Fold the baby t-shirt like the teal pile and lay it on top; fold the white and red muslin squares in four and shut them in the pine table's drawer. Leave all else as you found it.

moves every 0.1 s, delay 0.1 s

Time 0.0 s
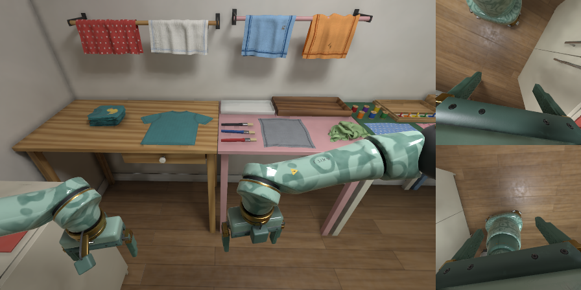C537 R520630315501600500599499516110e588550310 L432636310500600500401501483110e380556265 E490537

hold
E510500
E534500
E567500
E599499
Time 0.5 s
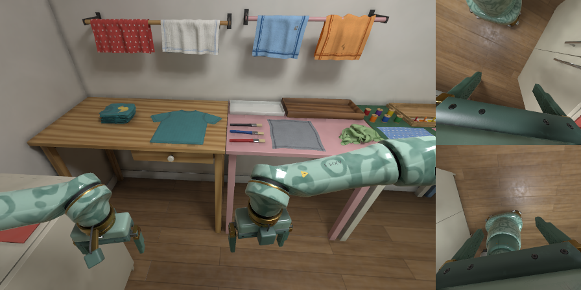C537 R527630313501600500600499508110e594550303 L439636315501600500400501491110e383556275 E495537

E618499
E622499
E608500
E579500
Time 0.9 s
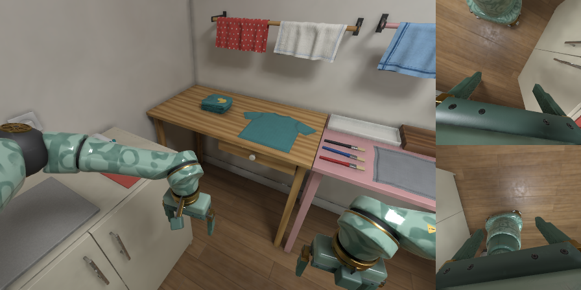C537 R564630290500600499592499461110e618550250 L487636333501600500408501539110e419556324 E523537

hold
hold
hold
hold
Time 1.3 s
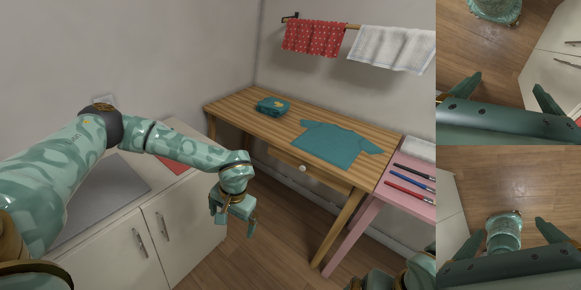C537 R576630275500600499582499443110e620550225 L509636333501600500418501557110e441556338 E535537

hold
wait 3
B501500500
B502501500
R500500500 L500500500 B503501499
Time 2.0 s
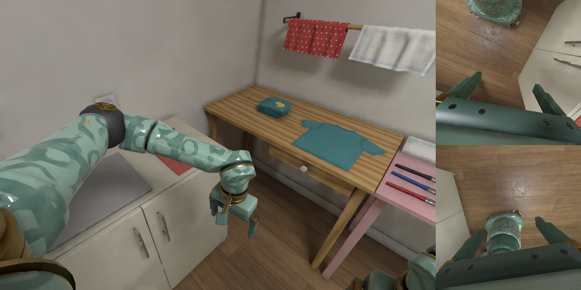C537 R576630275500600499582499442110e620550224 L510636334501600500418501557110e441556338 E535537

B504501499
B505502499
B507502499
B508502499
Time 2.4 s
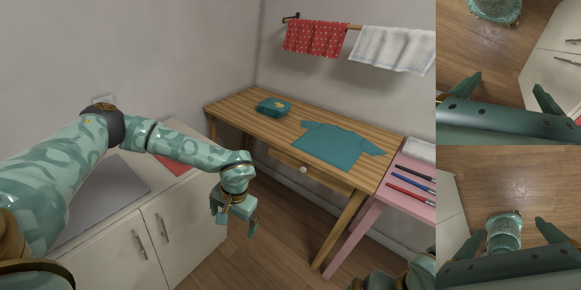C537 R576630275500600499582499442110e620550224 L510636334500600500418501557110e441556338 E535537

B509503499
B509504499
B510504498
B512504498
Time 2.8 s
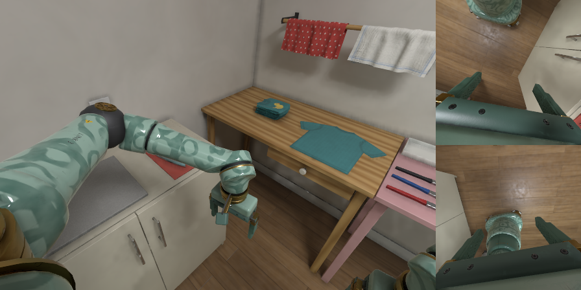C537 R576630275500600499582499442110e620550224 L510636333500600500418501557110e441556338 E535537

B513504498
B513504498
B514504498
B516505498
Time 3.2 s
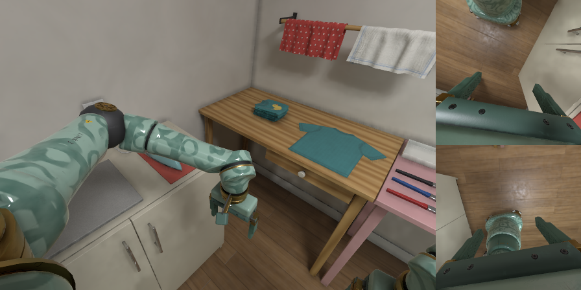C537 R576630275500600499582499442110e620550224 L510636334501600500418501557110e441556338 E535537

B517505497
B517506497
B518506497
B519506497
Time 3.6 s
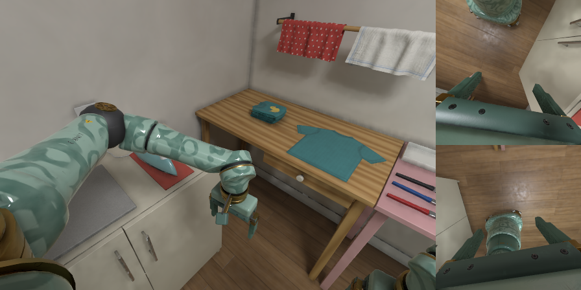C537 R576630275500600499582499442110e620550223 L509636333500600500418501557110e441556337 E535537

B520506497
B521507497
B521507497
B522507497
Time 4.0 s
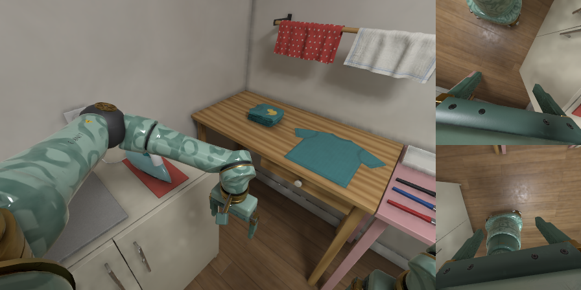C537 R576630275500600499582499442110e620550223 L510636333500600500418501557110e441556337 E535537

B523508497
B524508496
B524508496
B524508496
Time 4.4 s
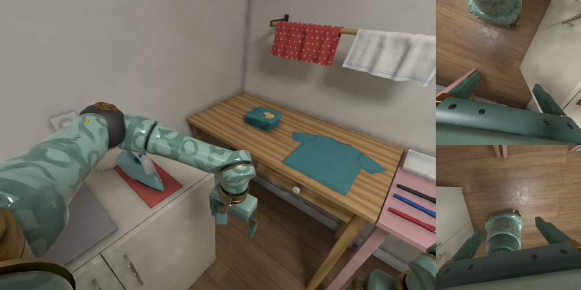C537 R576630275500600499582499442110e620550223 L510636333501600500418501557110e441556337 E535537

B525508496
B526508496
B527508496
B527509496
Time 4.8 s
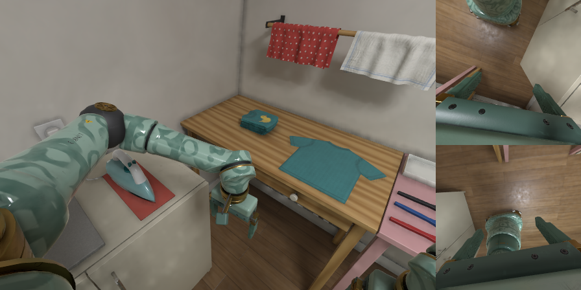C537 R576630275500600499582499442110e620550223 L510636333501600500418501557110e441556337 E535537

B528509496
B528509496
B528509496
B528509496
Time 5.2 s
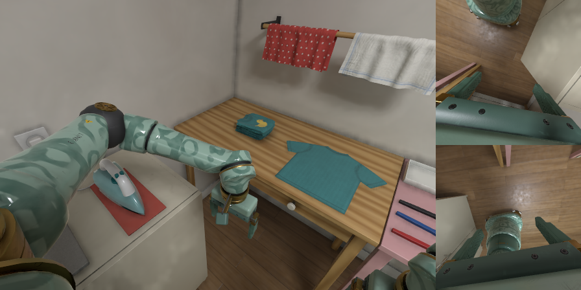C537 R576630275500600499582499442110e620550223 L510636333501600500418501557110e441556337 E535537

B529509495
B529510495
B529510496
B529509496
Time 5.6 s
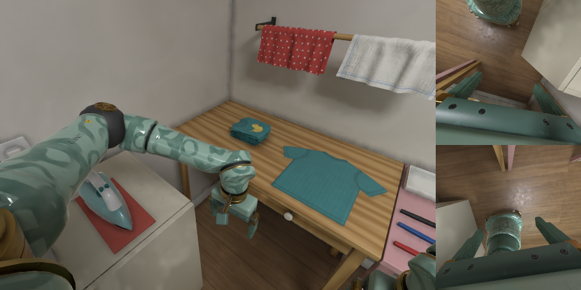C537 R576630275500600499582499442110e620550223 L509636333500600500418501557110e441556337 E535537

B529509495
B529509495
B530510496
B530510496
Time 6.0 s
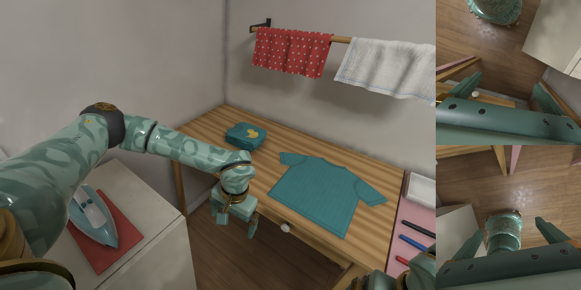C537 R576630275500600499582499442110e620550223 L510636333500600500418501557110e441556337 E535537

B530510495
B529509495
L500499499 B529509496
B529509496
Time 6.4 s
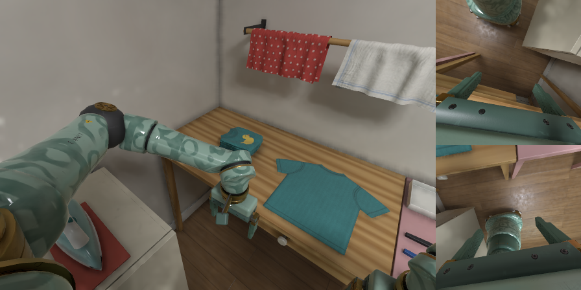C537 R576630275500600499582499442110e620550223 L510636333501600500418501557110e441556337 E535537

B528509496
B528510495
B528510495
B528509496
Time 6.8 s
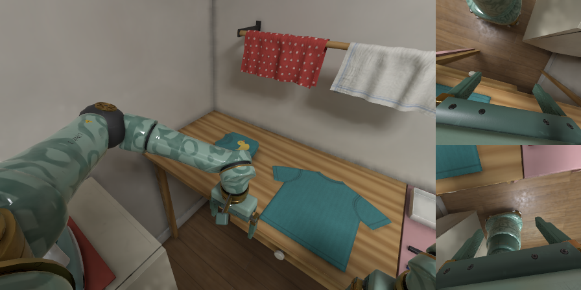C537 R576630275500600499582499442110e620550223 L510636333501600500418501557110e441556337 E535537

B528508496
B527508496
B526509496
B526509496
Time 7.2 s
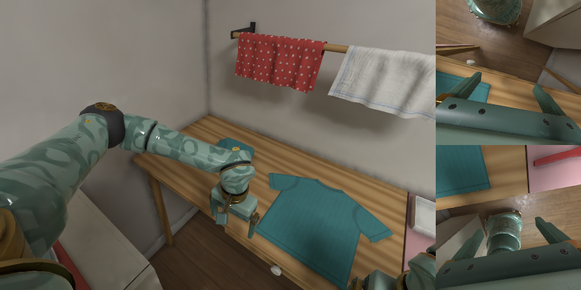C537 R576630275500600499582499442110e620550223 L509636333500600500418500557110e440556337 E535537

B525508496
B525508496
B525508496
B524508497
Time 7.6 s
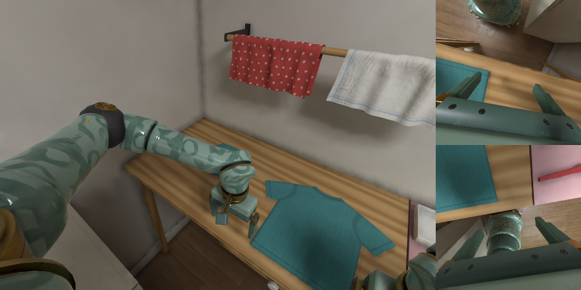C537 R576630275500600499582499442110e620550224 L509636333500600500418501557110e441556338 E535537

B523507497
B522507496
B521507496
B521507497
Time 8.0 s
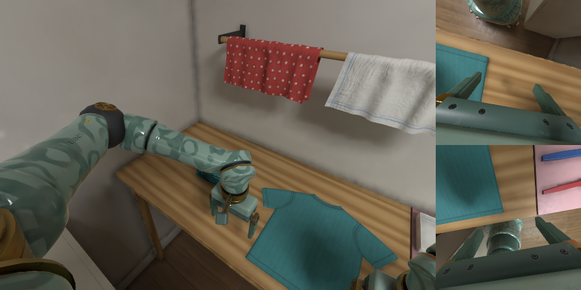C537 R576630275500600499582499442110e620550223 L510636333500600500418501557110e441556337 E535537

B520507497
B519506497
B519506497
B518506498
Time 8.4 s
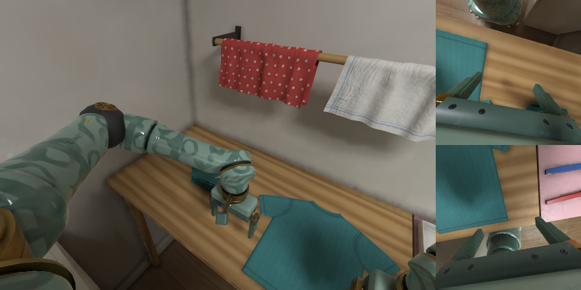C537 R576630275500600499582499442110e620550223 L510636333501600500418501557110e441556337 E535537

B517505498
B515505498
B514505497
B514504497
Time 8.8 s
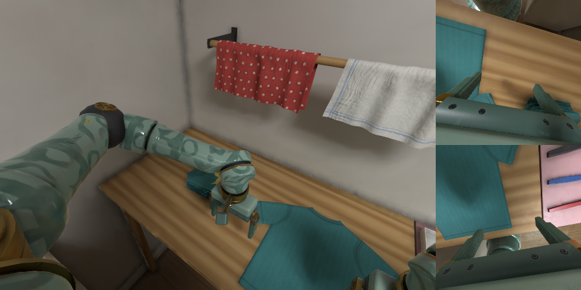C537 R576630275500600499582499442110e620550224 L510636333500600500418501557110e441556338 E535537

B513504498
B512504499
B511504499
B509503498
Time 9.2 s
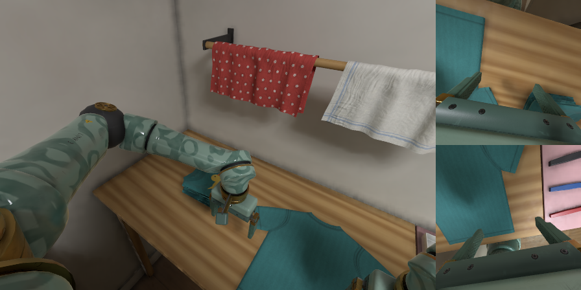C537 R576630275500600499582499442110e620550223 L510636333500600500418501557110e441556338 E535537

B508502498
B508502499
B507502499
B505502499
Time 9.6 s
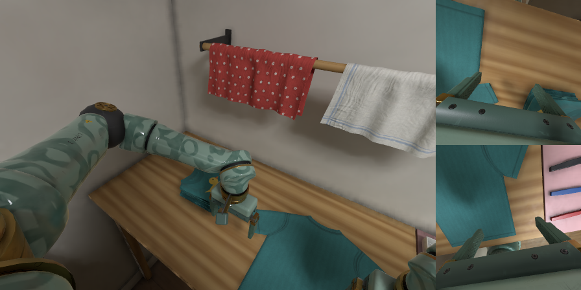C537 R576630275500600499582499442110e620550224 L510636333500600500418501557110e441556338 E535537

B504502500
B503501500
B502501500
hold
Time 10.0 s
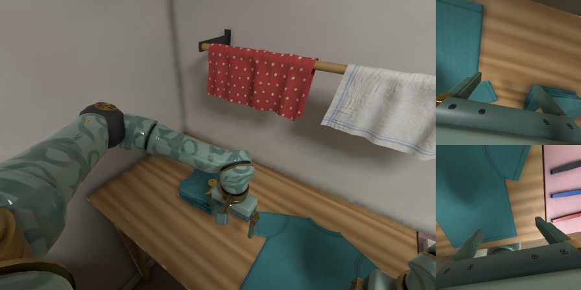C537 R576630275500600499582499442110e620550224 L510636333501600500418501557110e441556338 E535537

hold
hold
hold
hold
E495501
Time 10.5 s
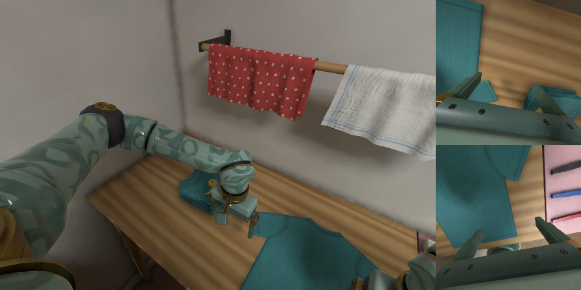C537 R576630275500600499582499442110e620550224 L510636333501600500418501557110e441556338 E535537

E476508
E447517
E421525
E412528
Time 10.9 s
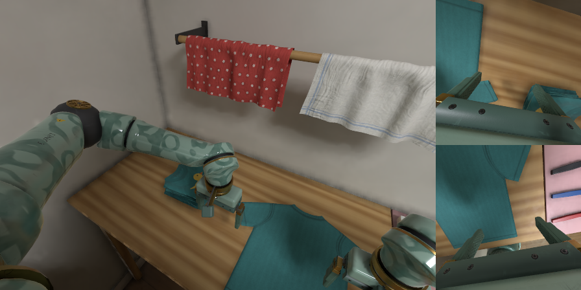C540 R569629285500600499589499453110e620549240 L496635334501600500411501546110e427555330 E528539

E426524
hold
hold
hold
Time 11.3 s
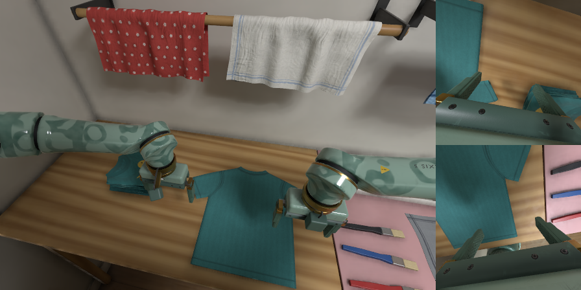C545 R549627304500600499598499482110e611547276 L464633329501600500402501518110e400553305 E510545

hold
hold
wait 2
R493500498500500500496 L502500502500499500496
R485500496500500500490 L503500505500497500490
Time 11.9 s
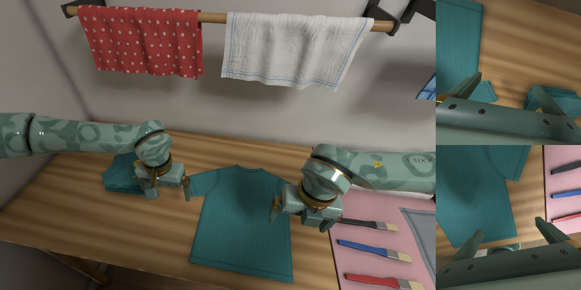C545 R548627304500600499598499482110e610547277 L464633329501600500401501517110e400553305 E510545

R479500496 L504500507500496500500
R475500495500500500492 L505499508500495500492
R472500494 L506500509500494500500
R470501494500500500490 L507501510500494500490
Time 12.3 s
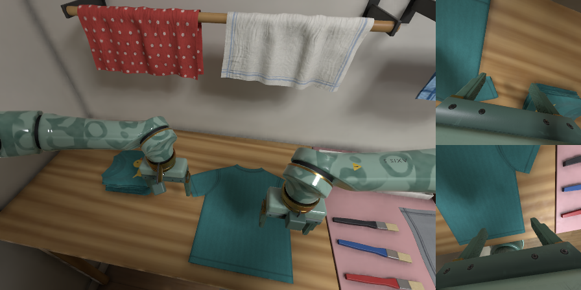C545 R539627302501600499598499482092e604548281 L466633332501600500401501510092e402553306 E510545

R468502493 L507501511500493500500
R467503493500500501490 L507501511500493500490
R466504493 L508502511501493500500
R467504493500500500489 L508503511501492500489
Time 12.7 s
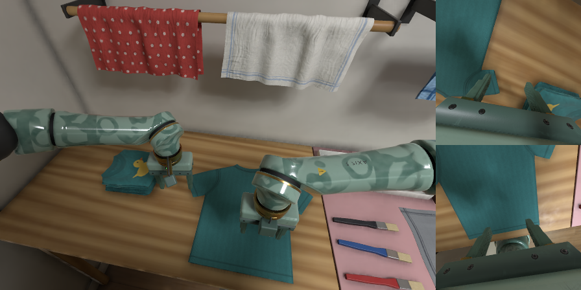C545 R524628299500600499598499482072e593551288 L469634337500600499400500500072e406555308 E510545

R466505493 L509503512500491500500
R467506494501500501489 L508504512500492500489
R468507495 L508504511500492500500
R470508495500500501490e473513504 L508504511501492500490
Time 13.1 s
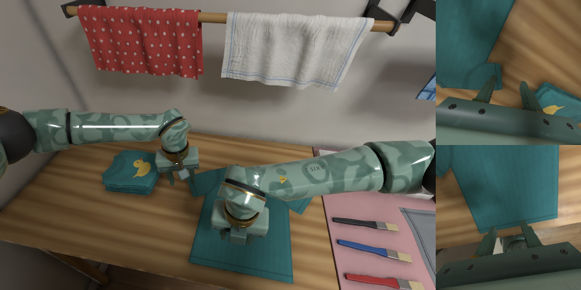C545 R510631297500600500598500482050e580554292 L472636343500600499401500487050e412556310 E510545

R472508494e474513502 L508505511501491500500
R474509495500500500491e475511501 L508506510500492500491
R477509496 L508506509500492500500
R479510496 L507507508500493500500
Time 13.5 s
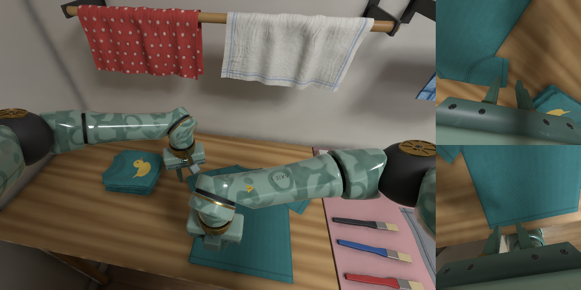C545 R498635295501600500598499482031e568559293 L476638347500600499403500475031e417559311 E510545

R481512497 L506508508501494500500
R483515497 L506510507501495500500
R486517498 L506512505500496500500
R489518498 L504513505500497500500
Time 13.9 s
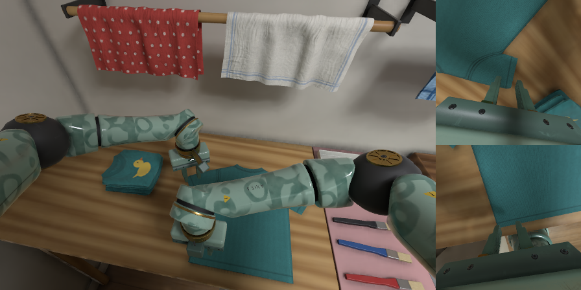C545 R490641294501600500598499482031e559563293 L479642351500600500406500466031e423562312 E510545

R491515499 L504512504501498500500
R493512499 L503510502501498500500
R496507499 L502505501
hold
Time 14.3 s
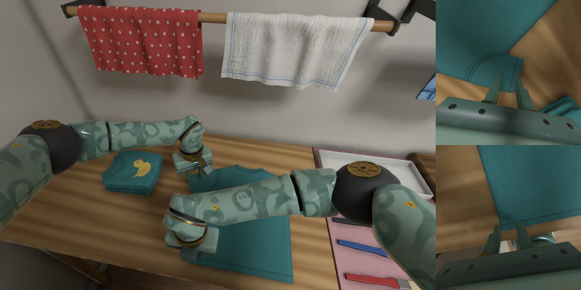C545 R486647294501600500598499483031e554568291 L480647352500600500407500463031e427565312 E510545

hold
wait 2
R500501499 L499502500
R500503499 L499503499
R500505499 L499505499
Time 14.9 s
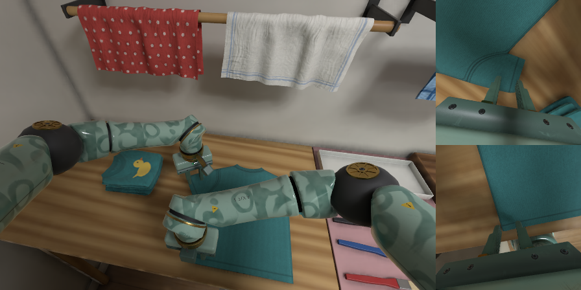C545 R486648294500600500598500483031e554568291 L480648352500600500407500463031e427565312 E510545

R500506500 L498506499
R500506500 L498506499
R500506500 L498506499
R500505499 L498505499
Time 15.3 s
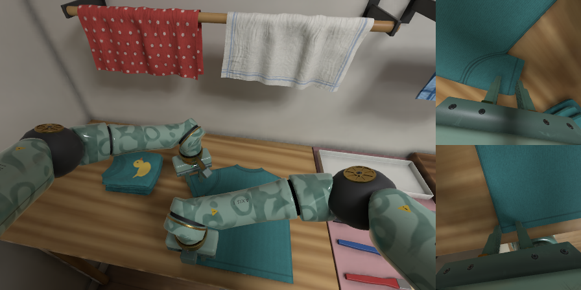C545 R486650293500600500598500483031e554570290 L479651352500600500407500463031e427567311 E510545

R499504499 L499503499
R500502499500500500497
R500501499500500500509 L500501500500500500497
R500500500
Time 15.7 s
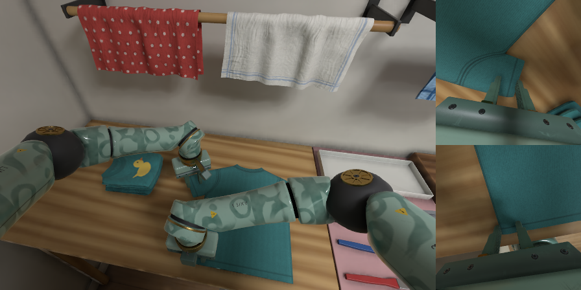C545 R486652293500600500598500483028e553571290 L479652352500600500407500463031e427568311 E510545

hold
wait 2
R500502500 L500501499
R500503500 L500502499500500500503
hold
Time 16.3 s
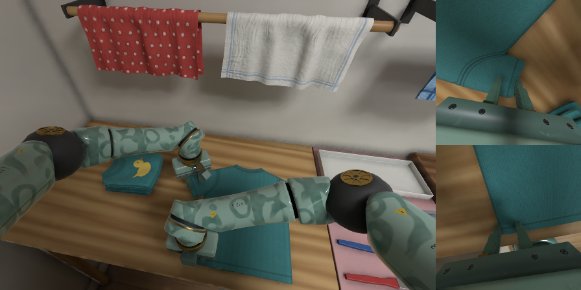C545 R486652293500600500598500483030e553571290 L479653352500600500407500463028e427568311 E510545

L500502500
L500502500500500500497
hold
hold
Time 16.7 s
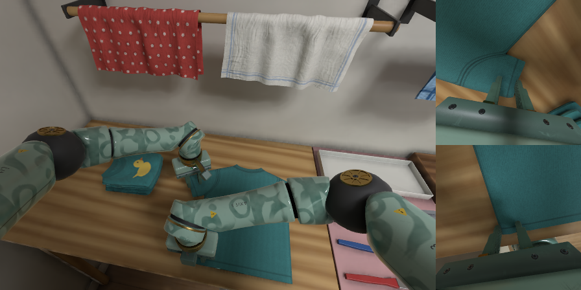C545 R486653294501600500598499483030e553571290 L479653352500600500407500463028e427568311 E510545

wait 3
L499502500500500500503
hold
R500502500500500501495 L500502500500500500497
R501502500
R501502500500500500496 L501502500499500500496
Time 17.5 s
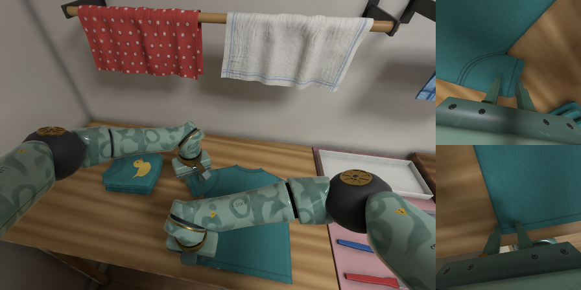C545 R486652294500600500598500483025e553571290 L479653352500600500407500463025e427568311 E510545

R502503500
R502503500500500500496 L502502500500500500496
hold
R502502500500500501495 L502502500500500500495
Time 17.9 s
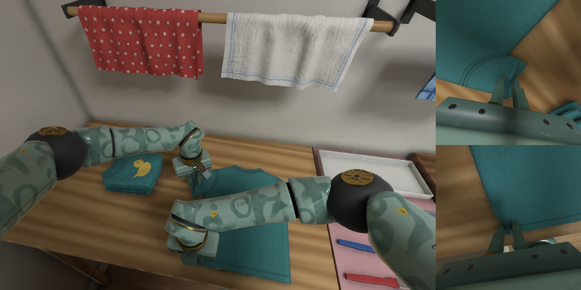C545 R487652294501600500598499483017e553571290 L479653352500600500407500463017e428568311 E510545

R503502499 L502502501
R502503499500500500497 L502502501500500500497
R502503500 L502502500
R502502500500500500497 L502502500500500499497
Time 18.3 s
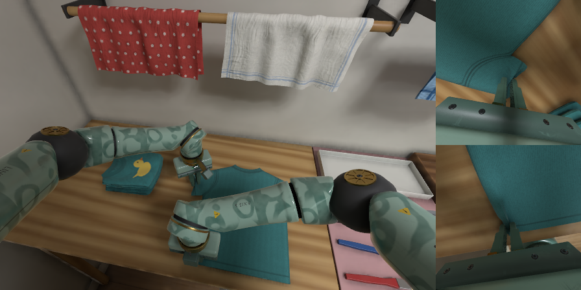C545 R487652293500600500598500483009e554571290 L480653353500600500407500462009e429568311 E510545

R503502500
L502502500500500500500
R503503499
L502502500
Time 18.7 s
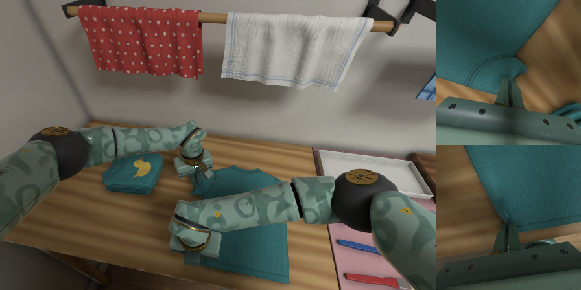C545 R488652293500600500598500483004e555571290 L480653353500600500407500462005e429568311 E510545

hold
hold
hold
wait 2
R502500500500500500500e503504499 L501497500500502500500
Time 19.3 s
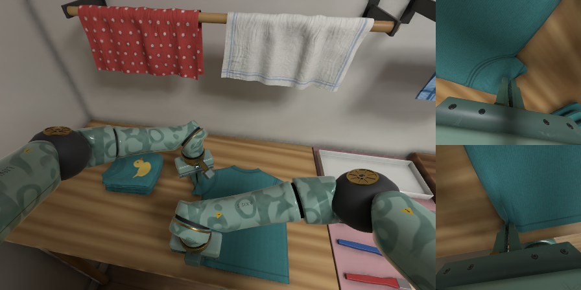C545 R488652293500600500598500483004e555571290 L481653353500600500407500462005e430568311 E510545

R502498500500500501500 L501491500500503501500
R501496500500500502500 L502487500501503501500
R501494499501500502500 L503485499501504500500
R501494499501500502500 L504486498500505501500
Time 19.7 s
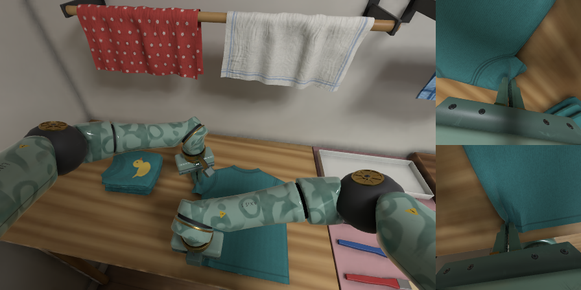C545 R488651293498600500598502483004e557571290 L481648353499600501406499466004e429566312 E510545

R501494499501500503500 L505486498501505501500
R502495500500500503500 L507486498501506501500
R502494499500500503500 L508486498501507502500
R502494499501500504500 L510486498501507502500
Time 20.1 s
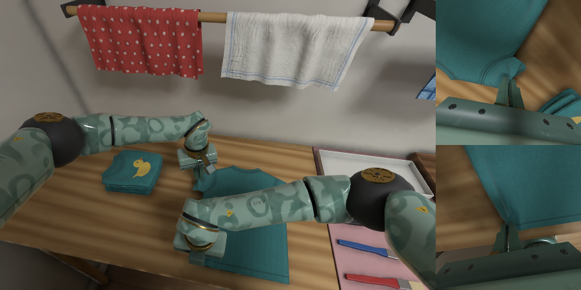C545 R489648293493600501598507483004e562570290 L485642352497600502403498476004e429561313 E510545

R503495499501500504500 L511487498501507502500
R503495499501500504500 L513487497501508502500
R503495499501500504500 L515488496501509502500
R504495499501500505500 L515489497501510502500
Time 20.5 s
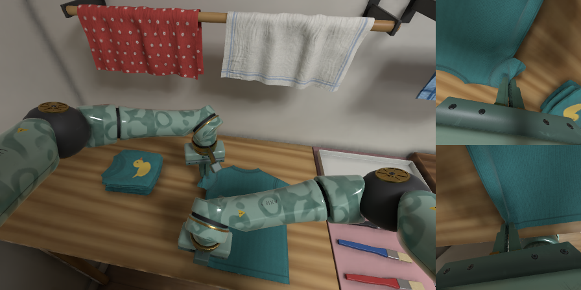C545 R490646292488599502598513483004e565570290 L489637351495600504401496486004e432558314 E510545

R504496499500500505500 L516491496501510502500
R504496499500500505500 L517492496502510502500
R504496499501500505500 L519493496502510502500
R505497499502501505500 L519495496501510502500
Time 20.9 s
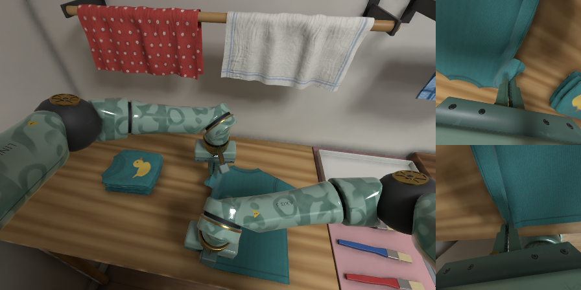C545 R492644292480598503597520483004e572571289 L497633350493599508400493501004e438555316 E510545

R505498499501500505500 L519496496501511502500
R504499499501500506500 L519498496502511502500
R505499499501500506500 L519500496502511502500e517502498
R505499499501500505500 L519501496502511502500e518504497
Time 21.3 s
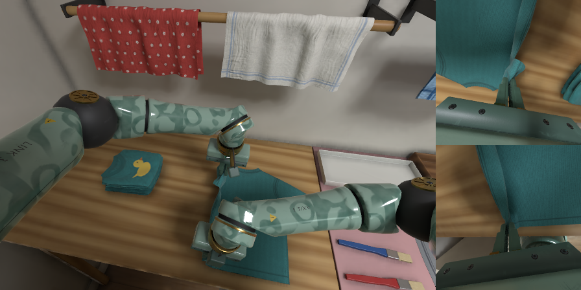C545 R494644292472596505594528483004e578572287 L505632348491599511402489517004e446553316 E510545

R504500499501500505500 L518503496502510502500
R503501499501500505500 L517504496502510502500
R504501499501500505500 L517505496501510502500
R504501499501500505500 L517507497501509502500
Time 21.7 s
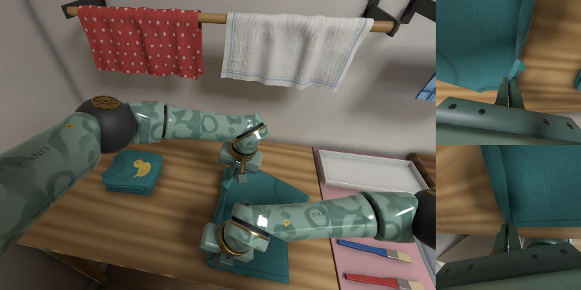C545 R496644292465593506592536484004e584575284 L513634347490598515406486532004e454555314 E510545

R504502499501500505500 L515508497502509502500
R503502499501500504500 L513509497502509501500
R502502499501500504500 L511509498501508501500
R502503500501500504500 L510510498501507501500
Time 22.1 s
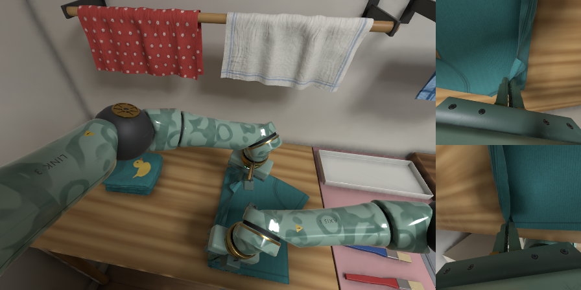C545 R497645291459591507589542484004e589577280 L519638346490598518412483544004e461557312 E510545

R502503500501500503500 L509511498501507501500
R502503499500500503500 L508511498501506501500
R502503499500500503500 L507511498501505501500
R501503500501500502500 L504510499501505501500
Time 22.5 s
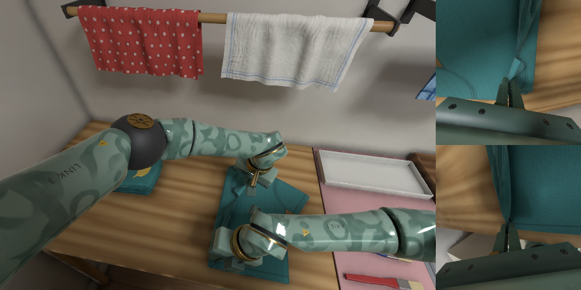C545 R498647291454588508587547485004e592579278 L523643345490597520417481552004e466560310 E510545

R501503500501500502500 L503511499501505501500
R500503500500500502500 L502511500501504501500
R500503500500500502500 L501509500501503500500
L501505499501502500500
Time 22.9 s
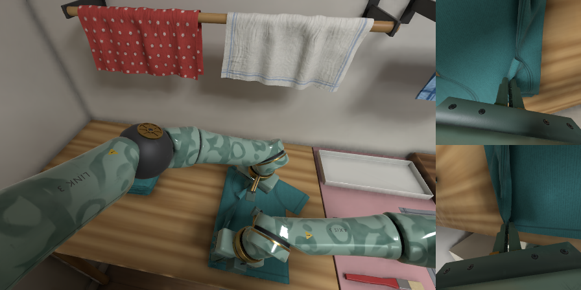C545 R498648291451587508585550485004e594580275 L525648345490597522421479558004e469563307 E510545

R500500499
hold
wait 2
R501499499500500500504 L501500499500500500504
R503499499500500500508 L502499498500500500510
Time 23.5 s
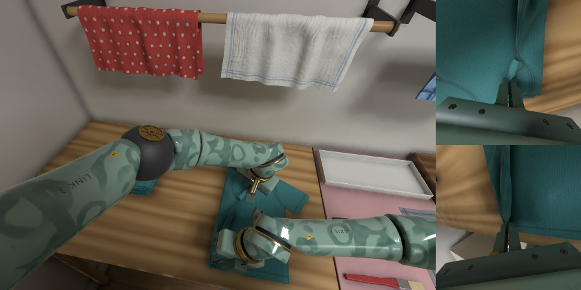C545 R498648291451587508585550485004e594580275 L525648344490597523421478558004e469564307 E510545

R504499499 L503499497
R503499499500500500507 L503499498500500500507
R503498499 L502499498
R504498499500500500506 L503499497500500500507
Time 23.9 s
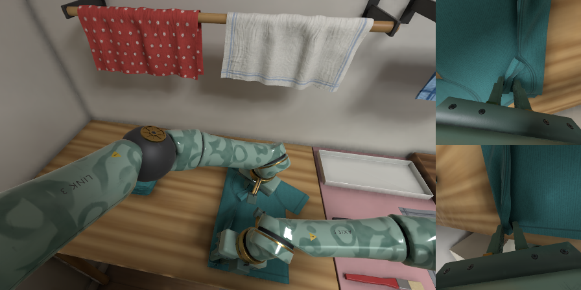C545 R500648291451587508585550485019e595580275 L526648344490597523421478558021e470564307 E510545

R504499499 L503499497
R503499499500500500507 L503499497500500500507
R503499499 L503499497
R503499499 L502499498
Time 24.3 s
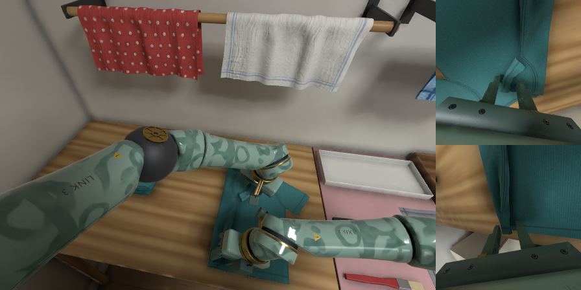C545 R501648290451587508585550485032e597579274 L527648343490597523421478558035e471564307 E510545

R502499500 L501499498
hold
L500500500
hold
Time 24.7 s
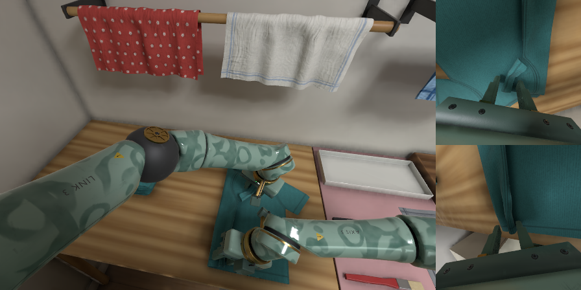C545 R502647290451587508585550485032e597579274 L528648342490597523421478558035e472564306 E510545

hold
R500500499500500497500 L500500499500500499500
R500501500499500494500 L499500499499501498500
R499501500498500491500 L499501500499502496500
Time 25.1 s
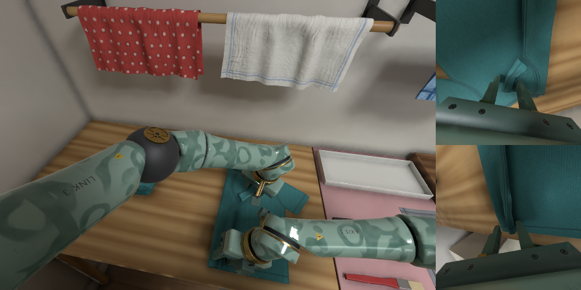C545 R502647290452587508586549485032e597579275 L528648342490597523421479558035e471564306 E510545

R499502500498500490500 L499501500499502495500
R500502500498500488500 L499502499498502495500
R501501500498500487500 L499502499498502495500
R500502500497500486500 L499502499498502495500
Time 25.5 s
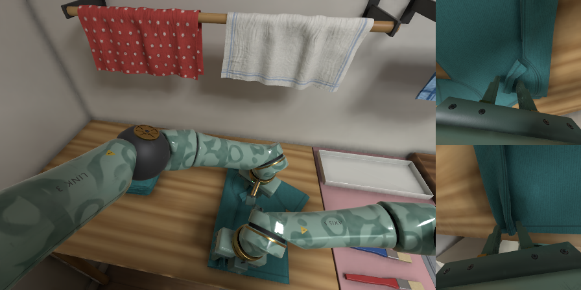C545 R502648291466594506592534484032e590576281 L527649342497598521422485561035e467564308 E510545

R500502500497500484500 L500501499498502494500
R501502499497500483500 L499501498498503493500
R501501499497500483500 L499501497498503493500
R502500499497500485500 L500500497498502494500
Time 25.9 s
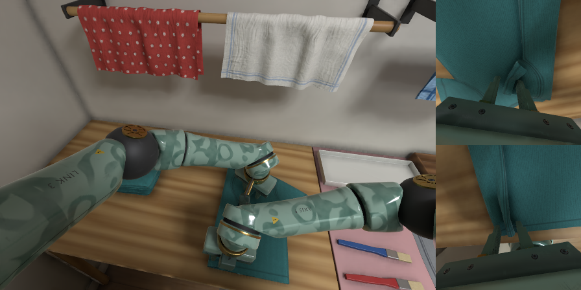C545 R503649291489599502598512483032e577570288 L527650342507598518423494564035e461566310 E510545

R503499499498500489500 L501500497499501496500
R505499498 L504500495499501498500
R507499498e505501499 L507499494
R510500498e509502498 L510499492
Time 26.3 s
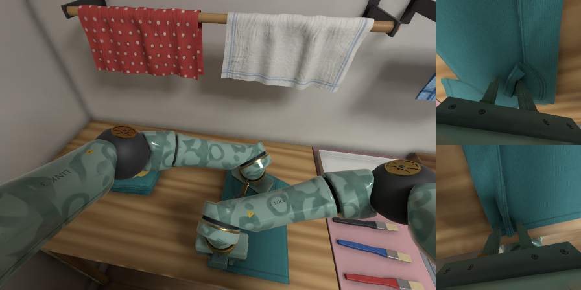C545 R505649291505600499598495482032e569567291 L528650340513598515424500565035e458567310 E510545

R511500498e510500499 L510500492
R510500498e509499499 L509500492
R509500498e508500499 L508499492
R507499498e506500499 L507499493
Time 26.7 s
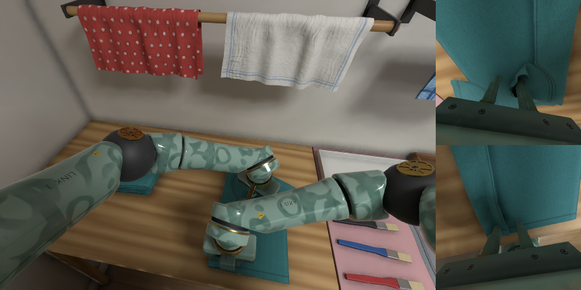C545 R509649290505600499598495482032e574567290 L532650336513598515424500566035e461567309 E510545

R507499498500500499500 L507500494
R507499499 L507500494
R506500499 L506499494
R505500499 L505499495
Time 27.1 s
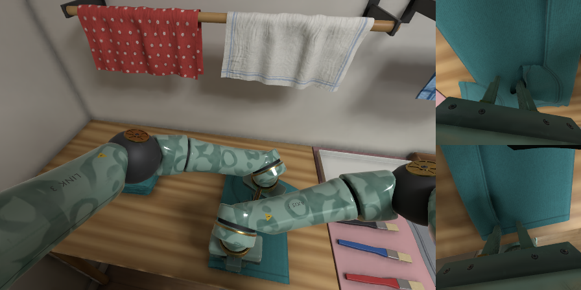C545 R512649290505600499598495482032e576566290 L535650334513598515424500566035e463567308 E510545

R504499499 L504499496
R504499499 L503499497
R503499499 L503499497
hold
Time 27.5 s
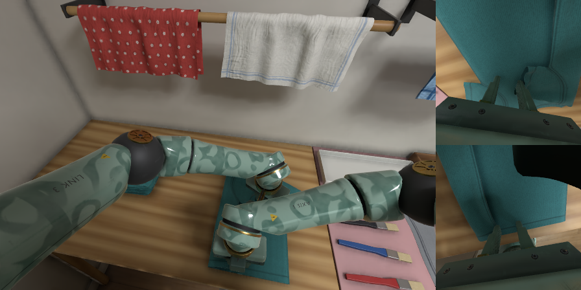C545 R514649289505600499598495482032e578566290 L537649332513598515424500566035e465567308 E510545

hold
R500500500
hold
hold
R501496499500500501500 L499496499500498500500
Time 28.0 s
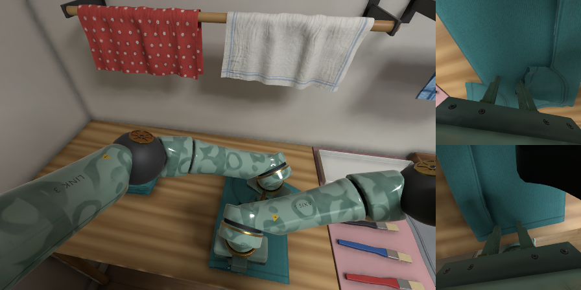C545 R514649289505600499598494482032e578566289 L537649332513598515424500566035e465567308 E510545

R503493499 L499492499500497500500
R505491499500500501500 L498490500499496501500
R506490498500500501500 L498489500498495501500
R508489498500500502500 L497488499498494501500e498496502
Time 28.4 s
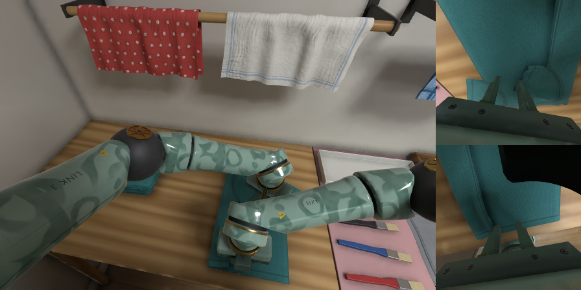C545 R516646289504600499598496482032e580564289 L537646332512598515421500562035e465565309 E510545

R510488498 L496487499498493502500
R511488498501500502500 L495488499498493502500
R513489497 L494489498498493502500
R517490497500501501500 L492490498498493501500
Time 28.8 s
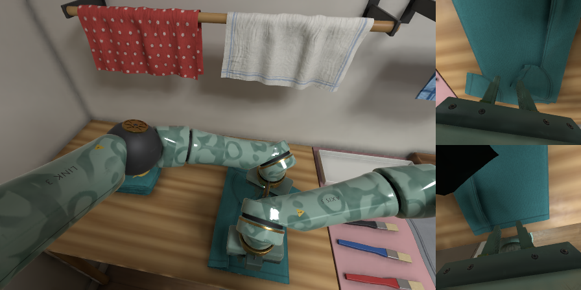C545 R520641288501600500598499482032e586561288 L535641332508599513415500553035e464563310 E510545

R521491497500502501500 L490491499498494501497
R528492496500502500500 L485492498498494501500
R536492496500503500500 L482493497498494501500
R543491496500503500500 L478494496497494501500
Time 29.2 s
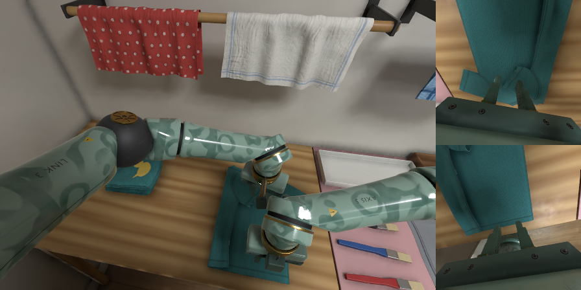C545 R531637287500600500598500480032e597557285 L530637331506599511411500545032e460560312 E510545

R547492496500503499500e541488471 L477494495497494502500
R548493497500504499500 L478495493497494502500
R548494498500504499500 L479496491497494501497
R543494500500503499500 L484498489498494501500
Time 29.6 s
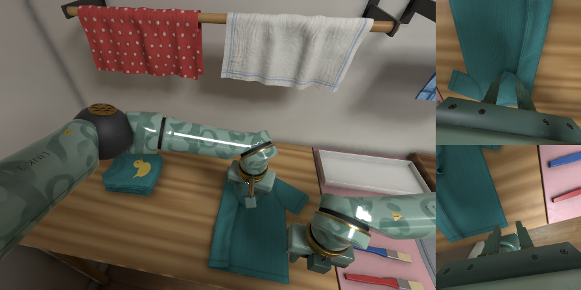C545 R551634285500600500597500474032e614552272 L520635329503600507407500537032e451558314 E510545

R536495503500504500497 L490499487498494501500
R526497507500505500500 L494500482498494501500
R517499511499506499500 L497500477498495501500e497506499
R511500519500507499500 L499501473498496501500
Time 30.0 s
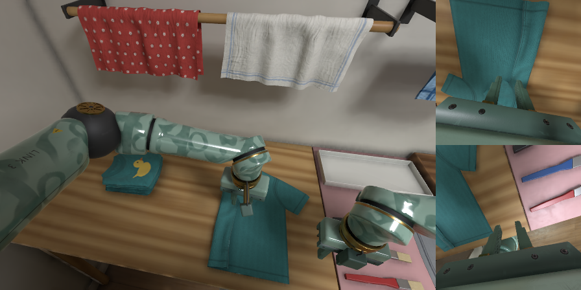C545 R565632287499600500595501468029e625547260 L516635322502600505404500528029e446558315 E510545

R509501528500508500500 L500502469498496501500
R509503535500508500500 L502503467499496501500
R509504538500508500500 L503503467499497500500
R509504539500509500500 L504503469498497500500
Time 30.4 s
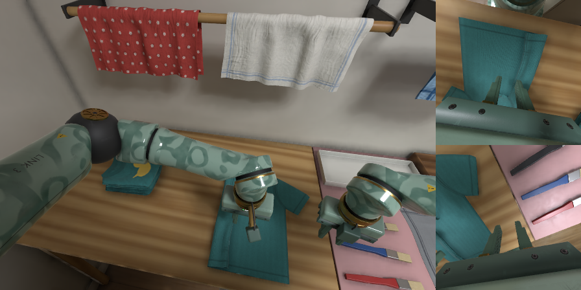C545 R570634300500600500590500457029e623547262 L517636309500600502403500522029e447561314 E510545

R508504538500509500500 L505503472498496500500
R507504534501508500500 L507504476499497500500
R505505529501507500500 L509505480499498500500
R502506523501506500500 L511505482
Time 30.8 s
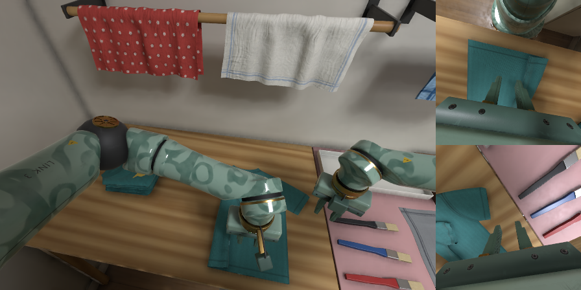C545 R573636316500600500584500446029e618549268 L520638297500600500402500518029e450564313 E510545

R500506520500505500500 L512505484e515510494
R498508517500504500500 L514506485
R495509516501503500500 L517508486
R494509514501503500500 L517508487
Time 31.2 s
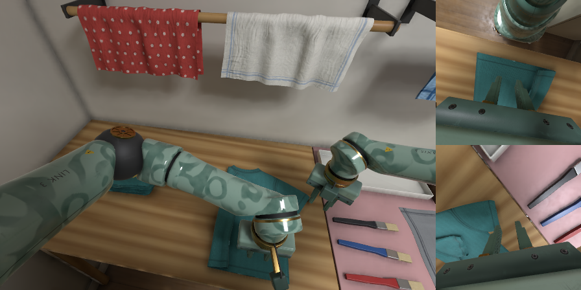C545 R573640326500600500580500439029e612553274 L527641289500600500401500517029e459568309 E510545

R493509513500504500500 L517508488
R492509512500503500500 L517507490
R492509510500503500500 L517507492
R492508508501503500500 L516507493
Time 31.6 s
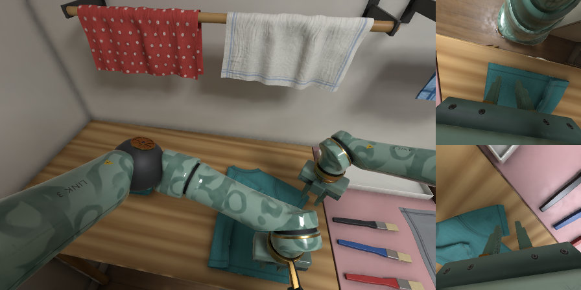C545 R570643331500600499577500436029e608555278 L533644285500600500401500517029e465570307 E510545

R492507506501502500500 L514506493
R493507505500502500500 L513505494
R494506504 L511505496
hold
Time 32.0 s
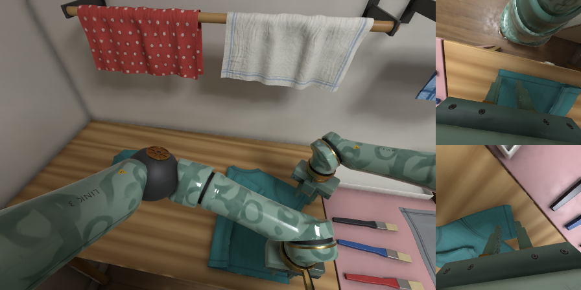C545 R567647334500600499574500433029e602559281 L540647283500600500401500517029e473572302 E510545

L502500499
hold
hold
R500502500 L500502500
R500504500 L500504499
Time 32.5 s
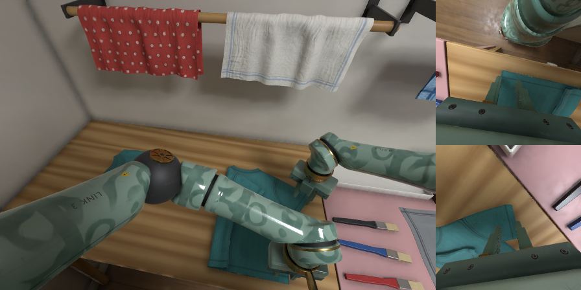C545 R566647334500600500575500433029e602559281 L540647283500600500401500517029e473572302 E510545

R500506500 L500506498
R501507499 L501507498
R501508499 L501508499
R502508499 L501508499
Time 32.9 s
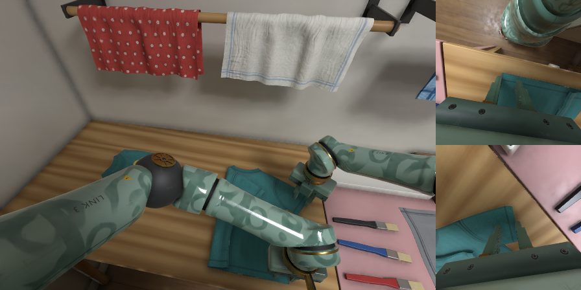C545 R567650334500600500575500433029e601561281 L541650282500600500401500517029e474574301 E510545

R501506500 L501506499
R501504500 L500504499e500506497
R500503499 L500503499
hold
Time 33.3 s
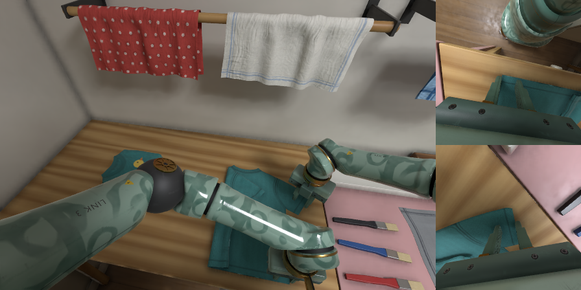C545 R567652334500600500575500433029e601562281 L541652282500600500402500517029e474576300 E510545

hold
R500503500500500500496 L499503499500500500496
R499503500500500500491 L498503499500500500490
R499503501 L498503500
R498503501500500500496 L498503500500500500497
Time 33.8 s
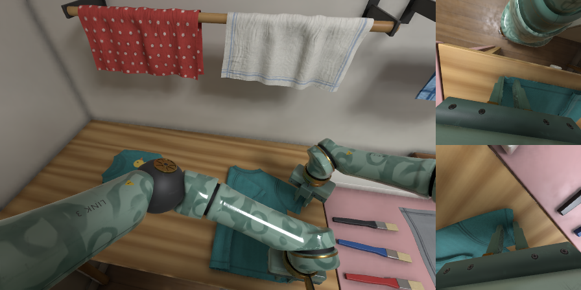C545 R567652334500600500574500433020e600562281 L541652282500600500402500517020e474576300 E510545

R498503501 L497503500
R498503501500500500496 L497503500500500500496
R498503501 L496503501
R498503501500500500496 L496503501499499500497
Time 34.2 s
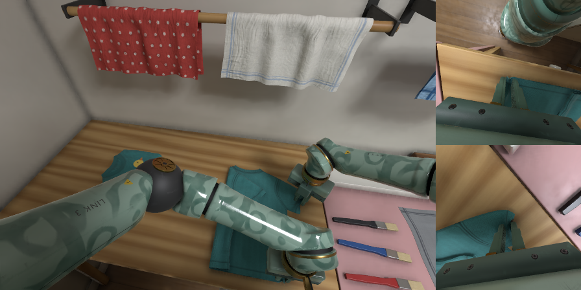C545 R567652335500600500574500433013e600562282 L540652282500600500402500518013e474576300 E510545

R497503501
R497503501500500500497 L497503500500500500497
R498503501 L497503500
R498503501 L497503501
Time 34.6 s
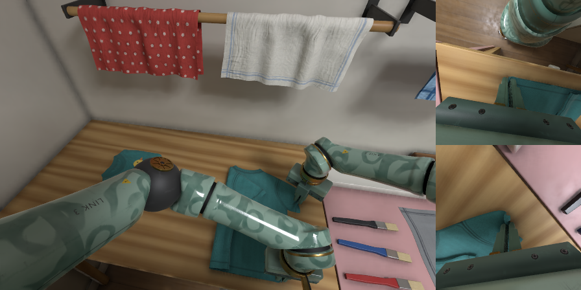C545 R566652336501600500574500433005e599562282 L539652282500600500402500517005e472576301 E510545

R498503501 L496503501
R498503501
hold
hold
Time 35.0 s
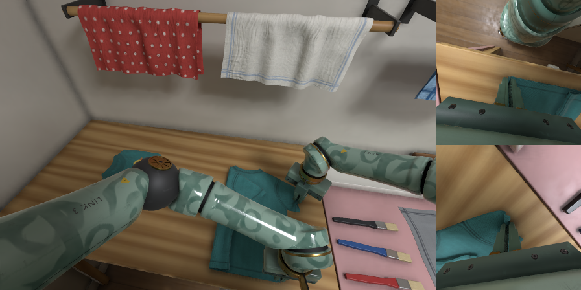C545 R565652336501600500574500433005e598562282 L539652282500600500402500517005e472576301 E510545

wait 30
R499497500500498501500 L498501500
R498492500500497501500 L497499500
R498488500501496500500 L498497500
R497486500501496499500 L499495500
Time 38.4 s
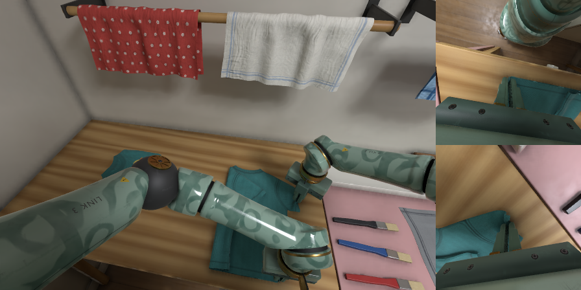C545 R565651336500600500576500435004e599561282 L538652282500600500402500517005e471576301 E510545

R496485500501495500500 L499494500
R495486501501494500500 L498494500
R493485501502493500500 L498494500
R491486500501493500500 L498494500
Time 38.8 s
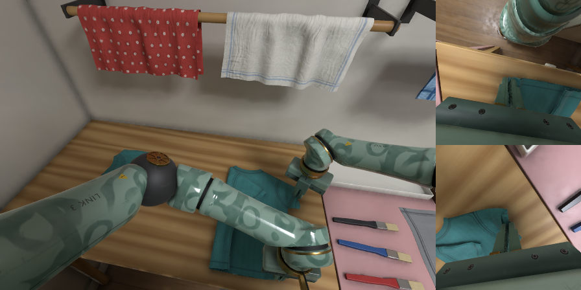C545 R563645336500600502580501441004e600557282 L538650282500600500402500517005e471574302 E510545

R490486501501493499500 L498494499
R489487501502492499500 L497494500
R487487502502491500500 L497494501
R486488502502491500500 L497495500
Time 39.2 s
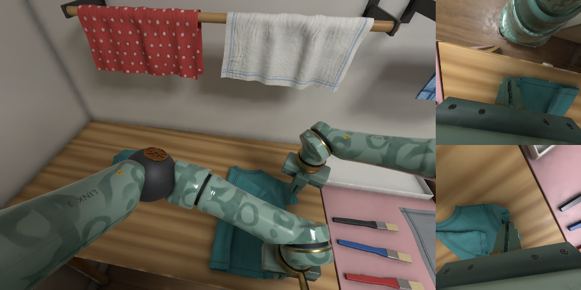C545 R559639337501600504587501450004e600553283 L537647282500600500402500517005e470573303 E510545

R485490502502490500500 L496496500
R484491502502489500500 L496496500
R482492503502489500500 L496496500
R482493503502489499500 L496497500
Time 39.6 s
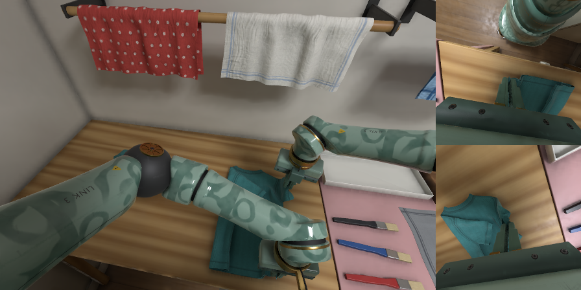C545 R552634338500600507593503464004e598551285 L535645283500600500401500517005e469571305 E510545

R482494503502489499500 L496498501
R481496502503489500500 L495498501
R481498502503489500500 L495498500
R481500502502488500500 L496499500
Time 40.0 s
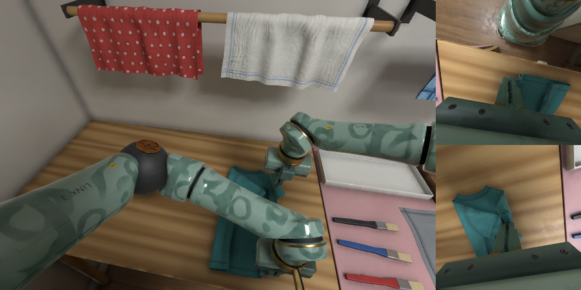C545 R545632339499599511598503480004e593549288 L534644283500600500402500517005e467571306 E510545

R481501503502489500500 L496500500
R482503503502489500500 L496500500
R483505502503489499500 L496501500
R484506502503490499500 L496502501
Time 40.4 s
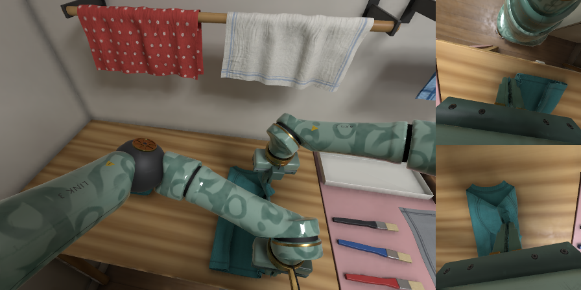C545 R536632341497599513600503498004e588550290 L532644283500600500402500517005e466570306 E510545

R484506502502490500500 L496502500
R486507502502490500500 L497502500
R487509502502491500500 L497502500
R488510502502492500500 L497503500
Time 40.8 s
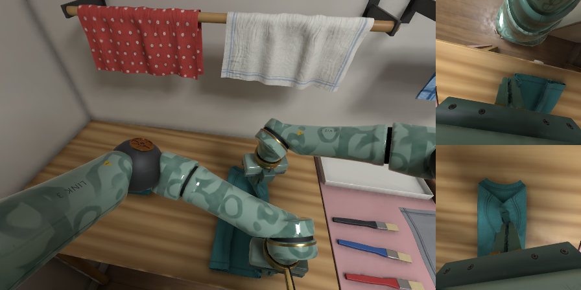C545 R530635342496599516599502513004e583552292 L530645284500600500402500517005e464571307 E510545

R489510501502492500500 L498503500
R491510501502493500500 L498503500
R493511500502494500500 L498504500
R494511500501494499500 L499504500e498506498
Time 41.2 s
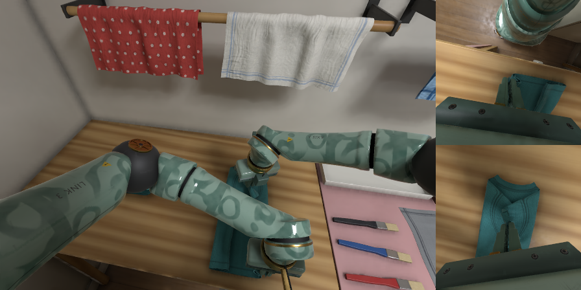C545 R525640343494598518597501525004e579555292 L529646284500600500402500517005e463571307 E510545

R496511501501495499500 L499503500
R496511500501495500500 L499503500
R498511500501496500500 L499503500
R499510500501497500500 L500503499
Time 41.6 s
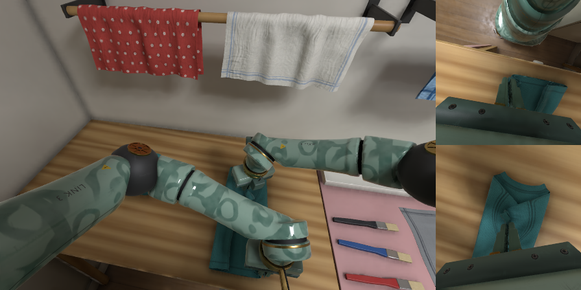C545 R523645343493598519595500533004e577558292 L529648284500600500402500517005e463573306 E510545

R500505500501498500500 L500502499
hold
hold
hold
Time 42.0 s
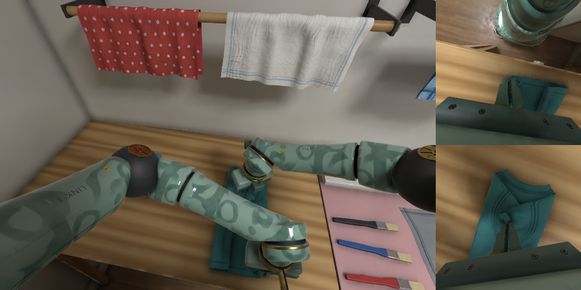C545 R523648343493598520593500536004e576560292 L529649284500600500402500517005e463574306 E510545

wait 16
L501498500500500498500
L502496499499500496500
L503494499499500494500
L504493499499500493500
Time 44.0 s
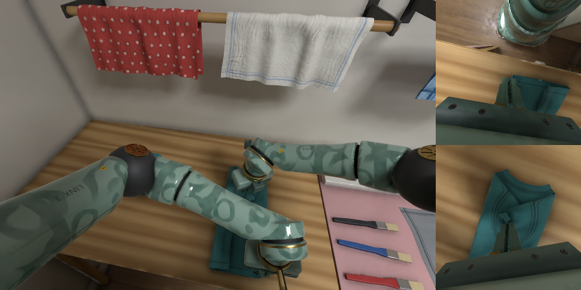C545 R523648343493598520593500536004e576560292 L529648284504600499402504517005e461574306 E510545

L504494499498500492500
L503494498498500491500
L503494499498500490500
L503494499498500489500
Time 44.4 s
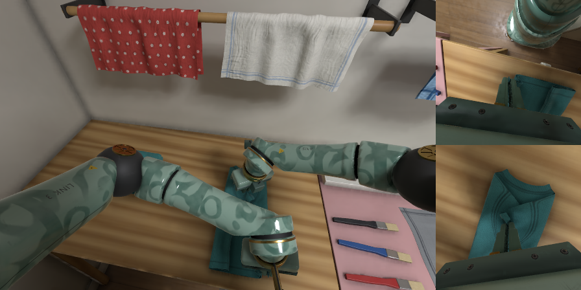C545 R523648343493598520593500536004e576560292 L531645283518598496403519517005e453576307 E510545

L502495499498500489500
L502497499498500489500
L501498499498500488500
L500498499498500488500
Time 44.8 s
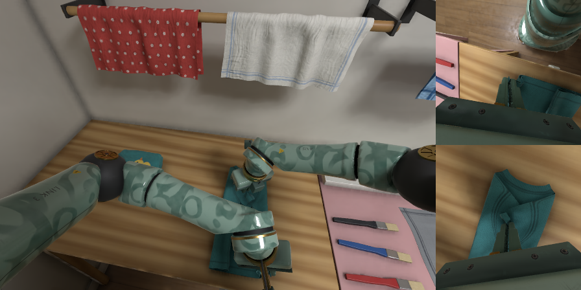C545 R523648343493598520593500536004e576560292 L532643283533594494407533516005e446579307 E510545

L500500499498500490500
L499501499499500493500
L498503500499500494500
L497504500499500494500
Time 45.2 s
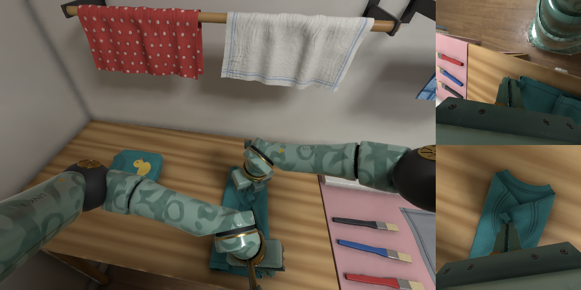C545 R523648343493598520593500536004e576560292 L531643283545589492412546515004e438583304 E510545

L495505500499500494500
L495505501499500495500
L496505500499500495500
L496506500499500495500
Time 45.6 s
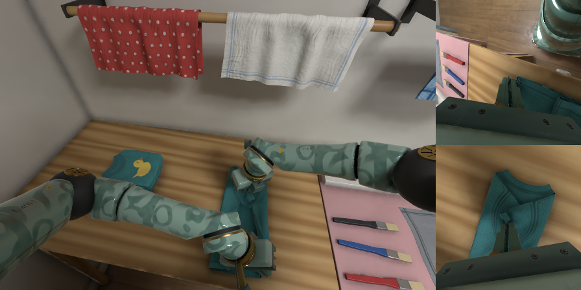C545 R523648343493598520593500536004e576560292 L529646284552585491416553514004e431586302 E510545

L496505500499500496500
L497504500
L498502500500500499500
hold
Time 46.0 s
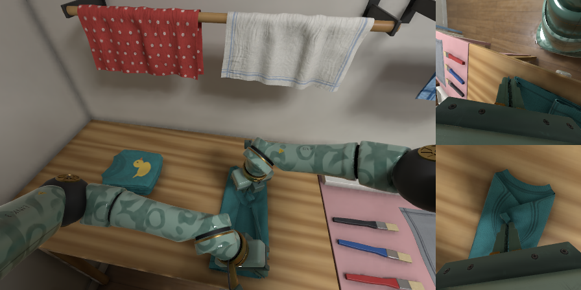C545 R523648343493598520593500536004e576560292 L528648284556582490419557514004e427588299 E510545

L500500500
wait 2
L502500499
L504499499
L506499498
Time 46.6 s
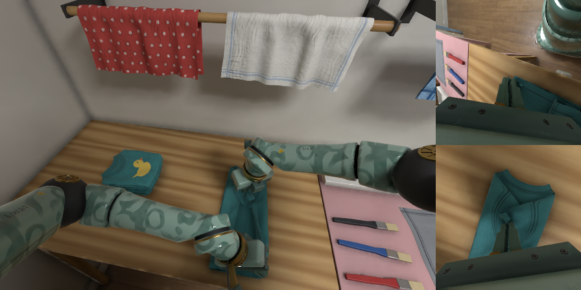C545 R523648343493598520593500536004e576560292 L528648284557582490419557514004e427588299 E510545

L508499498e507504498
L509499498
L509499498
L509499498
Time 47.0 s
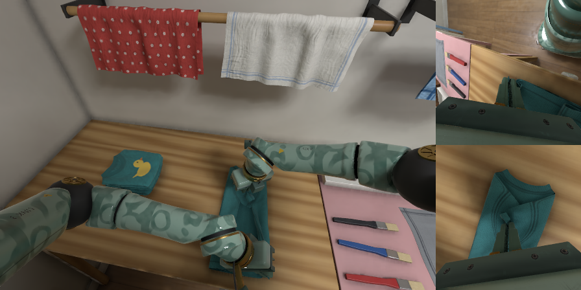C545 R523648343493598520593500536004e576560292 L531648283556582490419557514004e430589299 E510545

L509499498
L509500498
L508501498
L506501499
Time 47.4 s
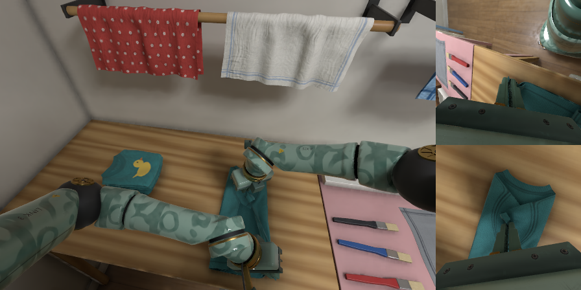C545 R523648343493598520593500536004e576560292 L535648283556582490419557514004e434590299 E510545

L505501499
hold
hold
hold
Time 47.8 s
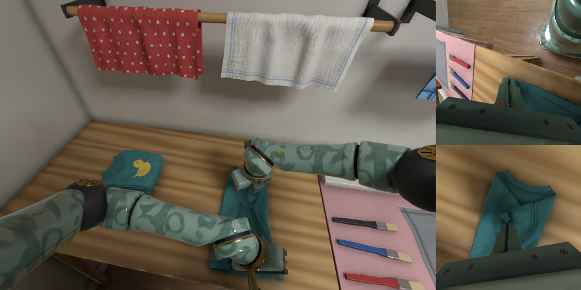C545 R523648343493598520593500536004e576560292 L537648282556582490419557514004e436590298 E510545

L498499500
L497498500
L496498499
L495498499
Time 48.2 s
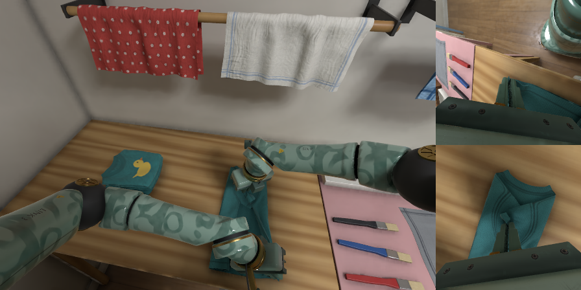C545 R523648343493598520593500536004e576560292 L537648282556582490419557514004e435590299 E510545

L495499500
L494499501
L494500501
L494500500
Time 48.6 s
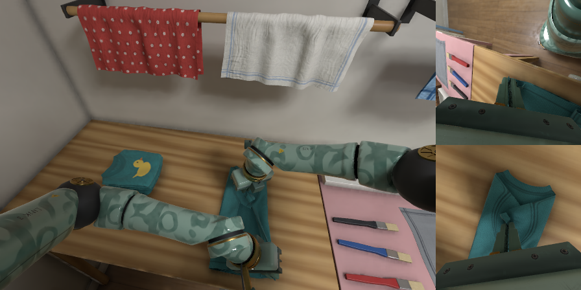C545 R523648343493598520593500536004e576560292 L534647283557582490419557514004e433590299 E510545

L494501500
L494502501
L495502501
L497501500
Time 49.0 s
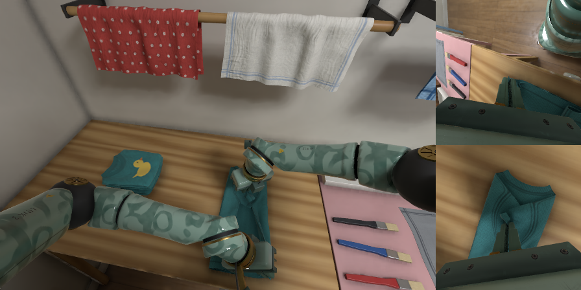C545 R523648343493598520593500536004e576560292 L532648283557582490419557514004e431589299 E510545

hold
hold
L498500500500500502500
L496500501501500504500
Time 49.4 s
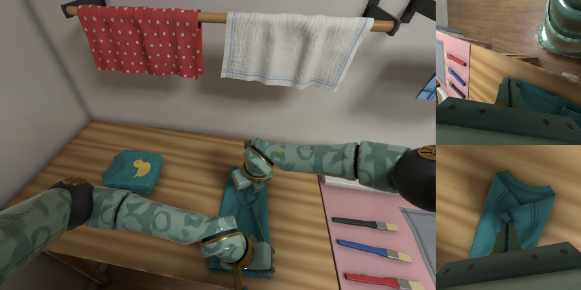C545 R523648343493598520593500536004e576560292 L531648283556582490419557514004e430589299 E510545

L495499501501500504500
R500500499500500500496 L496499500501500505500
L496500501501500506500
R499500500500500500507 L497500501501500507505
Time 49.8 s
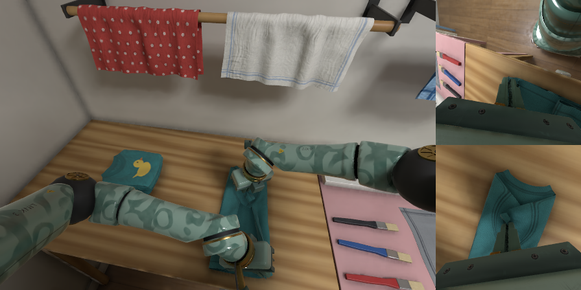C545 R523648343493598520593500536003e576560292 L529648284550586491415551515004e431588300 E510545

R499500500 L497500501501500509500
R499499499500500500506 L497499501502500510505
R498499498 L498500500502500511500
R498500497500500500507 L498500500502500511506
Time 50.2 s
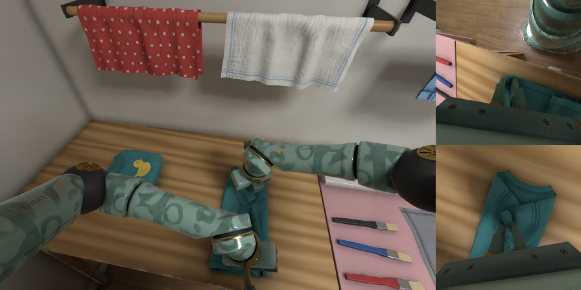C545 R522648343493598520593500536016e576560292 L528648284538592493409539516014e437584303 E510545

R497500497 L498500501502500511500
R497500498500500500507 L498500500502500511505
R496500498 L497500500502500511500
R497500497500500500503 L497499501502500510506
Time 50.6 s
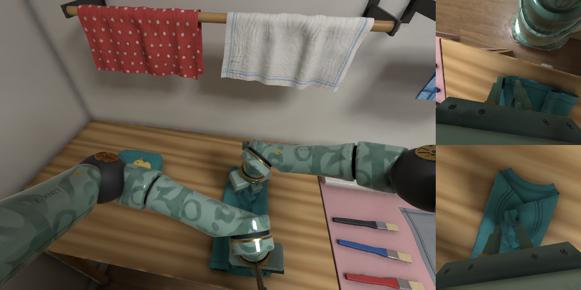C545 R521648342493598519593500536030e575560292 L527649284523597496404523517025e446579306 E510545

R497499497 L497499501502500511500
R496499497 L498499501502500510500
R496500497 L498500500502500508500
R496500497 L496500500501500505500
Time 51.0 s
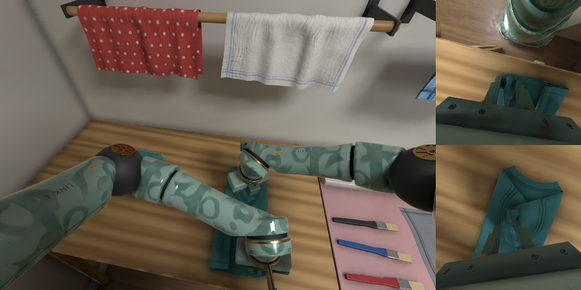C545 R519648341493598520593500536033e574560292 L526649285508600499402508517031e454575307 E510545

R495500497 L495500501500500503500
R494500497 L495500501
R494500497 L495500501500500501500e496502500
R494499497 L494500501501500501500
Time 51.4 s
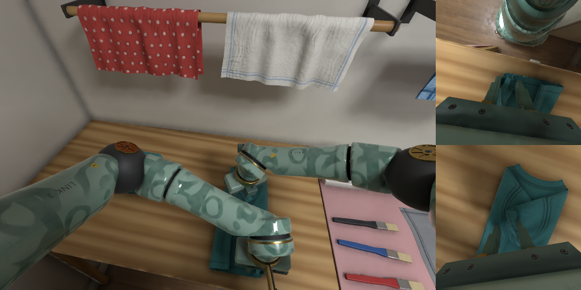C545 R517648340493598520593500536033e573560292 L524649285503600499402503517031e456574307 E510545

R494499497 L494500501501500501500
R493500497 L494500502500500502500
R494500497 L494500502500500502500
R494500498 L494500501
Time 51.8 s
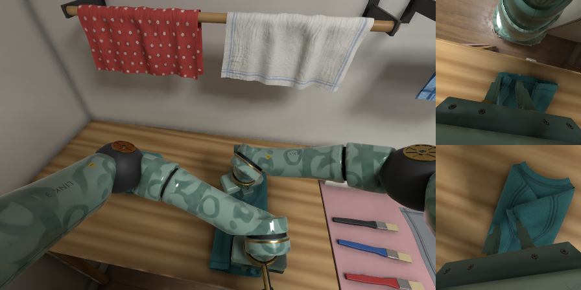C545 R514648338493598519593500536033e571560293 L521649286501600499401501517031e455573308 E510545

R494499498 L494500500
R494499497 L494500501500500501500
R494499497 L494499501
R494500497 L494499500
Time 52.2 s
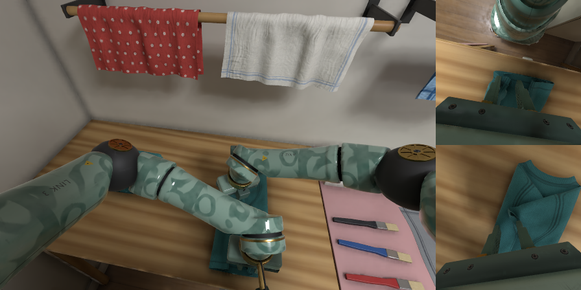C545 R512648338493598519593500536033e570560293 L519649287500600500401500517031e453573308 E510545

R493500497 L494500500
R493500497 L494500501
R494499497 L495499501
R494499497 L495499500
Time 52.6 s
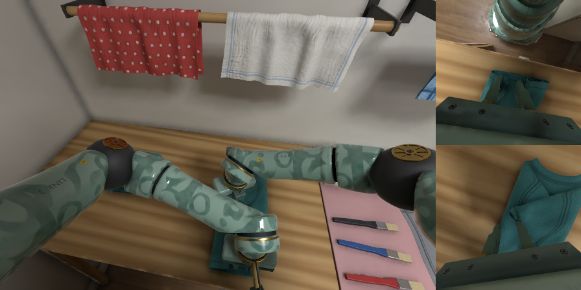C545 R509648337493598520593500536033e568561293 L516649287500600500401500517031e451573309 E510545

R493499497 L495499500
R494500497 L495499501
R496500498
L499500500
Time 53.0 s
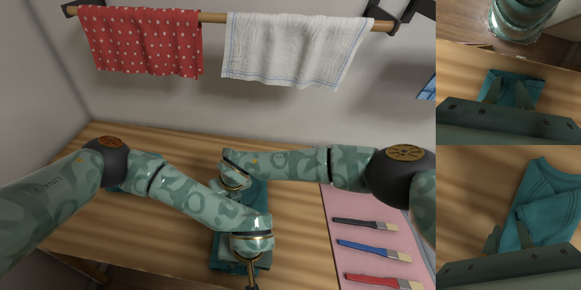C545 R507648336493598520593500536033e566561293 L514649287500600500401500517031e449572310 E510545

hold
hold
R501490500 L500498499
R501481501e507491501 L500497499
R503479501500502500500 L501496500
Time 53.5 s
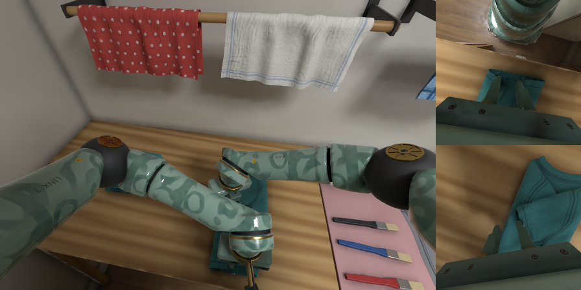C545 R506647335493598520593500536033e566560293 L514648287500600500401500517031e449572310 E510545

R506481501499504500500 L501495500
R512484501499507500500 L501494499
R520486501499511500500 L501494499
R529488500499513500500 L501494499
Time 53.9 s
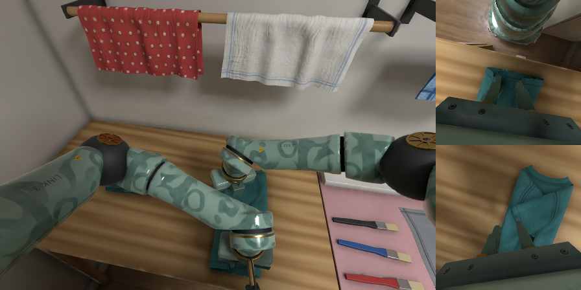C545 R510639336494598519595500530033e571555294 L515647287500600500401500517031e449571310 E510545

R537490499498514500500 L501494499
R540492499498515499500 L501493499
R540493499498515499500 L501493500
R537495500499515500500 L501493500
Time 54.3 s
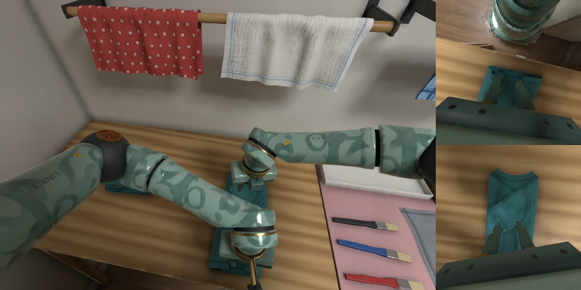C545 R524634336498598518600500509033e582551292 L515644287500600500401500517031e449569311 E510545

R534497501499515500500 L501492500
R532498500498515500500 L501493500
R531498500498515500500 L501493500e500500501
R528498500499514500500 L501493500
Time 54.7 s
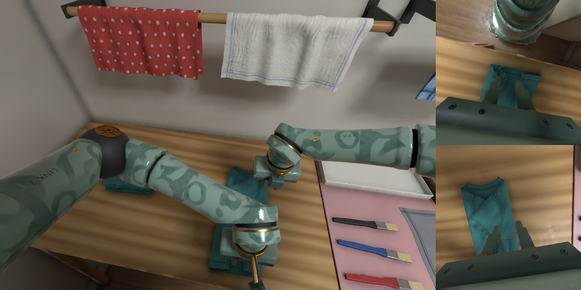C545 R540633336502599516599500486033e592549288 L515641287500600500401500517031e450567311 E510545

R525498500499512500500 L500494500
R523498501499511500500 L500495500
R520499501499510500500 L500495500
R516500500499508500500 L501496500
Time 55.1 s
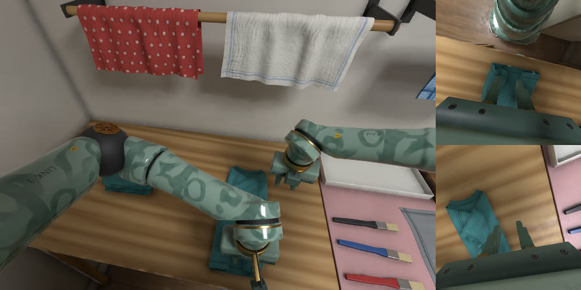C545 R552632336505599514594500465033e599548285 L516638287500600500401500517031e449566312 E510545

R512500500499507500500 L501497500
R506499500 L500498500
hold
hold
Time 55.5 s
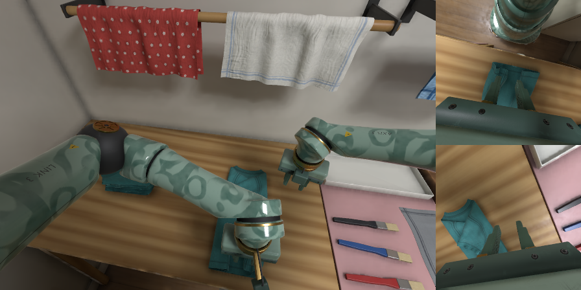C545 R556632337505599512591500458033e601548284 L516637288500600500401500517031e450566312 E510545

hold
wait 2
R500499500 L500499499
Re503504500 Le501502502
R500498499e505506500 L500498500e501505505
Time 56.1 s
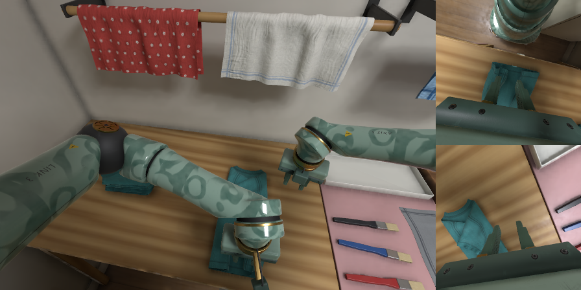C545 R557631337506599512591500458033e601548284 L516636288500600500401500517031e450565312 E510545

Re506506501 Le501507507
Re506506502 Le502508508
Re506507503 Le502509508
Re506508503 L499500499e502509508
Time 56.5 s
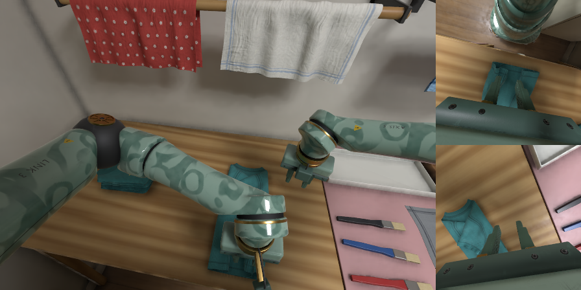C545 R556624334506599512591500458033e603544282 L516629285500600500401500517031e450561312 E510545

R500499500e505508502 Le503509507
R500500500e504507502 Le503508506
Re504506502 Le503507505
R500501499e503505502 L500501499e503506504
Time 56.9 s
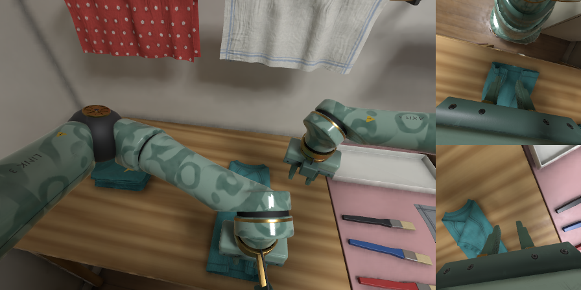C545 R556616331506599512591500458033e605540280 L515621282500600500401500517031e450558313 E510545

Re501503501 Le502503502
hold
R500499500
hold
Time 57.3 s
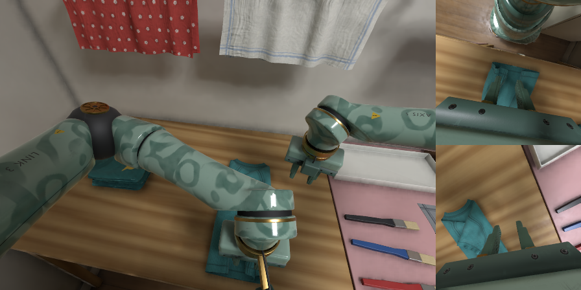C545 R556615330506599512591500458033e605539280 L515620282500600500401500517031e450557313 E510545

hold
hold
R500500500500502500500 L497499504500498500500
R499500501499504501500 L494497509499495500500
R499500503498505502500 L493497513499493500500
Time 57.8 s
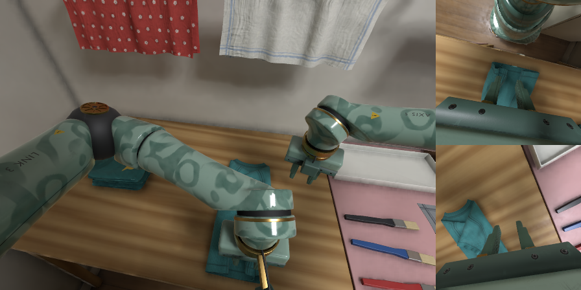C545 R556615331506599512590500457033e605539280 L514620282500600499401500516031e449557313 E510545

R499500503497506502500 L493497515499492500500
R499500504497508503500 L492497517498491499500
R498500504497509503500 L490496518497490499503
R498500505497509503500 L490497520497489499500
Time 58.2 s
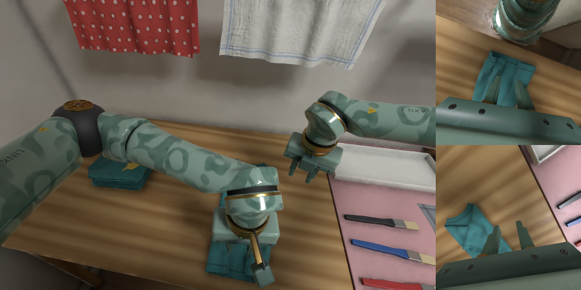C545 R555615332503600508585501448033e604540281 L511618289501600497400501504031e443556314 E510545

R498500505497509503500 L490497522498488499500
R498500506497510504500 L490497523498488500500
R498500506496511504500 L491497523497487500500
R497500506495511504500 L492497524497486499500e484505498
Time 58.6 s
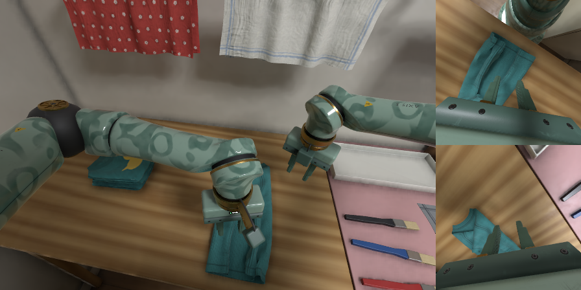C545 R554615335499600503577503436033e602542282 L507617299503600493401502486034e434556314 E510545

R496500507496512504500 L492498525497485499500
R496501507496513504500 L494498526497485499500
R496501507495512504503 L496498527497485499503
R496501507495512505500 L498499526497484499500
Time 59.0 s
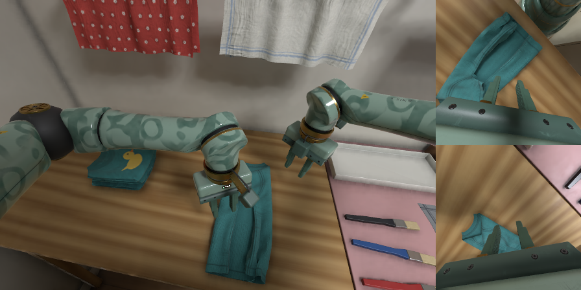C545 R553615338493600497563502423033e599544283 L503616310506599489407502464034e428557313 E510545

R496501507496513505500 L500499526497483499500
R495501507497514505500 L502499526497484498500
R495501508497514505500 L505500527497484497500
R494502509498514506500 L507501528497483496500
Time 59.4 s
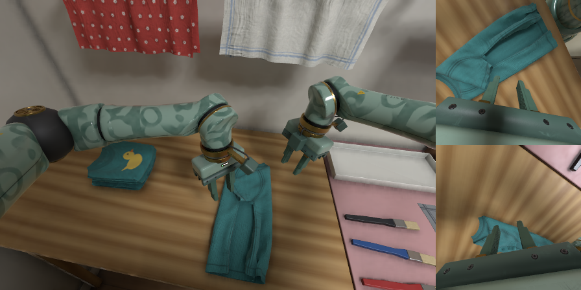C545 R551616341484598492547501412036e596547285 L503616322511598486418501443037e427558312 E510545

R492503509499514506500 L508502528497484495500
R492503509499513505500 L508503527497485495500
R492504508499513505500 L508503527497484495500
R492504508499514506500 L508504526497484495500
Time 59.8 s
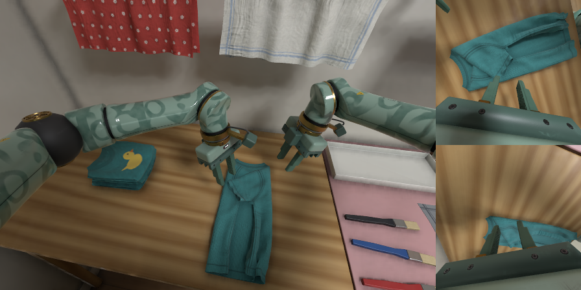C545 R548617345475597494527501404036e594550286 L506617334521596484435502424037e429561312 E510545

R491505508499513506500 L509505525498485495500
R491505508500512505500 L509505523498485496500e511511497
R492505507499512505500 L508505521498485496500e511510497
R493505507499512505500 L507506518498486496500
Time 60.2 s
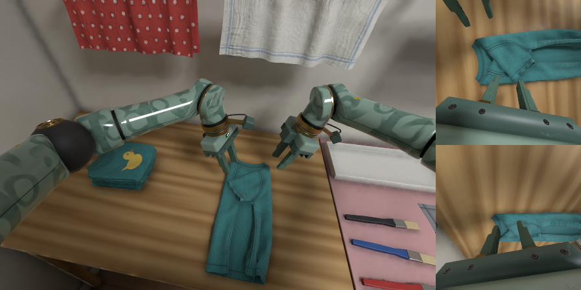C545 R544620349466594498508501400036e593555285 L509619345531594485455501411037e434565311 E510545

R493506506500512505500 L507506516498487496500
R494506505500509504500 L506505515499489496500
R495506504500507502500 L505505513499492497500
R495506504500505501500 L504506510500494499500
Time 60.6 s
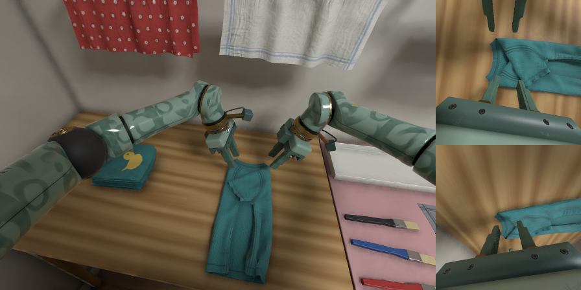C545 R541623352460592503491500400036e592559285 L512622353539592489473500404037e438568310 E510545

R496507504500503501500 L503507508500496499500
R497507503500502501500 L503507506500497499500
R497507502501502501500 L503507505501497499500
R498506502501503500500 L503506504501497500500
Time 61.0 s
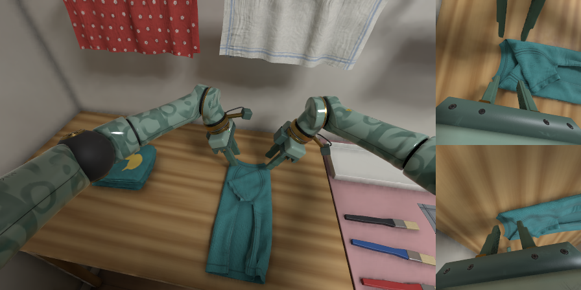C545 R539626354459591505485499401036e590561285 L514626357541591491480499402037e441569310 E510545

R498505501500502500500 L502504504500498500500
L501502502
hold
hold
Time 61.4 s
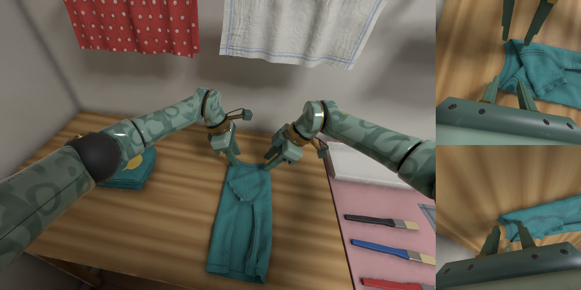C545 R539628354458591507483500402036e589562285 L515628359542591492482500402037e444569310 E510545

hold
hold
R499501500 L499501500
R499503500 L499503500
R499505500 L500505500
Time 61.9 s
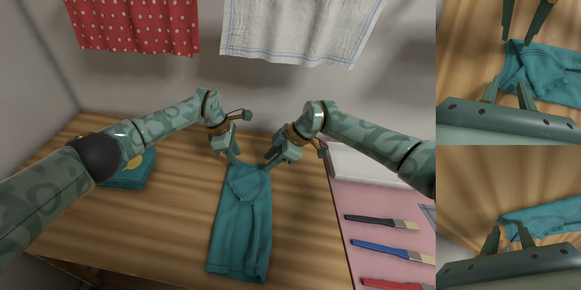C545 R538628355458591507483500401036e588562286 L514628359541591492482500402037e444570310 E510545

R500506500 L500506500
R499507500 L499506501
R499507500 L499506501
R499506500 L500506501
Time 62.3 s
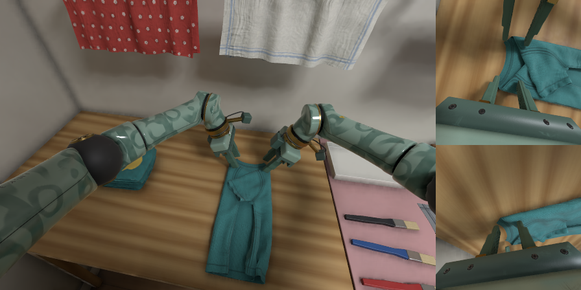C545 R538631355458591507483500401036e587564286 L514631359541591492482500402037e445571309 E510545

R499506500 L500506500
R499505500 L499505500
R500504500 L499504501
R500502500500500500497
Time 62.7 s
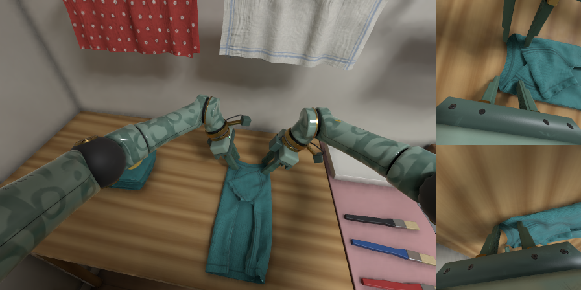C545 R538634355458591507483500401036e585565286 L514634359541591492482500402037e446571309 E510545

R500502500500500500509 L500501500500499500497
L500500500500499500509
hold
hold
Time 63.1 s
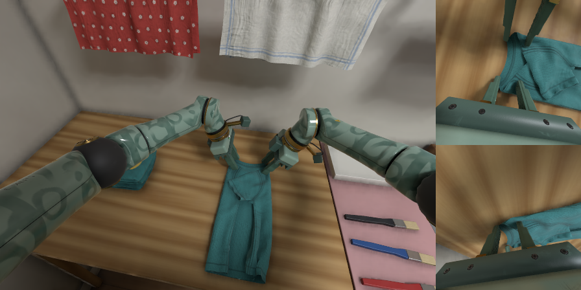C545 R538634355458591507483499401035e585565286 L514634360542591492483499401036e446572309 E510545

hold
hold
L500501500
L500502500
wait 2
R500502499500500500496 L500501499501500500495
R500502498500500500491 L499501498501500500490
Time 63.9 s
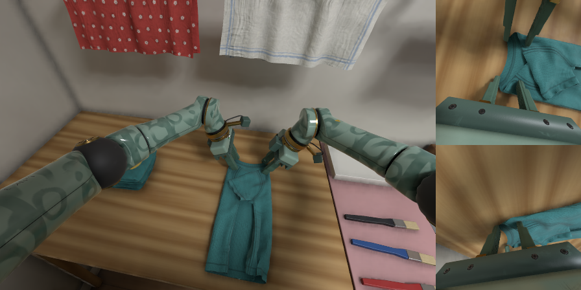C545 R538634355458591507483499401035e585565286 L514634360542591492483500401033e446572309 E510545

R500502498 L499502498
R500502498501501500496 L499502498500500500497
R500502497 L499501497
R500502497500500499495 L499502497500500500495
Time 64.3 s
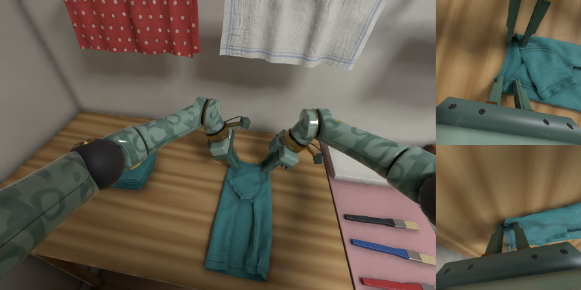C545 R538634355458590508482500402022e587566285 L514634359542591493483500401023e444572309 E510545

R499502497
R500502498500500500496 L500501498499500500496
R500502497 L500501497
R500502497500500500496 L500502497500500500496
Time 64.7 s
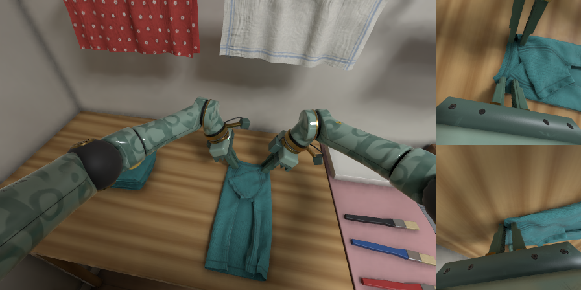C545 R537634354458591507483500402014e587566285 L514634358542590493483500401014e444573309 E510545

R500502497 L499502497
R500502497500500499497 L499501497500500501497
L499502497
R500502497 L499502498
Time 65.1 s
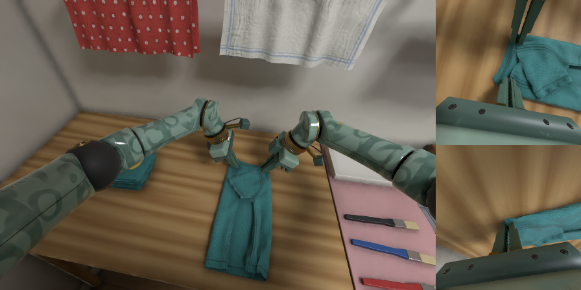C545 R537634353458591508482500402006e588566285 L514634357542591493483500401004e443573308 E510545

R500502497 L499502497
R500502497
hold
hold
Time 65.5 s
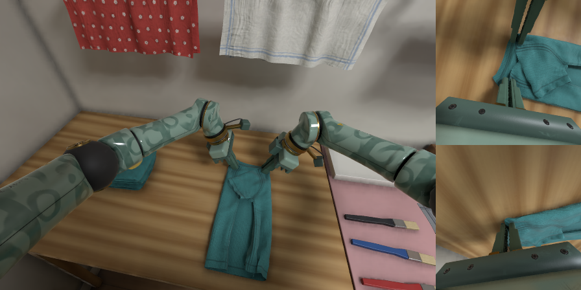C545 R537634352459591508483500402006e589566284 L513634357542591493483500401004e442573308 E510545

hold
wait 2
R500499498 L499499497500500500500
R500496497500500500500 L499496496501500500500
R500493496501500500500 L499493496
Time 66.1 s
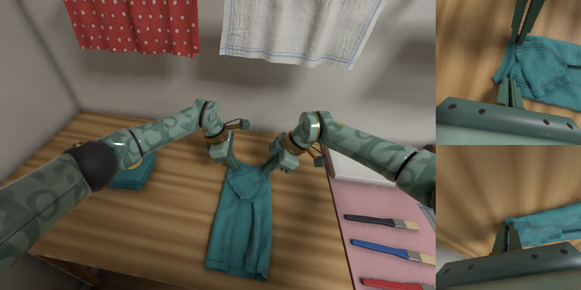C545 R537634351459591508483500402005e589565284 L513634356542591493483501401004e441573308 E510545

R500490496502500500495 L499491496501500500500
R499489495502500500500 L499489495502500499500
R499489495502500499500 L499489494502500499500
R498488494502500499500 L498489493502500500500
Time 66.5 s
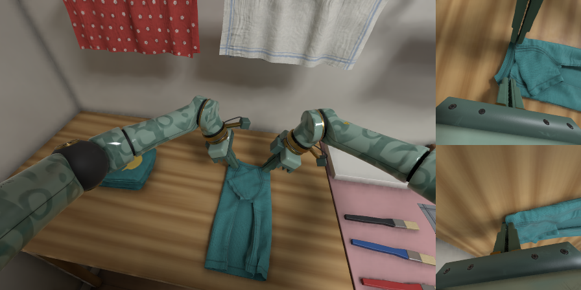C545 R537630350459590510483503402003e593564283 L513630354542590496483503402003e437573308 E510545

R499488493502500500500 L498488493502500500500
R499488492503500500500 L498488492502500500500
R498487490503500499500 L498487490503500499500
R498487488503500499500 L497487489503500499500e487502497
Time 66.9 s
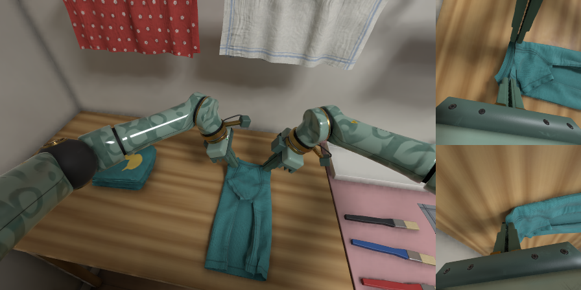C545 R536625347459590514483507402003e598562281 L512625351543590499483507402003e432572308 E510545

R498487487503500500500 L497488487503500500500e488502497
R498487487503500500500 L498488486503500500500
R497487487503500499500 L497488485503500499500
R497487485503500499500 L497487485503501499500
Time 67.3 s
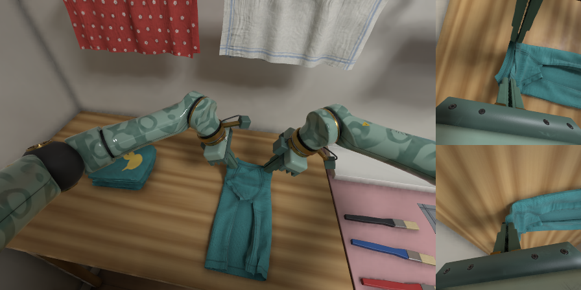C545 R535619341460590518482512402003e603559278 L511619346543590504483512402003e426573307 E510545

R497487484503500499500 L497487485503501500500
R497486484503499499500 L497486484503500500500
R498486485503500500500 L497486484503500499500
R497486484504500500500 L496487483503500499500
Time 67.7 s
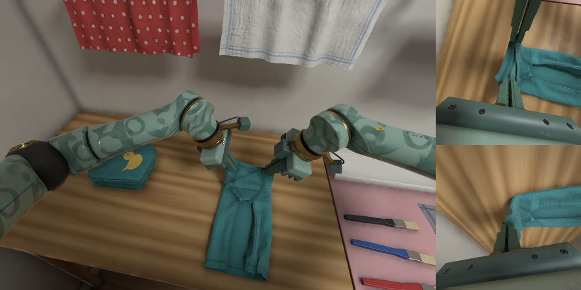C545 R534613335461589522483517403003e608557275 L510613339544589508483517403003e421572306 E510545

R496487483504500499500 L496488482503500500500
R497489481503500499500 L496489481503500500500
R497492482502500499500 L497490483503500499500
R498495489 L498495489
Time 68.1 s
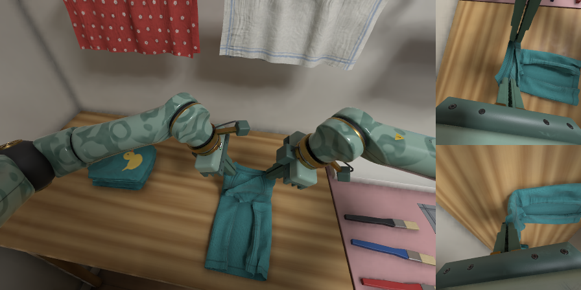C545 R533608327462588527483522404003e612554272 L509608331545588513483522404003e416570305 E510545

R499498496501500500500
hold
hold
hold
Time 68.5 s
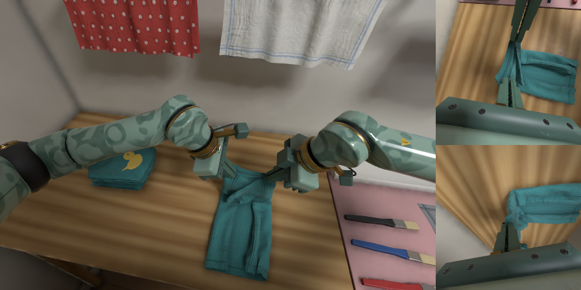C545 R532608325462588528483523404003e614554271 L508608330546588513483523404003e414570305 E510545

hold
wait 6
R498497491501500500500 L498496490501500500500
R497494482502500499500 L496494481502500500500
R496494477502500499500 L495495477502500500500
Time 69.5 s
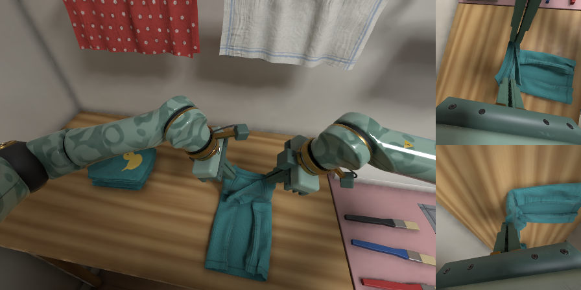C545 R531607323462588529483524404003e614554270 L508607327546588514483524404003e414570304 E510545

R496497478 L495497478502500500500
R496502478501500500500 L496500479
R496504479 L496503479
R496505479 L496505478
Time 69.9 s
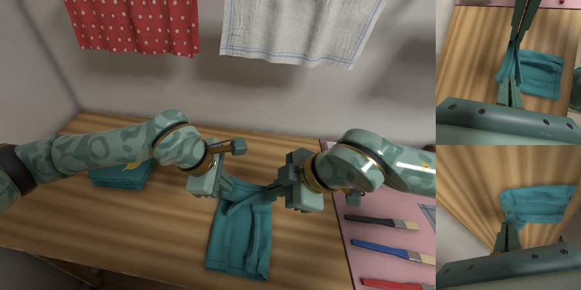C545 R530607312462587531483526405003e617554267 L506606316546587516484526405003e410571303 E510545

R496506480 L496507480
R497508482499500500500 L496509482499500500500
R497510483498500500500 L496510483498500500500e497510493
R497512484498500500500 L497511484498500501500
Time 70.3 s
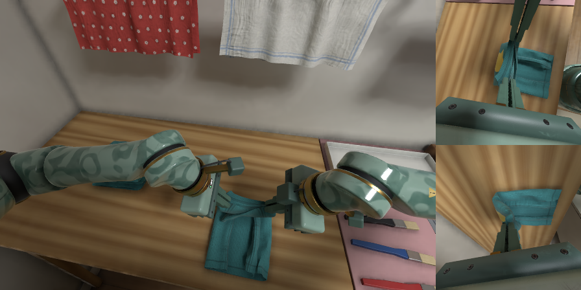C545 R528610304462588529483525405003e617557266 L504610308546588515484525404003e408574300 E510545

R497513485498500500500 L497512484498500501500
R498514486498500500500 L497514485498500500500
R498514486498500500500 L497514486498500500500
R497513487498500500500 L497513487498500500500
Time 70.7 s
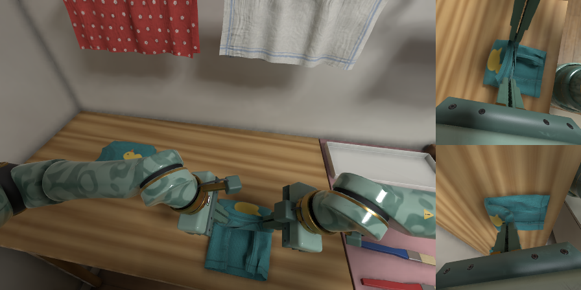C545 R527615299462589527483522404003e617560265 L503615303545588513484522404003e407577298 E510545

R498512488 L498512488498500501500
R498512488498500501500 L498512489498500501500
R498512489 L498512489498500500500
R498510490498500500500 L497511490498500500500
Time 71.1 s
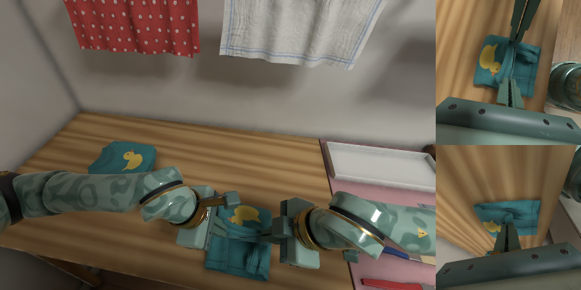C545 R526621293461589524483519403003e617564263 L502621297545589510483519403003e406580296 E510545

R498509490498500500500 L497510490498500501500
R499510491498500500500 L498509491498500501500
R499509492498500500500 L499508492
R499508493 L499508493499500500500
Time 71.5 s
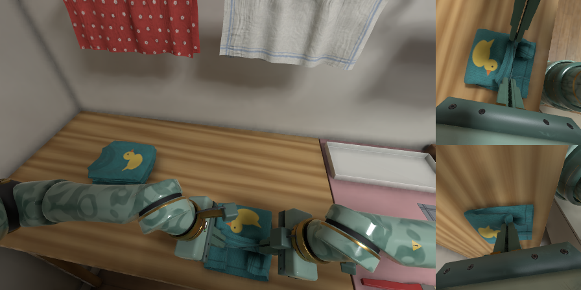C545 R525625289461590522483516403003e617567262 L502625294544589507483516403003e406583293 E510545

R499507494499500500500 L498507493498500500500
R499506494 L498507494
R499505495499500500500 L499506495499500500500
R499503497
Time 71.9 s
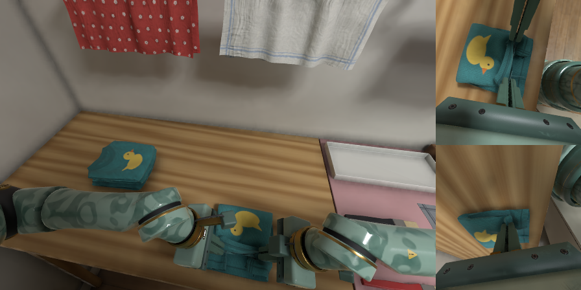C545 R525628287461590520483515403003e616569261 L501628291544590506483514402003e405584291 E510545

R500501499
hold
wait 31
R500500500500500500510 L500500500500500500504
R500500500500500500504
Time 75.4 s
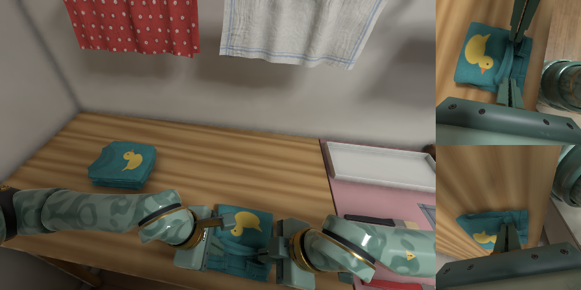C545 R525629286461590520483514403003e616569261 L501629290544590505483514402003e405585291 E510545

hold
hold
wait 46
R500500499500500500504 L500500499500500500505
hold
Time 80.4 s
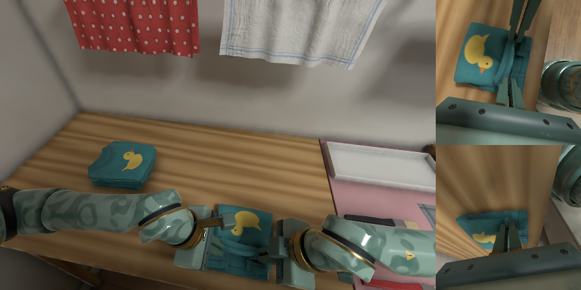C545 R525629287461590520483514403005e616569261 L501629291544590505483514402005e405585291 E510545

R500499500 L500499500
R500499500 L500499500
hold
hold
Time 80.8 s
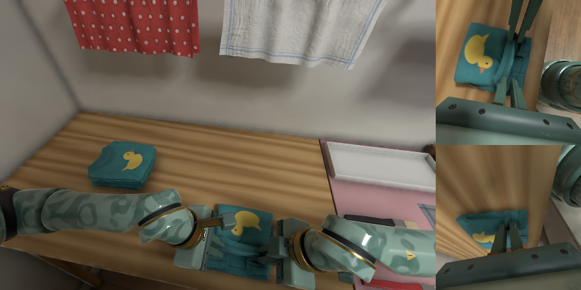C545 R525629286461590520483514402009e616569261 L501629291544590505483514402010e405585291 E510545

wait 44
R500500500500500500505 L500500500500500500504
hold
L500499499
R500499499
R500499499500500500503 L500499500500500500503
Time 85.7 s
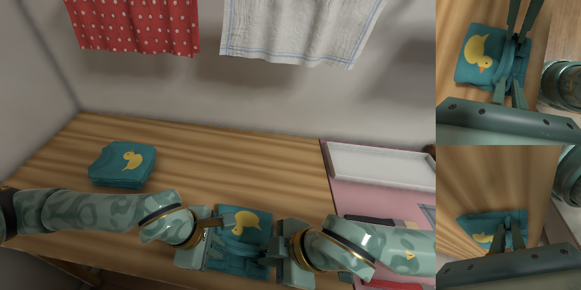C545 R525629287461590520483514402014e616569261 L501629290544590505483514402014e405585291 E510545

R500498500 L500499500
R500497500 L500497500
R500494501 L500494500
R500492501500500500503 L500492501500500500503
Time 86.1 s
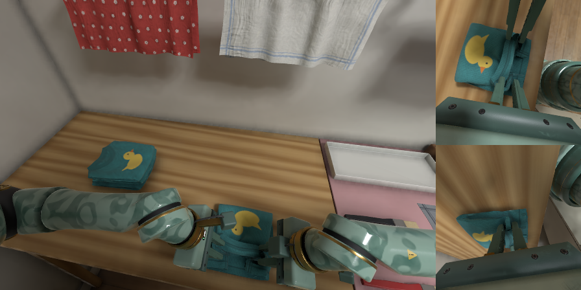C545 R525628286461590520483514402017e616569261 L501628291544590505483514402017e405585291 E510545

R500491502 L500491502
R500492502500500500497 L500492502
R501494504499500500500 L501494504499500501500
R501495506497500500500 L502495506498500501500
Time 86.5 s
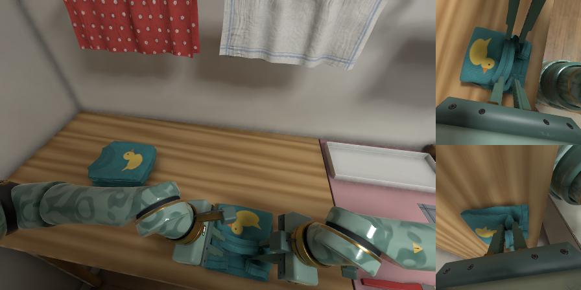C545 R525625287461590519483514402017e617567262 L501625291544590505483513402020e405583293 E510545

R502497509497500500500 L502496509497500501500
R502497511497500500497 L501498512497500502496
R502497512497500500509 L502498513498500502500
R502498513497500500500 L503498512498500501500
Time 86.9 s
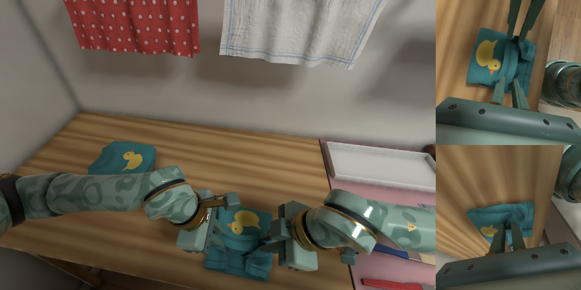C545 R526623292461591515483509402014e616565263 L502623296542591501483509402016e407581295 E510545

R502499512 L502499512
R502500511 L502500511499500500500
R502502510 L502502510
R502503510 L502503510
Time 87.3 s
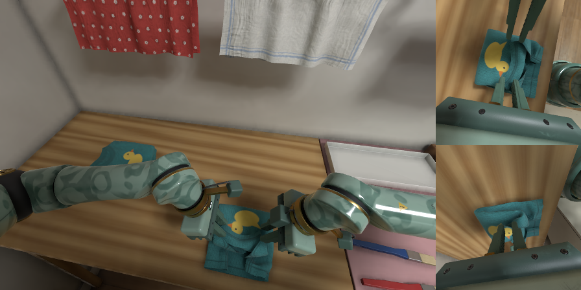C545 R527623297461591513483507402016e616564265 L503623301541591499483507402016e408580297 E510545

R502504510 L502504510
R501505509 L501505510
R501504506500500500500 L501503506
hold
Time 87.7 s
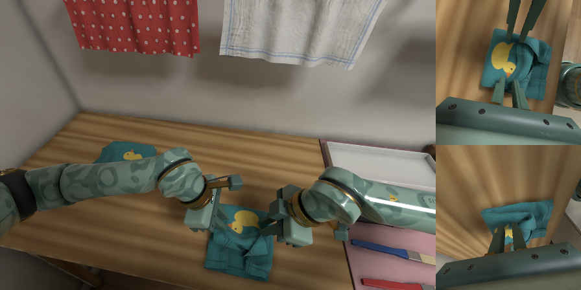C545 R527625301461591513483507402016e615564266 L503625306541591499483507402016e409580297 E510545

hold
hold
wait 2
R500497500 L500498500
R500495501 L500495501
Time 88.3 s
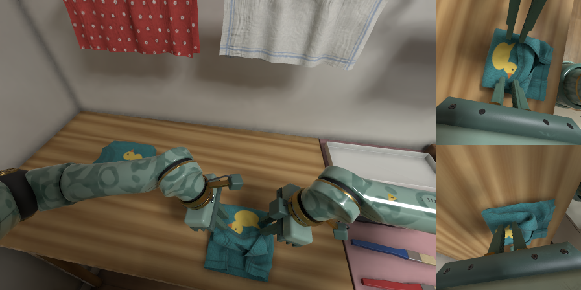C545 R528626302461591513483507402016e614565266 L504625306541591499483507402016e409580297 E510545

R500495501 L500494501
R500496502500500500496 L500496502500500500497
R500497503499500501500 L501498503499500500500
R500499504499500501497 L502499503498500500496
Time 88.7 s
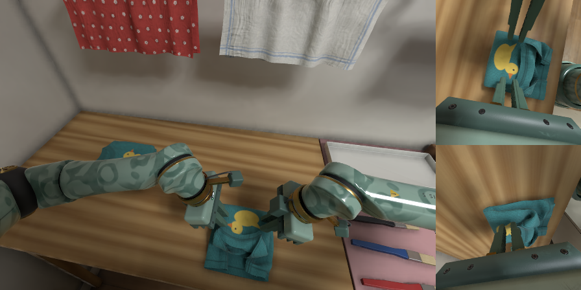C545 R528624303461591513483507402012e615564266 L504624307541591499483507402013e410579298 E510545

R500500505498500501500 L504500504498500499500
R500500507498500502500 L505501505498500499500
R500501507498500502500 L504502506497500499500
R500502506498500502492 L504502506497500499492
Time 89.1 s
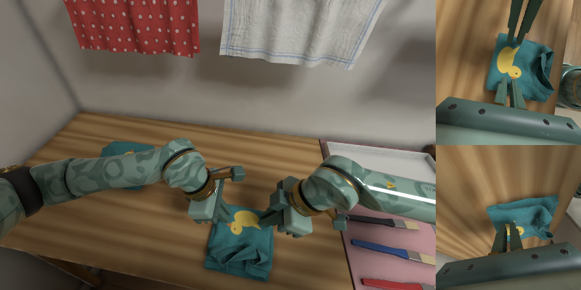C545 R528624305459590510482503402008e614564267 L505624309542591496483503401008e411579298 E510545

R500503504498500502500 L504502503497500499500
R500503502498500501500 L502503502
R500505500 L501505501
R500507500 L500507500
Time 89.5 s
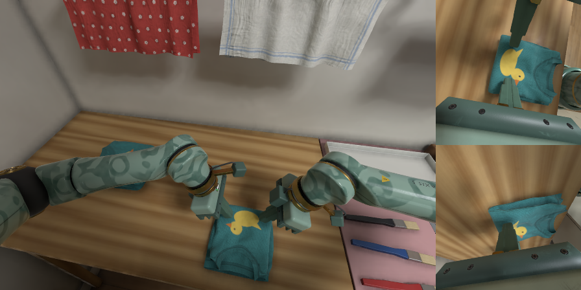C545 R528625307457590508482500402000e613565267 L507625311543590493483500401000e413580299 E510545

R500509500 L500509499500500500500
R500508499 L500509499
R500507499 L500507500
R499504500 L500504499
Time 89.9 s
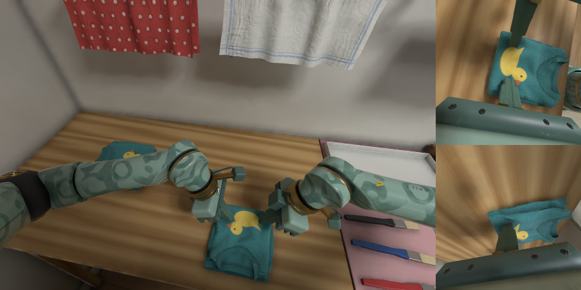C545 R528629307457590507483500402000e613566267 L507629310543590493483500401000e413582298 E510545

R499502498 L499502497
R499500494 L499500495
R499500490 L498500491
R498500488 L497500487
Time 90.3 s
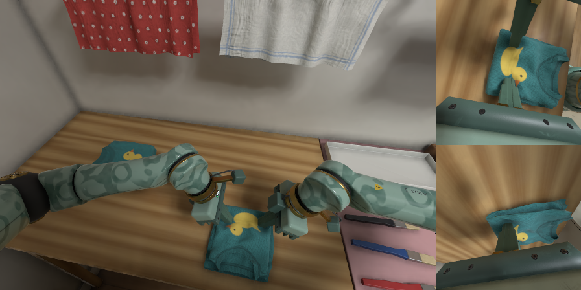C545 R527630305457590508483500402000e613567266 L506630308543590493483500401000e412583297 E510545

R497499486 L497500486
R498499486 L498500485
R498500487 L498500486
R498500488 L498499488
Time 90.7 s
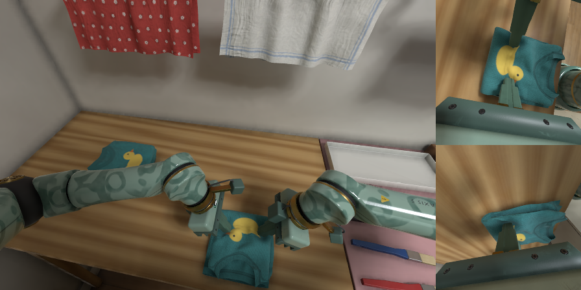C545 R526630299457590508482500402000e614568264 L505630302543590493483500401000e410584295 E510545

R497500487 L497499488
R498500487 L497500488
R498499487 L498500487
R498499488 L498499487
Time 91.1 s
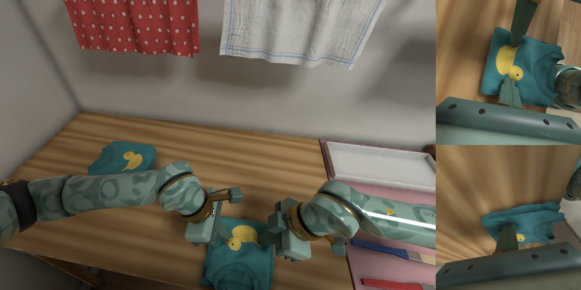C545 R525630294457590508482500402000e615569263 L504630298543590493483500401000e409584294 E510545

R498499487 L498499487
R498499488 L498499488
R498500493 L498500493
R499500497 L499500497
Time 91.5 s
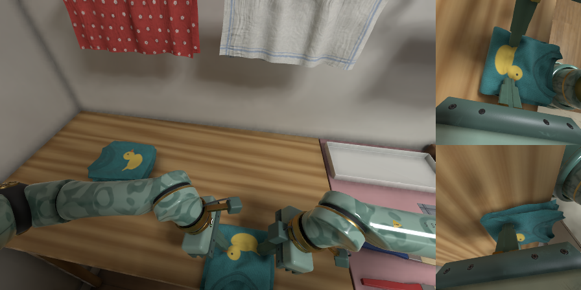C545 R525630289457590508482500402000e616569262 L504630293543590493483500401000e408585293 E510545

hold
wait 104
R500500501 L500500501
R500501502 L501500502
R500501503 L501501503
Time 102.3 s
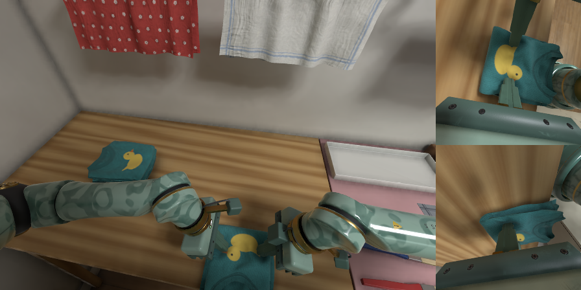C545 R525630289457590507483500402000e616569262 L504630293543590493483500401000e408585293 E510545

R500501503 L500501503
R501500504 L501501504
R501500505 L501500505
R501501506 L501500506500501500500
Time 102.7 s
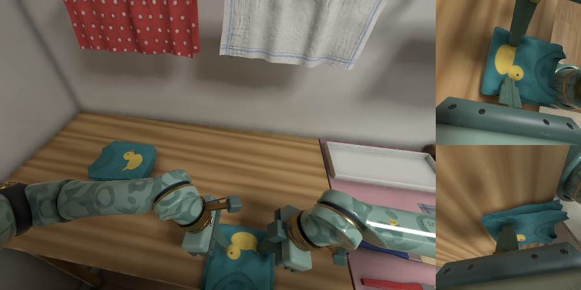C545 R525630291457590507483500402000e615569262 L504631294543590493483500401000e408585293 E510545

R501500506500501500500 L501500508
R501499508500503500500 L501499510500502500500
R500500509500504500500 L500499511500504500500
R499500510500505500500 L500500513500505500500
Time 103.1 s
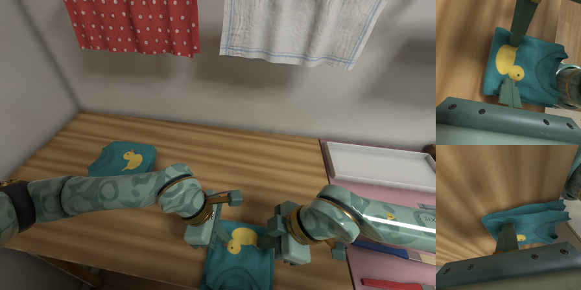C545 R525630294457590508481500402000e615569263 L504631298543590492481500402000e409584294 E510545

R499500510500506501500 L500500515500506500500
R498500511500507501500 L500499516500507501500e505496506
R497500511501508501500 L499499517500508501500
R497499511501509500500e496501504 L499499517501509500500
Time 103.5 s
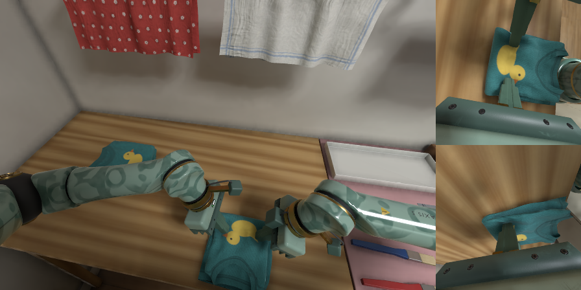C545 R525631299457590512472499404000e614570264 L504631304542590488472500404000e411582297 E510545

R497499510500509500500e496501504 L499500517501509500500
R496500509500509501500e495503503 L498500516500509501500
R495500509501510501500 L498499514500510501500
R493499509501511501500 L497499515501511501500
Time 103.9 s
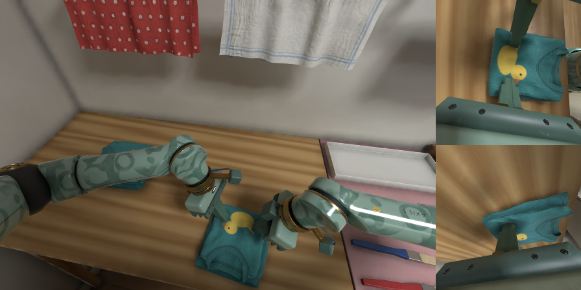C545 R523631303458589518459499409000e612572265 L504631312539590482459500409000e413579300 E510545

R492499508501511501500 L496500515501511501500
R490500507501512501500 L495499515501512501500
R490500507501513501500 L495499515501513502500
R489499507501514501500 L495500515501513502500
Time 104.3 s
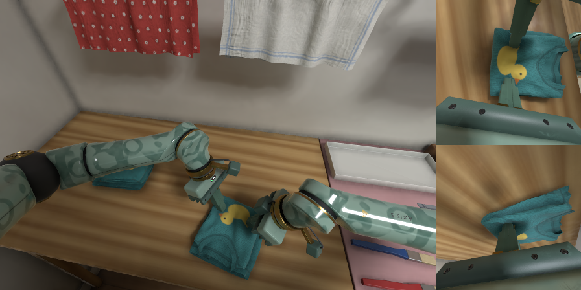C545 R520631307461588526444500417000e608575267 L502631318534591477444500417000e417575304 E510545

R489499507501513501500 L495499515501512501500
R492500504501508501500 L496499509501508501500
hold
R500499499500501500500
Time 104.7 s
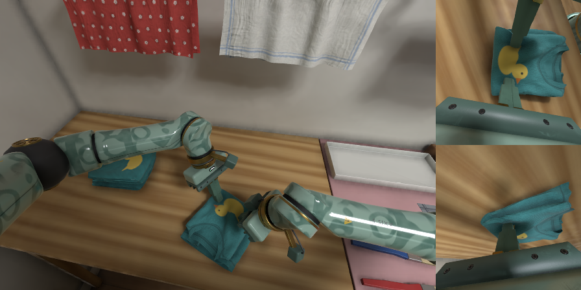C545 R515631310465587533431500428000e603578269 L500631324528592473431500428000e421570307 E510545

hold
hold
R500500500
hold
hold
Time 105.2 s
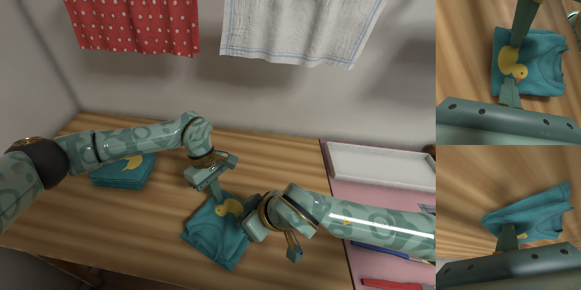C545 R515631310465587534430500428000e603578269 L500631324528592473431500428000e421570307 E510545

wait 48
L500500500500501500500
R499501499500501500500 L500501500
R498502500500502500500 L499501501500502500500
R498502500500502500500 L499501501501503500500
R498501500501503501500 L499501502501503500500
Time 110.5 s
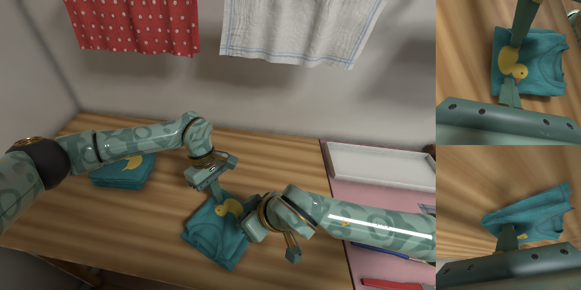C545 R515631310466588534429500430000e602579269 L500631325527592473429500430000e421570307 E510545

R497501500501504501500 L499501502500503501500
R495500500500505500500e496493509 L499500503500504501500
R495500501500505500500e495481517 L499500504501505500500
R493499501501506501500e493473522 L498500505501507500500
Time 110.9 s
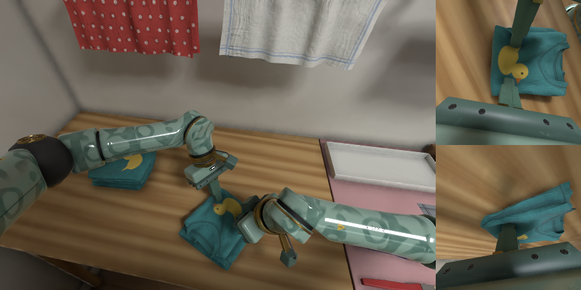C545 R513632310467587537425500434000e601579270 L499632325525593472426500433000e422569308 E510545

R492499501501507501500e489468525 L498500505501508501500
R492500502500508500500e483462528 L498499507501508501500
R491500504500509500500e476460528 L497499508501509500500
R490499504500511501500e470460527 L497500509501511500500
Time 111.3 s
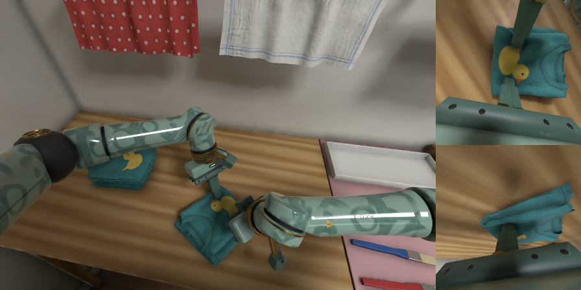C545 R511632311471586541419500442000e596565281 L499632328521593470419500442000e425567309 E510545

R489499504500512501500e468466522 L497499510501512501500
R489500505501512501500e468476517 L497499510501512501500
R489500505501512500500e470486512 L497499509501512501500
R489499505500513500500e474495508 L497500509501512501500
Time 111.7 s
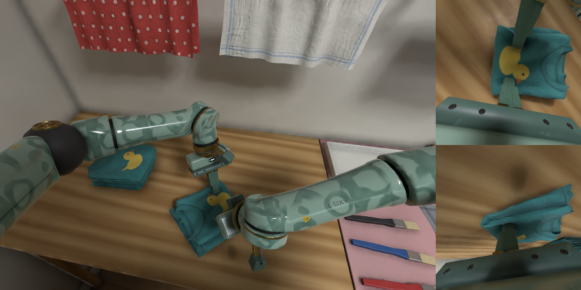C545 R507632313477585547410500457000e583551290 L497631332515594468410500457000e430564311 E510545

R488499505500513500500e476500505 L498499509502512500500
R489500504501512500500e478503504 L498499507502512500500
R490500503501512501500 L499499506501512500500
R490500503500512501500 L499500506501512500500
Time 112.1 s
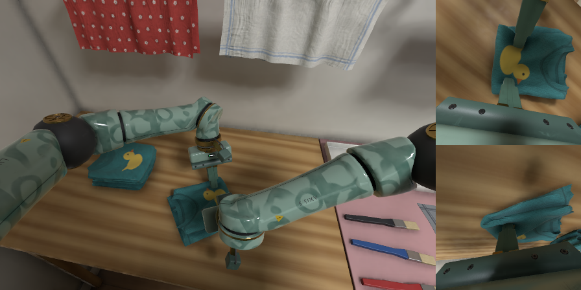C545 R502632316487585551403500474000e572550293 L496632336509594468403500474000e435562312 E510545

R491499503500511500500 L500500505501511500500
R491500502501511500500e478497502 L499500504501511501500
R491500502501511500500e476493502 L500499503501511501500
R492499503500510500500e479495501 L500499503501510500500
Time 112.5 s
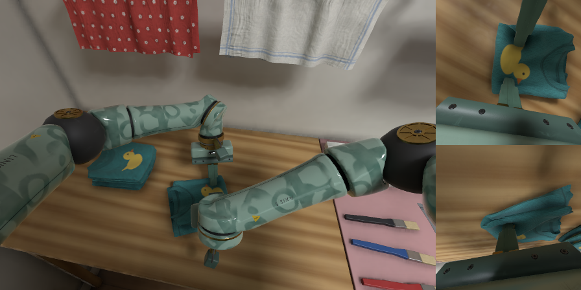C545 R498632317495585553400499492000e564551294 L496632338503595468400500492000e440560313 E510545

R493500503500510500500 L500500503501510500500
R493500503500510500500 L500500503501510500500
R493500502500509500500 L500499502501509500500
R494500501500508500500 L500499501501508500500
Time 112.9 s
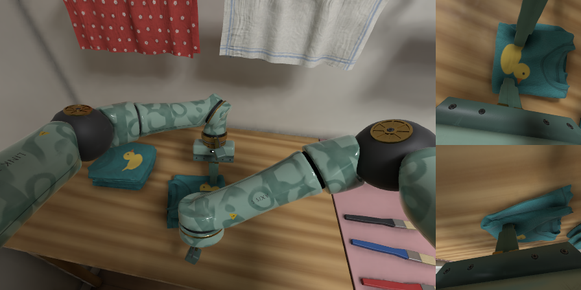C545 R495632319504584554400500508000e555550294 L496632340497595469400500508000e443558313 E510545

R495500501500508500500 L500499501501508500500
R495499502500508500500 L501500501500508500500
R495499502500508500500 L501500501500508500500
R495500501500506500500 L501500500501507500500
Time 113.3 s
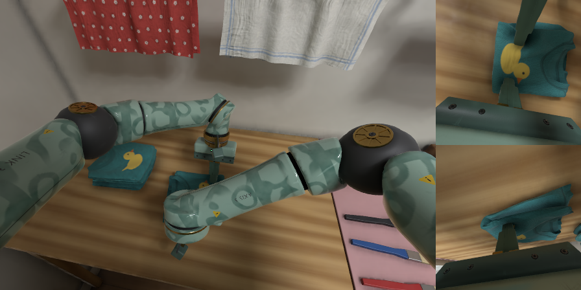C545 R492632320511584553402500522000e549552293 L496632341493595470402500522000e446557313 E510545

R496500500500505500500 L500499500501506500500e503493502
R497500501500505500500 L500500499500505500500e506485503
R498500501500504500500 L500499500500503500500e508481502
Le505487501
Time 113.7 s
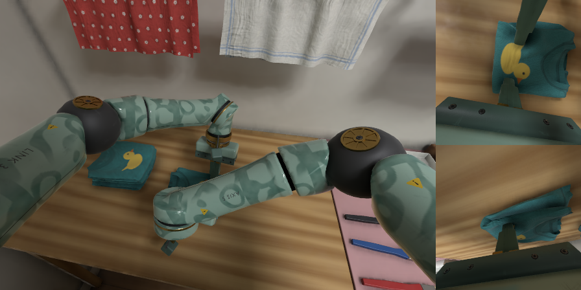C545 R491632321516584552404500529000e546552293 L496632340491596472404500530000e448553314 E510545

hold
hold
hold
L500500500
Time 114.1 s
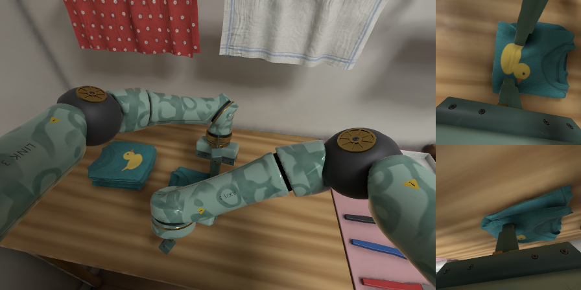C545 R490632321516584551405500531000e546552293 L496631341491596472405500530000e449550314 E510545

hold
hold
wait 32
R500492499500499500500 L500491500501498500500
R500484499500497500500 L500484501501496500500
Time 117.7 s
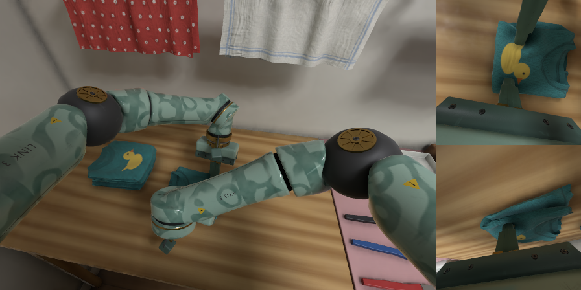C545 R490631321516584552405500530000e546552293 L496631341491596472405500530000e449550314 E510545

R501481499500496500500 L500481501501495499500
R502482498499496500500 L500483500501495499500
R503484498499496500500 L500484500501494500500
R503486498500495500510 L500485499501494500510
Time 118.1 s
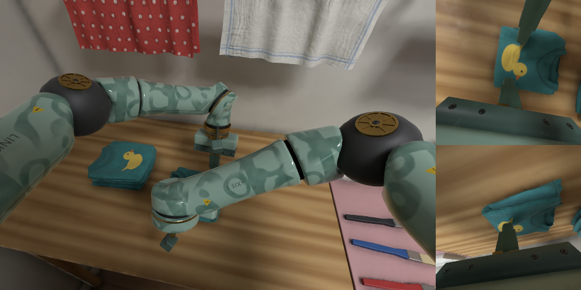C545 R491623320513585552403500524000e550546294 L496623341494596473402500521000e445545315 E510545

R504487497499493500507 L500487499501492500507
R506488496498490500512 L499489499501489500500
R511489494498486500500 L499489498501486500507
R517489492498485499514 L499489498501484500515
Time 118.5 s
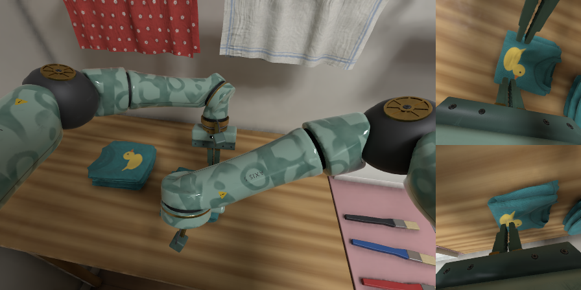C545 R493618319506586551401500512012e554542295 L496618341498597474400500508004e442542315 E510545

R522489489498484499500 L498490497501484500500
R526490487498484500507 L497490496501484500508
R530491487498484500500 L496490496501483501500
R533492487497484499508 L496491496501483501507
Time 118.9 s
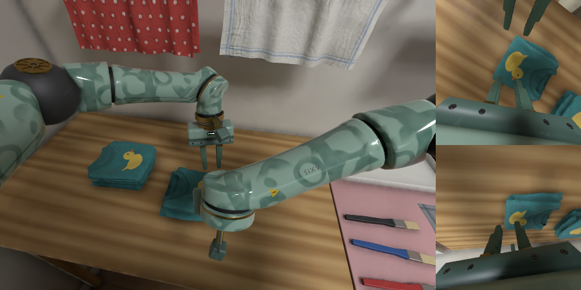C545 R503614314494587549401501487026e570537294 L495614340504597476401500483027e435540315 E510545

R535493486497484499500 L497492495501484500500
R535494486498484499507e545487482 L497493494501484500508
R534494488498484499500 L496495494502484500500
R531496490497484499504 L497496494501484500504
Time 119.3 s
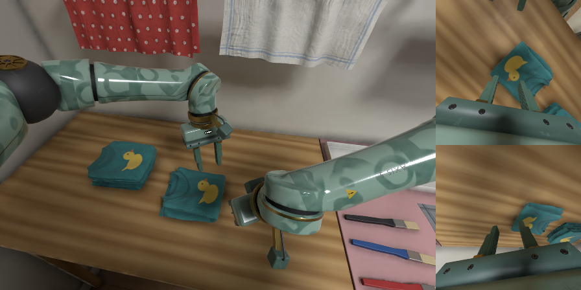C545 R518611308484589543407501463041e590532288 L494611338509597480409500459042e429539315 E510545

R530498492497484498500 L498498494500483500500
R528499494498484498500 L499499494500483500500
R526499495498484498500 L501499492500483499500
R526500496498484498500e522488478 L505499490499483498500
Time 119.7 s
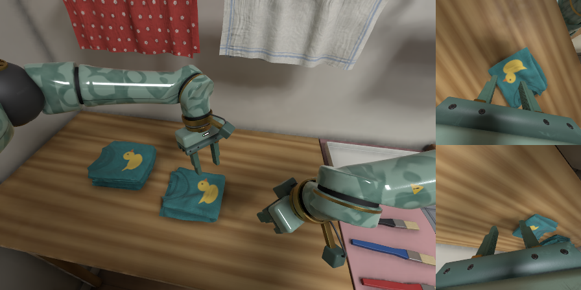C545 R531610304476591534419500442045e607529277 L493610336514598483422500437046e423540314 E510545

R527500497499484498500 L508500488499483497500
R527500498499484498500e521495477 L511500487499483497500
R526500499499483497500e520500478 L513500486499483498500
R526499499499483497500e517503479 L515500485499482498500
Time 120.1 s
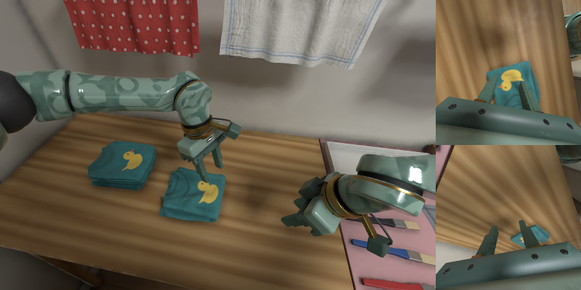C545 R544610303471592525438501421045e619525265 L498610329522597487444502417046e419543313 E510545

R525499499499484497500e516504480 L517499485499482497500
R524500499499484498500e513507482 L518500484499483497500
R523500500499483498500e510506485 L520500483499483498500
R521500500499483498500e507503489 L520500483499483498500
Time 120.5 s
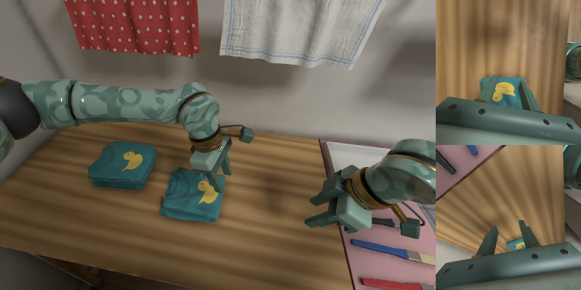C545 R553610303468593517456501410045e624528258 L505610324528596492465502406046e419546313 E510545

R519500500498483498500e505502493 L520501483498483497500
R517499501499483497500e503504496 L520500484499483497500
R515499501499483497500e503506497 L519500484499482498500
R512499501500484498500e500502500 L519498485500483498500
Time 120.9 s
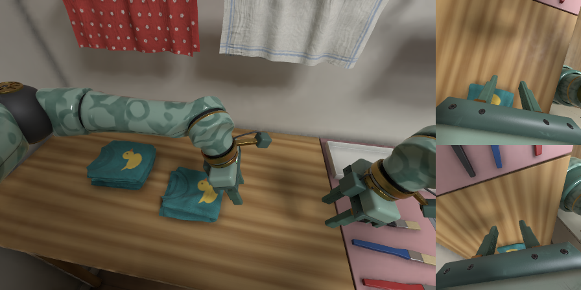C545 R561609303469595507480501402045e627528254 L514609316533594498490501401046e423548313 E510545

R510500501501484499500 L519500484502485498500
R509501501503484499500 L519501485503486498500
R509502502503484500500 L520502485503486498500
R509502502503485500500 L521502485504487499500
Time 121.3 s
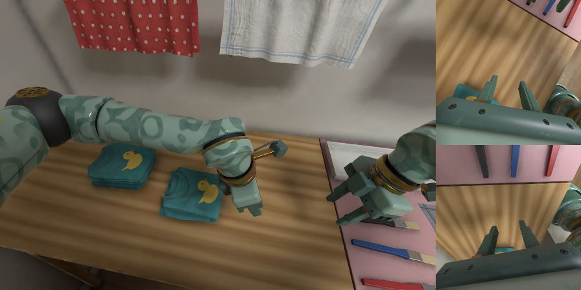C545 R566610304469595501505503400045e627529254 L523610310535593508513503401046e431551314 E510545

R508502501503485500500 L521503485504487499500
R508503501504485500500 L521503484504487499500
R507504502504485499500 L522503484504487499500
R506504502503485499500 L523504485504487499500
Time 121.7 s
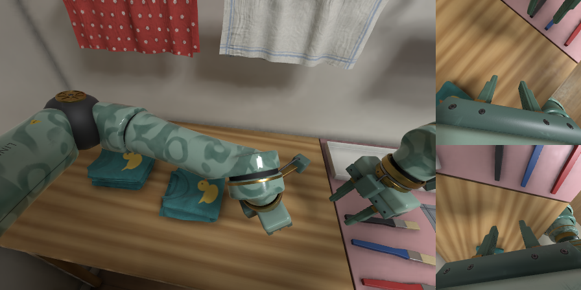C545 R570611305468595499527508404045e628530253 L532611303534592520532508406046e443553314 E510545

R506505502503485500500 L524505485504487499500e539495494
R505505502503485500500 L524504485504487499500e542486492
R504504503503485500500 L524504484504487499500e544483489
R503505503503485500500 L524505484504487498500e544484486
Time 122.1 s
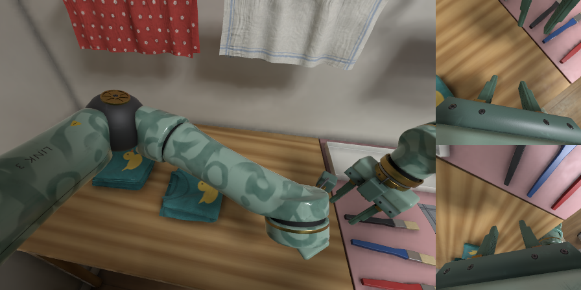C545 R572614306469595496549512413045e627531255 L543614297530590531551513415046e461551312 E510545

R502505503503485500500 L526505484504487498500e543492482
R502505503503486500500 L525505485503488499500
R501503501502492500500 L515502490502492499500
hold
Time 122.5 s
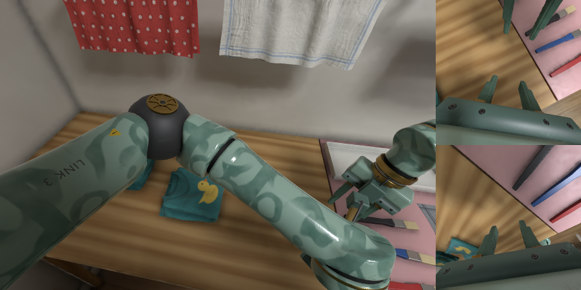C545 R573616308470595493566515426045e625532257 L553616290524588540566516426046e479548305 E510545

R499499500
L499500500
hold
hold
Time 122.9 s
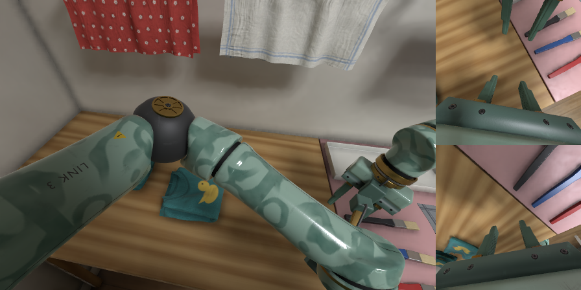C545 R573616308470595493566515427045e625532257 L554616290524588541567516427046e481548304 E510545

hold
R500499499
R500499499
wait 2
B500500503
B501500512
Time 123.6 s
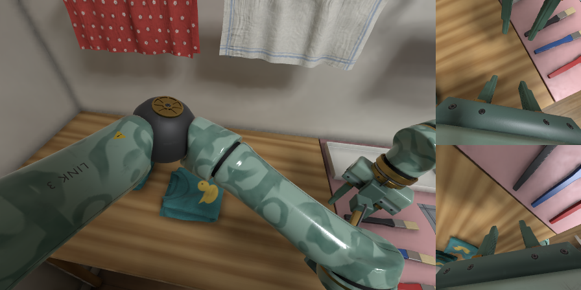C545 R573616308470595493566515426045e626532257 L554616290524588541567516427046e481548304 E510545

B502499524
B502498537
B503498549
B503498558
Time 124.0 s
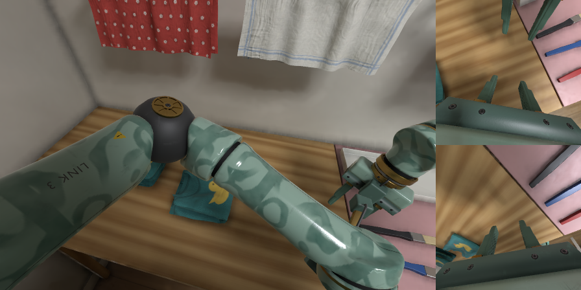C545 R573616308470595494566516426045e625532257 L554616290524588541567516427046e481548304 E510545

B504498565
B504498572
B505498574
B505498576
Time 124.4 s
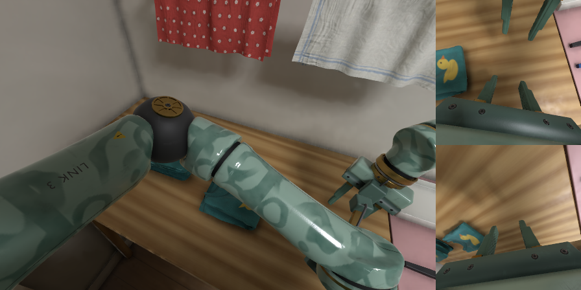C545 R573616308470595493566515426045e627532253 L554616290524588541567516427046e483548304 E510545

B504497573
B504497571
B504498564
B504499557
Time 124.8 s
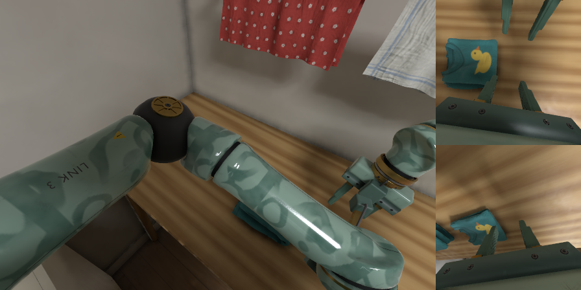C545 R573616308470595493566515426045e625532257 L554616290524588541566516427046e481548304 E510545

B503499547
B502499534
R500499499501500500500 B501499523
R500499499
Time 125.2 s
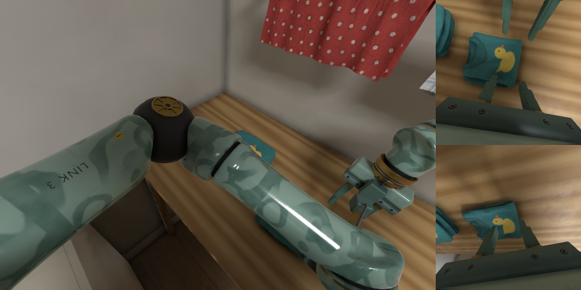C545 R573616308470595493566515426045e626532256 L554616290525588541566515427046e482548304 E510545

hold
hold
hold
hold
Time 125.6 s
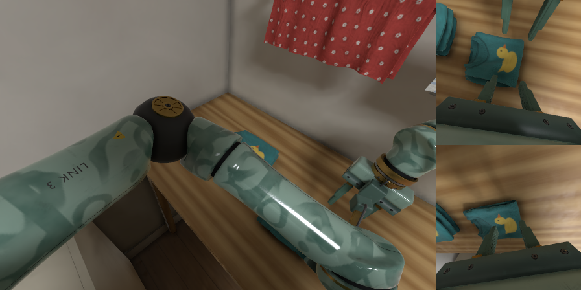C545 R573616308470595494566516427045e626532257 L554616290524588541567516427046e481548304 E510545

R500502500 L500502500
R501504500 L501504501
R502507501 L502506501
R502509501 L503508501
R501509501500499500500 L503509502
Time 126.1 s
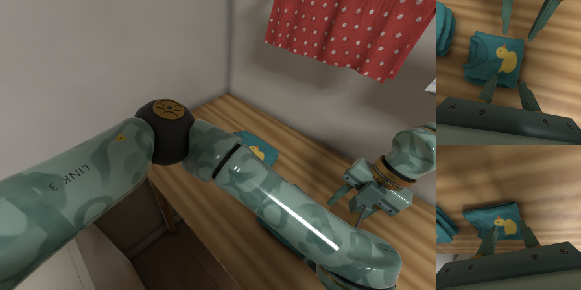C545 R574618308470595494566516427045e625533257 L554618290524588541566516427046e481549303 E510545

R501510501 L502510502
R501512501 L502511501
R501512501 L502512501
R501512500 L501512501500499500500
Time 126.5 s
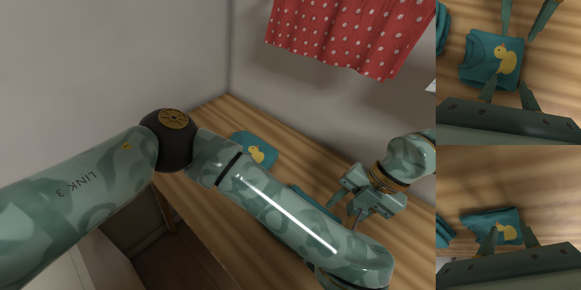C545 R575624308470595493567516427045e625536259 L556623291524588541566516427046e482553302 E510545

R501512500 L501512500
R500512500 L501511500
R500511500 L500511500
R500510500 L500510500
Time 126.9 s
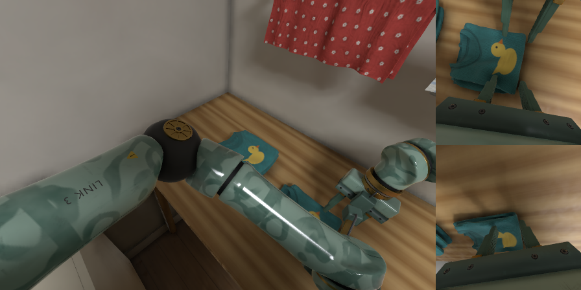C545 R575629309470595493567516427045e624538260 L556628292524588541567516428046e482556301 E510545

R500509500 L500509500
R500507500 L500507500
R500506500 L500505500
hold
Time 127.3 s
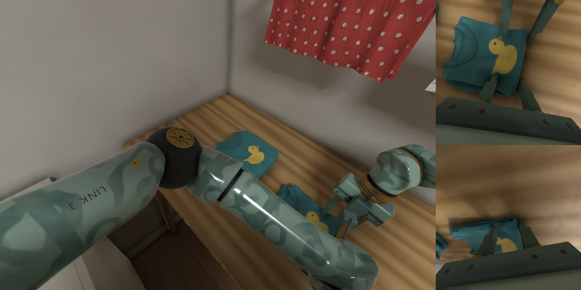C545 R575633309471595494567516427045e623541261 L556632292524588541567516428046e483559300 E510545

hold
hold
R500501499 L500501500
L500502500
R500501500
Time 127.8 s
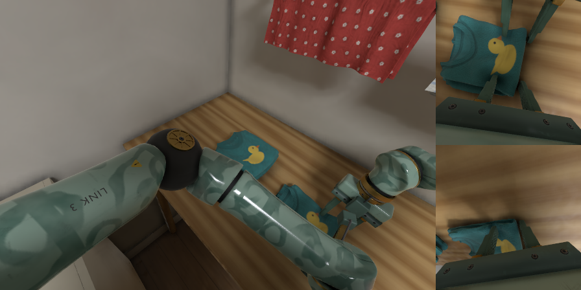C545 R575634309471595494567516427045e623541261 L556633292524588541567516428046e483559300 E510545

hold
hold
hold
hold
R500501499
R500502499
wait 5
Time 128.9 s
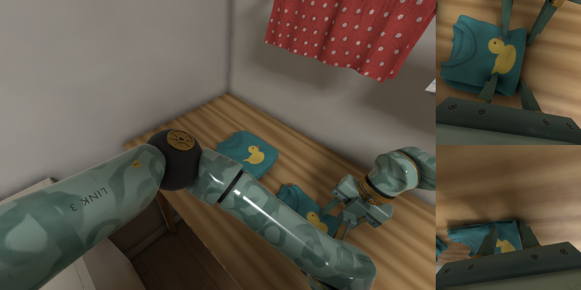C545 R575634309471595494567516427045e623542261 L556633292524588541567516428046e483559300 E510545

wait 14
R499502500500500500495 L499502500500500500495
R499502500500500500490 L499502501500500500490
R499501501
R499501501500500500494 L499501501500500500494
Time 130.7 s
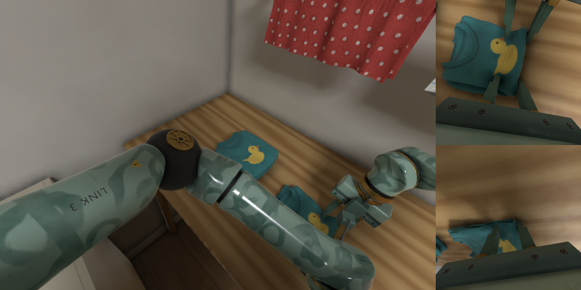C545 R575634309471595494567516427036e623542262 L556633292524588541567516428036e482559300 E510545

R499501501 L499501501
R499501500500500500495 L499501501499500500495
R499501500 L498501501
R499501501499500500495 L498502501500500500495
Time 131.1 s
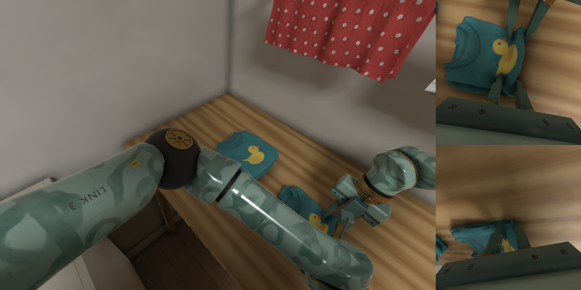C545 R574634310471595494567516427025e623542262 L556633293524588541567515428025e482559301 E510545

R499501501
R499502500500500500494 L499501501499500500494
R498502500
R499502500500500500494 L499502501500500500494
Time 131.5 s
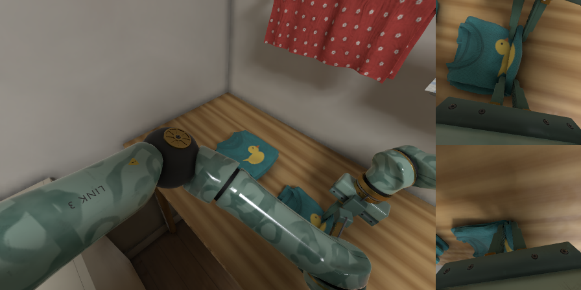C545 R574634310470595494567516427015e623542263 L555633293524588541567515428016e481559301 E510545

R499501500 L498502501
R499502500499500499496 L498503500500500501496
R498502501 L498503501499500501500
L498503501
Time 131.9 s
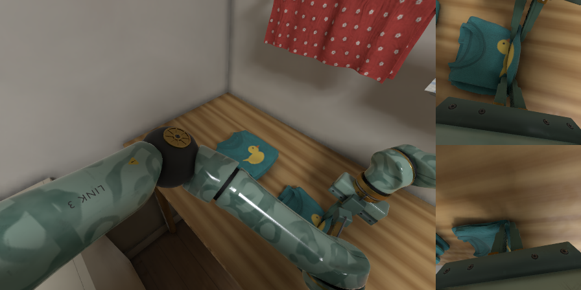C545 R574634311471595494567516427008e622542263 L555633293524588542567516428008e481559301 E510545

L498503501
R499502501 L498503501
hold
hold
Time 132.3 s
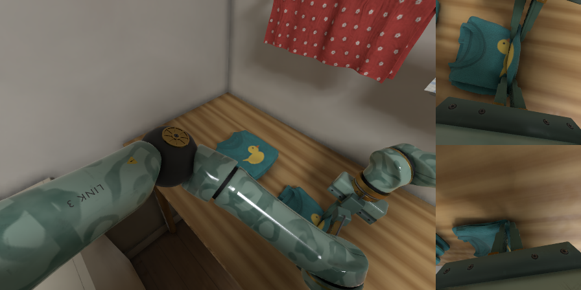C545 R573634311471595494567515427008e622542264 L555633294525588541567515427008e481559302 E510545

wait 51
R499502500 L498502501
R498498501501500501500 L497498502501500501500
R497493502503500502500 L496494503502500502500
R497489503504500502500 L497490503503500503500
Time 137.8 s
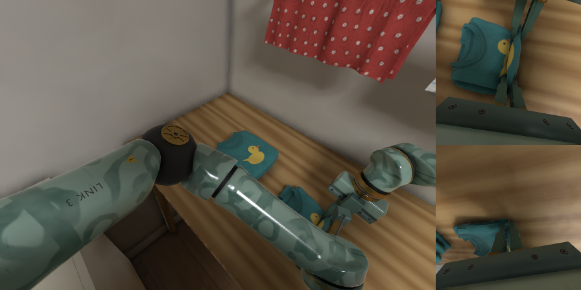C545 R573633311470595494567517427008e622542263 L554632294524587542567517428008e481558302 E510545

R497485504504500502500 L497486503504500503500
R496483504504500503500 L496484503504500502500
R495482505505500503500 L495483504504500503500
R495482505505500503500 L495482505505500504500
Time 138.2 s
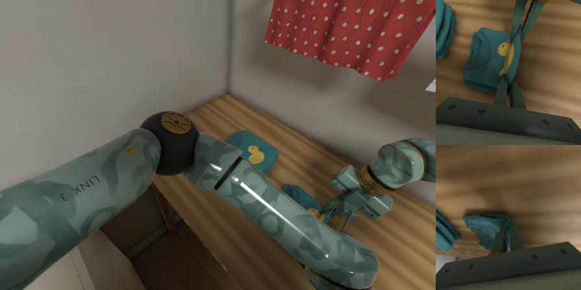C545 R571627313466594500566524429007e624540260 L552626296521586547566523429008e482553302 E510545

R495481506505500504500 L495482505506501504500
R494480506506500504500e504493493 L494481506507501504500
R494480506507501504500e505493491 L493481507507500504500
R494480507507501505500e505496491 L493481507507500505500
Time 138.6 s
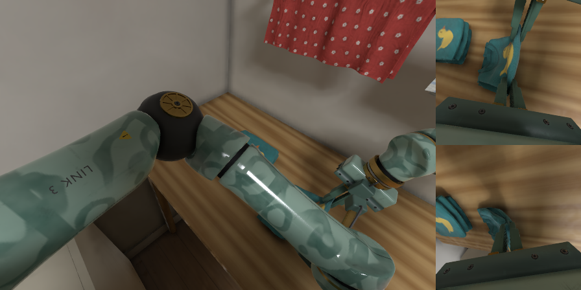C545 R569618315461592508564533431007e626537257 L550618298516582554564533430008e484545302 E510545

R493480508508500505500 L493481507507500505500
R493479509509501505500 L493480508508500506500
R493479509508501506500 L492480509509501506500
R493479509509501506500 L492480510509501506500
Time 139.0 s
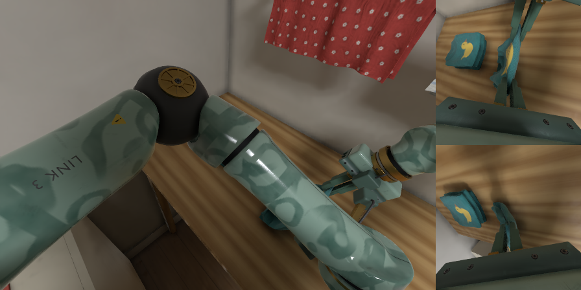C545 R566609319455587520560546435007e628536253 L547609302510577563560546435008e486536301 E510545

R492480510509501506500 L492480510509501506500
R491480511509501506500 L491480511509501506500
R490481512509501506500 L491481512509501506500
R490482514509501506500 L490481514509500506500
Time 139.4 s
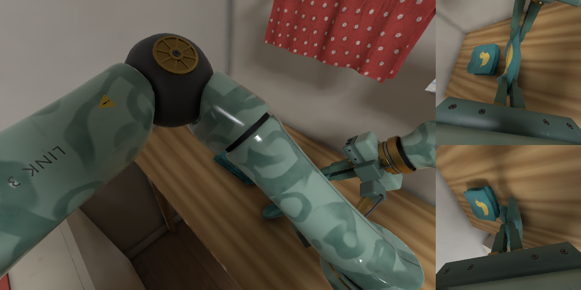C545 R562601324448579531555559441007e630536250 L544601307505568573554559441008e487527299 E510545

R489483515508501507500 L489482515508501506500
R487483517508501507500 L487482517508501506500
R486482520509501506500 L485483520509501506500
R485482522509501506500 L484483523509501506500
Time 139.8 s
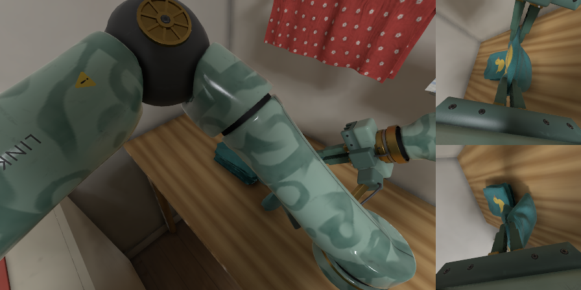C545 R556592333440568543547573450007e629537251 L538592315500557582547572449008e486517297 E510545

R484484524508501506500 L484483524508501506500
R483486525507502506500 L483485525507500506500
R484489524506501505500 L484489523505500505500
R490493515 L490493514503500503500
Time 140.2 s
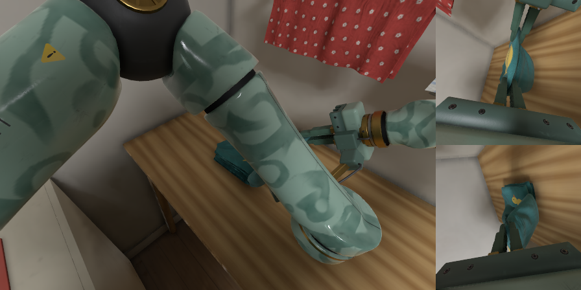C545 R549586343436558550540581457007e625539258 L531586326497548587540581457008e481512297 E510545

L496497505
R500498499501501500500
hold
R500500500
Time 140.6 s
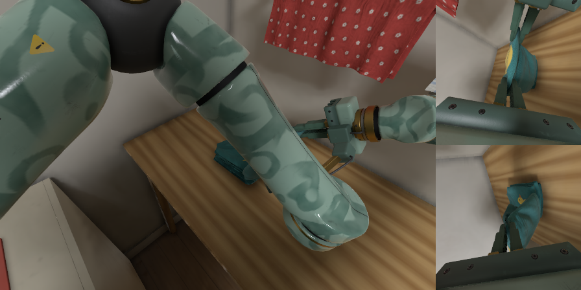C545 R548586345436557551539582458007e625539259 L530586328496548588539582457008e481511298 E510545

hold
hold
hold
hold
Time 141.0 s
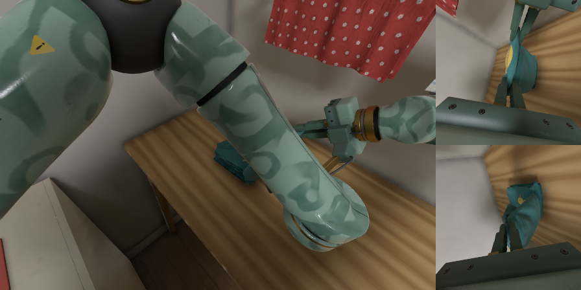C545 R548586345436557551539582458007e625539259 L530586328496548588539582457008e481511298 E510545

hold
hold
hold
hold
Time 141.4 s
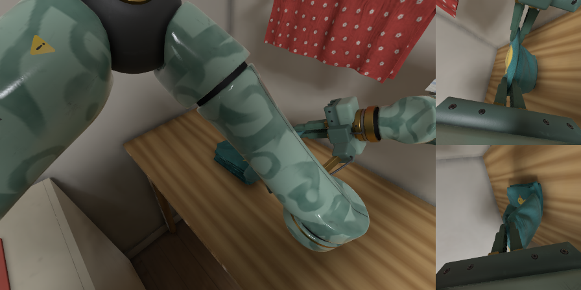C545 R548586345436557551539582458007e625539259 L530586328496548588539582457008e481511298 E510545

hold
hold
hold
R493498510501500501500e494499509 L493498510501500501500
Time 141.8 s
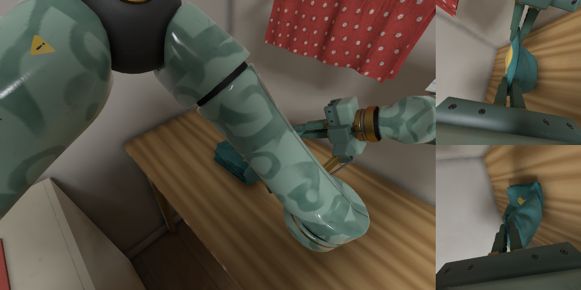C545 R548586345436557551539582458007e625539259 L530586328496548588539582457008e481511298 E510545

R486497521502500502500e487501519 L486497521502500501500
R482498525502500502500 L483498525502501501500
R483499524 L483499524
R485498523 L484499522501500501500
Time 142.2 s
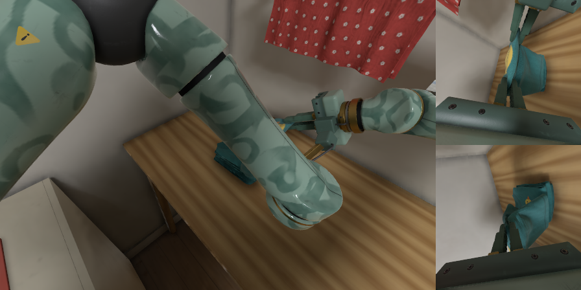C545 R543585353435555552538583459007e620540265 L524585336496546589538583459008e476510300 E510545

R485499521501500501500 L485499521
R484500521 L485499522501500501500
R485499521501501501500 L485500521501500501500e483504509
R486499521 L486499520
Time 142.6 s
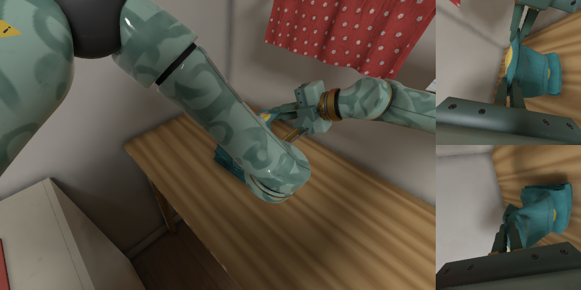C545 R536585363434554552537584460007e612542274 L518585346496544589536584460008e469510304 E510545

R487499519 L486499519
R488499518501500501500 L487499518
R488499517 L488499517501500500500
R489500516 L489499516
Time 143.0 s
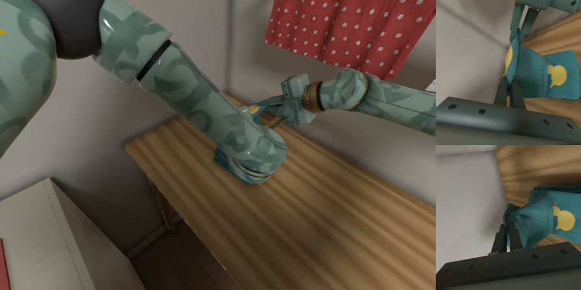C545 R530585373433553553536585461007e602546282 L511585356495544590536584461008e460512308 E510545

R490499515 L489499514
R491499513 L490500513
R492500512 L492500512
R493499511 L493499510
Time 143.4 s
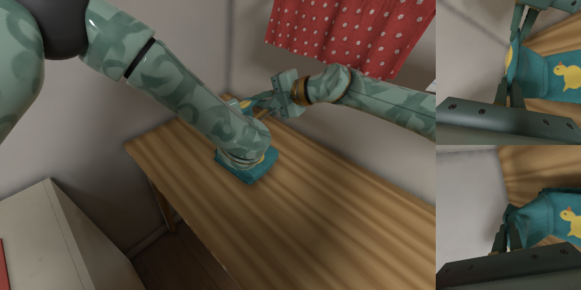C545 R526585378434553553536585461007e596547285 L507586361495544590536584461008e456513309 E510545

R493499508 L494498508e496498500
R496499504 L496499504
hold
L500499499
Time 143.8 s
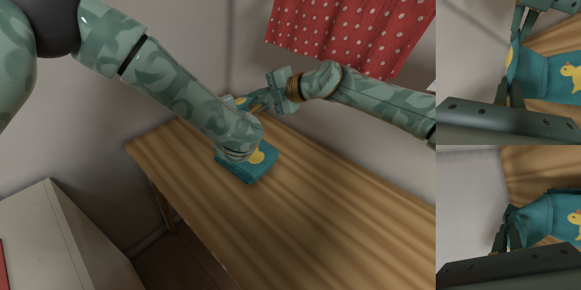C545 R524585381434553553536585461007e592547287 L505585364495544590536585461008e454512309 E510545

hold
hold
hold
hold
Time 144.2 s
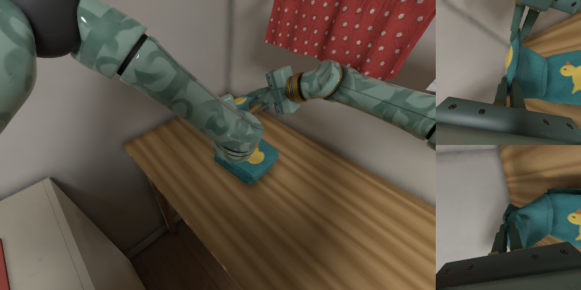C545 R524585381434553553536585461007e592547287 L505585364495544590536585461008e454512309 E510545

L500499499
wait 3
L500499499
hold
hold
R497499503501500501500 L497499502501500501500
R494498506 L493498506
R491498508501500501500 L491498508501500501500e497496499
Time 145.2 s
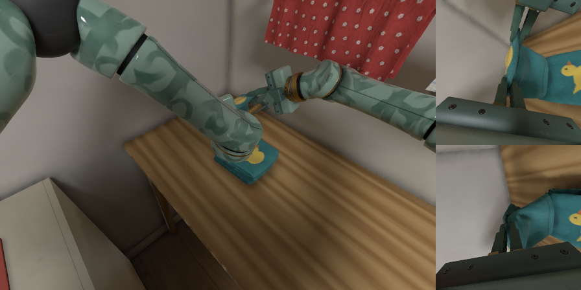C545 R523585382433552553535585461007e591548288 L504585365495543590536585461008e453512309 E510545

R490498510502500501500 L490498509501500501500e499494498
R490499510502501501500 L490498510502500502500e497496499
R490499510502501502500 L490497510502500502500e498499500
R490499511 L490498510e499497499
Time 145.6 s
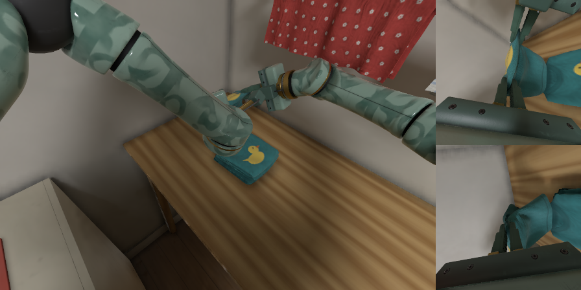C545 R519585387433550555534586463007e584549290 L500585369494541591534587463008e452511309 E510545

R491498510502500501500 L490498510502500501500e499497499
R492498508502500501500 L491499508e500500500
R493500507 L492499507501500501500e500500500
R494499505501500501500 L495499505501500501500e500500500
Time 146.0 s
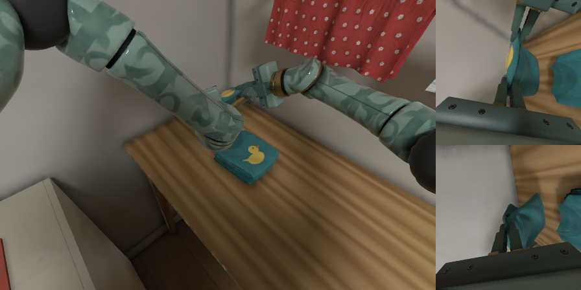C545 R515584391432548555533588465007e577551292 L496584374494539592533588465008e451510309 E510545

R497500503 L497500503e501500500
R499505501 L499505501e505502500
R501510499 L500509499e509504500
R501513498 L501512497e511505500
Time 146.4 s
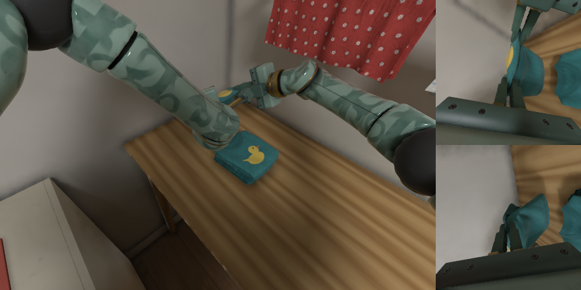C545 R514586392431547556532588466007e572552293 L495586375493539592532588465008e452510309 E510545

R503512497 L502512496e512506500
R505508494 L506509493
R508505491499501499500 L508506490498500499500
R512504488497500498500 L511504487497500498500
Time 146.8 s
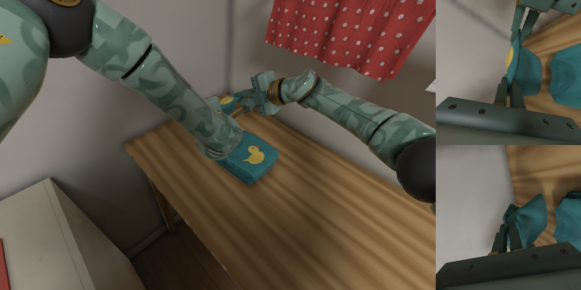C545 R516591390432547556532588465007e574555292 L497591373494539592532588465008e457512309 E510545

R513503485497500497500 L512503486497500497500
R513503485497500497500 L513504485497500497500
R512504486497500497500 L512504486497500497500
R511505487497500497500 L511505487497500497500
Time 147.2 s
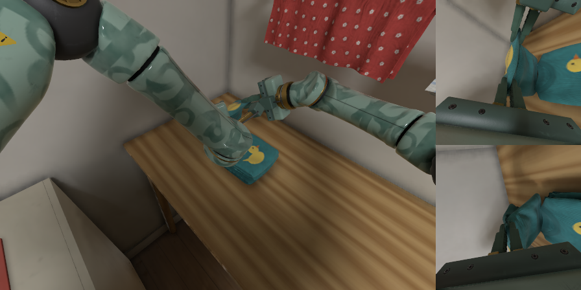C545 R521593385434553554536585461007e584553289 L502593367495544590536585461008e458513308 E510545

R510506489497499497500 L510507489497500498500
R509507490497499498500 L510508489497500498500
R508508490497499498500 L508508490497500498500
R508508491497500497500 L507508491497499498500
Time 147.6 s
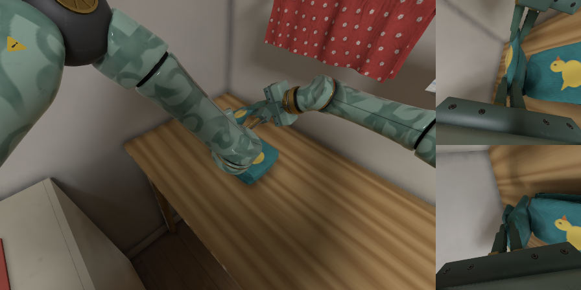C545 R526597379436558550540581457007e591552287 L507597362497549587539581456008e461515308 E510545

R506507491497500498500 L507507492498499498500
R506507492497499498500 L507507492498500498500
R506507493498499498500 L506507493498500498500
R504506495498500499500 L504506495498500498500
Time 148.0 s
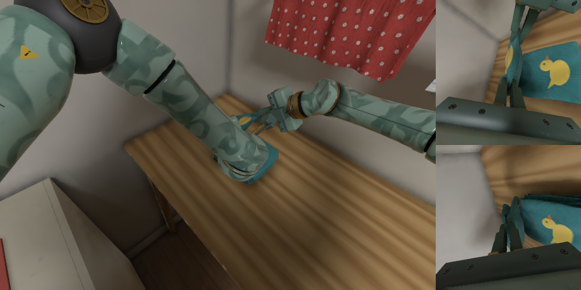C545 R528600376437562548542578454007e593551286 L510600359498552586542578454008e462517309 E510545

R503505496498500499500 L503505495498500498500
R502502497
R501500498 L501500499
hold
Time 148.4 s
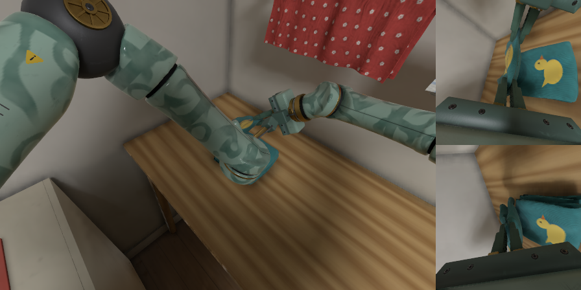C545 R530601375438563546543577453007e594551286 L511601358499553585544576452008e462518309 E510545

hold
hold
R502502498499500499500 L502502497499500500500
R504504496498499498500 L504504495498499499500
R505506494498499498500 L505506493498499498500
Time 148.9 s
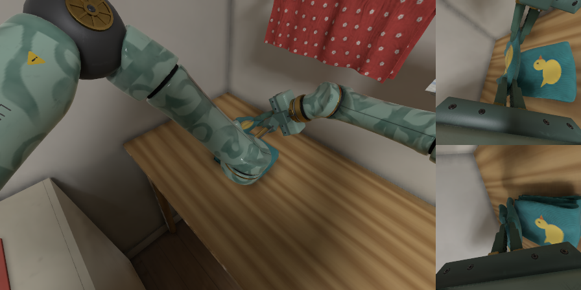C545 R530602374439565546544576452007e594551286 L512602357499554584544576452008e463519309 E510545

R506507493497500498500 L506508493498500498500
R507509492496500497500 L507509492497500497500
R507509491496499497500 L507510491496500497500
R507509491496499497500 L507510492495500497500
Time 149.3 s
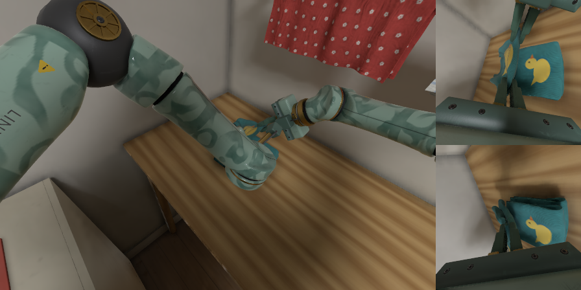C545 R533606371441569542547572449007e596551285 L515606354500558582547572449008e464521310 E510545

R507510492496500496500 L507510492495499496500
R507510493495500496500 L506510492495499496500
R506510493495499496500 L506510493495500496500
R505510493495499496500 L506509494495500496500
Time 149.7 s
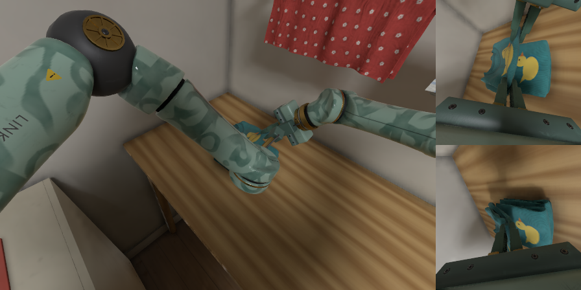C545 R537611368445575536552565444007e596550285 L518611351503564576552564444008e463526311 E510545

R505509494495499497500 L505508494495499497500
R504507495495499497500 L505508494495499497500
R503507495495499497500 L504507495496500497500
R503506496496500497500 L503506496496500497500
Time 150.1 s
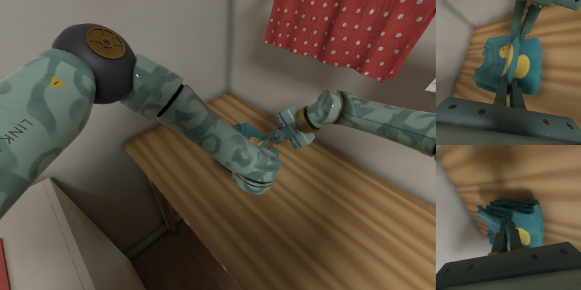C545 R538614366448580530555559441007e595550285 L520614349505569572555559440008e462528311 E510545

R502506497496500497500 L502506497496500497500
R501504497497499498500 L502504498497500498500
R501503498498499499500 L501503498498499498500
R501501499498500499500
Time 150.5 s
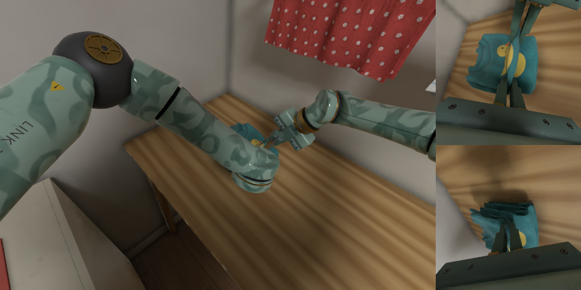C545 R539617365450583526557554438007e593550286 L521617348507572569557554438008e461531312 E510545

R500500499 L500500499499500500500
L500500499
hold
hold
hold
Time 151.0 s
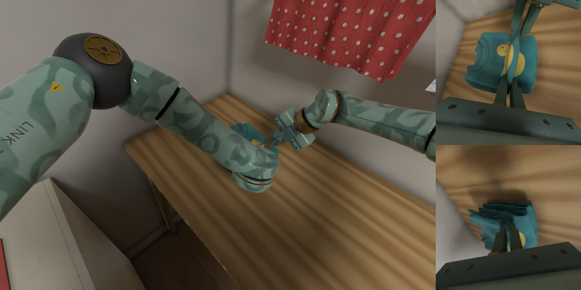C545 R540617365451583525558553437007e592550287 L521617347507573568557553438008e461531312 E510545

hold
R500500500501500500505 L500500499500500500504
hold
R501500499500500500496 L500500499500500500497
hold
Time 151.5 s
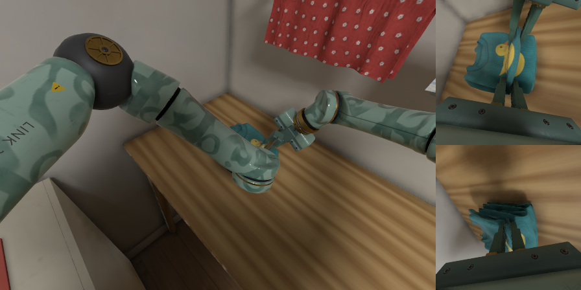C545 R540617365450583525558553438011e592550287 L521617347507573568557553438012e461531312 E510545

hold
hold
R500499499500500500508 L500500500500500500507
L501500499
R501500499500500500508 L501500498500500500515
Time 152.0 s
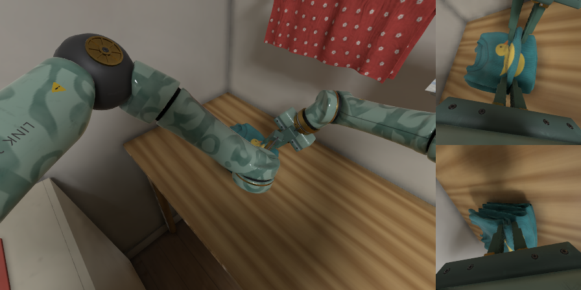C545 R540617364450583525557553438016e593550287 L521617347507573568557553438009e461531312 E510545

R502500498 L502499498
R502500497500500500508 L502500497500500500523
R502499497 L502502496
R502500497500500500504 L503502497499500500505
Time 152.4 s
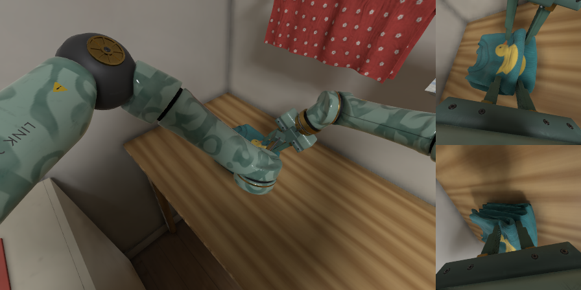C545 R541617364450583525557553438033e594550286 L522617347507572569557553438032e462531312 E510545

R503499497 L503501497
R503498496 L503500496
R504496495e506493498 L505498494
R505495494 L505496493500500500503
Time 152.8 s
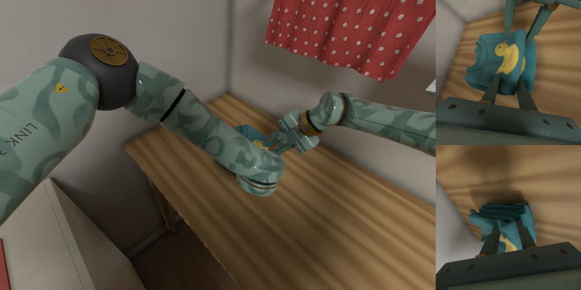C545 R542617362450583525557553438037e596549285 L523617345507573568557553438036e463531312 E510545

R506493493 L505493492e506492497
R506491493500500500503 L505491492
R506490492 L506490492
R507490492 L506490491
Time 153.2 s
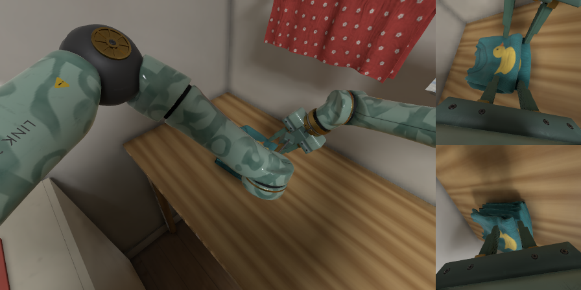C545 R544614359450583525557553438040e599546283 L525614342507573568558553438040e465528311 E510545

R507489492 L506490491
R507488492 L506488490
R508487491 L506487489
R508485490 L506485489
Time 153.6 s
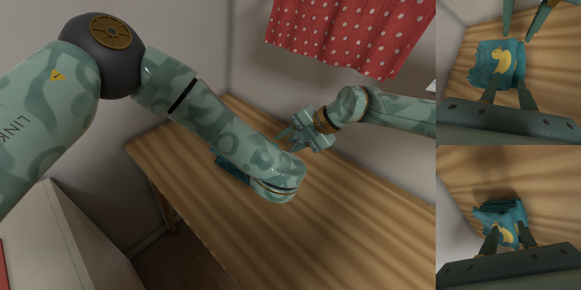C545 R548609356450583525557553438040e604542280 L528609338507573568557553437040e467525309 E510545

R508484490 L506484489
R508483490 L506483488
R506488493 L504488492
hold
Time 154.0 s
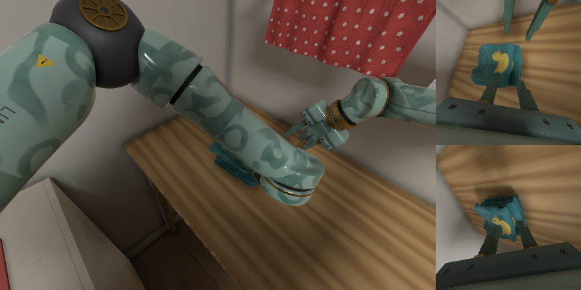C545 R551602352450583526557553438040e610538276 L531602333507573568558553437040e469520307 E510545

hold
R499500500
hold
hold
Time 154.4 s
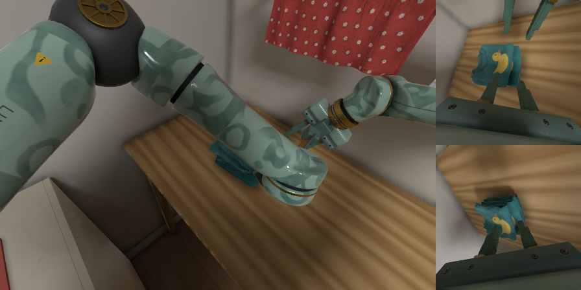C545 R552602352450583525557553437040e610537275 L531602333507573568558553437040e469520307 E510545

hold
hold
R499499493500501499500 L498498497500502500500
R499497487499503499500 L496496494499503499500
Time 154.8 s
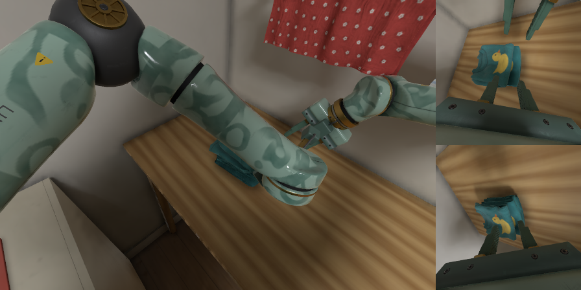C545 R551602351451583525557553437040e610537275 L531602333507573568557553437040e469520307 E510545

R498496483499504499500 L494495493498503499500
R498495480499505498503 L493494492498504500503
R498495477498506498500 L492493492498505500500
R498493476498506498500 L492492491497506500500
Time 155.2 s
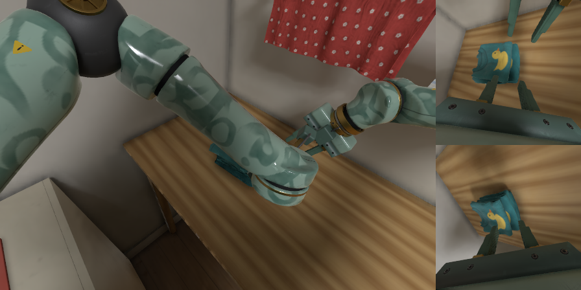C545 R551600344454585527554551433043e614534272 L528600330512575566554551433043e465517308 E510545

R498492475498507498500e508483488 L491490491497506500500
R499490474498507498500e507482488 L491488491497506500500
R501488473498508498500e508483486 L491487491497506500500
R503488474498508497500e508483486 L492486491496507499503
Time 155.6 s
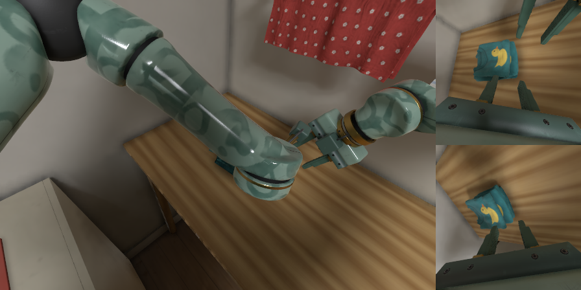C545 R550597333460587530548547426043e618526266 L525595326518577561547548426043e457513309 E510545

R505486475497509497500 L493483493496508499500
R508484477497510497500 L494482494496508500500
R511482480496510497500 L495480495495508500500
R514480483496510497500 L496478496495509501500
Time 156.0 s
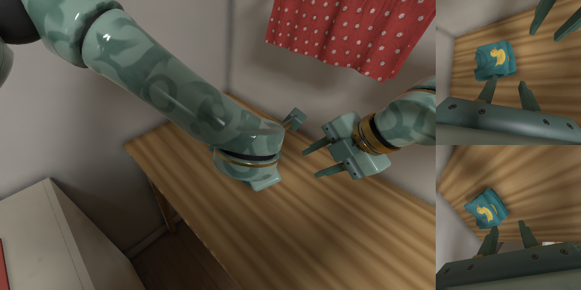C545 R553590322468589532538543418043e621519259 L522588323525581554538543418046e447509309 E510545

R516476483495511497500 L496475498495510501500
R517472483495511497500 L496472499494510501500e477486493
R518468483495511497500 L496468499494510501500
R518466483495512497500 L497466499494510501500
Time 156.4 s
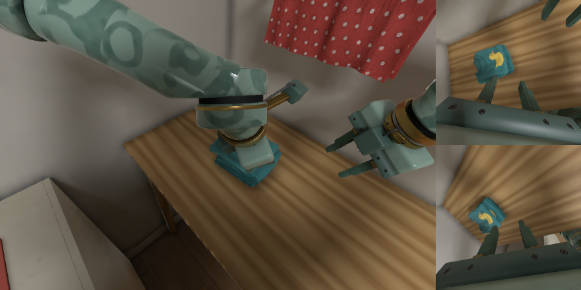C545 R560579315477592531526536410043e624514251 L520576323531585543525536410046e437504307 E510545

R517465485494512497500 L496466500494510501500
R515463487494511497500 L497465501494510501500
R514462489495511497500 L497464501494511501500
R513463490495512497500 L498465500495511501500
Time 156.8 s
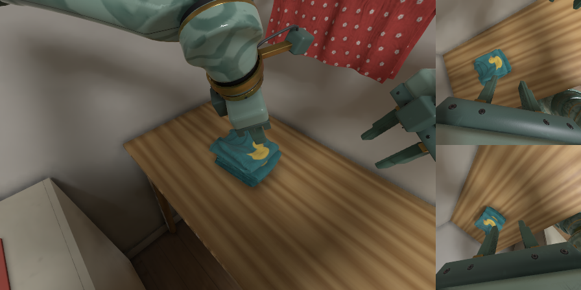C545 R568564309486595527510529405043e625508243 L519561323536588530510528405046e428500304 E510545

R511464493495511498500e496488494 L499466500496510501500
R509466495496509499500e496491497 L500469500496508502500
R509468497497507499500e496493499 L501470500497507502500
R509469497497507499500e495492500 L501470500497507501500
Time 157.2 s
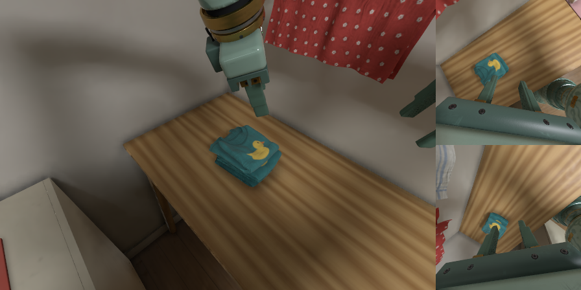C545 R572549306492597523496523403043e624503239 L518547323538591519496522403046e426497301 E510545

R509469498497507499500e495492500 L501472500497507501500
R509470499497507499500e495493502 L501473501498507501500
R508472500497507500500 L501474501498507501500
R507474500498506500500 L502475501498506501500
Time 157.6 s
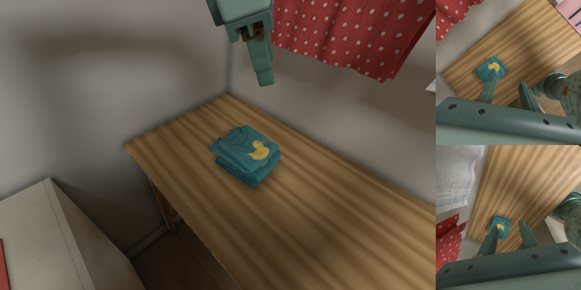C545 R577536306495598519486519403043e622499239 L518534324538592512486519403046e428494300 E510545

R506475501498505499500e492490503 L502477501498505501500
R506477502498505499500e493493506 L501479501498505501500
R506480502498505500500 L501481502499504501500
R505482502498504500500 L502483501499504501500
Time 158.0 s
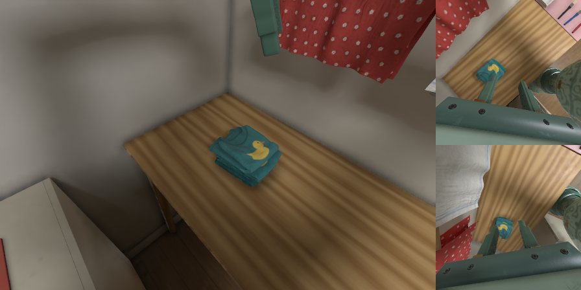C545 R580525307497599517478516404043e619496241 L519525325537593506477515404046e432491298 E510545

R503484502499504499500 L502485500499504500500
R502487502499503499500 L501488500499503500500
R501492501 L500493500
hold
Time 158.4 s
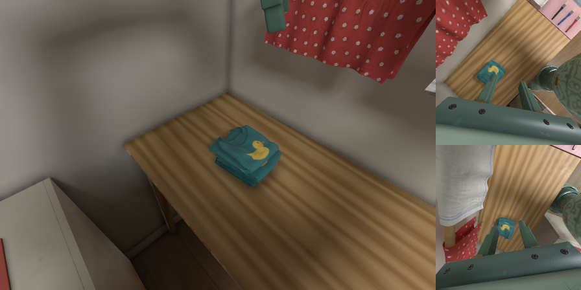C545 R581519308499599515473514405043e616492241 L520519325537593503472514405046e436489297 E510545

hold
hold
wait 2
L500500500
L499500501
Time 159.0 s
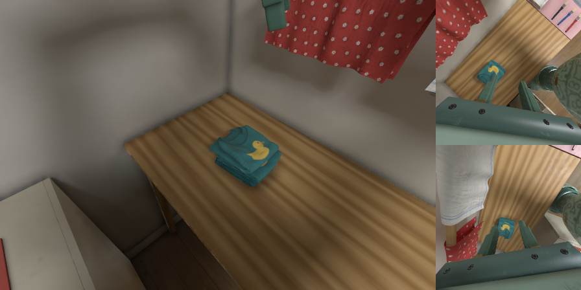C545 R581519308499599515473514405043e615491241 L520519325537593503473514405046e436489297 E510545

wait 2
L500500499
hold
R500497499 L500497499
R500490498e501495500 L500489498e501494500
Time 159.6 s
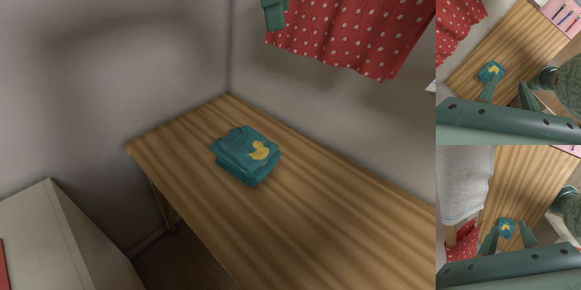C545 R581519308499599515473514405043e615491241 L520519325537593503473514405046e436489297 E510545

R499481498501500500500e501487500 L500481497501500500500e501488499
R499475498e498480499 L499474497e502483498
R500473498e496478499 L499473498e505483497
R500477500e496480500 L500476500e504483497
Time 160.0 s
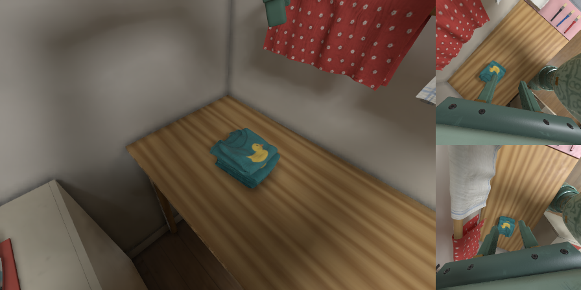C545 R581518310499599516473515405043e615492244 L520518327537593503473514405046e437490299 E510545

R500482501e498482500 L501482501e503485498
R500484501e499482500 L501484501e502485499
R500488501e501485501 L500489501e501487501
Le500495502
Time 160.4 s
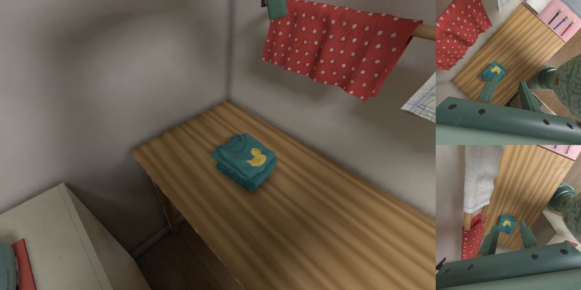C545 R582518313499599515473514405043e614492246 L521517330537593503473514405046e439492300 E510545

L500500501499500500500
R500501501499500500500
hold
hold
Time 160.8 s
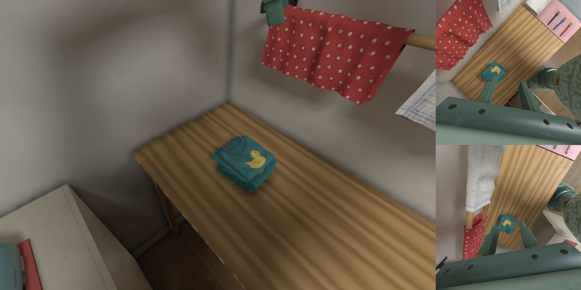C545 R582519314499599515473514405043e614493248 L521519332537593502473513405046e439494302 E510545

hold
B500500496
B501501492
B502501488
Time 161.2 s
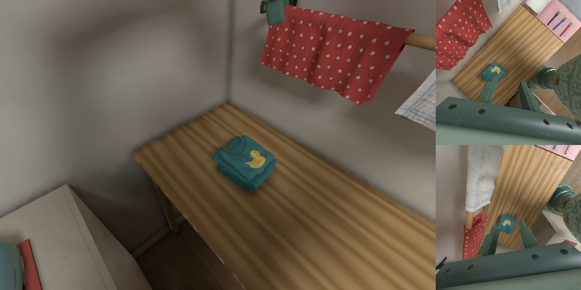C545 R582519314499599515473514405043e615493248 L521519332537593503473513405046e440494302 E510545

B502501487
B502501488
B501500492
hold
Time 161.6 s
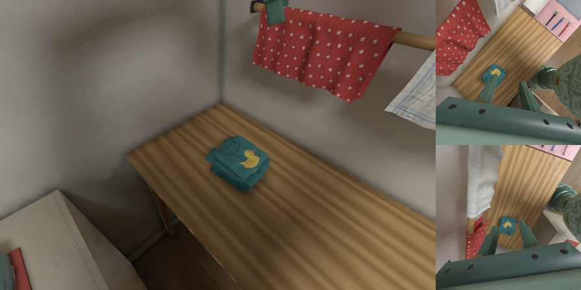C545 R582519314499599515473514405043e614493248 L521519332537593503473513405046e439494302 E510545

hold
L499499499 B500500499
hold
B501501498
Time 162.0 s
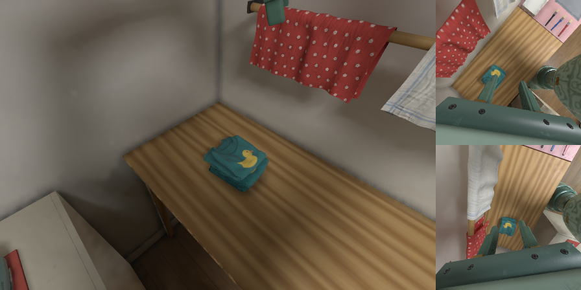C545 R582519314499599515473514405043e615493248 L521519332537593503473513405046e439494302 E510545

B501501497
B500500496
B500500496
B501500496
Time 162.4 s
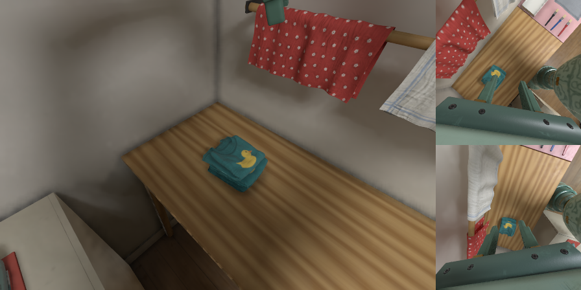C545 R582519314499599515473514405043e615493248 L521519332537593503473513405046e439494302 E510545

B501500495
B501500495
B501501494
B501501493
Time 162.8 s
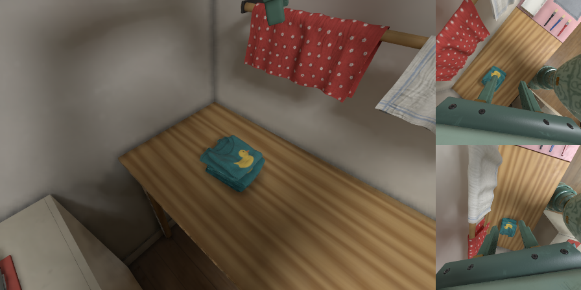C545 R582519314499599515473514405043e615493248 L521519332537593503473513405046e439494302 E510545

B501501493
B501500493
B501500493
B501500492
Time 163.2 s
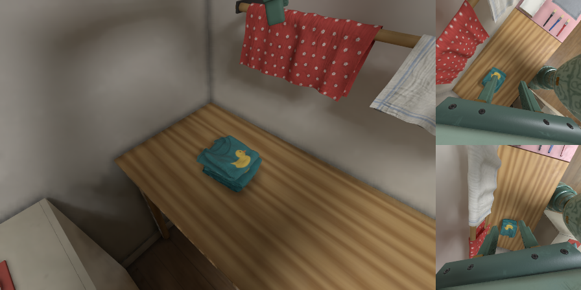C545 R582519314499599515473514405043e615493248 L521519332537593503473513405046e439494302 E510545

B501501492
B501501492
B501501491
B502501491
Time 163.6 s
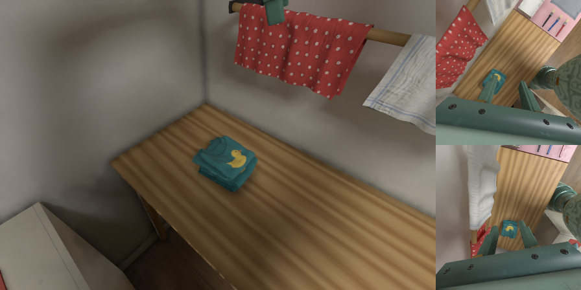C545 R582519314499599515473514405043e615493248 L521519332537593503473513405046e439494302 E510545

B502501491
R500500500 B502501491
B502502491
B502502491
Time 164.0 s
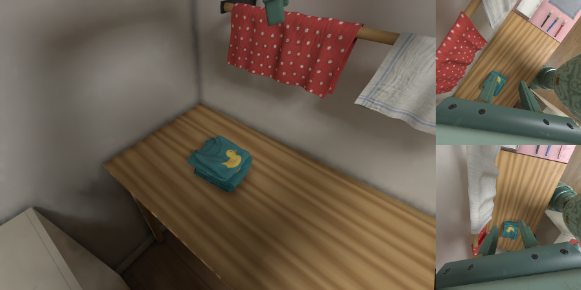C545 R582519314499599515473514405043e614493248 L521519332537593503473513405046e439494302 E510545

B501502492
B501502492
B502502492
B502502492
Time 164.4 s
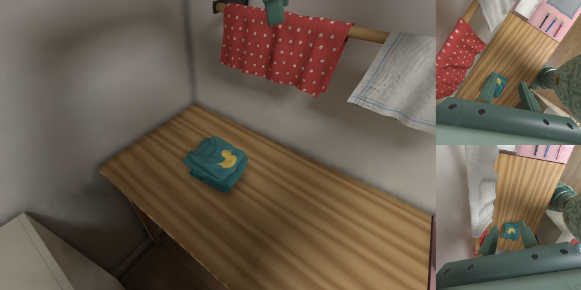C545 R582519314499599515473514405043e615493248 L521519332537593503473513405046e439494302 E510545

B501502492
B501501493
B501501493
B501501493
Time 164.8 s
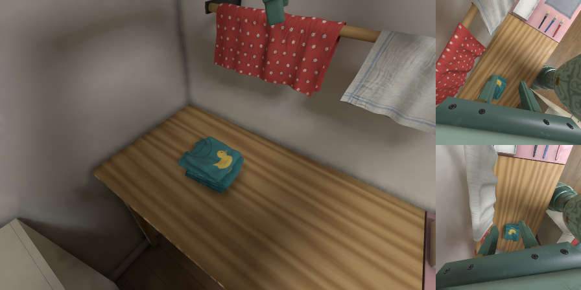C545 R582519314499599515473514405043e615493248 L521519332537593503473513405046e439494302 E510545

B501501493
B501500493
B500500494
B500500494
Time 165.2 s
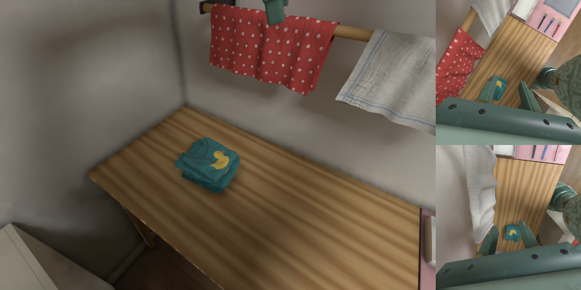C545 R582519314499599515473514405043e615493248 L521519332537593503473513405046e439494302 E510545

B501500494
B501499495
B501499496
B500499496
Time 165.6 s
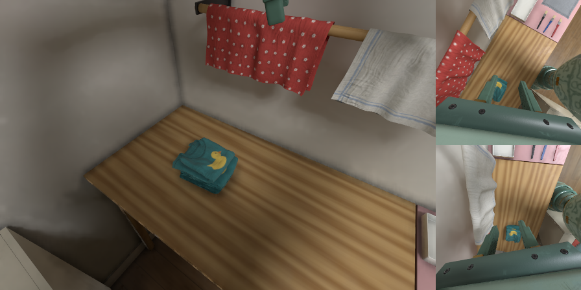C545 R582519314499599515473514405043e615493248 L521519332537593503473513405046e439494302 E510545

B500499496
B500499497
B500499498
hold
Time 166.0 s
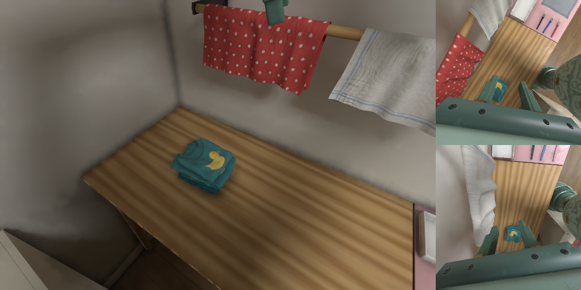C545 R582519314499599515473514405043e615493248 L521519332537593503473513405046e439494302 E510545

B500499499
hold
B500500499
B500501497
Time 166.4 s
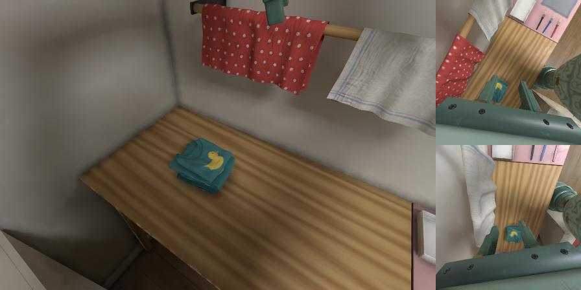C545 R582519314499599515473514405043e615493248 L521519332537593503473513405046e439494302 E510545

B501501496
B501500494
B501500493
B501501492
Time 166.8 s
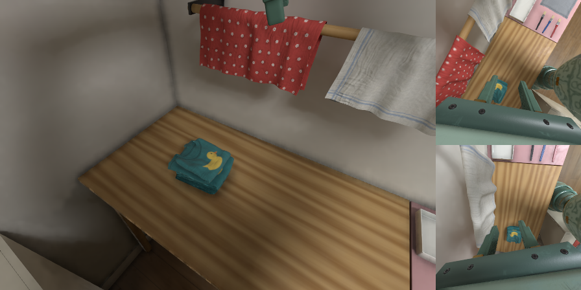C545 R582519314499599515473514405043e615493248 L521519332537593503473513405046e439494302 E510545

B501501490
B502501489
B502501488
B502501486
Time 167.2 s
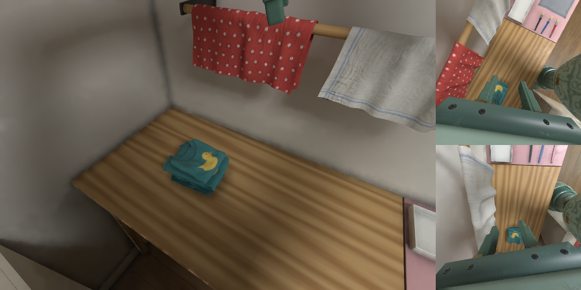C545 R582519314499599515473514405043e615493248 L521519332537593503473513405046e439494302 E510545

B502501485
B502501485
B502501484
B502501484
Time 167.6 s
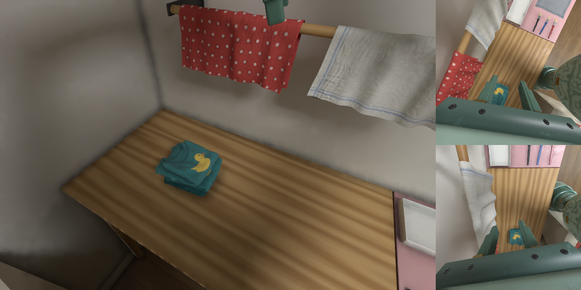C545 R582519314499599515473514405043e615493248 L521519332537593503473513405046e439494302 E510545

B502501483
B503501482
B503501482
B502501483
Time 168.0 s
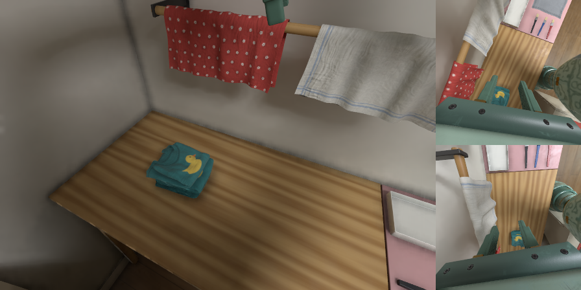C545 R582519314499599515473514405043e615493248 L521519332537593503473513405046e439494302 E510545

B502501483
B503501483
B503501483
B502501483
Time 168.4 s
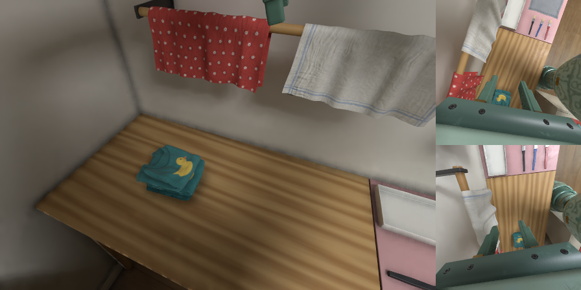C545 R582519314499599515473514405043e615493248 L521519332537593503473513405046e439494302 E510545

B502502484
B499499513
B498498529
B498499521
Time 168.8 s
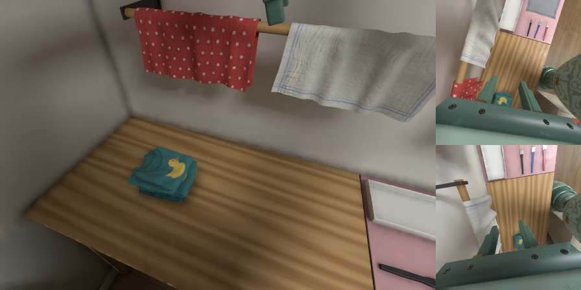C545 R582519314498599515473514405043e614493249 L521519332536593503473513405046e438494301 E510545

hold
hold
hold
hold
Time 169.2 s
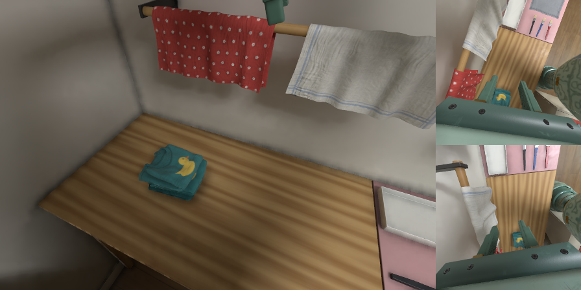C545 R582519314499599515473514405043e615493248 L521519332537593503473513405046e439494302 E510545

hold
hold
hold
hold
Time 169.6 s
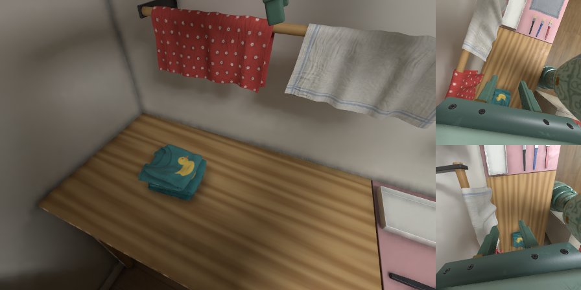C545 R582519314499599515473514405043e615493248 L521519332537593503473513405046e439494302 E510545

hold
hold
hold
hold
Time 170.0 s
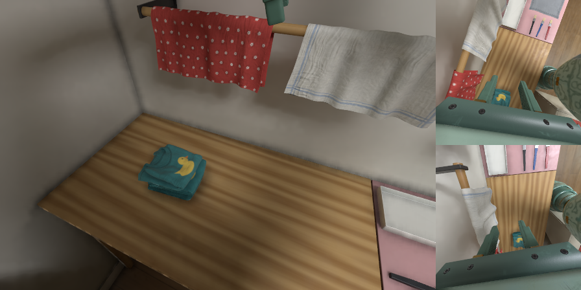C545 R582519314499599515473514405043e615493248 L521519332537593503473513405046e439494302 E510545

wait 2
E495497
E476486
E452473
E437465
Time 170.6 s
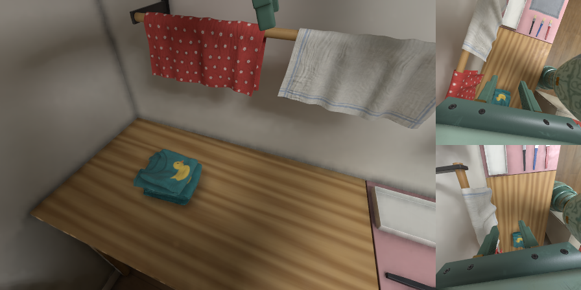C543 R578520318498599515478514403043e613494253 L515520332536593504478513403046e436494298 E507543

E444468
hold
hold
hold
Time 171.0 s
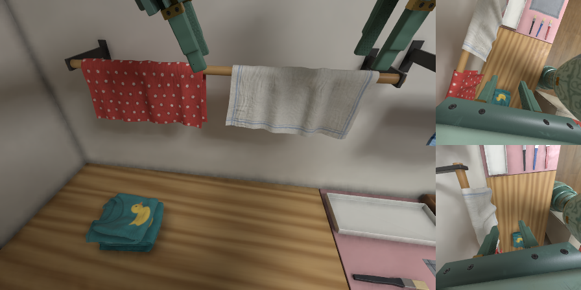C536 R557523332495599514499514401043e605497276 L493523332535593512499513401046e422497282 E495536

hold
hold
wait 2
R493500501501500501500 L493499501501500502500
R486500502 L486499504502500504500
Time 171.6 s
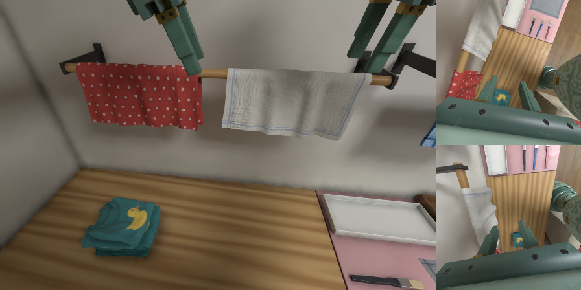C536 R555523332494599514500514401043e605497277 L491523332534593513500514401046e421497281 E494536

R481499504502501501500 L480500506502500506500
R477499505502501502500 L476500508502499508500
R474500507503501503500 L473500510503499509500
R472500508503501503500 L471500511504499510500
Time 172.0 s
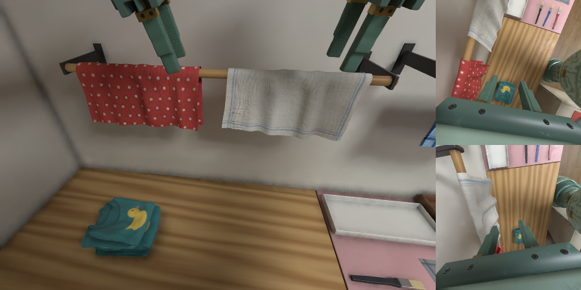C536 R546523334492598517499517401043e601497280 L482523335525596516499517401046e420495279 E494536

R469500509503501503500 L468501512504499511500
R467500510504501503500 L466501514504500511500
R467501512504502504500 L465501516504500512500
R466501514504502504500 L464502518504499513500
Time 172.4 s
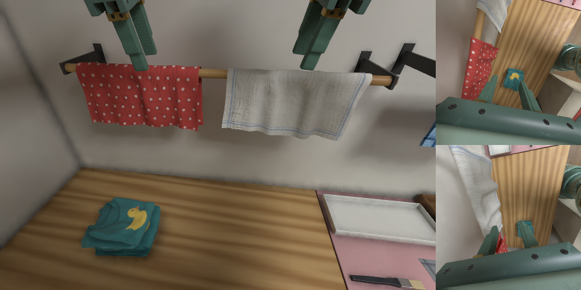C536 R531523340488597523495522403043e592497287 L466524342506597522496523403046e419493276 E494536

R466501515504501504500 L465502519504499513500
R464501515504501504500 L465502520505499513500
R464501516504502504500 L465502521505499513500
R465501516504501504503 L465502521504499512500
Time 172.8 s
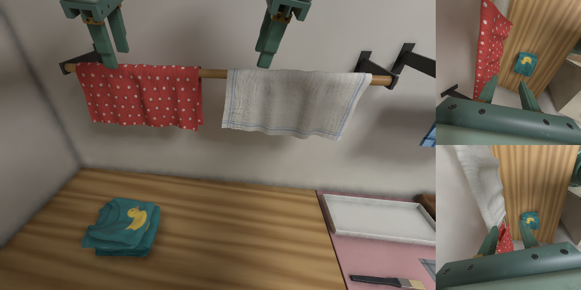C536 R517524346484595527492527404043e583497292 L452525350490595528493527404046e420492276 E494536

R468503517503501503500 L467503522504499510500
R469503518503500503500 L469504523504499508500
R470504519503500504500 L470504523503499507500
R472505520503500504500 L472503523503499507500
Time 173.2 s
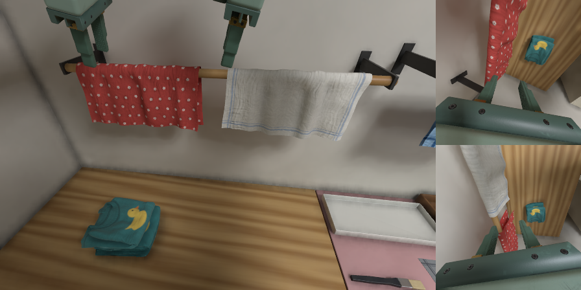C536 R503525354480593532490530405046e571499296 L437526360476592532490531405046e421494278 E494536

R475506519502500503500 L475504523503498507500
R477506518502500503500 L478504522502499506500
R480506517 L481504520502499505500
R483505515502500502500 L483503518502499504500
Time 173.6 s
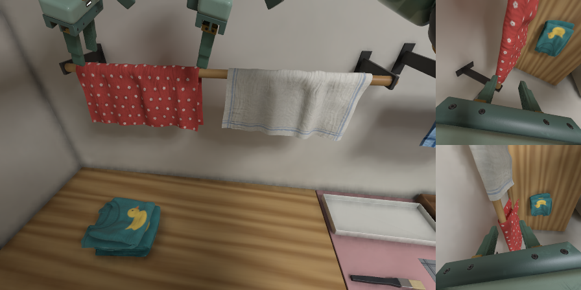C536 R492528362476591534489532406046e559502300 L427529370467588534489532406046e425498283 E494536

R486504513502500502500 L486502515502499504500
R489503510502500502500 L490502512502500503500
R494501505 L495501507
L498499502501500501500
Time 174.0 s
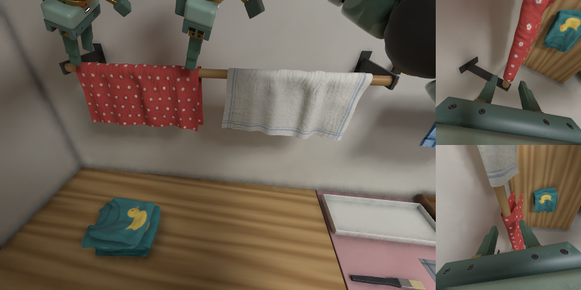C536 R486530367474590536488534407046e551505301 L421530376463586536488534407046e430504287 E494536

R500499499
hold
hold
hold
R500503500 L499503500
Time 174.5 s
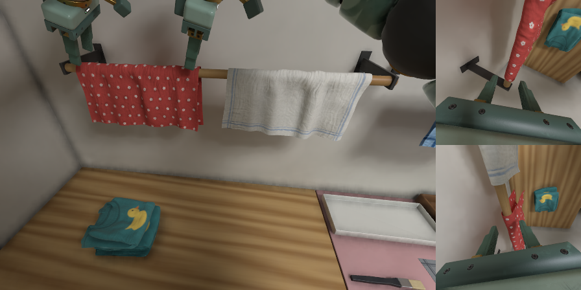C536 R486530368473589536488534407046e550505301 L421530376462585536488534407046e430504288 E494536

R500507501 L498506502
R500510503 L497509504
R500512504 L497511504
R499512504 L496512504
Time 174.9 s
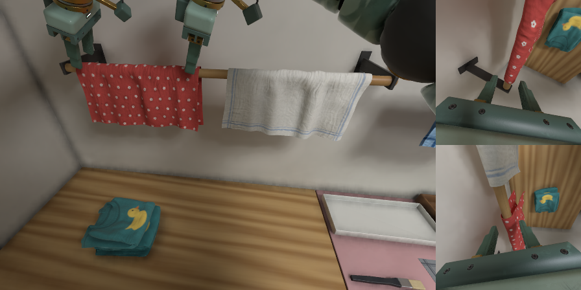C536 R486532368474589536488534407046e551507302 L420533377462585536488534407046e430506288 E494536

R499511503 L496511504
R499510502 L497510504
R500508502 L498507503
R501504501 L499504501
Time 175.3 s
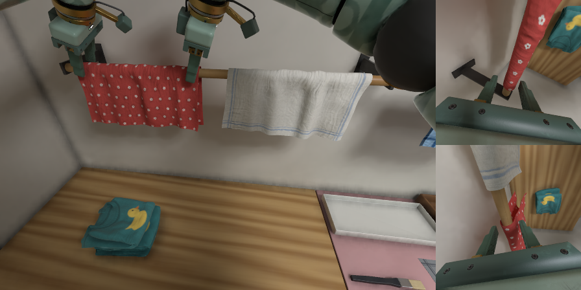C536 R486538370474589536488534407046e551510303 L418538379462585536488534407046e429508290 E494536

L500501499
hold
hold
hold
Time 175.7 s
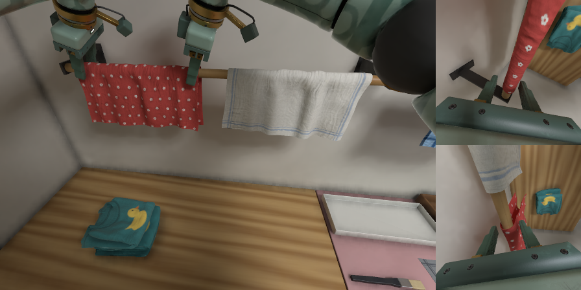C536 R486539371473589536488534407046e551510304 L418539380462585536488534407046e428509290 E494536

hold
R500500499500500500497 L500499499500500500497
R500499499500500500496
L500499499500500500497
R500499499500500500497
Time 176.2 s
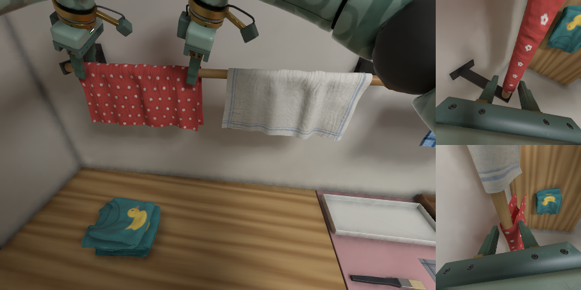C536 R486539371474589536488534407042e551510304 L418539380462585536488534407043e428509290 E494536

L501499500500500500497
R500500499500500500497
L500500499500500500497
R500500500500500500497
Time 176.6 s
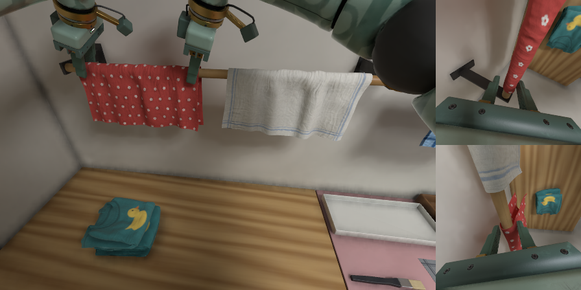C536 R486539370474589536488534407036e551510304 L418539380462585536488534407037e429509290 E494536

R500499500 L500499499500500500497
R500499499500500500497
L500499500500500500497
R501499499500500500497
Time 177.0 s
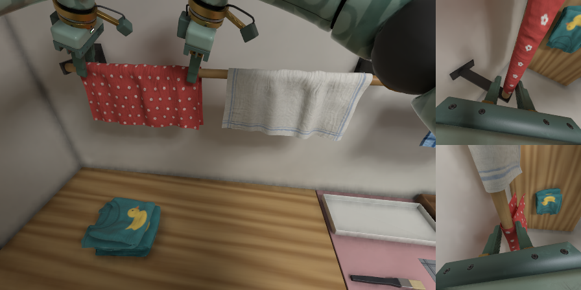C536 R486539371474589536488534407030e551510304 L418539380462585536488534407028e429509290 E494536

L500499500500500500497
R500500500500500500497
L501499501501500500497
R500500500500500500497
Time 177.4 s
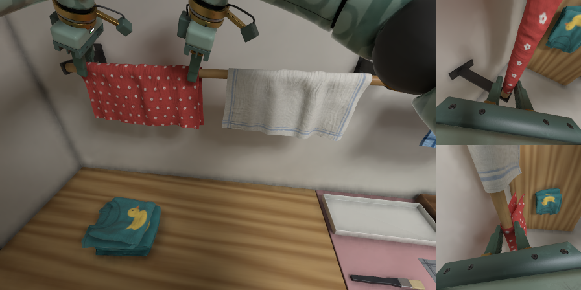C536 R486539371474589536488534407024e551510304 L418539379462585536488534407026e429509290 E494536

L500499502500500500497
hold
L501499502501501501500
hold
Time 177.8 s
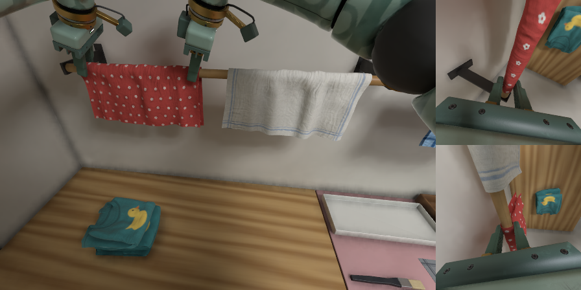C536 R486539371474589536488534407023e551510304 L418539379462586535489533406023e429509291 E494536

hold
hold
hold
R501499499 L501498500
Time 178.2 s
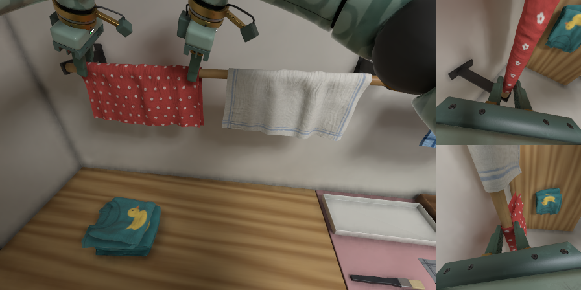C536 R486539371474589536488534407023e551510304 L418539379462585536488534407023e428509290 E494536

R501498498 L501497498
R501497497 L502496497
R502496497 L502495497
R502495497 L502495496
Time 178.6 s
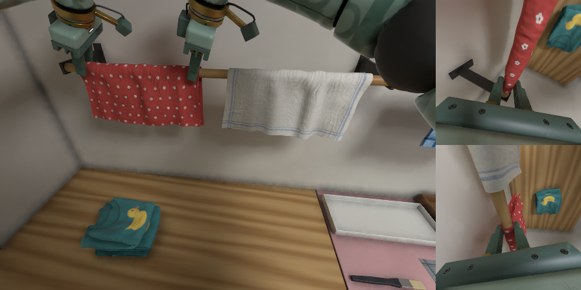C536 R486538370474589536488534407023e552510303 L418539378462585536487534407022e427507288 E494536

R502495497 L502495496
R501495496 L502495496
R501495496 L502495496
R501496496 L502496496
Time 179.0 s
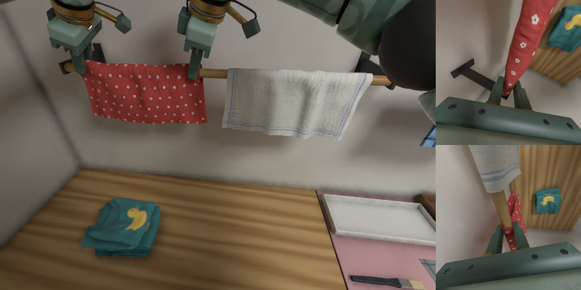C536 R486537369474589536488534407022e552509303 L419537378462585536487534407022e426506288 E494536

R501496496 L502496496
R501496496 L502496495
R501496496 L503495495
R501496496 L502496495
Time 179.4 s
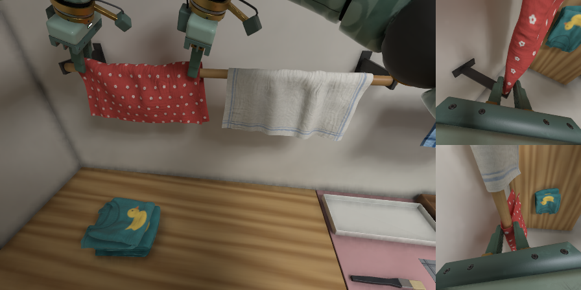C536 R486536369474589536488534407022e553508302 L419536377462585537487534407022e426506287 E494536

R501496496500500500497 L502497496499500500497
R501497496500500500496 L501497497499500500496
R501498498500500500508 L501498497
R501498498499500500497 L501498497500500500497
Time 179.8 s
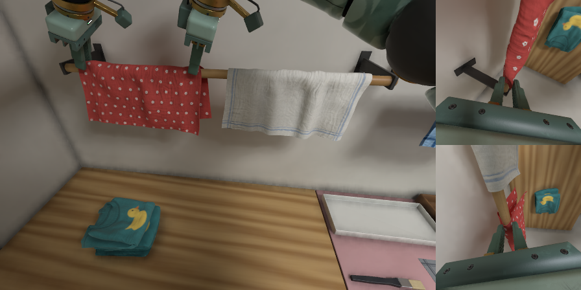C536 R487534368474589537488535407018e553507302 L420535377462585536487534407017e427505287 E494536

R501497498 L501498498
R501497498500500500497 L501498499500500500497
R501497499 L501497499
R501497499500500500497 L501497498500499500497
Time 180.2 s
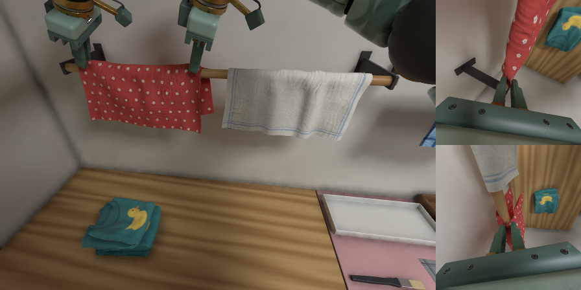C536 R487534367473589536488534407012e553507302 L420534376462585536487534407011e427504287 E494536

R501497498 L501497498
R501497499500500500497 L501497499500500500497
R501497499 L501497499
R501498499500500500497 L501498499
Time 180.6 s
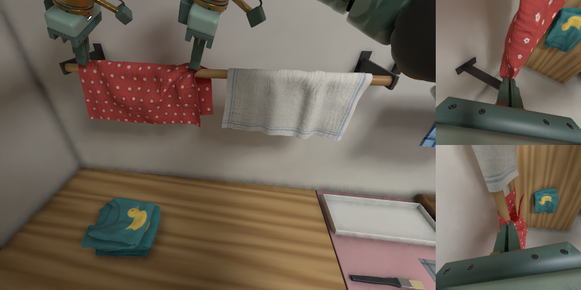C536 R488532367473589536488534407002e553506302 L421533376462585536488534407002e428504287 E494536

R501497499 L501497499
L501497499
R501498499500500500508 L501497499
hold
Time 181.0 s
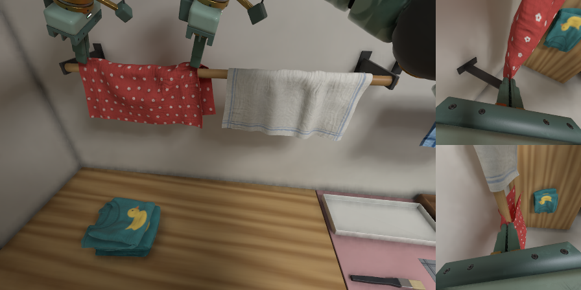C536 R488532367473590536488534407002e553506302 L421532376462585536488534407002e428504287 E494536

hold
R500499500
hold
R500499499
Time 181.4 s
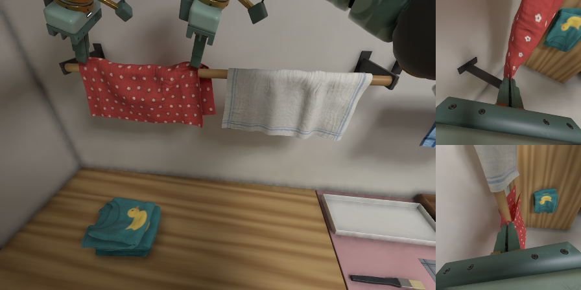C536 R488531367473590536488534407002e553506302 L421532376462585536488534407002e428504287 E494536

hold
hold
hold
hold
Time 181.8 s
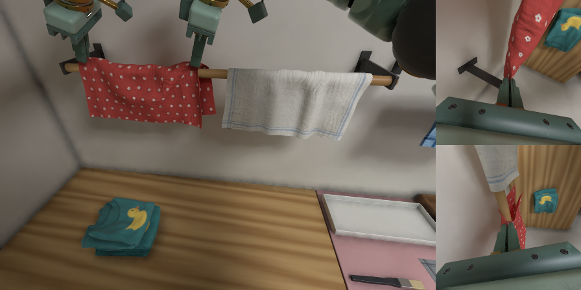C536 R488531367473590536488534407002e553506302 L421532376462585536488534407002e428504287 E494536

hold
L501499498
hold
L500499499
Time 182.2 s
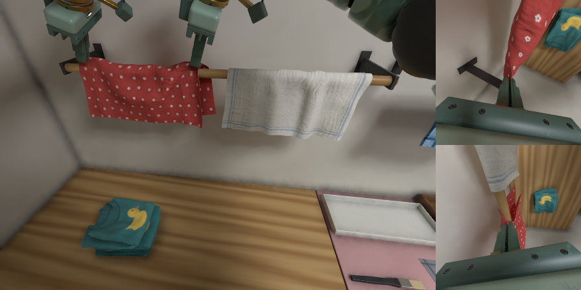C536 R488531367473590536488534407002e553506301 L421532375462585536488534407002e428504287 E494536

hold
hold
hold
hold
R501495497501501499506 L500495497500500499500
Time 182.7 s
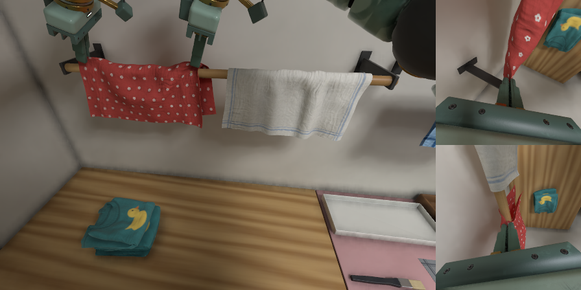C536 R488531367473590536488534407002e553506302 L421532375462585536488534407002e428504287 E494536

R501491495 L501491496
R501488494500500499500 L501487494500500499500
R502486493499500499500 L501486492500501499500
R502485491499501498500 L501485491500501499500
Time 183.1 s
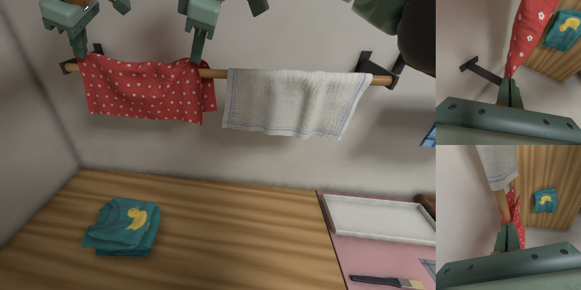C536 R488528366475590536488534407002e553504300 L421528374463585536488534407002e429502286 E494536

R502484489500501498500 L501484490
R503485488500501498500 L501485488499500498500
R504487487500501497500 L501486487499501498500
R504489486 L502489486500501498500
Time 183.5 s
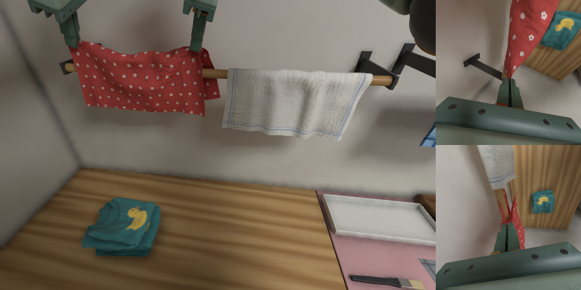C536 R489522362478591536487534407002e552500298 L422522370465586536488534407002e427498283 E494536

R503491484499500497500 L502492484500501498500
R504494481499500497500 L502494480499500497500
R503495478499500497500 L502495477498500497500
R504496477498500498500 L503496474498500497500
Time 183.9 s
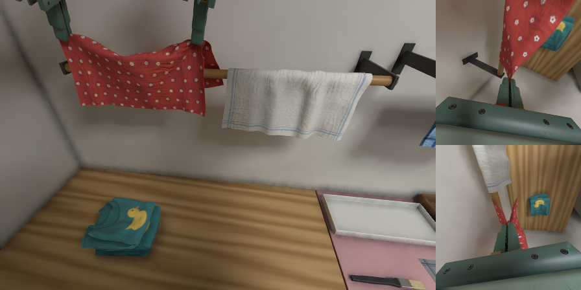C536 R491518355482592536488534407002e554496295 L423518363468588536488534407002e421493277 E494536

R504496476498499498500 L504497471498499497500
R504497475498499498500 L504497470497499497500
R505497476497499497500 L503498471497499497500
R505498477497499497500 L504499472497499497500
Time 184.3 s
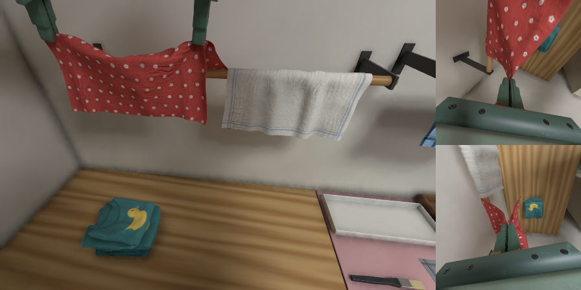C536 R493517345484593534490532406002e559492292 L424517352472590533490532406002e413489269 E494536

R505499480497498497500 L504500474497498497500
R505502482497498497500 L504501475497498497500
R505505484497498497500 L504504476497498497500
R505507485498497497500 L505508477497497497500
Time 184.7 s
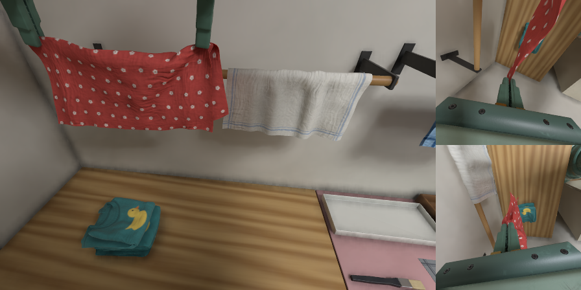C536 R495517336488595529494529404002e562490290 L426517340475592530493529405002e407486263 E494536

R505509487498497497500 L505511479497497497500
R505512489498497497500 L505512479497497497500
R505514490498497497500 L504514480498496497500
R505514491498497498500 L504514482498496498500
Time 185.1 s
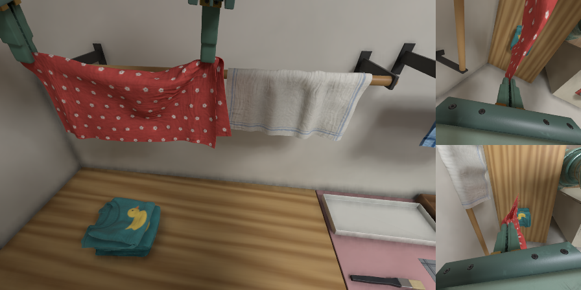C536 R497521331491596526499526403002e565490290 L428521331478594525498525403002e401487259 E494536

R504514493497497498500 L504514484497497498500
R504513494498497497500 L504513486498497498500
R503512495498497497500 L503513487498497498500
R502510495498497498500 L503511489498498498500
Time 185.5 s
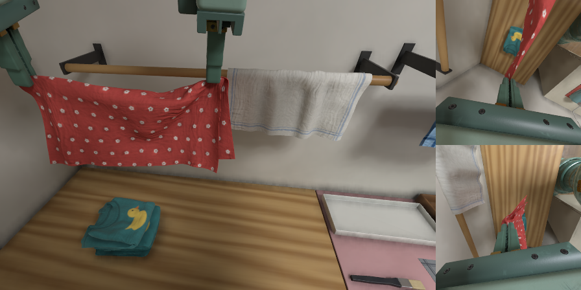C536 R499528327494597522504523403002e568492292 L430527324480595522504523403002e396489256 E494536

R502509496499498499500 L503509491499498499500
R502505498 L502504495
hold
L500499499499500499500
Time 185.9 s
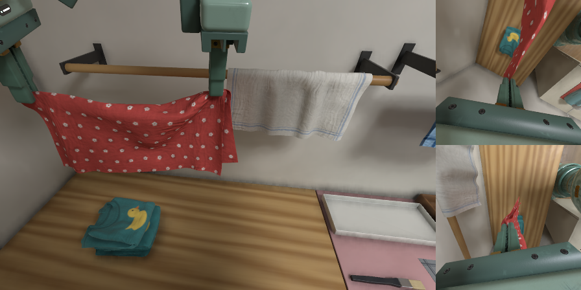C536 R499531326495598520508521402002e569493293 L431531320480596520507521403002e394490256 E494536

hold
L500500500500500500500
hold
hold
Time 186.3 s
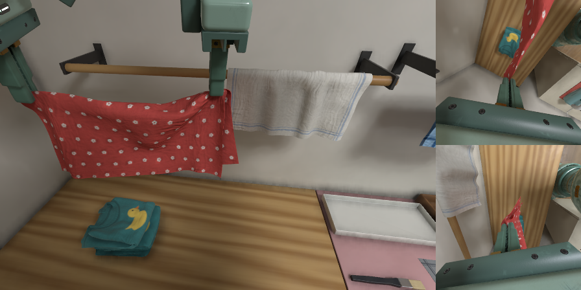C536 R500531326495598520507521402002e569493293 L431531320481596519508521402002e394491256 E494536

hold
hold
hold
hold
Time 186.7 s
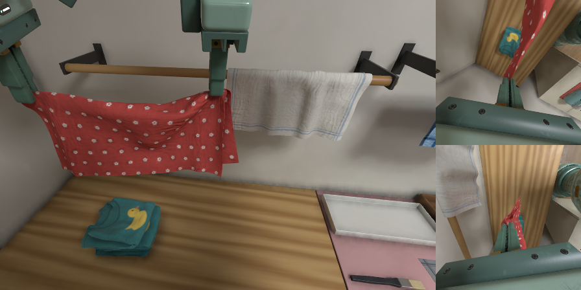C536 R499531326495598520507521402002e569493293 L431531320481596519508521402002e394490256 E494536

hold
hold
hold
hold
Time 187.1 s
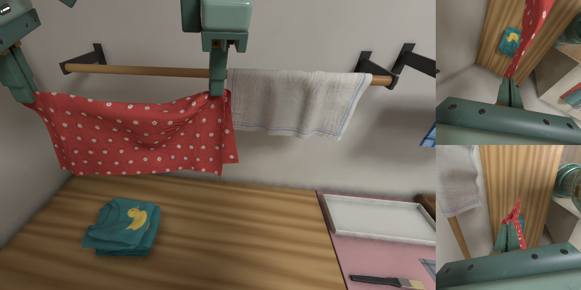C536 R499531326495598520507521402002e569493293 L431531320481596519508521402002e394490256 E494536

hold
hold
hold
hold
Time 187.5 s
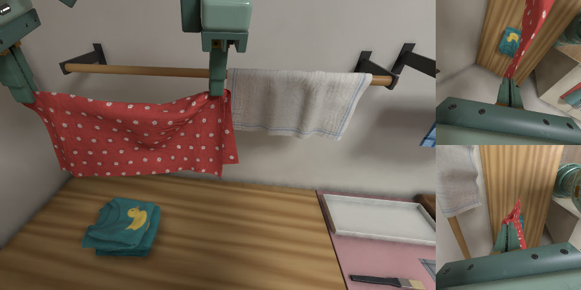C536 R499531326495598520507521402002e569493293 L431531320481596519508521402002e394490256 E494536

hold
hold
hold
R500504502500498499500 L500504496500498500500
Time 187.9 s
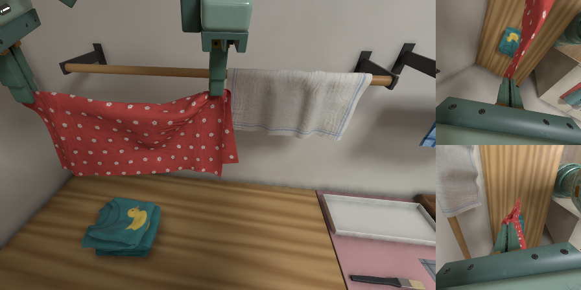C536 R499531326495598520507521402002e569493293 L431531320481596519508521402002e394490256 E494536

R500508504499495499500 L500508492499495500500
R500511506499494499500 L501511491499493500500
R500513508500493499500 L501513490499493500500
R500515508500492498500 L502514488499492499500
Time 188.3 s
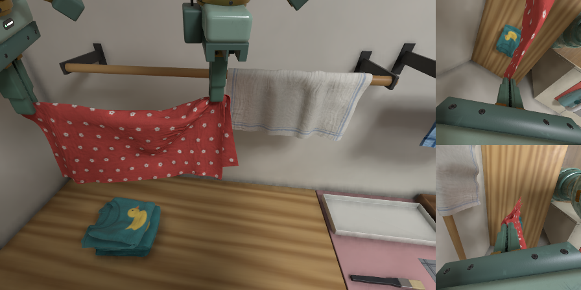C536 R499535328495598519515520403002e569495294 L431535317480596517515520403002e393491256 E494536

R499516509499491498500 L502516486499491499500
R498518510499490498500 L503518485499490500500
R498520510500490498500 L504520484498489500500
R497521511500489498500 L505522484498488499500
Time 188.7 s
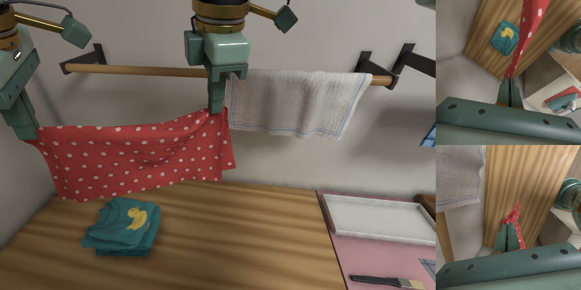C536 R499543333495598517529518406002e568499297 L432543311478597512529519406002e391494256 E494536

R496522511500488497500 L505523483499487499500
R494523511500487497500 L506523483499487499500
R493524512500487498500 L507524482499487499500
R492525512500487498500 L509525483499486499500
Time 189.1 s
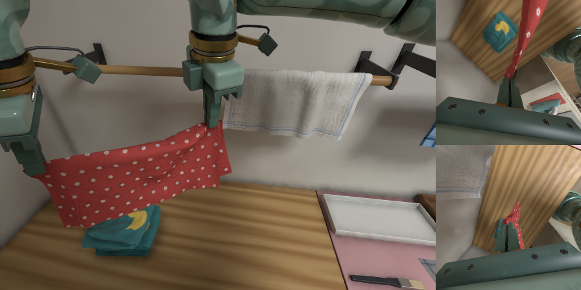C536 R497553338497599516547516413002e566504301 L435553304478597506547516413002e388498258 E494536

R491526512501486498500 L510526483499486499500
R490527512501486498500 L511527482499486499500
R489527510501486498500 L511526483500486499500
R488526510501486499500 L512526484500485499500
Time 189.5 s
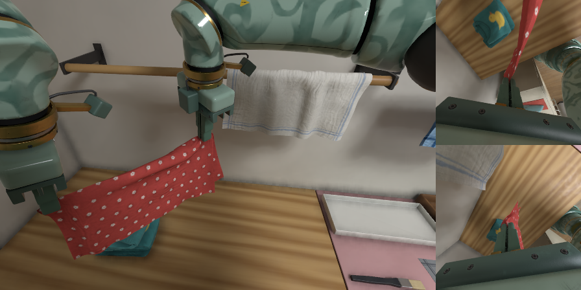C536 R493565343497599515565514425002e561510304 L439565297478598500564515425002e387503263 E494536

R487527509501485499500 L513527485500485499500
R486527509502486499500 L513527486500485499500
R486526508502486500500 L513526487501486500500
R486525507502486500500 L513526488501486500500
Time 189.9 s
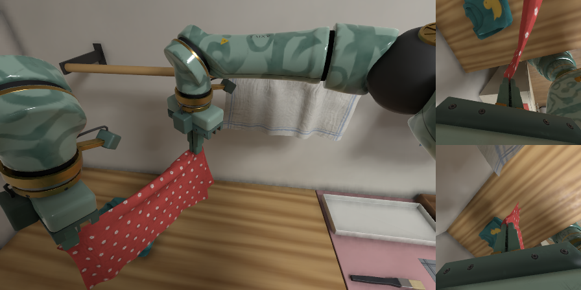C536 R487577347495599516580513441002e555518307 L445577290480598496580514441002e388510269 E494536

R486525506502487500500 L514525489500486499500
R485525505501487500500 L514525490500487499500
R486524504501488500500 L513524492501488500500
R486523503502488500500 L514523492501488500500
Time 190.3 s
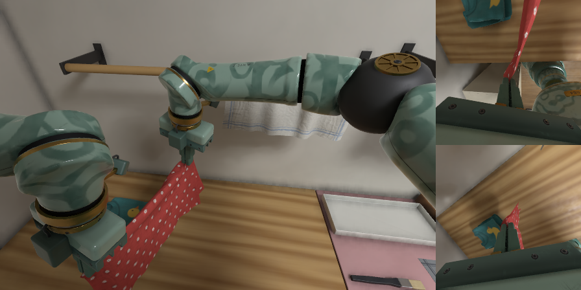C536 R480589350492598516590514459002e550525309 L451589286481598492590514459002e392517276 E494536

R487521503502489500500 L513521493501488499500
R488519502501490500500 L512519494501489499500
R488518502501490500500 L511518495500491500500
R489516501501491500500 L511516496500492500500
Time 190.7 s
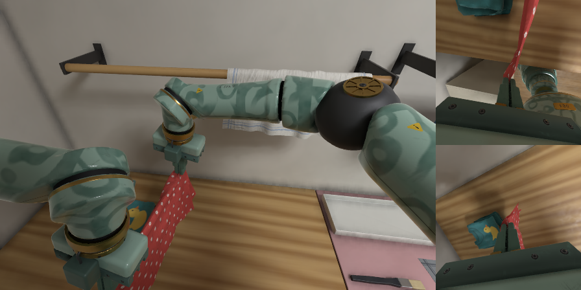C536 R475598351490598516596514475002e544532309 L457598283483598490596514475002e396524282 E494536

R491515500501493500500 L510515497501492500500
R493512500500494500500 L508512497501493500500
R494510500500495500500 L506510498500495499500
R496505500501497500500 L503505499500497499500
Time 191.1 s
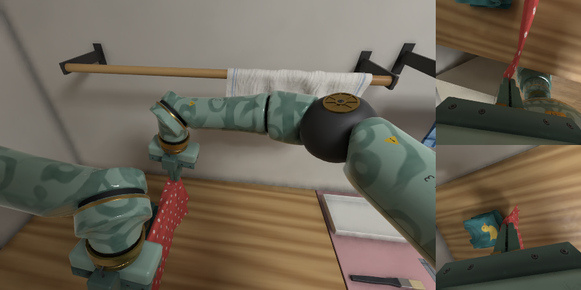C536 R471604352489598515598514485002e540537309 L461604282484598488598514485002e400530286 E494536

L501501499
hold
R501499499
hold
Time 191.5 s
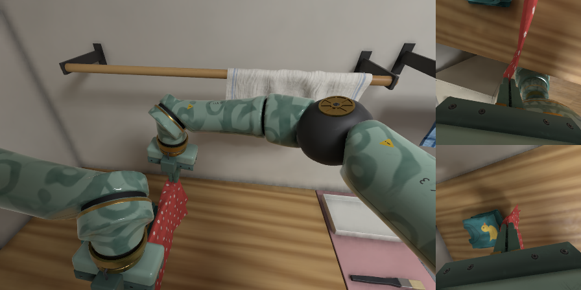C536 R470605352488598516598514487002e539538308 L461605282485598488598514487002e400531287 E494536

hold
hold
hold
hold
hold
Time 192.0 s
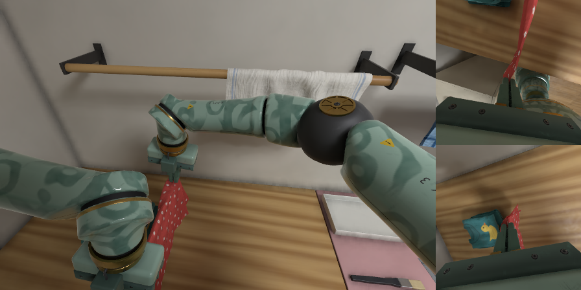C536 R470605352488598516598514487002e539538308 L461605282485598488598514487002e400531287 E494536

hold
hold
R502504499500500501500 L502504500500500501500
R505508500 L505509500
R507511500500500502500 L507512500500500502500
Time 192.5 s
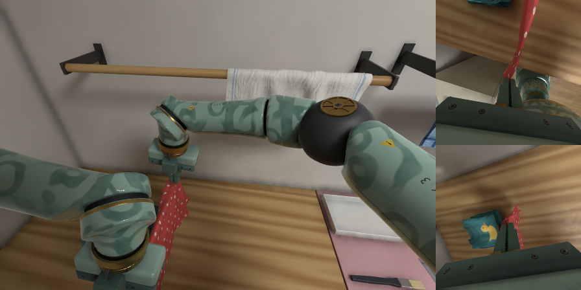C536 R471607352488598516598515487002e540538309 L462606282484598488598514487002e401532287 E494536

R508513500 L508513499501500502500
R511515499500500502500 L511514499501500502500
R512516498500499503500e519513504 L513515499500500502500
R515516499501500503500 L515516499500500503500
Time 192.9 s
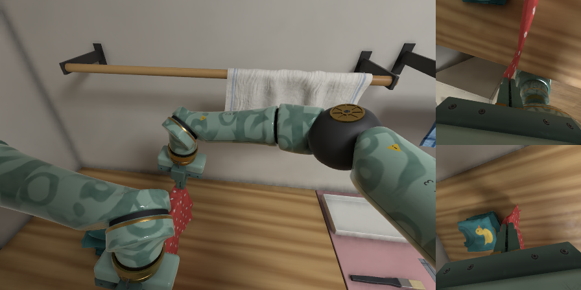C536 R475613352485598516598517487002e545541310 L466613282481597488598517487002e407536291 E494536

R518517499501500503500 L517517498501500503500
R519517498501500503500 L519518497501500503500
R520517497500500503500 L520518497501500503500
R522518498500500503500 L521519497501500503500
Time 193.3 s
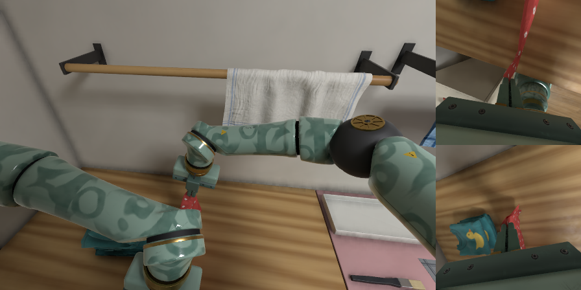C536 R484621351480596517597523487002e557548311 L475622281476596489596523487002e421543297 E494536

R522520498501500504500 L522519498501500503500
R522520497501500504500 L522519497501500504500
R522520497500500504500 L521520497501500504500
R522520497500500504500 L522520497501500503500
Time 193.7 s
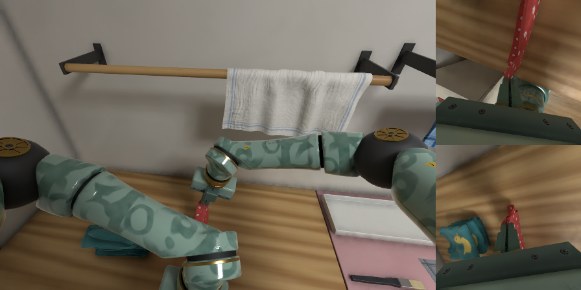C536 R492629350475595517595528488002e566552311 L483629280470595490595528487002e432548298 E494536

R522520498501500504500 L522520497501500503500
R522520497501500503500 L522520497501500503500
R522519497501500503500 L522519497501500503500
R522518497501500504500 L522518497501500503500
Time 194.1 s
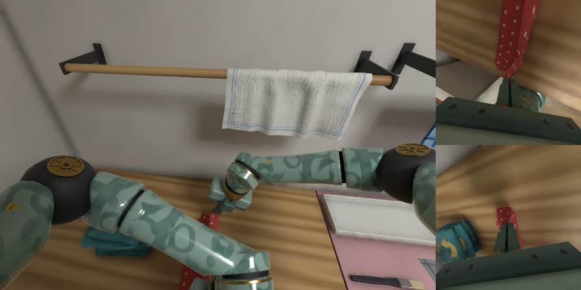C536 R502638348470594518594533488002e576558308 L493638278465593490593533488002e446555298 E494536

R522517498501500504500 L521517497501500503500
R521516498500500503500 L521516497501500503500
R520515497500500502500 L520514497501500502500e522518490
R519514498501500502500 L519513497500500502500e518521489
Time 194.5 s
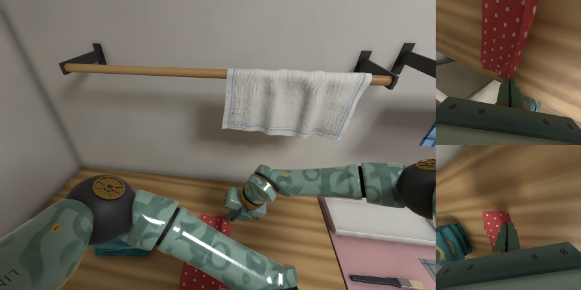C536 R511646347465592518592538488002e585563305 L502646277461591491592538488002e459561294 E494536

R517513498501500502500 L517513497500500502500e516520488
R515510498500501502500 L516511497e515516489
R515509498500500502500 L515510498501500501500e514514489
R512508498500500502500 L512508499501500501500e511514490
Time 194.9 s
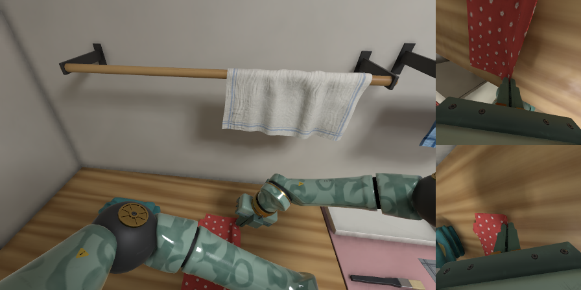C536 R518651346462590519591541488002e591566301 L509651276458590491590541488002e467569289 E494536

R510507498 L509506498e507515491
L505503498500500501500e503510494
Le501504497
R500500500
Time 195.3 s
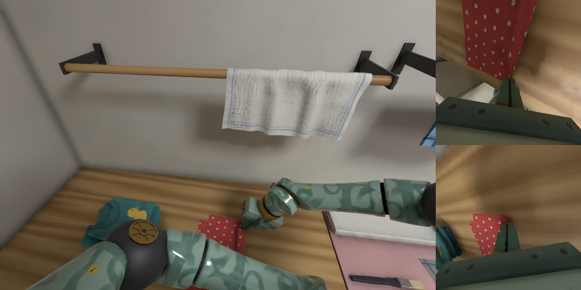C536 R521654346461590519590542488002e594567299 L512654276456589491590543488002e470575285 E494536

hold
hold
R500499500500500500510
R500498499500500500508
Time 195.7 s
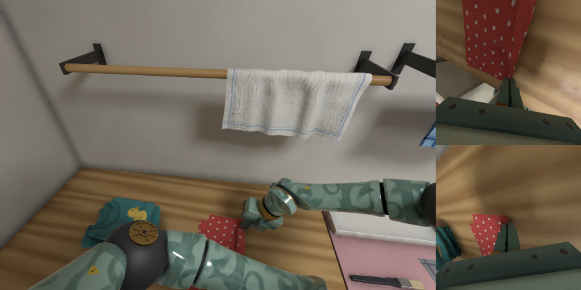C536 R522654346461590519590542488002e594568299 L512654276456590491590543488002e470575285 E494536

hold
R500498500501500500505
hold
R500497500
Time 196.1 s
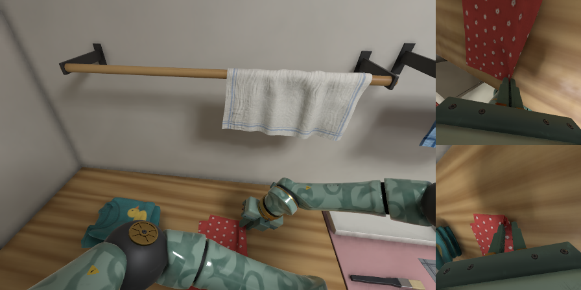C536 R522653346461590520590542488015e594567299 L512654276456590491590543488002e470575285 E494536

R501493500
R503487500
R503484501
R500484502
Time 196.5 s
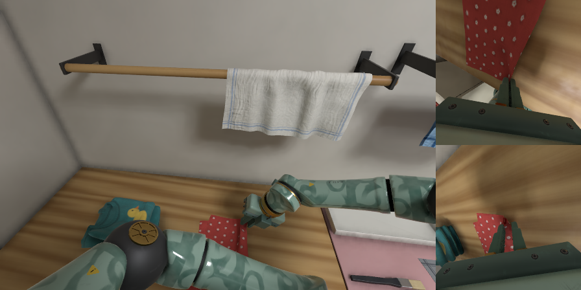C536 R522649346461590520590542488015e596565299 L512654276456590491590543488002e470575285 E494536

R494487505499500497500
R488490507499500495500
R479493509499500493500
R473495510499500493500
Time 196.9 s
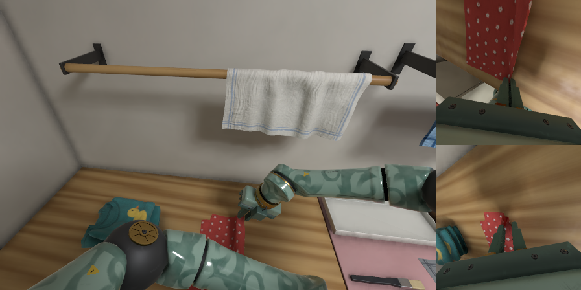C536 R519644349465592519592537488015e593562302 L512654276456590491590543488002e470575285 E494536

R473498510499500493500
R477501508499500493500
R480505506499500494500
R483507505499500495500
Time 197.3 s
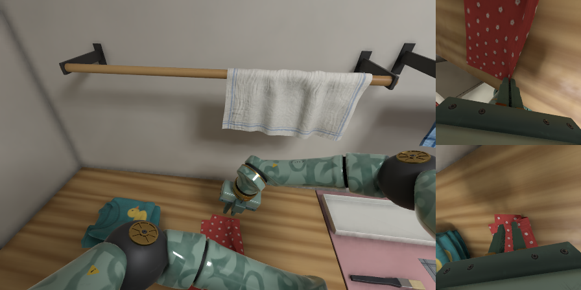C536 R508644353475595517595527487015e578560307 L512654276456590491590543488002e470575285 E494536

R486508504500500495500
R490507504500500496500
R494504502
R498501500
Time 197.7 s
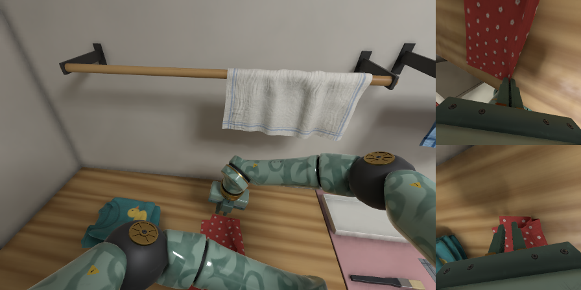C536 R503648355481597516597521487015e567562309 L512654276456590491590543488002e470575285 E494536

hold
hold
R497501497499500498500
R495502494498500495500
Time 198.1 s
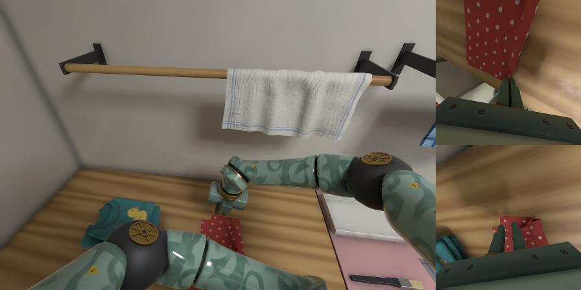C536 R502648355482597516597520487015e566562309 L512654276456590491590543488002e470575285 E494536

R493504491498499493500
R493506490497499492497
R495509491496500492500
R498510492496500493500
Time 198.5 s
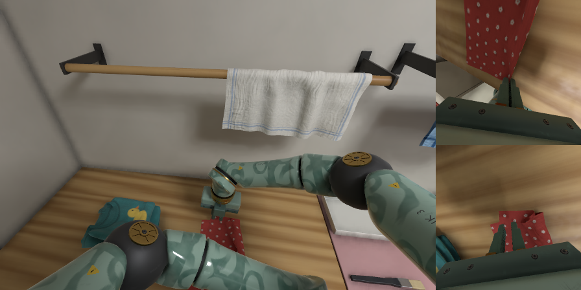C536 R500650352492599512599510487012e559562309 L512654276456590491590543488002e470575285 E494536

R500510493496500494500
R501509495497500495500
R504505496498500496500 L501500500
R506501498
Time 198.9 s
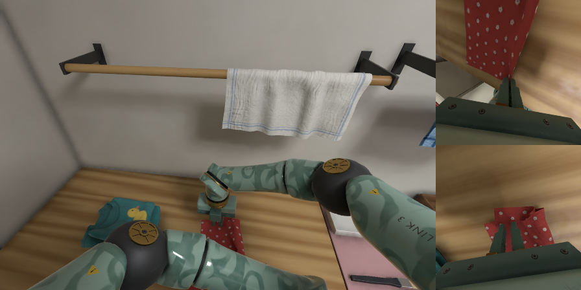C536 R500655349501600507599500487012e551565308 L512654276456590491590543488002e470575285 E494536

R509499498500500498500 L502500499e499504498
R511499498500500497500 L503499499e499506497
R512499498499500497500 L502500499e500506497
R513499497499500497500 L503500499e500505497
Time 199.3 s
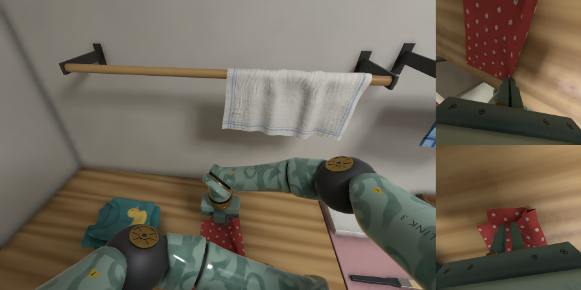C536 R504654349504600506599497487012e552564309 L513654276456590491590543488002e470576285 E494536

R515499497499500497500 L503500499e500506497
R517499496499500497500 L504500499e500507496
R517499496499500496500 L504500499e500507495
R517499497499500496500 L504500499e500507495
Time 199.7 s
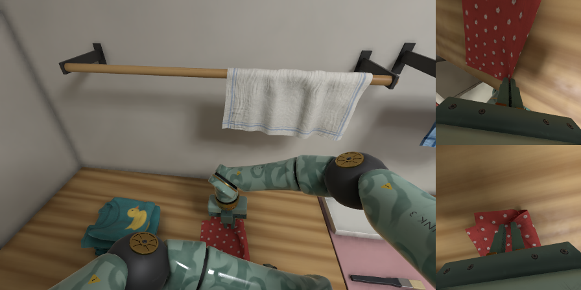C536 R511654347509599505599492487012e556562309 L515654275456590491590543488002e471579283 E494536

R517499497499500497500 L503500499e500508495
R517500496499500497500 L504500499e500508494
R517500496499500496500 L504500500e500508493
R516499497500500496500 L504500499e500508493
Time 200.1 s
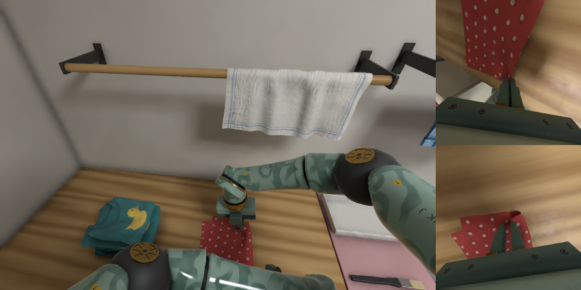C536 R518654346514599503598487487012e560560310 L516654275456589491590543488002e471582281 E494536

R515499497500500497500 L503500499501500499500e500508494
R515500497499500497500 L503500499e500507495
R513500497499500497500 L502499499e501504497
R511499498 L501499499
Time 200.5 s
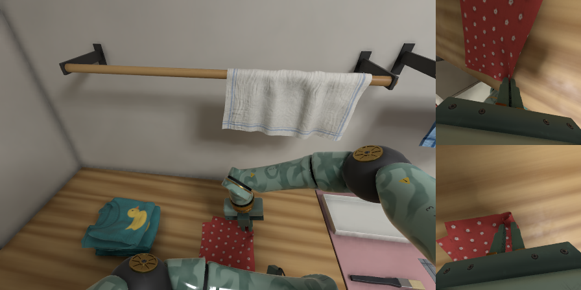C536 R525654345519598503597482487012e563559310 L518654275457590492590542489002e471586278 E494536

R509499498500500498500 L501499499
R507500498
R504500499
hold
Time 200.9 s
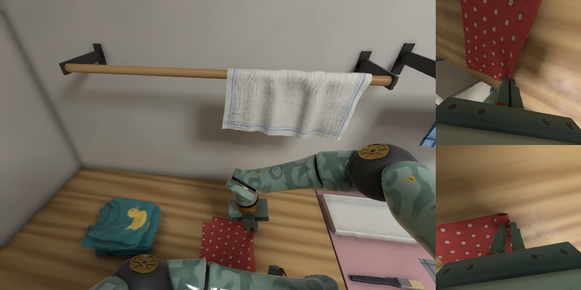C536 R529654344521598502597480487012e566558310 L518654275457590492590542489002e472586278 E494536

R500499500
hold
R500498500
R501495500500500501500
R502490500501500502500
R503487500501500503500
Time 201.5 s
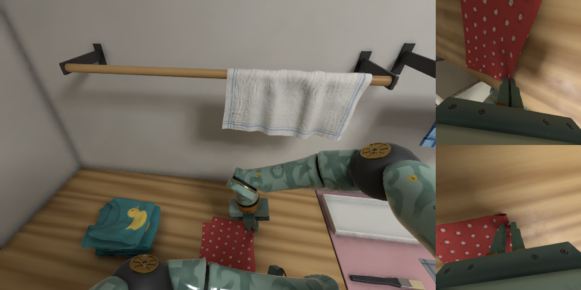C536 R529653344520598502597480487012e567557310 L518654275457590492590542489002e472586278 E494536

R502486500500500504500
R500488502500500505500
R496490503501500506503
R490493504501500506500
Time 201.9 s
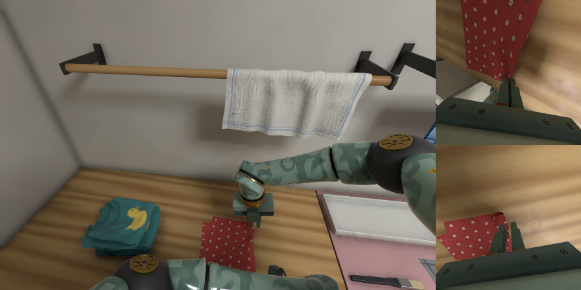C536 R530648345513599504598487487014e573553310 L518654275457590492590542489002e471586278 E494536

R485494506501500506496
R478495508501500507500
R474495509501500507497
R475497509501500507500
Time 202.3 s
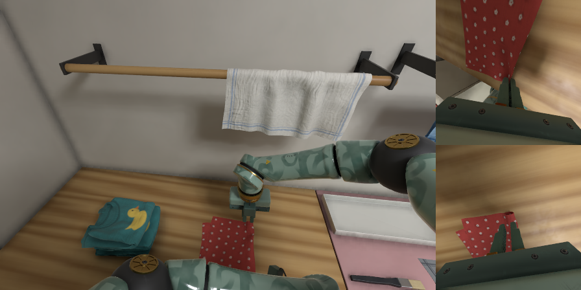C536 R522645348504600505599497487007e571554310 L518654275457590492590542489002e471586278 E494536

R476499509501500507500
R476502508501500506500
R477504508501500505497
R478507508501500505500
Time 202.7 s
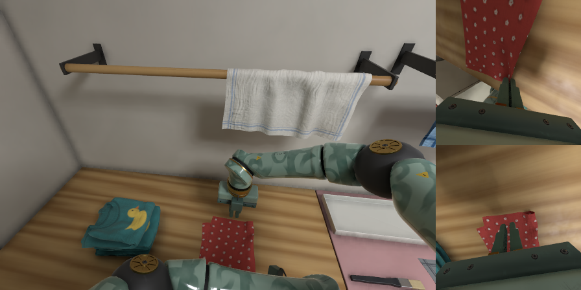C536 R512645351495600506599505487007e567557310 L518654275457590492590542489002e471586278 E494536

R480509507501500505500
R484510506501500505500 L500500500499500500500
R488511504500500504500
R492510503501500503500
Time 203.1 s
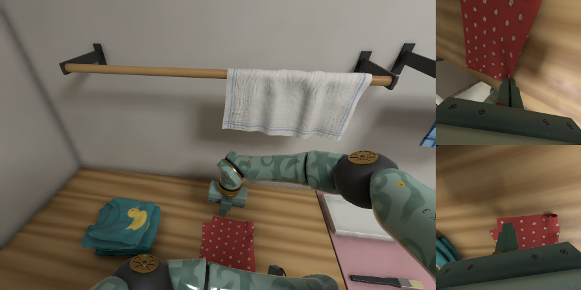C536 R504649355488599507598513487000e560563309 L518654275457590491590542488002e472586278 E494536

R495510501
R498511500
R499509500
R499505500
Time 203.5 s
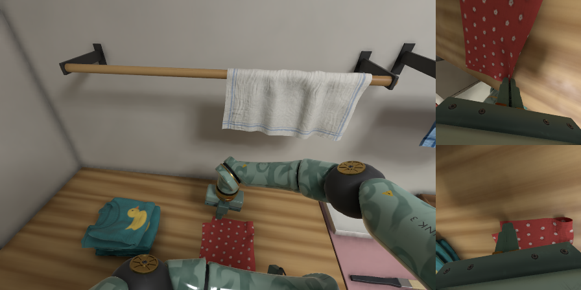C536 R501654356486599507598515487000e557567308 L518654275457590491590542488002e472586278 E494536

hold
hold
hold
R501501500
hold
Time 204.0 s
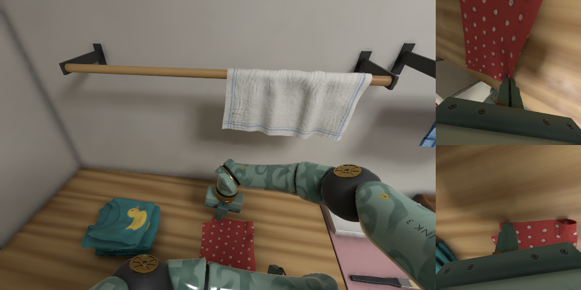C536 R501655356485599508598515487000e556568308 L518654275457590491590542488002e472586278 E494536

hold
hold
R499501499
hold
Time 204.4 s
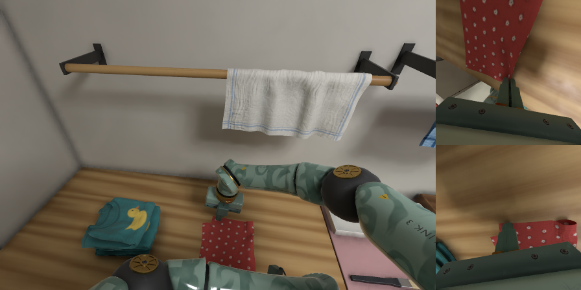C536 R501656356485599508598515487000e556568307 L518654275457590491590542488002e472586278 E494536

R500501500
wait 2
R500501500
hold
R500502499
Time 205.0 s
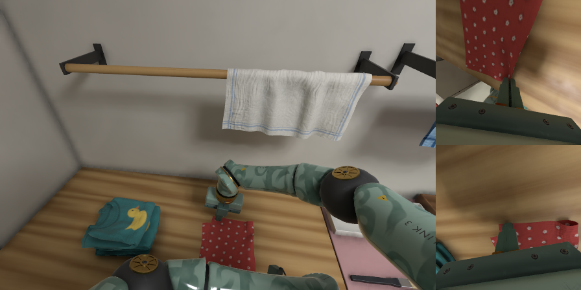C536 R501656356485599508598515487000e555569307 L518654275457590491590542488002e472586278 E494536

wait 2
R499502499
R497501499
R495501498
R493501498
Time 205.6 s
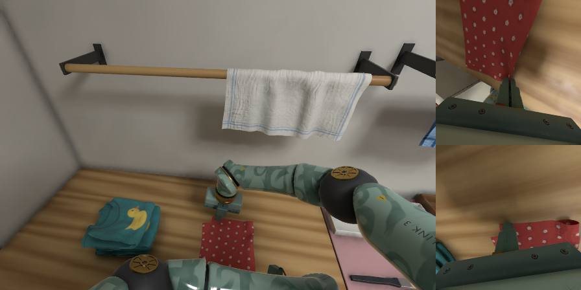C536 R500656356486599508598515487000e555569307 L518654275457590491590542488002e471586278 E494536

R493501497
R493501497
R492501497
R492501497
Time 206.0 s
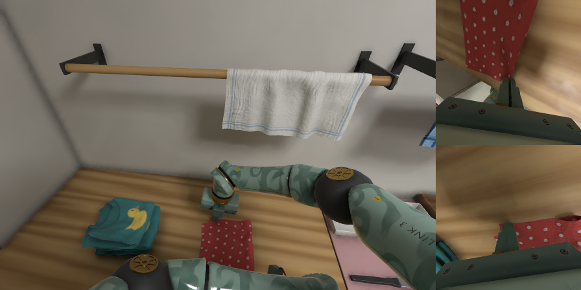C536 R498656355486599508598515487000e553569307 L518654275457590491590542488002e472586278 E494536

R493501497
R494501498
R495501498
R496501498
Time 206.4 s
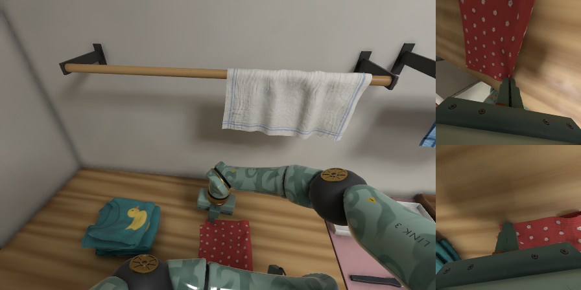C536 R495656354486599508598515487000e550569307 L518654275457590491590542488002e472586278 E494536

R497501499
hold
hold
hold
R499501499 L500499499500500500505
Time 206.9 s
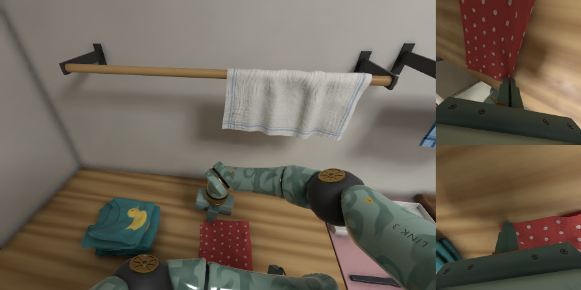C536 R494656354486599508598515487000e549569307 L518654275457590491590542488002e472586278 E494536

R498501499 L500499499500500500507
R497501499 L500499500
R496501499 L500498500500500500505
R497501499 L500498500
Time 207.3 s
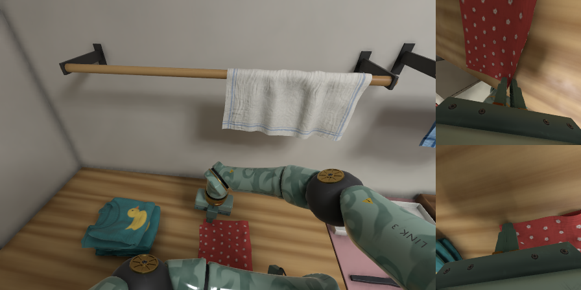C536 R493656354486599508598515487000e549569306 L518654275457590491590542488008e472586278 E494536

R497501499
R498499499 L501499500500500499500
R498498499 L502499500500500497500
R499495499 L503499500500500496500e495499504
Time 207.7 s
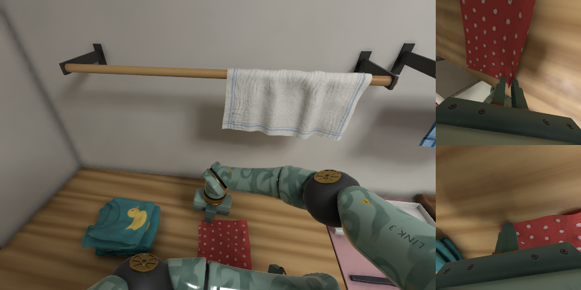C536 R492656354486599508598515487000e548569306 L518653275457590491590541488013e471586278 E494536

R499493499 L504499499500500495500e495497505
R500491500 L504498499500500495500
R500489500 L504497499499500494500
R500488500 L505497499499500494500e492500504
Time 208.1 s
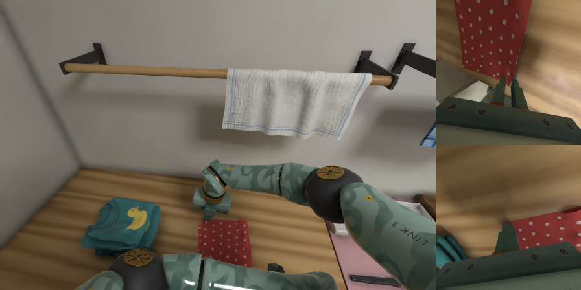C536 R492653354485599508598515487000e549567307 L520652275465593491593534488013e468586280 E494536

R501486500499501500508 L506495499499500493500e493497505
R504482499500503500500 L506491500499501492500e491495508
R507479498500505499507 L506486500499500492503e489492510
R514476497500506498500 L505481500499500492500e488489511
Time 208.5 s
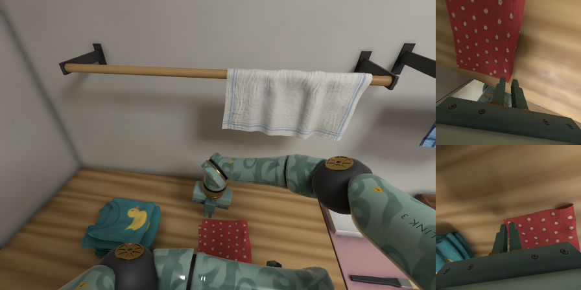C536 R492647354486599508598515485006e552563309 L522650275474596490596525487013e465584282 E494536

R519473496500506498506 L503476501498501491506e486486513
R523471495500506499500 L497473502499505493500e485479516
R525471494500507499506 L488472503499508496504e483476517
R524472494500508499500 L478469505499510497500
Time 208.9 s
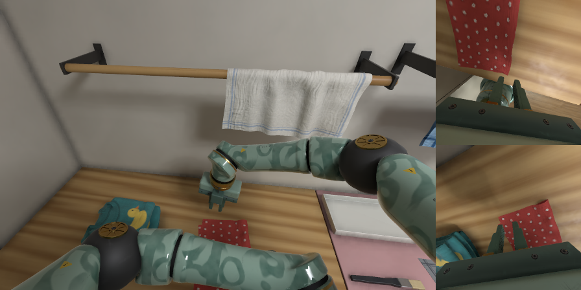C536 R500636352489599510596513476019e563553311 L523640276486598489598512484021e459578288 E494536

R523473494500509498505 L471467507500510497504
R523474493499510498500 L468468508500510498500
R524476493499510499505 L469471508500511498505
R525477493499510499500 L471473509501512499500
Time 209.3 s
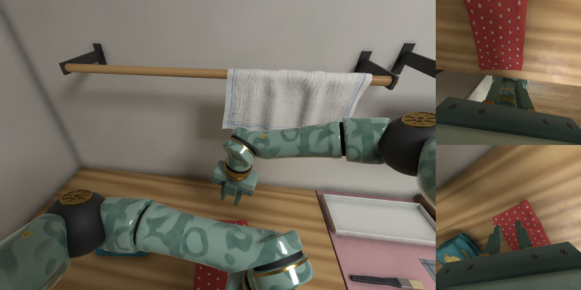C536 R511624349492599511592512463030e574544310 L512626279489599491595507470029e447568295 E494536

R524478492499510499504 L472475509501512500505
R522479491499509499500 L472476509501512501500
R521481492499508499503 L473479508501511501503
R520483493499507499500 L476481508502510500500
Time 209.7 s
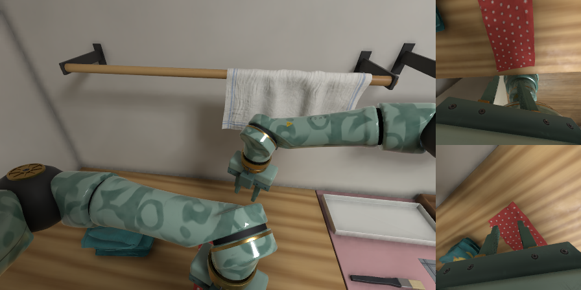C536 R522614346495599511585510449042e587536306 L498614283489599495587507451042e431555298 E494536

R518485493499507499500 L478483508501509500500
R515487493499506499500 L481486507501507501500
R512489495500504499500 L484489506501506501500
R507494497 L491494503
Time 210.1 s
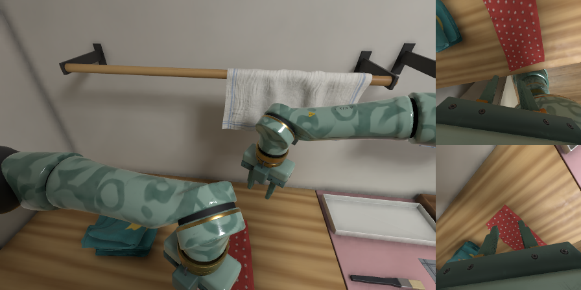C536 R529608343497599511580509441042e592532304 L490608286489599499581508442042e424549297 E494536

R502498499500501500503 L498498500500501500503
L500500500
hold
hold
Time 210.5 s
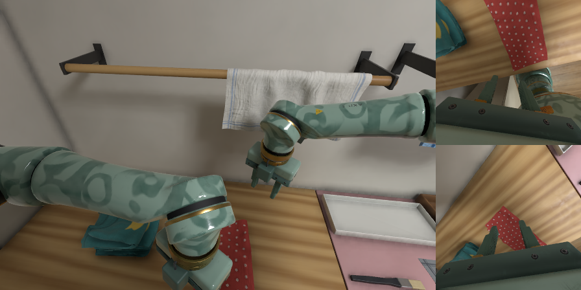C536 R531607342497599511579509439045e593531303 L488606287489599499579508439045e422547297 E494536

hold
B499500496
B496498484
B492495467
R502499499500500500500 B489493451
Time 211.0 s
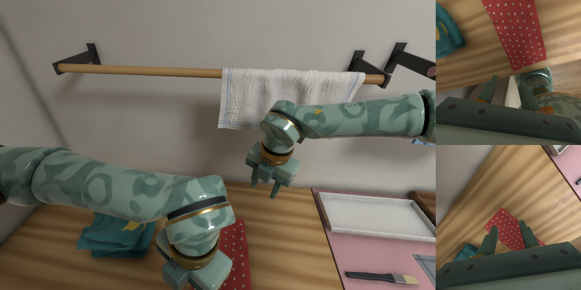C536 R531607342498599511579509439045e592531304 L488606287489599499579508439045e421547296 E494536

B487493441
B485492435
B485492436
B486493441
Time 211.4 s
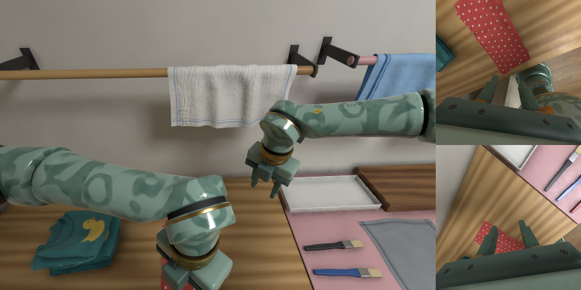C536 R531607343497599511579509439045e590531306 L488606287489599499579508439045e419547295 E494536

B489494452
B492495466
B497498485
hold
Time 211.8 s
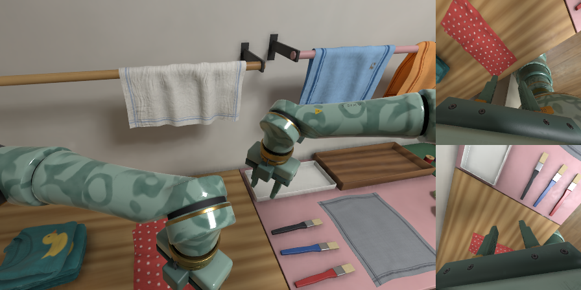C536 R530607343497599511579509439045e592532304 L487606287489599500579509439045e421547297 E494536

hold
hold
hold
R500493499500501501500 L498493500500501500500
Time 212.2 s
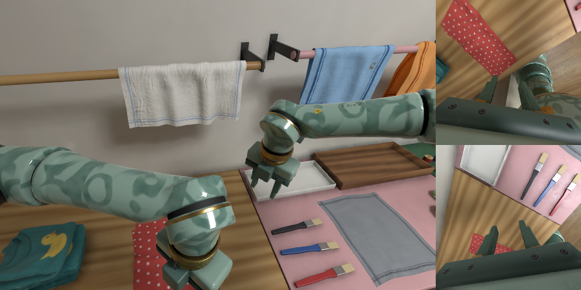C536 R531607343497599511579509439045e593531303 L488606287489599499579508439045e422547297 E494536

R499487500500502501500 L495487503501502500500
R499482499501503501500 L493483504501503500500
R499480499501504501500 L492481504501504500500
R499478500500504501500 L491478506501504500500
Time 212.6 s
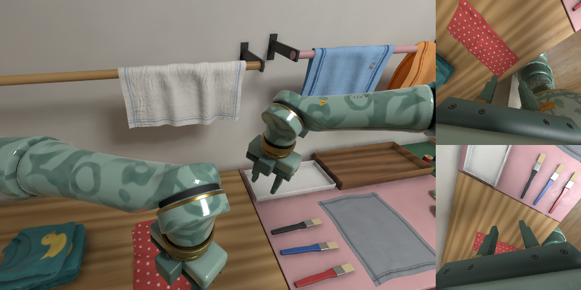C536 R530601343496599512577510437045e594529302 L485601289489599501577509436045e420544296 E494536

R499476500500504502500 L491476508502505501500
R498473500501505502500 L490474509502505501500
R499472500501505502500 L489472509501505500500
R498470501500505502500 L488471511501505500500
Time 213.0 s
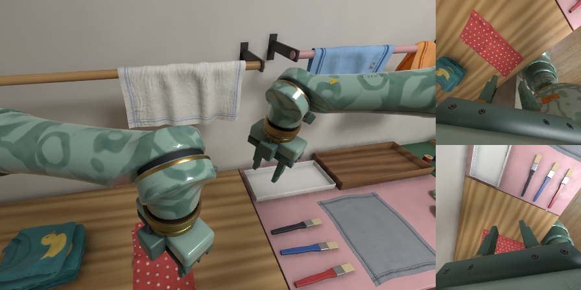C536 R530590343494599513572513432045e595525301 L481590292489599504572511431045e416535295 E494536

R497469502500506502500 L488469514502506500500
R497469502501506502500 L487469515502507501500
R497468502501506503500 L487468516502507501500
R497466502501507503500 L487467518503507500500
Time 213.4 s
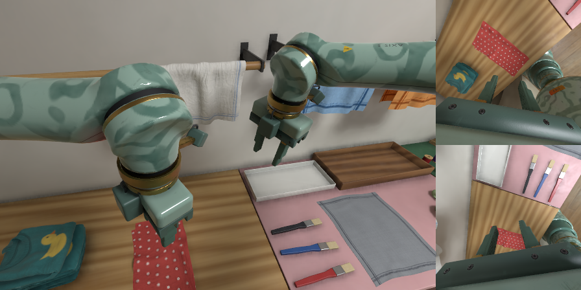C536 R529576344492599515565516426045e595519299 L475576299489599508564513425045e410525290 E494536

R497466503501507502500 L487467520503507500500
R496467504501507502500 L487467521502507500500
R496467504501507503500 L487466522502507501500
R496467504501507503500 L488467523503507501500
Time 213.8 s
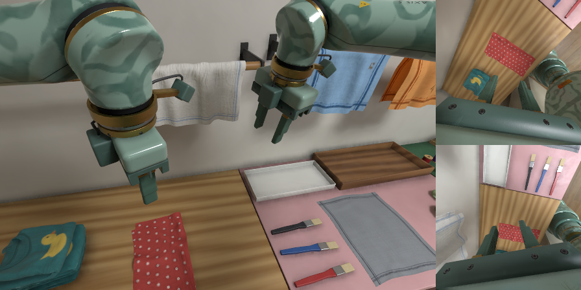C536 R527562346490598517556520419045e593513297 L470562308491599513556516419045e405515285 E494536

R495465506502507503500 L488466525503508500500
R493463509503508502500 L487464528503508500500
R492463511503508502500 L486462530503508501500
R492464514502507502500 L487463532504508501500
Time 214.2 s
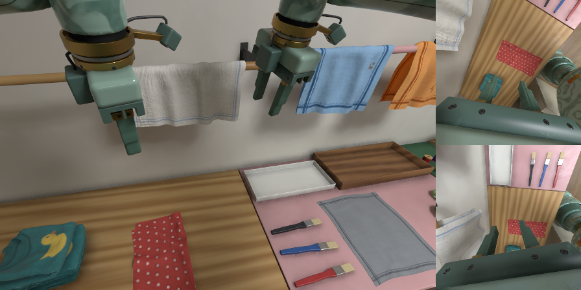C536 R524546349488597521545524414045e589506296 L464546320492598518546520413045e404506279 E494536

R492465516502507502500 L488465533504508500500
R492470518503508503500 L488470534504508500500
R492475519504508503500 L488474535504508501500
R493483518503507502500 L490482533503508501500
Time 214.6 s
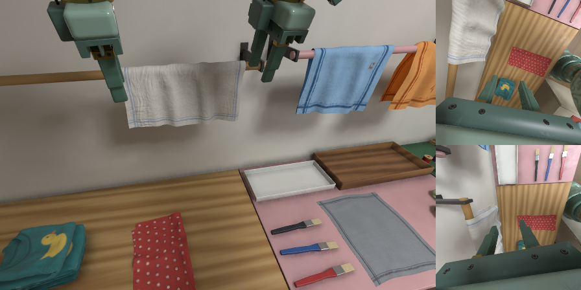C536 R521532357487596526534529410045e580500295 L458532335494597524535524409045e408499277 E494536

R495489518503506502500 L492489531503508500500
R495495519502505501500 L493495530503506500500
R495499519502503501500 L494499528502503501500
R495500519502502501500 L494500526501502501500
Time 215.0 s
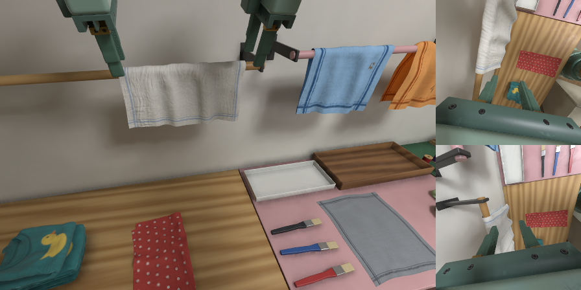C536 R518528365488595530526532409045e571499297 L454528348496596527526527407045e413498279 E494536

R496501518501502501500 L495500524501502500500
R496501517501502501500 L496500522502502500500
R496501517501502501500 L496501520502502500500
R497501516501502500500 L496500518501502500500
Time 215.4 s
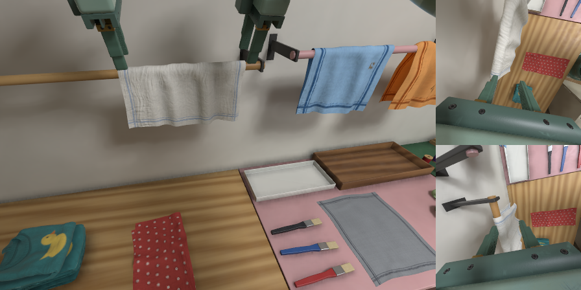C536 R517528373487594532522534409045e563501299 L452528359497596529523529407045e421500283 E494536

R497501514501502500500 L497500516
R497501512 L498500514501501500500
R498501510501501501500 L498501511
R499500506 L499500506501501500500
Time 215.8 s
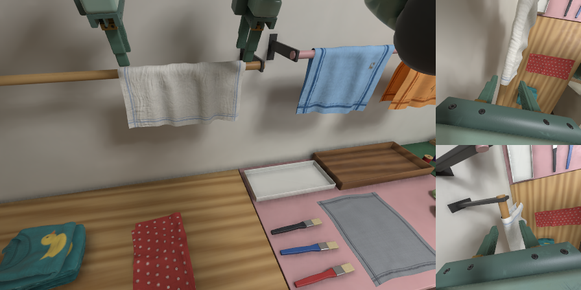C536 R515529379488594533520535409045e553505301 L450529366497596529521529407045e428502286 E494536

R500500502501500500500
hold
hold
R499502500 L499503500
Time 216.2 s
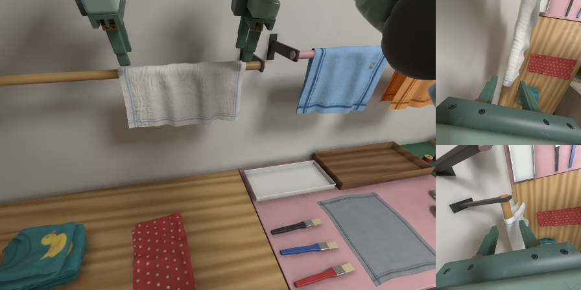C536 R515529380487593534520536409045e550506301 L450529367497595530520530407045e430503287 E494536

R498507501 L498507501
R498510502 L498511502
R499512502 L498513502
R499512503 L498513502
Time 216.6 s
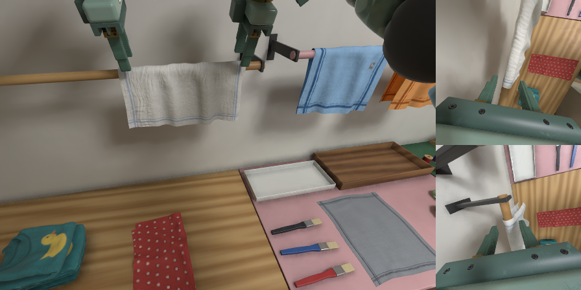C536 R515532381487593534520536409045e552507302 L449532368497595530520530407045e428504287 E494536

R498512502 L498513502
R498511502 L498511502
R499508502 L498508501
R500504501 L500504500
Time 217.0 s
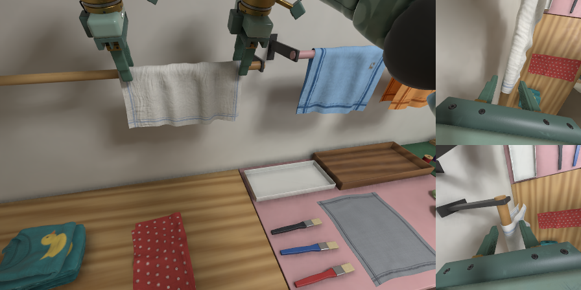C536 R514538383487593534520536409045e553509303 L448538369497595530520530407045e425507288 E494536

hold
L500499499
hold
R500500499500500500497 L500499499500500500497
hold
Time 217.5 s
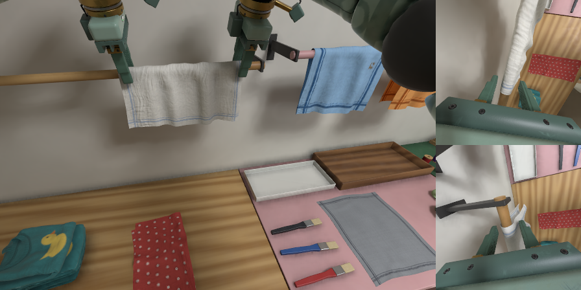C536 R514538383487593534520536409045e553509303 L448539369497595530520530407045e424507288 E494536

R500499499500500500497
L500499499500500500497
R500499499500500500497
L500500500500500500497
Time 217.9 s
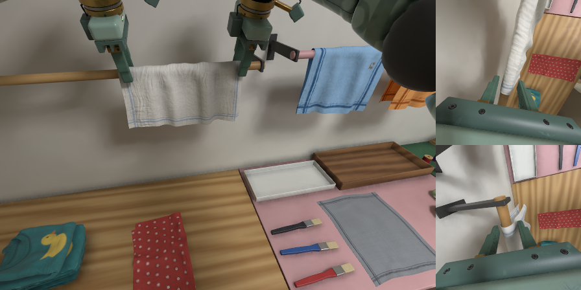C536 R514538383487593534520536409039e554509303 L448538369497595530520530407039e424507288 E494536

R500499499500500500497
L500500499500500500497
R500500500500500500497 L500499499
L500499499500500500497
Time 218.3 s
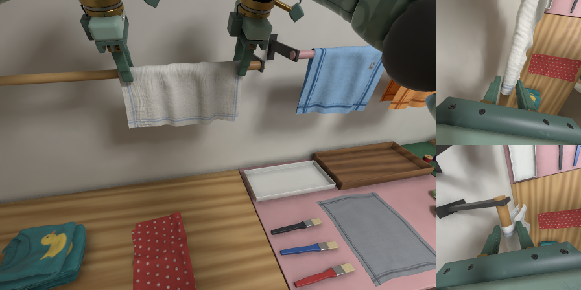C536 R514538383487593534520536409033e553509303 L448539369497595530520530407033e424508288 E494536

R500500499500500500497
L500499499500500500497
R501499499500500500497
L500499499500500500497
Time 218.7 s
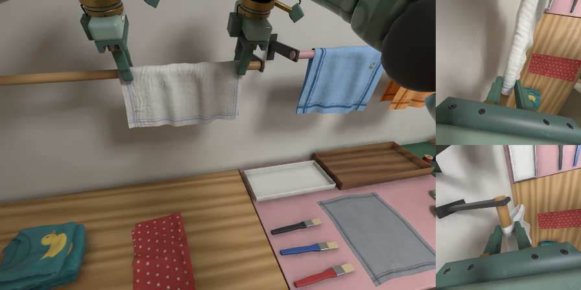C536 R514539383487593534520536409024e553509303 L448538369497595530520529407027e424507288 E494536

R500499499500500500497
L501500499500500500497
hold
hold
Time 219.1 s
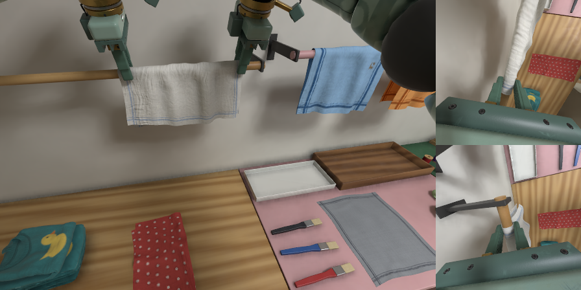C536 R514538383487593534520536409022e553509303 L448538369498595530521529407024e424507288 E494536

L500500499500500500496
L500500499500500500508
hold
hold
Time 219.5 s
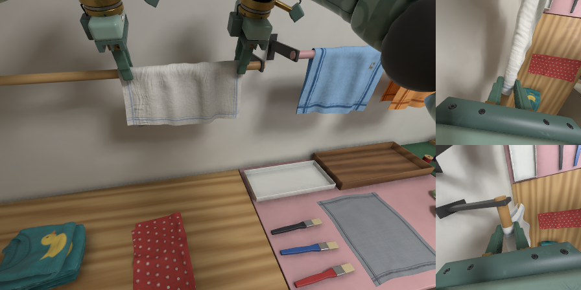C536 R514538383487593534520536409022e553509303 L448538369497595530521530407024e424507288 E494536

hold
hold
hold
hold
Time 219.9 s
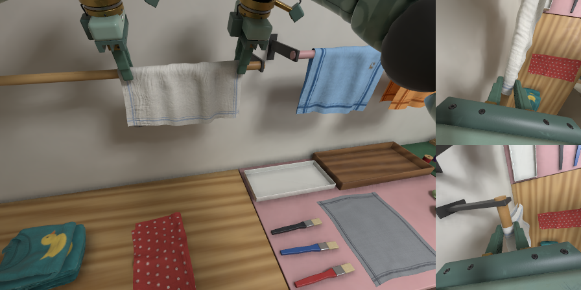C536 R514538383487593534520536409022e553509303 L448538369497595530521530407024e424507288 E494536

hold
hold
hold
R500498498 L500498499
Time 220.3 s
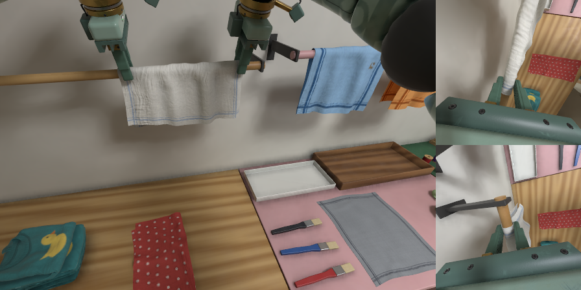C536 R514538383487593534520536409022e553509303 L448538369497595530521530407024e424507288 E494536

R500497498 L500497499
R501497498 L500497498
R501496498 L500496498
R500496498
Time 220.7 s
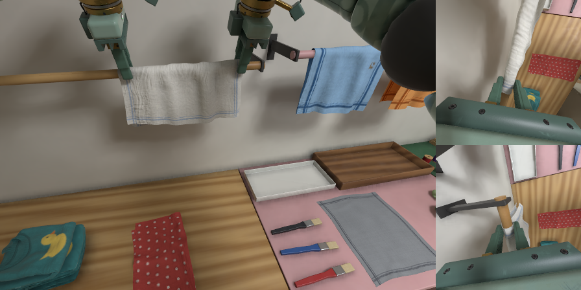C536 R514538383487593534520536409022e553509303 L448538369497596530521529407023e425507288 E494536

R500496498 L501497499
L501497499
R500498498 L500497499500500500508
R500497498 L500498499
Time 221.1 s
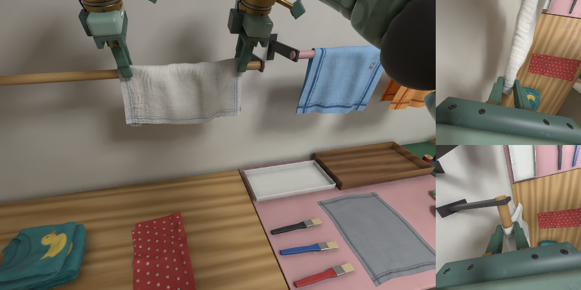C536 R514537383487593534520536409022e553509303 L448537369498596529521529407022e425507288 E494536

L500498499
R501497499 L500498499
R501497499 L500498499500500500508
R500498499500500500497 L500498499
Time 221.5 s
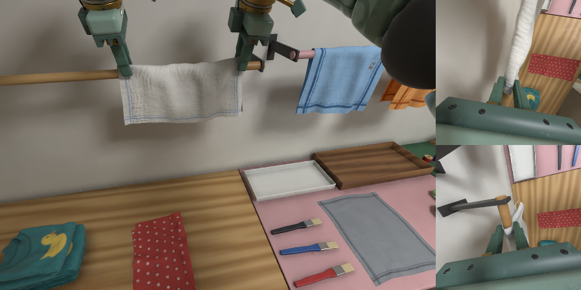C536 R514536382487593534520536409022e553508303 L448536369498596529521529407019e426506288 E494536

R500498499500500500496 L500499499500500500508
R500498499500500500508 L500499499
L500499499500500500508
R500500500500500500497 L500498499
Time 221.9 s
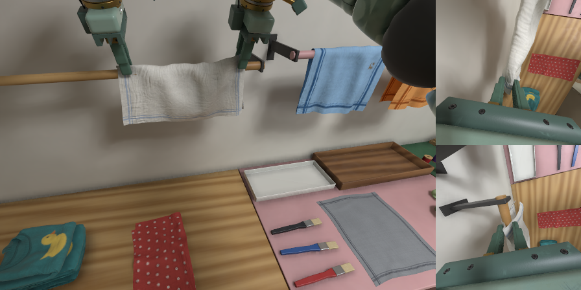C536 R514535382487593534520536409019e552508303 L448536368497596530521529407016e426506288 E494536

R500499499 L500498499500500500497
hold
R500500500500500500497 L500499500500500500497
R501499499 L500498499
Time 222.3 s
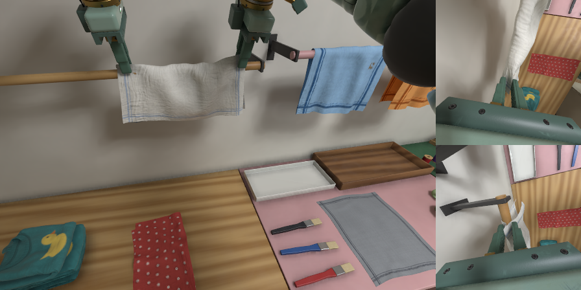C536 R514535382487593534520536409014e553508303 L448535368497595530520529407010e426506288 E494536

R500500500500500500497 L500499499500500500497
R500499499 L500498499
R500500499500500500497
R500499499 L501499499
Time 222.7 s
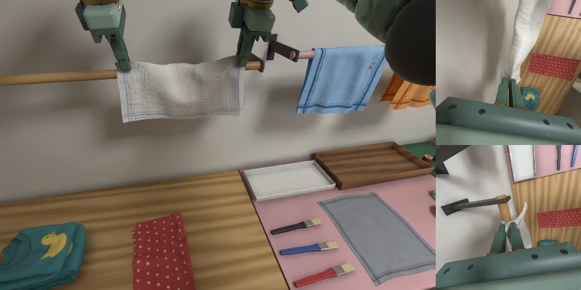C536 R514534381487593534520536409008e553508303 L448534368497595530520530407005e426505288 E494536

R500499500500500500497 L501498499
R501499499
R501501498 L500498498
R501500498 L500497498
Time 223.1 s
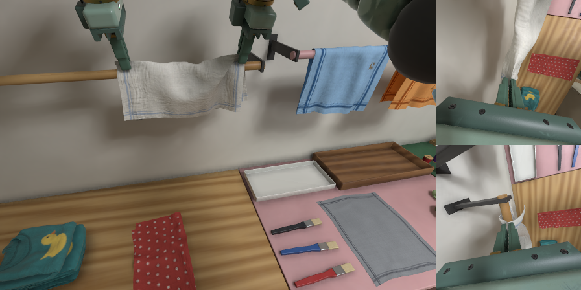C536 R515533381487593535520537409004e553507302 L448534368497595530520529407004e426505287 E494536

R500499498 L500497498
R500498498 L500497498500500500497
R501498497 L500497498
R501498497 L500496499
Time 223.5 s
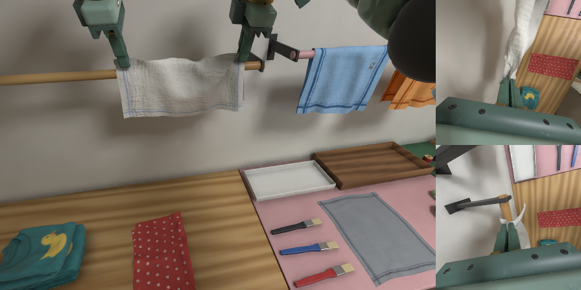C536 R515532381487593535520537409002e553507302 L448533367497596530520529407002e426505287 E494536

R501498498499500500496 L501496499
hold
L500499499500500500508
R500499499500500500508
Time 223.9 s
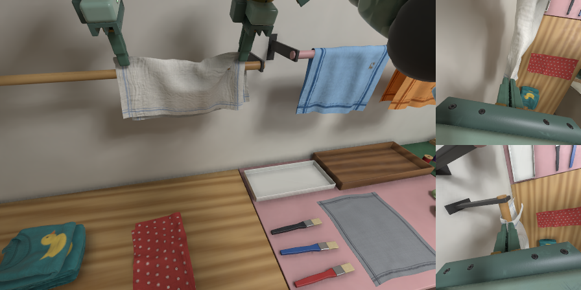C536 R515532381487593534520536409002e552506302 L448532367497596529520529407002e427504287 E494536

hold
R500499499
hold
hold
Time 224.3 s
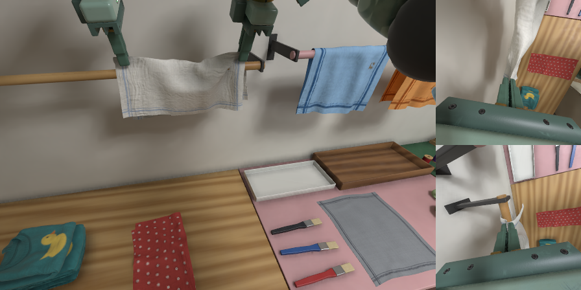C536 R515532381487593534520536409002e552506302 L448532367497596529520529407002e427504287 E494536

hold
hold
hold
hold
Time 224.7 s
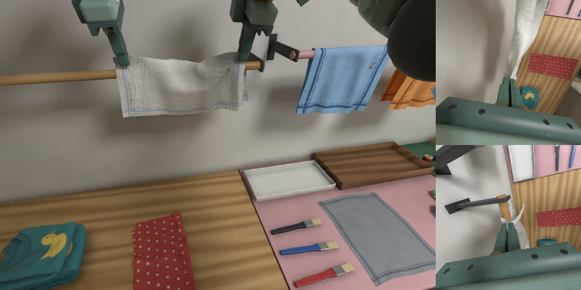C536 R515532381487593534520536409002e552506302 L448532367497596530520529407002e427504287 E494536

hold
hold
hold
hold
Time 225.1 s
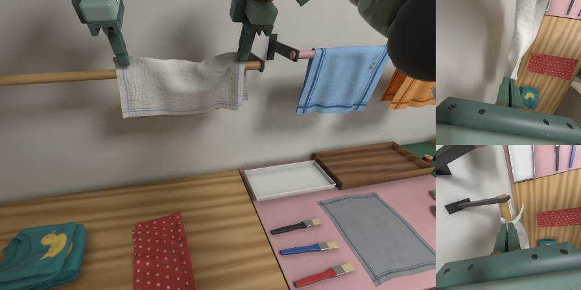C536 R515532381487593534520536409002e552506302 L448532367497596529520529407002e427504287 E494536

hold
hold
hold
hold
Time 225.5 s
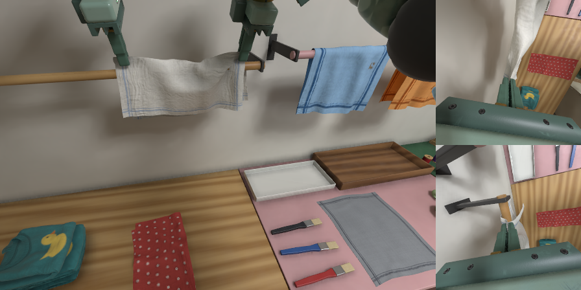C536 R515532381487593534520536409002e552506302 L448532367497596529520529407002e427504287 E494536

hold
hold
hold
hold
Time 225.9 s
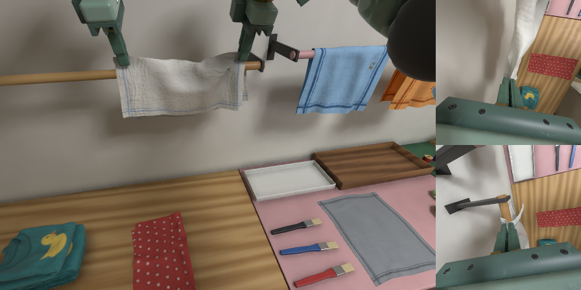C536 R515532381487593534520536409002e552506302 L448532367497596529520529407002e427504287 E494536

R501496498499500499506 L500496498502500501506
R501491497497500499500 L500491496504500501500
R501487494 L500487493
R501486493 L500486492502500500500
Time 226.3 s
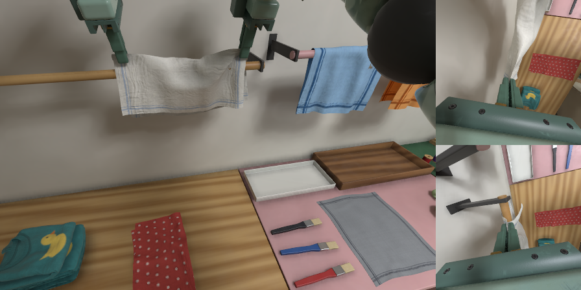C536 R515529380488594531520533408002e547507301 L448529366496594533520533408002e425503286 E494536

R504485492501500499500 L502485491
R504485491 L502484490
R504484489 L502485488
R503485488 L501486486e494495494
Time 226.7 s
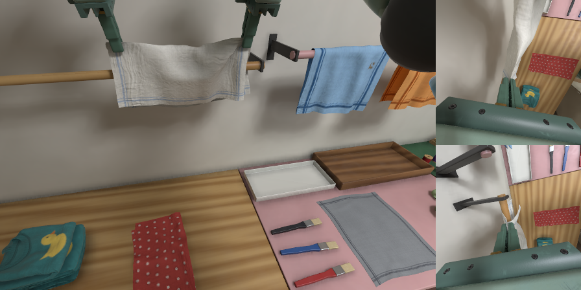C536 R516523377489594532520534408002e547503299 L449523362496594534520534408002e423499283 E494536

R503488486501501500500 L502489485
R504492485501501499500 L503493484
R506493481 L505494481500500501500
R507495477499501499500 L505495479499501501500
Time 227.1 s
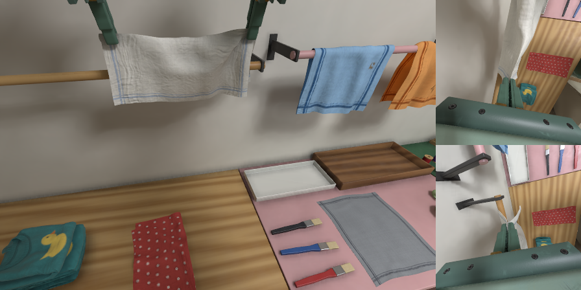C536 R518519371490594533520535408002e556498297 L450519356496594534520534408002e420497280 E494536

R508495474498502499500 L505496478498501501500
R508496472497502498500 L507497477497501501500
R508497472497502498500 L507498477497501501500
R509498472498502498500 L507498477497502501500
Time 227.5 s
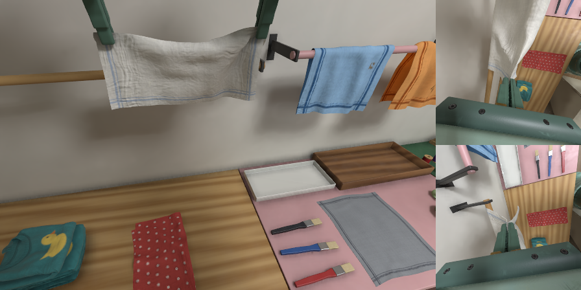C536 R521517360493595531518532407002e568493293 L453517347495595532518532407002e416494277 E494536

R509498473498503499500 L507498479497502500500
R508499475498503499500 L507499481498502500500
R507502477498503498500 L507503483498503501500
R507505478498503498500 L506506485498503501500
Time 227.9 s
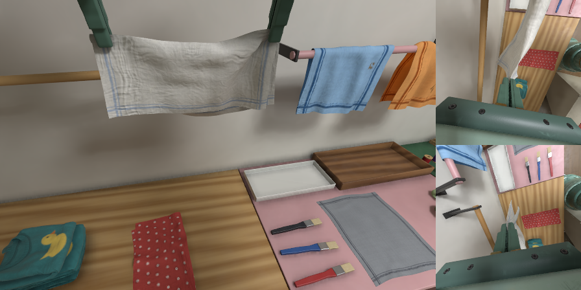C536 R525517349496596529514529406002e577491288 L456517338495596529515529406002e413492274 E494536

R507509479497504498500 L506509487498503501500
R508511480498504499500 L506512489497503501500
R507513481498504499500 L506514490497503500500
R507514482498504499500 L506515491498504500500
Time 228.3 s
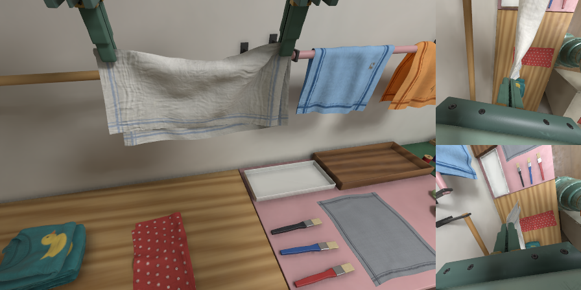C536 R528521340500596527510527404002e583490286 L459521333495597526510526404002e411493273 E494536

R506515483498504498500 L505515492499504501500
R505515484498504498500 L504515493498503501500
R505514487498504499500 L504514495498503500500
R505513489498503499500 L504513496499503500500
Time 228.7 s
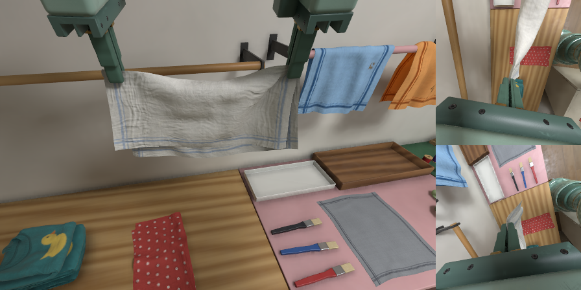C536 R531529332504597524504524403002e590492284 L461529330496597523504524403002e408496275 E494536

R504511490499503499500 L503511497499503500500
R503509491499503499500 L503508497499503500500
R501505495 L502504498
hold
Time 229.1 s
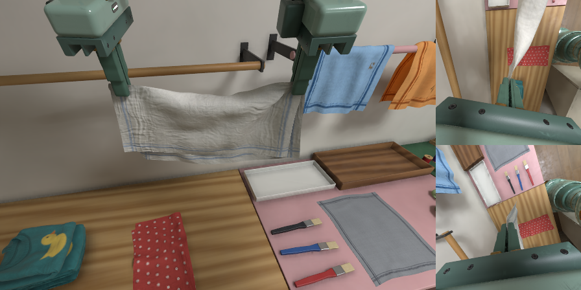C536 R532533329506597523500523403002e592493284 L462533329497597523500523403002e407498276 E494536

hold
hold
L500500499
hold
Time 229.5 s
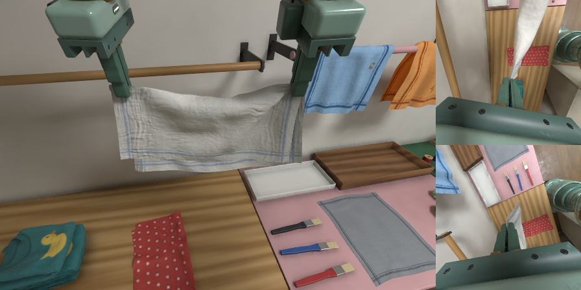C536 R532533329506597522500522403002e592494284 L462533329497597523500523403002e407498276 E494536

hold
hold
hold
hold
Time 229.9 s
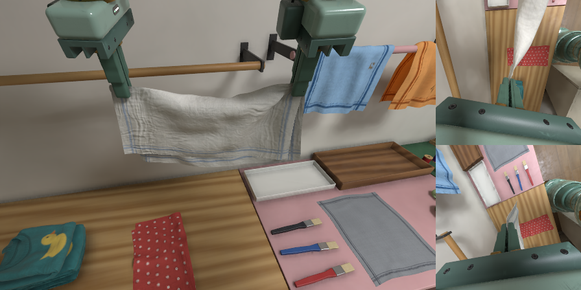C536 R532533329506597522500522403002e592494284 L463533329497597523500523403002e407498276 E494536

hold
hold
hold
hold
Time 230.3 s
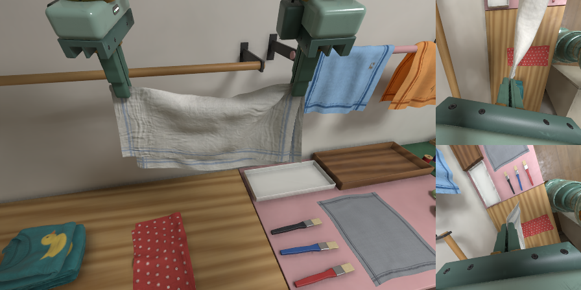C536 R532533329506597522501522403002e592494284 L463533329497597523500523403002e407498276 E494536

hold
hold
hold
hold
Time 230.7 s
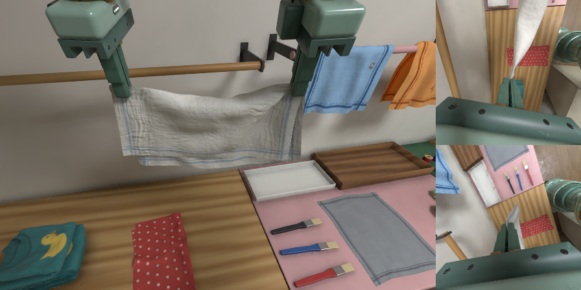C536 R532533329506597522501522403002e592494284 L463533329497597523500523403002e407498276 E494536

hold
hold
hold
hold
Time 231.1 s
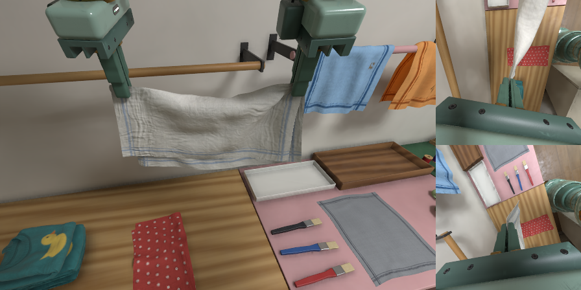C536 R532533329506597522501522403002e592494284 L463533329497597523500523403002e407498276 E494536

hold
hold
hold
hold
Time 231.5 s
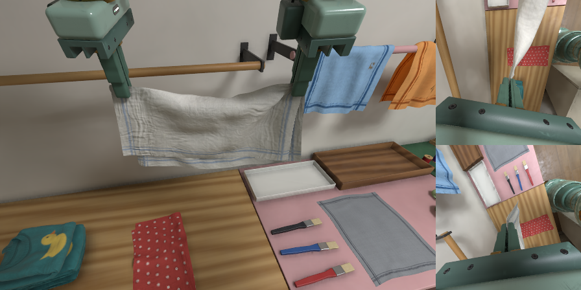C536 R532533329506597522501522403002e592494284 L463533329497597523500523403002e407498276 E494536

hold
hold
R500502500 L500502500
R500509500e502510502 L500509500e500507501
R500516500e502519504 L499517501e499513501
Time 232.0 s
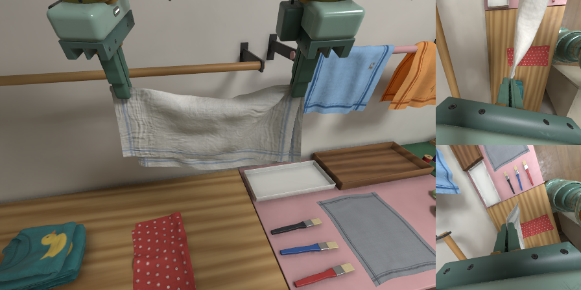C536 R532533329505597522501522403002e592494285 L463534328497597523500523403002e407498276 E494536

R500522501e502524506 L499523501e498518502
R500526501e503525507 L500526501e497520503
R500525500e503524506 L500525500e498520504
R501522500e503523505 L500522499499500500500e498520504
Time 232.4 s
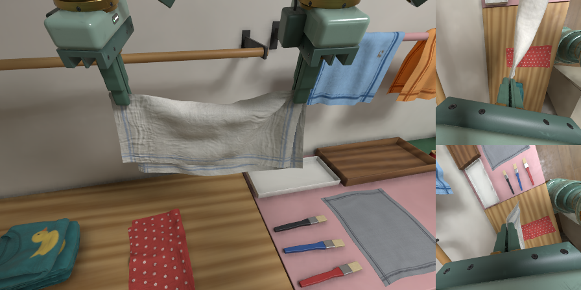C536 R532535326506597522501522403002e593494284 L463535326497597522500522403002e407497273 E494536

R501520499499500500500e502522505 L500520499e498519504
R500519499e502521505 L500518500e498518503
R499520499e502521505 L500519499e497519503
R500520499e502522505 L500520499e497519504
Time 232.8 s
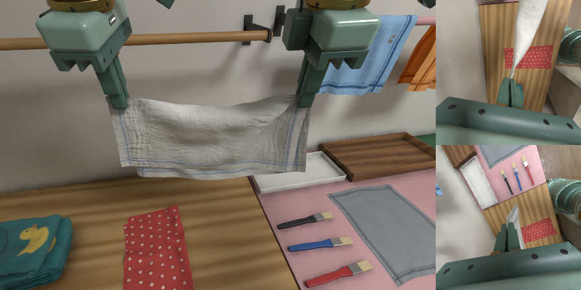C536 R533535322505598522501522402002e595494283 L463535322497598522500522402002e406496271 E494536

R500520499e503522506 L500520499e497519504
R500518499e503521505 L500518498e497518503
R500512498501500500500e502519503 L500513498501500500500e498515502
R501505497e501511501 L500505497e500508500
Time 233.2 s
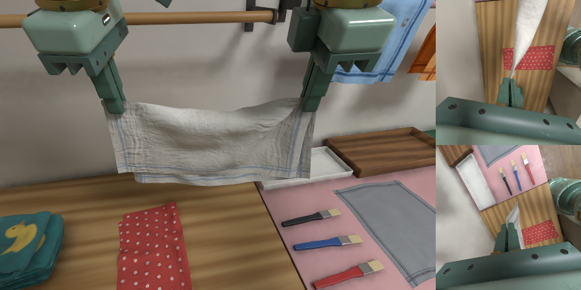C536 R533534318505597522501522402002e596494281 L464534318497598522500522402002e405495269 E494536

L500499497
R500498498
hold
hold
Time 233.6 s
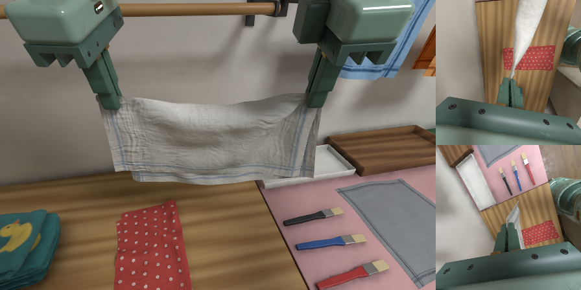C536 R533532317505597523501523403002e596495280 L464532316497597523500523403002e405494268 E494536

hold
hold
hold
hold
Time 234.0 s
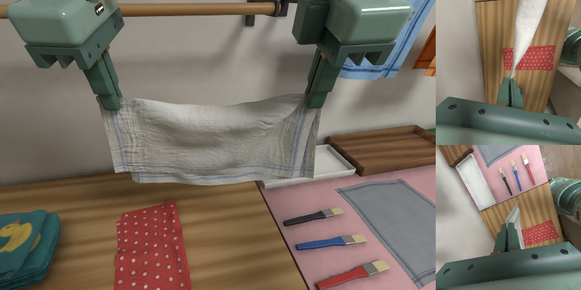C536 R533532317505597522501522403002e596495280 L464532316497597523500523403002e405494268 E494536

hold
hold
hold
hold
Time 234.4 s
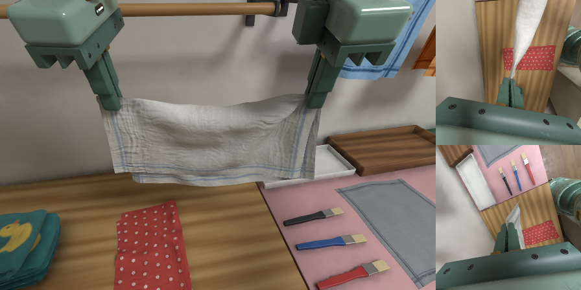C536 R533532317505597522501522403002e596495280 L464532316497597523500523403002e405494268 E494536

hold
hold
hold
hold
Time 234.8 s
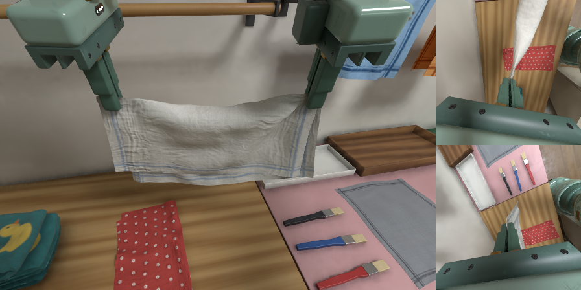C536 R533532317505597522501522403002e596495280 L464532316497597523500523403002e405494268 E494536

hold
hold
hold
hold
R501501503500498500500 L501501497499497501500
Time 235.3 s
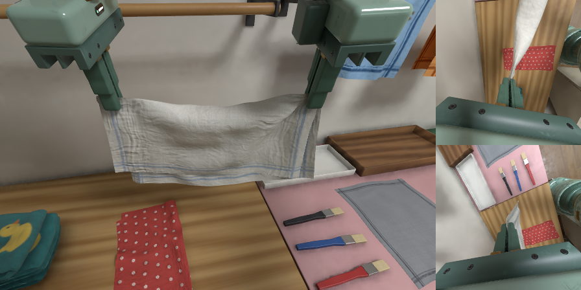C536 R533532317505597522501522403002e596495280 L464532316497597523500523403002e405494268 E494536

R503503507499495500500 L503503494499494501500
R505504509498493500500 L505504492498493501500
R505504511498492499500 L505504491498492501500
R504505512498491499500 L505505490498490500500
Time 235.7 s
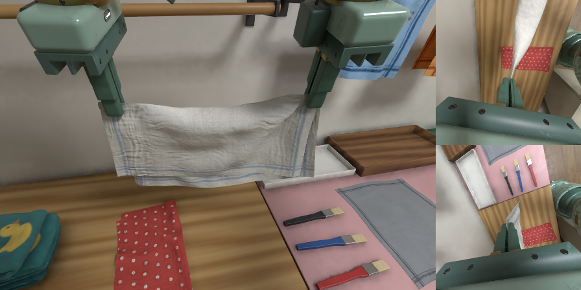C536 R535534321504598520510520403002e597496281 L465534313493598520510520403002e407494268 E494536

R503506513498490499500 L507505488497490500500
R504506515498489498500 L509506487496489500500
R505507516497488498500 L511507487497488500500
R504508517497487498500 L512508487497487500500
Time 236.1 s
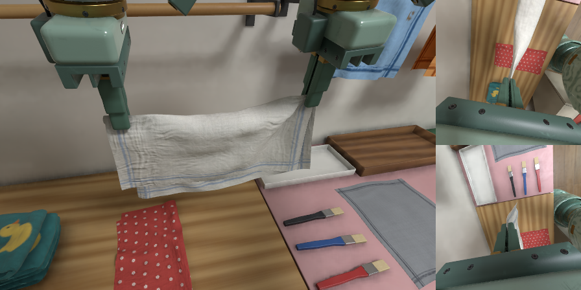C536 R536536326503598518524516404002e597498283 L469536309491599514524516404002e409494270 E494536

R503509518498487498500 L513509486496486500500
R503509519498486498500 L515510485496485499500
R503510519497485497500 L517511484496485499500
R501511518497485497500 L519511485496485499500
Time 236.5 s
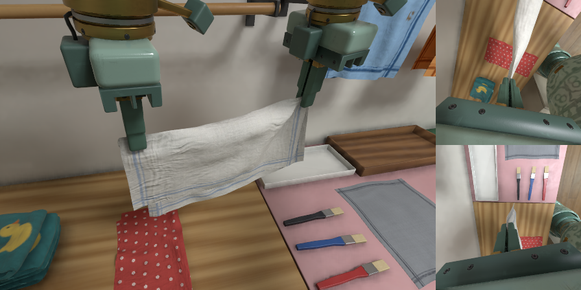C536 R538541336503599513547510412002e593500287 L476541302489599505547510412002e414495274 E494536

R500512519497484496500 L522511485496484498500
R500512518498484496500 L523512486496483497500
R499512518498483496500 L524513487496483497500
R498513517497483496500 L526513488496483497500
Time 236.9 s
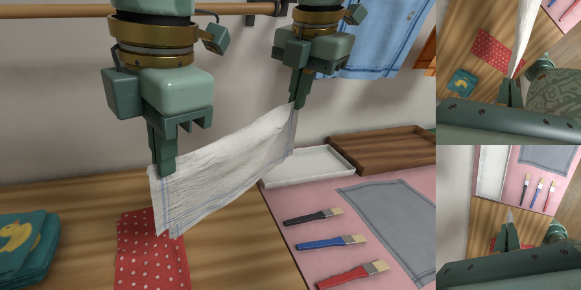C536 R538546343506599510565504424002e589501290 L485546297492600498565504424002e419498278 E494536

R497513516497483496500 L528513488496483497500
R496514515498483496500 L529514489496483496500
R496514514499483495500 L530514490496483496500
R496514513499483495500 L531515491497483495500
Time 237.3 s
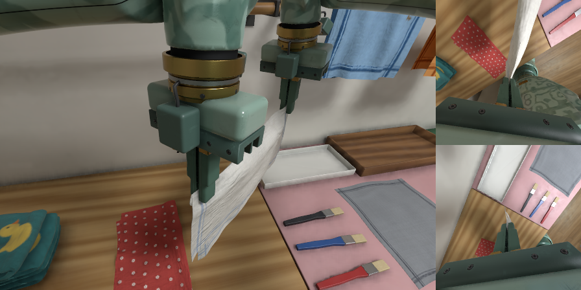C536 R537553351511599507584495446002e581504295 L499553292499599489584495446002e429506286 E494536

R496514512499483495500 L532515492497483495500
R496515510499484495500 L532515493498484495500
R495516509499484495500 L533516494498484495500
R496515507500484495500 L532516495498484495500
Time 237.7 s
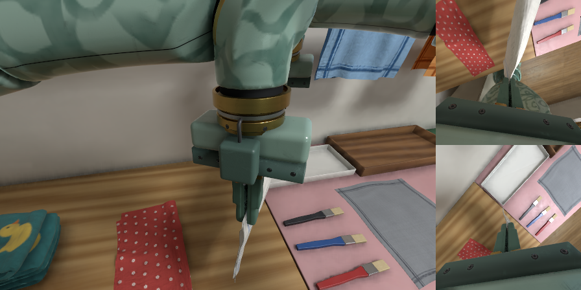C536 R535559355516598508593488466002e576506297 L511559289508599486593488466002e435512289 E494536

R496515505500485495500 L532515497499485495500
R496514504500485495500 L532515498499486495500
R496514503500486495500 L530514499499486495500e516519505
R496514502501487496500 L529514500500486495500e516519504
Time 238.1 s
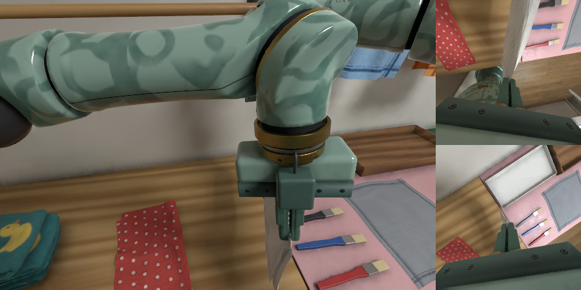C536 R533565358521597512597480489002e572508299 L525566288517597485597481489002e443520292 E494536

R497513502501487496500 L528514500501487495500e515518503
R498512500501488496500 L526513501501489495500
R498512499501489496500 L524512501500490495500
R497510499501490497500 L521511502500490496500
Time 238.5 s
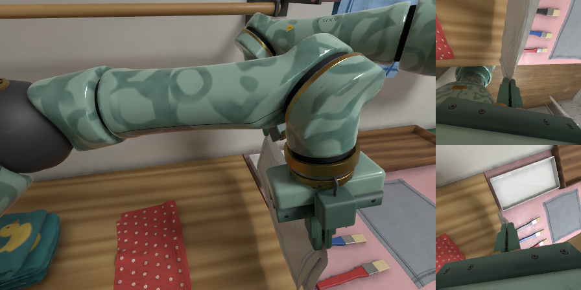C536 R532571359525595517596474507002e571510301 L537571288526596489596474507002e450527294 E494536

R498509499500492497500 L519510502501491497500
R499508499500493498500 L516507501501493497500
R499506499501494498500 L513506501500494498500
R499503499 L508503501
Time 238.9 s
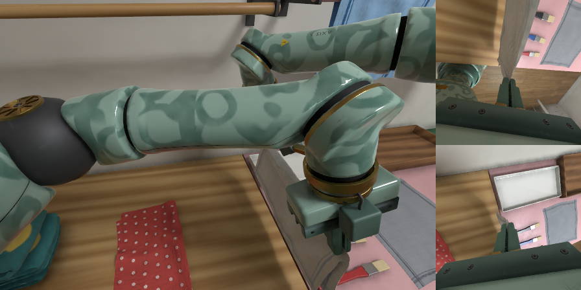C536 R531576358526594521594470518002e571512301 L545576289532595493594470519002e456532294 E494536

R500500499500499500500 L502501500500499499500
hold
hold
L500499499
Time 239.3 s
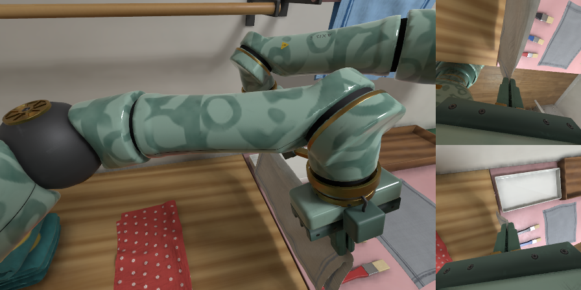C536 R531576358526594521593469520002e572512301 L546576289533594494593469521002e457533293 E494536

hold
hold
hold
hold
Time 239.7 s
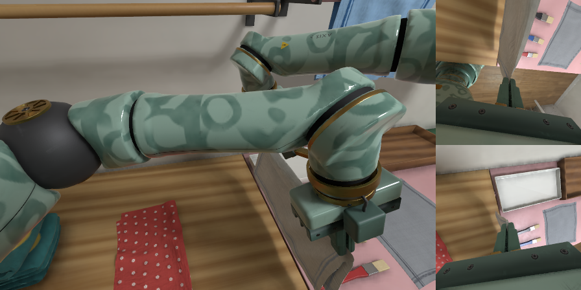C536 R531576358526594521593469520002e572512301 L546576289533594494593469521002e457533293 E494536

hold
hold
hold
hold
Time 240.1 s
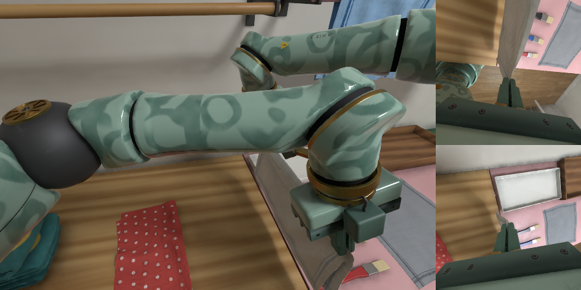C536 R531576358526594521593469520002e572512301 L546576289533594494593469521002e457533293 E494536

hold
hold
hold
hold
R498504499 L499504499
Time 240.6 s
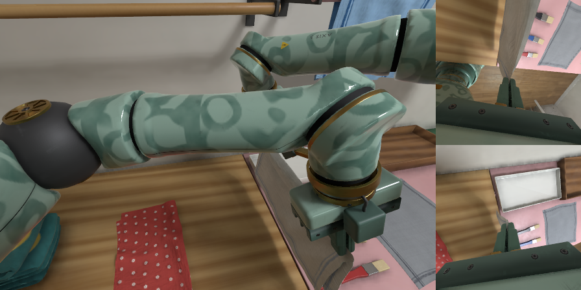C536 R531576358526594521593469520002e572512301 L546576289533594494593469521002e457533293 E494536

R497509498 L497509498
R496513498 L496512498
R494514498 L494514498
R492515498 L492515498
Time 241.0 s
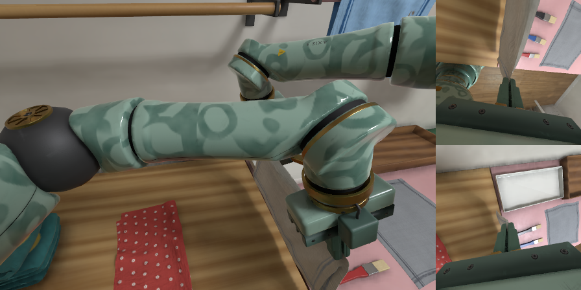C536 R530581358526594521593469520002e571514302 L545580289533594494593469521002e455536294 E494536

R490515497 L490516497
R487516496 L487516496
R484516495501500499500 L484516495
R481516494 L482516495501500499500
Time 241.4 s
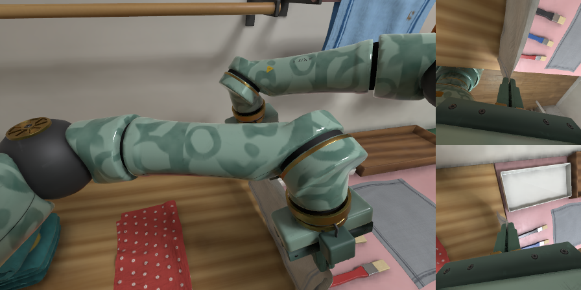C536 R526587357526594521593469520002e568517304 L541587288533594494593469521002e451539295 E494536

R480516494500500499500 L479517495
R479518495 L479518495500500499500
R479519495500500499500 L479518495
R480519495 L480519495500500499500
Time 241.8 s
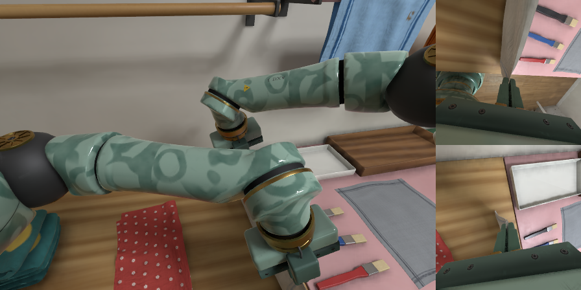C536 R517595355528594522593468520002e560522306 L533595286534594495592467520002e442545296 E494536

R480519495501500499500 L480520495
R480520495 L479520495500500499500
R479521494500500499500 L479520495
R480519495500500499500 L480519495500500499500
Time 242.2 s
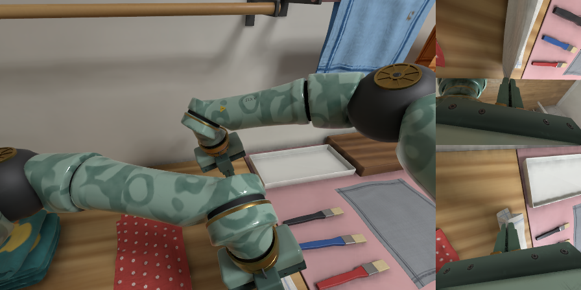C536 R508603353530593522592466519002e551528307 L523603284536593495592466520002e432551295 E494536

R480518495501499499500 L480518495500500499500
R479517495501499499500 L479517495500500499500
R479516495500500498500 L479516495500500499500
R481515495 L480515495501500498500
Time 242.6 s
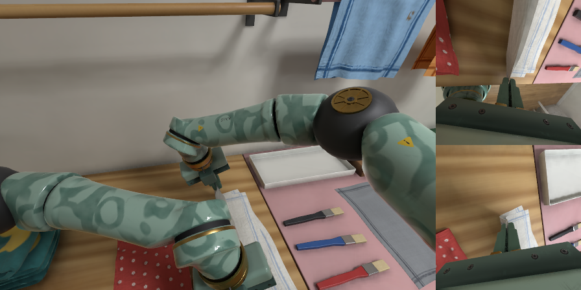C536 R499612351531592523591464520002e541535306 L514612282537593495591464520002e422556293 E494536

R481515494501500499500 L481514496
R482512495501500499500 L483513496500500499500
R484511496501500498500 L484512496500500498500
R485510496 L485510496
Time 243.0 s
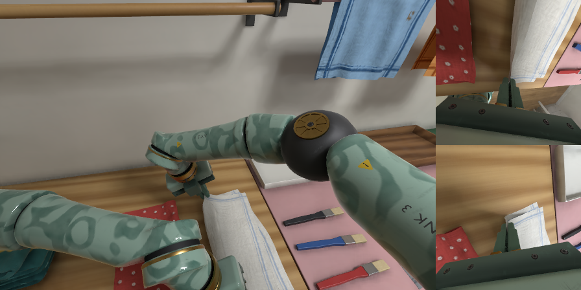C536 R491618349534591523590462519002e531541303 L506618280540592495590462520002e413560289 E494536

R486509496500500499500 L486509496500500499500
R489507497500500499500 L489507497500500499500
R491505498 L492505498
R495503498 L495503498
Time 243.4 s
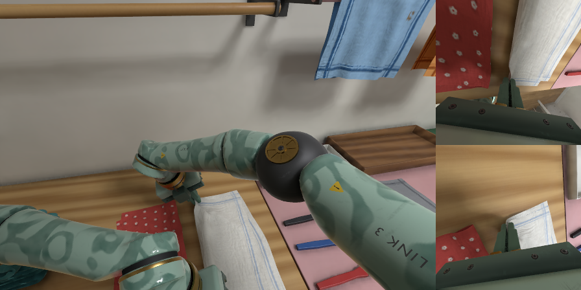C536 R485623348536590523590460519002e522547299 L500623278542591496589460520002e405564285 E494536

hold
hold
hold
hold
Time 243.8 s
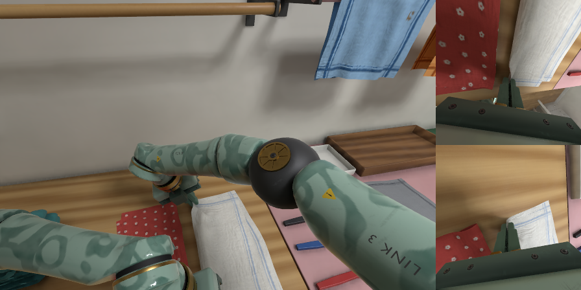C536 R484623347536590524589460519002e522547298 L499623278542591496589460520002e404564284 E494536

hold
L500499500500500500510
L500499500500500500507
L500498500
L500498500501500500505
hold
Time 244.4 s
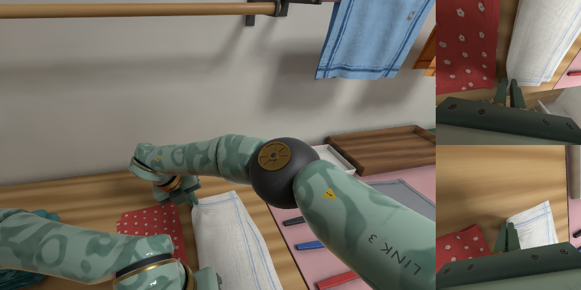C536 R484623347536590524590460519002e522547298 L499623278542591496589460520009e404563284 E494536

L500499499500500500500
L499499499
L498499499
L496499498500500501500
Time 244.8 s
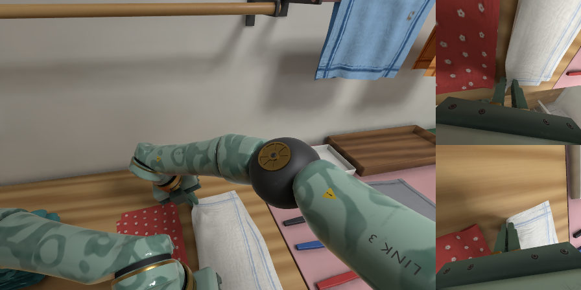C536 R484623347536590524590460519002e522547298 L499622278542591496589460519013e404563284 E494536

L496499498499500502500
L496499498499500502500
L495498499500500502500
L495498499500500503500
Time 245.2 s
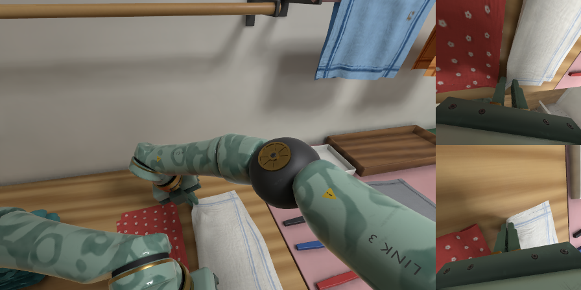C536 R484623347536590524590460519002e522547298 L497622278540592495590462520013e403562284 E494536

L495497498
L496496498499500503500
L496493498500500504500
L496487498500500504500
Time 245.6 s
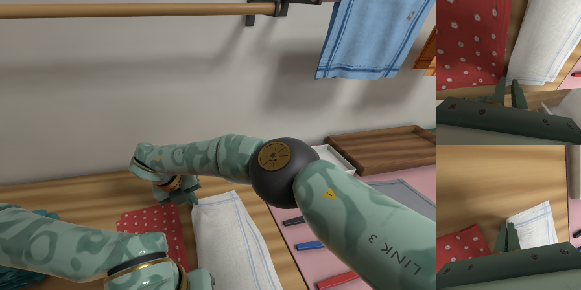C536 R484623347536590524590460519002e522547298 L495621277536593495592465520013e403560285 E494536

L497482498500500504500
L498482497500500504500
L501484497500499504496
L509489498501499502500
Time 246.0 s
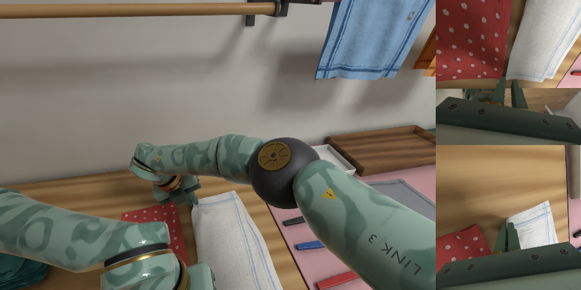C536 R484623347536590524590460519002e522547298 L493614276531595495593471520013e405555287 E494536

L519492500502500501500
L527495501e530493513
L532496501501500500500e534496512
L530498501502499500500
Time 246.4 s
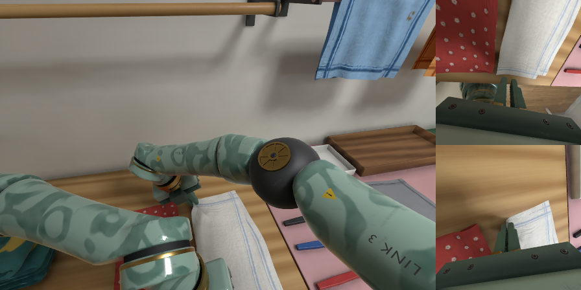C536 R484623347536590524589460519002e522547298 L501611276529596497594473520009e414551291 E494536

L526500501502499500497
L523504501
L520507501501500501500
L518510500502500501497
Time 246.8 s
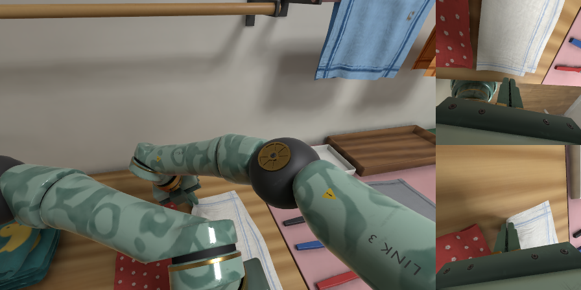C536 R484623347536590524590460519002e522547298 L513611277528596499594473521002e427552294 E494536

L516511500
L514512500501499500500
L512512500
L510511500501500501500
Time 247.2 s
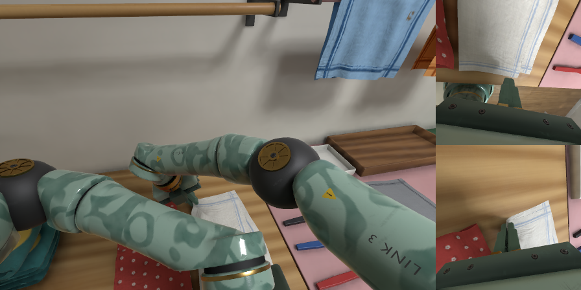C536 R484623347536590524590460519002e522547298 L520616277527596500594474521000e436555295 E494536

L508509500
L505505500
hold
hold
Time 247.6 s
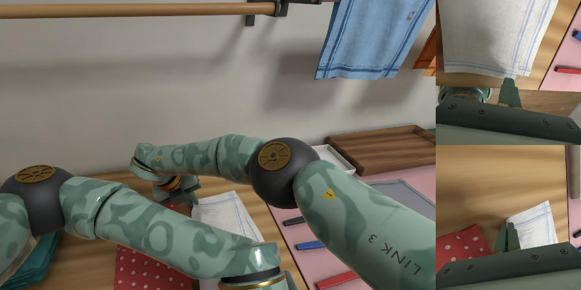C536 R484623347536590524590460519002e521547298 L523620277526597501594475521000e440557295 E494536

hold
L502502499
L504505499
L506508500
L506509500
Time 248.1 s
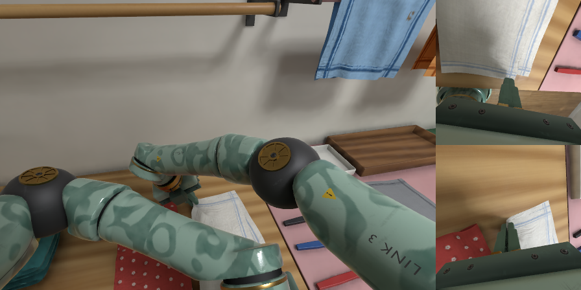C536 R484623347536590524590460519002e522547298 L525622277526597501594475521000e441559294 E494536

L506508499
L505506499
hold
L501501500
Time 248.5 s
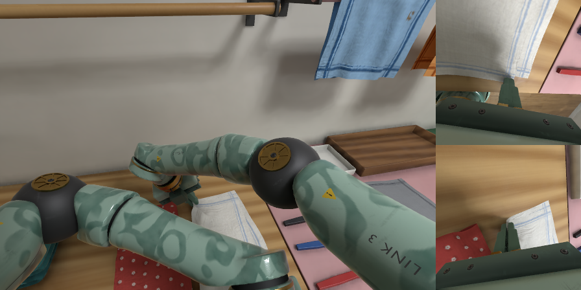C536 R484623347536590524590460519002e522547298 L527625277526597501594474521000e443560294 E494536

hold
L500500499
hold
hold
L500501500
hold
L500501499
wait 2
L501501500
L503501501
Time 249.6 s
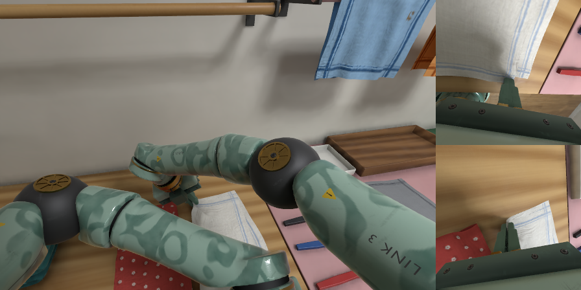C536 R484623347536590524590460519002e522547299 L527625277526597501594474521000e443560294 E494536

L505501501
L507501501
L507501502
L507501502
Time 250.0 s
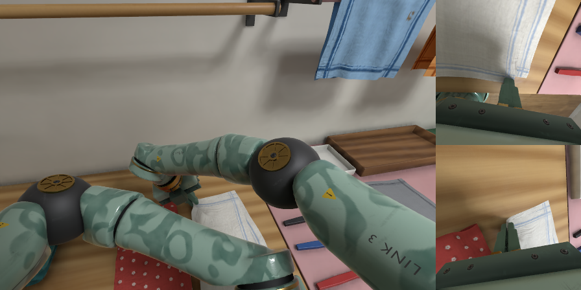C536 R484623347536590524590460519002e522547298 L529625278526597501594474521000e445561294 E494536

L508501502
L509501502
L508501502
L508501502
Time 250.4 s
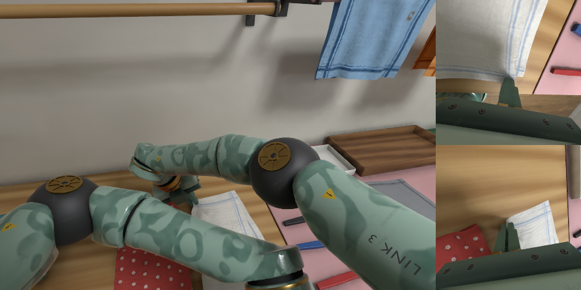C536 R484623347536590524590460519002e522547299 L532625279526597501595475521000e448561294 E494536

L507501502
L507501502
L506501502
L504501501
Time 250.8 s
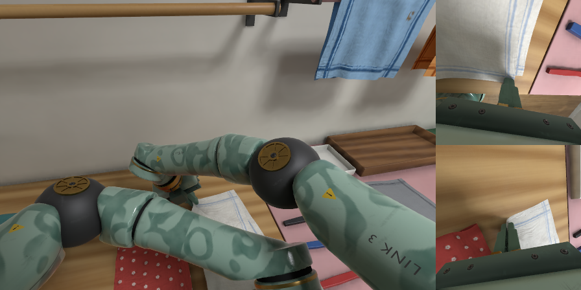C536 R484623347536590524590460519002e522548299 L535625280526597501595475521000e451561293 E494536

hold
L502501500
hold
hold
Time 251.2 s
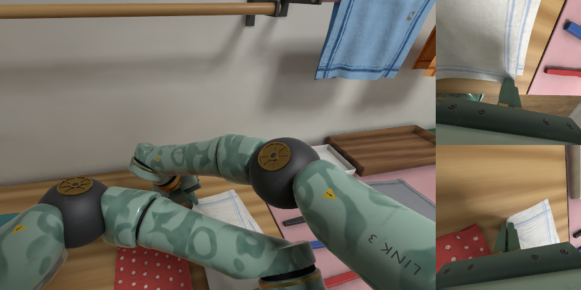C536 R484623347536590524590460519002e522547299 L536625280526597501595475521000e452561293 E494536

hold
hold
R500499500500500499510 L501501500500500499500
R500499500500500499507 L502501501501500498500
R500499500500500500500 L502501501501500497500
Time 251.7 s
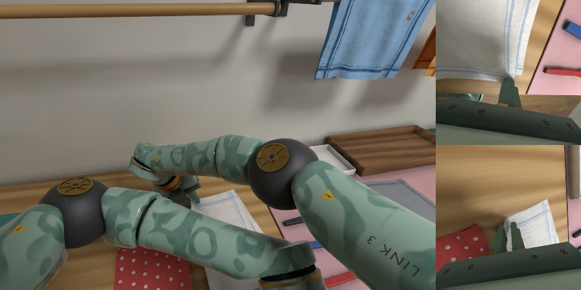C536 R484623347536590523589459519012e521548298 L536625280527596502594474520000e452561293 E494536

R500499500500500500505 L503501501500500497500
R500498500 L503501501500500497500
R500498499 L502501500
R499499499500500501500 L502500500501500498500
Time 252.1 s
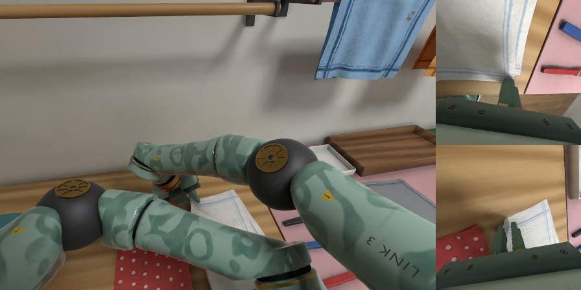C536 R484622347536590523589459519013e521548298 L537625281530595502593470520000e450562293 E494536

R498499499 L501498500501500497500
R497499499500500501500 L500497500501500496500
R496499499500500502500 L499495500501500496500
R496499498500500502500 L499494499501500495500
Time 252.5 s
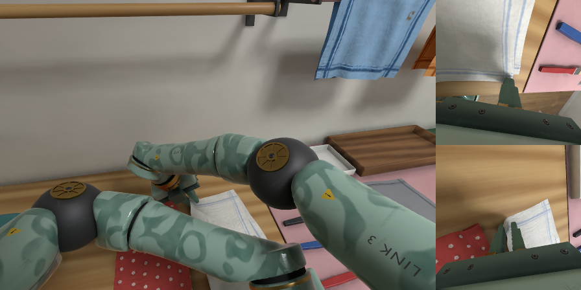C536 R483622347535591523590461519013e521547298 L537624281535594504592465520000e448563293 E494536

R496498498499500502500 L499494499501500495500
R495498499499500502500 L497494499500501497500
R495498499500500502500 L494494499500502499510
R496497498500500503500 L489493499500503500506
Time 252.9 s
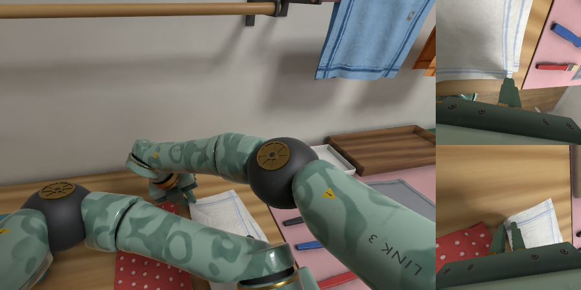C536 R481622347532592522591463519013e521547298 L536622281540592504590460519000e444564293 E494536

R496496499500500503500 L483492498500504501500
R496495499499500503500 L477491498500504501500
R496494499499500504500 L473490498499505502506
R496490499498500504500 L471489499500506503500e476483502
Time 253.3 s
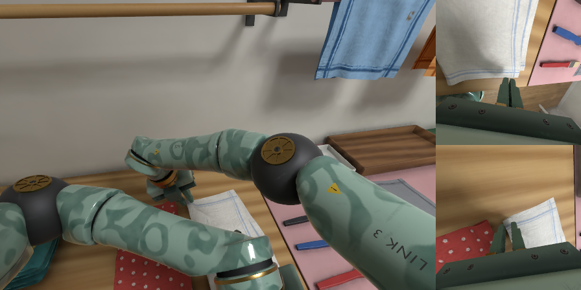C536 R479620346528594522593468520013e522546299 L528618280539592502591461513002e437561294 E494536

R496486499498500504503 L470487499500508504508
R497482499498500505500 L468484498500510505500
R498480499498500505503 L467481498500512506503
R500481499499501504500 L466479499501514507500
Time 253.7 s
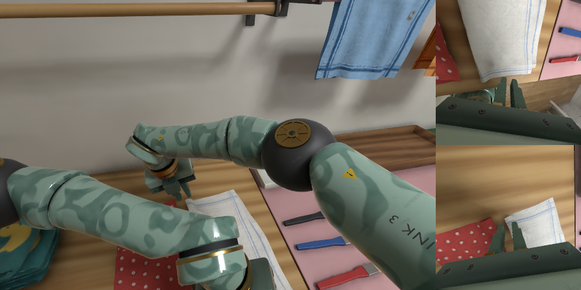C536 R477614346521596519595475521019e525542301 L514612280534594498594466501013e427553294 E494536

R502481500499501504504 L464477500501514507503
R506481500499501504500e517491507 L462476500501514507500
R510480500500501504505 L461476501501515507503
R513480501500501504500 L463476503501516506500
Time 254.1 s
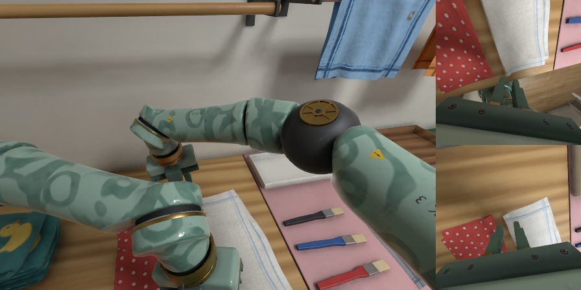C536 R480605346515597518596482519028e534535304 L496601280522597494595477477019e413538291 E494536

R514480501500501503504 L462476504502517505500
R515481500500502503500 L461475506504518504500
R515481499499502504504 L460474508504519504505
R513482498499501504500 L462475510504518504500
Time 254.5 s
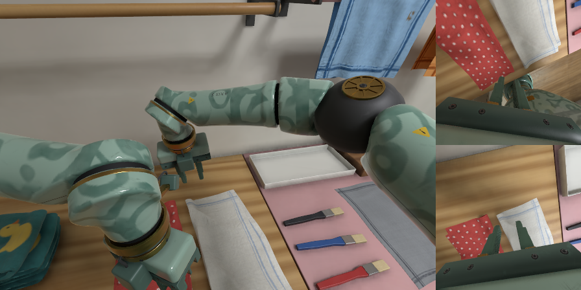C536 R485597346510598518598486517036e542530305 L481591282516599494588483455024e403530285 E494536

R512484498500501503504 L462476512504518504500
R508486497501501503500 L464479513504518503500
R505487495502501503504 L466481514504518503505
R504489492504501502500 L470485514503517503500
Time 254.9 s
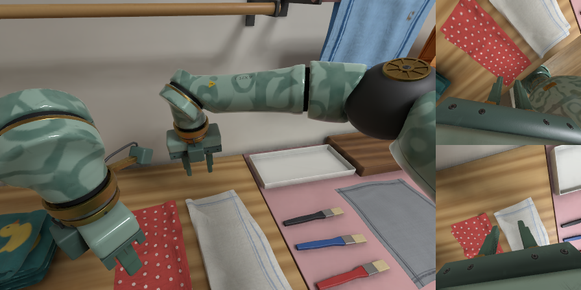C536 R489591345505598518598492516044e551526306 L465582288510599497573491432029e390521274 E494536

R504489491505502502504 L473487515503517501500
R504490489504501503500 L475489516503517500500
R504491487504501503503 L476489516503516499504
R504492486504501502500 L478491515502515499500
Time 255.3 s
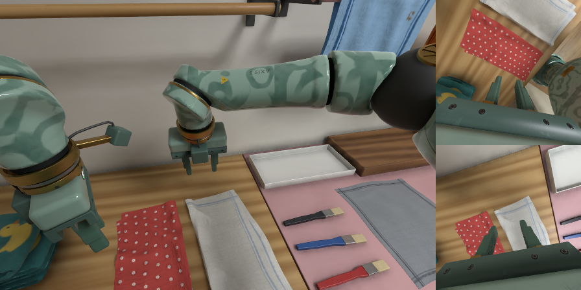C536 R491586341502597525599495514051e557522306 L453576294509600500553495415033e383519266 E494536

R504493486504501502503 L480492515502514499500
R504493486504501502500 L482493516502513499500
R505493486504501502500 L483494516502513499503
R504495485503501502500 L485495514502512499500
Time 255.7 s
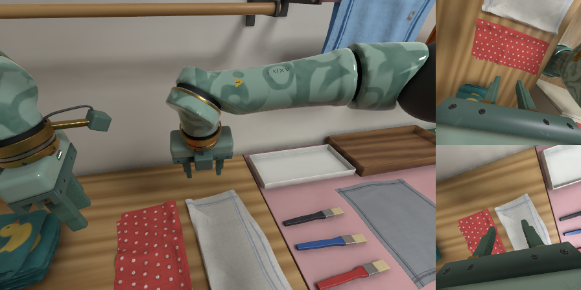C536 R493583334498595532599498512054e564519305 L443573302511599501532497405036e378519259 E494536

R503496486503501501505 L487495513502511499500
R503496488503500501500 L489496513501510499500
R503497489502500501500 L491498511501509499500
R503498490502501501500 L493499510501508500500
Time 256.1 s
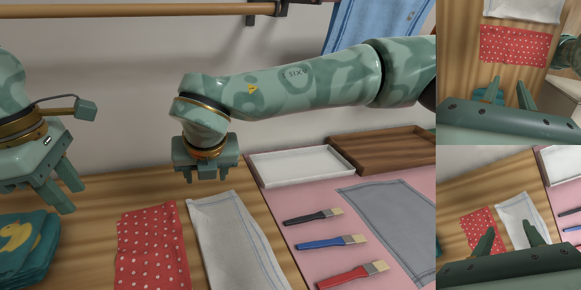C536 R494582329497593535599499511059e566517304 L438571308513599501518499402036e378519259 E494536

R502498491502501501500 L494499508501506500503
R501498494 L496499504501503500500
hold
hold
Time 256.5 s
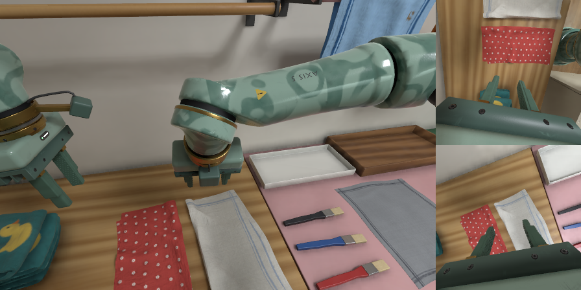C536 R495581326496593537599500510059e568516303 L436571310513599501511500401039e378520259 E494536

R500500500
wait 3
B495500501
B486499502
B477497504
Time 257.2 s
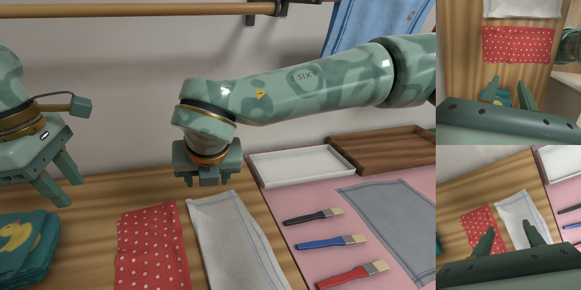C536 R495581326496593537599500510059e568516303 L436571310513599501511500401039e378519258 E494536

B467496505
B458496506
B452495507
B445494509
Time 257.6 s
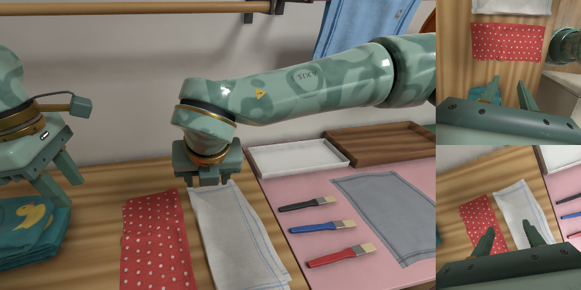C536 R495581326496593537599500510059e568516303 L436571310513599501511500401039e377520258 E494536

L501499499 B439493510
B436493510
B433493510
B432493510
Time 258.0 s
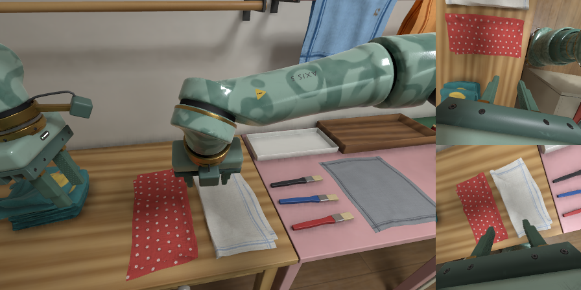C536 R495581327496593537599500510059e568516303 L436571310513599501511500401039e378520259 E494536

B433493511
B434493511
B438493510
B442493509
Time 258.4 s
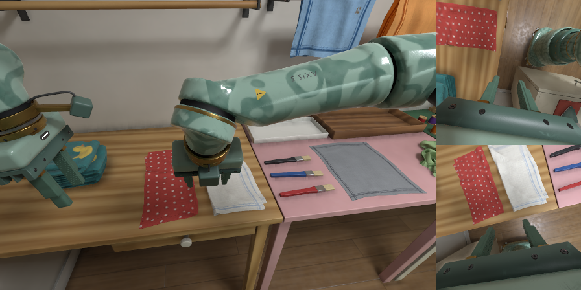C536 R495581327496593537599500510059e568516304 L436571311513599501511500401039e378520259 E494536

B448494508
B455496506
B463497505
B472497505
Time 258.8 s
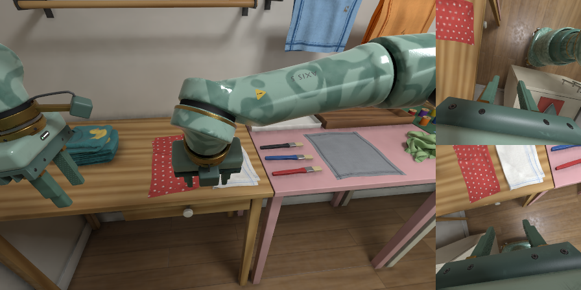C536 R495581327496593537599500510059e567516304 L436571311513599502511500401039e377520259 E494536

B481498504
B492499501
hold
hold
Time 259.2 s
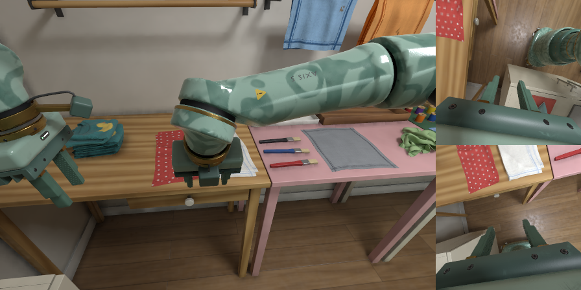C536 R495581327496593538599500510059e567516304 L436571311513599502511500401039e377520259 E494536

hold
hold
hold
hold
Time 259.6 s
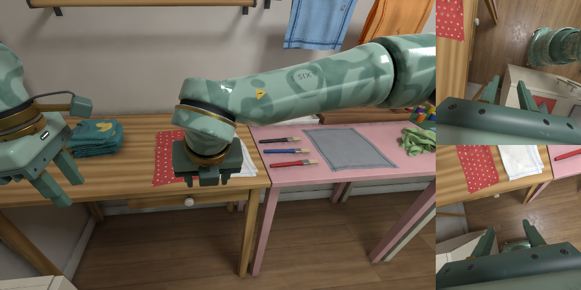C536 R495581327496593537599500510059e568516304 L436571310513599501511500401039e378520259 E494536

hold
hold
hold
R500503500 L500503500e499507502
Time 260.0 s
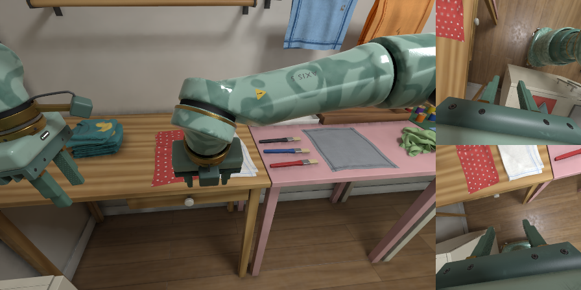C536 R495581327496593537599500510059e568516303 L436571310513599501511500401039e378520259 E494536

R500510500e498504502 L500510501e497518504
R500519500499500500500e498508503 L500518501e496528507
R500524501e498514505 L500524501499500500500e495533508
R500527501e497518507 L500528501e495535508
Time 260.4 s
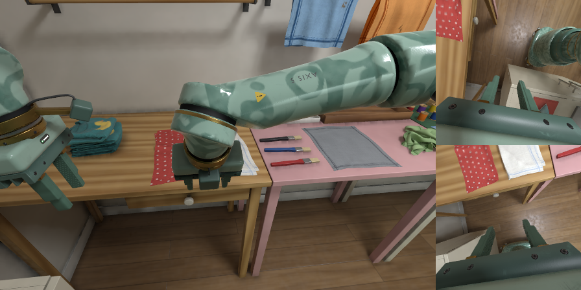C536 R495582325496593537599500510059e567515303 L436572309513599501511500401039e377523259 E494536

R500524499e498518507 L500524499e495532507
R500520499e499517507 L500520499e495528506
R501520499e499518507 L500521499e496530507
R500521499e499517507 L500521500e496530507
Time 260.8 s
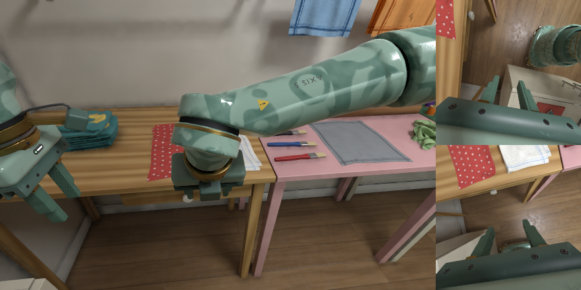C536 R495583320496593536599500510059e567512301 L437573304513599500511499401039e375527257 E494536

R500519499e498516507 L500519499e496529507
R500515499e499513505 L501514498e496526506
R501509498501500500500e499509503 L501509497501500500500e497523506
Re499502500 Le498514503
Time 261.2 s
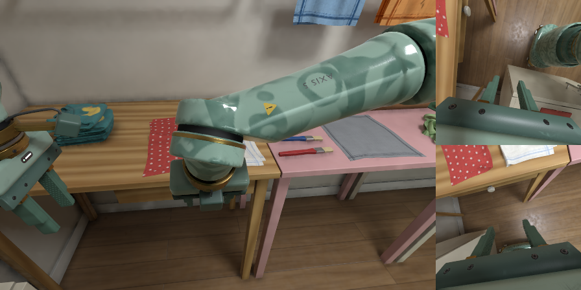C536 R496582315496593536599500510059e567509298 L437572299513599501511499401039e374530255 E494536

R500498499
hold
hold
hold
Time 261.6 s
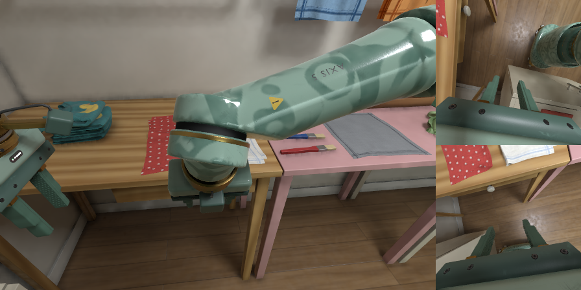C536 R496580313496593537599500510059e567507297 L437570297513599502511500401039e374531254 E494536

R497504502502500500500
R493508504505500501500
R491512506507500501500
R489514508508500501500
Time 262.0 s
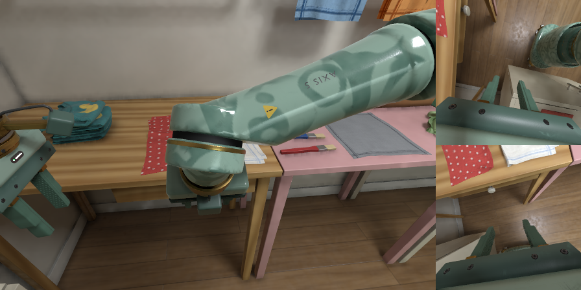C536 R495582314496591540599500510059e565508297 L438570297513599501511500401039e374531254 E494536

R488516511509500501500
R487518513511500501500
R487520515511500501500
R487521517512500501500
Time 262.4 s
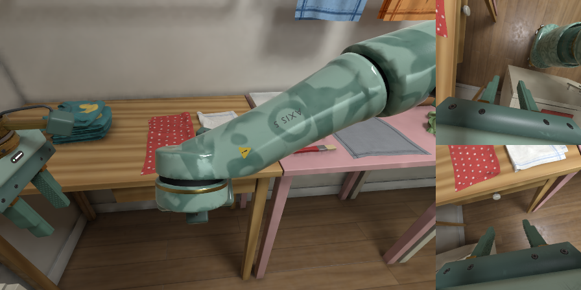C536 R490589319495585553599500510059e557511299 L438570297513599501511500401039e374531254 E494536

R488522519513500502500
R488522520512500502500
R489521521510500501500
R490521522508500501500
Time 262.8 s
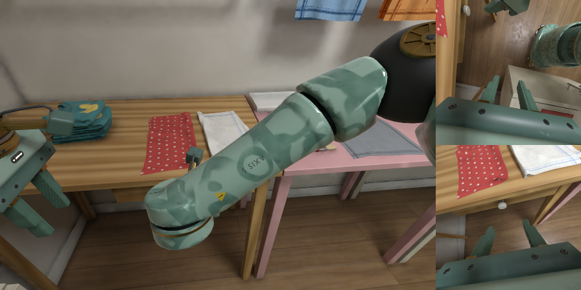C536 R484599327493574567599500510059e547517300 L438570297513599501511500401039e374531254 E494536

R492520522507500501500
R493519522506500501500
R494517520505500501500
R495515519505500500500
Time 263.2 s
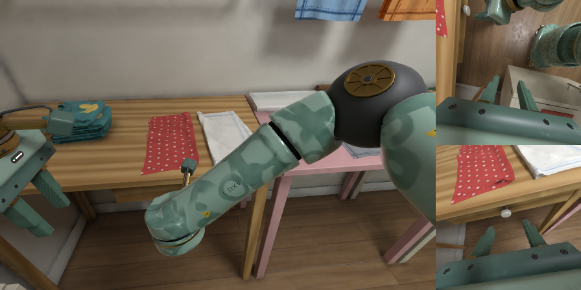C536 R480608337492567574599500510059e541526301 L438570297513599501511500401039e374531254 E494536

R496512517504500500500
R497509513503500501500
R499505506
hold
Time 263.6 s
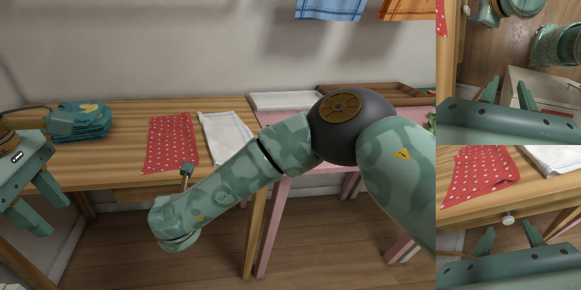C536 R478614345492562578599500510059e538533302 L438570297513599501511500401039e374531254 E494536

hold
R500502504
R500505508
R499507511
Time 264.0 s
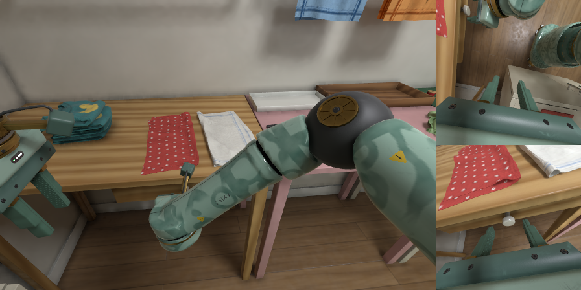C536 R478614346492562578599500510059e538534302 L438570297513599501511500401039e374531254 E494536

R498507514 L500499499
R498509514e501515501
R499509513
R500507512
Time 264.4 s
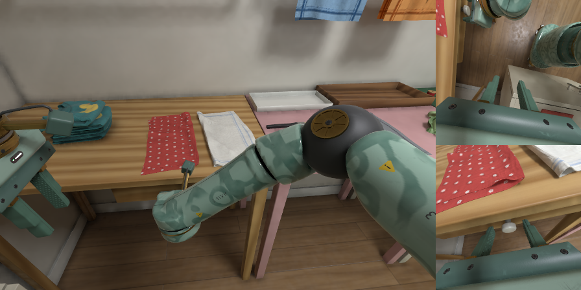C536 R477618351492562578599500510059e538539302 L437570297513599501511500401039e374531254 E494536

R499505509
R499502505
hold
hold
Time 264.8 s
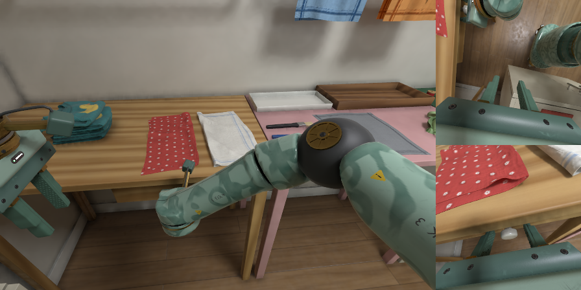C536 R477621355492562578599500510059e538542302 L437570297513599501511500401039e374531254 E494536

R500500501501500500460
R500500501501500500460
R500500501500499500460
R500500501500499500490
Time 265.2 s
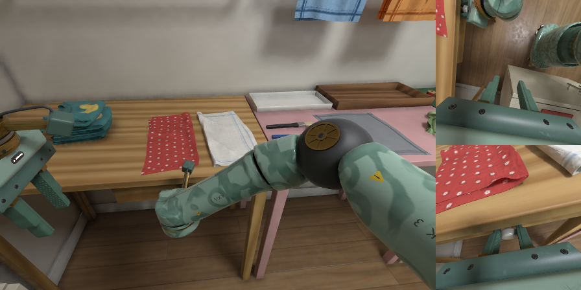C536 R477621355492561579599500510031e537542302 L437570297513599501511500401039e374531254 E494536

R500500501500500500490
R500500501500500500490
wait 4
R501499498
R501499495
R501499490499500500500
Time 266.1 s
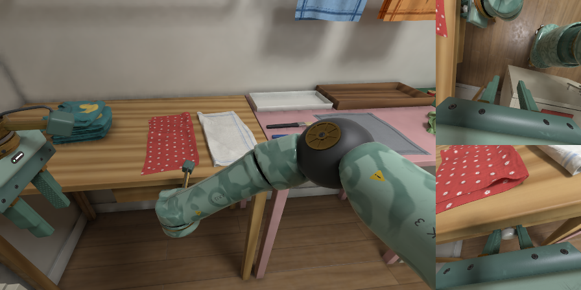C536 R477621355492561579599500510031e537542302 L438570297513599501511500401039e374531254 E494536

R501499484
R502500481
R502500481498500500500
R502500481
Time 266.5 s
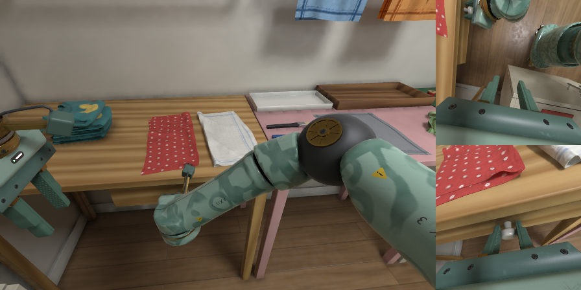C536 R478621350492562578599500510031e537541302 L437570297513599501511500401039e374531254 E494536

R502500480498499500500
R502499481498499500500
R502499482
R502499485498500500500
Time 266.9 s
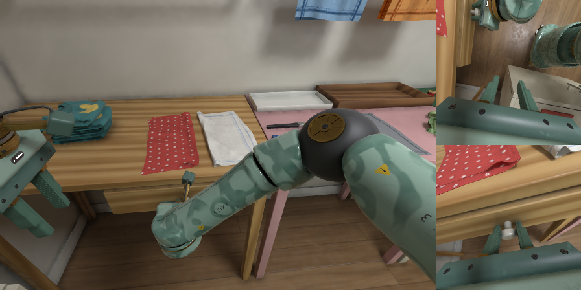C536 R478621344492563577599500510031e537539302 L437570297513599501511500401039e374531254 E494536

R501499487
R501499491
hold
hold
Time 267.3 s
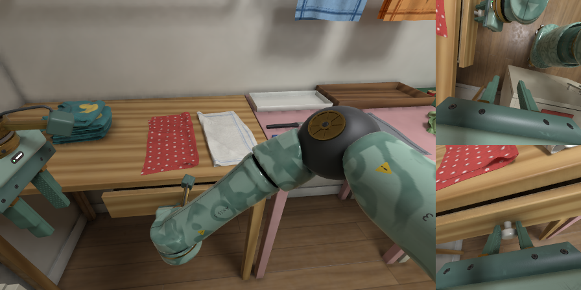C536 R478621342492563577599500510031e537538302 L437570297513599501511500401039e374531254 E494536

R501499490498500500500
R502499486497500500500
R502499482497500500500
R502499480497500499500
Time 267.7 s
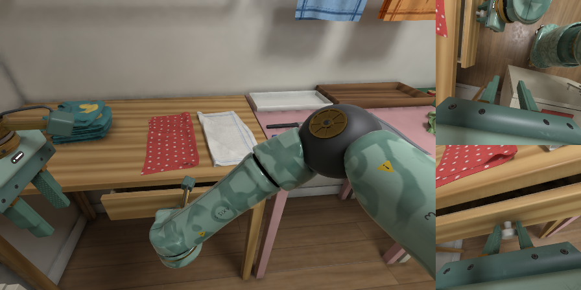C536 R479621339492565576599500510031e537537302 L437570297513599501511500401039e374531254 E494536

R502499477496500499500
R503499475496500499500
R503499473496500499500
R503499472495500499500
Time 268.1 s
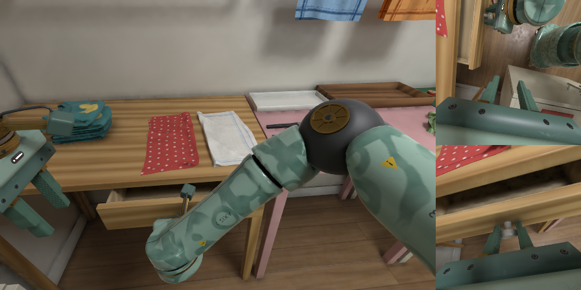C536 R480621331493568573599500510031e537535301 L437570297513599501511500401039e374531254 E494536

R503499472495499499500
R503499472495499499500
R503499471495500499500
R503499472495500499500e500499500
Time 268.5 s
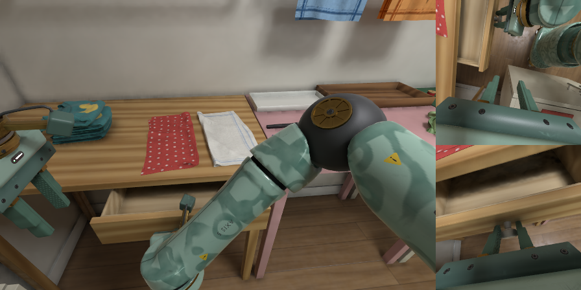C536 R480621321493573568599500510031e536534301 L437570297513599501511500401039e374531254 E494536

R503499473495500499500
R503499475496500500500
R503499476496500500500
R503499478496500500500
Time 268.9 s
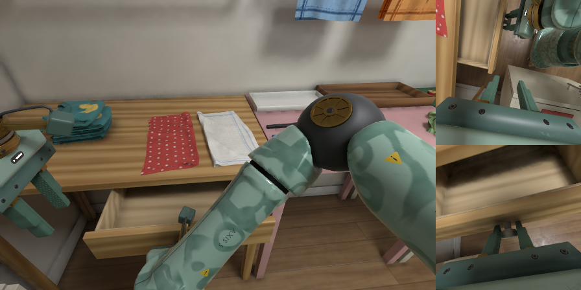C536 R482621311494576564599500510031e535533300 L437570297513599501511500401039e374531254 E494536

R503498481497499499500
R502498484497499499500
R502498489
hold
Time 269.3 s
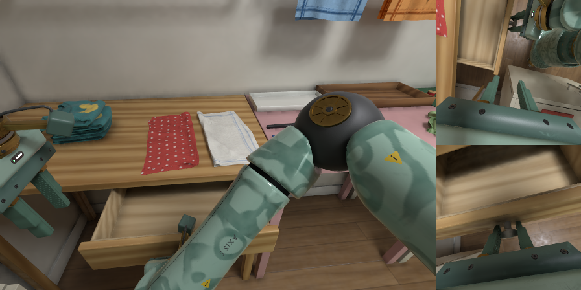C536 R482621307494578562599500510031e534533300 L437570297513599501511500401039e374531254 E494536

hold
hold
R502498490499500500500
R503498484498500500500
R503498482
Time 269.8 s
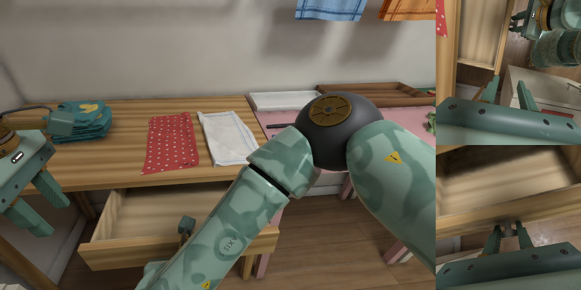C536 R482621306494579562599500510031e534533300 L437570297513599501511500401039e374531254 E494536

R503498483498500499500
R503498483497500499500
R503498483
hold
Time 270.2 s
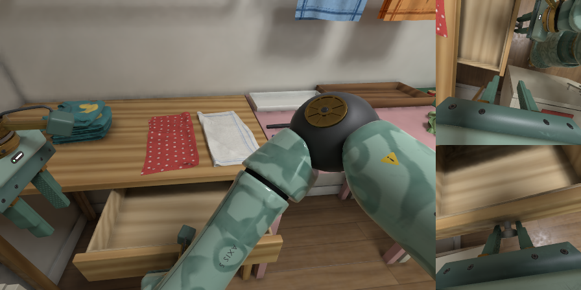C536 R483621300494580560599500510031e533533299 L437570297513599501511500401039e374531254 E494536

R502498492
hold
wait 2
R502498490498500500500
R503498485
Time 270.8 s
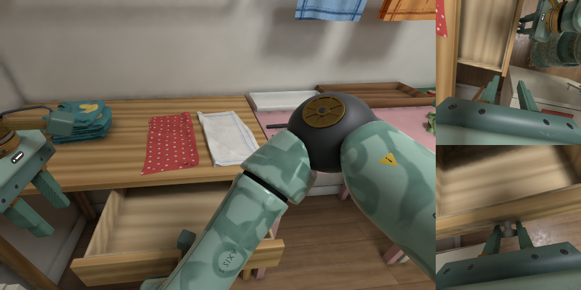C536 R483621298494580559599500510031e532533299 L437570297513599501511500401039e374531254 E494536

R503498483498500499500
R503498483497500499500
R503498483
R503498484498500500500
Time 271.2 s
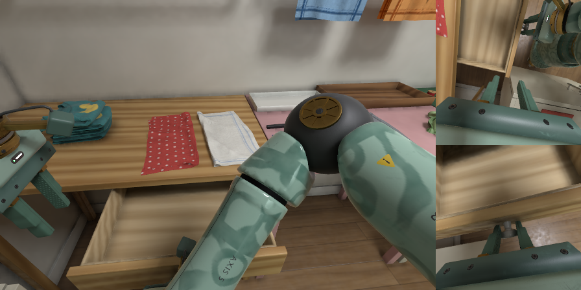C536 R483622293494582557599500510031e530533299 L437570297513599501511500401039e374531254 E494536

R503498488
hold
hold
R502498494
R502498493
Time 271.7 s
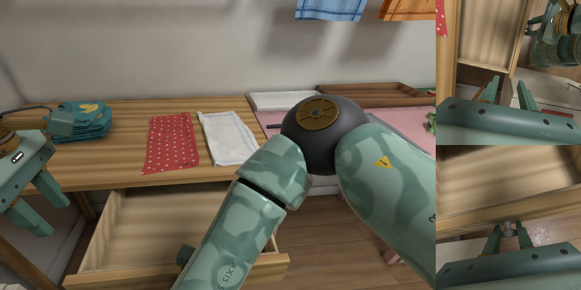C536 R484622291494582556599500510031e530533298 L438570297513599501511500401039e374531254 E494536

R502498493
hold
hold
R502498492495499499500e508504504
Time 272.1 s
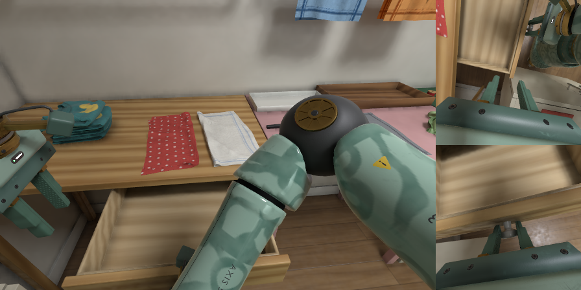C536 R484622290494582556599500510031e529533298 L437570297513599501511500401039e374531254 E494536

R503498489492499499500
R503498488492500499500
R503498487492500499500
R503498487492500499500
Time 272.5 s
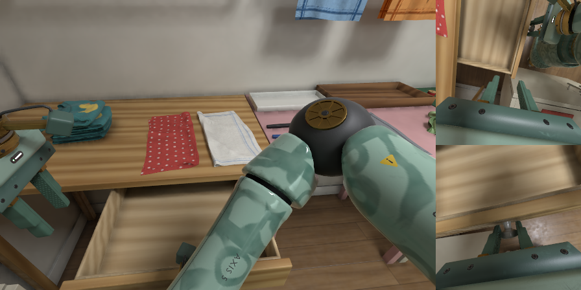C536 R484622287495587548599500510031e533534300 L438570297513599501511500401039e374531254 E494536

R503497488492500499500
hold
R502497494
R502497495499500500500
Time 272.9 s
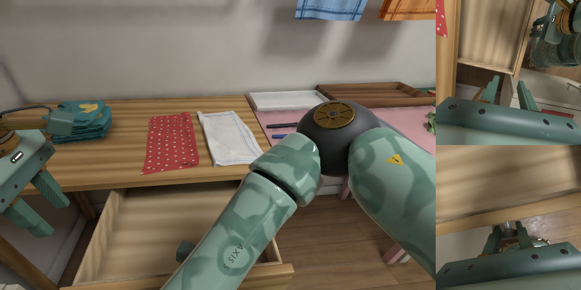C536 R484622285496591541599500510031e536536301 L437570297513599501511500401039e374531254 E494536

hold
R502497495498500500500
R502497492496500500500
R503497489494500499500
R503497488493500499500
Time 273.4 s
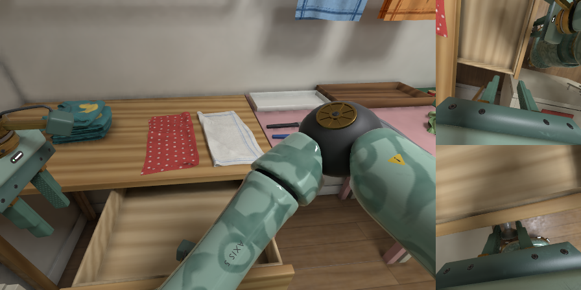C536 R484622284496592538599500510031e537536301 L438570297513599501511500401039e374531254 E494536

R503497488492500499500
R503497488492500499500
R503497488493500499500
R503496491495500499500
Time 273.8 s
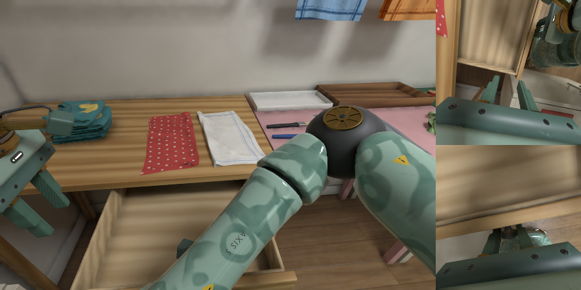C536 R484622281497596528599500510031e539538302 L438570297513599501511500401039e374531254 E494536

hold
hold
R502496495499500500524
hold
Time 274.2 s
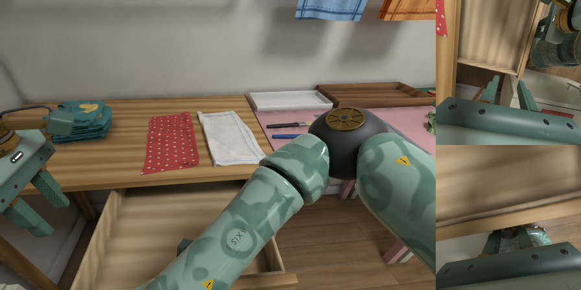C536 R485622280497597526599500510031e540539303 L438570297513599501511500401039e374531254 E494536

R502496497500500500500
hold
hold
R500498498499500500500
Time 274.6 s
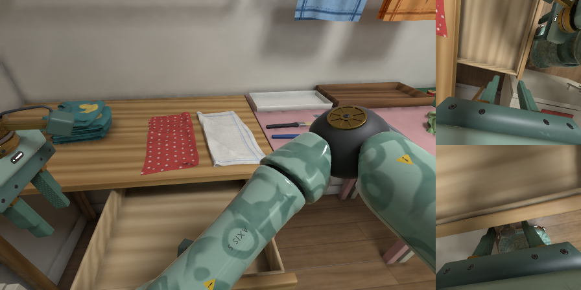C536 R485621279497597525599500510055e540538303 L437570297513599501511500401039e374531254 E494536

R500496498498500500500
R500494498497499499500 L501499500500500499500
R500493498497499499500
R501492498497500500500 L500499500
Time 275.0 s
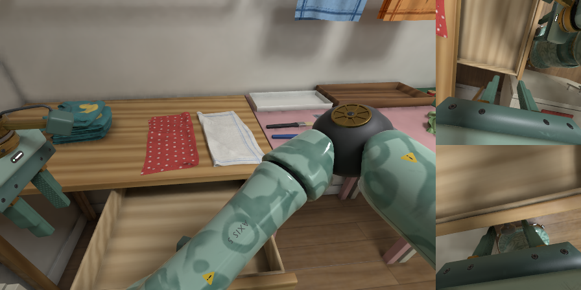C536 R485620279498598522599500511055e541538303 L438570297514599501511500401039e374531254 E494536

R501490499496500500500 L500499501500500499500
R500488499495500500500 L501499502
R500488499495500499500 L501499502501500499500
R500486499495500499500 L502499502501499499500
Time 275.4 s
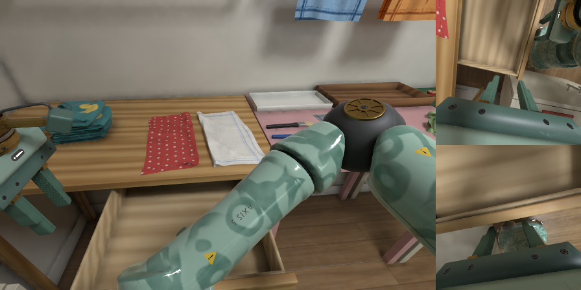C536 R485615278498599516599500511055e544536304 L438570298515599501511500401039e374531254 E494536

R501485499495500500500 L502499503500499498500
R502482500494502501500 L502499505
R504479502493504502500 L502499506500500499500
R506477503493505503500 L503499506501500499500
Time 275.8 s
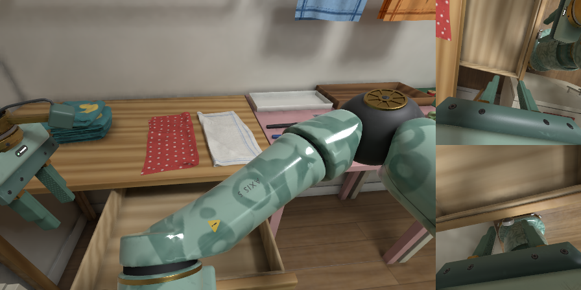C536 R485608278498600507600502509055e548534304 L439570300517598502512500401039e374531254 E494536

R508477504493505503500 L504499506501500498500
R510477505493506503500 L504499508
R511478507494507504497 L504499509500499499500
R513479511495510504500 L504499509500499498500
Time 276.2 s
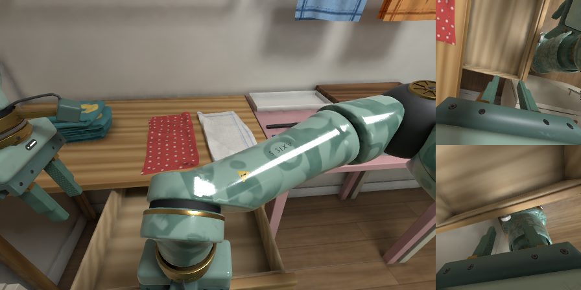C536 R489598281493600497600507499055e559532305 L440570303519598502512500401039e375532256 E494536

R515479515496512504500 L505499510
R517480520497513504500 L505500511501500498500
R518481523497513505500 L506500512
R518482526496513505500 L506499512500499498500
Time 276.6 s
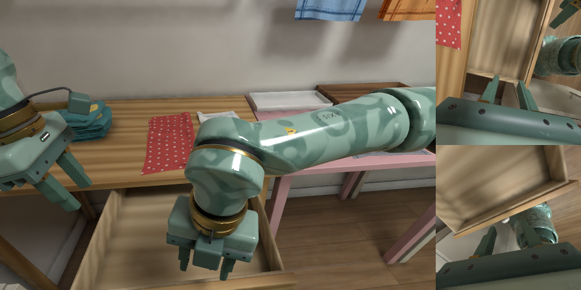C536 R496589288485599493597514481052e573530304 L442570308522597503513500401039e377532259 E494536

R518484528496514504496 L507499513
R515485528495515503500 L507499513501500498500
R514486528494516501500 L507499514501500498500
R514488529494516499500 L507499514
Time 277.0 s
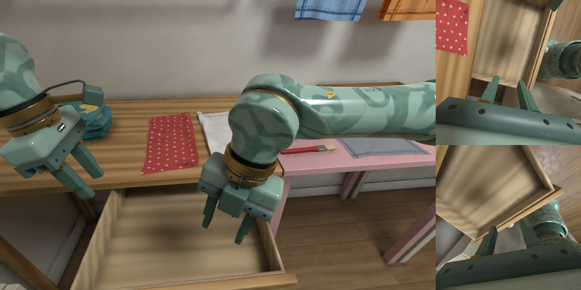C536 R503582300477597490590517459048e586531300 L445570314525597503513500401039e380532263 E494536

R513489531493516499496 L507499514501500498500
R512489533492517499500 L508500514
R510490533492517498500 L509500515500499498500
R508493533493516498500 L511501517
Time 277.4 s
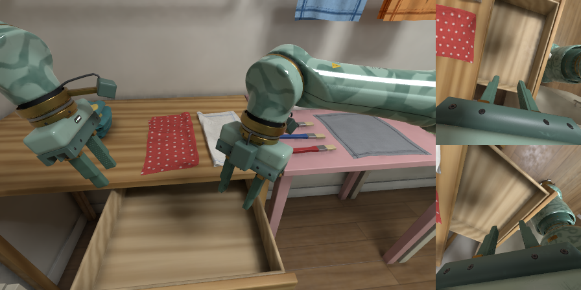C536 R508578315476596485576509436044e590530299 L448570321527596504513500401039e384533268 E494536

R505495533493516499497 L513502518501499499500
R502496531495515499500 L515503519501499499500
R499498530496514499500 L517503521501499498500
R497499528498513500500 L519504522
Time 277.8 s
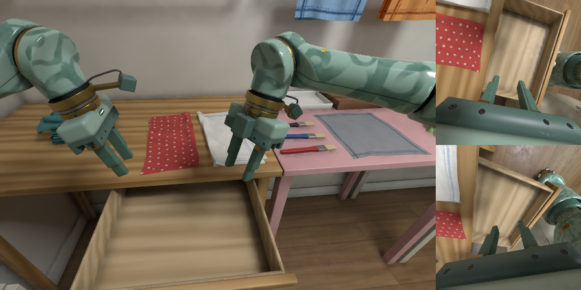C536 R510576329474595482559501419041e586529300 L454571329529596504515500401039e390533274 E494536

R497500528500513501500 L520505523501499499500
R497501527500512501500 L520505523501499499500
R496501526500511501500 L520505523501500498500
R496501525500510501500 L519506522
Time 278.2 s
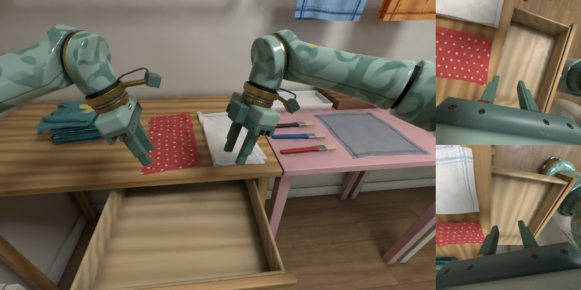C536 R509576341470594485543499410041e580530302 L463573340531595505516500401039e400534281 E494536

R496501524501510501500 L519506521501499499500
R496502522501510500500 L518505520
R496502520500509500500 L517504519501499499500
R496502518500507501500 L515503517
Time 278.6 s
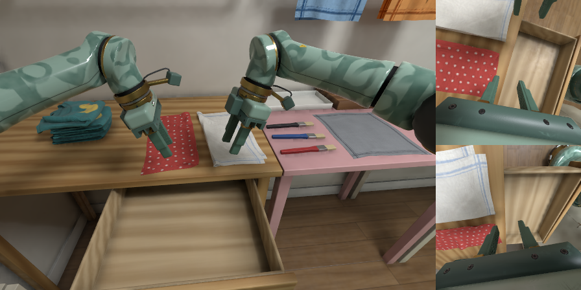C536 R507577352467594490529500404041e574531303 L471576349532595505517500401039e411535287 E494536

R496502517500507501500 L514503515
R497502514500506500500 L512502513501500499500
R497502511501505500500 L510502511
R498501507 L506501506
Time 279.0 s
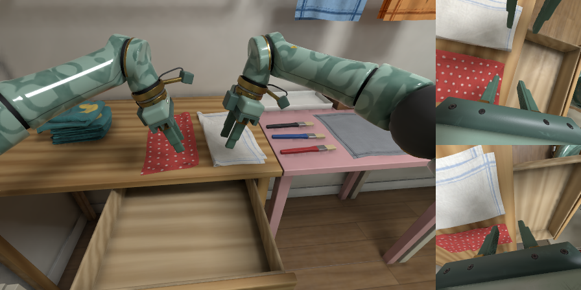C536 R506578359466594493520499402041e567532305 L476578355533594506517500401039e421535290 E494536

hold
hold
hold
hold
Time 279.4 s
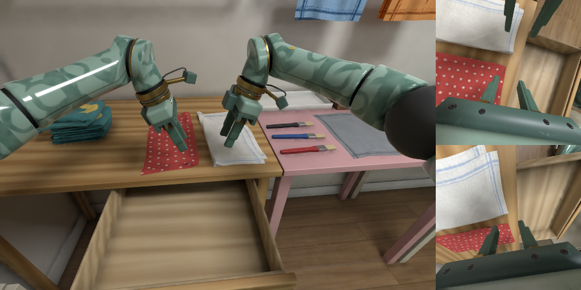C536 R505578360465594494518500402041e566533305 L477578357533594506517500401039e424536291 E494536

hold
B502499500
B504498500
B505498500
B505497500
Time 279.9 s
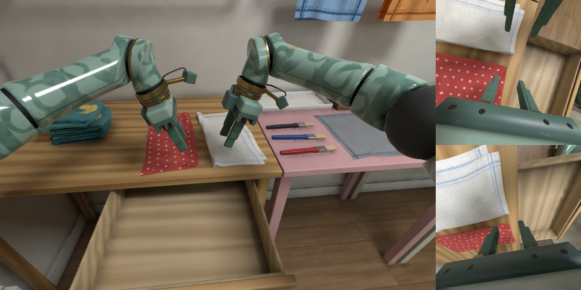C536 R505578360465594494518500402041e566532304 L477578357533594506517500401039e423536290 E494536

B506497500
B508496500
B509495500
B510495500
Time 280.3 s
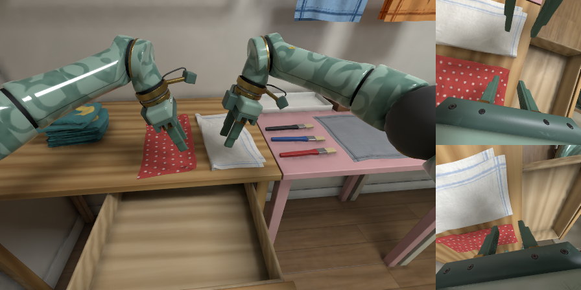C536 R505578360466594494518500402041e566533304 L477578357533594506517500401039e423536290 E494536

B511495500
B512494500
B513494500
B514493500
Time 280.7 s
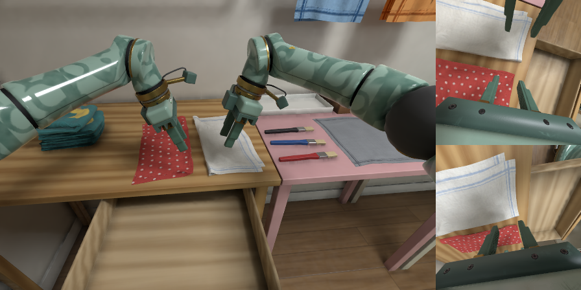C536 R505578360466594494518500402041e566533304 L477578357533594506517500401039e423536290 E494536

B514493500
B514493500
B515493499
B516492500
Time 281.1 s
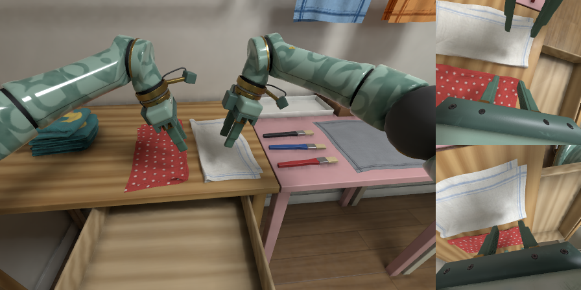C536 R505578360465594494518500402041e566532304 L477578357533594506517500401039e423536290 E494536

B516492500
B515492500
B515492500
B515492500
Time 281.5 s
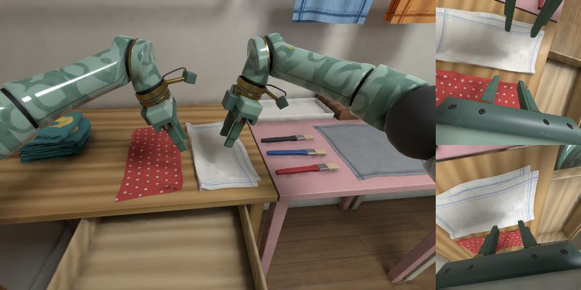C536 R505578360465594494518500402041e566533304 L477578356533594506517500401039e423536290 E494536

B516493500
B516493500
B515493500
B514493500
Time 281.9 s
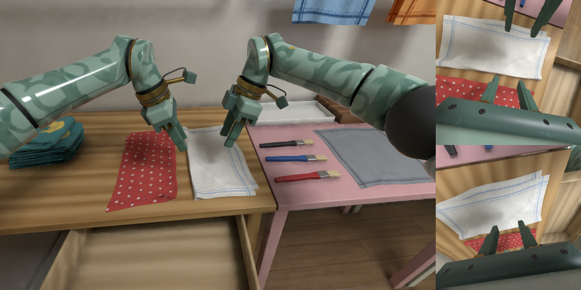C536 R505578360466594494518500402041e566532304 L477578356533594506517500401039e423535290 E494536

B513493499
R500499499 B513493500
B512494500
B511494500
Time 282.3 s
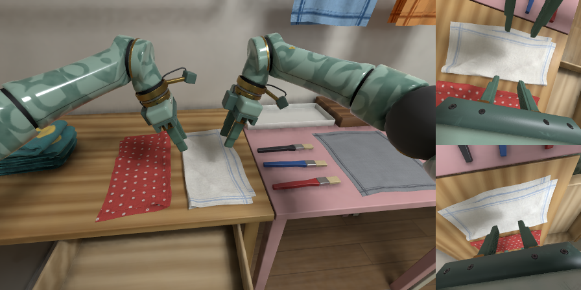C536 R505578360465594494518500402041e566532304 L477578356533594506517500401039e423536290 E494536

B510495500
B510495500
B509496500
B507497500
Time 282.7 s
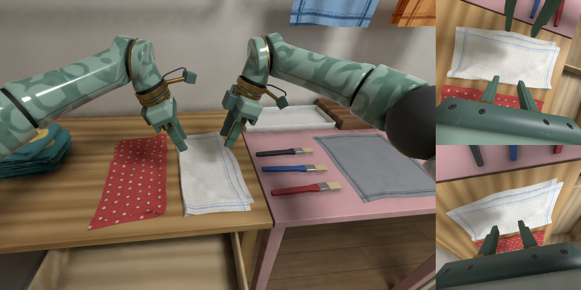C536 R505578360465594494518500402041e566533304 L477578357533594506517500401039e423536290 E494536

B505497500
B504497500
B504498500
hold
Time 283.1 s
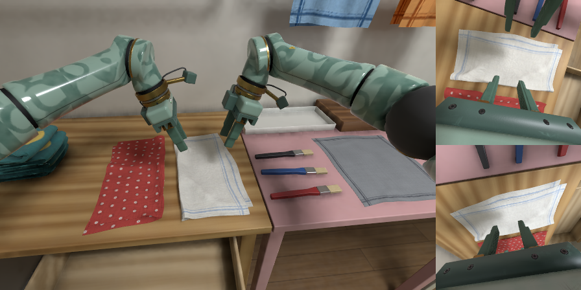C536 R505578360465594494518500402041e566532305 L477578357533594506517500401039e423536290 E494536

hold
hold
hold
hold
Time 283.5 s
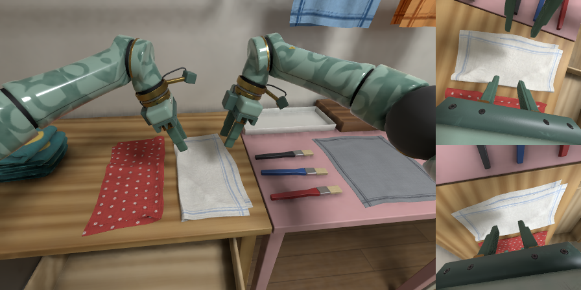C536 R505578360465594494518500402041e566533305 L477578357533594506517500401039e424536291 E494536

hold
hold
R500503499 L500503499
R500508500 L500508499
R500512501 L499512499500499500500
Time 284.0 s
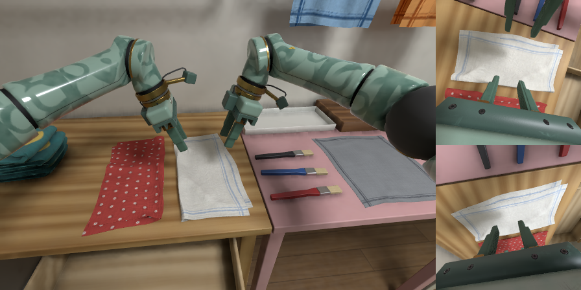C536 R505579360465594494518500402041e566533305 L477579357533594506517500401039e423536291 E494536

R500514501500499500500 L499514499
R500516500 L499516498500499500500
R500518500 L499517498500499500500
R500519501 L499518498500499500500
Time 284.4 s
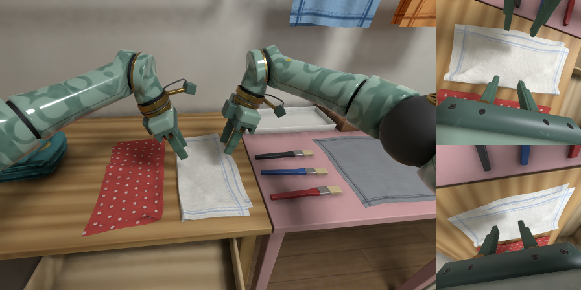C536 R505585361466594493519500402041e566536305 L477585356533594506518500402039e422540291 E494536

R500518501500499499500 L499518499500499500500
R500516500 L499517499500499500500
R499515500 L499515498500499500500
R499513500 L499512498500499500500
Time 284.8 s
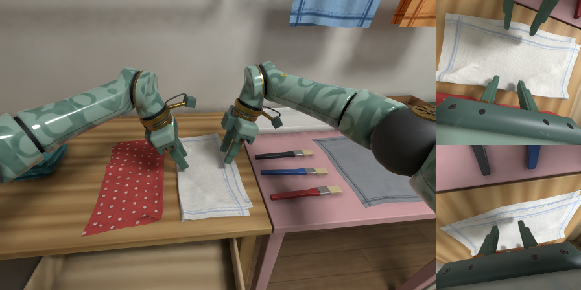C536 R505594361466594493520500402041e565541305 L477594356533594507520500402039e420545290 E494536

R500509500 L499509499
R500504500
L500501499
R500499499500499500500
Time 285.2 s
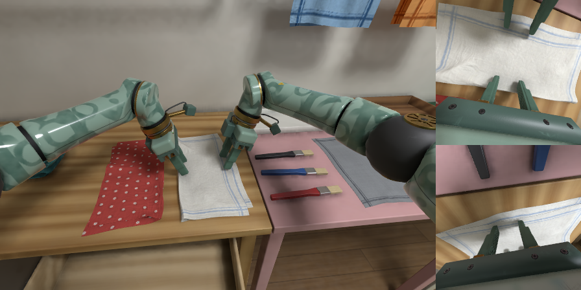C536 R505598361466594493520500402041e564543305 L476598356533594507521500402039e420547290 E494536

hold
hold
R500500500 L501500499
R500502500 L501502499
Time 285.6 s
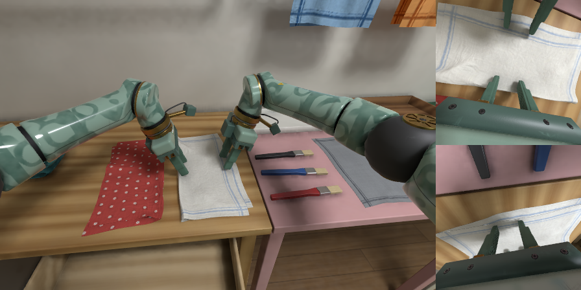C536 R505598361467594493521500402041e564543305 L476598355533594507521500402039e420547290 E494536

hold
R500500499
hold
hold
R500501499 L500501500
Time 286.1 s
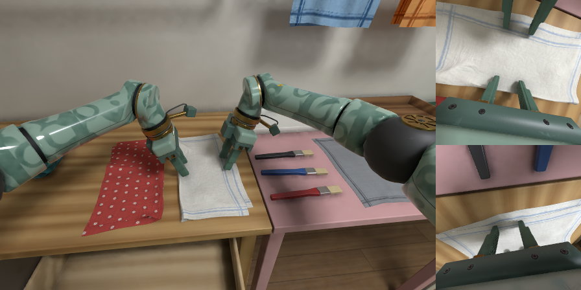C536 R505599362467594493521500402041e564543306 L476599355533594507521500402039e420547290 E494536

R500502499 L500502500
hold
R500500500500500500497
hold
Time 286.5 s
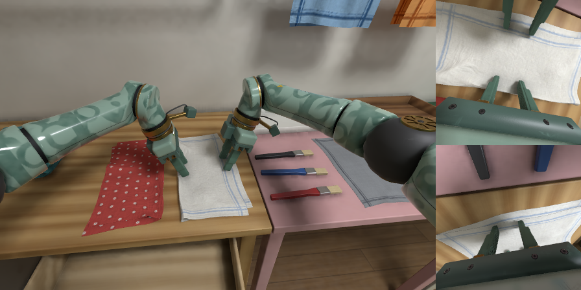C536 R505599362466594493521500402041e564544306 L476599356533594507521500402039e420548290 E494536

hold
hold
hold
hold
R500501499500500500503 L499501499
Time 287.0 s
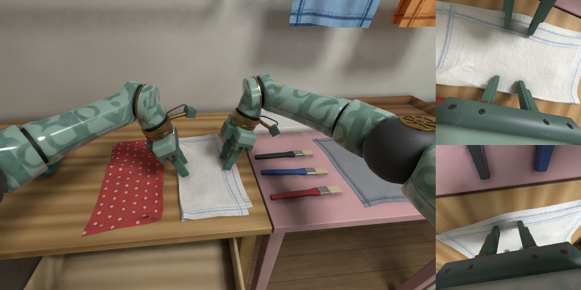C536 R505599362466594493521500402038e564544306 L476599356533594507521500402039e420548290 E494536

R500503499 L499503499
L500503500
R500503500500500500497 L500503500500500500503
hold
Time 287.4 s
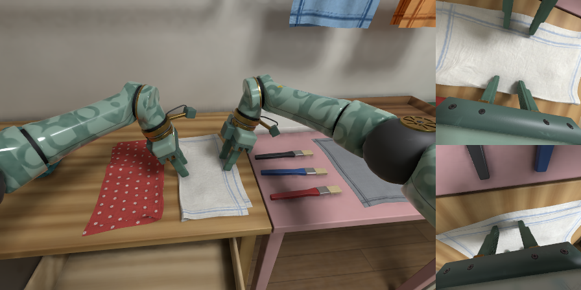C536 R505599362466594493521500402040e564544306 L476600356534594507521500402039e420548290 E494536

hold
L500502500500500500497
hold
hold
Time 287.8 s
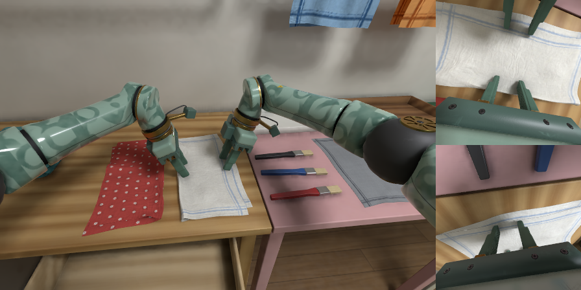C536 R505599362466594493521500402038e564544306 L476600356534594507521500402039e420548290 E494536

R501503500500500500503
R500503500500500500497 L499502500500500501497
hold
hold
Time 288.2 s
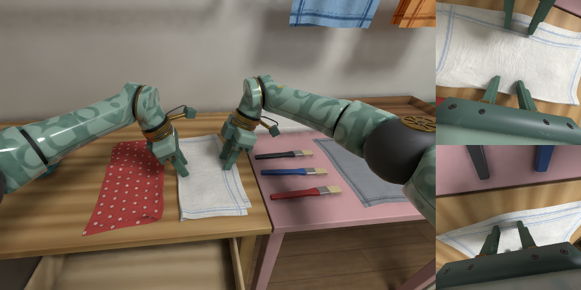C536 R505599362466594493521500402036e564544306 L476600356534594507521500402036e420548290 E494536

hold
R501503500500500499496 L500502500500500500496
hold
R500503500500500500497
R500503500500500500494 L500502500500500500496
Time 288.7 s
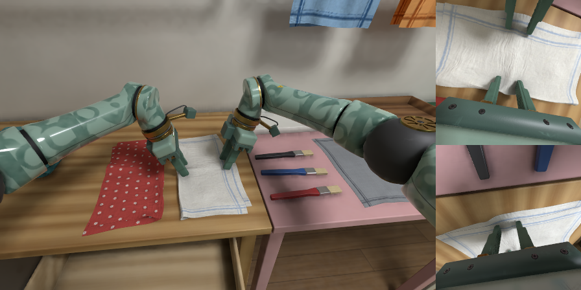C536 R505599362466594493521500402032e564544306 L476600356534594507521500402032e420548290 E494536

hold
L499502500500500500497
hold
hold
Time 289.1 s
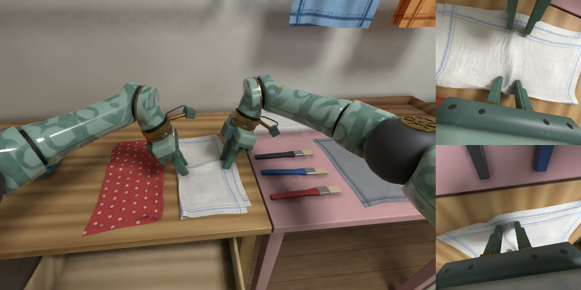C536 R505599362466594493521500402027e564544306 L476600356534594507521500402026e420548290 E494536

R501503500500500499496 L500502501500500501497
hold
hold
R500502500500500500494 L500502500500500500496
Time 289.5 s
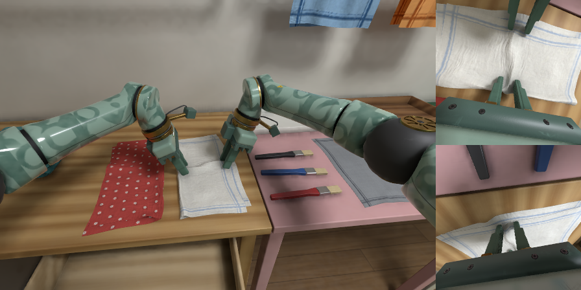C536 R505599362466594493521500402023e564544306 L476600356534594507521500402023e420548290 E494536

hold
L499502500500500500497
hold
hold
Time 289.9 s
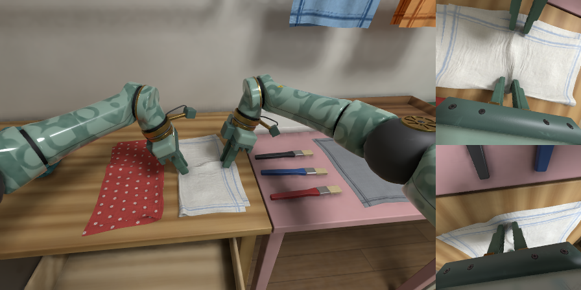C536 R505599362466594493521500402017e564544306 L476600356534594507521500402016e420548290 E494536

R501502500500501500496 L500502500500499501497
hold
L500502500500500500500
R500502500500500499495 L499502500500500500496
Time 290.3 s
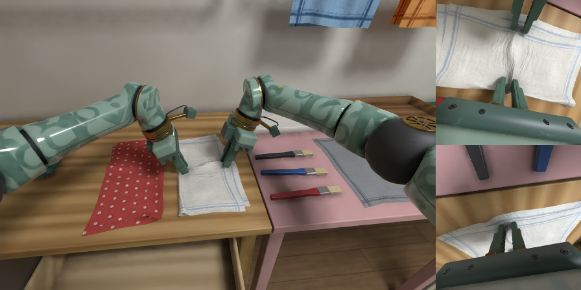C536 R505599362466594493521500402014e564544306 L476600356533594508521500402014e420548290 E494536

hold
L499502500500500500497
hold
L500502500500500501505
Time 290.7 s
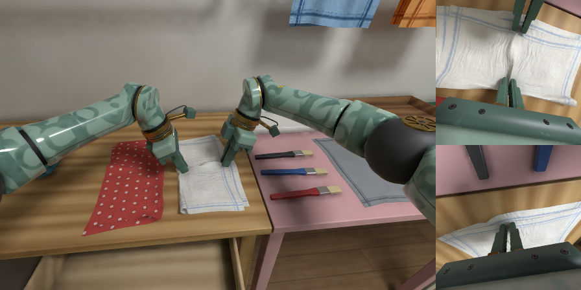C536 R505599362466594493521500402008e564544306 L476600356534594508521500402005e420548290 E494536

hold
hold
R500502500500500500503 L499502500500500500497
R500502500500500500497
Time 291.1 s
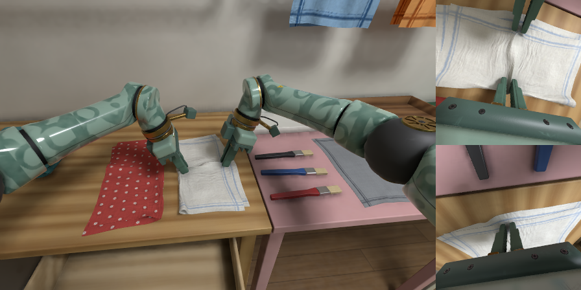C536 R505599362466594493521500402008e564544306 L476600356533594508521500402010e420548290 E494536

R501502500500500500496
hold
hold
R500502500500500499495 L499502501500500500497
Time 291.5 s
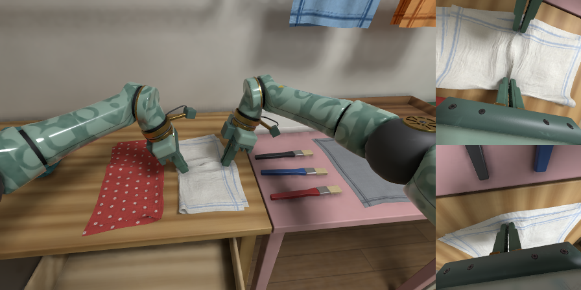C536 R505599362466594493521500402004e564544306 L476600355534594508521500402004e420548290 E494536

hold
hold
hold
hold
L499502500500500501506
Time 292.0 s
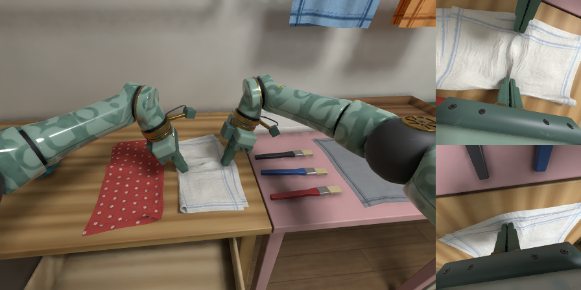C536 R505599362466594493521500402001e564544306 L476600356534594507521500402002e420548290 E494536

hold
hold
hold
hold
R501502500500500500510 L500502500500500500510
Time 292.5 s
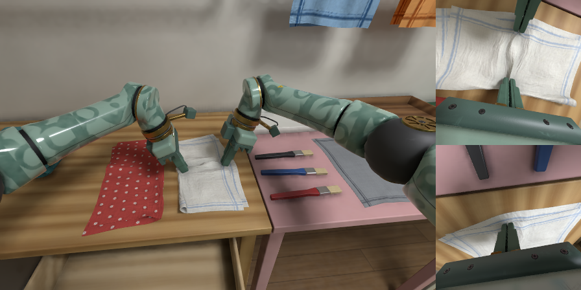C536 R505599362466594493521500402001e564544306 L476600356534594507521500402002e420548290 E494536

R501502500500500500507 L500502500500500500506
R500502500
hold
R500502500500500499506 L499502500500500501507
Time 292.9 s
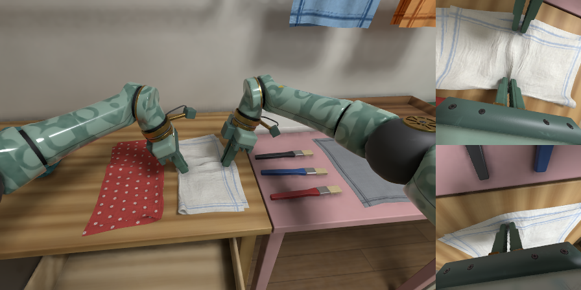C536 R505599362466594493521500402007e564544306 L476600355534594508521500402006e420548290 E494536

hold
hold
hold
R500502500500500500507 L500502500499500500507
hold
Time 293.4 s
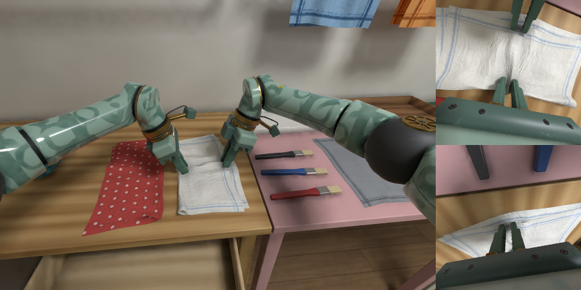C536 R505599362466594493521500402013e564544306 L476600355533594508521501402013e420548290 E494536

R500502500500500500507 L500502500500500500507
hold
R500502500500500500507 L500502500500499500507
hold
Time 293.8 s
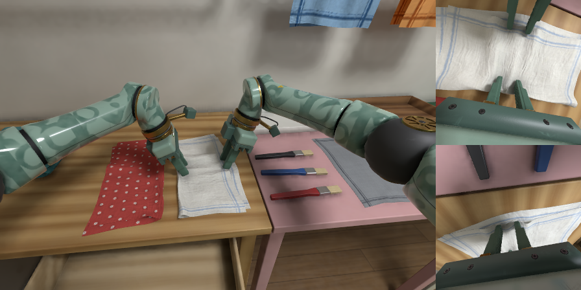C536 R505599362466594493521501402026e564544306 L476600356534594507521500402027e420548290 E494536

R500502500500500500508 L500502500500500500507
hold
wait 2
L499501501
R501500500 L499498500
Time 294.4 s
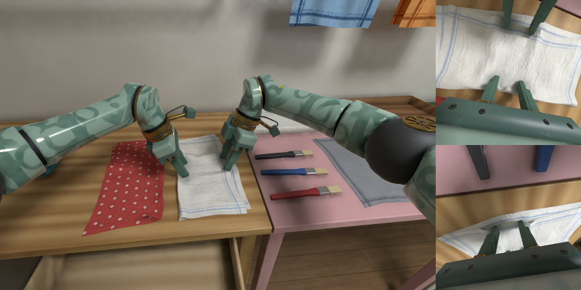C536 R505599362466594493521501402041e564544306 L476600355534594507521500402040e420548290 E494536

R501497500 L500495500
R501494499 L500491500
R501492499 L500489499
R501492499 L500490499
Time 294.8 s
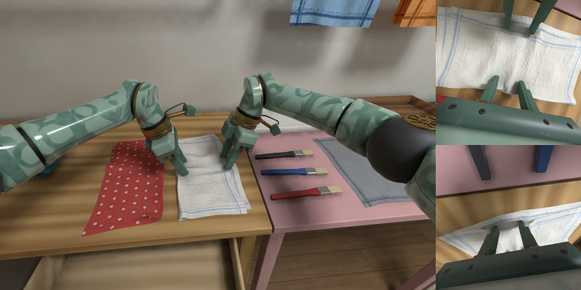C536 R505598361466594493521500402041e565543305 L476598355534594507521500402040e420547290 E494536

R500494499 L500492500
hold
R500498500
R500499500 L500500499
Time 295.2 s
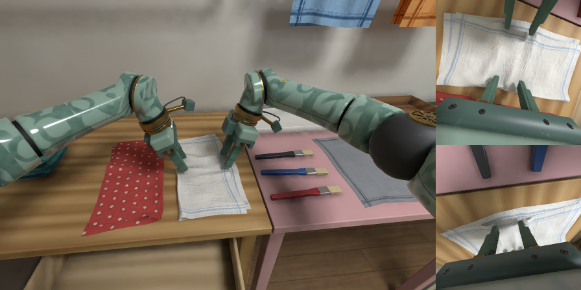C536 R506596361466594493521501402041e565542305 L476594356534594507521500402040e420545290 E494536

hold
L499500499
R502500500 L498501499
R505500501500500500503 L497502499500500500504
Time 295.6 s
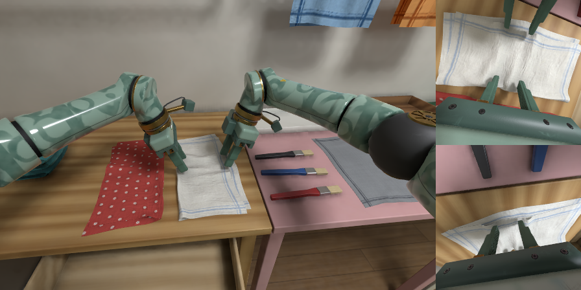C536 R506596362466594493521501402041e565542305 L476595355534594507521500402040e419545290 E494536

R507501501 L497503498
R506502501500500500504 L497504498
R504502500 L497504499
R503503500 L499505499
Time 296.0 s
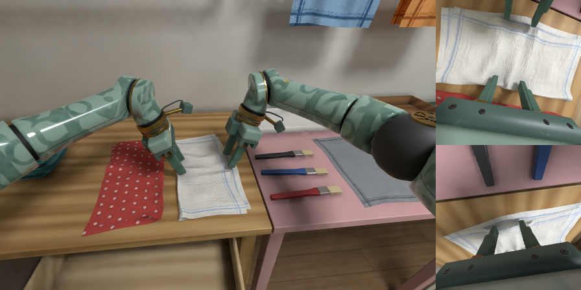C536 R508597362466594493521500402045e566542305 L474597355534594507521500402044e418546289 E494536

R502505500 L500506499
R501506500 L500506499
R500506499 L500505500
R500504499 L500504500
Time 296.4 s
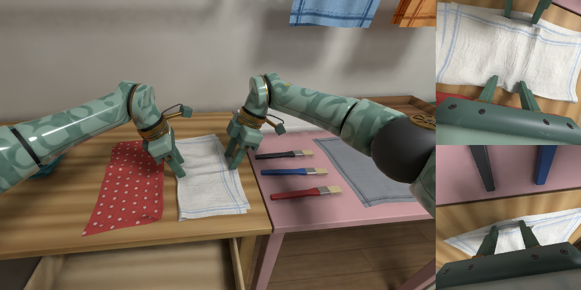C536 R509599363466594493521500402045e566543305 L474599355534594507521500402044e418547289 E494536

R500502499
hold
hold
hold
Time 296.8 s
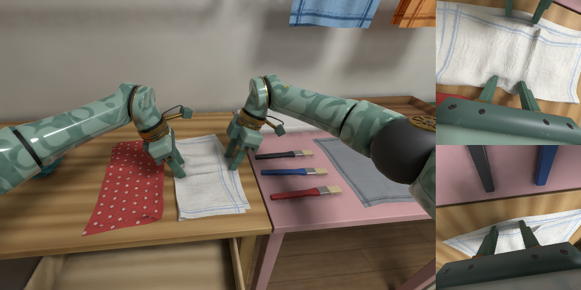C536 R509599363466594493521500402045e566544306 L474599355534594507521500402044e418548290 E494536

hold
R500499500
R500496499
R499495499
R498496500
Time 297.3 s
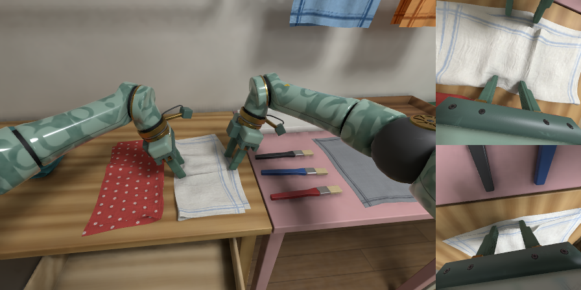C536 R509598362466594493521500402045e567543305 L474599355534594507521500402044e418548289 E494536

R496497499
R495498499
R497500499
R499502499
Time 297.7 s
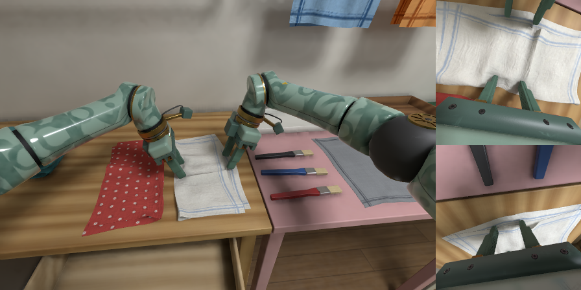C536 R507598362466594493521500402045e565543306 L474599355534594507521500402044e418548289 E494536

R500505500
R500506500
hold
R500502499
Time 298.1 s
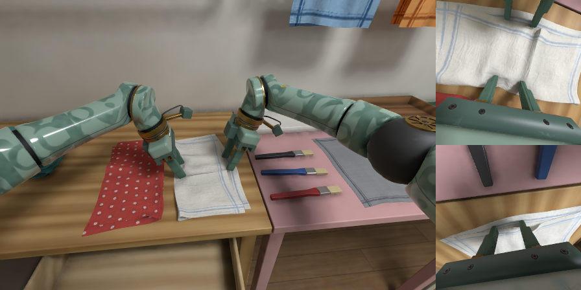C536 R507599362466594493521500402045e565544306 L474600355534594507521500402044e418548290 E494536

hold
hold
R500502500500500500495 L500501500500500500496
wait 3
R500502499500500499496 L500501499500500500496
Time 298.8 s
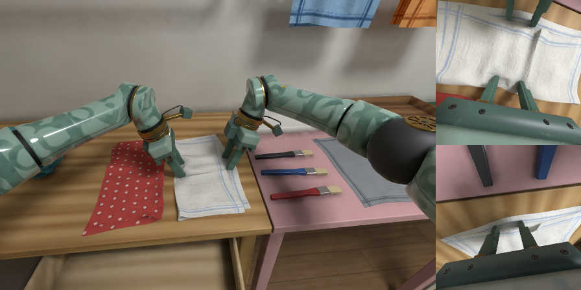C536 R507599362466594493521500402040e565544306 L474600355534594508521500402040e418548290 E494536

hold
R500502500500500500500 L500501499499500500497
hold
R500502500500500500495 L501501500500500500497
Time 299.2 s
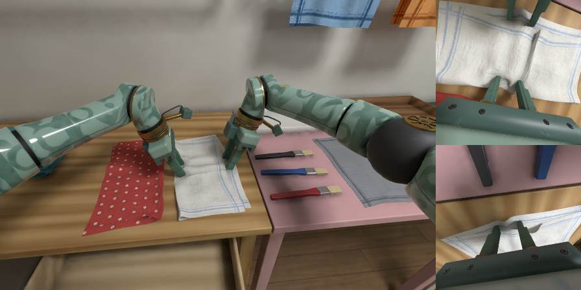C536 R507599362466594493521500402036e565544306 L474600355534594507521500402034e418548290 E494536

hold
hold
hold
R500502499500500500495 L500501499500500500496
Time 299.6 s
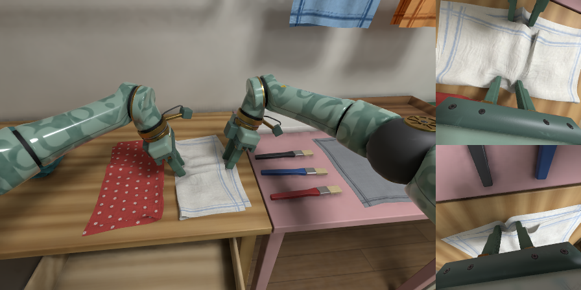C536 R507599362466594493521500402031e565544306 L474600355534594508521500402031e418548290 E494536

hold
hold
hold
R500502500500500500496 L500501500499500500496
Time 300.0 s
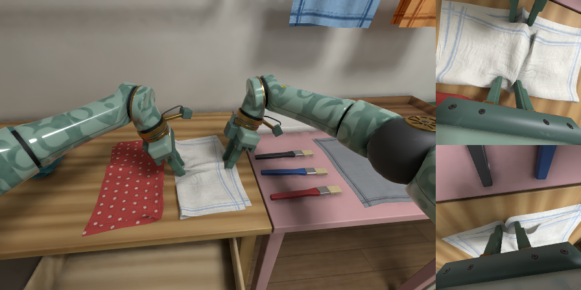C536 R507599362466594493521500402026e565544306 L474599355534594508521501402027e418548289 E494536

hold
L501501500500500500497
hold
R500502500500500499495 L500501499500500500497
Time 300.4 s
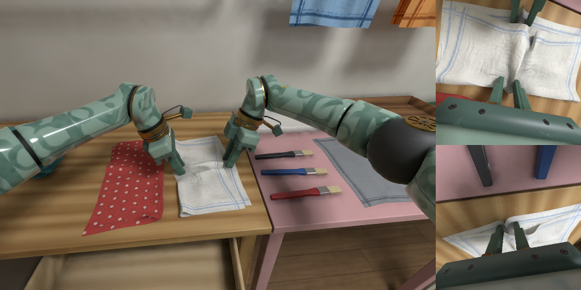C536 R507599362466594493521500402022e565544306 L474599355534594508521500402021e418548290 E494536

hold
R500502499500500500500 L500501500
hold
R500502500500500500496 L500501500500500500496
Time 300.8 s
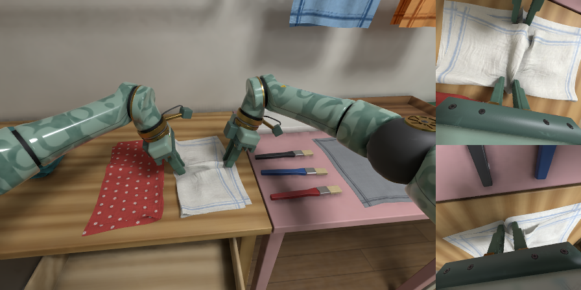C536 R507599362466594493521500402017e565544306 L474599355534594508521500402018e418548290 E494536

hold
L500501500500500501497
hold
R500502500500500500496 L500501500500500500497
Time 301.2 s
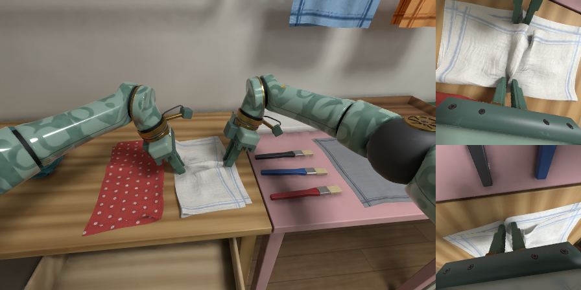C536 R507599362466594493521500402013e565544306 L474599355533594508521500402012e418548290 E494536

hold
hold
hold
R500502499500500500497 L500501500500500500497
hold
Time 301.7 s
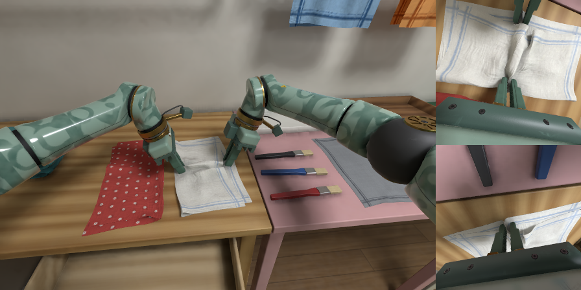C536 R507599362466594493521500402009e565544306 L474599355534594508521500402008e418548290 E494536

R500502499500500500504 L500501500500500500505
hold
R500502500500500499495 L500501500500500500497
hold
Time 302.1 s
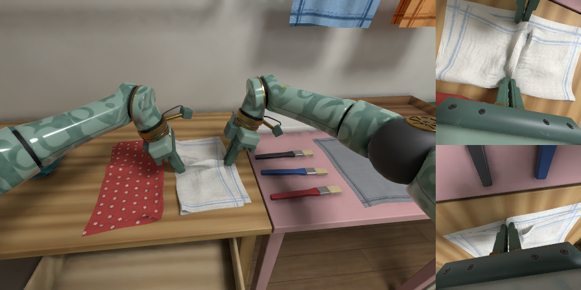C536 R507599362466594493521501402004e566544306 L474600355534594508521500402004e418548290 E494536

hold
hold
hold
L500501500500500500506
hold
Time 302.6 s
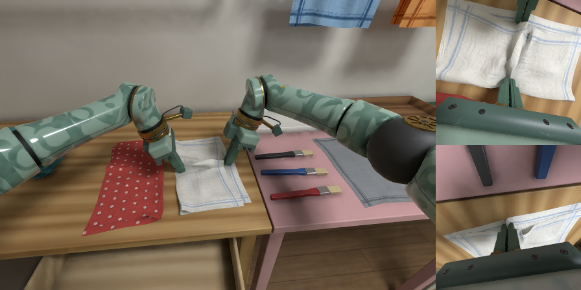C536 R507599362467594493521501402002e565544306 L474600355534594508521500402002e418548290 E494536

hold
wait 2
R500498499 L500497500
R500493499 L499492500
R501488500 L499487499
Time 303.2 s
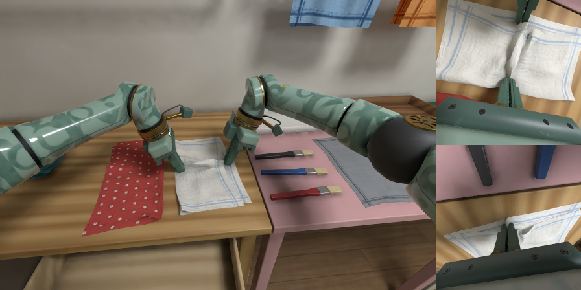C536 R507599362467594493521500402002e565543305 L474599355534594507521500402002e418548289 E494536

R501484499 L500484498
R501482499 L500483499
R501482499 L500482500
R501483499 L499483499
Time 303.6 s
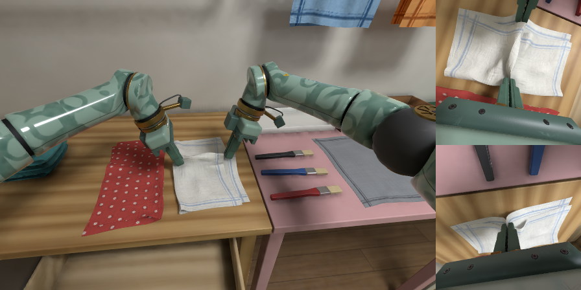C536 R507591362467594493521500402002e566539305 L474591355534594507521500402002e417543289 E494536

R500484499 L499483499
R500486499 L499486499
R501489500 L500490499
L500494499
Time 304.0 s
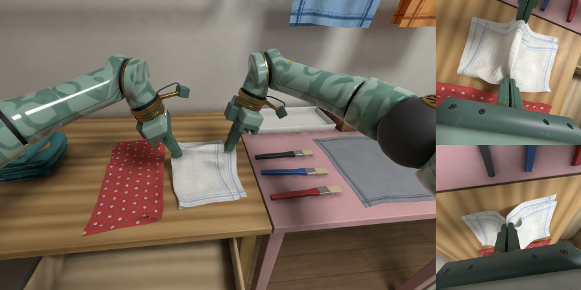C536 R507586362467594493521501402002e565536305 L474586355534594508521500402002e417540289 E494536

hold
hold
R500499499 L500500500
hold
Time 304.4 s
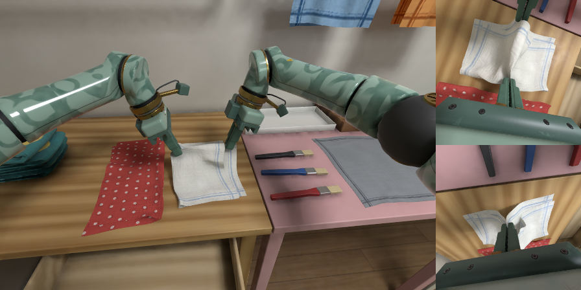C536 R507585362467594493521500402002e565536305 L474585355534594508521500402002e417539289 E494536

hold
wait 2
R500494500 L500494499
R500488500 L500488499
R500484499 L500484499
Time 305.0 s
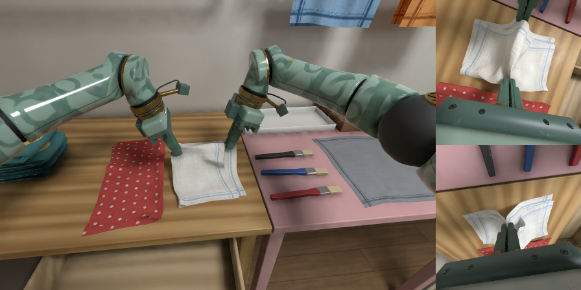C536 R507584362467594493521500402002e565535305 L474584355534594507521500402002e418539289 E494536

R500482498 L500481499500500501500
R500479499 L500479499
R500477499 L499477499
R500476498 L499477498
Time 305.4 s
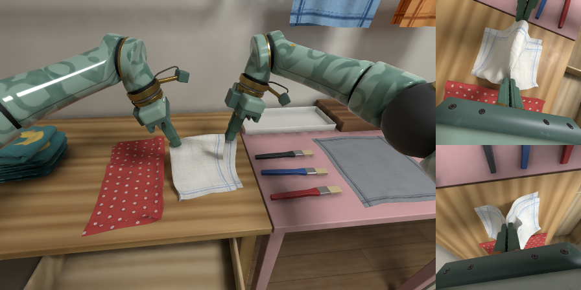C536 R507576362467594493521500402002e564531304 L474576355533594507521500402002e419534289 E494536

R501475498 L500476498
R501476498 L501476498
R500476498 L500475498
R500475495 L499475496500501500500
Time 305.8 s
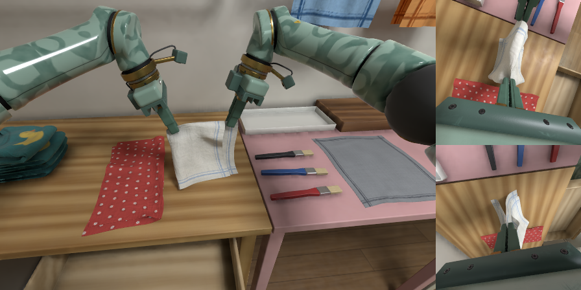C536 R508566362467594493521500402002e562525304 L474566355533594507521500402002e420528289 E494536

R500476491500501500500 L499476492500502500500
R500478483500503499500 L499479487500503501500
R499481476500504499500 L498482481499504502500
R500488475500504499500 L498489479499504502500
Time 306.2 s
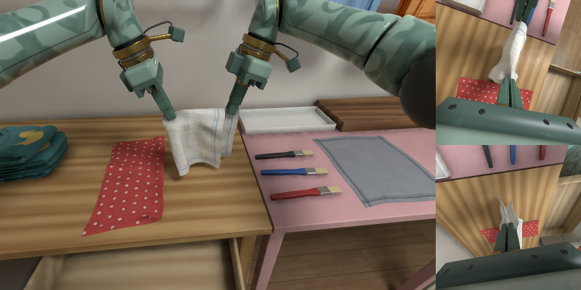C536 R507556358467594494518501402002e565520302 L473556352533594507519500402002e420522287 E494536

R500495476500503499500 L498496479500503501500
R499499477499502499500 L498500480499502501500
R499500477499502499500 L498500480499502501500e485505495
R500499478500502499500 L498499481500502501500
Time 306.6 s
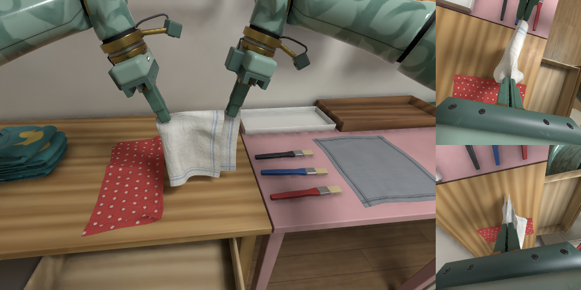C536 R507553347468595496514500401002e574518300 L473553343531595505514500401002e414521285 E494536

R500499480500502499500 L498500482500502500500
R500500484 L499500484499502500500
R500500487500501500500 L499500487
R500500492 L499499493
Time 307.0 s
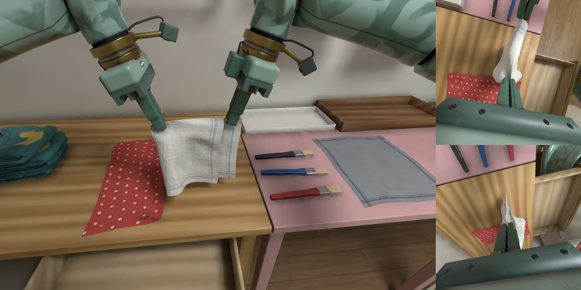C536 R506553339469595497511500401002e580518299 L472554336531595504511500401002e408522283 E494536

L499499497
hold
hold
hold
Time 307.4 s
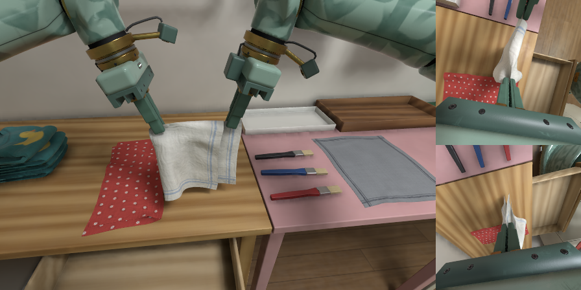C536 R506553337469595497511500401002e581518299 L472553334531595503511500401002e407522282 E494536

hold
hold
hold
hold
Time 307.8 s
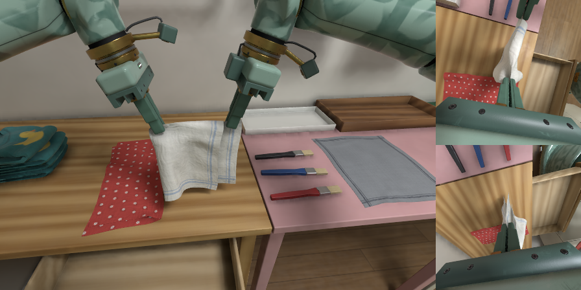C536 R506553337469595497511500401002e581518299 L472553334531595503511500401002e407522282 E494536

L500499499
hold
hold
hold
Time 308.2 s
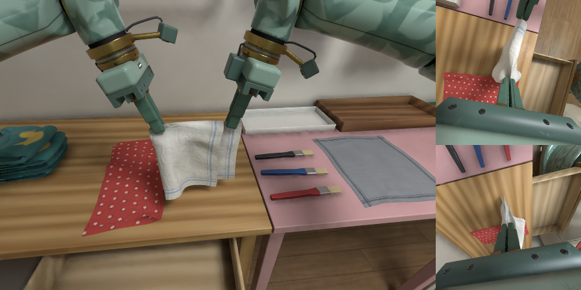C536 R506554337469595497511500401002e581518299 L472553334531595503511500401002e407522282 E494536

hold
hold
hold
hold
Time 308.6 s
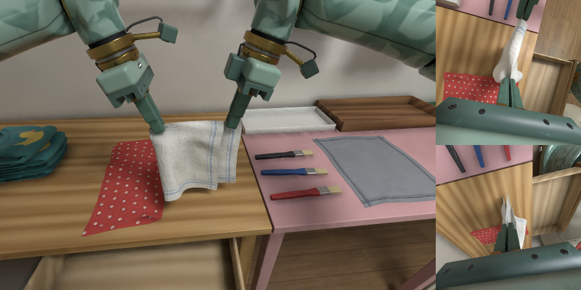C536 R506554337469595497511500401002e581518299 L472553334531595503511500401002e407522282 E494536

hold
hold
hold
hold
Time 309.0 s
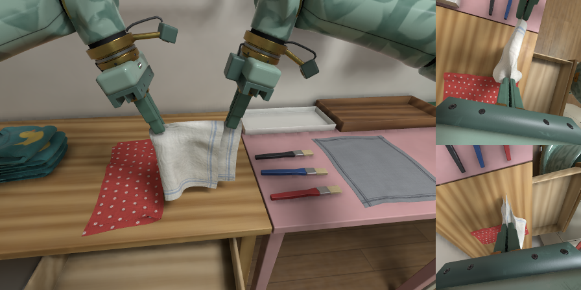C536 R506554337469595497511500401002e581518299 L472553334531595503511500401002e407522282 E494536

hold
hold
hold
hold
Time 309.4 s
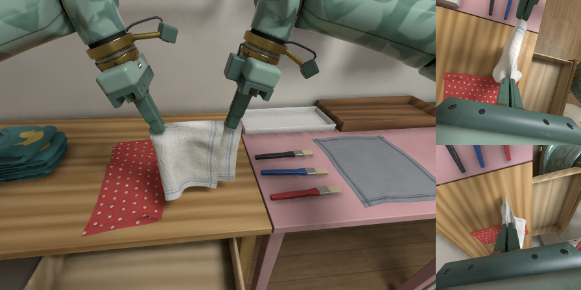C536 R506554337469595497511500401002e581518299 L472553334531595503511500401002e407522282 E494536

hold
hold
hold
B497501500
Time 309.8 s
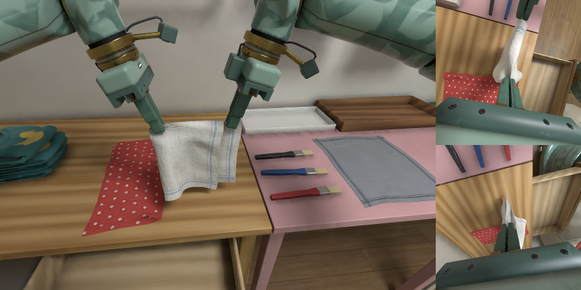C536 R506554337469595497511500401002e581518299 L472553334531595503511500401002e407522282 E494536

B487504500
B473509500
R500496495 B460514500
B454518497
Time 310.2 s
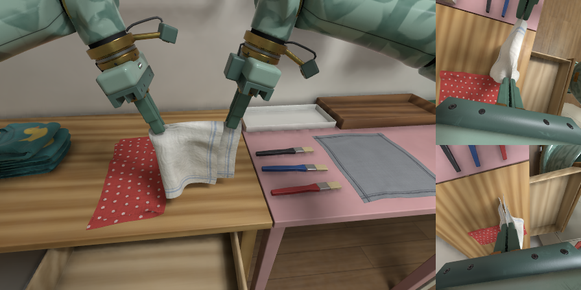C536 R506554337469595496511500401002e581517297 L472554333531595502511499401002e407522281 E494536

B457521492
B466515497
B481506502
hold
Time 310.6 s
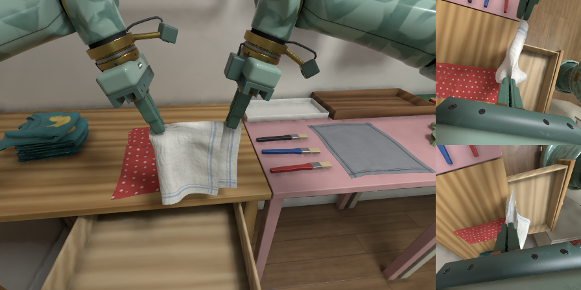C536 R506553337469595497511501401002e582518299 L472553334531595503511500401002e408523283 E494536

L502501502500500501500
hold
L499498498
R500498498
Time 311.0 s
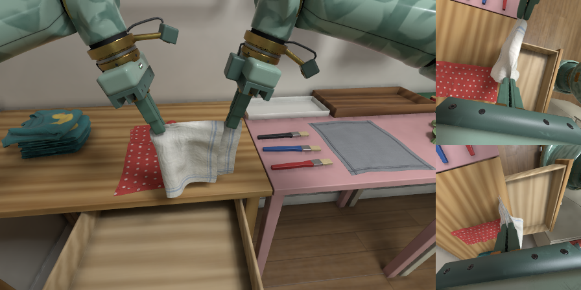C536 R506554337469595497511500401002e581518298 L472554334531595503511500401002e407522282 E494536

hold
hold
R500499499 L500499499
hold
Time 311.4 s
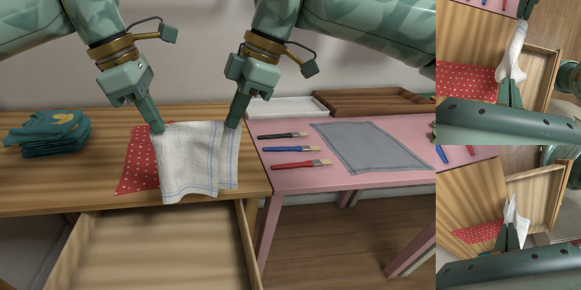C536 R506553337469595497511500401002e581518298 L472553334531595503511500401002e407522282 E494536

hold
hold
hold
hold
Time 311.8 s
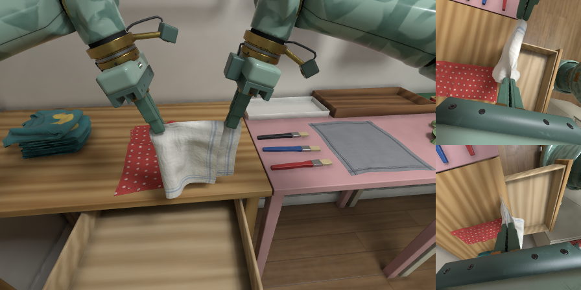C536 R506553337469595497511500401002e581518299 L472553334531595503511500401002e407522282 E494536

hold
hold
hold
hold
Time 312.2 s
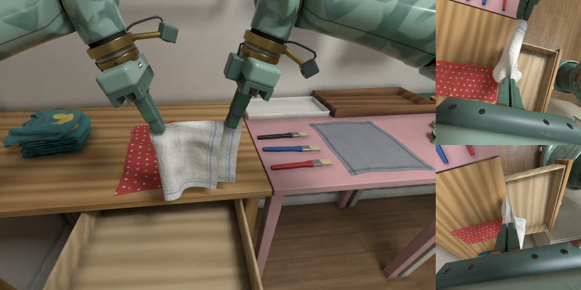C536 R506553337469595497511500401002e581518299 L472553334531595503511500401002e407522282 E494536

hold
hold
hold
hold
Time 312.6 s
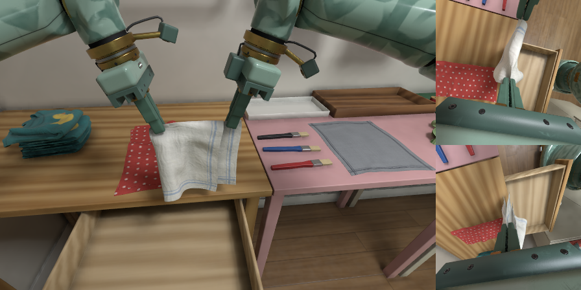C536 R506553337469595497511500401002e581518299 L472553334531595503511500401002e407522282 E494536

hold
hold
hold
hold
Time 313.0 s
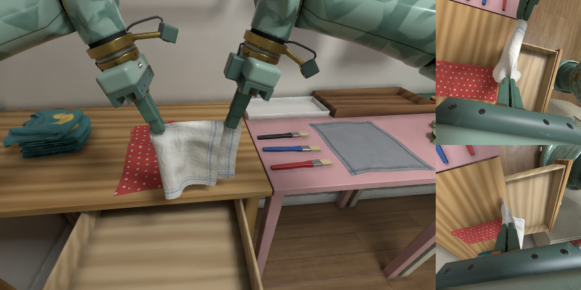C536 R506553337469595497511500401002e581518299 L472553334531595503511500401002e407522282 E494536

hold
hold
hold
hold
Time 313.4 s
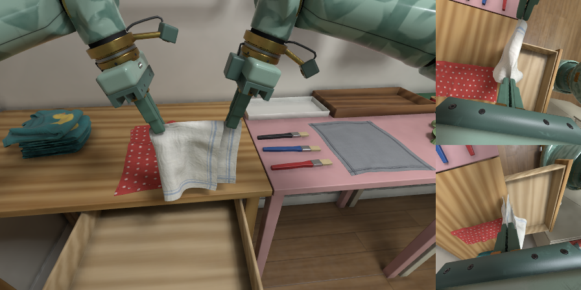C536 R506553337469595497511500401002e581518299 L472553334531595503511500401002e407522282 E494536

hold
hold
R500501495501500500500 L500501495501500501500
R500503489502500499500 L499504489502500501500
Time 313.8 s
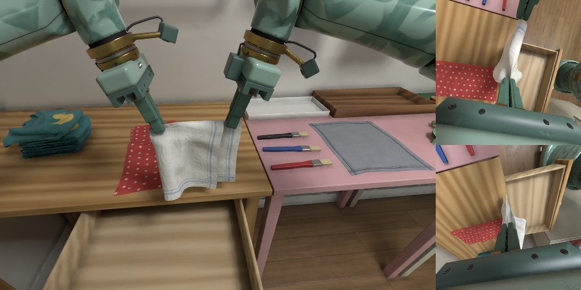C536 R506553337469595497511500401002e582518298 L472553333531595504511500401002e407522282 E494536

R500505486504500499500 L499506485504500501500
R500507484505500499500 L499507483504500502500
R501510484505500499500 L500510483505500502500
R501512484506500499500 L500512484506500502500
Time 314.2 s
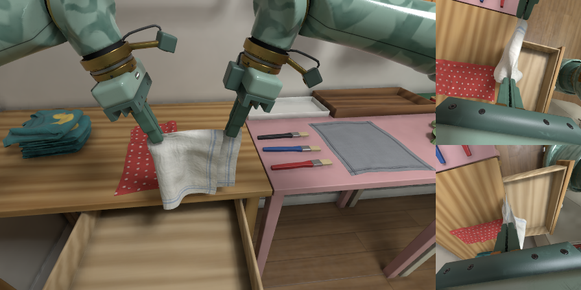C536 R506556332470595502511506401002e585519298 L472556328529595508511505401002e402524280 E494536

R500513487507501499500 L499514487506500503500
R500515490507501499500 L500516491507500503500
R501520494508500500500 L500520494508500502500
R501523496509500500500 L500523495508500502500
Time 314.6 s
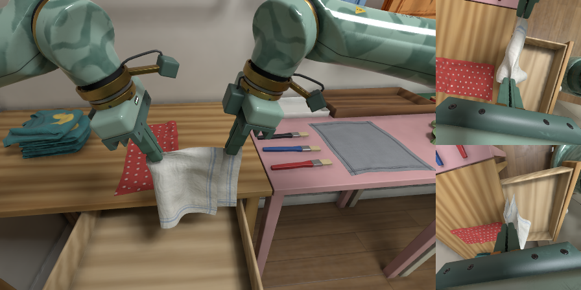C536 R506562326471595512510515402002e589521297 L472562323525595518511516402002e397527278 E494536

R501523497509501500500 L499524496508500502500
R501523498509500500500 L499523497508500502500
R500522499508500500500 L500523499508500501500
R500521502506500500500 L500520502507500501500
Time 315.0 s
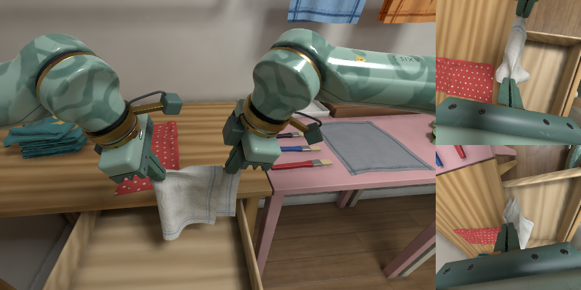C536 R506573325471593524510528405002e593526297 L472573321523593530510528405002e394533277 E494536

R500518506505500500500 L499518506505500501500
R500517509505500501500 L499517509505500501500
R499515511505501501500 L498515511504500500500
R499513511504500500500 L498514511503500500500
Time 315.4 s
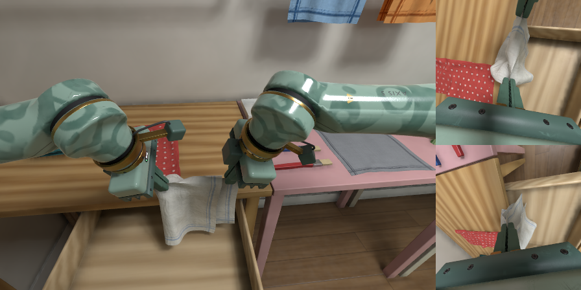C536 R506581327470590532510536407002e593531297 L472581324522590538510537407002e393538277 E494536

R499510510503500500500 L499510510503500500500
R500508508 L499507508
R500504504 L499504504501500501500
R500500501501500500500
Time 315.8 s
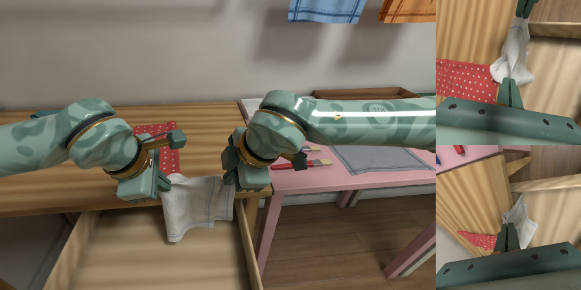C536 R506587332470589536510540409002e593534298 L472586328522588541509540409002e393541277 E494536

hold
hold
hold
hold
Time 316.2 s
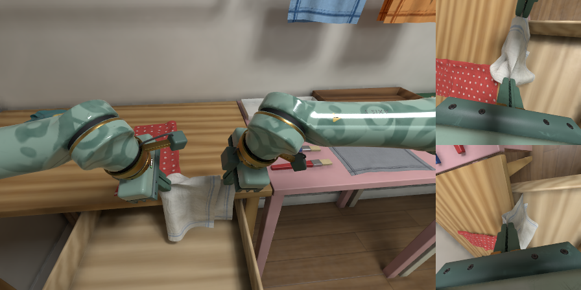C536 R505587332470588536510541409002e593534298 L471587329522588541509540409002e393542277 E494536

hold
R501500499 L500499499
R501502497 L500502497
R501504494 L501504494
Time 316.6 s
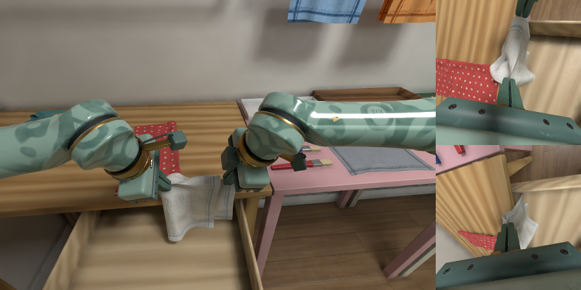C536 R505587332470588536510541409002e593534298 L471587329522588541509540409002e393542277 E494536

R501504491 L501505491
R501504489 L501504488
R502504486 L501503486
R502503484 L501503485
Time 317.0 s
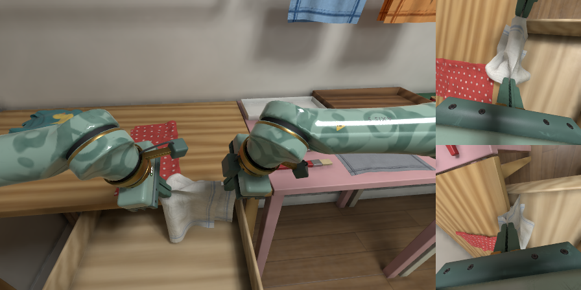C536 R506589329470588536510541409002e594535298 L472589325522588541509540409002e393543277 E494536

R502502483499500500500 L501502483499500500500
R502502482498500499500 L501502481
R503502480498500499500 L501503480498499500500
R503504479497500500500 L502504479497499500500
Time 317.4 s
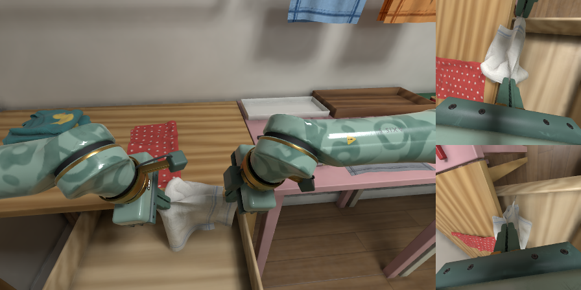C536 R507590322470589535510539409002e595535297 L473590318522589541509540409002e391543276 E494536

R503506479496500500500 L502505479496500500500
R502507478495500499500 L502507478495500500500
R502508478495500499500 L501508478494500500500
R503509478495500499500 L501509478494500499500
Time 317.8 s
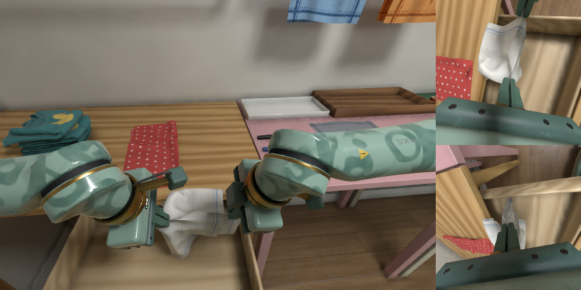C536 R507593313470591530510534407002e596537297 L474592309522591536510535407002e391544275 E494536

R503510479494500499500 L502511479494500499500
R502512480493500499500 L502512479494500500500
R502514481493500499500 L501514480493500500500
R503515481493500499500 L501515481493500500500
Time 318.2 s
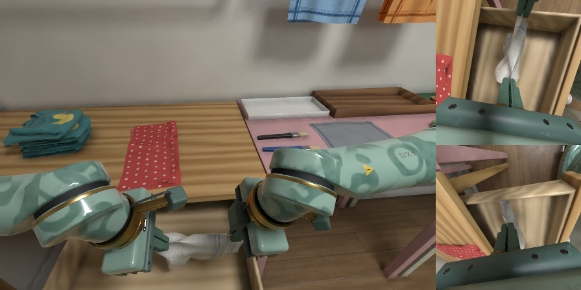C536 R508597304471593522511526404002e596539297 L475597300523593528510526404002e390547275 E494536

R502516482493500499500 L501516482493500499500
R502517483493500499500 L502517483493500499500
R502517484493500499500 L501517484493500500500
R502517485493500499500 L501516485492500500500
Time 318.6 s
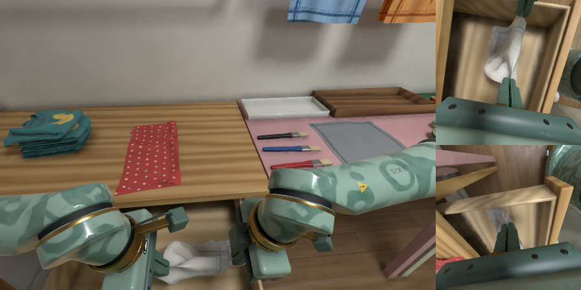C536 R509605296473595512511516402002e596544297 L475604292525595518511516402002e390552274 E494536

R502516486492500499500 L501516486492500499500
R502516487492500499500 L501517487493500499500
R502516488493500499500e500508499 L501516489493500500500
R501515490494500499500 L501515490493500500500
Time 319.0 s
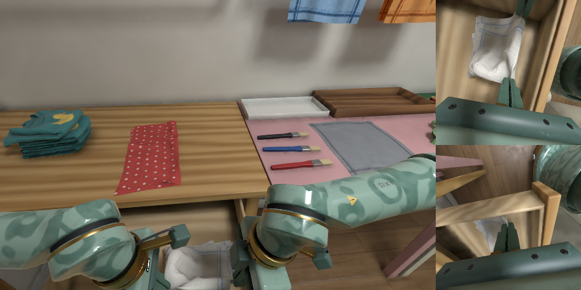C536 R510612290474597501511504401002e595550297 L476612286526596507510505401002e390557273 E494536

R501514491494500499500 L500514491494500500500
R501514493495500500500 L500514493495500500500
R501513494495500500500 L500513494496500499500
R501511495496500500500 L501512494496500499500
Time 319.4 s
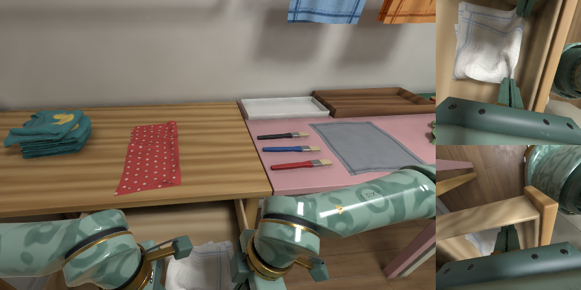C536 R510619286475597493511495401002e595554297 L476619282526597498510495401002e391562272 E494536

R501509496497500499500 L500509496496500500500
R501508497497500499500 L500507497
L500504498499500500500
R500501499
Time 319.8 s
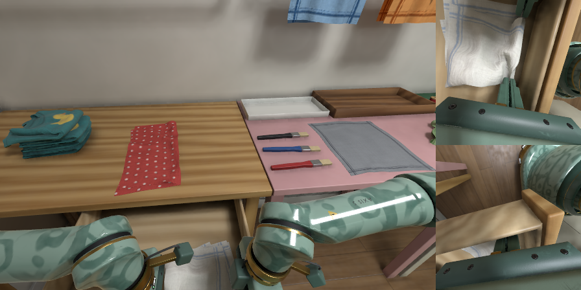C536 R511623284476596487511490401002e595557296 L477623280527596493510490401002e391564271 E494536

hold
hold
hold
hold
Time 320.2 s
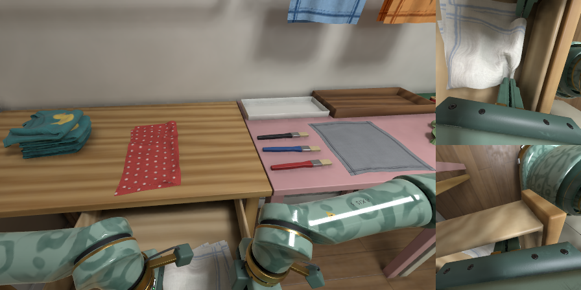C536 R510624284476596487511489401002e595557296 L477623280527596493510490401002e391565271 E494536

hold
R501499500498500500510 L500500500498500500510
R501499499497500500507 L500499500497500500507
R500499499496500500500 L500499499496500500500
R500499499496500500504 L500498499496500500500
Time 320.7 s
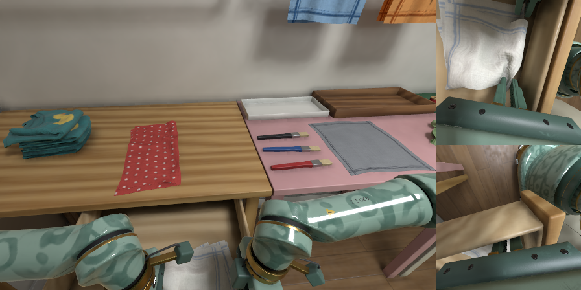C536 R511624284476596484511486402008e595557296 L477623280527596490510486401008e391565271 E494536

R500498499496500499500 L500499499496500499504
R500498499497500499500 L500498499497500499500
R500495499 L500495499498500500500
R501491499 L500491499
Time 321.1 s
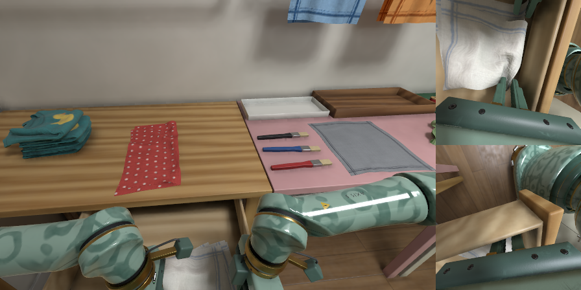C536 R511623284476595479511481402011e595557296 L477623280528595485510481402012e391565271 E494536

R501486498 L500487498
R501484498 L499484498
R501481499 L499481499501500500500
R501479500 L499480500
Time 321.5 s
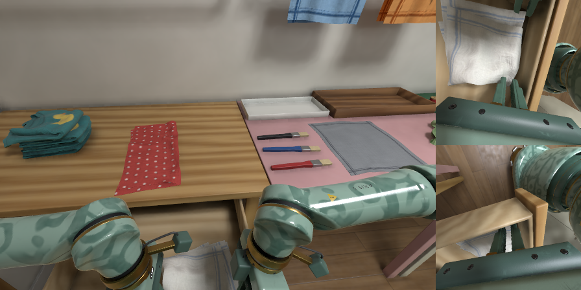C536 R511617283476595479510481402011e595554296 L476617280528595484510481402012e391562272 E494536

R500478501501500500500 L499478500501500500500
R499478501502500501504 L499478501502500500504
R498479503503500501500 L498479503503500500500
R496479505504500501503 L497479505504500500505
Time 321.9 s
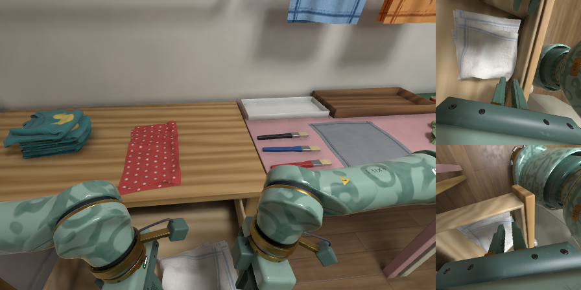C536 R511608284476595481510484402015e596549297 L476608280528595487510484402016e390557273 E494536

R494480507504500501500 L495480507504500500500
R492482508504500501500 L493482509504500500500
R491484509503500501500 L493485509503500500500
R491486509503500501503 L493486509503500500504
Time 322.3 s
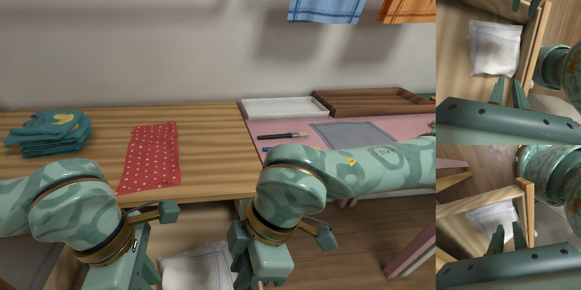C536 R508599288474596487511490401018e595544298 L473599284528596493510490401019e388552272 E494536

R493489508 L494489508503500500500
R494492506502500500500 L495491506
R496495503 L497495503
hold
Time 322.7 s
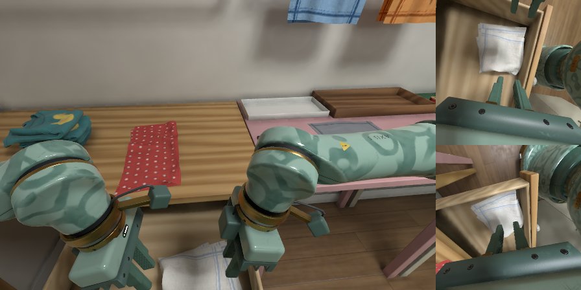C536 R505595291474596490511493401021e592541299 L471595287528596496510493401023e386548271 E494536

hold
hold
R498494506501500501503 L498494506501500500500
R495488514501500501505 L495488514502500500504
R493483520501499500500 L493483520502499499500
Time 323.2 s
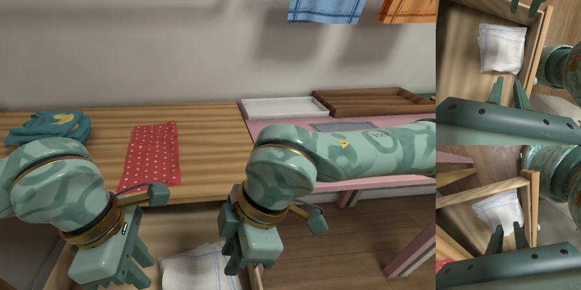C536 R504594292473596491511493401025e591541299 L470594288528596496510493401023e386548271 E494536

R492480524502499500504 L492481524502499499507
R491479529502499500500 L490480528
R490481533502499500504 L490481533502499500503
R489485537502499500500 L489485537503499499500
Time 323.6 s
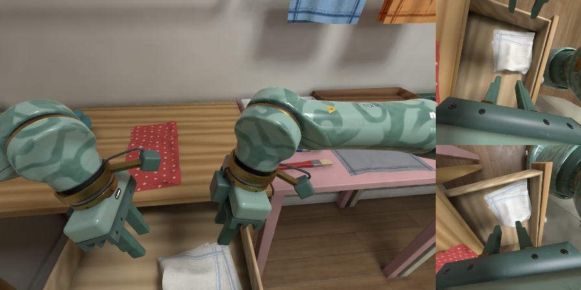C536 R501586303473596493512496401030e588535300 L467586299529596499511496401031e385543270 E494536

R489490540502499501500 L489489540503499499503
R490493543502499501500 L489492542502498499500
R490494545502499500505 L489494543501498499500
R490495545501499500500 L489495544501498499500
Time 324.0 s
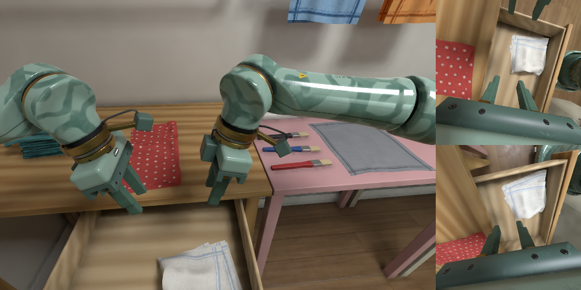C536 R496581321473596494514498401034e580532302 L462581316530595502513498401037e388540273 E494536

R490496545501499500500 L490495545501498498505
R491498544501499501500 L491496543
R491498541501499501504 L491497541502499499500
R493499538502499500500 L493498538502498499500
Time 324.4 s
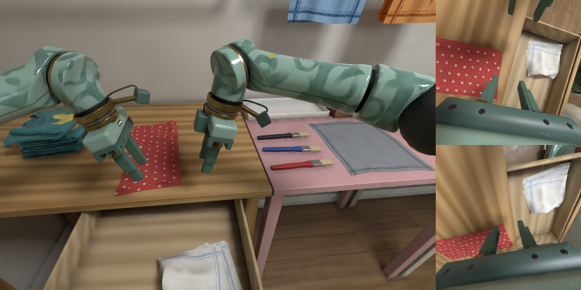C536 R492579340473596494516498401039e568531304 L457579335532595503515498401042e395538278 E494536

R494500535502499500500 L494499533502498499503
R495500530501499500500 L495499528
R496501522 L496499522501499500500
R498500511 L498499512
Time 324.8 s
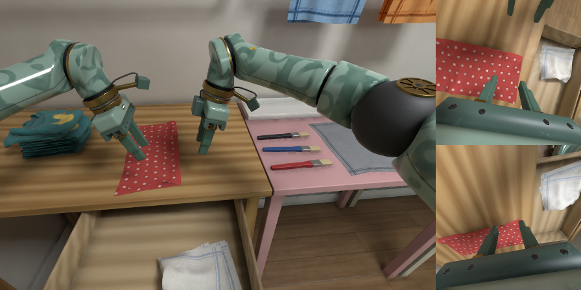C536 R490579356473596494518499402043e552531304 L454579350534594505517499401045e403536283 E494536

R499500503
hold
hold
hold
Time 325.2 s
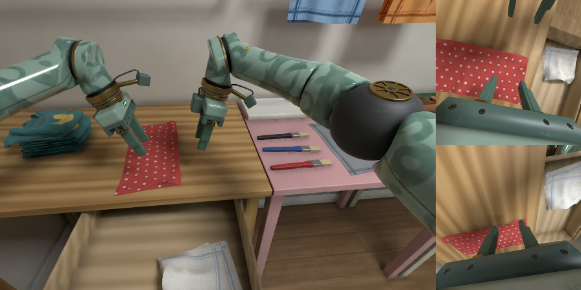C536 R489579359473596495518500402043e546531304 L453579354534594506517500402045e406536285 E494536

B501501500
B503502500
B505504500
L500500500 B506505500
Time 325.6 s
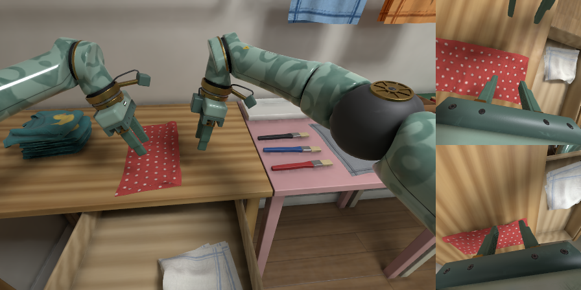C536 R489579359473596495517500402043e546531304 L453579354533594506518500402045e406536285 E494536

B508506500
B510508500
B511509500
B513510500
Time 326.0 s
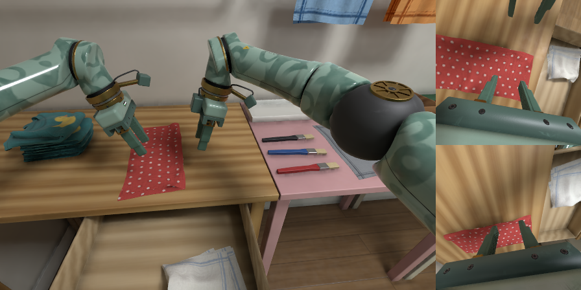C536 R489579359473596495517500402043e547531303 L453579354533594506518500402045e406536284 E494536

B514510500
B514510500
B514511500
B515512500
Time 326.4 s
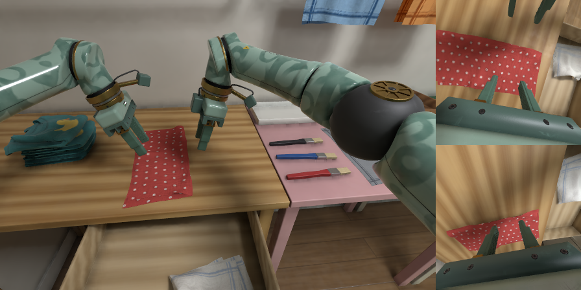C536 R489579359473596495517500402043e547531303 L453579354533594506518500402045e407536284 E494536

B515512500
B515511500
R501499499 B515511500
B514510500
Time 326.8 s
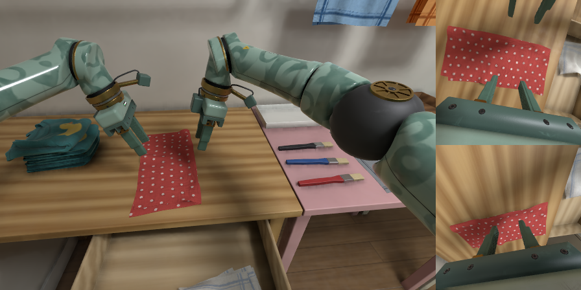C536 R489579359473596495517500402043e547532303 L453579354533594506518500402045e407536284 E494536

B512510500
B511509500
B510508500
B509506500
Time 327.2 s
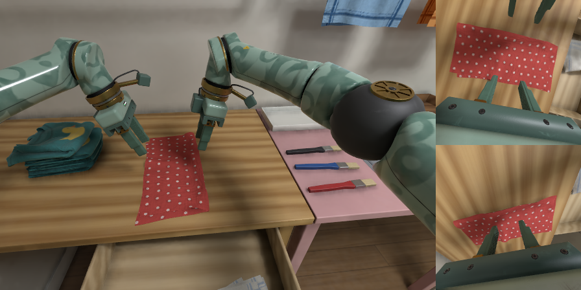C536 R489579359473596495517500402043e547532303 L453579354534594506518500402045e407536284 E494536

B507505500
B505504500
B503503500
hold
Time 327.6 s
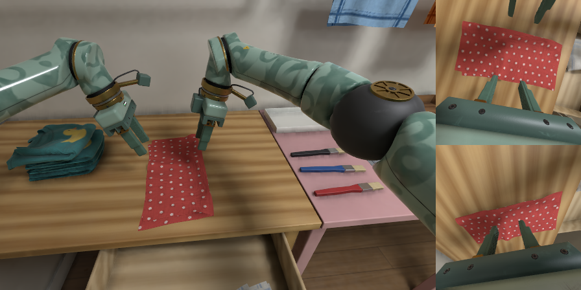C536 R489579359473596495517500402043e547531303 L453579354534594506518500402045e406536284 E494536

hold
hold
R500505499 L500505499
R500511500 L501512498
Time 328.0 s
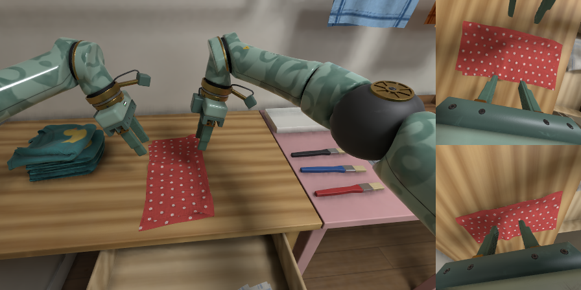C536 R489579359473596495517500402043e547532304 L453579354533594506518500402045e406536285 E494536

R500516501 L501517498
R501518501 L501519498
R501520500500499500500 L501520498500499500500
R500521500 L501521498
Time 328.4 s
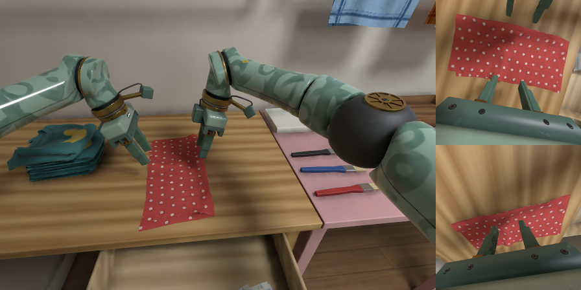C536 R489587359473596495518500402043e547535304 L454587353533594506518500402045e405540284 E494536

R500520500 L500519498
R500517500 L500517498
R500514500 L501514499501499500500
R500512500 L501512499
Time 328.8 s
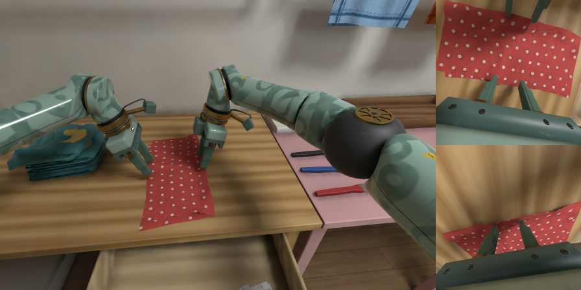C536 R489596360473596494518500402043e547540304 L454595352533594506519500402045e404545284 E494536

R500509499 L500508499
R501506499 L500506499
R501504499 L500504499
R500502500 L500502499
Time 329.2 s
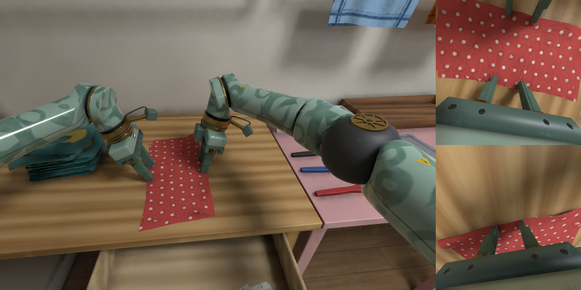C536 R489600360473596495518500402043e547543304 L454600352533594507519500402045e404547284 E494536

R500501499500499500500
L500500500
hold
hold
L500501500
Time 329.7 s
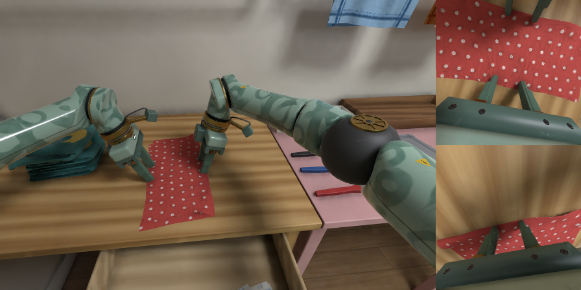C536 R489600360473596495519500402044e547543305 L454600353533594507519500402045e404548284 E494536

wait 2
L502502500
L503502500
L505502500
L506502501
L506502501
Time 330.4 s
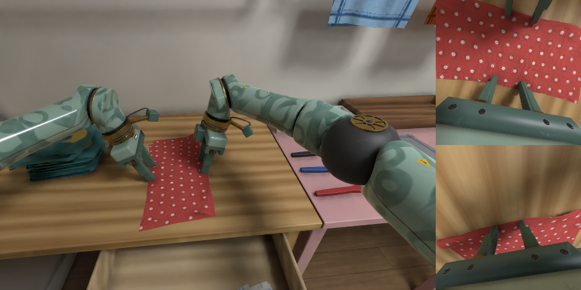C536 R489600360473596495519500402044e547543305 L455600353533594507519500402045e404548284 E494536

L506502501
L506502500
L505502500
hold
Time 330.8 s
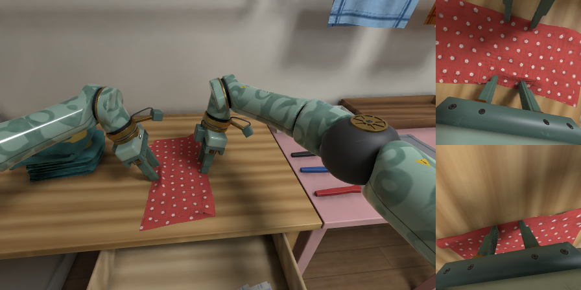C536 R489600360473596495519500402044e547543305 L457600353533594507519500402045e406548285 E494536

hold
hold
R500501500500500500497 L501502500500500500496
hold
L501502500500500500497
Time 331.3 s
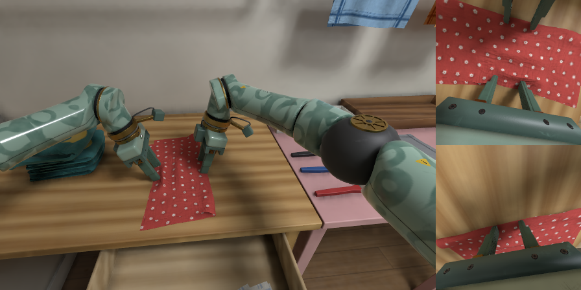C536 R489600360473596495519500402041e547543305 L458600353533594507519500402041e406548285 E494536

hold
R500501499
hold
hold
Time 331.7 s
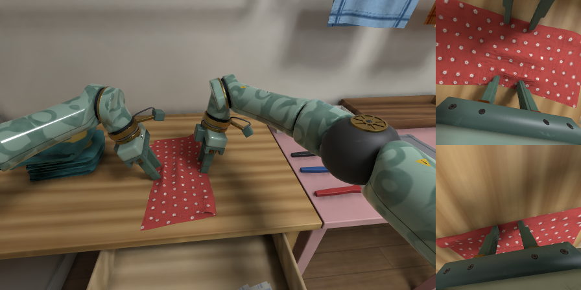C536 R489600360473596495519500402041e547543305 L458600353533594507519500402038e406548285 E494536

hold
L500502500500500500503
hold
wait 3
L500502499500500500497
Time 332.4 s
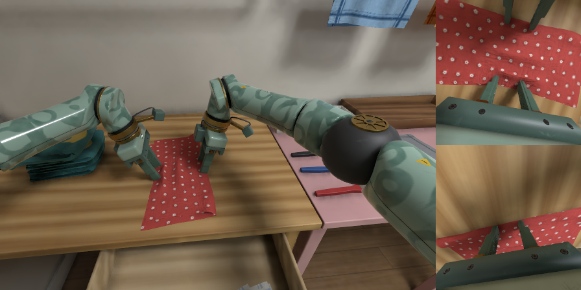C536 R489600360473596495519500402041e547543305 L458600353533594507519500402041e406548285 E494536

hold
hold
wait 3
L500502500500500500503
hold
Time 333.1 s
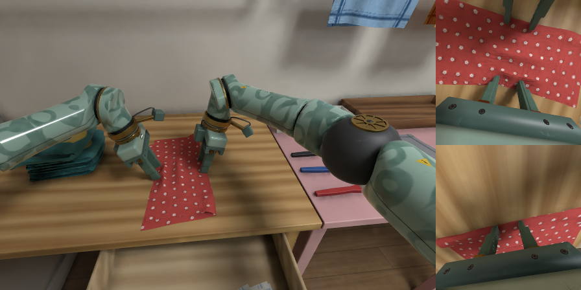C536 R489600360473596495519500402041e547543305 L458600353534594507519501402038e406548285 E494536

hold
L500502499500500500497
hold
hold
hold
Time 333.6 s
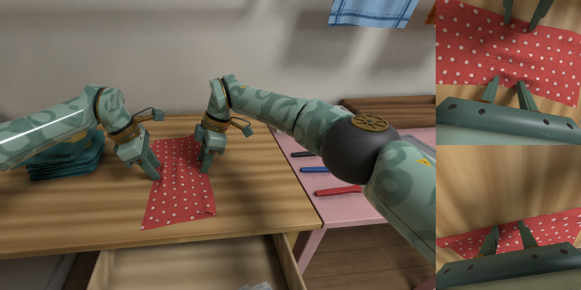C536 R489600360473596495519500402041e547543305 L458600353534594507519501402038e406548285 E494536

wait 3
L500502500500500500503
hold
hold
L500502499499500501497
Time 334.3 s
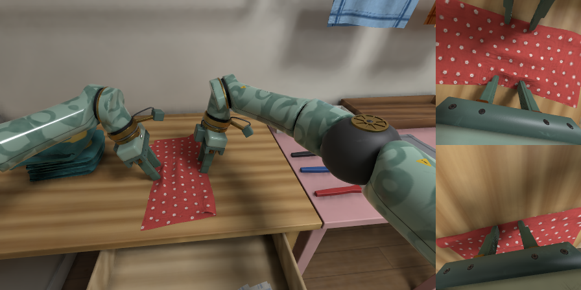C536 R489600360473596495519500402041e547543305 L458600353534594507519501402041e406548285 E494536

hold
L500502500500500500500
hold
hold
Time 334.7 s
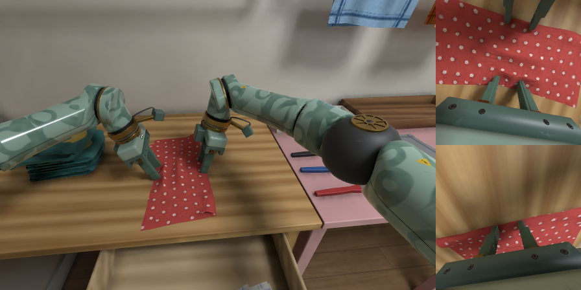C536 R489600360473596495519500402041e547543305 L458600353534594507519500402038e407548285 E494536

hold
L500502500500500500503
hold
hold
L500502499500500500497
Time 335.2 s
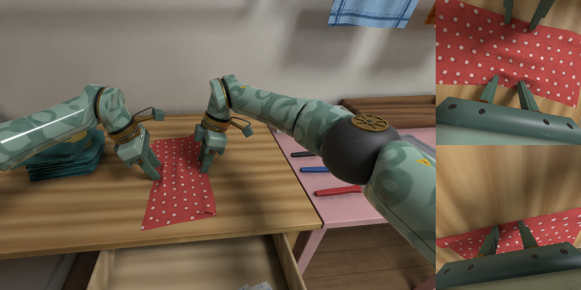C536 R489600360473596495519500402041e547543305 L458600353534594507519500402041e406548285 E494536

hold
hold
hold
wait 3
L500502500500500500503
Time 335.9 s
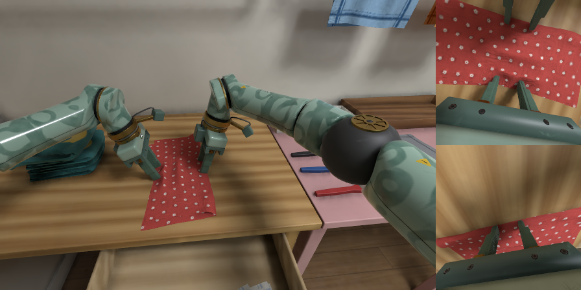C536 R489600360473596495519500402041e547543305 L458600353534594507519500402039e406548285 E494536

hold
L500502499500500500497
R499501499500500500495
L500502500500500500497
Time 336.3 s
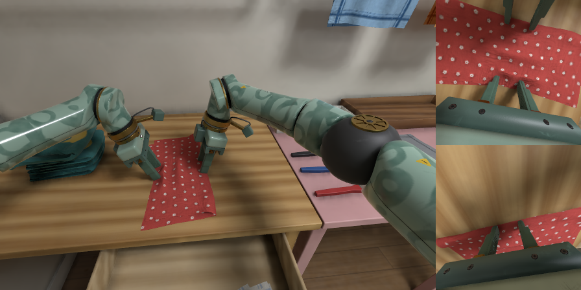C536 R489600360473596495519500402041e547543305 L458600353534594507520501402039e406548285 E494536

R500501500
hold
hold
R500501499500500500496 L500502500500500501496
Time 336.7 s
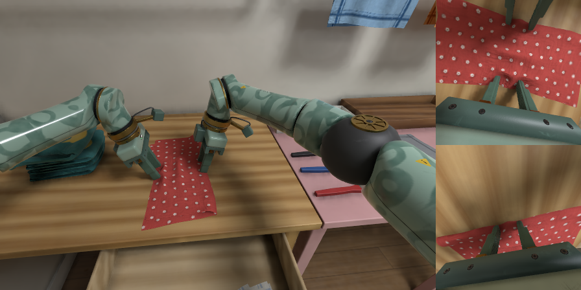C536 R489600360473596495519500402036e547543305 L458600353534594507520501402036e406548285 E494536

hold
L500502499500500500497
hold
R500501500
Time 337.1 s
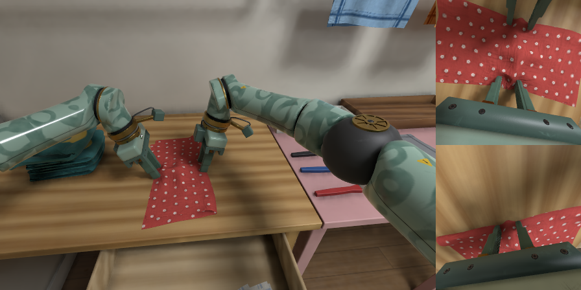C536 R489600360473596495519501402032e547543305 L458600353534594507520501402029e406548285 E494536

hold
hold
hold
L500502500499500500503
hold
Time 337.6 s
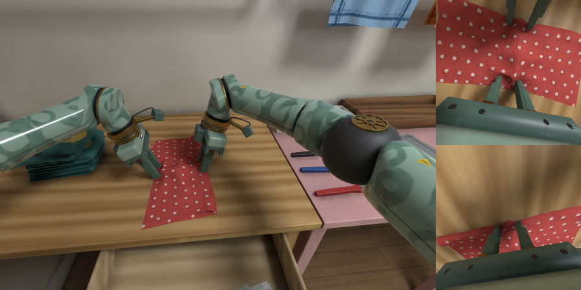C536 R489600360473596495519500402032e547543305 L458600353534594507520501402029e406548285 E494536

hold
L500502499500501501497
hold
L500502500500500500500
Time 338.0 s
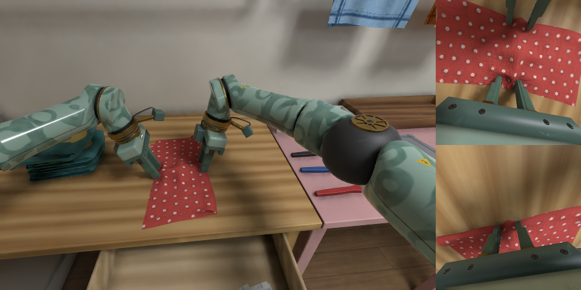C536 R489600360473596495519500402032e547543305 L458600353533594507519500402029e407548285 E494536

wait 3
L500502500500500500503
hold
hold
L500502499500500500497
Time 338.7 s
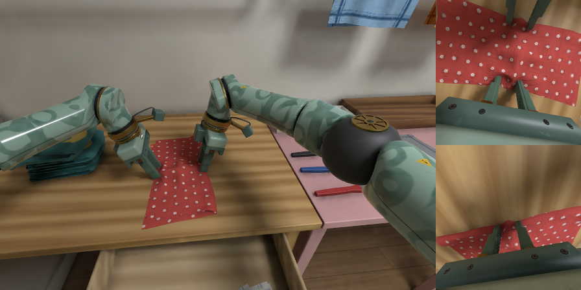C536 R489600360473596495519500402032e547543305 L458600353534594507519500402032e407548285 E494536

hold
L500502500
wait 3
L500502500500500500503
hold
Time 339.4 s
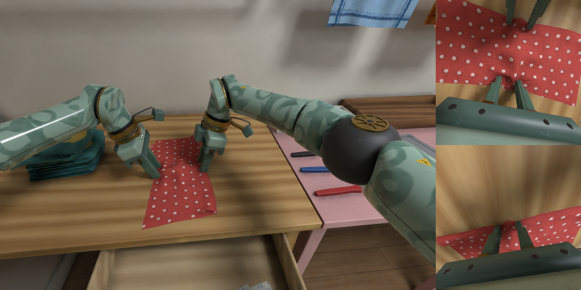C536 R489600360473596495519500402032e547543305 L458600353534594507519500402029e406548285 E494536

hold
L500502500500500500497
hold
hold
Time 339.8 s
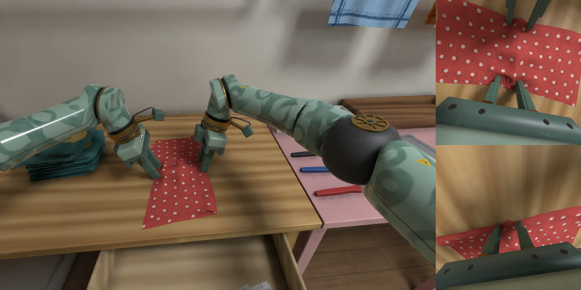C536 R489600360473596495519500402032e547543305 L458600353534594507519500402029e406548285 E494536

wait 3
L500502499500500500503
hold
hold
L500502500500500500497
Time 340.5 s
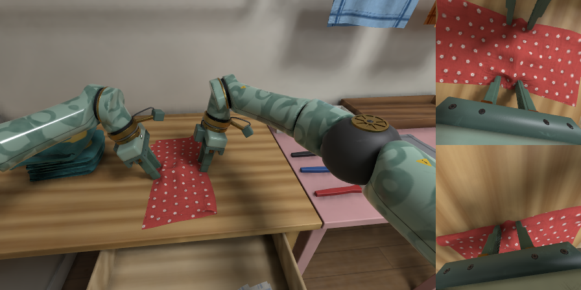C536 R489600360473596495519500402032e547543305 L458600353534594507519500402032e406548285 E494536

hold
hold
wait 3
L500502500500500501503
hold
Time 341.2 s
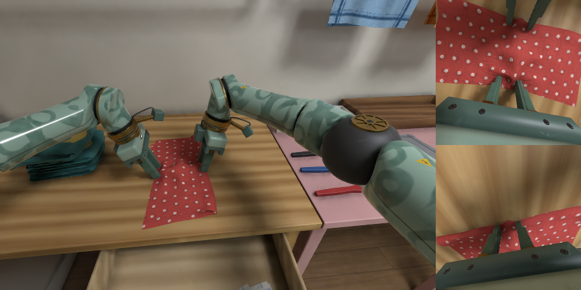C536 R489600360473596495519500402032e547543305 L458600353534594507519501402030e406548285 E494536

hold
L500502499500500500497
hold
hold
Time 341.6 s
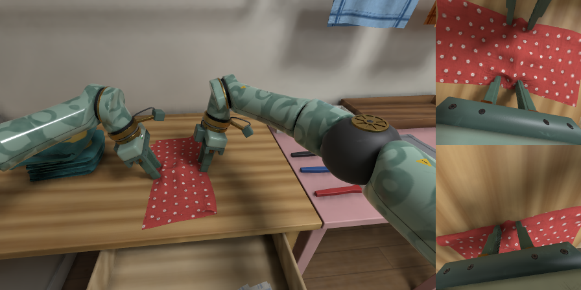C536 R489600360473596495519500402032e547543305 L458600353533594507519501402030e406548285 E494536

R500501500500500500495 L500502500499500500497
hold
L500502500500500500500
R500501500500500500495 L500502500500500500496
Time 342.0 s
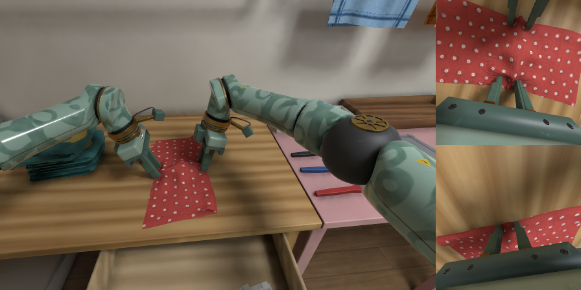C536 R489600360473596495519500402027e547543305 L458600353534594507519500402027e407548285 E494536

hold
L500502499500500500497
hold
hold
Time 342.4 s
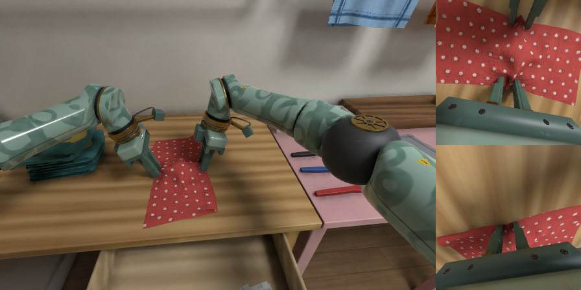C536 R489600360473596495519500402022e547543305 L458600353534594507519500402021e406548285 E494536

R500501500500500500496 L500502500
L500502500500500500497
hold
hold
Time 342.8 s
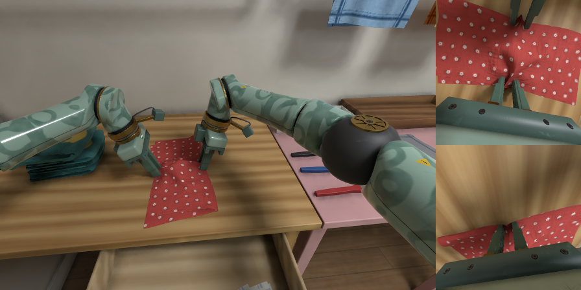C536 R489600360473596495519500402018e547543305 L458600353534594507519500402018e406548285 E494536

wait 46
R500501499500500500495 L500502499500500500496
hold
hold
hold
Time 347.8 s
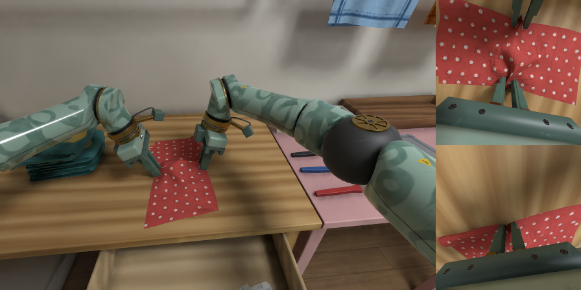C536 R489600360473596495519500402013e548543305 L458600353534594507519501402014e406548285 E494536

R500501500500500500496 L500502500499500500496
hold
L500502500500500501497
hold
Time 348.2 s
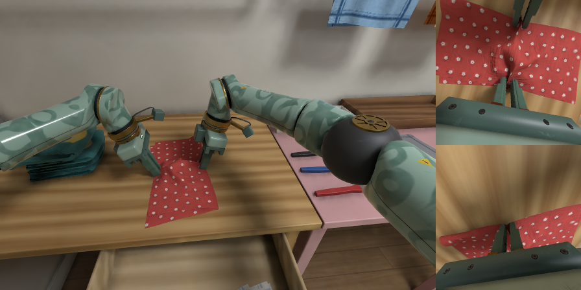C536 R489600360473596495519500402008e547543305 L458600353534594507519500402011e407548285 E494536

hold
hold
R500501500500500500497 L500502500500500500497
hold
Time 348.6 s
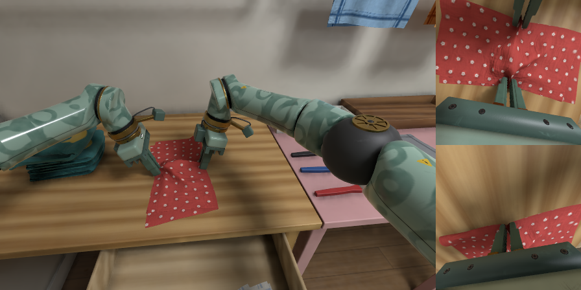C536 R489600360473596495519500402008e547543305 L458599353533594507519500402005e407548285 E494536

L500504500500500500503
R500501500500500500504
hold
hold
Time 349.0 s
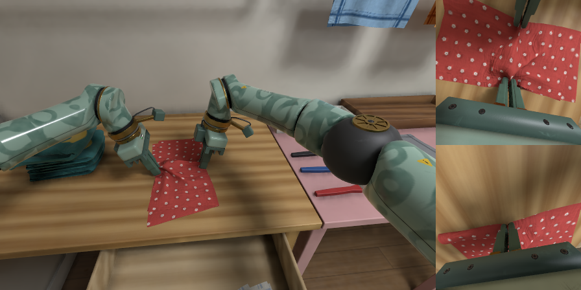C536 R489600360473596495519500402004e548543305 L458600353533594507519500402005e407548285 E494536

R500500500 L500500500
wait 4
R500500499500500500495 L500500500500500500497
hold
hold
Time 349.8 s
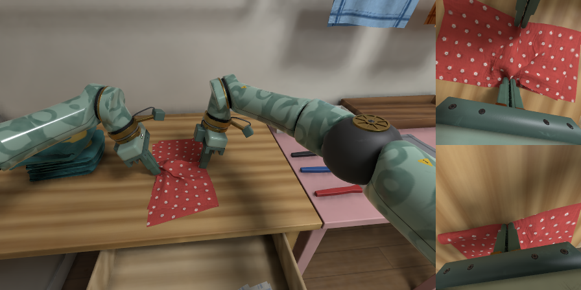C536 R489600360473596495519500402002e548543305 L458600353533594507519500402002e407548285 E494536

R500500500
hold
L500500499500500500506
hold
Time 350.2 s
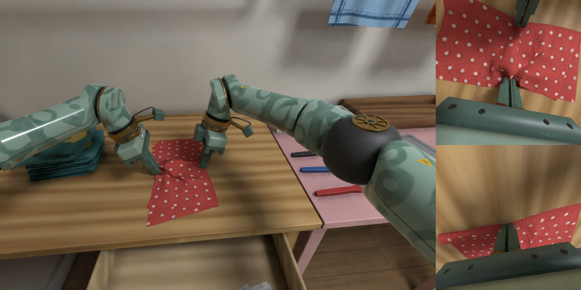C536 R489600360473596495519500402002e548543305 L458600353533594507519500402002e407548285 E494536

hold
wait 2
L501497500
L501495500
L501493500
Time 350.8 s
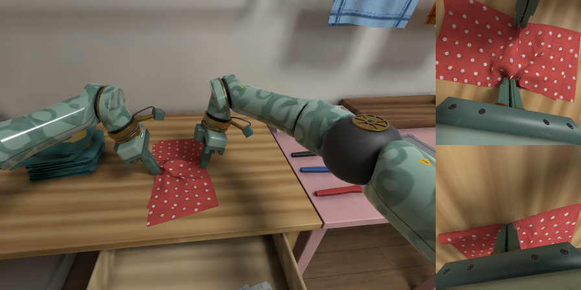C536 R489600360473596495519500402002e548543305 L458599353533594507519500402002e407547285 E494536

L501493499
L503494499
L504496500
L506498501
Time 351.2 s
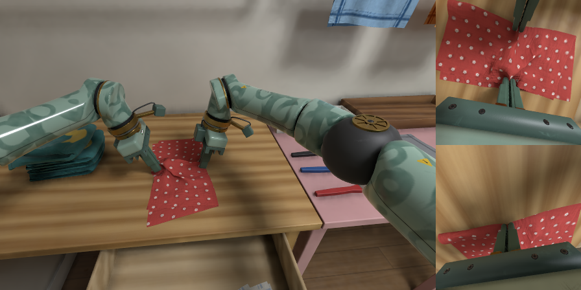C536 R489600360473596495519500402002e548543305 L459597353533594507519500402002e407546285 E494536

L507499501
L508499500
L507499500
hold
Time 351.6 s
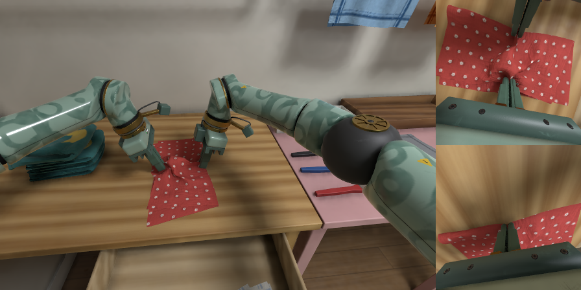C536 R489600360473596495519500402002e547543305 L462596354533594507519500402002e409546286 E494536

L501499500
hold
hold
hold
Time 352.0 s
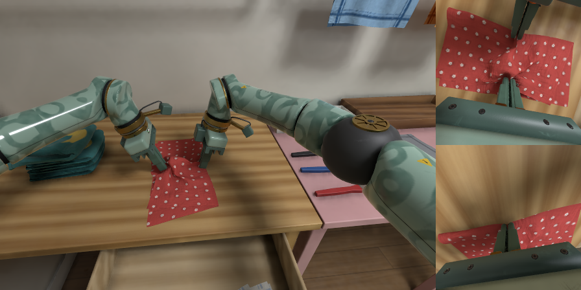C536 R489600360473596495519500402002e547543305 L462596354533594507519500402002e410546287 E494536

L499502499
L498504499
L497505499
L497506499
L497506499
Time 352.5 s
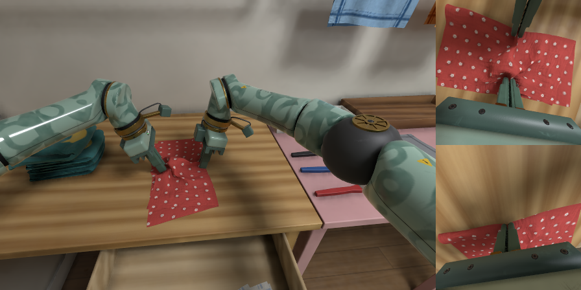C536 R489600360473596495519500402002e547543305 L462598354533594507519500402002e409546286 E494536

L498504499500500500510
L499502499500500500507
hold
L500500499500500500497
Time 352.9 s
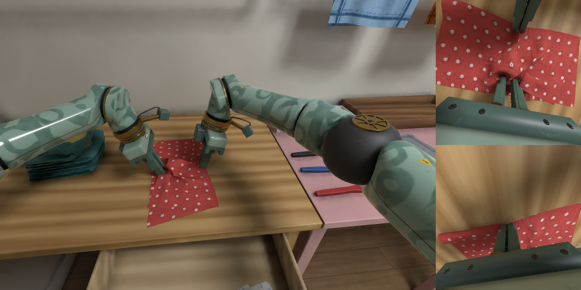C536 R489600360473596495519500402002e548543305 L461600354533594507519500402009e409548286 E494536

hold
L500501500500500500507
hold
hold
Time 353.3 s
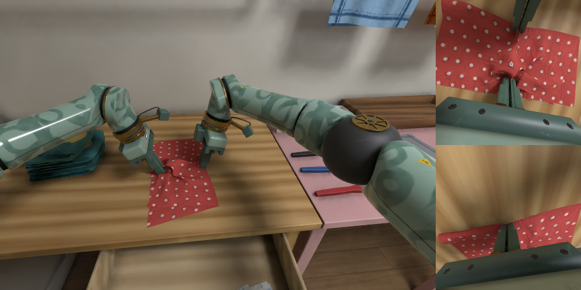C536 R489600360473596495519500402002e547543305 L461600354534594507519500402008e408548286 E494536

L500500499500500500497
hold
L501500500500500500505
hold
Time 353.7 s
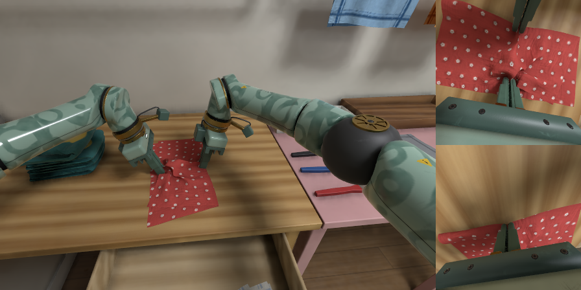C536 R489600360473596495519500402002e547543305 L460600354534594507519500402002e408548286 E494536

hold
L500500499
L500500499500500500508
hold
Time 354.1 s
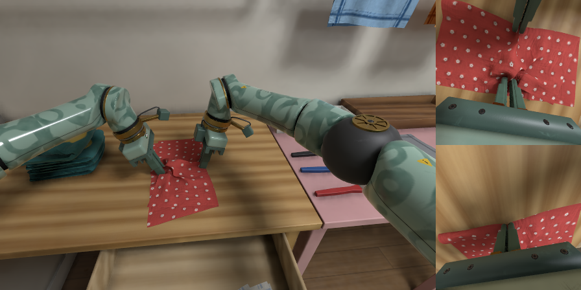C536 R489600360473596495519500402002e547543305 L461600354534594507519500402015e408548286 E494536

L500501500500500500507
hold
L500501499500500500508
hold
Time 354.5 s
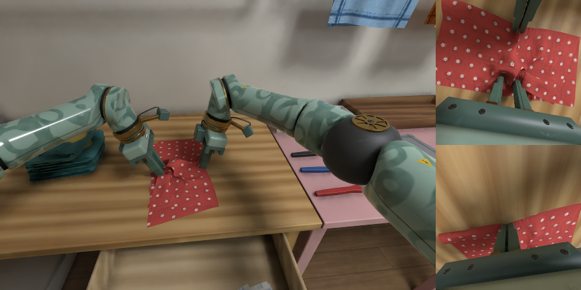C536 R489600360473596495519500402002e547543305 L461600354534594507519500402030e408548286 E494536

L500501500500500500508
hold
L501501499500500501507
hold
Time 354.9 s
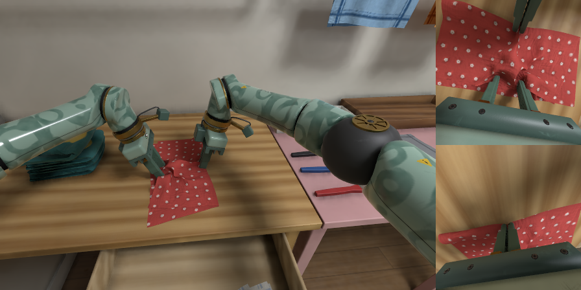C536 R489600360473596495519500402002e547543305 L460600354534594507519500402045e408548286 E494536

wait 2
L500500500
L500498500
L500495499
L499492499
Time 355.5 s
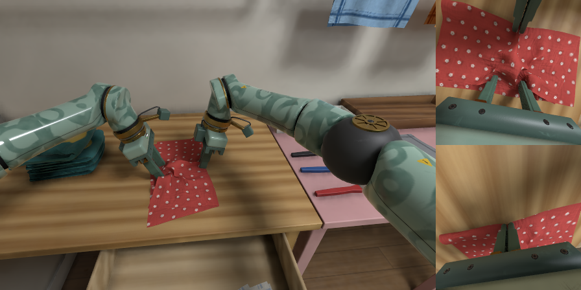C536 R489600360473596495519500402002e547543305 L461599354533594506519500402045e409547286 E494536

L497491499
L496492499
L495492499
L495494499
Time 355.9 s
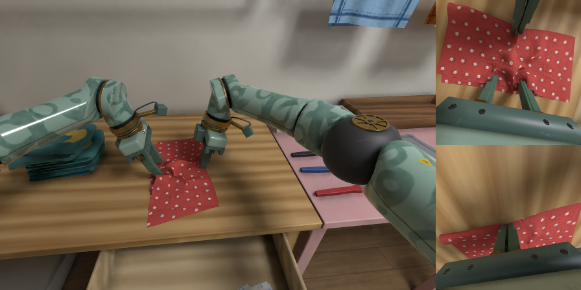C536 R489600360473596495519500402002e548543305 L459596353533594507519500402045e408546286 E494536

L495496498
hold
L499498499
L500499500
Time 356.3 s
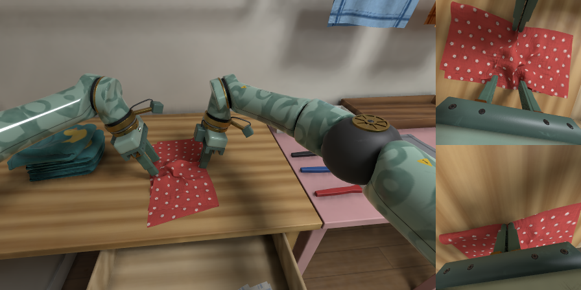C536 R489600360473596495519500402002e548543305 L458595353533594507519500402045e406544285 E494536

hold
hold
L500500498501499499500
L499500496501499497500
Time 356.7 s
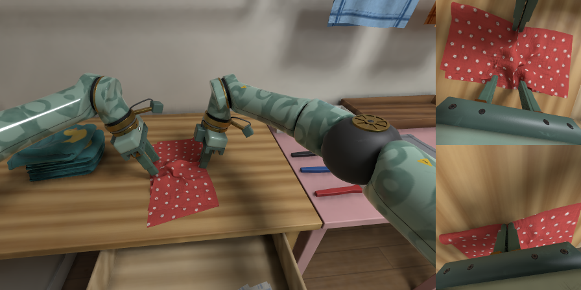C536 R489600360473596495519500402002e547543305 L458595353533594507520500402045e406544285 E494536

L497500495501498496500
L497501494501497496500
L498502495501497496500
L498503495500497496500
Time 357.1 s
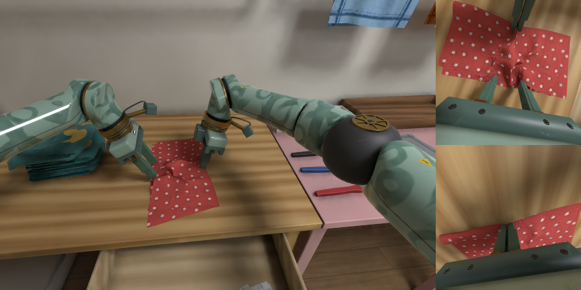C536 R489600360473596495519500402002e548543305 L457595351538592510523501403045e402547283 E494536

L499504497500498496500
L500505498500499497500
L500506499
L500507500
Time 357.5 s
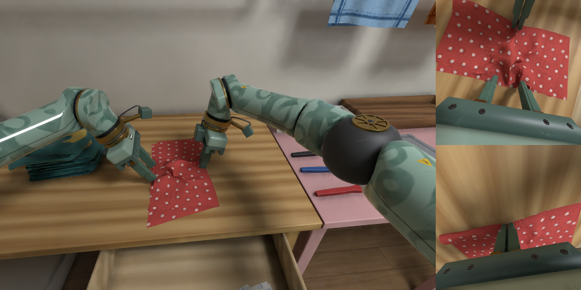C536 R489600360473596495519500402002e548543305 L456597350542590511526500403045e399550281 E494536

L500507500
L501506499
hold
hold
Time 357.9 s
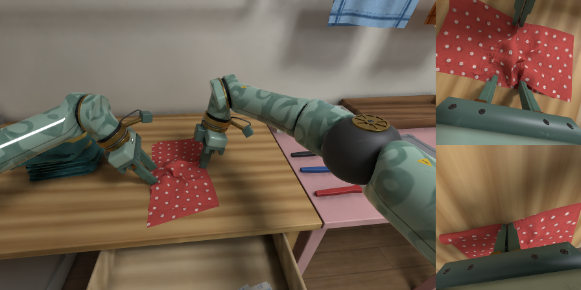C536 R489600360473596495519500402002e548543305 L456600350542590511526500403045e399551281 E494536

L500502500500500500500
hold
L500502499500500500497
hold
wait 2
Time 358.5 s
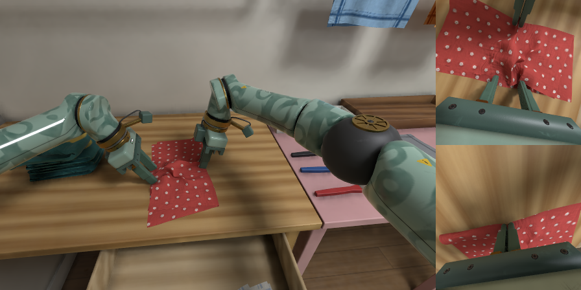C536 R489600360473596495519500402002e547543305 L456600350542590512526500403042e398551280 E494536

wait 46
L500502500500500500496
hold
L500502500500500500497
hold
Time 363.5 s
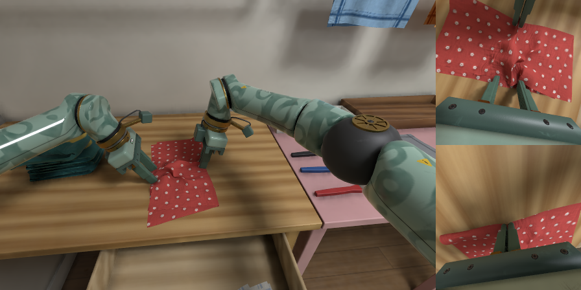C536 R489600360473596495519500402002e547543305 L456600350543590512526500403035e398551280 E494536

L500502499500500500497
hold
hold
L500502500499500501496
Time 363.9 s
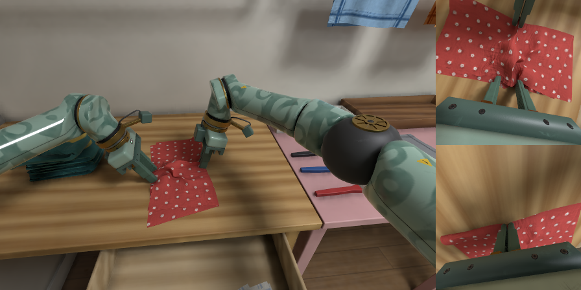C536 R489600360473596495519500402002e547543305 L456600350543590512526500403032e398552280 E494536

hold
L500502500500500500497
hold
hold
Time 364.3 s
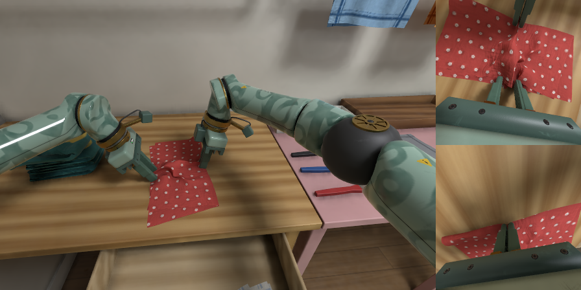C536 R489600360473596495519500402002e547543305 L456600350543590511526500403026e399551280 E494536

L500502499500500501497
hold
hold
L500502500500500500496
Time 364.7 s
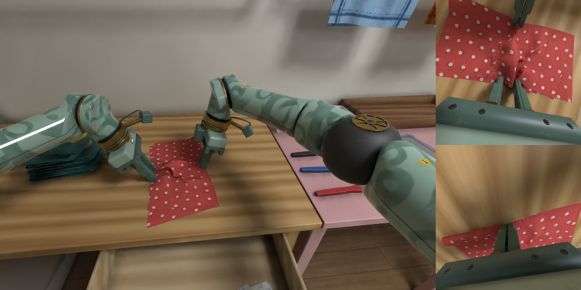C536 R489600360473596495519500402002e547543305 L456600350542590512526501403023e398551280 E494536

hold
L500502499499500500497
hold
hold
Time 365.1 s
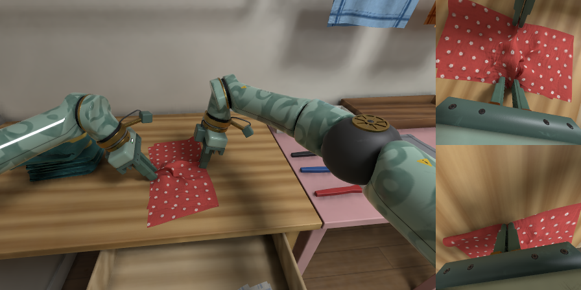C536 R489600360473596495519500402002e547543305 L456600350543590511526500403016e399551280 E494536

L501502500500500500497
hold
hold
L500502499500500500497
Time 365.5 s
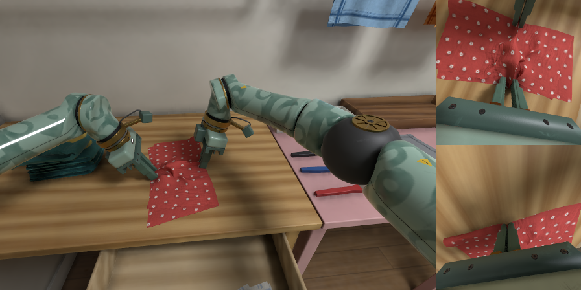C536 R489600360473596495519500402002e547543305 L456600350543590511526500403014e399551281 E494536

L500502499500500500497
L500502499500500501497
hold
L500502500500500500503
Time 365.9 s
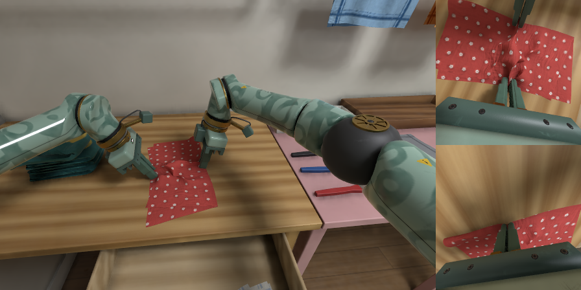C536 R489600360473596495519500402002e547543305 L456600350542590512526500403006e399551280 E494536

L500502500500500500497
L500502500500500500497
hold
L500502500499500500504
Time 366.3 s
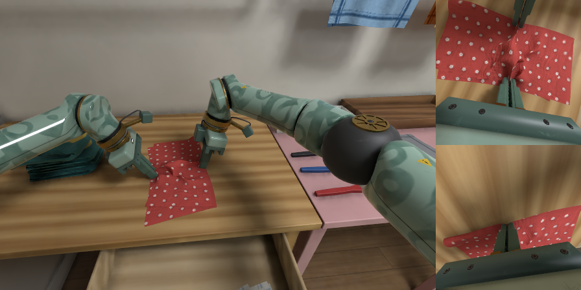C536 R489600360473596495519500402002e547543305 L456600350543590512526500403003e399551280 E494536

L500502499499500500497
L500502499500500501500
L500502500
hold
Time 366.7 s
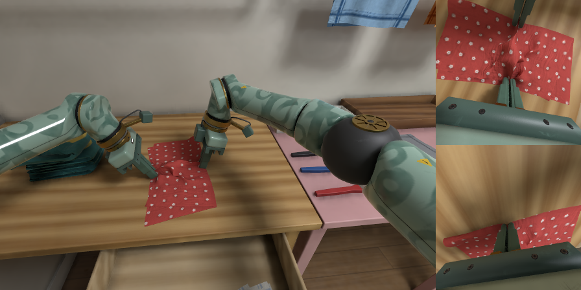C536 R489600360473596495519500402002e547543305 L456600350542590511526500403002e399551280 E494536

hold
L500502500500500500506
hold
hold
hold
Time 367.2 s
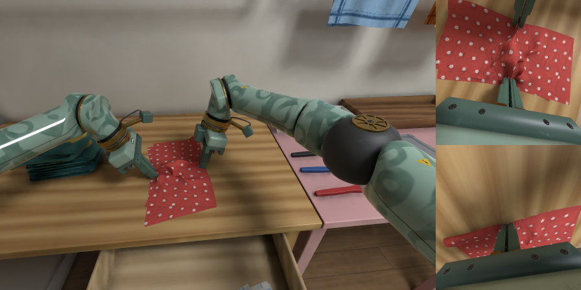C536 R489600360473596495519500402002e547543305 L456600350543590511526500403002e399551281 E494536

hold
R500497500 L499499499
R500493500500499500500 L499495499500500502500
R500489499 L498490500
R500486499500498500500 L498486499499500502500
R500485499500498500500 L497485499499500503500
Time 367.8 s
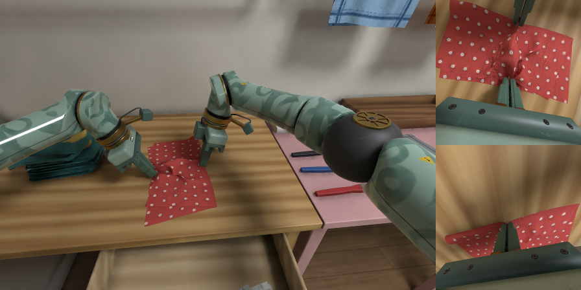C536 R489597360473596495520500402002e547541304 L456598350541590511526501403002e399550280 E494536

R500485499500498500500 L497484500499500503500
R501485499500498500500 L498483499499500503500
R501484499500498500500 L498483499499500503500
R500485499500498500500 L497485499499500503500
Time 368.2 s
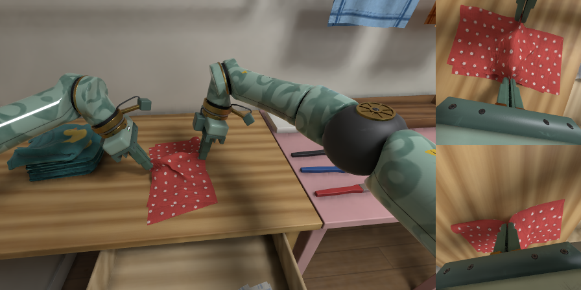C536 R489591360473596494523500403002e546538304 L455591350537592510526500403002e400545281 E494536

R500486499500498500500 L497486499500500503500
R500489499 L498489499500500502500
R500492499500499500500 L499491500
R500495500 L499495500
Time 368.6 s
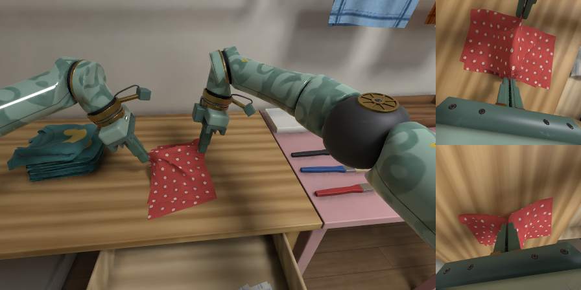C536 R489585360473596493525500403002e545535304 L454585350534594509526500403002e400540282 E494536

L499498499500500501500
hold
hold
hold
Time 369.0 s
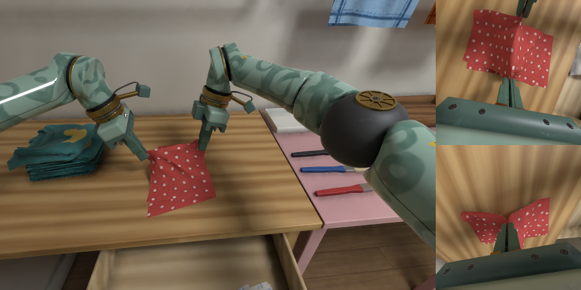C536 R489584360473596493526500403002e544534303 L453584350533594509526500403002e401539282 E494536

hold
hold
R500497496 L501497497
R500494492500501500500 L501495494500501500500
R500491488500502500500 L500492491500502501500
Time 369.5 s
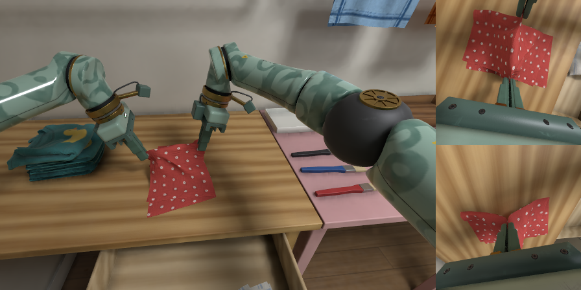C536 R489583358473596493525500403002e547533304 L454583349533594509525500403002e400539282 E494536

R501490486500502500500 L500490489499502501500
R501489486500502500500 L500489488499502501500
R501489485500502500500 L500489488499502501500
R500489485500502500500 L499490489500502501500
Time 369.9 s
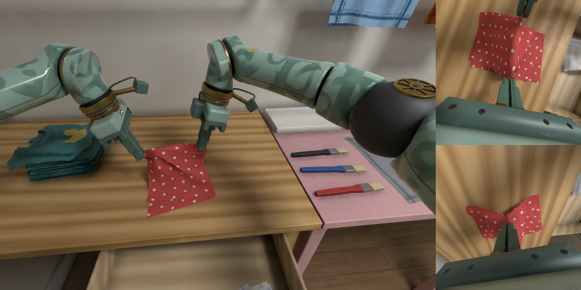C536 R489579352473596494522500402002e555530304 L453579345531595507522500403002e398536280 E494536

R500489486500502500500 L500490489500503501500
R501491489 L500492490
R501494491499501500500 L500494493499501501500
L500496496
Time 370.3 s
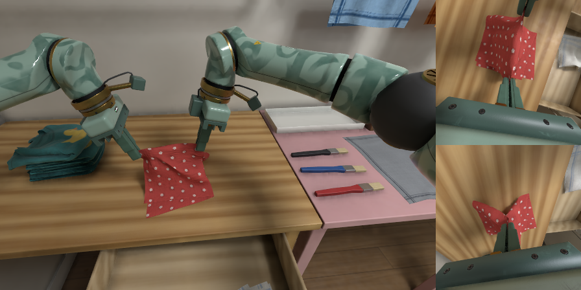C536 R489576348473596495520501402002e559528304 L453576341531595506520500402002e396535279 E494536

R500498498
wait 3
L500498499
R500493499501500500500e499494498 L500493499501500500500e500495498
R500484498e497484494 L500484498e502485495
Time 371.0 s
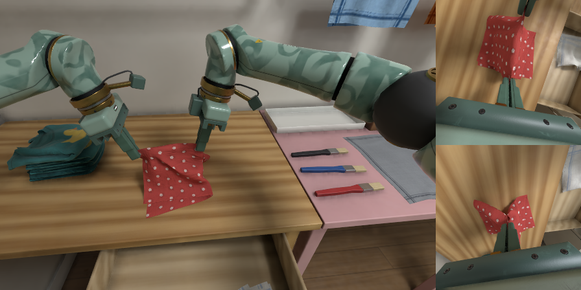C536 R489575347473596494519500402002e560528304 L453575340530595506519500402002e396534279 E494536

R500476497e495477491 L500476497e505476494
R500474497e493477491 L501474498501500500500e506474494
R501478500e493480491 L500478499e506477495
R500480500e492480491 L500479500e507477495
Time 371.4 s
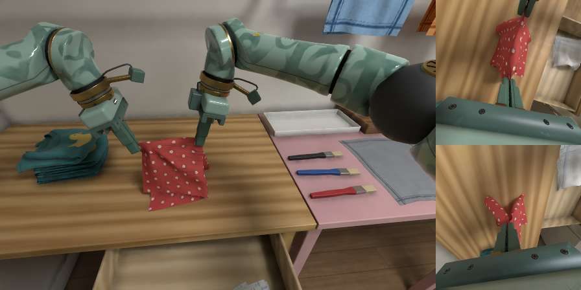C536 R489572350473596495519501402002e557526305 L453572344530595507520501402002e397531280 E494536

R500481499e492480491 L500480499e507478495
R500481499e492481491 L500481499e507479495
R500481500e491481491 L501481500e508478496
R500482500e491482492 L501482500e508478496
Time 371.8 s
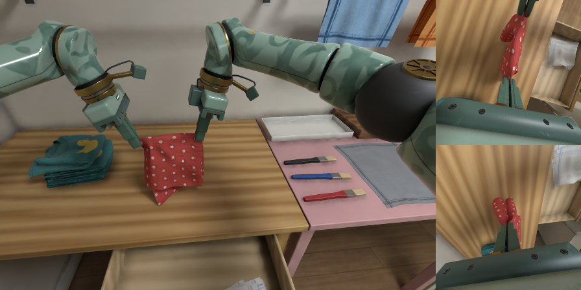C536 R488573355473596495519501402002e553526305 L452573348530595507520501402002e400531283 E494536

R500484500e490484492 L500483500e508480496
R500487500e489485492 L500487500e508482497
Re490491494 L500493501500500500500e506487498
R500500500
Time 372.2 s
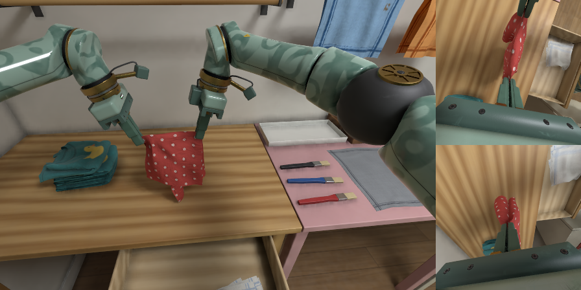C536 R488575360473596495520501402002e548528306 L452575353530595507519501402002e403531285 E494536

hold
L500498500
R500496499500500500500
hold
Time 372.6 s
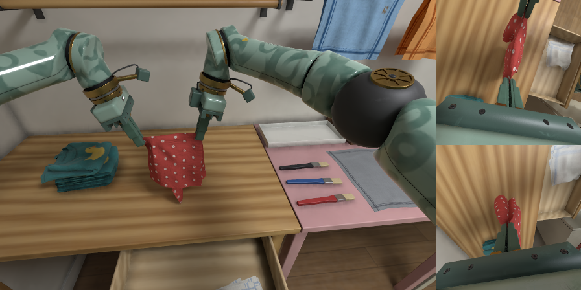C536 R488576360473596495519501402002e547529306 L452576354530595506519501402002e403530285 E494536

R500499499
L500500500499500500500
hold
hold
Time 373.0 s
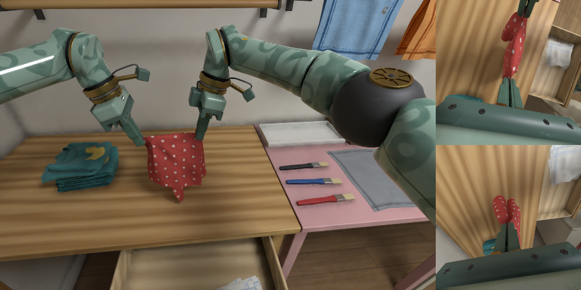C536 R488576361473596495519500402002e547529306 L452576354530595506519500402002e403530286 E494536

hold
hold
hold
hold
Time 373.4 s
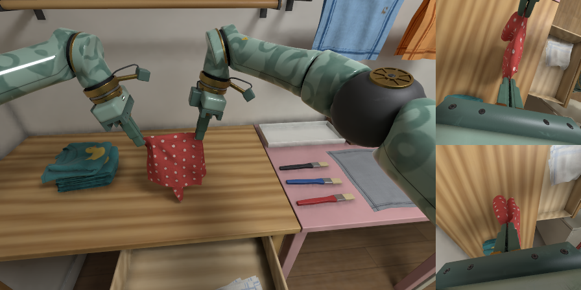C536 R488576361473596495519500402002e547528306 L452576354530595506519500402002e404530286 E494536

hold
hold
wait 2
L501498499
R503497499500500501500 L504494499501501500500
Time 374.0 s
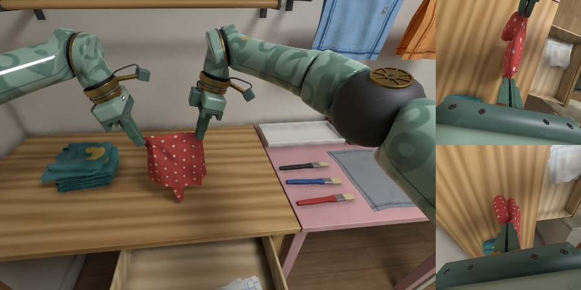C536 R488576361473596495519500402002e547528306 L452576354530595506519500402002e404530286 E494536

R507495499 L508490498502501500500
R511494499501501501500 L511486497503501500500
R512493498502501501500 L513484497504501499500
R513492498502500502500 L516482497504501499500
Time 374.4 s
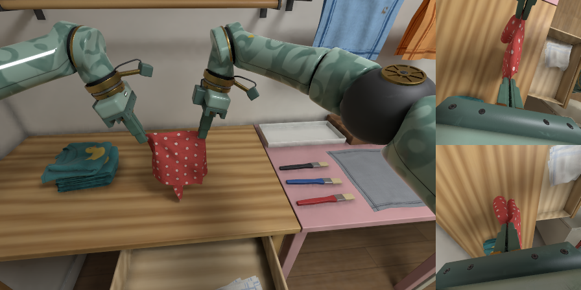C536 R490575360472596496519501402002e551528307 L455572353530595508518502402002e404529286 E494536

R515491498501500502500 L517480497504501500500
R517490498501501502500 L520478497505501500500
R518490497502501502500 L522477497506501499500
R518490496502501502500 L523477497506501499500
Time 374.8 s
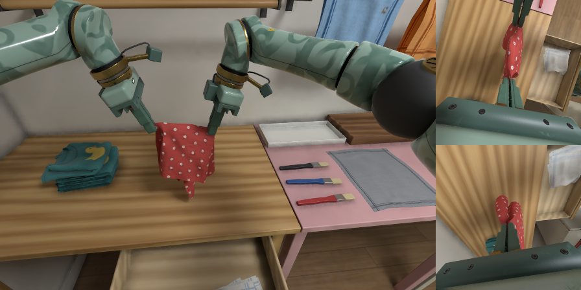C536 R497571360469595498518504402002e561526307 L463564352531594514517509402002e406525286 E494536

R519489497502501502500 L524476497506501499500
R520489497503501502500 L525476497506501499500
R520490496503501502500 L526476497506501500500
R521490496502501503500 L526476497506502500500
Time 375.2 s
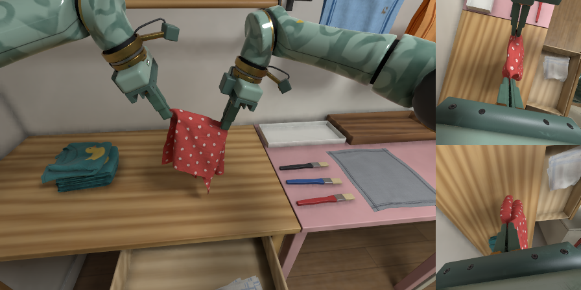C536 R506566358466594503516509402002e576524304 L474553351533592523516518403002e411519286 E494536

R521490496502501503500 L527476497505502499500
R520490496503501503500 L527477497505502499500
R520490495503501502500 L527478497505502499500
R519491495502501502500 L526479497505502499500
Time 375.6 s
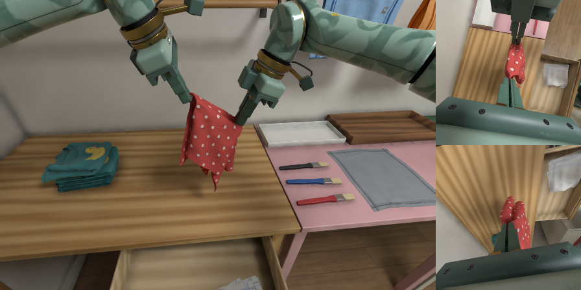C536 R514563357462592507514513402002e584523302 L485544351534590528513525404002e417515287 E494536

R518492496502501502500 L525480497505502499500
R517493496502501502500 L523481497505502499500
R516494495502501502500 L522483497504501499500
R515495496502501501500 L520484498504501499500
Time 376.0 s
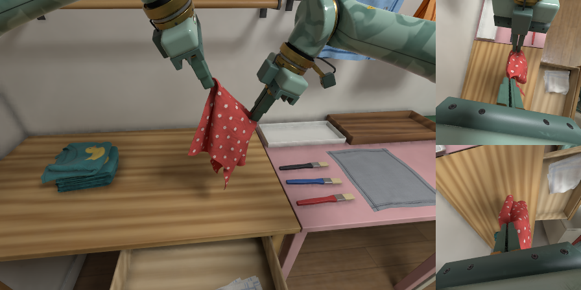C536 R521559355458590510512517402002e593523298 L496536350535588533511531406002e425511287 E494536

R513496497502500501500 L517486498504501499500
R510497497 L513488499503501499500
R508498497501501500514 L510490499502501499500
R506499499 L505493499
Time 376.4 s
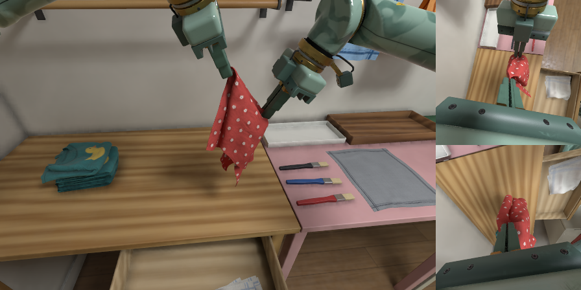C536 R527556354455589513511520403002e599524295 L504531349537586537509536407002e431508287 E494536

R503500500500500499525
hold
R501498499 L500500499
R508495499500500499500
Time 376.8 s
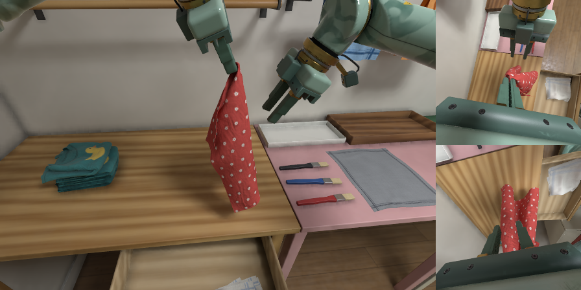C536 R528556354456589513511520403032e601524294 L506529349537585537509537407002e432508287 E494536

R515493499499501498505
R521492499497501496500
R524493499496501495500
R528495498497501494500
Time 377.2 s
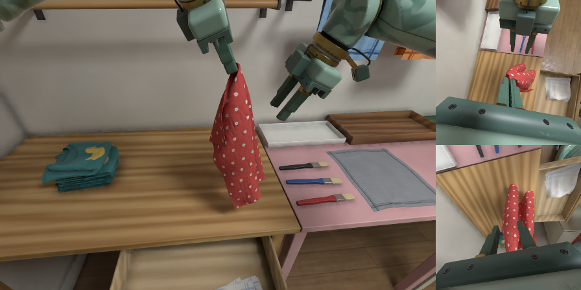C536 R536553353460591511510517402037e602521292 L506529349537585537509537407002e432508287 E494536

R530499497497501493500
R531504498497501493500
R529510497497500493503
R527514497497500493500e506496494
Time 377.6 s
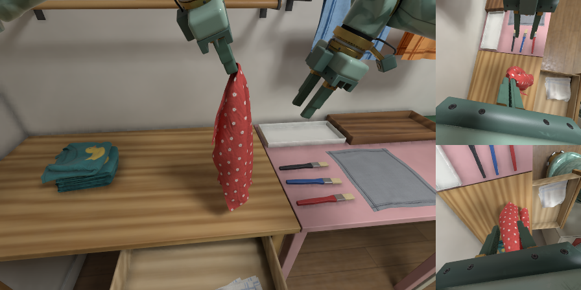C536 R547554353468594508510512401037e604519290 L506529349537585537509537407002e432508287 E494536

R524516497498501494500e507498494
R519515497499501495500e507503496 L499499499501500500500
R514514497499500496500
R508508498499500497500
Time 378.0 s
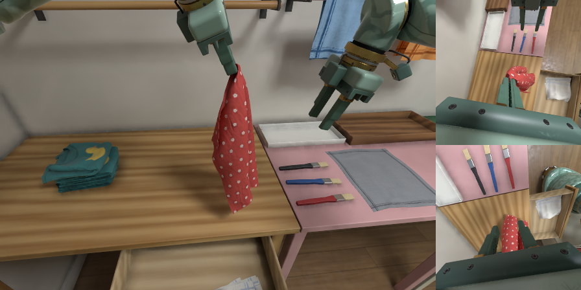C536 R558561352476597505510508401040e608520288 L506530349537585538509537408002e432508287 E494536

hold
hold
L500499499
hold
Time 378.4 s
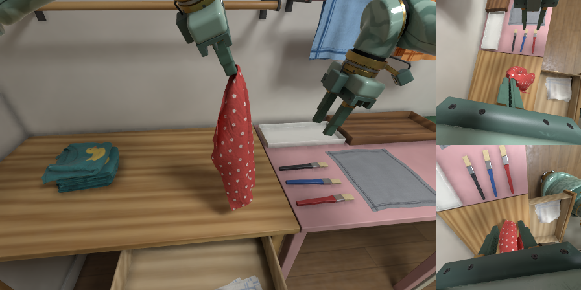C536 R560563352479598504510506401040e608521288 L506530350537585538509537408002e432508287 E494536

hold
hold
hold
hold
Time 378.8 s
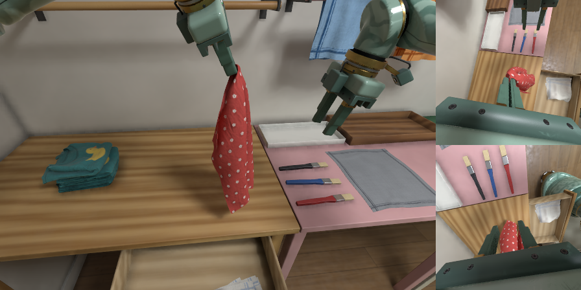C536 R560563352479598504510506401040e608521288 L506530350537585538509537408002e432508287 E494536

hold
hold
hold
hold
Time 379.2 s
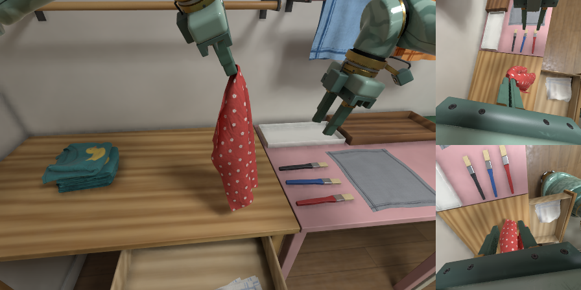C536 R560563352479598504510506401040e608521288 L506530350537585538509537408002e432508287 E494536

hold
hold
hold
hold
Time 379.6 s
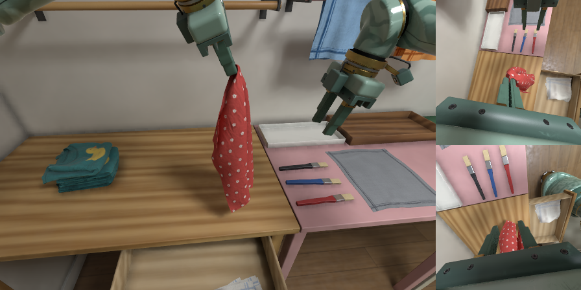C536 R560563352479598504510506401040e608521288 L506530350537585538509537408002e432508287 E494536

hold
hold
hold
hold
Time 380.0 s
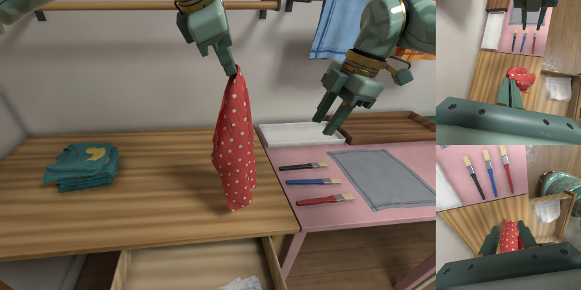C536 R560563352479598504510506401040e608521288 L506530350537585538509537408002e432508287 E494536

hold
hold
hold
hold
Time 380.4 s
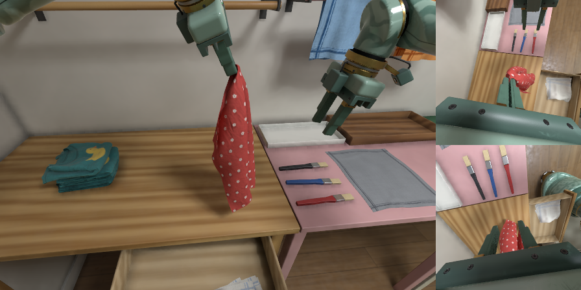C536 R560563352479598504510506401040e608521288 L506530350537585538509537408002e432508287 E494536

hold
hold
hold
hold
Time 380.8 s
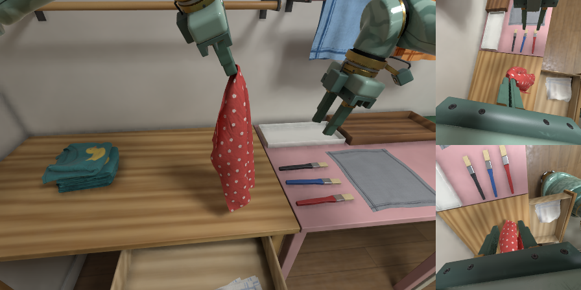C536 R560563352479598504510506401040e608521288 L506530350537585538509537408002e432508287 E494536

hold
hold
hold
hold
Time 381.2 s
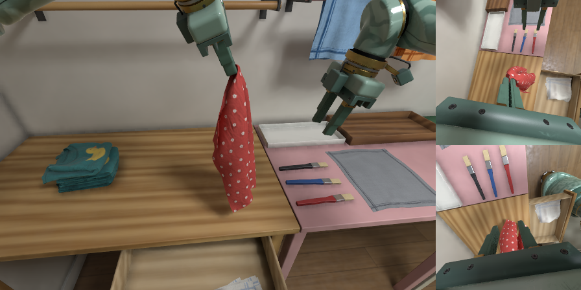C536 R560563352479598504510506401040e608521288 L506530350537585538509537408002e432508287 E494536

hold
hold
hold
hold
hold
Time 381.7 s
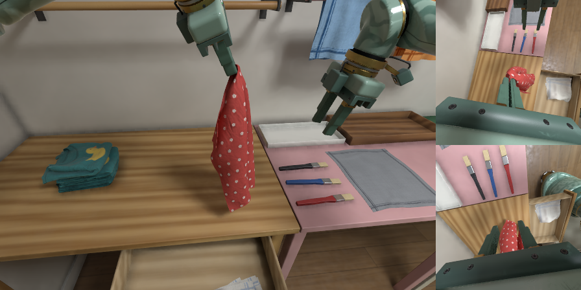C536 R560563352479598504510506401040e608521288 L506530350537585538509537408002e432508287 E494536

hold
hold
hold
hold
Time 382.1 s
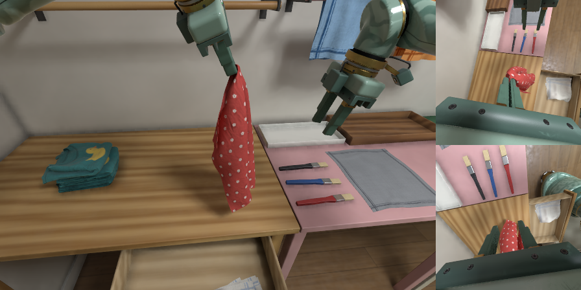C536 R560563352479598504510506401040e608521288 L506530350537585538509537408002e432508287 E494536

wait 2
L499503502
L497507505
L496509507
L495510507
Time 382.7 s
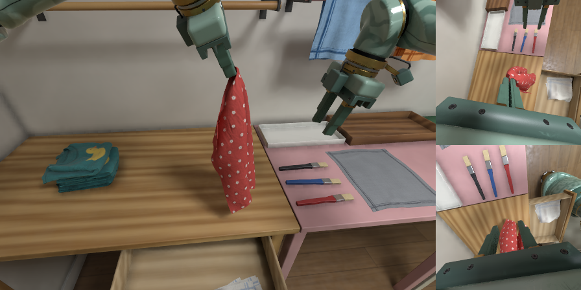C536 R560563352479598504510506401040e608521288 L505532351537585538509537408002e431509288 E494536

L494511505
L493512504
L491513503
L489514501
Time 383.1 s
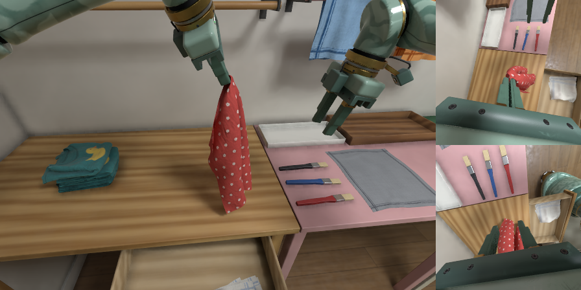C536 R560563352479598504510506401040e608521288 L503537354537585538509537408002e429512289 E494536

L486515501
L484516501
L482516500
L481517499
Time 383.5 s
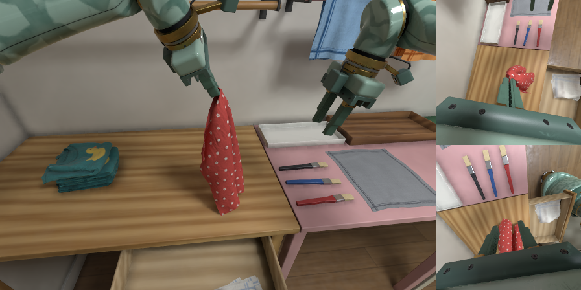C536 R560563352479598504510506401040e608521288 L496544354537585538509537408002e421517289 E494536

L479518499
L478518499499500500500
L479518498497500500500
R499500500 L480519497495500501500
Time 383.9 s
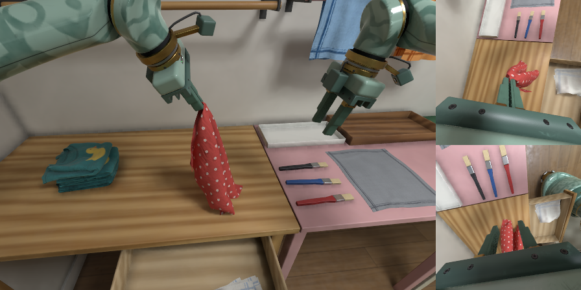C536 R560563352479598504510506401040e608521288 L488552354537585538509537408002e414521288 E494536

R497501500 L480519497493500501500
R495503501 L479519498491499501500
R493505501499500501500 L478521497490499501500
R492506502 L478521497490500501500
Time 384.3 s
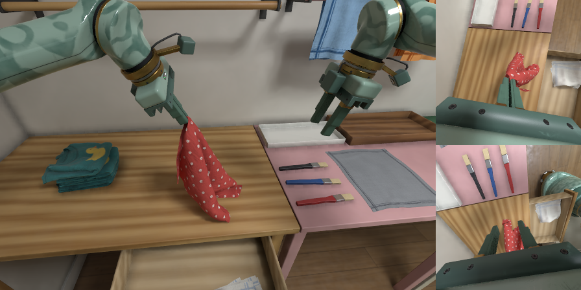C536 R559564352479598504510506401040e608521289 L479560353536589529510528404002e409525287 E494536

R490506502499500501500 L479521497490500501500
R489507502 L478521497490499501500
R488509502498500500500 L478521497491499501500
R488509502 L478520497491500501500
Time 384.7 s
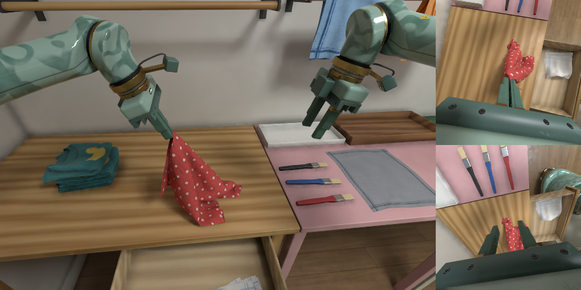C536 R554568353477597502510505401040e604523292 L468571352535593514510511401002e406530287 E494536

R487510502499500501500 L478521498491500501500
R487511502498500501500 L479521498493500500500
R486512502498500501500 L480521497496500500500
R485512502499500501500 L479521497
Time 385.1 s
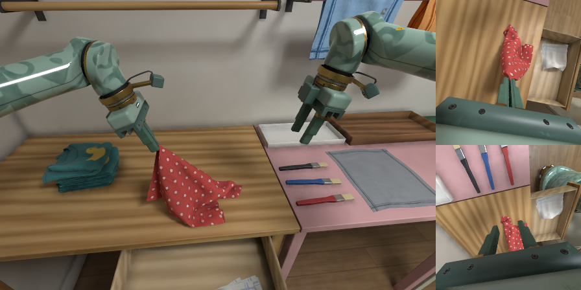C536 R548573354477597499510501401040e600525295 L459581351534594503510500401002e403534286 E494536

R486512502499500501500 L479520497
R487513502 L480519497
R486513502 L481519498
R486513501 L482519498
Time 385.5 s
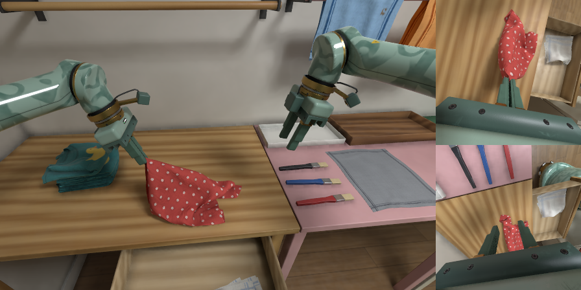C536 R543578356476597498511500401040e597527298 L451589350534594503510500401002e399538284 E494536

R487514501 L482518498
R488514501500500500503 L483518497
R488513502 L483517498
R488513501 L485517498
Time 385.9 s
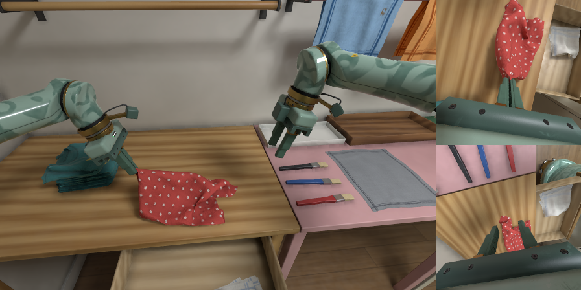C536 R537584356476597498511500401043e594530300 L443597350534594503510500401002e395542282 E494536

R489513501 L486516498
R490512500 L487515498
R491511500 L489514498
R492510500 L490513499
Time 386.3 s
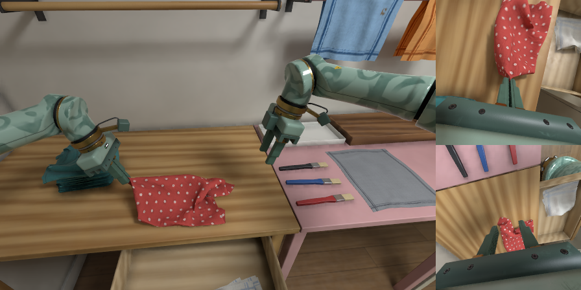C536 R532590357476597497511500401043e590534302 L436605349534594503510500401002e392546280 E494536

R493510500 L490512499
R494509500 L491510499
R495507500 L493509498
R496505500 L495508498
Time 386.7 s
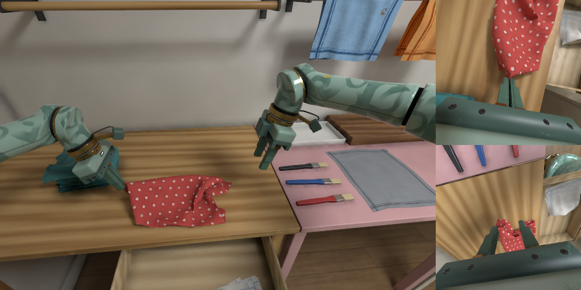C536 R529595357476597498511500401043e588536303 L432611348534594503510500401002e391549278 E494536

R497503499 L497504499
hold
hold
hold
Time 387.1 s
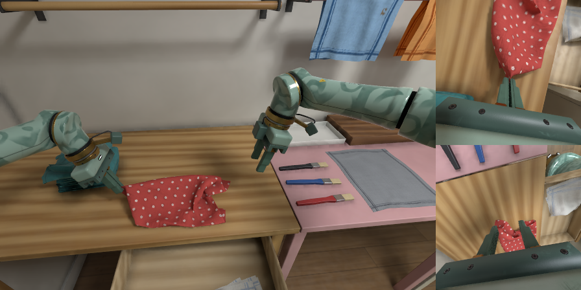C536 R527596357476597498511500401043e587537304 L431613348534594503510500401002e391549278 E494536

hold
R496500498500499500500
R492502496500497499500
R488504494501495498500
R486505494501494497500
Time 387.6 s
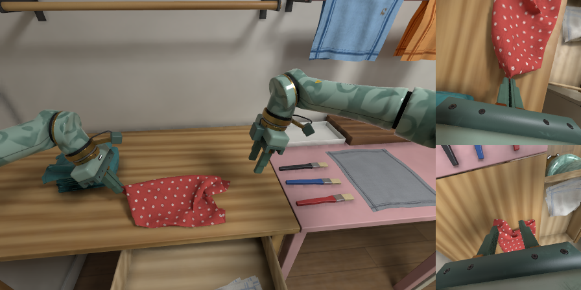C536 R524598356478597497515501401043e585537304 L431613348534594503510500401002e391549278 E494536

R483507493500493497500
R481508492501492497497
R480510492501491497500 L500500500
R479511493501492497500
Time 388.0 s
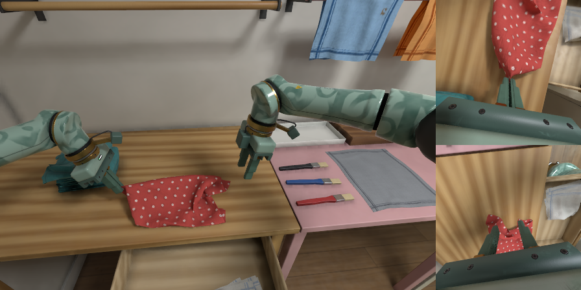C536 R517601353482598496525501403040e580537306 L431613348534594503510500401002e391549278 E494536

R478512493501492497500
R478512493501493497497
R480513494 L500499499
R481513495500499500500
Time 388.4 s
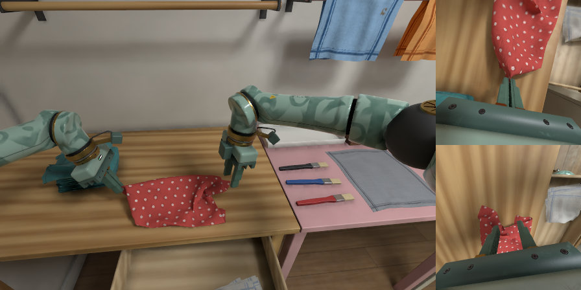C536 R508606351487599495535500406037e571539308 L431613348534594503510500401002e391549278 E494536

R483513496
R485512497
R487511497
R490508498
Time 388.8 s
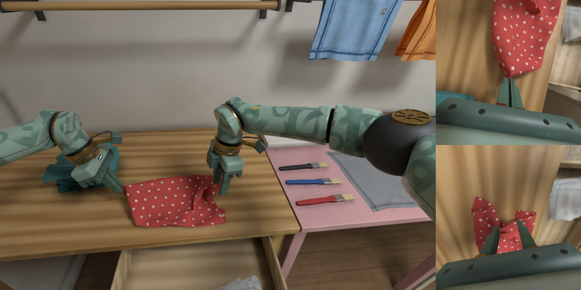C536 R501612349487599495536500407037e565543309 L431613348534594503510500401002e391549278 E494536

R494504498
hold
hold
hold
R500501500500500499497
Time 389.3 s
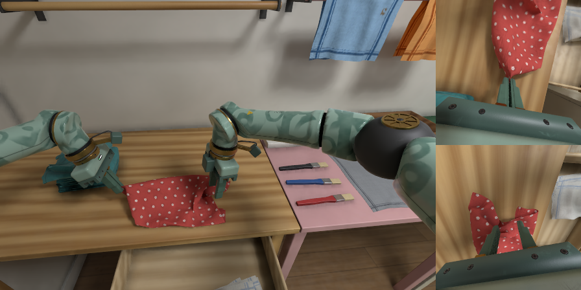C536 R499614349487599495536500407037e562545309 L431613348534594503510500401002e391549278 E494536

R500503499500499499496
R500504498501498498500
R500505498501498498500
R500506499501498498500
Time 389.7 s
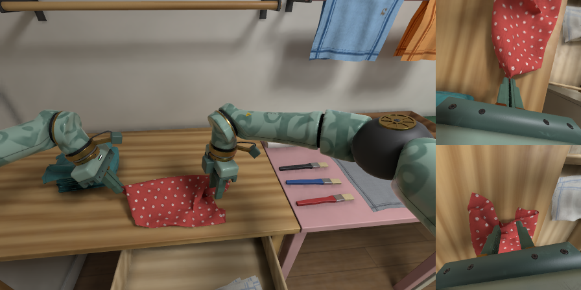C536 R498615349489599495538500407033e561545309 L431613348534594503510500401002e391549278 E494536

R500508499502498497497
R499508498502497497500
R498509498501497497500
R497509499
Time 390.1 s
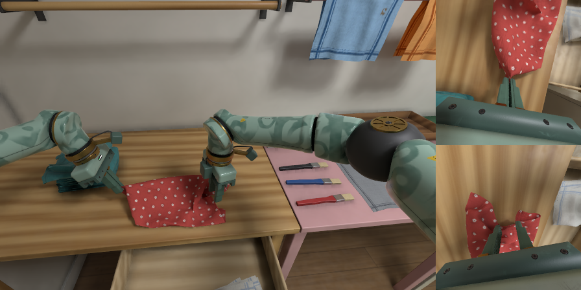C536 R498619348493600497541500409030e559546309 L431613348534594503510500401002e391549278 E494536

R496509499501499499500
R496508499
R496508499500500500507
R497507500
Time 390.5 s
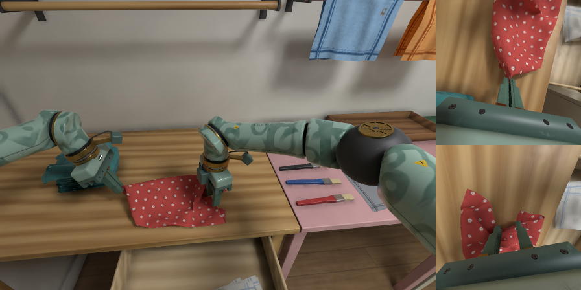C536 R496623348495600498542500409030e555549308 L431613348534594503510500401002e391549278 E494536

R499506500
hold
hold
hold
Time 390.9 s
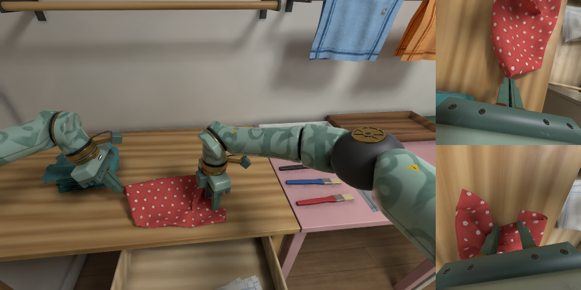C536 R496625348495600497542500409037e555550308 L431613348534594503510500401002e391549278 E494536

R500499500
R500500501
R499500501
R499500501
R499500501
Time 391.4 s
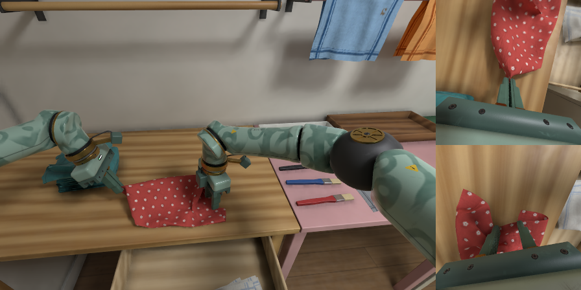C536 R496625349495600497542500409037e554550308 L431613348534594503510500401002e391549278 E494536

R499501501
R500502500
hold
hold
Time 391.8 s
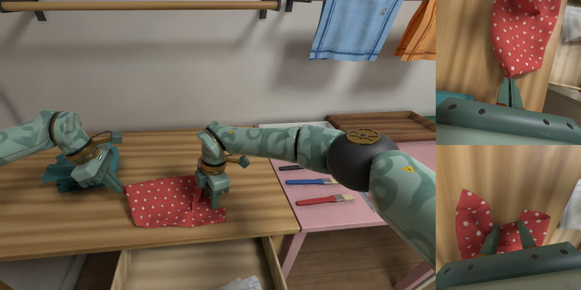C536 R495626349495600497542500409037e553551308 L431613348534594503510500401002e391549278 E494536

hold
hold
R500500500
R500501500
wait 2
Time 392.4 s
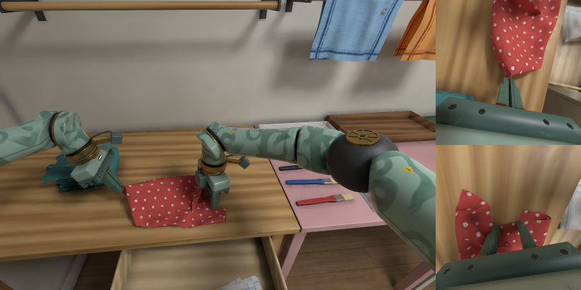C536 R495626349495600498542500409037e553551308 L431613348534594503510500401002e391549278 E494536

hold
R500500499
R500501499
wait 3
R500502500
hold
hold
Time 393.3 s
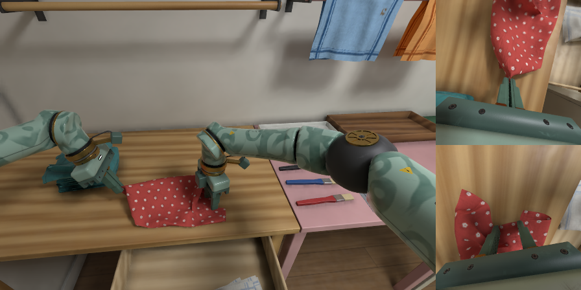C536 R495627349495600497542500409037e553551308 L431613348534594503510500401002e391549278 E494536

hold
R500502499501500500495
hold
R500502500500500500500
hold
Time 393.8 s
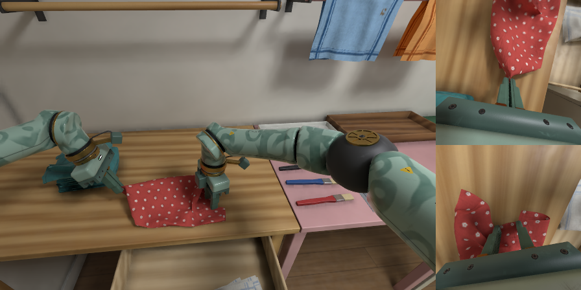C536 R495627349495600498542500409033e553551308 L431613348534594503510500401002e391549278 E494536

hold
R500502500501500500496
hold
hold
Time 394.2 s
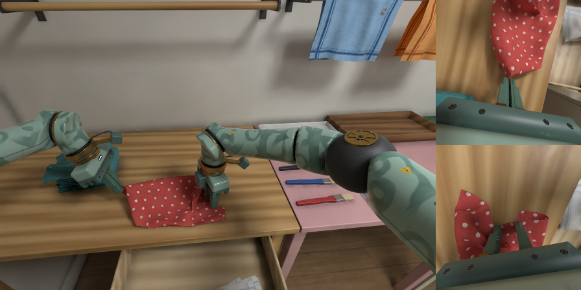C536 R495627349495600498542500409029e553551308 L431613348534594503510500401002e391549278 E494536

R500502500500500501496
hold
hold
R500502500501500500495
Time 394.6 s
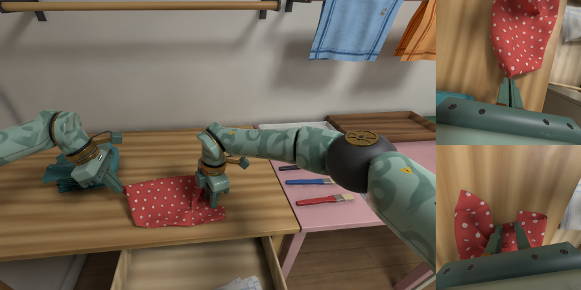C536 R495627349495600497542500409025e553551308 L431613348534594503510500401002e391549278 E494536

hold
hold
R500502500500500500496
hold
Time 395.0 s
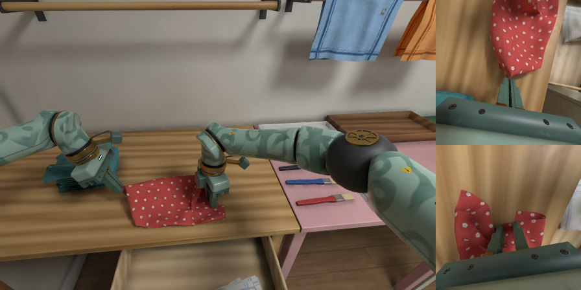C536 R495627349495600498542500409016e553551308 L431613348534594503510500401002e391549278 E494536

hold
R500502500500500500496
hold
hold
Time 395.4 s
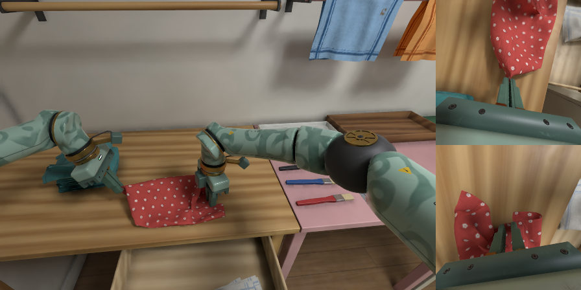C536 R495627349495600497541499409013e552551308 L431613348534594503510500401002e391549278 E494536

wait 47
R500502500501499501496
hold
hold
hold
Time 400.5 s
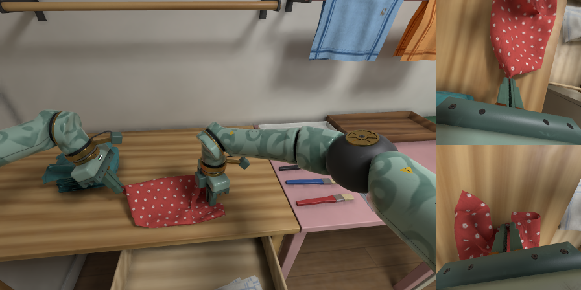C536 R495627349495600498542500409008e553551308 L431613348534594503510500401002e391549278 E494536

hold
R501502500500500500497
hold
R500502500500500500507
hold
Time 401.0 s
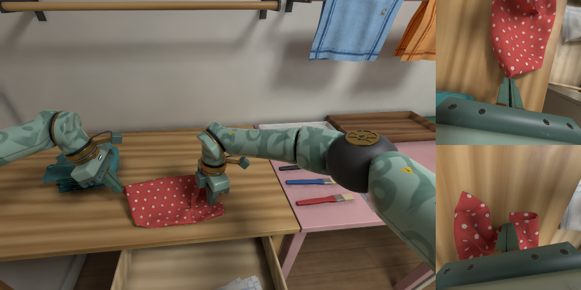C536 R495627349495600498542500409001e553551308 L431613348534594503510500401002e391549278 E494536

hold
R500502499500500500495
hold
hold
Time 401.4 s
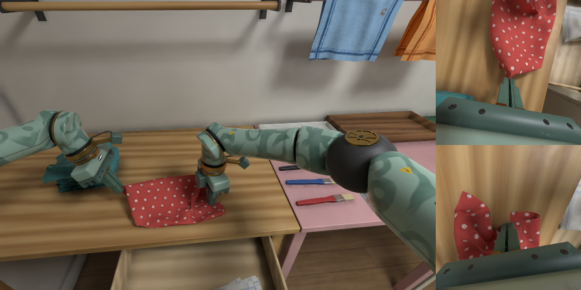C536 R495627349495600497542500409000e553551308 L431613348534594503510500401002e391549278 E494536

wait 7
R500500500
R500497500500500500510
R500495499500500500507
R500493499501500500508
R500495500
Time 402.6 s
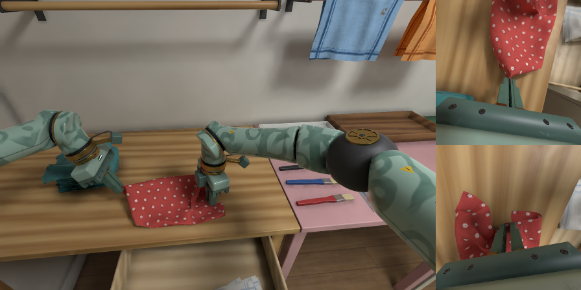C536 R495626349495600497542500409004e553550308 L431613348534594503510500401002e391549278 E494536

R499497502500500500509
R497499505
R496499506500500500507
R496500505
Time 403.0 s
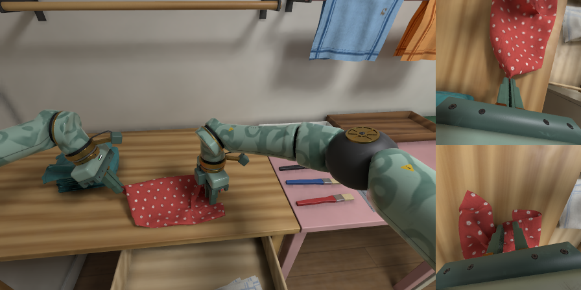C536 R495624350495600498542500409019e552550308 L431613348534594503510500401002e391549278 E494536

R498500504500500500505
R498501502
R499502501
hold
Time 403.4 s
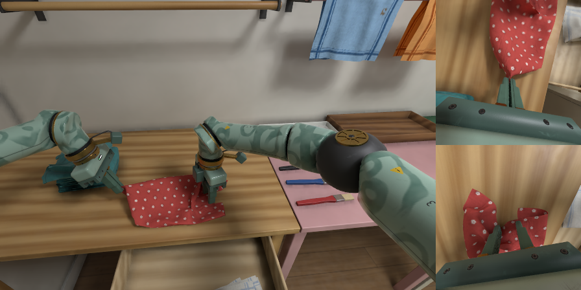C536 R493625352495600498542500409031e549551308 L431613348534594503510500401002e391549278 E494536

R500501500
hold
R500500500500500500503
hold
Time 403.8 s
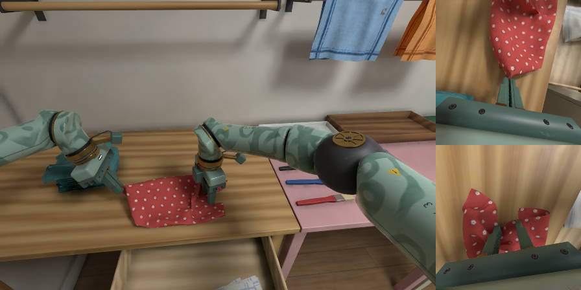C536 R493625353495600498542500409031e548551307 L431613348534594503510500401002e391549278 E494536

R500499499
hold
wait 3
R500500499500500500506
R500500499499500500513
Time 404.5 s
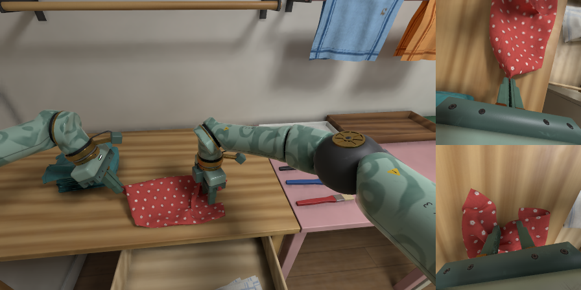C536 R493625353495600498542500409034e548551307 L431613348534594503510500401002e391549278 E494536

R500500499499500499500
R500500500499500499500
hold
hold
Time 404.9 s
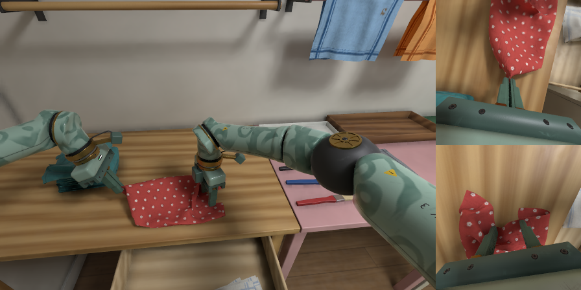C536 R493625353496600496542498409047e547551307 L431613348534594503510500401002e391549278 E494536

R500500499
R500501499
R500503500
R500503500
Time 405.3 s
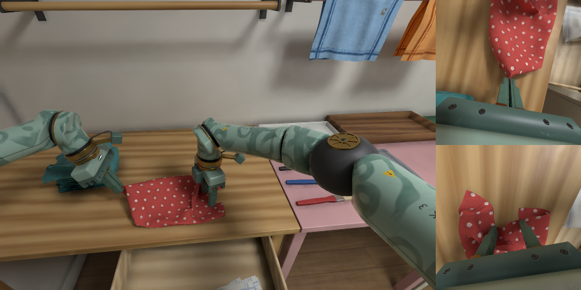C536 R493626353496600496542498409047e546552307 L431613348534594503510500401002e391549278 E494536

R500503500
hold
R501503499
hold
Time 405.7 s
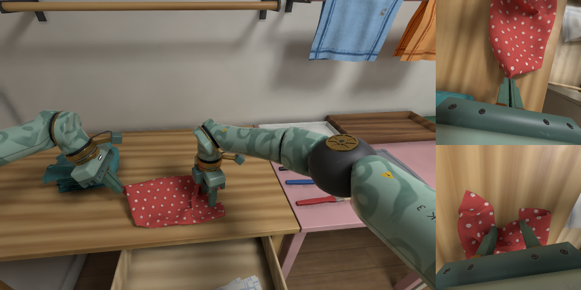C536 R493627353496600497542499409047e546552307 L431613348534594503510500401002e391549279 E494536

R501503499499500500496
hold
hold
hold
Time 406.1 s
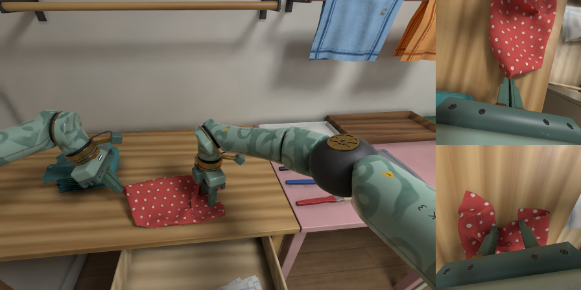C536 R493627353496600497542499409043e546552307 L431613348534594503510500401002e391549278 E494536

R500503499499500499496
hold
hold
hold
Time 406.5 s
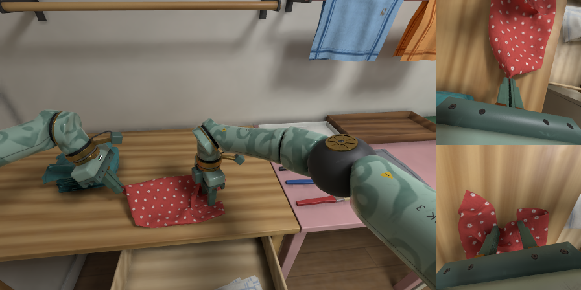C536 R493626353496600497542498409039e546552307 L431613348534594503510500401002e391549278 E494536

R501503499499500500496
hold
hold
hold
R501503498499500500496
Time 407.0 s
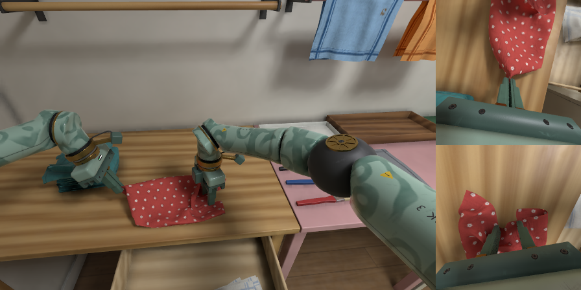C536 R493626353496600497542498409035e546552307 L431613348534594503510500401002e391549278 E494536

hold
hold
hold
R501503499499500500496
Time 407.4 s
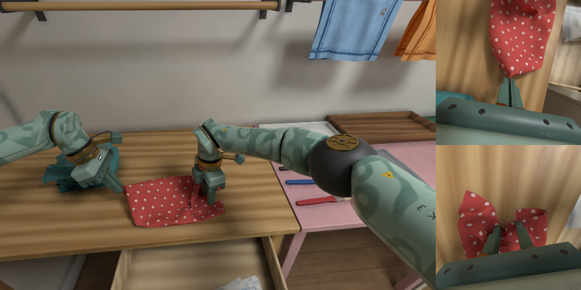C536 R493626353496600497542499409032e546552307 L431613348534594503510500401002e391549278 E494536

hold
hold
hold
R501503498500500499496
hold
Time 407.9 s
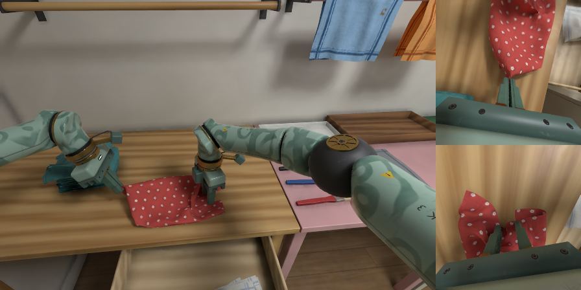C536 R493627353496600497542499409024e546552307 L431613348534594503510500401002e391549278 E494536

R501503499499500500500
hold
hold
hold
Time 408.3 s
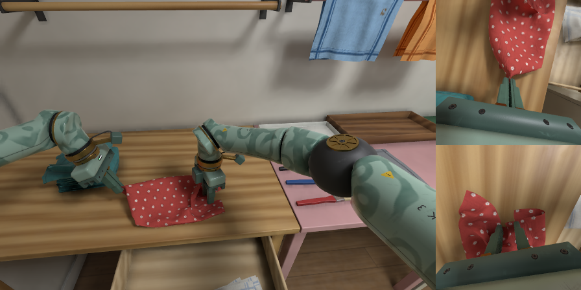C536 R493627353496600497542499409024e546552307 L431613348534594503510500401002e391549278 E494536

R500503499499500500496
hold
hold
R501503498
R501503498500500499496
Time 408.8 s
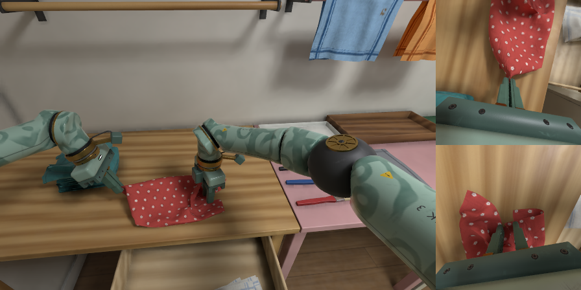C536 R493626353496600496542499409020e546552307 L431613348534594503510500401002e391549278 E494536

hold
R501503499499500500500
hold
R500503499499500500495
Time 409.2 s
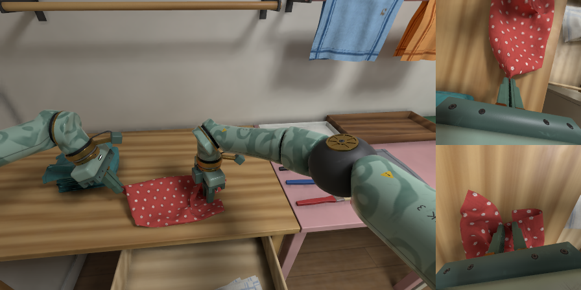C536 R493627353496600497542499409016e546552307 L431613348534594503510500401002e391549278 E494536

hold
hold
hold
R501503498500500500497
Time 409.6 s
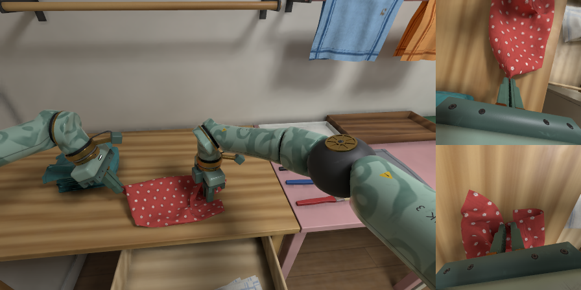C536 R493627353496600496542498409011e546552307 L431613348534594503510500401002e391549278 E494536

hold
hold
hold
R500502499499500500497
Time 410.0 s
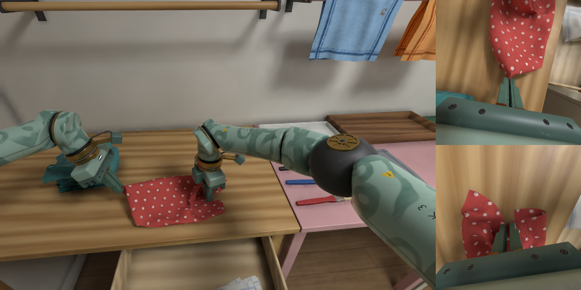C536 R493627353496600497542499409007e546552307 L431613348534594503510500401002e391549278 E494536

hold
R501502499499500500505
hold
R500502499500500500495
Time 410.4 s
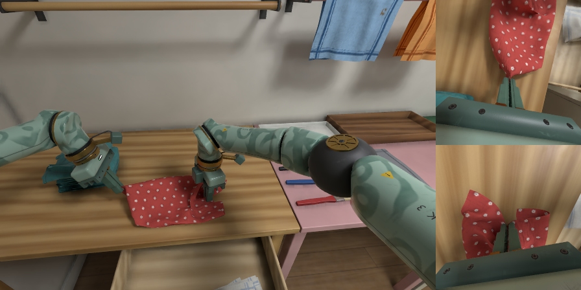C536 R493626353496600496542498409004e546552307 L431613348534594503510500401002e391549278 E494536

hold
hold
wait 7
R501498499500501500500 L501497500
R501494499500502500500 L501494500
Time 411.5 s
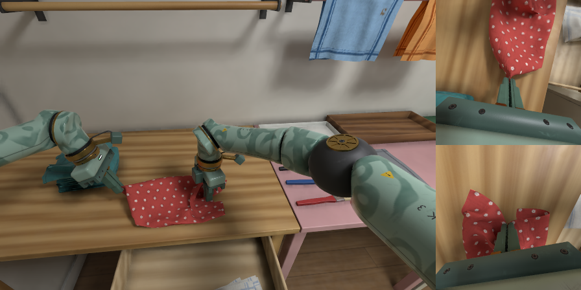C536 R493626353496600496542498409002e546552307 L431613348534594503510500401002e391549278 E494536

R502489500500502500500 L501491499
R502485499500502500500 L501489499
R502483499500502500500 L502488499
R503483500500503500500 L503488499
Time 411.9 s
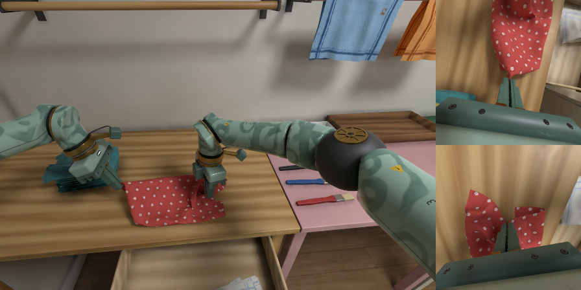C536 R494622353496600497539499408002e548549308 L431609348534594503510500401002e390548278 E494536

R504482500501503500500 L502486499
R504480500501503500500 L502485500
R505479500500504501500 L503485499
R506478500500505501500 L504484499
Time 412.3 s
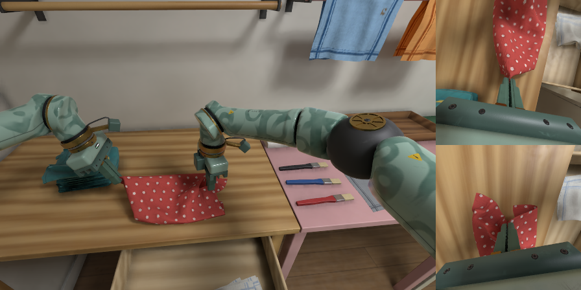C536 R495613353495600498535500406002e551544308 L432603348534594503510500401002e390545278 E494536

R507478500499506502500 L504483499
R509477500499506502500 L505483499
R511478500499506502500 L505483499
R512477500500506502500 L505483499
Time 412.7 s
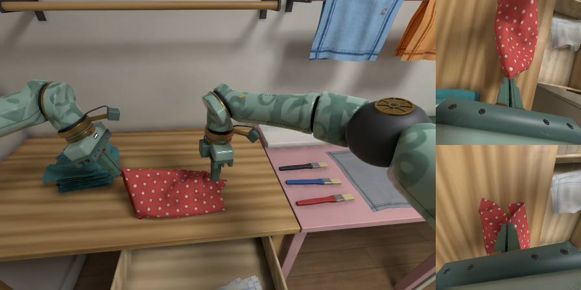C536 R499604353493600498526500404002e557539309 L434596348534594503510500401002e391541278 E494536

R512478500500506502500 L505483499
R513477500499506502500 L506482499500500501500
R513478500499506502500 L506483499
R512478500499506502500 L506484499
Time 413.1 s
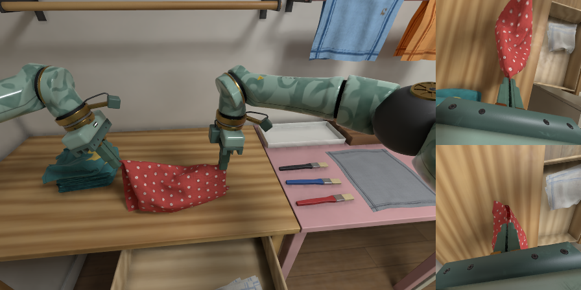C536 R504594354489599498517500402002e564533308 L436588348533594503510500401002e391537279 E494536

R511478500499505502500 L507483498500499501500
R510479500500504501500 L507484498
R510480501 L506485498
R509481500 L506486498
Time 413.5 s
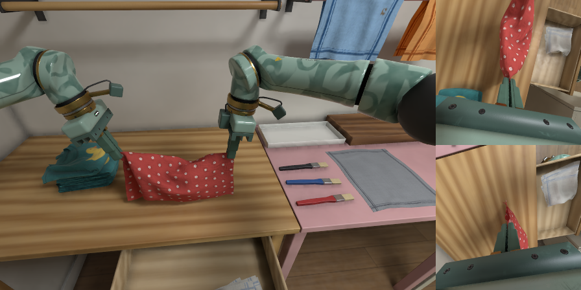C536 R509585354487599498510500401002e570529307 L439581348532595504511500401002e393534279 E494536

R508482500 L506487499
R507484500 L506488499500500501500
R507485500 L506489498
R506487500 L505491498
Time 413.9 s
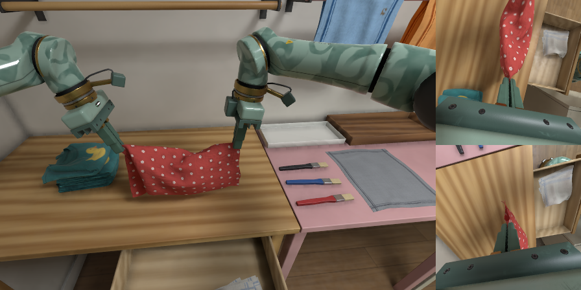C536 R513577354487599498510500401002e572523305 L442575347531595504511500401002e394530280 E494536

R504489500 L504492499
R504491500 L503493499
R503494500 L502496499
hold
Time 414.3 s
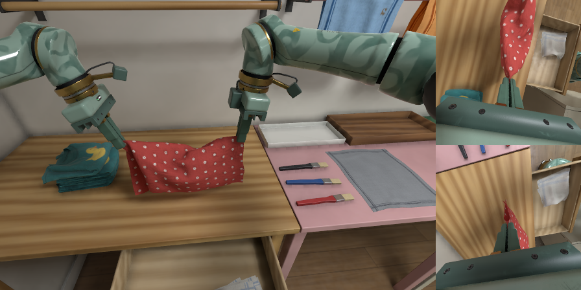C536 R514574354487599498510500401002e573522305 L443573347531595504511500401002e395529280 E494536

hold
hold
hold
hold
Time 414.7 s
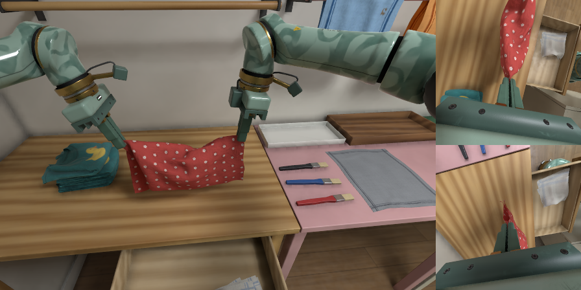C536 R514573355487599498510500401002e573521305 L443573347531595504511500401002e395529280 E494536

hold
hold
hold
hold
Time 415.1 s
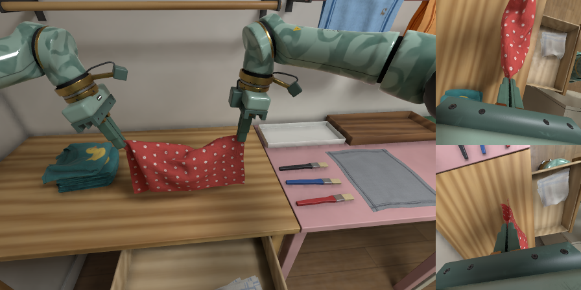C536 R514573355487599498510500401002e573521305 L443573347531595504511500401002e395529280 E494536

hold
hold
hold
hold
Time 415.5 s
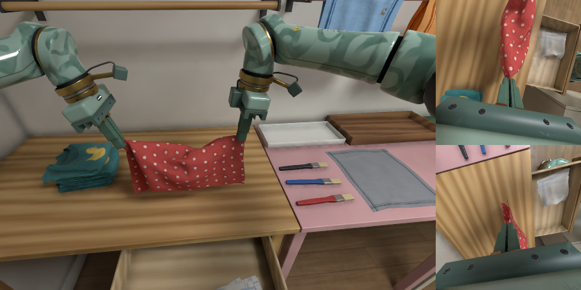C536 R514573355487599498510500401002e573522305 L443573347531595504511500401002e395529280 E494536

R501499499 L500499499
L499498499
R502498500 L498497499
R503497500 L497498499
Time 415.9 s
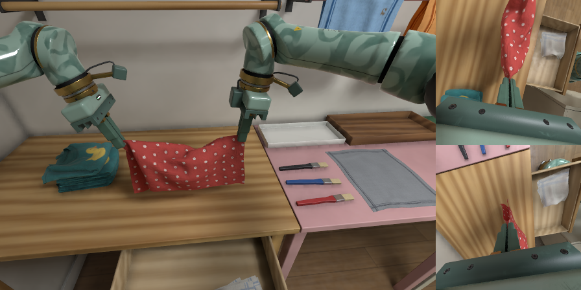C536 R515573355487599498510500401002e573521305 L443573347531595504511500401002e395529280 E494536

R503497499 L497498499
R503498499 L497497499
R503498500
R502498500 L498498499
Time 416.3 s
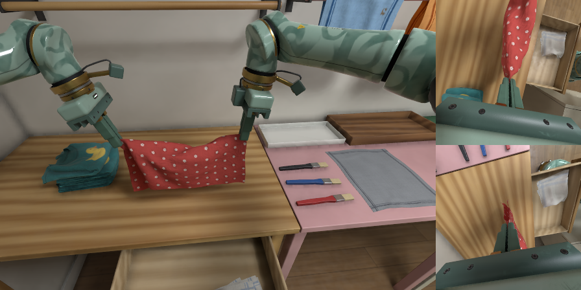C536 R516572355487599498510500401002e574521304 L442572347531595504511500401002e395528280 E494536

hold
hold
hold
hold
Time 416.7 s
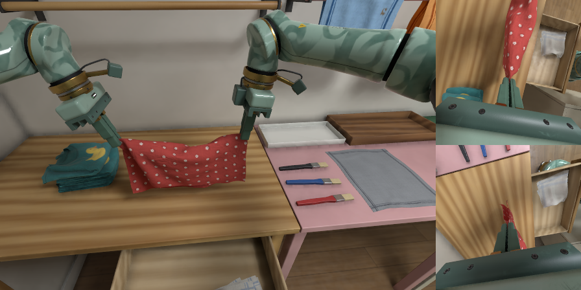C536 R516572355487599498510500401002e574521304 L441572347531595504511500401002e394528280 E494536

hold
hold
hold
hold
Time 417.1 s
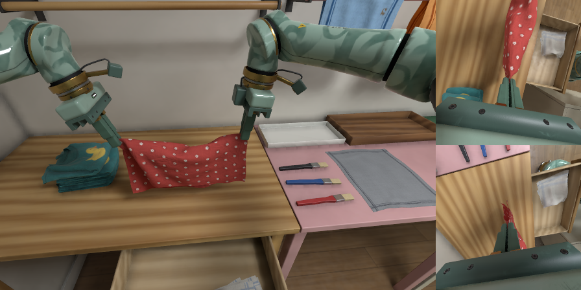C536 R516572355487599498510500401002e574521304 L441572347531595504511500401002e394528280 E494536

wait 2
R500498499
Re502502501 L500498499e499504501
Le498506501
Re502506502 Le498506501
R500497499e502505502 Le499506502
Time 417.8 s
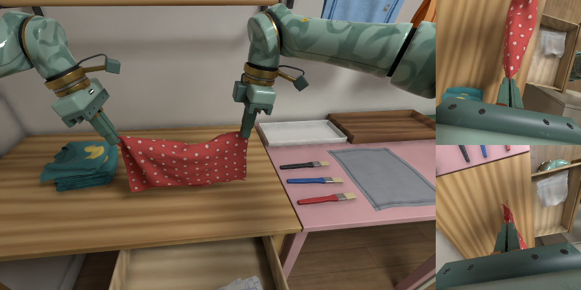C536 R516569353487599498510500401002e575519303 L441569346531595504511500401002e394527278 E494536

Re503507502 Le498508503
Re503508503 Le498510504
Re502509503 Le498510504
Re502508503 Le498509504
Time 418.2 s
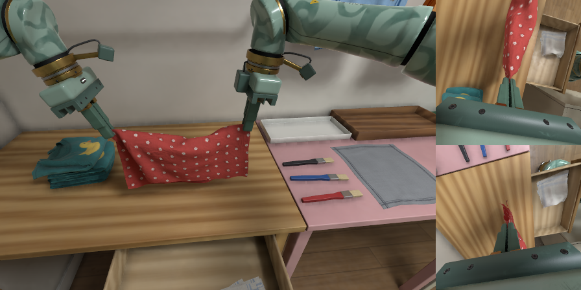C536 R517562350487599498510500401002e576515301 L442561342531595504511500401002e394523276 E494536

Re502509503 Le498510504
R501499499e502509503 Le498509504
Re501509503 Le499509504
R500500499e500509503 L500500499e499509504
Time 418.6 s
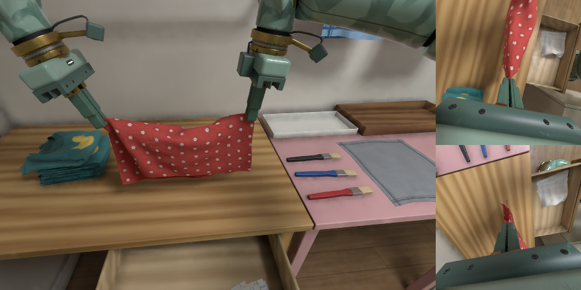C536 R517553345487599498510500401002e577510298 L442553338531595504511500401002e393519273 E494536

Re500508502 Le499509504
R500500499 L500500499
R500500499e500504501 L500500499e499505503
Re500505502 Le499503502
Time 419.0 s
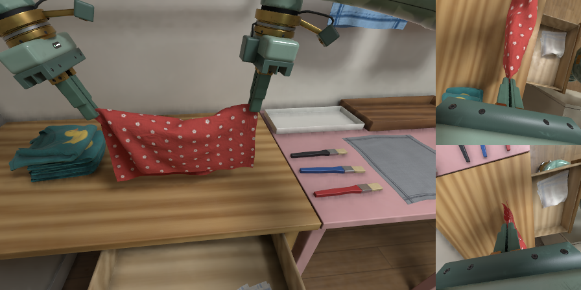C536 R518547342487599498510500401002e578507295 L443546334531595504511500401002e393516271 E494536

hold
hold
hold
hold
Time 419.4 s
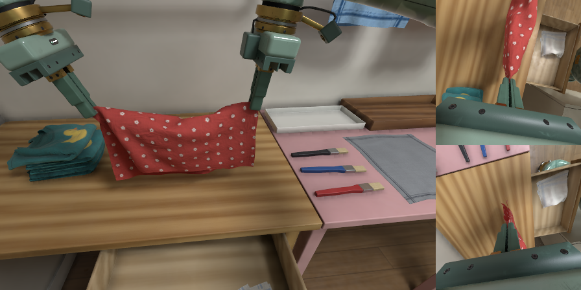C536 R518546341487599498510500401002e578507295 L443545333531595504511500401002e393515271 E494536

hold
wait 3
L501500500
R503500501502501501500 L503500504501501501500
R507500504503502501500 L506501509503503502500
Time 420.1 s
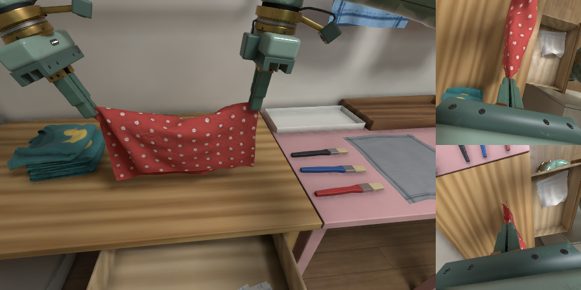C536 R518546341487599498510500401002e578507295 L443545334531595504511500401002e393516271 E494536

R511501506504503501500 L509501513504504501500
R512502507505504501500 L510502516505504500500
R513502508506504501500 L511502520506505500500
R515501508506505500500 L512502522506505501500
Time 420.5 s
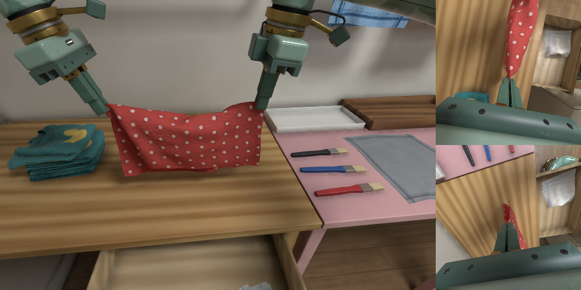C536 R522546344485599505506506400002e582508294 L446546339530595507506506400002e398515274 E494536

R517502509506506500500 L514502524507505501500
R517502510507506500500 L515502525508505500500
R517502511507506500500 L516503525508506500500
R517502511508506500500 L516503526508506500500
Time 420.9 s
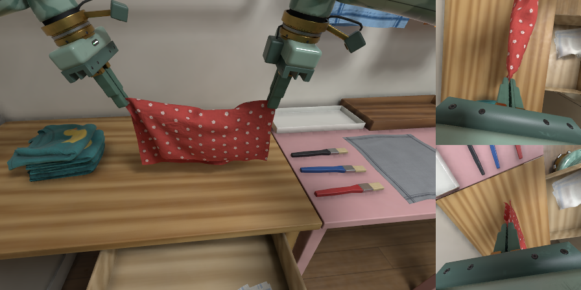C536 R530548349486598517497517401002e590510292 L453548351530594515496517401002e408517281 E494536

R517503510508506500500 L516502526508505500500
R516502509507506500500 L516502526508505499500
R515502509507505499500 L515502525507506499500
R514502509506505499500 L514502523507505499500
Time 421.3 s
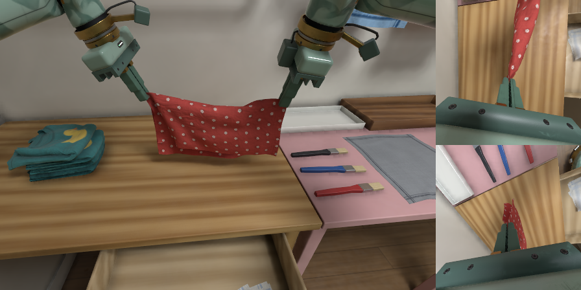C536 R536549353487595528489526404002e595512290 L459549362532592521489526404002e416518285 E494536

R513502508506505499500 L513501521507504499500
R511502507505504499500 L512500519506504499500
R509501505504503499500 L510500515505503500500
R507500504504503500500 L508500511504502500500
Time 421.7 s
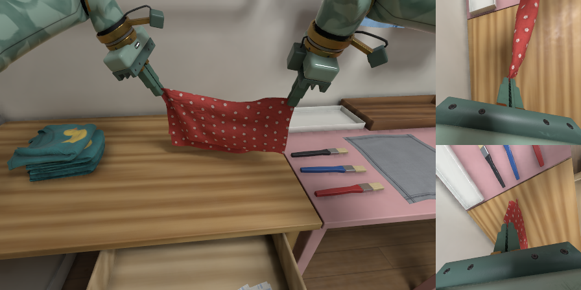C536 R541550357491593536483535408002e599513289 L465550371535590527483535408002e428520288 E494536

R504500502 L504500506
hold
hold
hold
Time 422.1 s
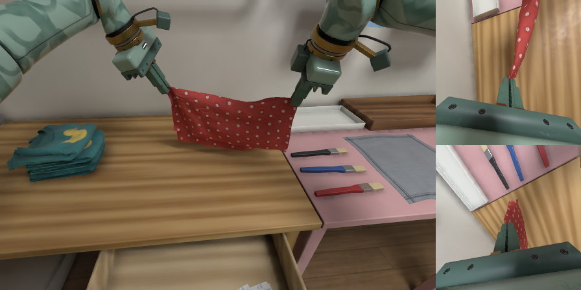C536 R544551358492591540481538409002e600514288 L467550374535589529481538409002e434520289 E494536

L500499499500501500500
hold
hold
hold
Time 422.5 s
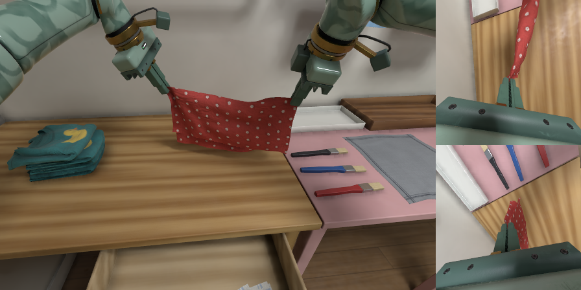C536 R543551358492591540481538409002e600514288 L467550374536589529480538409002e434520289 E494536

hold
R500499499
hold
hold
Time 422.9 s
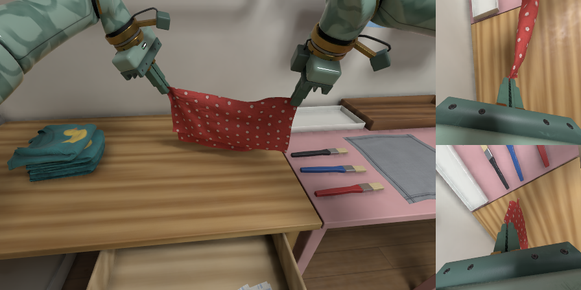C536 R543551358492591540481538409002e600514288 L467550374536589529480538409002e434520289 E494536

hold
hold
R499499495499500500500 L499499495499500500500
R499499490498500500500 L498499490498500500500
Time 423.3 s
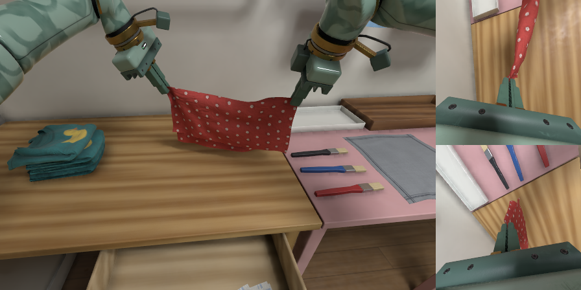C536 R543551358492592539481537409002e600514288 L467550374536589529480537409002e434520289 E494536

R498499487498500500500 L497499486498500500500
R497499485497500500500 L497499484497500500500
R497499483497500500500 L497500482497500500500
R497499481497500501500 L496500480497500501500
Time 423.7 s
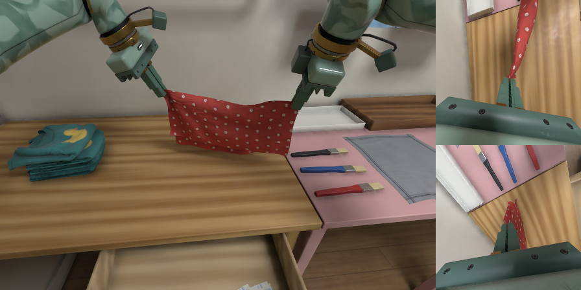C536 R542550352492593536481534408002e601513287 L466550368535590526481534408002e426520288 E494536

R497499478496500501500 L495499478496500501500
R496499477496500501500 L496499476496500501500
R496499476496500500500 L496500475496500501500
R496499475496500500500 L495500474495500500500
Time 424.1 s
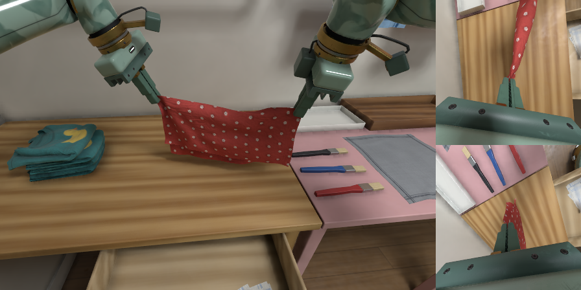C536 R541550343491595531481529406002e604513285 L464550359534592522480529407002e415519285 E494536

R496499474495500501500 L494499473495500500500
R495499473495500501500 L494499473495500501500
R495499472495500501500 L495499472495500501500
R496499472495500501500e505495493 L495500471495500501500
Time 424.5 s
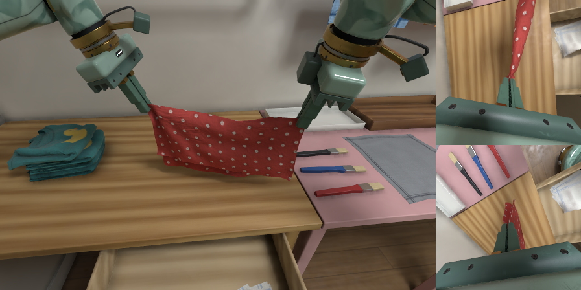C536 R539550332490596525480523405002e606512283 L462550348533593515480523405002e407518281 E494536

R496499472495499501500e504496494 L494500471495500501500
R495499472495499501500 L494499472494500501500
R495500473495500501500 L495499473494500501500
R496499473495500501500 L495499473495500501500
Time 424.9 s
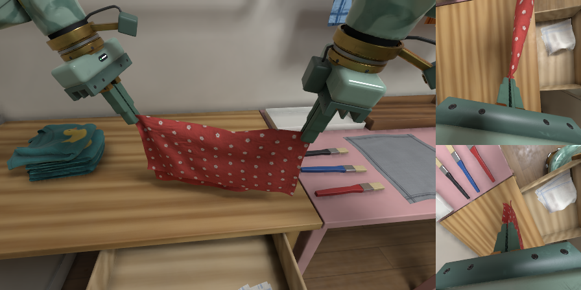C536 R536550318488598517481515403002e608511280 L459550334532594508480514403002e398518275 E494536

R496499474495500501500 L495499472496500501500
R495499474495500501500 L495499473495500501500
R496500475496500501500 L495500475495500501500
R496500478496499501500 L496500477496500501500
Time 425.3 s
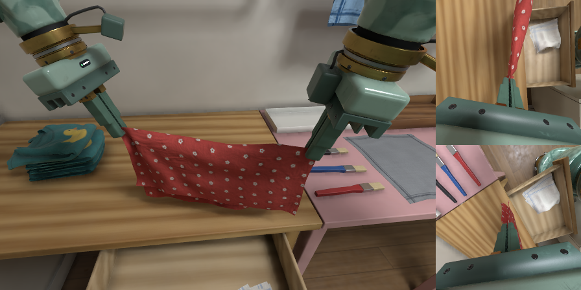C536 R535550308487598511480509402002e609511280 L457550324531595502481509402002e394517272 E494536

R496500479496499501500 L496499478496500501500
R497499480496500500500 L496499480496500501500
R498499482497500500500 L497499482497500501500
R497500484497500501500 L497499484497500501500
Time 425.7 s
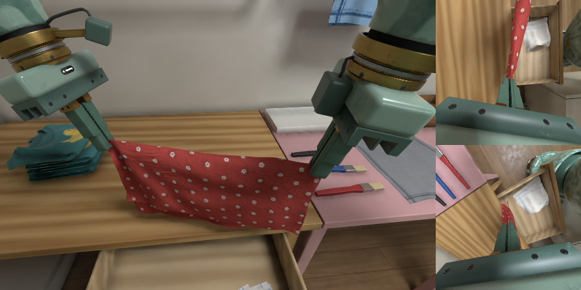C536 R533550300486599506481503402002e610511279 L456550315529596497481503402002e390518269 E494536

R498500487497500501500 L497499486
R498500490 L498500489498500500500
R499499494499500500500 L499500494
R500499497
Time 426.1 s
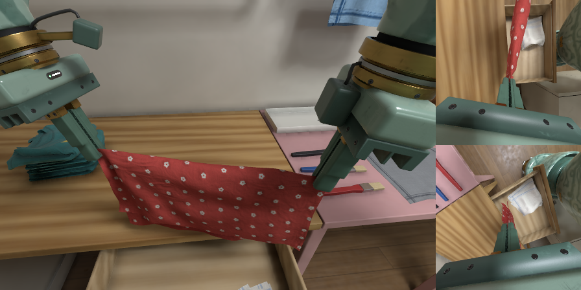C536 R532550295485599503481500402002e610511279 L455550310529596495481500402002e387518266 E494536

hold
hold
hold
hold
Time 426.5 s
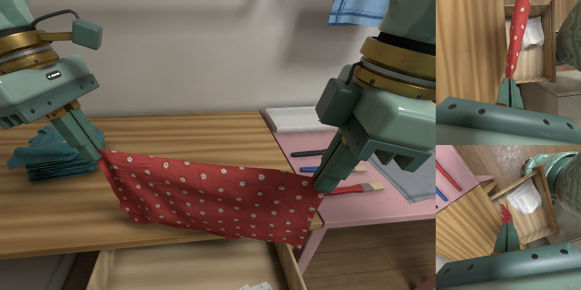C536 R532550294485599503481500402002e610511279 L455550309529596494481500402002e387518266 E494536

hold
hold
hold
hold
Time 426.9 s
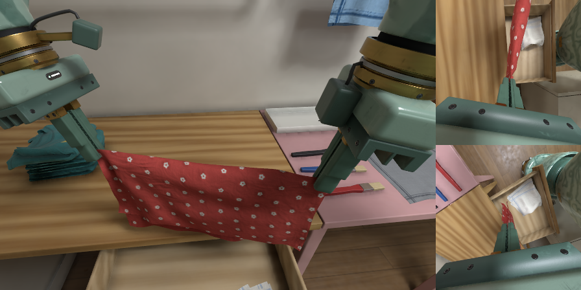C536 R532550294485599503481500402002e610511279 L455550310529596494481500402002e387518266 E494536

hold
hold
hold
hold
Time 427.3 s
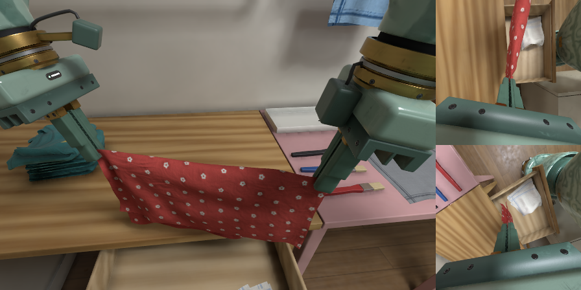C536 R532550294485599503481500402002e610511279 L455550310529596494481500402002e387518266 E494536

hold
hold
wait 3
R500501501 L501501501
R501504503 L501503503
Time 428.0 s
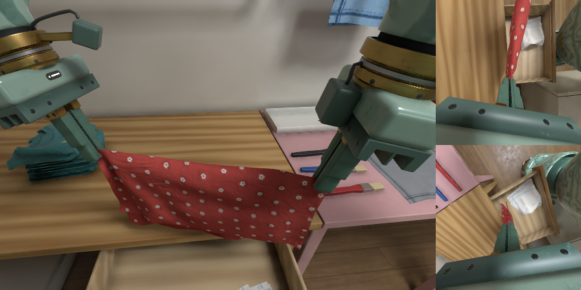C536 R532550294485599503481500402002e610511279 L455550310529596494481500402002e387518266 E494536

R501505505 L501505504
R501505506 L501506505
R501506506 L501506506
R502508507 L502507507
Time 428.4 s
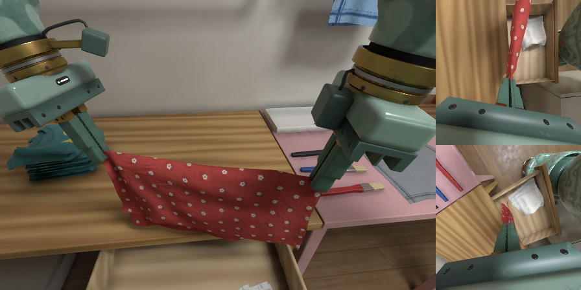C536 R533552297485599503481500402002e610512280 L455552312529596494481500402002e388519268 E494536

R502508508 L502508508
R502508508 L502509508
R501509508 L502509509
R502510509 L502510509
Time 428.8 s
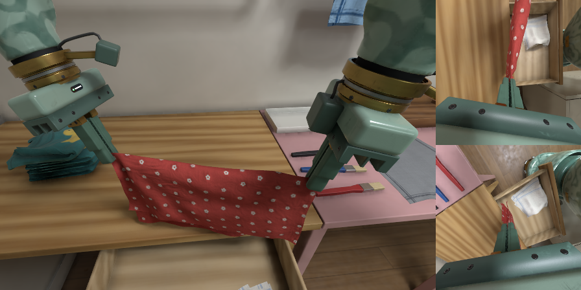C536 R533556300485599503481500402002e610514281 L456556316529596494481500402002e389520270 E494536

R502511510 L502511510
R502511510 L502511510
R502511511 L502511510
R502512511 L502511511
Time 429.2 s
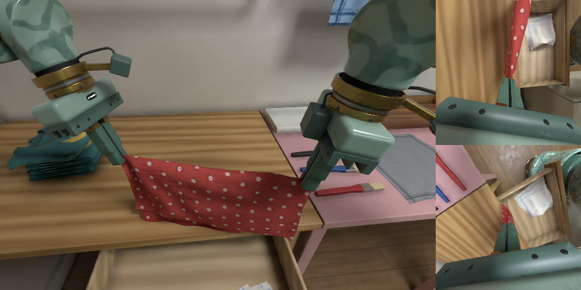C536 R534562306485599503481500402002e611518282 L457562321529596494481500402002e392523273 E494536

R502513511 L503512512
R503513512 L503513512
R503512512 L502513511
R502513511 L502512512
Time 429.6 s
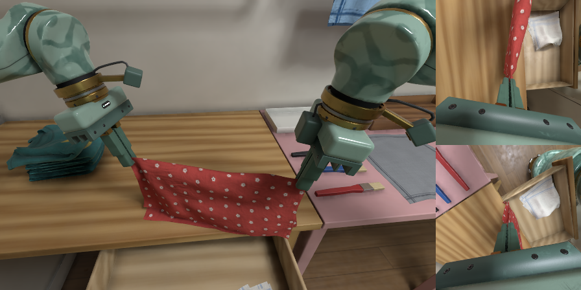C536 R535568311485599502481500402002e611521283 L458568326529596494481500402002e395526276 E494536

R502513512 L502513512
R503513513e499503502 L503513512
R503512512 L503512513
R502511512 L503512513
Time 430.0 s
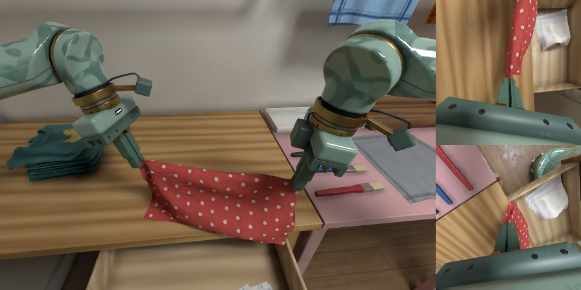C536 R536573316485599503481500402002e610522284 L459573331529596494481500402002e397528278 E494536

R502512513 L503512512
R503513513 L502512512
R503512512 L502512513
R502511513 L503511513
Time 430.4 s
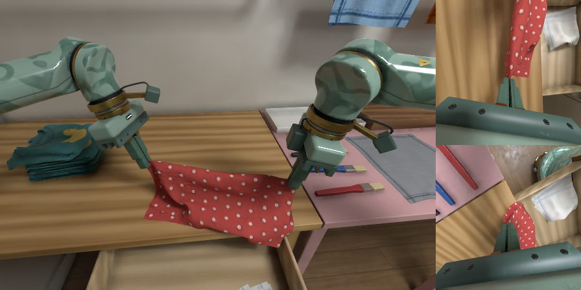C536 R538579322485599503481500402002e609525286 L460579337529596494481499402002e401531281 E494536

R502511512 L503511512501500501500
R503511512 L502511512
R503510512 L503510512
R502509512 L503509512
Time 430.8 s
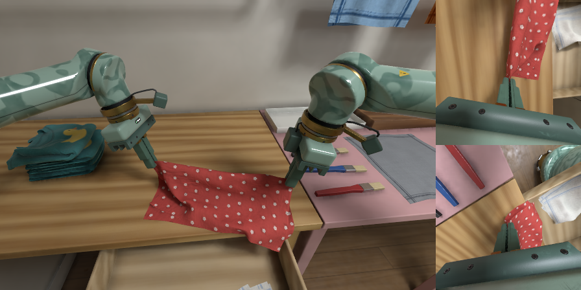C536 R539584328485599503481500402002e608527287 L461584343528596494481500402002e406533284 E494536

R502509511 L502508512
R502509511 L502508511500500501500
R502507511 L502507511
R502506510 L503506510501500501500
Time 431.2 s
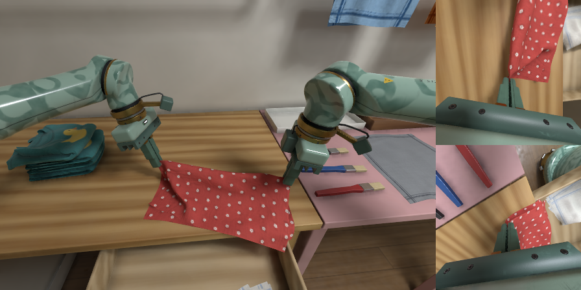C536 R540588333485599503481500402002e607529289 L462588348527596494481499402002e412535287 E494536

R502506509 L502506509
R502506508 L502506509
R502505508 L502505508
R501504507 L502504507
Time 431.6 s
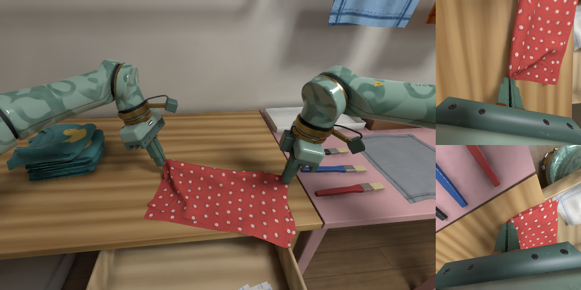C536 R541591337485599503481500402002e605531290 L463591352527596494481500402002e417537289 E494536

R501503506 L501503506
R501503504 L501502505501500501500
R501501502
hold
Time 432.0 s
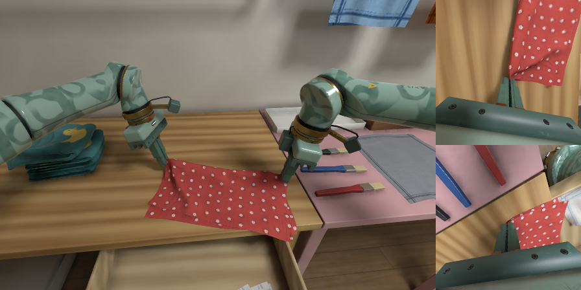C536 R541593340485599503481500402002e604532291 L463593355526597495480500402002e421538290 E494536

hold
hold
R500500501498500501500 L500500501
R500501503497500501500 L500501502
R500502504496499501500 L501503502500499501500
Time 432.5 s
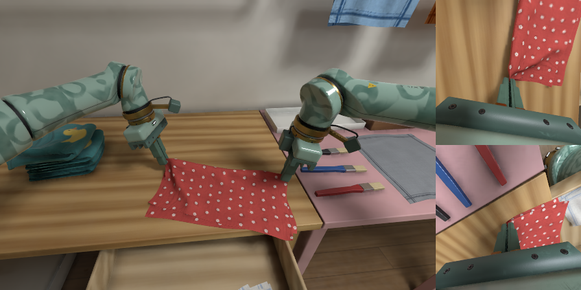C536 R541593340485599502481499402002e604532292 L463593355526597495481500402002e422538291 E494536

R501502505495499501500 L501503502
R502503506494500501500 L501503503500499501500
R501504506493499501500 L500503503
R501504507492499501500 L500503504500500502500
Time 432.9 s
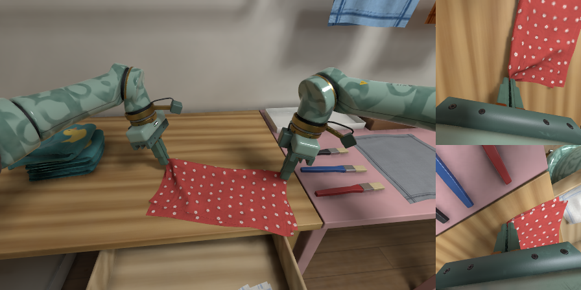C536 R541594342483598494482491402002e601533294 L464594356525597495482500402002e424538291 E494536

R501503508492499501500 L501504504500499502500
R501503508493499501500 L501504503
R501503507493499501500 L501503503501499501500
R501503506494500501500 L500502504
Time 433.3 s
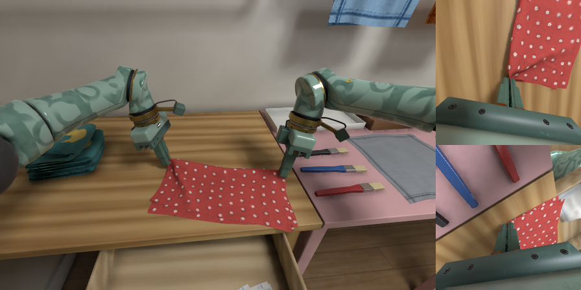C536 R542596346482597482484479404002e594534297 L464596358523597495483499401002e428539292 E494536

R501503505495500501500 L501502503501499501500
R501502504496499501500 L501502502
R500501503497499501500 L500501502500500501500
R500500501498500501500
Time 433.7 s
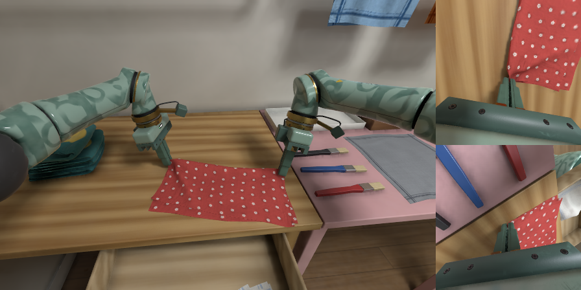C536 R542597349481595474485471405002e588536300 L464597359521598497484500401002e431540292 E494536

hold
hold
hold
R500499500500500500510 L500500500500500500510
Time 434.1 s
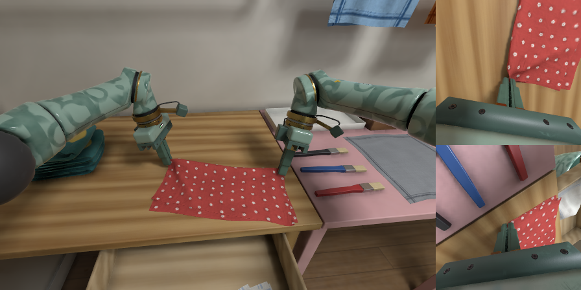C536 R543597349480594473485469406002e587536301 L464598360521598496484500401002e432540292 E494536

R500499500499500500512 L500500500500500500512
hold
R500498499 L500499499
L500498499
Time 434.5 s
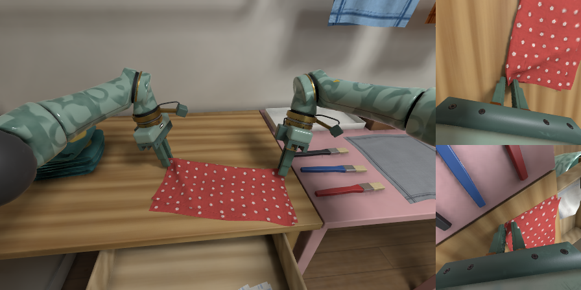C536 R543597349480594472485468406014e586536301 L464598360521598496484500401014e433540292 E494536

hold
R500499502 L500498501502500500500
R500498505 L501498503503500500500
R501497506 L501497504504499499500
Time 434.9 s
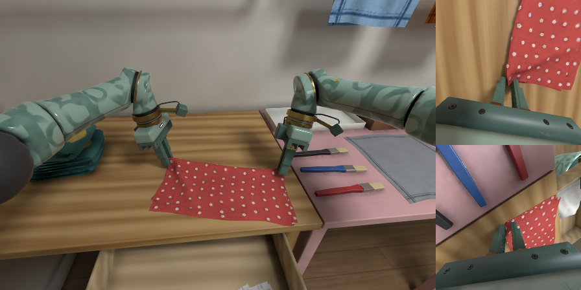C536 R543597350480594472485469406014e586536301 L464597360521598498484501401014e432540292 E494536

R501497505 L501496504505499499500
R501495505501499500500 L500495503505499500500
R501493504502498500504 L500493502504499500504
R501491503503498499500 L501490501504498499500
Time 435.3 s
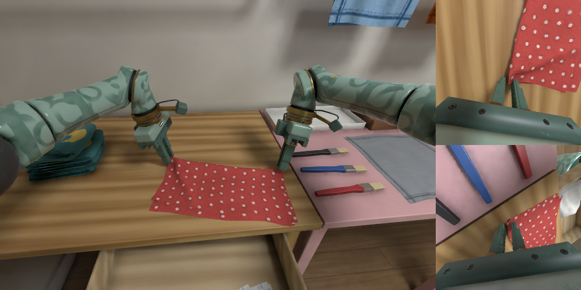C536 R543595353480594472486469406015e583536302 L465596362521598505485508401014e428539292 E494536

R500488502504497499503 L501488500503497499505
R500485501505496499500 L500486499502496500500
R501485501505496500503 L500485499502495500503
R500486502505494500500 L500485499502493499500
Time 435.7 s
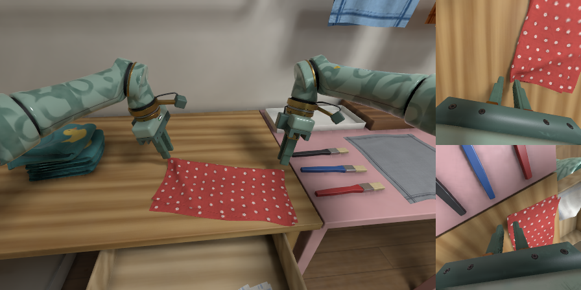C536 R543590354483596477491475404024e584533301 L465590363522597510491512401024e424537291 E494536

R499488501505491500505 L500488497501491499505
R496489501504489500500 L501489493500489499500
R495490501504488500500 L503489490499488498500
R497494500502492500500 L502493493499492499500
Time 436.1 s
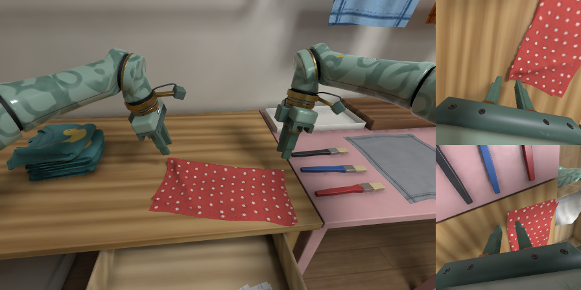C536 R542585355485597481504481402029e584529301 L465585361521597514505513401029e420534290 E494536

L501497497
R500500500500500500500 L501499499500499500500
hold
R500499499
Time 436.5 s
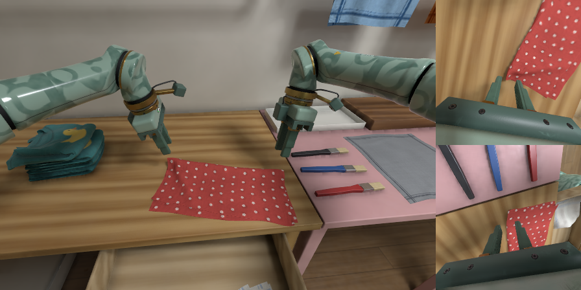C536 R542584355486597482509483402029e583528301 L466584360521597515511513401029e418533289 E494536

R500498499501499500504 L500499498500499500504
R496495499502494500500 L503495490499494499500
R491492500503488500505 L506491481499488498506
R487491500504485500500 L507490475499485498500
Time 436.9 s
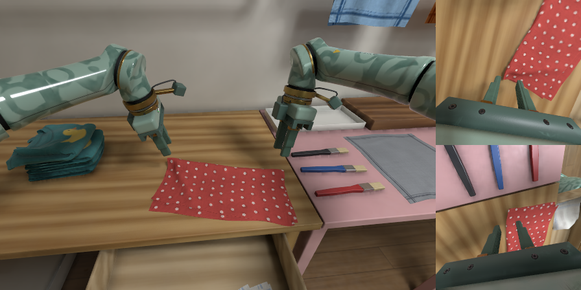C536 R540583355487598483515485402038e582527301 L467583357521596515518512402038e416533288 E494536

R486492499504485501505 L508491474499484498504
R486494499504485501500 L510493474498483498500
R485495499504485500500 L510494473498483497503
R486497499503485500500 L510496475499483497500
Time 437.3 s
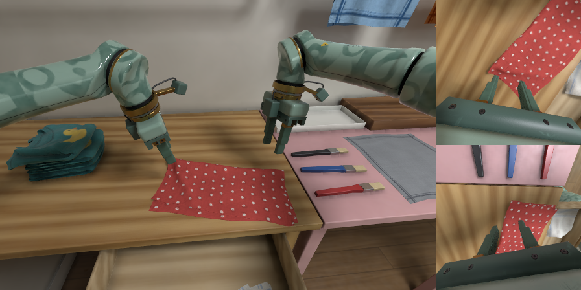C536 R534580355490598486537490408043e578525301 L471579346520596519541509409045e409531285 E494536

R486498499503484501500 L511498477499483498500
R487500499502484502500 L514500479499483498500
R485501499502483502503 L518501478500482497500
R485501499502483501500 L519501478500483497500
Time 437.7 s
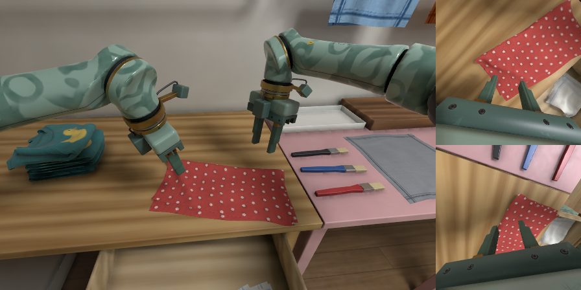C536 R528580355492599487559494420043e574524302 L476579336518595523564506423045e406530284 E494536

R485501498501484501500 L520501479500483498500e510504505
R485501498501484502500 L522502480500483498500
R484502498502484502500 L522503481500483497500
R485502498502485501500 L520503483500483497500
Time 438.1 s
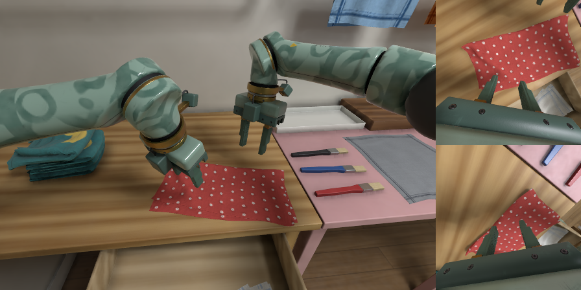C536 R522581355493599487577497437046e568525303 L486580328515595528582504442045e409532286 E494536

R485502498501485501500 L520502485501483498500
R486502498501485501500 L518502488501484498500
R487503498501486501500 L515503490500486498500
R488503498501489501500 L512504491500488499500
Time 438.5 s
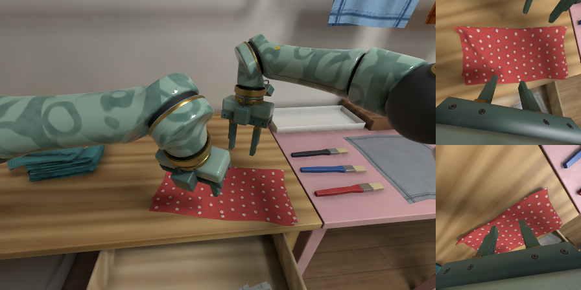C536 R515582354495599487590499456046e562526304 L494581322511594532593501464045e416532288 E494536

R489504498501491501500 L511505492501490500500
R490505498500492500500 L510506494501492500500
R490506498500493500500 L509507495501492499500
R490506499500493500500 L508507495501492499500
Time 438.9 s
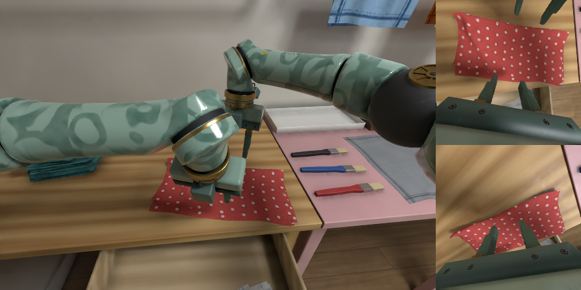C536 R510585354496599487595500469046e558527304 L499584319507594534598500478045e422533290 E494536

R492505498500493500500 L507507496501493500500
R493505498500494500500 L506507497500494500500
R494505499501495500500 L505506498500495500500
R494505499501496500500 L505505498500496500500
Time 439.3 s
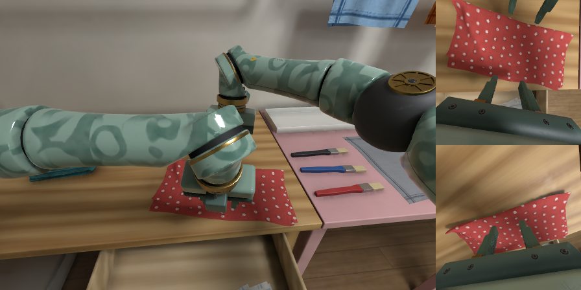C536 R507587353497599486598500479046e553529304 L502587318504594535599500489045e427534291 E494536

R495503498500497500500 L504504499500496500500
R497501499500498500500 L502503499
hold
L500499499
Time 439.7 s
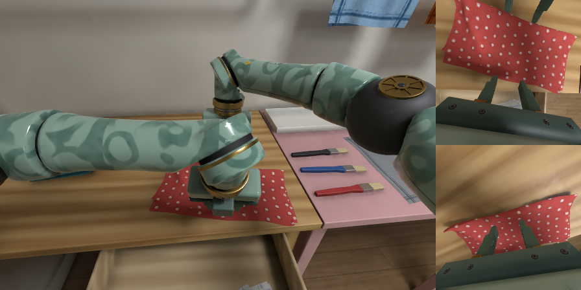C536 R505589353498599487598500483046e551530304 L503589317502594535600500493045e430535292 E494536

hold
R501500499
R501502500 L500501500501500500500
R502503501 L500503500
R502505501 L500504500501501500500
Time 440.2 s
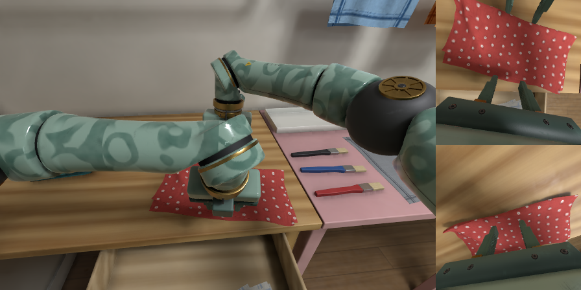C536 R505589353498599487598500483046e551530304 L503589318502593536600500493045e430536292 E494536

R503507501500500501500 L499504501
R502508501 L499505501501501500500
R501509500 L500506501501501500500
R500509499 L500507501501501500500
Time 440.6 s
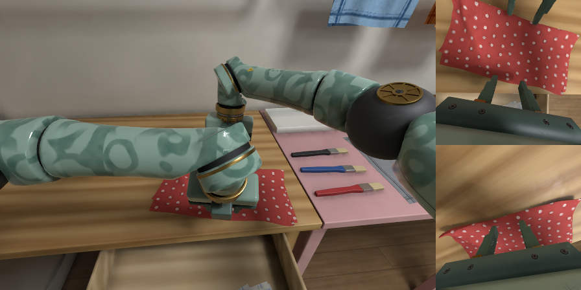C536 R506593354497599486598500483046e552532304 L503592318503593537600500492045e429537292 E494536

R500509499 L499507501501501500500
R500509500 L499506501501501500500
R500508500 L500505501502501500500
R500506499500500500497 L500504501
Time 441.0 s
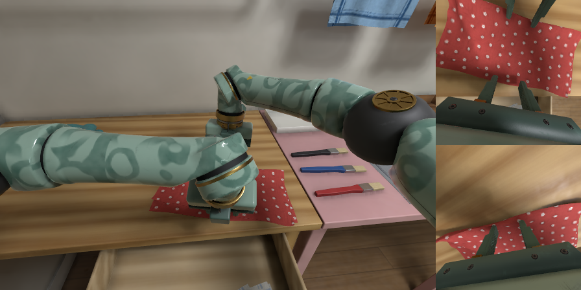C536 R506597354497599487599500483046e552534305 L502595319503592538600500490045e429539292 E494536

R500505499 L500503500
hold
hold
hold
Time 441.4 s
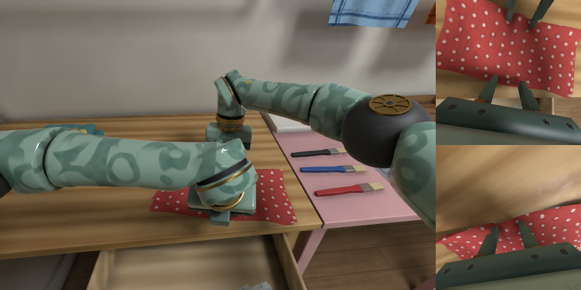C536 R506599354497599486598500483043e552536305 L502596319503592539599500490045e429540292 E494536

hold
R500500499500500500503
hold
R500499499500500500497
hold
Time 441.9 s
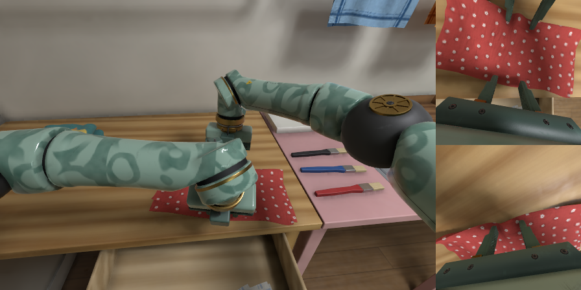C536 R506599354497599486598500483044e552536305 L502596319503592539600500490045e429540292 E494536

R500500500
R500501500
R500501499
R500501499
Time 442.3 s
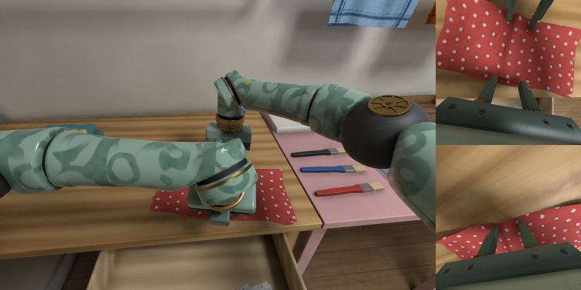C536 R506600354497599486598500483043e552536305 L502596319503592539600500490045e429540292 E494536

R500502500500500500503
hold
hold
R501501499500500500497
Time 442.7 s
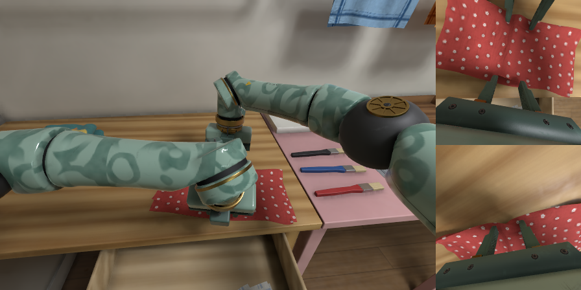C536 R506600354497599486599500483045e552536305 L502596319503592539600500490045e429540292 E494536

hold
hold
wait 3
R500502500500500500503
hold
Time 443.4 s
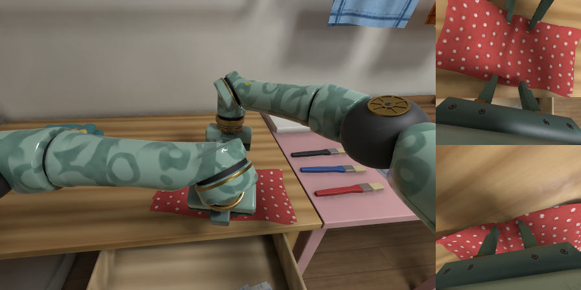C536 R506600354498599486599500483042e552536305 L502596319503592539600500490045e429540292 E494536

hold
R500502499500500501497
R500502499500500501490
hold
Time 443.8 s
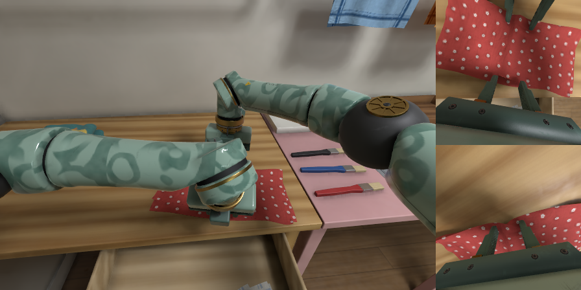C536 R506600354498599487598500483035e552536305 L502596319503592539600500490045e429540292 E494536

R500502500500500500509
hold
hold
R500502500500500501496
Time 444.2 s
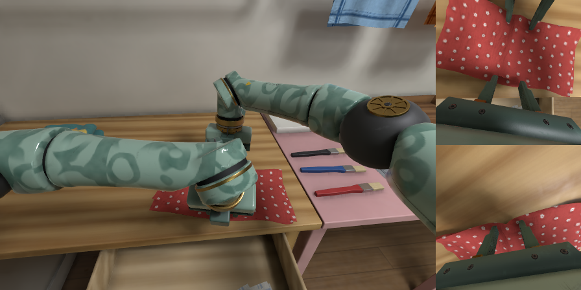C536 R506600354498599487598500483044e552536305 L502596319503592539600500490045e429540292 E494536

hold
hold
hold
R500502499500500500496
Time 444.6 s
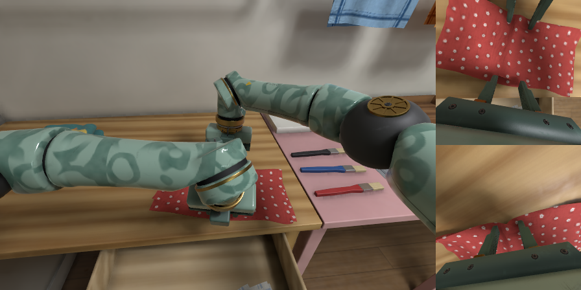C536 R506600354497599487598500483040e552536305 L502596319503592539600500490045e429540292 E494536

hold
hold
R500502499500500501496
hold
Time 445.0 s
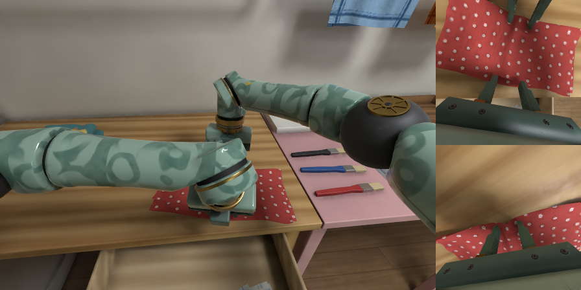C536 R507600354498599487598500483033e552536305 L502596319503592539600500490045e429540292 E494536

hold
R499502500499500500496
hold
hold
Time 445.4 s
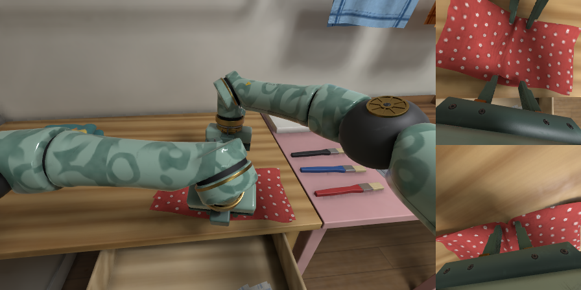C536 R506600354498599486598500483029e552536305 L502596319503592539600501490045e429540292 E494536

R500502499500500501495
hold
hold
R500502500500500500496
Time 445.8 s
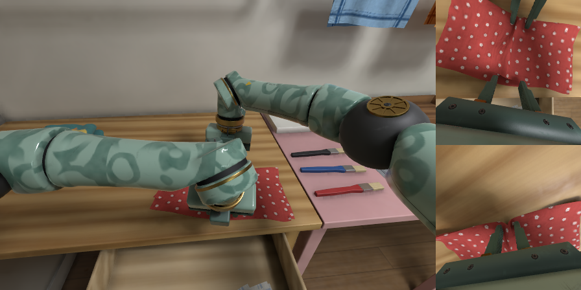C536 R506600354497599486598500483024e552536305 L502596319503592539600500490045e429540292 E494536

hold
hold
R500502499500500500496
hold
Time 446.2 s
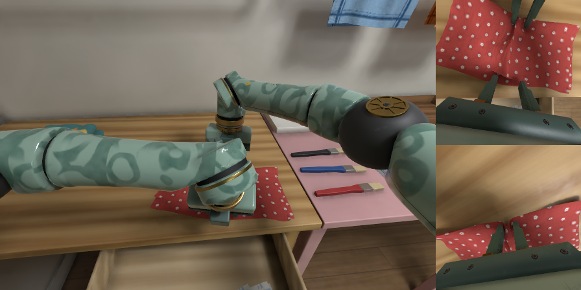C536 R506600354498599486598500483017e552536305 L502596319503592539600500490045e429540292 E494536

hold
R500502500500500501495
hold
hold
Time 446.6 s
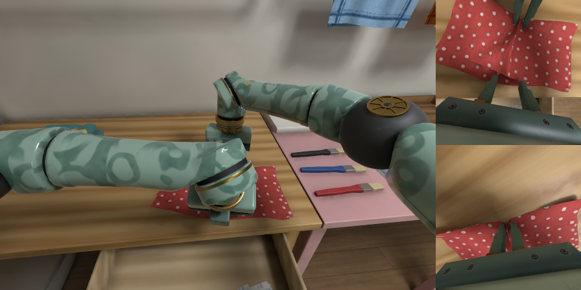C536 R506600354497599486598500483012e552536305 L502596319503592539600500490045e429540292 E494536

R500502499500500500497
hold
hold
R500502500500500500497
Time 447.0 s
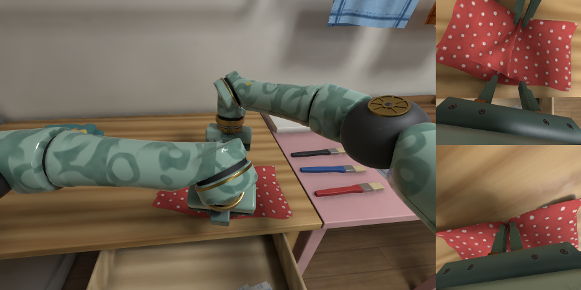C536 R506600354497599486598500483008e552536305 L502596319503592539600500490045e429540292 E494536

hold
R500502500500500500504
R500502500500500500495
hold
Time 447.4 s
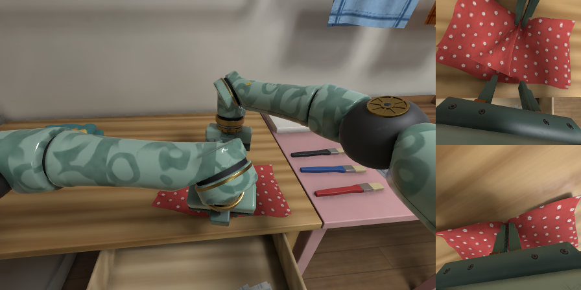C536 R506600354498599486598500483003e552536305 L502596319503592539600500490045e429540292 E494536

hold
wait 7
R500501501
R500500502
R501499503
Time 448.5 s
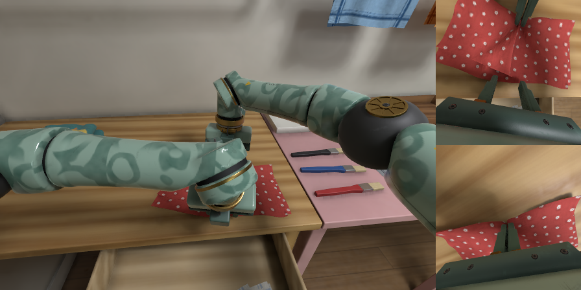C536 R506600354498599486599500483002e551536305 L502596319503592539600500490045e429540292 E494536

R501498503
R501497503
R501497503
hold
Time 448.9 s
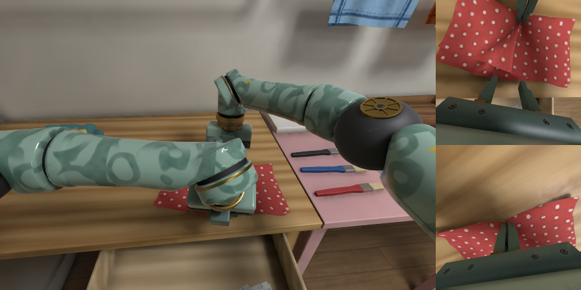C536 R507599356498599486598500483002e550537305 L502596319503592539600500490045e429540292 E494536

hold
hold
L499498502
L498497504
L497497506501501499500
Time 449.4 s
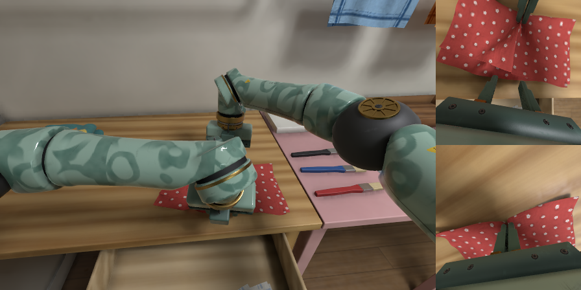C536 R507599356498599486598500483002e549537305 L502596320503592539600500490045e429540292 E494536

L497497507501501500497
L497497506501500500500
L498498506
L498500505
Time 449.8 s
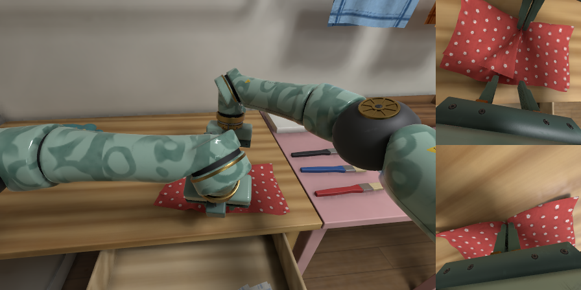C536 R507599356498599486598500483002e549537305 L501595323504591540599500490042e427539292 E494536

L498501503
L499504502
L499506501
L500507500
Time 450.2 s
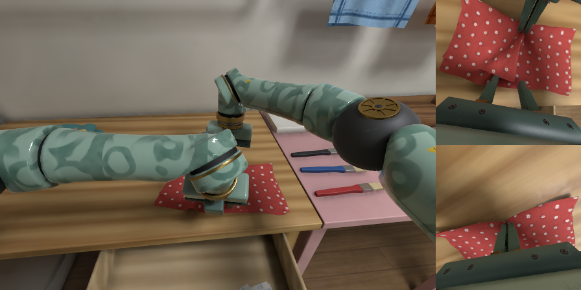C536 R507599356498599486598500483002e549537305 L500596325504591540599500490042e426540292 E494536

L500505500
L500503499
hold
hold
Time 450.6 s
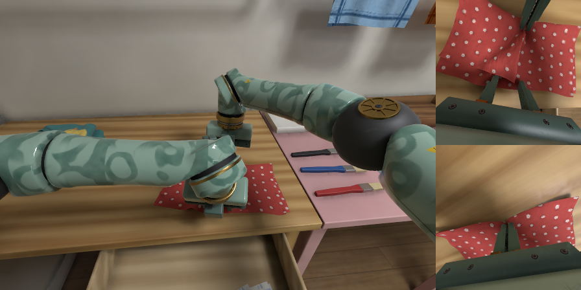C536 R507599356498599486598500483002e549537305 L500598325504591540599500490042e426542292 E494536

hold
L500500500
L500501500
L500503500
L500503499
hold
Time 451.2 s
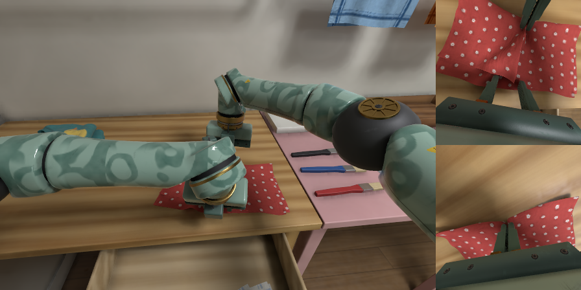C536 R507599356498599486598500483002e549537305 L500599325504591540599500490042e426542292 E494536

hold
hold
L500502499
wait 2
L500502499500500500497
hold
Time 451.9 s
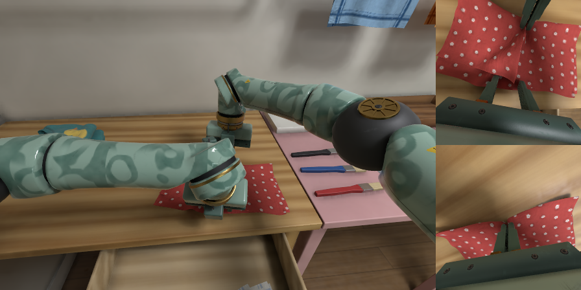C536 R507599356498599486598500483002e549537305 L500599325505591541599500490040e426543292 E494536

hold
hold
L500502499500500501496
hold
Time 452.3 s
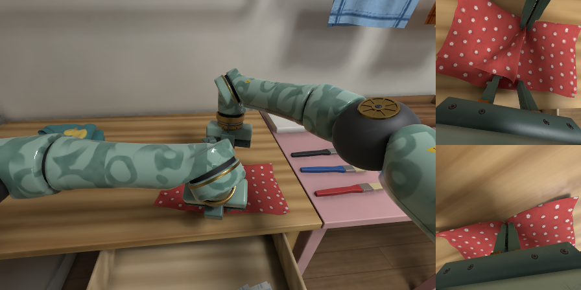C536 R507599356498599486598500483002e549537305 L500599325505591541599500489035e426543292 E494536

hold
hold
L499502500499500500497
L499502500499500500497
hold
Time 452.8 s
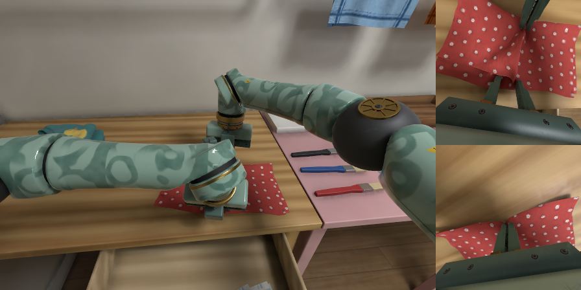C536 R507599356498599486598500483002e549537305 L500599325505591541599499489032e426543292 E494536

L500502499
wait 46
L499502499500500501496
hold
hold
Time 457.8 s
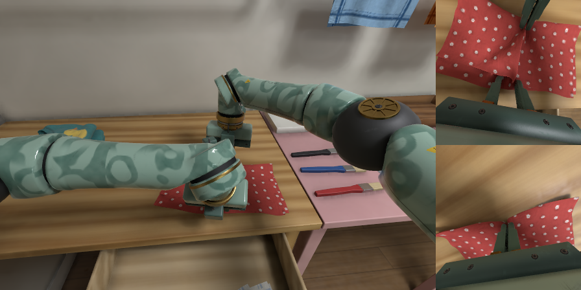C536 R507599356498599486598500483002e549537305 L500599325504591541599500489028e426542292 E494536

hold
L500502500499500500496
hold
hold
L499502499
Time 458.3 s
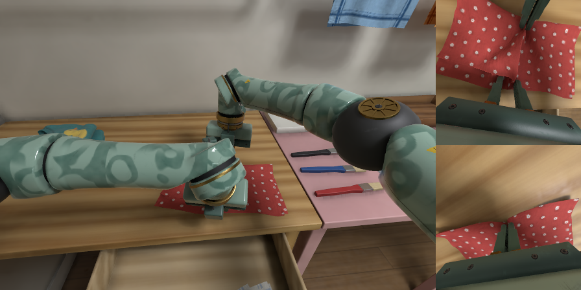C536 R507599356498599486598500483002e549537305 L500599325505591541599500489024e426543292 E494536

L499502499500500501496
hold
hold
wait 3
L500502500500499500497
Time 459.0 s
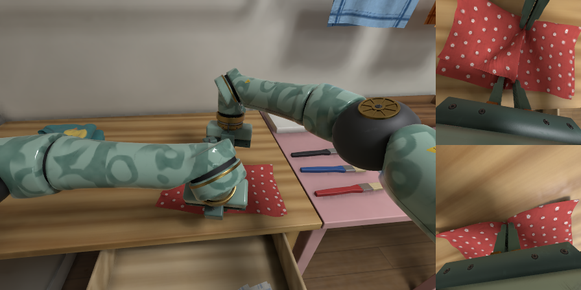C536 R507599356498599486598500483002e549537305 L500599325504591541599500489021e426542292 E494536

hold
hold
L499502499
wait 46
L499502499499500501496
hold
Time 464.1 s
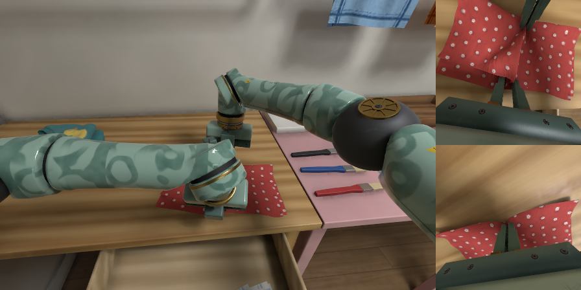C536 R507599356498599486598500483002e549537305 L500599325504591541599500490018e426542292 E494536

hold
L500502500500500500500
L500502500500500500496
hold
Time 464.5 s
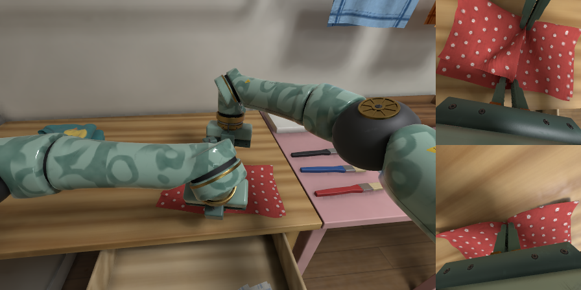C536 R507599356498599486598500483002e549537305 L500599325504591541599500490010e427542292 E494536

L499502499
hold
L499502499500500500497
L499502499500500500507
hold
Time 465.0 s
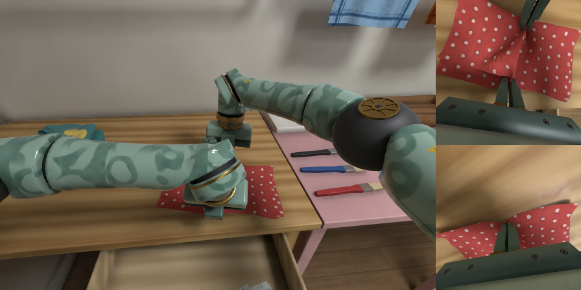C536 R507599356498599486598500483002e549537305 L500599325505591542599500489006e426542292 E494536

L500502500499500501500
hold
hold
hold
L499502499500500500497
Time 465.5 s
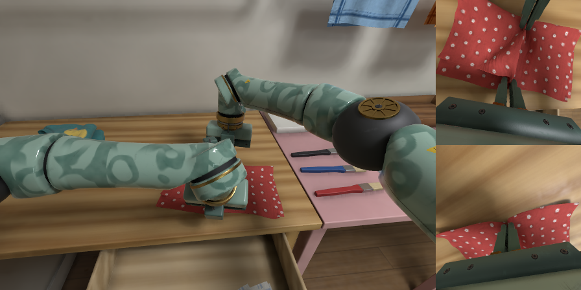C536 R507599356498599486598500483002e549537305 L500599325504591541599500489007e427542292 E494536

hold
hold
L500502499499500500504
L500502499499500500497
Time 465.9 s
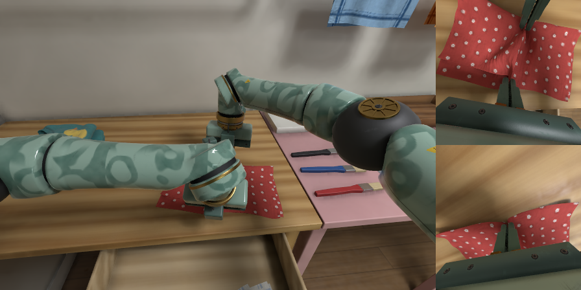C536 R507599356498599486598500483002e549537305 L500599325504591541599500489002e426542292 E494536

hold
hold
L500502499500500500506
hold
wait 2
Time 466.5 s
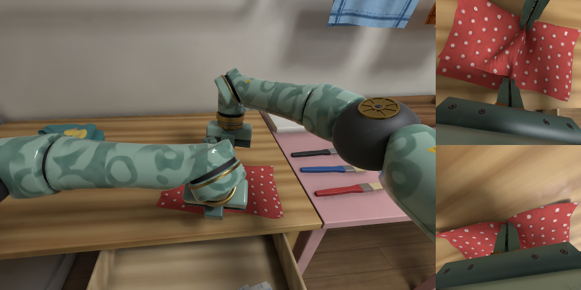C536 R507599356498599486598500483002e549537305 L500599325505591541599500489002e426542292 E494536

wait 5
R500498500 L500500499
R500495499 L500497499
R500492499 L500494499
R500490499 L500491499
R500490498 L500489498
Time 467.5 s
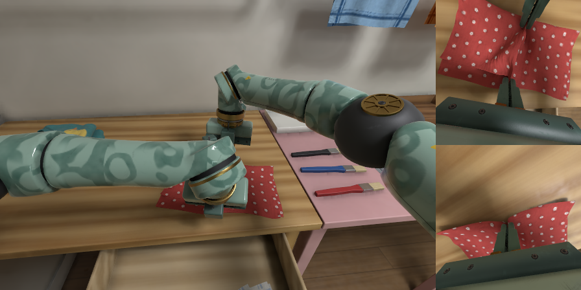C536 R507597356498599486598500483002e550536305 L500598325505591541599500489002e426542292 E494536

R500489498 L500488498
R500488499 L500488499
R500488499 L500488499
R500488498 L500488498
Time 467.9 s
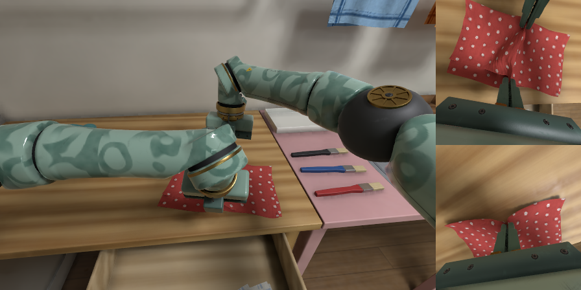C536 R507592356498599486598500483002e550533304 L500593324505591541599500489002e426539291 E494536

R501488498 L500488498
R501489499 L500489499
R500491499 L500491499
R499492499 L500492499
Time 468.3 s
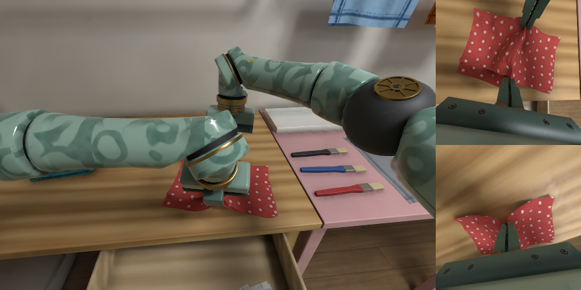C536 R507587355497599486598500482002e550530304 L500588324505591541599500489002e426536291 E494536

R500493499 L500494499
L500496499
hold
hold
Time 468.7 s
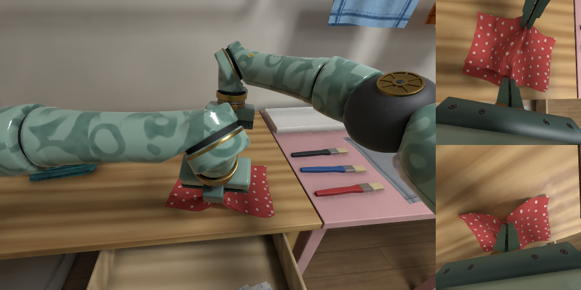C536 R507585355498599486598500483002e550529304 L500586324505591541599500489002e426534291 E494536

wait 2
R500496499 L500496499499499501500
R500492499 L500492499
R500490498 L501490498499500500500
R500489498 L500490498
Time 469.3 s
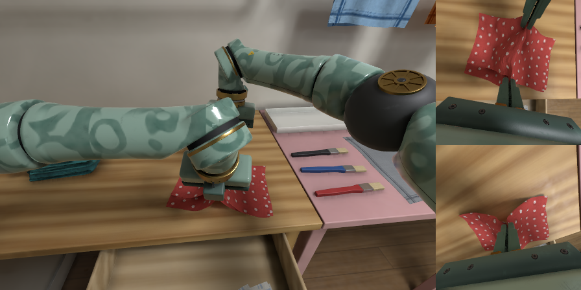C536 R507584355498599486598500482002e550528303 L500584324504592540599501490002e427533291 E494536

R500487499 L500488499500501500500
R500486499 L500487499
R500486498500501500500 L500486498
R500485498 L500485498
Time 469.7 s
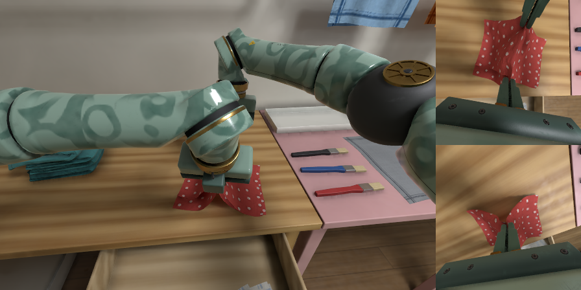C536 R507578355497599486598500482002e549524303 L500579323504592540599500489002e426529290 E494536

R501484498 L500484498
R500484498 L500483498500501500500
R500483498500501500500 L500483498
R500482498499502500500 L500482498500501500500
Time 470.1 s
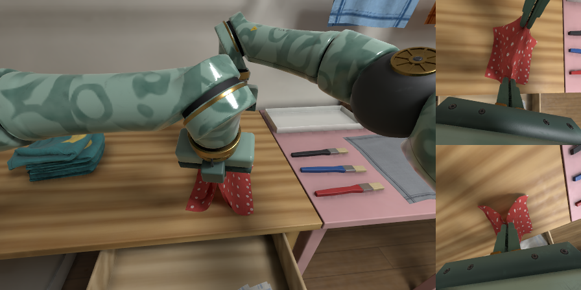C536 R507572354497599486598500482002e549522302 L500573323505592540599500488002e426526290 E494536

R501481497499502500500 L500481498500502500500
R501479497500502500500 L499480498499502500500
R501480496500503500500e496487496 L498480498499503500500
R501481496499504500500 L498480497499504500500
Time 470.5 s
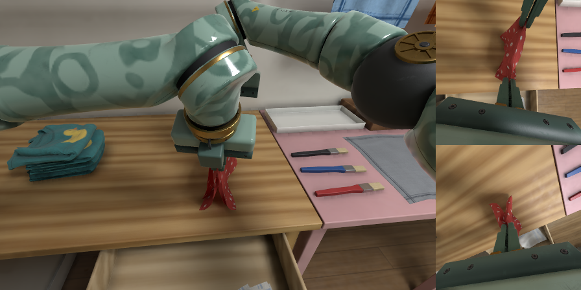C536 R507564354497599486598500479002e547518300 L500565322506592539599500486002e426521288 E494536

R501484496499505501500 L497483497500504500500
R500487496499504501500 L496487497500505501500
R500489496499505500500 L494490497499506501500
R498490495499506500500 L492491497499507500500
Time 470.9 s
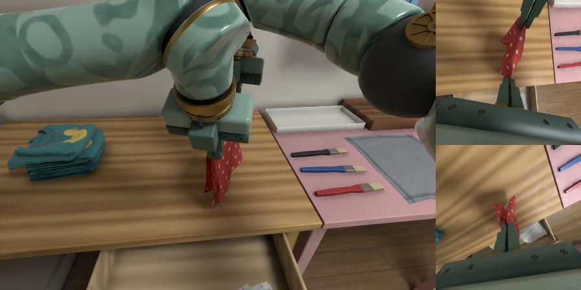C536 R507557352495599485596501472002e546514299 L499557321508592538598501479002e424517287 E494536

R497492494499508500500 L489492496499508500500
R496493492499509500500 L486493496498510500500
R494493491499511500500 L483493496498512500500
R493493490499512501500 L481494496499513501500
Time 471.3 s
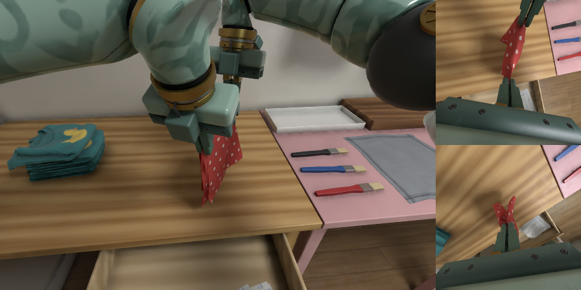C536 R506554350493599484592500461002e548512298 L494554320512593535594500467002e418516285 E494536

R492493489499513501500 L479495496499513501500
R491494489498513501500 L479495496498513501500
R490495488498513501500 L478496497498514501500
R490496488499513501500 L478496498499515501500
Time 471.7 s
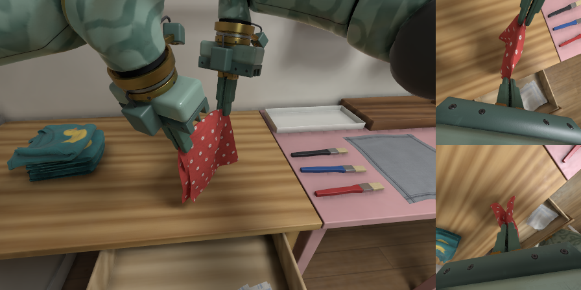C536 R503551346489598484583500444002e552509298 L485552319518594530586500449002e408517281 E494536

R491497488499513501500 L480497498499514500500
R491498488499513501500 L481498497499513500500
R491499488499513501500 L481499498499513501500
R491499488499512501500 L482500499499513502500
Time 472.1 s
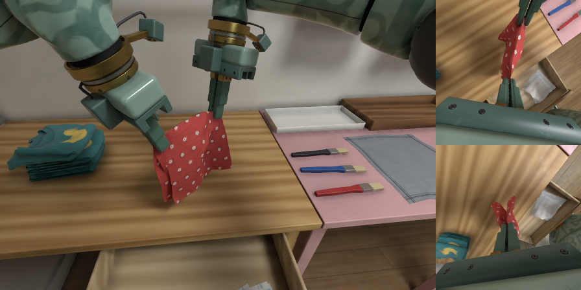C536 R498550341485598486571500429002e556508297 L476551318523594525573500432002e399519277 E494536

R492499489499512501500 L483500499499513501500
R491499489499512501500 L483499499499512501500
R490499489499512501500e505495497 L483499499499512501500
R490499488499512501500e504497499 L483499499499512501500
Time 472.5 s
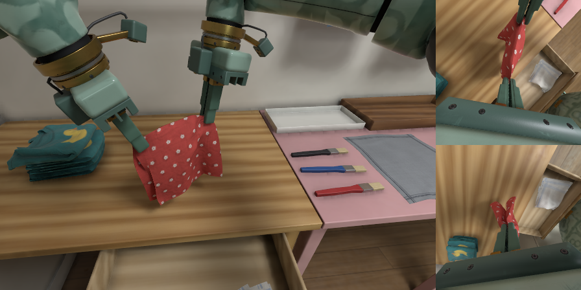C536 R494550336481597488556500417002e560507297 L468551318526595519558500419002e394520273 E494536

R490499488499512501500e505500500 L484499500499512501500
R490499489499511501500e504498498 L485499500499512501500
R491500489499510501500e503497498 L485500500500511502500
R490499489500510501500e504499499 L486499500500511501500
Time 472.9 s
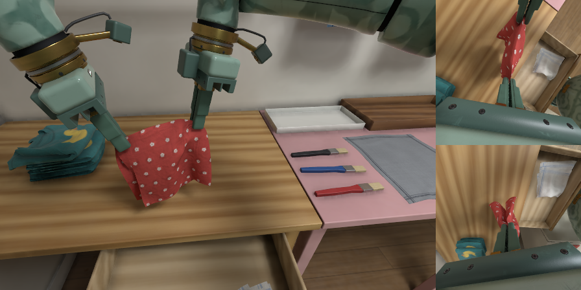C536 R489550331477597490539500408002e562505296 L460551318528595512541500409002e389520269 E494536

R490498489500510501500 L487498500500510501500
R491499491500510501500 L488499500499509501500
R491500492499509501500 L489500501499509501500
R492499492499508501500 L490500501500509501500
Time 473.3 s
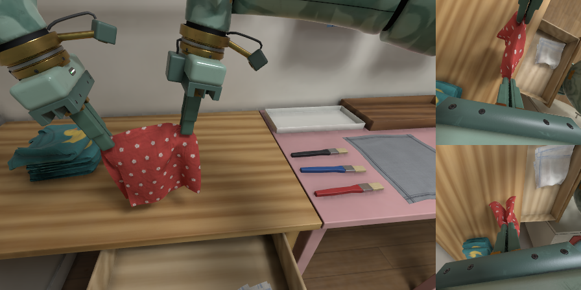C536 R485550327475597494526500404002e562506296 L454551318528596508528500404002e388520268 E494536

R493499491500508501500 L490499500500508501500
R493499492500507501500 L491499499500507501500
R494499494500506501500 L493499500500506501500
R495499495500504501500 L494499500500505501500
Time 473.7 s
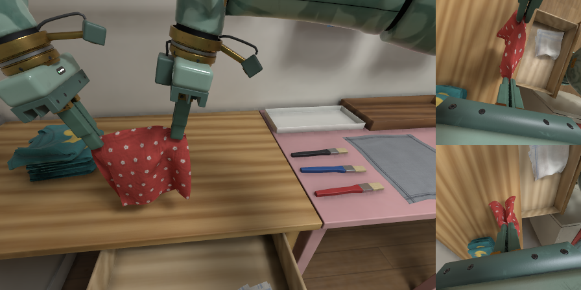C536 R482550324473596496515500401002e562505296 L450551319527596505516500401002e387520267 E494536

R497499496500503500500
R499499498500501500500 L499500500500501500500
L500500500
hold
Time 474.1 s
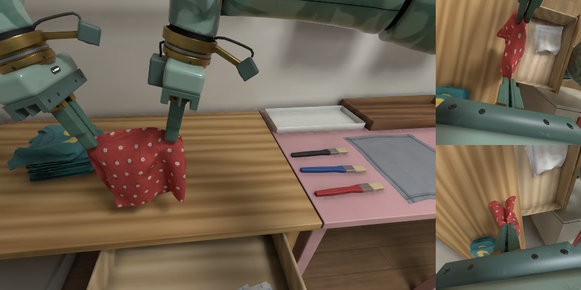C536 R480550322472596497511500401002e562505296 L448551319527596503511500401002e387519267 E494536

hold
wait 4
R500500499
L500500499
R500500500e500497499 Le500499499
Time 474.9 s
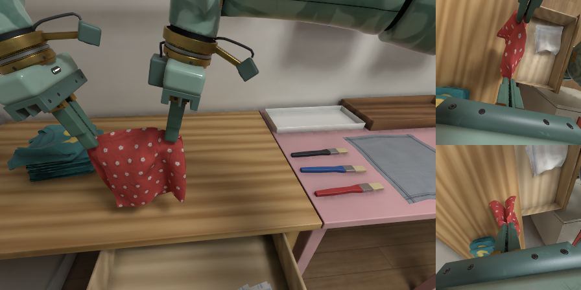C536 R480551322472596497511500401002e562505296 L448551319527596503511500401002e387519267 E494536

R500500500e499494498 L500500500
Re499493498 Le500494497
Re500494498 Le500492496
Re500492497 Le500491495
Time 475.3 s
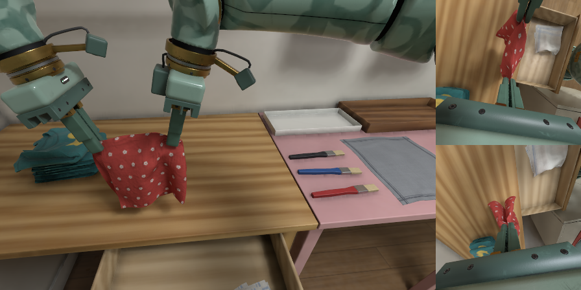C536 R480555325472596497511500401002e561508298 L448556322527596503511500401002e387523269 E494536

Re499492497 Le501491495
Re499491497 Le501489495
Re499491497 Le501490495
Re499491497 Le501490495
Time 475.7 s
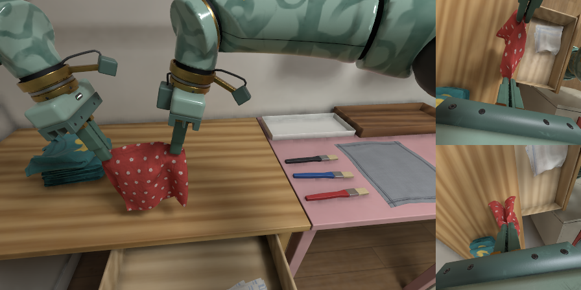C536 R480563329472596497511500401002e561512301 L448564326527596503511500401002e387526271 E494536

Re498490496 Le502488495
Re498490496 L500499499e502488495
R500499499e498492497 Le502490496
Re499495498 L500499499
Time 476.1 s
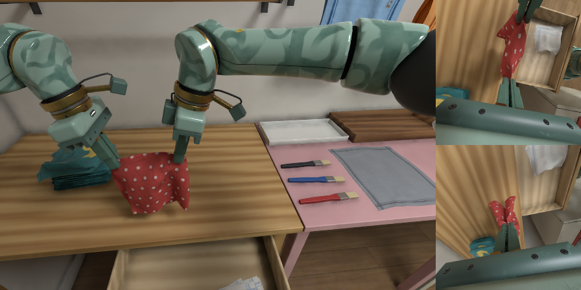C536 R479573334472596497511500401002e559518304 L447574331527596503511500401002e387531274 E494536

R500499500e499495498 Le501495498
hold
L501498499
hold
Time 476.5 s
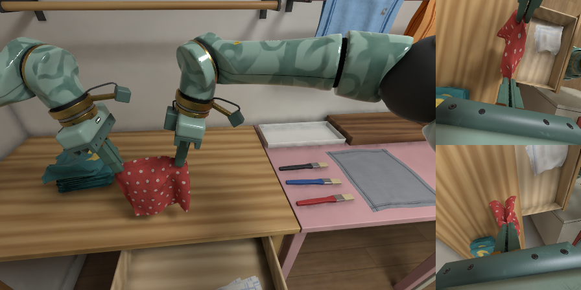C536 R479577336472596497511500401002e558519305 L447577333527596503511500401002e387532275 E494536

hold
hold
hold
hold
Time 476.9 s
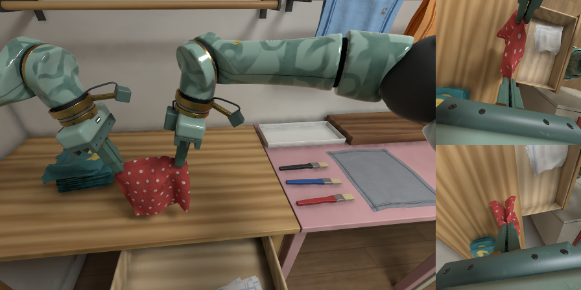C536 R479576336472596497511500401002e559519305 L447577332527596503511500401002e387532275 E494536

B495500500
B482500500
B466499500
B455499500
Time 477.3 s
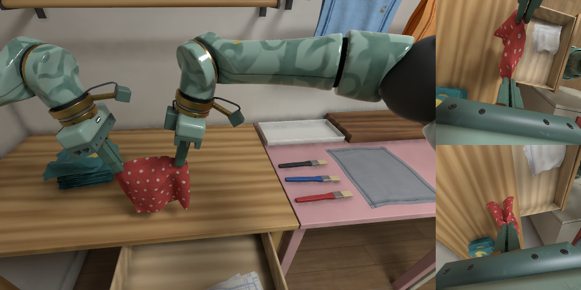C536 R479577335472596496511499401002e559519305 L447578332527596502511499401002e387532275 E494536

B454499501
B461499501
B476500500
hold
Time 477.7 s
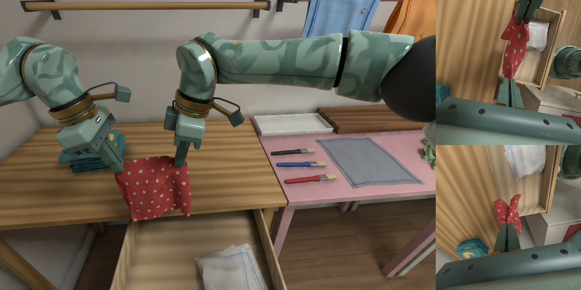C536 R479576336472596498511501401002e558519307 L447577333526596504511501401002e387532277 E494536

hold
hold
hold
hold
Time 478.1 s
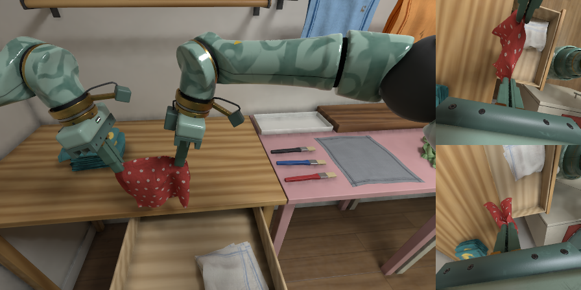C536 R479577336472596497511500401002e559519305 L447577332527596503511500401002e387532274 E494536

hold
hold
hold
hold
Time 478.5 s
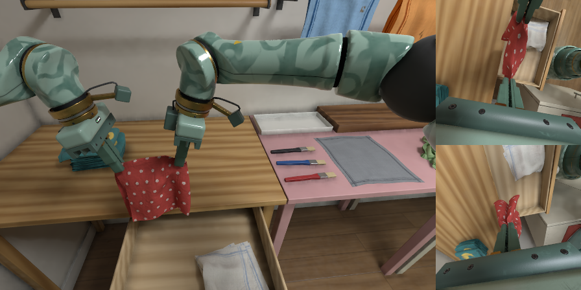C536 R479576336472596497511500401002e559519305 L447577332527596503511500401002e387532275 E494536

hold
hold
hold
hold
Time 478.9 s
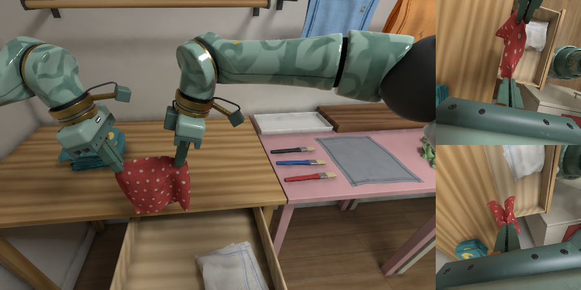C536 R479576336472596497511500401002e559519305 L447577332527596503511500401002e387532275 E494536

hold
hold
hold
hold
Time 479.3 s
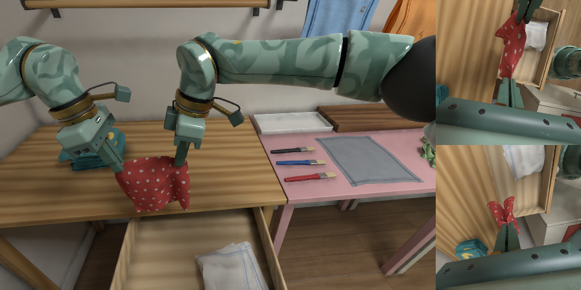C536 R479576336472596497511500401002e559519305 L447577332527596503511500401002e387532275 E494536

hold
hold
hold
hold
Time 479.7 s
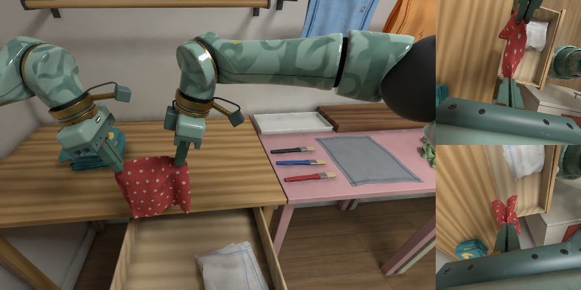C536 R479576336472596497511500401002e559519305 L447577332527596503511500401002e387532275 E494536

hold
hold
hold
hold
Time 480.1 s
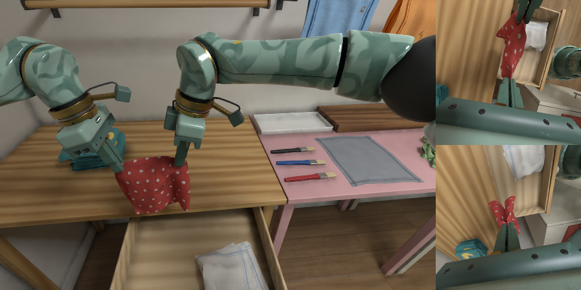C536 R479576336472596497511500401002e559519305 L447577332527596503511500401002e387532275 E494536

hold
hold
hold
hold
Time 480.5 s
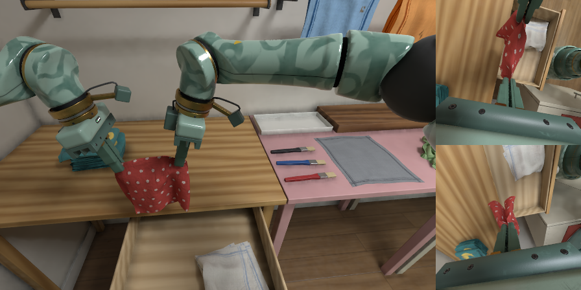C536 R479576336472596497511500401002e559519305 L447577332527596503511500401002e387532275 E494536

hold
hold
hold
hold
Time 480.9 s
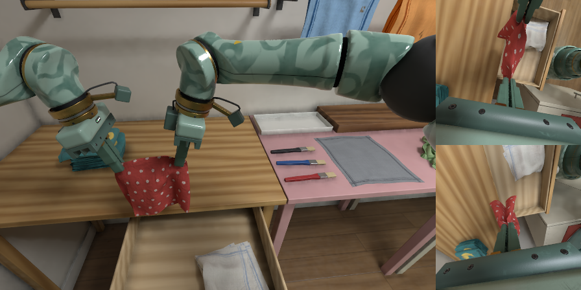C536 R479576336472596497511500401002e559519305 L447577332527596503511500401002e387532275 E494536

hold
hold
hold
hold
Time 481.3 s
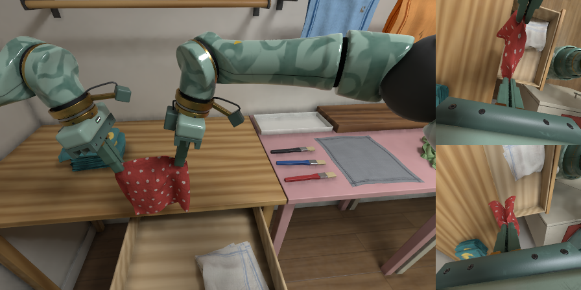C536 R479576336472596497511500401002e559519305 L447577332527596503511500401002e387532275 E494536

hold
hold
hold
hold
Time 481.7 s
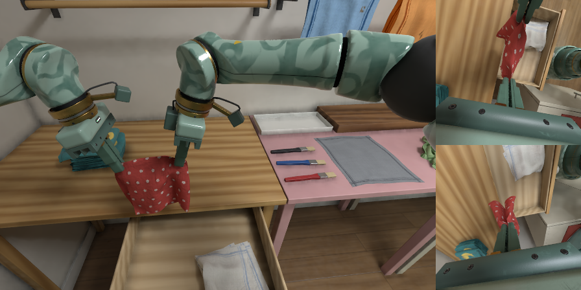C536 R479576336472596497511500401002e559519305 L447577332527596503511500401002e387532275 E494536

hold
hold
hold
hold
R500502498501500500500 L500502498501500500500
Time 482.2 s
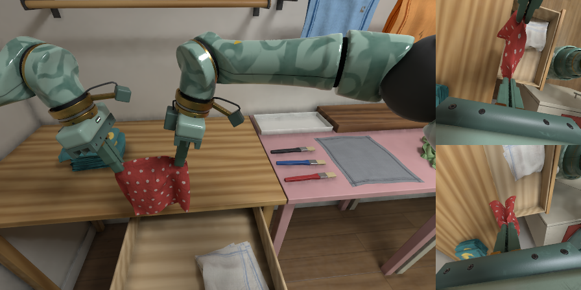C536 R479576336472596497511500401002e559519305 L447577332527596503511500401002e387532275 E494536

R500504497502500501500 L500504497502501500500
R501506497503501502500 L500506497503501501500
R501508497503501502500 L500507496503500501500
R500510496503500502500 L500509496503500502500
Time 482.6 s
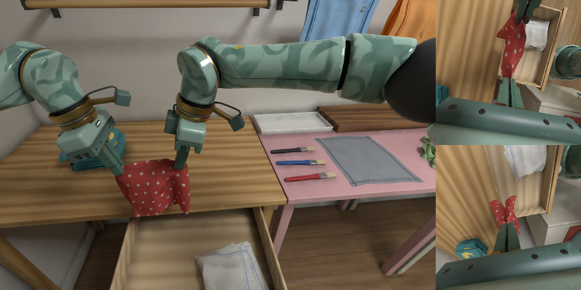C536 R479578335471596500511503401002e561520305 L447579332526596505510503401002e386533274 E494536

R500510496504500502500 L500510496503500502500
R501511496505500502500 L500511496504500502500
R501512496505500502500 L500512496505500502500
R500513497505500501500 L500513497505500501500
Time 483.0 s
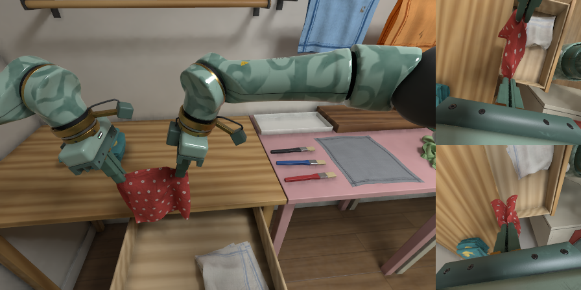C536 R479583334468595505511509401002e564522306 L447583330523597510510508401002e384535272 E494536

R500514498505500501500 L501514498505500501500
R500514499505500501500 L500514499506500501500
R500515500506500501500 L500515499506500501500
R500516500507501500500 L500515500507500500500
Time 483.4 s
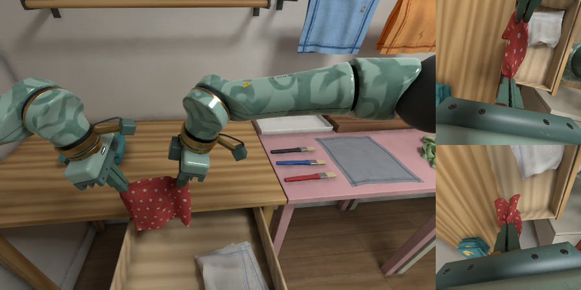C536 R479589333466593512511516402002e566524306 L447590329521596518510516402002e382539270 E494536

R500516499506501500500 L500515500507500500500
R500516499506500501500 L500516499506500501500
R500515500506500501500 L500515499506500501500
R501514500506500501500 L500514500506500500500
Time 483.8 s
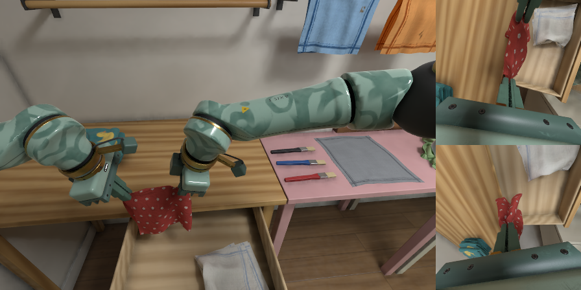C536 R479597333466592521510526404002e566526307 L447597329521594527510526404002e380543268 E494536

R500514500505500501500 L500515501505500500500
R500513502504500500500 L500514502504500501500
R500513505504500500500 L500513504504500501500
R499512507504500501500 L500511506504500500500
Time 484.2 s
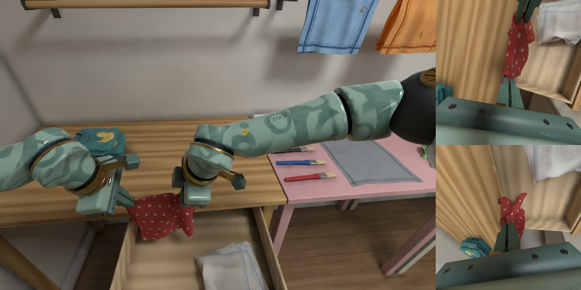C536 R479603333465590527510533406002e565529307 L447603330520592534510533406002e379547267 E494536

R499511507504500501500 L499510507503500500500
R500510508503501500500 L499509509503500500500
R500509509503501500500 L499509509503500500500
R499508509 L499508509
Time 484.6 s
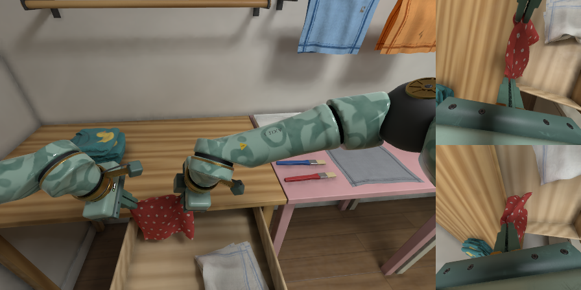C536 R479609337465588532510538408002e564532308 L447608333520590539509537408002e380550267 E494536

R499506507502500500500 L499507507502500500500
R499505506 L500505506
R499504505 L500504505
R500502503501500501500 L500502503501500500500
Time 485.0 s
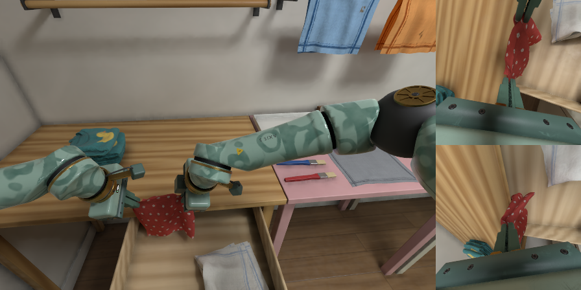C536 R478612340465587535510540409002e563535308 L446612337519589541509540409002e381552268 E494536

hold
hold
hold
hold
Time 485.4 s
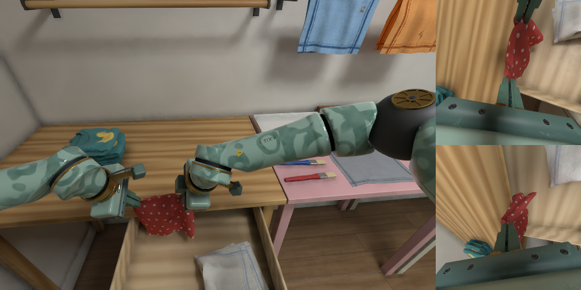C536 R478612341464586535510541409002e563536308 L446612338520589542509541409002e381553268 E494536

hold
hold
hold
hold
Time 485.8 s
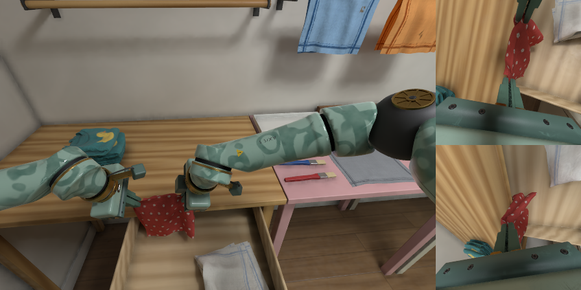C536 R478612341464586535510541409002e563535308 L446612338519589542509541409002e381553268 E494536

hold
hold
hold
hold
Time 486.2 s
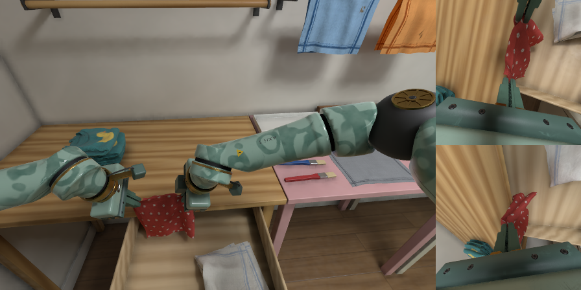C536 R478612341464586535510541409002e563535308 L446612338519589542510541409002e381553268 E494536

hold
hold
hold
hold
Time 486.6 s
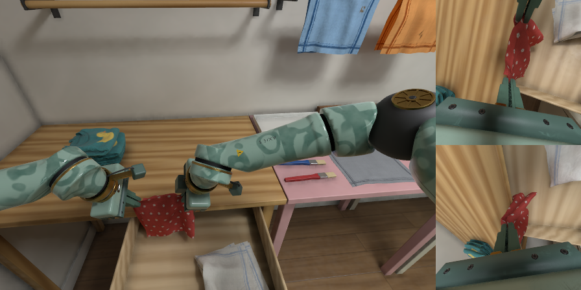C536 R478612341464586535510541409002e563535308 L446612338519589542510541409002e381553268 E494536

hold
hold
R500502499 L500502499
R500505498500500499500 L500504498500500501500
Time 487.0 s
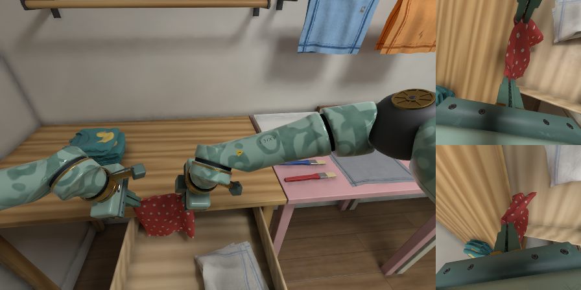C536 R478612341464586535510541409002e563535308 L446612338519589542510541409002e381553268 E494536

R501506496 L500506497
R501506495 L501506495
R501505495 L501505494
R500503493 L501503493
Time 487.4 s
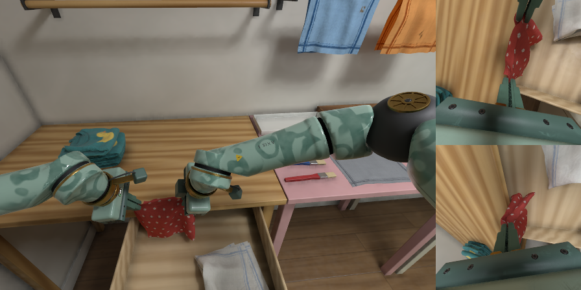C536 R479615340465587535510541409002e562537308 L446615336519589542509541409002e381554268 E494536

R501503491 L501503491
R501502489 L501502489
R501502488 L501502487
R502501486499500500500 L501502486499499500500
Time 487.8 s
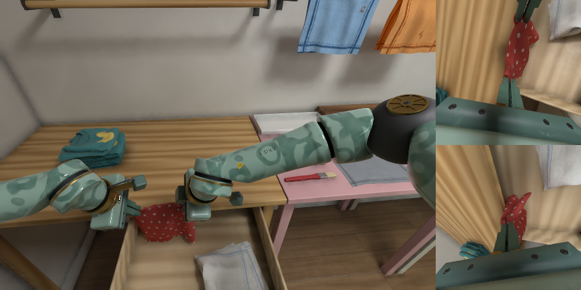C536 R479617335465587535510541409002e563537308 L447617332519589542509541409002e379555266 E494536

R502502485e500497500 L502502485
R502502485499500500500 L502502485499500500500
R501503485498500500500 L501503485498500500500
R502503486 L501503486498500499500
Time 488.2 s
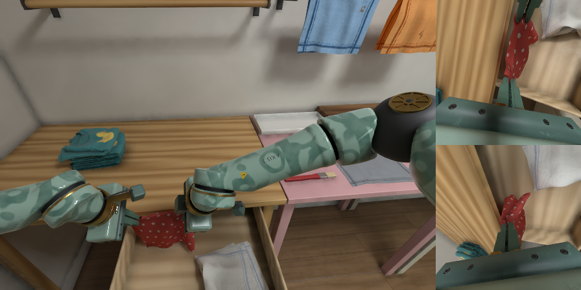C536 R479618330465587534510539409002e563536308 L447617326518589541510540409002e378555264 E494536

R502504485498500500500 L502504485497500499500
R502505485497500499500 L502505485497500500500
R502506485496500499500 L502506485497501500500
R501506485496500500500 L501506485496500500500
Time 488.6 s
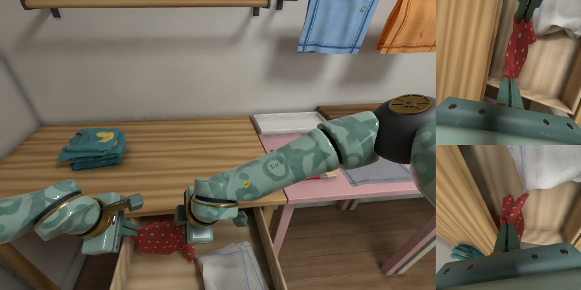C536 R480619324465589531510536407002e563537308 L448619320519591537510536407002e377556263 E494536

R501506486497500500500 L501506485496500500500
R502506486497500500500 L502506486496500500500
R502506486496500500500 L502506486496500499500
R501506487496500499500 L502506487496500499500
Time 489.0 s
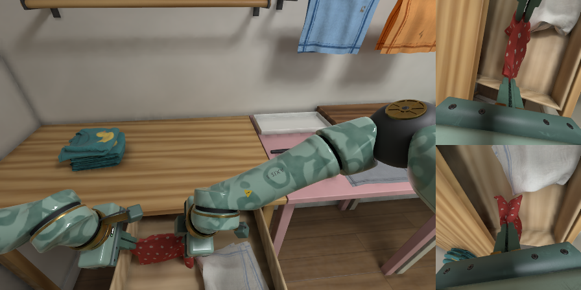C536 R481622317465590526510531405002e564539309 L449622314519593532510530405002e376557261 E494536

R501507488496500499500 L501507488497500500500
R501508488496500500500 L501508488497500500500e500500499
R502508489497500500500 L501508489496500500500
R502508489497500500500 L502507490496500500500
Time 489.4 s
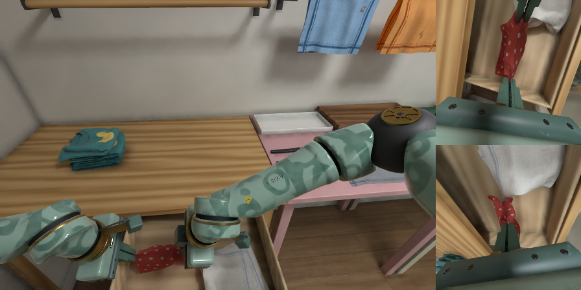C536 R481626312466592520510525404002e564542309 L449626309520594527510525404002e376558260 E494536

R501508490496500499500 L501508490496500499500
R501507492496500499500 L501508491497500499500
R501507492497500500500 L501507492497500500500
R501507492497500500500 L501507492497500500500
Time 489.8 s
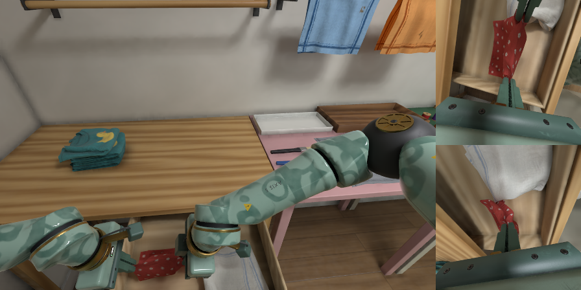C536 R482630308467593515511520403002e563545309 L450630305521595522511520403002e376559260 E494536

R501507493497500500500 L501507493497500500500
R501506494498500500500 L501506494497500500500
R501505495498500500500 L501505495
R501504496498500500500 L501503496498500500500
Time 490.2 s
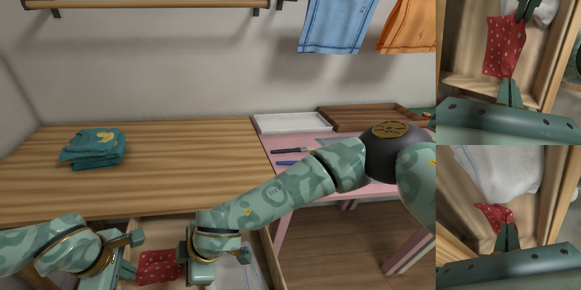C536 R482633305467594512511516402002e564547309 L450633302521596517511515402002e377560260 E494536

L500502498
L500500499
hold
hold
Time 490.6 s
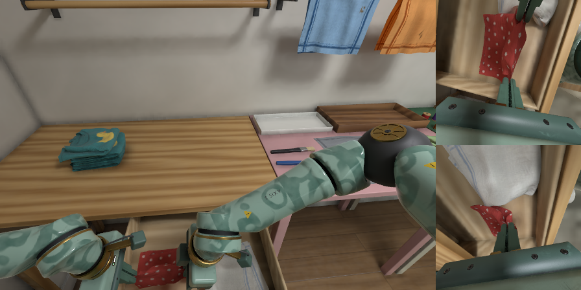C536 R482634304467594510511514402002e564548309 L450634301521597516511514402002e377561261 E494536

R500500498499500500500 L500501498
R500502496 L500502497499500499500
R501503495498500500500 L501503495498500499500
R501504495497500499500 L501503495497500500500
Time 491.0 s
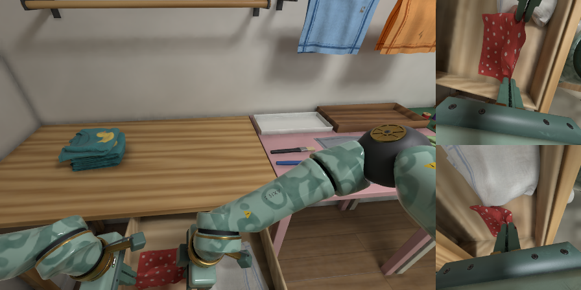C536 R482634304467594509511513401002e563549309 L450634300522596515511513401002e377561260 E494536

R501505494497501499500 L501505494497500500500
R501506493497500500500 L501506494497500500500
R501506493496500500500 L501506493496500500500
R501506493496500500500 L501506493496500499500
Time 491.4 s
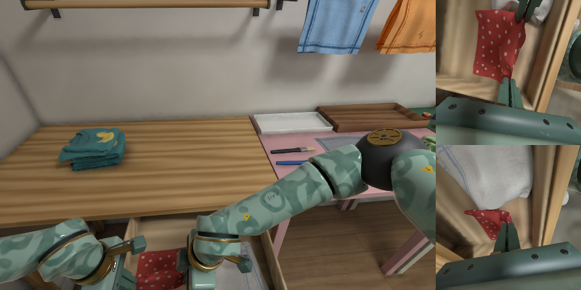C536 R483637301468595505511509401002e563551308 L451637298522597511511509401002e377562260 E494536

R501507493496500500500 L501508493496500499500
R501508493496500499500 L501508493496500500500
R501509493496500499500e497504500 L501508493496500500500
R501509493496500500500 L501509494496500499500
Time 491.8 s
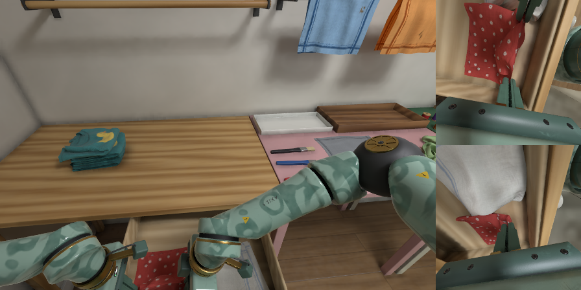C536 R483640298469595499511503401002e563553308 L451640295522597505511502401002e378564261 E494536

R501509494496500500500 L501509494496500499500
R501509494496500499500 L501508494496500500500
R501508495496500499500 L501508495496500500500
R501508496496500500500 L501508495496500500500
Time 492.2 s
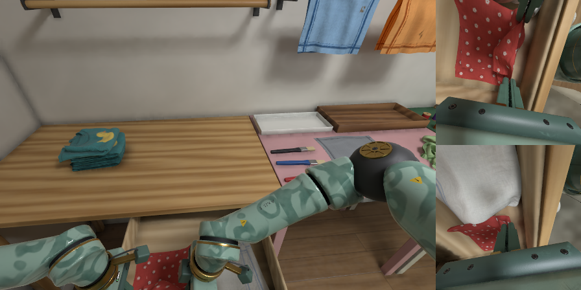C536 R484644296469595493511496401002e563556308 L451644292523597499511496401002e379566261 E494536

R501508496497500500500 L501508496497500500500
R501507496497500500500 L501507497498500500500
R500505497 L501506497498500499500
R500504498498500500500 L500504498498500499500
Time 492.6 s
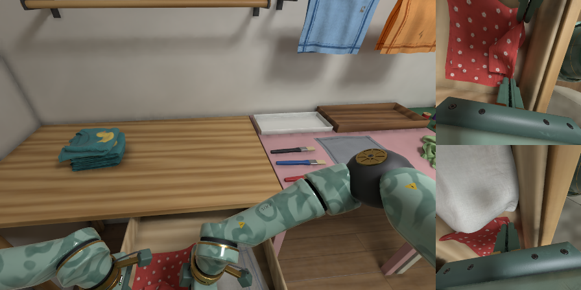C536 R484648294470595488511491401002e563559307 L452648291523597494511491401002e380567262 E494536

R501503499 L500502499
hold
hold
hold
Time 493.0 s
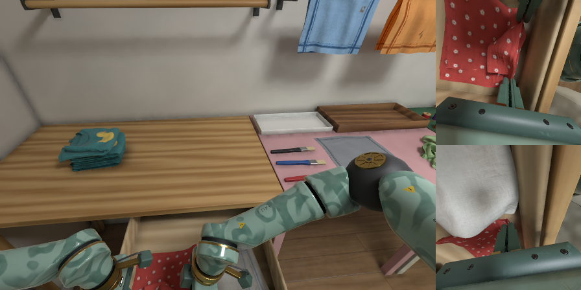C536 R484649294470594487511490401002e563560307 L452649290524597492511490401002e380568262 E494536

R500500499498500499500 L500500499498500500500
R500501498495500499500 L500501498495500500500
R500501497494500500500 L500501498494500500500
R500501498495500500510 L501501499495500499510
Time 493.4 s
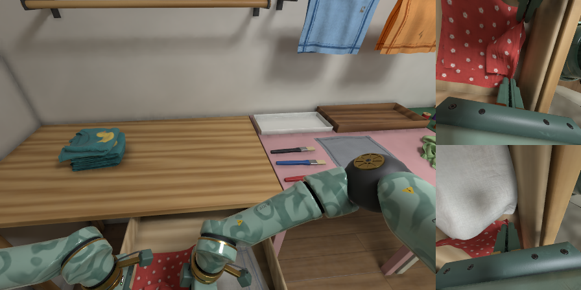C536 R484649293470594482511485402002e562561307 L452649290524596488511485402002e381568262 E494536

R500500498497500500506 L501500499497500499506
hold
R500500500500500500505 L500500499500500500505
R500500500 L500500500
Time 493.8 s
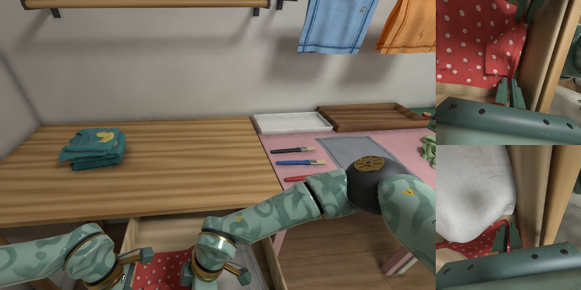C536 R484650293470593479511481402007e563562307 L452649289525595484511481402009e381569263 E494536

hold
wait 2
L500499499
R500497499 L500497499
R500494499 L500494499
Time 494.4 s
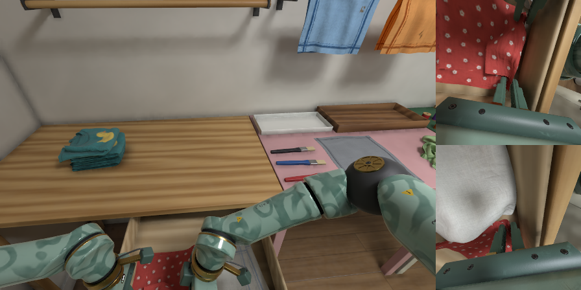C536 R484650293470593479511481402012e563562306 L452650289525595484511481402012e381569263 E494536

R501491500 L500491499
R501490500 L500490499
R500488499 L500488499
R500487499 L500487499
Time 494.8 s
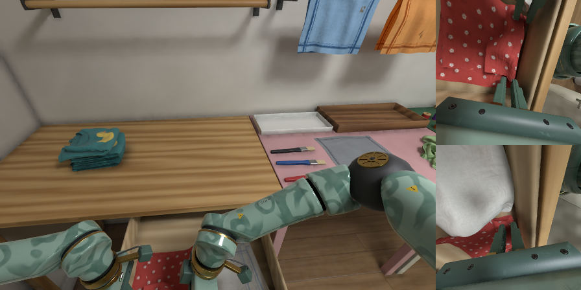C536 R484646293470593479511481402012e564560307 L452646289525595484511481402012e381567263 E494536

R500486499 L500486500
R500485500 L500485500
R500485501 L500485500
R500486501 L500486501
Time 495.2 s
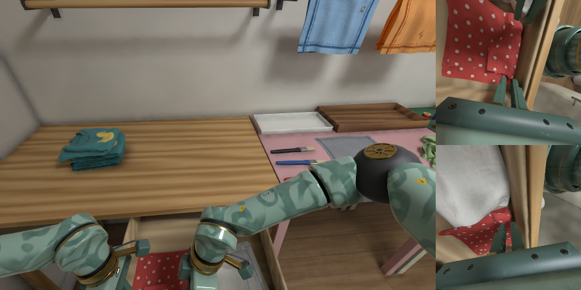C536 R484640293470593479510481402012e565556308 L452640289525595484511481402012e379564263 E494536

R500486501 L500486501
R500487501 L500487501
R500487502 L500488502
R500489502 L500489502
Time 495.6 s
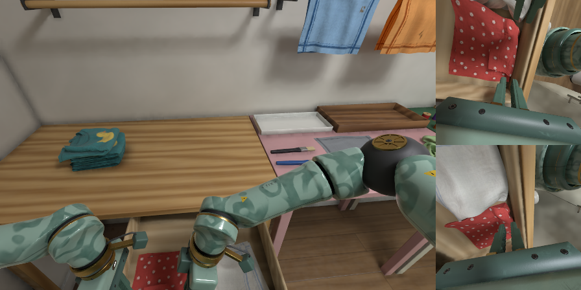C536 R484634293470593479510481402012e566552308 L452634290525595484511481402012e378561263 E494536

R500491501 L500491502e501492504
R500493501 L500493501500501501500e501493504
R500496501 L500496500
hold
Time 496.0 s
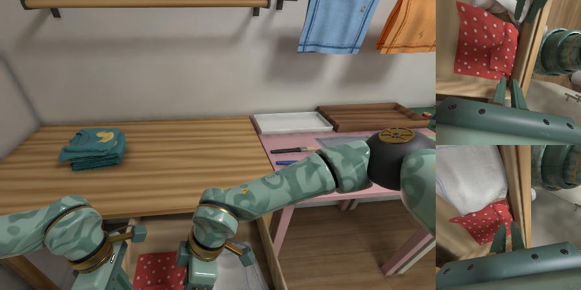C536 R484630294470593479510481402012e566550308 L452630291525596484510481402012e378558264 E494536

hold
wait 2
E501509
E503531
E506557
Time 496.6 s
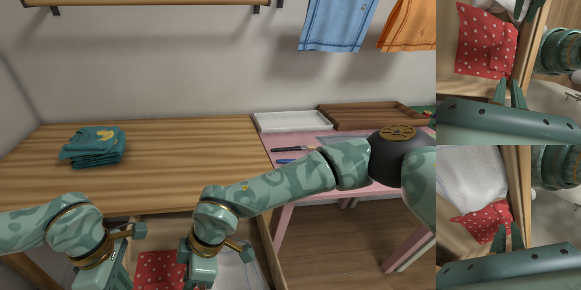C537 R484630294470593479510481402012e566549308 L452630291524596484510481402012e378558264 E494537

E507572
E507564
hold
hold
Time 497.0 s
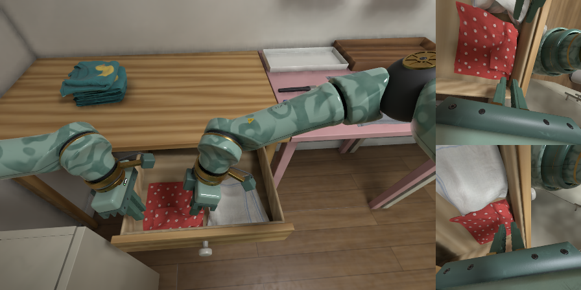C553 R486624298470593480507481402012e569543309 L454624296524596483507481402012e380552271 E496553

hold
hold
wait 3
R503499502501500499503 L502499503
R506499505501500499504 L503499506501499500503
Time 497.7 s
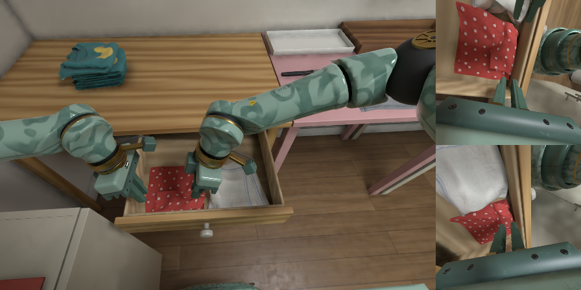C555 R486623299470593480507481402012e569542310 L454623296524596483507481402012e380551272 E496555

R508500508502500499500 L505500509502500500500
R509501509503500499503 L506501510503500500496
R509500510503500499500 L506501512503500500500
R510500510504500499504 L506502512503500500497
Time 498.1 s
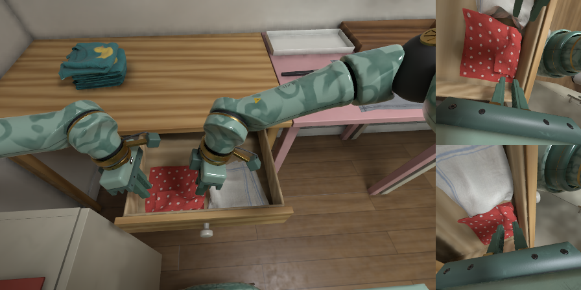C555 R489623302471594483507484401019e571541309 L456623300524596486507484402011e382552274 E496555

R510501511504500498500e503491500 L506503513504500500500
R509501510504500498504 L506505513504500500500
R508502509505500498500 L505505512504500500500
R508503508505500499500 L505506511505499500500
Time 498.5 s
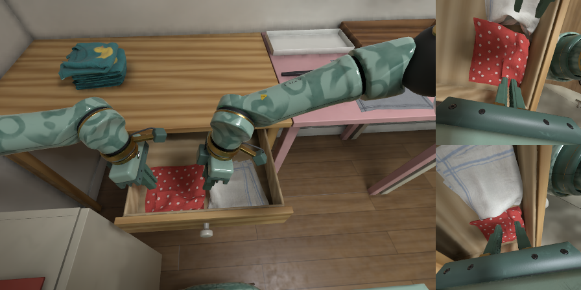C555 R494624306473596488506489401027e573538309 L458625306524597490507489401006e385553277 E496555

R507505506503500499500 L505507510504499500500
R505508505501500499504 L504508509503500500497
R504514504 L502510507
R504518503 L502513506
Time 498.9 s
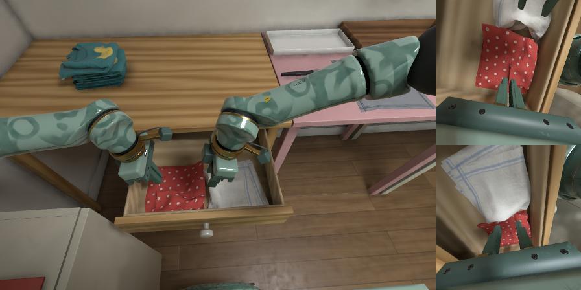C555 R496626310475596493506494400031e574538309 L460628310524597496507494400000e387555278 E496555

R503518502 L503515506
R502518502 L502516505
R501516501 L501516503
R500514500501500500503 L501515502
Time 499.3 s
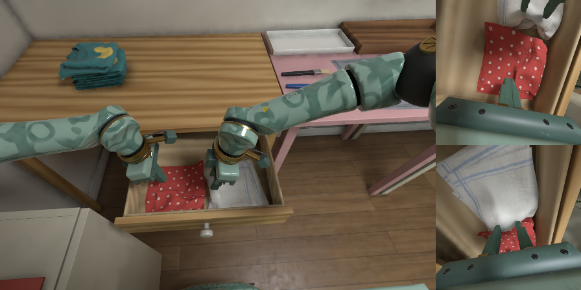C555 R498634311475597492506494400031e573544309 L461635313524597496507494400000e390558280 E496555

R500513499 L500514500
R500513499500500500497 L500513500
R500511500 L500511500
R500510499 L500509500
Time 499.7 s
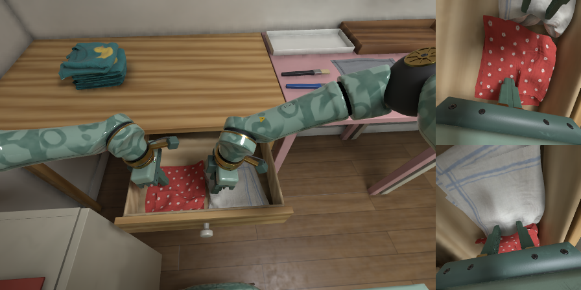C555 R498640311475597493506494400031e572548309 L461641314524597496507494400000e391562280 E496555

R500508500 L500507500
R500507500 L500506499
L500504499
R500501499500500500503
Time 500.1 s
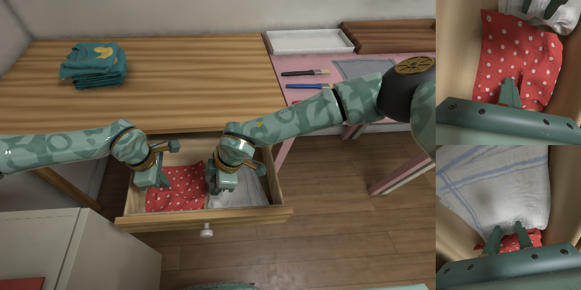C555 R498644311475597493507494400031e571551308 L461645314524597496507494400000e392564280 E496555

R500500500
R500500500
R500500500500500500497
hold
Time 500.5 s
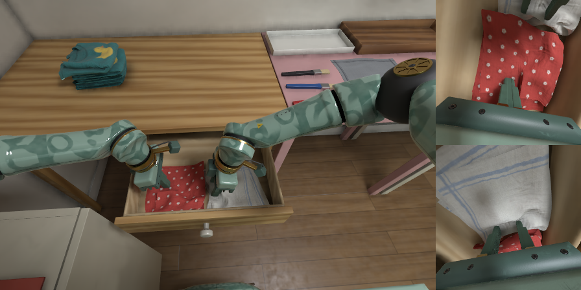C555 R498645311475597493507494400034e571551308 L461645314524597496507495400000e392564280 E496555

hold
hold
hold
L500501501
R500501500 L500501503
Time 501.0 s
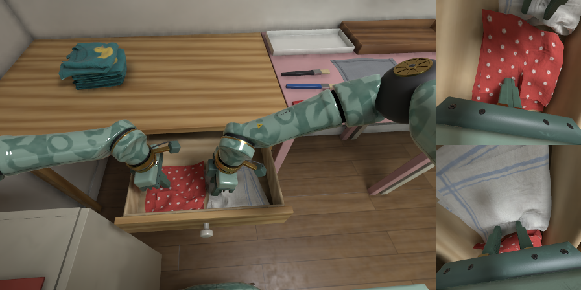C555 R498645311475597493507494400031e571551308 L461645314524597496507495400000e392564280 E496555

R500502500500500500503 L499501504
L499501504
R500502500500500500497 L500501504
L500501504
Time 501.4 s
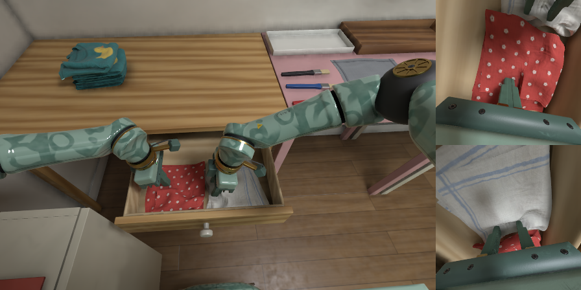C555 R498645311475597493507494400034e571551308 L461645315524597496507494400000e393564280 E496555

L499501504
R500501499 L499501504
L500501504
L500501504
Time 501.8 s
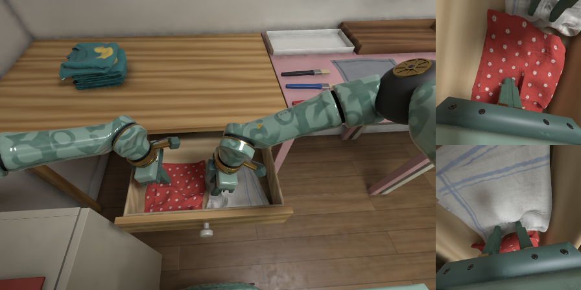C555 R498645311475597493507495400031e571551308 L461645317524597496507494400000e393564281 E496555

R500501499500500500503 L499501504
L499500504
R500498499 L499498503
R500494500500500500497 L500494502
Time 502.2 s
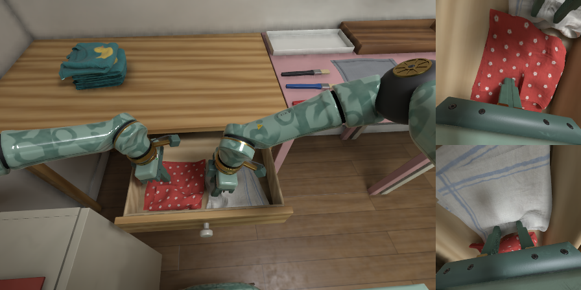C555 R498645311475597493507495400033e571551308 L461645319524597496507494400000e394564281 E496555

R500489500 L500490501
R500486499 L500487500
R500485499 L500486499
R500483500 L500485499
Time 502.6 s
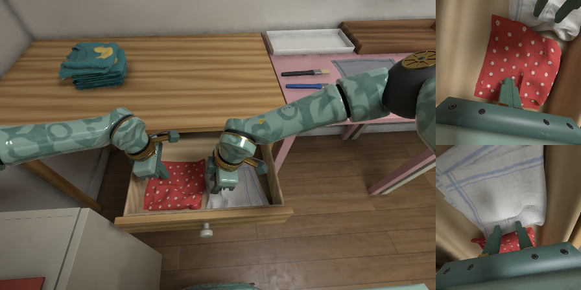C555 R498639311475597493507495400030e572547309 L461640319524597496507495400000e393561282 E496555

R501482499 L500484499
R502481499500500500503 L499483499
R503482498 L499483498
R505482497 L499482498
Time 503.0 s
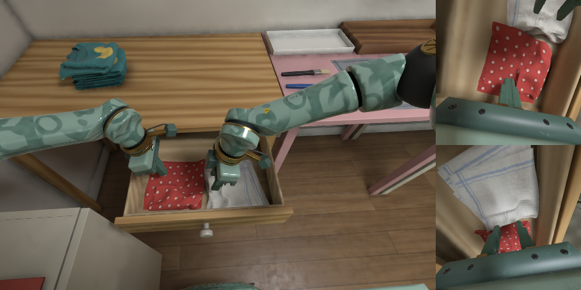C555 R499631311475596494506495400033e575542309 L461633319524597496507495400000e391557281 E496555

R506483497 L500484498
R506484497 L499484498
R506486497 L499486497
R506487497 L499488497
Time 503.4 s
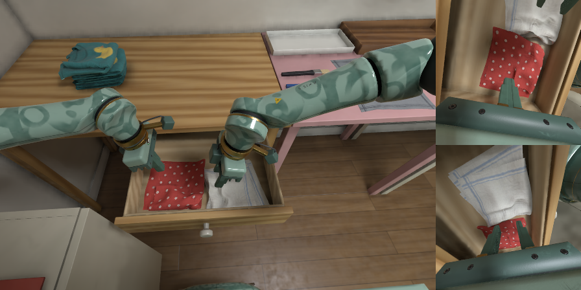C555 R501625310475596493506495400033e578538308 L460627318524597497507495400000e390554281 E496555

R505489497 L500490497
R504491498 L499492498
hold
R501499499 L500498499
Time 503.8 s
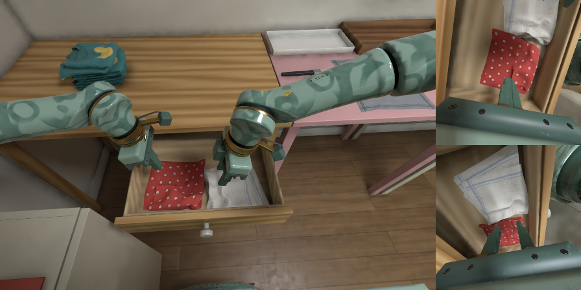C555 R503621309475596493506495400033e581535308 L460623317524597496507495400000e388552281 E496555

hold
hold
R501498499500502500497e499495500 L500497500
R502496498499505499495e499494500 L500495500500500500508
R502495496499507499500 L499493500
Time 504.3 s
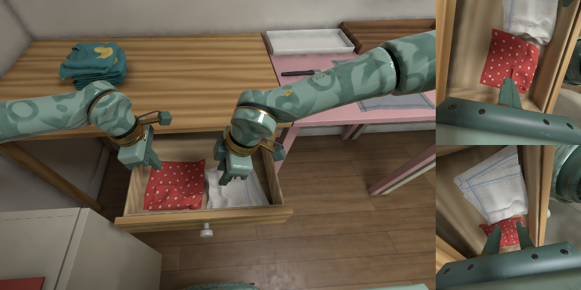C555 R503621308475596493505495400030e581534308 L460622317524597496507494400000e388552281 E496555

R502495495500508499497 L499492499500500500503
R503494495500509499500 L499491499
R503494494500510499496 L499490499500500500505
R503494493500512499500 L499489499
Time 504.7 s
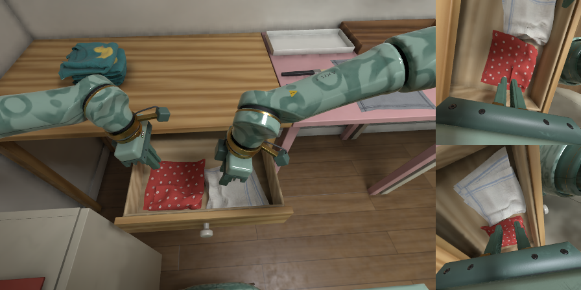C555 R504619307475597496493494400025e582532307 L460619317524597496507494400009e387550280 E496555

R503494493499513499495 L498488499500500500505
R503495492499513498500 L498487498
R503496491499514498495 L498487498500500500505
R502496490499515498500 L497486499
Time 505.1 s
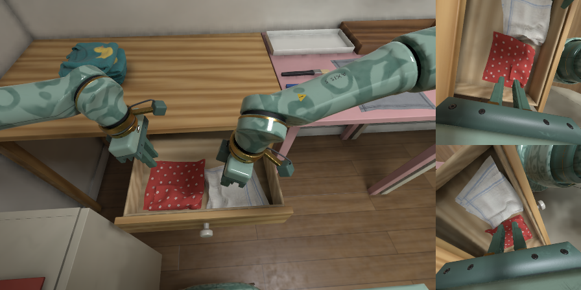C555 R505616304477597499474493404016e583531307 L459614317524597496507494400019e386547280 E496555

R502497488499515499500 L497486499500500500506
R501499487499516499500 L497486498
R501500487499517498497 L496485498500500500505
R501500486499517498500 L496485498501500500500
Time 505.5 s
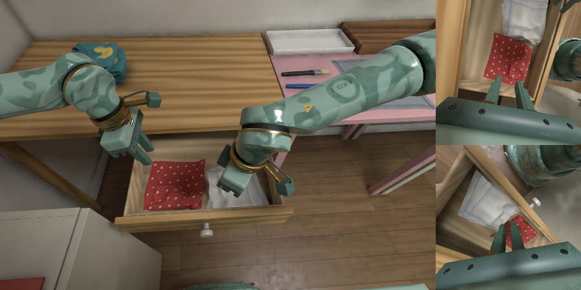C555 R506615299479598503452493413011e583532307 L457608316524597497507495400030e385544279 E496555

R501501483499518498500 L495485498502500501504
R501502482499519498500 L495485498502500501500
R501503482499519498493 L495485498503500501504
R500503482499519498500 L494486498503500501500
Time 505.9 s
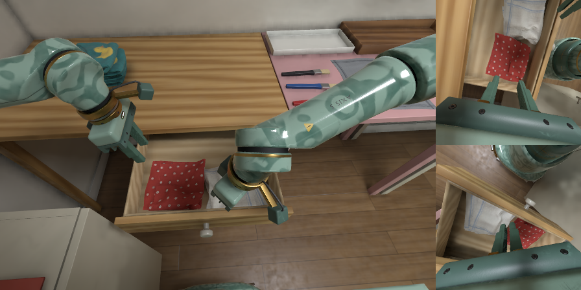C555 R507616292484598507430494429007e580535308 L455602316523597499507497400039e382541277 E496555

R500503484499518497500 L494486497503500502504
R500504486499518497500 L494485497504500502500
R500505488499517498500 L494486497504500501504
R500507489499515499500e489508501 L493486498503500501500
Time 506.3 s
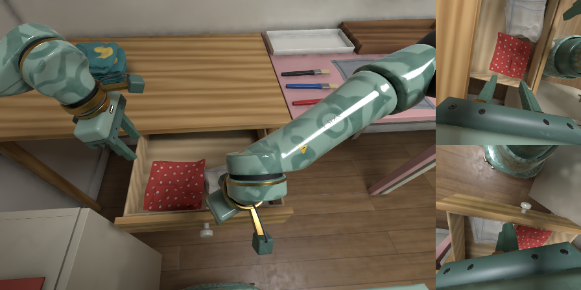C555 R507617285490599510413496452000e574539309 L453595315521598504508503400047e380537274 E496555

R500510489499514499500e488511500 L492487497503500501503
R499513490500513498500 L492487497503500501500
R499514492500513498500 L492488497503500501504
R499514494499512499500 L493488497503500501500
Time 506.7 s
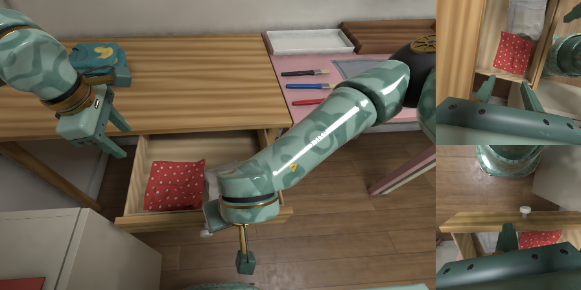C555 R507622281495599511404498472000e569545310 L449590314520598509508508401054e377535271 E496555

R499514496499511499500 L493488497503500501500
R499515498500508499500 L493489497503500501500
R499515500501505500500 L493490497502500501505
R500514502502503500500 L493491497502500501500
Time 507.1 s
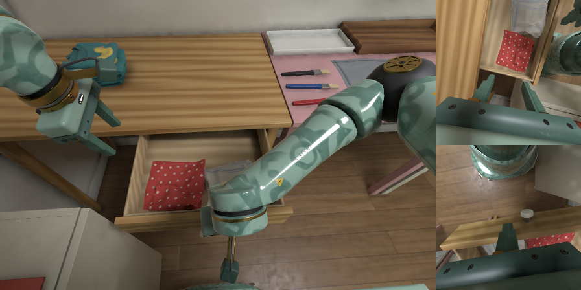C555 R506629279498599511401500488000e566553309 L446584313518597514508513401063e374532266 E496555

R500513502501502500500 L494492497502500501500
R499513503501502500500 L494492498502500501500
R499513503 L495493498502500501503
R500511503501501500500 L495495498
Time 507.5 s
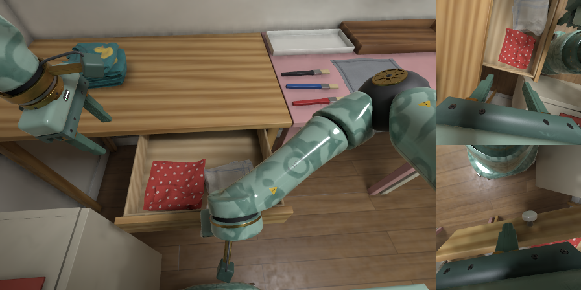C555 R506635280499599512400500492000e565556308 L443581312517597517507516402063e373531264 E496555

R500508503501501500500 L496496498501500501500
R500505502 L498497499
hold
hold
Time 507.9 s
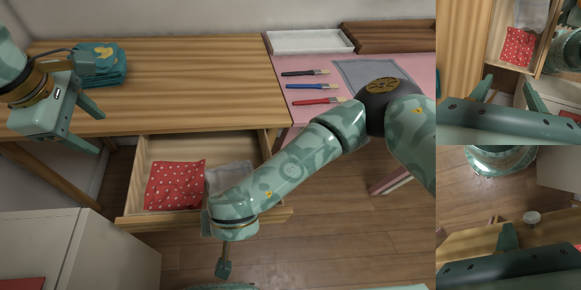C555 R506639282499599513400500493000e565558307 L442579311516597519507518402066e372530263 E496555

hold
R500502500501500500500
R500506500
R500508501501500500500
R500508502502500500500
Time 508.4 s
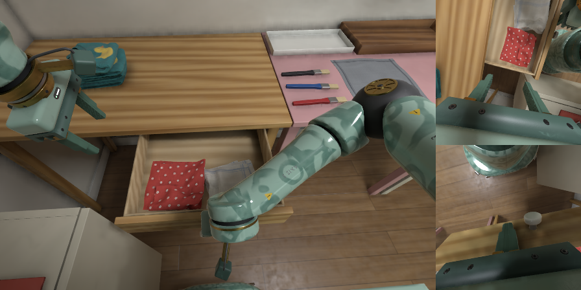C555 R506640282499599514400500493000e565559307 L442579311516597519507518402066e372530263 E496555

R500508502
R500509504502500500500
R500506506
R500503509503501501500
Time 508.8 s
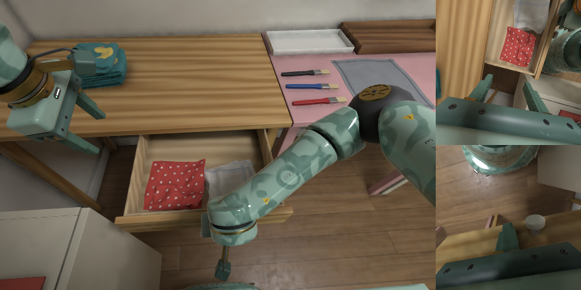C555 R506643282499599516400500492000e564561307 L442579312516597519507518402066e372530263 E496555

R499501512503501501500
R499500515503500500500
R499500518504500500500
R499500521504500500500
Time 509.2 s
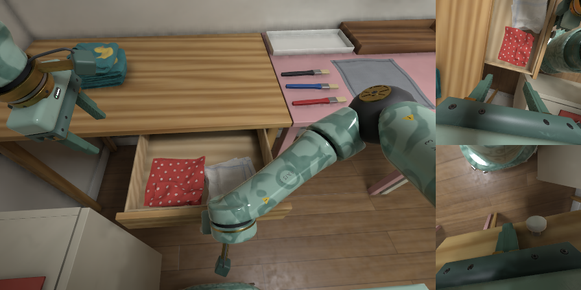C555 R505644285498598519400500493000e564561307 L442579311516597519507518402066e372530263 E496555

R498500524504500500500
R498500526504500501500e502492502
R498499528504500501500
R498499529504501500500
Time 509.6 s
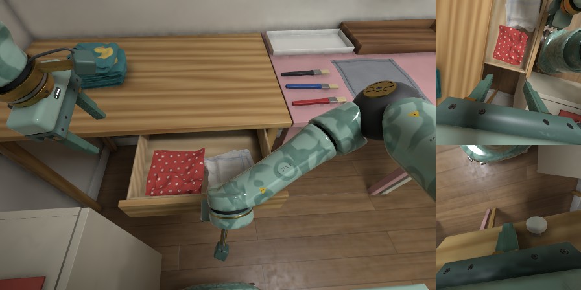C555 R505644294498597523400500492000e565559307 L442579312516597519507518402066e372530263 E496555

R498499531505501500500
R498499530505500501500
R498499529505500501500
R498498528505500500500
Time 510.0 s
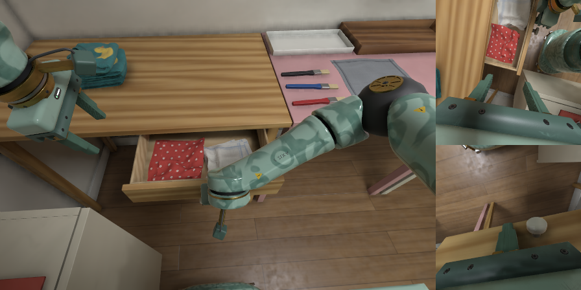C555 R504645305498596527400500493000e566557307 L442579312516597519507518402066e372530263 E496555

R498498527506500500500
R498498527507500501500
R498498526507500501500
R498498525507500501500
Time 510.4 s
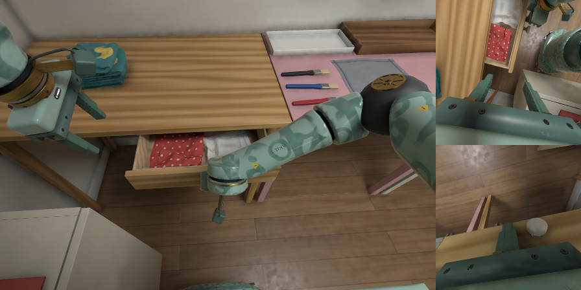C555 R503645315497594533400500493000e567557308 L442579312516597519507518402066e372530263 E496555

R498498526508500501500
R498498526508500501500
R498497525507501500500e495497501
R498497525507501500500e495497502
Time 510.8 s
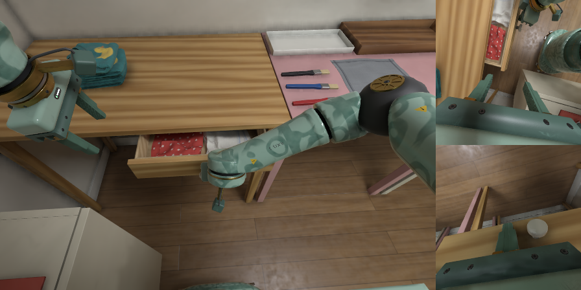C555 R503645324496591541400500492000e566557308 L442579312516597519507518402066e372530263 E496555

R498498525507500501500e497499501
R498498525507500501500
R499498524507500500500e495498500
R499497523507500500500e492494502
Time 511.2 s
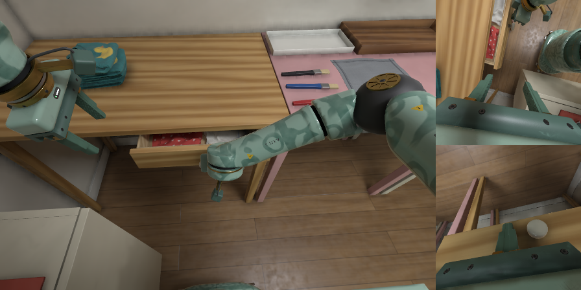C555 R502645333496588548400500493000e564557308 L442579311516597519507518402066e372530263 E496555

R498497523508500501500e489491503
R498497523508500501500e488490503
R498497521507500501500e487491502
R498498520507500500500e487491501
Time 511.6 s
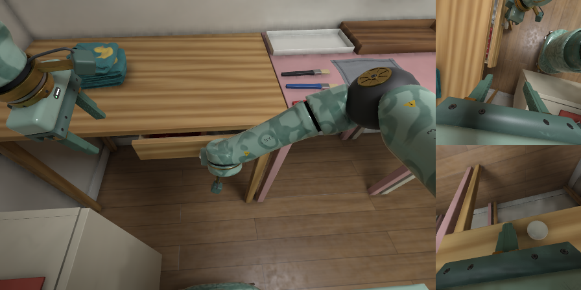C555 R502645341496583556400500493000e560554309 L442579311516597519507518402066e372530263 E496555

R498498519507500500500e486492501
R498498518506500501500e486492501
R498498517506500501500e487493500
R499498516505500500500e488495500
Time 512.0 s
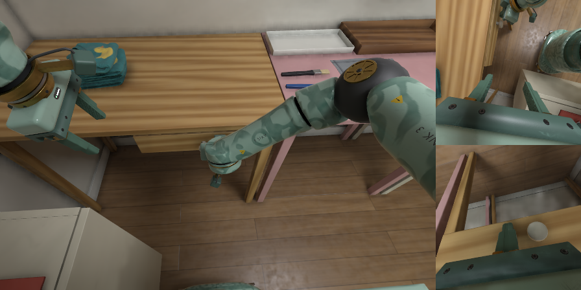C555 R501645348495578562400500493000e555551309 L442579311516597519507518402066e372530263 E496555

R499498514504500500500e490496500
R499497514504500501500e492497500
R498497513504500501500e493498499
R499497512504500500500e493499499
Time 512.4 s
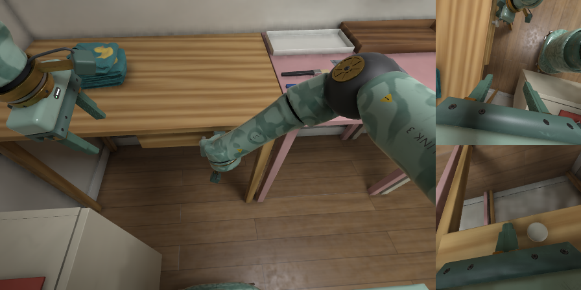C555 R501645353495575566400500493000e551549309 L442579311516597519507518402066e372530263 E496555

R499498510504500500500e493499499
R499498509e494499499
R499498509503500500500e495499499
R499498508e496500500
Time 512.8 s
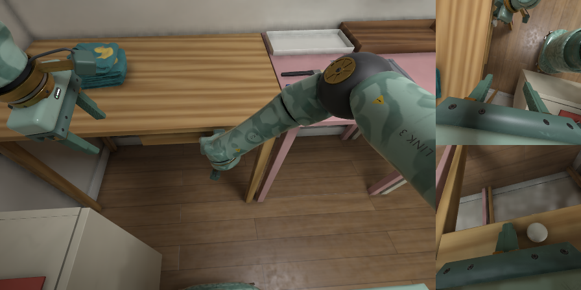C555 R501645356495573569400500493000e548549309 L442579312516597519507518402066e372530263 E496555

Re498500500
hold
R499498506502500501500
hold
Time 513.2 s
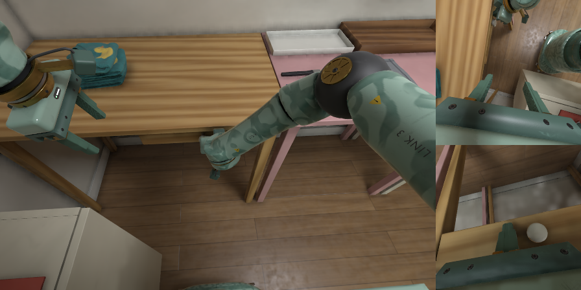C555 R501645356495572569400500493000e547549309 L442579312516597519507518402066e372530263 E496555

hold
R499498508
R499498509
R499498511
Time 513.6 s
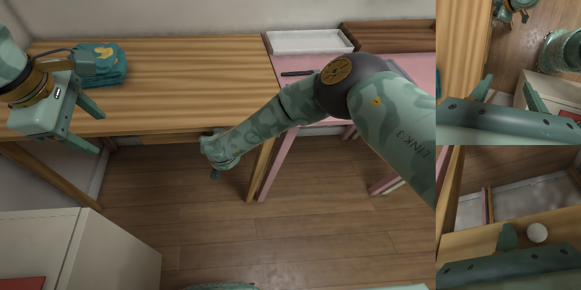C555 R500645357495572570400500493000e547549309 L442579312516597519507518402066e372530263 E496555

R499498512
R499498513
hold
hold
R499498508502500500500
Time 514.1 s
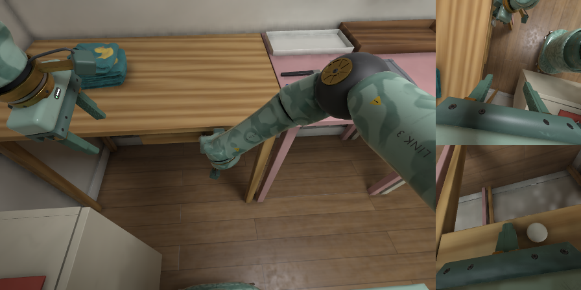C555 R500645357495572569400500493000e547549309 L442579312516597519507518402066e372530263 E496555

R500498504501500500510
R500498497500500500508
R502498490500500500500
R501498482499500500504e499493501
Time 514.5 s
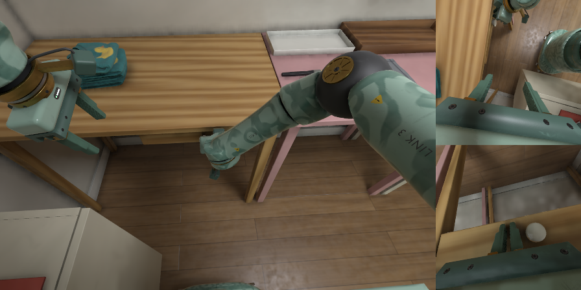C555 R501644356495572569400500493006e548548308 L442579311516597519507518402066e372530263 E496555

R502498480498500500512e498491501
R501498478497500500500e499491501
R502497478497500500509e499491501
R503495477497500500500e499490501
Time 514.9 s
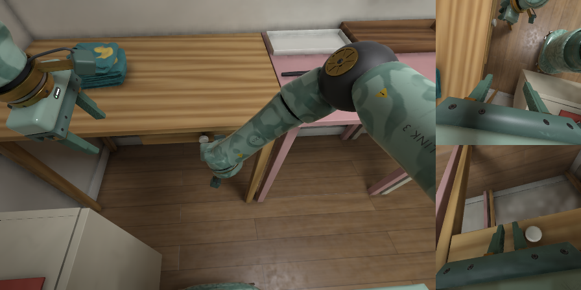C555 R501643347495574567400500493018e547545309 L442579311516597519507518402066e372530263 E496555

R503493478497500500510e499489500
R504492478497500499500
R504491479497500499508
R505491480497500500500
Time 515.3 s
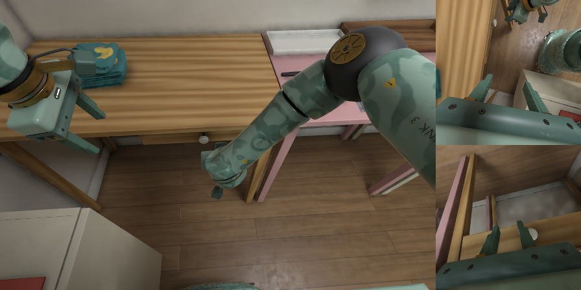C555 R503641338495577563400500493037e547540309 L442579312516597519507518402066e372530263 E496555

R505490482497500500506
R504490483
R504491485498500500504 L500499499
R503492488498500500500
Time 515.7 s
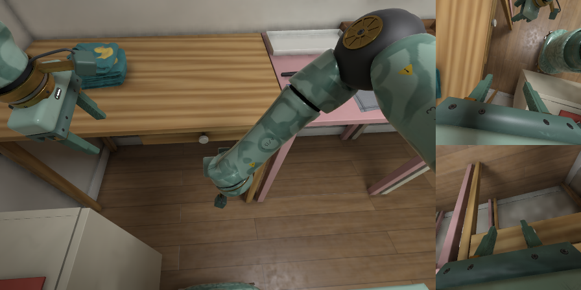C555 R505637330495580560400500493051e549536310 L442580312516597519507518402066e372530263 E496555

R503493491
R502496495
hold
hold
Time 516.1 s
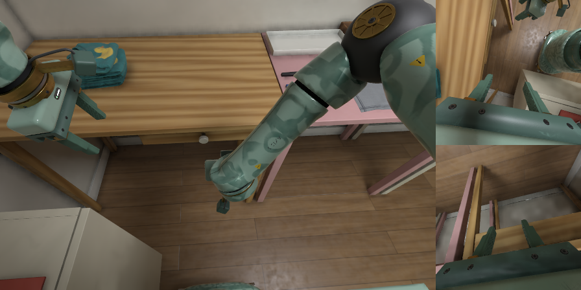C555 R506634326495581559400499493055e550533310 L442579311516597519507518402066e372530263 E496555

R506493495498501500505e503490500 L500499500500500500503
R513485489496502500511 L500499499500500500505
R519480485495504499500
R523477484495505499509 L501500499500500500504
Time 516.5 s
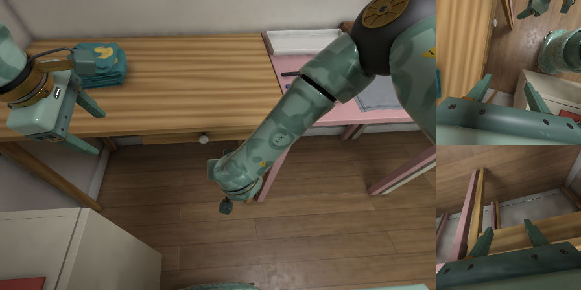C555 R508631324496582557400499494066e552529310 L442579311516597518507518402071e372530262 E496555

R525474482494505500500
R527472482493506500511e526472494 L500500500500500500504
R527472484493507500500
R525473486493506499505 L500499499500500500505
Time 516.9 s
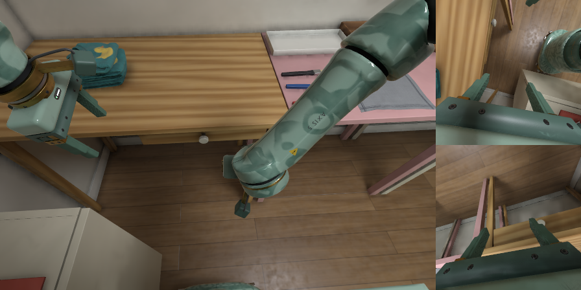C555 R519620316501587549400499503086e562518308 L442579311516597518507517402079e372530262 E496555

R524474491493499498500
R523475496493491498503 L500499500500500500504
R521475498494486498500e543480480
R521476499495483498504e548487477 L500500499500500500505
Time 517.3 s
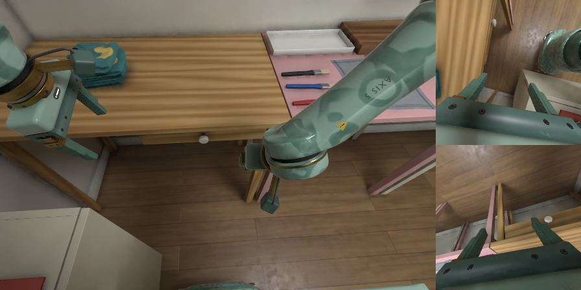C555 R530609312502592540400501501094e578506302 L442579311516597518507517402088e372530262 E496555

R520477499495482498500e549493475 L501500499
R519478499495483497503e545499475 L501499500500500500505
R517479500495483497500e539499475 L500499500
R516481500495483498503e531501476 L499500499500500500504
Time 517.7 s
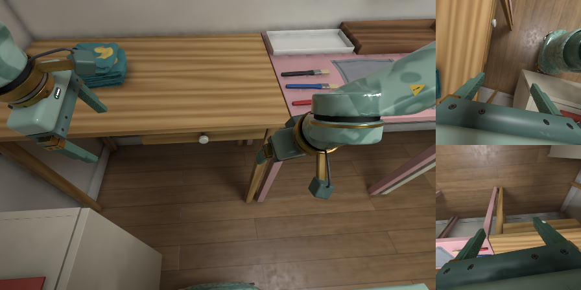C555 R538598311495595532403503475101e599503292 L442579311516597518507517402098e372530263 E496555

R514483500495483498500e529503478
R512486499495483498500e522506483 L500499499500500500504
R509488499496484498500e517507487
R507489500496486498505e513508491
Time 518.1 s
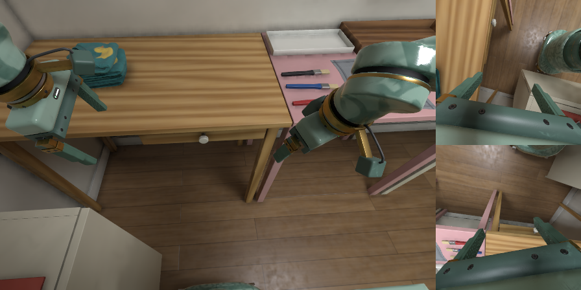C555 R544591311490597521414502449104e613505281 L441579311516597518507517402106e372530262 E496555

R506492500496488498500e510511495 L500500500
R504494500497489499500e507510497 L501500500501500500504
R502496499498491499500e504507499
R501497499498493499500e502504500
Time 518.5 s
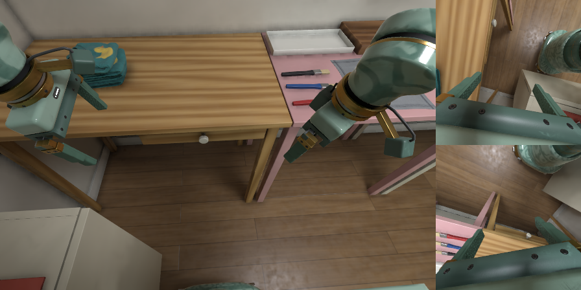C555 R546587311488598515424501435109e616508279 L442579311516597519507518402110e372530262 E496555

hold
hold
hold
hold
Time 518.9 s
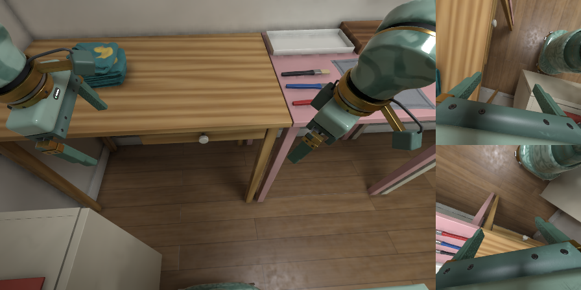C555 R547587311488599512428500431109e617509279 L442579311516597519507518402110e372530262 E496555

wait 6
R501499500500499500500
hold
hold
hold
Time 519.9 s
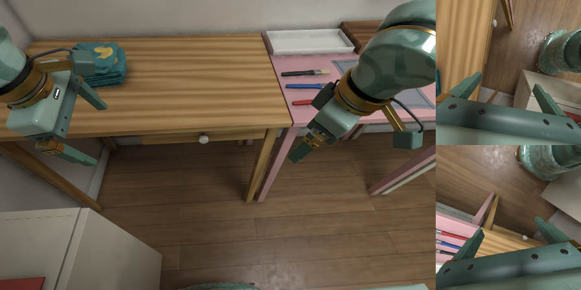C555 R547587311488599512428500430109e617509279 L442579311516597519507518402110e372530262 E496555

hold
hold
hold
hold
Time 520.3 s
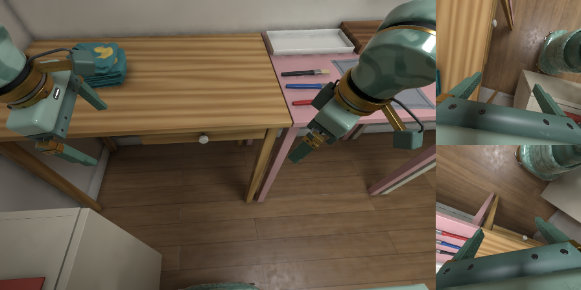C555 R547587311488599512428500430109e617509279 L442579311516597519507518402110e372530262 E496555

done
